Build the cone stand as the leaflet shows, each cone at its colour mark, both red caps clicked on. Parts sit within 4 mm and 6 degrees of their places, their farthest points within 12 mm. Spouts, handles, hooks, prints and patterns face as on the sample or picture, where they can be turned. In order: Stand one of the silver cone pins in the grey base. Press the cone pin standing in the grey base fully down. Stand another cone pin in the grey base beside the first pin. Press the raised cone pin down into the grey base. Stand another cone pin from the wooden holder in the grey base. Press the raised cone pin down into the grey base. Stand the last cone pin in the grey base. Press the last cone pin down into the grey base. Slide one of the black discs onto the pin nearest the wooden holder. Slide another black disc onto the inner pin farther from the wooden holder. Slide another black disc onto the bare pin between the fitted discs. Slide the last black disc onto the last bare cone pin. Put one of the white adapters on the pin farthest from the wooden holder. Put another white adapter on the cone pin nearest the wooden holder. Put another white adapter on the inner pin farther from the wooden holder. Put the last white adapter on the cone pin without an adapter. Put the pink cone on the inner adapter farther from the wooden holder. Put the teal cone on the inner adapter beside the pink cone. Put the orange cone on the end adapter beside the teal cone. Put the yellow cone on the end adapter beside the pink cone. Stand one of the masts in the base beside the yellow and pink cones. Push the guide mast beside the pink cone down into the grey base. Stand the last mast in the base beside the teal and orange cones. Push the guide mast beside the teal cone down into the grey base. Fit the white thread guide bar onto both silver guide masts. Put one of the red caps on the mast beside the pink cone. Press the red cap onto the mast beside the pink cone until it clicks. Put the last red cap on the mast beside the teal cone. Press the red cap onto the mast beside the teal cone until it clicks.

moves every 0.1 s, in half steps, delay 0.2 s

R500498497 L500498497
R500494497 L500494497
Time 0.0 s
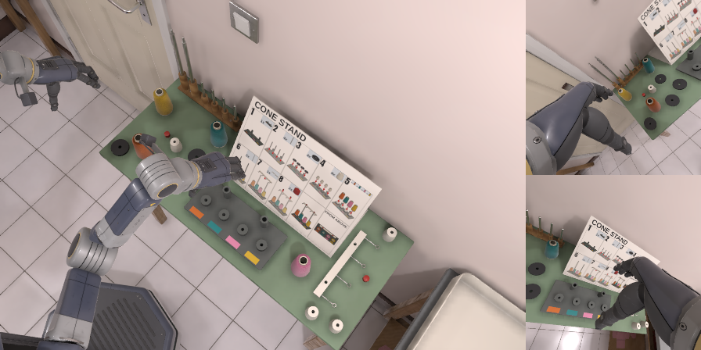C567 R471749361500600500579500561096t515488623i521606624m504606625r487607622l472604602e405752317 L382745416500600500421500439096t515512623i521394624m504394625r487393622l472396602e302743394

R498484496e500484500 L500482497e502484501
R498470496e500470500 L500468497e500470500
R498456496e503458500 L498456496e502460501
R501446496e504450501 L498446496e503454503
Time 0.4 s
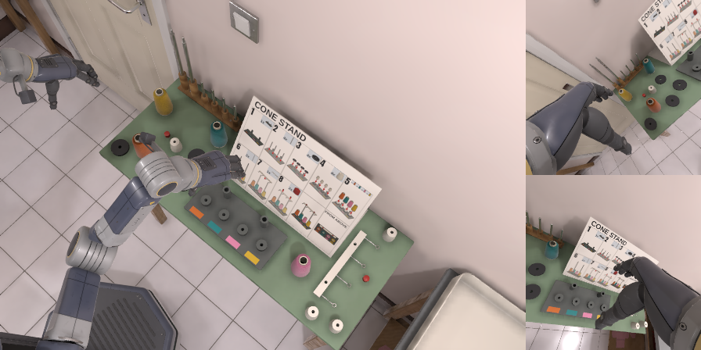C567 R471746361500600500579500561096t515488623i521606624m504606625r487607622l472604602e405750317 L382742416500600500421500439096t515512623i521394624m504394625r487393622l472396602e302742394

R501448496e504452501 L501448496e503452503
R500458497e500460500 L501458496e502460501
R498464499e500462500 L500462497e500464500
R498460499e500460500 L498460496e500464500
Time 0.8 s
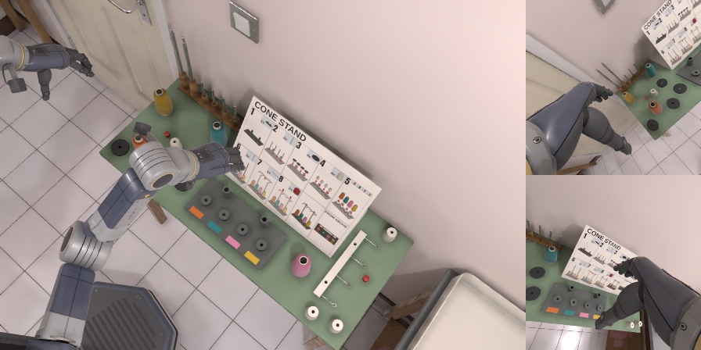C567 R471735361500600500580500561096t515488623i521606624m504606625r487607622l472604602e405740317 L382731416500600500421500439096t515512623i521394624m504394625r487393622l472396602e302731394

R498460496e500460500 L498460496e500462500
R500460494e500462500 L498460496e500462500
R501462496e501464498 L500462497e502464501
R500468497e500466497 L500468497e500468500
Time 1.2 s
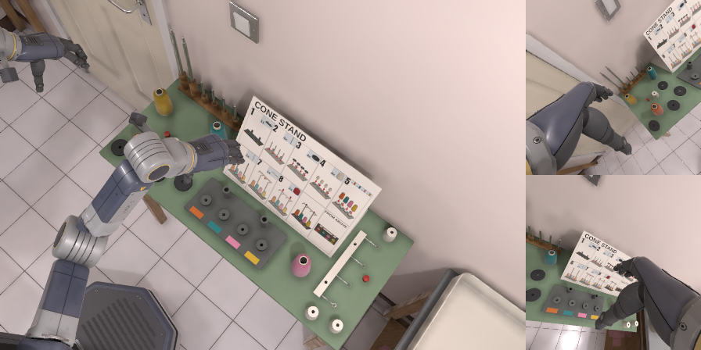C567 R471727361500600500579500561096t515488623i521606624m504606625r487607622l472604602e405731317 L382723416500600500421500439096t515512623i521394624m504394625r487393622l472396602e302723394

R500482497e497478497 L500480497e498480499
hold
L500498497
hold
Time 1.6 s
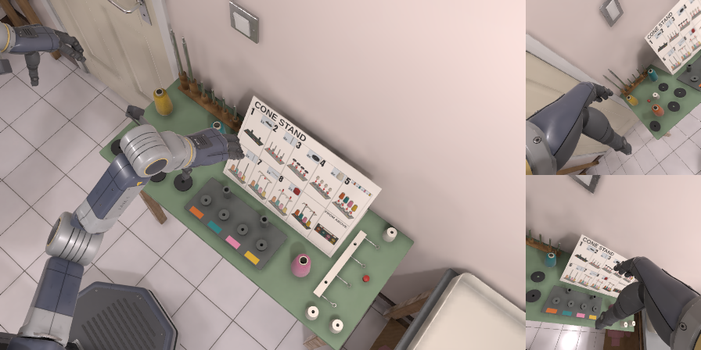C567 R471721361500600500579500561096t515488623i521606624m504606625r487607622l472604602e405725317 L382717416500600500420500439096t515512623i521394624m504394625r487393622l472396602e302716394

hold
hold
B502499502
B509494507
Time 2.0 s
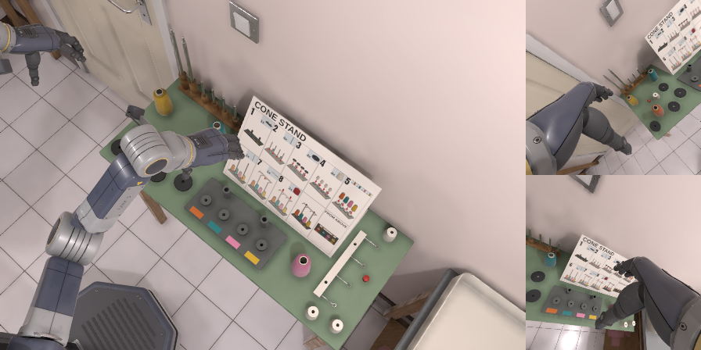C567 R471722361500600500579500561096t515488623i521606624m504606625r487607622l472604602e405725317 L382718416500600500421500439096t515512623i521394624m504394625r487393622l472396602e302716394

B520487515
B532481522
R513504498 B541476528
B546472533
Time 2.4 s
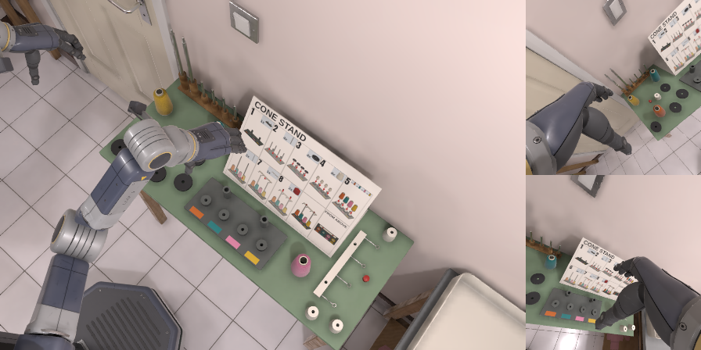C567 R473721365501600500577500563096t515488623i521606624m504606625r487607622l472604602e409725319 L383717418500600500423500437096t515512623i521394624m504394625r487393622l472396602e304716393

B549470535
B550471535
B547473534
B541475531
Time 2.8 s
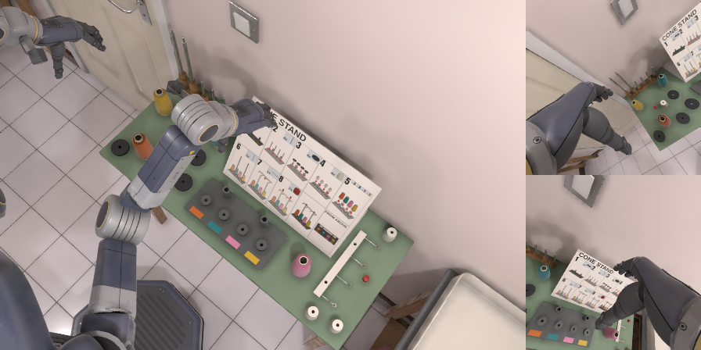C567 R490722381500600500571500571096t515488623i521606624m504606625r487607622l472604602e427725327 L395718424500600500429499429096t515512623i521394624m504394625r487393622l472396602e316716391

B533479525
B524485517
B514492509
hold
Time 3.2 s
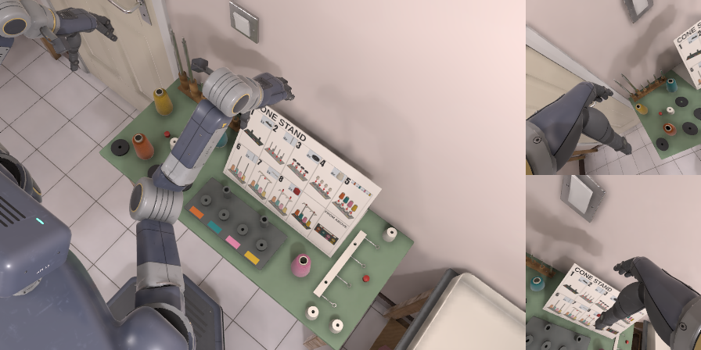C567 R500722395500600500564500577096t515488623i521606624m504606625r487607622l472604602e443725336 L401718430500600499436499423096t515512623i521394624m504394625r487393622l472396602e326716389

hold
hold
hold
hold
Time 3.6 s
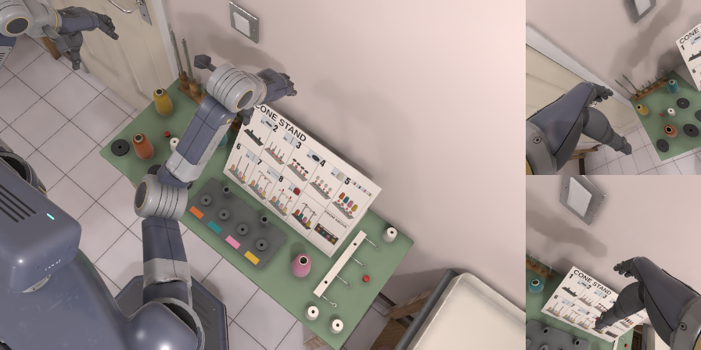C567 R500721396500600500563500577096t515488623i521606624m504606625r487607622l472604602e446725338 L401717430500600500437500423096t515512623i521394624m504394625r487393622l472396602e328716389

hold
hold
hold
hold
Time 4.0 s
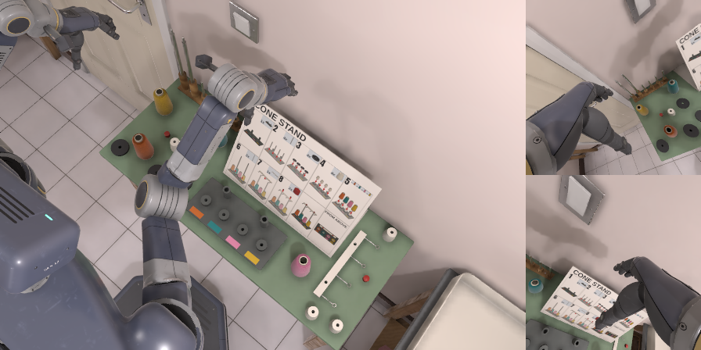C567 R501722397500600500563500577096t515488623i521606624m504606625r487607622l472604602e446725339 L402718430500600499437499423096t515512623i521394624m504394625r487393622l472396602e329716390

R499498496 L499498496 E496505
E485519
E474532
E473534
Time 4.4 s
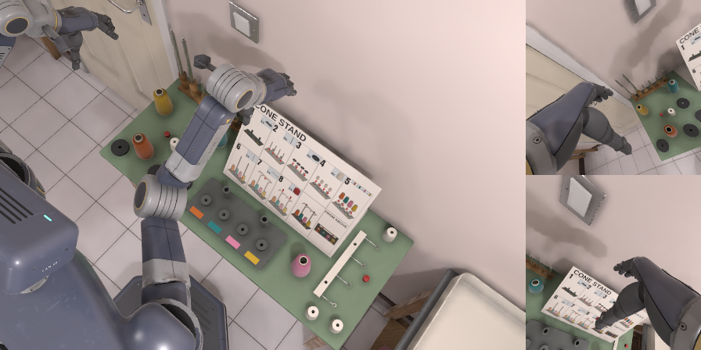C567 R500721396500600500563500577096t515488623i521606624m504606625r487607622l472604602e446725339 L401717430500600500437500423096t515512623i521394624m504394625r487393622l472396602e329716389

hold
hold
hold
hold
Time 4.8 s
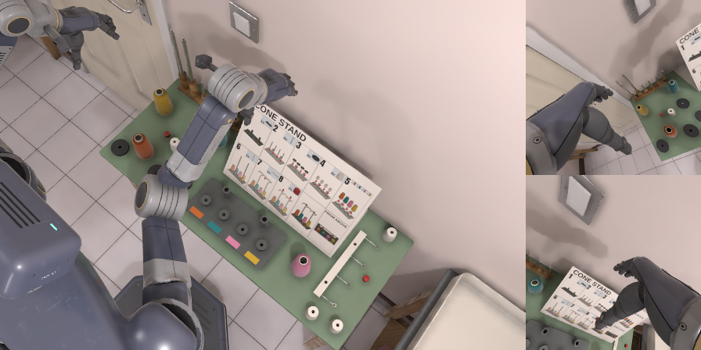C567 R501722396500600500563500577096t515488623i521606624m504606625r487607622l472604602e446725339 L402717430500600500437500423096t515512623i521394624m504394625r487393622l472396602e329716390

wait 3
R505488487503496497500
R514482477506490495500
R528496456510482491500
R540516440516476488500
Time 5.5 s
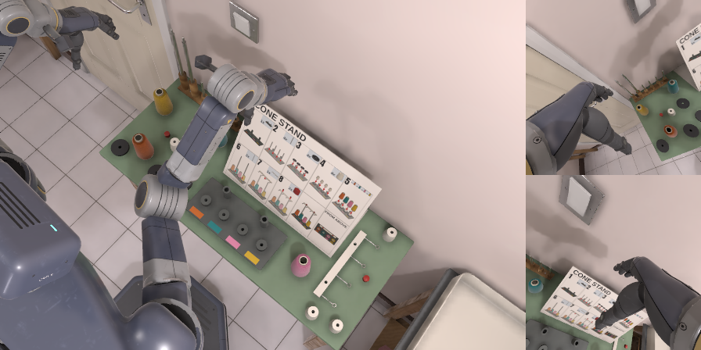C567 R501721396501600500562499578096t515488623i521606624m504606625r487607622l472604602e446725339 L402718430500600500437500423096t515512623i521394624m504394625r487393622l472396602e329716390

R544524433519472488500
R544526433519472488500
R543524437519472488500
R541524438519470488500e527524491
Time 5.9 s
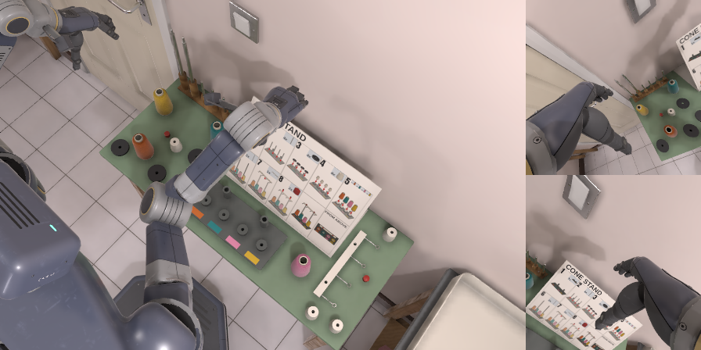C567 R509723385508599513547485587096t515488623i521606624m504606625r487607622l472604602e448733336 L402717430500600500437500423096t515512623i521394624m504394625r487393622l472396602e329716390

R541524438519470491500
R541522438519470494500
R544522438519470494500
R544524438519470494500
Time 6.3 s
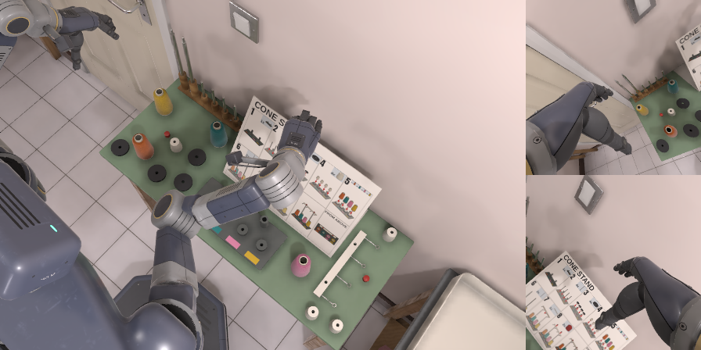C567 R518728372512595530525468591096t515488623i521606624m504606625r487607622l472604602e455740334 L402717430500600500437500423096t515512623i521394624m504394625r487393622l472396602e329716390

R541520444516472497500e570510488
R536516451513474496500e592554449
R536518451510474496500e606592406
R540526442510470499500e609586382
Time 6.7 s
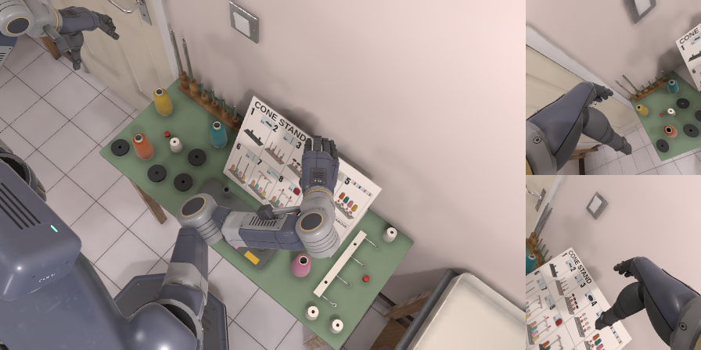C567 R528733360507589545503455589096t515488623i521606624m504606625r487607622l472604602e469742332 L402717430500600500437500423096t515512623i521394624m504394625r487393622l472396602e329716390

R546528434510468499500e599562377
R552528429509466498500e591540377
R555530426507464496500e585518377
R559532422502466493500e580500371
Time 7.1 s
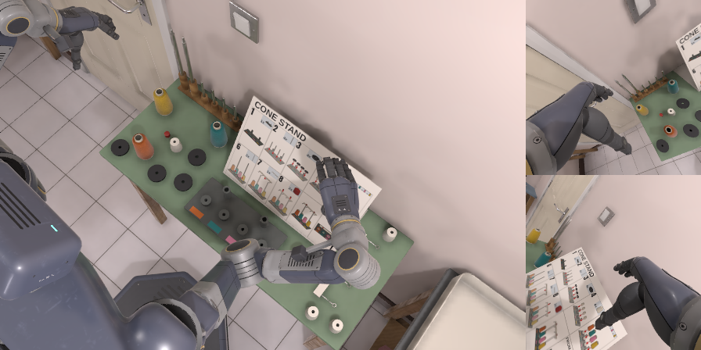C567 R537738348499586552482449584096t515488623i521606624m504606625r487607622l472604602e492759309 L402717430500600500437500423096t515512623i521394624m504394625r487393622l472396602e329716389

R561532418496468490500e576482369
R561534415492470485500e565468376
R557538414487474482500e552458385
R544548414484480479500e533462397
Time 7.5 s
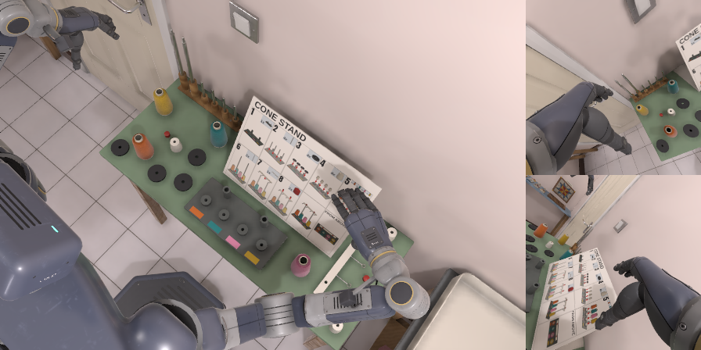C567 R549745332490586551457450575096t515488623i521606624m504606625r487607622l472604602e510760280 L402717430500600500437500423096t515512623i521394624m504394625r487393622l472396602e329716389

R528558421484482477500e513476413
R499572436483486475500e487502426
R470580455481488474500e464524430
R442580477481490474500e448536437
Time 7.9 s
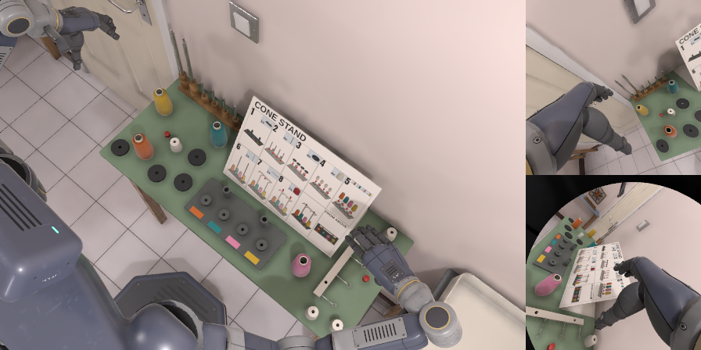C567 R560756313496592540438466571096t515488623i521606624m504606625r487607622l472604602e517752257 L402717430500600500437500423096t515512623i521394624m504394625r487393622l472396602e329716389

R425572498483494475500e439538445
R426558511487496480500e444528456
R434544514491496487500e455524474
R451532512493498493500
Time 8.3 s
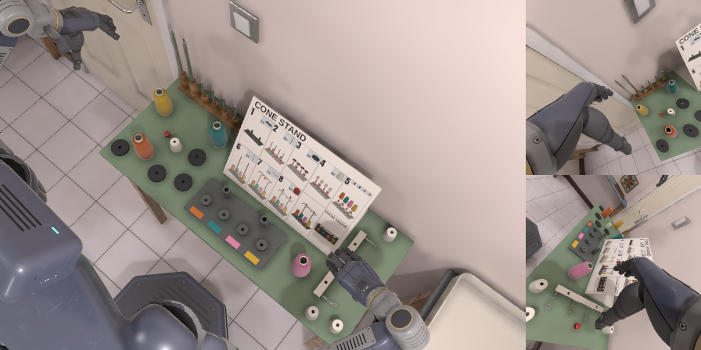C567 R550774307512595527429490569096t515488623i521606624m504606625r487607622l472604602e506760243 L402717430500600500437500423096t515512623i521394624m504394625r487393622l472396602e329716390

R470520508496500496500
R484508503497500497500
hold
hold
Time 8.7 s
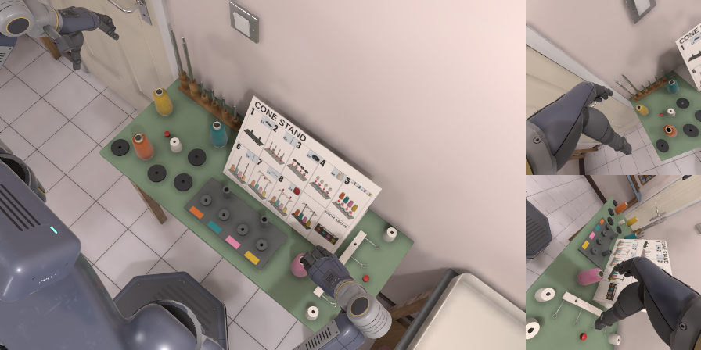C567 R539782309520596522427499569096t515488623i521606624m504606625r487607622l472604602e498765240 L402717430500600500437500423096t515512623i521394624m504394625r487393622l472396602e329716390

hold
hold
hold
R499500496
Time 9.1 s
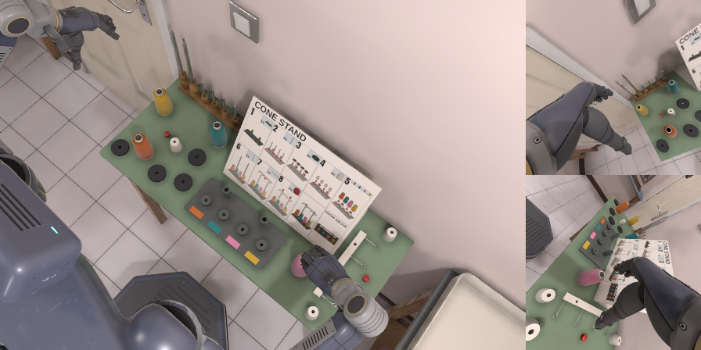C567 R538782309520596521427500569096t515488623i521606624m504606625r487607622l472604602e498765240 L402717430500600500437500423096t515512623i521394624m504394625r487393622l472396602e329716390

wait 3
Lm500501500
Li498500500m500515500r500508501l500501501
Li496500500m500547485r500538496l502520507
Li495500500m501555465r502563471l505552498
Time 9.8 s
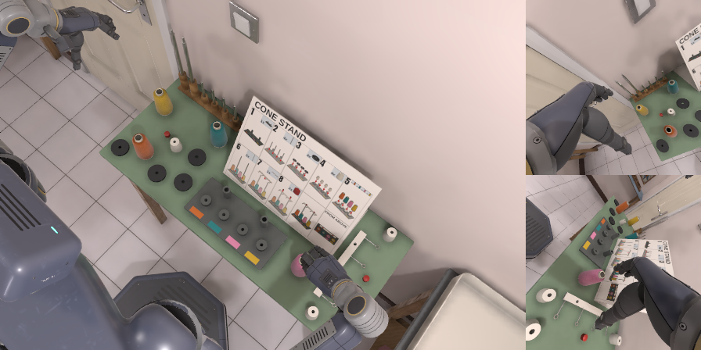C567 R538782309520596521427500569096t515488623i521606624m504606625r487607622l472604602e497765240 L402717430500600500437500423096t515512623i521394624m504395625r487393622l472396602e329716390

Lm502541453r502553450l507562471
Li498500500m502517465r502525452l505540452
Lr501504474l502513464
Ll500500483
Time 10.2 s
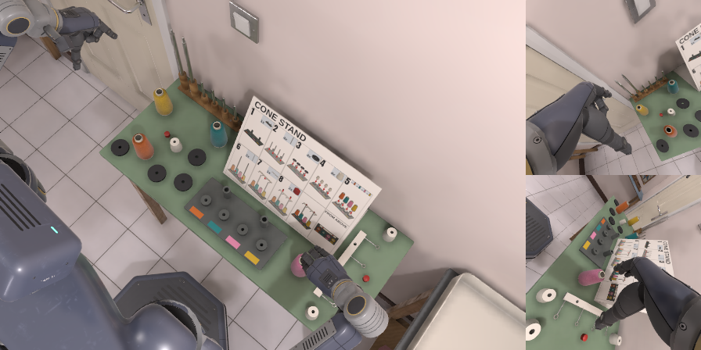C567 R538782309520596521427500569096t515488623i521606624m504606625r487607622l472604602e497765240 L402717430500600500437500423072t515512623i516396624m505455584r489460583l478458588e329716390

Lr500500498
L504496499501502501500t500492501i500508501r500500498l500499497
L514490501504504502500t500488501i500511501
L532506503508508503500t500487501i500512501
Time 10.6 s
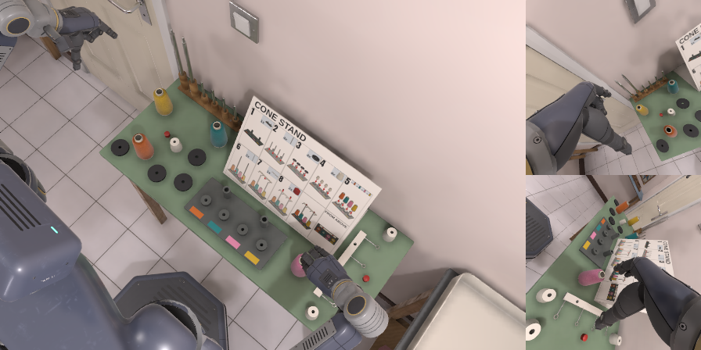C567 R538782309520596521427500569096t515488623i521606624m504606625r487607622l472604602e497765240 L402717430500600500437500423071t515512623i515395624m506457575r490460567l478462561e329716390

L555540504514512506500t500489497i500513491
L570564506519516509500t500489491i500514486
L577572508525520510500t501487483i501512484e530530516
L576572506526522511500i501510491e529528514
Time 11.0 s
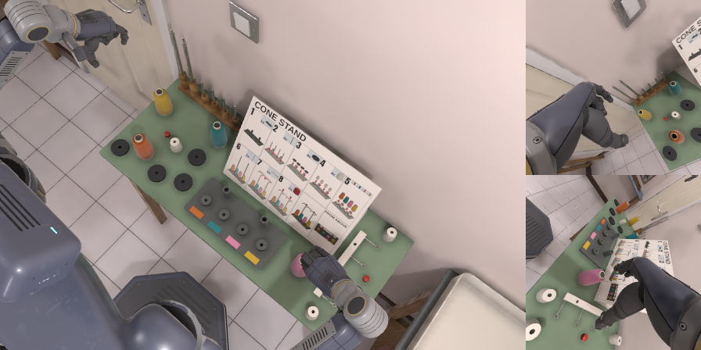C567 R538782309520596521427500569096t515488623i521606624m504606625r487607622l472604602e497765240 L411723432496600508431503428045t515495623i515415621m506457575r490460566l478461560e333717393

L572570505526522511500t500489491i501510496e532530514
L569568505526524511500t500490497i501509499e533530513
L566566505526524511500t501490499e535526512
L565564506528522510500t501492500i501505500
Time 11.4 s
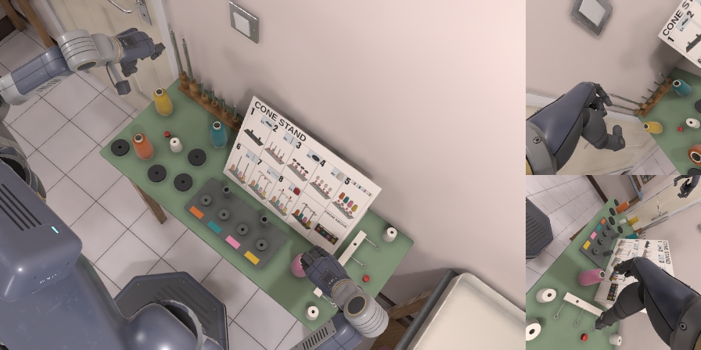C567 R538782309520596521427500569096t515488623i521606624m504606625r487607622l472604602e497765240 L428739434490595528419509442023t516481607i517429608m506457575r490460566l478461560e340723396

L563564507528522510500t500497498i501507497m500500498r500500499l501500499
L563564507526522511500t500504500i500502500m500500499r500499500l501500500
R499498499 L562564506526524511500t501500500
L562566506526524511500t501498500r500500501e541522506
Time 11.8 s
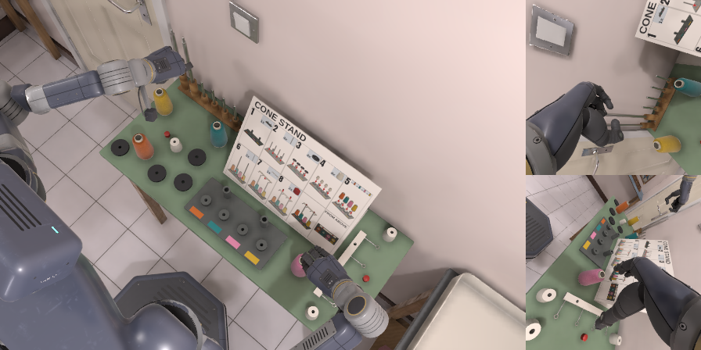C567 R538782309520596521427500569096t515488623i521606624m504606625r487607622l472604602e497765240 L443753437489587549410511459011t517472606i518436606m506457574r490460565l479461559e348729398

L563566507526522511500t501489496i502510495m500500499r500500499l500500499e544522506
L568568509526522511500t500498500i500500501m500500501r500501500l500501500e549526504
L570572509526524511500i500498501l500500501e554530500
L570574509525522510500r500500501l500500501e557532497
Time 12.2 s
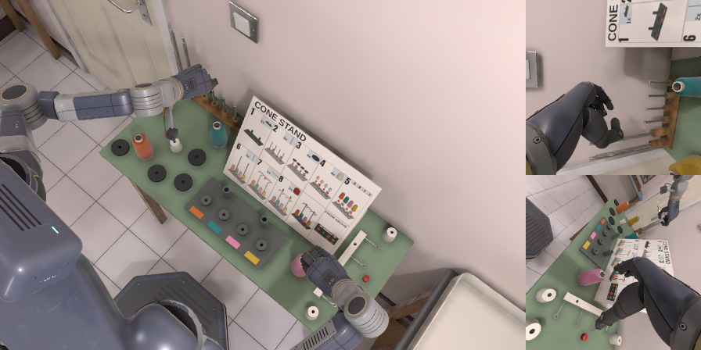C567 R538782309520596521427500569096t515488623i521606624m504606625r487607622l472604602e498765240 L458767439491574567403509478005t518468605i519440605m506457573r490460565l479461559e357734400

L569574510524520508500e561530496
L563570510521518508500
L551562508517514506500
L532552506511510503500
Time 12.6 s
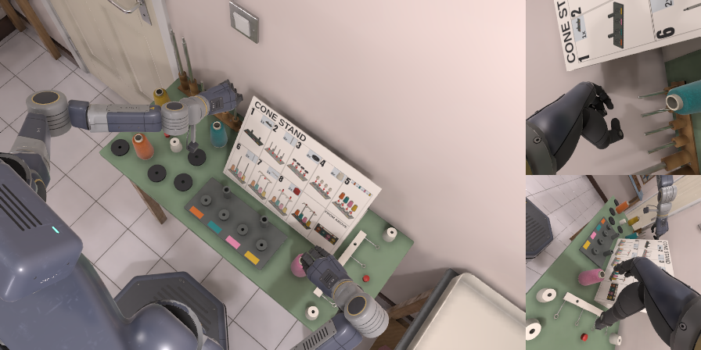C567 R538782309520596521427500569096t515488623i521606624m504606625r487607622l472604602e497765240 L474784442498560580400503495010t518471606i518435608m506457575r490460566l479461560e370741400

L511538503
L499522501
L496508501
hold
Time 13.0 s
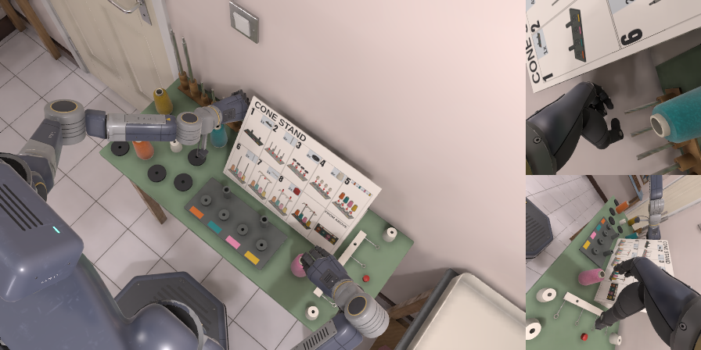C567 R538782309520596521427500569096t515488623i521606624m504606625r487607622l472604602e497765240 L481794443501554584400500502010t518471606i518435608m506457575r490460566l479461560e378746397

hold
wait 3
L496496498
hold
hold
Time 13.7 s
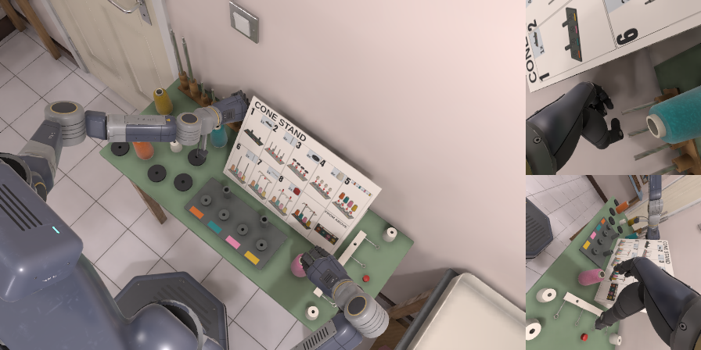C567 R538782309520596521427500569096t515488623i521606624m504606625r487607622l472604602e497765240 L481795443501554584400500502010t518471606i518435608m506457575r490460566l479461560e378747397

hold
L499516501
L498534504
L500536503
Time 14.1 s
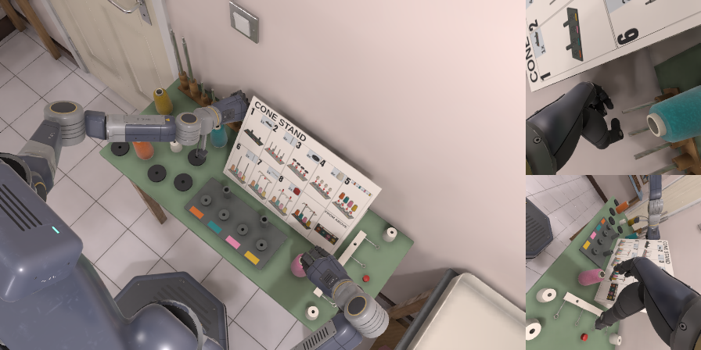C567 R538782309520596521427500569096t515488623i521606624m504606625r487607622l472604602e497765240 L481795444501554584400500502010t518471606i518435608m506457575r490460566l479461560e378747397

L499528501
L497516500e506502497
hold
hold
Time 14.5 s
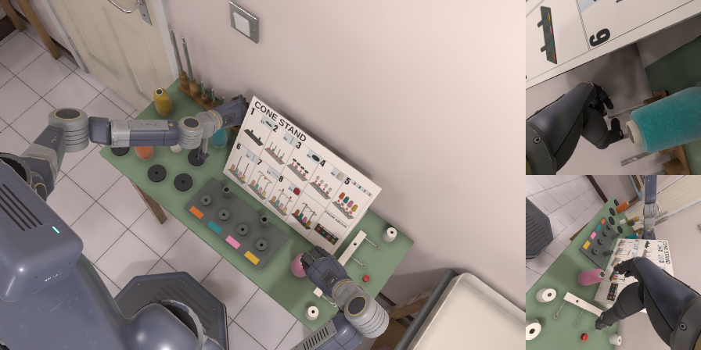C567 R538782309520596521427500569096t515488623i521606624m504606625r487607622l472604602e497765240 L481802444501554584400500501010t518471606i518435608m506457575r490460566l479461560e379751394

hold
Lt500495500i500505500
hold
Li501505500
Lt500498500i501505500
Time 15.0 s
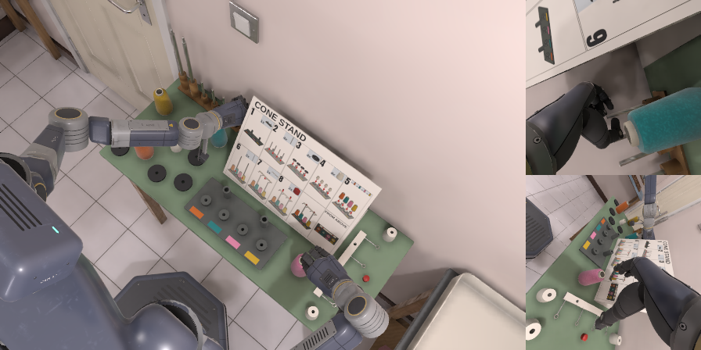C567 R538782309520596521427500569096t515488623i521606624m504606625r487607622l472604602e497765240 L481802444501554584400500502006t518469607i518438608m506457575r490460566l479461560e379750394

Li501505500
Lt500498500i500505500
Lt500497500i500505500
Lt500501499i500501499
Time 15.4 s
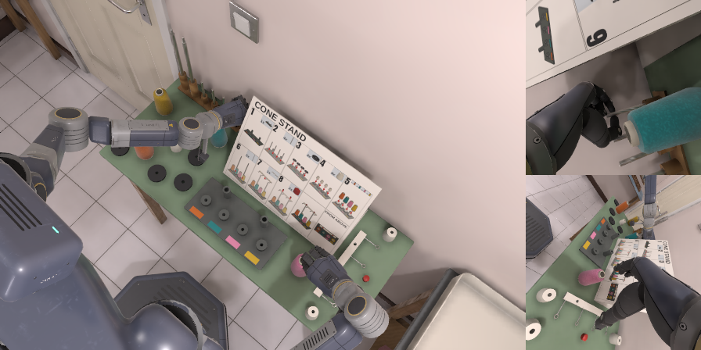C567 R538782309520596521427500569096t515488623i521606624m504606625r487607622l472604602e497765240 L481802444501554584400500502000t518466607i519444608m506457575r490460566l479461560e379750394

Lt500499498i500502498m500500499r500500499l500500499
Lt500496497i501504497m500500497r500500497l501500497
Lt501494497i501505497
Lm500500497r500500497l501499497
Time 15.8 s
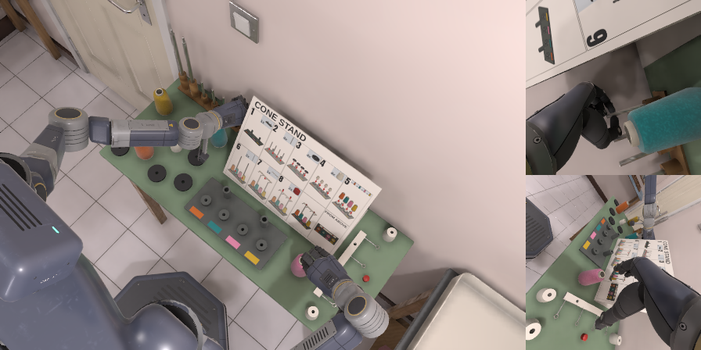C567 R538782309520596521427500569096t515488623i521606624m504606625r487607622l472604602e497765240 L481802444501554584400500502000t518466606i519445607m506457574r490460566l478461560e379750394

Lt500494498i501506498m500500497r500500497l501500497
Lm500500497r500500497l501500497
Lt500494498m500500497r500500497l500500498
Lm500500497r500500497l500500498
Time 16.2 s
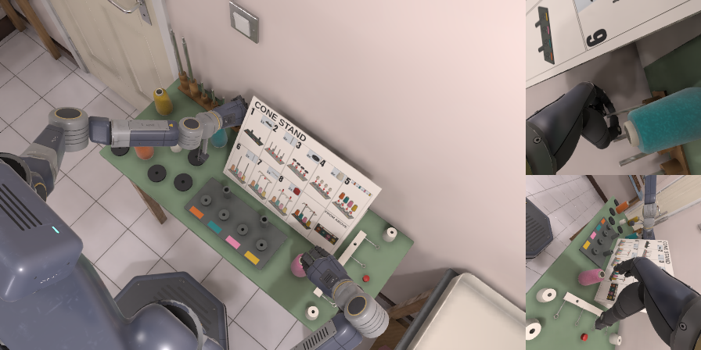C567 R538782309520596521427500569096t515488623i521606624m504606625r487607622l472604602e497765240 L481802444501554584400500502000t518464606i519446608m507457570r490460562l479461556e379750394

hold
L499488499i501506496m500500497r500499498l500499498
L499472499
L497456500
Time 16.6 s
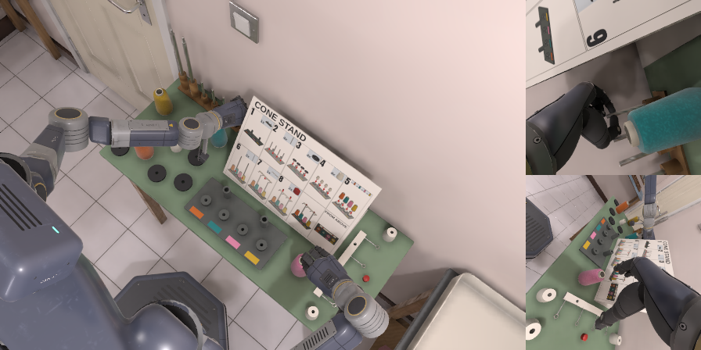C567 R538782309520596521427500569096t515488623i521606624m504606625r487607622l472604602e497765240 L481802444501554584400500501000t518464606i519447608m507457567r490460559l479461553e379750394

L496446498m500499498r499499499l500499499
L482440498
L459438494
L431450492501498499500m500499499r500499499l500499499e433478507
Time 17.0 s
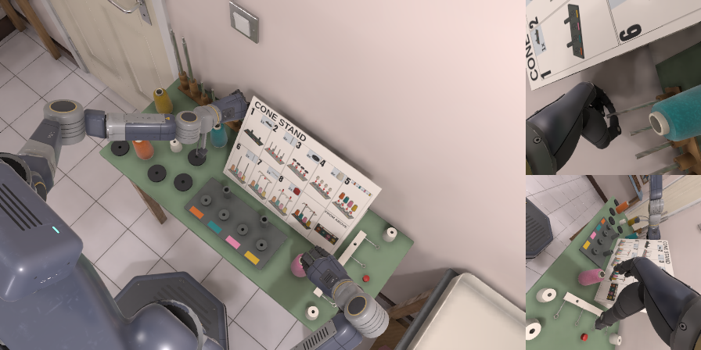C567 R538782309520596521427500569096t515488623i521606624m504606625r487607622l472604602e497765240 L480792444502554584400500502000t517464606i519447608m507456564r490459557l478459552e378746397

L407476490e411490491
L409494469
L435500435499498499500
L470498411500496497500
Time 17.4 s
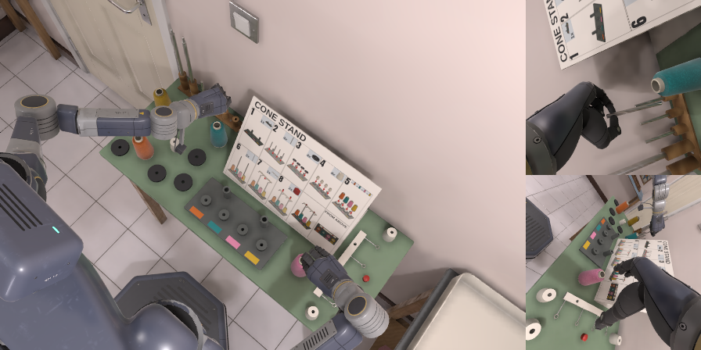C567 R538782309520596521427500569096t515488623i521606624m504606625r487607622l472604602e497765240 L464784442501553585400501501000t517464606i519447608m507455563r490458556l478458551e363742398

L505498398e511542476
L529500395500496500500e543542485
L542502397499496499500e562544485
L546500402
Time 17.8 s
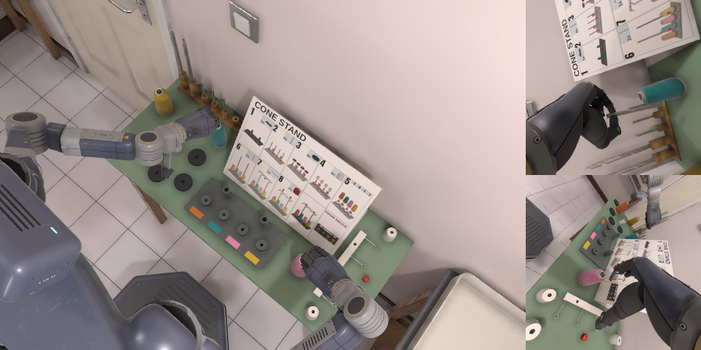C567 R538782309520596521427500569096t515488623i521606624m504606625r487607622l472604602e498765240 L460784422501554584400502499000t517464606i519447608m507455562r490458556l478458551e355749391

L547498403500498497500
L547498403
L549500402501496499500e588532472
L549500402500496497500e592524468
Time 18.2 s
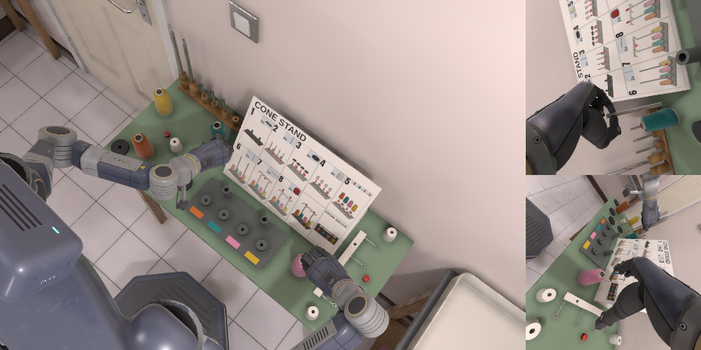C567 R538782309520596521427500569096t515488623i521606624m504606625r487607622l472604602e498765240 L471784400500554584400504497000t517464606i519447608m507455562r490458556l478458551e370759386

L548500405500498497500e589518465
L548498405500498497500e591510460
L549498402e594502458
L549498402500500497500e593494454
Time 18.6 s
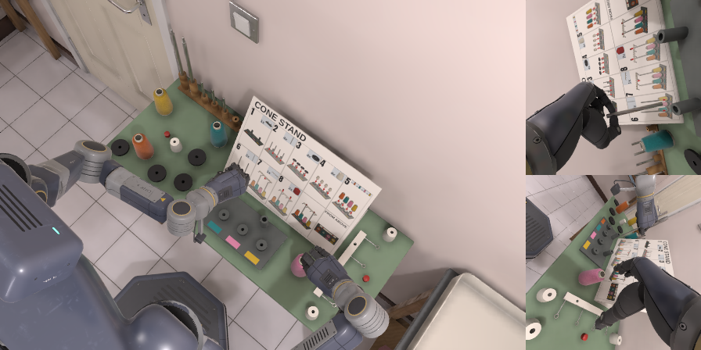C567 R539782309520596521427500569096t515488623i521606624m504606625r487607622l472604602e498765240 L482784379498554584400505494000t517464606i519447608m507455562r490458556l478458551e390765379

L547498403500500497500e592488449
L547500403500500497500e588484445
L547504403500500497500e581480437
L538518420
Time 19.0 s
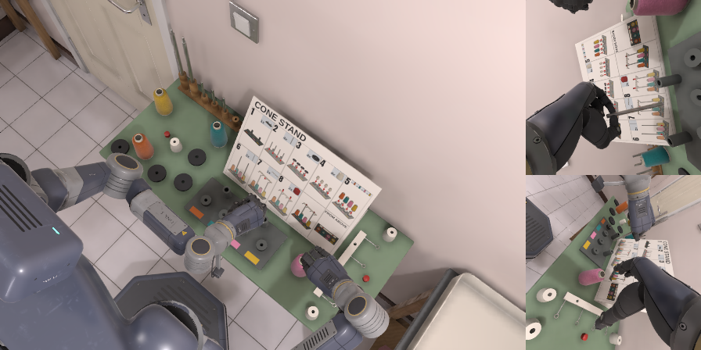C567 R539782309520596521427500569096t515488623i521606624m504606625r487607622l472604602e498765240 L493784357498554584400507493000t517464606i519447608m507455562r490458556l478458551e410764369

L525540447499500499500
L511550474499500499500
L502540490
L497524497
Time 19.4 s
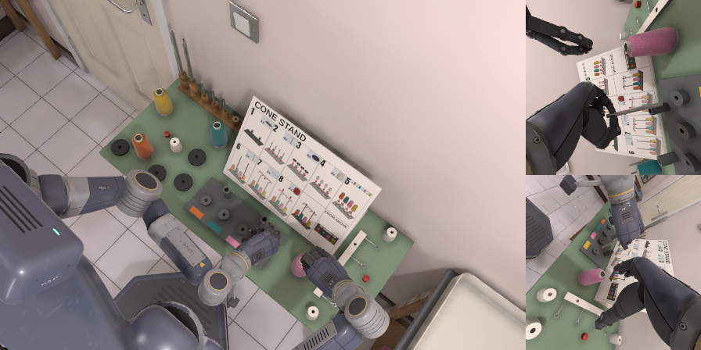C567 R539782309520596521427500569096t515488623i521606624m504606625r487607622l472604602e497765240 L501790342497554584401508492000t517464606i519447608m507455562r490458556l478458551e423761356

L497510500
hold
hold
L499500501
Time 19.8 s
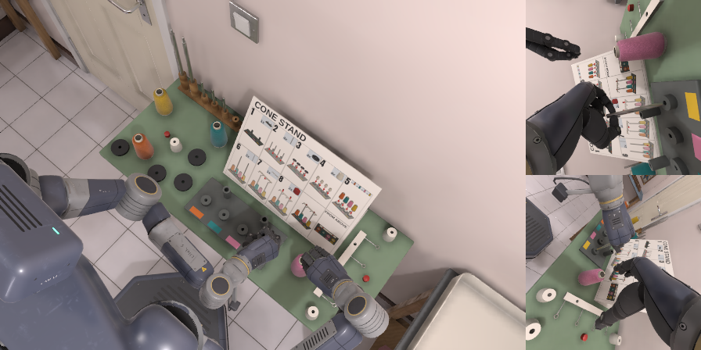C567 R538782309520596521427500569096t515488623i521606624m504606625r487607622l472604602e497765240 L501795342498554584401508492000t517464606i519447608m507455562r490458556l478458551e423762354

L500502503
L499504501
L497504500
L499506499
L497506500
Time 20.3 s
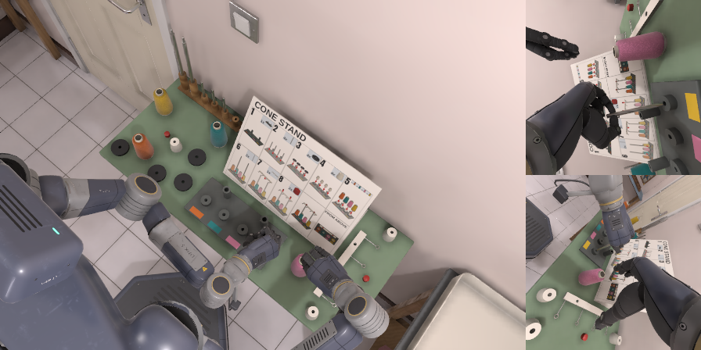C567 R538782309520596521427500569096t515488623i521606624m504606625r487607622l472604602e497765240 L501796342498554584401508492000t517464606i519447608m507455562r490458556l478458551e423762354

L497508500
L497508500
L497506500
hold
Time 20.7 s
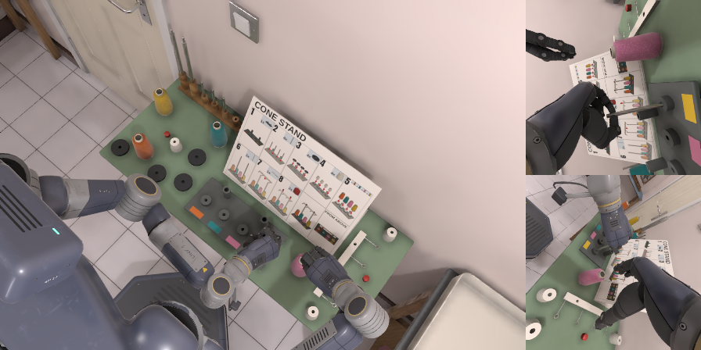C567 R538782309520596521427500569096t515488623i521606624m504606625r487607622l472604602e497765240 L502797342498554584401508492000t517464606i519447608m507455562r490458556l478458551e423763354

hold
Lt502496499i501504498r500499500
Lt501499499i500501499
Lt500501500i500499500r500501500
L494500500t500502500i500498500r500501500
L497488500t500504501i500497500
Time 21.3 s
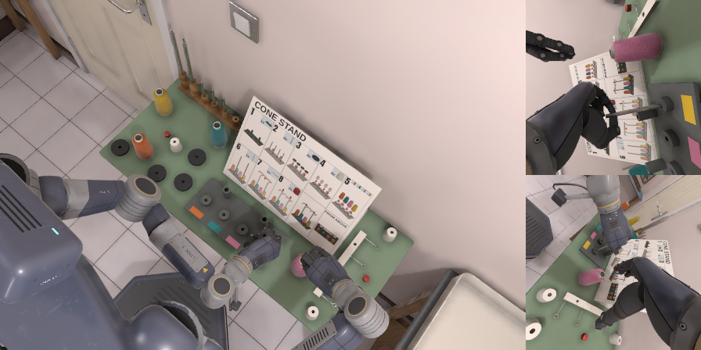C567 R538782309520596521427500569096t515488623i521606624m504606625r487607622l472604602e497765240 L502798342498554584401508492000t516464606i519446608m507455562r490457556l478458551e423763354

L494474500t500505500i499496499
L486470499t500506500i498491500m500501505r500500503l500502504
L480474499t501502500i499492500m500502507r500501503l500501503
L477484499t501501500m500501508r500501507l501502506
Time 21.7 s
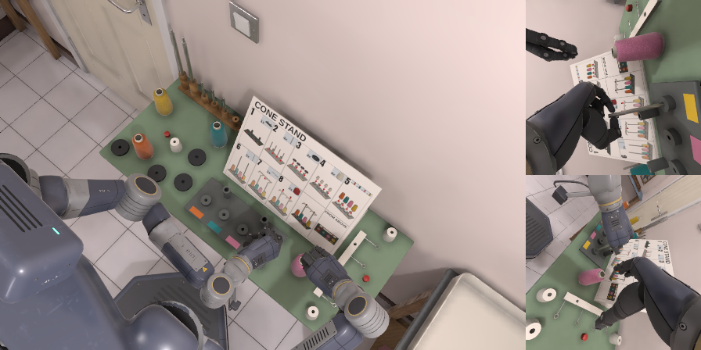C567 R539782309520596521427500569096t515488623i521606624m504606625r487607622l472604602e497765240 L501796342498554584401508492005t516469606i519443607m507455562r490458556l478458551e423763354

L479494498m500500506l501500503
L486500499m500500504l500500503
Lm499500503r500500502l500500502
L497498500r500500502
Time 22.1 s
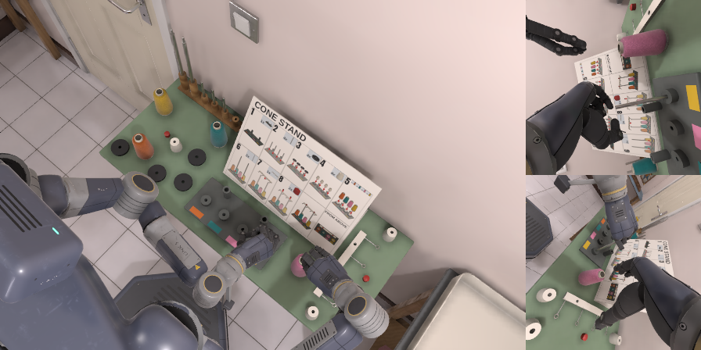C567 R538782309520596521427500569096t515488623i521606624m504606625r487607622l472604602e497765240 L497792342498554584401508492011t517471606i518435607m507456571r490460563l479460556e421764356

Lm500500501r500500502
Ll500500501
L497502503
L498506504
L496512501l501501501
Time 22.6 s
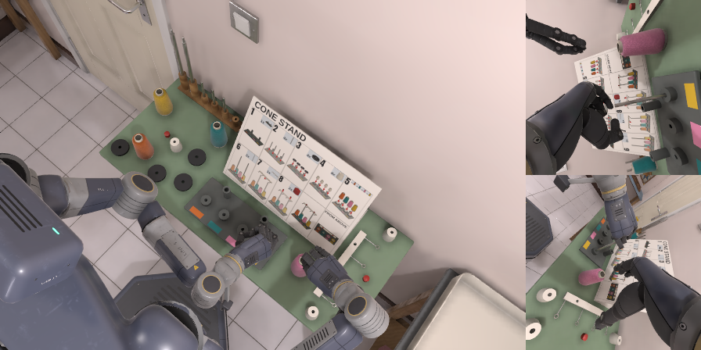C567 R538782309520596521427500569096t515488623i521606624m504606625r487607622l472604602e497765240 L497792342498554584401508492011t517471606i518435607m506457574r490460566l478460559e420764356

L493514498
L493520495
L493524495i500501501e503500497
L494524497
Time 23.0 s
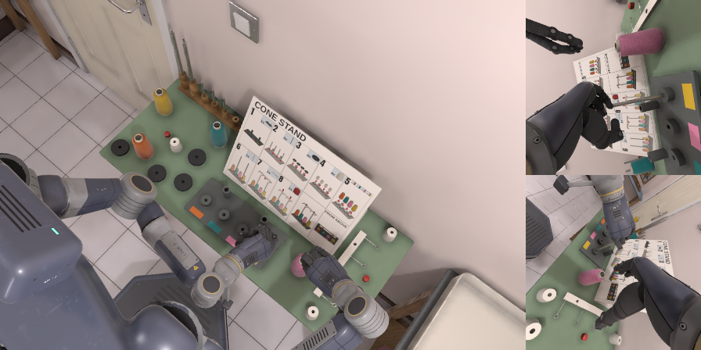C567 R538782309520596521427500569096t515488623i521606624m504606625r487607622l472604602e497765240 L497794342498554584401509492011t517471606i518434607m506457574r490460566l479461560e420764356

L496522501
L496516501
Li500501501
L494510500
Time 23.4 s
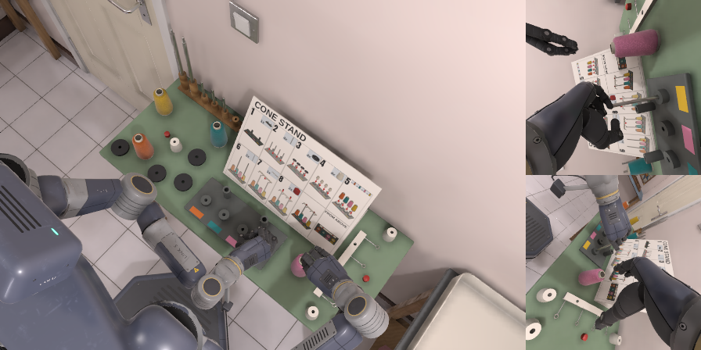C567 R538782309520596521427500569096t515488623i521606624m504606625r487607622l472604602e498765240 L497797342499554584401510492011t517471606i517435607m506457574r490460566l479461560e420764355

L494504500
L494498500i500501501
L496494501i500501501
L496490501
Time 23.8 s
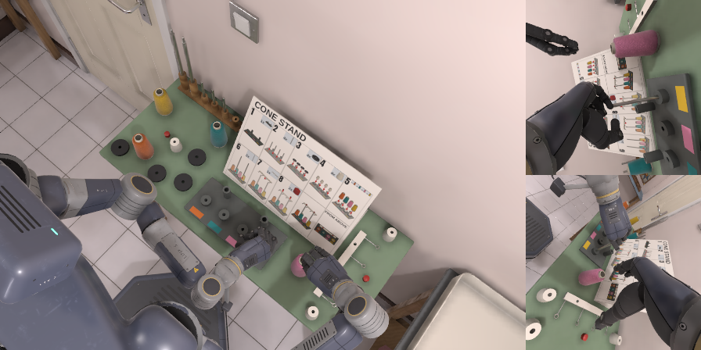C567 R539782309520596521427500569096t515488623i521606624m504606625r487607622l472604602e498765240 L496797342498554584401509492011t517471606i517435608m506457574r490460566l479461560e420764355

L496486501
Li500500499
L497496500
hold
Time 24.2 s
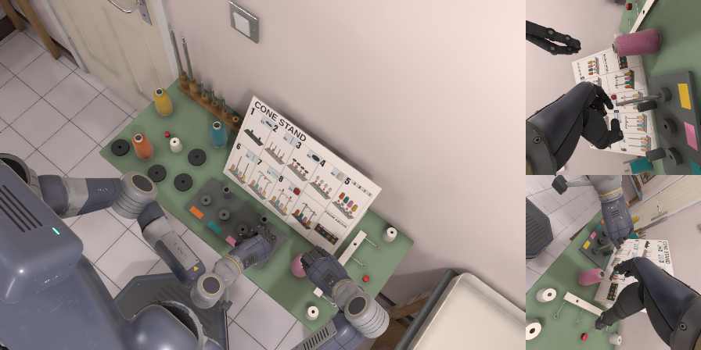C567 R538782309520596521427500569096t515488623i521606624m504606625r487607622l472604602e498765240 L496795342498554584401508492010t517471606i517435609m506457574r490460566l479461560e420764356

hold
L494482505
L489468521
L478476553503502500500
L466492582504502502500
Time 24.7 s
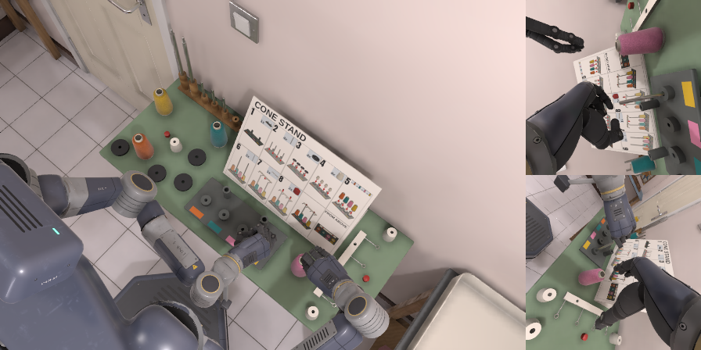C567 R539782309520596521427500569096t515488623i521606624m504606625r487607622l472604602e497765240 L496792343498554584401508492010t517471606i518435608m506457574r490460566l479461560e420764357

L460498596504504502500e428512560
L460498599504504502500e422506560
L460500599504504502500e418502553
L460498599504504502500e417494548
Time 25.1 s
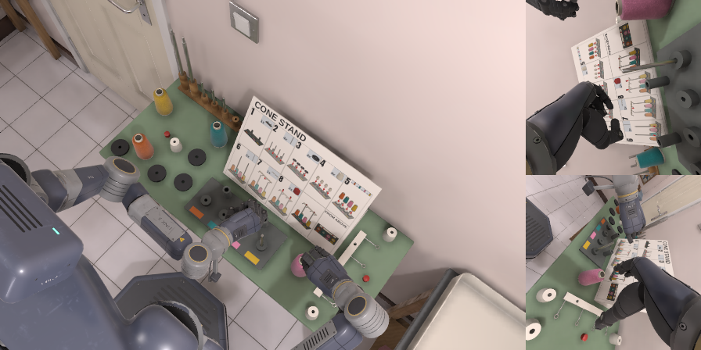C567 R538782309520596521427500569096t515488623i521606624m504606625r487607622l472604602e498765240 L489790361500552586400507495010t517471606i518435608m506457574r490460566l479461560e408766367

L458498600504504502500e418486547
L460498601504504502500e421478547
L460500601506506503500
L460498601506506503500
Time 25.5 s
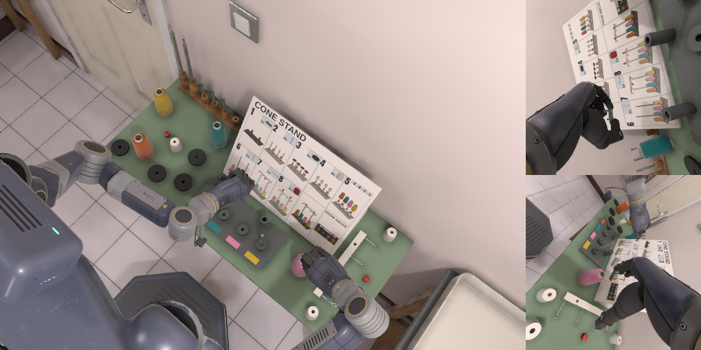C567 R538782309520596521427500569096t515488623i521606624m504606625r487607622l472604602e498765240 L481790383502549587400506499010t517471606i518435608m506457574r490460566l479461560e389765379

L460498601504504502500
L460498601504504502500
L463500602504506502500e443452533
L465500602504506502500
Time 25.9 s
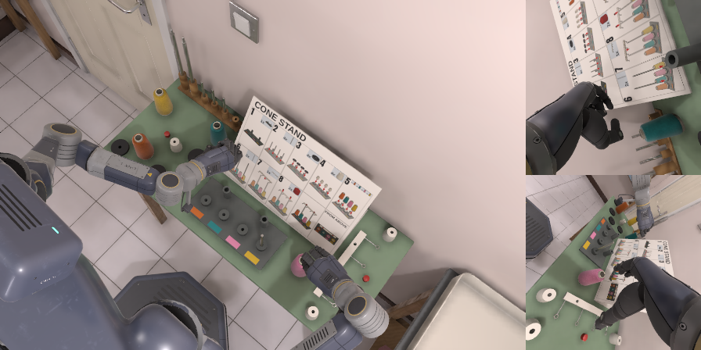C567 R538782309520596521427500569096t515488623i521606624m504606625r487607622l472604602e498765240 L472789406505546589400504504010t517471606i518435608m506457574r490460566l479461560e372758388

L471498602503504503500
L477498602503504503500
L494496600504504502500
L511498595504504502500e519472521
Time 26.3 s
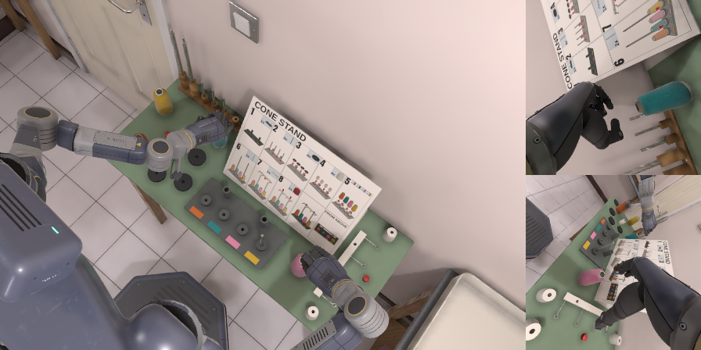C567 R538782309520596521427500569096t515488623i521606624m504606625r487607622l472604602e498765240 L466790429508543590400502508010t517471606i518435608m506457574r490460566l479461560e361748393

L528504575503504500500e537482520
L534510553e543496512
L524520527
L507524507
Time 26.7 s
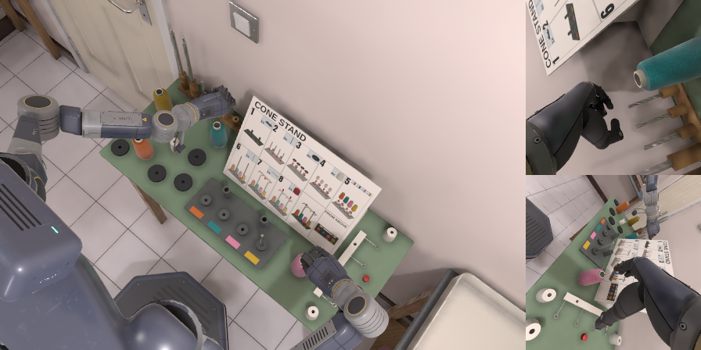C567 R538782309520596521427500569096t515488623i521606624m504606625r487607622l472604602e497765240 L469790449510541591401500511010t517471606i518435608m506457574r490460566l479461560e364742398

L499516499
hold
hold
hold
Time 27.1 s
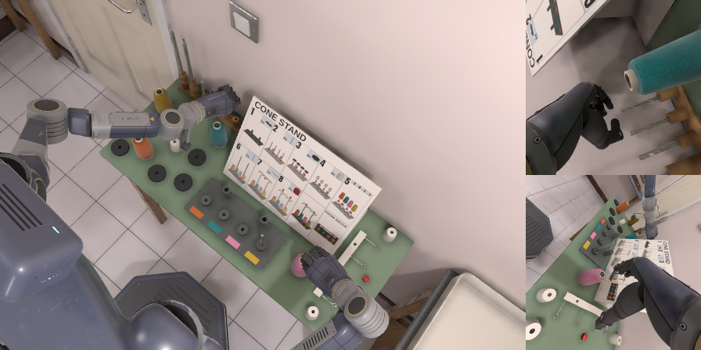C567 R538782309520596521427500569096t515488623i521606624m504606625r487607622l472604602e497765240 L472794451510541591401501511010t517471606i518435608m506457574r490460566l479461560e368745397

hold
hold
hold
L499498496
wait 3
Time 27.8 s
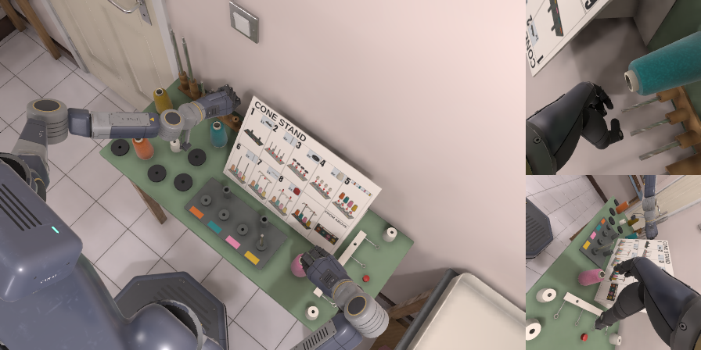C567 R538782309520596521427500569096t515488623i521606624m504606625r487607622l472604602e497765240 L472794451510541591401501511010t517471606i518435608m506457574r490460566l479461560e368745397

L501516504501502501500
L503534506
L500536503
L499528501
L499514499
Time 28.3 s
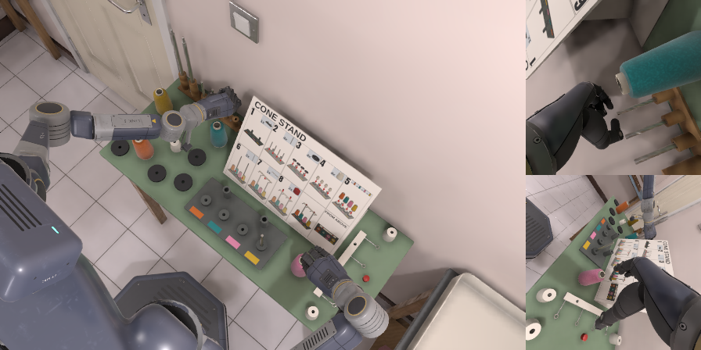C567 R538782309520596521427500569096t515488623i521606624m504606625r487607622l472604602e497765240 L472798451511541591401500512010t517471606i518435608m506457574r490460566l479461560e369748395

hold
hold
hold
Lt500495500i500505500
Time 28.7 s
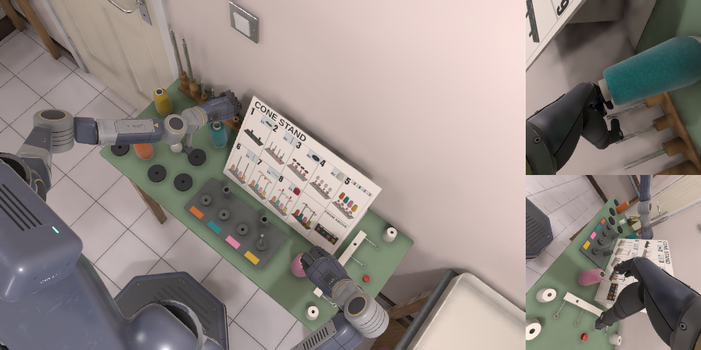C567 R538782309520596521427500569096t515488623i521606624m504606625r487607622l472604602e497765240 L472802451511541591401500512010t517471606i518435608m506457574r490460566l479461560e370751393

hold
Li500505500
Li501505500
Lt500499500i500505500
Lt501498500i501505500
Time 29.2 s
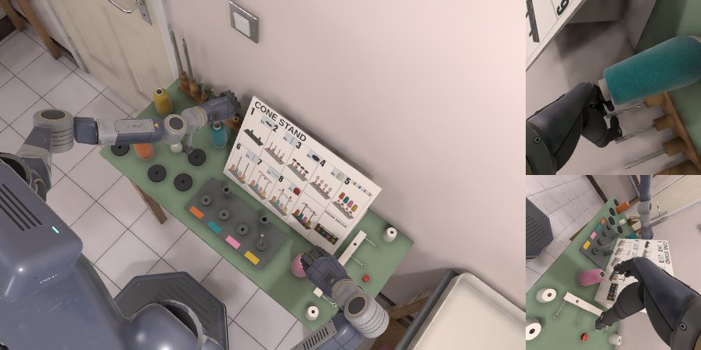C567 R538782309520596521427500569096t515488623i521606624m504606625r487607622l472604602e497765240 L472802451511541591401500512003t517467606i518440608m506457574r490460566l479461560e370751393

Lt501497500i501505500
Lt501500500i500503499
Lt500499499i500502498l500500499
Lt500496498i501504497m500500497r500500497l500500498
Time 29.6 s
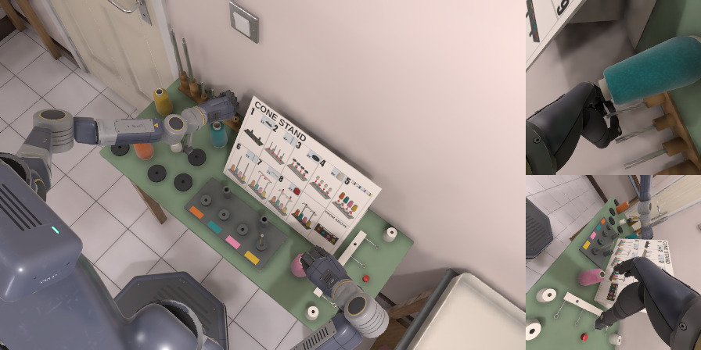C567 R538782309520596521427500569096t515488623i521606624m504606625r487607622l472604602e497765240 L472802451511541591401500512000t518465607i519445609m507457574r490460566l479461560e370751393

L497500500t500494497i501505497l501500497
Lm500500497r500500497
Lt501494497i501506497m500500497r500500497l501499497
Lm500500497r500500497
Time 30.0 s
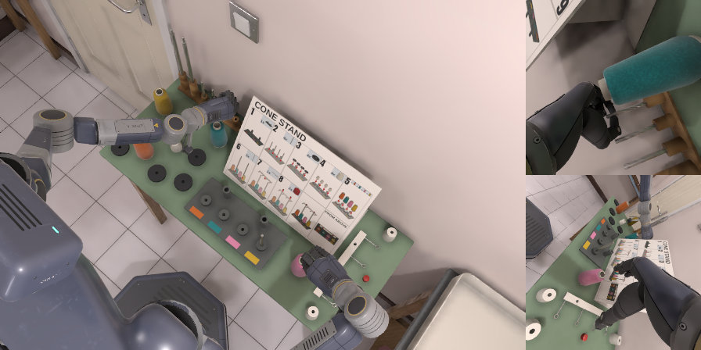C567 R538782309520596521427500569096t515488623i521606624m504606625r487607622l472604602e497765240 L472802452511541591401500512000t517465606i519446607m507457571r490460563l479461557e370751393

Lm500500497r500500497l500500498
Lm500500497r500500497l500500498
hold
L499490499m500500497r500499497l500499498
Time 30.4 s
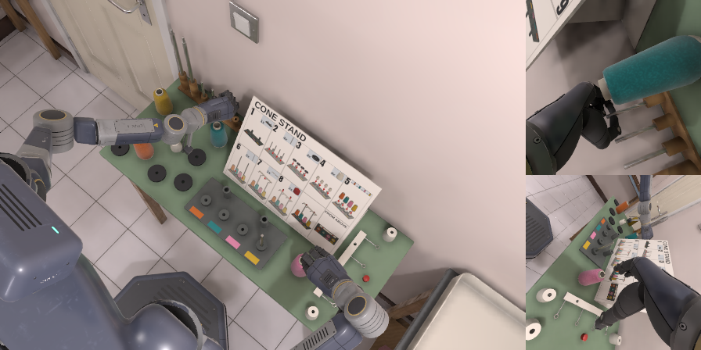C567 R538782309520596521427500569096t515488623i521606624m504606625r487607622l472604602e497765240 L472802452511541591401500512000t518465606i519447607m507456568r490460560l479461554e370751393

L499472499
L499456501
L497450500m500499498r499499499l500499499e494458527
L499440490500502500500e492452526
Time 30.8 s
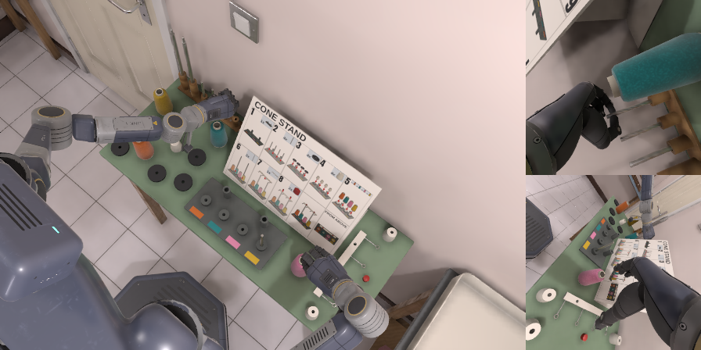C567 R538782309520596521427500569096t515488623i521606624m504606625r487607622l472604602e497765240 L473798451511541591401500512000t518465606i519447607m507456565r491459557l479460552e369749395

L501428477500504500500e489448526
L504428456500506500500r500498499l500499499e488450522
L508438431500508497500e489462515
L511446414500508497500
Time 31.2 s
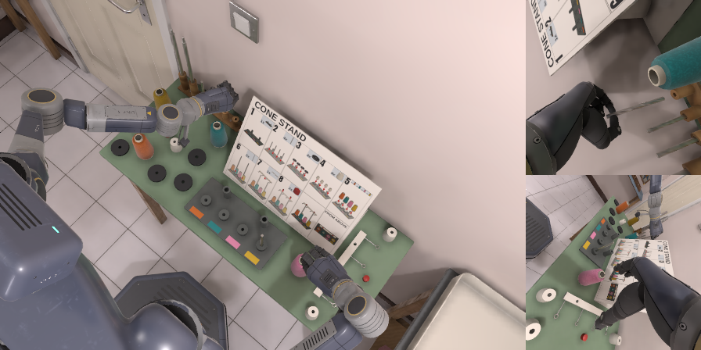C567 R538782309520596521427500569096t515488623i521606624m504606625r487607622l472604602e497765240 L473784448513541590401500514000t518465605i519447607m507455563r490458556l478459551e367739400

L513452410499510499500
L513454410499510499500
L511458409500510497500
L513464404500510497500
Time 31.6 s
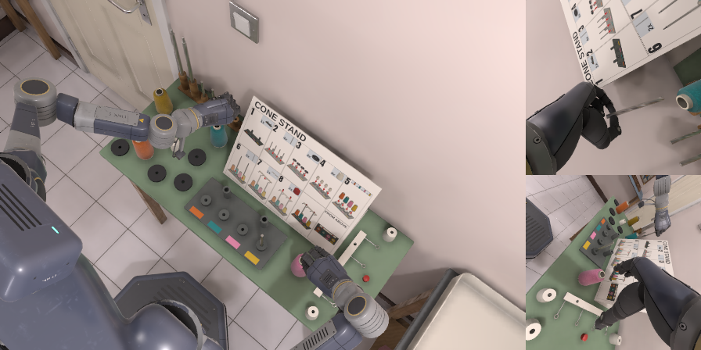C567 R538782309520596521427500569096t515488623i521606624m504606625r487607622l472604602e497765240 L476773429520541589402502521000t518465605i519447607m507455563r490457556l478458551e365732403

L512472403500510497500e527502503
L512484400500512497500e531508501
L512494400497512497500
L513506399497512497500
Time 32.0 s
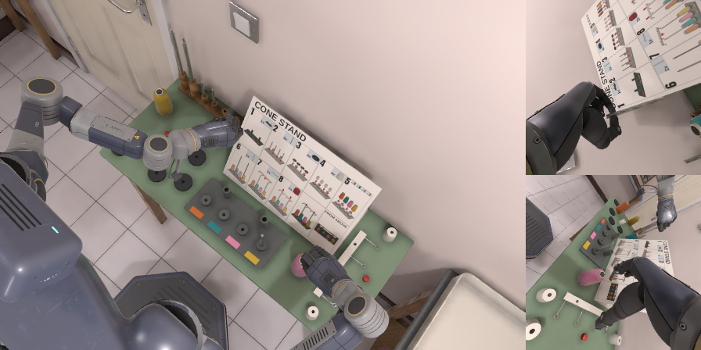C567 R538782309520596521427500569096t515488623i521606624m504606625r487607622l472604602e497765240 L479766408528540587404504529000t518464605i519447607m507455563r490457556l478458551e369732403

L513516402500512497500
L513526404500510497500
L512534406499510499500e545542475
L510540407500512497500e544538474
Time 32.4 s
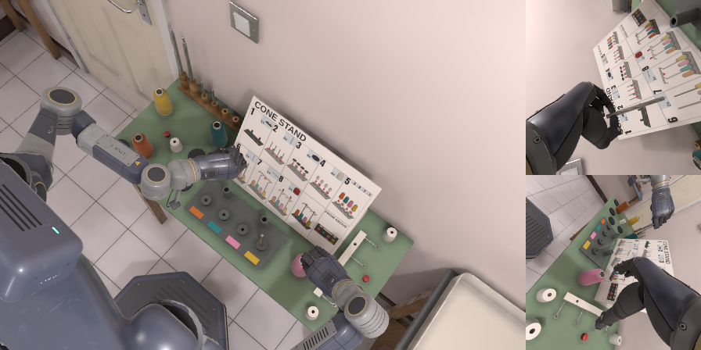C567 R538782309520596521427500569096t515488623i521606624m504606625r487607622l472604602e498765240 L483768386537541584408506538000t518464605i519447607m507455563r490457556l478458551e377739401

L510544410500510497500
L510548413499510499500
L510552418499510499500
L507556437499508499500
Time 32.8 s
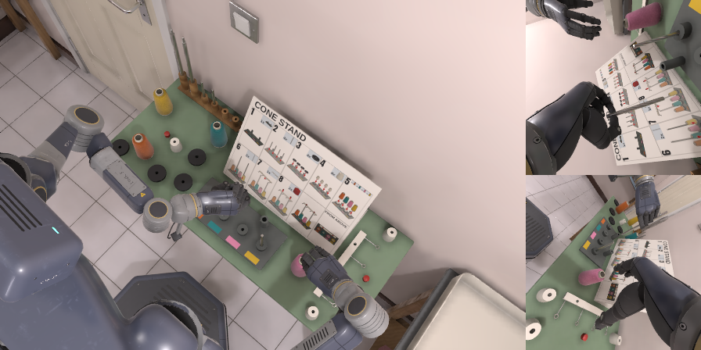C567 R538782309520596521427500569096t515488623i521606624m504606625r487607622l472604602e498765240 L486777365544540580411507545000t518464605i519447607m507455563r490457556l478458551e387749394

L503560462499506499500
L498554483e504514486
L496538496e503506494
L497522500
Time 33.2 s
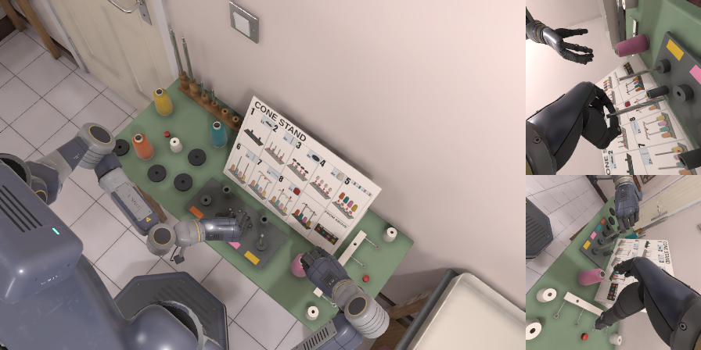C567 R539782309520596521427500569096t515488623i521606624m504606625r487607622l472604602e498765240 L488790353548541578413508549000t518464605i519447607m507455563r490457556l478458551e392757387

L499508501
hold
L497498500
hold
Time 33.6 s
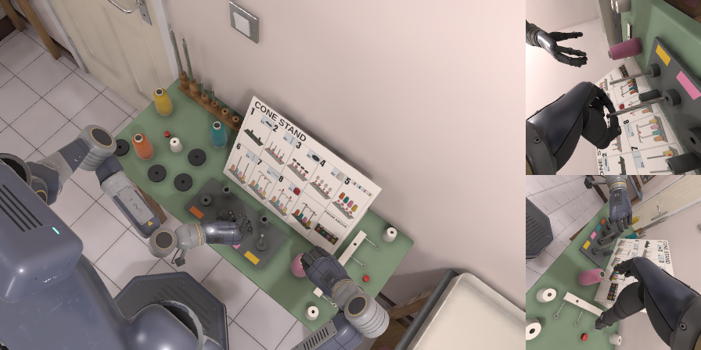C567 R538782309520596521427500569096t515488623i521606624m504606625r487607622l472604602e498765240 L488795353549541577414509550000t518464605i519447607m507455563r490457556l478458551e392759386

hold
hold
L496498501
hold
hold
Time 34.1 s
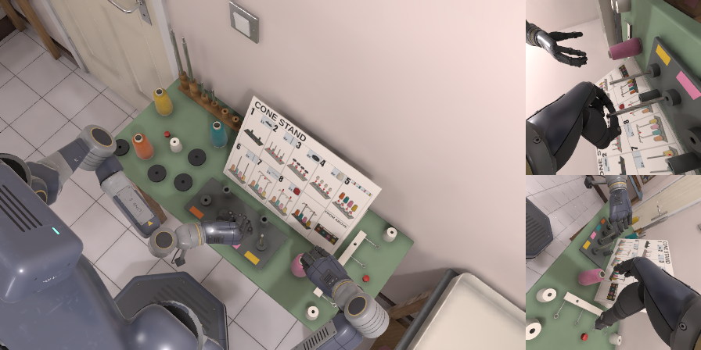C567 R538782309520596521427500569096t515488623i521606624m504606625r487607622l472604602e498765240 L488795353548541577414509550000t518464605i519447607m507455563r490457556l478458551e392759386

hold
L498502504
L500504506
L500504503
L499504501
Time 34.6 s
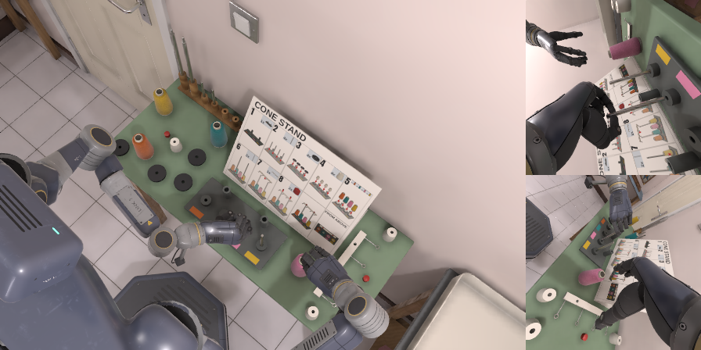C567 R538782309520596521427500569096t515488623i521606624m504606625r487607622l472604602e498765240 L488795353548541577414509550000t518464605i519447607m507455563r490457556l478458551e392758386

L497506500
L496508498
L496508498
L499508499
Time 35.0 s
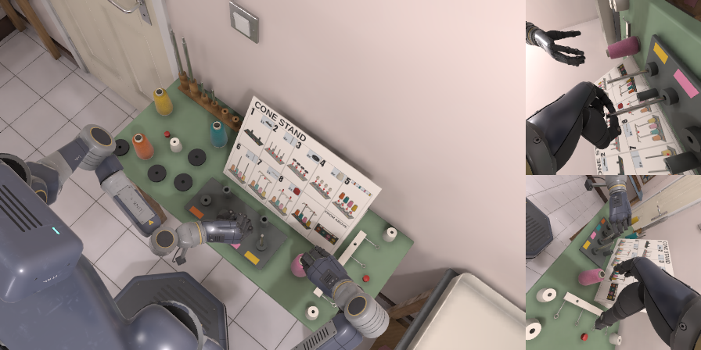C567 R538782309520596521427500569096t515488623i521606624m504606625r487607622l472604602e498765240 L488796354548541577414508550000t518464605i519447607m507455563r490457556l478458551e392758386

hold
L500504497
hold
hold
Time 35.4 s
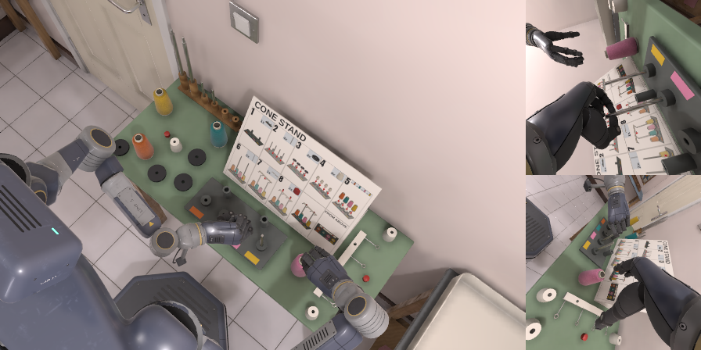C567 R538782309520596521427500569096t515488623i521606624m504606625r487607622l472604602e498765240 L488798354549541577414509550000t517464605i519447607m507455563r490457556l478458551e392759385

hold
L496504498t501497499i501503499
Lt500501500i500501500
Lt500502500i500499500
L497498500t500503500i499497499
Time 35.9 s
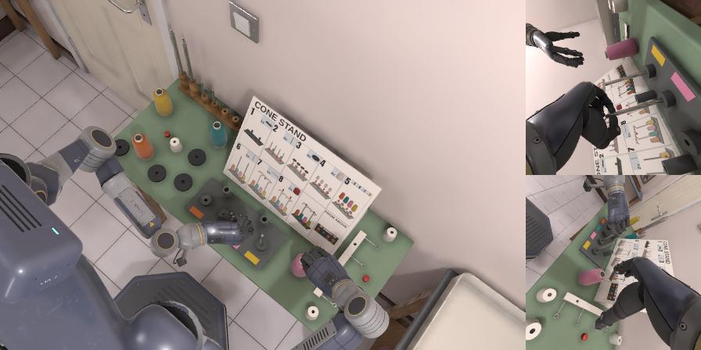C567 R538782309520596521427500569096t515488623i521606624m504606625r487607622l472604602e498765240 L489798353549541577414509550000t517464605i519447608m507455563r490457556l478458551e392759385

L497484500t500504500i499495500
L496472501t500507502i499490500m500501503r500502502l500501502
L488472505t500503501m500501507r500501504l500501503
L483474510m500502507r500502507l501502506
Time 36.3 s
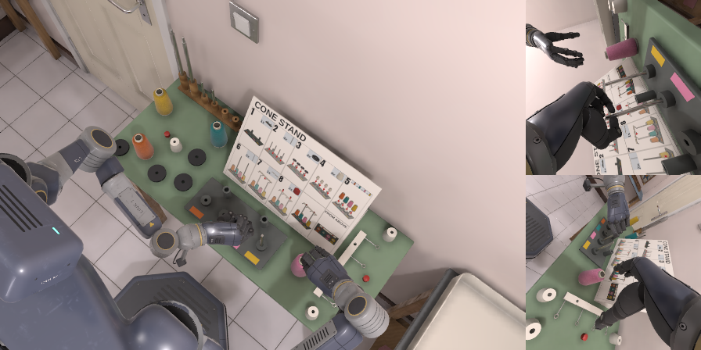C567 R539782309520596521427500569096t515488623i521606624m504606625r487607622l472604602e498765240 L489797353549541577414508550003t517468605i519444607m507455563r490457556l478458551e392759385

L480484510m500500506l500501503
L480496510t501500500m500500505r500500504l501502503
Lr500500502l501501503
L496498501r500500502l501501503
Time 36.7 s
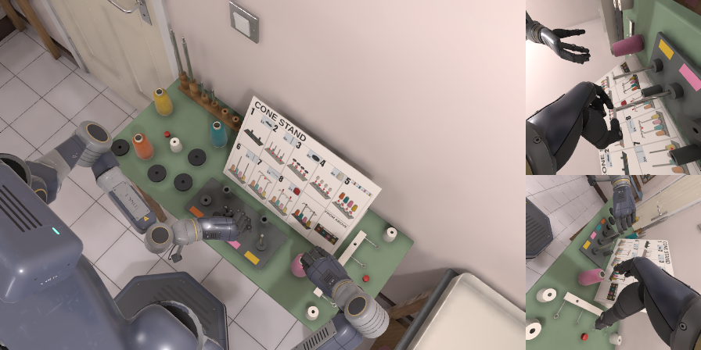C567 R538782309520596521427500569096t515488623i521606624m504606625r487607622l472604602e498765240 L486792355549541577414509550009t517471606i518436607m507457571r490459562l478460556e390757388

hold
Lr500501501l500500501
Lr500501501
L498498504
L502496509
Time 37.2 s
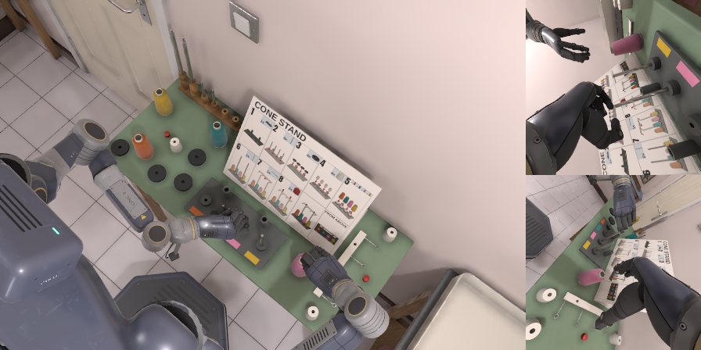C567 R538782309520596521427500569096t515488623i521606624m504606625r487607622l472604602e498765240 L484792356548541577414508550010t518471606i518436608m507457574r490459565l479461559e388756389

L503500506
L499508501
L496514496
L495516494
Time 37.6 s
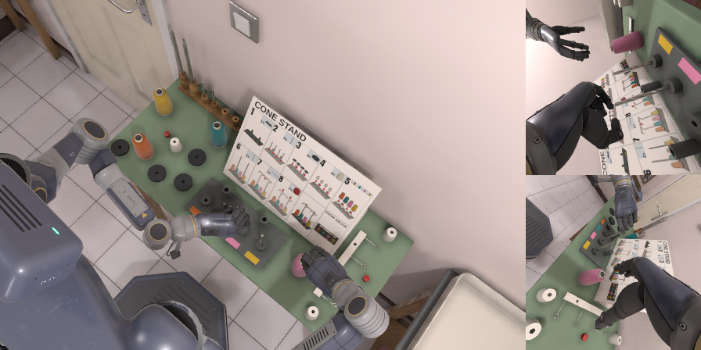C567 R538782309520596521427500569096t515488623i521606624m504606625r487607622l472604602e498765240 L485792357548541578414509550010t518471606i518436608m507457574r490460566l479461559e388756389

L493520493
L495522494
L496524496i500500501
L496524498
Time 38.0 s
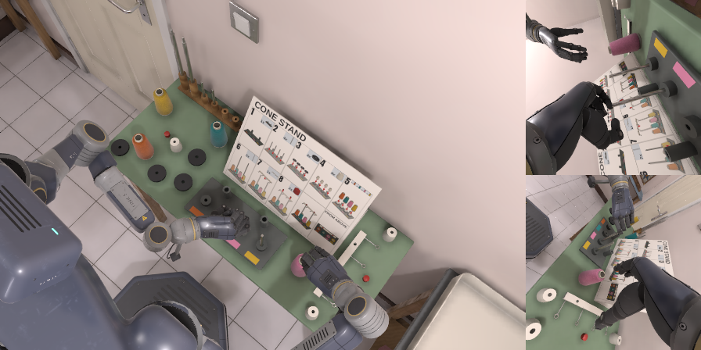C567 R538782309520596521427500569096t515488623i521606624m504606625r487607622l472604602e498765240 L485794356549540577414509550010t518471606i518435607m507457574r490460566l479461559e388757388

hold
hold
L497508503i500502500
L497502503
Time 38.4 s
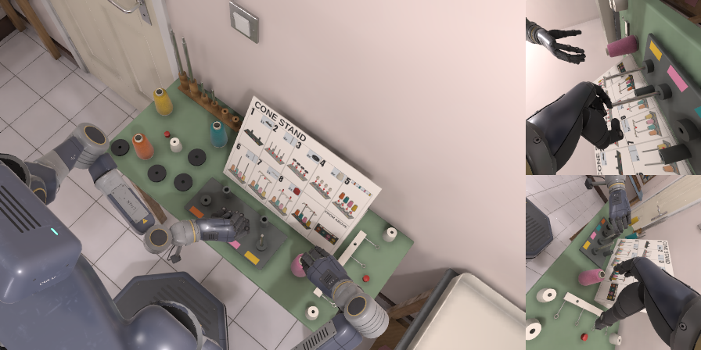C567 R538782309520596521427500569096t515488623i521606624m504606625r487607622l472604602e498765240 L485797355549540577414510550011t518471606i517434608m507457574r490460566l479461559e388758387

L499496501e507492505
L499492501i500502500
L497488500
L496486498
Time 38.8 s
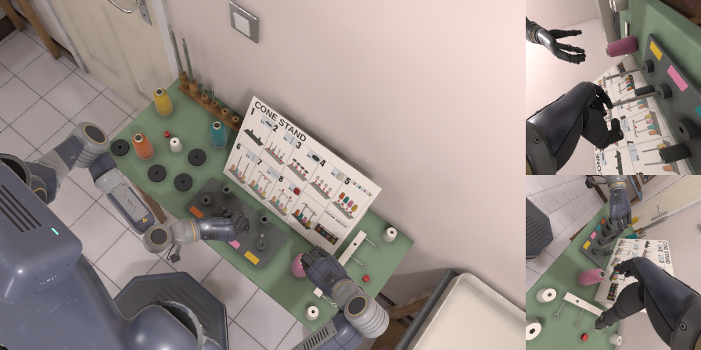C567 R539782309520596521427500569096t515488623i521606624m504606625r487607622l472604602e498765240 L485796356549541577414509550010t518471606i517435608m507457574r490460566l479461559e388757388

L496490498501500499500
Li500499500
hold
hold
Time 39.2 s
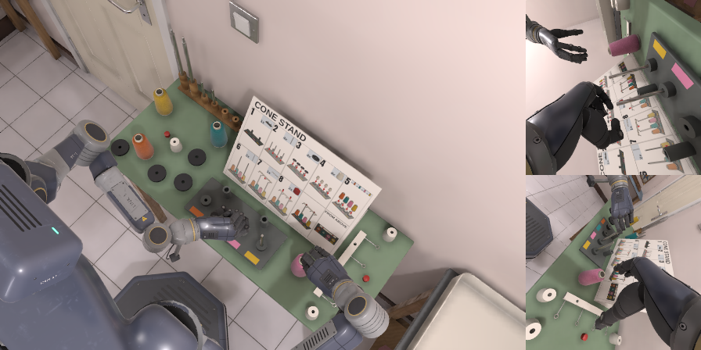C567 R538782309520596521427500569096t515488623i521606624m504606625r487607622l472604602e498765240 L485794356549540577414509550010t518471606i518436608m507457574r490460566l479461559e389757388

L497482508
L493468522499498501500
L487478555499494501500
L480492585499492501500
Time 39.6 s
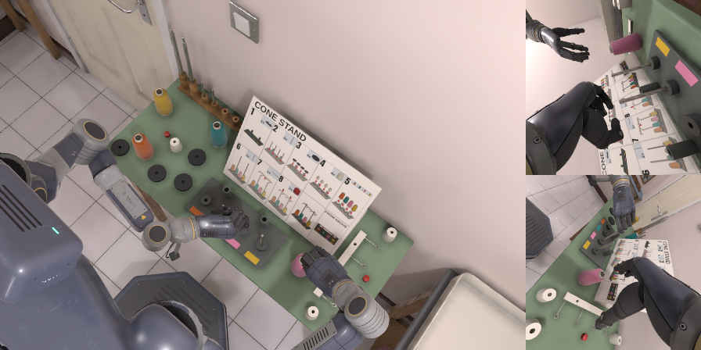C567 R539782309520596521427500569096t515488623i521606624m504606625r487607622l472604602e498765240 L484791357548541578414509549010t518471606i518435608m507457574r490460566l479461559e388756389

L477498599497490503500
L477500602496490504500
L478498604496488504500e458454528
L479498605496488504500e463454525
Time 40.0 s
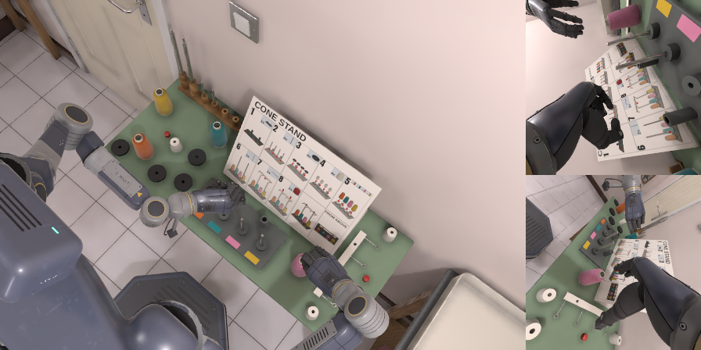C567 R538782309520596521427500569096t515488623i521606624m504606625r487607622l472604602e498765240 L480790376543543580410508544010t518471606i518435608m507457574r490460566l479461559e380749395

L478498604496488504500e465460518
L478498604497486506500e470462514
L478498604498486504500e475464512
L478498604497486503500e480466510
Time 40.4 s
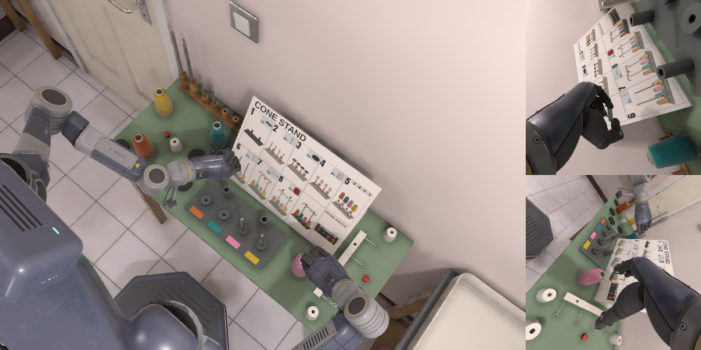C567 R538782309520596521427500569096t515488623i521606624m504606625r487607622l472604602e498765240 L476790399533547582406506535010t518471606i518435608m507457574r490460566l479461559e370739401

L480498602496486504500
L480498602496486504500
L478500604496488504500
L478498604496488504500e501468510
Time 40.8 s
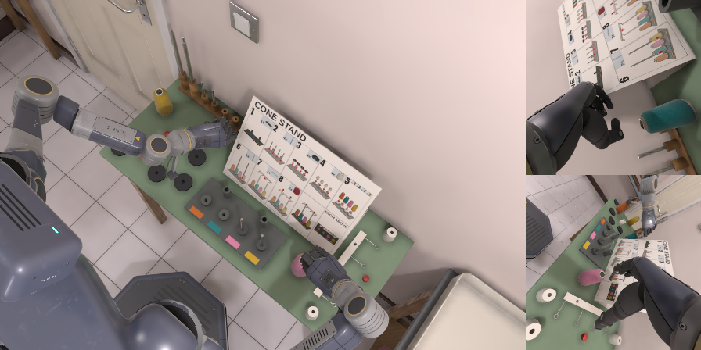C567 R538782309520596521427500569096t515488623i521606624m504606625r487607622l472604602e497765240 L471790423523550583403504524010t518471606i518435608m507457574r490460566l479461559e365731403

L478498601497490503500e507468510
L480498597497490503500e510478508
L482504584497492503500e508492503
L486510564499494501500e511504501
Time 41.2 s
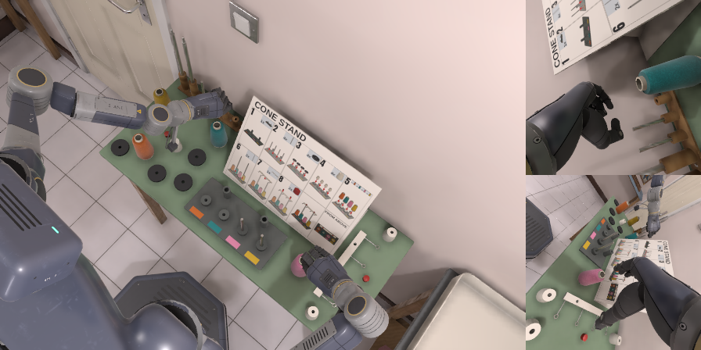C567 R538782309520596521427500569096t515488623i521606624m504606625r487607622l472604602e497765240 L466790446514553584401501516010t518471606i518435608m507457574r490460566l479461559e365724405

L491520535e509516498
L497524508
L499516499
hold
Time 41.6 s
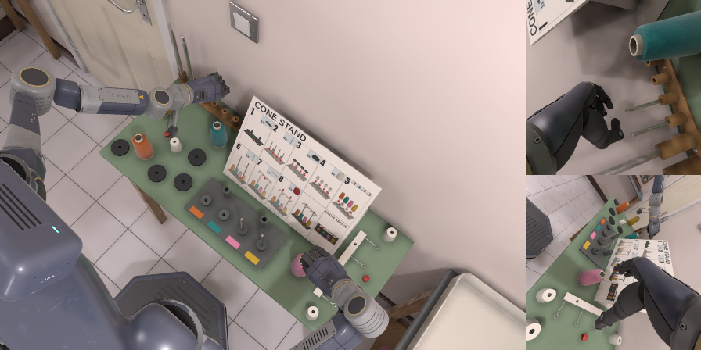C567 R538782309520596521427500569096t515488623i521606624m504606625r487607622l472604602e497765240 L464794458510554583401501512010t518471606i518435608m507457574r490460566l479461559e366724405

hold
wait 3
L500498497
hold
hold
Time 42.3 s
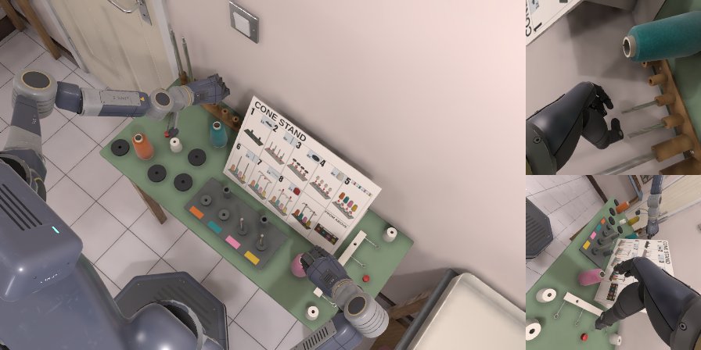C567 R538782309520596521427500569096t515488623i521606624m504606625r487607622l472604602e498765240 L464795458510554583401501512010t518471606i518435608m507457574r490460566l479461559e366727405

hold
L497516497501500501500
L497532497
L499532499
L497524500
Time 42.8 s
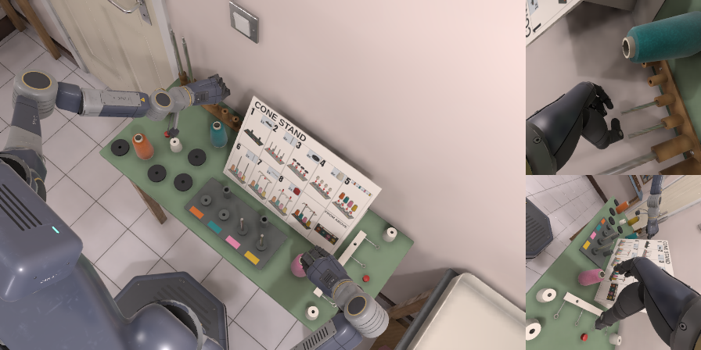C567 R538782309520596521427500569096t515488623i521606624m504606625r487607622l472604602e498765240 L464796458510554584401500512010t518471606i518435608m507457574r490460566l479461559e367728404

L499514499
hold
hold
hold
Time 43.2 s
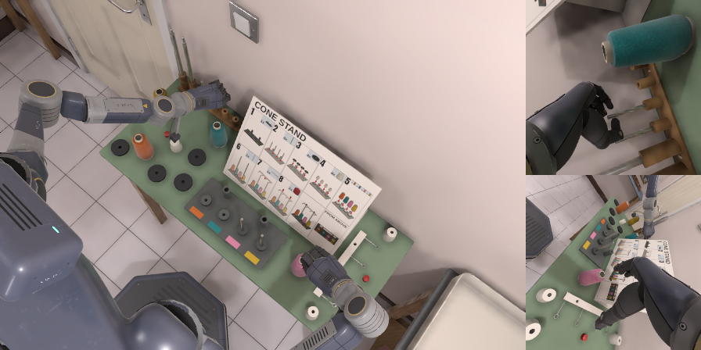C567 R538782309520596521427500569096t515488623i521606624m504606625r487607622l472604602e498765240 L464802458510554584401500512010t518471606i518435608m507457574r490460566l479461559e367734402

Lt500495500i501505500
hold
Li501505500
Li500505500
Lt500499500i500505500
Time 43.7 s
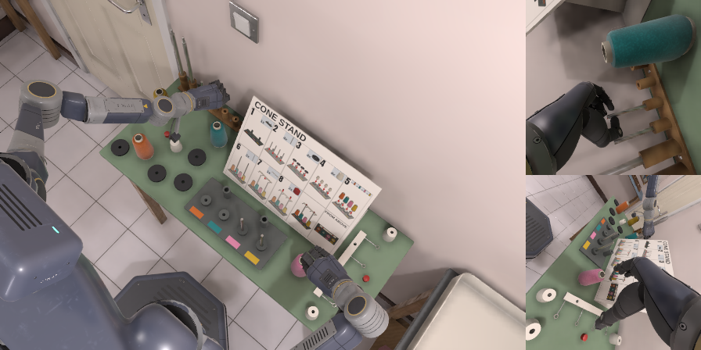C567 R538782309520596521427500569096t515488623i521606624m504606625r487607622l472604602e498765240 L464802458510554584401500512004t518467606i518439608m507457574r490460566l479461559e367734402

Lt500498500i501505500
Lt500497500i501505500
Lt500501500i500503500
Lt500499498i500502498
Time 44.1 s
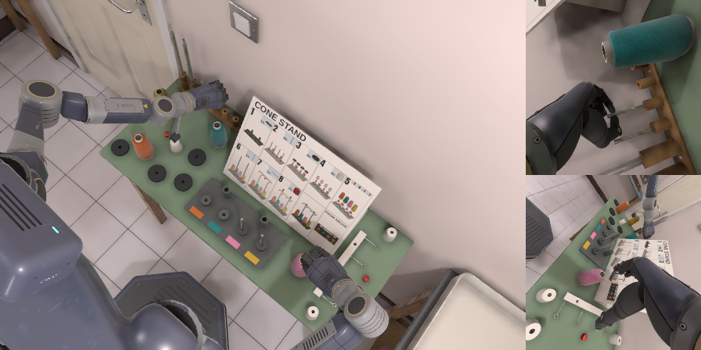C567 R538782309520596521427500569096t515488623i521606624m504606625r487607622l472604602e498765240 L464802458510554584401500512000t518465607i519445608m507457574r490460566l479461559e367734402

Lt500496497i500503497m500500497r500500498l500499498
Lt501494497i501504497r500500497l501500497
Lm500500497r500500497l501499497
Lt500494498i501505498m500500497r500500497l501499498
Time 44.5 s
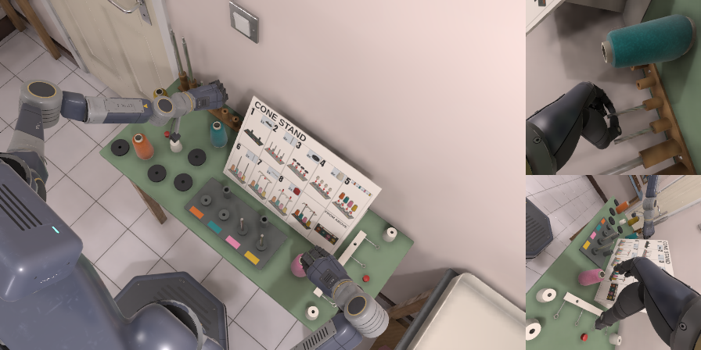C567 R538782309520596521427500569096t515488623i521606624m504606625r487607622l472604602e498765240 L464802458510554584401500512000t518465605i519446607m507457572r490460565l479461558e367734402

Lm500500497r500500497l500500498
Li501506497m500500497r500500497l500500498
Lm500500497r500500497l500500498
hold
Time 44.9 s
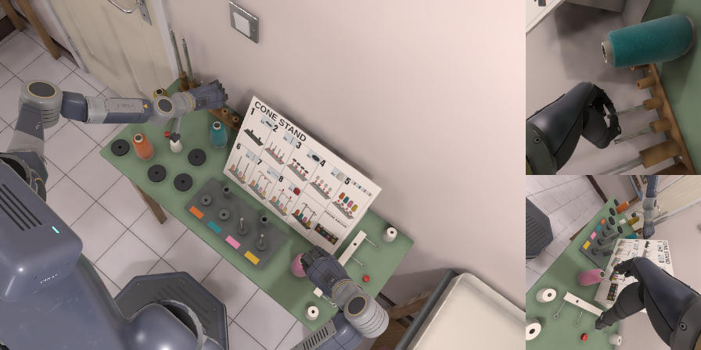C567 R538782309520596521427500569096t515488623i521606624m504606625r487607622l472604602e498765240 L464802458510554584401500512000t518464606i519446608m507457569r490460561l479460555e367734402

L497490500m500500497r500499498l500499498
L497474500
L499458499
L499450499m500499498r499499499l500499499
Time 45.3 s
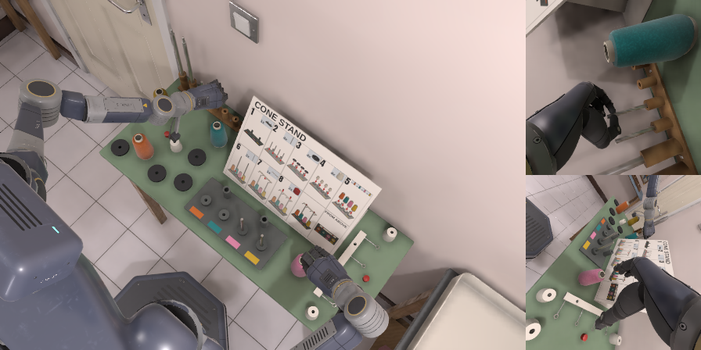C567 R538782309520596521427500569096t515488623i521606624m504606625r487607622l472604602e498765240 L464801458510554584401500512000t518464606i519446608m507457565r490460558l479459553e367734403

L492442491
L480436478500504500500
L472448455500508500500t501495498i501505497m500499500r500499499e460450501
L467472428499508499500e452476492
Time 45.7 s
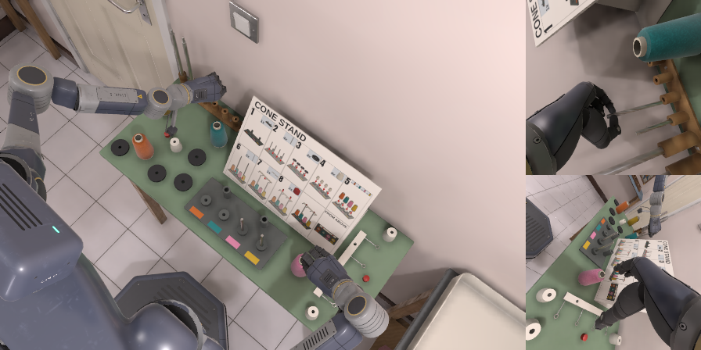C567 R538782309520596521427500569096t515488623i521606624m504606625r487607622l472604602e498765240 L463789457511554584401500512000t517464606i519447608m507456563r490459557l478458551e365723406

L476490408499508499500t501494497i501506496r500499499e461498490
L493498401500510497500r500499499e476510492
L508500398500512497500
L515500400499512499500
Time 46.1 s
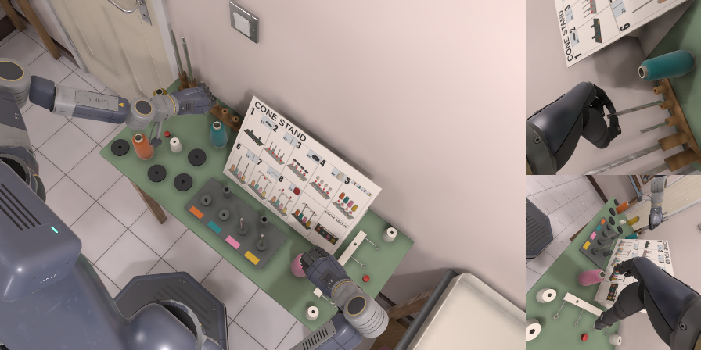C567 R538782309520596521427500569096t515488623i521606624m504606625r487607622l472604602e497765240 L457784440517554582402501519000t518464606i519447608m507455563r490458556l478458551e355717404

L518498400499512499500
L519498399500512497500
L522500399500514497500e525526501
L522500402499514499500e532524503
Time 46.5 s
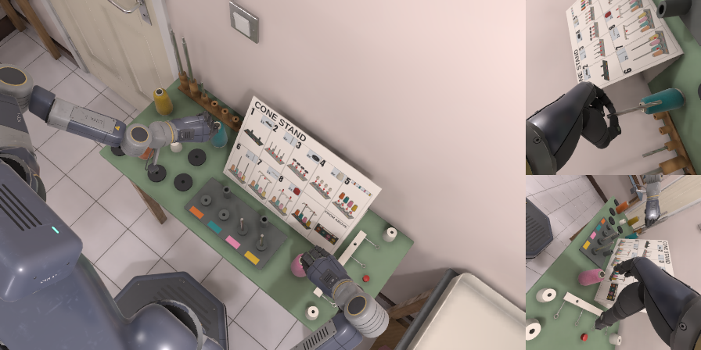C567 R538782309520596521427500569096t515488623i521606624m504606625r487607622l472604602e498765240 L461784417525554580404503528000t518464606i519447608m507455563r490457556l478458551e355721403

L522498402499512499500e537528502
L520498400499512499500e543532499
L522498399499512499500e545538497
L522500402500512497500e551540494
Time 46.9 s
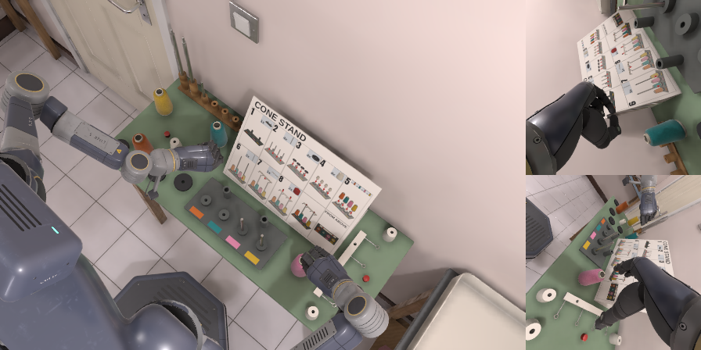C567 R538782309520596521427500569096t515488623i521606624m504606625r487607622l472604602e498765240 L467784395534554577407505538000t518464606i519447608m507455563r490457556l478458551e361727404

L522502405500510497500e557544489
L522508405499510499500e557550483
L516524423499508499500e545548478
L508542452500506497500e525538480
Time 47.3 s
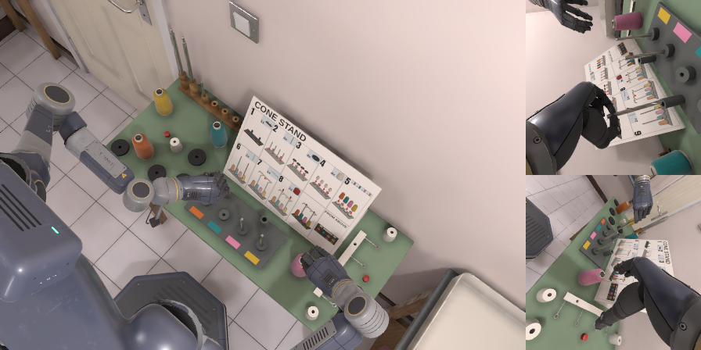C567 R538782309520596521427500569096t515488623i521606624m504606625r487607622l472604602e497765240 L472784373541554573411506545000t518464606i519447608m507455563r490457556l478458551e372737402

L503546476499504499500
L499538493
L497522500500502500500t501495498i501506497
L497508500t501497499i501504498
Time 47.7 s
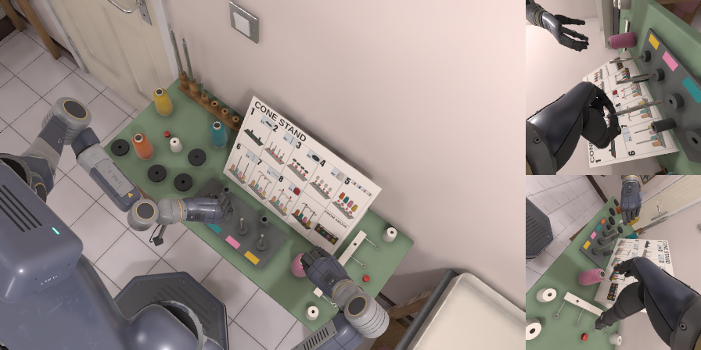C567 R538782309520596521427500569096t515488623i521606624m504606625r487607622l472604602e498765240 L475793364544554571413507549000t518464606i519447608m507455563r490457556l478458551e379745398

Lt500498499m500500502r500500501l500501501
Li501503498m500501502r500501502l501501502
Lt500497499m500501503r500501503
hold
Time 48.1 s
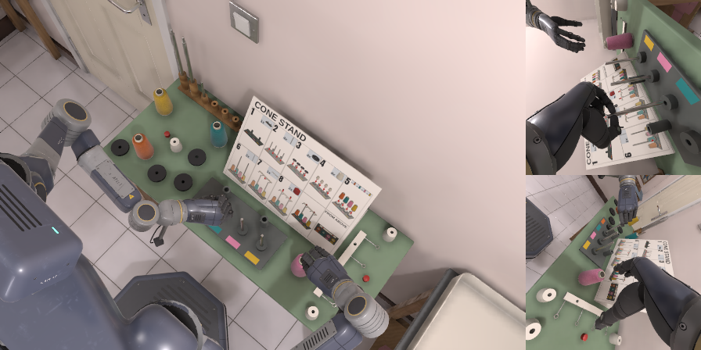C567 R538782309520596521427500569096t515488623i521606624m504606625r487607622l472604602e498765240 L475795364545554571413507549000t518464606i519447608m507455564r490457556l478459552e379746397

hold
hold
L497500500i500504498
Lm500500499r500500499
Lt501496498
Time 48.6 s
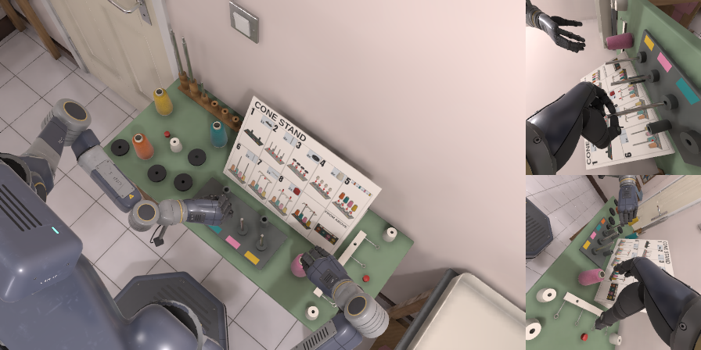C567 R538782309520596521427500569096t515488623i521606624m504606625r487607622l472604602e498765240 L475795364545554571413507549000t518464606i519447608m507456566r490458559l479459553e379746397

L497498500l500500499
Lr500499499
L498502504m500499499
L500504506t500495498l500499499
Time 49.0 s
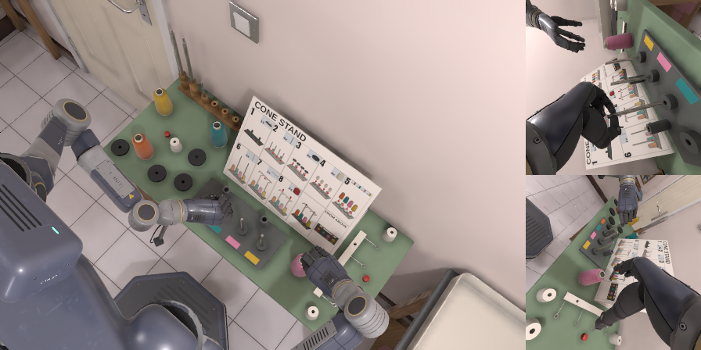C567 R538782309520596521427500569096t515488623i521606624m504606625r487607622l472604602e498765240 L475795364545554571413507549000t518464606i519447608m507456565r490458558l479459553e379746397

L498504504
L499504501m500500499r499500499
L499506499i501505497
L497506497t501495498m500500499
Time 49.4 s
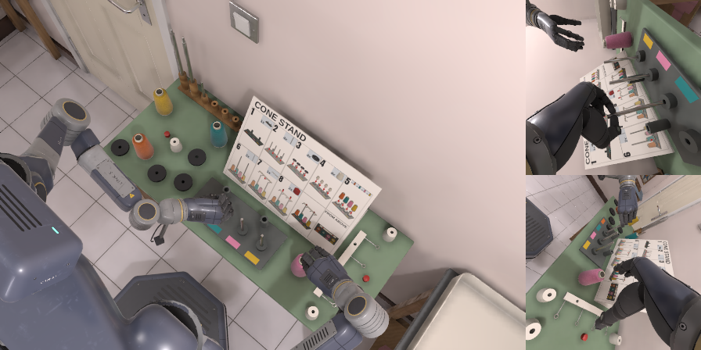C567 R538782309520596521427500569096t515488623i521606624m504606625r487607622l472604602e498765240 L475796365545554571413507549000t518464606i519447608m507455565r490457557l478458552e378746397

L497508500r500499499
L497508500l500500499
L495506494m500500499
L493506493
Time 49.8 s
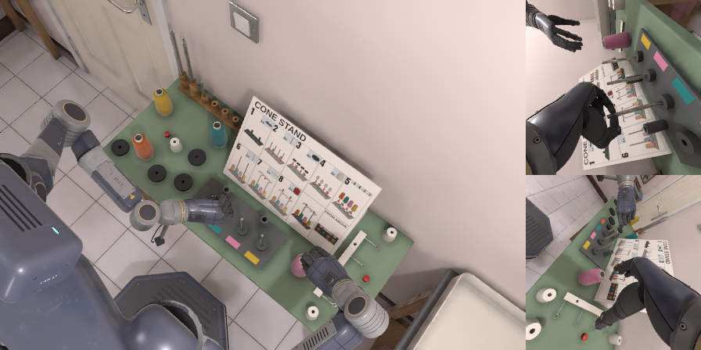C567 R538782309520596521427500569096t515488623i521606624m504606625r487607622l472604602e498765240 L475797365545554571413507549000t517464606i519447608m507455564r489457557l478458552e378747397

L495504494t501494497i501506496
hold
hold
Lt501495498i501505497
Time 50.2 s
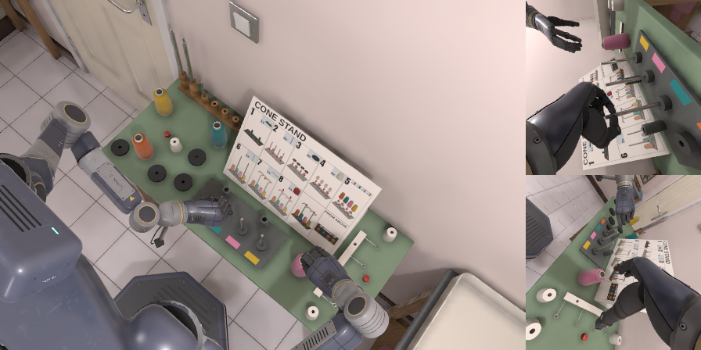C567 R538782309520596521427500569096t515488623i521606624m504606625r487607622l472604602e498765240 L474798364545554571413507549000t517464606i519447608m507455563r490457556l478458551e378748396

L496504498t500498499i500502499
Lt500501500i500499500
L497498500t500503500i500498500
L497484500t500504501i499496500
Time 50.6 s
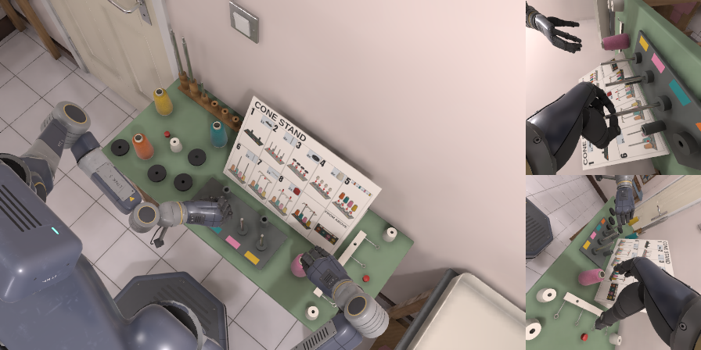C567 R538782309520596521427500569096t515488623i521606624m504606625r487607622l472604602e498765240 L474798364545554571413507549000t517464606i519446608m507455563r490457556l478458551e378748396

L497472500t500505500i499495500
L490472507t500506501i499491500m500501505r500502503l501501504
L484474515t500503500m499501506r500501503l500501503
L481486515m499500506r500502506l501502506
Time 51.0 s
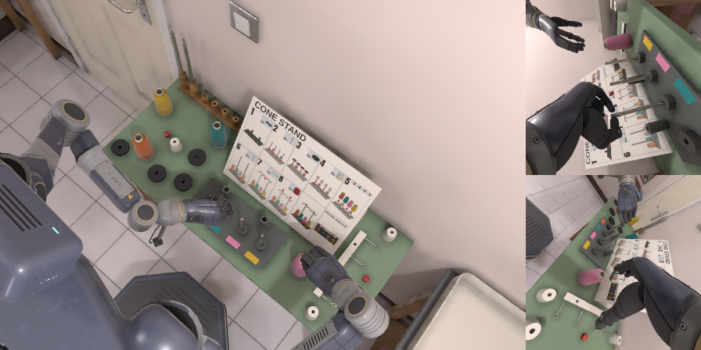C567 R538782309520596521427500569096t515488623i521606624m504606625r487607622l472604602e498765240 L474795364545554571413507550006t517469606i518441608m507455563r490457556l478458551e378747397

L484496512m499500506r500501503l500500503
L490500507m500500505r500500502l500499503
Lm500501504r500500502l500500502
Lm500500502
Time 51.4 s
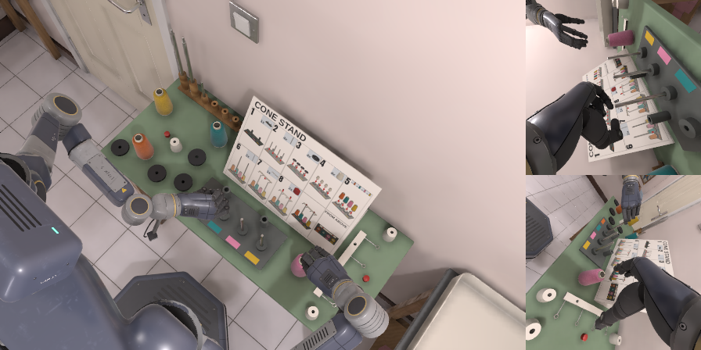C567 R538782309520596521427500569096t515488623i521606624m504606625r487607622l472604602e498765240 L471792367545554571413507549010t517471607i518435608m506456571r490459562l478460556e374743399

L499498499r500500502
Lr500500502l501500501
Ll501500501
L497500500
L497504500r500501501l500501501
L497508500
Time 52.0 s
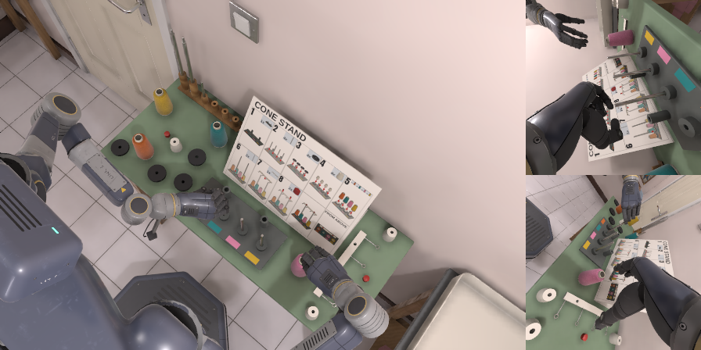C567 R538782309520596521427500569096t515488623i521606624m504606625r487607622l472604602e498765240 L471792367545554571413507549010t517471607i518435608m506457574r490459565l479460559e374743399

L497512497
L497518497
L494524497
L496526498
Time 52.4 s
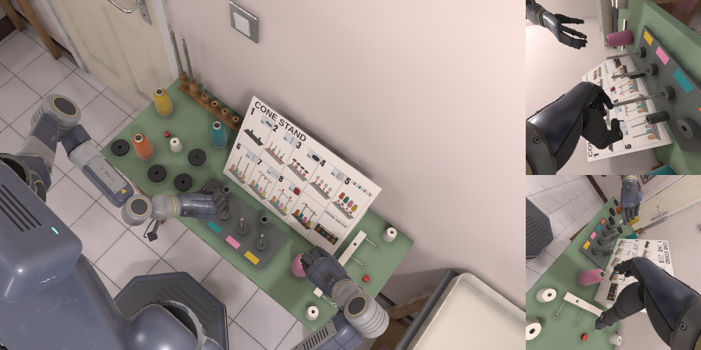C567 R538782309520596521427500569096t515488623i521606624m504606625r487607622l472604602e498765240 L471793367545554571413508549010t517471607i517435608m506456574r490460566l478461560e373744398

L497526500
L497522500
hold
L496512501
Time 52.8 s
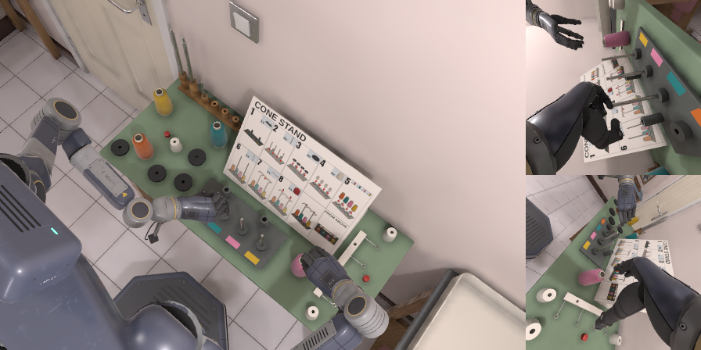C567 R538782309520596521427500569096t515488623i521606624m504606625r487607622l472604602e498765240 L471797367546553571413508549010t517471607i517435607m506456574r490460566l478461560e373746397

L497506503e507494505
L497500503e507494505
L497496500e506494503
L497490500
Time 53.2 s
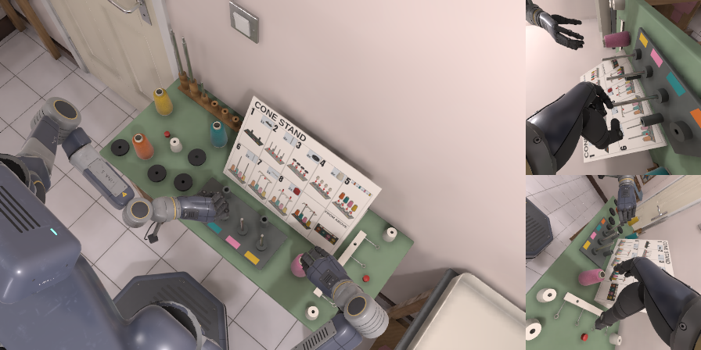C567 R538782309520596521427500569096t515488623i521606624m504606625r487607622l472604602e498765240 L470797367545554571413508549010t517471607i517435608m506456574r490460566l478461560e373745397

L497486500
L497488500
hold
hold
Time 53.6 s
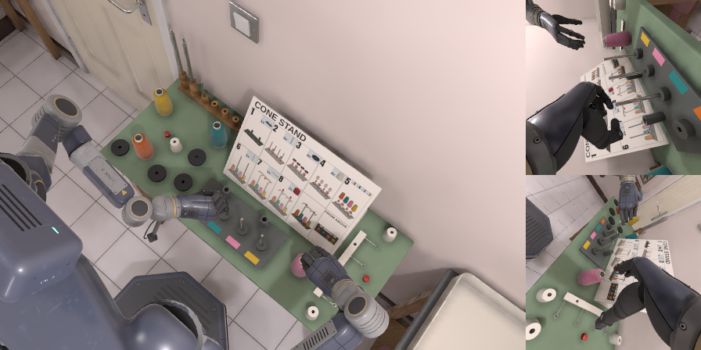C567 R538782309520596521427500569096t515488623i521606624m504606625r487607622l472604602e498765240 L470795367545554571413507549010t517471607i518435608m506456574r490460566l478461560e374744398

hold
L497484506500498500500
L495470518
L489478550500496500500
L486490580500492500500
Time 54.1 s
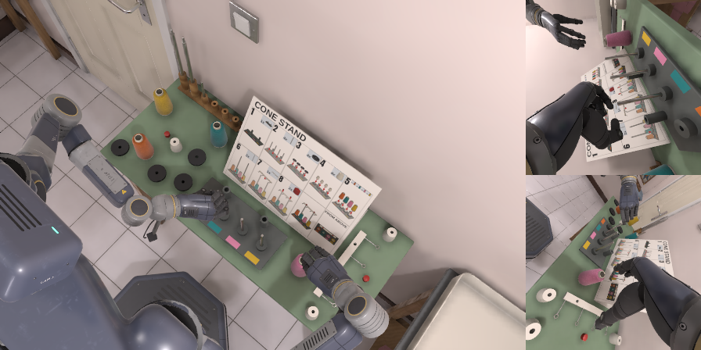C567 R538782309520596521427500569096t515488623i521606624m504606625r487607622l472604602e497765240 L470793367544554571413507549010t517471607i518435608m506456574r490460566l478461560e374743399

L484498596501490501500
L482500600501488501500e463456512
L482498600501488501500
L484498598501488501500
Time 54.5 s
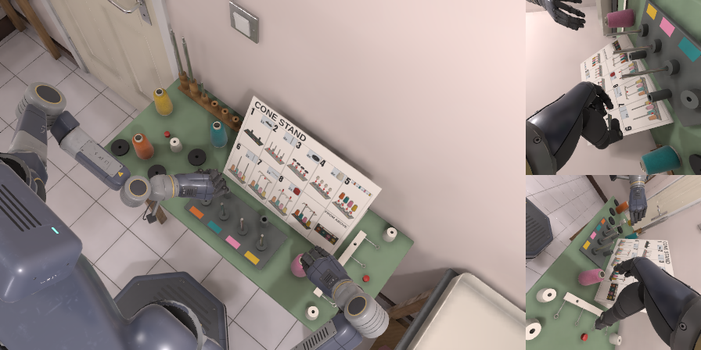C567 R538782309520596521427500569096t515488623i521606624m504606625r487607622l472604602e497765240 L468790383540554574411506544010t517471607i518435608m506456574r490460566l478461560e366735402

L482498600501486501500
L482498600500486503500
L485498600500486503500e491472505
L485498600501486501500e496478504
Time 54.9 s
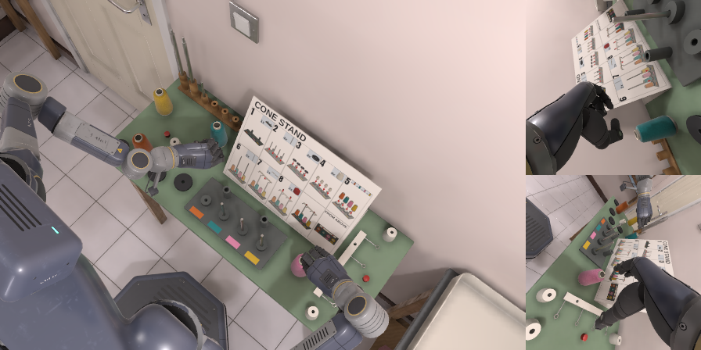C567 R538782309520596521427500569096t515488623i521606624m504606625r487607622l472604602e497765240 L464790406532554578407505535010t517471607i518435608m506456574r490460566l478461560e359727403

L484500598501488501500e497484503
L482498600501488501500e500486503
L484498598501486501500e507486505
L484498598501488501500e510490505
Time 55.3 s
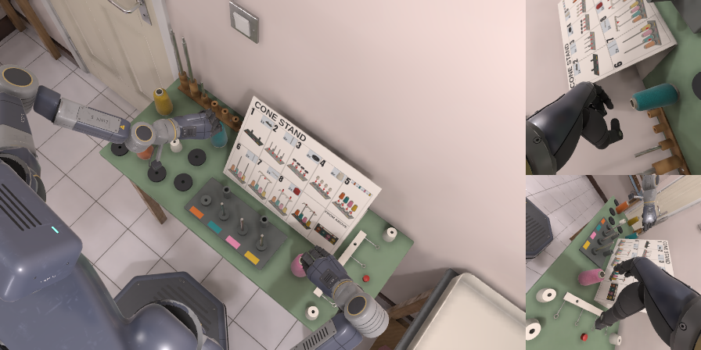C567 R538782309520596521427500569096t515488623i521606624m504606625r487607622l472604602e498765240 L460790429523554581403503526010t517471607i518435608m506456574r490460566l478461560e357722404

L485498597501490501500
L484500593501490501500
L486504577500492500500
L489514559500494500500
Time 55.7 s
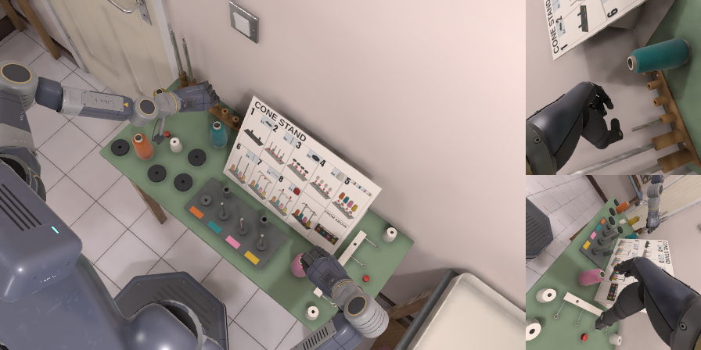C567 R538782309520596521427500569096t515488623i521606624m504606625r487607622l472604602e497765240 L457790452514554583401501516010t517471607i518435608m506456574r490460566l478461560e358719405

L494520532
L497522508
L499514499
hold
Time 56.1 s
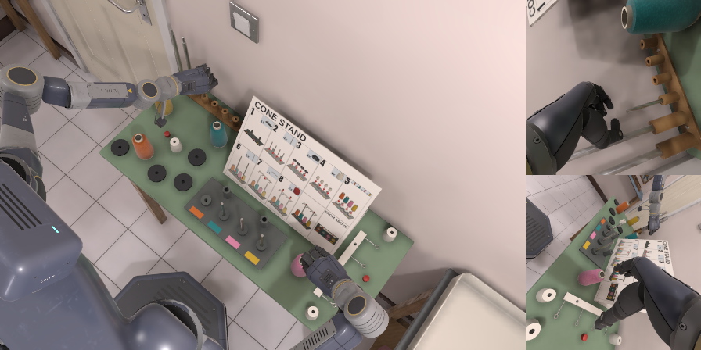C567 R538782309520596521427500569096t515488623i521606624m504606625r487607622l472604602e497765240 L455793465510554583401501512010t517471607i518435608m506456574r490460566l478461560e360724404

hold
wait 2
L499498496
hold
hold
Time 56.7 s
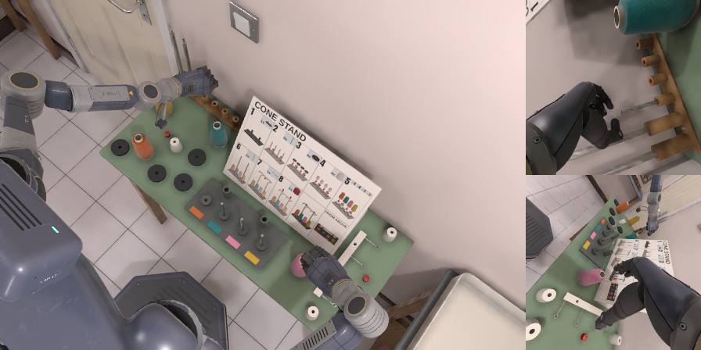C567 R538782309520596521427500569096t515488623i521606624m504606625r487607622l472604602e497765240 L455795465510554584401501512010t517471607i518435608m506456574r490460566l478461560e360726404

hold
L500516500
L501532501500498503500
L500534500
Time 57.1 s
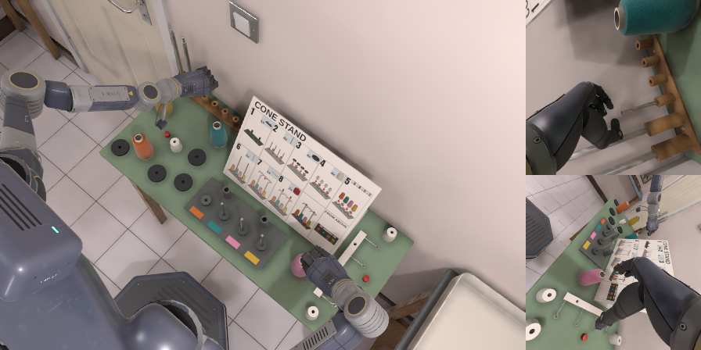C567 R538782309520596521427500569096t515488623i521606624m504606625r487607622l472604602e497765240 L455795465510554584401501512010t517471607i518435608m506456574r490460566l478461560e360726404

L499526499500500500500
L499514499
hold
hold
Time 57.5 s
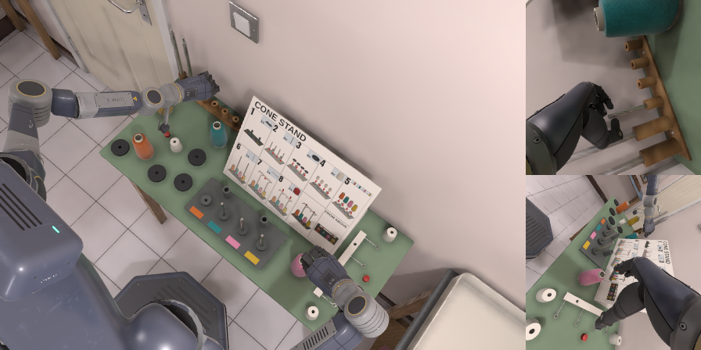C567 R538782309520596521427500569096t515488623i521606624m504606625r487607622l472604602e497765240 L455802465509554583401500511010t517471607i518435608m506456574r490460566l478461560e362733402

hold
Lt501495500i501506500
hold
Li500506500
Lt500498500i500506500
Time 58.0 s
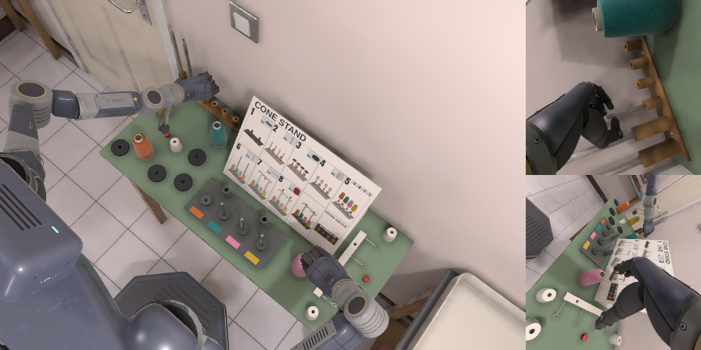C567 R538782309520596521427500569096t515488623i521606624m504606625r487607622l472604602e497765240 L455802465509554584401500511006t517469607i518438608m506456574r490460566l478461560e362734402

Li501506500
Lt500498500i501506499
Lt500497500i501505499
Lt500499498i500502498l501500499
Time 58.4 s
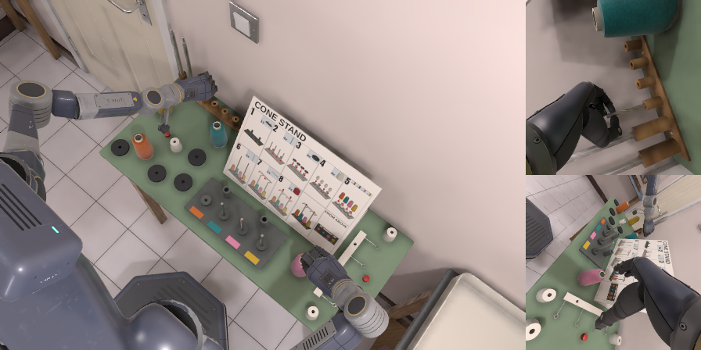C567 R538782309520596521427500569096t515488623i521606624m504606625r487607622l472604602e497765240 L455802465509554584401500511000t518466607i519445609m506456574r490460566l478461560e362734402

Lt500497497i500504497m500500498r500500498l501499498
Lt501495496i501506496m500500497r500500497l501500497
Li501505497m500500497r500500497l501500497
Lt500494498i501506497m500500497r500500497l501500497
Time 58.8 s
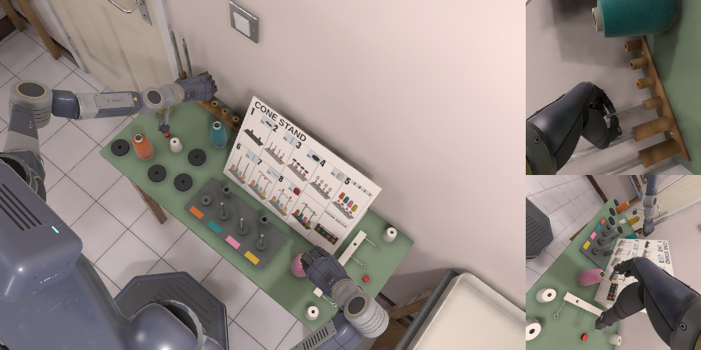C567 R538782309520596521427500569096t515488623i521606624m504606625r487607622l472604602e497765240 L455802465509554584401500511000t518465606i519446608m506456573r490460565l479461558e362734402

Lt500494498m500500497r500500497
Lm500500497r500500497l500500498
Lm500500497r500500497l500500498
L499488499
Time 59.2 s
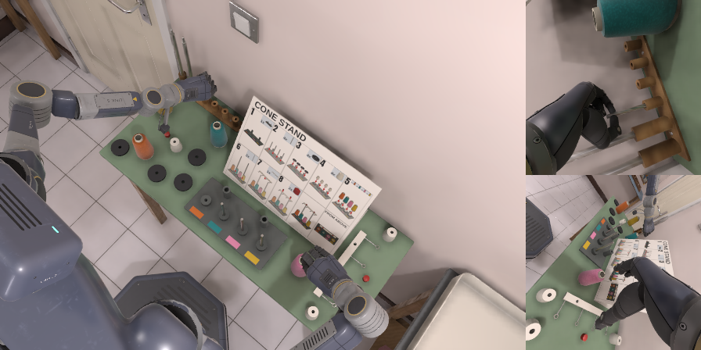C567 R538782309520596521427500569096t515488623i521606624m504606625r487607622l472604602e497765240 L455802465509554584401500511000t518465606i519447608m506456569r490460561l479461555e362734402

L499470499m500500497r500499498l500499498
L497454497
L499446496500502500500m500500497r500499498e499440517
L500452476500506500500e491448511
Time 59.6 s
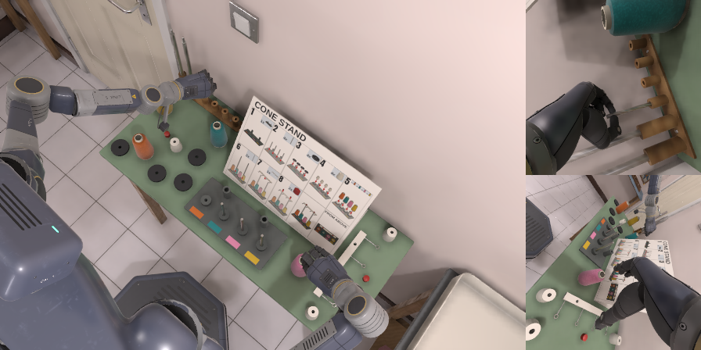C567 R538782309520596521427500569096t515488623i521606624m504606625r487607622l472604602e497765240 L455798465509554584401500511000t518465606i519447608m506456565r490460558l479460553e361730403

L500472438499514499500m500499498r500499499l500499499e476470500
L503488408499522499500
L504492397499526499500
L502498393499530499500r499498499l500499499
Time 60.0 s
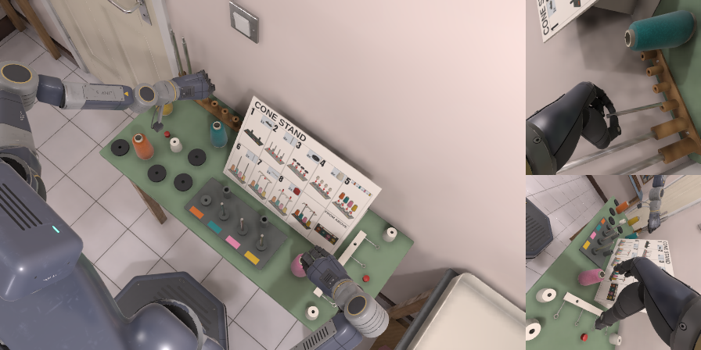C567 R538782309520596521427500569096t515488623i521606624m504606625r487607622l472604602e497765240 L456790456516554582402500519000t517465606i519447608m506456563r490459557l478459552e358720405

L504500391499532499500
L502498393497534497500
L502498393497536497500
L504498394497534497500
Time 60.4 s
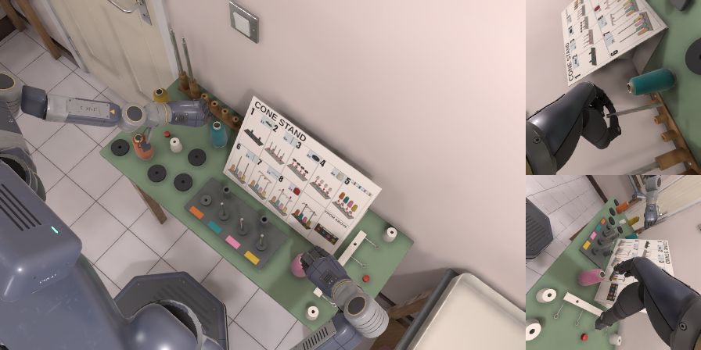C567 R538782309520596521427500569096t515488623i521606624m504606625r487607622l472604602e497765240 L457790432535555576409502541000t517465606i519447608m506455562r490457556l478458551e349723401

L504498394497534497500
L504498394497536497500
L504500394499534499500
L504500394499532499500
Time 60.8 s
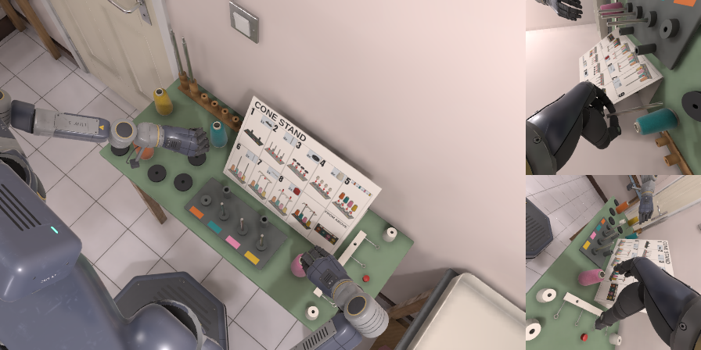C567 R538782309520596521427500569096t515488623i521606624m504606625r487607622l472604602e497765240 L459789408555555563423505564000t517465606i519447608m506455562r490457556l478458551e341729395

L505498395499530499500
L504502407499524499500
L504510421499518499500
L503518446499512499500
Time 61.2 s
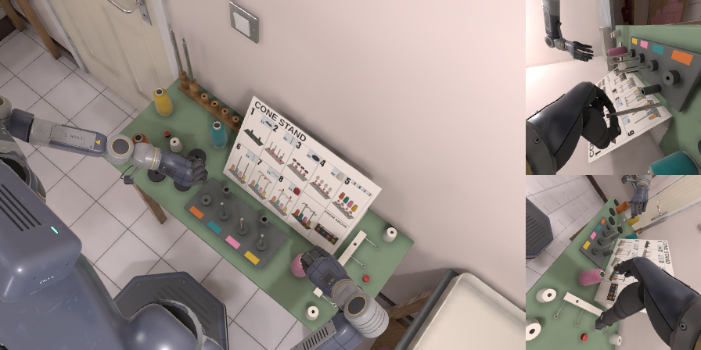C567 R538782309520596521427500569096t515488623i521606624m504606625r487607622l472604602e498765240 L461789384569555547441506580000t517465606i519447608m506455562r490457556l478458551e340732393

L500526476499506499500
L499522496
L497510500499502501500
hold
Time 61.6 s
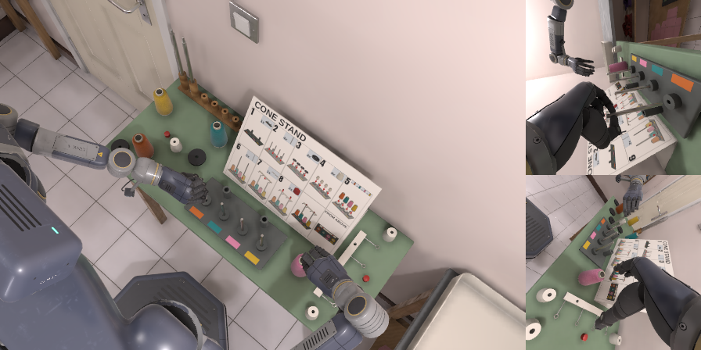C567 R538782309520596521427500569096t515488623i521606624m504606625r487607622l472604602e498765240 L462794374573554542447507584000t517465606i519447608m506455562r490457556l478458551e341738390

L499498501500500500500
hold
L499502499
L499506499
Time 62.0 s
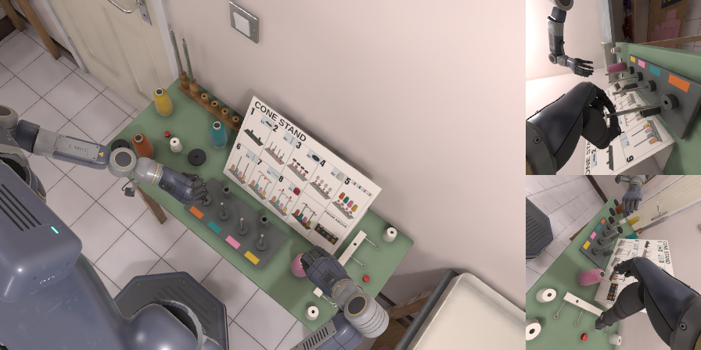C567 R538782309520596521427500569096t515488623i521606624m504606625r487607622l472604602e498765240 L462794374573555541447507585000t517465606i519447608m506455562r490457556l478458551e340739390

L499508501
L499506501
L499506499
L499506499
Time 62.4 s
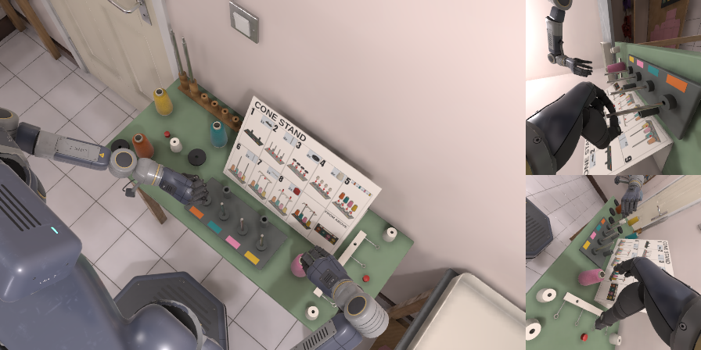C567 R538782309520596521427500569096t515488623i521606624m504606625r487607622l472604602e498765240 L462796375573554541447507585000t517465606i519447608m506455562r490457556l478458551e340741389

L499508499
L499508499
L499506499
L497506500
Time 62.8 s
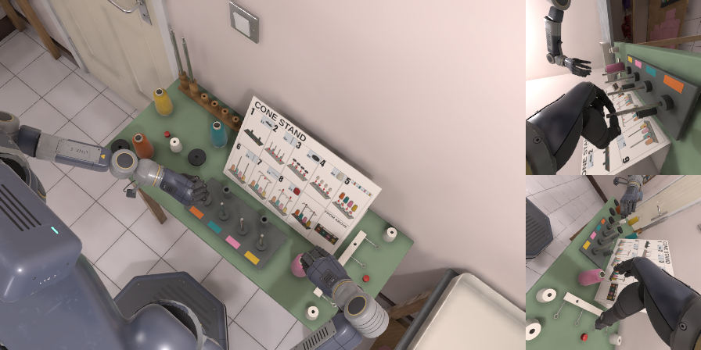C567 R538782309520596521427500569096t515488623i521606624m504606625r487607622l472604602e498765240 L462798375573554541447507585000t517464606i519447608m506455562r490457556l478458551e340742388

hold
hold
hold
Lt502497499i501503499
L499504499t500500499i500501500
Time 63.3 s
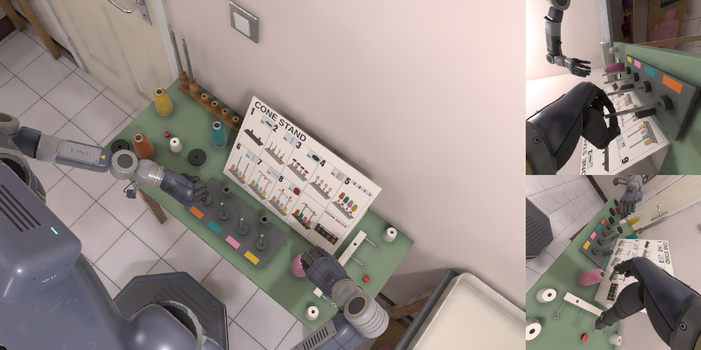C567 R538782309520596521427500569096t515488623i521606624m504606625r487607622l472604602e498765240 L462798375573554541447507585000t516464605i519447608m506455562r490457556l478458551e340743387

Lt500502500i500499500
L499498499t499503500i499497499
L499484499t500504501i500495499
L497472500t500507501i499490500m500501503r500501502l500501501
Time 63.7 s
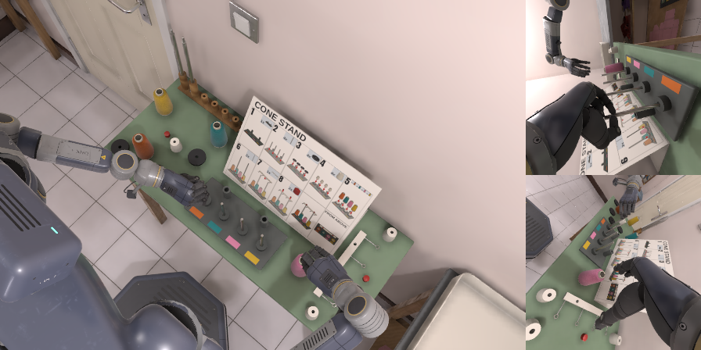C567 R538782309520596521427500569096t515488623i521606624m504606625r487607622l472604602e498765240 L462799375573555541447507585000t517466605i519446608m506455562r490457556l478458551e340743387

L494470508t501504500m500501507r501503504l501503503
L489472515t501501500m500502507r500501505l500501504
L488482516m500500506r500501503l501502504
L489494515m500500505r500499504l501501506
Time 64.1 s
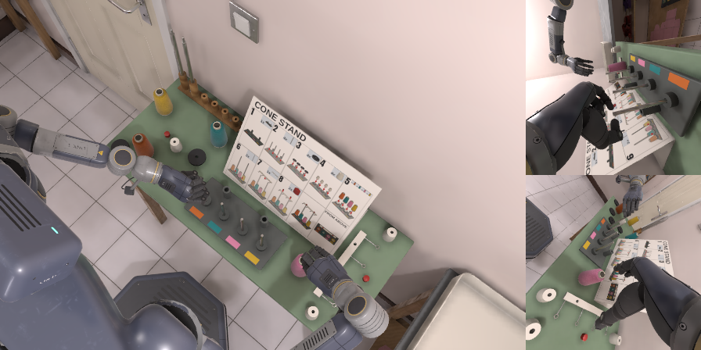C567 R538782309520596521427500569096t515488623i521606624m504606625r487607622l472604602e498765240 L461793376573555541447507585010t517472606i518436608m506456567r490459559l478460553e340739390

L494500508r500500504l501501504
L497500503i500499500
Lm500500501r500500502l500500501
Ll500500501
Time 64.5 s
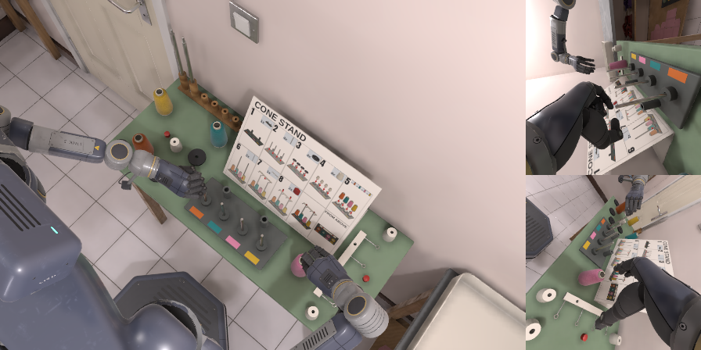C567 R538782309520596521427500569096t515488623i521606624m504606625r487607622l472604602e498765240 L459792378573555541447507585009t517471606i518436608m506457573r490459564l479461558e338737389

Lr500501501
L503500503r500501501
L505500506
L504502504e503510497
L500508500
L494512497
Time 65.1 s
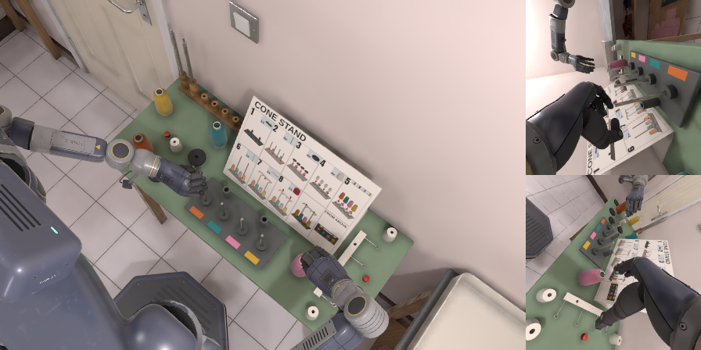C567 R538782309520596521427500569096t515488623i521606624m504606625r487607622l472604602e498765240 L460792380573554541447507585010t517471606i518435608m506457574r490460566l478461559e338737389

L492516497
L490522495i500501500
L492524497
L494524500
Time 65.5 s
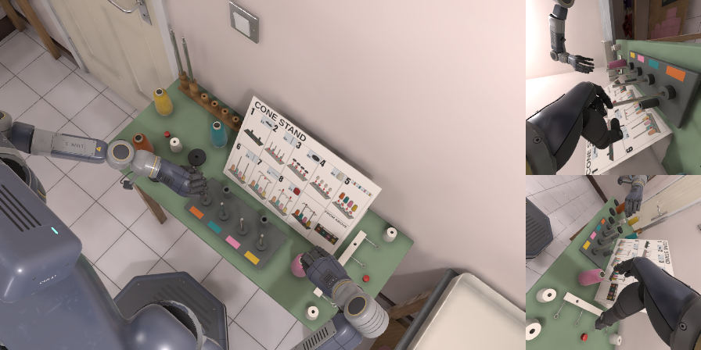C567 R538782309520596521427500569096t515488623i521606624m504606625r487607622l472604602e498765240 L460794379573554541447508585010t517471606i517434607m506457574r490460566l478461559e337740387

L496524501i500501501
L496518501
L496516501
L498510504
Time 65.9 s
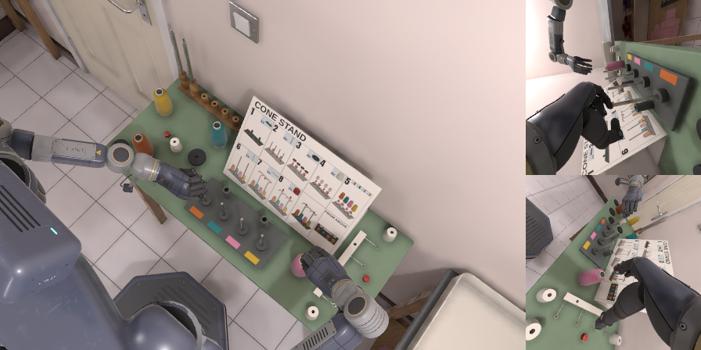C567 R538782309520596521427500569096t515488623i521606624m504606625r487607622l472604602e498765240 L459797379574554540447508585010t517471606i518435607m506457574r490460566l478461559e336744384

L498504504i500501502
L498500504
L499494501
L497490500i500501501
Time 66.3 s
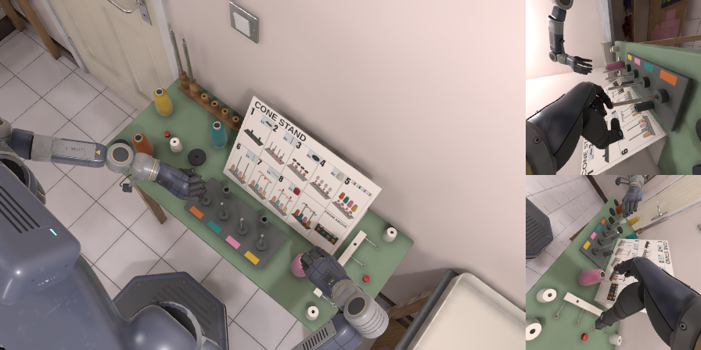C567 R538782309520596521427500569096t515488623i521606624m504606625r487607622l472604602e498765240 L459797379573555540447508585010t517471606i517435608m506457574r490460566l478461559e337743384

L499486499i500501500
Li500500499
hold
hold
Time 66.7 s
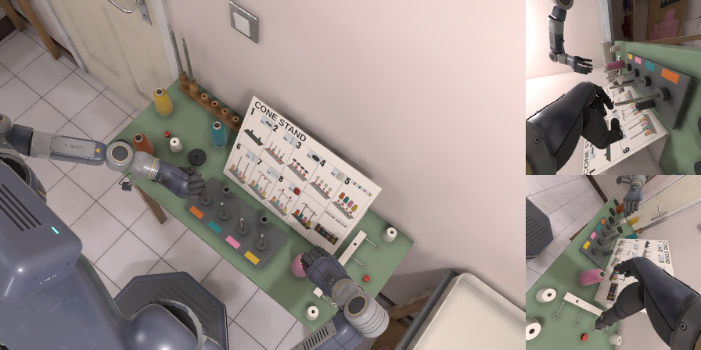C567 R538782309520596521427500569096t515488623i521606624m504606625r487607622l472604602e498765240 L459795379573555541447507585010t517471606i517435609m506457574r490460566l478461560e337741386

hold
hold
hold
L497500500
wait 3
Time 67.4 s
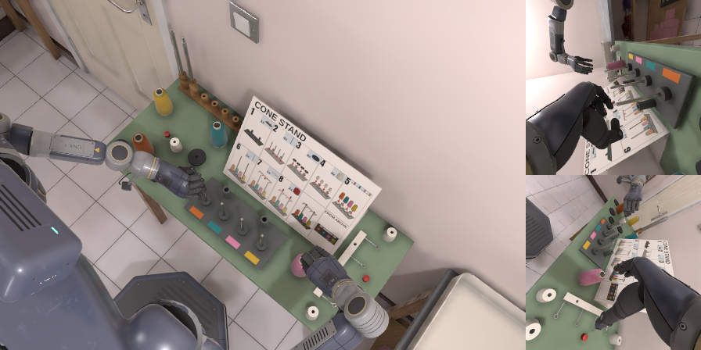C567 R538782309520596521427500569096t515488623i521606624m504606625r487607622l472604602e498765240 L459795379573555541447507585010t517471606i518435608m506457574r490460566l478461559e337740386

L499490499
L499482499
L499482499
L499486499
L499492499
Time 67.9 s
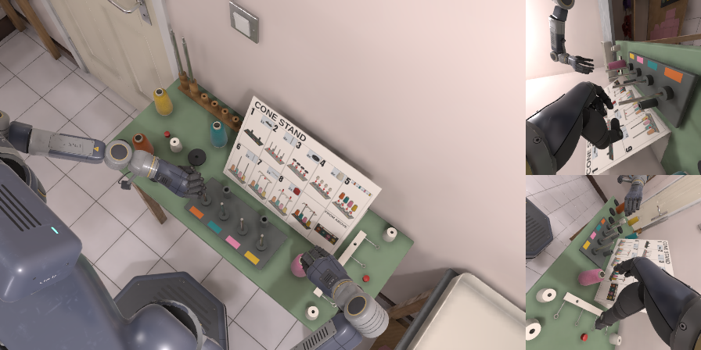C567 R538782309520596521427500569096t515488623i521606624m504606625r487607622l472604602e498765240 L459793379573555541447507585010t517471606i518435608m506457574r490460566l478461559e337739387

L499496499
hold
hold
hold
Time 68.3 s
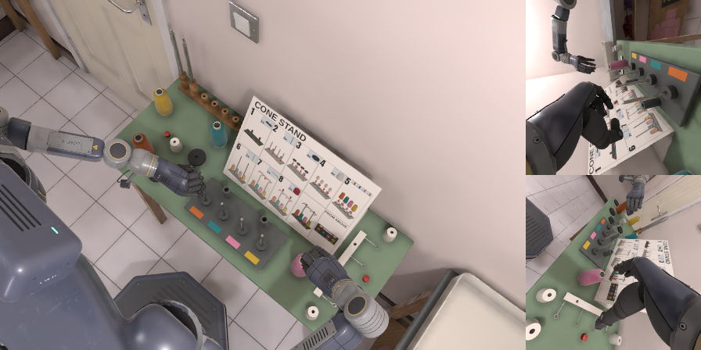C567 R538782309520596521427500569096t515488623i521606624m504606625r487607622l472604602e498765240 L459791379573555541447507585010t517471606i518435608m506457574r490460566l478461560e337737389

Lt501503505i499496506
Lt500514514i497483515
Lt502529518i497469516
Lt498533512i499466508
Lt498527502
Lt497514498
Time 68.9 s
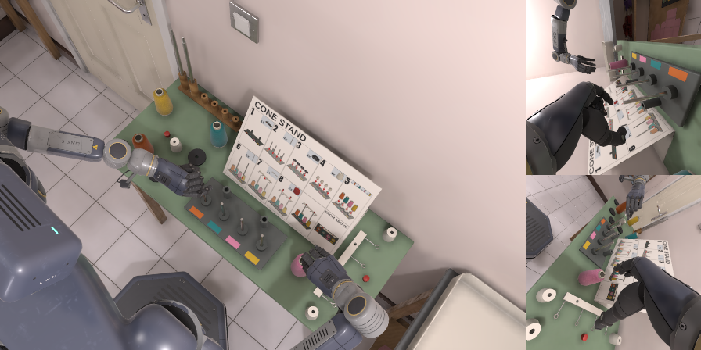C567 R538782309520596521427500569096t515488623i521606624m504606625r487607622l472604602e498765240 L459791379573555541447507585044t519492624i514409625m506457574r490460566l478461559e337737389

hold
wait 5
L497498500i500502501
L497490500496496501500t500491501i500514501
L496482501490492504500t500489501i500515501
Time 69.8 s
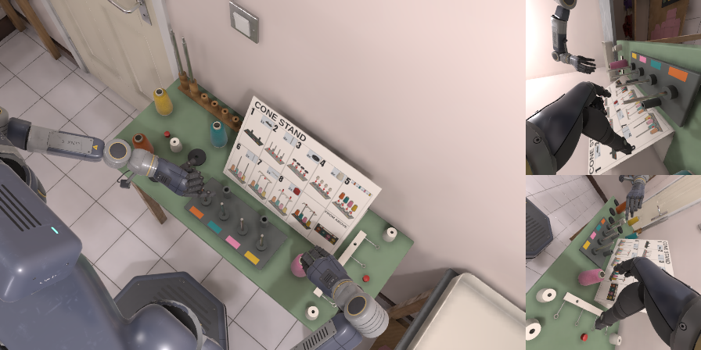C567 R538782309520596521427500569096t515488623i521606624m504606625r487607622l472604602e498765240 L459791379573555541447507585071t515512623i515395624m506457574r490460566l478461560e337737389

L490492504484486506500t500486501i500507500
L484506509478482509500t500495500i500503500
L484512509476480509500t500498500
L485516508474478510500t500496500i501507500
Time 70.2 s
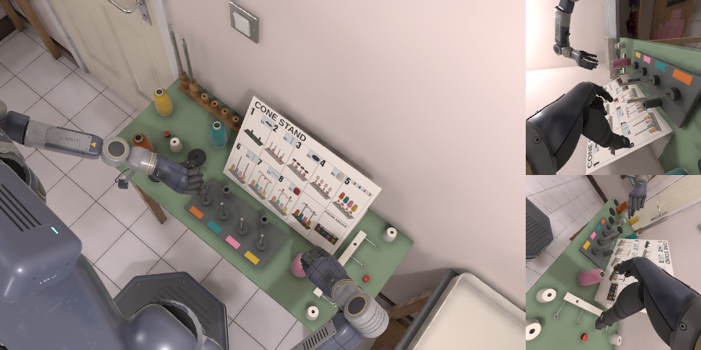C567 R538782309520596521427500569096t515488623i521606624m504606625r487607622l472604602e498765240 L458789380569560541442512580053t515501624i515409625m506457574r490460566l478461560e337732391

L485516508474478510500t500497500i500501500
L487514509473478509500i500499500
L488514508473478509500
L488514508474478510500
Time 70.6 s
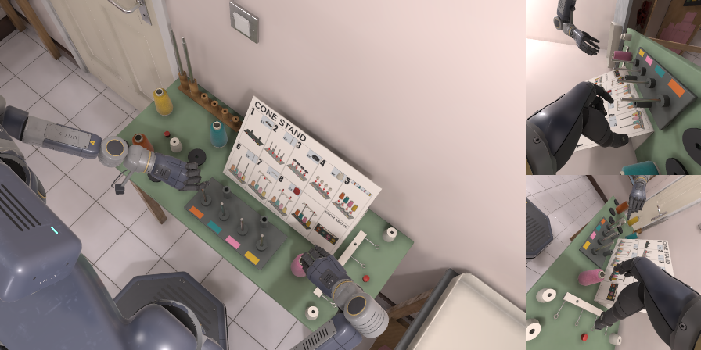C567 R538782309520596521427500569096t515488623i521606624m504606625r487607622l472604602e498765240 L454793382557573538428521567046t515496624i515413625m506457574r490460566l478461559e338728393

L488512508474478510500
L488512508474478510500
L488514511474478510500
L490514509474478510500
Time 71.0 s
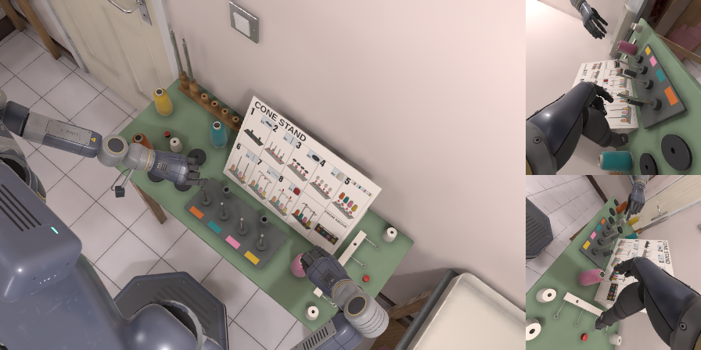C567 R538782309520596521427500569096t515488623i521606624m504606625r487607622l472604602e498765240 L451797384546584530417528548047t515496624i515411625m506457574r490460566l478461560e339725395

L488512508474480510500
L488512508474480510500
L488512508473478509500
L490514509473478509500
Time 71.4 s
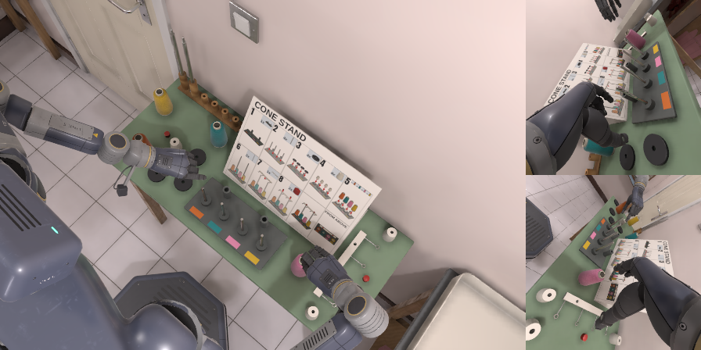C567 R538782309520596521427500569096t515488623i521606624m504606625r487607622l472604602e498765240 L449800386534592519408529527047t515496624i515411625m506457574r490460566l478461560e342721398

L488514508473478511500
L487514509473478511500
L488514511474478510500
L487516509474478510500
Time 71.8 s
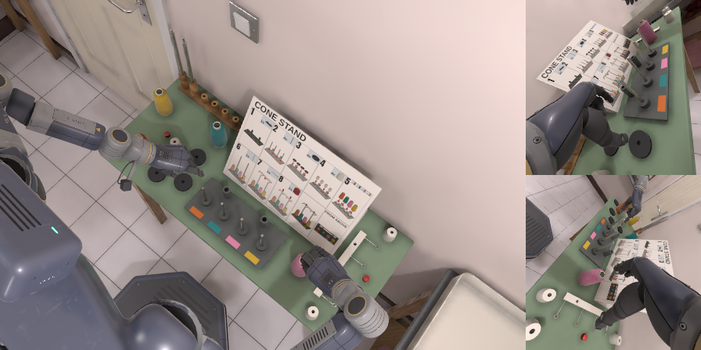C567 R538782309520596521427500569096t515488623i521606624m504606625r487607622l472604602e498765240 L446804387525597503403525505047t515496624i515411625m506457574r490460566l478461560e345717400

L485516511474478510500
L485518511474480510500
L485518511474480510500
L485520511476478509500
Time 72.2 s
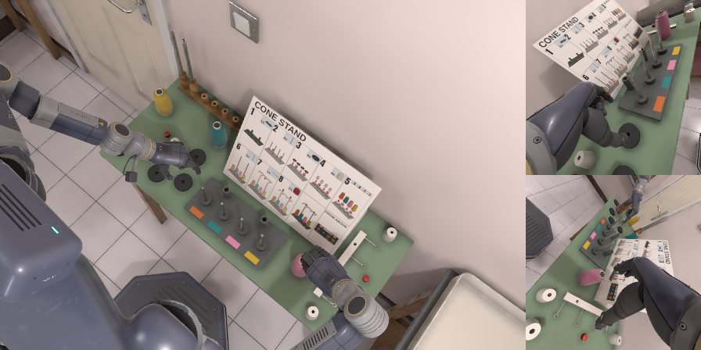C567 R538782309520596521427500569096t515488623i521606624m504606625r487607622l472604602e498765240 L443807389518597487403516484047t515496624i515411625m506457574r490460566l478461560e349713402

L488522508477482507500
L491522505481486506500
L497522503488490505500
L499522499
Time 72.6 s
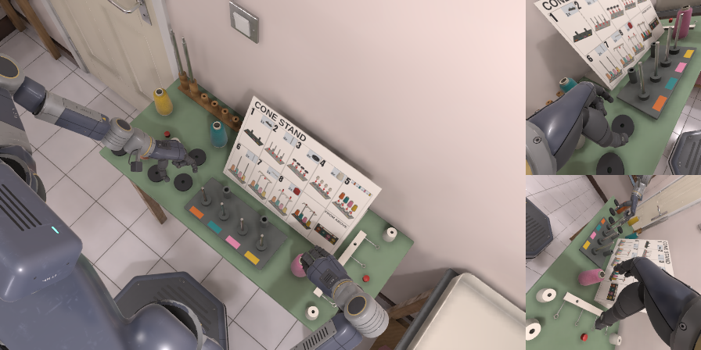C567 R538782309520596521427500569096t515488623i521606624m504606625r487607622l472604602e498765240 L440812391515594470406504467047t515496624i515411625m506457574r490460566l478461560e353711404

L499512499499498501500
hold
L499500499
hold
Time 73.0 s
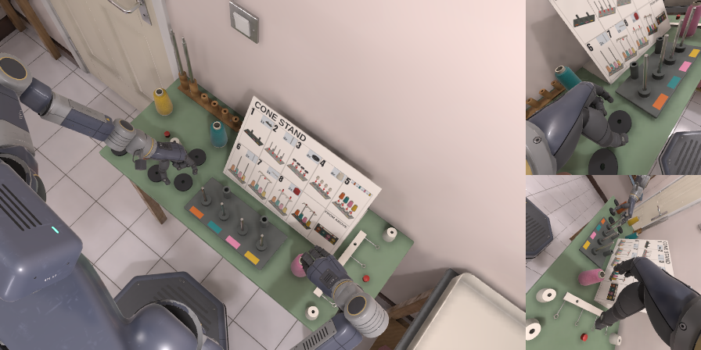C567 R538782309520596521427500569096t515488623i521606624m504606625r487607622l472604602e498765240 L440816391514593465407500462047t515496624i515411625m506457574r490460566l478461560e355713405

L499500499
L499510499
L500522497501502499500
L500530497
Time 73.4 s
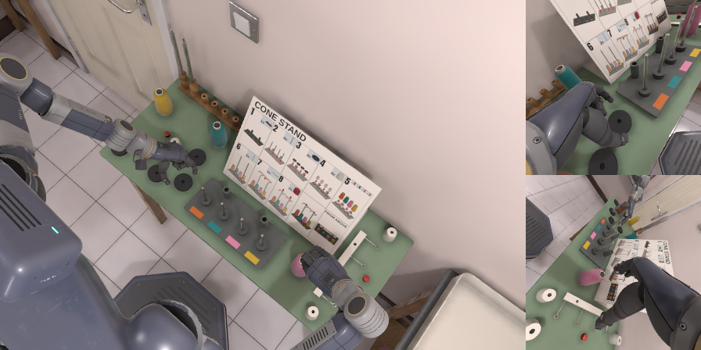C567 R538782309520596521427500569096t515488623i521606624m504606625r487607622l472604602e498765240 L440817391514593466407500462047t515496624i515411625m506457574r490460566l478461560e355713405

L500532500
L499526499
L499518499
L497508500
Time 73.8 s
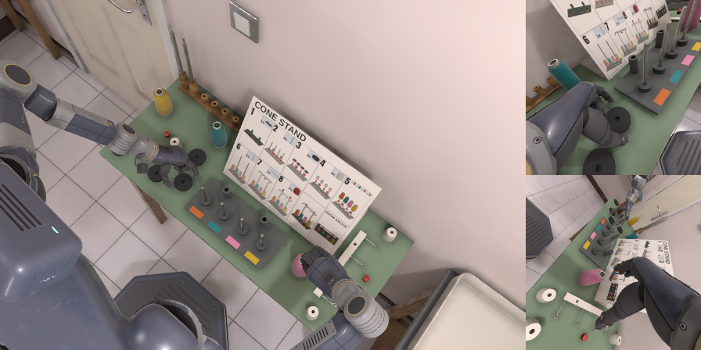C567 R538782309520596521427500569096t515488623i521606624m504606625r487607622l472604602e498765240 L440823391514593466407500463047t515496624i515411625m506457574r490460566l478461560e356719404

hold
Lt499500500
hold
Lt499496500i500505500
Lt499495500
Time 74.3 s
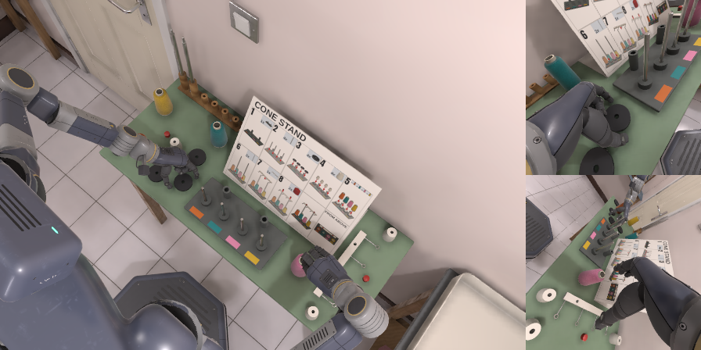C567 R538782309520596521427500569096t515488623i521606624m504606625r487607622l472604602e498765240 L440825391514593466407500463047t516496624i515411625m506457574r490460566l478461560e356721404

Li500505500
Lt500495500i500505500
Li500505500
Lt500495500i500505500
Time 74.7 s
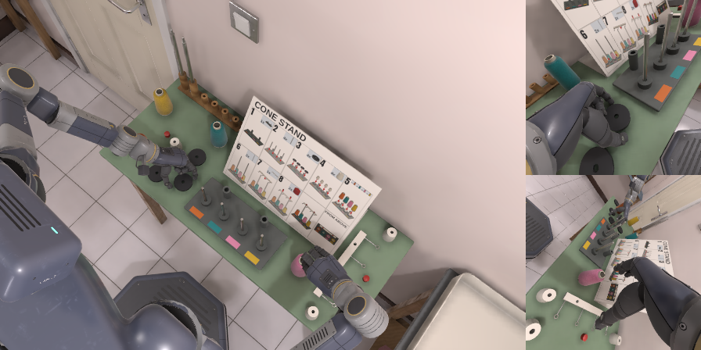C567 R538782309520596521427500569096t515488623i521606624m504606625r487607622l472604602e498765240 L440825391514593466407500463042t516494624i515417625m506457574r490460566l478461560e356721404

Lt499495500i500505500
Lt499495500i500505500
Lt499495500i500501500
Li500503500
Lt499491500i500508499m500500498r500500498l500499498
Lt500487500i501512499m500500497r500500497l501500497
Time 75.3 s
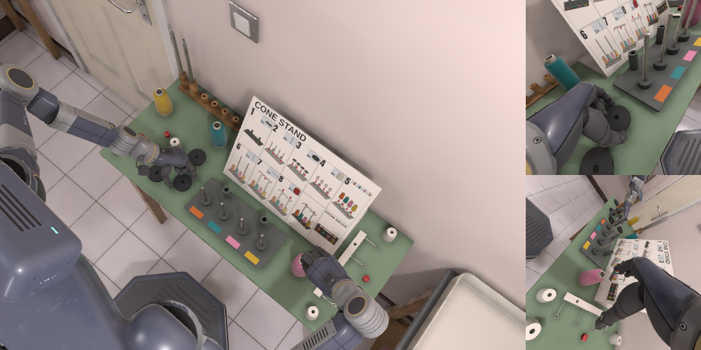C567 R538782309520596521427500569096t515488623i521606624m504606625r487607622l472604602e498765240 L440825391514593466407500463037t516491624i515421625m506457574r490460566l478461559e356721404

Lm500500497r500500497l501499497
Lt500486499i501511499m500500497r500500497l501499497
Lm500500497r500500497
Lm500500497r500500497l500500498
Li501511498m500500497r500500497l500500498
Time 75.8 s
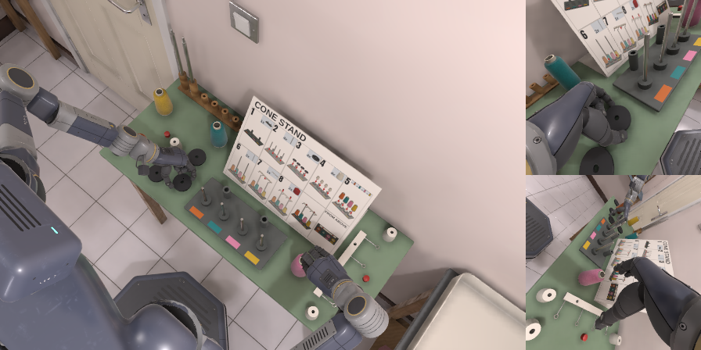C567 R538782309520596521427500569096t515488623i521606624m504606625r487607622l472604602e498765240 L440825391514593466407500463036t516490625i515423625m506457570r490460562l479460556e356721404

L499498499
L499484499500498497500m500500497r500499497l500499498
L500468497502494493500
L502456490505486487500
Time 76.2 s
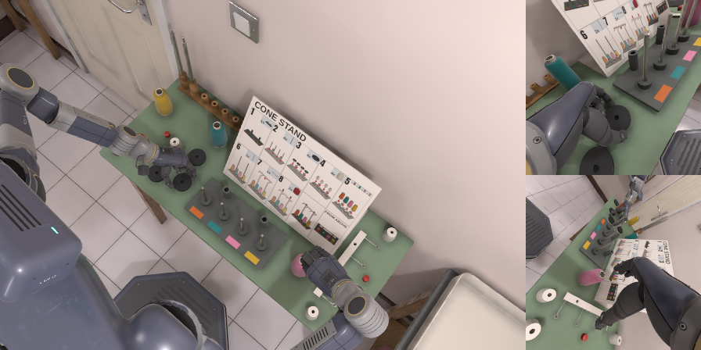C567 R538782309520596521427500569096t515488623i521606624m504606625r487607622l472604602e498765240 L440825391514593466407500463035t516490625i515422625m506457566r490460559l479460553e356721404

L504450486508480482500m500499498r499499499l500499499
L506448483509478481500
L509446481511476479500e424564426
L514440479511474479500m500499499r500499499e436568418
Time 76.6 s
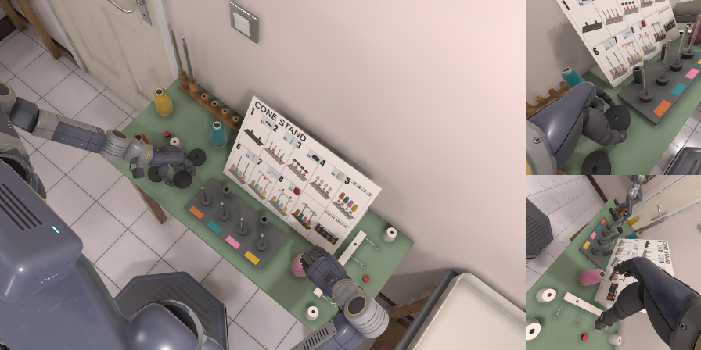C567 R538782309520596521427500569096t515488623i521606624m504606625r487607622l472604602e498765240 L441815389527592473413512452036t515490625i515422625m506456564r490458556l478458551e343725397

L519430480509474483500e457562426
L528422474502480496500
L537418469494486508500
L543434464486496518500
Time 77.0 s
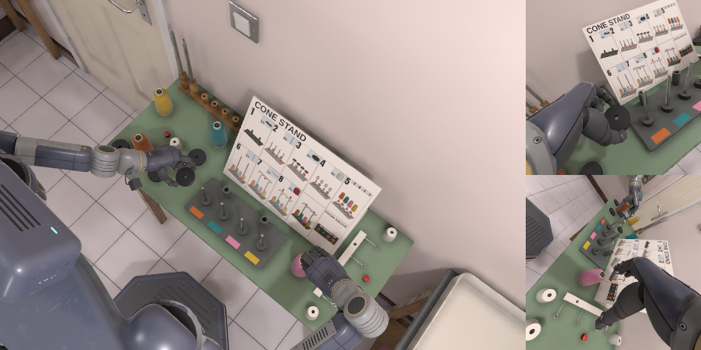C567 R538782309520596521427500569096t515488623i521606624m504606625r487607622l472604602e498765240 L446800385543589486426526438036t515490625i515422625m506455562r490458556l478458551e329739380

L546456461482504525500
L543480464482508522500
L534500469487508515500e580464546
L518514481492504510500
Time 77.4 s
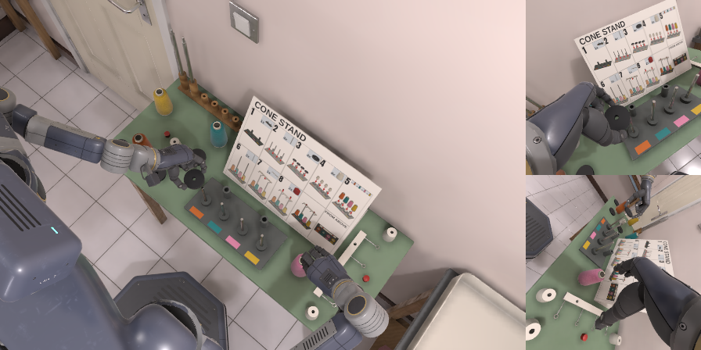C567 R538782309520596521427500569096t515488623i521606624m504606625r487607622l472604602e498765240 L455788377530593477424508435036t515490625i515422625m506455562r490457556l478458551e343730396

L505522493
L497516500
hold
L497500500
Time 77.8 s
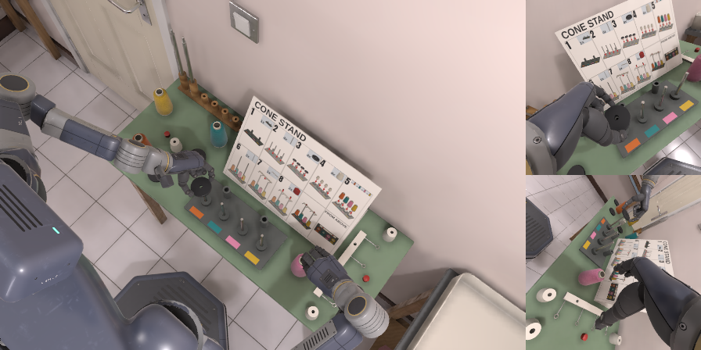C567 R538782309520596521427500569096t515488623i521606624m504606625r487607622l472604602e498765240 L459791374524593471422500437036t515490625i515422625m506455562r490457556l478458551e355727402

hold
hold
L503500500
L504504502
L501506501
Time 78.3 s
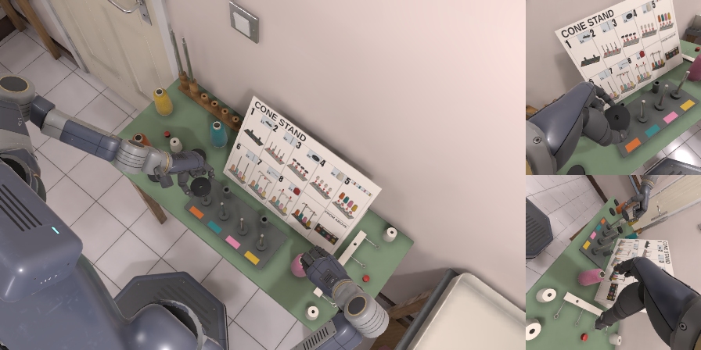C567 R538782309520596521427500569096t515488623i521606624m504606625r487607622l472604602e498765240 L458791374524593471422500437036t515490625i515422625m506455562r490457556l478458551e354727402

L500506500
L499506499
L499508499
L497508500
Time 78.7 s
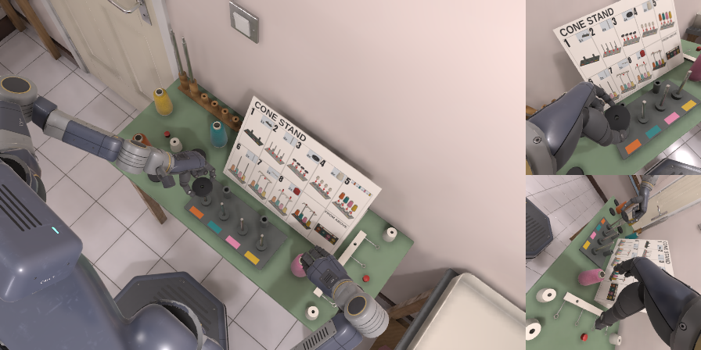C567 R538782309520596521427500569096t515488623i521606624m504606625r487607622l472604602e498765240 L459793375524593471422500437036t515490625i515422625m506455562r490457556l478458551e355728402

L497508500
L497506500
hold
hold
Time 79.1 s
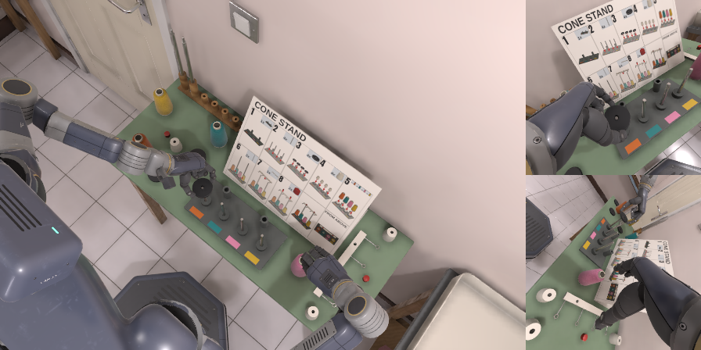C567 R538782309520596521427500569096t515488623i521606624m504606625r487607622l472604602e498765240 L459795375524593471422500437036t515490625i515422625m506455562r490457556l478458551e355730401

Lt502487499r500499500
hold
L499502499499500501500
L499510499497500503500
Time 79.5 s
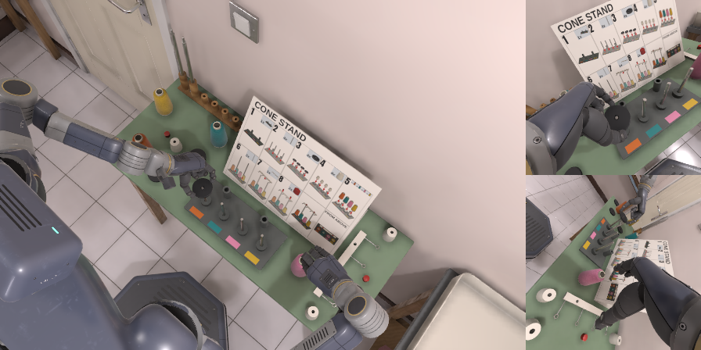C567 R538782309520596521427500569096t515488623i521606624m504606625r487607622l472604602e498765240 L459795375524593471422501437036t516490625i515422625m506455562r490457556l478458551e355730401

L499530499
L499550499
L499556499e504534486
L497558497
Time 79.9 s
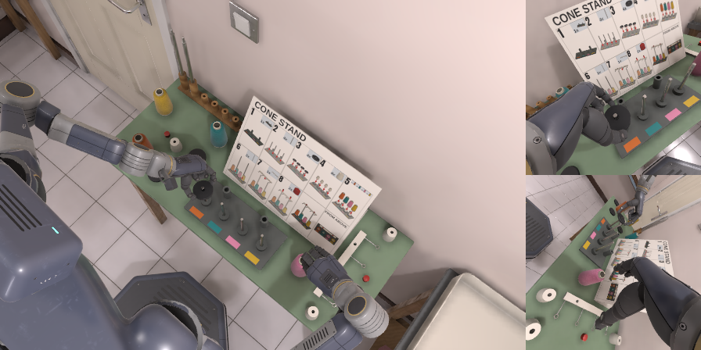C567 R538782309520596521427500569096t515488623i521606624m504606625r487607622l472604602e498765240 L459800375523593470422499437036t517490625i515422625m506455562r490457556l478458551e355731401

L497558497
L499554499
L497538500
L497520500
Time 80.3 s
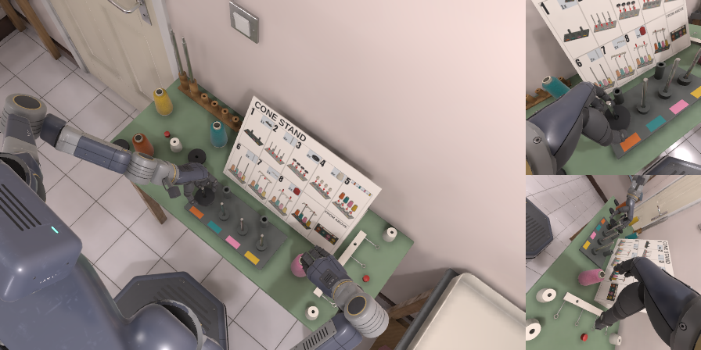C567 R538782309520596521427500569096t515488623i521606624m504606625r487607622l472604602e497765240 L459813374523593470422499437036t517490625i515422625m506455562r490457556l478458551e355740397

L499510499
L499506499
hold
hold
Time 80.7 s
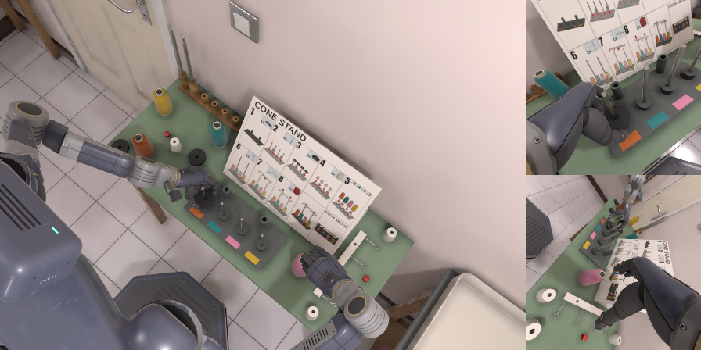C567 R538782309520596521427500569096t515488623i521606624m504606625r487607622l472604602e497765240 L459818374523593470422499437036t517490625i515422625m506455562r490457556l478458551e355744394

L499500499t500490499i501509499
Lt500497500i500503500
Lt500501500i500499500
L499496499t500502500i500498500
L499482499500502503500t500503500i500497500
L499468501500504508500t500504500i500496500
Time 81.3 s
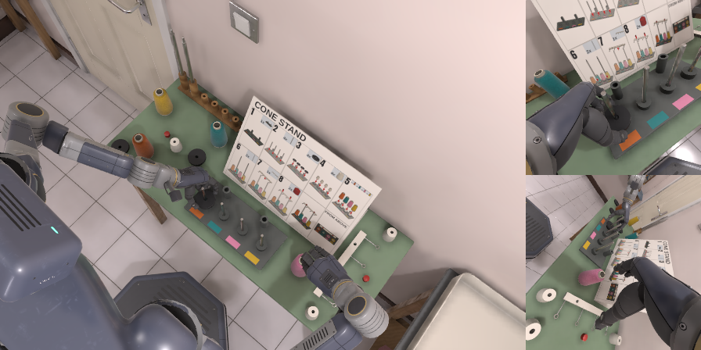C567 R538782309520596521427500569096t515488623i521606624m504606625r487607622l472604602e497765240 L459818374523593470422499437038t516491625i515420625m506455562r490457556l478458551e355744394

L496472514501508518500t500506500i500491500m500501505r500502503l501502502
L496480525500512527500t499503500m500502507l500501503e576394560
L497488532499514531500m500501508r500502507l501502505e594380553
L497494532500516533500m500500506r500500505l500501503
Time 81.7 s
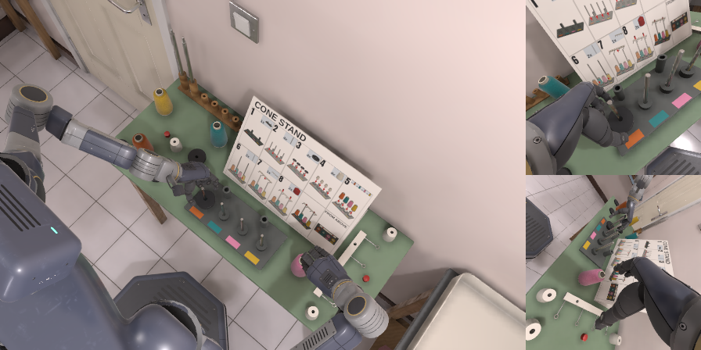C567 R538782309520596521427500569096t515488623i521606624m504606625r487607622l472604602e497765240 L458813376512595469420491441046t516496625i515413625m506456565r490458557l478459552e360735400

L497496532503516533500m500500505r500500503e589414514
L495498537503514533500r500500502l500500502e562452503
L492498545501516531500r500500502e544480498
L486498553500518527500r500500502e530490497
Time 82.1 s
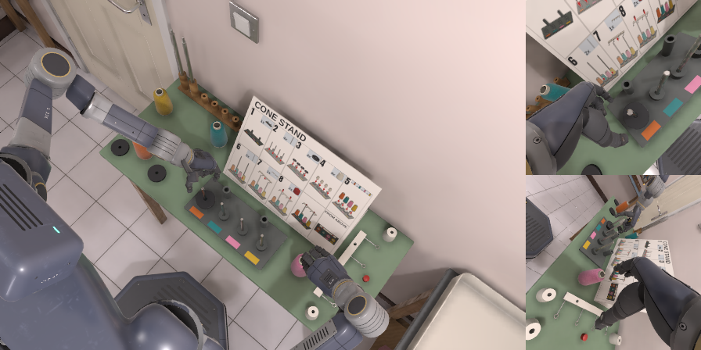C567 R539782309520596521427500569096t515488623i521606624m504606625r487607622l472604602e498765240 L457812384484594471419471450048t515496624i515411625m506457573r490459563l478460556e380712408

L481498563503512506500r500500502l500500502e487498501
L475498568502506482500e436510504
L473498560501500469500r500501501
L478498547500496465500l501500501
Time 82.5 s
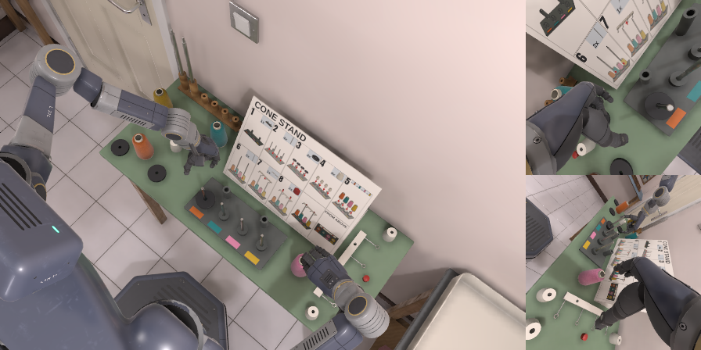C567 R539782309520596521427500569096t515488623i521606624m504606625r487607622l472604602e497764240 L454811398471592475418463458048t515496624i515411625m506457574r490459565l478461559e384709408

L483498537497496464500
L483500535497496464500
L486508529499496469500
L490516522498496474500
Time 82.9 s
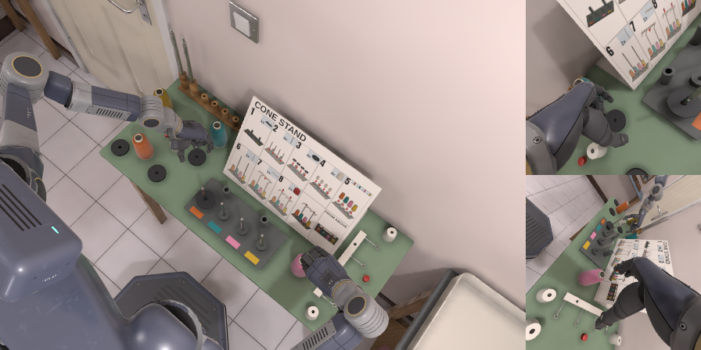C567 R538782309520596521427500569096t515488623i521606624m504606625r487607622l472604602e498765240 L450811408497596473411485456048t515496624i515411625m506457574r490460566l479461560e365715407

L492520512498496483500
L497522503500498492500
L499514499
hold
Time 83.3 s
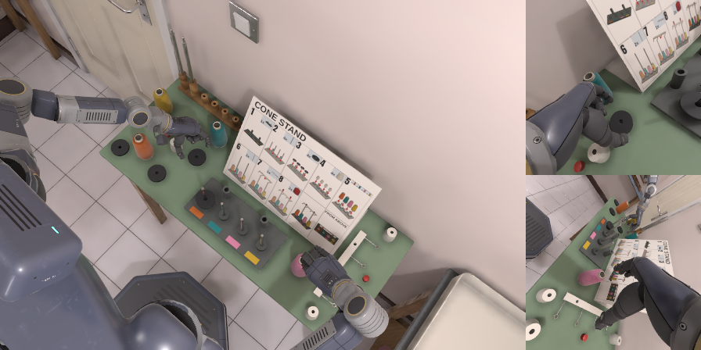C567 R538782309520596521427500569096t515488623i521606624m504606625r487607622l472604602e498765240 L449815412514595472412499453048t515496624i515411625m506457574r490460566l479461560e352729400

L499500499500500500500
hold
hold
L497510497
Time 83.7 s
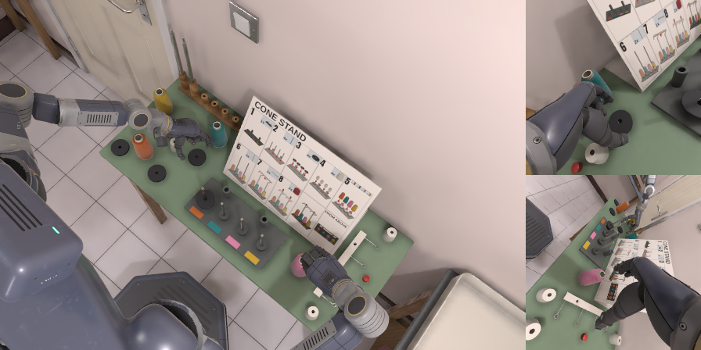C567 R538782309520596521427500569096t515488623i521606624m504606625r487607622l472604602e498765240 L449817412514595472412500453048t515496624i515411625m506457574r490460566l479461560e352731399

L497522497e506518495
L499528499499500499500e508526490
L499530499
L499526499
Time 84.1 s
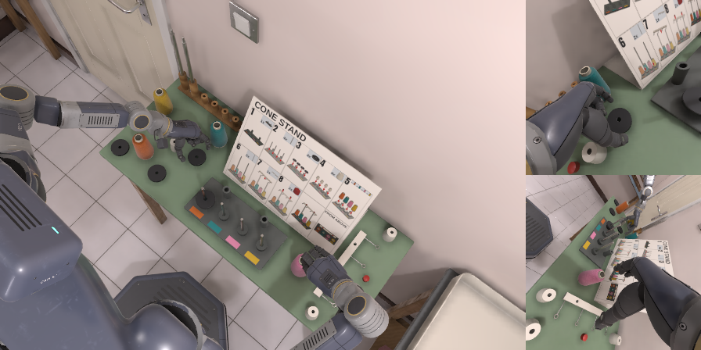C567 R538782309520596521427500569096t515488623i521606624m504606625r487607622l472604602e498765240 L449820412515595472412500453048t515496624i515411625m506457574r490460566l479461560e352733399

L499518499
L499508499
hold
hold
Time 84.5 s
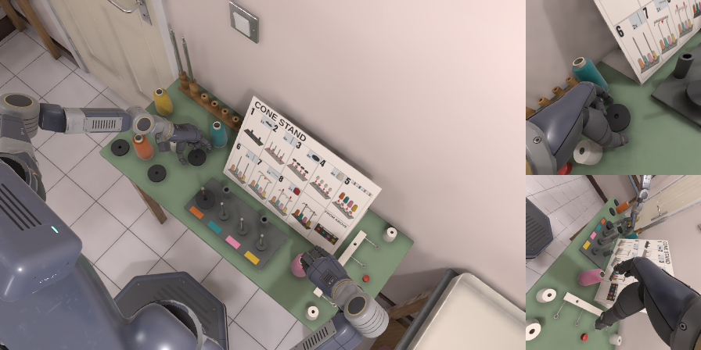C567 R538782309520596521427500569096t515488623i521606624m504606625r487607622l472604602e497765240 L449825412515595472412500453048t515497624i515411625m506457574r490460566l479461560e353739396

Lt500495500i500506500
hold
Li500506500
Lt500495500i500506500
hold
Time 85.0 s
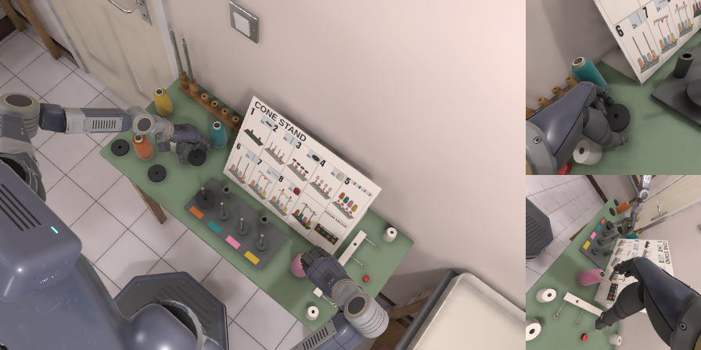C567 R538782309520596521427500569096t515488623i521606624m504606625r487607622l472604602e497765240 L449825412515595472412500453043t516494624i515416625m506457574r490460566l479461560e353739396

Lt499496500i500505500
Lt499496500i500505500
Lt499496500i500505500
Lt499500500i500501500
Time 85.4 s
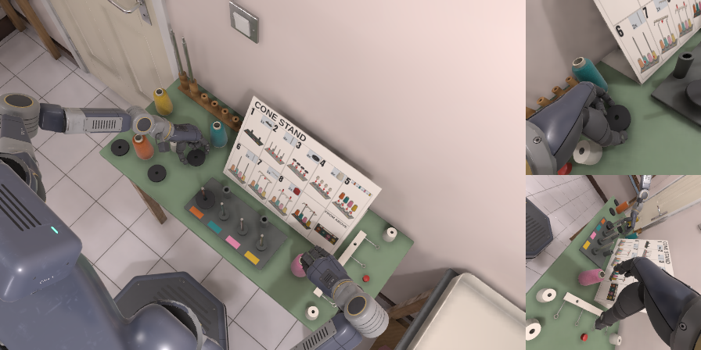C567 R538782309520596521427500569096t515488623i521606624m504606625r487607622l472604602e497765240 L449825412515595472412500453037t516491624i515421625m506457574r490460566l479461560e353739396

Lt500495500i501504500r500500499l500500499
Lt500491500i501508499m500500497r500500497l500500497
Lt500487499i501511498
Lm500500497r500500497l501500497
Lt500486499i501511499m500500497r500500497l501499498
Lt500487499m500500497r500500497l501499498
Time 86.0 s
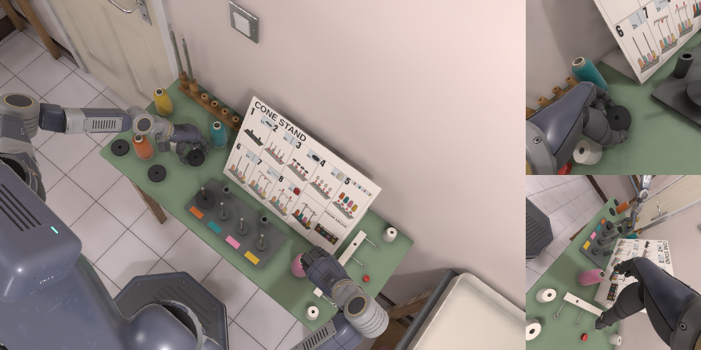C567 R538782309520596521427500569096t515488623i521606624m504606625r487607622l472604602e497765240 L449825412515595472412500453035t516490624i515424625m506457571r490460563l479461557e353739396

Lm500500497r500500497l500500498
Lm500500497r500500497l500500498
L500490497
L500474497500502500500m500500497r500499498l500499498
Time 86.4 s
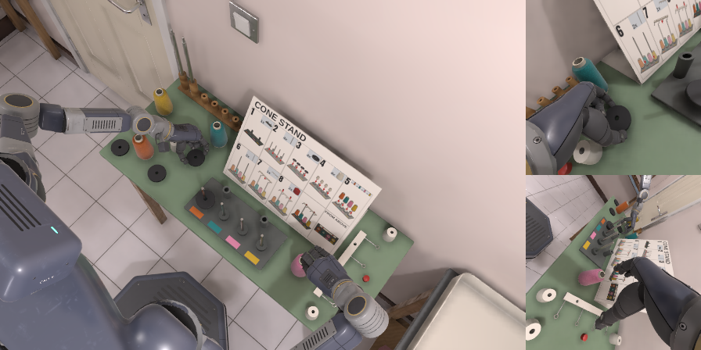C567 R538782309520596521427500569096t515488623i521606624m504606625r487607622l472604602e497765240 L449825412515595472412500453035t516490624i516424625m506457568r490460560l479460554e353739396

L508454485500506500500
L522440464500512500500e509450524
L532436446500518500500m500499498r499499499l500499499e523448528
L538434438500522500500e527454524
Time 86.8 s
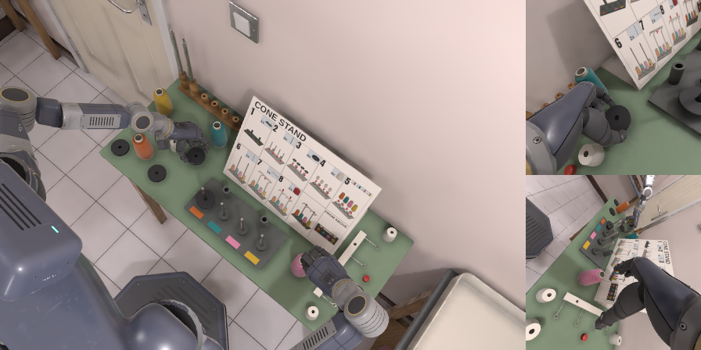C567 R538782309520596521427500569096t515488623i521606624m504606625r487607622l472604602e497765240 L451818410514595471410500456035t515490624i515423626m506457564r491459558l479459552e352735398

L540434434500524500500e530458521
L540436434500526500500t501487499m500499500r500499499l500500499e533462519
L541438433500526500500e539470516
L543442428499526499500e545476513
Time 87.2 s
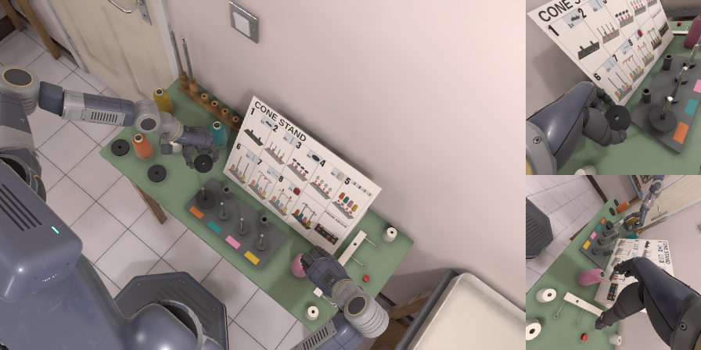C567 R538782309520596521427500569096t515488623i521606624m504606625r487607622l472604602e498765240 L459804396508595470404500472035t515490624i515423626m506456563r490459557l478458552e358723404

L545448424499528499500
L546456423500528500500
L548466419500526500500e568494506
L549476417499526499500e575496502
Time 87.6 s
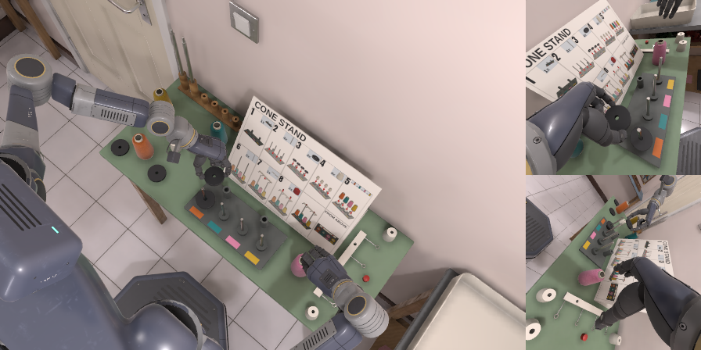C567 R538782309520596521427500569096t515488623i521606624m504606625r487607622l472604602e498765240 L469791380502595469400500493035t515489624i515423626m506455563r490458556l478458551e368717407

L549482417499524499500
L549488417500522500500
L542498427500518500500
L532508444500512500500e559508487
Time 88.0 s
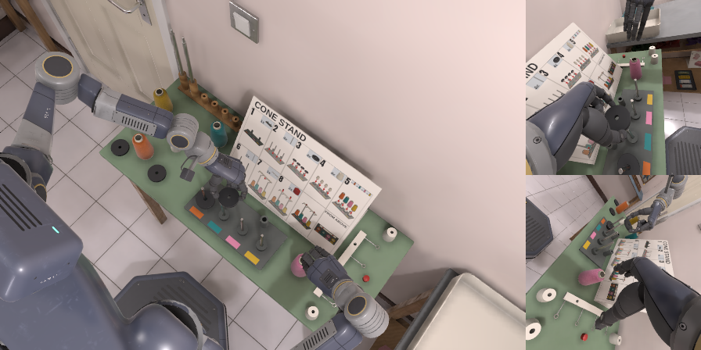C567 R538782309520596521427500569096t515488623i521606624m504606625r487607622l472604602e497765240 L480786362496595468401500513035t515489624i515423626m506455563r490458556l478458551e384715408

L520516463499508499500e537508490
L506522486e516516494
L499520499t502488499i500512498r500499500e503514497
L497508500501500499500e499510499
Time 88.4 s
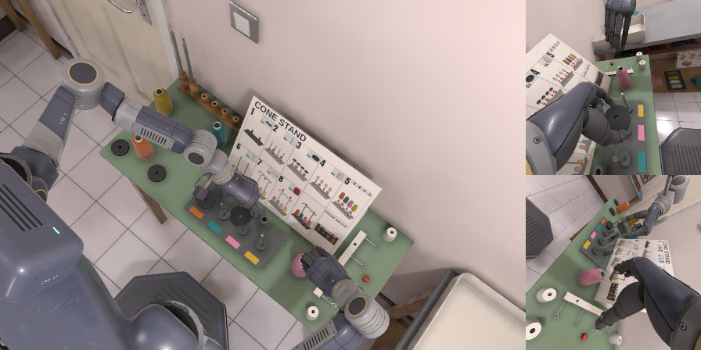C567 R539782309520596521427500569096t515488623i521606624m504606625r487607622l472604602e497765240 L487789351493595469402500522035t515489624i515423626m506455563r490458556l478458551e397717405

Le499508499
hold
L497498500
hold
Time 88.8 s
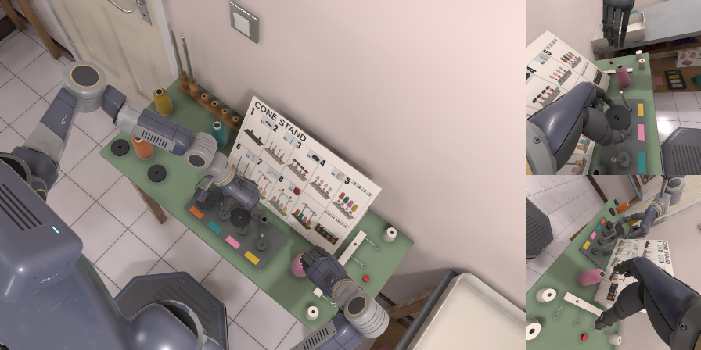C567 R538782309520596521427500569096t515488623i521606624m504606625r487607622l472604602e497765240 L487791351493595469402500522035t517490624i514424625m506455563r490457556l478458551e397719405

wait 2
L497496500t499487499
hold
L497498500
hold
L497500500
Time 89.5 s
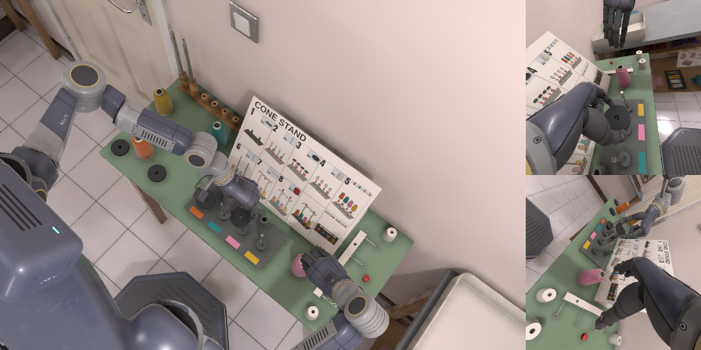C567 R538782309520596521427500569096t515488623i521606624m504606625r487607622l472604602e497765240 L487791351493595469402500522035t516489624i514424625m506455563r490457556l478458551e397719405

L499504499
L503508497
L503508497499500499500
L499506499
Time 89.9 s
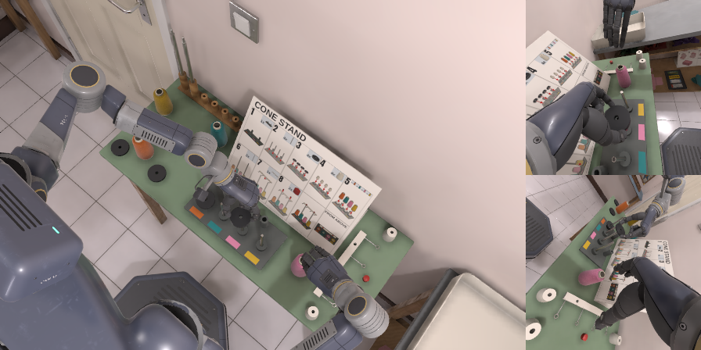C567 R538782309520596521427500569096t515488623i521606624m504606625r487607622l472604602e497765240 L487791351493595469402500522035t515489624i514424625m506455563r490457556l478458551e397720405

L497506500
L497508500
L497510500
L497508500
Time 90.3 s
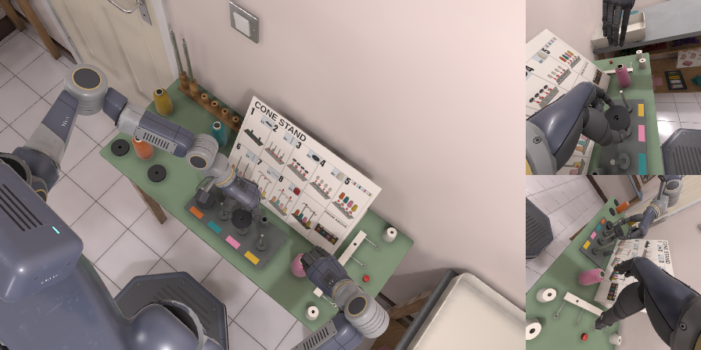C567 R538782309520596521427500569096t515488623i521606624m504606625r487607622l472604602e497765240 L488793351494595469402501522035t515489624i514424625m506455563r490457556l478458551e398722404

L497504500
hold
hold
hold
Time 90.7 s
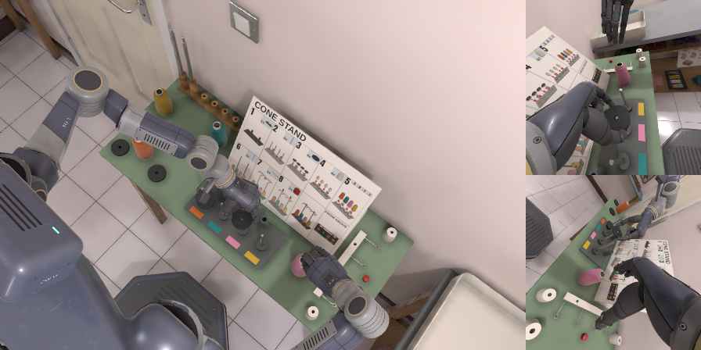C567 R538782309520596521427500569096t515488623i521606624m504606625r487607622l472604602e497765240 L488795351494595469402501522035t515489624i514424625m506455563r490457556l478458551e398723404

L496502498
L496510498
L496530498e503518494
L496548498e505530490
L496556498499500499500e502540487
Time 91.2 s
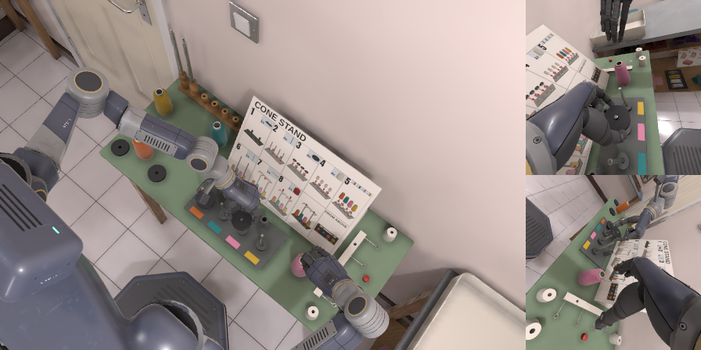C567 R538782309520596521427500569096t515488623i521606624m504606625r487607622l472604602e497765240 L488797351494595469402501522035t515489624i514424625m506455563r490457556l478458551e398724404

L497558500e501542486
L497558500
L497554500
L497538500
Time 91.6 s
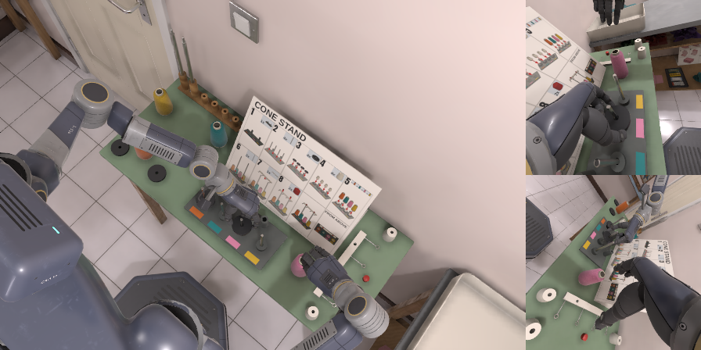C567 R538782309520596521427500569096t515488623i521606624m504606625r487607622l472604602e497765240 L487810351494595468402501522035t515489624i514424625m506455563r490457556l478458551e398731401

L497520500
L497510500t499488499i502512498
L499506499
hold
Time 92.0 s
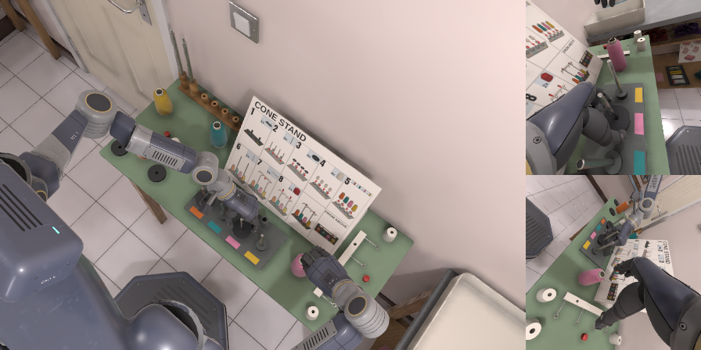C567 R538782309520596521427500569096t515488623i521606624m504606625r487607622l472604602e497765240 L487818351494595468402501522035t515489624i514423625m506455563r490457556l478458551e398738398

hold
L497500500t500491500i501509499
L497502500t500497500i500503500
L497500500t500501500i500499500
L497496500t500502500i500498500
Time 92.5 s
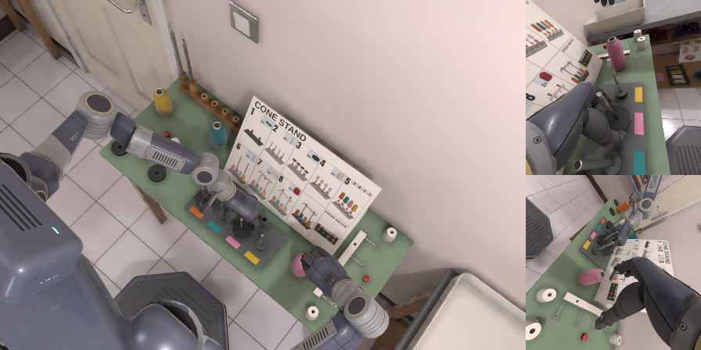C567 R538782309520596521427500569096t515488623i521606624m504606625r487607622l472604602e497765240 L487818351494595468402501522036t515490624i515424625m506455563r490457556l478458551e398739398

L497480500500498500500t500503500i500497500
L496460501500492500500t500504500i500496500e503458519
L488444505501480499500t500507500i500489500m500501505r500501502l500502504
L480438510500470500500t500503500m500500506r500502506l500501503e486428529
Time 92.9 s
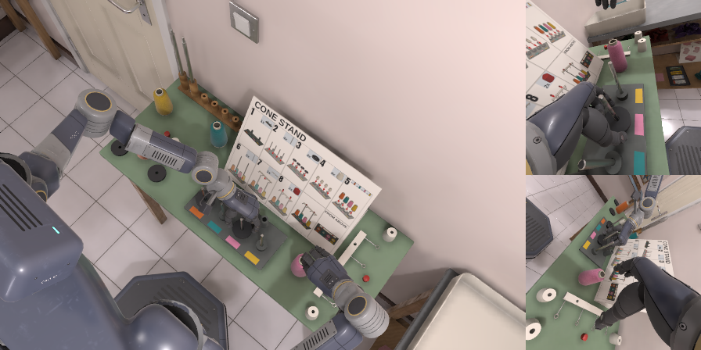C567 R539782309520596521427500569096t515488623i521606624m504606625r487607622l472604602e497765240 L487815351494595468402501520040t515493624i515421625m506455563r490457556l478458551e398738398

L470442514497466500500m500500506r500501504l501502506e455464522
L461452519497464500500m500500505l501500503e430506512
L458460522499462499500m500501505r500500502l500500503e419532503
L459464524499462499500l500500502e421542493
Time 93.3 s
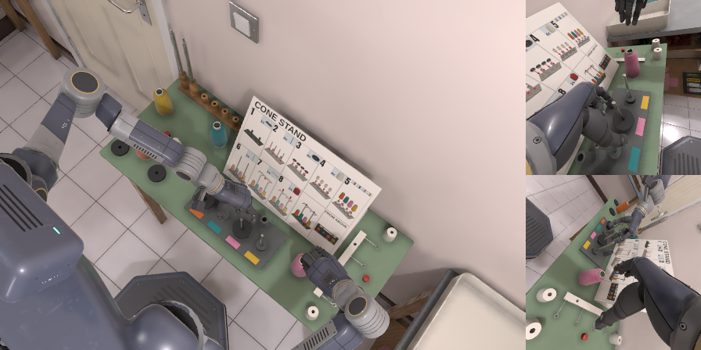C567 R539782309520596521427500569096t515488623i521606624m504606625r487607622l472604602e497765240 L483803354502595467400501498049t515497624i515411625m506455569r490459561l478460556e394725404

L462466524500464500500r500500502
L464468522500464500500m500500501r500500502
L465470521500464500500r500500502l501500501
L465470521500464500500r500500502
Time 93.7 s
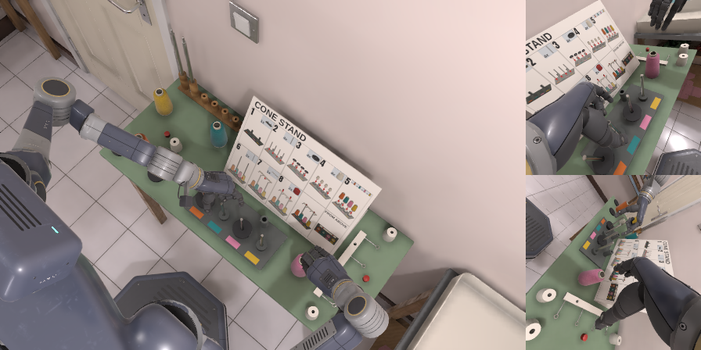C567 R538782309520596521427500569096t515488623i521606624m504606625r487607622l472604602e497765240 L474795359512594469405502469048t515497624i515410625m506456574r490459563l478460558e375733403

L465472521500464500500
L465474521500462500500r500501501l500501501e468526480
L464478519499464499500r500501501e471524477
L464480519500464500500e473524479
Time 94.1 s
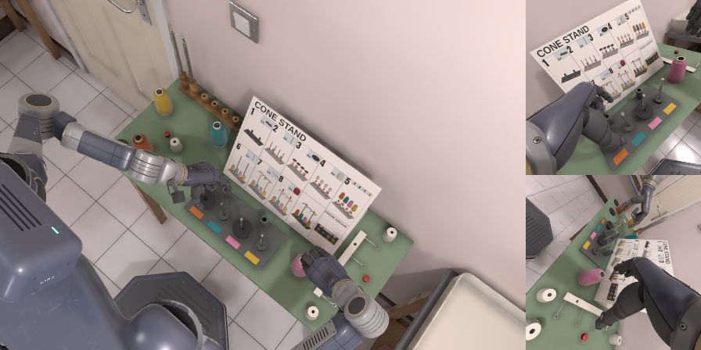C567 R538782309520596521427500569096t515488623i521606624m504606625r487607622l472604602e497765240 L467788365521594473418502444048t515497624i515410625m506456574r490459565l479460559e364741398

L462484521500464500500e478522479
L462486521500464500500e481522479
L462490521500464500500e484522479
L462492521500464500500e487522480
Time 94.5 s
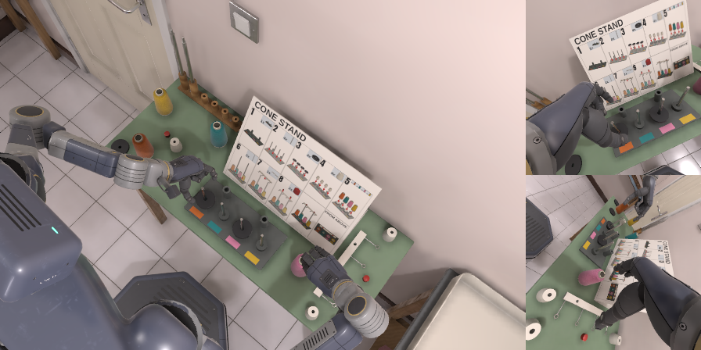C567 R538782309520596521427500569096t515488623i521606624m504606625r487607622l472604602e497765240 L460784370529594480437503422048t515497624i515410625m506456574r490460566l479461560e358747393

L462496521500464500500e488522478
L462500521500464500500e488520478
L462506521500464500500e490520477
L462508521500464500500e491520478
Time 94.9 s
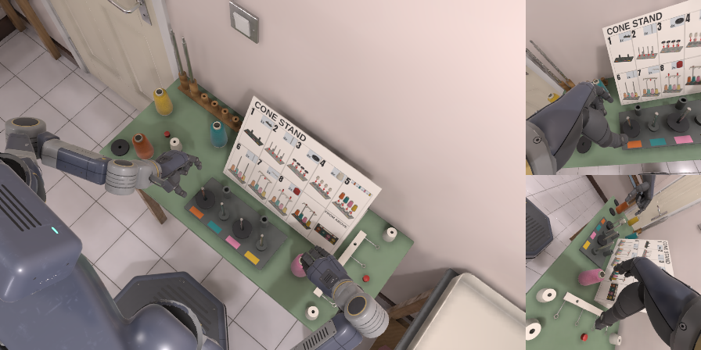C567 R538782309520596521427500569096t515488623i521606624m504606625r487607622l472604602e498765240 L452783375534593489461503408048t515497624i515410625m506456574r490460566l479461560e354752388

L462512521500464500500e494520478
L464514519500464500500e494520478
L464518519500462500500e495520477
L465522521499462499500e497520476
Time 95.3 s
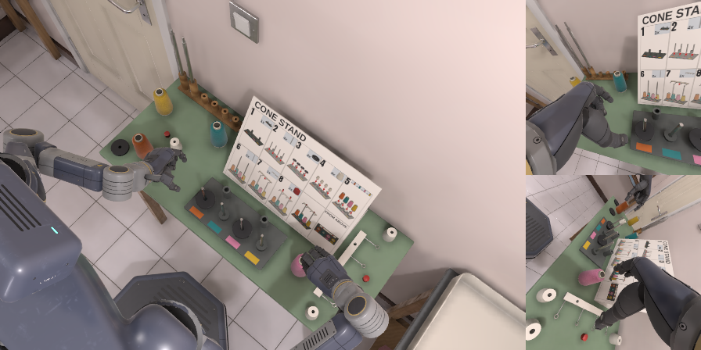C567 R538782309520596521427500569096t515488623i521606624m504606625r487607622l472604602e498765240 L444785380536593498488503401048t515497624i515410625m506456574r490460566l479461560e351756383

L466524520499464499500
L466524520500464500500
L466526520500464500500
L466530520500464500500
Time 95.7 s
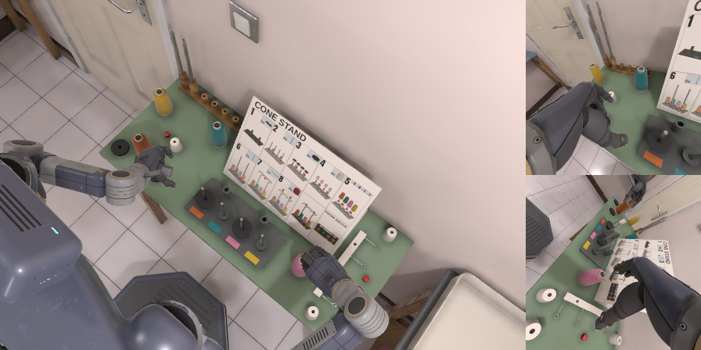C567 R538782309520596521427500569096t515488623i521606624m504606625r487607622l472604602e498765240 L436790385536593508517502402048t515497624i515410625m506456574r490460566l479461560e350760378

L465530521500464500500
L464530519499464499500
L464532519499464499500
L464536522499462501500
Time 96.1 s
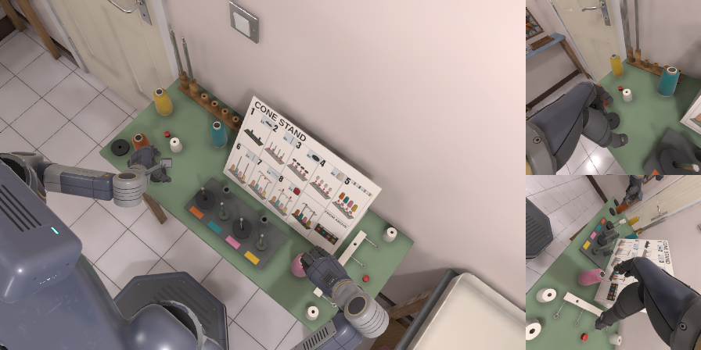C567 R538782309520596521427500569096t515488623i521606624m504606625r487607622l472604602e498765240 L429796391533593518544501410048t515497624i515410625m506456574r490460566l479461560e349764372

L466542522500462500500
L468548518500466500500
L477550513500470500500
L487548506500474500500e516516482
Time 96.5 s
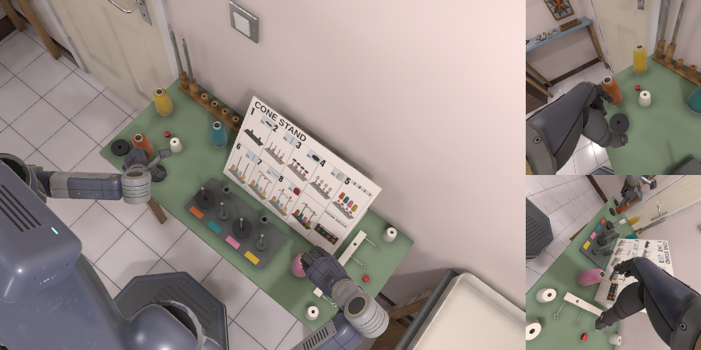C567 R538782309520596521427500569096t515488623i521606624m504606625r487607622l472604602e498765240 L421805396527593526568501426048t515497624i515410625m506456574r490460566l479461560e349768365

L494540503499484499500
L497528500499492499500
L499514499
L499504499
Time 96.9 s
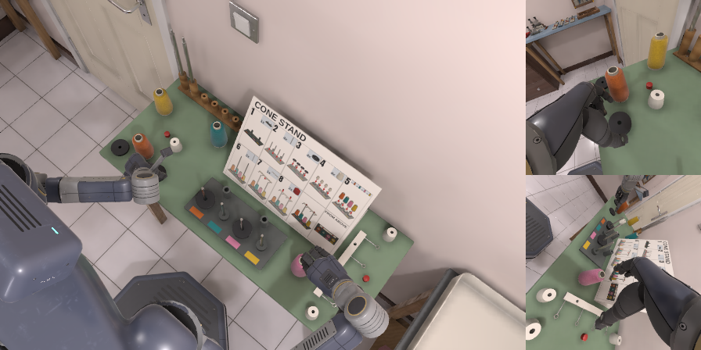C567 R538782309520596521427500569096t515488623i521606624m504606625r487607622l472604602e498765240 L419815398523593529579500438048t515497624i515410625m506456574r490460566l479461560e351771361

hold
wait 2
L497510500
L497522500501500501500
L497530500
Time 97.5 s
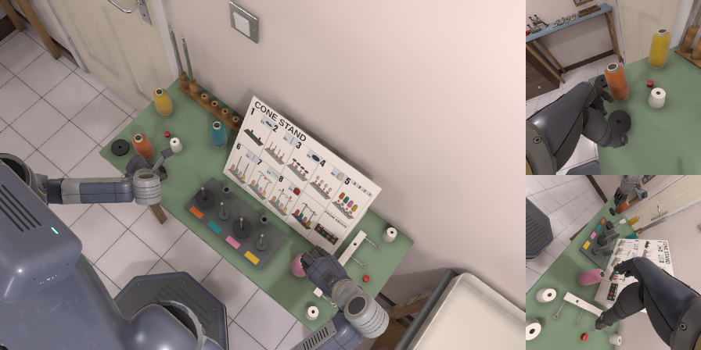C567 R538782309520596521427500569096t515488623i521606624m504606625r487607622l472604602e498765240 L419816397523593529579500439048t515497624i515410625m506456574r490460566l479461560e352771361

L499532499
L497526500
L499518499
L499508499
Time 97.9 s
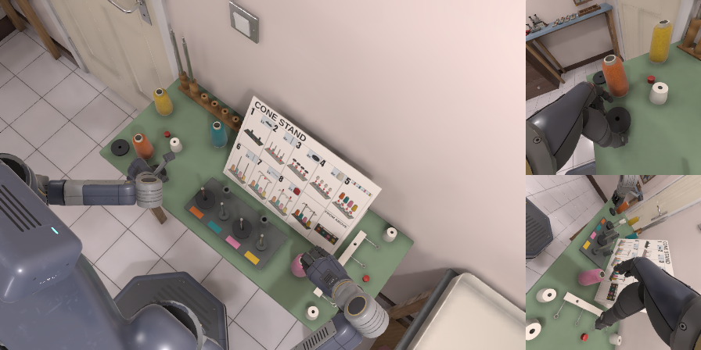C567 R538782309520596521427500569096t515488623i521606624m504606625r487607622l472604602e498765240 L419823398522593530579501439048t515497624i515410625m506456574r490460566l479461560e352772360

L499502499
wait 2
L497500500t500495500i500504500
hold
L497498500i500504500
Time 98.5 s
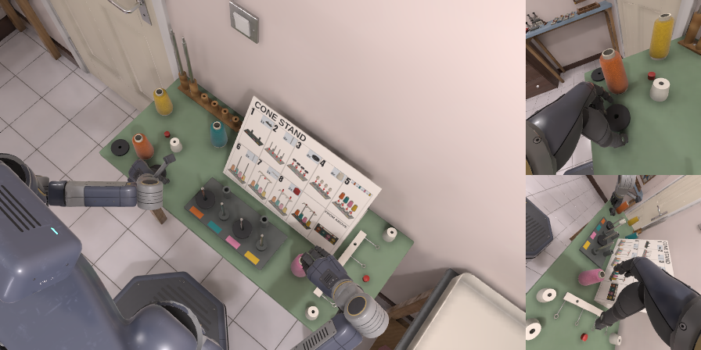C567 R538782309520596521427500569096t515488623i521606624m504606625r487607622l472604602e498765240 L419825397523593530579500439048t515496624i515411625m506456574r490460566l479461560e352772360

Lt499495500i500505500
Lt500496500i500505500
Lt500496500i500505500
Lt500496500i500505500
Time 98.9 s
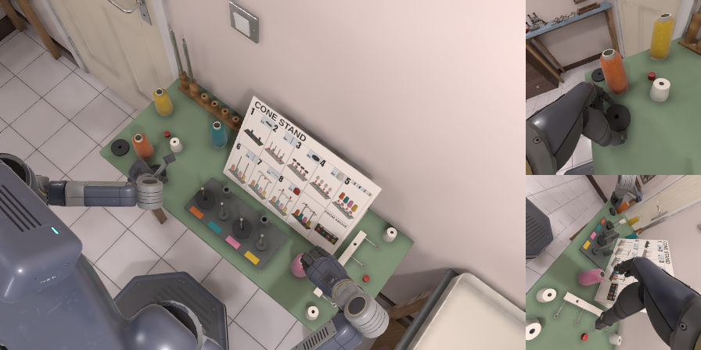C567 R538782309520596521427500569096t515488623i521606624m504606625r487607622l472604602e498765240 L418825397522593530579500439040t515491624i515417625m506456574r490460566l479461560e352772360

Lt500501500i500501500
Lt501496500i501505500m500500499r500500499l500499499
Lt501491499i501509499m500500497r500500497l501500498
Lt500488499i501511499l501500497
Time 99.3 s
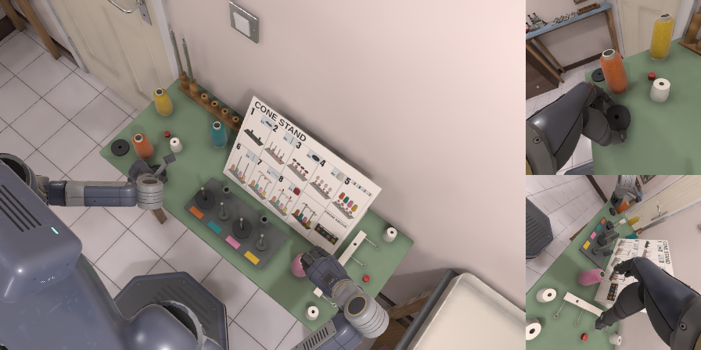C567 R538782309520596521427500569096t515488623i521606624m504606625r487607622l472604602e498765240 L418825398522593530579501439037t515490624i515419626m506456574r490460566l479461560e352772360

Lm500500497r500500497l501500497
Lt500487499i501512499m500500497r500500497
Lt501487499m500500497r500500497l501500497
Lm500500497r500500497
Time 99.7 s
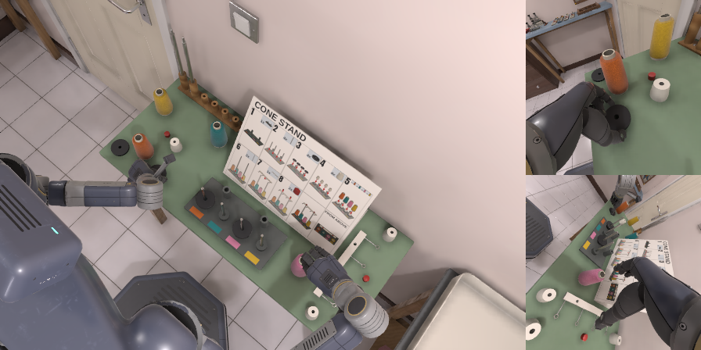C567 R538782309520596521427500569096t515488623i521606624m504606625r487607622l472604602e498765240 L418825398522593530579501439035t515488624i515421625m506456571r490460562l479461556e352772360

Lm500500497r500500497l500500498
hold
Li501512498m500500497r500499498l500499498
L499500499
L499502499
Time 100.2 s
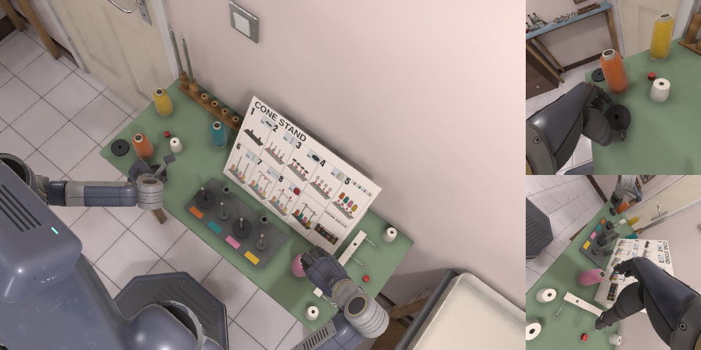C567 R538782309520596521427500569096t515488623i521606624m504606625r487607622l472604602e498765240 L418825397522593530579501439035t515488624i515421626m506456566r491460558l479461553e352772360

Lm500499498r499499499l500499499
hold
hold
L501480499500502500500r500498499l500499499
L506460495500504500500
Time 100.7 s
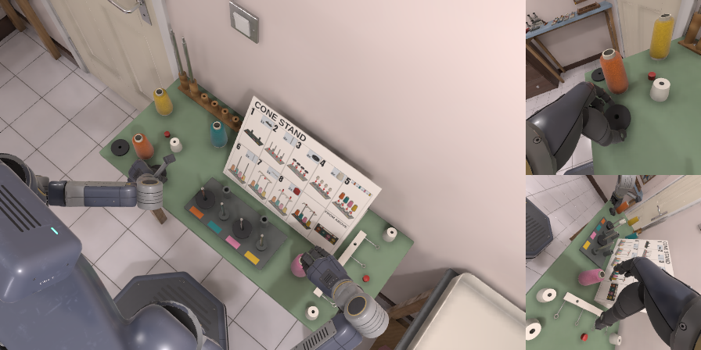C567 R538782309520596521427500569096t515488623i521606624m504606625r487607622l472604602e498765240 L418825397522593530579500439035t515488624i515421625m506455563r490459557l479459552e352772360

L525444483500510500500
L543432469500518500500
L554428462500524500500
L560428459500526500500
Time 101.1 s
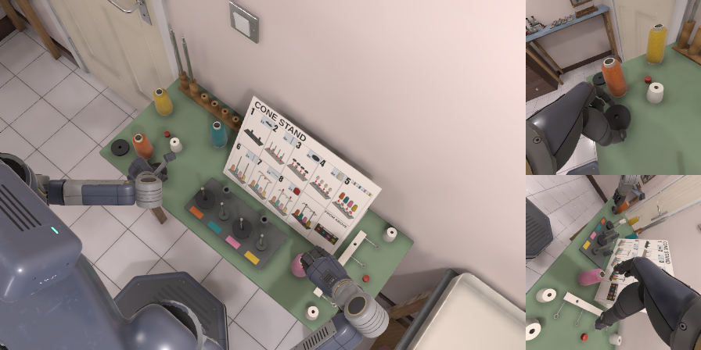C567 R538782309520596521427500569096t515488623i521606624m504606625r487607622l472604602e498765240 L421817396524593528577500436035t515488624i515421625m506455563r490457556l478458551e353772361

L564430458500528500500
L564434458501530499500e557524465
L559444460501528499500e552528439
L553458463501524499500e549518456
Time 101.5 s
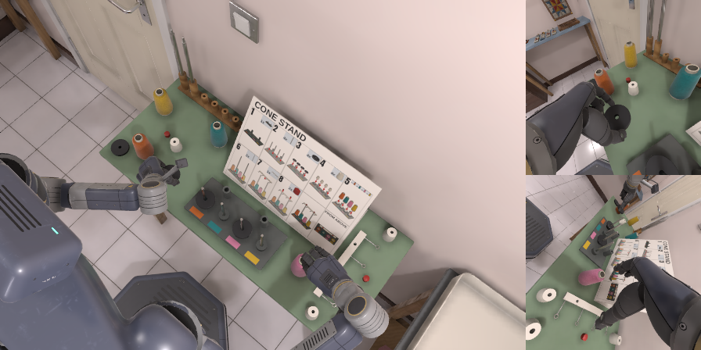C567 R538782309520596521427500569096t515488623i521606624m504606625r487607622l472604602e498765240 L435801387528593523562500422035t515488624i515421625m506455563r490457556l478458551e363775359

L553466463501524499500e549502507
L563470459500524500500e559490535
L573472453500526500500e567490523
L579480447500526497500e569492508
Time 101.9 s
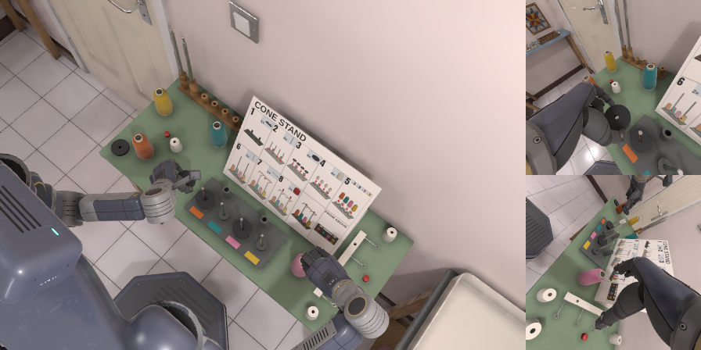C567 R538782309520596521427500569096t515488623i521606624m504606625r487607622l472604602e498765240 L448791378532593517546500411035t515488624i515421625m506455563r490457556l478458551e375779353

L579490444500524497500e568490509
L567500452500520500500
L550510466500516500500
L526520481
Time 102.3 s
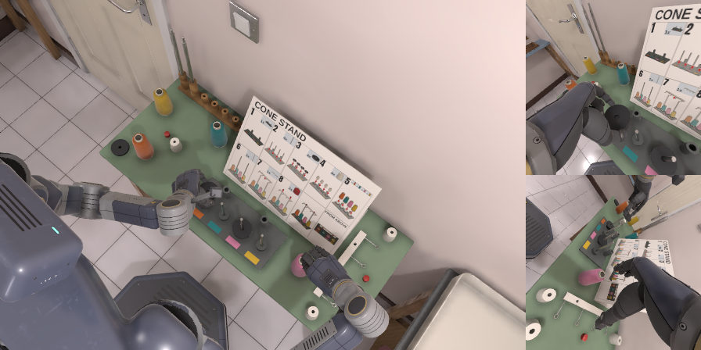C567 R538782309520596521427500569096t515488623i521606624m504606625r487607622l472604602e498765240 L465787367535593511529501404035t515488624i515421625m506455563r490457556l478458551e390776357

L505522493499504499500
L496514498
hold
L497500500
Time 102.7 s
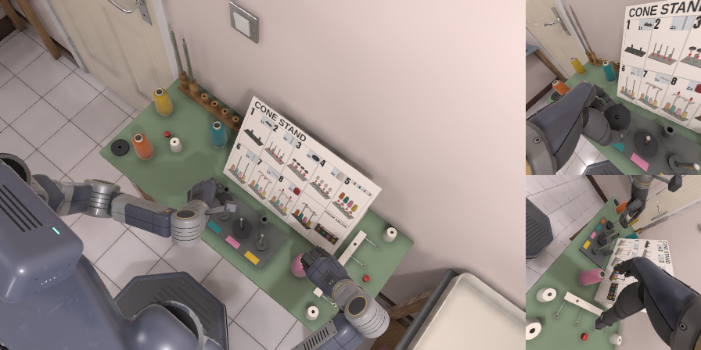C567 R539782309520596521427500569096t515488623i521606624m504606625r487607622l472604602e498765240 L473791362535593508521500402035t515488624i515421625m506455563r490457556l478458551e395775357

hold
hold
L494500503
L494502505
L496506504
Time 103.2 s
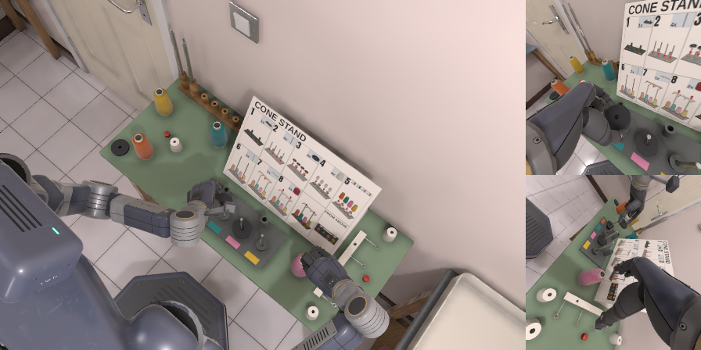C567 R539782309520596521427500569096t515488623i521606624m504606625r487607622l472604602e498765240 L473791362536593508521500402035t515488624i515421625m506455563r490457556l478458551e394776357

L497506500
L497506500
L497508500
L497510500
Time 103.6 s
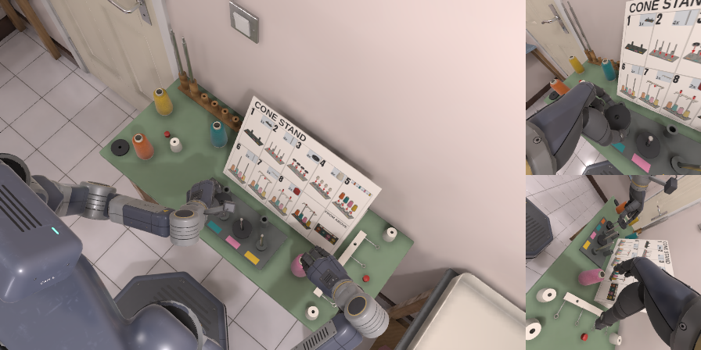C567 R538782309520596521427500569096t515488623i521606624m504606625r487607622l472604602e498765240 L472793363536593508521500402035t515488624i515421625m506455563r490457556l478458551e393776357

L497508500
L497504500
hold
L497500500
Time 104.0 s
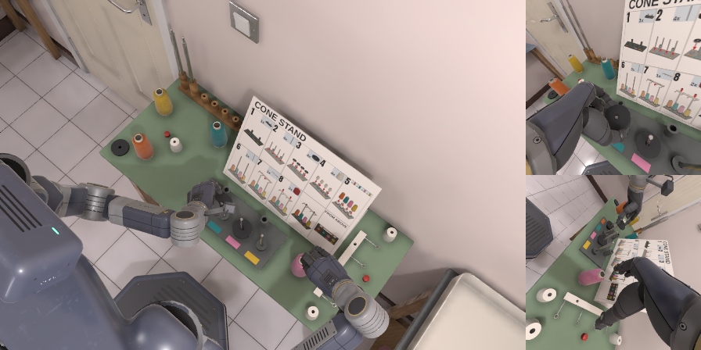C567 R538782309520596521427500569096t515488623i521606624m504606625r487607622l472604602e498765240 L472795362536593508521500402035t515488624i515421625m506455563r490457556l478458551e391777356

hold
hold
L497502500499500496500
L494510500497500494500
L494530500497500497500
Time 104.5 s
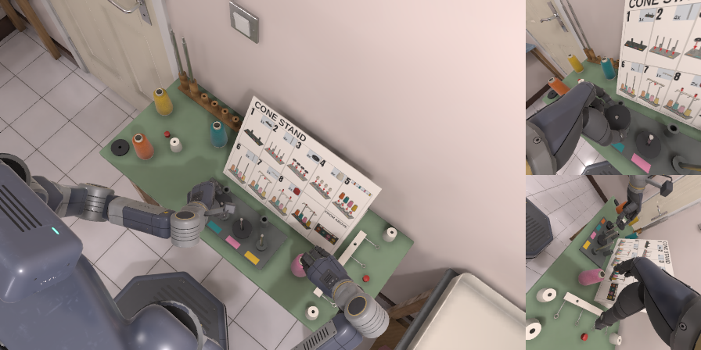C567 R538782309520596521427500569096t515488623i521606624m504606625r487607622l472604602e498765240 L472795363536593508521500402035t515488624i515421625m506455563r490457556l478458551e391777356

L497548500
L497556500
L497558500
L497558500e484504488
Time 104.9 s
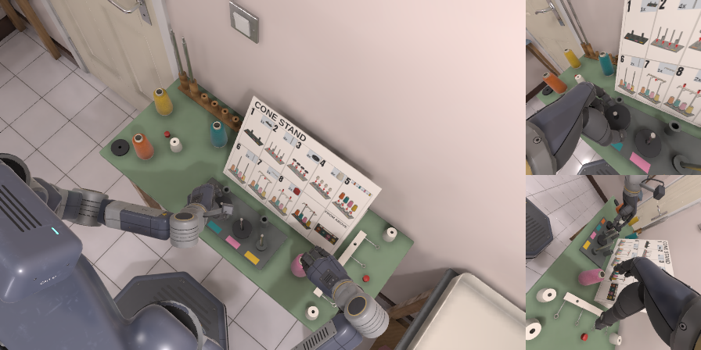C567 R538782309520596521427500569096t515488623i521606624m504606625r487607622l472604602e498765240 L472801363538592506521498402035t515488624i515421625m506455563r490457556l478458551e387778352

L497554500e488504492
L497540500
L497522500
L497510500
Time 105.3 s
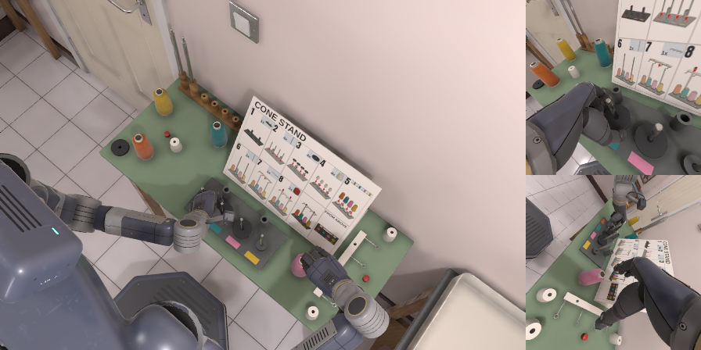C567 R538782309520596521427500569096t515488623i521606624m504606625r487607622l472604602e498765240 L472815363538592506521498402035t515488624i515421625m506455563r490457556l478458551e383780349

L497504500
L497502500
hold
hold
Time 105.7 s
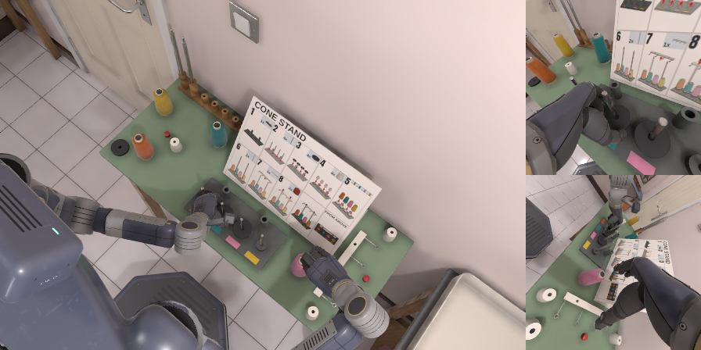C567 R538782309520596521427500569096t515488623i521606624m504606625r487607622l472604602e498765240 L472818363538592506521498402035t515488624i515421625m506455563r490457556l478458551e382780348

Lt501490499i500509499
L497502500t500497500i500503500
Lt500501500i500499500
L497496500t500502500i500498500
L497480500t500503500i500497500
L495464494499504501500t500504500i500496500
L472470472493512507500t500506500i500492500m500501505r500502504l500501504
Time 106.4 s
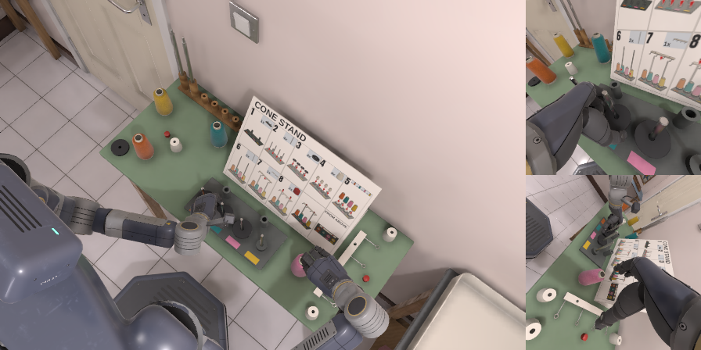C567 R538782309520596521427500569096t515488623i521606624m504606625r487607622l472604602e498765240 L472818363538592506521498402038t515490624i515419625m506455563r490457556l478458551e382780348

L447482454488520511500m500501506r500501504l500501503
L438490467488522511500m500500506r500502507l501502505
L432494494490520509500m500500506l500500503
L429498514491522511500m500500505r500501505l500500503
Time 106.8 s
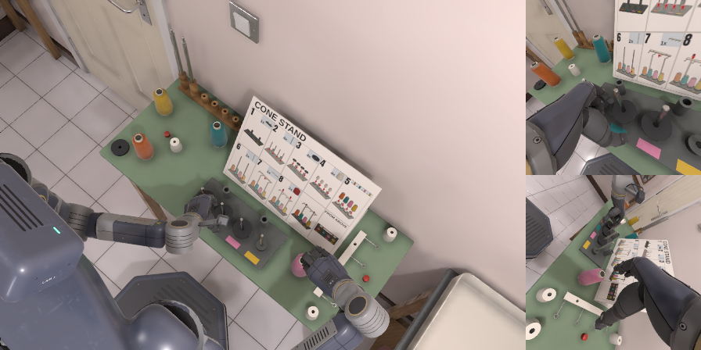C567 R539782309520596521427500569096t515488623i521606624m504606625r487607622l472604602e498765240 L466812357533594498512494401047t515496624i515412625m506456567r490458559l478459553e376781340

L424502529491526514500t500499500m500501504r500500502l500500502
L423502540491530517500r500500502
L423500546491530517500m500500501l500500501
L424500547492530515500l500500501
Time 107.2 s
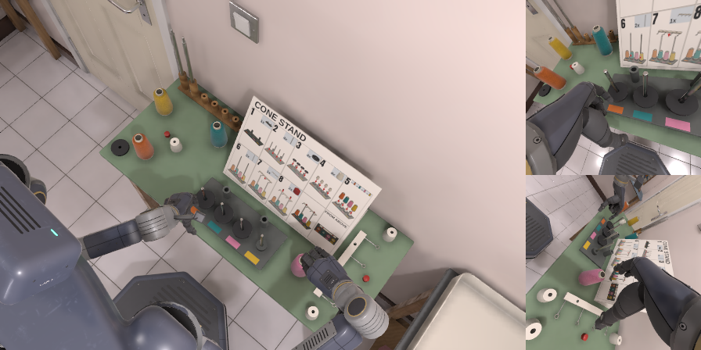C567 R538782309520596521427500569096t515488623i521606624m504606625r487607622l472604602e498765240 L450812358524596485496486401048t515497624i515411625m506456573r490460565l478460557e365777312

L423500549494532514500
L422498551497534511500
L420498554498534510500l501501501
L417500557500534506500
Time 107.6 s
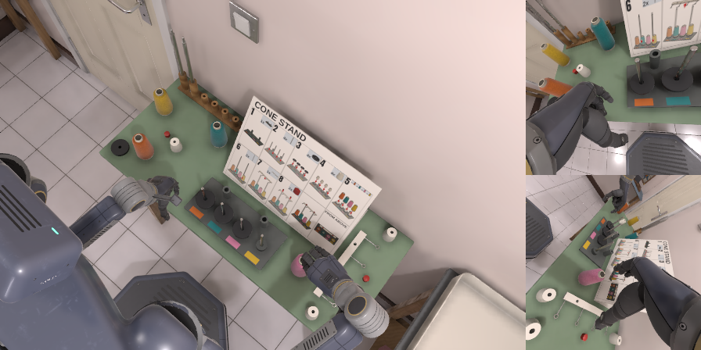C567 R538782309520596521427500569096t515488623i521606624m504606625r487607622l472604602e498765240 L433812369508597475475478406047t515496624i515411625m506456574r490460566l478460558e365775306

L415500558500534500500
L414500557503532494500
L414500557505530490500
L412500558502528487500
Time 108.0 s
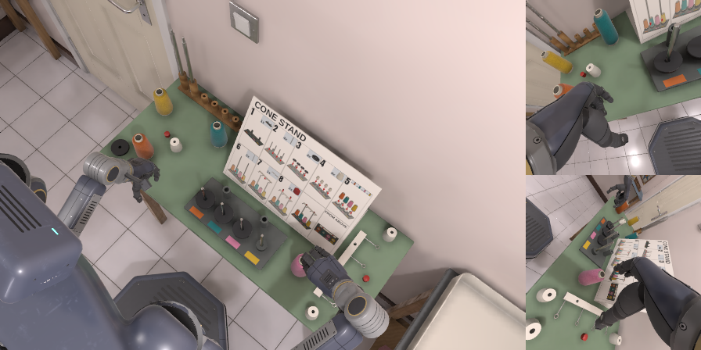C567 R538782309520596521427500569096t515488623i521606624m504606625r487607622l472604602e498765240 L415812381498596473453475415047t515496624i515411625m506456574r490460566l479461559e369776307

L412500561501526483500
L416500565500524479500
L420500570500524479500
L437500573500522479500
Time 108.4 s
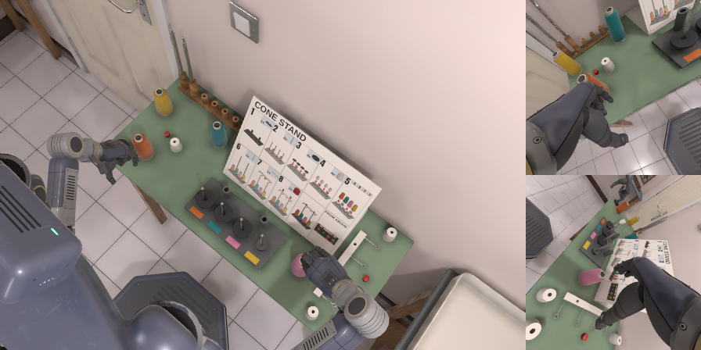C567 R538782309520596521427500569096t515488623i521606624m504606625r487607622l472604602e498765240 L396812394502597475434483427047t515496624i515411625m506456574r490460566l479461559e376780317

L465500580497518479500
L495502578495516483500
L518508562496512487500
L524518538498508491500
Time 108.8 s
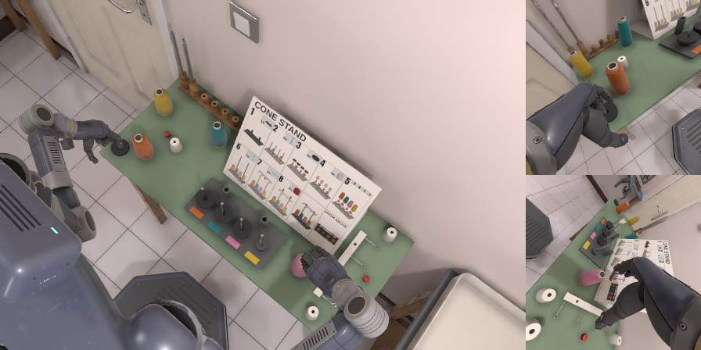C567 R538782309520596521427500569096t515488623i521606624m504606625r487607622l472604602e498765240 L383812411515595472421495439047t515496624i515411625m506456574r490460566l479461559e380781344

L513524515500504494500
L504520502
hold
L499502499
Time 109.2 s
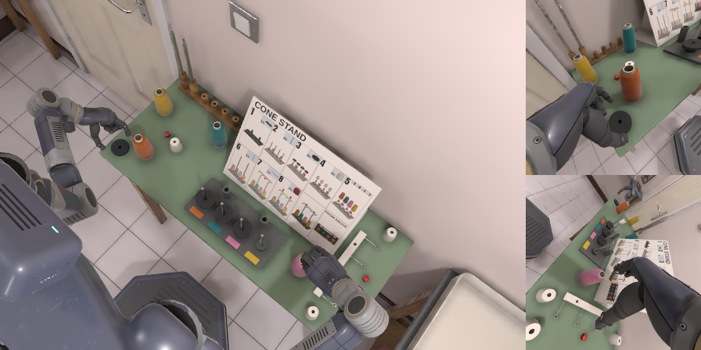C567 R538782309520596521427500569096t515488623i521606624m504606625r487607622l472604602e498765240 L387815421521593469417500445047t515496624i515411625m506456574r490460566l479461559e379778355

hold
hold
L499510499
L499522499
L499530499
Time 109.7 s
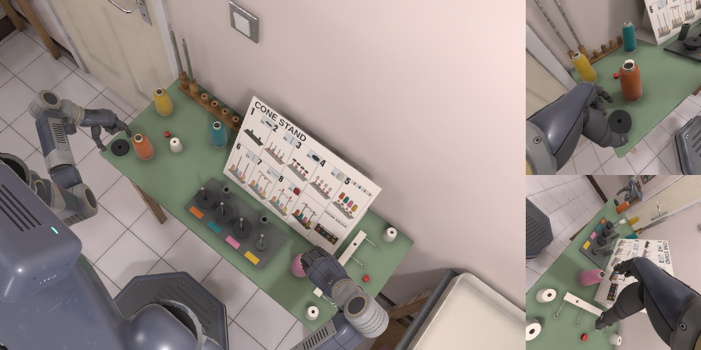C567 R538782309520596521427500569096t515488623i521606624m504606625r487607622l472604602e498765240 L387817421521593469417500445047t515496624i515411625m506456574r490460566l479461559e379779354

L499532499
L499526499
L499518499
hold
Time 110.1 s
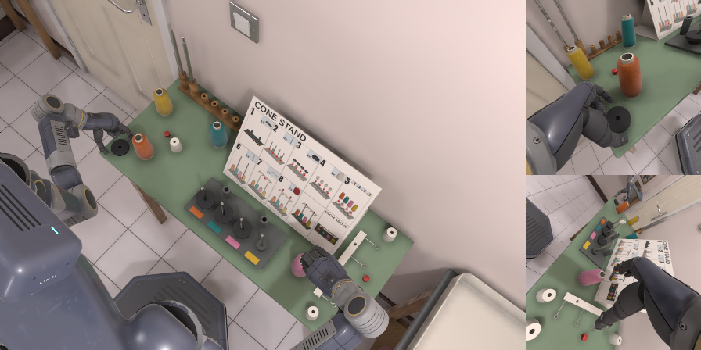C567 R538782309520596521427500569096t515488623i521606624m504606625r487607622l472604602e498765240 L387823421521593469417500445047t515496624i515411625m506456574r490460566l479461559e379779354

hold
L499502499500502500500t499500500
hold
L499502499500500500500
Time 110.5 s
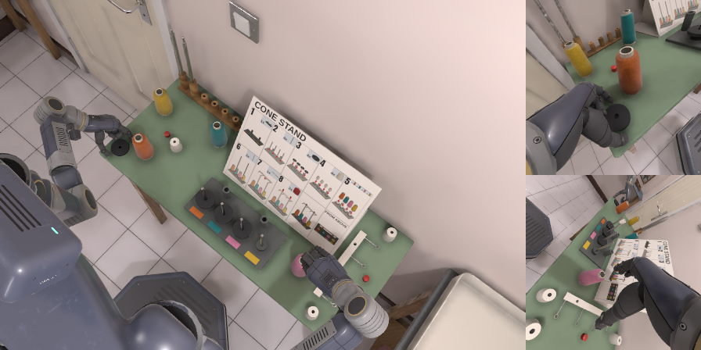C567 R538782309520596521427500569096t515488623i521606624m504606625r487607622l472604602e498765240 L387825421521593469417500445047t516496624i515411625m506456574r490460566l479461559e379779354

Lt499495500i500505500
L499500499i500506500
Lt499494500
Lt499495500i500506500
Lt499495500i500505500
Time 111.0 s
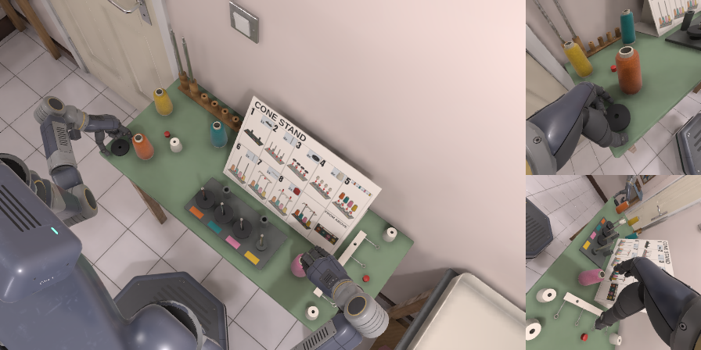C567 R538782309520596521427500569096t515488623i521606624m504606625r487607622l472604602e498765240 L387825421520593469416500445044t516494624i515414625m506456574r490460566l479461559e379779354

Li500505500
L500500500t499495500i500505500
Li500505500
L499500499t499500500i500501500
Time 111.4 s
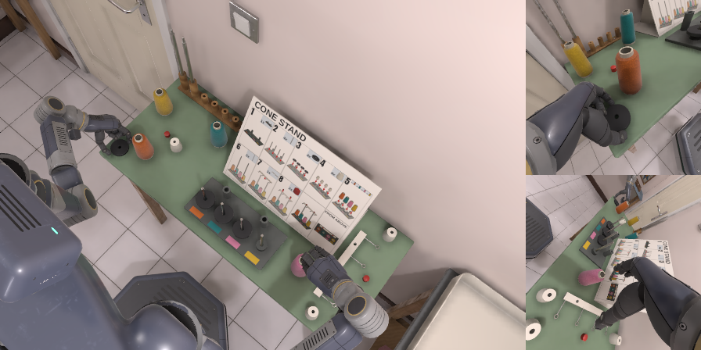C567 R538782309520596521427500569096t515488623i521606624m504606625r487607622l472604602e498765240 L387825421520593469416500445037t516490624i515419625m506456574r490460566l479461559e379779354

Lt500495500i500504500m500500499r500500499
Lt501491499i501509499m500500497r500500497l500500498
Lt501488499i501511499
Li501511499m500500497r500500497l501500497
Lt500488499i501513498m500500497r500500497
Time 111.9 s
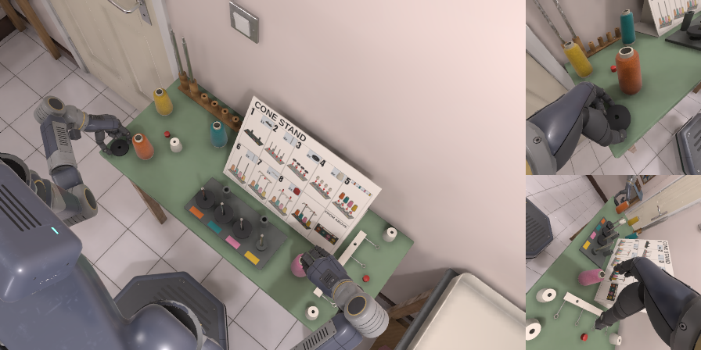C567 R538782309520596521427500569096t515488623i521606624m504606625r487607622l472604602e498765240 L387825421520593469416500445034t515488624i515421625m506456572r490460564l479461558e379779354

Lm500500497r500500497l501499497
Lm500500497r500500497
Lm500500497r500500497l500500498
L499496499m500500497l500500498
L499480499500498500500m500500497r500499498l500500498
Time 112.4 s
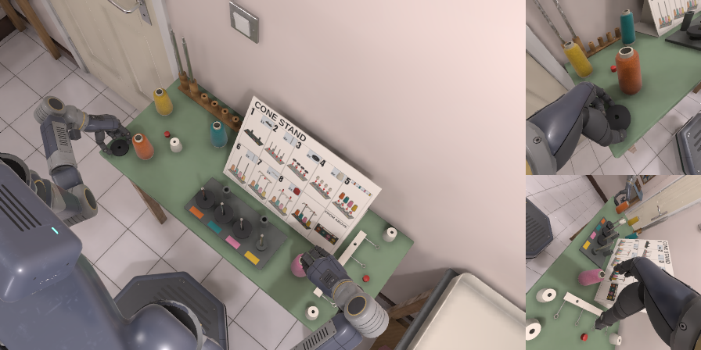C567 R538782309520596521427500569096t515488623i521606624m504606625r487607622l472604602e498765240 L388825421520593469416500445034t515488624i515422625m506456568r491460560l479460555e379779354

L501458499500496500500
L506432495500492500500t501487499i501512499m500499498r499499498l500499499
L512412489500488500500
L524406481500484500500
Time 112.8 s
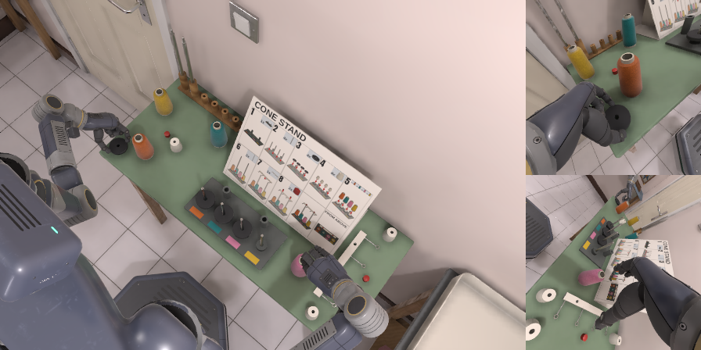C567 R538782309520596521427500569096t515488623i521606624m504606625r487607622l472604602e498765240 L388820420520593469417500444034t515488624i515422625m506456564r491459558l479460552e379779353

L538410471499482499500r500498499l500499499
L554424459499480499500
L566440451499478499500
L578458446499478499500
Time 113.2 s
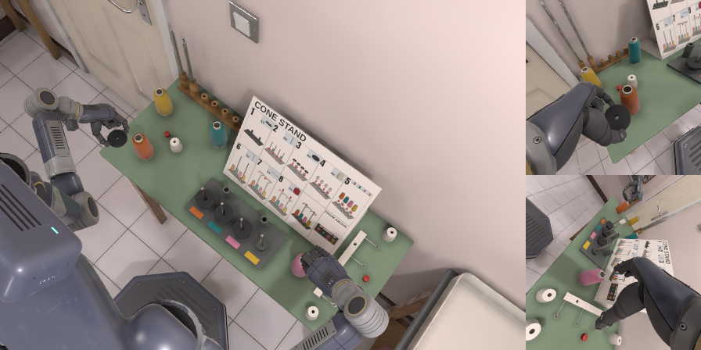C567 R538782309520596521427500569096t515488623i521606624m504606625r487607622l472604602e498765240 L393801417524593472424500434034t515488624i515422625m506455563r490458556l478459551e381780349

L582474442500478500500
L582482439500476500500
L582484439500474497500
L582486439500474497500
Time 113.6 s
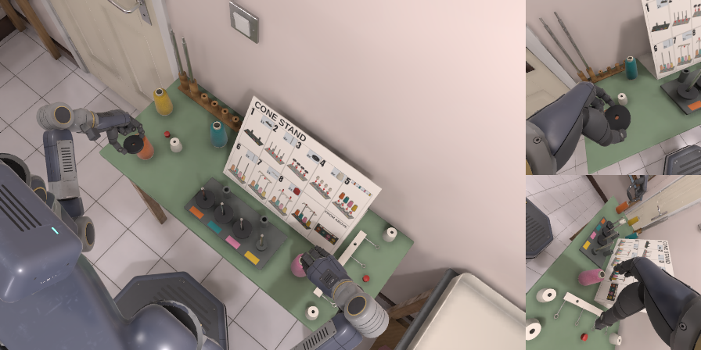C567 R538782309520596521427500569096t515488623i521606624m504606625r487607622l472604602e498765240 L410791405528593476437499423034t515488624i515422625m506455563r490457556l478458551e379782333

L584488437499474499500
L584488437499472499500
L584488437500472500500
L581490437500472500500
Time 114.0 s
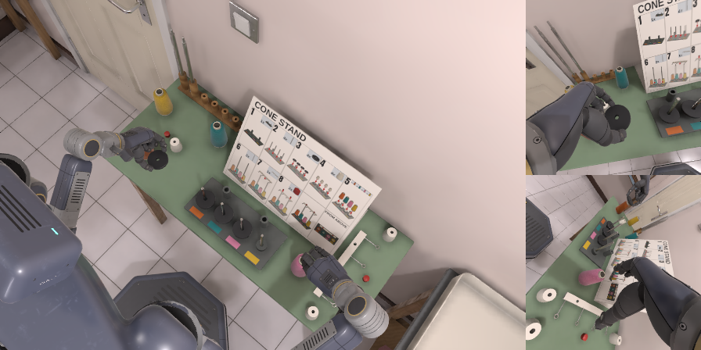C567 R538782309520596521427500569096t515488623i521606624m504606625r487607622l472604602e498765240 L430788391532593482453499412034t515488624i515422625m506455563r490457556l478458551e370780318

L581490437500472497500
L581490437500474497500
L581490437499474499500
L582490436500474500500
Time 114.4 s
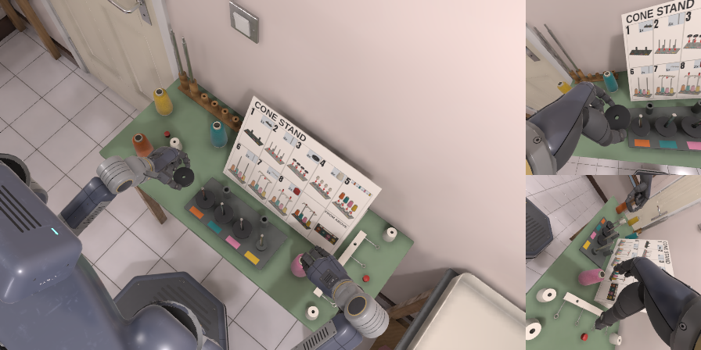C567 R538782309520596521427500569096t515488623i521606624m504606625r487607622l472604602e498765240 L449785377535593490472500404034t515488624i515422625m506455563r490457556l478458551e366780323

L582490436500474500500
L581490437499476499500
L581490437499476499500
L581490437499478501500
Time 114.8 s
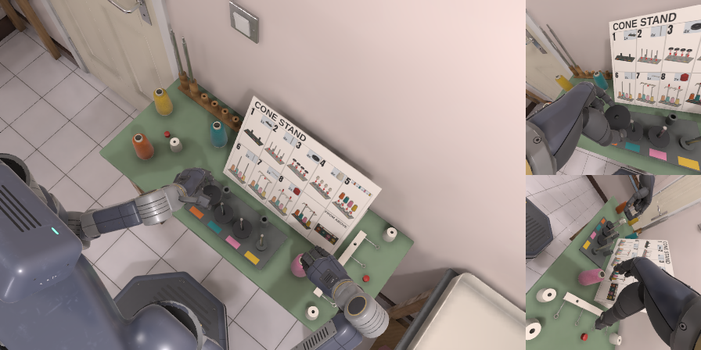C567 R538782309520596521427500569096t515488623i521606624m504606625r487607622l472604602e498765240 L468783363537593497492500400034t515488624i515422625m506455563r490457556l478458551e382781340

L582490436497480500500e618456511
L580494436499482499500
L574502441499482499500
L553524457499486499500
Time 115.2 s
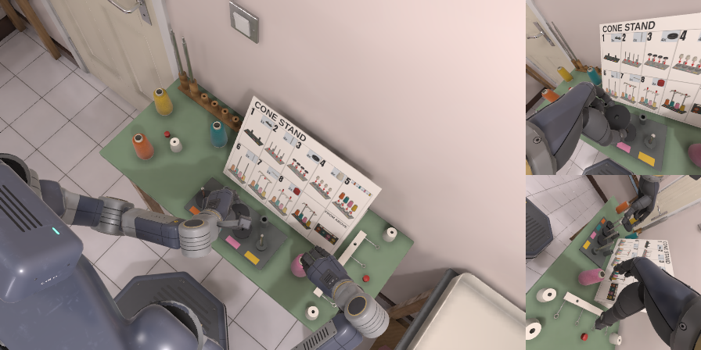C567 R539782309520596521427500569096t515488623i521606624m504606625r487607622l472604602e498765240 L487782349536593503509500400034t515488624i515422625m506455563r490457556l478458551e408774346

L531544475500490500500
L510544491
L500532497
L496516501499500499500
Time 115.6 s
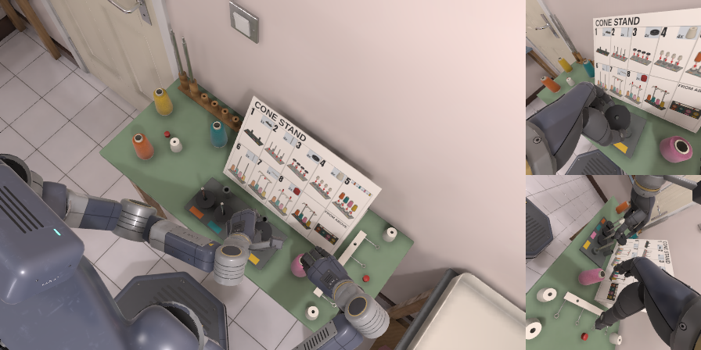C567 R539782309520596521427500569096t515488623i521606624m504606625r487607622l472604602e498765240 L500787339536593508520500402034t515488624i515422625m506455563r490457556l478458551e421767341

hold
L497500500
L497500500
hold
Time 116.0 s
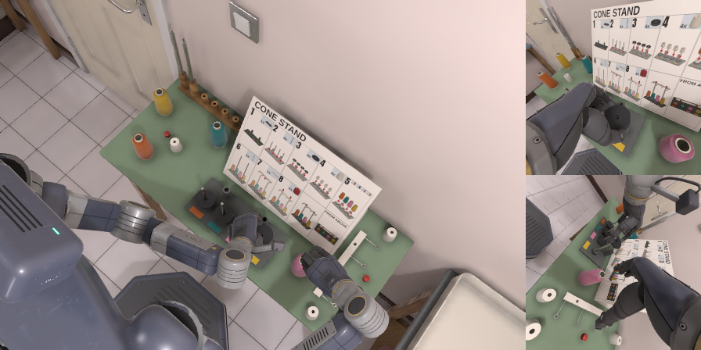C567 R538782309520596521427500569096t515488623i521606624m504606625r487607622l472604602e498765240 L500791339536593508521500402034t515488624i515422625m506455563r490457556l478458551e420768340

L497502503
L496506504
L496506504
L497504503
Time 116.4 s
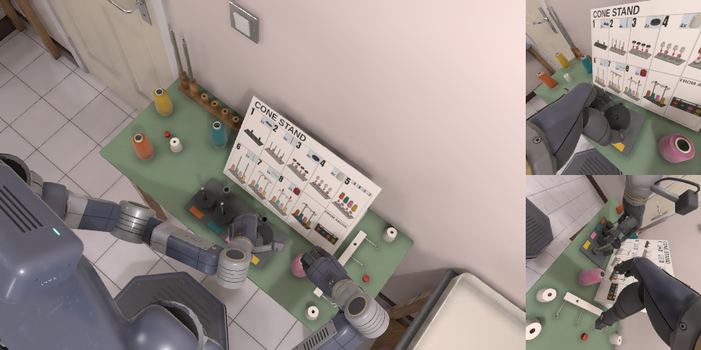C567 R538782309520596521427500569096t515488623i521606624m504606625r487607622l472604602e498765240 L500791339536593507521500402034t515488624i515422625m506455563r490457556l478458551e420768340

L497506500
L499508499
L499508499
L497508500
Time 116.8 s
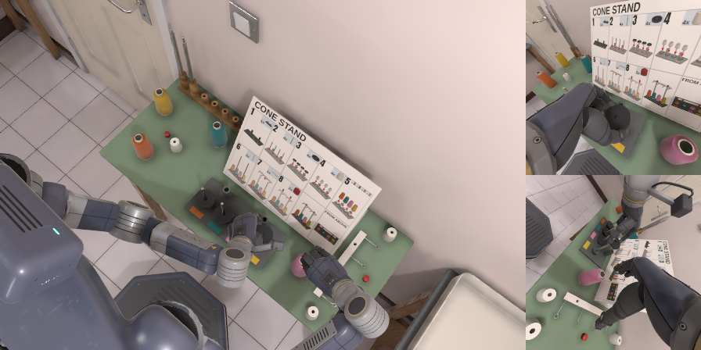C567 R538782309520596521427500569096t515488623i521606624m504606625r487607622l472604602e498765240 L500793340536593507521500402034t515488624i515422625m506455563r490457556l478458551e419769340

hold
hold
hold
hold
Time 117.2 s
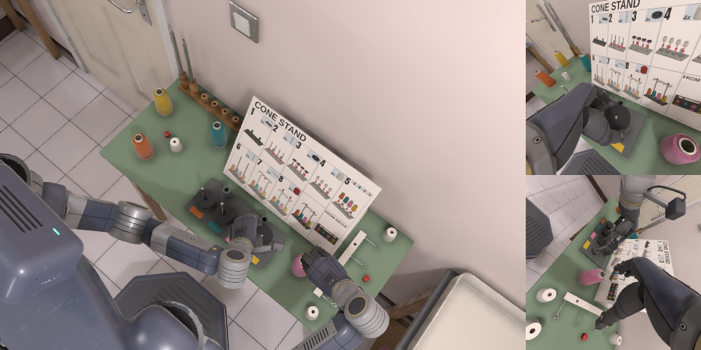C567 R538782309520596521427500569096t515488623i521606624m504606625r487607622l472604602e498765240 L500795340536593507521500402034t515488624i515422625m506455563r490457556l478458551e419769340

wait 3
L494502500
L494510500499500499500
L496530498
L497548500
L497556500
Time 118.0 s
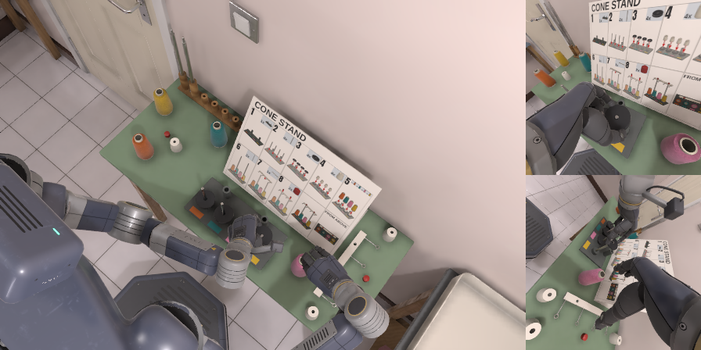C567 R538782309520596521427500569096t515488623i521606624m504606625r487607622l472604602e498765240 L500796340537593507521499402034t515488624i515422625m506455563r490457556l478458551e418770340

L497556500
L497556500
L497554500
L497538500
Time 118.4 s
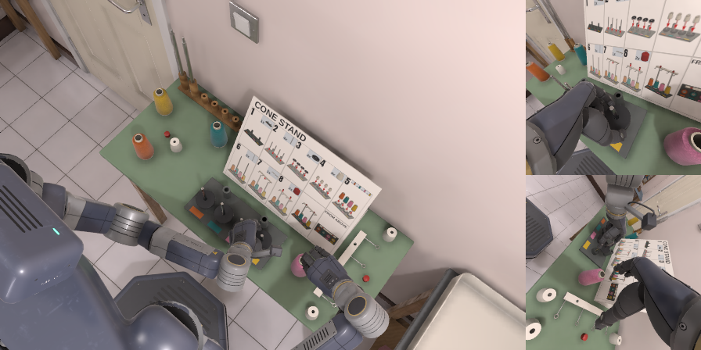C567 R538782309520596521427500569096t515488623i521606624m504606625r487607622l472604602e498765240 L500808340537593507521499402034t515488624i515422625m506455563r490457556l478458551e415771339

L496520498
L496510498
L497506500
hold
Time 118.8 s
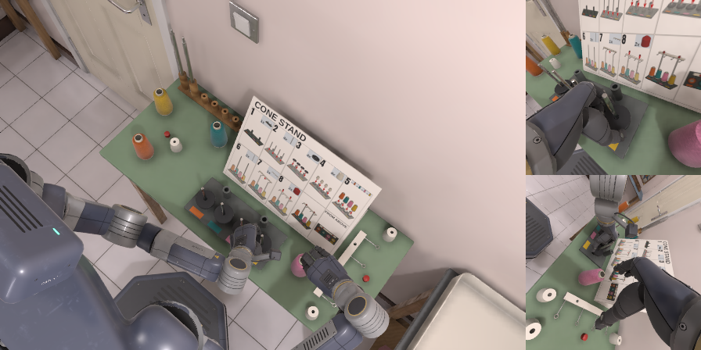C567 R539782309520596521427500569096t515488623i521606624m504606625r487607622l472604602e498765240 L500817340537593507521499402034t515488624i515422625m506455563r490457556l478458551e414772339

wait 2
Rm500499500
Ri498500500m500485500r500492501l500499501
Ri496500500m500453485r500462496l502480507
Ri495500500m501445465r502437471l505448498
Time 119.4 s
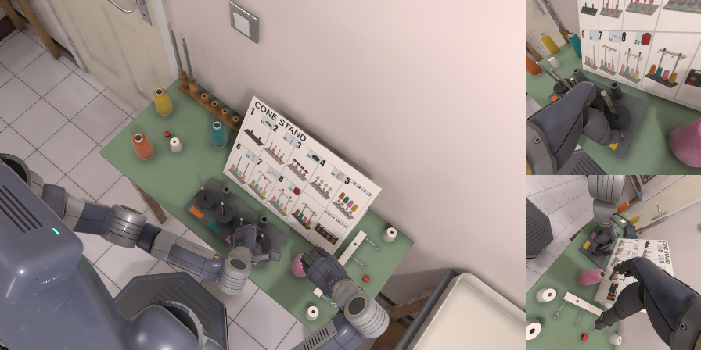C567 R538782309520596521427500569096t515488623i521606624m504606625r487607622l472604602e498765240 L500818340537593507521499402034t515488624i515422626m506455563r490457556l478458551e414772339

Rm502459453r502447450l507438471
Ri498500500m502483465r502475452l505460452
Rr501496474l502487464
Rl500500483
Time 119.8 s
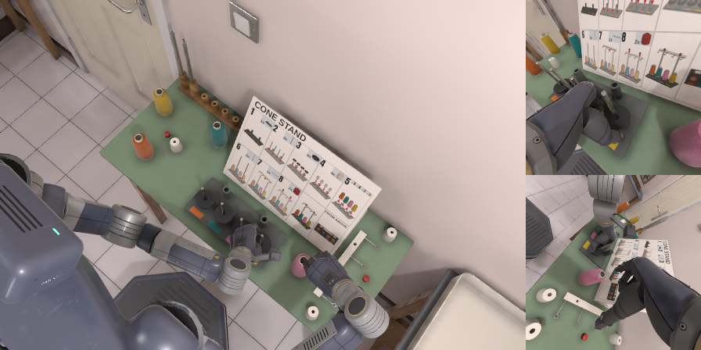C567 R538782309520596521427500569073t515488623i516605624m505548591r489544593l477551599e498765240 L500818340537593507521499402034t515488624i515422626m506455563r490457556l478458551e414772339

Rr500500498
R497494497499502501500t500508501i500492501r500500498l500501497 Lt500494500i501506500
R497486494498506504500t500512501i500489501 L497500500t500499500i500501500
R496494490497512511500t500513501i500488501 Lt500501500i500499500
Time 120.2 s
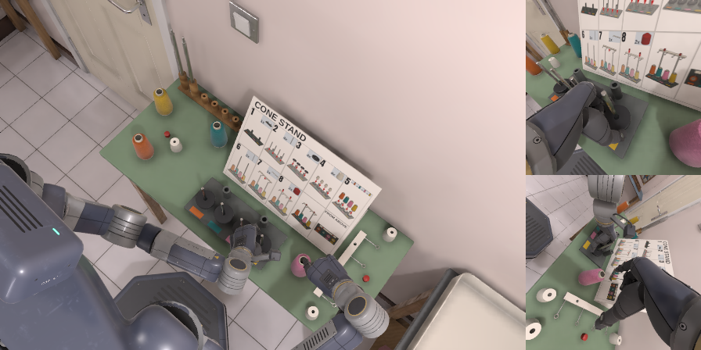C567 R538782309520596521427500569072t515488623i515606624m506543575r490540567l478538561e498765240 L500818340537593507521499402034t515488624i515422626m506455563r490457556l478458551e414772339

R497514484492518518500t500513500i500487500 Lt500503500i500497500
R498528480490522522500t500513500i500486500 L497488500t500504500i500496500
R497530481490522522500t500513500i500488500 L497466500501504501500t500507500i500491500m500501503r500501502l500501501
R497528481489524524500t500508500m500500499 L494444497504512502500i500491500m500501506r500503503l501503503
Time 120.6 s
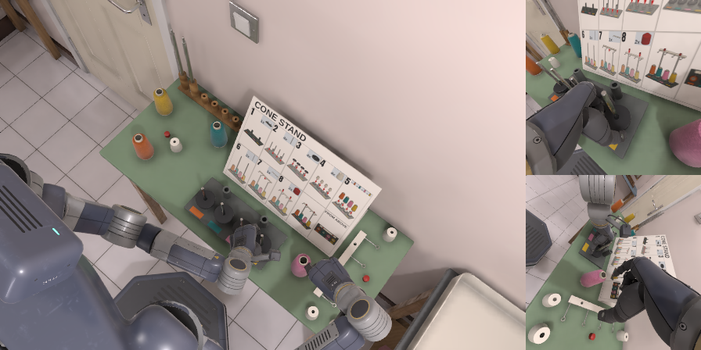C567 R538782306513598516434497575049t515503624i515590625m506543575r490540566l478539560e498765240 L500818340537593507521499402037t515490624i515420626m506455563r490457556l478458551e414772339

R498526483489524524500t501525496i502476496m500500497r500501498l501500498 L489428488507522505500t500503500i500494500m500501507r500502506l501502505e495500515
R498526483489524524500t500502500i500498500m500500499r500501500l501500500 L481424479510530508500m500500506r500501504
R498526483489524524500t501513498i501487498m500500499r500500499l501500499 L474430472511534506500m500500505r500500503l500500502
R498526483489524524500t499490501i498510501m500500502r500500501l500500501 L466440474511534506500r500500502l500500502
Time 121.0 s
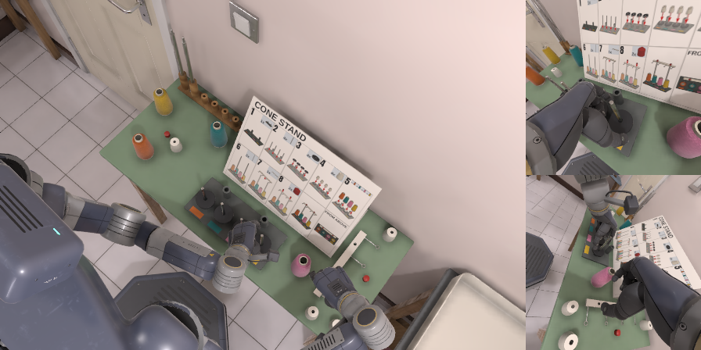C567 R538789302497600507450492586024t515519624i516573625m506543574r490540565l478539559e495766240 L499807339535593506511502401048t515496624i515410626m506456569r490460559l479461554e413772340

R498526483490524522500 L457448488512534508500r500500502
R498526483490524522500t499491501i499510501m500500501e496500496 L453456508512534508500r500500502l500500502
R498528483489524524500 L449468522511534506500r500500502
R498530480489524524500 L450480532511534506500r500500502l500500502
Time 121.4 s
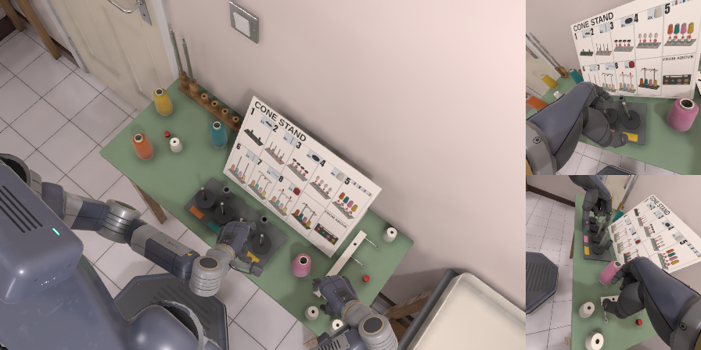C567 R537795298479598502468492594023t515520624i515573625m506543574r490540566l479539559e494767241 L492793334532595505485511402048t515496624i515410626m506457574r490460563l478461557e408775343

R498530480490524522500 L454486536511534506500r500500502
R498530483491522519500 L456488538511536506500
R498532486491518517500 L456490538512536508500
R499530490492512512500 L457490539512534508500
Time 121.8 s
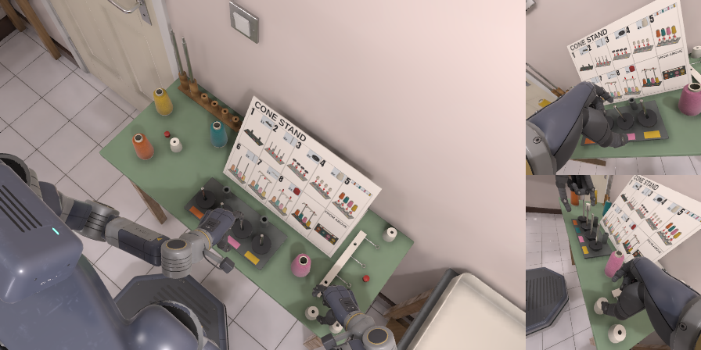C567 R536802294462592500488495599029t515516624i515577625m506543574r490540566l479539560e493768240 L481788340528596505459517410048t515496624i515410626m506457574r490460565l478461559e392779344

R499526496495506507500 L460492539511534506500
R499518499 L460496539511534506500
R497508500500502500500 L458496540512534508500
L460496542512534508500
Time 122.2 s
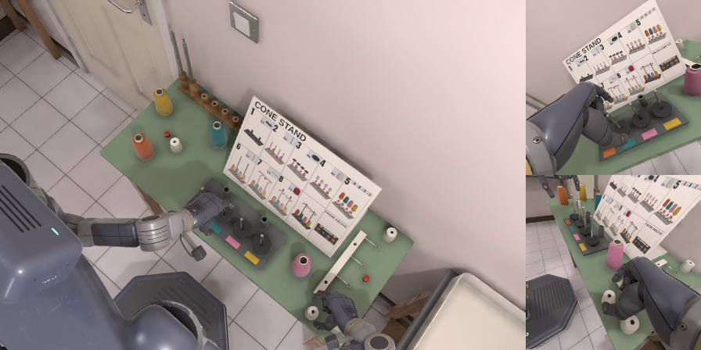C567 R536809292452588499498500600029t515516624i515577625m506543574r490540566l479539560e493768241 L472786349524597506435521427048t515496624i515410626m506457574r490460566l478461559e374781335

L461496541511534506500
L461496541511534506500
L461496541512536508500
L461498541512536508500
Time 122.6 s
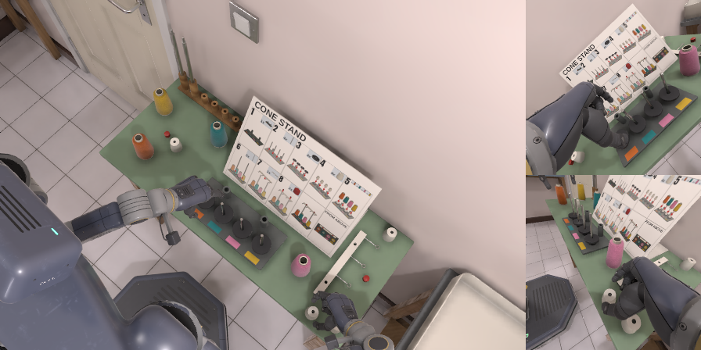C567 R536810292452588500499500600029t515516624i515577625m506543574r490540566l479539560e492769241 L463785358521597508418522448048t515496624i515410626m506457574r490460566l478461559e365780324

L461498541512534508500
L458496540512534508500
L460496542511536506500
L460496542511536506500
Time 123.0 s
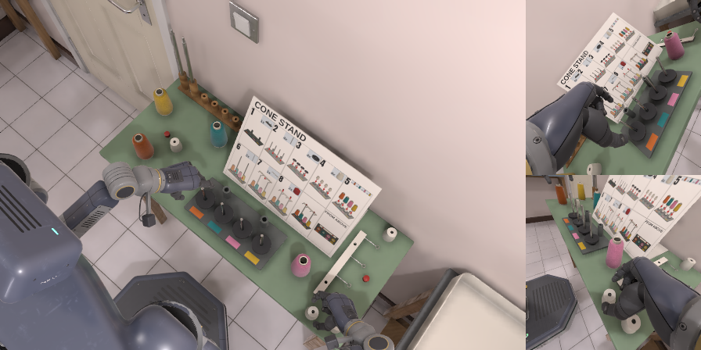C567 R536810292452588500499500600029t515516624i515577625m506543574r490540566l479539560e492769241 L455784368518598512406521473048t515496624i515410626m506457574r490460566l478461559e366779321

L458496543511536506500
L457496545511536506500
L457496545512534508500
L454496547511534509500
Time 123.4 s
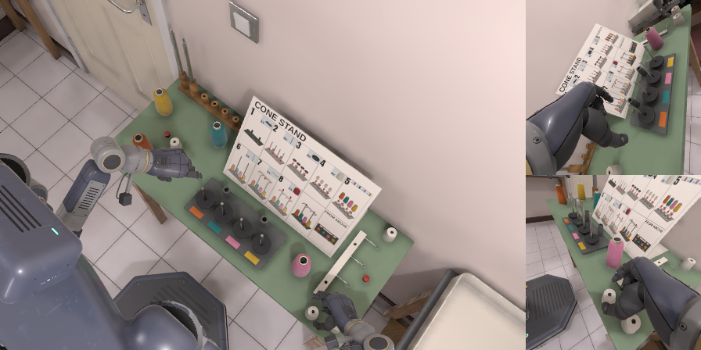C567 R536810292452588500499500600029t515516624i515577625m506543574r490540566l479539560e492769241 L446784377517597516402517501048t515496624i515410626m506457574r490460566l478461559e372781325

R497498500 L452496549511534509500
L449496551511534506500
L448496556511534506500
L452496552510530508500
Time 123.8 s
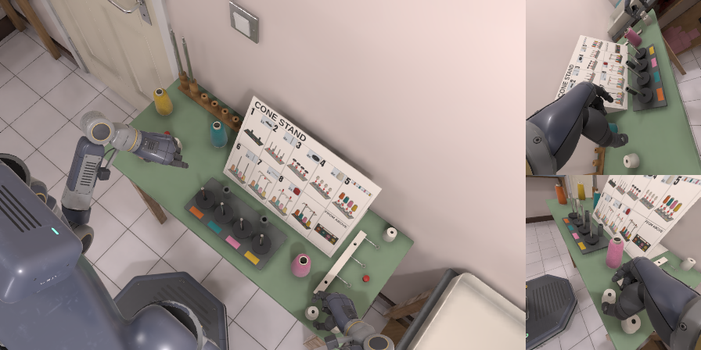C567 R536810292452588500499500600029t515516624i515577625m506543574r490540566l479539560e492769241 L437783388516597520405510529048t515496624i515410626m506457574r490460566l478461559e379781335

L460498542508524506500
L466498534507518505500e482492546
L472498528504514504500e463492542
L475498523503510503500e466490534
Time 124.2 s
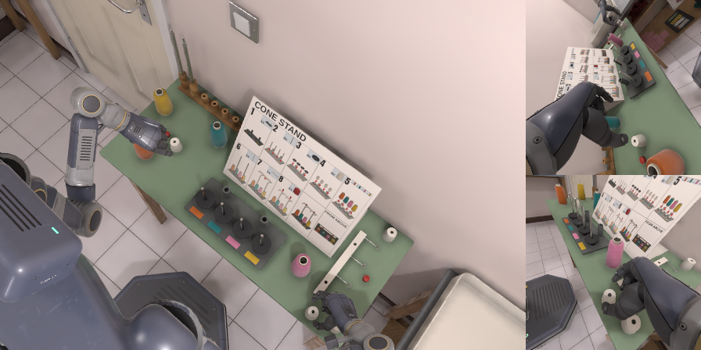C567 R536810292452588499499500600029t515516624i515577625m506543574r490540566l479539560e492769241 L427782399517596523414503550048t515496624i515410626m506457574r490460566l478461559e383780348

L485498513501506501500e479494519
hold
L499500499
hold
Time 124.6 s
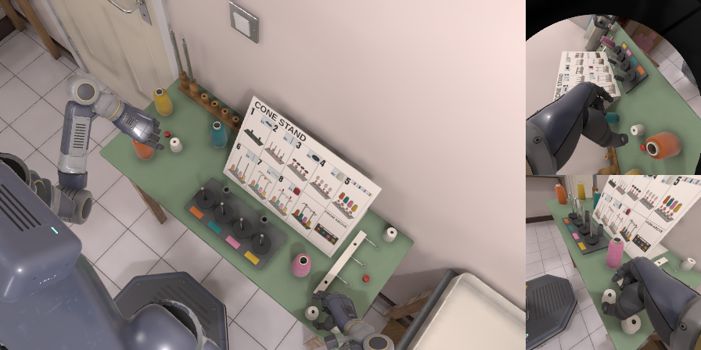C567 R536810292452588500499500600029t515516624i515577625m506543574r490540566l479539560e492768241 L422782405517596524418500557048t515496624i515410626m506457574r490460566l478461559e376778355

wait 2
R497498500
hold
R497498500
hold
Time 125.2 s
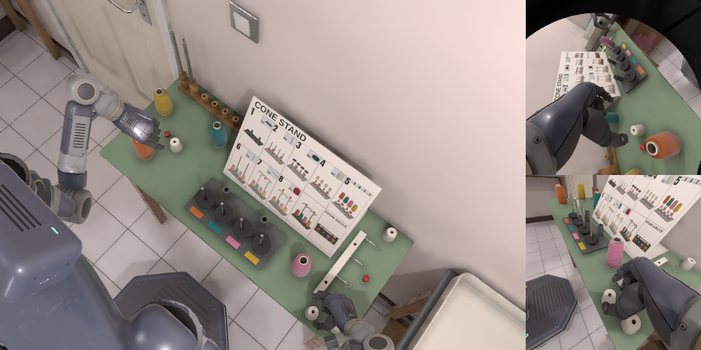C567 R536810292452588499499500600029t515516624i515577625m506543574r490540566l479539560e492769241 L422782405517596524418500557048t515496624i515410626m506457574r490460566l478461559e376778355

hold
R499512501
R498528504500498500500
R498536504
R499538501
R497532500
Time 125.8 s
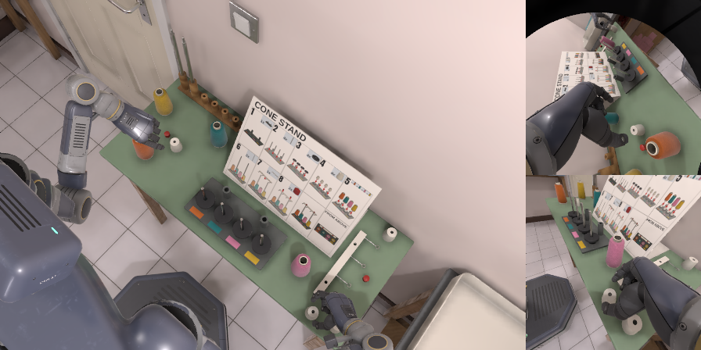C567 R536813292452588499498500600029t515516624i515577625m506543574r490540566l479539560e492769242 L422782405517596524418500557048t515496624i515410626m506457574r490460566l478461559e376778355

R499522499
R499512499
hold
hold
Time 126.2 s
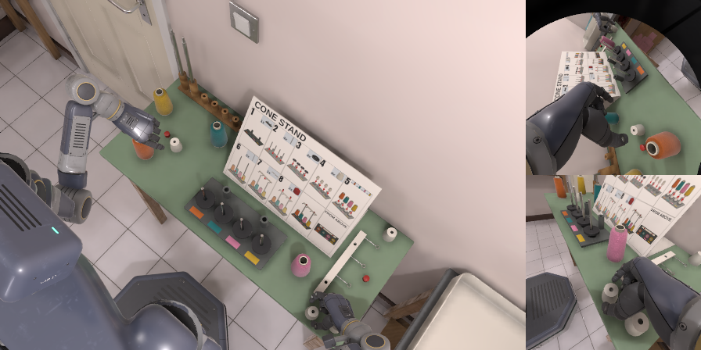C567 R536820293452588499498500600029t515516624i515577625m506543574r490540566l479539560e493769243 L422782405517596524418500557048t515496624i515410626m506457574r490460566l478461559e376778355

hold
Rt500506500i500496500
hold
Rt500506500i500496500
Rt500504500i500496500
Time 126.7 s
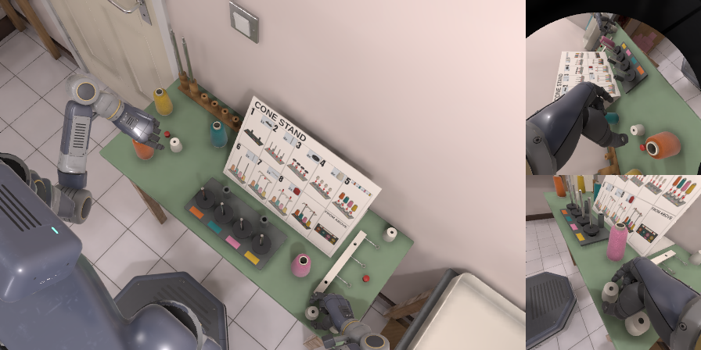C567 R536821293452588499498500600025t515519624i515575625m506543574r490540566l479539560e493769243 L422782405517596524418500557048t515496624i515410626m506457574r490460566l478461559e376778355

Rt500504500i500496500
Rt500504500i500496500
Rt500504500i500496500
Rt500501500i500499500
Rt500505499i500495499m500500499r500500499l500500499
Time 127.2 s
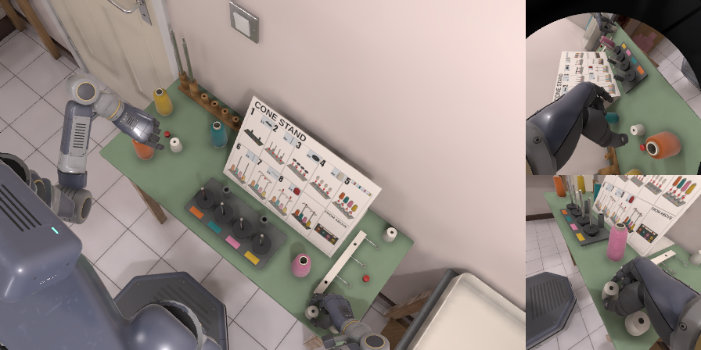C567 R536821293452588499498500600016t515525625i515570625m506543574r490540566l479539560e493769243 L422782405517596524418500557048t515496624i515410626m506457574r490460566l478461559e376778355

Rt501509498i501491498m500500497r500500497l501500497
Ri501490498
Rt501511498i501489498m500500497r500500497l501501497
Rm500500497r500500497l501500497
Rt501511497m500500497l500500498
Rm500500497r500500497l500500498
R499490499
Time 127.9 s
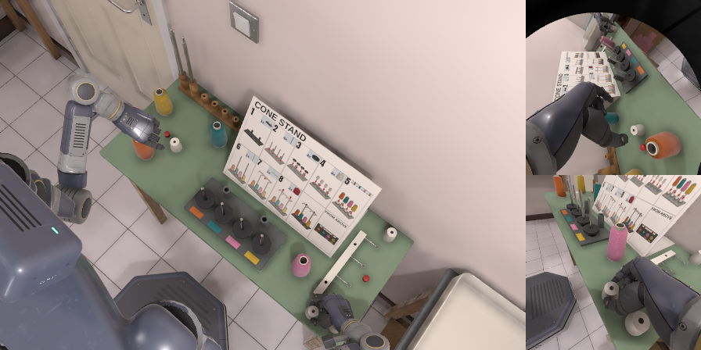C567 R536821293452588499498500600015t515526625i515569625m507543570r490540562l479540556e493769243 L422782405517596524418500557048t515496624i515410626m506457574r490460566l478461559e376778355

R497472500i502489497m500500497r500501497l500501498e502496490
R493452507500502500500
R483434520500504500500m500500497l500501498
R469432537501506501500m500501498r500501498
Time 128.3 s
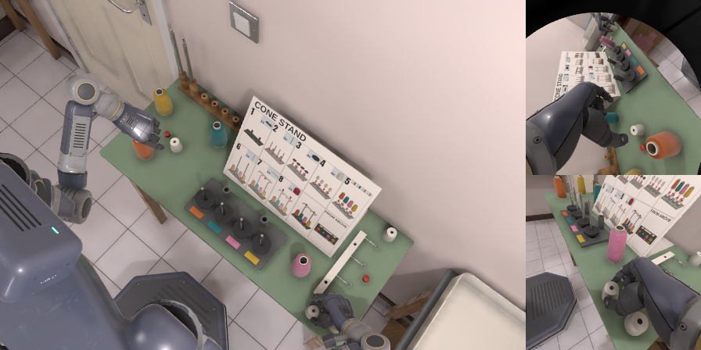C567 R536818293452588499498500600014t515527624i515569625m507543567r490540559l479540553e493769242 L422782405517596524418500557048t515496624i515410626m506457574r490460566l478461559e376778355

R456442553501508501500t501510498i501491498m500501498l500501499
R449450565500508500500t500509498i500492498m500501499r499501499l500501499
R444454570500508500500t500507499i500493499m500501499r499502499e472516517
R444458570500510500500t500505499i500495499m500500501r500501501l501500501e475514517
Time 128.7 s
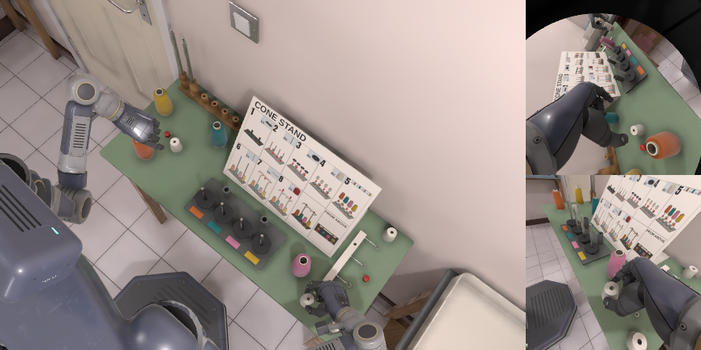C567 R530804301452588501503500600015t515526624i516569625m507544564r490542556l478541551e488772243 L422782405517596524418500557048t515496624i515410626m506457574r490460566l478461559e376778355

R446458568501510501500m500500502r500500502l501499502e479514522
R446458568501508501500t501506499e485512522
R444456570500508500500m500500502e492508521
R446458568500508500500r500500501e498506518
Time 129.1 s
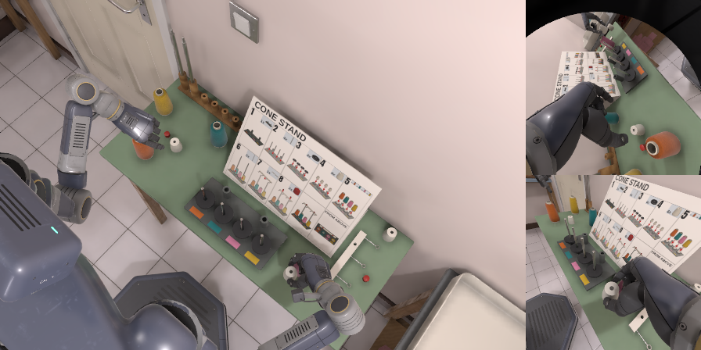C567 R518795316452588505510500600016t515526624i515569625m507545564r490543557l479541552e482775248 L422782405517596524418500557048t515496624i515410626m506457574r490460566l478461559e376778355

R447460564501508501500e506502516
R453468559503508500500
R464484546
R475502529500502500500
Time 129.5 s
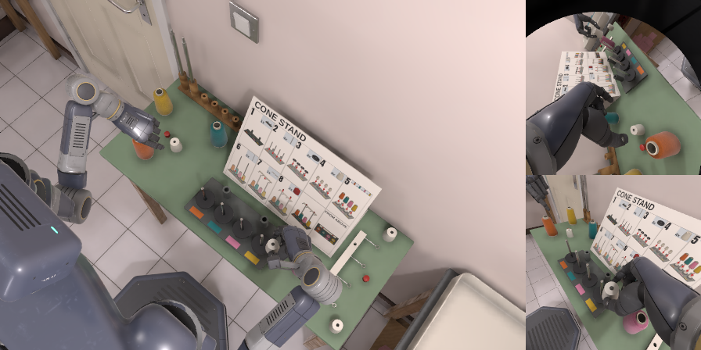C567 R506785332452588507516500599016t515526624i515569625m507545566r490542558l479541553e482776252 L422782405517596524418500557048t515496624i515410626m506457574r490460566l478461559e376778355

R488516511500502500500
R497518500
hold
hold
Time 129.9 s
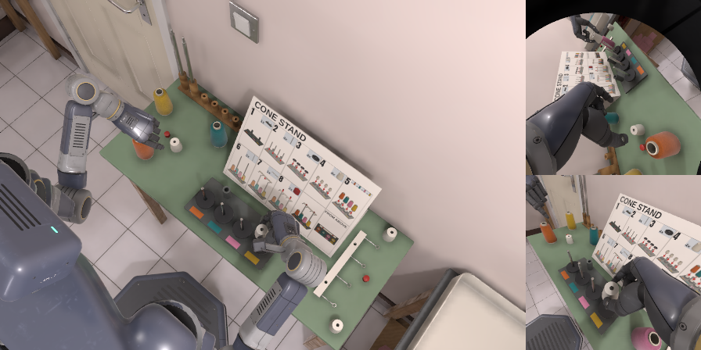C567 R501785339453588509518500598016t515526624i515569625m507545566r490542559l479541553e481777254 L422782405517596524418500557048t515496624i515410626m506457574r490460566l478461559e376778355

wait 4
R500500497
hold
hold
hold
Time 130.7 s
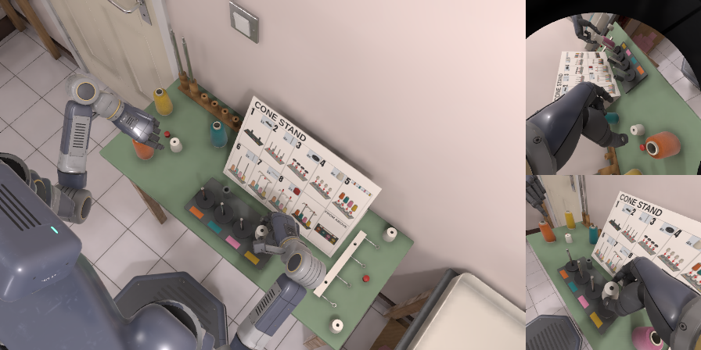C567 R501786339453588509518500598016t515526624i515569625m507545566r490542559l479541553e480777255 L422782405517596524418500557048t515496624i515410626m506457574r490460566l478461559e376778355

R499502499
R499506499
R499506499
R499506499
R499508499
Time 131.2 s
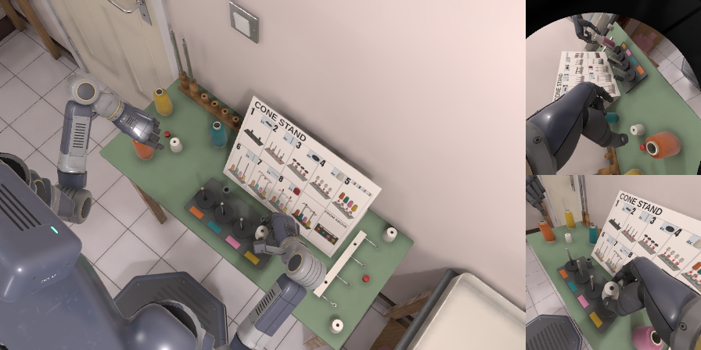C567 R501787339453588509518500598016t515526624i515569625m507545566r490542559l479541553e479778255 L422782405517596524418500557048t515496624i515410626m506457574r490460566l478461559e376778355

R499508499t499506499i501494499
R499508499
R499508499
R499506499
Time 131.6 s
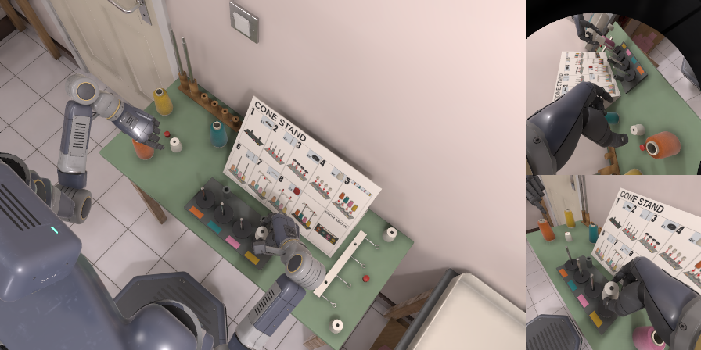C567 R501789339453588509518500598016t515526624i515569625m507545566r490542559l479541553e478778255 L422782405517596524418500557048t515496624i515410626m506457574r490460566l478461559e376778355

hold
hold
Rt502506499
hold
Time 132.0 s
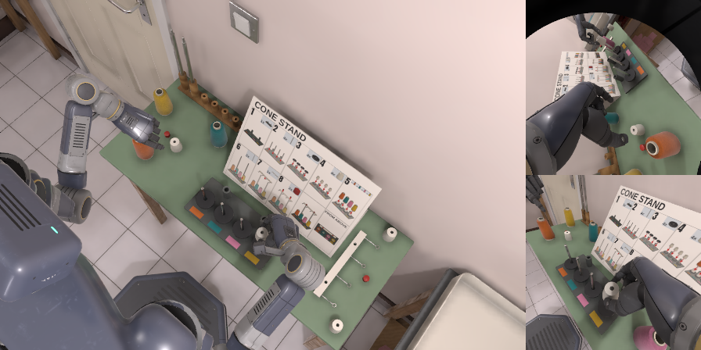C567 R501791339453588509518500598016t513526624i515569625m507545566r490542559l479541553e477778255 L422782405517596524418500557048t515496624i515410626m506457574r490460566l478461559e376778355

R499502499499500501500
R499510499
R499526499499500501500
R499542499
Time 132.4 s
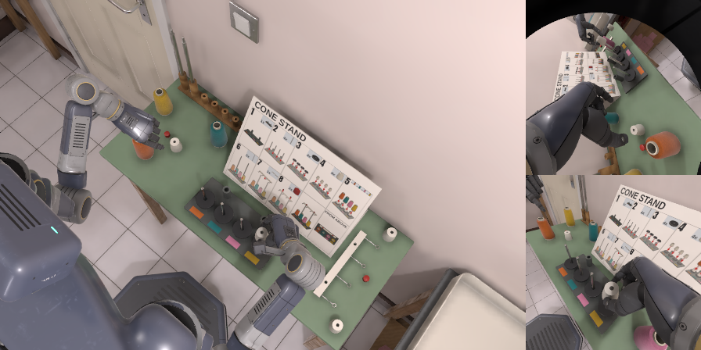C567 R501791339452588508518501598016t515526624i515569625m507545566r490542559l479541553e477778255 L422782405517596524418500557048t515496624i515410626m506457574r490460566l478461559e376778355

R500550497
R499550499
R499550499
R499548499e484502501
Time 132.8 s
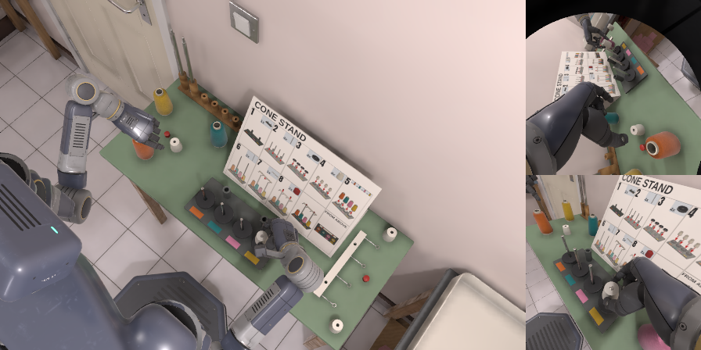C567 R501801339452587508518501598016t515526624i515569625m507545566r490542559l479541553e473779256 L422782405517596524418500557048t515496624i515410626m506457574r490460566l478461559e376778355

R499534499
R500520497
R500512497
R500506497
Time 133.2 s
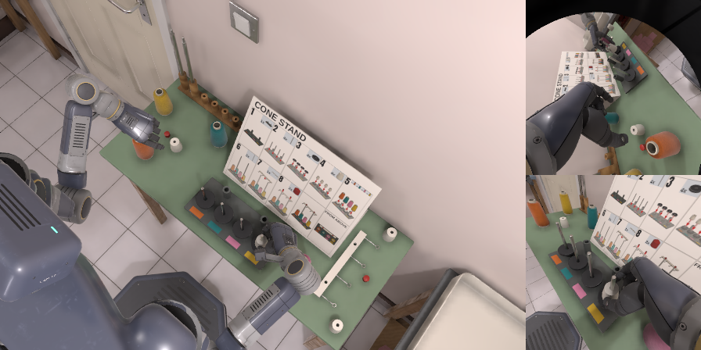C567 R501810339452587508518501598016t515526624i515569625m507545566r490542559l479541553e469780257 L422782405517596524418500557048t515496624i515410626m506457574r490460566l478461559e376778355

hold
hold
R499500499t500504499i500495499 L501490501497496500500t500496500i500502500
Rt500501500i500498500 L504484507493490501500t500488500i500510500e495494521
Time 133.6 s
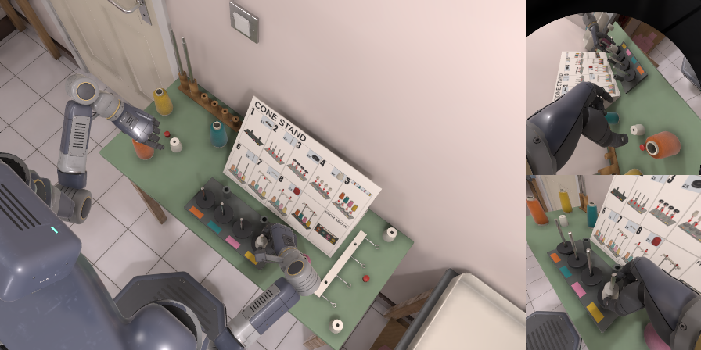C567 R501811339452587508518501598016t515526624i515569625m507545566r490542559l479541553e468780257 L422782405517596524418500557048t515496624i515410626m506457574r490460566l478461559e376778355

Rt500499500i500501500 L508500515486484502500e493494520
R499494499t500498500i500502500 L510520517480478502500t500496500i500509500
R499476499t500497500i500503500 L512526519477476502500t500498500
R500456497500498497500t500496500i500504500 L512526519477474502500t500498500
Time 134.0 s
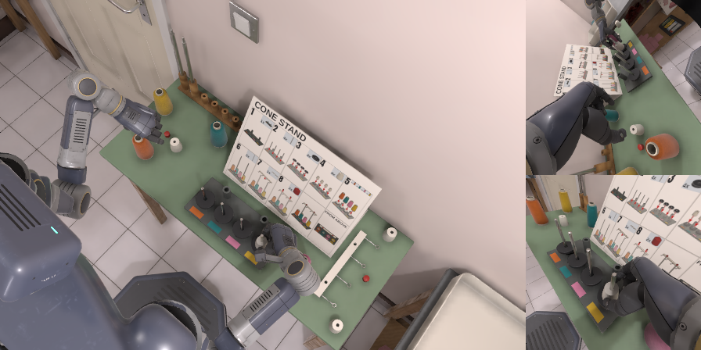C567 R501811339452587508518501598018t515525625i515571625m507545566r490542559l479541553e468780257 L423782407514598517413504549033t515486624i515419626m506457574r490460566l478461559e375777358

R503442494502490490500t500492500i500505500m500499504r500500502l500499502 L509526519479472503500t500497500
R508436488506480483500i500504500m500499505r500500503l500500503 L509526516479472503500i500505499
R519444480508474479500m500500506r500498506l500499503 L509524516477474502500i500501500
R530460473508472479500m500500504l500500503 L508522517477474502500
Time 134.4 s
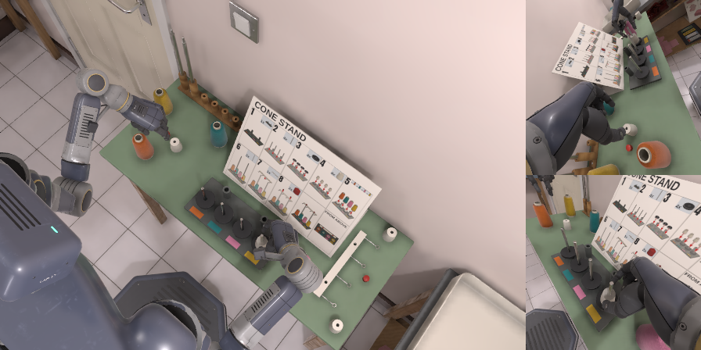C567 R502801338456590506513499599026t514519625i515576625m507544568r490542560l479540554e472780256 L425788411510600502405509529030t515484624i515422626m506457574r490460566l478461559e376777359

R534472469508472479500t501500500m500500503 L508522517477472502500i500498500
R533480468508472476500r500500502l500500502e538484479 L509524516479474503500
R533484468508472476500 L509524516479474503500
R531484469507472478500 L506524516477472502500
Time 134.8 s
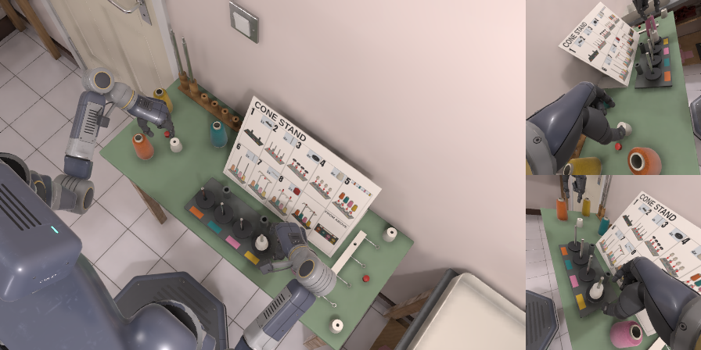C567 R509793333471596504491493599029t515516625i515577625m507544573r490540565l478540557e481777253 L428794415509598485401510507029t515484625i515423626m506457574r490460566l478461559e377776361

R531486469507474478500l501500501 L506524516477472502500
R533486470508474476500 L508526517479474503500
R531484469510472478500l500499501 L509528519479474503500
R531484469507472478500l500499501 L509530519479474503500
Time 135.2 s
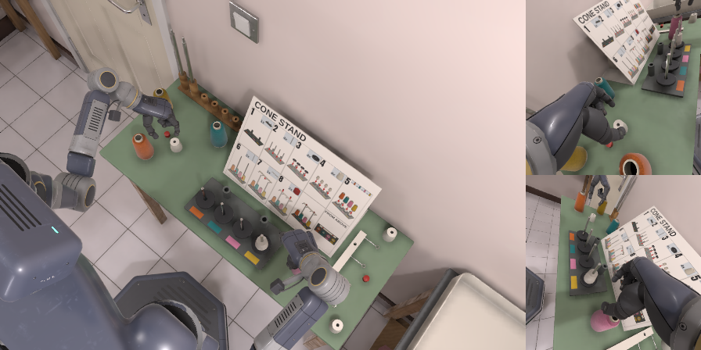C567 R517790326488599506469491594029t515516625i515577625m507544574r490540566l479540559e487773248 L430799418512595470401507484029t515484625i515423625m506457574r490460566l478461559e378776362

R533486468507472478500 L505530514482478501500
R534486466508472476500 L502528509484482501500
R536484465508474476500e521480478 L501526504491488502500
R536484465507474478500 L499524501497494500500
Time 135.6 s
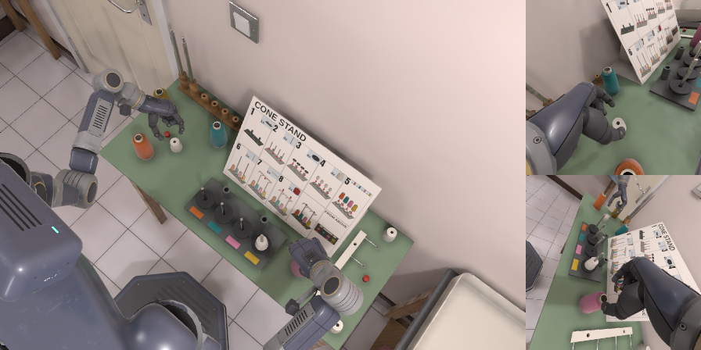C567 R525787319504599511447492585029t515516625i515577625m507544574r490540566l478539560e492770245 L432806421517589457406502466029t515484625i515423625m506457574r490460566l478461559e379775364

R534484466507476480500
R534486469505482485500 L499504499500500500500
R527488476503486489500 L499500499
R516492482503490492500
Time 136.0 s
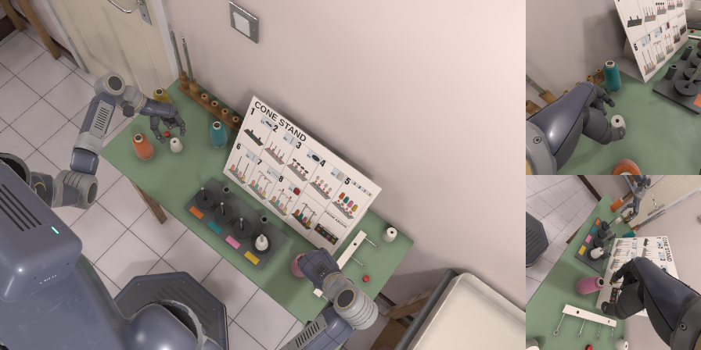C567 R534783312517597519432498573029t515516625i515577625m507544574r490540566l479539560e496766240 L432810422519588455407500462029t515484625i515423625m506457574r490460566l478461559e379775364

R508496490
hold
hold
hold
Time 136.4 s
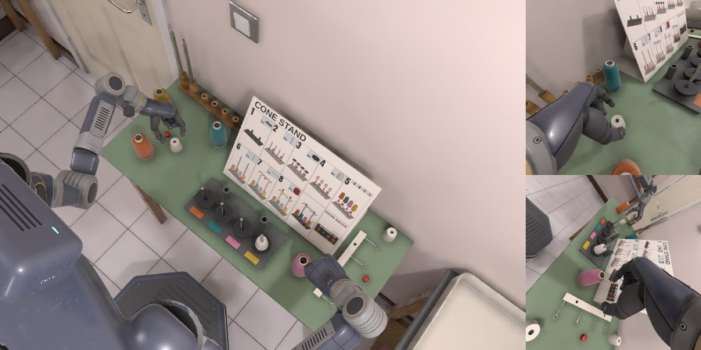C567 R538782309521595522427500569029t515516625i515577625m507544574r490540566l479539560e497764239 L432810422518588455407500462029t515484625i515423625m506457574r490460566l478461559e379775364

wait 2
L500498500
hold
R497500500
L499500499
hold
L499506499
L500518497
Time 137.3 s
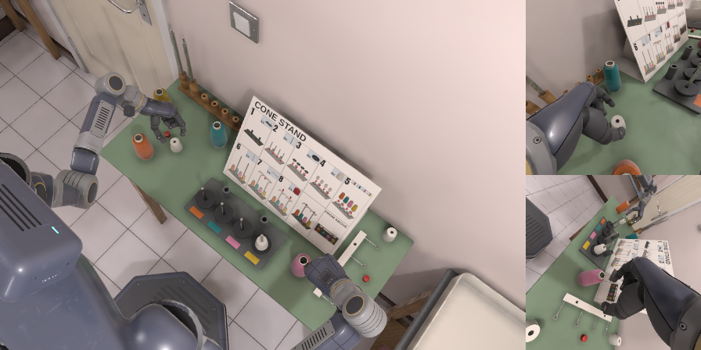C567 R538782310520595522427500569029t515516625i515577625m507544574r490540566l479539560e497765239 L432810422518588455407500462029t515484625i515423625m506457574r490460566l478461559e380775364

L500530497
L499538499
L497536497
L499526499
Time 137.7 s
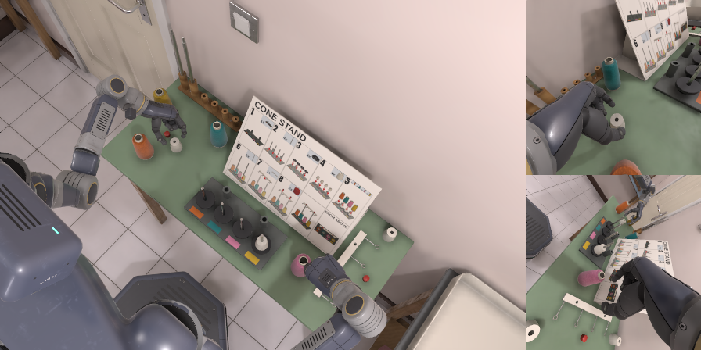C567 R538782309521595522427500569029t515516625i515577625m507544574r490540566l479539560e497765239 L432814422518588455407500462029t515484625i515423625m506457574r490460566l478461559e380775363

L499514499
L497506500
hold
hold
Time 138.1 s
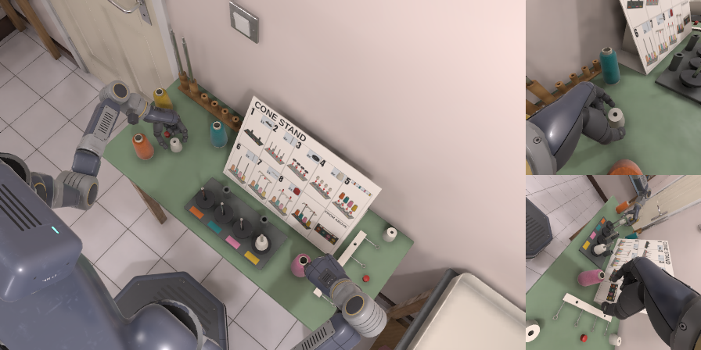C567 R538782310521595522427500569029t515516625i515577625m507544574r490540566l479539560e497765239 L432820421518588455407500463029t515484625i515423625m506457574r490460566l478461559e380775363

hold
Lt500495500i500505500
hold
Lt500495500i500505500
Lt500495500i500505500
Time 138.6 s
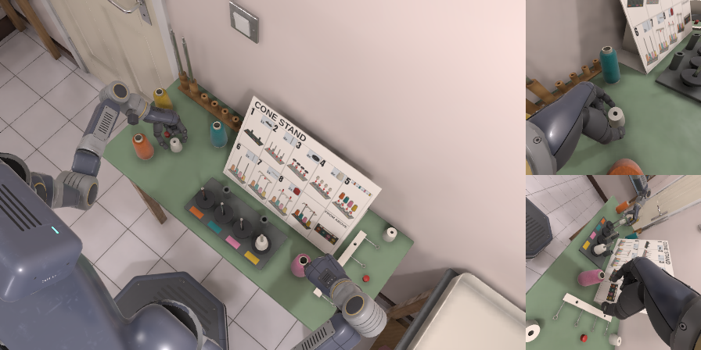C567 R538782310521595522427500569029t515516625i515577625m507544574r490540566l479539560e497765239 L432820421518588455407500462025t515481625i515425625m506457574r490460566l478461559e380775363

Lt500496500i500505500
Lt500495500i500505500
Lt500495500i500505500
Lt500498499i500503499
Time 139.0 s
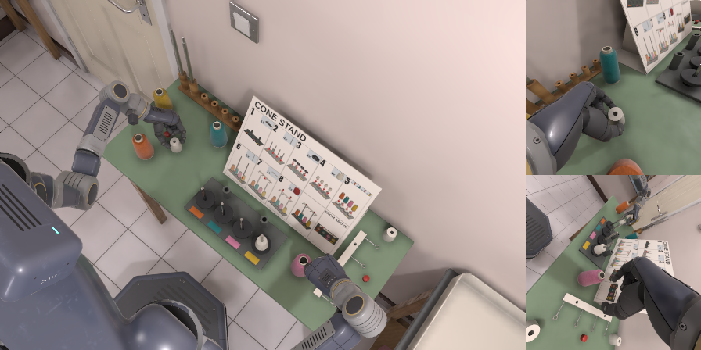C567 R538782310521595522427500569029t515516625i515577625m507544574r490540566l479539560e497765239 L432820421518588455407500462017t515476625i515431626m506457574r490460566l478461559e380775363

Lt500494498i501507498m500500499r500500499l501500499
Lt501490497i502511497m500500497r500500497l501500497
Lt501488497
Li501511497m500500497r500500497l501500497
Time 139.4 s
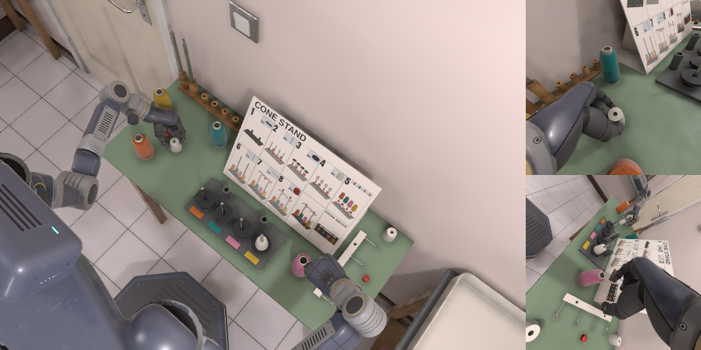C567 R538782309521595522427500569029t515516625i515577625m507544574r490540566l479539560e497765239 L432820421518588455407500462015t515475624i515433625m506456573r490460565l479461559e380775363

Lm500500497r500500497l501499498
Lm500500497r500500497l501499498
Lt500489498m500500497r500500497l500500498
L500488497
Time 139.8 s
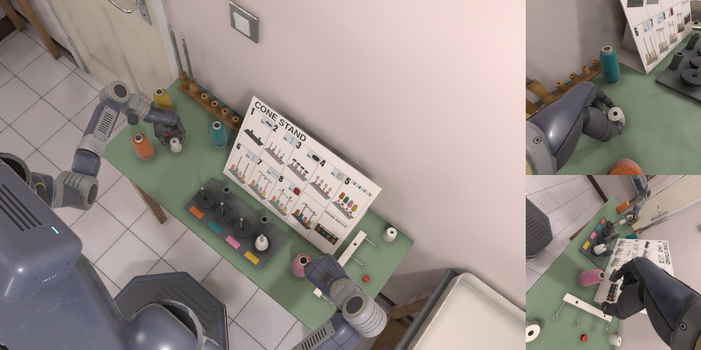C567 R538782309521595522427500569029t515516625i515577625m507544574r490540566l479539560e497765239 L432820421518588455407500462014t516474624i515433625m507456569r490460561l479460555e380775363

L502470496m500500497r500499497l500500498
L509456481500504500500
L523448454500508500500m500500497l500499498
L536444435500512500500m500499498r499499498
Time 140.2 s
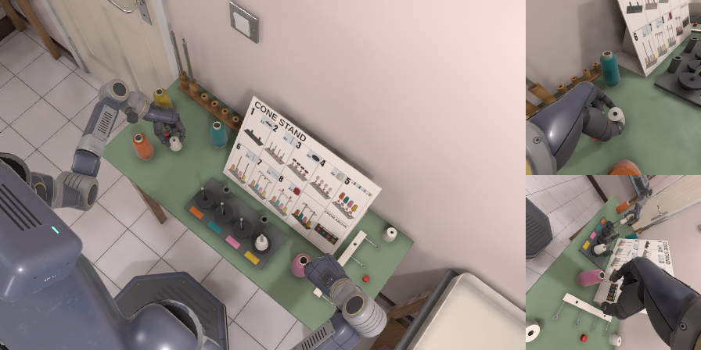C567 R538782310521595522427500569029t515516625i515577625m507544574r490540566l479539560e497765239 L433816421518588455407500463014t515474624i515433625m507456566r491459558l479460553e380776363

L542442424500514500500
L543444423500514500500
L543446423499514499500m500499499r500498499l500499500
R497498500 L541444423499516499500
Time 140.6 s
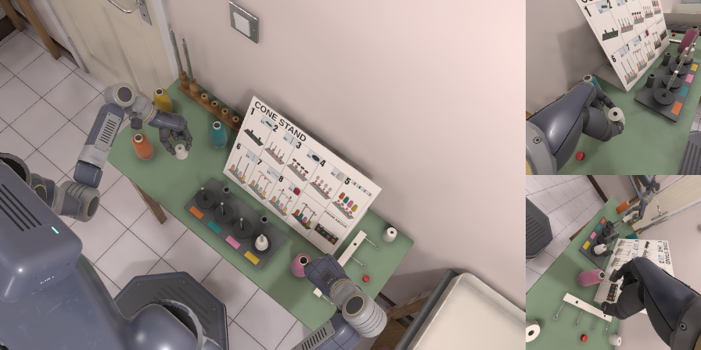C567 R538782309520595522427500569029t515516625i515577625m507544574r490540566l479539560e497765239 L441804406513588455404500471015t515474624i515433625m507455563r490458556l479459551e381778357

L541444423500516500500
L542446424500516500500
L542446424499514499500
L537454434499510499500
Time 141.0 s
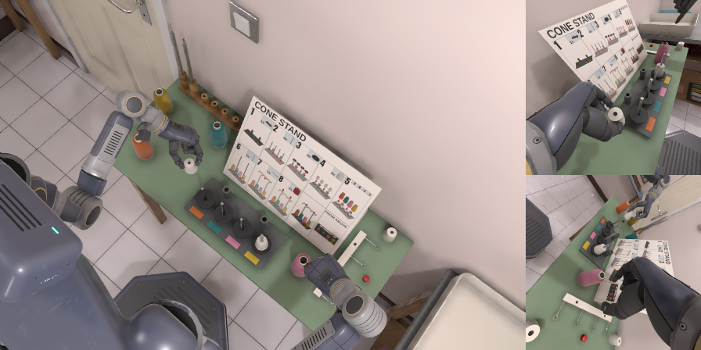C567 R538782310520595522427500569029t515516625i515577625m507544574r490540566l479539560e497765239 L451792389508588454401500483015t515474624i515433625m507455562r490457556l478459551e382779353

L530472443499508499500
L519492461499506499500
L506514483
L500518497
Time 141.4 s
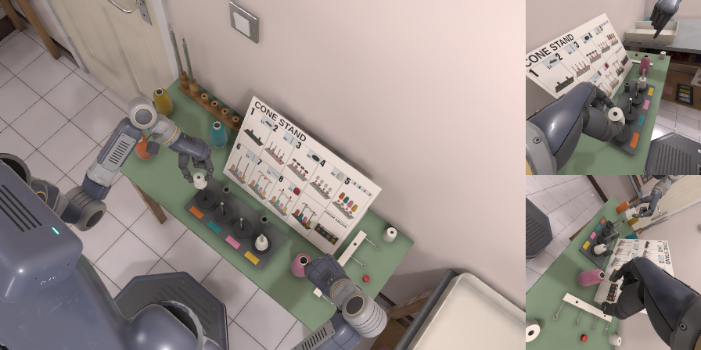C567 R538782309520595522427500569029t515516625i515577625m507544574r490540566l479539560e497765239 L458784375505588453400500491015t515474624i515433625m507455562r490457556l478458551e384779352

L497510500
hold
L496500501500500500500
hold
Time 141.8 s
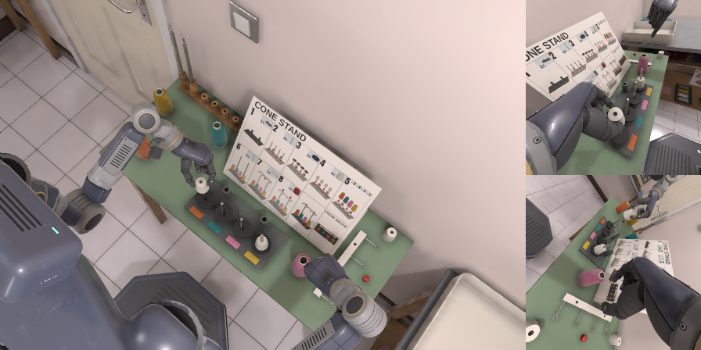C567 R538782310520595522427500569029t515516625i515577625m507544574r490540566l479539560e497765239 L459786374504588452400500491015t515474624i515433625m507455562r490457556l478458551e384779350

L499500501
L497506500
L496508501
L496506501
L497506500
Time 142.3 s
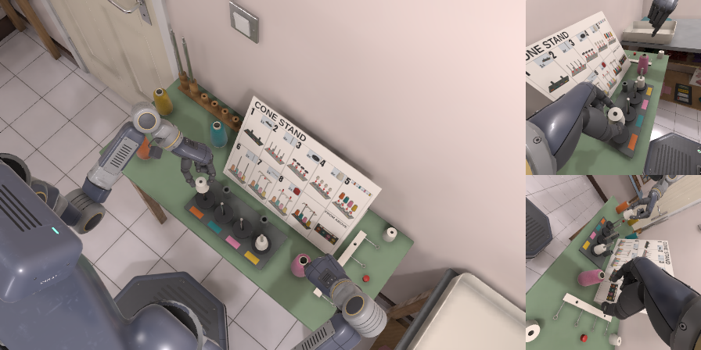C567 R538782309520595522427500569029t515516625i515577625m507544574r490540566l479539560e497765239 L459787374504588452400500491015t515474624i515433625m507455562r490457556l478458551e383779350

L497508500
L499508499
L499510499
L497508500
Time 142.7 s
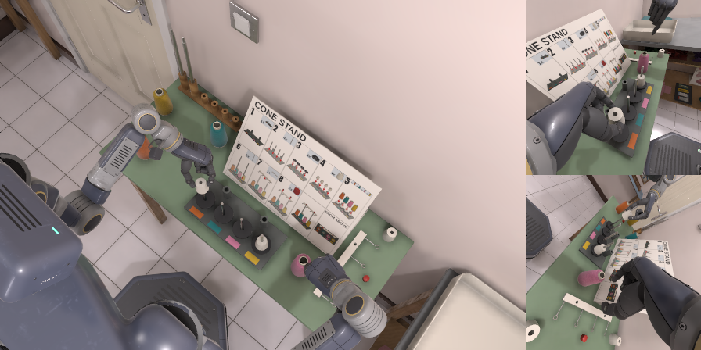C567 R538782309520595522427500569029t515516625i515577625m507544574r490540566l479539560e497765239 L459789374504588452400500491015t515474624i515433625m507455562r490457556l478458551e383780349

hold
hold
hold
L497502497504500502500
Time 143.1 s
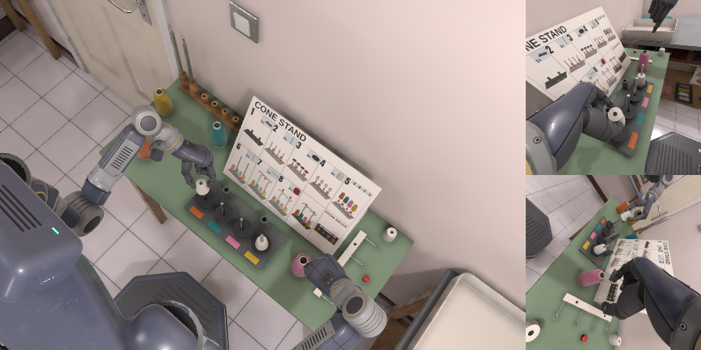C567 R538782309520595522427500569029t515516625i515577625m507544574r490540566l479539560e497765239 L459791374504588452400500491015t515474624i515433625m507455562r490457556l478458551e383780349

L497510497507500502500
L497526497
L497542500
L497550500t499489497
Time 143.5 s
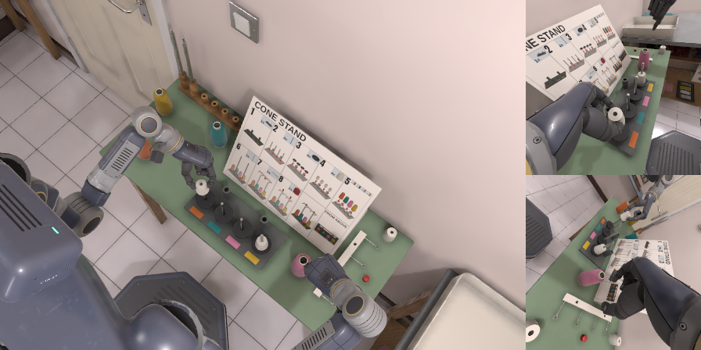C567 R538782309520595522427500569029t515516625i515577625m507544574r490540566l479539560e497765239 L459792374504589455400500491015t515474624i515433625m507455562r490457556l478458551e382780348

L497552500
L497552500
L497548500
L497534500
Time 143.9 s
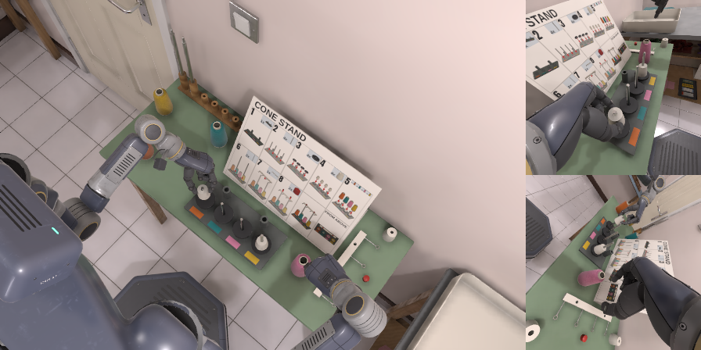C567 R538782309520595522427500569029t515516625i515577625m507544574r490540566l479539560e497765239 L459802374503589455400500492015t515474624i515433625m507455562r490457556l478458551e381781344

L497520500
L497510500
L497506500
hold
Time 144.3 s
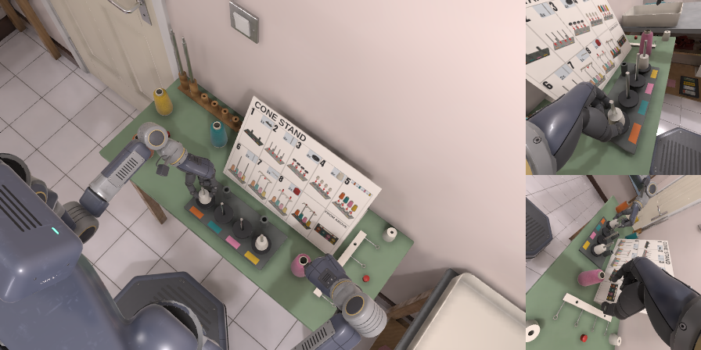C567 R538782309520595522427500569029t515516625i515577625m507544574r490540566l479539560e497765239 L459810374504589455400500491015t514474624i515433625m507455562r490457556l478458551e380781342

hold
R502490493497504503500 L499500499t500492498i501508498
R506484486495510507500 L499502499t500497500i500503500
R511502476495518513500 L497500500t500501500i500499500
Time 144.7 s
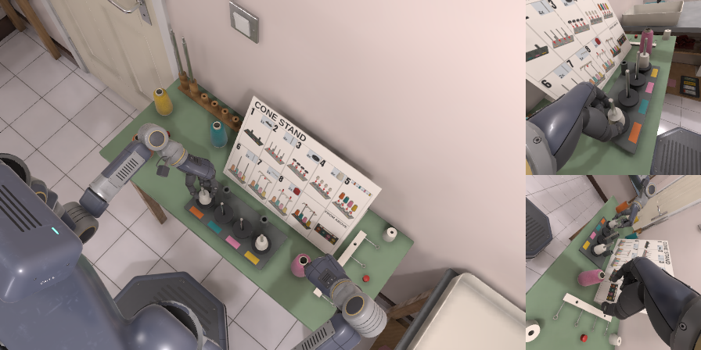C567 R538782309520595522427500569029t515516625i515577625m507544574r490540566l479539560e497765239 L459811374504589455400500491015t514474624i515433625m507455562r490457556l478458551e380781342

R517526468494524517500 L497496500t500502500i500498500
R519534467492526518500 L499480499t500503500i500497500
R517532468491528519500 L497460500501502499500t500504500i500496500
R517530471492528521500 L494440503509508498500t500507500i500493500m500501505r500502504l500501502
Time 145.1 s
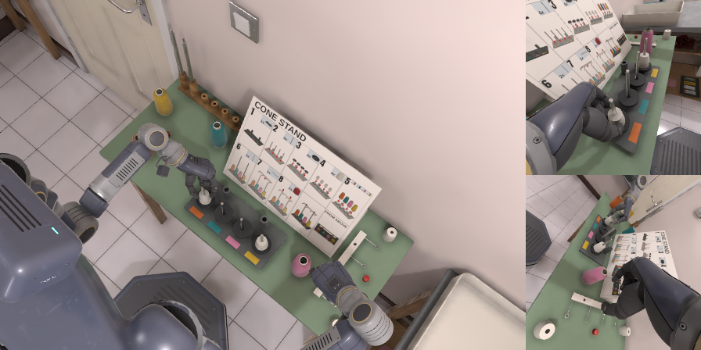C567 R540783304514598515437497577029t515516625i515577625m507544574r490540566l479539560e497764238 L459811374504589455400500491018t514476624i515431625m507455562r490457556l478458551e380781342

R517530471492528521500e499496493 L488426505517514495500i500494500m500501506l501502505
R517530471491528519500 L478428512522520494500m500500506r500502507l500501504
R517530471491528519500 L469440520524522494500m500500506r500500504
R517530471491528519500 L462456526526524493500t501501500m500501505r500500504l500500502
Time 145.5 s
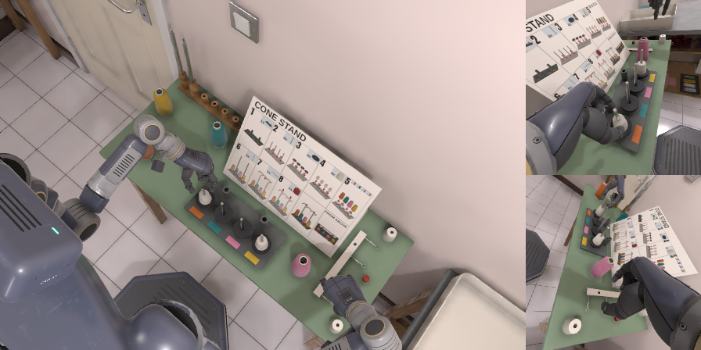C567 R544791297500600507456493589029t515516625i515577625m507544574r490540566l479539560e496764237 L458799375503592461400502497027t514482624i515425625m507456566r490459559l478460553e381781345

R516530470491528519500 L456470529524524494500m500501504
R517530468491528519500 L455478530524522494500r500500502l500500502
R519532467491528519500 L455484533524522491500r500500502l500500502
R517536471492524515500 L455488533524522491500
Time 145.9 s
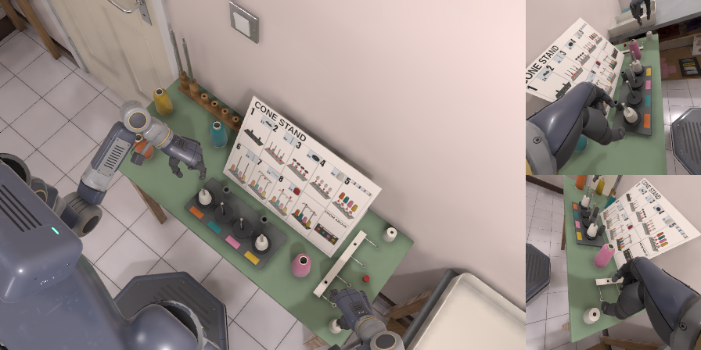C567 R548798291485599502477495597029t515516625i515577625m507544574r490540566l479539560e496764236 L450789381502598480401506516029t515484624i515424625m507456573r490459564l478460557e382780349

R512536478492518512500 L453490532524522494500r500501501e487498512
R505532487495512507500 L452490533524524494500
R499526496497506503500 L450490534524524494500l501501501
R497514500 L449490536524522494500
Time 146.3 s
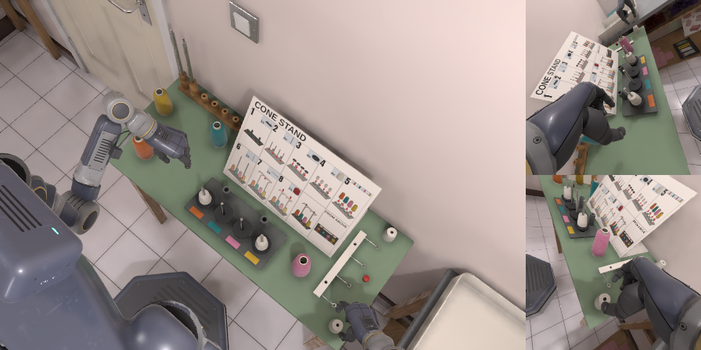C567 R552806284472596500496499600029t515516625i515577625m507544574r490540566l479539560e498763237 L440786389506600498406507533029t515484624i515424625m507456574r490459566l478460559e380780350

L447488537524520494500
L452488536522518494500
L456490532517516495500
L465494524511510498500
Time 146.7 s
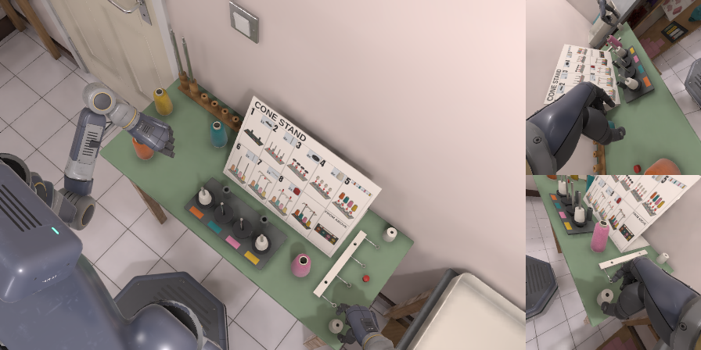C567 R552810284470596499499501600029t515516625i515577625m507544574r490540566l479539560e498764237 L430784398513598516413503550029t515484624i515424625m507456574r490460566l479461560e377779352

L475496517507506499500
L487498509
hold
L499500499500500500500
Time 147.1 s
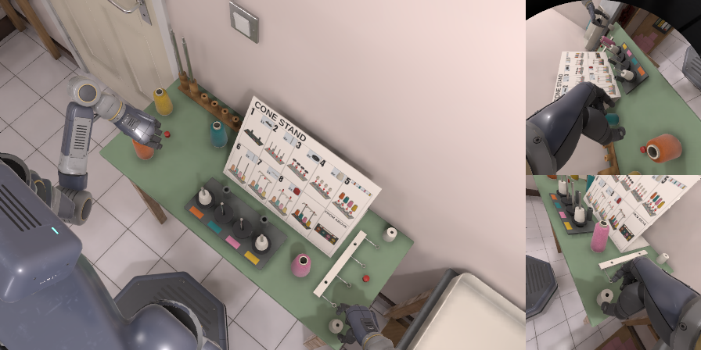C567 R552810284471596499499501600029t515516625i515577625m507544574r490540566l479539560e498764237 L422782404517596524418500557029t515484624i515424625m507456574r490460566l479461560e376778354

hold
R497502500
R497512500503500500500
R500526500 L497498500
R500536500
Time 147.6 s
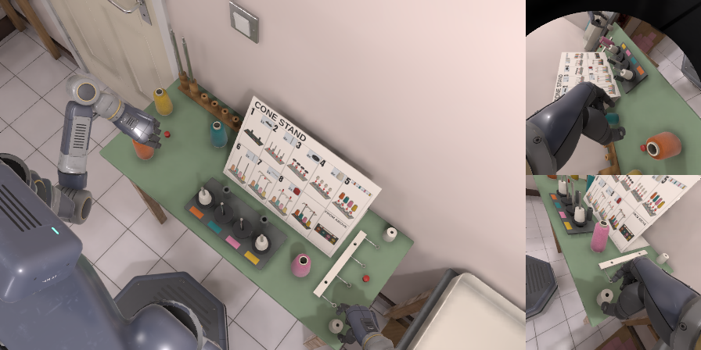C567 R552810284471596499499501600029t515516625i515577625m507544574r490540566l479539560e498764237 L422782404517596524418500558029t515484624i515424625m507456574r490460566l479461560e376778355

R497538500
R497530500e501498501
R497522500
hold
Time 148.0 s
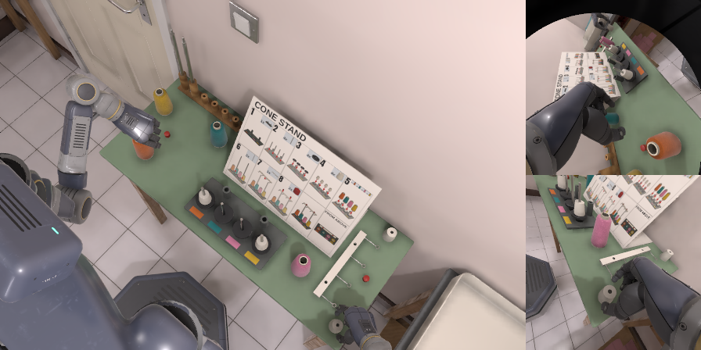C567 R552818284470596500499499600029t515516625i515577625m507544574r490540566l479539560e497765239 L422782404517596524418500558029t515484624i515424625m507456574r490460566l479461560e376778355

R497502500
hold
hold
Rt500505500i500496500
Ri500495500
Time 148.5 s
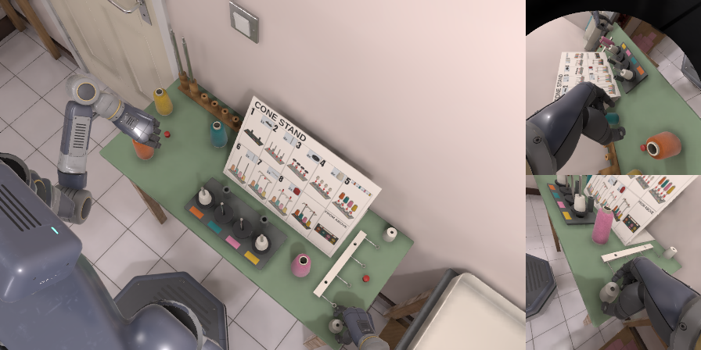C567 R552821284471596500499499600029t515516625i515577625m507544574r490540566l479539560e498764239 L422782404517596524418500558029t515484624i515424625m507456574r490460566l479461560e376778355

Rt500505500i500495500
Rt500505500i500495500
Rt500504500i500495500
Rt500505500i500494500
Rt500505500i500494500
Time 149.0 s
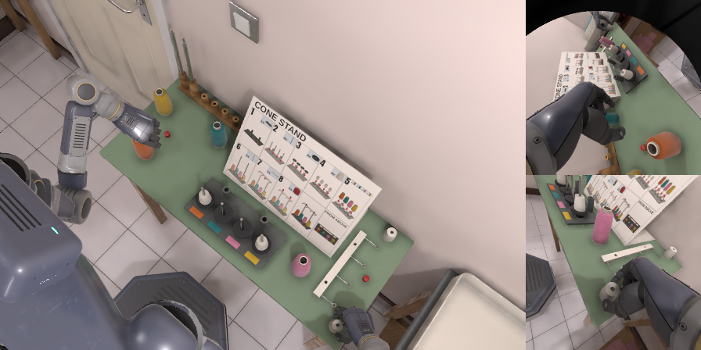C567 R552821284471596500499499600020t515522625i515571626m507544574r490540566l479539560e498764239 L422782404517596524418500558029t515484624i515424625m507456574r490460566l479461560e376778355

Rt500503499i501497499
Rt500507498i501493498m500500499r500500498l500500498
Rt500511497i501489497m500500497r500500497l501500497
Rt500512497i501489497r500500497
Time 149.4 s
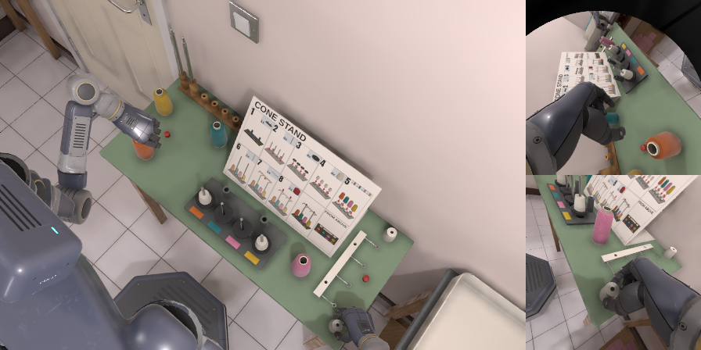C567 R552821284471596500499499600016t516525625i515568626m507544574r490540566l479539560e498764239 L422782404517596524418500558029t515484624i515424625m507456574r490460566l479461560e376778355

Ri502488497m500500497r500500497l501501497
Rt501512497m500500497r500500497
Rm500500497r500500497l501500498
Rm500500497r500500497l500500498
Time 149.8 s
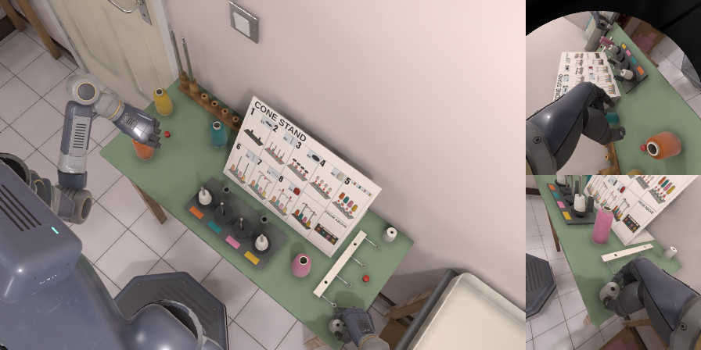C567 R552821284471596500499499600014t515526624i515567625m507544571r490540563l479539557e498764239 L422782404517596524418500558029t515484624i515424625m507456574r490460566l479461560e376778355

R499494499
R497478500i501488497m500500497r500501497l500500498
R493462507
R470452527m500500497l500501498
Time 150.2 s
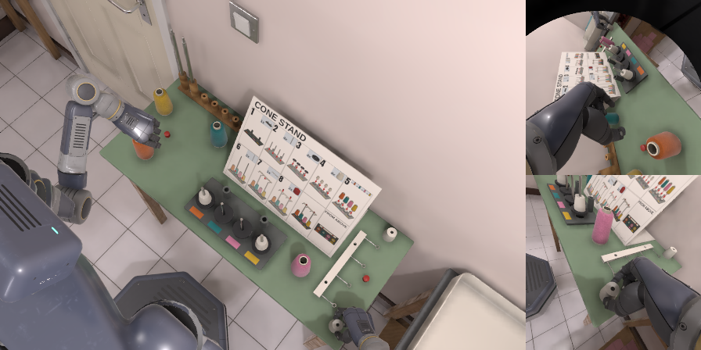C567 R552820284471596500499499600014t516526624i516567625m507544567r490540559l479540554e498764239 L422782404517596524418500558029t515484624i515424625m507456574r490460566l479461560e376778355

R450448549m500501498r499501499
R438448562
R435448565e468522510
R433450566r500501499l500501499e474518510
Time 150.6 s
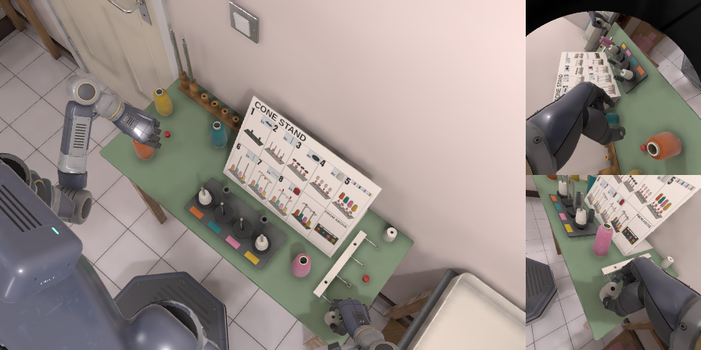C567 R546811290471596500499499600014t516526624i515567625m507544564r490541557l479540552e493767239 L422782404517596524418500558029t515484624i515424625m507456574r490460566l479461560e376778355

R433452566e479516516
R432452567
R432456567
R432460568
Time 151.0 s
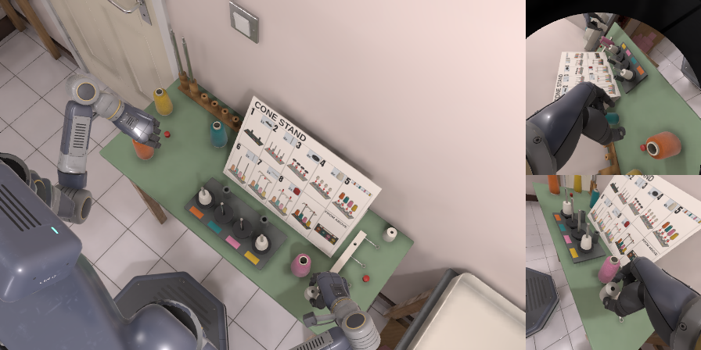C567 R532800305471596500499500600015t516526624i515567625m507545563r490542556l478542551e487772242 L422782404517596524418500558029t515484624i515424625m507456574r490460566l479461560e376778355

R430462569
R429466570e502506520
R429470570e508502520
R429474570e510502523
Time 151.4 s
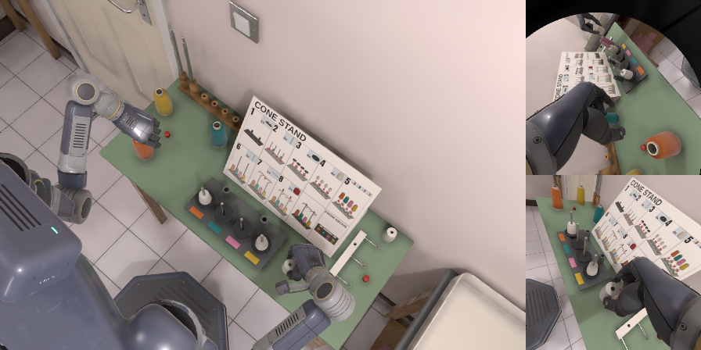C567 R517791320471596500499500600015t516526624i515567625m507545563r490542556l478542551e484774247 L422782405517596524418500558029t515484624i515424625m507456574r490460566l479461560e376778355

R427476572e514500528
R427478572e523498531
R432482568e527494532 L499500499
R442492558
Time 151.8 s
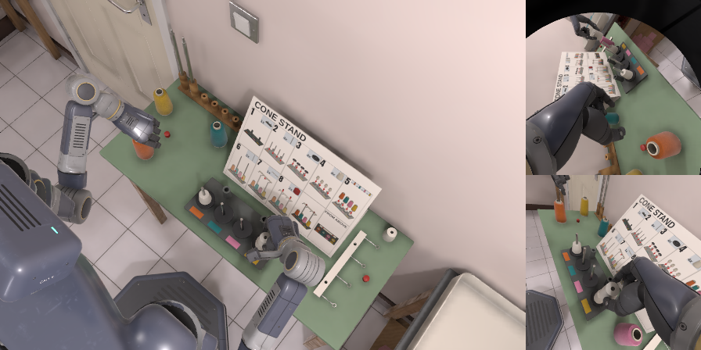C567 R501785337471596500499500600015t516526624i515567625m507545563r490542556l478542551e487775252 L422782405517596524418500558029t515484624i515424625m507456574r490460566l479461560e376778355

R455502543
R475516523
R491522505
R499516496
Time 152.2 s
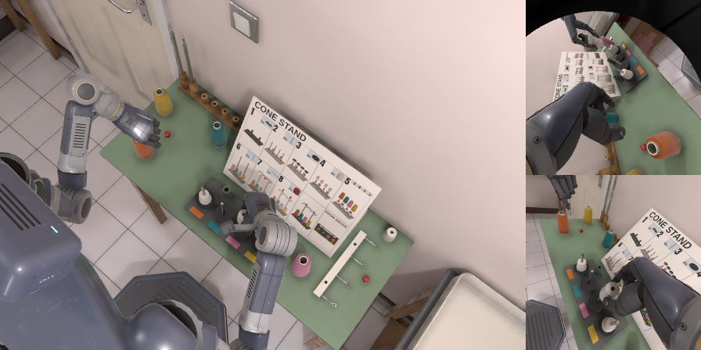C567 R488783350471596500499500600015t516526624i515567625m507545563r490542556l478542551e491774259 L422782405517596524418500558029t515484624i515424625m507456574r490460566l479461560e376778355

R500504497
hold
hold
hold
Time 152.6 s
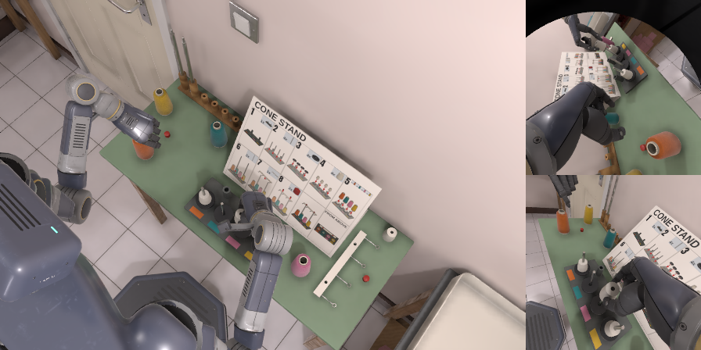C567 R487786351471596500499499600015t516526624i515567625m507545563r490542556l478542551e488775259 L422782404517596524418500558029t515484624i515424625m507456574r490460566l479461560e376778355

hold
R500500497
hold
R500498497t500511498m500500499r500501500
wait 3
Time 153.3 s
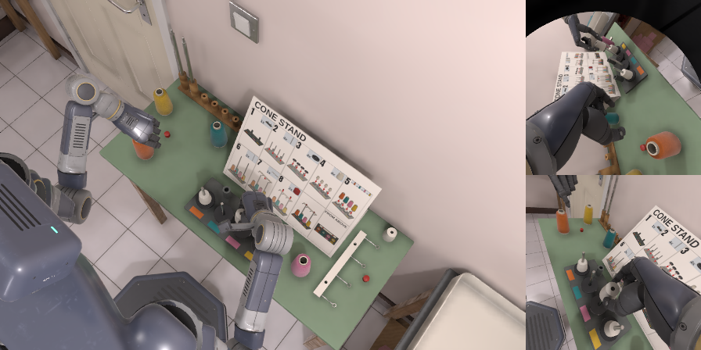C567 R487786351471596500499499600015t516526624i515567625m507545563r490543556l478542551e488775259 L422782405517596524418500558029t515484624i515424625m507456574r490460566l479461560e376778355

R499506499
R497510500
R497510500
R499508499
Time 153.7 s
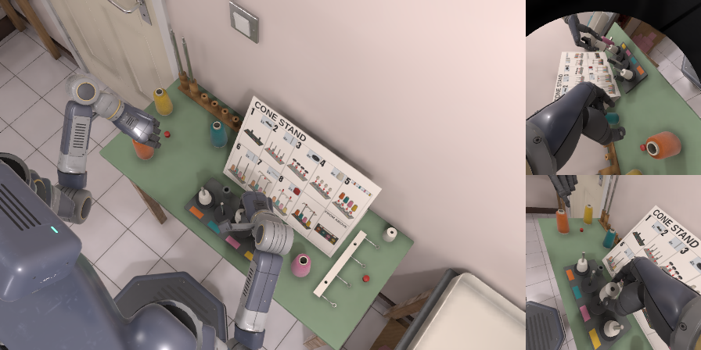C567 R487787351471596500499499600015t515526625i515567625m507545562r490543556l478542551e488775259 L422782405517596524418500558029t515484624i515424625m507456574r490460566l479461560e376778355

R499506499
R499508499
R500510497
R500508497
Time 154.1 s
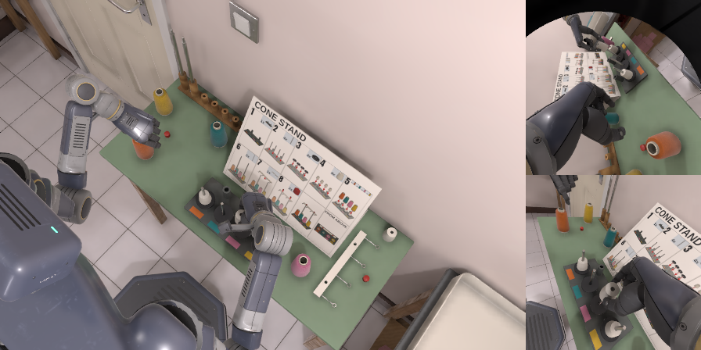C567 R487789351471596500499499600015t515526625i515567625m507545562r490543556l478542551e486776259 L422782405517596524418500558029t515484624i515424625m507456574r490460566l479461560e376778355

R499504499
hold
hold
R499504499
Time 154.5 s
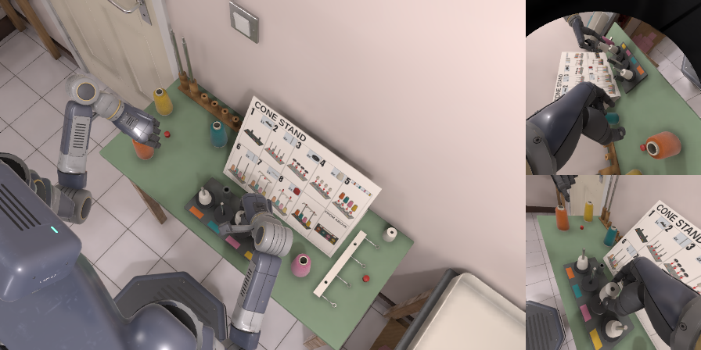C567 R487791351471596500499499600015t515526625i515567625m507545562r490543556l478542551e485776259 L422782405517596524418500558029t515484624i515424625m507456574r490460566l479461560e376778355

R499510499
R499526499
R499542499
R499550499e468510494
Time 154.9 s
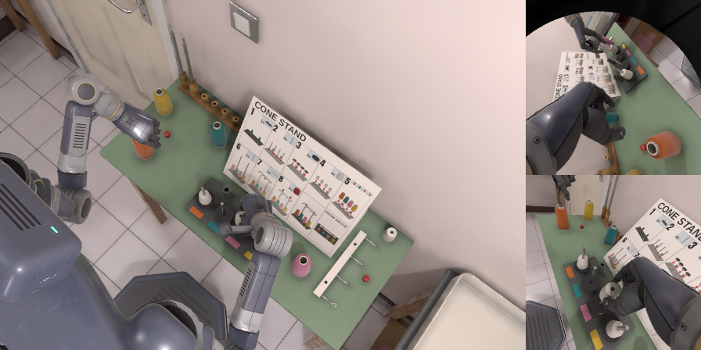C567 R487793351471596500499499600015t515526625i515567625m507545562r490543556l478542551e484777258 L422782405517596524418500558029t515484624i515424625m507456574r490460566l479461560e376778355

R499552499e469508496
R500552497e469508499
R499548499e469506501
R499534499e477504502
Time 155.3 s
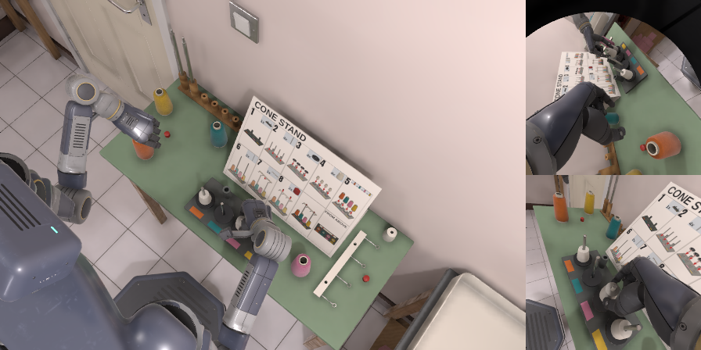C567 R487804351470596500499499600015t515526625i515567625m507545562r490543556l478542551e477779258 L422782405517596524418500558029t515484624i515424625m507456574r490460566l479461560e376778355

R499520499e489502499
R499512499
R500506497
hold
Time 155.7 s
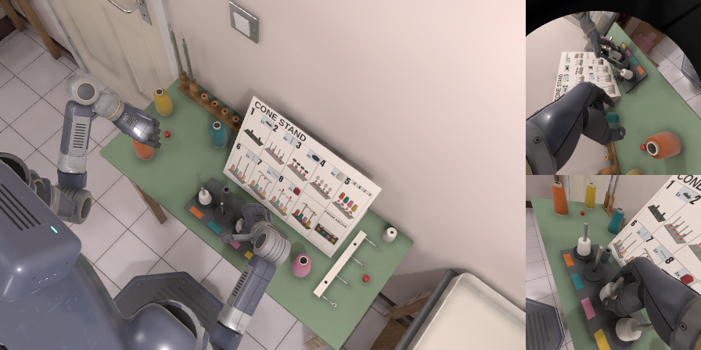C567 R487811351471596500499499600015t515525625i515567625m507545562r490543556l478542551e471780258 L422782405517596524418500558029t515484624i515424625m507456574r490460566l479461560e376778355

hold
R499500499t499509498i501491498
R499502499t500503499i501497499
Rt500499500i500501500
R500496497t500498500i500502500
R500478497t500497500i500503500
R502458496500502500500t500496500i500504500
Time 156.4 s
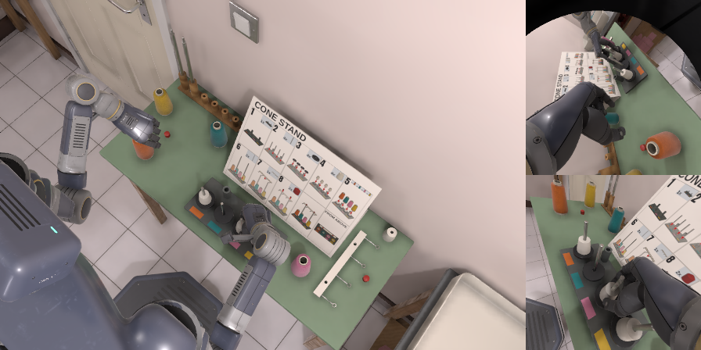C567 R487812351471596500499499600017t515524625i515568625m507545562r490543556l478542551e471780258 L422782405517596524418500558029t515484624i515424625m507456574r490460566l479461560e376778355

R512436486501510501500t500493500i500508500m500499505r500498503l500499504
R528426472503520503500m500499506r500499503l500499503
R552446453504528502500m500500506r500498507l501498505
R571474438503532503500m499500506r500500504l500500503e456506499
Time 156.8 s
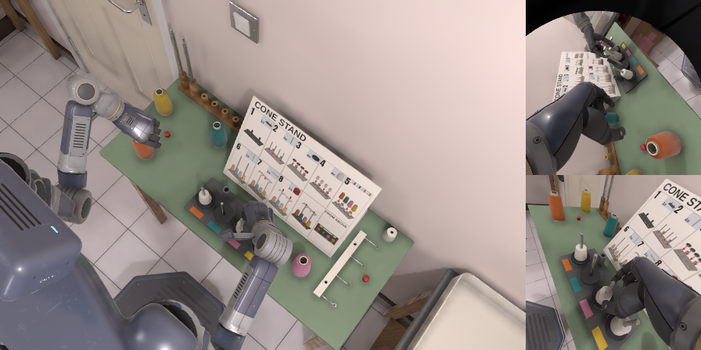C567 R489801349470595502504499600026t515519625i515575625m507544565r490542558l478541553e473779258 L422782405517596524418500558029t515484624i515424625m507456574r490460566l479461560e376778355

R577488436503534503500m499500506r500500504l500500503e462506502
R578492440503536503500r500500502l500500502
R579494453503536503500m500500502r500500502
R578496464503536503500l501500501
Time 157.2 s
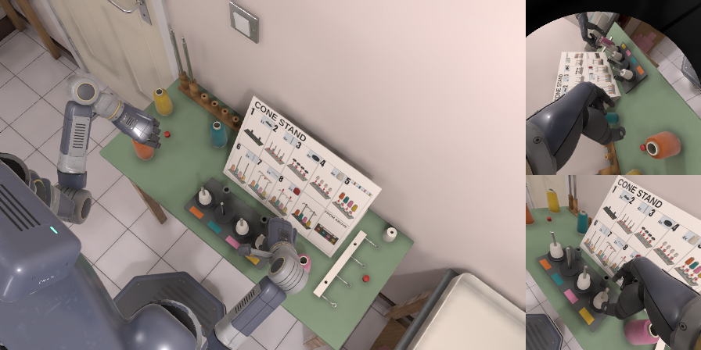C567 R505795337470595513530496595029t515516625i515577625m506544573r490541563l478540557e464781258 L422782405517596524418500558029t515484624i515424625m507456574r490460566l479461560e376778355

R580500476503536503500r500499501l501500501
R580500484503534503500r500499501
R577500492503536503500r500499501l500499501
R576502501504536502500
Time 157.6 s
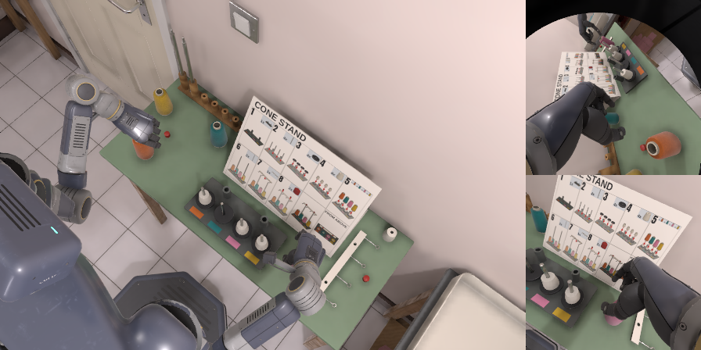C567 R523794331472593523555496584029t515516625i515577625m506544574r490541565l479540558e466781256 L422782405517596524418500558029t515484624i515424625m507456574r490460566l479461560e376778355

R576504507504536502500
R575504508504536502500e543488488
R573504512504536502500
R573504515504536502500
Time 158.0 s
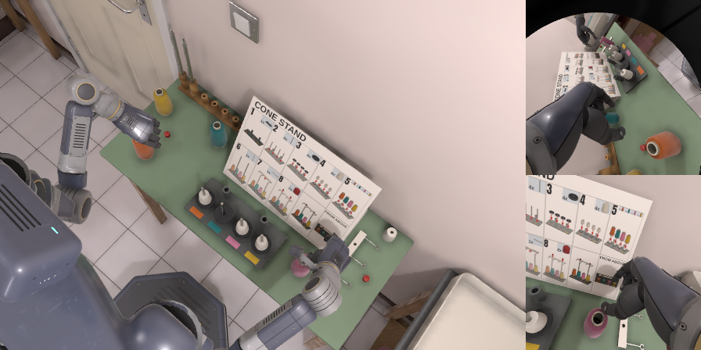C567 R541795331478592532576495565029t515516625i515577625m506544574r490540566l478539559e475779253 L422782405517596524418500558029t515484624i515424625m507456574r490460566l479461560e376778355

R574504519504536502500
R575506521503536503500
R577506522504536502500
R578506524504538502500
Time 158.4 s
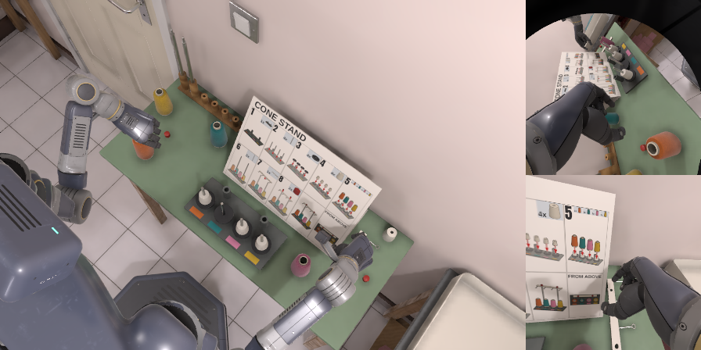C567 R558796336485590540590496542029t515516625i515577625m506544574r490540566l478539559e485776253 L422782404517596524418500558029t515484624i515424625m507456574r490460566l479461560e376778355

R581506527504538502500
R585508528504536502500e559468535
R589512527503534503500e562462541
R588518525503534503500e556460552
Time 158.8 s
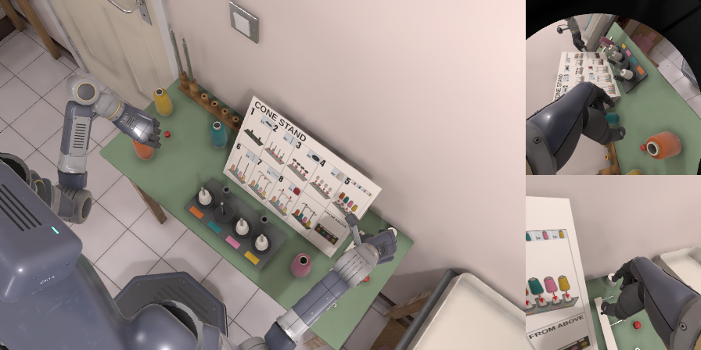C567 R577798342495589546599497515029t515516625i515577625m506544574r490540566l478539559e497771259 L422782404517596524418500558029t515484624i515424625m507456574r490460566l479461560e376778355

R564534520501528501500e535472547
R536548510501522499500e514486536
R514546504501514499500
R501534499500506500500
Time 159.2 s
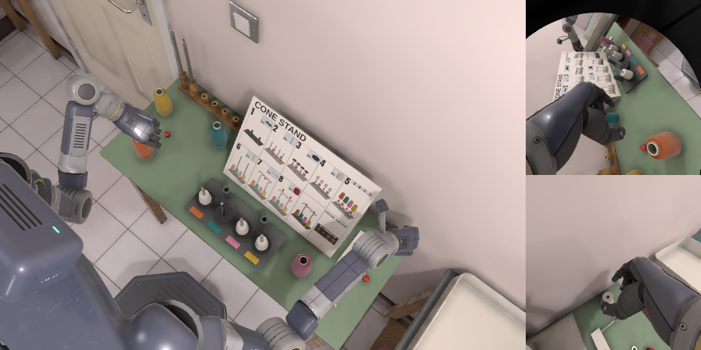C567 R594804347504588548600500493029t515516625i515577625m506544574r490540566l478539559e508763268 L422782405517596524418500558029t515484624i515424625m507456574r490460566l479461560e376778355

R497518497
hold
hold
R496514498
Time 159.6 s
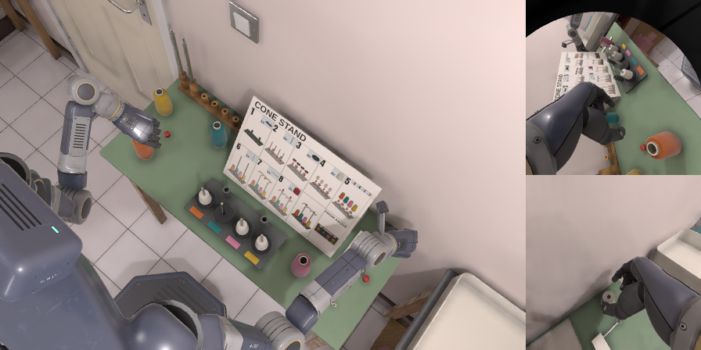C567 R595810347506588548599500488029t515516625i515577625m506544574r490540566l478539559e508763272 L422782404517596524418500558029t515484624i515424625m507456574r490460566l479461560e376778354

R494528500
R497538500
R499538499
R497532500
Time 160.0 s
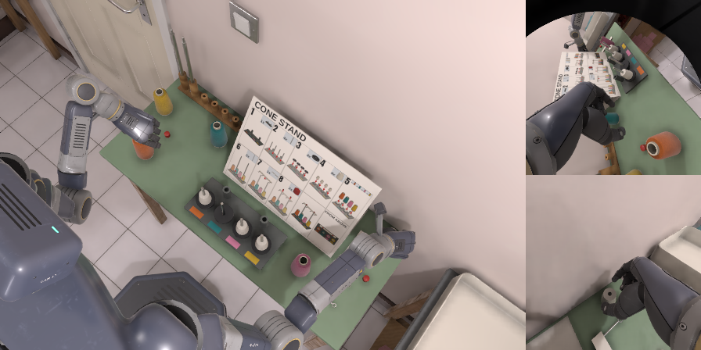C567 R595814348506588548599500488029t515516625i515577625m506544574r490540566l478539559e508763272 L422782404517596524418500558029t515484624i515424625m507456574r490460566l479461560e376778354

R497522500
R499510499
hold
hold
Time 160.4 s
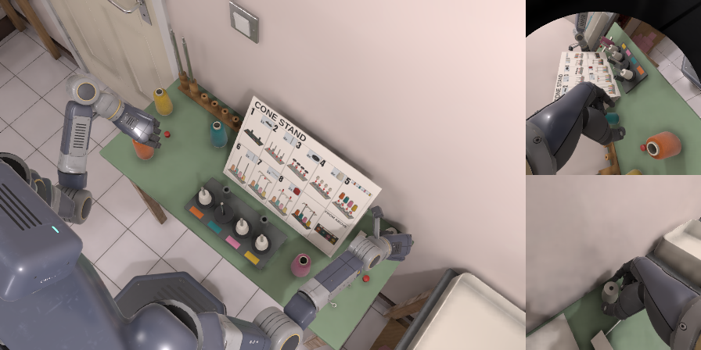C567 R595821348506588548599500488029t515516625i515577625m506544574r490540566l478539559e507763274 L422782405517596524418500558029t515484624i515424625m507456574r490460566l479461560e376778355

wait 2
Rt500505500i500495500
hold
Rt500505500i500495500
Rt500505500i500495500
Rt500504500i500495500
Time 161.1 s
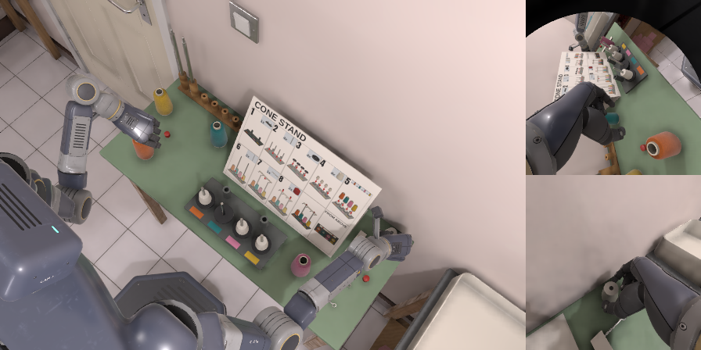C567 R595821348506588548599500488023t515520625i515573625m506544574r490540566l478539559e507763274 L422782405517596524418500558029t515484624i515424625m507456574r490460566l479461560e376778354

Rt500505500i500495500
Rt500505500i500495500
Rt500501500i500499500
Rt500504499i501495499
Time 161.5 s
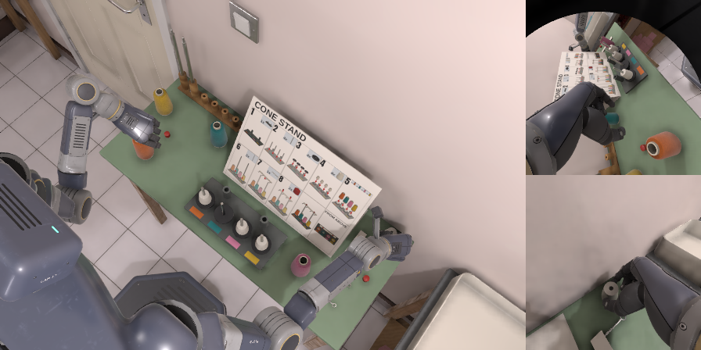C567 R595821348506588548599500488017t515525625i515569626m506544574r490540566l478539559e507763274 L422782405517596524418500558029t515484624i515424625m507456574r490460566l479461560e376778354

Rt500509498i501491498m500500497r500500498l501501498
Rt500512497i501488497r500500497
Rt501511497m500500497r500500497l501501497
Rt501512497i501488497m500500497r500500497
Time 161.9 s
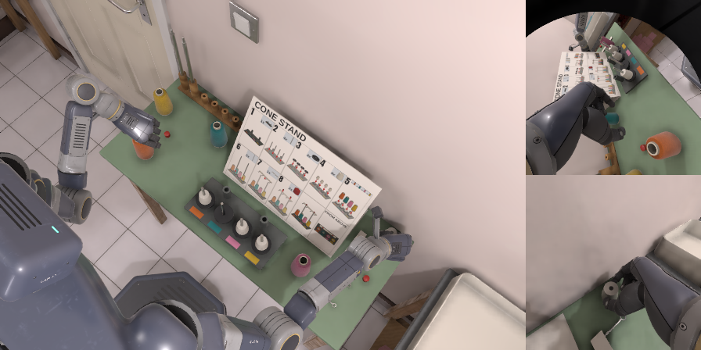C567 R595821348506588548599500488015t515526625i515568626m506544572r490540565l479539558e507763274 L422782405517596524418500558029t515484624i515424625m507456574r490460566l479461560e376778354

Rm500500497r500500497l500500498
Rm500500497r500500497l500500498
Rm500500497r500500497l500500498
hold
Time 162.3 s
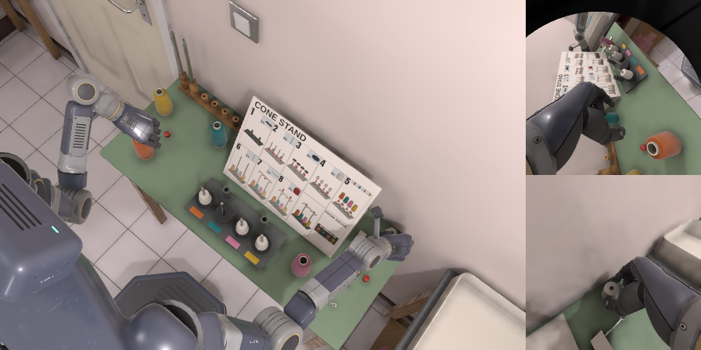C567 R595821348506588548599500488014t515526624i515567625m506544568r490540561l479540555e507763274 L422782405517596524418500558029t515484624i515424625m507456574r490460566l479461560e376778355

R496486498500498500500t502512497m500500497r500501497l500501498
R496466498500496500500
R485446492500490500500
R463432483500482500500m500501498r499501499l500501499e487516453
R439432472500476500500e472524442
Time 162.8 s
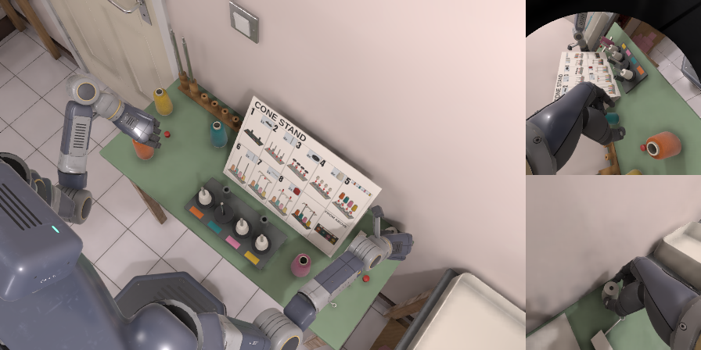C567 R595818348505588548599500490014t515526624i515567625m506544565r490541557l479541552e507763273 L422782405517596524418500558029t515484624i515424625m507456574r490460566l479461560e376778354

R420444465500470500500e455530444
R408454462500466500500r500502499l500500499e444530448
R406460461500464500500e444526453
R407460463501464501500
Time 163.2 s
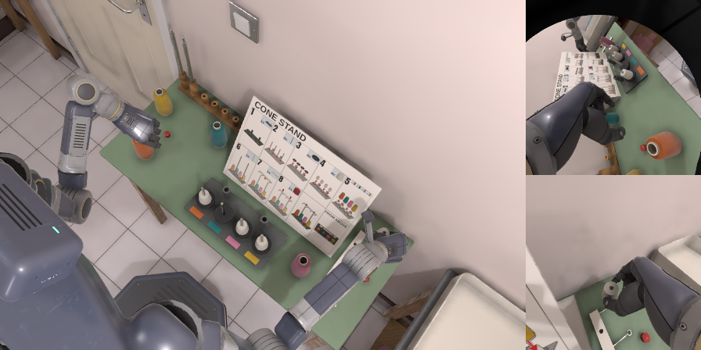C567 R582804342497588548600499507014t515526624i515567625m506545563r490541557l478542551e500769261 L422782404517596524418500558029t515484624i515424625m507456574r490460566l479461560e376778355

R410462466500462503500
R409464472499460501500
R409466480500460500500
R409468489501462501500
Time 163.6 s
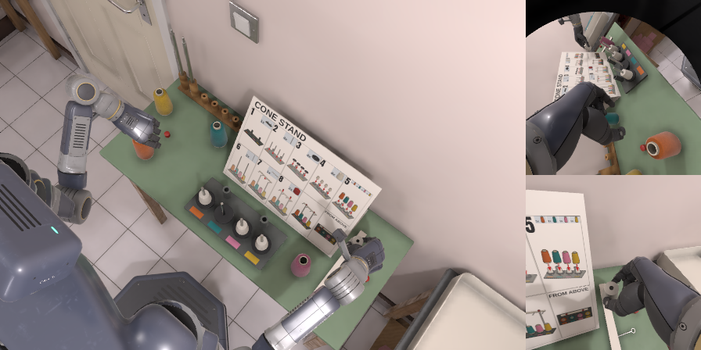C567 R562795334485588545594499533014t515526624i515567625m506545563r490543556l478542551e487774253 L422782404517596524418500558029t515484624i515424625m507456574r490460566l479461560e376778355

R410470496500462503500
R409472504499462501500e489502494
R410476514499462501500
R411478521499460501500
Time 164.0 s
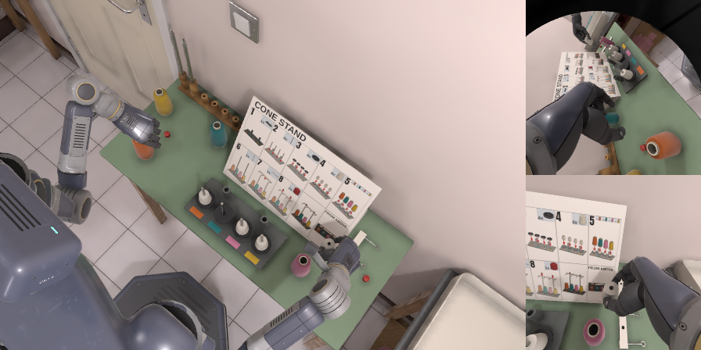C567 R542788331473588539581499559014t515527624i515567625m506545563r490543556l478542551e479777252 L422782404517596524418500558029t515484624i515424625m507456574r490460566l479461560e376778355

R409480528500460503500
R412482534501462501500t500511498i502487497
R412484540500464500500e521494502
R411484545500464500500
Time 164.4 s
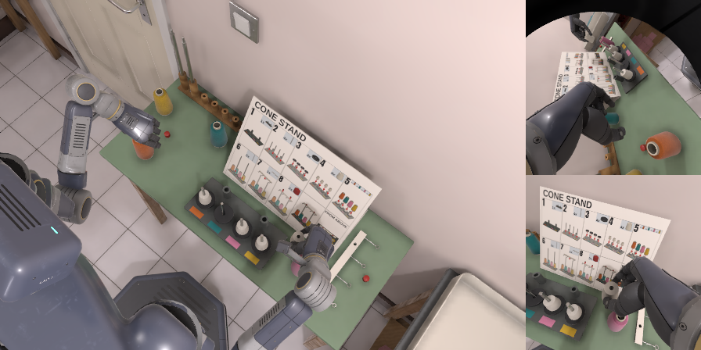C567 R521783335462588529560500580014t515527624i515567625m506545563r490543556l478542551e478777252 L422782405517596524418500558029t515484624i515424625m507456574r490460566l479461560e376778355

R411486551500462500500
R410488555499464501500
R408486556500466503500t502513497i502489497
R408488556501468501500e552482536
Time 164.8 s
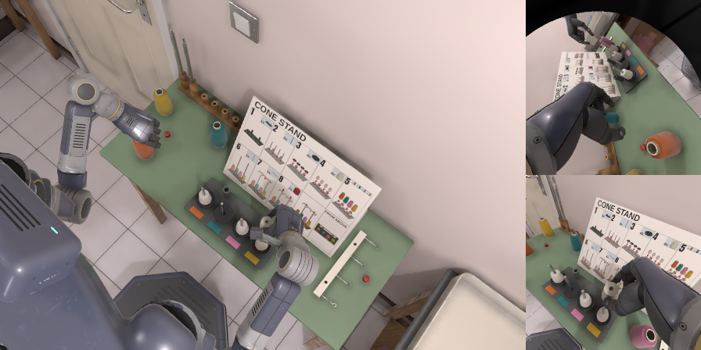C567 R502780345456588516535500594015t514526625i515567625m506545563r490543556l478542551e484776254 L422782405517596524418500558029t515484624i515424625m507456574r490460566l479461560e376778355

R408490556503470500500e549480545
R421508547503474500500e529486541
R445534531501480501500e502498526
R471546516500488500500
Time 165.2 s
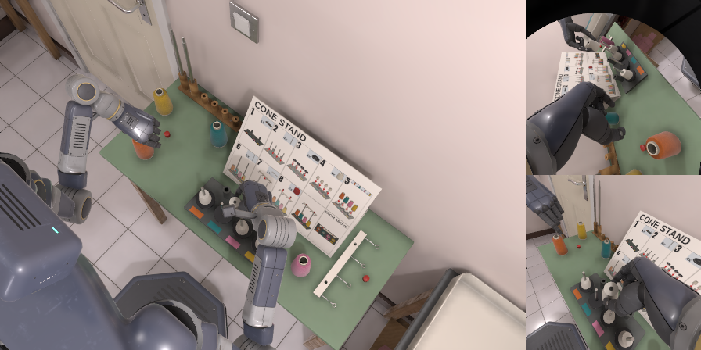C567 R481777358453588504510501599015t515526625i515567625m506545563r490543556l478542551e496772262 L422782405517596524418500558029t515484624i515424625m507456574r490460566l479461560e376778355

R490540504500494500500
R499526499
hold
hold
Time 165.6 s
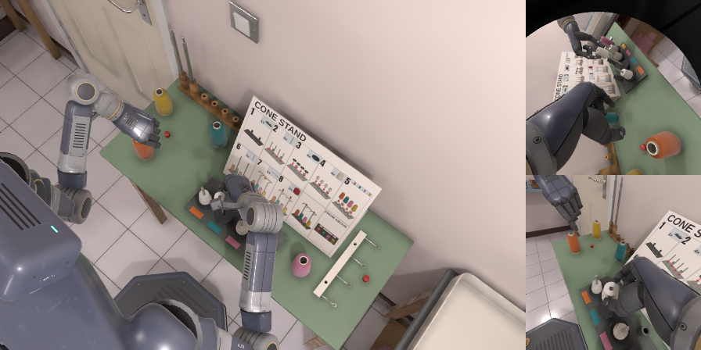C567 R473786362452588499499501600015t515526625i515567625m506545563r490543556l478542551e495772266 L422782405517596524418500558029t515484624i515424625m507456574r490460566l479461560e376778355

hold
R500500500
R501504501
R501504501
R501504499
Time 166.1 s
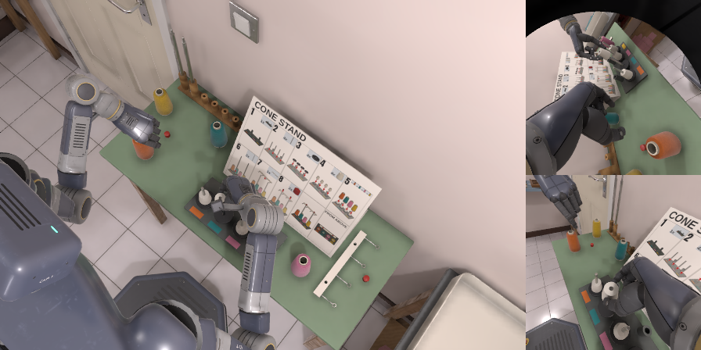C567 R473787362452588499499501600015t515526625i515567625m506545563r490543556l478542551e494773265 L422782405517596524418500558029t515484624i515424625m507456574r490460566l479461560e376778355

R500506497
R497508497
R499510499
R500510497
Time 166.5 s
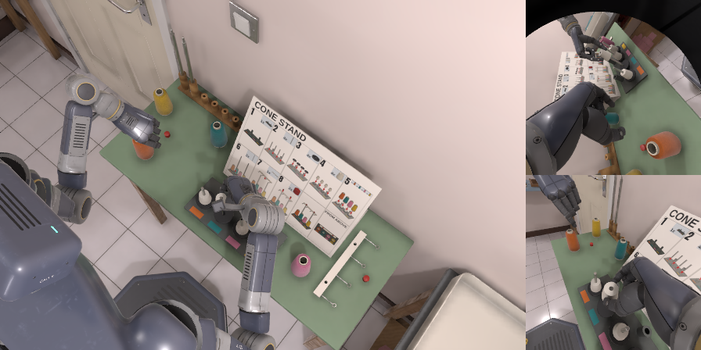C567 R474789363452588499499501600015t515526625i515567625m506545563r490543556l478542551e493773265 L422782405517596524418500558029t515484624i515424625m507456574r490460566l479461560e376778355

hold
hold
Rt503512497
hold
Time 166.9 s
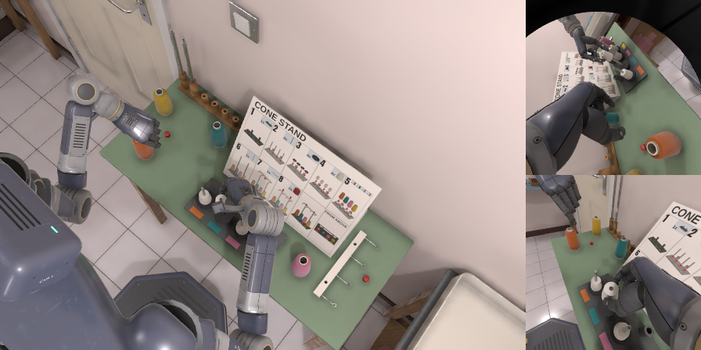C567 R473791362452588499499501600015t515526625i515567625m506545563r490543556l478542551e492774265 L422782405517596524418500558029t515484624i515424625m507456574r490460566l479461560e376778355

R500500500
R500504500
R499510499
R497526497
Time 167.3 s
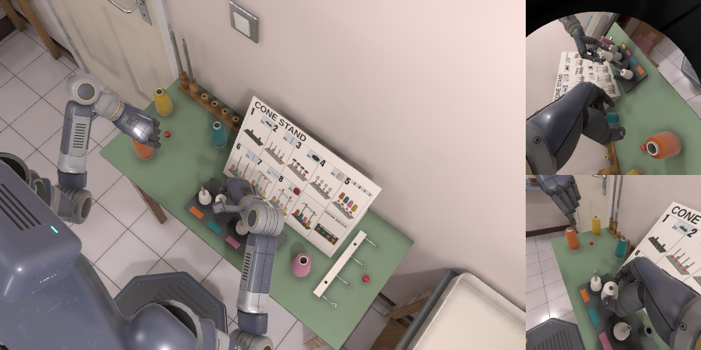C567 R474791363452588499499501600015t516526625i515567625m506545563r490543556l478542551e492774265 L422782405517596524418500558029t515484624i515424625m507456574r490460566l479461560e376778355

R499544499
R499550499
R499552499
R499552499e483506494
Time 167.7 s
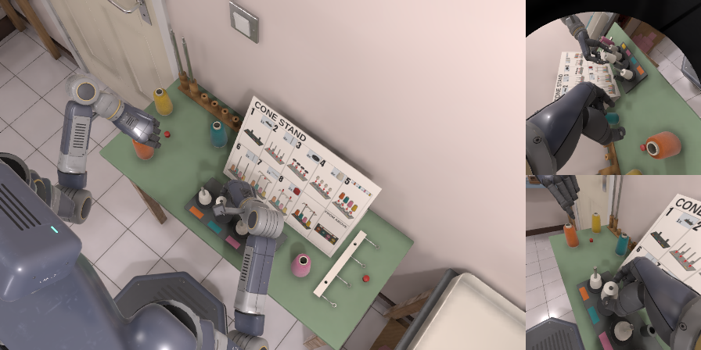C567 R474797363452588499499501600015t516526625i515567625m506545563r490543556l478542551e489775264 L422782405517596524418500558029t515484624i515424625m507456574r490460566l479461560e376778355

R499548499
R499534499
R499520499
R500512497
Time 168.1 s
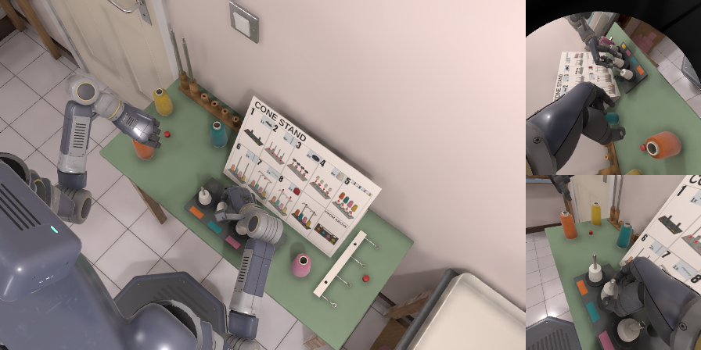C567 R473808363452588499499501600015t516526625i515567625m506545563r490543556l478542551e485777262 L422782405517596524418500558029t515484624i515424625m507456574r490460566l479461560e376778355

R500506497
hold
Rt500512497
hold
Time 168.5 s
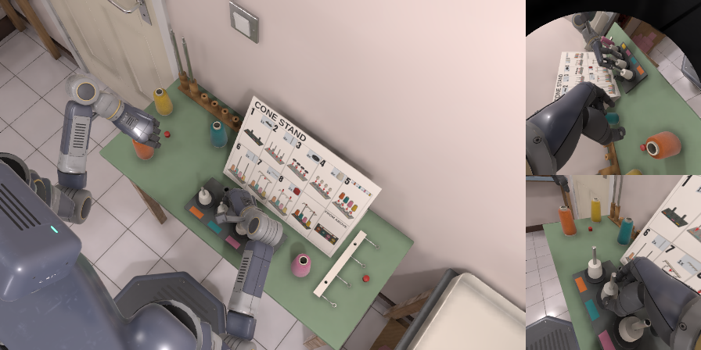C567 R473812363452588499499501600015t516526625i515567625m506545563r490543556l478542551e483777262 L422782405517596524418500558029t515484624i515424625m507456574r490460566l479461560e376778355

hold
R499500499t501506499i501494499 L499490499497502494500e491498508
Rt501500500i500499500 L499480501493502490500e484494518
Rt501498500i500501500 L498476504487502482500e486494518
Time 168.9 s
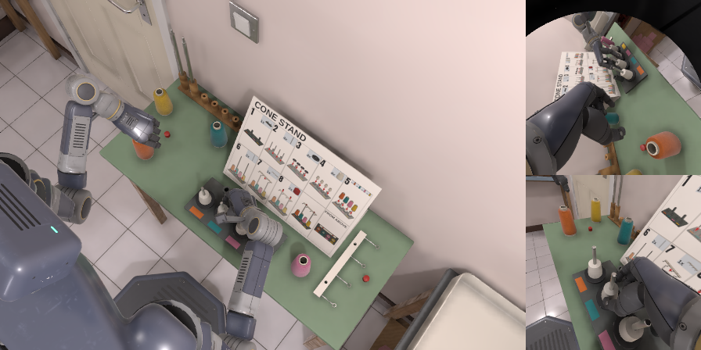C567 R473812363452588499499501600015t515526624i515567625m506545563r490543556l478542551e483777262 L422782405517596524418500558029t515484624i515424625m507456574r490460566l479461560e376778355

R499496499t500497500i500503500 L500478506483502475500e491496514
R499478499t500497500i500504500 L501480507482500471500e485496508
R503456497t500493500i500508500m500499503r500499502l500499501 L504482507480496469500e479496503
R513434488502498496500t500487500i500514500m500499506r500496504l501497503 L505486509480490469500e480500496
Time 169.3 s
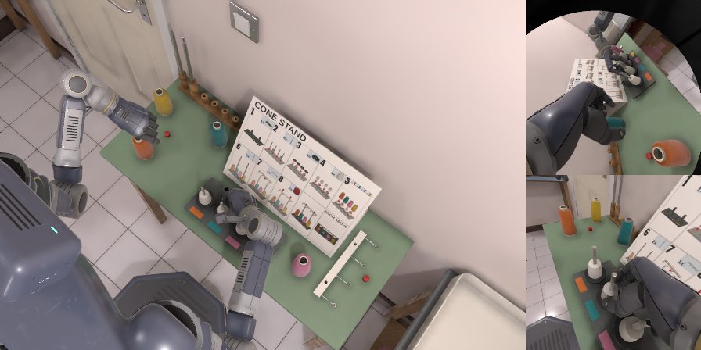C567 R473812363452588499499501600018t516523625i515569626m506545563r490543556l478542551e483777262 L422777405530594515420516558029t515484624i515424625m507456574r490460566l479461560e373777358

R529424476502498490500m500500506r500499505l500499504 L509488510481484474500
R553440460502496485500t499493500m500500506r500499503l501499503 L511488509483478478500
R572462445501496483500m500500506r500501505l501500506e521488473 L511488509484474482500
R581474437501496480500e519488467 L512486508485470487500
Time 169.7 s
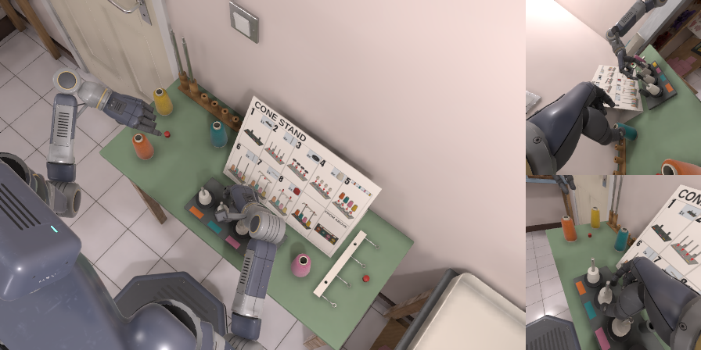C567 R477798360456590499498500600036t516512625i515582626m506544568r490540559l478540553e488776262 L424774408550587504423542548029t515484624i515424625m507456574r490460566l479461560e370777357

R582478436501494477500l500500504e516488467 L511486506485468492500
R581478437501494477500r500500502e516486467 L511488506485468498500
R582478439501496477500r500499501 L511488509483470499500
R582478439501496477500r500499501 L510490508485474498500
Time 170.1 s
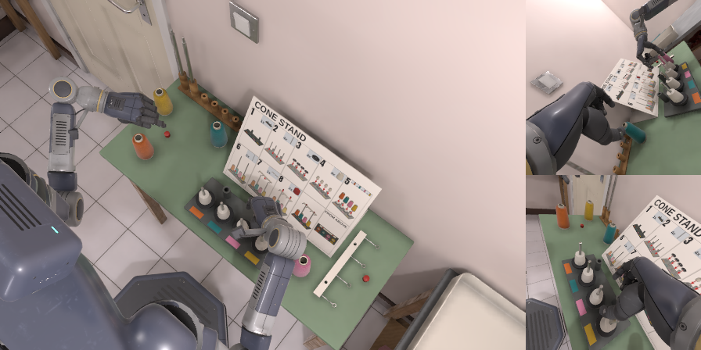C567 R495792348470595499495499600039t515510625i515584626m506544574r490541564l479539559e491773255 L428771410557582506420555524029t515484624i515424625m507456574r490460566l479461560e372779351

R582480439500494479500 L508490506486478499500
R579482439501494480500 L507492505490484501500
R578488443502496482500e511482468 L504494502494490500500
R557514456501498486500e498492474
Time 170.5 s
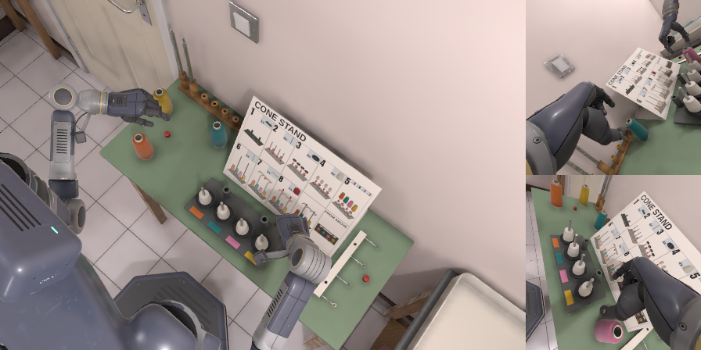C567 R514787334487599500491499600039t515510625i515584626m506544574r490540566l478539560e494770248 L430769412557582507418557501029t515484624i515424625m507456574r490460566l479461560e373780347

R535538471499498490500
R515542487500498494500 L497500500500500500500
R504532496
R499516499500500497500
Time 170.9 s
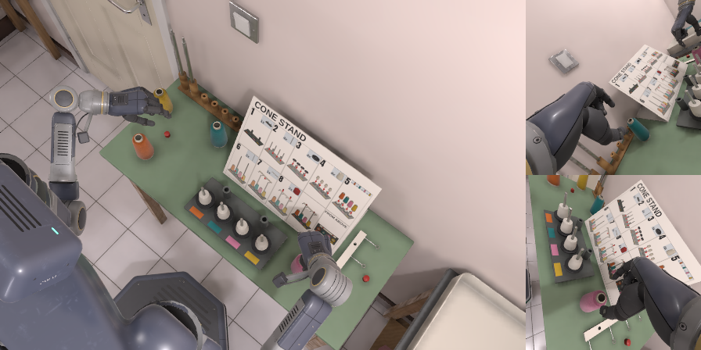C567 R528790324498600500489499599039t515510625i515584626m506544574r490540566l478539560e493769242 L431768412556582508418557495029t515484624i515424625m507456574r490460566l479461560e373780346

hold
hold
R497514500499502501500
R497532500497502500500
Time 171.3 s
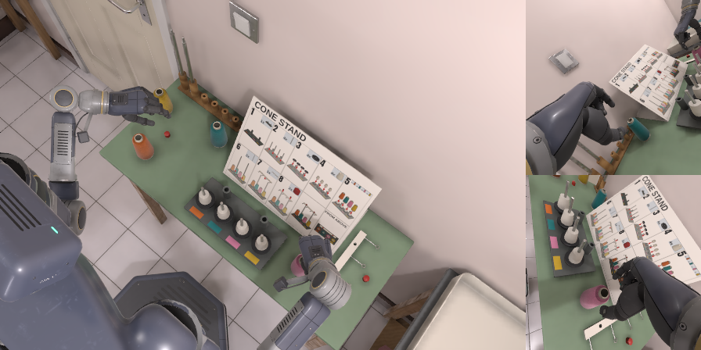C567 R529795324500600501488499599039t515510625i515584626m506544574r490540566l478539560e490770243 L431768412556582508418557495029t515484624i515424625m507456574r490460566l479461560e373780346

R497542500
R499544499
R497536497
R497524497
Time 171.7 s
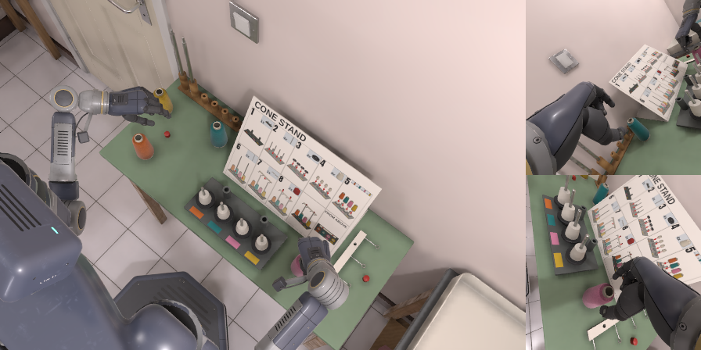C567 R529801324500600499489501599039t515510625i515584626m506544574r490540566l478539560e487772243 L431768412556582508418557495029t515484624i515424625m507456574r490460566l479461560e373780346

R499512499
hold
hold
hold
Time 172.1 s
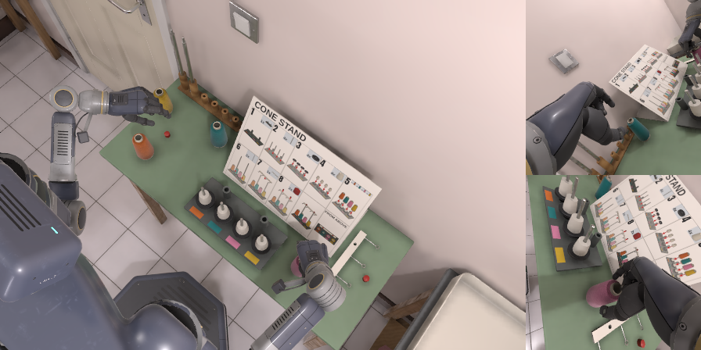C567 R528807324500600499489501599039t515510625i515584626m506544574r490540566l478539560e484774244 L431768412556582508418557495029t515484624i515424625m507456574r490460566l479461560e373780346

hold
Rt500503500i500497500
Ri500496500
Rt500503500i500496500
Rt500503500i500495500
Rt500503500i500495500
Rt500503500i500495500
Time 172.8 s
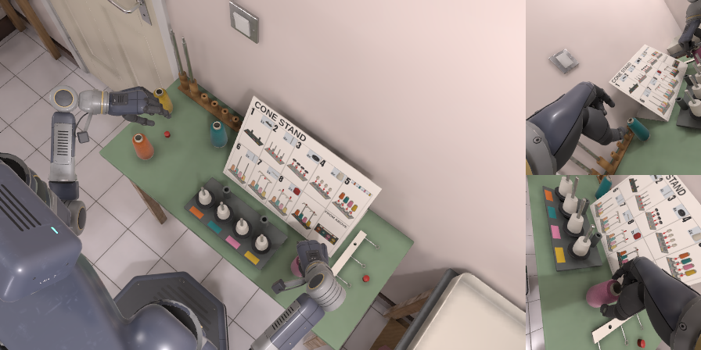C567 R528807324500600499489501599034t515512625i515580626m506544574r490540566l478539560e484774244 L431768412556582508418557495029t515484624i515424625m507456574r490460566l479461560e373780346

Rt500504500i500495500
Rt500504500i500494500
Rt500505500i500494500
Rt500505500i500500499
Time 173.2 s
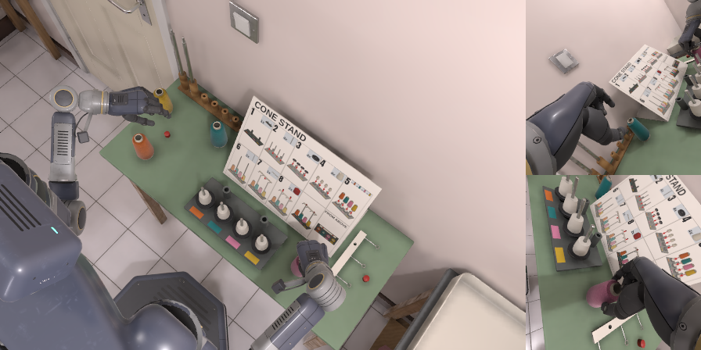C567 R528807324500600499489501599027t515517625i515574626m506544574r490540566l478539560e484774244 L431768412556582508418557495029t515484624i515424625m507456574r490460566l479461560e373780346

Rt500505499i500494499
Rt501510498i501488497m500500497r500500498l501500498
Rt501513497i502482496r500500497
Rt501514497i502484496m500500497r500500497l501500497
Rt501515497m500500497r500500497
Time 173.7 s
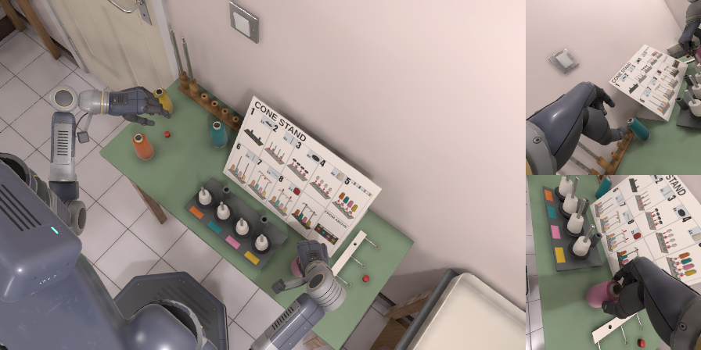C567 R528807324500600499489501599024t515519625i515572625m506544572r490540565l479539559e484774244 L431768412556582508418557495029t515484624i515424625m507456574r490460566l479461560e373780346

Rm500500497r500500497l501500498
Rm500500497r500500497l500500498
R499496499
R499480499m500500497r500501497l500500498
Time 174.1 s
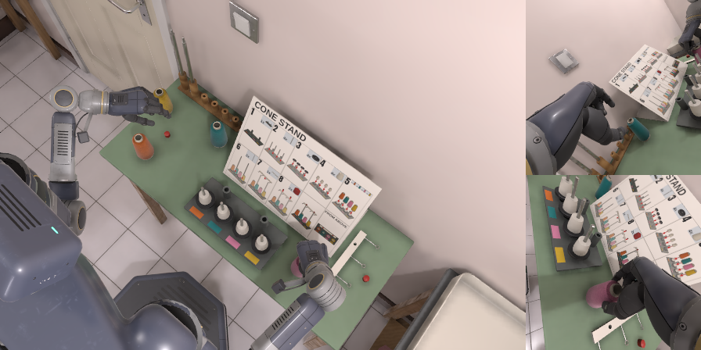C567 R528807324500600499489501599024t515519624i515571625m506544568r490540561l479539556e484774244 L431768412556582508418557495029t515484624i515424625m507456574r490460566l479461560e373780346

R496460501
R490440507m500500497r500501498l500501498e531484493
R481422515500498500500e543478494
R466418525500496500500m500501498r499501498l500501498e545480505
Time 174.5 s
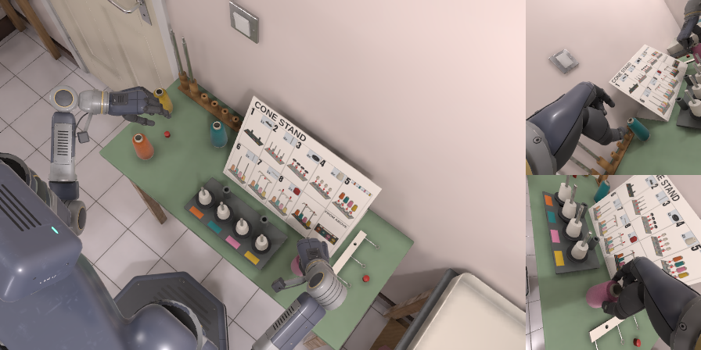C567 R528801324500600499489501599024t515519624i515571625m506544565r490541558l479540554e485773244 L431768412556582508418557495029t515484624i515424625m507456574r490460566l479461560e373780346

R454422536500496500500e545482513
R446426541500496500500e549480521
R443430541500496500500e551476527
R438436542500496500500
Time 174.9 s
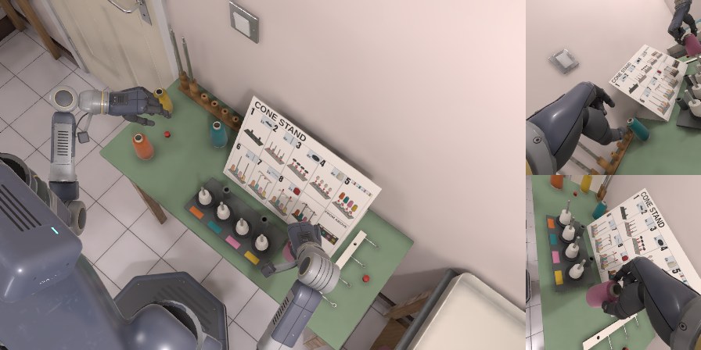C567 R520783331500600499486501599024t515519624i515571625m506545563r490542556l478541551e495769245 L431768412556582508418557495029t515484624i515424625m507456574r490460566l479461560e373780346

R433442542501494501500
R426450543
R423458543500496500500r500502500l500501499
R420470543500496500500
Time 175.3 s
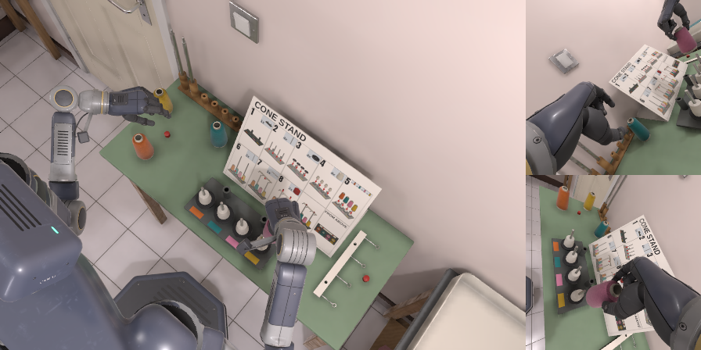C567 R506770341500600499483501598024t515519624i515571625m506545563r490542556l478541551e506763252 L431768412556582508418557495029t515484624i515424625m507456574r490460566l479461560e373780346

R425484539e519486550
R443514527501498499500e499502525
R467538514501496499500
R486538502501498501500
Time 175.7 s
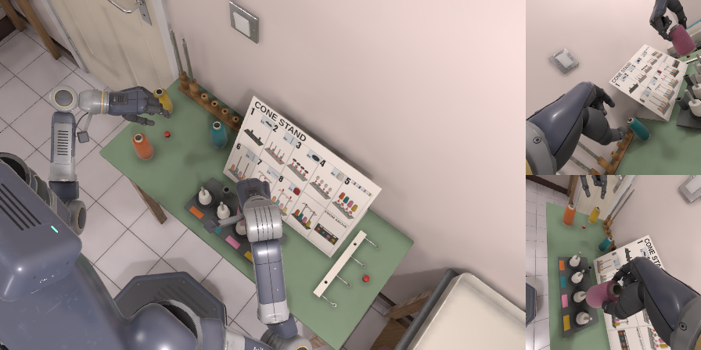C567 R489765350500600499480501598024t515519624i515571625m506545563r490544556l478542551e512760265 L431768413556582508418557495029t515484624i515424625m507456574r490460566l479461560e373780346

R496528498
R500514497
hold
R499498499
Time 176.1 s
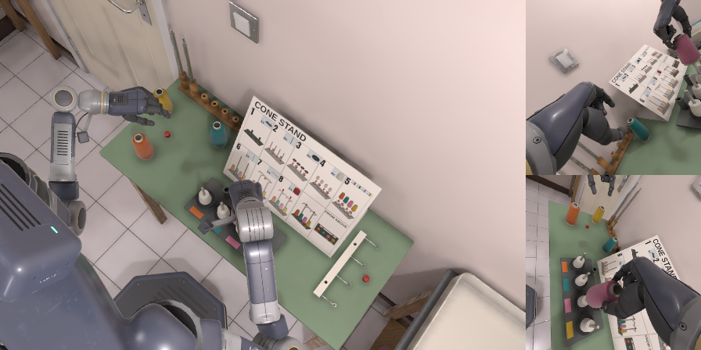C567 R486773351500600500479500598024t515519624i515571625m506545563r490544556l478542550e507764264 L431768412556582508418557495029t515484624i515424625m507456574r490460566l479461560e373780346

hold
hold
R500502497
R500506497
R499506499
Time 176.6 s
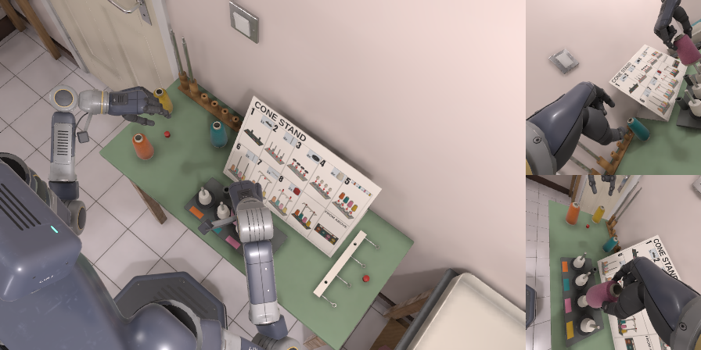C567 R486773351500600500479500598024t515519624i515571625m506545563r490544556l478542550e507764263 L431768413556582508418557495029t515484624i515424625m507456574r490460566l479461560e373780346

R500506500
R499508499
R499510499
R499514499499500499500
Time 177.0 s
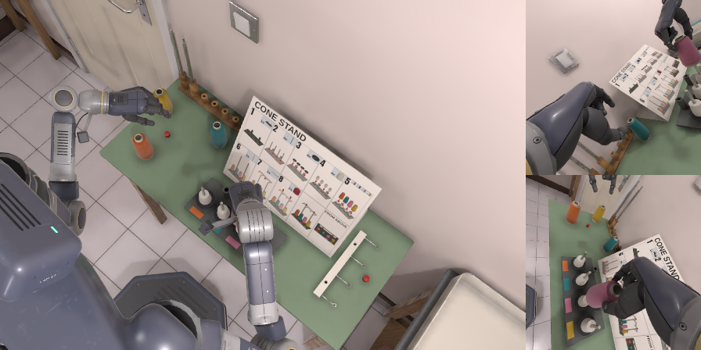C567 R487775351500600500479500598024t515519624i515571625m506545563r490544556l478542550e506765263 L431768412556582508418557495029t515484624i515424625m507456574r490460566l479461560e373780346

R499522501497500500500
R499534501497500500500
R499544499
R500546497
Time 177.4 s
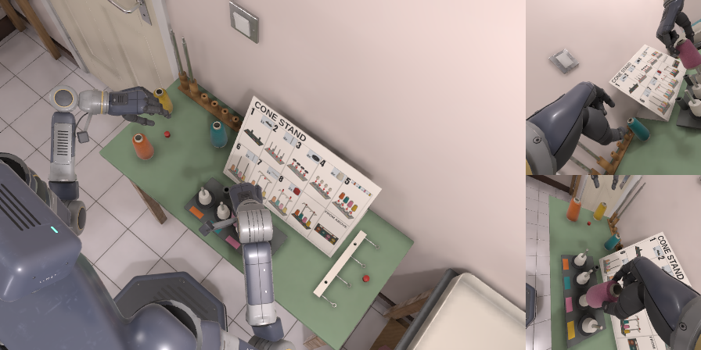C567 R487778352500600499479501598024t515519624i515571625m506545563r490544556l478542550e504766262 L431768412556582508418557495029t515484624i515424625m507456574r490460566l479461560e373780346

R497548497e474516480
R497548497
R500546497
R501534499
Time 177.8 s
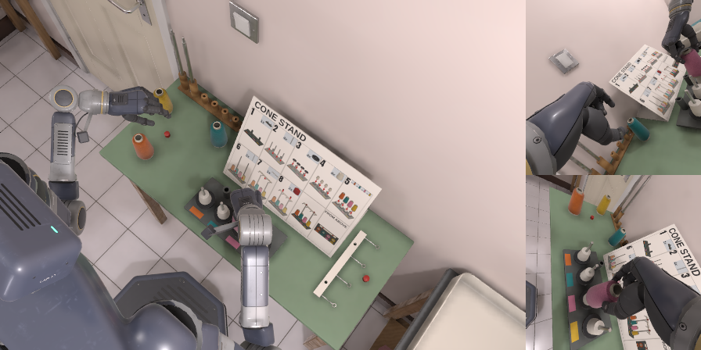C567 R486789352500600498479502598024t515519624i515571625m506545563r490544556l478542550e498770258 L430768412556582508418557495029t515484624i515424625m507456574r490460566l479461560e373780346

R499520499
R499510499
R499504499
R499502499
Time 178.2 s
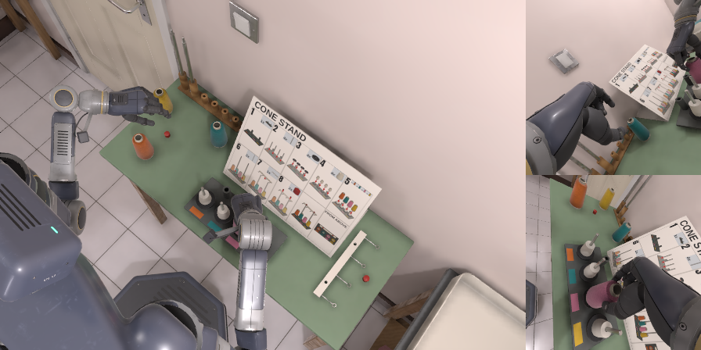C567 R486797352500600498479502598024t515519624i515571625m506545563r490544556l478542550e493772256 L431768413556582508418557495029t515484624i515424625m507456574r490460566l479461560e373780346

hold
hold
Rt501512498i501489498 L508490500498498504500t500504500i500495500
R500500497t500504500i500496500 L518484505497494508500t500507500i500493500
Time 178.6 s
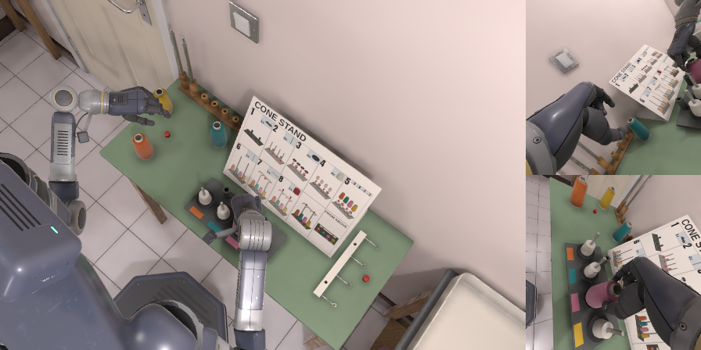C567 R486798352500600498479502598024t515519624i515571625m506545563r490544556l478542550e492773255 L430768412556582508418557495029t515484624i515424625m507456574r490460566l479461560e373780346

Rt500499500i500501500 L536502513496490514500t500506500
R499496499t500498500i500502500 L553524520493486520500
R499480499t500497500i500503500 L559534520492482524500
R500460497t500496500i500504500 L559536520492482524500
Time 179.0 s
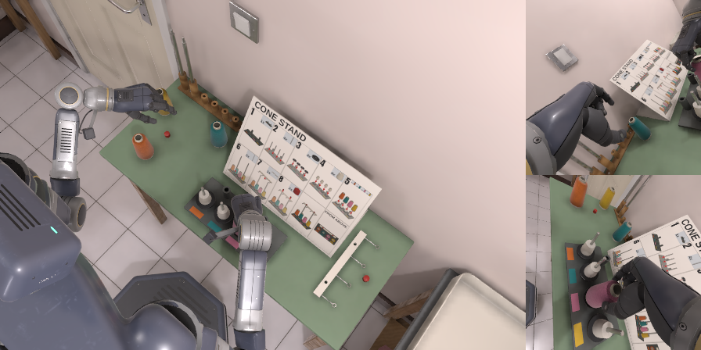C567 R487798352500600498479502598026t515518625i515572626m506545563r490544556l478542550e492773255 L435767414550586508414551491037t515489624i515417625m507456574r490460566l479461560e373780350

R505436493506500500500t500493500i500509500m500499505r500498503l501498504 L556534520493482525500
R513420488510502502500i500509500m500498507r500499503l500499503 L553532520493482525500
R538430474515502502500m500498508r500499505l501498505 L552532518493482525500
R566450459521502502500m500500506r500499503 L554534518493480525500
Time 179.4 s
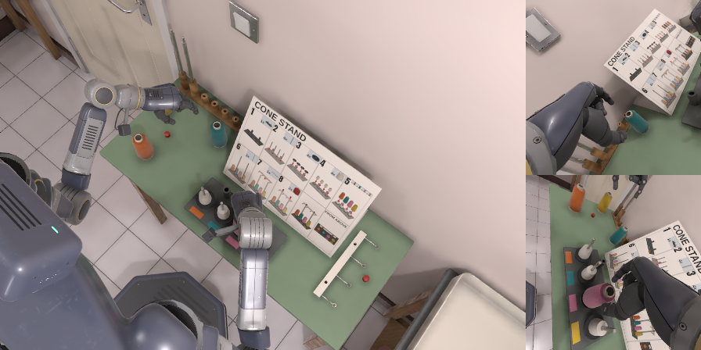C567 R487789351500600500479500598033t515513624i515578625m506544564r490543557l478541551e496771257 L447776419532594507409533476039t515490624i515417625m507456574r490460566l479461560e375778356

R582468450524504503500m500501504r500497504e465506440 L556534520493482525500
R586478446527504503500r500498504l500500502 L556536520492484524500
R586482446528504504500 L547538516493486520500
R586484446528504504500m500500501r500500502l500500502 L533538513496488514500
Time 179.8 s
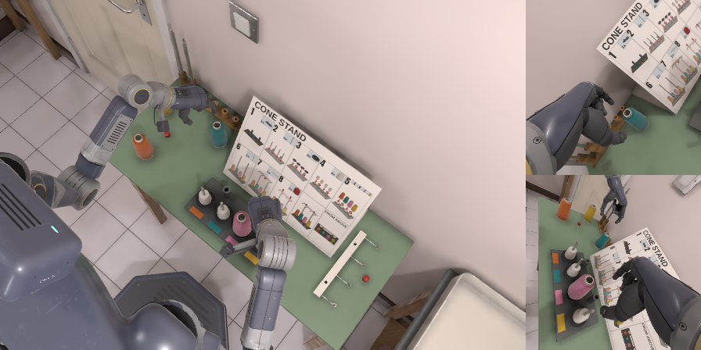C567 R500777344499599515482485597039t515509624i515584625m506543573r490541562l479539556e493771248 L459784424512599504408513462039t515490624i515417625m507456574r490460566l479461560e381774366

R586484446528504501500r500501502 L517534506498492507500
R586484446528504501500l501500502 L504526502500498503500
R582484447527502503500e508490482 L499512499
R579484450522502504500 L497504497500500500500
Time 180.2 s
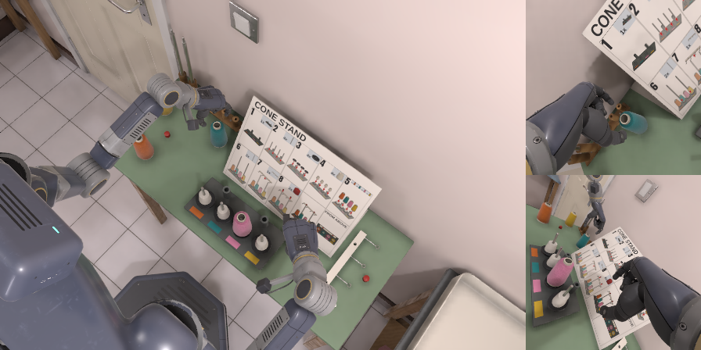C567 R520773333497593536485464592039t515509624i515584625m506544574r490540565l478539558e483773241 L467792427500600500411500454039t515490624i515417625m507456574r490460566l479461560e387770371

R571486457518502502500
R557488467514502501500
R538490476508502500500 L497498500
R523494484
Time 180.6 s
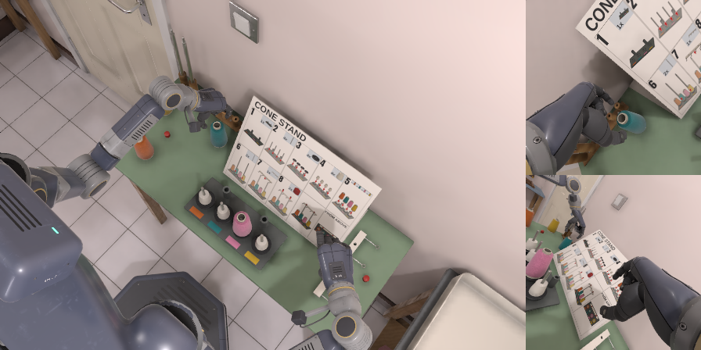C567 R538770323496585553488447584039t515509624i515584625m506544574r490541567l479539560e486770238 L467794427500600500411500454039t515490624i515417625m507456574r490460566l479461560e387771371

R510496491501500499500
hold
hold
hold
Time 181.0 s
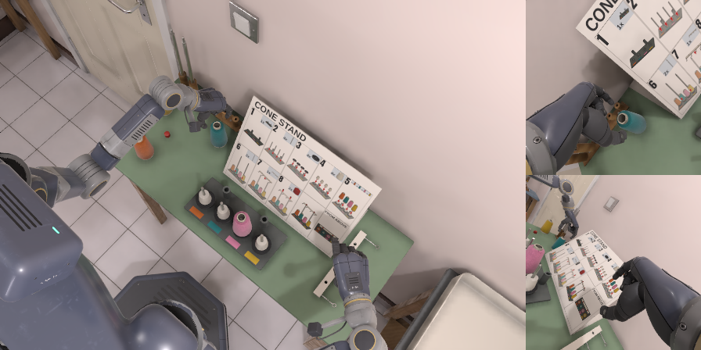C567 R544768319496582556489443582039t515509624i515584625m506544574r490541567l479539560e489769237 L467794427500600500411500454039t515490624i515417625m507456574r490460566l479461560e387771371

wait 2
R496500501
hold
R496500501
hold
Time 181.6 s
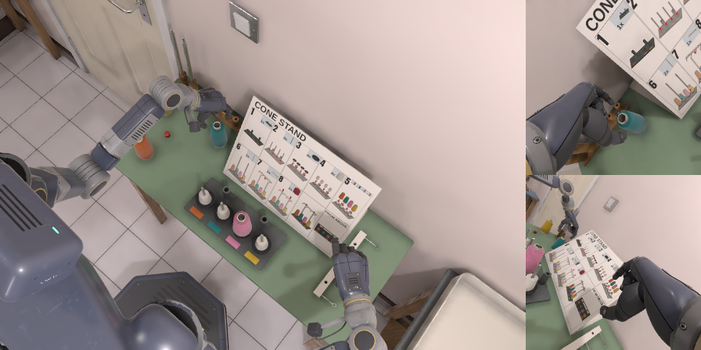C567 R544768319496582556489444582039t515509624i515584625m506544574r490541567l479539560e489769238 L467794427500600500411500454039t515490624i515417625m507456574r490460566l479461560e387771371

hold
L497514500
L497532500
L499542499
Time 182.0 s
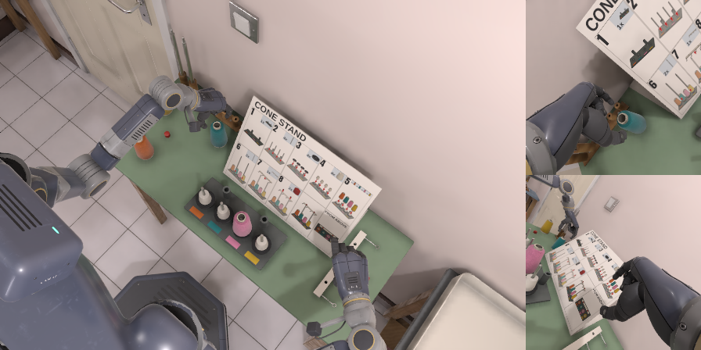C567 R544769320496582556489444582039t515509624i515584625m506544574r490541567l479539560e489769238 L467794427500600500411500454039t515490624i515417625m507456574r490460566l479461560e387771371

L500544500
L499538499
L497526500
L497512500
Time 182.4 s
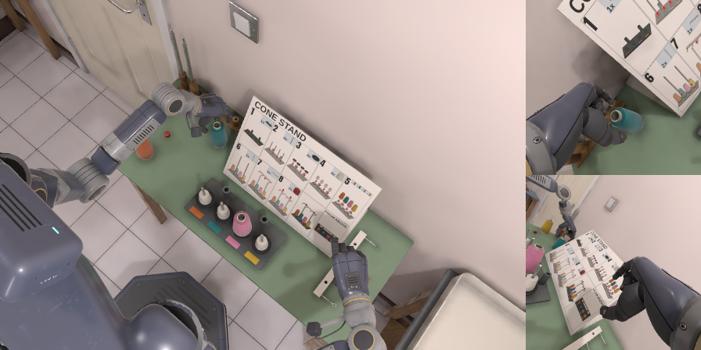C567 R544769319496582556489444582039t515509624i515584625m506544574r490541567l479539560e489769238 L467803427500600500411500454039t515490624i515417625m507456574r490460566l479461560e386772368

hold
hold
hold
Lt500494500i500505500
hold
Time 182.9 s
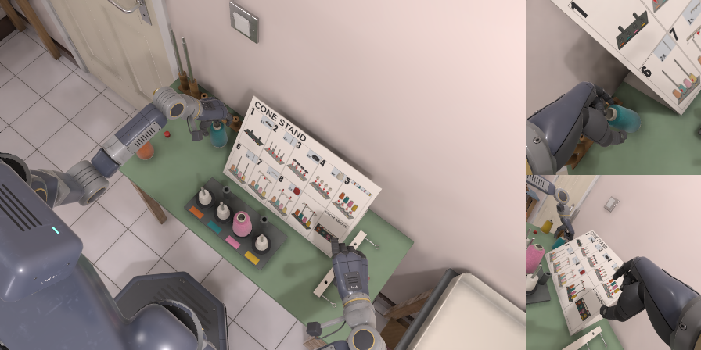C567 R544769319496582556489444582039t515509624i515584625m506544574r490541567l479539560e489769238 L467807427500600500411500454039t515490624i515417625m507456574r490460566l479461560e386773367

Li500505500
Lt500496500i500505500
Lt500497500i500505500
Lt500497500i500505500
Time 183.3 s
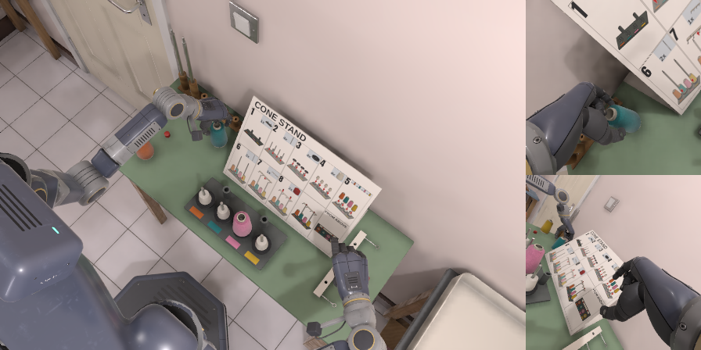C567 R544769319496582556489444582039t515509624i515584625m506544574r490541567l479539560e489769238 L467807427500600500411500454031t515485624i515422625m507456574r490460566l479461560e386773367

Lt500496500i500505500
Lt501500500i501500500
Lt500496499i501505499r500500499l500500499
Lt501490498i502511498m500500497r500500497l500500498
Lt501486498i502515497l501500497
Li501514497m500500497r500500497
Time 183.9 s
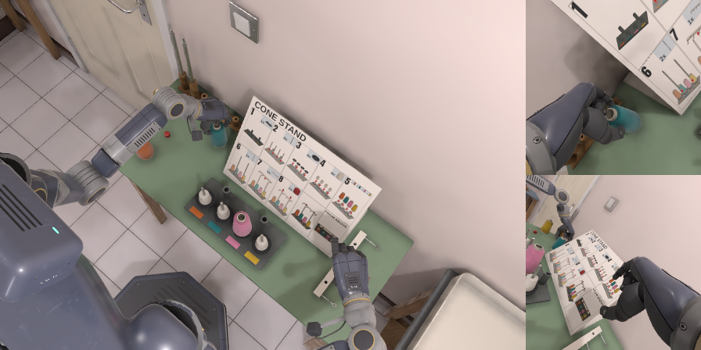C567 R544769319496582556489444582039t515509624i515584625m506544574r490541567l479539560e489769238 L467807427500600500411500454026t515482624i515426625m507456574r490460566l479461559e386773367

Lt501486498i501514497m500500497r500500497l501499497
Lm500500497r500500497
Lm500500497r500500497l500500498
Lm500500497r500500497l500500498
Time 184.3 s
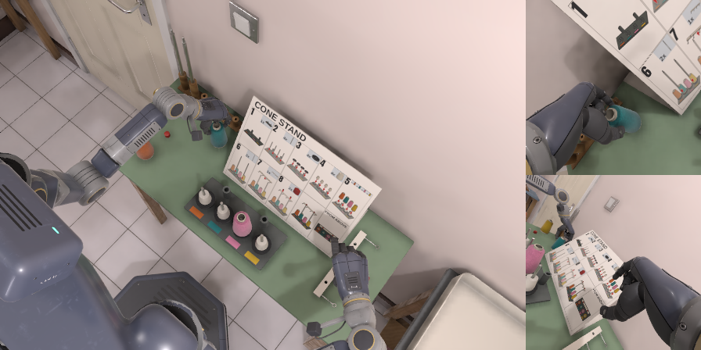C567 R544769319496582556489444582039t515509624i515584625m506544574r490541567l479539560e489769238 L467807427500600500411500454024t515481624i515427625m507456570r490460562l479461556e386773367

hold
L499488499m500500497r500499498l500499498
L499470496
L501452480e495496507
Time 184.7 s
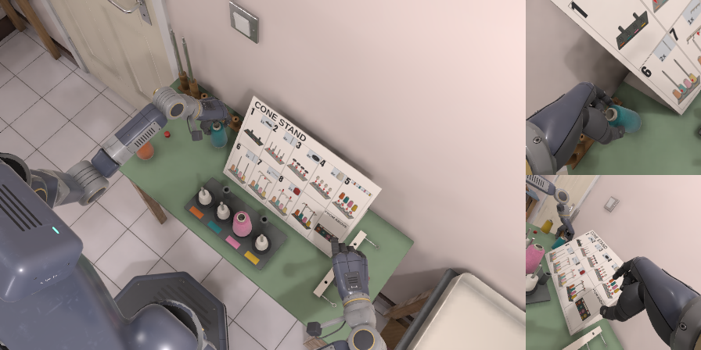C567 R544769319496582556489444582039t515509624i515584625m506544574r490541567l479539560e489769238 L467807427500600500411500454024t515481624i515427625m507456566r491460559l479460553e386773367

L501442453m500499498r499499499l500499499
L503438432
L505436422
L507436418r500499499l500499499
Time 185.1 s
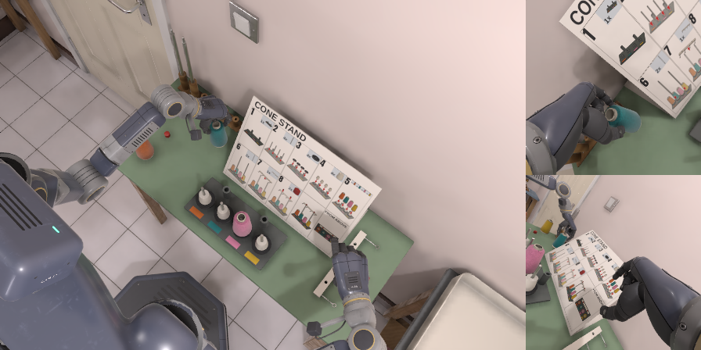C567 R544769320496582556489444582039t515509624i515584625m506544574r490541567l479539560e489769238 L467798422500600500411500454024t515481624i515427625m507456564r490459557l479459552e385773367

L507440415
L506444414
L507448413
L507454410
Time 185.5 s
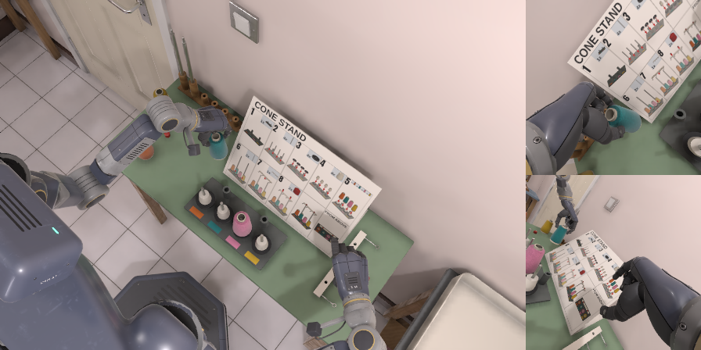C567 R544769319496582556489443582039t515509624i515584625m506544574r490541567l479539560e489769238 L469784404500600501411500453025t515481624i515427625m507455562r490458556l478458551e386774364

L507458407
L506464405
L506470405
L506480414
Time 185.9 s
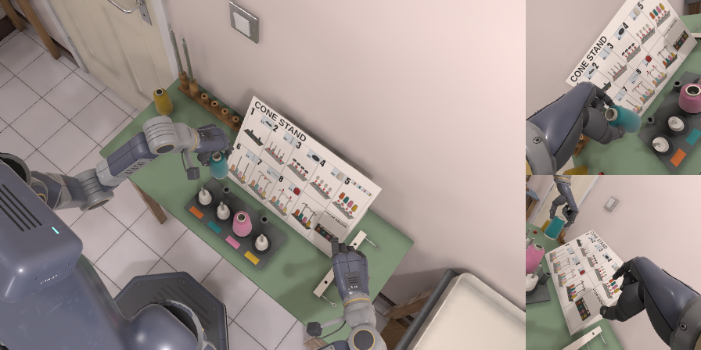C567 R544769319496582556489444582039t515509624i515584625m506544574r490541567l479539560e489769238 L471773384500600501411500453025t515481624i515427625m507455562r490458556l478458551e390774363

L503492432
L501506456
L498520480
L497520494
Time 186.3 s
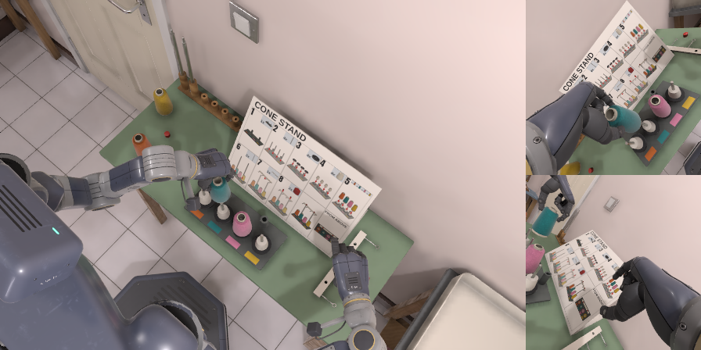C567 R544769319496582556489443582039t515509624i515584625m506544574r490541567l479539560e489769238 L472769365500600501412500453025t515481624i515427625m507455562r490458556l478458551e396774362

L497508500499500499500
hold
hold
hold
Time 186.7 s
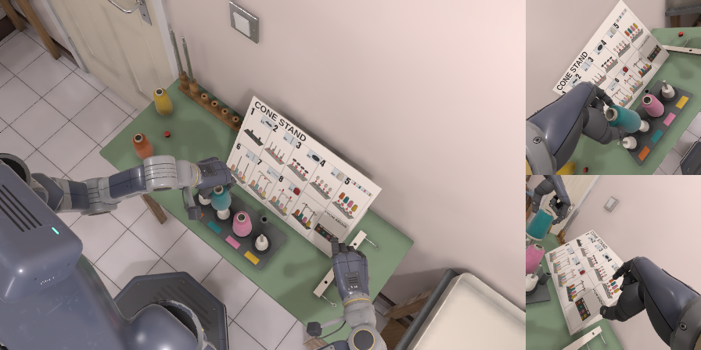C567 R544769319496582556489444582039t515509624i515584625m506544574r490541567l479539560e489769238 L473773362500600500412500453025t515481624i515427625m507455562r490458556l478458551e394775359

hold
hold
L497498503
hold
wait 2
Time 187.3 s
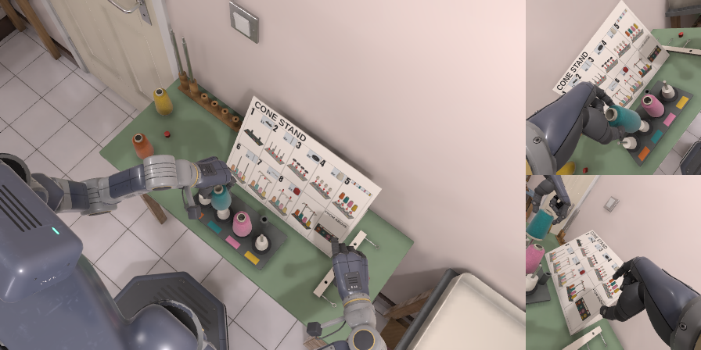C567 R544769319496582556489443582039t515509624i515584625m506544574r490541567l479539560e489769238 L473773363500600500412500453025t515481624i515427625m507455562r490458556l478458551e394775359

L496504498
L494508500
L496506501
L497506500
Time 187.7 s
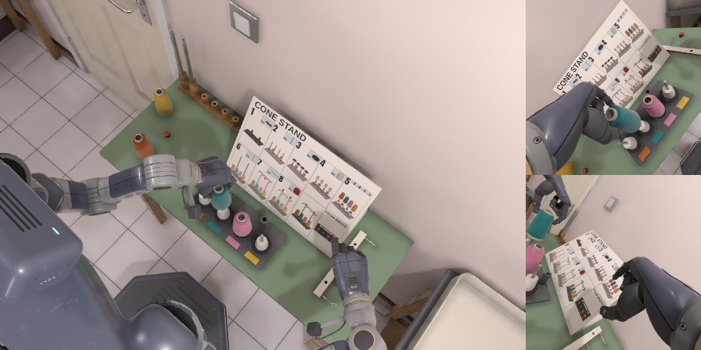C567 R544769319496582556489444582039t515509624i515584625m506544574r490541567l479539560e489769238 L473773363500600500412500453025t515481624i515427625m507455562r490458556l478458551e393775359

L497508500
L497510500
L499514499501500501500
L500520497t500486497r500499499
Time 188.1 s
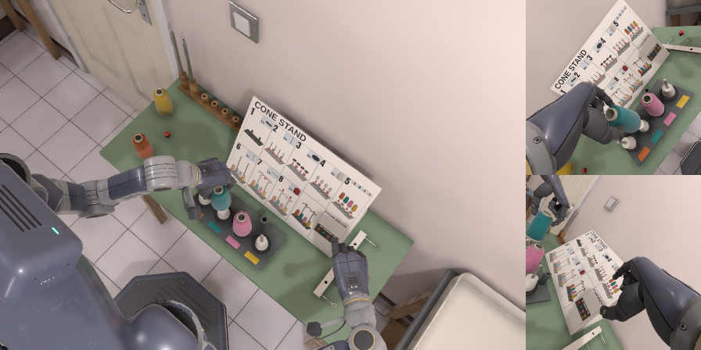C567 R544769319496582556489444582039t515509624i515584625m506544574r490541567l479539560e489769238 L472775363500600500412500453025t515481624i515427625m507455562r490458556l478458551e392776357

L499534496499500501500
L496544498
L497548500
L497548500
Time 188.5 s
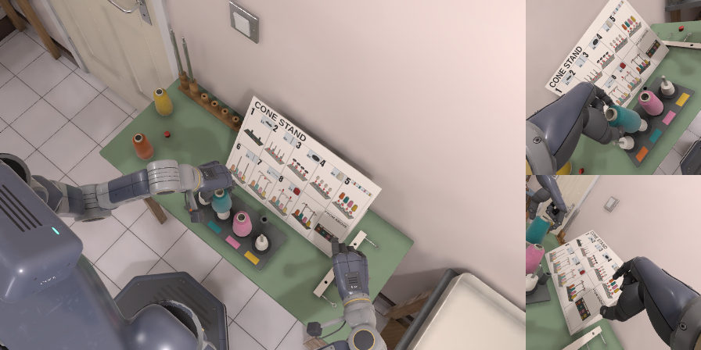C567 R544769319496582556489444582039t515509624i515584625m506544574r490541567l479539560e489769238 L473780363499600500412499453024t515481624i515427625m507455562r490457556l478458551e389778354

L497548500
L497546500
L497534500
L497520500
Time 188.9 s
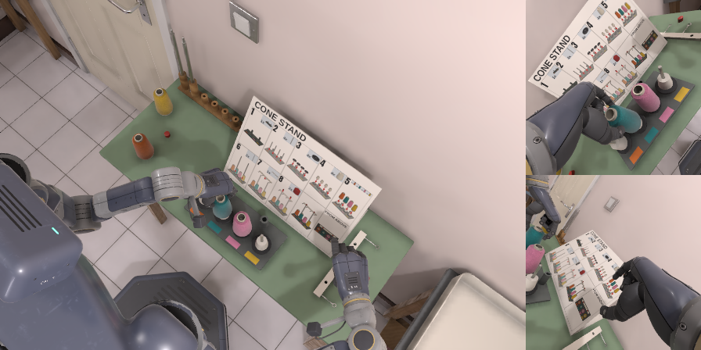C567 R544769319496582556489444582039t515509624i515584625m506544574r490541567l479539560e489769238 L473791363499600499412499453024t515481624i515427625m507455562r490457555l478458551e383780347

L497510500
L497506500
hold
hold
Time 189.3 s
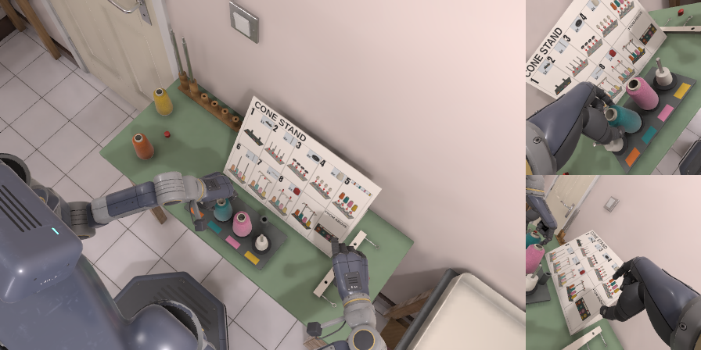C567 R544769319496582556489444582039t515509624i515584625m506544574r490541567l479539560e489769238 L473797363499600500412499453024t515481624i515427625m507455562r490457555l478458551e380781344

L497500500t500490498i502511498
L499502499t500496500i501504500
L497500500t500501500i500499500
L497496500t500502500i499498500
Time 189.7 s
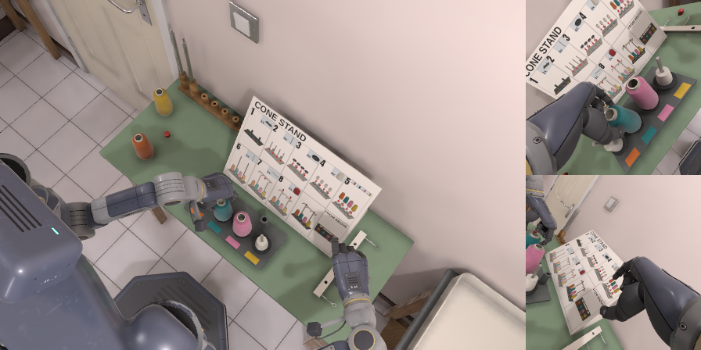C567 R544769319496582556489443582039t515509624i515584625m506544574r490541567l479539560e489769238 L473798363499600500412499453025t515481624i515427625m507455562r490457555l478458551e380781344

L497480500t500503500i499497500
L496460501t500504500i500496500e514494528
L481448512499502499500t500507500i500492500m500501505r500502504l500502503e510494526
L462446529497502497500i500493500m500501506r500501503l500501503
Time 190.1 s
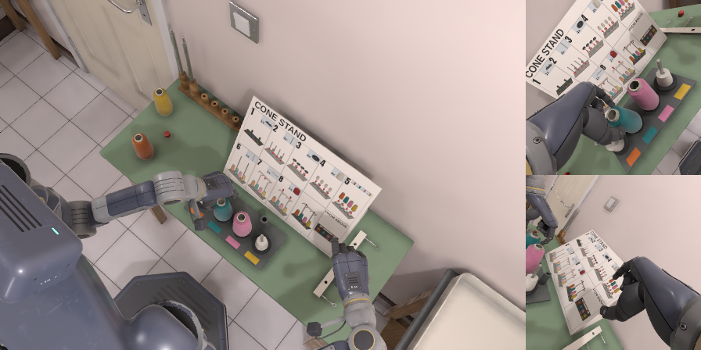C567 R544769319496582556489443582039t515509624i515584625m506544574r490541567l479539560e489769238 L473795363499600499412499453029t515484624i515424625m507455562r490457555l478458551e381781345

L440468547494502497500i500495500m499499507r500502507l501502506
L422492563492502497500m499500506r500501504l500501503
L416504568490504495500m500500505l501502503
L416506568490504495500r500500502l501501503
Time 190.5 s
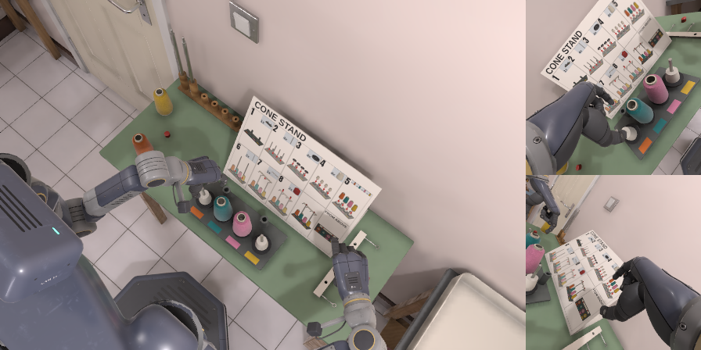C567 R544769319496582556489443582039t515509624i515584625m506544574r490541567l479539560e489769238 L463786371501600496411499455039t515490624i515417625m506456569r490459561l478460555e380780346

L415506570490504495500m500500502
L416504571490504495500r500500502
L416506568489504497500r500500502l500500501
L416506568487504495500
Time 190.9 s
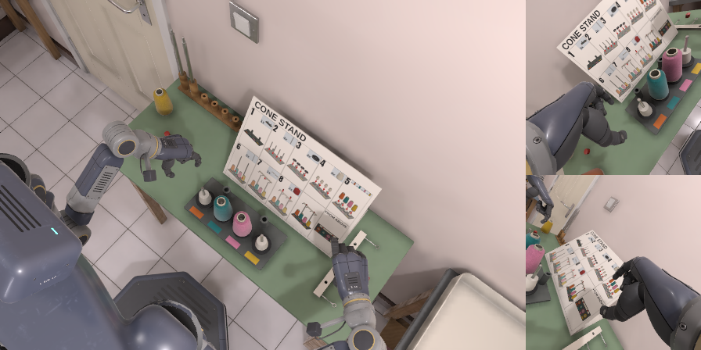C567 R544769319496582557489443582039t515509624i515584625m506544574r490541567l479539560e489769238 L445787386505599488410500457039t515490624i515416625m506456574r490460564l479461559e376781337

L415504570489504494500
L416504568490504495500
L418504567492504497500
L422506566492504497500
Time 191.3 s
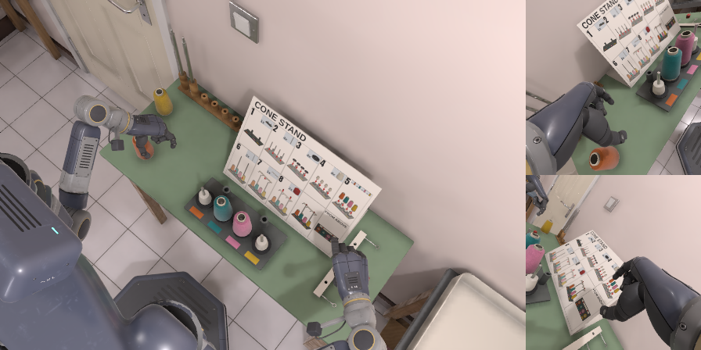C567 R544769319496582556489444582039t515509624i515584625m506544574r490541567l479539560e489769238 L426788401509597480408500460039t515490624i515416625m506456574r490460565l479461559e376781342

L432510556494502497500e478488547
L447516543496502498500
L471522521
L490524507500500500500
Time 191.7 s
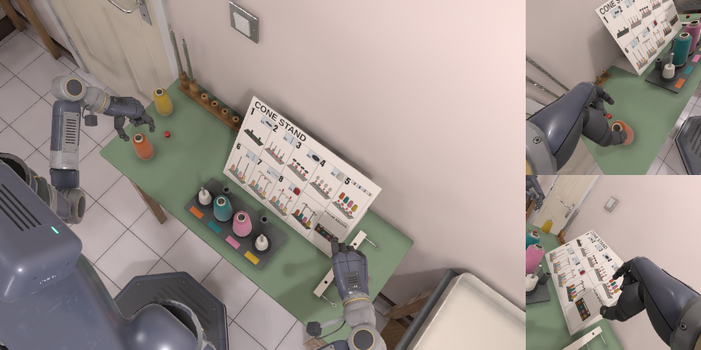C567 R544769320496582556489444582039t515509624i515584625m506544574r490541567l479539560e489769238 L411790415511596474407501462039t515490624i515416625m506456574r490460566l479461559e372779354

L499516499
hold
hold
hold
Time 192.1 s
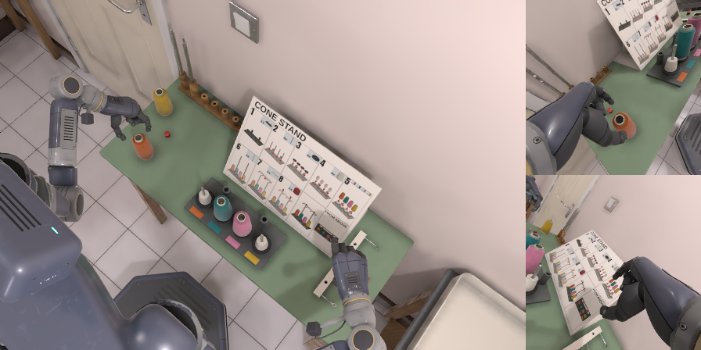C567 R544768320496582556489444582039t515509624i515584625m506544574r490541567l479539560e489769238 L408795416511596473407501463039t515490624i515416625m506456574r490460566l479461559e371778355

hold
hold
L500500497
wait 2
L499498499
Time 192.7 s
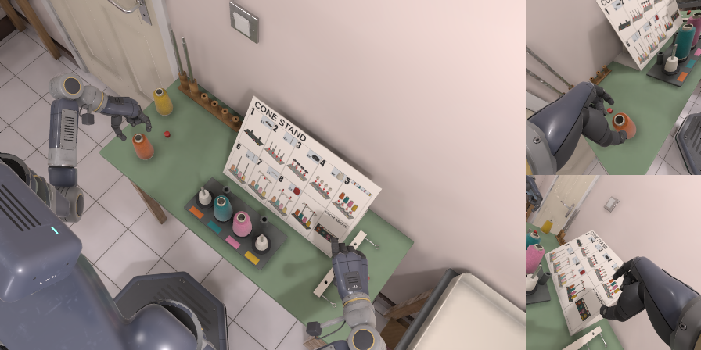C567 R544769320496582556489444582039t515509624i515584625m506544574r490541567l479539560e489769238 L409795416511596473407500463039t515490624i515416625m506456574r490460566l479461559e371778354

hold
L499502499
L499516499
L497530500497500500500
L497540500
L499544499
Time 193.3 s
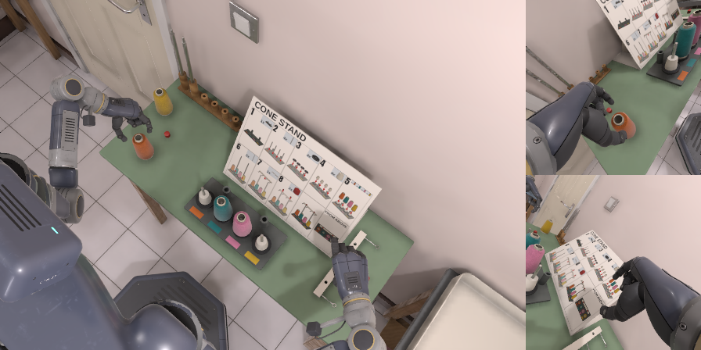C567 R544769320496582556489444582039t515509624i515584625m506544574r490541567l479539560e489769238 L409797416511596473407500463039t515490624i515416625m506456574r490460566l479461559e372778354

L499536499
L499524499
L499512499
hold
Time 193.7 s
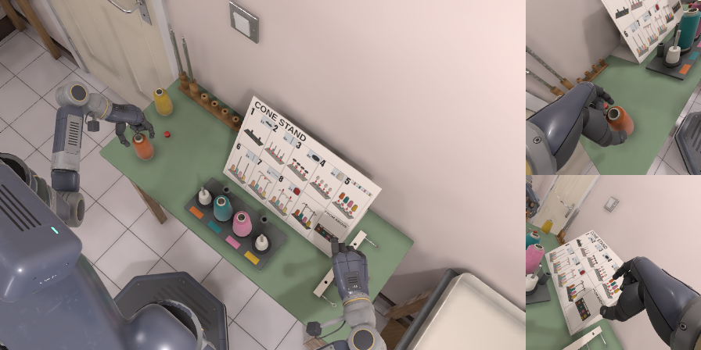C567 R544769320496582556489444582039t515509624i515584625m506544574r490541567l479539560e489769238 L409805416511595472407500463039t515490624i515416625m506456574r490460566l479461559e372779351

hold
Lt500496500i500504500
Lt500495500i500505500
Lt500495500i500505500
R499498499 Lt500496500i500505500
Lt500496500i500505500
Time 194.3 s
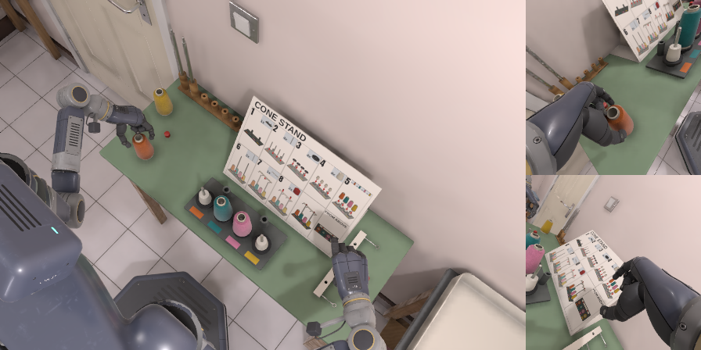C567 R544769320496582556489444582039t515509624i515584625m506544574r490541567l479539560e489769238 L409807416511595472407500463035t515488624i515419625m506456574r490460566l479461559e372779351

Li500505500
Lt500496500i500505500
Lt500496500i500505500
Lt500496500i500505500
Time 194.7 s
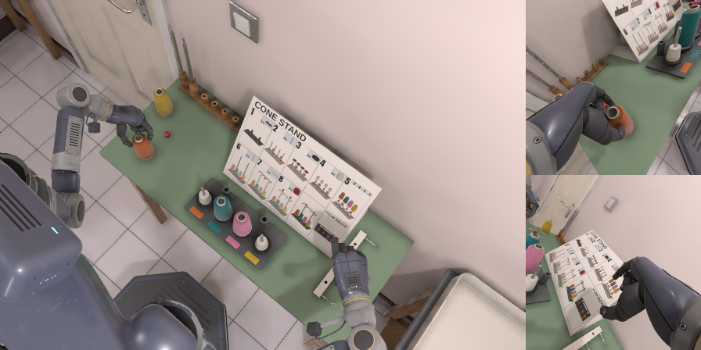C567 R544768320496582556489444582039t515509624i515584625m506544574r490541567l479539560e489769238 L409806416511595472407500463027t515483624i515425625m506456574r490460566l479461559e372779351

Lt500499500i500503500
Lt500493499i501508498m500500498r500500499l500499499
Lt501488498i502514497m500500497r500500497l501500497
Lt501486497i502514496m500500497l501500497
Lt501485497i501515497m500500497r500500497l501500497
Lm500500497r500500497l501500497
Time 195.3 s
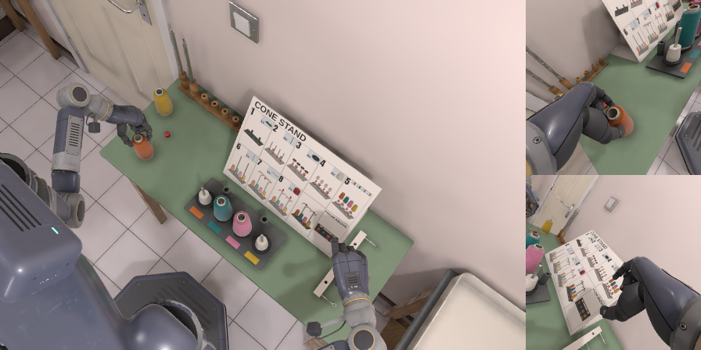C567 R544768319496582556489444582039t515509624i515584625m506544574r490541567l479539560e489769238 L409806416511595472407500463023t515481624i515429625m506456572r490460564l479461558e372779351

Lm500500497
Lm500500497r500500497l500500498
L499496499
L500482497m500500497r499499497l500499498
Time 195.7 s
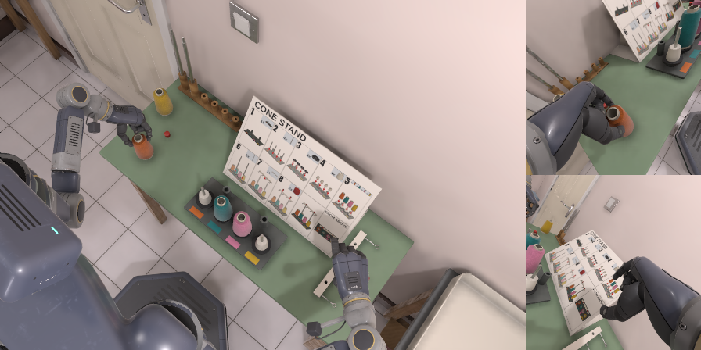C567 R544768320496582556489444582039t515509624i515584625m506544574r490541567l479539560e489769238 L409806416511595472407500463023t515480624i514429625m506456568r491460560l480461554e372779351

L505464493
L527454476500502500500m500500497
L550450457500506500500m500499498r500499499l500499499
L562450446500508500500
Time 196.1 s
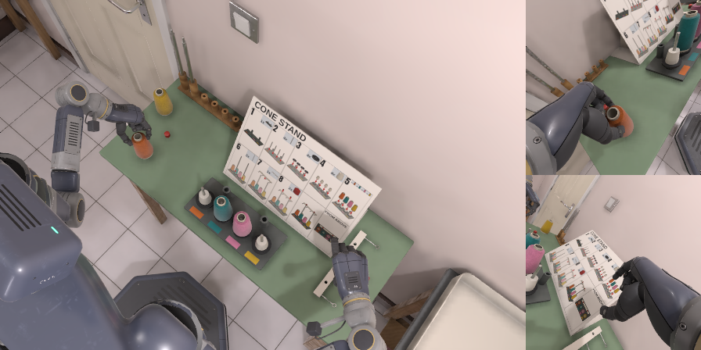C567 R544768320496582556489444582039t515509624i515584625m506544574r490541567l479539560e489769238 L409803416511595472407500463023t515480624i514429625m506456565r490459557l479460552e372779351

L566450442500508500500
L568452441499508499500r500499499l500499499
L568452441499508499500
L566452442500508500500
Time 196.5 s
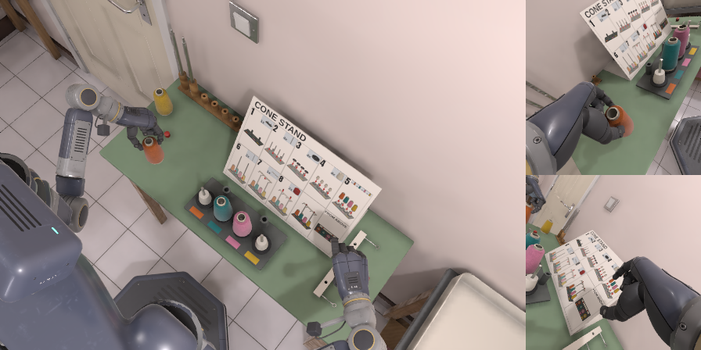C567 R544768319496582556489444582039t515509624i515584625m506544574r490541567l479539560e489769238 L422792405509596472405500468023t515480624i514429625m506455563r490459557l478459551e374780349

L566452442500508500500
L568452441499510499500
L566452442499510499500
L565452444500508497500
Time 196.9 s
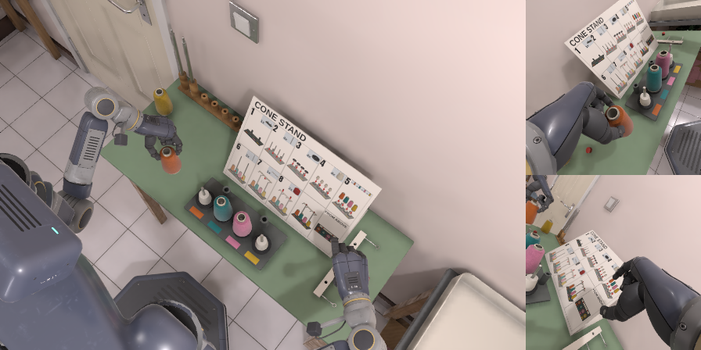C567 R544768319496582556489444582039t515509624i515584625m506544574r490541567l479539560e489769238 L438781392507596471404499474023t515480624i514429625m506455563r490458556l478458551e377780351

L564456445500506497500
L553470452500504500500e517488531
L540486464500504500500
L521506481
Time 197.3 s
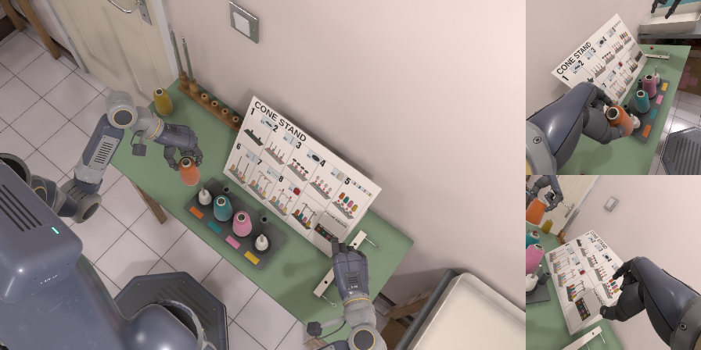C567 R544768319496582556489444582039t515509624i515584625m506544574r490541567l479539560e489769238 L453771379506595471402500480023t515480624i514429625m506455563r490458556l478458551e382777358

L503520494
L496514498t500485497r499499500
hold
hold
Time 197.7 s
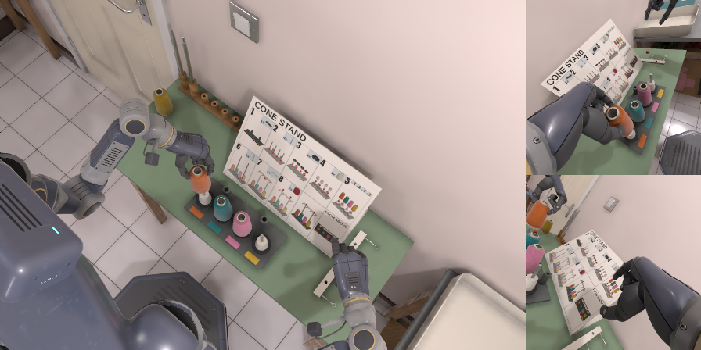C567 R544769319496582556489444582039t515509624i515584625m506544574r490541567l479539560e489769238 L459772374505596471402500482023t515480624i514429625m506455563r490458556l478458551e383777359

hold
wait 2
L496500501
hold
hold
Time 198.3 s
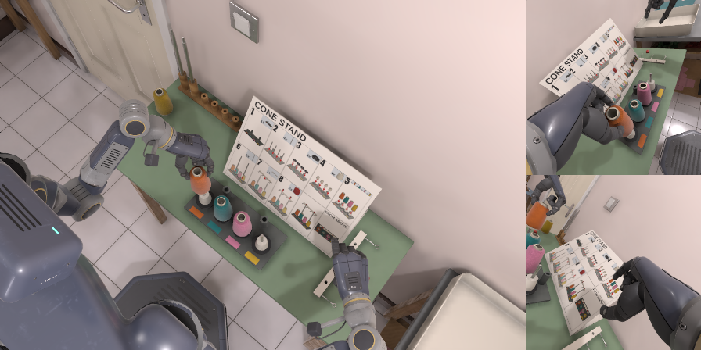C567 R544768319496582556489444582039t515509624i515584625m506544574r490541567l479539560e489769238 L459772374505595471402500482023t515480624i514429625m506455563r489457556l478458551e382777358

L497498500
hold
hold
L500502497
L502506496
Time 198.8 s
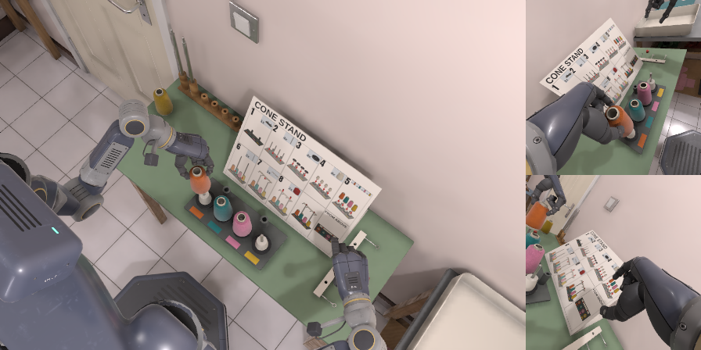C567 R544768319496582556489444582039t515509624i515584625m506544574r490541567l479539560e489769238 L459772374505595471402500482023t515480624i514429625m506455563r489457556l478458551e382777358

L499506496
L497506497
L497508500
L497510500
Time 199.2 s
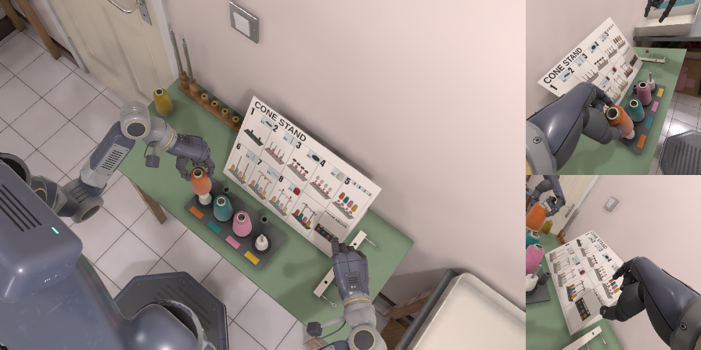C567 R544768319496582556489444582039t515509624i515584625m506544574r490541567l479539560e489769238 L459774374506595471402500482023t515480624i514429625m506455563r489457556l478458551e382777357

L497514500
L499522501499500499500
L499534501
L497544500
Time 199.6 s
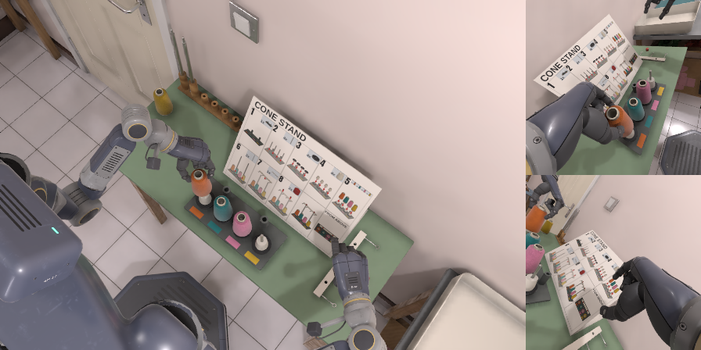C567 R544768319496582556489444582039t515509624i515584625m506544574r490541567l479539560e489769238 L459777374506595471402500482023t515480624i514429625m506455563r489457556l478458551e381778355

L496548498
L497548500
L497548500
L497546500
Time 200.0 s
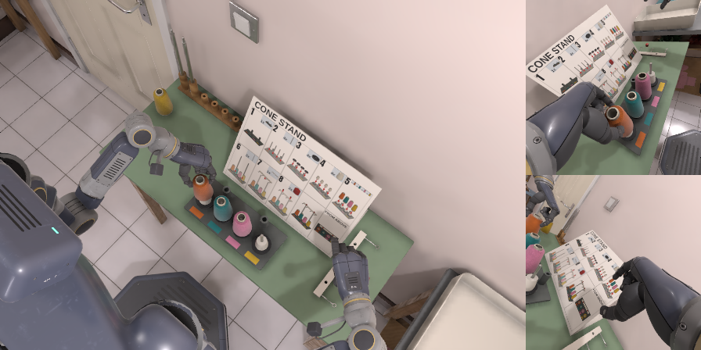C567 R544768319496582556489444582039t515509624i515584625m506544574r490541567l479539560e489769238 L459787374506595470402500482023t514480624i514429625m506455563r489457556l478458551e379780348

L497534500
L497520500
L497510500
L497506500
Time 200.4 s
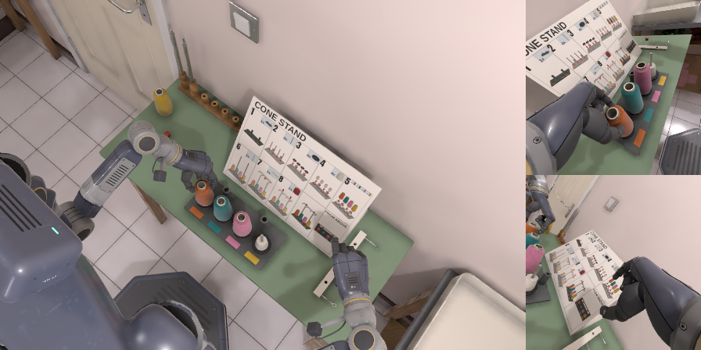C567 R544768319496582556489444582039t515509624i515584625m506544574r490541567l479539560e489769238 L459796374506595470402500482023t514480624i514429625m506455563r489457556l478458551e377781342

hold
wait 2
L499500499t500493499i502508499
Lt500499500i500501500
Lt500502500i500499500
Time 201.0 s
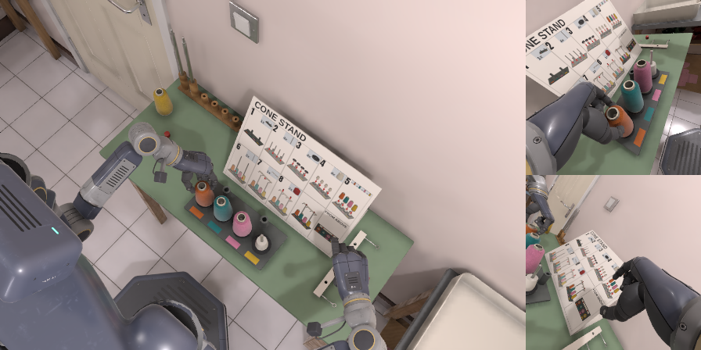C567 R544768319496582556489444582039t515509624i515584625m506544574r490541567l479539560e489769238 L459797374506595470402500482023t514480624i514429625m506455563r489457556l478458551e377781341

L497496500t500503500i499497500
L497480500t500504500i500496500
L496460501t500507500i500491500m500501503r500501502l500501501
L489448515501496501500t501507500i501490500m500500506r501503503l501502505
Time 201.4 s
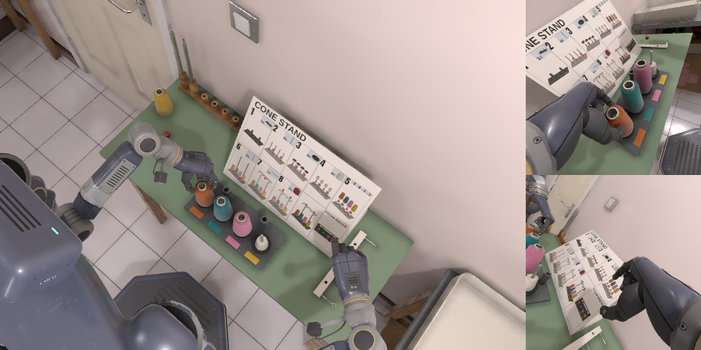C567 R544768319496582556489444582039t515509624i515584625m506544574r490541567l479539560e489769238 L459797374506595470402500482027t514483624i514426626m506455563r489457556l478458551e377781341

L481446536503494503500i501493500m500500506r500502506l500501504
L469466561504490502500m500500506r500501504l501502504
L458492582506486503500m500501505l501501504
L455502590507482505500m500501504r500500502l501501504
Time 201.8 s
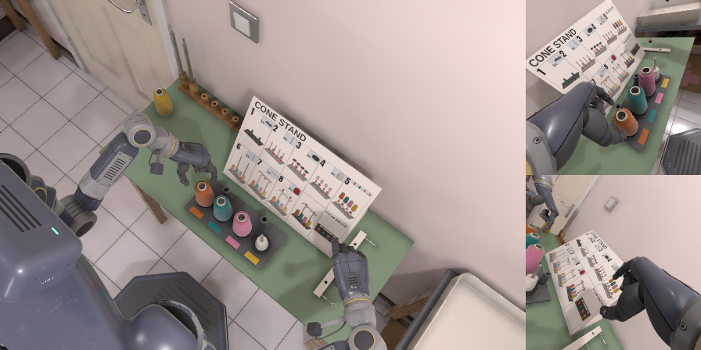C567 R544768319496582556489443582039t515509624i515584625m506544574r490541567l479539560e489769238 L457787378506596472402499479039t515490624i515416626m506456568r490460560l478460554e379780348

L456504591510480505500r500500502
L455504590511480506500r500500502
L455504590511480506500r500500502l500500501
L455504590513478505500r500500502
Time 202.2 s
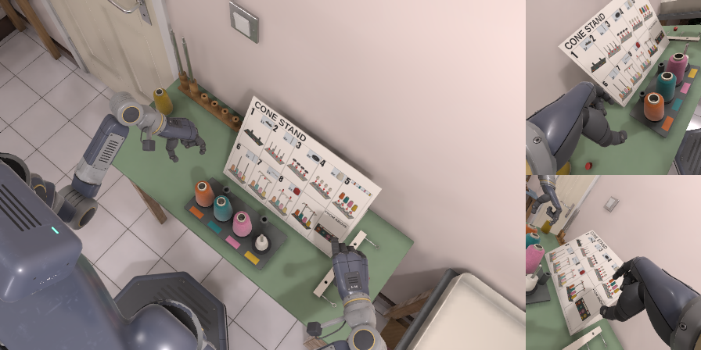C567 R544768319496582556489444582039t515509624i515584625m506544574r490541567l479539560e489769238 L448786397506597477406498466039t515491624i515416626m506457574r490460563l479461559e379779353

L455502590513478505500e489490529
L455502590510478505500r500500501
L455504590510478505500
L455504590511478506500
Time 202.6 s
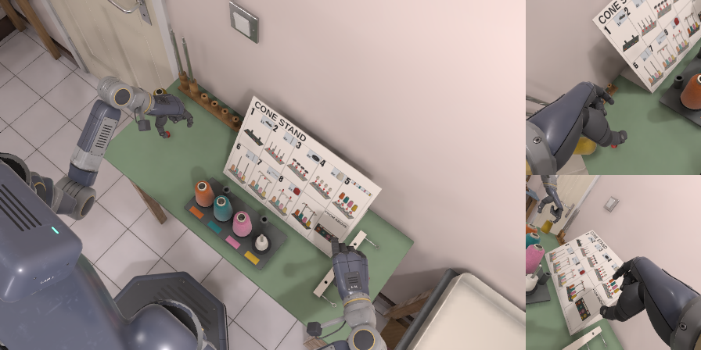C567 R544768319496582556489444582039t515509624i515584625m506544574r490541567l479539560e489769238 L438787418505599487413498451039t515491624i515416626m506457574r490460565l478461560e377777359

L456502589511480506500
L458502587510482505500
L458504584508484503500
L464510570507488502500
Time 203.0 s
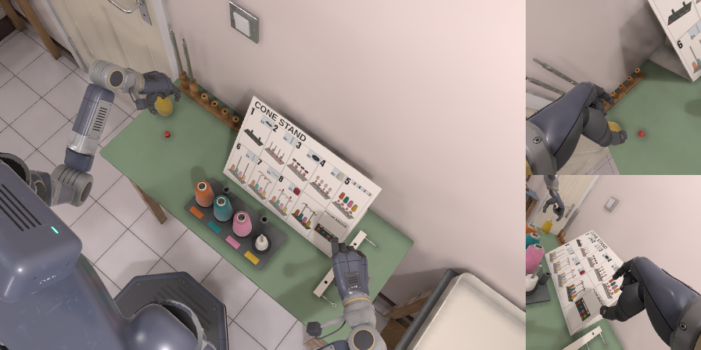C567 R544768320496582556489444582039t515509624i515584625m506544574r490541567l479539560e489769238 L429788439502600494422498438039t515491624i515416626m506457574r490460566l478461560e376773367

L472516552507490502500
L485522528504494502500
L495522507
L499514499
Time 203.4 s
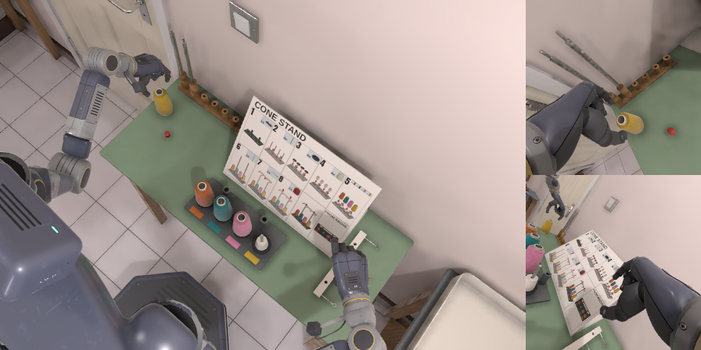C567 R544768320496582556489444582039t515509624i515584625m506544574r490541567l479539560e489769238 L421791455500600499429500430039t515491624i515416626m506457574r490460566l478461560e375770373

hold
hold
hold
hold
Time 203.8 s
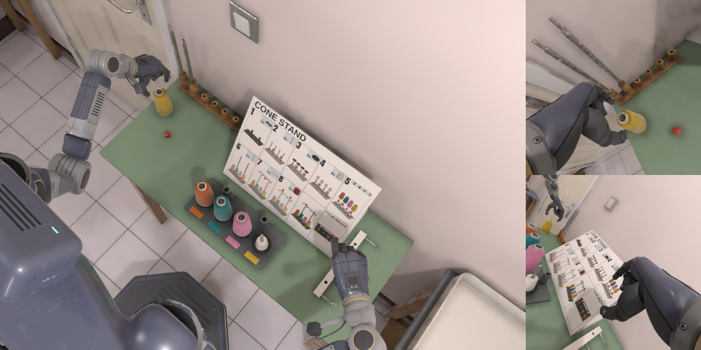C567 R544768320496582556489444582039t515509624i515584625m506544574r490541567l479539560e489769238 L420794456500600500429500429039t515491624i515416626m506457574r490460566l478461560e375770373

L500498497
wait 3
L500516497
L501534499
L500544500
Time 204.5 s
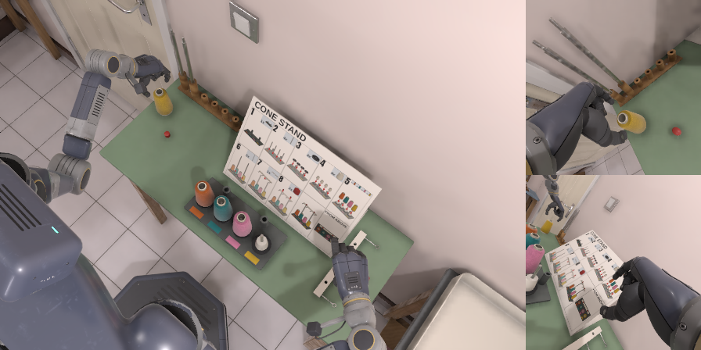C567 R544768320496582556489444582039t515509624i515584625m506544574r490541567l479539560e489769238 L421794456500600500429500429039t515491624i515416626m506457574r490460566l478461560e375770372

L499544499
L499536499
L499526499
L499514499
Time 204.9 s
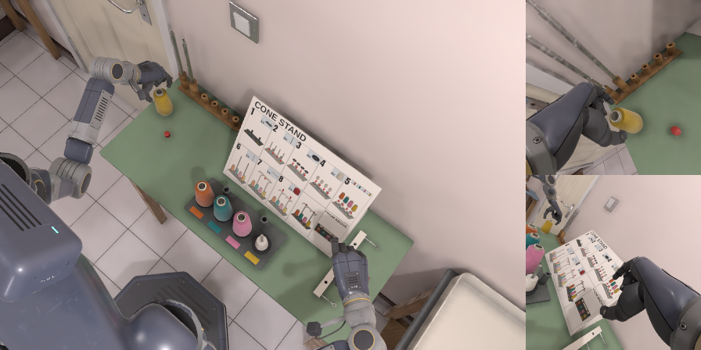C567 R544768320496582556489444582039t515509624i515584625m506544574r490541567l479539560e489769238 L421803456500600500429500430039t515491624i515416626m506457574r490460566l478461560e376772370

hold
hold
hold
Lt500495500i500504499
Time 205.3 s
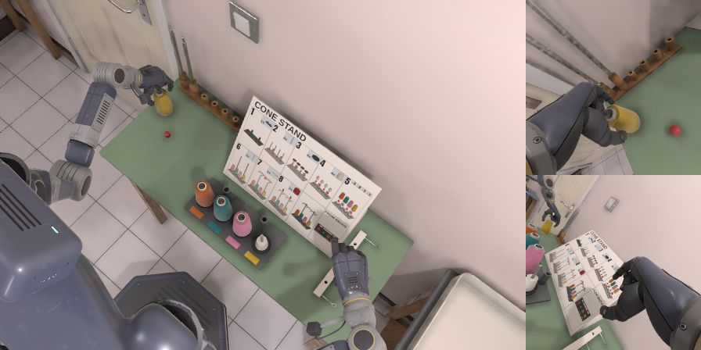C567 R544768320496582556489444582039t515509624i515584625m506544574r490541567l479539560e489769238 L421807456500600500429500429039t515491624i515416626m506457574r490460566l478461560e376772369

hold
Li500505500
Lt500496500i500505500
Li500505500
Lt500496500i500505500
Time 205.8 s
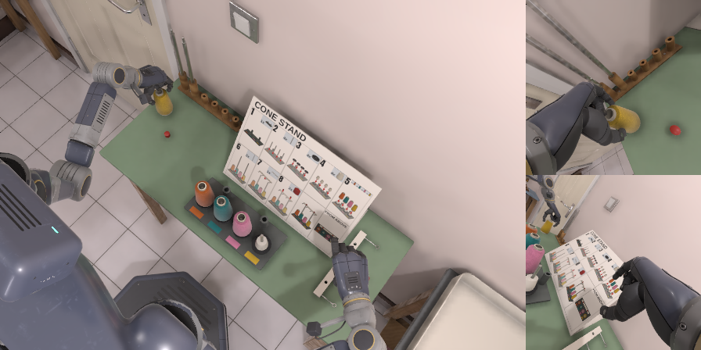C567 R544768320496582556489444582039t515509624i515584625m506544574r490541567l479539560e489769238 L421807456500600500429500429032t515486624i515421625m506457574r490460566l478461560e376772369

Lt500496500i500504500
Lt500496500i500504500
Lt500496500i500499500
Lt500498500i500502500
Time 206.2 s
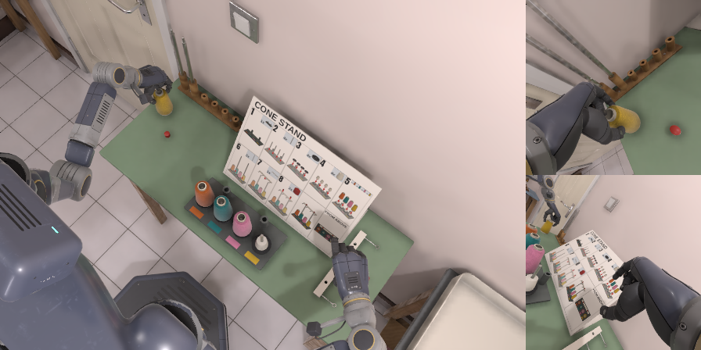C567 R544768320496582556489444582039t515509624i515584625m506544574r490541567l479539560e489769238 L421807456500600500429500429025t515481624i515426625m506457574r490460566l478461560e376772369

Lt500493499i501508499m500500499r500500498l501499498
Lt500489498i501515497m500500497r500500497
Lt501487497r500500497l501500497
Lt501486497i502515497m500500497r500500497l501500497
Lm500500497r500500497
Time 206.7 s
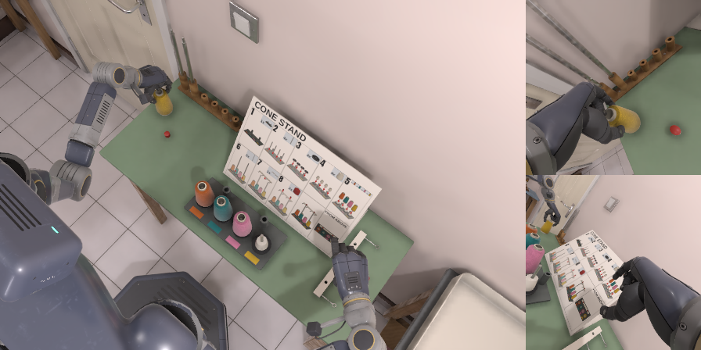C567 R544768320496582556489444582039t515509624i515584625m506544574r490541567l479539560e489769238 L421807456500600500429500429023t515480624i515427625m506457572r490460564l479460558e376772369

Lm500500497r500500497l500500498
Li501514497m500500497r500500497l500500498
L500488497
L500468494m500500497r500499497l500499498
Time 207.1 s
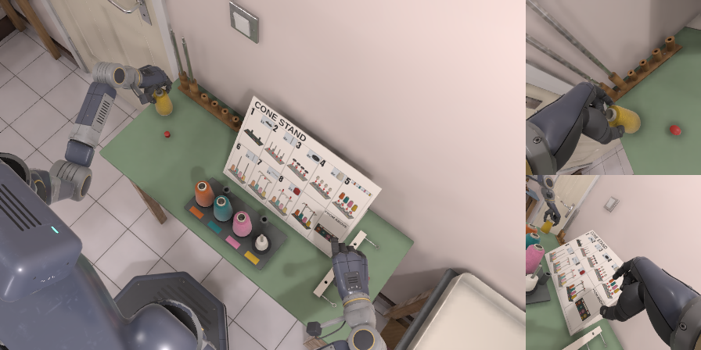C567 R544768320496582556489444582039t515509624i515584625m506544574r490541567l479539560e489769238 L421807456500600500429500429023t515480624i516428625m506457568r490460561l479461555e376772369

L511454479500502500500
L531448453500506500500
L546448431500510500500m500499498r500499499l500499499
L552448423500512500500
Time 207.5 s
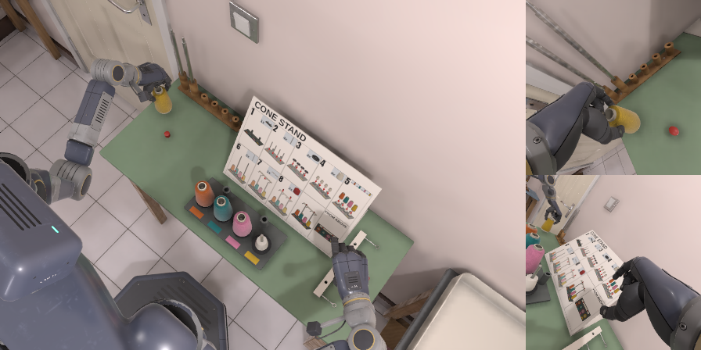C567 R544768320496583556489444582039t515509624i515584625m506544574r490541567l479539560e489769238 L422801454500600500429500430023t515480624i515428625m506457565r490459557l479460552e376772369

L552448420500514500500e505506487
L552450420500514500500m500499499r499499499l500499499e505504493
L552450423500514500500
L552450423499514499500
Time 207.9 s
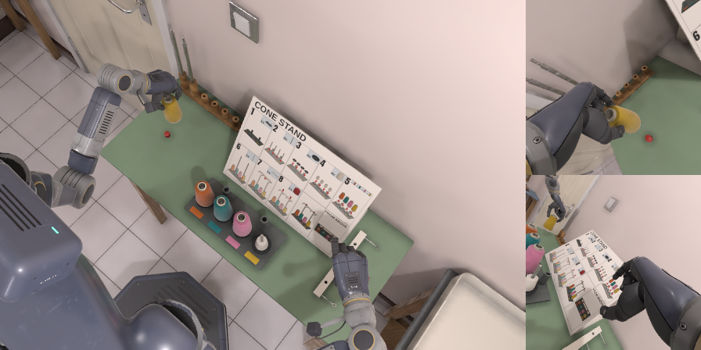C567 R544768319496582556489444582039t515509624i515584625m506544574r490541567l479539560e489769238 L433790438500600501423500436023t515480624i515428625m506456563r490458557l478459552e377775365

L552452420499516499500
L552454420499516501500
L553458419499516501500
L555462418499516499500
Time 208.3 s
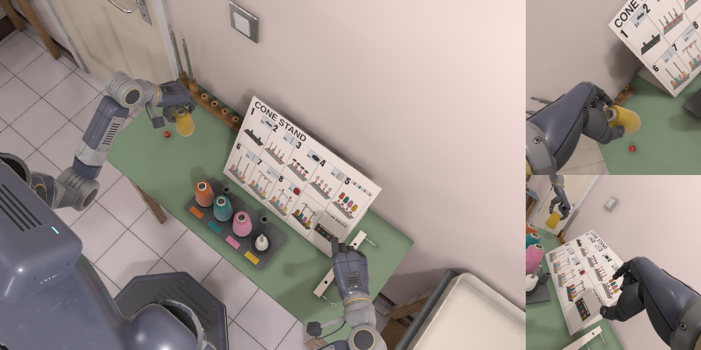C567 R544768320496582556489444582039t515509624i515584625m506544574r490541567l479539560e489769238 L445779421500600501416501446023t515480624i515428625m506455563r490458556l478458551e380775364

L554466416499518499500
L555470415500518500500
L557476414500516500500
L557480414499516499500
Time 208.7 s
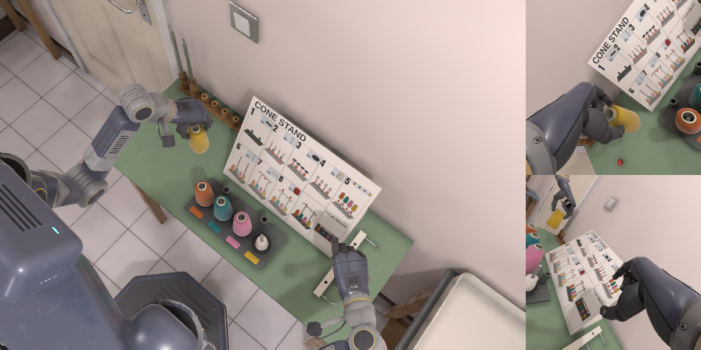C567 R544768319496582556489444582039t515509624i515584625m506544574r490541567l479539560e489769238 L458770402500600500410500457023t515480624i515428625m506455563r490458556l478458551e386773367

L558484415499516499500e535486512
L557490414500516500500
L557496414500516500500
L557500414499516499500
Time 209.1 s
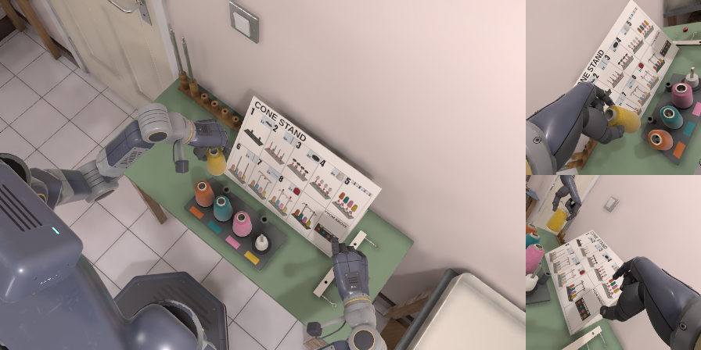C567 R544768319496582556489444582039t515509624i515584625m506544574r490541567l479539560e489769238 L471766383500600500405500468023t515480624i515428625m506455563r490458556l478458551e394771369

L558502412499514499500
L558502412500514500500
L557502414500512500500
L555502415499512499500
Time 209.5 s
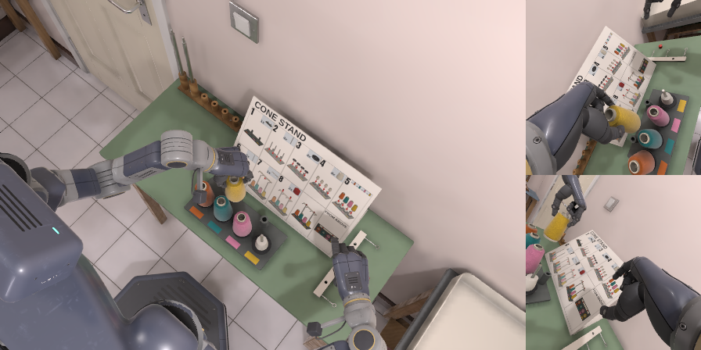C567 R544769319496582556489444582039t515509624i515584625m506544574r490541567l479539560e489769238 L485766363500600500402500480023t515480624i515428625m506455563r490458556l478458551e404768368

L549508423499510499500
L538516438500508497500
L523520460
L506524483499502499500
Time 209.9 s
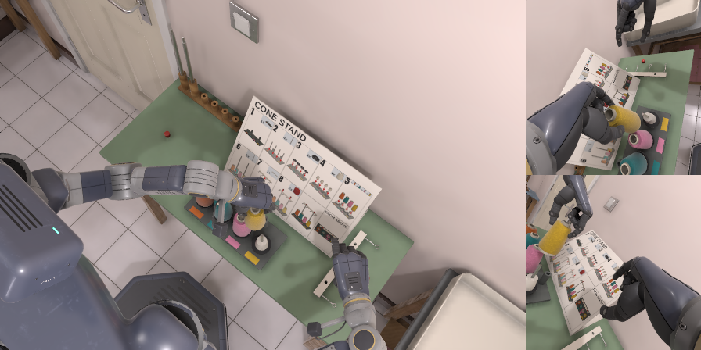C567 R544769319496582556489444582039t515509624i515584625m506544574r490541567l479539560e489769238 L498768345499600500401499489023t515480624i515428625m506455563r490458556l478458551e415764365

L497520497
L496508501
hold
hold
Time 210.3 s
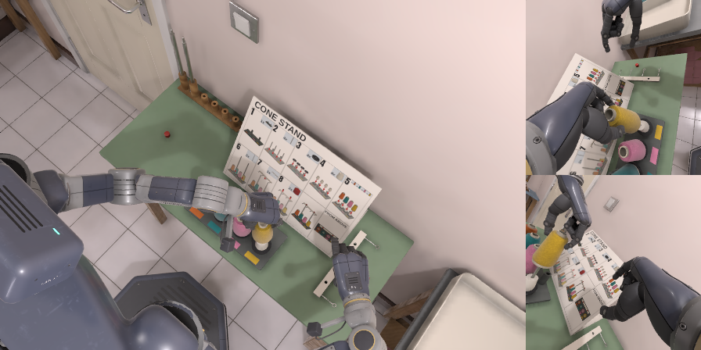C567 R544768319496582556489444582039t515509624i515584625m506544574r490541567l479539560e489769238 L501773339500600500400500491023t515480624i515428625m506455563r490458556l478458551e415765362

hold
L497498500
hold
L496498501
hold
Le501496507
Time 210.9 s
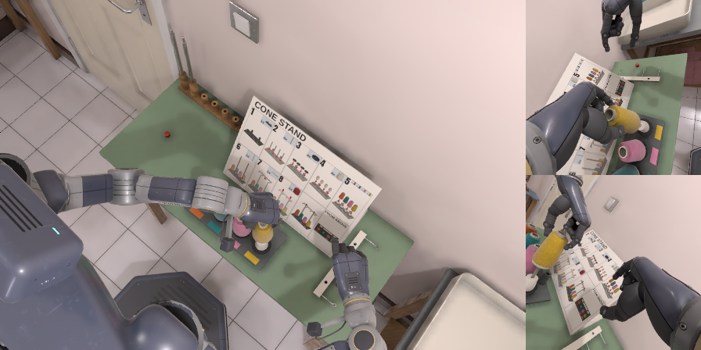C567 R544768319496582556489443582039t515509624i515584625m506544574r490541567l479539560e489769238 L501773339500600500400500491023t515480624i515428625m506455563r490458556l478458551e415765362

hold
L497498500
L496500498
L494504497
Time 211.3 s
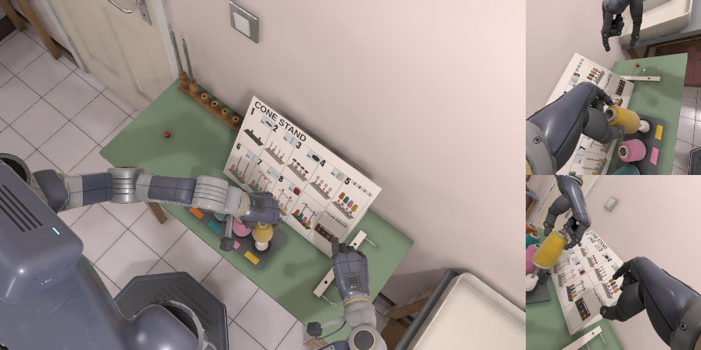C567 R544769319496582556489443582039t515509624i515584625m506544574r490541567l479539560e489769238 L501773340500600500400500491023t515480624i515428625m506455563r490458556l478458551e415765363

L494506497
L496506498
L497506500
L497508500
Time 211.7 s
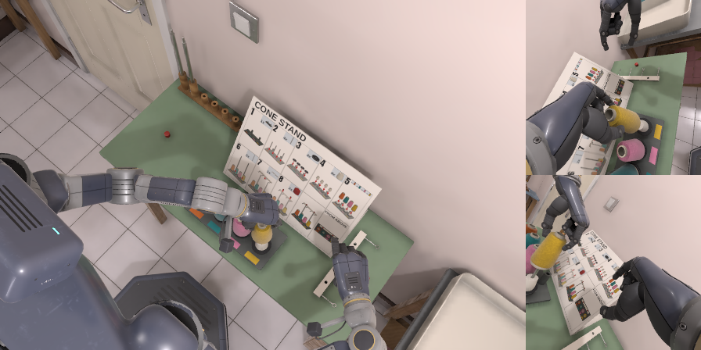C567 R544768319496582556489444582039t515509624i515584625m506544574r490541567l479539560e489769238 L501774339500600500400500491023t515480624i515428625m506455563r490458556l478458551e414765363

L497512500
L497516500501500499500
L497526500
L497538500
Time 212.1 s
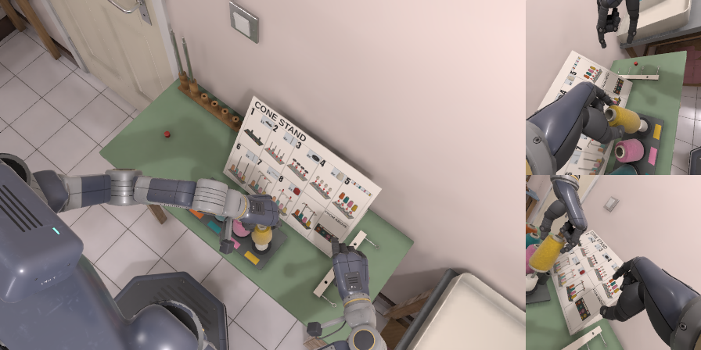C567 R544768319496582556489444582039t515509624i515584625m506544574r490541567l479539560e489769238 L501777339500600500400500491023t515480624i515428625m506455563r490458556l478458551e413766362

L497546500
L497548500
L497550500
L497548500
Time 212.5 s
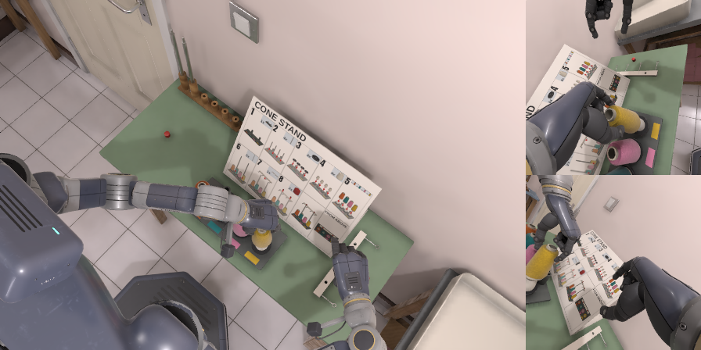C567 R544768319496582556489444582039t515509624i515584625m506544574r490541567l479539560e489769238 L501786339500600500400500491023t515480624i515428625m506455563r490458556l478458551e409769360

L497540500
L497526500
L497514500
L497508500
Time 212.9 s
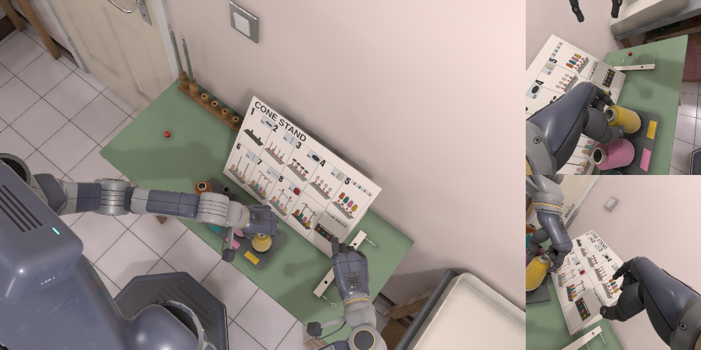C567 R544768319496582556489444582039t515509624i515584625m506544574r490541567l479539560e489769238 L501796339500600500400500491023t515480624i515428625m506455563r490458556l478458551e404772358

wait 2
L497500500t501489498i501511498r500499500
Lt500496500i500504500
Lt500501500i500499500r500501500
L497496500t500502500i500498500r500501500
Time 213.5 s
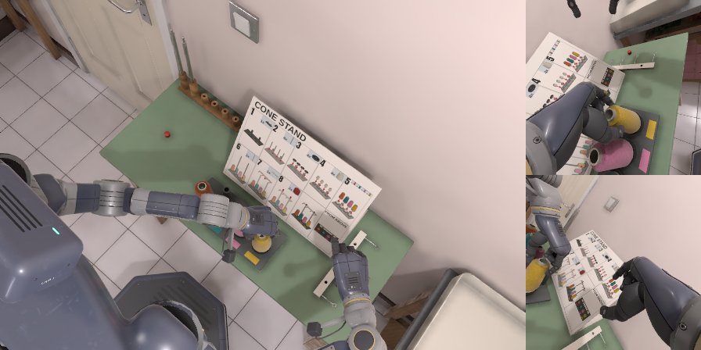C567 R544768319496582556489444582039t515509624i515584625m506544574r490541567l479539560e489769238 L501798339500600500400500491024t515480624i515428625m506455563r490458556l478458551e403773357

L497484500t500503500i500497500
L499470499t500504500i500496500
L497460497t500508500i500491500m500501505r500501502l501502503
L497454500m500502507r500501506l500501503
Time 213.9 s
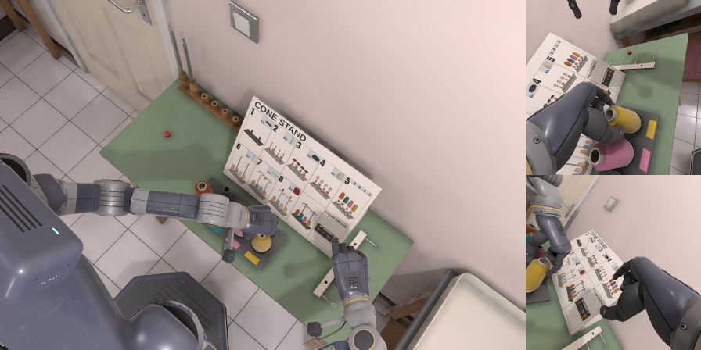C567 R544769319496582556489443582039t515509624i515584625m506544574r490541567l479539560e489769238 L501796339500600500400500491027t515482624i515425625m506455563r490458556l478458551e404773358

L497462500m500502507l501502506
L497474500m500500506l500501503
L497486500m500500505r500500502
Lr500500502l500500502
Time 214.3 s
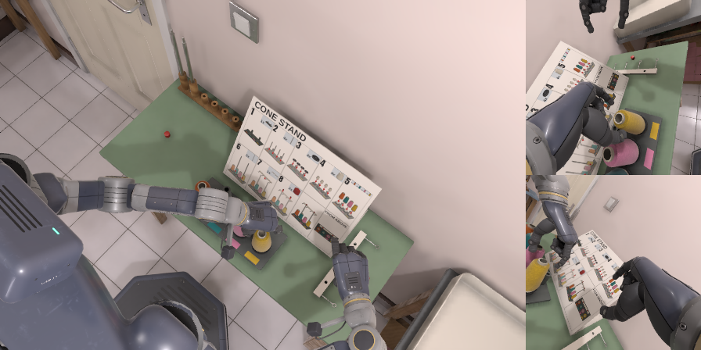C567 R544768319496582556489443582039t515509624i515584625m506544574r490541567l479539560e489769238 L501788339501600500400501491038t515490624i514417625m506457569r490459561l478460554e407770359

Lr500500502
Lr500500502
Lr500500502l501500501
Lt500502501i500496501l501500501
Lt500509501i500489501
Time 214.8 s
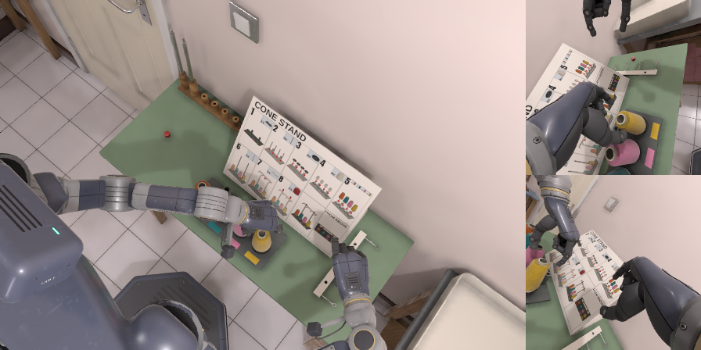C567 R544768319496582556489444582039t515509624i515584625m506544574r490541567l479539560e489769238 L501786339500600500400500491039t515490624i514416625m506457574r490459564l478460558e408770360

Lt500516500i501483499l500501501
Lt500518498i501484497
Lt500513498r500500501
Li500495499
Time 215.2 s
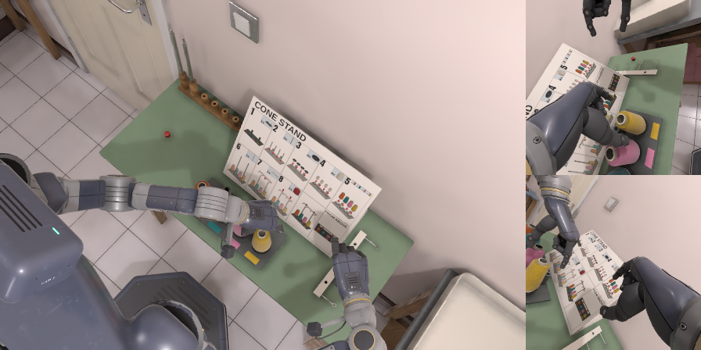C567 R544768319496582556489443582039t515509624i515584625m506544574r490541567l479539560e489769238 L501786339500600500400500491058t515503625i515402626m506457574r490459565l479461559e408770360

hold
hold
hold
L492484510499498499500t500492501i500504501
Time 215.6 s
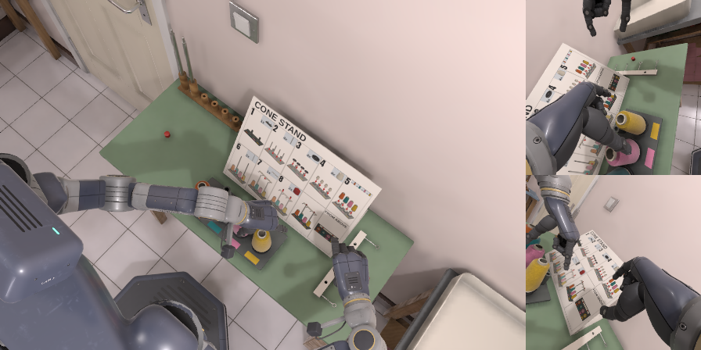C567 R544768319496582556489443582039t515509624i515584625m506544574r490541567l479539560e489769238 L501786339500600500400500491072t515512623i515394624m506457574r490459566l478461560e408770360

L483472523497494494500t500484501i500511502
L466480552493486490500t500485499i500512501e457516506
L451494580489480485500t500488494i500513495
L443500592487478482500t501489487i500511490
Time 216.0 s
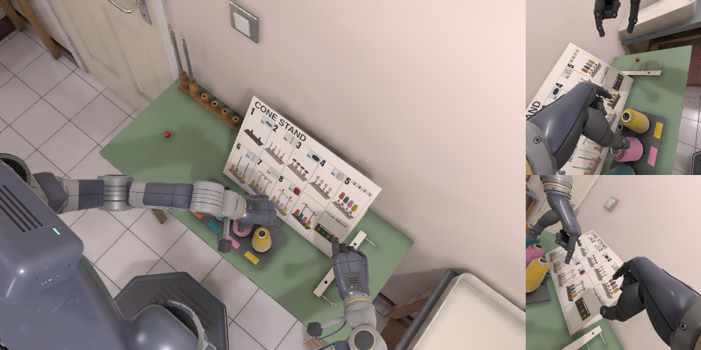C567 R544769319496582556489443582039t515509624i515584625m506544574r490541567l479539560e489769238 L499783343503600499401503488056t515501624i515402625m506457574r490459566l478461560e407770360

L443502595487474480500t501490485i501513483
L446504589487472480500t501490488i501511487
L448504585487474480500t501488494i501510493
L451504583487474480500i501510499
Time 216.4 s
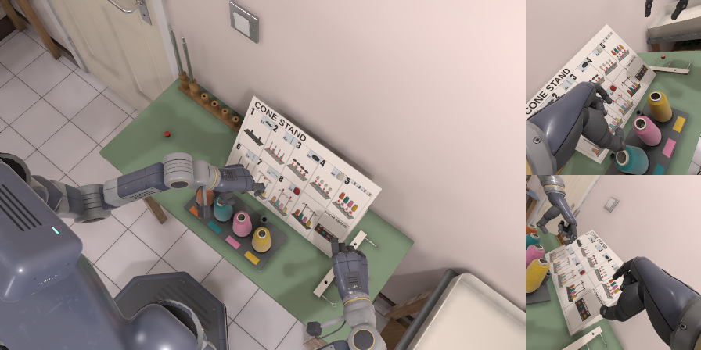C567 R544768320496582556489444582039t515509624i515584625m506544574r490541567l479539560e489769238 L487783363519598491406515468032t516486610i516421611m506457574r490459566l478461560e389777355

L451502580487472480500t500496500i500505500
L451504577487472480500i501504500
L454504574487474480500t500501500i500502500
L455504573487474480500t500499500
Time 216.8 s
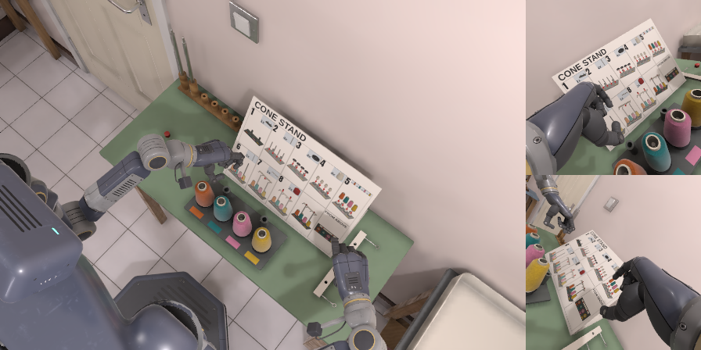C567 R544768319496582556489443582039t515509624i515584625m506544574r490541567l479539560e489769238 L477783382537592486418525448017t517476607i517431608m506457574r490459566l478461560e379781343

L454504571487472480500t500500499i500502499
L454504571487472480500t500497498i501504498m500500499r500500498l501499499
L456502570487474480500t500499499i500501499m500499500r500501500l501500500
L456504570487474480500t500496499i500503499m500500499r500500499l500500499
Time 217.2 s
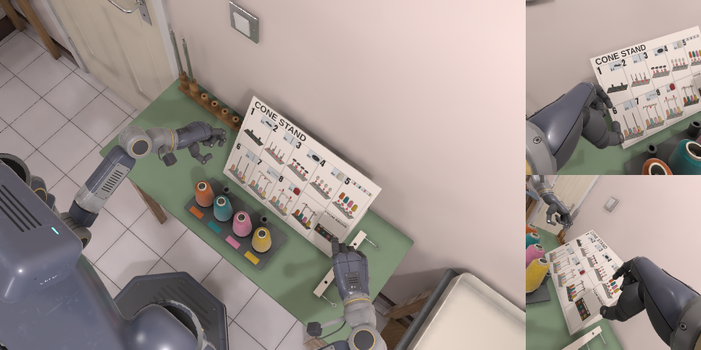C567 R544768319496582556489444582039t515509624i515584625m506544574r490541567l479539560e489769238 L468784398554583487436530429016t517476606i517433607m506457574r490459566l478461560e376782335

L457504569485472478500t500499501i499498501m500500501r500500501l500500501
L457504569485472478500
L456504570487472480500
L456504570487472480500i500499500
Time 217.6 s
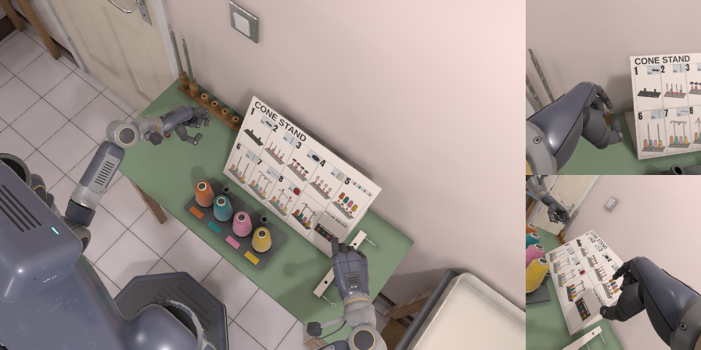C567 R544768319496582556489444582039t515509624i515584625m506544574r490541567l479539560e489769238 L460785414569572491457530415012t517473606i517434607m506457574r490460566l479461559e376782333

L457504569487474480500
L454504571487474480500
L455504573487472480500
L454504574487472480500
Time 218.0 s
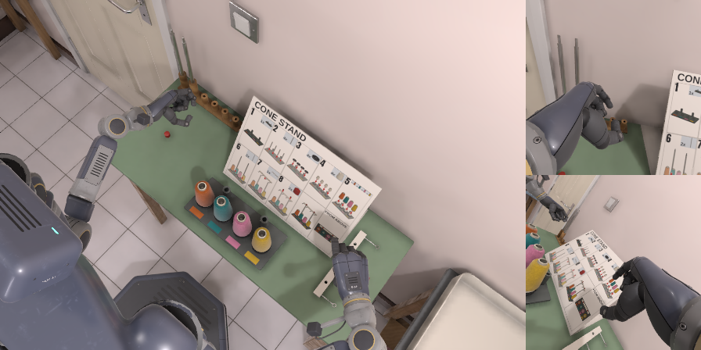C567 R544768319496582556489444582039t515509624i515584625m506544574r490541567l479539560e489769238 L451785430581559499480525405014t517473606i517433607m506457574r490460566l479461560e377782335

L451504577487472480500
L451506580487472480500
L449504584487474480500
L448504588487474480500
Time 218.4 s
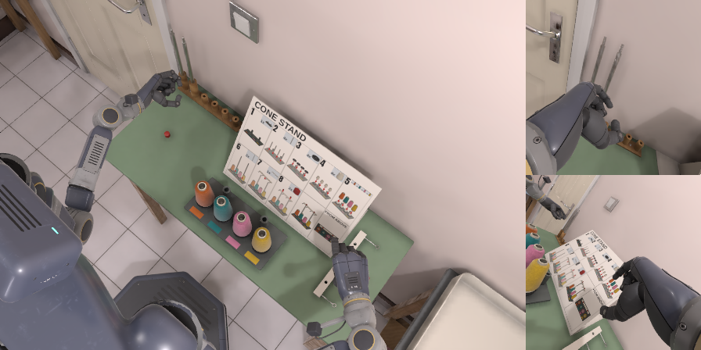C567 R544768319496582556489444582039t515509624i515584625m506544574r490541567l479539560e489769238 L441786448588546512504516401014t517473606i517433607m506457574r490460566l479461560e377781341

L448504588488474481500e496488555
L459504577489480485500
L474502564492484488500
L500500538495490494500
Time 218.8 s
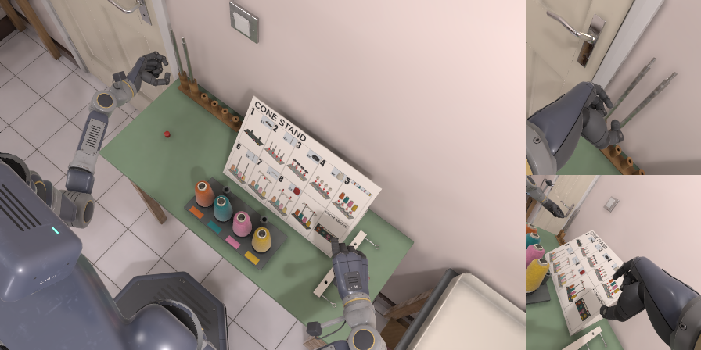C567 R544768320496582556489444582039t515509624i515584625m506544574r490541567l479539560e489769238 L430787468591534525525504403014t517473606i517433607m506457574r490460566l479461560e378779352

L518500516499496499500
L515498505500498500500
hold
hold
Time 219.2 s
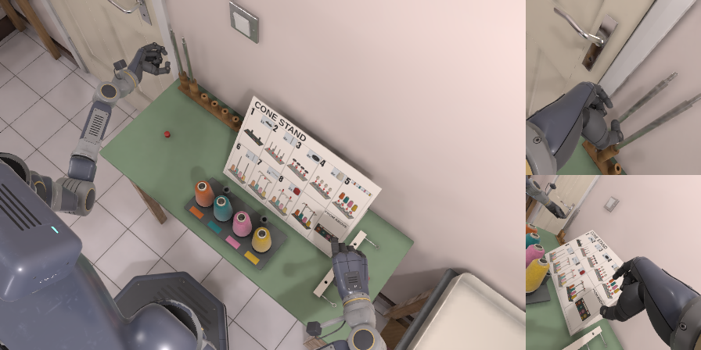C567 R544768320496582556489444582039t515509624i515584625m506544574r490541567l479539560e489769238 L430787476590531529530500405014t517473606i517432607m506457574r490460566l479461560e378777359

hold
L499500499
hold
L508500500
L524500505
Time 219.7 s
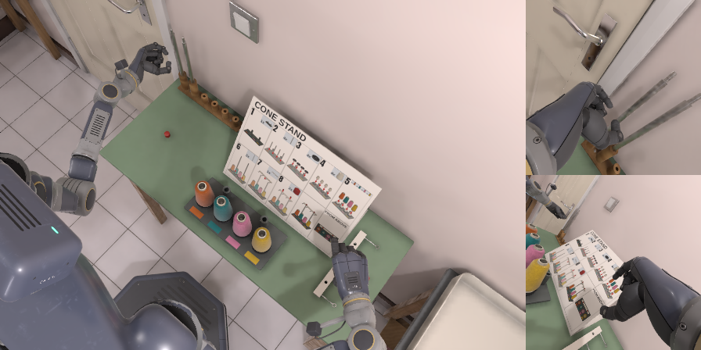C567 R544768320496582556489444582039t515509624i515584625m506544574r490541567l479539560e489769238 L431787476590532529531500405014t517473606i517432607m506457574r490460566l479461560e378777359

L531498510
L528498510
L520500504
hold
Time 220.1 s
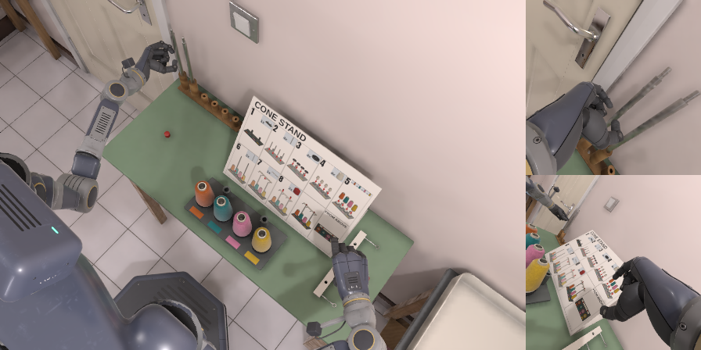C567 R544768320496582556489444582039t515509624i515584625m506544574r490541567l479539560e489769238 L436787478590531529531500405014t517473606i517432607m506457574r490460566l479461560e380776361

L499498499
hold
hold
Lt501495500i501505500
hold
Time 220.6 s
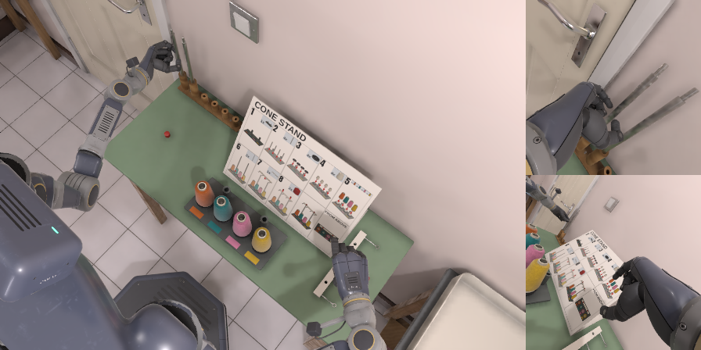C567 R544768319496582556489444582039t515509624i515584625m506544574r490541567l479539560e489769238 L438787478590532529531500405014t517473606i517432607m506457574r490460566l479461560e381776363

Li500505500
Li500505500
Lt500499500i500505500
Lt500498500i501505500
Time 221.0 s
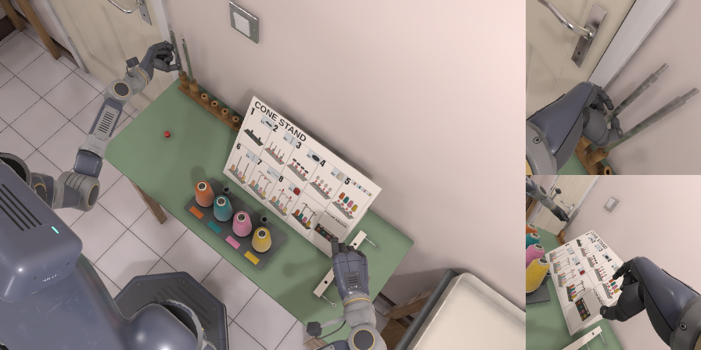C567 R544768320496582556489444582039t515509624i515584625m506544574r490541567l479539560e489769238 L438787478590532529531500405006t518468606i518438608m506457574r490460566l479461560e380776363

Lt500497500i501505500
Lt500497500i501505500
Lt500500499i500501499
Lt500497497i500503497m500500498r500500498l500500498
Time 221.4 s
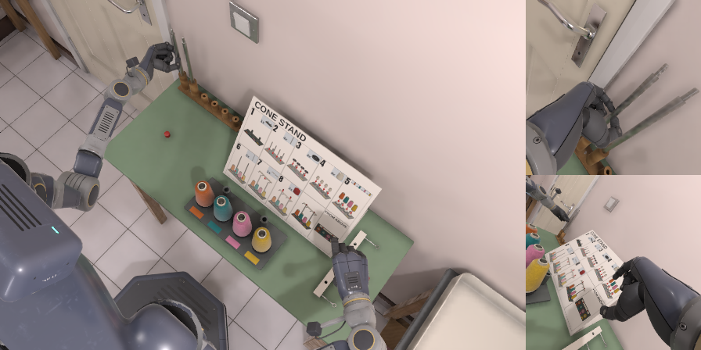C567 R544768320496582556489444582039t515509624i515584625m506544574r490541567l479539560e489769238 L438787478590532529531500405002t518466607i519443608m506457574r490460566l479461560e380776363

Lt501493496i501506496m500500497r500500497l501500497
Lt501492496i501507496m500500497r500500497
Lt501492496i502508496m500500497r500500497l501499497
Li502509496m500500497r500500497
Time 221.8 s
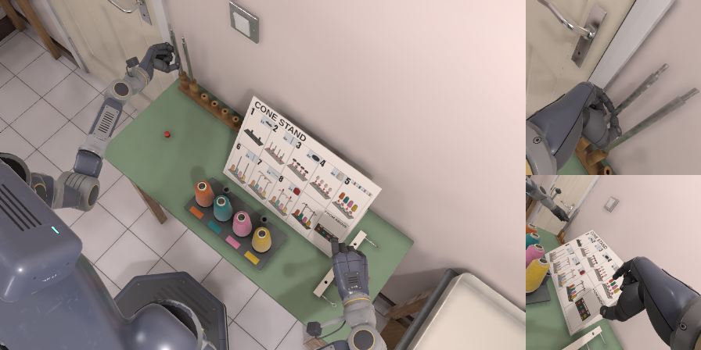C567 R544768320496582556489444582039t515509624i515584625m506544574r490541567l479539560e489769238 L438787478590532529531500405001t518466606i519443607m506457572r490460564l479461558e380776363

Lm500500497r500500497l500500498
Lm500500497r500500497l500500498
hold
L499488499m500500497r500499497l500499498
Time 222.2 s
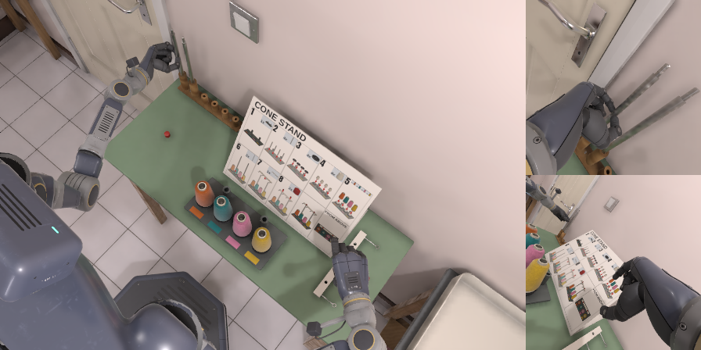C567 R544768320496582556489444582039t515509624i515584625m506544574r490541567l479539560e489769238 L438787478590532529531500405001t518466606i520444608m506457568r490460561l479460555e381776363

L497470500
L499454499m500500497r500499498l500499498
L499448499
L497446500
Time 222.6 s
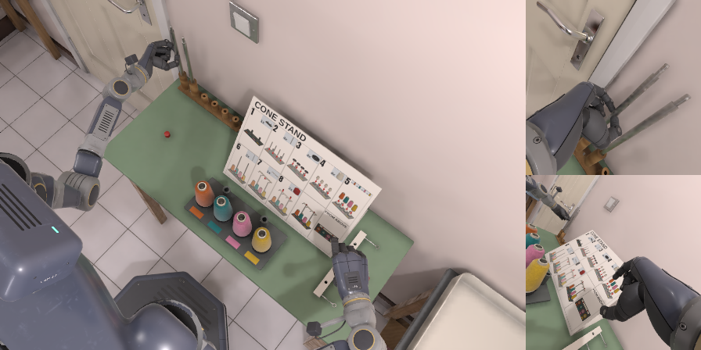C567 R544768320496582556489444582039t515509624i515584625m506544574r490541567l479539560e489769238 L438783478590531529531500405001t518466606i520444608m506456565r490459558l479459552e381776363

L497444500m500499499r499499499l500499499
L502446493
L504446483501502499500
L509458459501508499500
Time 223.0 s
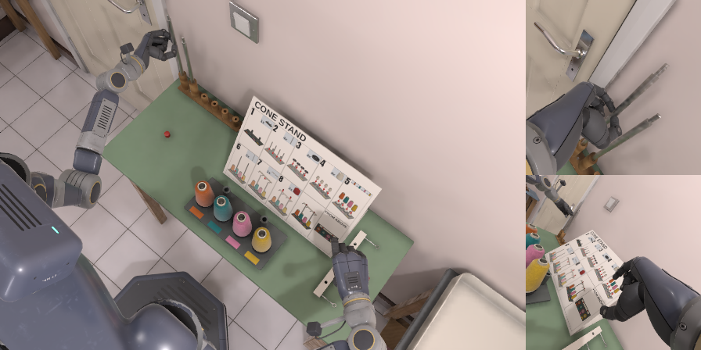C567 R544768320496582556489444582039t515509624i515584625m506544574r490541567l479539560e489769238 L438771478590532529531500405001t518466606i520444608m506456563r490458556l478458551e382775364

L519480426500514500500
L526496404500516500500
L529500398500518500500
L530500397500520500500
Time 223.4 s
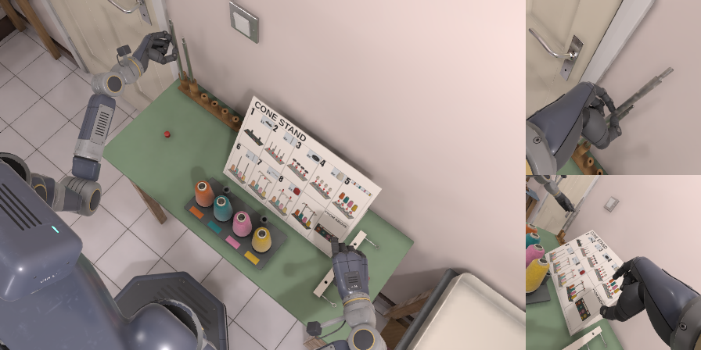C567 R544768320496582556489444582039t515509624i515584625m506544574r490541567l479539560e489769238 L441764466592531523524500403001t517466606i520444608m506456563r490458556l478458551e382777360

L530500397500522500500
L530502397500524500500
L532500398501526499500
L533500400501526499500
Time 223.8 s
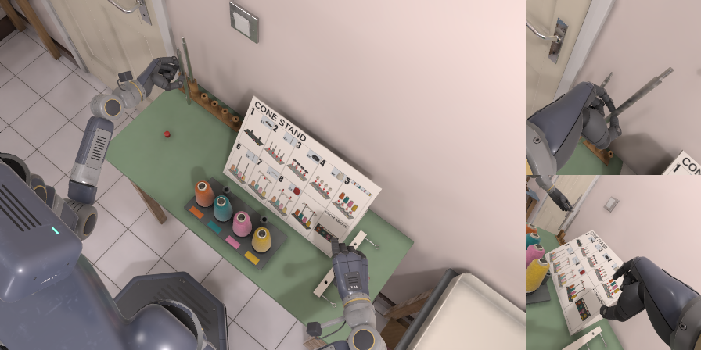C567 R544768319496582556489444582039t515509624i515584625m506544574r490541567l479539560e489769238 L448765443594532509510500400001t517466606i520444608m506456563r490458556l478458551e379781345

L537500401500526500500
L540500404500526500500
L541500406500526500500
L547500406499528499500t502492497i501509494m500499500r500499500
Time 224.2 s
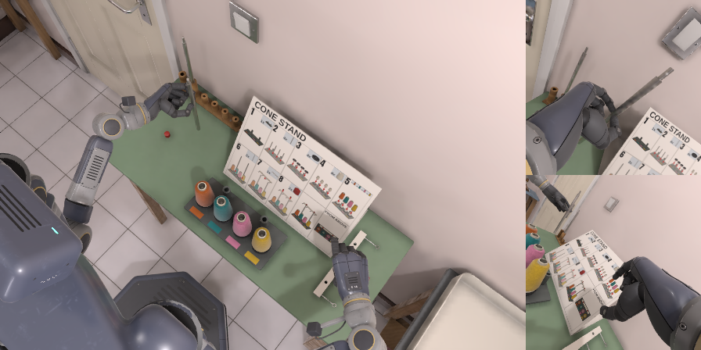C567 R544768319496582556489444582039t515509624i515584625m506544574r490541567l479539560e489769238 L456765420594532491490501400001t517466606i520444608m506456563r490458556l478458551e377781334

L550498409499526499500
L554500411500526500500
L559500414500526500500
L562500417500524500500
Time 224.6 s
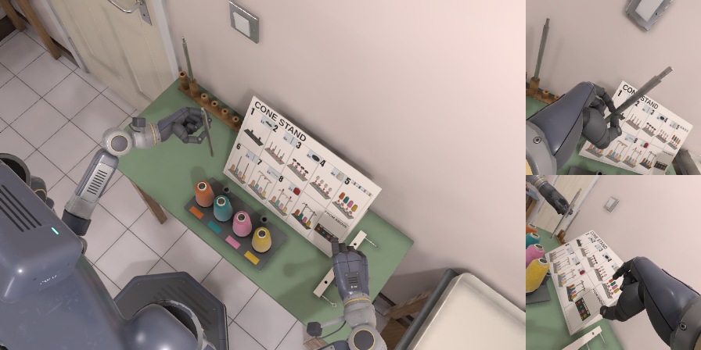C567 R544768319496582556489444582039t515509624i515584625m506544574r490541567l479539560e489769238 L468765399591531472471500404001t518466606i520444608m506455563r490457556l478458551e375781327

L565500420500524500500
L569500421500522500500
L570498423500520500500
L570500423500520500500
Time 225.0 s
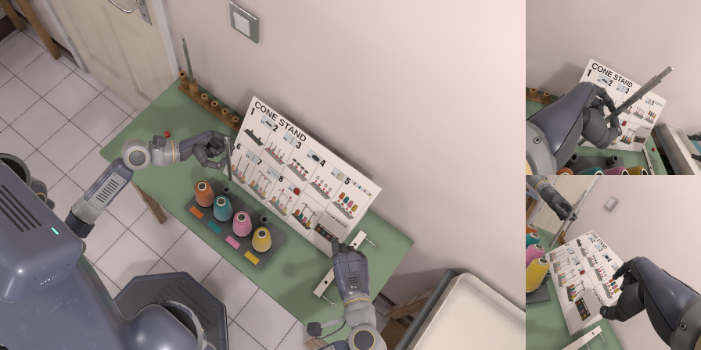C567 R544768319496582556489444582039t515509624i515584625m506544574r490541567l479539560e489769238 L482765379584532456453500412001t518466606i520444608m506455563r490457556l478458551e374781329

L570500426501518499500
L563502432501516499500
L549510444500512500500
L531518463500508500500
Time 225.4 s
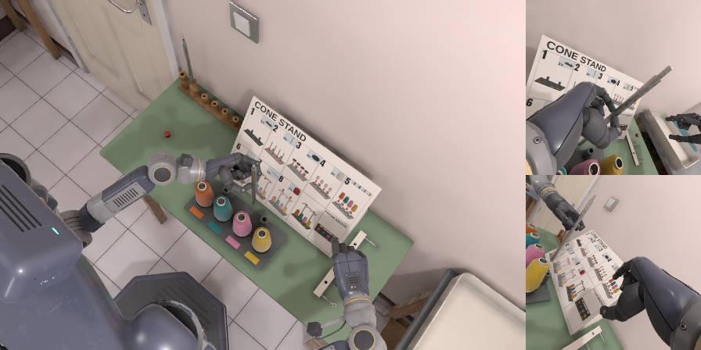C567 R544769319496582556489444582039t515509624i515584625m506544574r490541567l479539560e489769238 L498766362576532444441501419001t518466606i520444608m506455563r490457556l478458551e377781337

L512524484
L499520499
L496510501
hold
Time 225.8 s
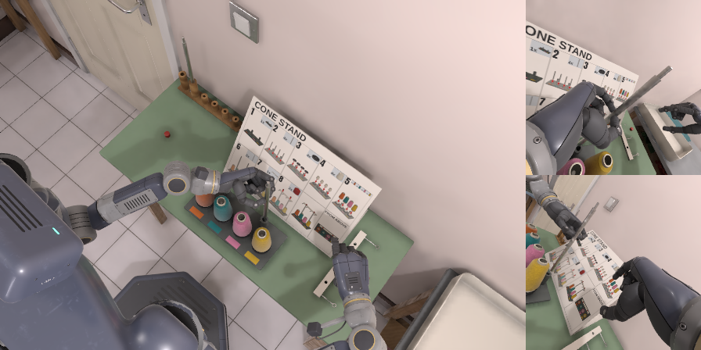C567 R544769319496582556489444582039t515509624i515584625m506544574r490541567l479539560e489769238 L505770355573532440437500423001t518466606i520444608m506455563r490457556l478458551e380781341

L497498500
hold
L496498496
L495500491
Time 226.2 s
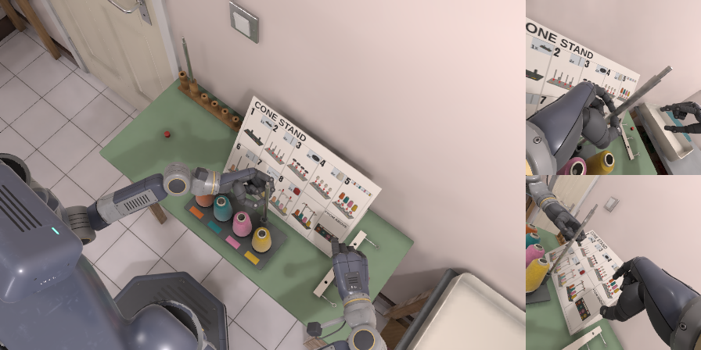C567 R544769319496582556489443582039t515509624i515584625m506544574r490541567l479539560e489769238 L505771355574532440437500423001t518466606i520444608m506455563r490457556l478458551e380781340

L493502490
L495502494
L496504498
L497506500
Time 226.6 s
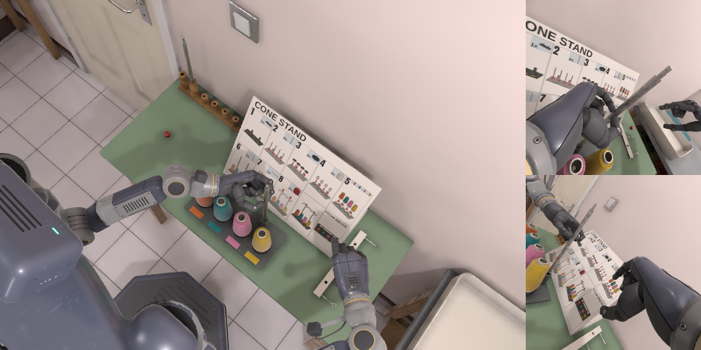C567 R544768319496582556489443582039t515509624i515584625m506544574r490541567l479539560e489769238 L504772354573532440437500423001t518466606i520444608m506455563r490457556l478458551e379781339

L497506500
L497506500
L497506500
L497508500
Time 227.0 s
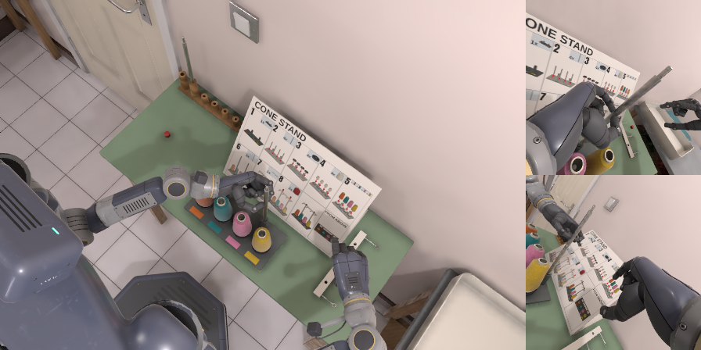C567 R544769319496582556489444582039t515509624i515584625m506544574r490541567l479539560e489769238 L504773353573532440437500423001t518466606i520444608m506455563r490457556l478458551e379781339

L496508501
L497506506
L497506508499500501500
L498504510
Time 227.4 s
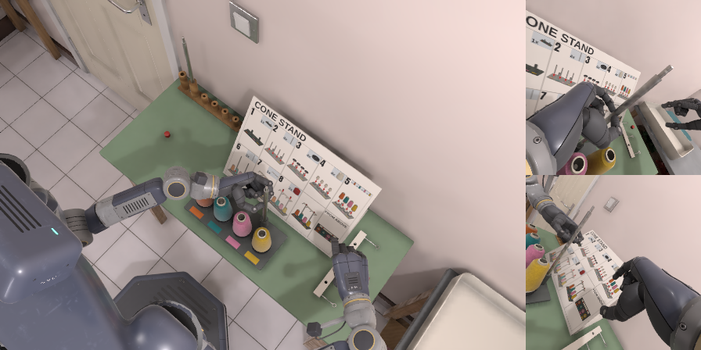C567 R544768319496582557489443582039t515509624i515584625m506544574r490541567l479539560e489769238 L504774354574532440437501422001t519466606i520444608m506455563r490457556l478458551e379781338

L498504507
hold
hold
hold
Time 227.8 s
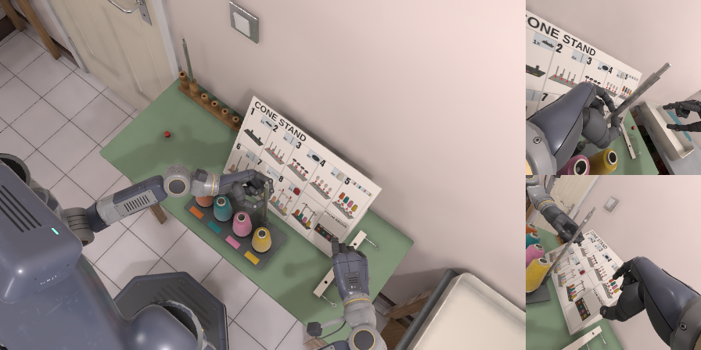C567 R544769319496582556489443582039t515509624i515584625m506544574r490541567l479539560e489769238 L504774355574531440437500423001t519466606i520444608m506455563r490457556l478458551e379781339

L497506500t500496498i500505497
Lt500501500i500501500
Lt500502500i500498500
L497500500t499503500i500497500
L497478500t500504500i500495500
L496454501t499508501i499490500m500501504r500502502l500501501
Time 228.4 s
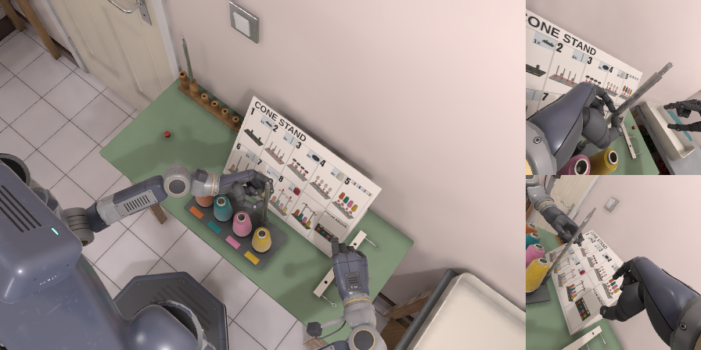C567 R544769319496582556489444582039t515509624i515584625m506544574r490541567l479539560e489769238 L504775355573532440437500423003t520467606i520444608m506455563r490457556l478458551e379781339

L496428498t499505500i498491500m500501506r500501504l501502505e514496528
L497408500t498502500m500500506r500503505l500501504
L499398501m500500506r500501506l501502504
L497398497i499500500m500501505l501502503
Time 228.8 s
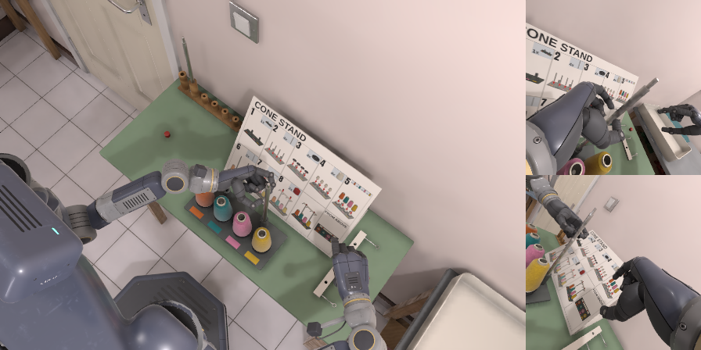C567 R544768319496582556489443582039t515509624i515584625m506544574r490541567l479539560e489769238 L504765355573532440437500423014t519474607i519434608m506456566r490459558l478459552e381781342

L492416491m500501504r500499503l501501503
L488438484r500500502
L484466477r500500502l500500502
L483490475
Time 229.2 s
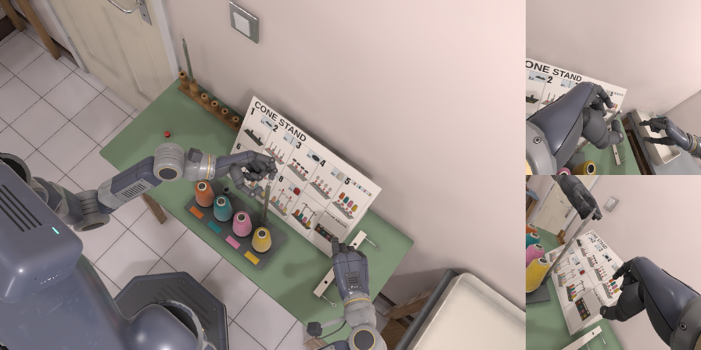C567 R544769319496582556489444582039t515509624i515584625m506544574r490541567l479539560e489769238 L504745355574532440437500422014t517474607i517432608m506456573r490460564l479461557e389778351

L488498484l500500501
hold
hold
hold
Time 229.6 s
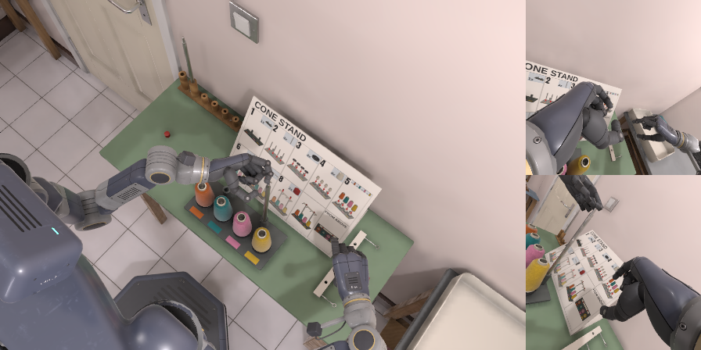C567 R544768319496582557489443582039t515509624i515584625m506544574r490541567l479539560e489769238 L501740350574532440437500422014t517474607i517432608m506456574r490460566l478461559e389778351

hold
L502498496
L505500493
L503504494
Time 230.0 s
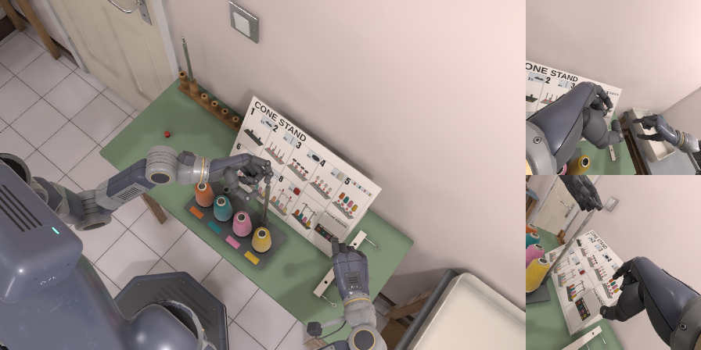C567 R544769319496582556489444582039t515509624i515584625m506544574r490541567l479539560e489769238 L501740350573532440437500422014t517474607i517432608m506456574r490460566l478461559e389778351

L499508499
L496514501
L494524503
L494532503
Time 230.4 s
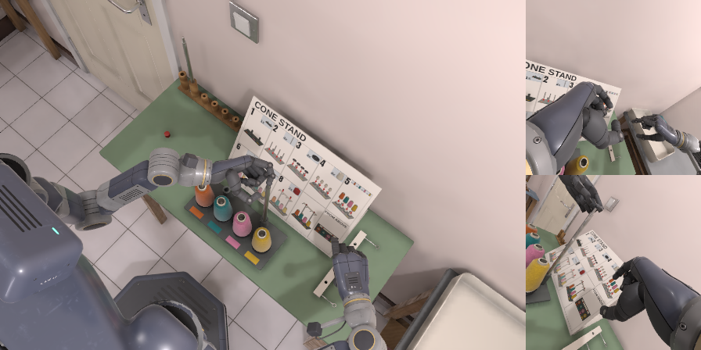C567 R544768319496582556489443582039t515509624i515584625m506544574r490541567l479539560e489769238 L502741350574532440437500422014t517474607i517433608m506456574r490460566l478461559e390778351

L497536503i499498501
L498538504
L497540503i498497502
L496538501
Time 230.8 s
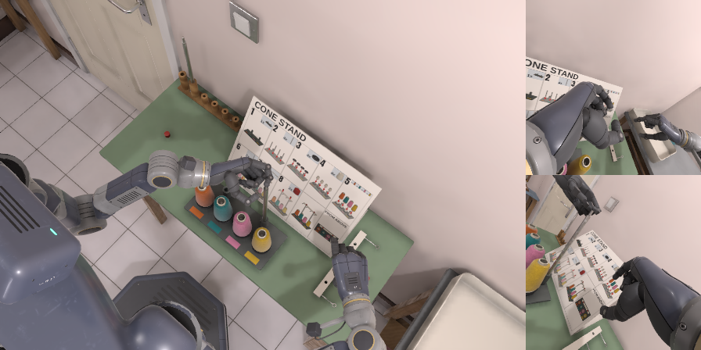C567 R544768319496582557489443582039t515509624i515584625m506544574r490541567l479539560e489769238 L502745350574531440437502422013t517474607i518434607m506456574r490460566l478461559e387779348

L496536501i498496502
L496538501
L497536500i498497502
L499528499
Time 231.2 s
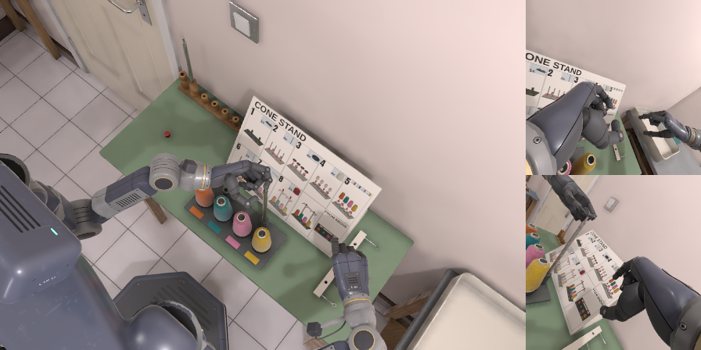C567 R544768319496582556489443582039t515509624i515584625m506544574r490541567l479539560e489769238 L501751351574531440437502422014t517473607i518433607m506456574r490460566l478461559e384780345

L499516499
L499510499
L499506499i497497503
L499500499
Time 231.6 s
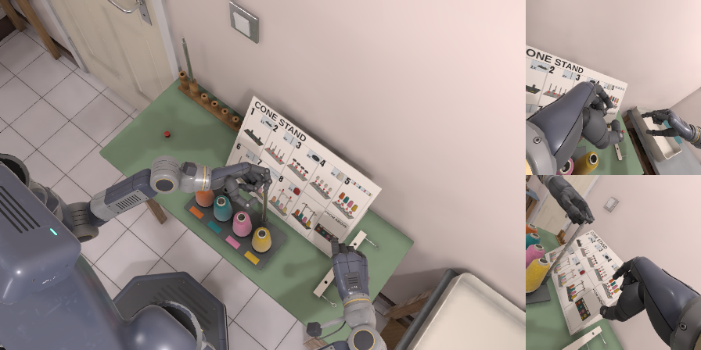C567 R544768319496582557489443582039t515509624i515584625m506544574r490541567l479539560e489769238 L501753351574531441437502422014t517473607i518433607m506456574r490460566l478461559e382781343

L499496499
L499490499
L496488498i498499500
L496490498i500502498
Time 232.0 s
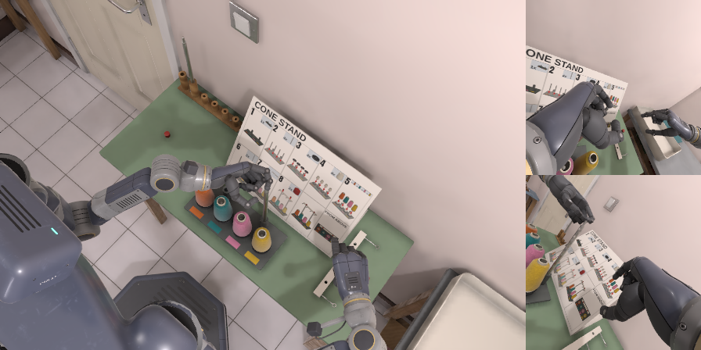C567 R544769319496582556489444582039t515509624i515584625m506544574r490541567l479539560e489769238 L501753351574532440437501422015t517473607i517431610m506456574r490460566l478461559e383781344

hold
hold
Li500501499
L496498501
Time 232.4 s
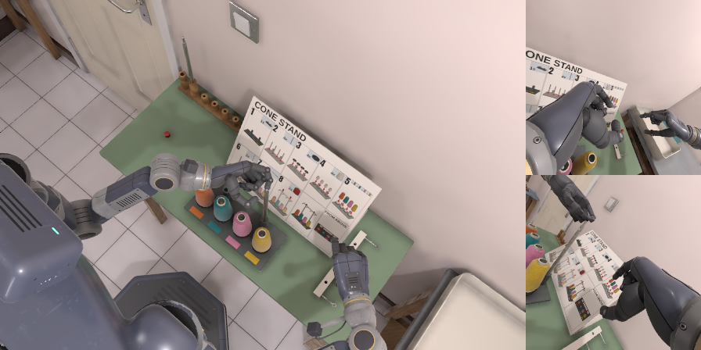C567 R544768319496582556489444582039t515509624i515584625m506544574r490541567l479539560e489769238 L501751351574532440437500422015t517474607i517431608m506456574r490460566l478461559e384780345

L491486508500498500500
L483478520500496500500
L469494547501492499500
L456516570501486499500
L448526582499482499500
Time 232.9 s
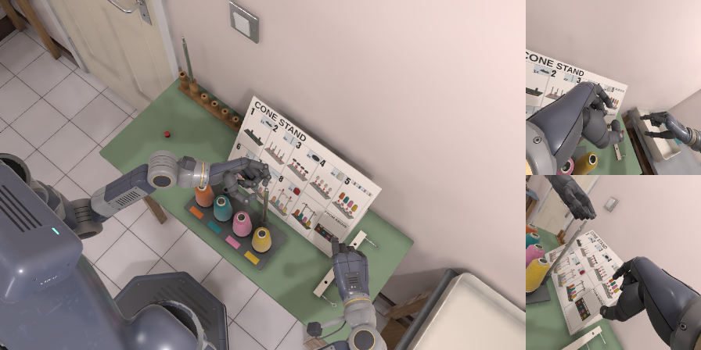C567 R544768319496582556489443582039t515509624i515584625m506544574r490541567l479539560e489769238 L500749353574532441438500421014t517473607i517432608m506456574r490460566l478461559e384780345

L446528584499482499500
L445530585500480500500
L446532587500478500500
L448530585500478500500
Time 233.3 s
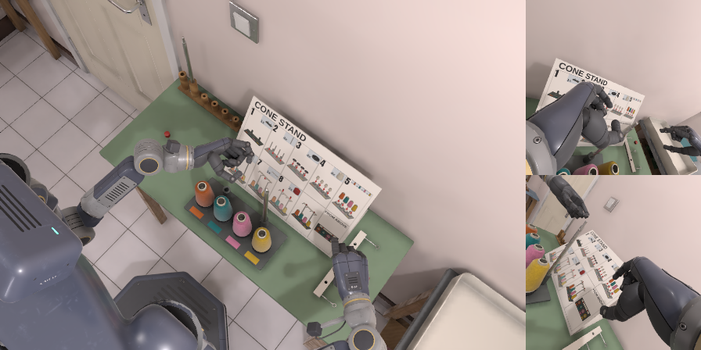C567 R544768319496582556489443582039t515509624i515584625m506544574r490541567l479539560e489769238 L490754371581531451448500414014t517473607i517432608m506456574r490460566l478461559e378781338

L446528584500476500500
L445530585500476500500
L445530585500476500500
L446530584500474500500
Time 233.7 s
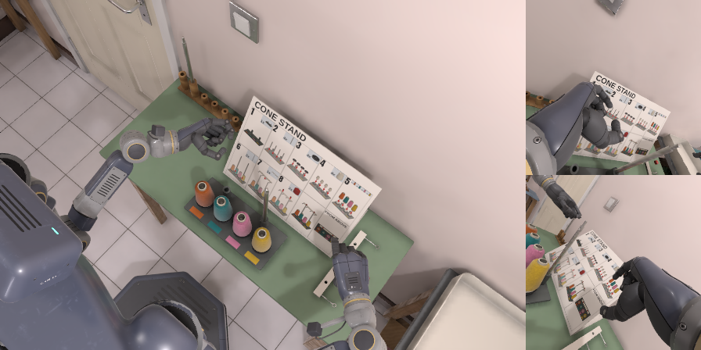C567 R544768319496582556489443582039t515509624i515584625m506544574r490541567l479539560e489769238 L479760391589531466464500407014t517473607i517432608m506456574r490460566l478461559e376781332

L448530582500474500500
L449530584500474500500
L448530585500474500500
L446530584500474500500
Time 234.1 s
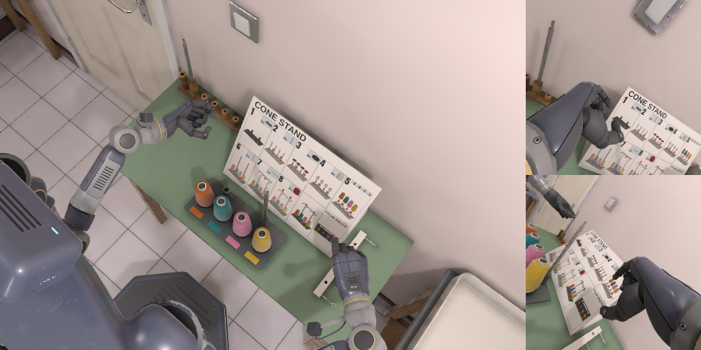C567 R544768319496582556489444582039t515509624i515584625m506544574r490541567l479539560e489769238 L467767410593531483482500402014t517473607i517432608m506456574r490460566l478461559e376781331

L446528584500474500500
L448528585500476500500
L449530584500476500500
L449530584500478500500
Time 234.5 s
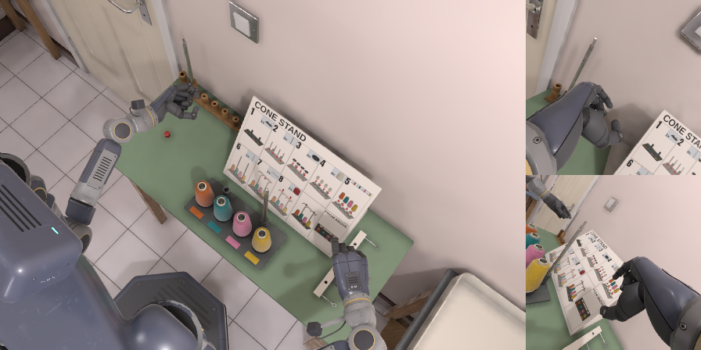C567 R544768319496582556489444582039t515509624i515584625m506544574r490541567l479539560e489769238 L456774430595531502502500400014t517473607i517432608m506456574r490460566l478461559e377781334

L449530584500478500500
L446528584500480500500e499496544
L451528580500482500500
L463524572500484500500
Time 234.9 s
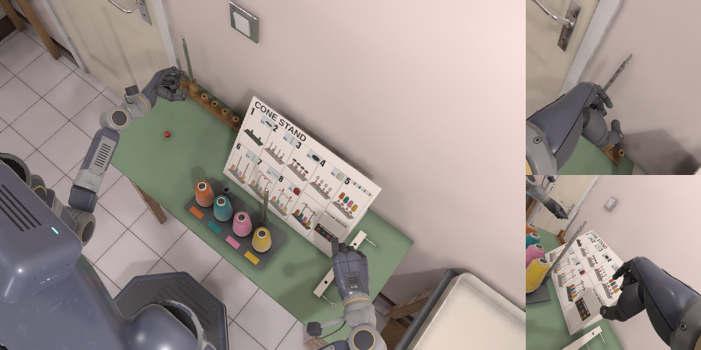C567 R544768319496582556489444582039t515509624i515584625m506544574r490541567l479539560e489769238 L445781450593531518519500402014t517473607i517432608m506456574r490460566l478461559e379781342

L479518557500488500500
L498510537
L516502518
L517500504
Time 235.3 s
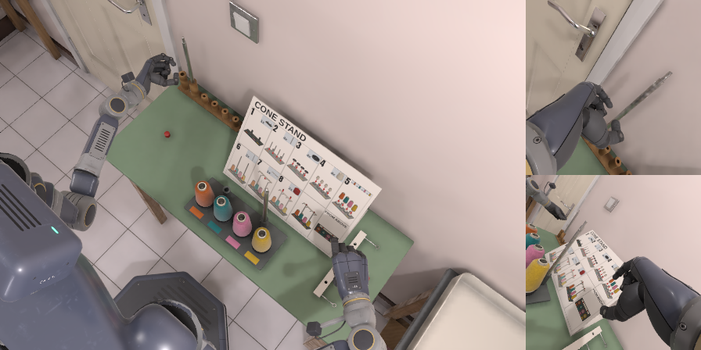C567 R544768320496582556489444582039t515509624i515584625m506544574r490541567l479539560e489769238 L437787467591531528530500404014t517473607i517432608m506456574r490460566l478461559e379779352

L504498499500498500500
hold
hold
L499500499
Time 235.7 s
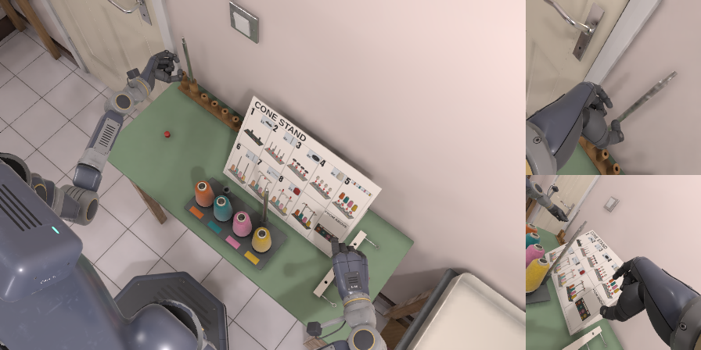C567 R544768319496582556489444582039t515509624i515584625m506544574r490541567l479539560e489769238 L440787469591531529531500405014t517473607i517432608m506456574r490460566l478461559e380779354

hold
L500500497
L500500497
hold
L499500499
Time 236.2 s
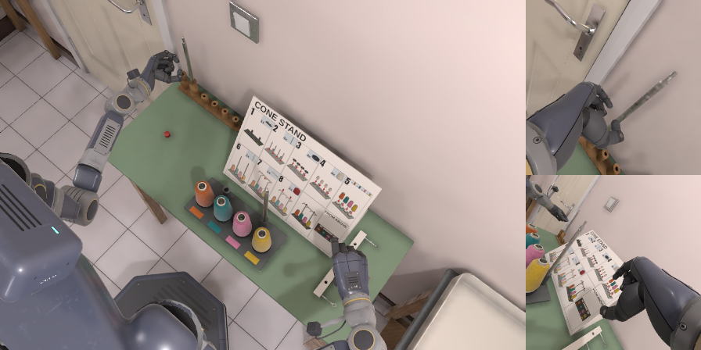C567 R544768320496582556489444582039t515509624i515584625m506544574r490541567l479539560e489769238 L440787469590531529531500405014t517473607i517432608m506456574r490460566l478461559e380779354

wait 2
L514498504
L529496508
L531496510501500501500
L524496508
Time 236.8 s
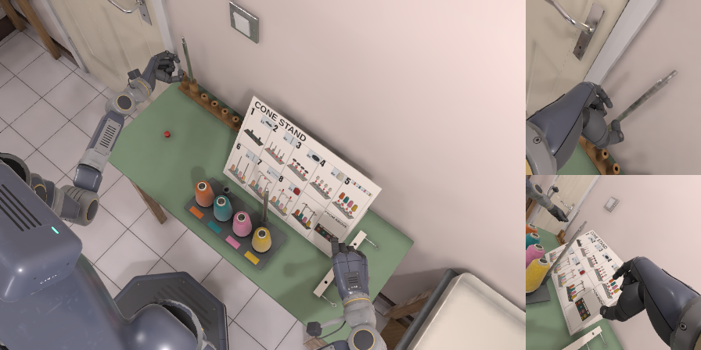C567 R544768319496582556489444582039t515509624i515584625m506544574r490541567l479539560e489769238 L441787469590531529531500405014t517473607i517432608m506456574r490460566l478461559e380778355

L511498503
hold
hold
hold
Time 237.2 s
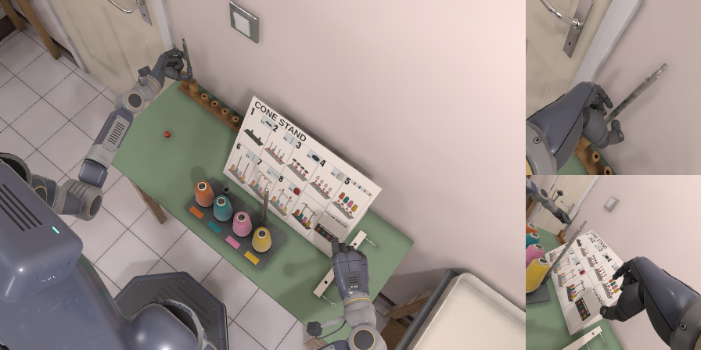C567 R544768320496582556489444582039t515509624i515584625m506544574r490541567l479539560e489769238 L447787471590531529531500405014t517473607i517432608m506456574r490460566l478461559e382777357

hold
Lt500496500i500505500
hold
Lt500496500i500505500
Li500505500
Lt500498500i500505500
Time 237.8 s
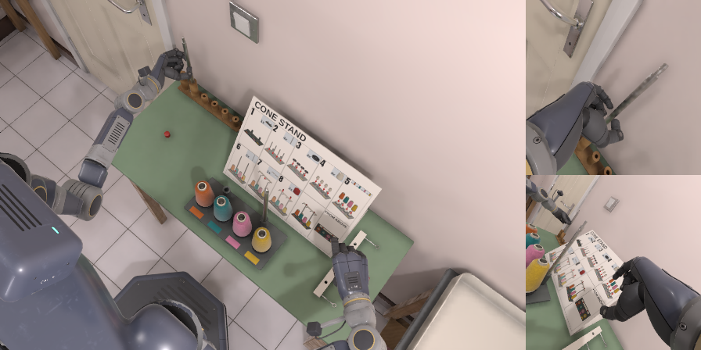C567 R544768320496582556489444582039t515509624i515584625m506544574r490541567l479539560e489769238 L447787471590531529531500405010t517471607i518436608m506456574r490460566l478461559e382777357

Lt500498500i500505500
Lt501497500i501505500
Lt501497500i501505500
Lt500499500i500501500
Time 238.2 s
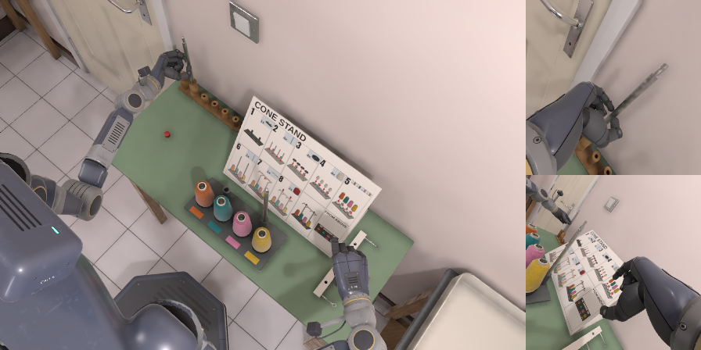C567 R544768319496582556489444582039t515509624i515584625m506544574r490541567l479539560e489769238 L447787471590531529531500405004t517468607i518441608m506456574r490460566l478461559e382777357

Lt500498498i500503498m500500499r500500499
Lt500495496i501506496m500500497r500500497l501499498
Lt501492495i502508495
Lt501493496m500500497r500500497l501499497
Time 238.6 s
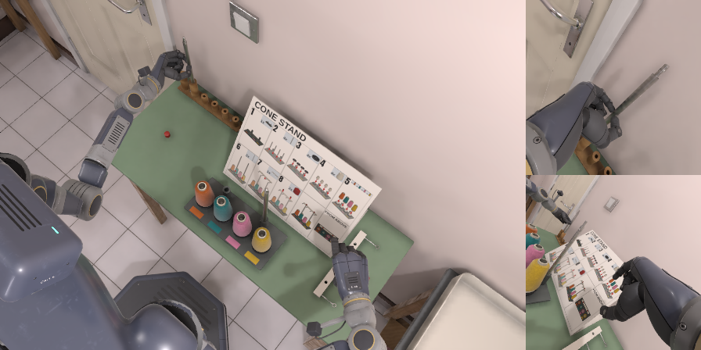C567 R544768319496582556489444582039t515509624i515584625m506544574r490541567l479539560e489769238 L447787471590531529531500405002t518467607i518443608m506456574r490460566l478461559e382777357

Lt501491496i502509495m500500497r500500497
Lm500500497l500500498
Lm500500497r500500497l500500498
hold
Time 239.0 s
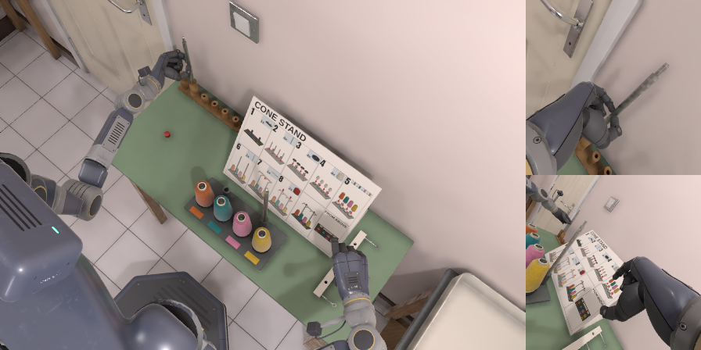C567 R544768320496582556489444582039t515509624i515584625m506544574r490541567l479539560e489769238 L447787471590531529531500405001t518466606i520444608m507456570r490460562l479460556e382777357

Lm500500497r500499497l500499498
hold
L497496500i500509495m500500497r500499498l500499498
hold
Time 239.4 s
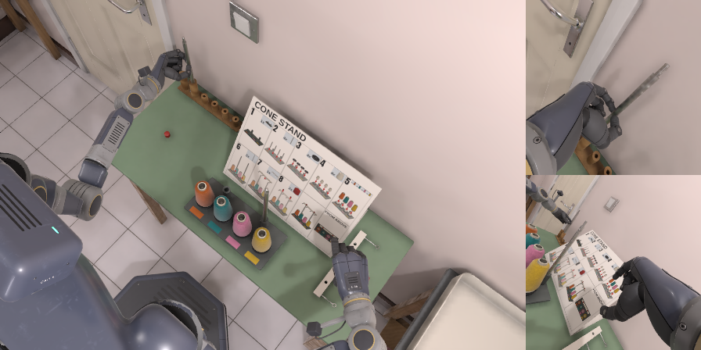C567 R544768319496582556489444582039t515509624i515584625m506544574r490541567l479539560e489769238 L447787471590531529531500405001t518466606i520444608m507456566r490459559l479460554e382777357

hold
Lm500499499r500499499l500499499
hold
L497496500
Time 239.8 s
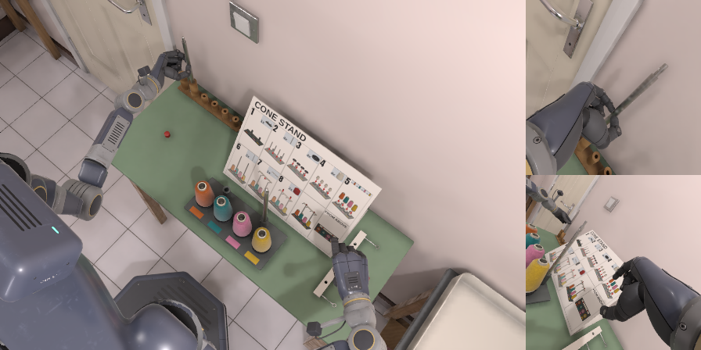C567 R544768320496582556489444582039t515509624i515584625m506544574r490541567l479539560e489769238 L446787471590531529531500405001t517466606i519444608m507456563r490458557l478458552e382777357

L497482500r499499499
L499464499
L499454499
L499450499
L499448499
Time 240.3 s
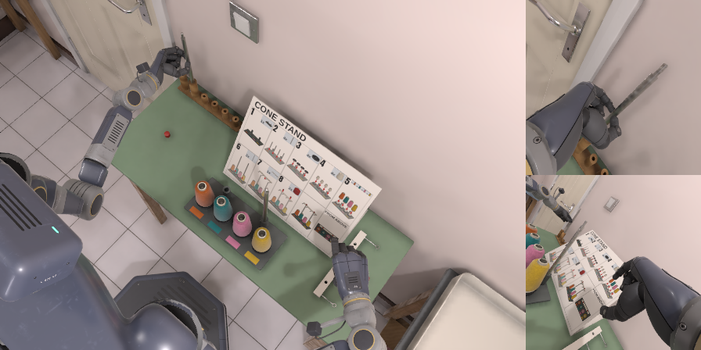C567 R544768320496582556489444582039t515509624i515584625m506544574r490541567l479539560e489769238 L446782471590531530531500405001t517466606i519444608m507455563r489457556l478458551e383777358

L499448499
L499446496500502500500
L501448486500506500500
L511466455500512500500
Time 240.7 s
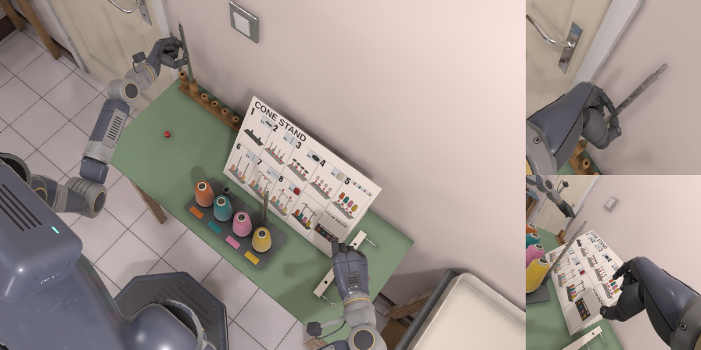C567 R544768320496582556489444582039t515509624i515584625m506544574r490541567l479539560e489769238 L447770471590531529531500405001t517466606i519444608m507455563r489457556l478458551e385777359

L521486425500518500500
L528496409500524500500
L530498405500528500500
L529500407499530499500
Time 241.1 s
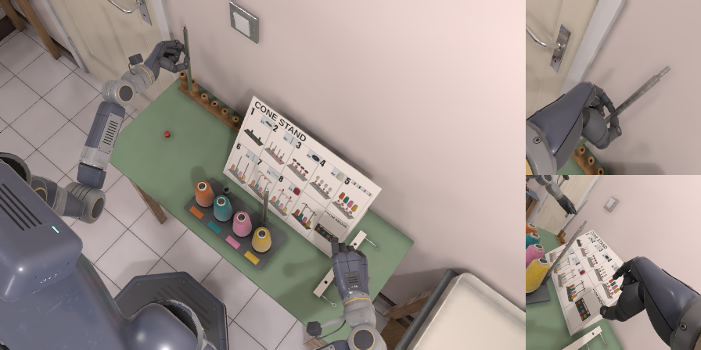C567 R544768320496582556489444582039t515509624i515584625m506544574r490541567l479539560e489769238 L450764459593532520521500402001t517466606i519444608m507455563r489457556l478458551e384778355

L529500407500534500500
L530500405500536500500
L530500405500536500500
L530500405501536499500
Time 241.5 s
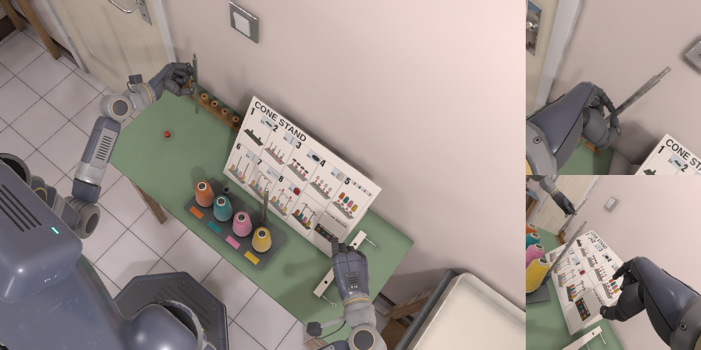C567 R544768319496582556489444582039t515509624i515584625m506544574r490541567l479539560e489769238 L457764437595532497497500400001t517466606i519444608m507455563r489457556l478458551e381780347

L531500407501536499500
L531500407499534499500
L529500407499534499500
L529500407500534500500
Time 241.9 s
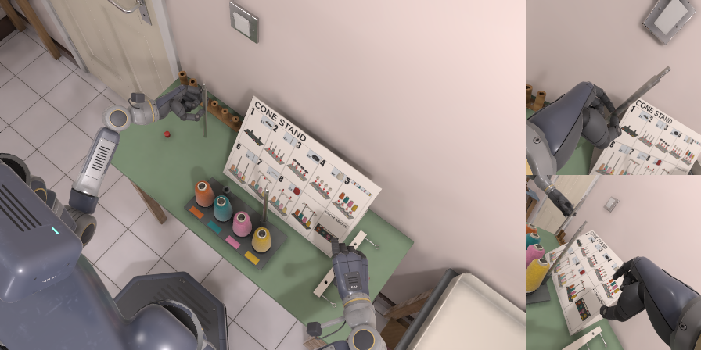C567 R544768319496582556489444582039t515509624i515584625m506544574r490541567l479539560e489769238 L464765415591532472471501404001t517466606i519444608m507455563r489457556l478458551e379781340

L531500407500532500500
L531500407500528500500
L527500411500524500500
L522508426500520500500
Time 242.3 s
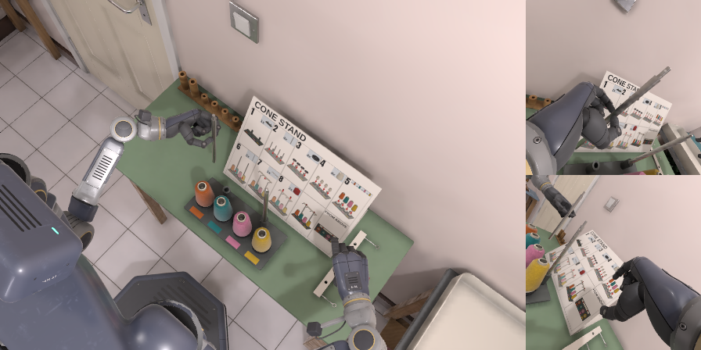C567 R544768319496582556489444582039t515509624i515584625m506544574r490541567l479539560e489769238 L471765394581532451448500414001t517466606i519444608m507455563r489457556l478458551e378782336

L518516446500516500500
L508524471
L499524493
L497516500
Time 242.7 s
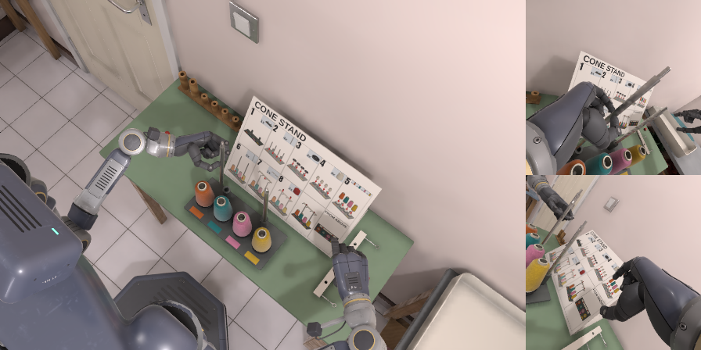C567 R544768319496582556489443582039t515509624i515584625m506544574r490541567l479539560e489769238 L476768378574532440437500422001t517466606i519444608m507455563r489457556l478458551e376782333

L496504501
hold
hold
L497498500496502496500
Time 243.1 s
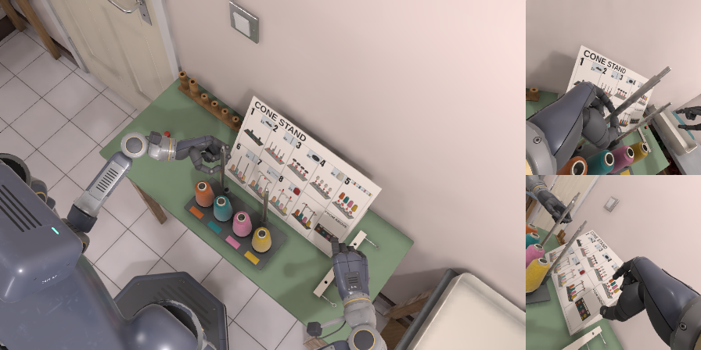C567 R544768319496582556489444582039t515509624i515584625m506544574r490541567l479539560e489769238 L476771378574532440437500422001t517466606i519444608m507455563r489457556l478458551e375782331

L499498501493502490500
L497500503493500490500
L496500501495498491500
hold
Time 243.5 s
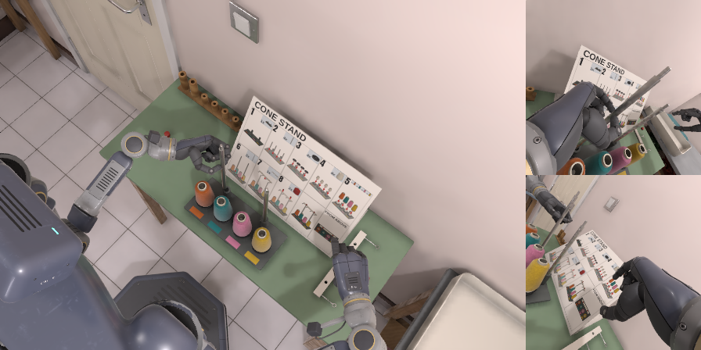C567 R544768319496582556489444582039t515509624i515584625m506544574r490541567l479539560e489769238 L476770378574526439436500423001t517466606i519444608m507455563r489457556l478458551e375782331

L497500500499500499500
hold
hold
L499500496
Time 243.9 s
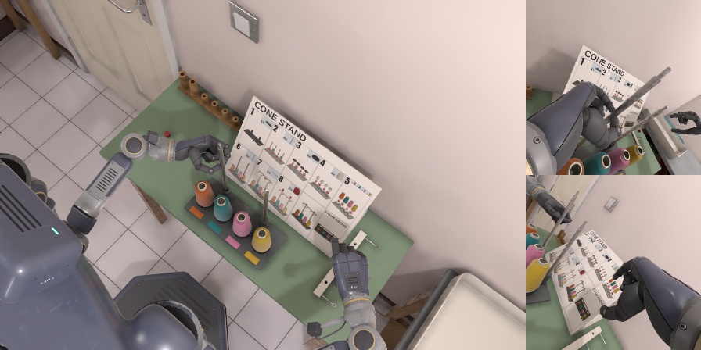C567 R544768319496582556489443582039t515509624i515584625m506544574r490541567l479539560e489769238 L476770378576523439437501423001t517466606i519444608m507455563r489457556l478458551e375781330

L500502494
L499504496t502492496i502509494
L499506499
L497504500
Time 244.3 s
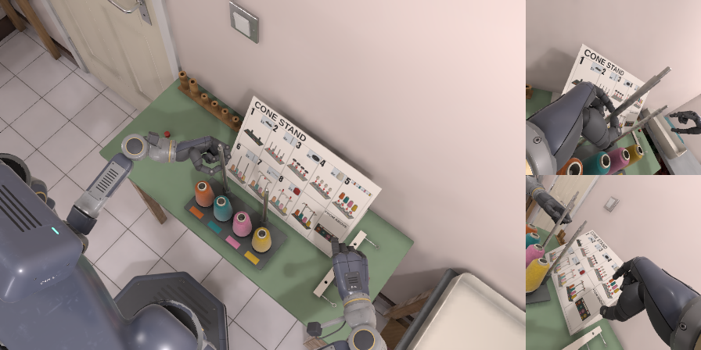C567 R544768319496582556489444582039t515509624i515584625m506544574r490541567l479539560e489769238 L477771378575523439437501423001t517466606i519444608m507455563r489457556l478458551e375781330

L497504500
L497506500
L497506500
L497508500
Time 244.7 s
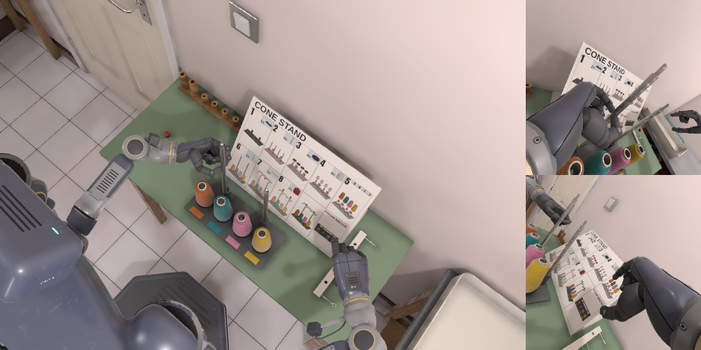C567 R544768319496582556489444582039t515509624i515584625m506544574r490541567l479539560e489769238 L477772378575523438437501423001t518466606i519444608m507455563r489457556l478458551e375781329

L497510500
hold
hold
hold
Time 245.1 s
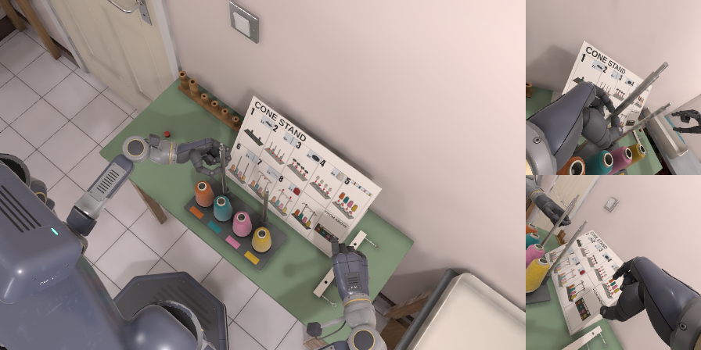C567 R544768319496582556489443582039t515509624i515584625m506544574r490541567l479539560e489769238 L477773378576523439437501422001t520466606i519444608m507455563r489457556l478458551e375781329

L497502500
L497496500
L499492499t498492497
L499488499
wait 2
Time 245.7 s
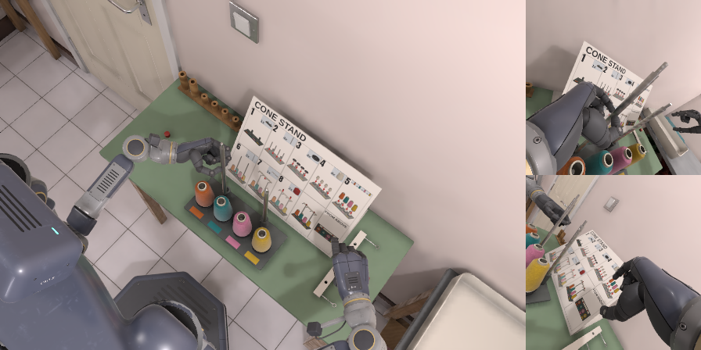C567 R544769320496582556489444582039t515509624i515584625m506544574r490541567l479539560e489769238 L477773378575523439437501423001t520466606i519444608m507455563r489457556l478458551e375781329

hold
L499498501
L500498506
hold
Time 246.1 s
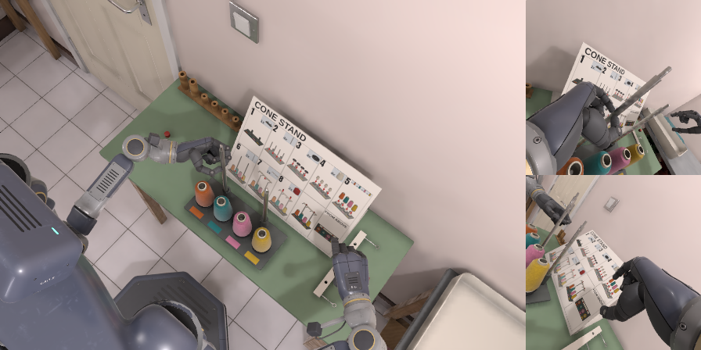C567 R544768319496582556489444582039t515509624i515584625m506544574r490541567l479539560e489769238 L477772378575523439437501423001t518466607i519444608m507455563r489457556l478458551e375781330

L499498501
hold
L497502500
L497506500
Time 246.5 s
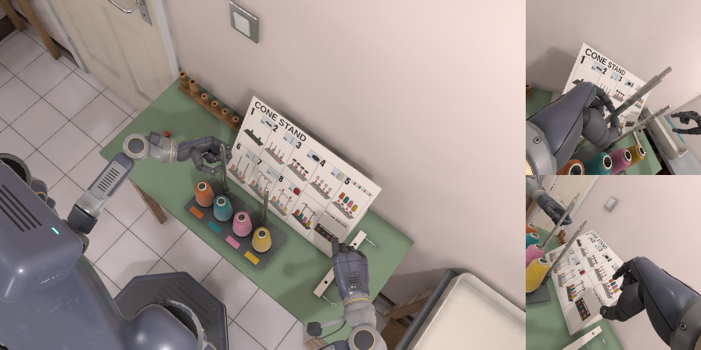C567 R544768319496582556489444582039t515509624i515584625m506544574r490541567l479539560e489769238 L477772379575523439437501423001t518466607i519444608m507455563r489457556l478458551e375781330

L497508500
L497508500
L496508498
L493510498
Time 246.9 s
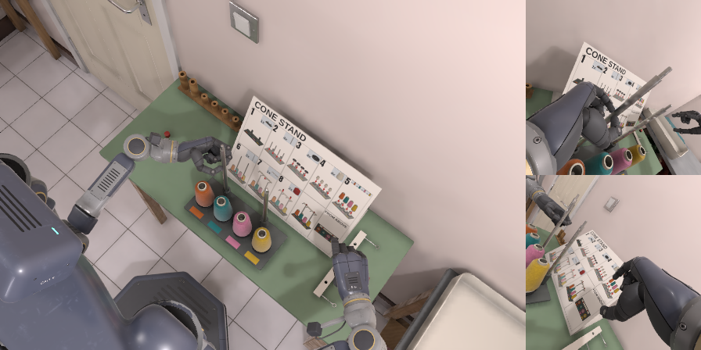C567 R544768319496582556489444582039t515509624i515584625m506544574r490541567l479539560e489769238 L477773379576523439437501423001t518466607i519444608m507455563r489457556l478458551e375781330

L490508498
hold
hold
hold
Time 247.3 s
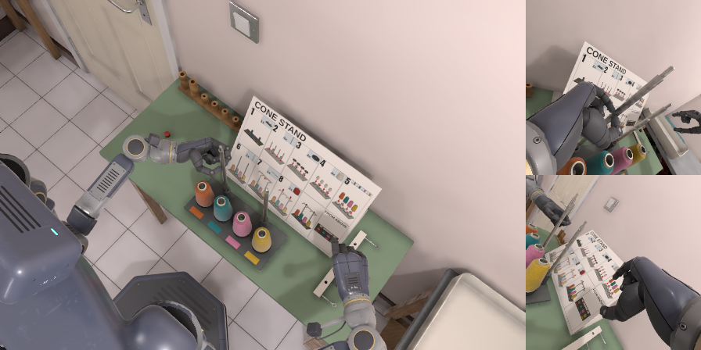C567 R544768319496582557489443582039t515509624i515584625m506544574r490541567l479539560e489769238 L476773378576523439437501423001t519466607i519444608m507455563r489457556l478458551e375781329

L499500499
L499496499
L497492497
L496488498
L496490498
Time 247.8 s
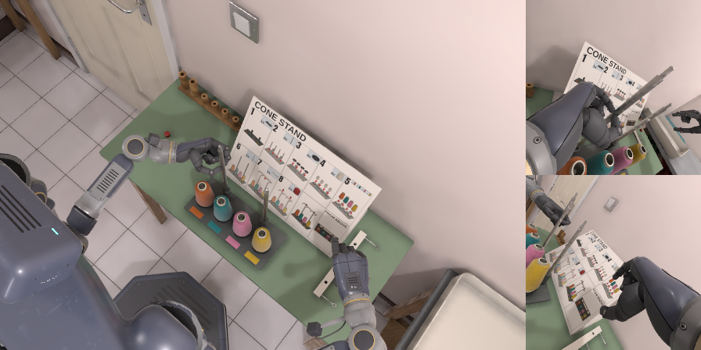C567 R544769319496582556489444582039t515509624i515584625m506544574r490541567l479539560e489769238 L476773378576523439437501422001t518466607i519444608m507455563r489457556l478458551e375781329

hold
hold
hold
L504500496
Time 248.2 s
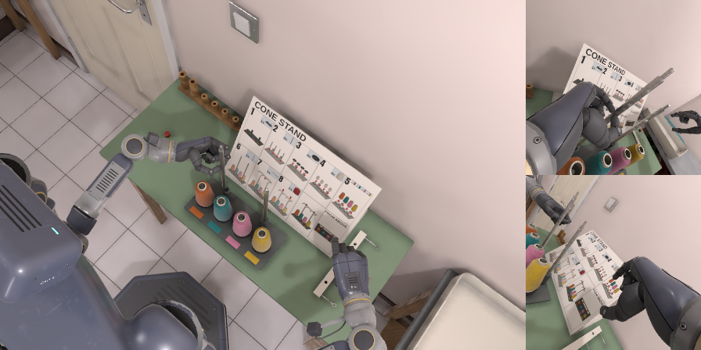C567 R544768319496582556489444582039t515509624i515584625m506544574r490541567l479539560e489769238 L476772378576523439437501423001t518466607i519444608m507455563r489457556l478458551e375781330

L508500490
L505500493
hold
L497502500
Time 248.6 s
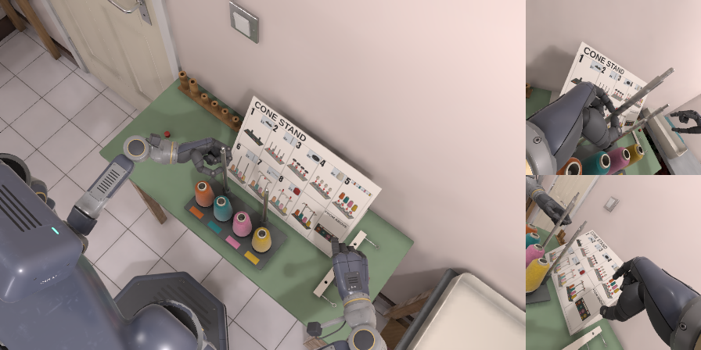C567 R544768319496582556489444582039t515509624i515584625m506544574r490541567l479539560e489769238 L478772377575523439437501423001t518466607i519444608m507455563r489457556l478458551e375781330

L497506500
L497506500
L497506500
L497508500
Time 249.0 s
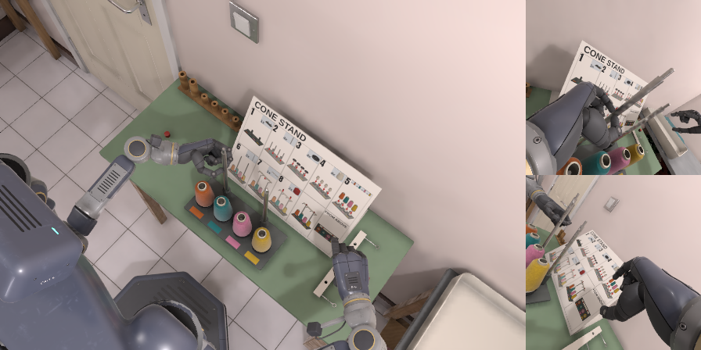C567 R544768319496582556489444582039t515509624i515584625m506544574r490541567l479539560e489769238 L478773377575523439437501423001t518466607i519444608m507455563r489457556l478458551e375781329

L497510500
L494508503
L491506505
L491506505
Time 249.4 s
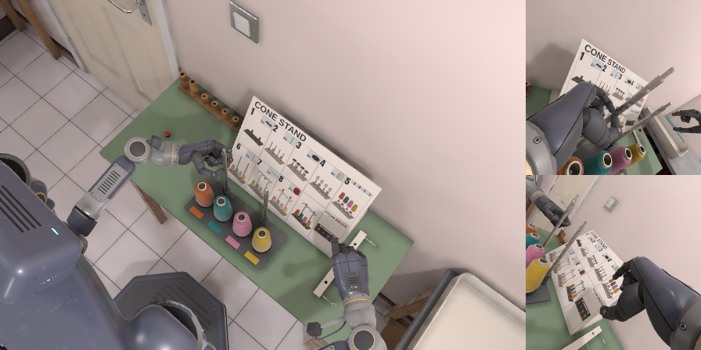C567 R544768319496582557489443582039t515509624i515584625m506544574r490541567l479539560e489769238 L478774377576523439437501423001t519466607i519444608m507455563r489457556l478458551e375781329

L491506505
L493506504
Lt499491496
hold
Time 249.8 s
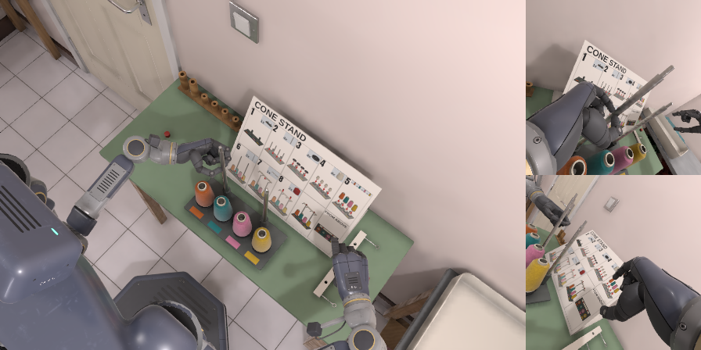C567 R544769319496582556489443582039t515509624i515584625m506544574r490541567l479539560e489769238 L476774378576523439437501423001t519466607i519444608m507455563r489457556l478458551e375781329

hold
Lt499496498i501505498
L497506500t500501500i500501500
Lt500502500i500498500
L497498500t500503500i499497500
L499476499t500504500i499495500
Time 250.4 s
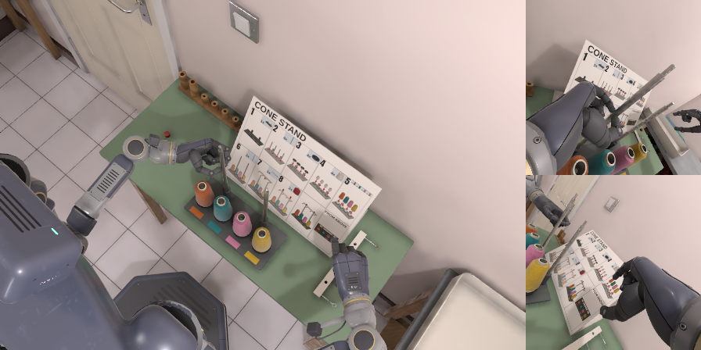C567 R544769319496582556489444582039t515509624i515584625m506544574r490541567l479539560e489769238 L476775378575523439437501423002t519467607i519444608m507455563r489457556l478458551e375781329

L499454499t500508501i499490500m500501504r500501502l500501501
L497428500t499505500m500500506r500501504l501503503
L497406500i499494500m500500506l500501503
L497396500t499499499m500500506r500501506l501501505
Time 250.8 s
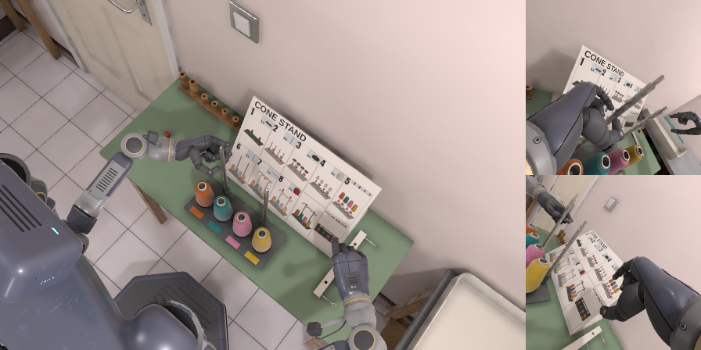C567 R544768319496582556489444582039t515509624i515584625m506544574r490541567l479539560e489769238 L476768378575523439437501423012t519474607i518436608m507456565r490458557l478458552e375781330

L497398497m500501505l501501504
L495416491r500501504l501501504
L490438483m500500502
L484466477r500500502
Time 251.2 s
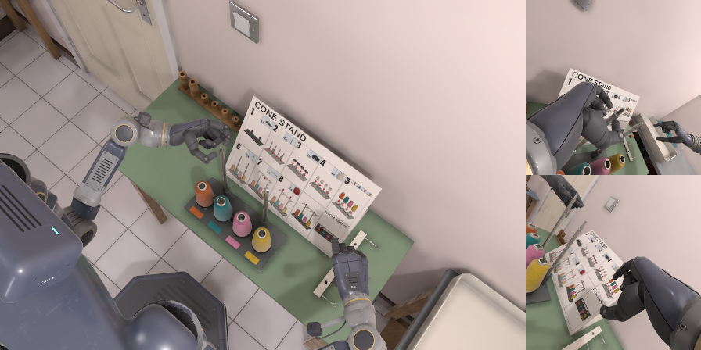C567 R544768319496582556489444582039t515509624i515584625m506544574r490541567l479539560e489769238 L476746378576523439437501422014t518474606i517432608m507457573r490459564l478461557e379781339

L483490475
L488500484l500500501
hold
hold
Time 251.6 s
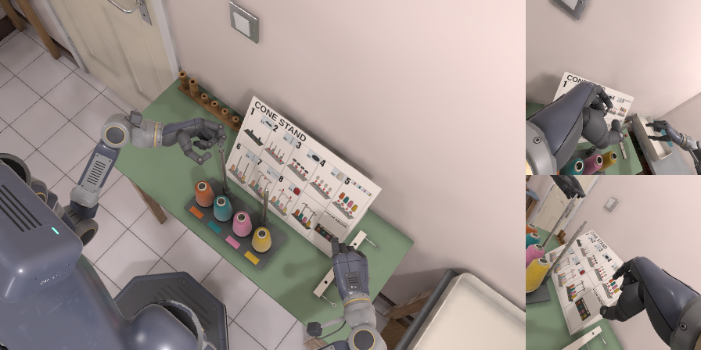C567 R544768319496582556489443582039t515509624i515584625m506544574r490541567l479539560e489769238 L474740373576523439437501422014t518474606i517432608m507456574r490459566l479461559e380781340

hold
hold
L500498497
L502498496
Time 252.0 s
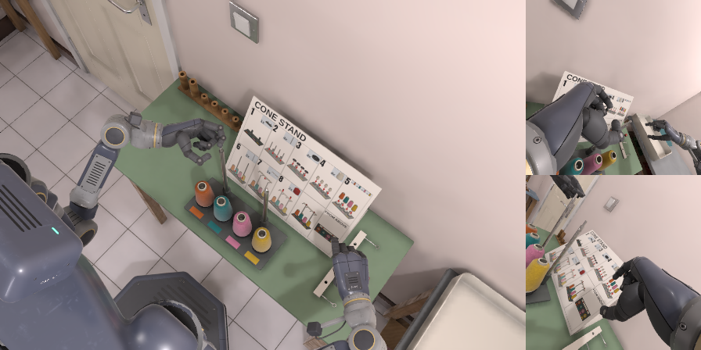C567 R544769320496582556489444582039t515509624i515584625m506544574r490541567l479539560e489769238 L474740373575523439437501423014t518474606i517432608m507456574r490459566l478461560e379781340

L500502497
L497510500
L496516501
L496524501
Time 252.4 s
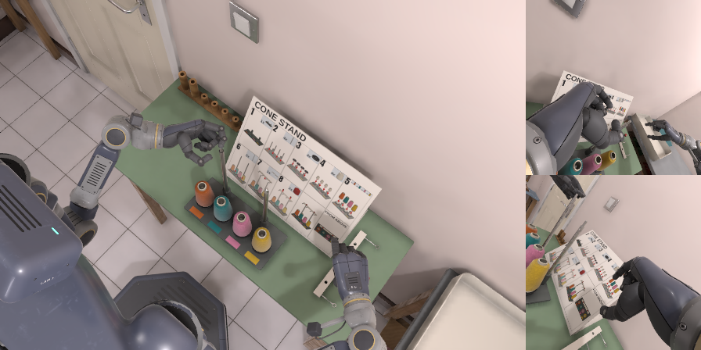C567 R544768319496582556489444582039t515509624i515584625m506544574r490541567l479539560e489769238 L474741373575523438437501423014t518474606i517432608m507456574r490459566l478461560e379781340

L497532503
L497534503
L497534503
L497536503i499498501
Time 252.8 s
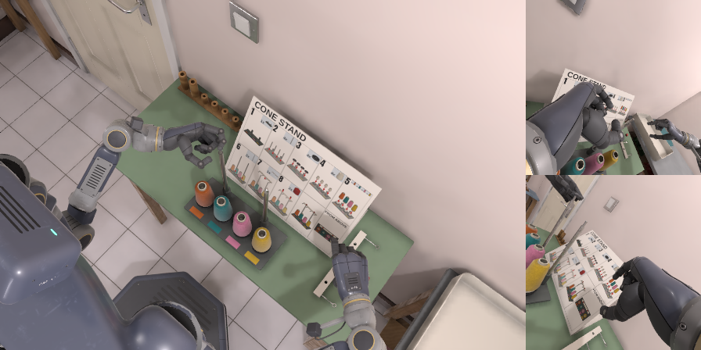C567 R544768319496582557489443582039t515509624i515584625m506544574r490541567l479539560e489769238 L474744373576523439437502423014t518474606i518434607m507456574r490459566l478461560e378781337

L496534501i498498501
L496534501
L496534501i498498501
L497532500
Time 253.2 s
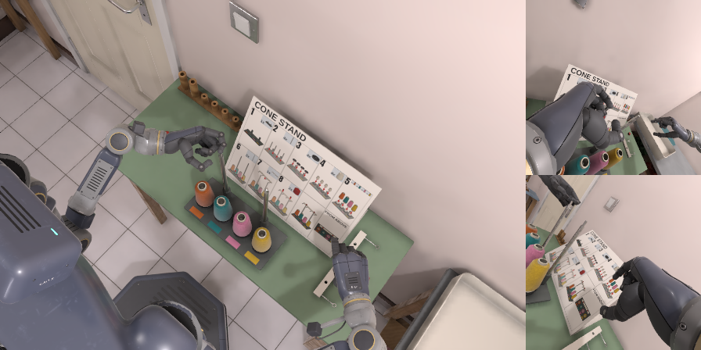C567 R544769319496582556489443582039t515509624i515584625m506544574r490541567l479539560e489769238 L474750374576523439437502422014t518474606i518433607m507456574r490459566l478461560e377782333

L497524500
Li498497502
L497510500
L500504500
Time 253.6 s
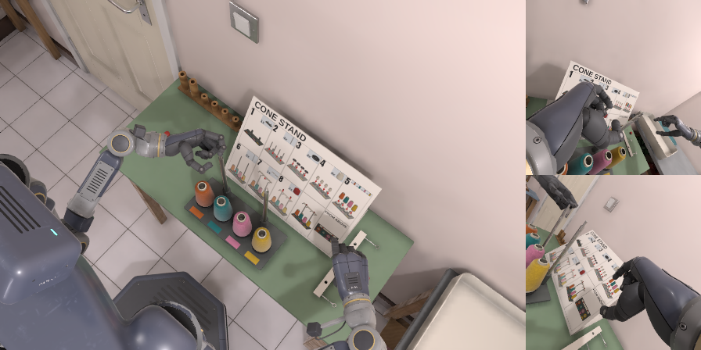C567 R544768319496582557489443582039t515509624i515584625m506544574r490541567l479539560e489769238 L473753374576523439437503423014t518474606i518433607m507456574r490459566l478461560e375781331

L500498500i498497502
L497494500
L497490500
L497486497
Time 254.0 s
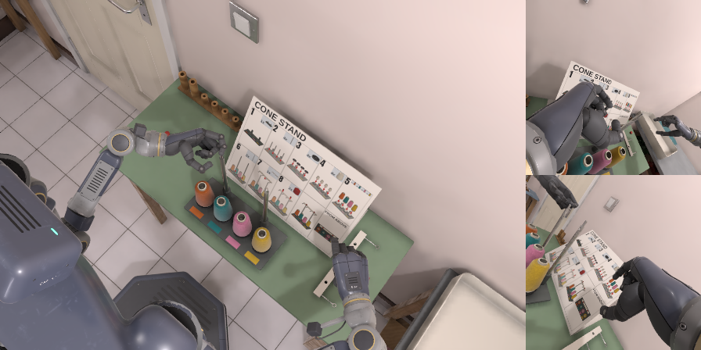C567 R544769319496582556489444582039t515509624i515584625m506544574r490541567l479539560e489769238 L473753374576523439437501423015t518474606i517431609m507456574r490459566l478461560e376782332

L497490497i500502499
hold
hold
Li500501499
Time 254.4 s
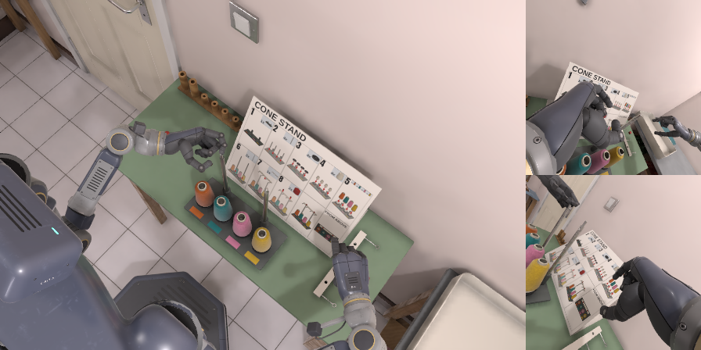C567 R544768319496582556489443582039t515509624i515584625m506544574r490541567l479539560e489769238 L473751374575523439437501423015t518474606i517431609m507456574r490459566l478461560e376782333

Rt500498500i501504500m500500504
Rt500491501i503511501m499505523
Rt500484500i506517500m498524542
Rt500482498i506516498m497554543
Ri506510498m499550527
Ri503505499m503535507
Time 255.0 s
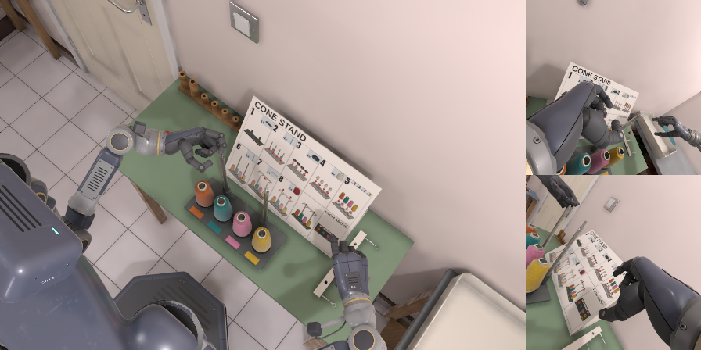C567 R544768319496582556489444582057t515500625i518596626m505549600r490541567l479539560e489769238 L473751374575523439437501423014t518473606i517432608m507456574r490459566l478461560e376782333

Rm503517500
hold
hold
hold
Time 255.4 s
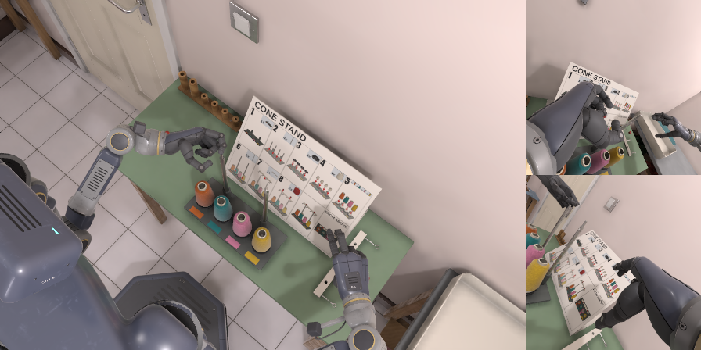C567 R544768319496582556489444582096t515489623i524606624m506602626r490541567l479539560e489769238 L473751374575523439437501423014t518473606i517432608m507456574r490459566l478461560e376782333

hold
R500498500497496500500t500508502i500496501m500497500 L494486503504504502500
R504500502494492497500t500517502i500488501m500488500 L490474507507510502500
R508522506488484492500i500489500e534478493 L482486519513518505500
R512550508485478489500t500511500i500492499m500489500e541474498 L472502528518524508500e515494562
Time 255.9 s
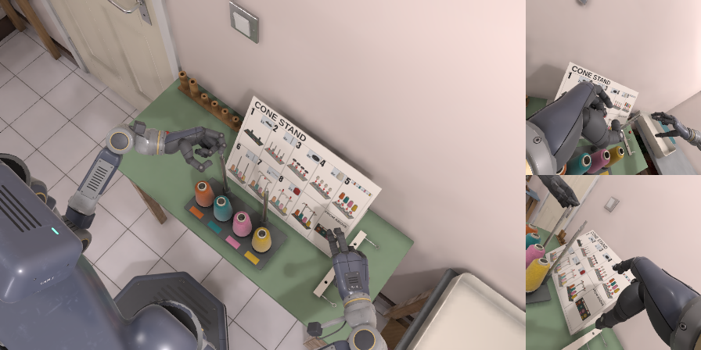C567 R544768319495583556488444582096t515490623i523604625m506606626r490541567l479539560e490768237 L473750374575524438436501423014t518473606i517432608m507456574r490459566l478461560e377782334

R512558508482476489500t500508499i500492499m500489499 L469508531519528509500
R508556506481474488500t500511500i500488500m500488500 L469510531521528511500
R508554506479474486500t500512500i500488500m500488500 L470510527524526511500
R508552506481474488500t500511500i500488500m500488500 L472510526524526511500
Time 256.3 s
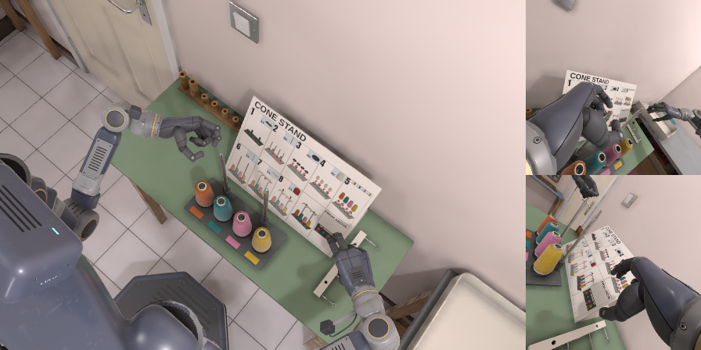C567 R547778320493589545472455585068t515507625i523590625m506590625r490541567l479539560e499763237 L468749379562536430424506436014t518473606i517432608m507456574r490459566l478461560e380780347

R508550506481474488500t500504500i500493500 L472510526525524513500
R508550506481474488500t501502500i500498500m500498500r500500499l500500499 L472510526526522514500
R508552506481474488500i500497500m500497500l500499500 L472510526528518513500
R510552505481474488500t500502500i500498500m500498500l500499500e537472531 L471510524529516511500
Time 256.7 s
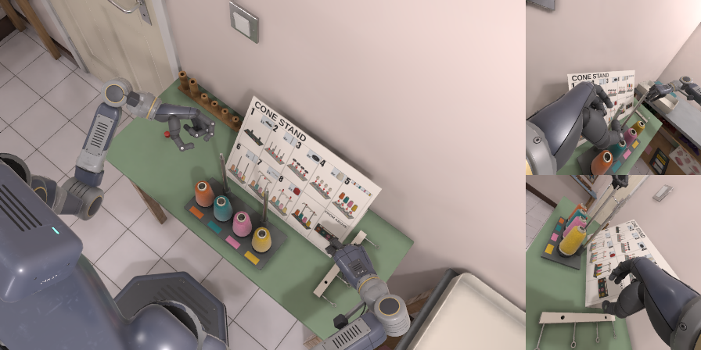C567 R549790321494595530451471582040t515520625i523575625m506576625r490541567l479539560e508758242 L461753385543554428412508453014t518473606i517432608m507456574r490459566l478461560e383777360

R510554505481474488500t500508498i500495499m500495499r500500498l500500499e535472536 L468510524532514511500
R508558506481476488500t500502500i500499500m500499500r500499500l500501500e531478543 L468510524535510509500
R508556506485478489500t500506499i500497500m500497500r500500499l500501499 L468512524535506503500
R506550503488482489500t500497501i500501501m500501501r500500501l500500501 L468512524535504500500
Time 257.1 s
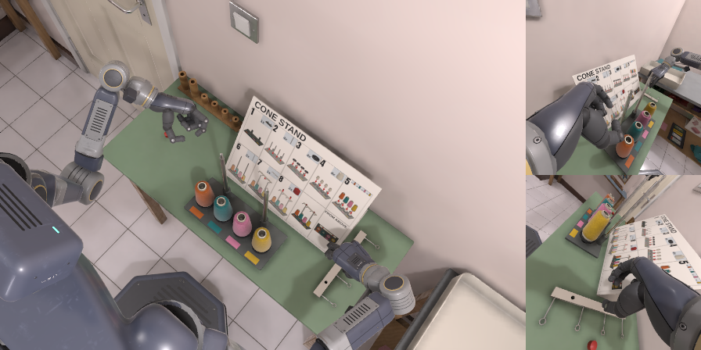C567 R552803322498599515433488573035t515522624i523572625m506573625r490541565l479538559e516752249 L455756391529573437406509467014t518473606i517432608m507456574r490459566l478461560e383773368

R501538501492490494500t500498500i501500500m500499500 L466512522536502495500
R497528500 L465512521536500492500
R497514500499498499500t500499500 L465512521535498488500
L465514521532500485500
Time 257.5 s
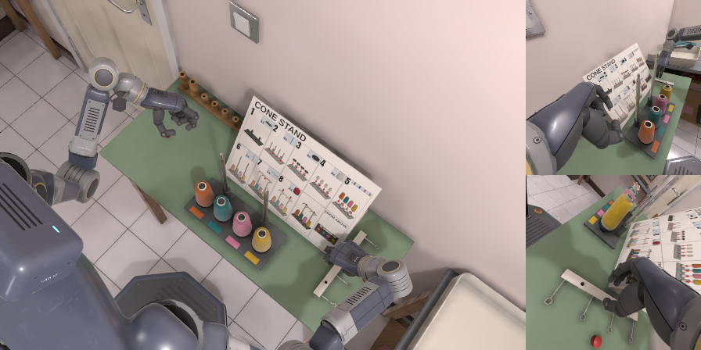C567 R554814323503600505423499564033t515523624i523571626m506571625r490540566l478539559e519750257 L448759398527587459405517474014t518473606i517432608m507456574r490459566l478461560e380773367

L466514522532500482500
L466514522532500482500
L464516522531500480500
L464518522528502480500
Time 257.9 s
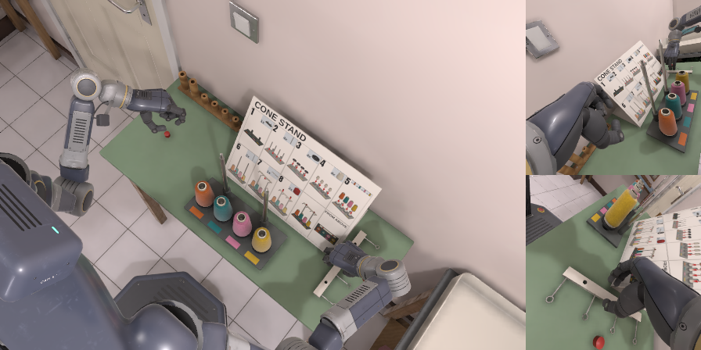C567 R554816323504600504423500563033t515522624i524571625m506571625r490540566l478539560e519751258 L441763404537591482408534480014t518473606i517432608m507456574r490459566l478461560e376777358

L466516522524502481500
L471514521521502484500
L477510516515502489500
L483508510509502492500
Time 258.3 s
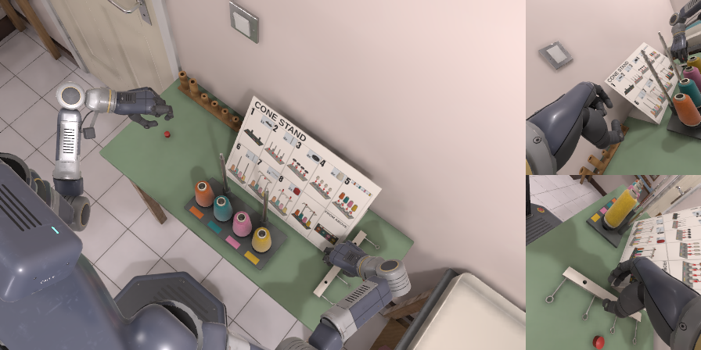C567 R554816323504600504423500564033t515522624i524571625m506571625r490540566l478539560e519751258 L434766410551586501414550489014t518473606i517432608m507456574r490459566l478461560e375780349

hold
L497500500
hold
hold
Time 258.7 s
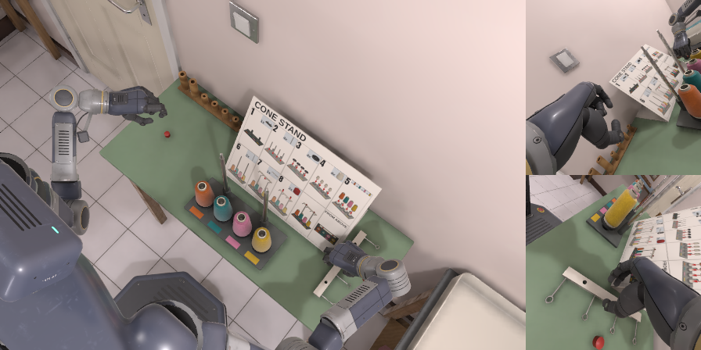C567 R554816323504600504423500564033t515522624i524571625m506571625r490540566l478539560e519751258 L431768413556582507418557494014t518473606i517432608m507456574r490459566l478461560e375780346

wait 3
R499498499
hold
hold
R497510500
R497522500501502499500
R499530501
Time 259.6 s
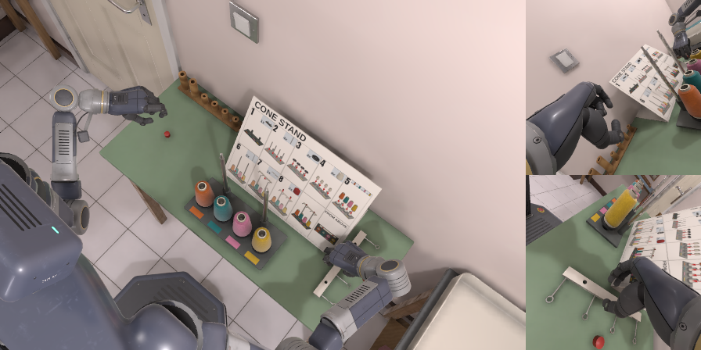C567 R554817323504600504423500564033t515522624i524571625m506571625r490540566l478539560e519751258 L431768413556583507418556494014t518473606i517432608m507456574r490459566l478461560e375780347

R500532500
R497526500
R497518500500500500500
R499508499
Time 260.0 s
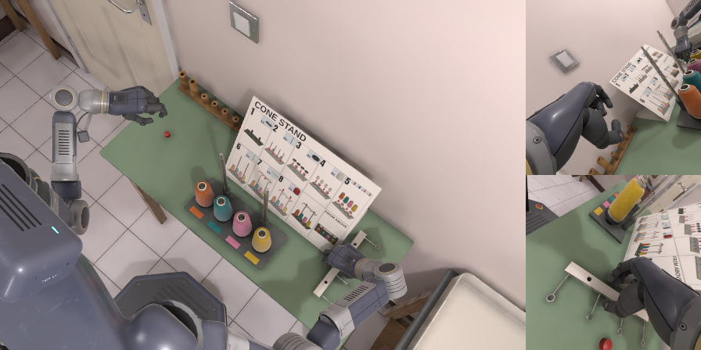C567 R554823323504600505423500564033t515522624i524571625m506571625r490540566l478539560e518752260 L431768413556583507418556494014t518473606i517432608m507456574r490459566l478461560e375780347

Ri499500500
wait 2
R499500499t500505500i500496500m500495500
hold
Rm500495500
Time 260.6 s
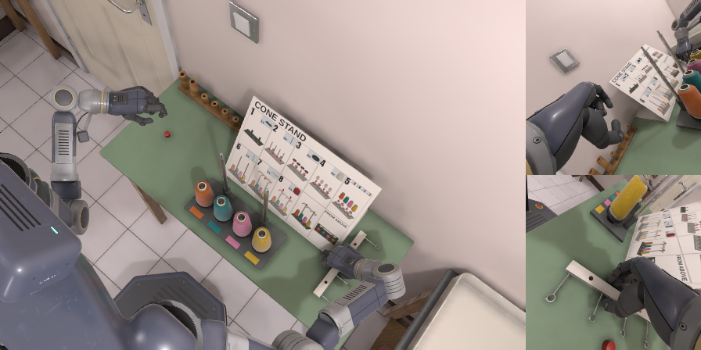C567 R554825323504600505423500564033t515523624i524571625m506571625r490540566l478539560e518753262 L431768413556583507418556494014t518473606i517432608m507456574r490459566l478461560e375780347

Rt500504500i500495500m500495500
Rt500504500m500495500
Rt500504500i500495500m500495500
R500500497t500499500i500495500m500501500
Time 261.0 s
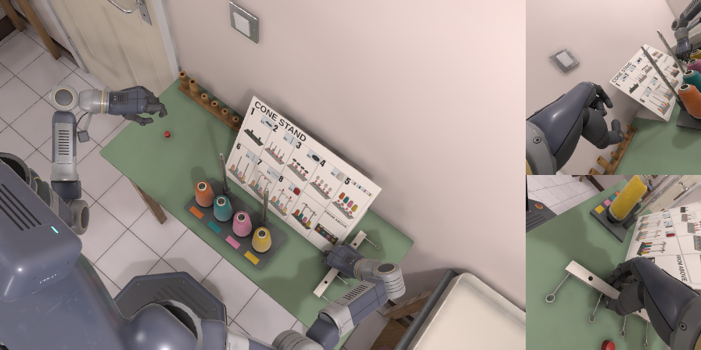C567 R554825323504600505423500564024t515528624i524568625m506564625r490540566l478539560e518753262 L431768413556583507418556494014t518473606i517432608m507456574r490459566l478461560e375780347

Ri500495500m500501500
Ri500494500
Ri500493500
Rt500503499i499498499m500498499
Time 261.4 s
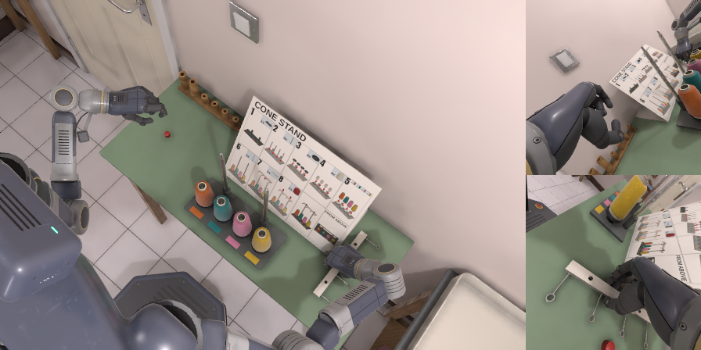C567 R554825323504600505423500564021t515528625i524564626m506564626r490540566l478539560e518753262 L431768413556583507418556494014t518473606i517432608m507456574r490459566l478461560e375780347

Rt501511497i499496498m500495498r500500499l501500499
Rt502520495i498492497m500492497r500500497l501500497
Rt502522493i498489496m499490496
Ri498488496r500500497l501500497
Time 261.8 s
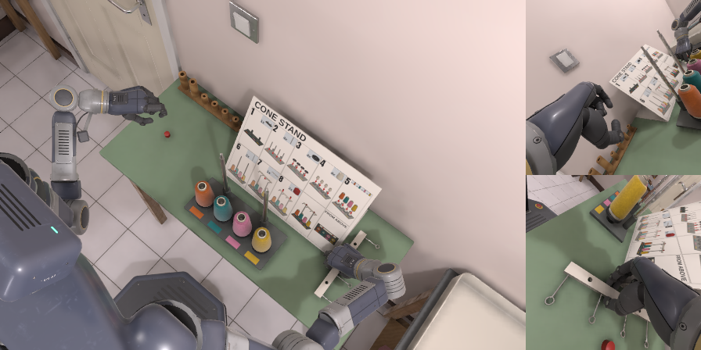C567 R554825323504600505423500564019t515528624i524562626m506562625r490540566l478539559e518753262 L431768413556583507418556494014t518473606i517432608m507456574r490459566l478461560e375780347

Ri498487496r500500497l501501497
R499496499m500490496
R499480499r500500497l500500498
R497460500500504500500l500500498
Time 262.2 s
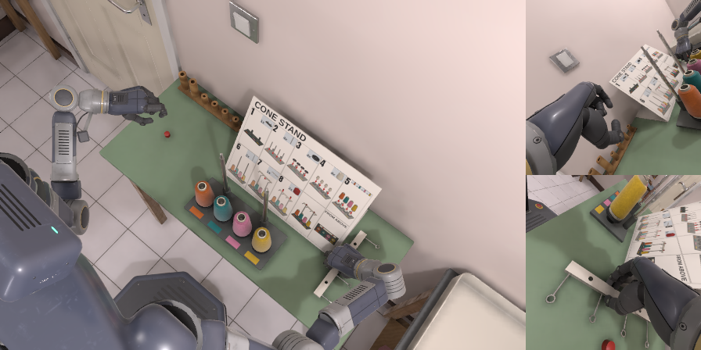C567 R554825323504600505423500564017t515530624i524562626m506562625r490540562l479539556e518753262 L431768413556583507418556494014t518473606i517432608m507456574r490459566l478461560e375780347

R494434503500512500500r500501497l500500498e500492462
R487412506500520500500e498492453
R480402510500524500500e495494456
R475402517500528500500r499501499l500501499e493496463
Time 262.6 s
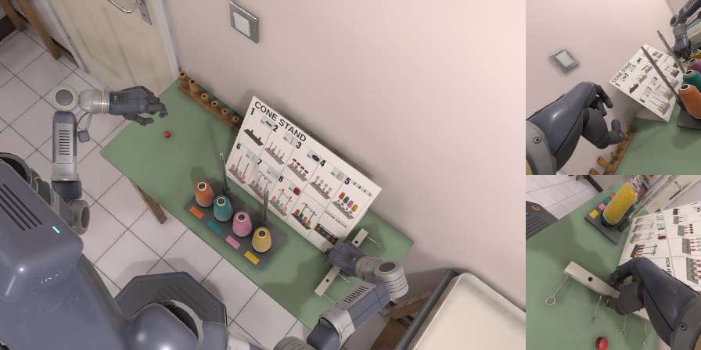C567 R554817324504600505426500567016t515530624i524561626m507562625r490540559l479540553e518752257 L431768413556583507418556494014t518473606i517432608m507456574r490459566l478461560e375780347

R472404520500530500500e494496470
R472402523501532501500e497492476
R471404521501534501500r500501499l500501499e499490482
R471408521500536500500e504488486
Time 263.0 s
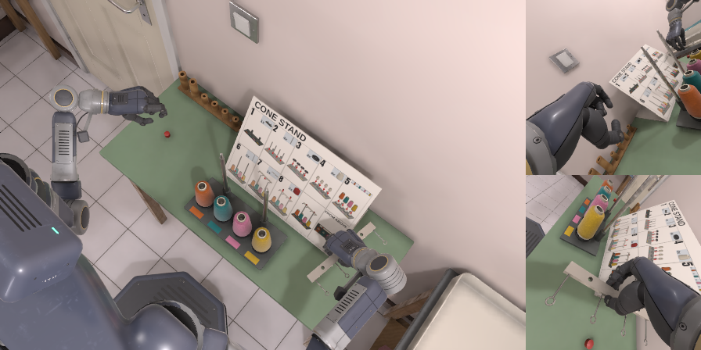C567 R549795327505600504442500581016t515530624i524561626m507562625r490542557l479541552e516751248 L431768413556583507418556494014t518473606i517432608m507456574r490459566l478461560e375780347

R469414523500536500500e509486492
R465418524501534501500e513482499
R460422528501534501500e515480505
R456426532500534500500
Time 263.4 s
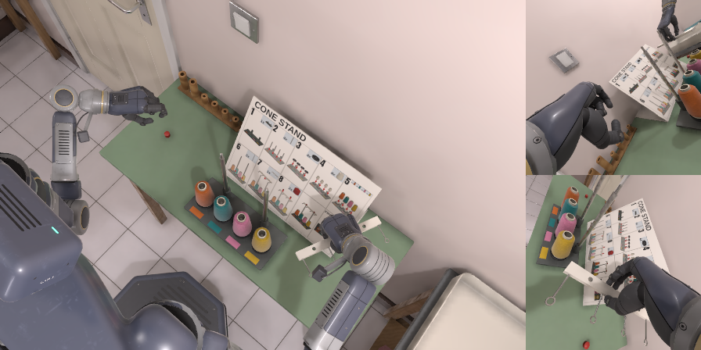C567 R543775332506600502465500594016t515530624i524561626m507562625r490542556l478542551e517748244 L431768413556583507418556494014t518473606i517432608m507456574r490459566l478461560e375780347

R450432534500536500500
R446438536501536501500
R440444538501534501500t504521494r500501499
R436450542499534501500
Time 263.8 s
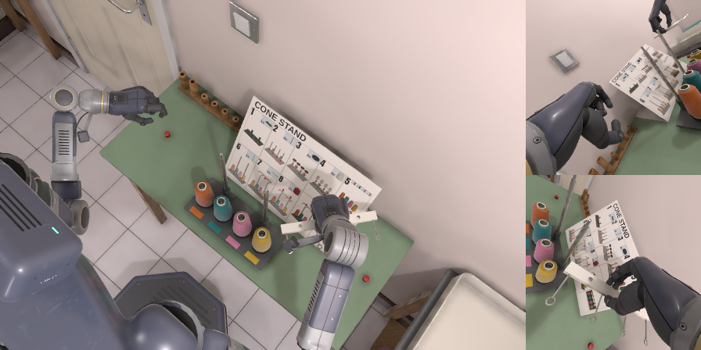C567 R534758339507600501491500600016t515530624i524561626m507562625r490542556l478542551e521743246 L431768413556583507418556494014t518473606i517432608m507456574r490459566l478461560e375780347

R433456545500536500500e531456564
R427462547501536501500e528454575
R423468549501536501500e521454594
R420472551500534500500e513454610
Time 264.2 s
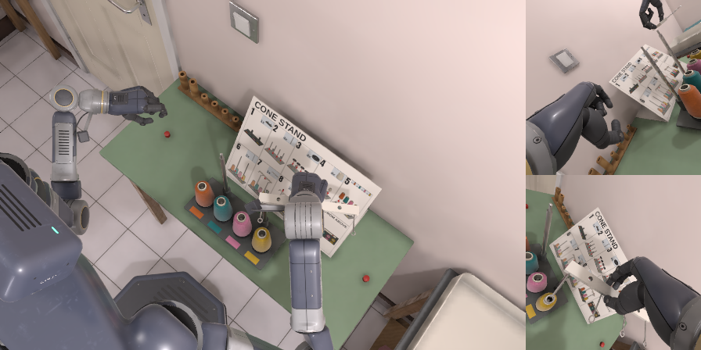C567 R520747348507600499518500598017t515530625i524561626m507562625r490543556l478542551e528735258 L431768413556583507418556494014t518473606i517432608m507456574r490459566l478461560e375780347

R417474554500534500500e500450622
R415476555501532501500e486448624
R417480554501530501500e481430610
R423490549500526500500e474418596
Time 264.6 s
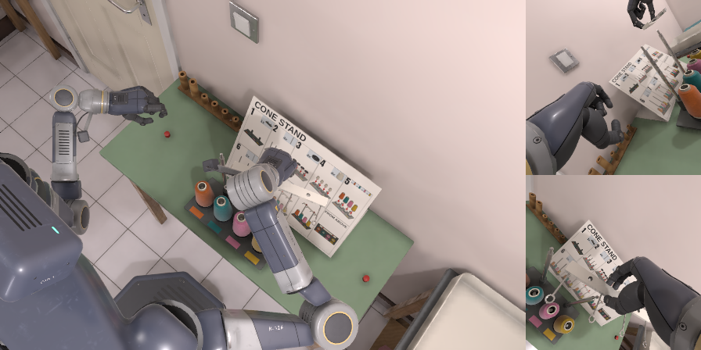C567 R503741360506600498543500590017t516530625i524561626m507562625r490543556l478542551e530725281 L431768413556583507418556494014t518473606i517432608m507456574r490459566l478461560e375780347

R443516535500522500500e476452565 Le497502503
R466540520501516501500e481498536
R487542506501508501500
R497532497t502521493i498488496
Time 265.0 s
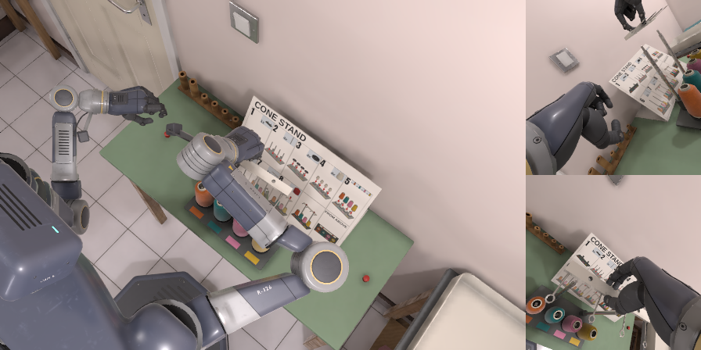C567 R487740371506600496560499580017t516530625i524561626m507562625r490543556l478542551e525711302 L430768413556583507418556494014t518473606i517432608m507456574r490459566l478461560e375781347

R499514496
R500502497
hold
R500498497500502500500
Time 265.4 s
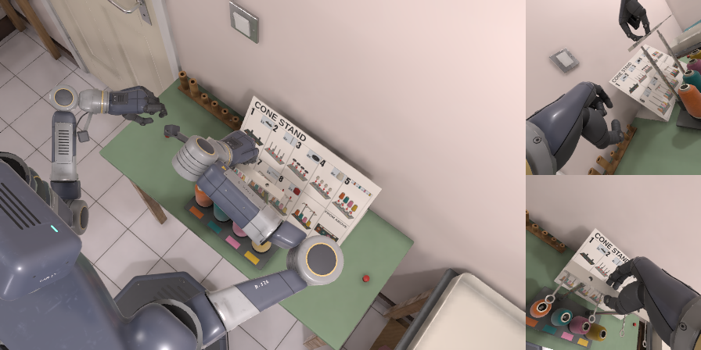C567 R485747372505600497563499578016t515530625i525561626m507562625r490543556l478542551e524714304 L431768413556583507418556494014t518473606i517432608m507456574r490459566l478461560e375780346

hold
hold
hold
hold
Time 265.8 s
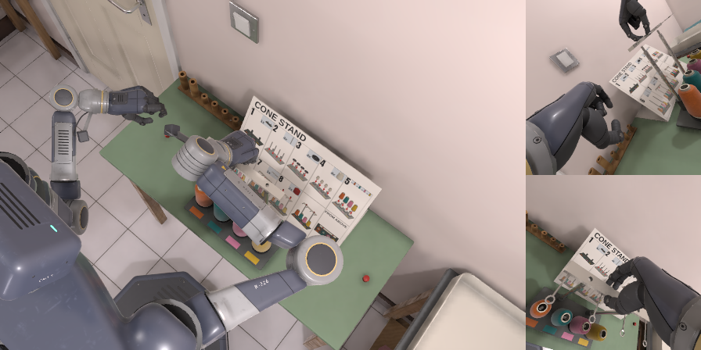C567 R485747372505600497564499577016t515530625i525561626m507562625r490543556l478542551e524714304 L430768413556583507418556494014t518473606i517432608m507456574r490459566l478461560e375780346

hold
R500500497
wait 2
R500498497
hold
R499496496
R499496493499502501500
R499498493497504503500
R502502496500502503500
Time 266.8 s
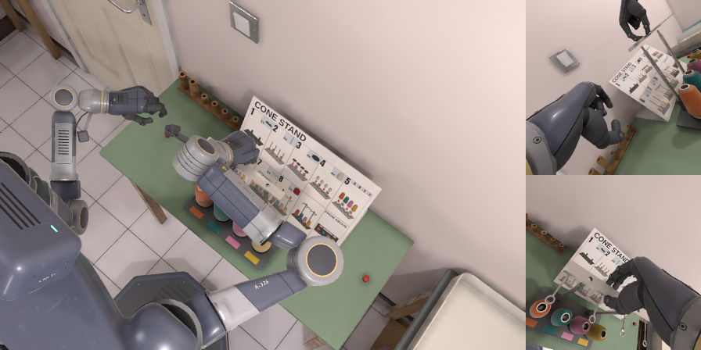C567 R485747372505600497564499577016t515530625i525561626m507562625r490543556l478542551e524714304 L431768413556583507418556494014t518473606i517432608m507456574r490459566l478461560e375780346

R500504497
R499506496501500501500
R497506497
R499504499
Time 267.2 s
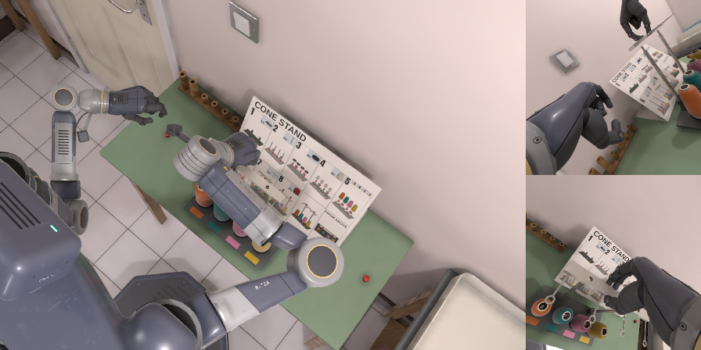C567 R485748371503600496565501576016t515530625i525561626m507562625r490543556l478542551e524715303 L431768413556583507418556494014t518473606i517432608m507456574r490459566l478461560e375780346

R499502499
R499502499
R499504499499500499500
R499504499497500497500
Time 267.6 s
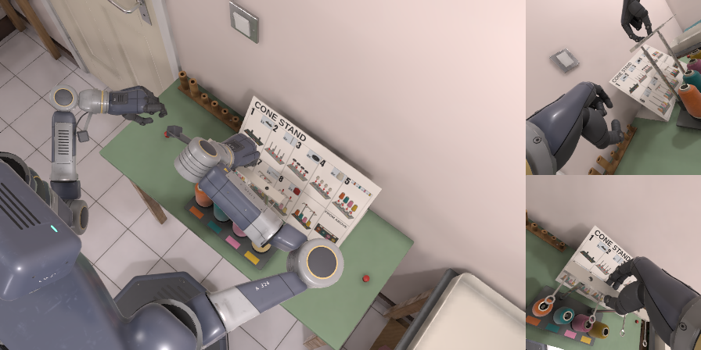C567 R485749371502600496565501576016t515530625i525561626m507562625r490543556l478542551e524716303 L431768413556583507418556494014t518473606i517432608m507456574r490459566l478461560e375780346

R499506499497500494500
R499506499497500494500
R497504497
hold
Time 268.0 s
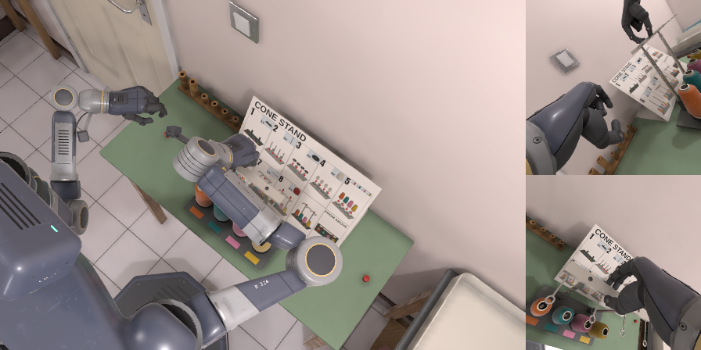C567 R485750372505600495565501576016t515530625i525561626m507562625r490543556l478542551e524716304 L431768413556583507418556494014t518473606i517432608m507456574r490459566l478461560e375780346

hold
hold
R499506499499500499500
R499512499
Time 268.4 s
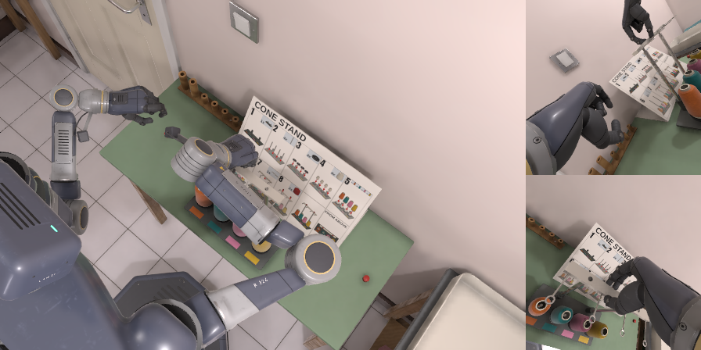C567 R485751371506600494565501576016t515530625i525561626m507562625r490543556l478542551e523716304 L431768413556583507418556494014t518473606i517432608m507456574r490459566l478461560e375780346

R497512497
R499510496
R499506496
R499504496
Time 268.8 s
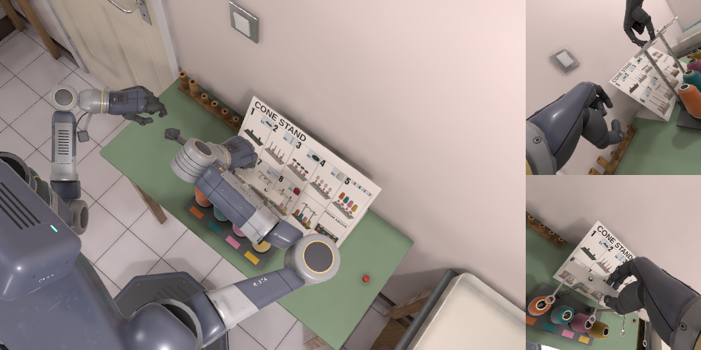C567 R485753371507600493565501576016t515530625i525561626m507562625r490543556l478542551e523717305 L430768413556583507418556494014t518473606i517432608m507456574r490459566l478461560e375780346

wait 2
R499502499t502516495i498492497m499493497
Rt501506499i499497499m500497499
Rt500499500i500501500m500501500
R500496497t500498500i500502500m500502500
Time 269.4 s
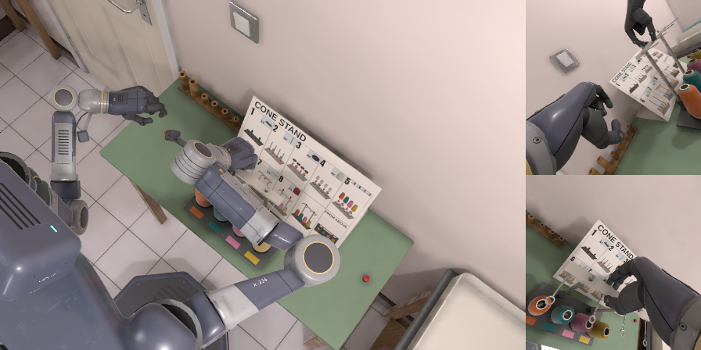C567 R485754371507600493565501576017t515530624i524561626m507562625r490543556l478542551e523718304 L430768413556583507418556494014t518473606i517432608m507456574r490459566l478461560e375780346

R499480496t500497500i500503500m500503500e503478503
R503460494t500496500i500504500m500504500e509454498
R523446484500502500500t500495500i500509500m500507500r500498504l500499504e517448480
R548446467501504501500i500507500l500499503e529444449 Le500496500
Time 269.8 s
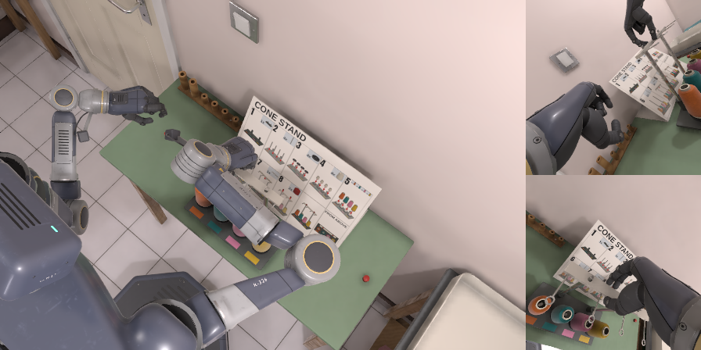C567 R485753371507600493565501576022t515527625i524563626m507564625r490543556l478542551e523716305 L431768413556583507418556494014t518473606i517432608m507456574r490459566l478461560e375780347

R570472452501504501500r500498507l501498505e538462417
R588500445501504501500l500500503e537492398
R592516441501506501500i499500500r500500504l500500503e531514394
R591518442503506500500r500500502l500500503e519522393
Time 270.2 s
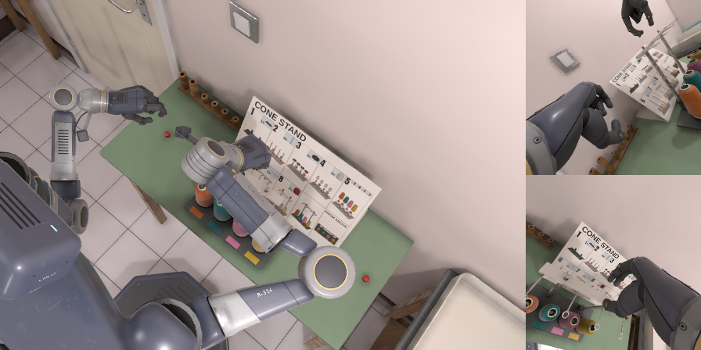C567 R494743365506600494567500574033t515522625i524571626m507571625r490541560l478540554e529705294 L430768413556582507418557494014t518473606i517432608m507456574r490459566l478461560e375780347

R588522445503506500500t500501500r500500502l500500502e511530396
R586528446501508501500r500500502l501500501e502544401
R583536449501508501500l501500501
R580544449501506501500
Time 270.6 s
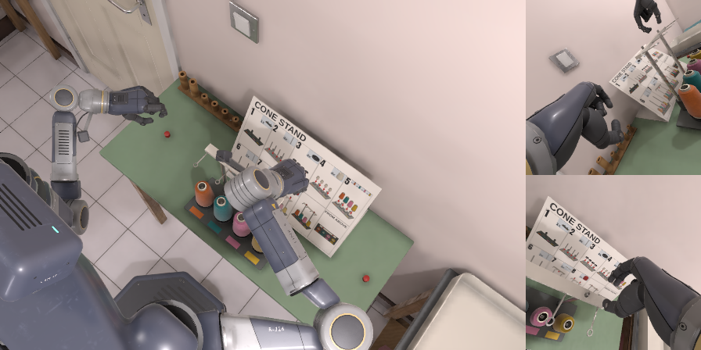C567 R515748353505600495570500571034t515522625i523571626m507571625r490540565l478540558e534709269 L431768413556583507418556494014t518473606i517432608m507456574r490459566l478461560e375780347

R578554449503506500500l500499501
R575558451503508500500e476536429
R570562455501508501500e476530441
R567566458501508501500e474534451
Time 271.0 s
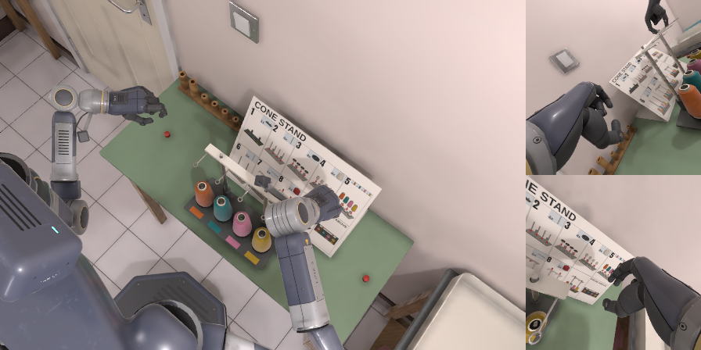C567 R533758342503600496574500568033t515523625i523571626m507571625r490541566l479540559e531720250 L431768413556583507418556494014t518473606i517432608m507456574r490459566l478461560e375780347

R566570459503508500500e472538458
R563572459503508500500e472536463
R563574459503506500500e473534470
R561576460501506499500e476532479
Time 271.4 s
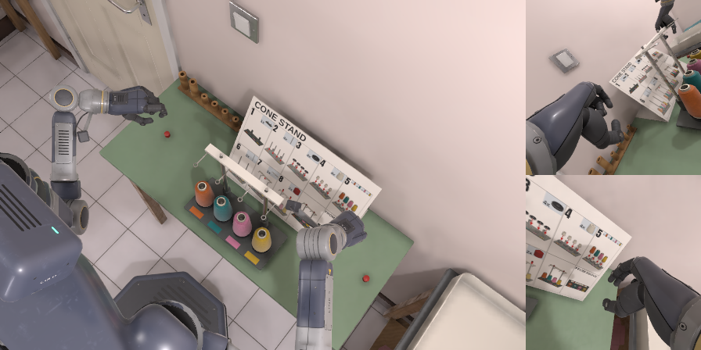C567 R549773332502600497578500563033t515523625i523571626m507571625r490541566l478539560e525727238 L431768413556583507418556494014t518473606i517432608m507456574r490459566l478461560e375780347

R561576460501506499500e479530486
R560574462501506501500e483528494
R556576463501506501500e486528499
R551578467503506500500e488528505
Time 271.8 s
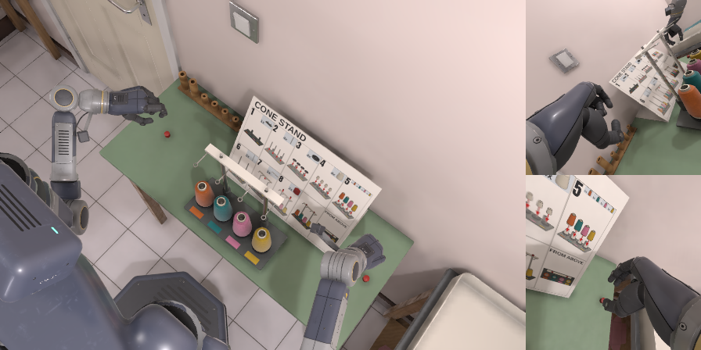C567 R563790323501600499581500559033t515523625i523571626m507571625r490541566l478539560e519734232 L431768413556583507418556494014t518473606i517432608m507456574r490459566l478461560e375780347

R535574476501504499500e491528511
R518566487e492528515
R506548495501502499500e494522514
R499532499
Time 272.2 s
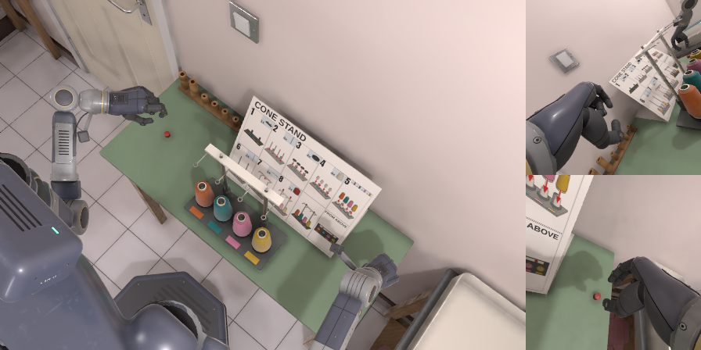C567 R575808317500600500583500556033t515523625i523571626m507571625r490541566l478539560e517740233 L431768413556583507418556494014t518473606i517432608m507456574r490459566l478461560e375780347

R497514500
hold
hold
R497498500
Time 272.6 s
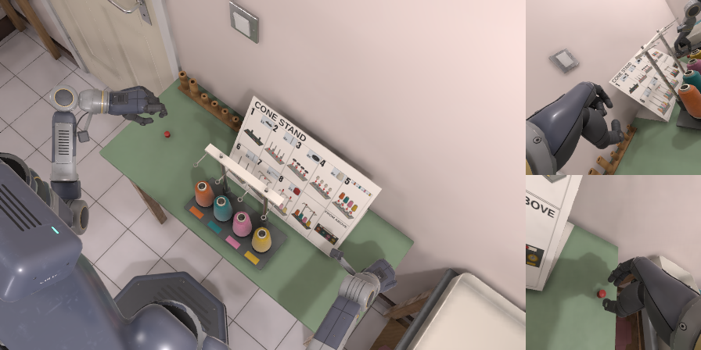C567 R576816316500600500583500555033t515523625i523571626m507571625r490541566l478539560e515744235 L431768413556583507418556494014t518473606i517432608m507456574r490459566l478461560e375780347

hold
R497504500
R496514501
R496524501499502501500
R497530500
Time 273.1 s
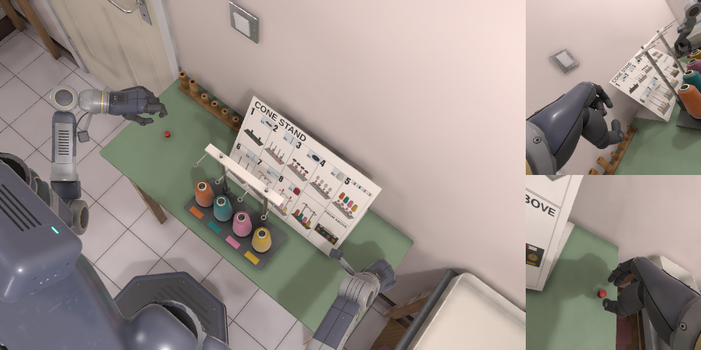C567 R575817316500600500583500555033t515523625i523571626m507571625r490541566l478539560e515744235 L431768413556583507418556494014t518473606i517432608m507456574r490459566l478461560e375780347

R497528500
R497522500
R497512500
hold
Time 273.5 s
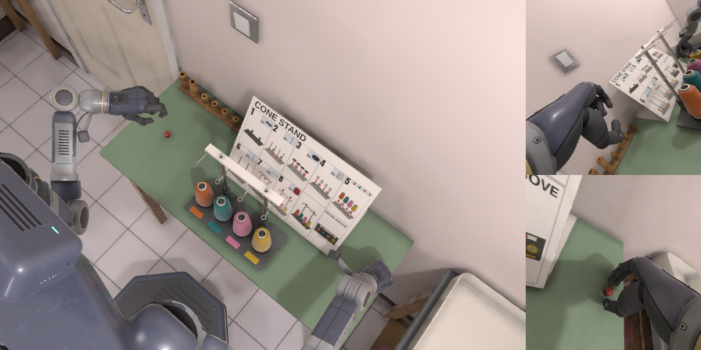C567 R575823316499600500584501555033t515523625i523571626m507571625r490541566l478539560e514747237 L431768413556583507418556494014t518473606i517432608m507456574r490459566l478461560e375780347

R499498499
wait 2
Rt500506500i500494500m500495500
hold
Rt500506500i500494500m500495500
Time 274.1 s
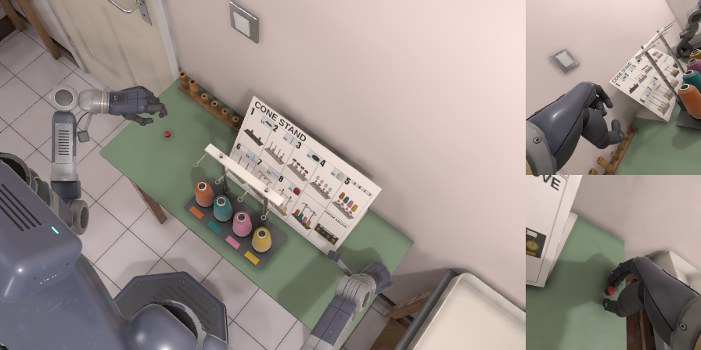C567 R575824316500600500584501555033t515523625i523571626m507571625r490541566l478539560e514748238 L431768413556583507418556494014t518473606i517432608m507456574r490459566l478461560e375780347

Rt500505500i500493500m500495500
Rt500505500i500494500m500495500
Rt500505500i500493500m500495500
Rt500505500i500493500m500495500
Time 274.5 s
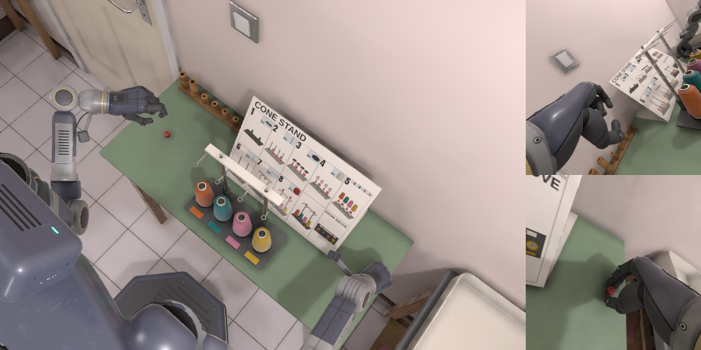C567 R575824316500600500584501555017t515531625i523562626m507564625r490541566l478539560e514748238 L431768413556583507418556494014t518473606i517432608m507456574r490459566l478461560e375780347

Rt500501499i500498499m500495500
Rt501505498i500497498m500499499
Rt501511497i499496498m499498498r500500498l501500498
Rt502515495i499494498m499497497r500500497
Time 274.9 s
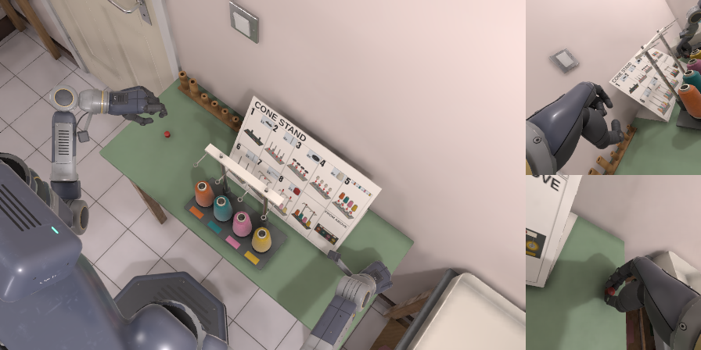C567 R575824316500600500584501555012t515531625i524558626m507559626r490541566l478539560e514748238 L431768413556583507418556494014t518473606i517432608m507456574r490459566l478461560e375780347

Rt502513496m499495498l501501497
Ri499493498r500500497
Rt501510497m500494498r500500497l501500498
Rr500500497l500500498
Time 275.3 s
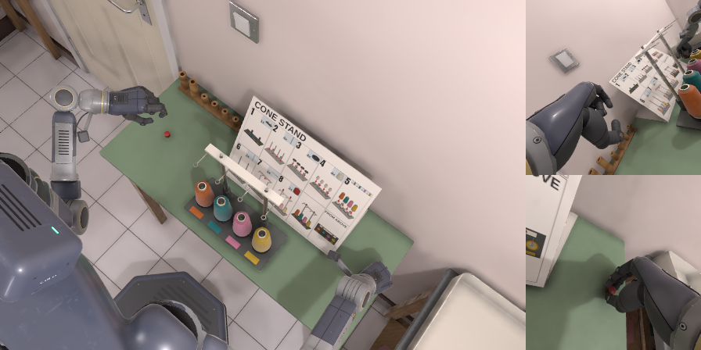C567 R575824316500600500584501555010t515535624i524558626m506561625r490541563l479540557e514748238 L431768413556583507418556494014t518473606i517432608m507456574r490459566l478461560e375780347

hold
Rr500500497l500500498
hold
Rr500501497l500501498
R497498500
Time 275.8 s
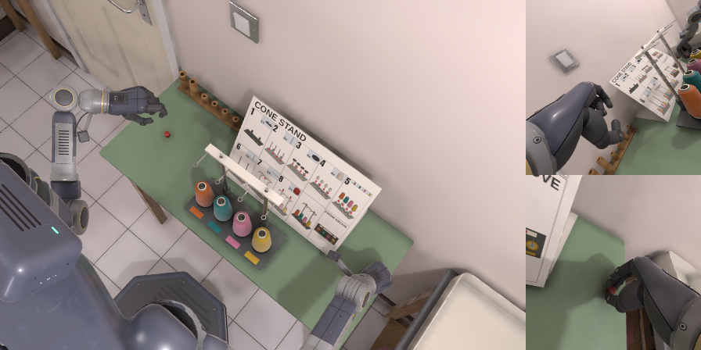C567 R575824316500600500584501555009t515535624i524558626m506561625r490540560l479540554e514748238 L431768413556583507418556494014t518473606i517432608m507456574r490459566l478461560e375780347

hold
Rr499501499l500501499
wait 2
R496478501r500501499
R493454504500496500500e509478486
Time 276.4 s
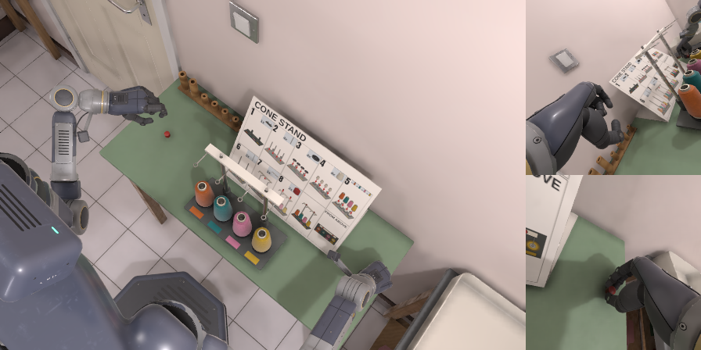C567 R575824316500600500584501555009t515535624i524558626m506561625r490542557l478541552e514748238 L431768413556583507418556494014t518473606i517432608m507456574r490459566l478461560e375780347

R475432512500492500500e512470481
R458418522500490500500e508470479
R449410527500488500500e511468482
R446408527500486500500e515462487
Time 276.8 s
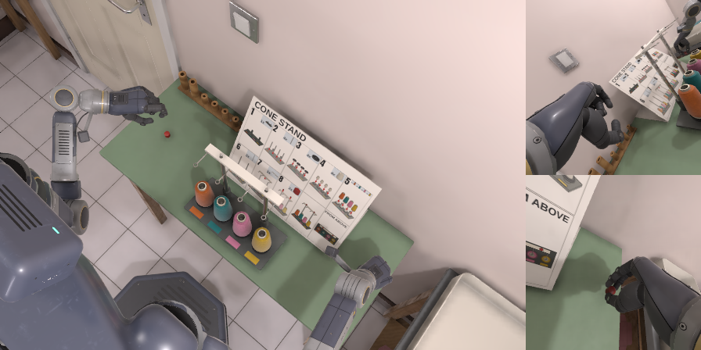C567 R571813318500600500582500558009t515535624i524558626m506561625r490543556l478542551e515745235 L431768413556583507418556494014t518473606i517432608m507456574r490459566l478461560e375780347

R445408528500486500500e517460492
R446408530500484500500e520458498
R445410531500482500500e521458502
R443410530499482501500e522458507
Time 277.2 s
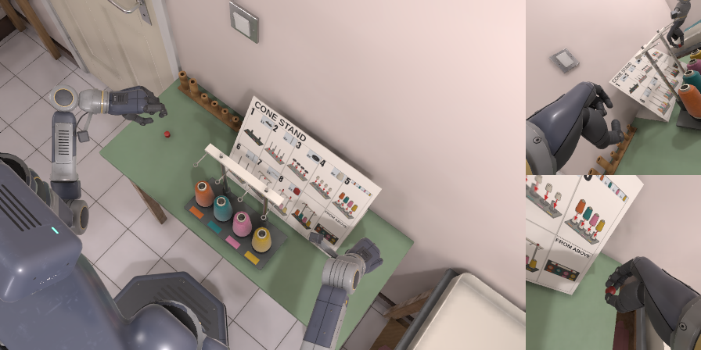C567 R560793325500600500575500566009t515535624i524558626m506561625r490543556l478542551e518737231 L431768413556583507418556494014t518473606i517432608m507456574r490459566l478461560e375780347

R441412530499482501500i498493497e522460512
R439414534501480501500e523456517
R435418535501480501500e524456524
R430422536500482500500e525458534
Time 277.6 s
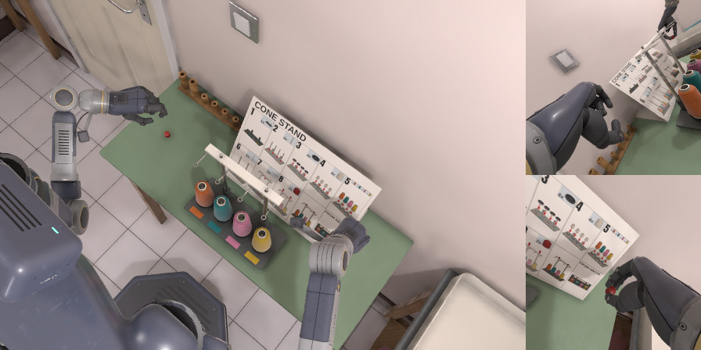C567 R547773332500600500565500576009t515535624i524558625m506561625r490543556l478542551e523728233 L431768413556583507418556494014t518473606i517432608m507456574r490459566l478461560e375780347

R427428539500482500500t501509497i498494498l500500499e525462542
R424434542499482501500t501508498e526462549
R419442544499484501500t501507498i499495499m500496498e525466561
R414450545500484500500t501508498e522468569
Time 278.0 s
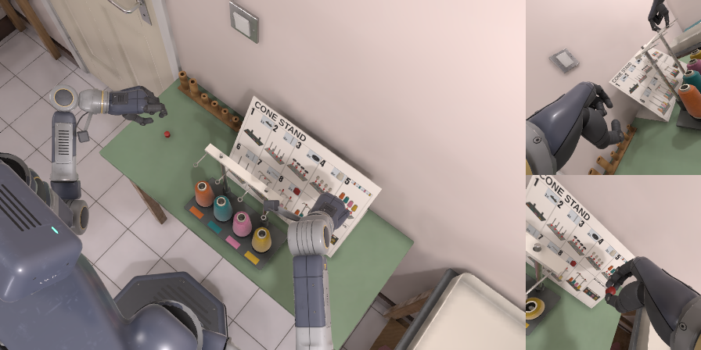C567 R532756340500600500553500585010t515534624i523558625m506560625r490543556l478542551e528718239 L431768413556583507418556494014t518473606i517432608m507456574r490459566l478461560e375780347

R411458548501486501500l501500501e519470575
R413464547501488501500e515470579
R425476539500488500500e508476574
R441490530500492500500e504486558
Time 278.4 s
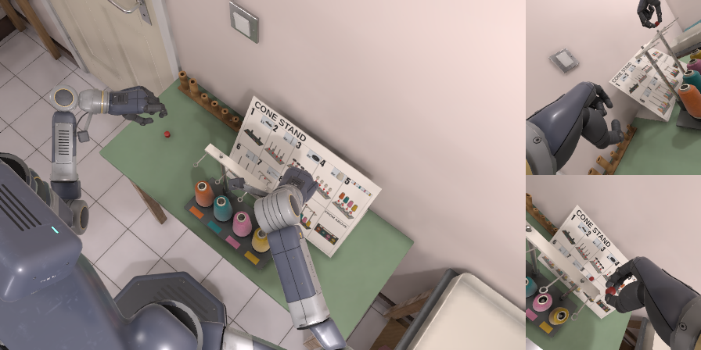C567 R513746351500600500543500590010t514534624i524557626m506560625r490543556l478542551e533710254 L431768413556583507418556494014t518473606i517432608m507456574r490459566l478461560e375780347

R467508517501496501500t501509497i499495498
R488520505m500496498
R499516499t502510497
hold
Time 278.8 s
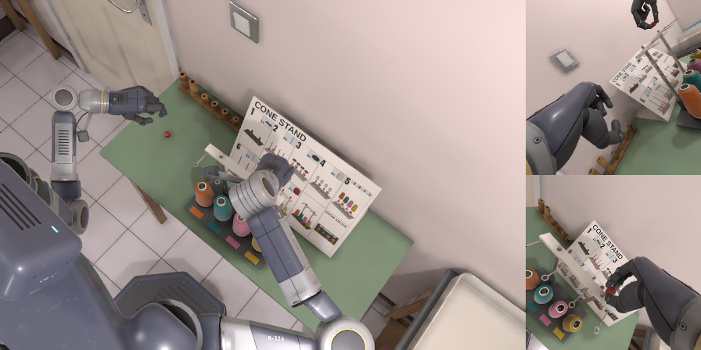C567 R502745357500600500538500592010t514534624i524557626m506560625r490543556l478542551e534707266 L430768413556583507418556494014t518473606i517432608m507456574r490459566l478461560e375780347

hold
hold
R499504496503500497500
R498510491507500496500
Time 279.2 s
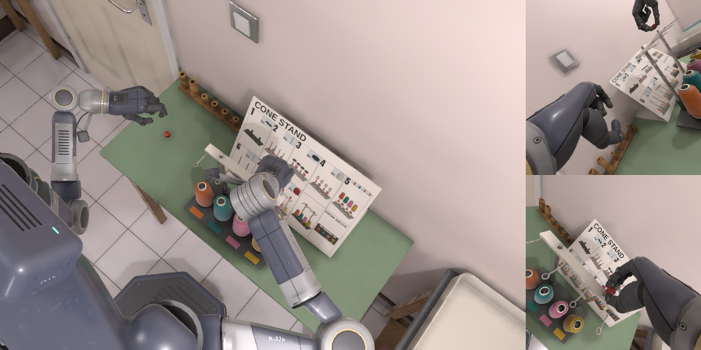C567 R503747357500600500538500592010t515534624i524557625m506560625r490543556l478542551e534709266 L431768413556583507418556494014t518473606i517432608m507456574r490459566l478461560e375780347

R496510493
R499506496
R499506499
R499508499
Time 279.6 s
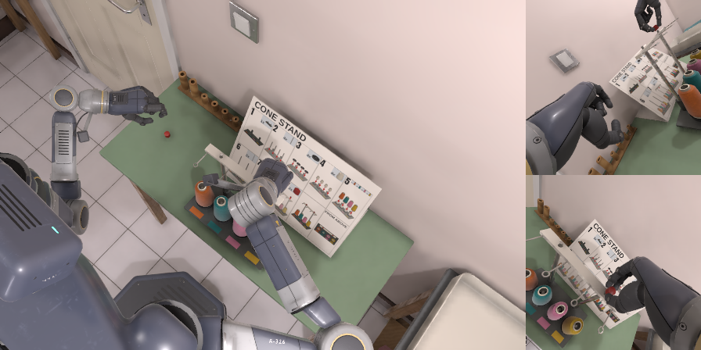C567 R502749356501600503538497592010t515534624i524557625m506560625r490543556l478542551e534710264 L431768413556583507418556494014t518473606i517432608m507456574r490459566l478461560e375780347

R497508500
R499508499
R499506499
hold
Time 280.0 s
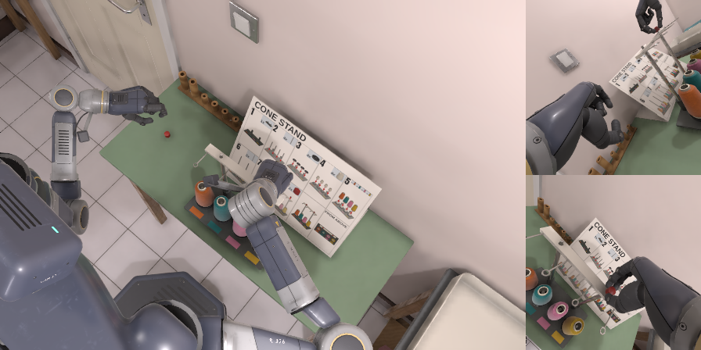C567 R502751356501600503538497592010t515534624i524557625m506560625r490543556l478542551e534712264 L431768413556583507418556494014t518473606i517432608m507456574r490459566l478461560e375780347

hold
hold
R499500499t501505499i499497499m500498499
Rt500501500i500500501m500499500
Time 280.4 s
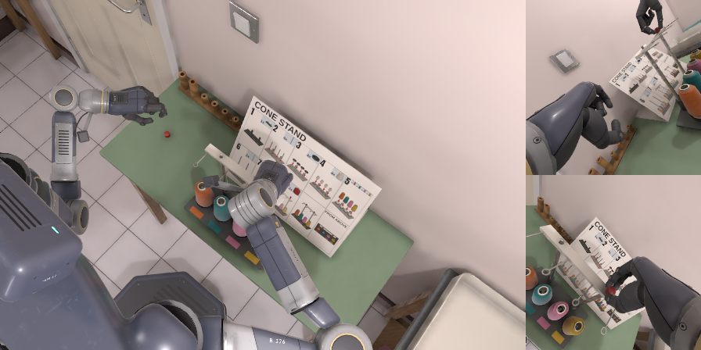C567 R502751356501600503538497592010t515534624i524557625m506560625r490543556l478542551e534712264 L431768413556583507418556494014t518473606i517432608m507456574r490459566l478461560e375780347

Rt500499500i500502500m500502500
R499496499t500498500i500503500m500503500
R499484499t500496500i500504499m500504500
R499472496t500492500i500510500m500508500r500499502l500499502e501478499
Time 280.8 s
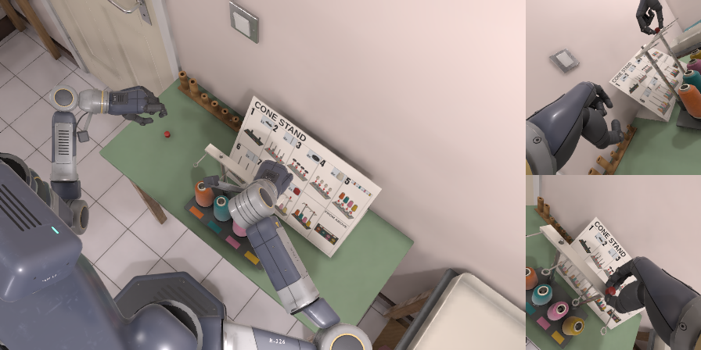C567 R502751356501600503538497592013t515532624i524559626m506562625r490543556l478542551e534712264 L431768413556583507418556494014t518473606i517432608m507456574r490459566l478461560e375780347

R498476480i500509500r500497503l500499504
R497484467r500498506l500499503
R497492467r500499504l501499505
R500496476m500500501l501499504
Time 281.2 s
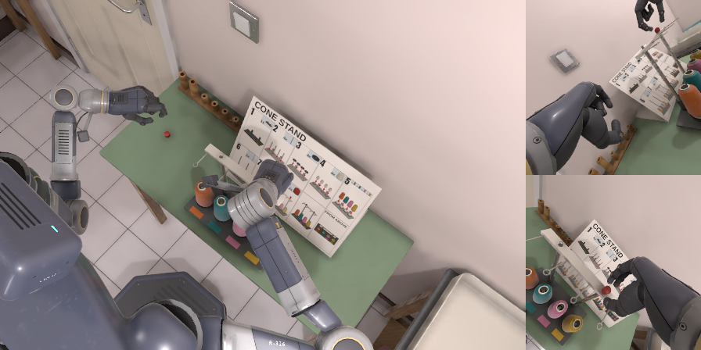C567 R502747354501600503538497592029t514525624i524568626m506569625r490541559l478541554e534709263 L431768413556583507418556494014t518473606i517432608m507456574r490459566l478461560e375780346

R499498487r500500502l501499504
Rr500500502l500500502
Rr500500502l500500501
Rr500500502
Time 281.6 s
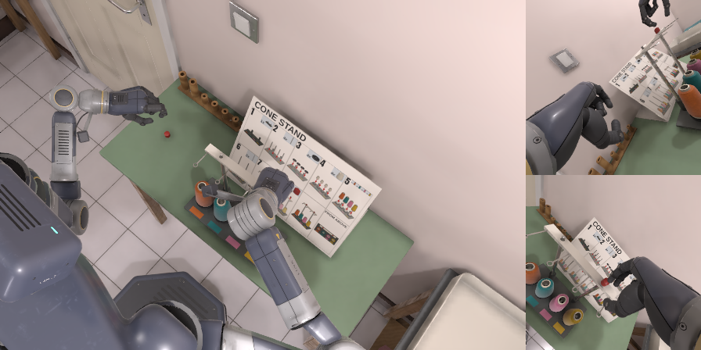C567 R502746350501600503538497592031t514524624i524569626m506570626r490540563l479539559e533709258 L431768413556583507418556494014t518473606i517432608m507456574r490459566l478461560e375780347

R499500499r500500502
R500504500
R499508501
R499508501
R499508499
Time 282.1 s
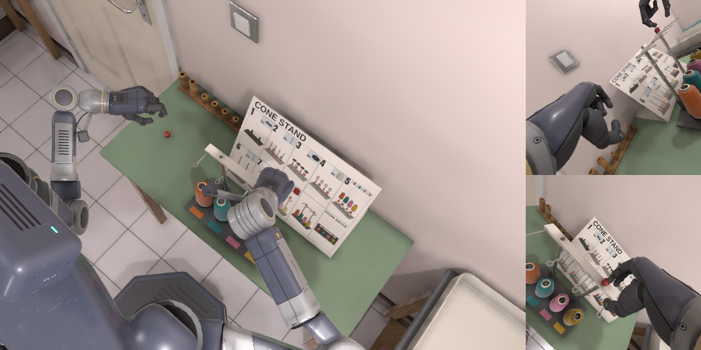C567 R503747350501600503538497592031t514524624i524569626m506570626r490540566l478539559e533710258 L431768413556583507418556494014t518473606i517432608m507456574r490459566l478461560e375780347

R497514497
R497518497i500502500
R500524497
R502528496i500504501
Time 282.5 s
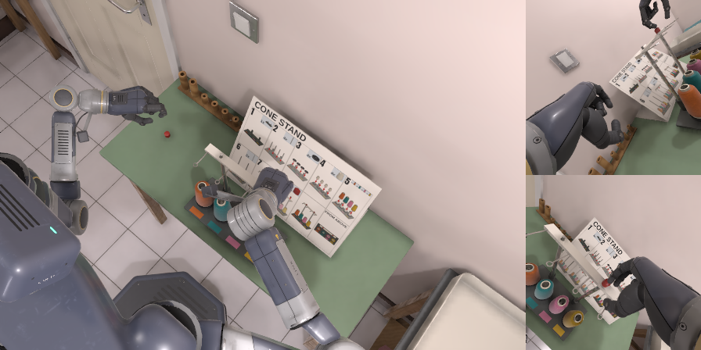C567 R502748351502600505538495592030t514524624i523567625m506570626r490540566l478539559e533711258 L430768412556583507418556494014t518473606i517432608m507456574r490459566l478461560e375780347

R500532494i501505502
R500534494i501507503
R499534493i501509504
R500534492i501511504
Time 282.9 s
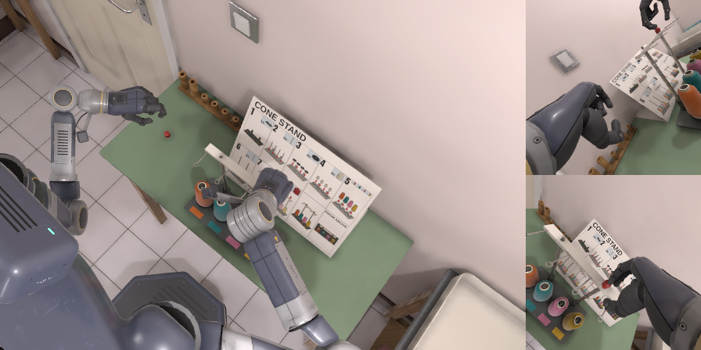C567 R502748351502600507538493592028t514524624i523565623m506570626r490540566l478539559e533713257 L430768412556582507418556494014t518473606i517432608m507456574r490459566l478461560e375780347

R502534493i501513505
Ri502514505
Ri502515505
Ri502513503
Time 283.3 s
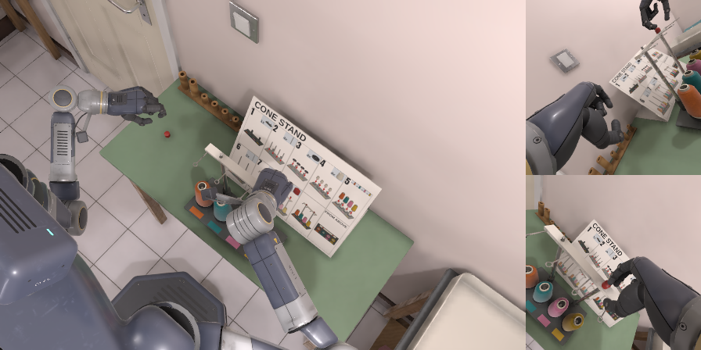C567 R502748351502600508538492592029t514524624i523565624m506570626r490540566l478539559e533713257 L430768412556582507418557494014t518473606i517432608m507456574r490459566l478461560e375780347

R502526493
R502512496
R504500507e505482520
R502492520i501506501e506476530
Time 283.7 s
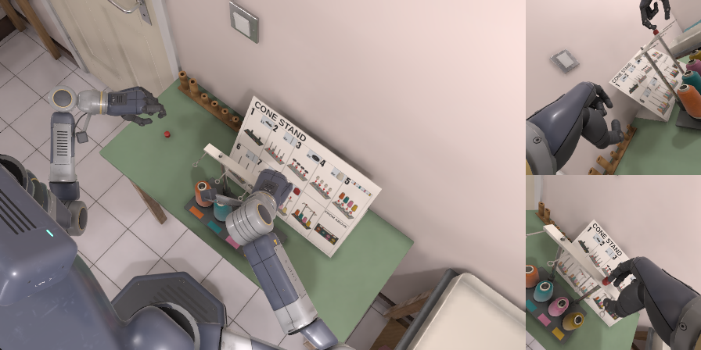C567 R502748350502600507538493592032t514524624i524573626m506570626r490540566l478539559e533713256 L430768412556582507418557494014t518473606i517432608m507456574r490459566l478461560e375780347

R499496525i500502500e504486534
R497508524i499493499e503500527
R496518514i499492498e501506518
R497522503i499494498
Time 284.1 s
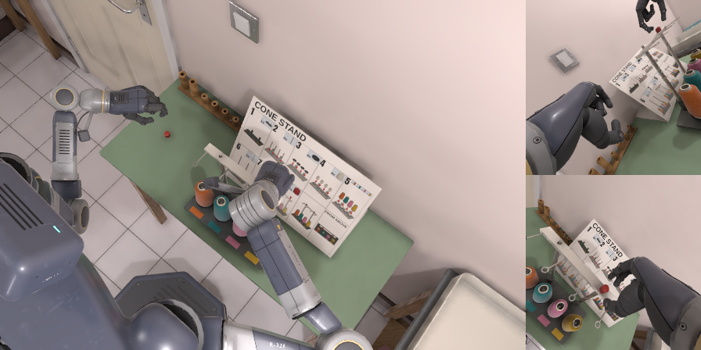C567 R503748355501600503538497592035t514524624i525578627m506570626r490540566l478539559e534710262 L431768413556583507418556494014t518473606i517432608m507456574r490459566l478461560e375781347

R499516499
R499508499i500499500
hold
hold
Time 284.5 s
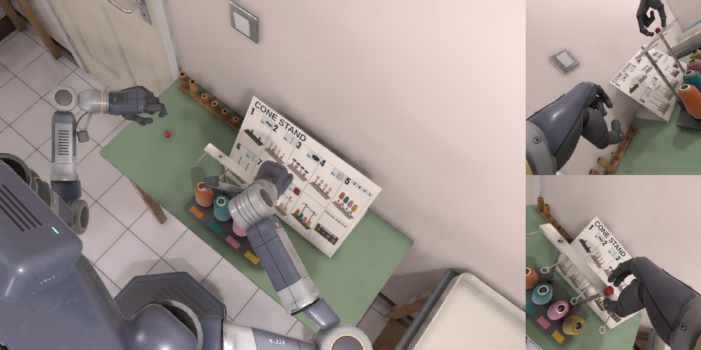C567 R503752356501600503538497592031t514524624i524570625m506570626r490540566l478539559e534712264 L431768413556583507418556494014t518473606i517432608m507456574r490459566l478461560e375781347

Rt501502500i500498500m500498500
Rt501505500i500494500m500494500
hold
Rt500505500i500494500m500494500
Rt500504500i500494500m500494500
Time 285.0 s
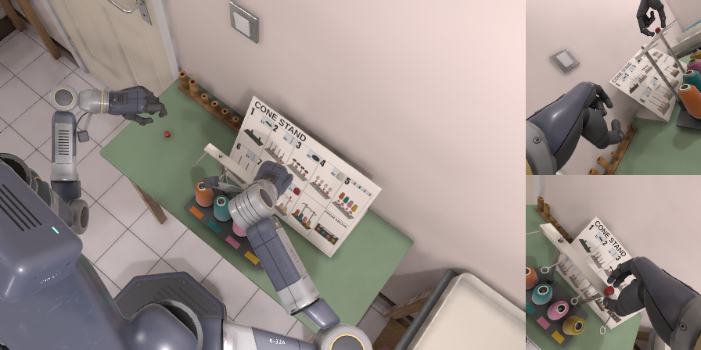C567 R502752356501600503538497592024t515527624i524566626m506566626r490540566l478539559e534712264 L431768413556583507418556494014t518473606i517432608m507456574r490459566l478461560e375781347

Rt500504500i500494500m500494500
Rt500504500i500494500m500494500
Rt500502500m500494500
Rt500500499i499499499m500494499
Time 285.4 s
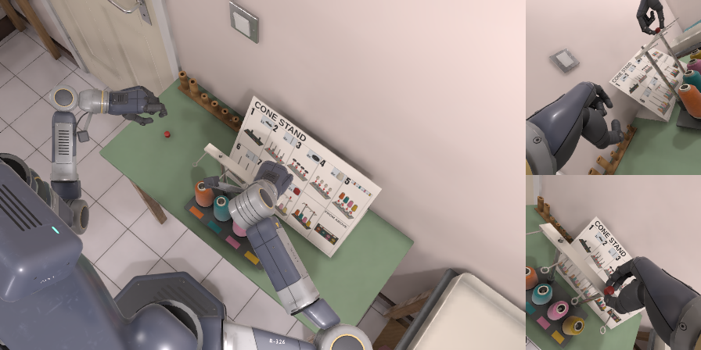C567 R503752356501600503538497592013t515531625i524560626m506559626r490540566l478539559e534712264 L431768413556583507418556494014t518473606i517432608m507456574r490459566l478461560e375781347

Rt500504499i499497499m500498499
Rt501510497i499495498m500498498r500500499l501500499
Rt501512497r500500497l501500497
Rm499497498
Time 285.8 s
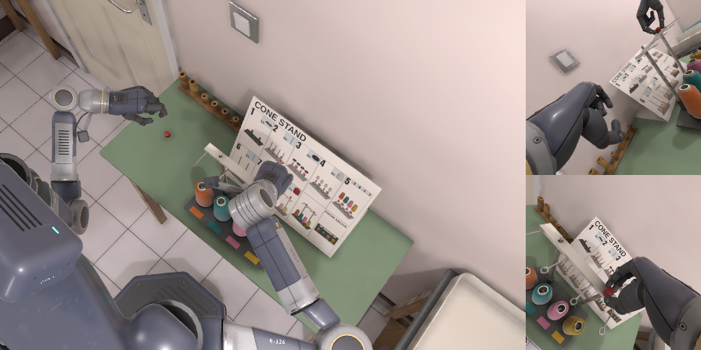C567 R503752356501600503538497592011t515530624i524558626m507555626r490540566l478539559e534712264 L431768413556583507418556494014t518473606i517432608m507456574r490459566l478461560e375781347

R499496499t501509498i499495499r500500497
R499494499t501509498i499494498m500496498r500500497l500500498
R499494499m500496498l501500498
Rr500500497l501501498
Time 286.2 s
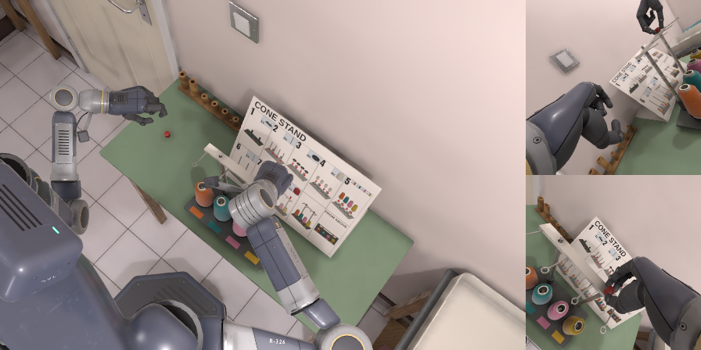C567 R503752356501600503538497592009t515533624i524558626m506556625r490540562l479539556e534712264 L431768413556583507418556494014t518473606i517432608m507456574r490459566l478461560e375781347

Rt501510497i498494498l500501498
Rr500501497l500500498
Rl500500498
R500500497t502510497i499493498l500501498
R502504496r499501499
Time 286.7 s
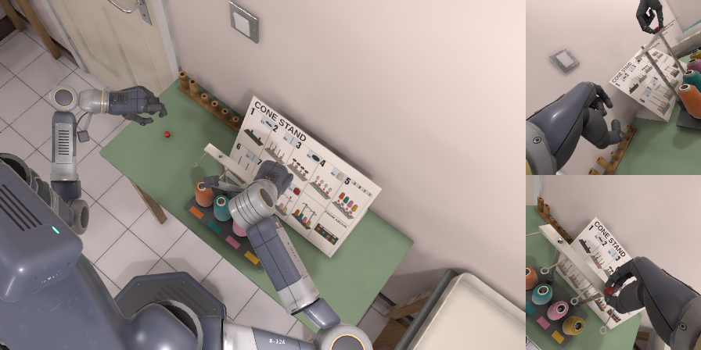C567 R503751356501600503538497592009t515533624i524558626m506556625r490540559l479540553e534712264 L431768413556583507418556494014t518473606i517432608m507456574r490459566l478461560e375781347

R502504496t502511497m500496498
Rr500501499l500501499
Rr500501499
Rr500502499
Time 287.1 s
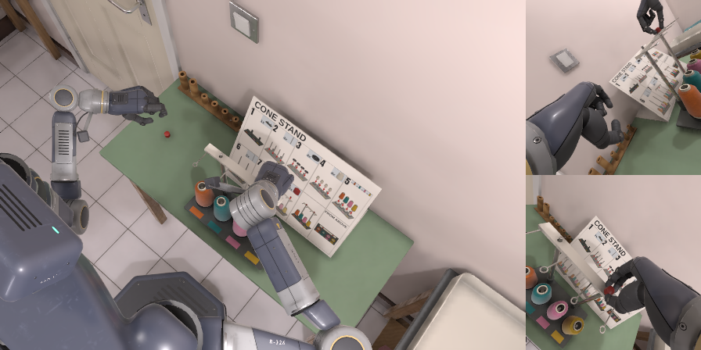C567 R503752356501600503538497592009t515533624i525558626m506556625r490541557l478541551e534712263 L431768413556583507418556494014t518473606i517432608m507456574r490459566l478461560e375781347

Rt502512497i498492497m500495498
Lt500501502i500498503m500500502
Lt500509511i500489513m499498516
Lt500522517i501474517m498482538
Lt499532514i503471512m499451546
Lt498529506i505479504m501443532
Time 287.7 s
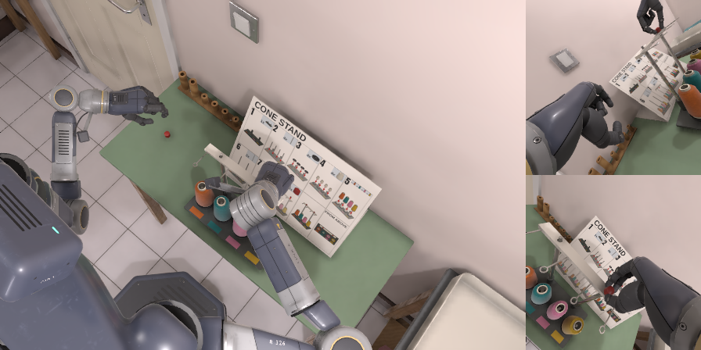C567 R503752356501600503538497592009t515533624i525557626m507555625r490543556l478542551e534712263 L431768413556583507418556494024t518479614i517424618m506456585r490459566l478461560e375781347

Lt498517500i506490500m502456512
Li504495499m501480501
Li502497499
Rt502511497i498494498m499496499 Lt499498500i501501500m500500499
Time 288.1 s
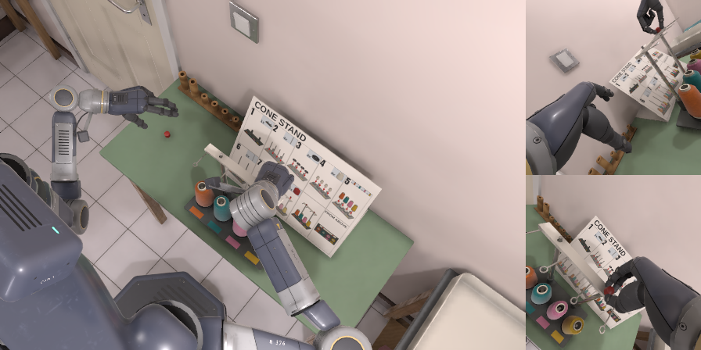C567 R503752356501600503538497592009t515533624i525557626m507555625r490543556l478542551e534712263 L431768413556583507418556494096t516511623i523397625m506397626r490459566l478461560e375781347

R499500499t501505499i499497499m500498499 L497496503501498501500t499489501i500510500m500510499
R499502499t500499500i500501500m500501500 L497494508500496506500t500486501i500511500m500511500
Rt500498500i500502500m500502500 L495516515497492511500t500486500i500509499m500512500
R497498497t500497500i500503500m500503500 L493550522492488518500t500488500i500510499m500512500
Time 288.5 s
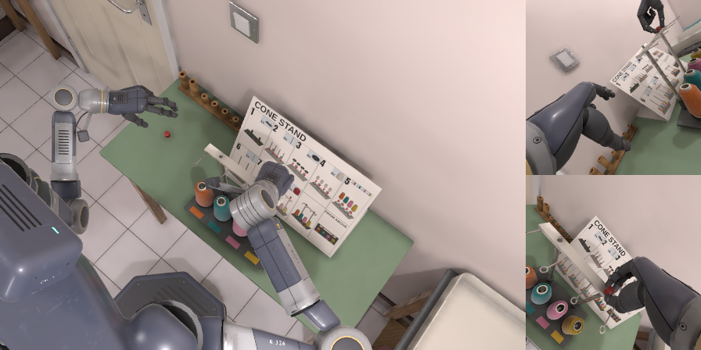C567 R503752356501600503538497592010t515532625i525558626m507556625r490543556l478542551e534712263 L430768413555583508417555494087t515504624i524404626m506400625r490459566l478461560e375781347

R497484497t500496500i500504500m500504500 L493568528490486522500t500487500i500512500m500512500
R500464497t500492500i500510500m500512500r500499502l500499501 L493568528493484525500t500485500i500513500m500512500
R515456487499494501500t500494500m500511500r500498506l501498505 L492566526493482525500t500488500i500513500m500512500
R536458468497486503500t500497500i499506500r500499504l500498504e495486447 L493564525492480526500t500491500i500511500m500512500
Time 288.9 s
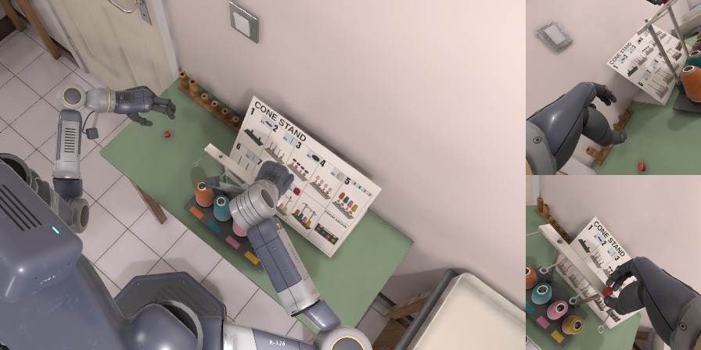C567 R503750356501600503538497592018t515528625i525562626m507560625r490543556l478542551e534712263 L429779419542591507411542483056t515488624i524417625m506416625r490459566l478461560e375780348

R553488449498480504500r500497504l501498504e486510419 L495562524492482526500t500500499i500501500m500501500
R567526439500476503500r500498504l501499504 L495562524492482526500t500502500i500500501m500501500
R570546437507474502500 L493566528492482526500t500501500i500501500m500501500
R567550437517474498500l500500503 L494568529493482525500t500493499i500505499m500506499r500500499l501500499
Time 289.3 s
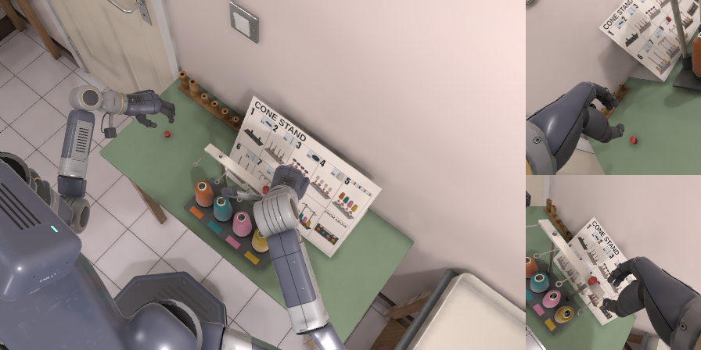C567 R512745348499600501527499596031t515524625i524570626m507570625r490540562l478539556e533710252 L427794425522598505408522468038t515479624i524427625m506425625r490459566l478461560e375780348

R558544442524476494500r500500502 L493564525495484521500t500496500i500503500m500504500r500501500l501500500
R548538448527478494500r500501501e427580426 L492558518496488517500t500496500i500503500m500502500l501500499
R543534453530480494500r500501501e423576445 L494546511498494510500t500502501i500500501r500500501l500500501
R542532457531484493500e422580465 L498532504498498504500t500501500
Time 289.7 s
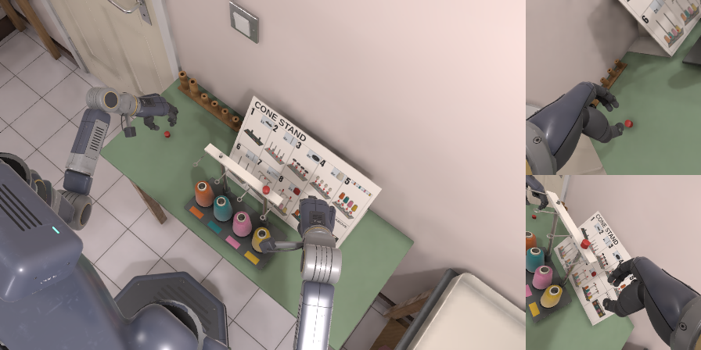C567 R526755335499599516509485598031t515524625i524570626m507570625r490539565l479539559e520729230 L425809431503600501411503455031t515476624i524430625m506430625r490460566l479461559e376779351

R540530458533486495500e426578484 L500516500t500501500i500499500
R540530458533486497500e435570500
R539530462530486497500e450556510 L499500499l500500499
R534528466524488497500e468542515
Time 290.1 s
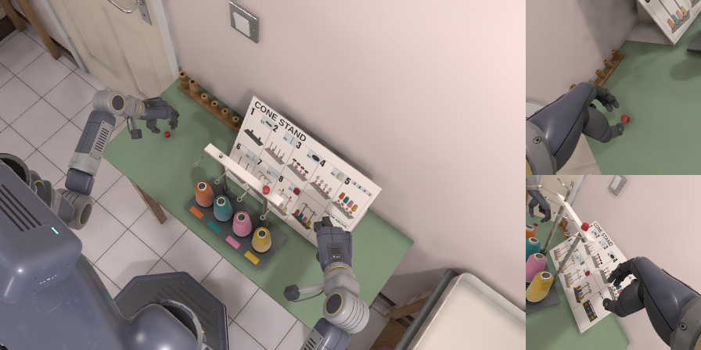C567 R536762327499592540497460592031t515524625i524570626m507570625r490540566l479539559e503747221 L424815432500600500411500454032t515476624i524430626m506430625r490460566l478461560e376779352

R527520473519492497500e482528513
R517514480514496498500e490516509
R508508488507498499500e495506507
R502502496
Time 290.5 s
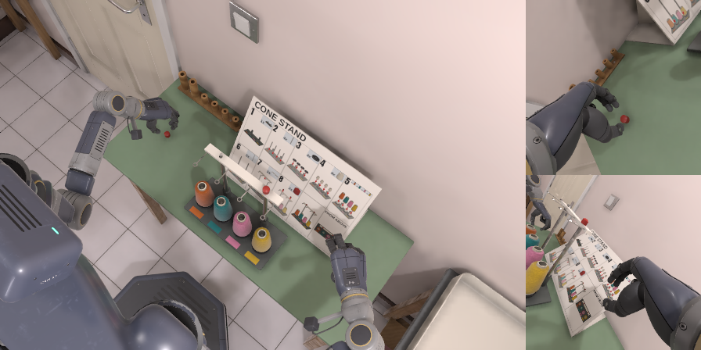C567 R543767320497583556490444582031t515524625i524570626m507570625r490540566l479539559e494757223 L424816432500600500411500454032t515476624i524430626m506430625r490460566l478461559e376779352

hold
hold
L499510499
L497522497501498499500
L497530497
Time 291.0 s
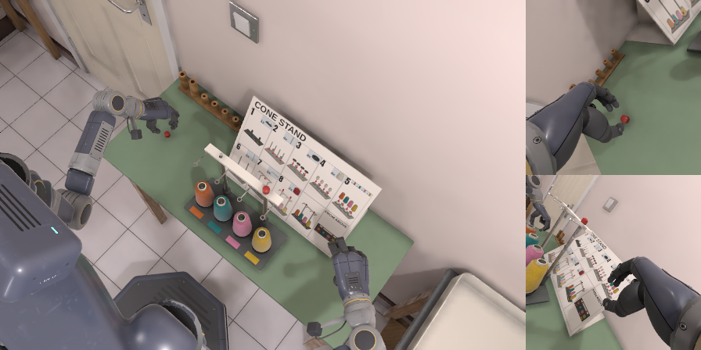C567 R544768320496582557489443581031t515524625i524570626m507570625r490540566l479539559e493758224 L424815432500600500411500454032t515476624i524430626m506430625r490460566l478461559e376779351

L499532499
L499526499
L499518499
L499510499
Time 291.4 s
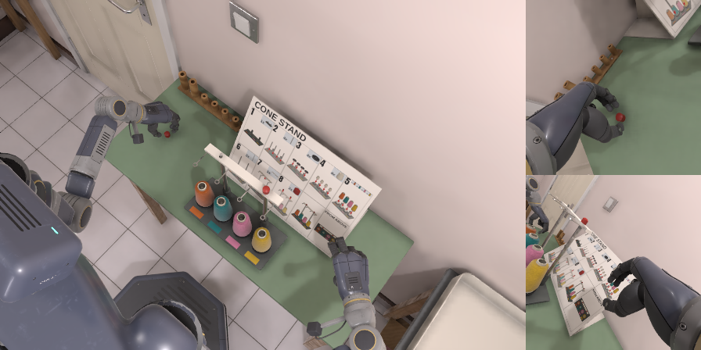C567 R544768320496582557489443581031t515524625i524570626m507570625r490540566l479539559e493757224 L424822432500600500412500453032t515476624i524430626m506430625r490460566l478461559e376779350

hold
hold
hold
L497498500t500496500i500506500m500505500
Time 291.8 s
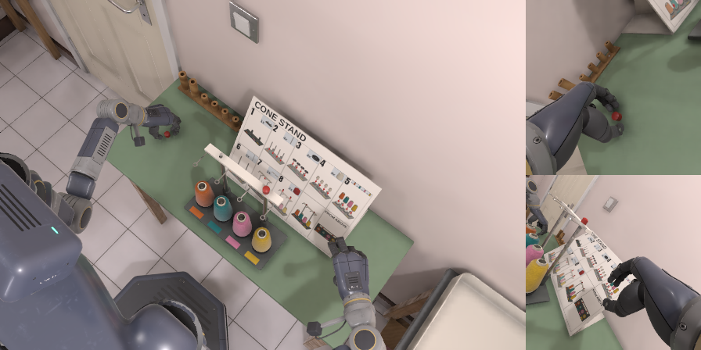C567 R544768320496582557489443582031t515524625i524570626m507570625r490540566l479539559e493757224 L424824431500600500412501453032t515476624i524430626m506430625r490460566l478461559e376780349

hold
Lt500496500i500506500m500505500
Lt500496500i500506500m500505500
Li500506500m500505500
Lt500497500i500506500m500505500
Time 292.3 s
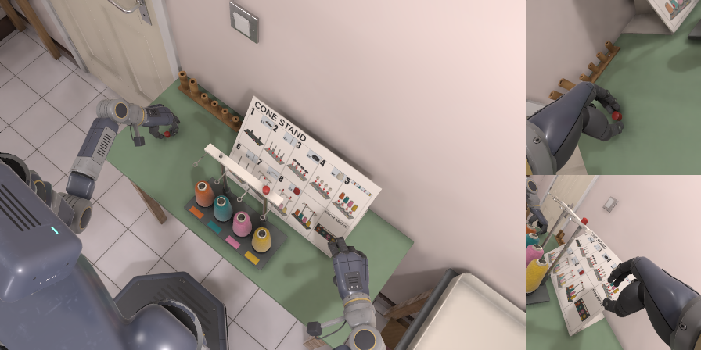C567 R544768320496582557489443582031t515524625i524570626m507570625r490540566l479539559e493757224 L424824432500600500412501453022t515472624i524436626m506435625r490460566l478461559e376780349

Lt500496500i500506500m500505500
Li500506499m500505500
Lt500501500i500502499m500502500
Lt500495499i499503499m500501499r500500499
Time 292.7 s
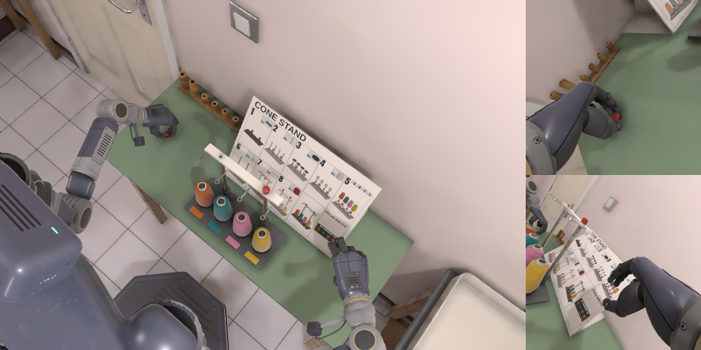C567 R544768320496582557489443582031t515524625i524570626m507570625r490540566l479539559e493757224 L424824432500600500412501453012t515469624i524443626m506441626r490460566l478461559e376780349

Lt501490497i499504499m500502498r500500497l501500498
Lt501486496i499505498m500504498
Lt501488497i499506498r500500497l501499497
Li498507498m500506498r500500497
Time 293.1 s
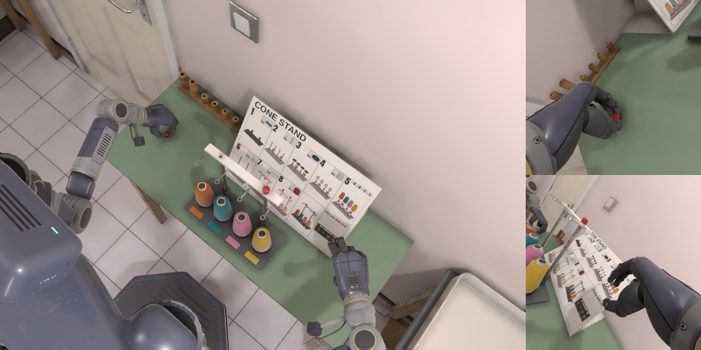C567 R544768320496582557489443582031t515524625i524570626m507570625r490540566l479539559e493757224 L424824432500600500412501453011t515468624i524444626m506441625r490460565l479461558e376780349

Lr500500497l501499498
Lr500500497l500500498
hold
L499490499r500499497l500500498
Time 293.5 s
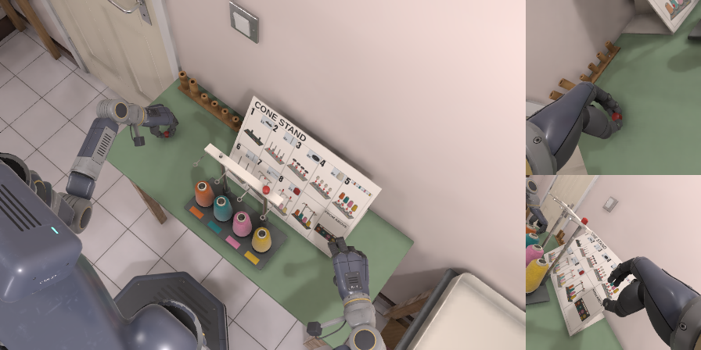C567 R544768320496582557489443582031t515524625i524570626m507570625r490540566l479539559e493757224 L424824432500600500412501453010t515468624i524445626m506442625r490460561l479460555e376780349

L499470499500502500500
L508448490500504500500r500499497l500499498
L519428480500506500500
L528416469500510500500
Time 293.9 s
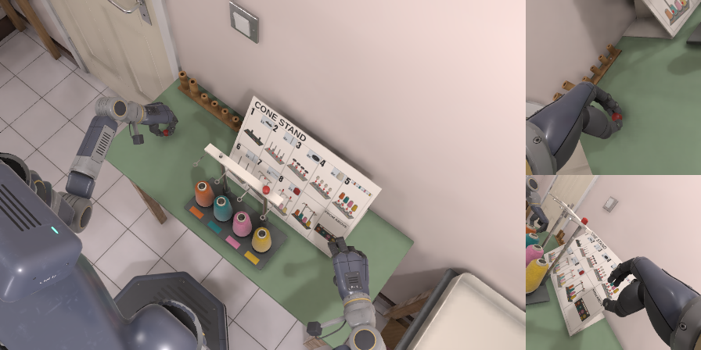C567 R544768320496582557489443582031t515524625i524570626m507570625r490540566l479539559e493757224 L425820431500600500411501454010t515468624i523445626m506442625r490459558l478460553e376780350

L532412463500512500500r500499499l500499499
L534412461500512500500
L534410461499512501500
L534410461499514501500
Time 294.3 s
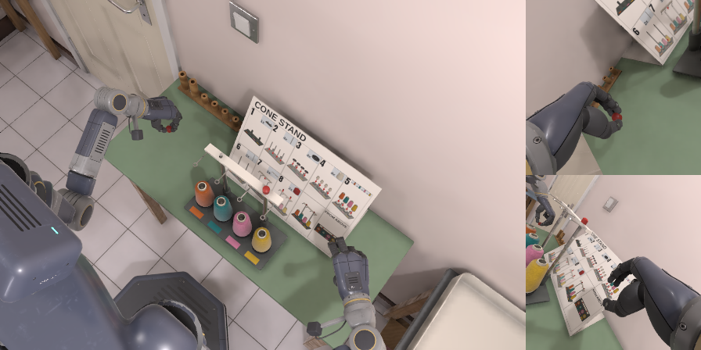C567 R544768320496582557489443582031t515524625i524570626m507570625r490540566l479539559e493757224 L431801424500600501408501461010t515468624i523445626m506442625r490458556l478458551e377779351

L534412463499516499500e506484548
L536414462499516499500e509480554
L537414458500516500500
L541416452500516500500
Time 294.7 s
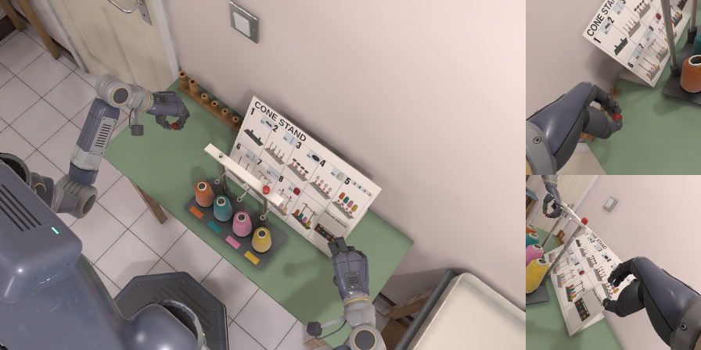C567 R544768320496582557489443582031t515524625i524570626m507570625r490540566l479539559e493758224 L440781416500600501404500471010t515468624i523445626m506442625r490458556l478458551e379777359

L542418454499516499500t502488497r500499499
L545422451499514499500
L549428447500514500500
L552436442499514501500
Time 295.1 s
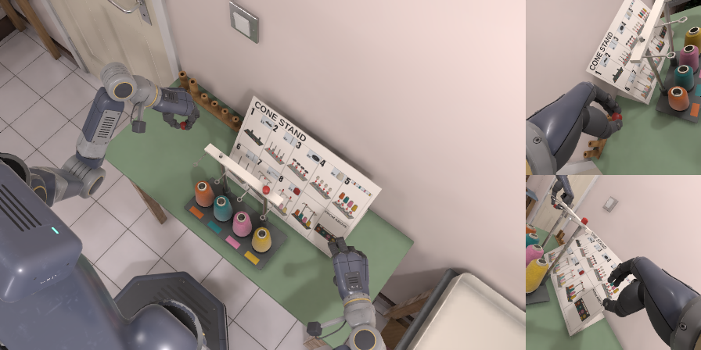C567 R544768320496582557489443582031t515524625i524570626m507570625r490540566l479539559e493758224 L449763406500600501401500483010t515468624i523445626m506442625r490457556l478458551e384771371

L557442438499514499500e542458540
L561450434499514499500e529452547
L561458434499512499500e523444549
L554470440499510499500e525452537
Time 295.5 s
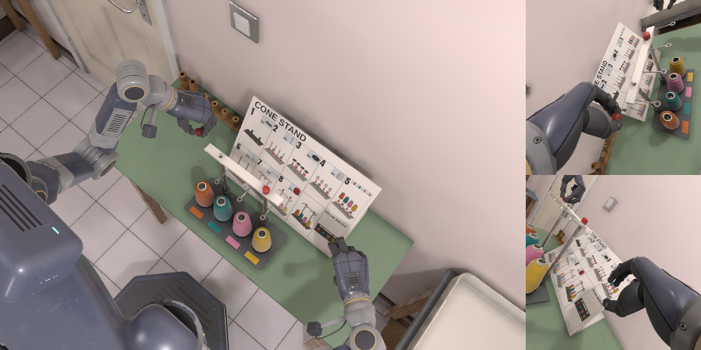C567 R544768320496582557489443582031t515524625i524570626m507570625r490540566l479539559e493758224 L462749392500600501400500494010t515468625i523445626m506442625r490457556l478458551e394762381

L543484450499508499500e529472514
L529500466e520492498
L512516486
L499520499
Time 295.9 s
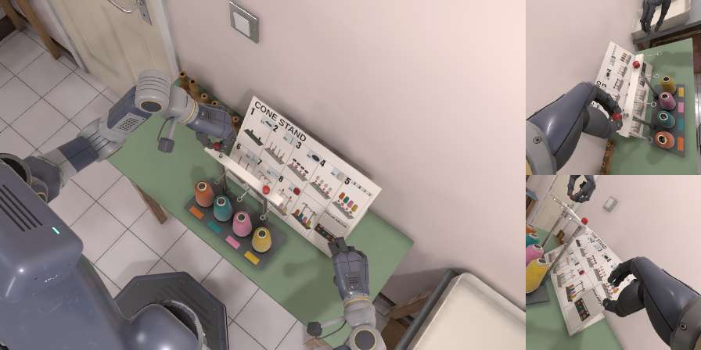C567 R544768320496582557489443581031t515524625i524570626m507570625r490540566l479539559e493758224 L474744380500600500400500501010t515468625i523445626m506442625r490457556l478458551e400752389

L496510501
hold
hold
hold
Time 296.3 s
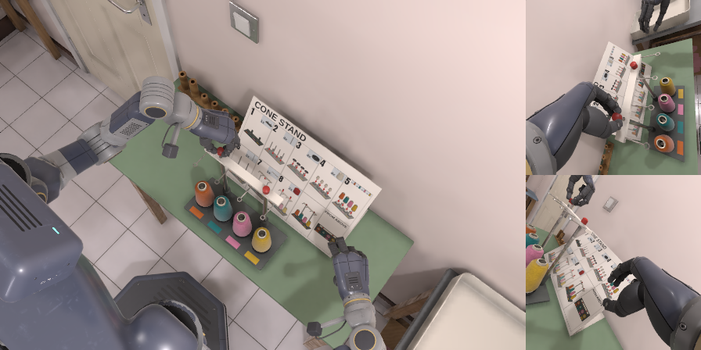C567 R544768320496582557489443582031t515524625i524570626m507570625r490540566l479539559e493758224 L475747379500600500400500501010t515468625i523445626m506442625r490457556l478458551e400754387

L496502498
L496504498
L496504498
L496506498
L497508500
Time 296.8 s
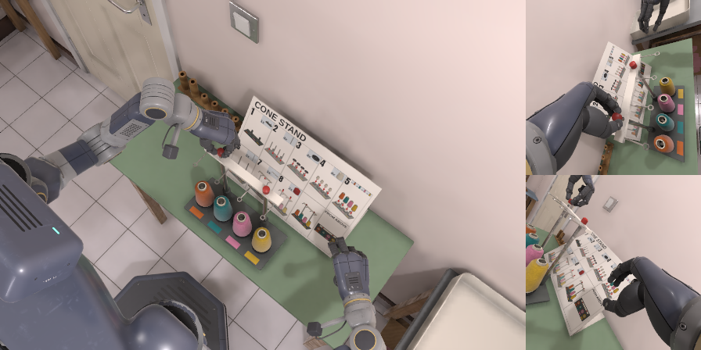C567 R544768320496582557489443581031t515524625i524570626m507570625r490540566l479539559e493758224 L475748379500600500400500501010t515468625i523445626m506442625r490457556l478458551e399755387

L497508500
L497508500
L497508500
L497506500
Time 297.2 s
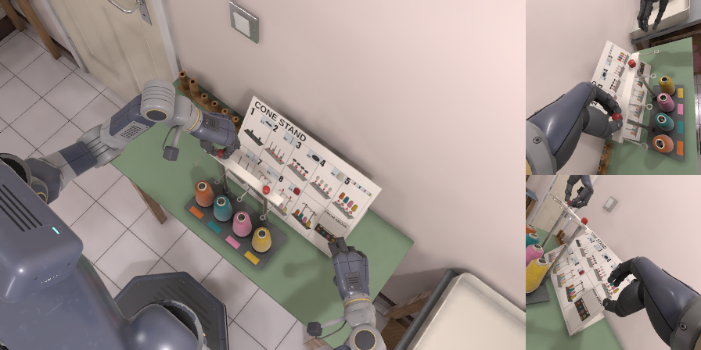C567 R544768320496582557489443581031t515524625i524570626m507570625r490540566l479539559e493758224 L475749379500600500400500501010t515468625i523445626m506442625r490457556l478458551e399756386

L497502500500502500500
hold
hold
Lt501494498i500503499m500503499
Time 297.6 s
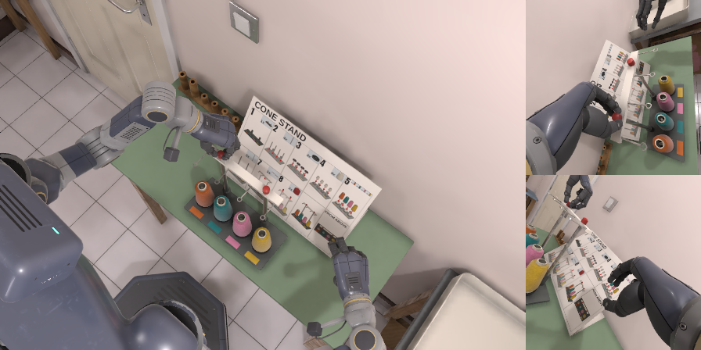C567 R544768319496582557489443581031t515524625i524570626m507570625r490540566l479539559e493758224 L475751379500600500400500501010t515468625i523445626m506442625r490457556l478458551e398757385

Lt499500500i500501500m500501500
Lt500501500i500498500m500498500
L496496498t500502500i499497500m500497500
L496484498t500503500i500496500m500496500
L494472500t500507500i500489500m500492500r500501502l500501501
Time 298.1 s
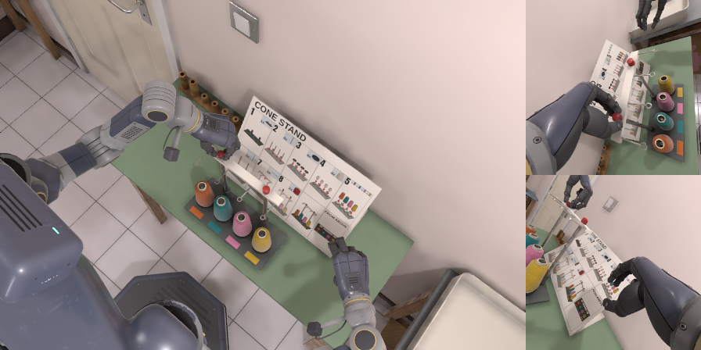C567 R544768320496582557489443581031t515524625i524570626m507570625r490540566l479539559e493758224 L475751379500600500400500502013t515470625i524444626m506441626r490457556l478458551e398757385

L481476506t500507500i500488500m500491500r500502506l501502505
L467486511t500504500r500502506l500501503
L467492511t500501500i500496499r500503504l501502503
L474496507t500499500r500501504l501502503
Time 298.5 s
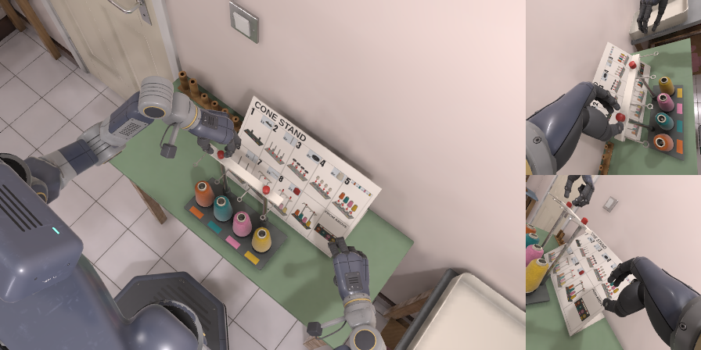C567 R544768319496582557489443581031t515524625i524570626m507570625r490540566l479539559e493758224 L473747379500600500400500502028t515476625i524434626m506433626r490458558l478459553e399754387

L486500502r500499503
Lr500499503l500500502
L497500500l500500501
Ll500500501
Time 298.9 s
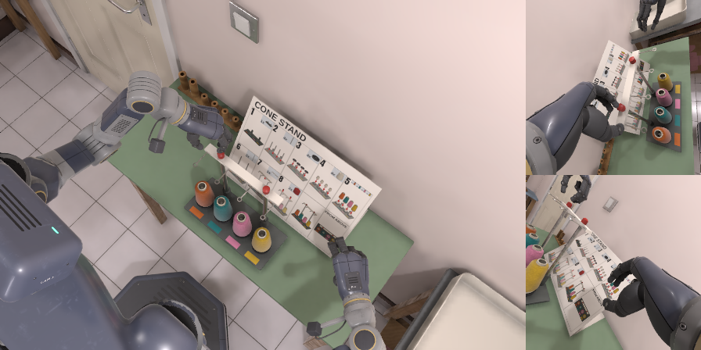C567 R544768320496582557489443581031t515524625i524570626m507570625r490540566l479539559e493758224 L468746381500600500400500502032t515476625i524430625m506430626r490460564l479462557e396755387

Ll500500501
L497502500
L497508500l500499501
L497510500
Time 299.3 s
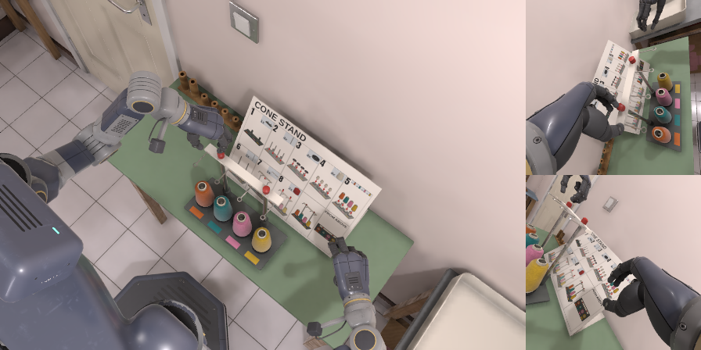C567 R544768320496582557489443581031t515524625i524570626m507570625r490540566l479539559e493758224 L468746381500600500400500502031t515476625i524430625m506430626r490460565l479462559e396755387

L497510500
L497512500
L497516500
L496520501
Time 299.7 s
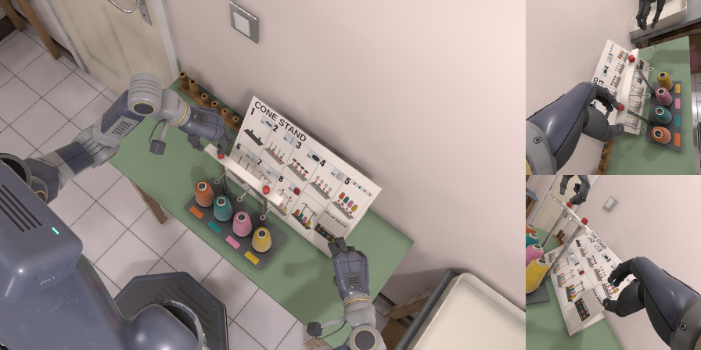C567 R544768319496582557489443581031t515524625i524570626m507570625r490540566l479539559e493758224 L469747381501600500400501501031t515476625i524431625m506430626r490460566l478461559e395757386

L496524501
L496528501501500504500i501496503
L496532501i501495503
L496534501i501493504
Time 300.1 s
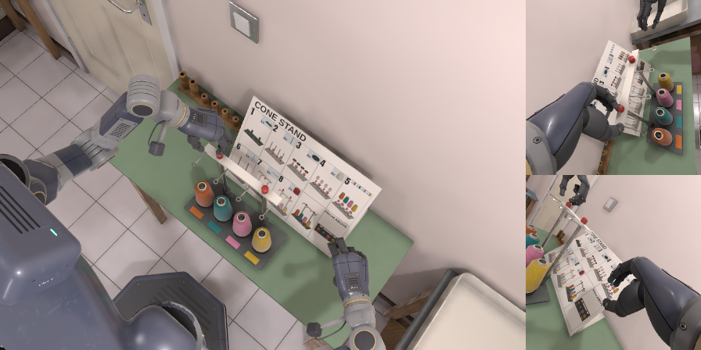C567 R544768319496582557489443581031t515524625i524570626m507570625r490540566l479539559e493758224 L469748381503600500400503501029t515476625i523434623m506430626r490460566l478461559e394758385

Li501489504
Li502487504
Li502485504
L494532503i502484504
L494518503i502483504
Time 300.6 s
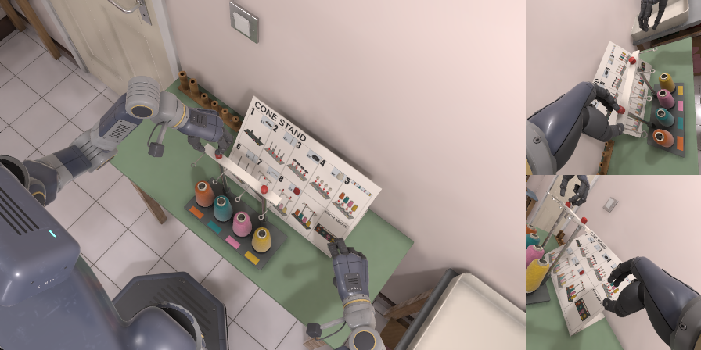C567 R544768319496582557489443581031t515524625i524570626m507570625r490540566l479539559e493758224 L469748381504600500400504501028t515476625i523437623m506430626r490460566l478461559e394758385

L497502500i502483504
L510494496i501488502
L522490491i501494501
L525498488i499504499
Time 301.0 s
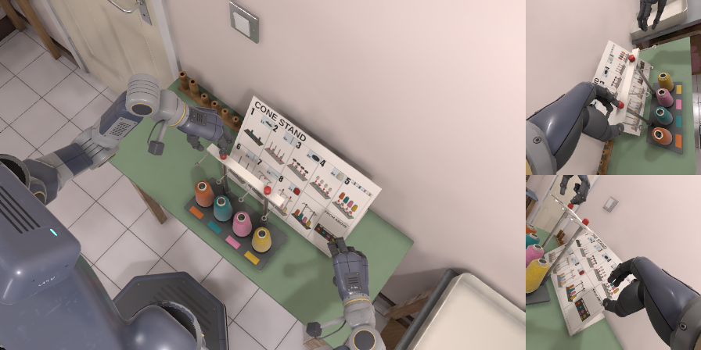C567 R544768320496582557489443582031t515524625i524570626m507570625r490540566l479539559e493758224 L469747381502600500400502501035t515476625i525423627m506430626r490460566l478461559e395757386

L520514487i499510498
L509522492i499510498
L500522497
L496514501
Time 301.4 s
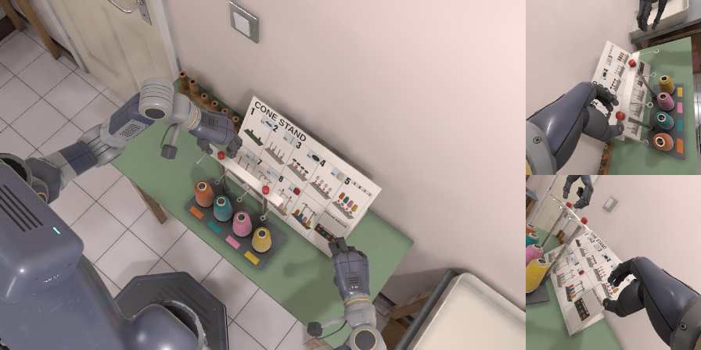C567 R544768319496582557489443581031t515524625i524570626m507570625r490540566l479539559e493758224 L474749379500600500400500502033t515476625i524426626m506430626r490460566l478461559e399755386

L497506500
hold
hold
L497498500
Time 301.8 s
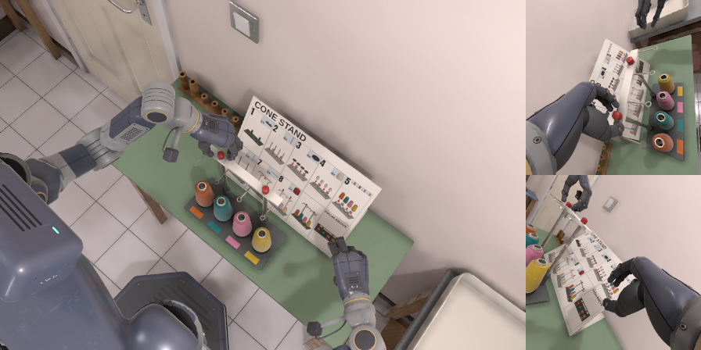C567 R544768320496582557489443582031t515524625i524570626m507570625r490540566l479539559e493758224 L474752379500600500400500501031t515476625i524430626m506430626r490460566l478461559e398758385

Lt500495500i500505500m500505500
Li500506500m500506500
Lt500495500i500506500m500506500
Lt500495500i500506500m500506500
Lt500495500i500506500m500506500
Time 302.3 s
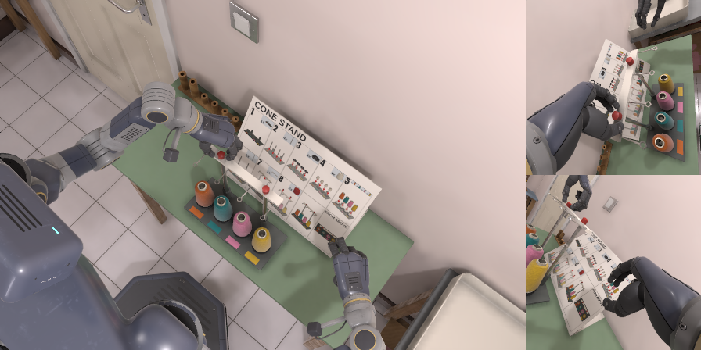C567 R544768320496582557489443581031t515524625i524570626m507570625r490540566l479539559e493758224 L474751379500600500400500501024t515473625i524434626m506434626r490460566l478461559e398758385

Lt500495500i500507500m500506500
Lt500495500i500507500m500506500
Lt500497499i499502499m500502499
Lt501492497i499503498m500503498r500500499l501500499
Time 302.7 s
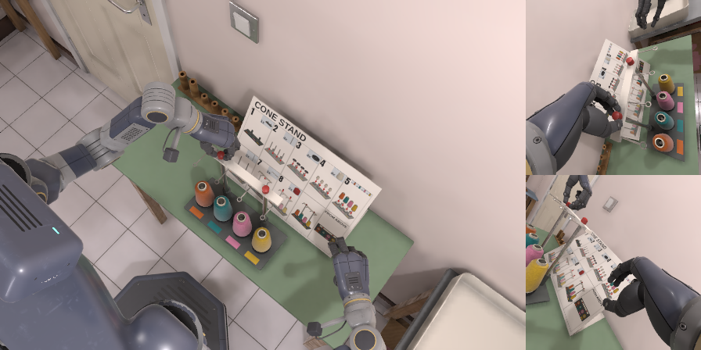C567 R544768319496582557489443581031t515524625i524570626m507570625r490540566l479539559e493758224 L474751379500600500400500501013t515468625i524441626m507440626r490460566l478461559e398758385

Lt501487496i499504498m499504497r500500497l501500497
Lt501487496i499506498m499505497
L497496500m499506497r500500497l500500497
L497492500i498507498r500500497l500500498
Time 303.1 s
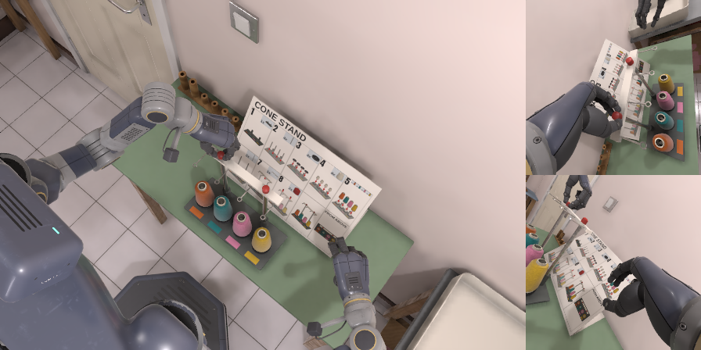C567 R544768320496582557489443581031t515524625i524570626m507570625r490540566l479539559e493758224 L474752379500600500400500501010t515467624i524442626m506441626r490460564l479461558e398758385

Ll500500498
Lr500500497l501499498
hold
Lr500499497l500499498
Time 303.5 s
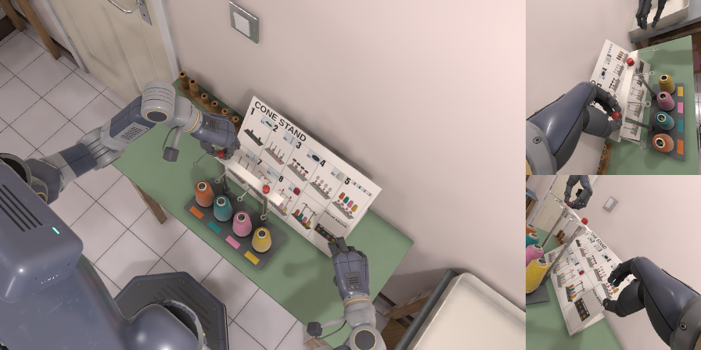C567 R544768320496582557489443581031t515524625i524570626m507570625r490540566l479539559e493758224 L475751379500600500400500501009t515466624i524442626m506442625r491460561l479461555e398757385

hold
L496502498
L496506498r499499499l500499498
L496504498
hold
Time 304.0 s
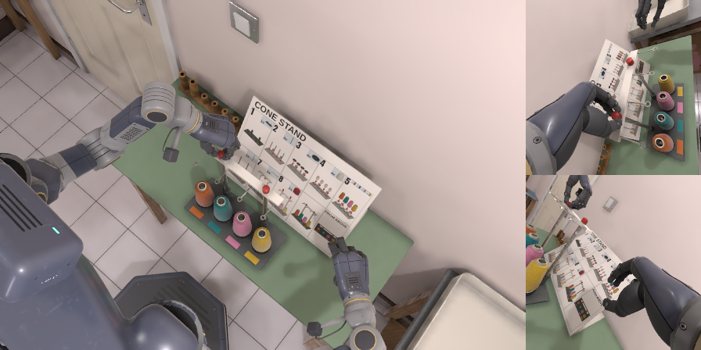C567 R544768320496582557489443581031t515524625i524570626m507570625r490540566l479539559e493758224 L474751379500600500400500501009t515466624i524442626m506442625r491459557l479459552e398757385

Lt500488496r500499499
hold
Lt500491497i499505498m500504498
L497500500t500497499i500502499m500501499
Lt500501500i500499500m500499500r500501501
Lt500502500i500498500m500498500
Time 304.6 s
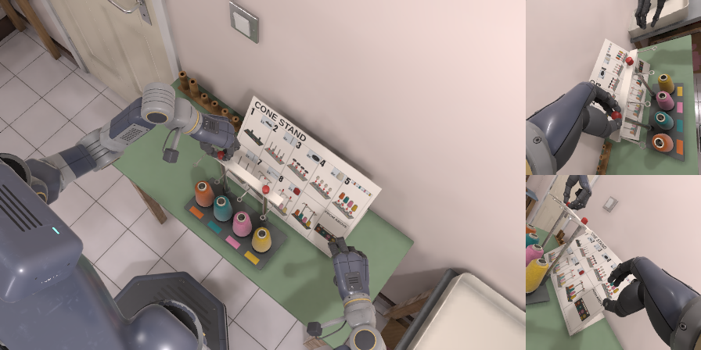C567 R544768320496582557489443581031t515524625i524570626m507570625r490540566l479539559e493758224 L474752379500600500400500501009t515466624i524442626m506442625r490458556l478458551e398758384

L497494500t500503500i500496500m500497500
L497478500t500504500i500495500m500496500
L490462501t500511500i500487500m500488500r500501504l501502502
L460464509t500518500i500481500m500481500l500502505e486482521
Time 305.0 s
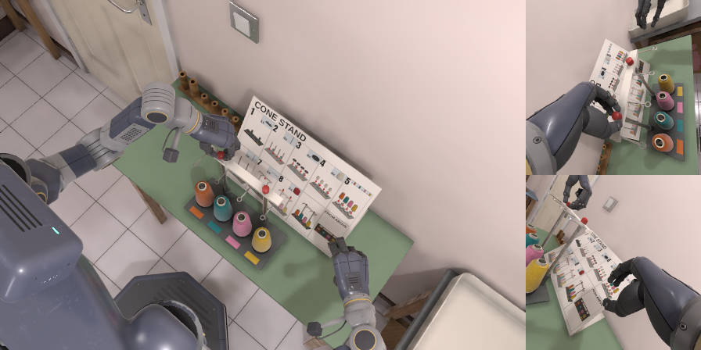C567 R544768320496582557489443581031t515524625i524570626m507570625r490540566l479539559e493758224 L474751379500600500400500501016t515470624i524439626m506439625r490459557l478458551e398758385

L430474521t500516500i500482500m501482500r499499505l500501504e446486530
L407490528r500500505l500501503e411490533
L397500529i500496500r500500504l500500502e390492524
L397502529r500501503e383490514
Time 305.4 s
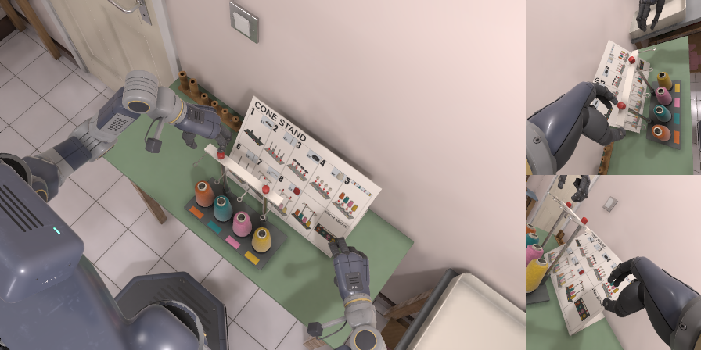C567 R544768319496582557489443581031t515524625i524570626m507570625r490540566l479539559e493758224 L464744382500600501400500501053t515487624i524419626m506419625r490459562l478460555e394754389

L401504528l500500502e382486504
L414504524r500500501e393484495
L428502519l501500502e410482490
L448502515e432484491
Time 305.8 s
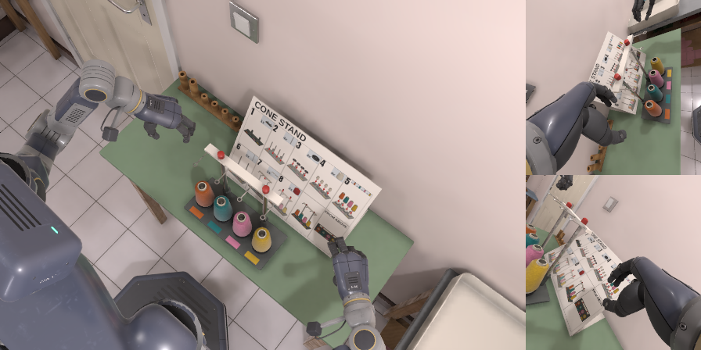C567 R544768320496582557489443581031t515524625i524570626m507570625r490540566l479539559e493758224 L442745388501600501400500501057t515489624i524417626m507417625r490460565l478461557e368752393

L466500510e461492492
L483500505l500500501e485498495
hold
hold
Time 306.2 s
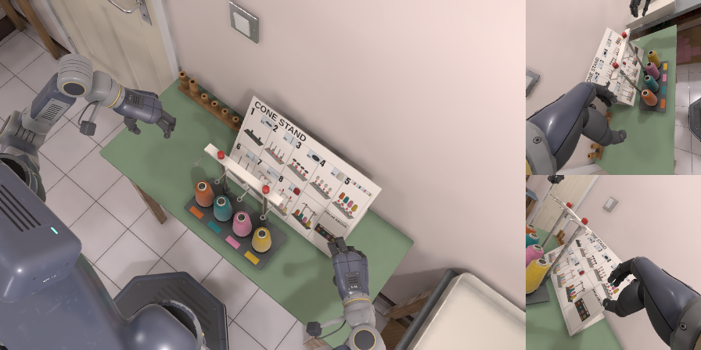C567 R544768320496582557489443581031t515524625i524570626m507570625r490540566l479539559e493758224 L432746391500600501400500501057t515489624i524417626m507417625r490460566l479461559e353749390

L499498499
hold
hold
hold
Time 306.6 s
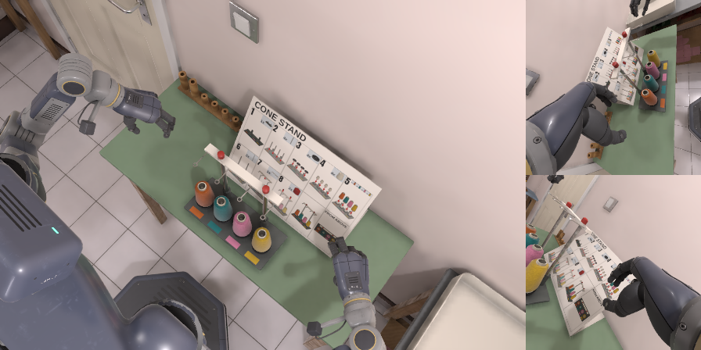C567 R544768320496582557489443582031t515524625i524570626m507570625r490540566l479539559e493758224 L432746391500600500400500501057t515489624i524417626m507417625r490460566l478461560e352749390

hold
hold
hold
hold
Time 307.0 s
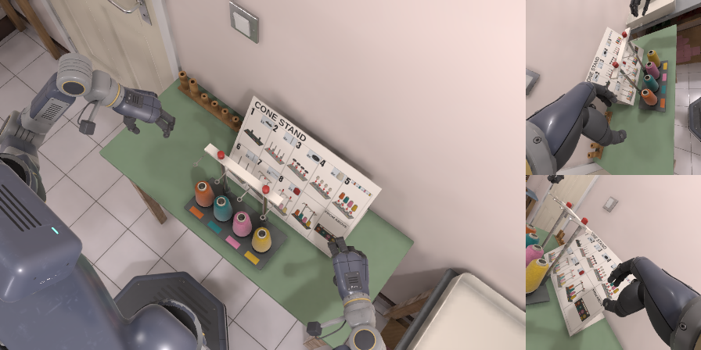C567 R544768320496582557489443582031t515524625i524570626m507570625r490540566l479539559e493758224 L432746391500600500400500501057t515489624i524417626m507417625r490460566l478461560e352749390

done
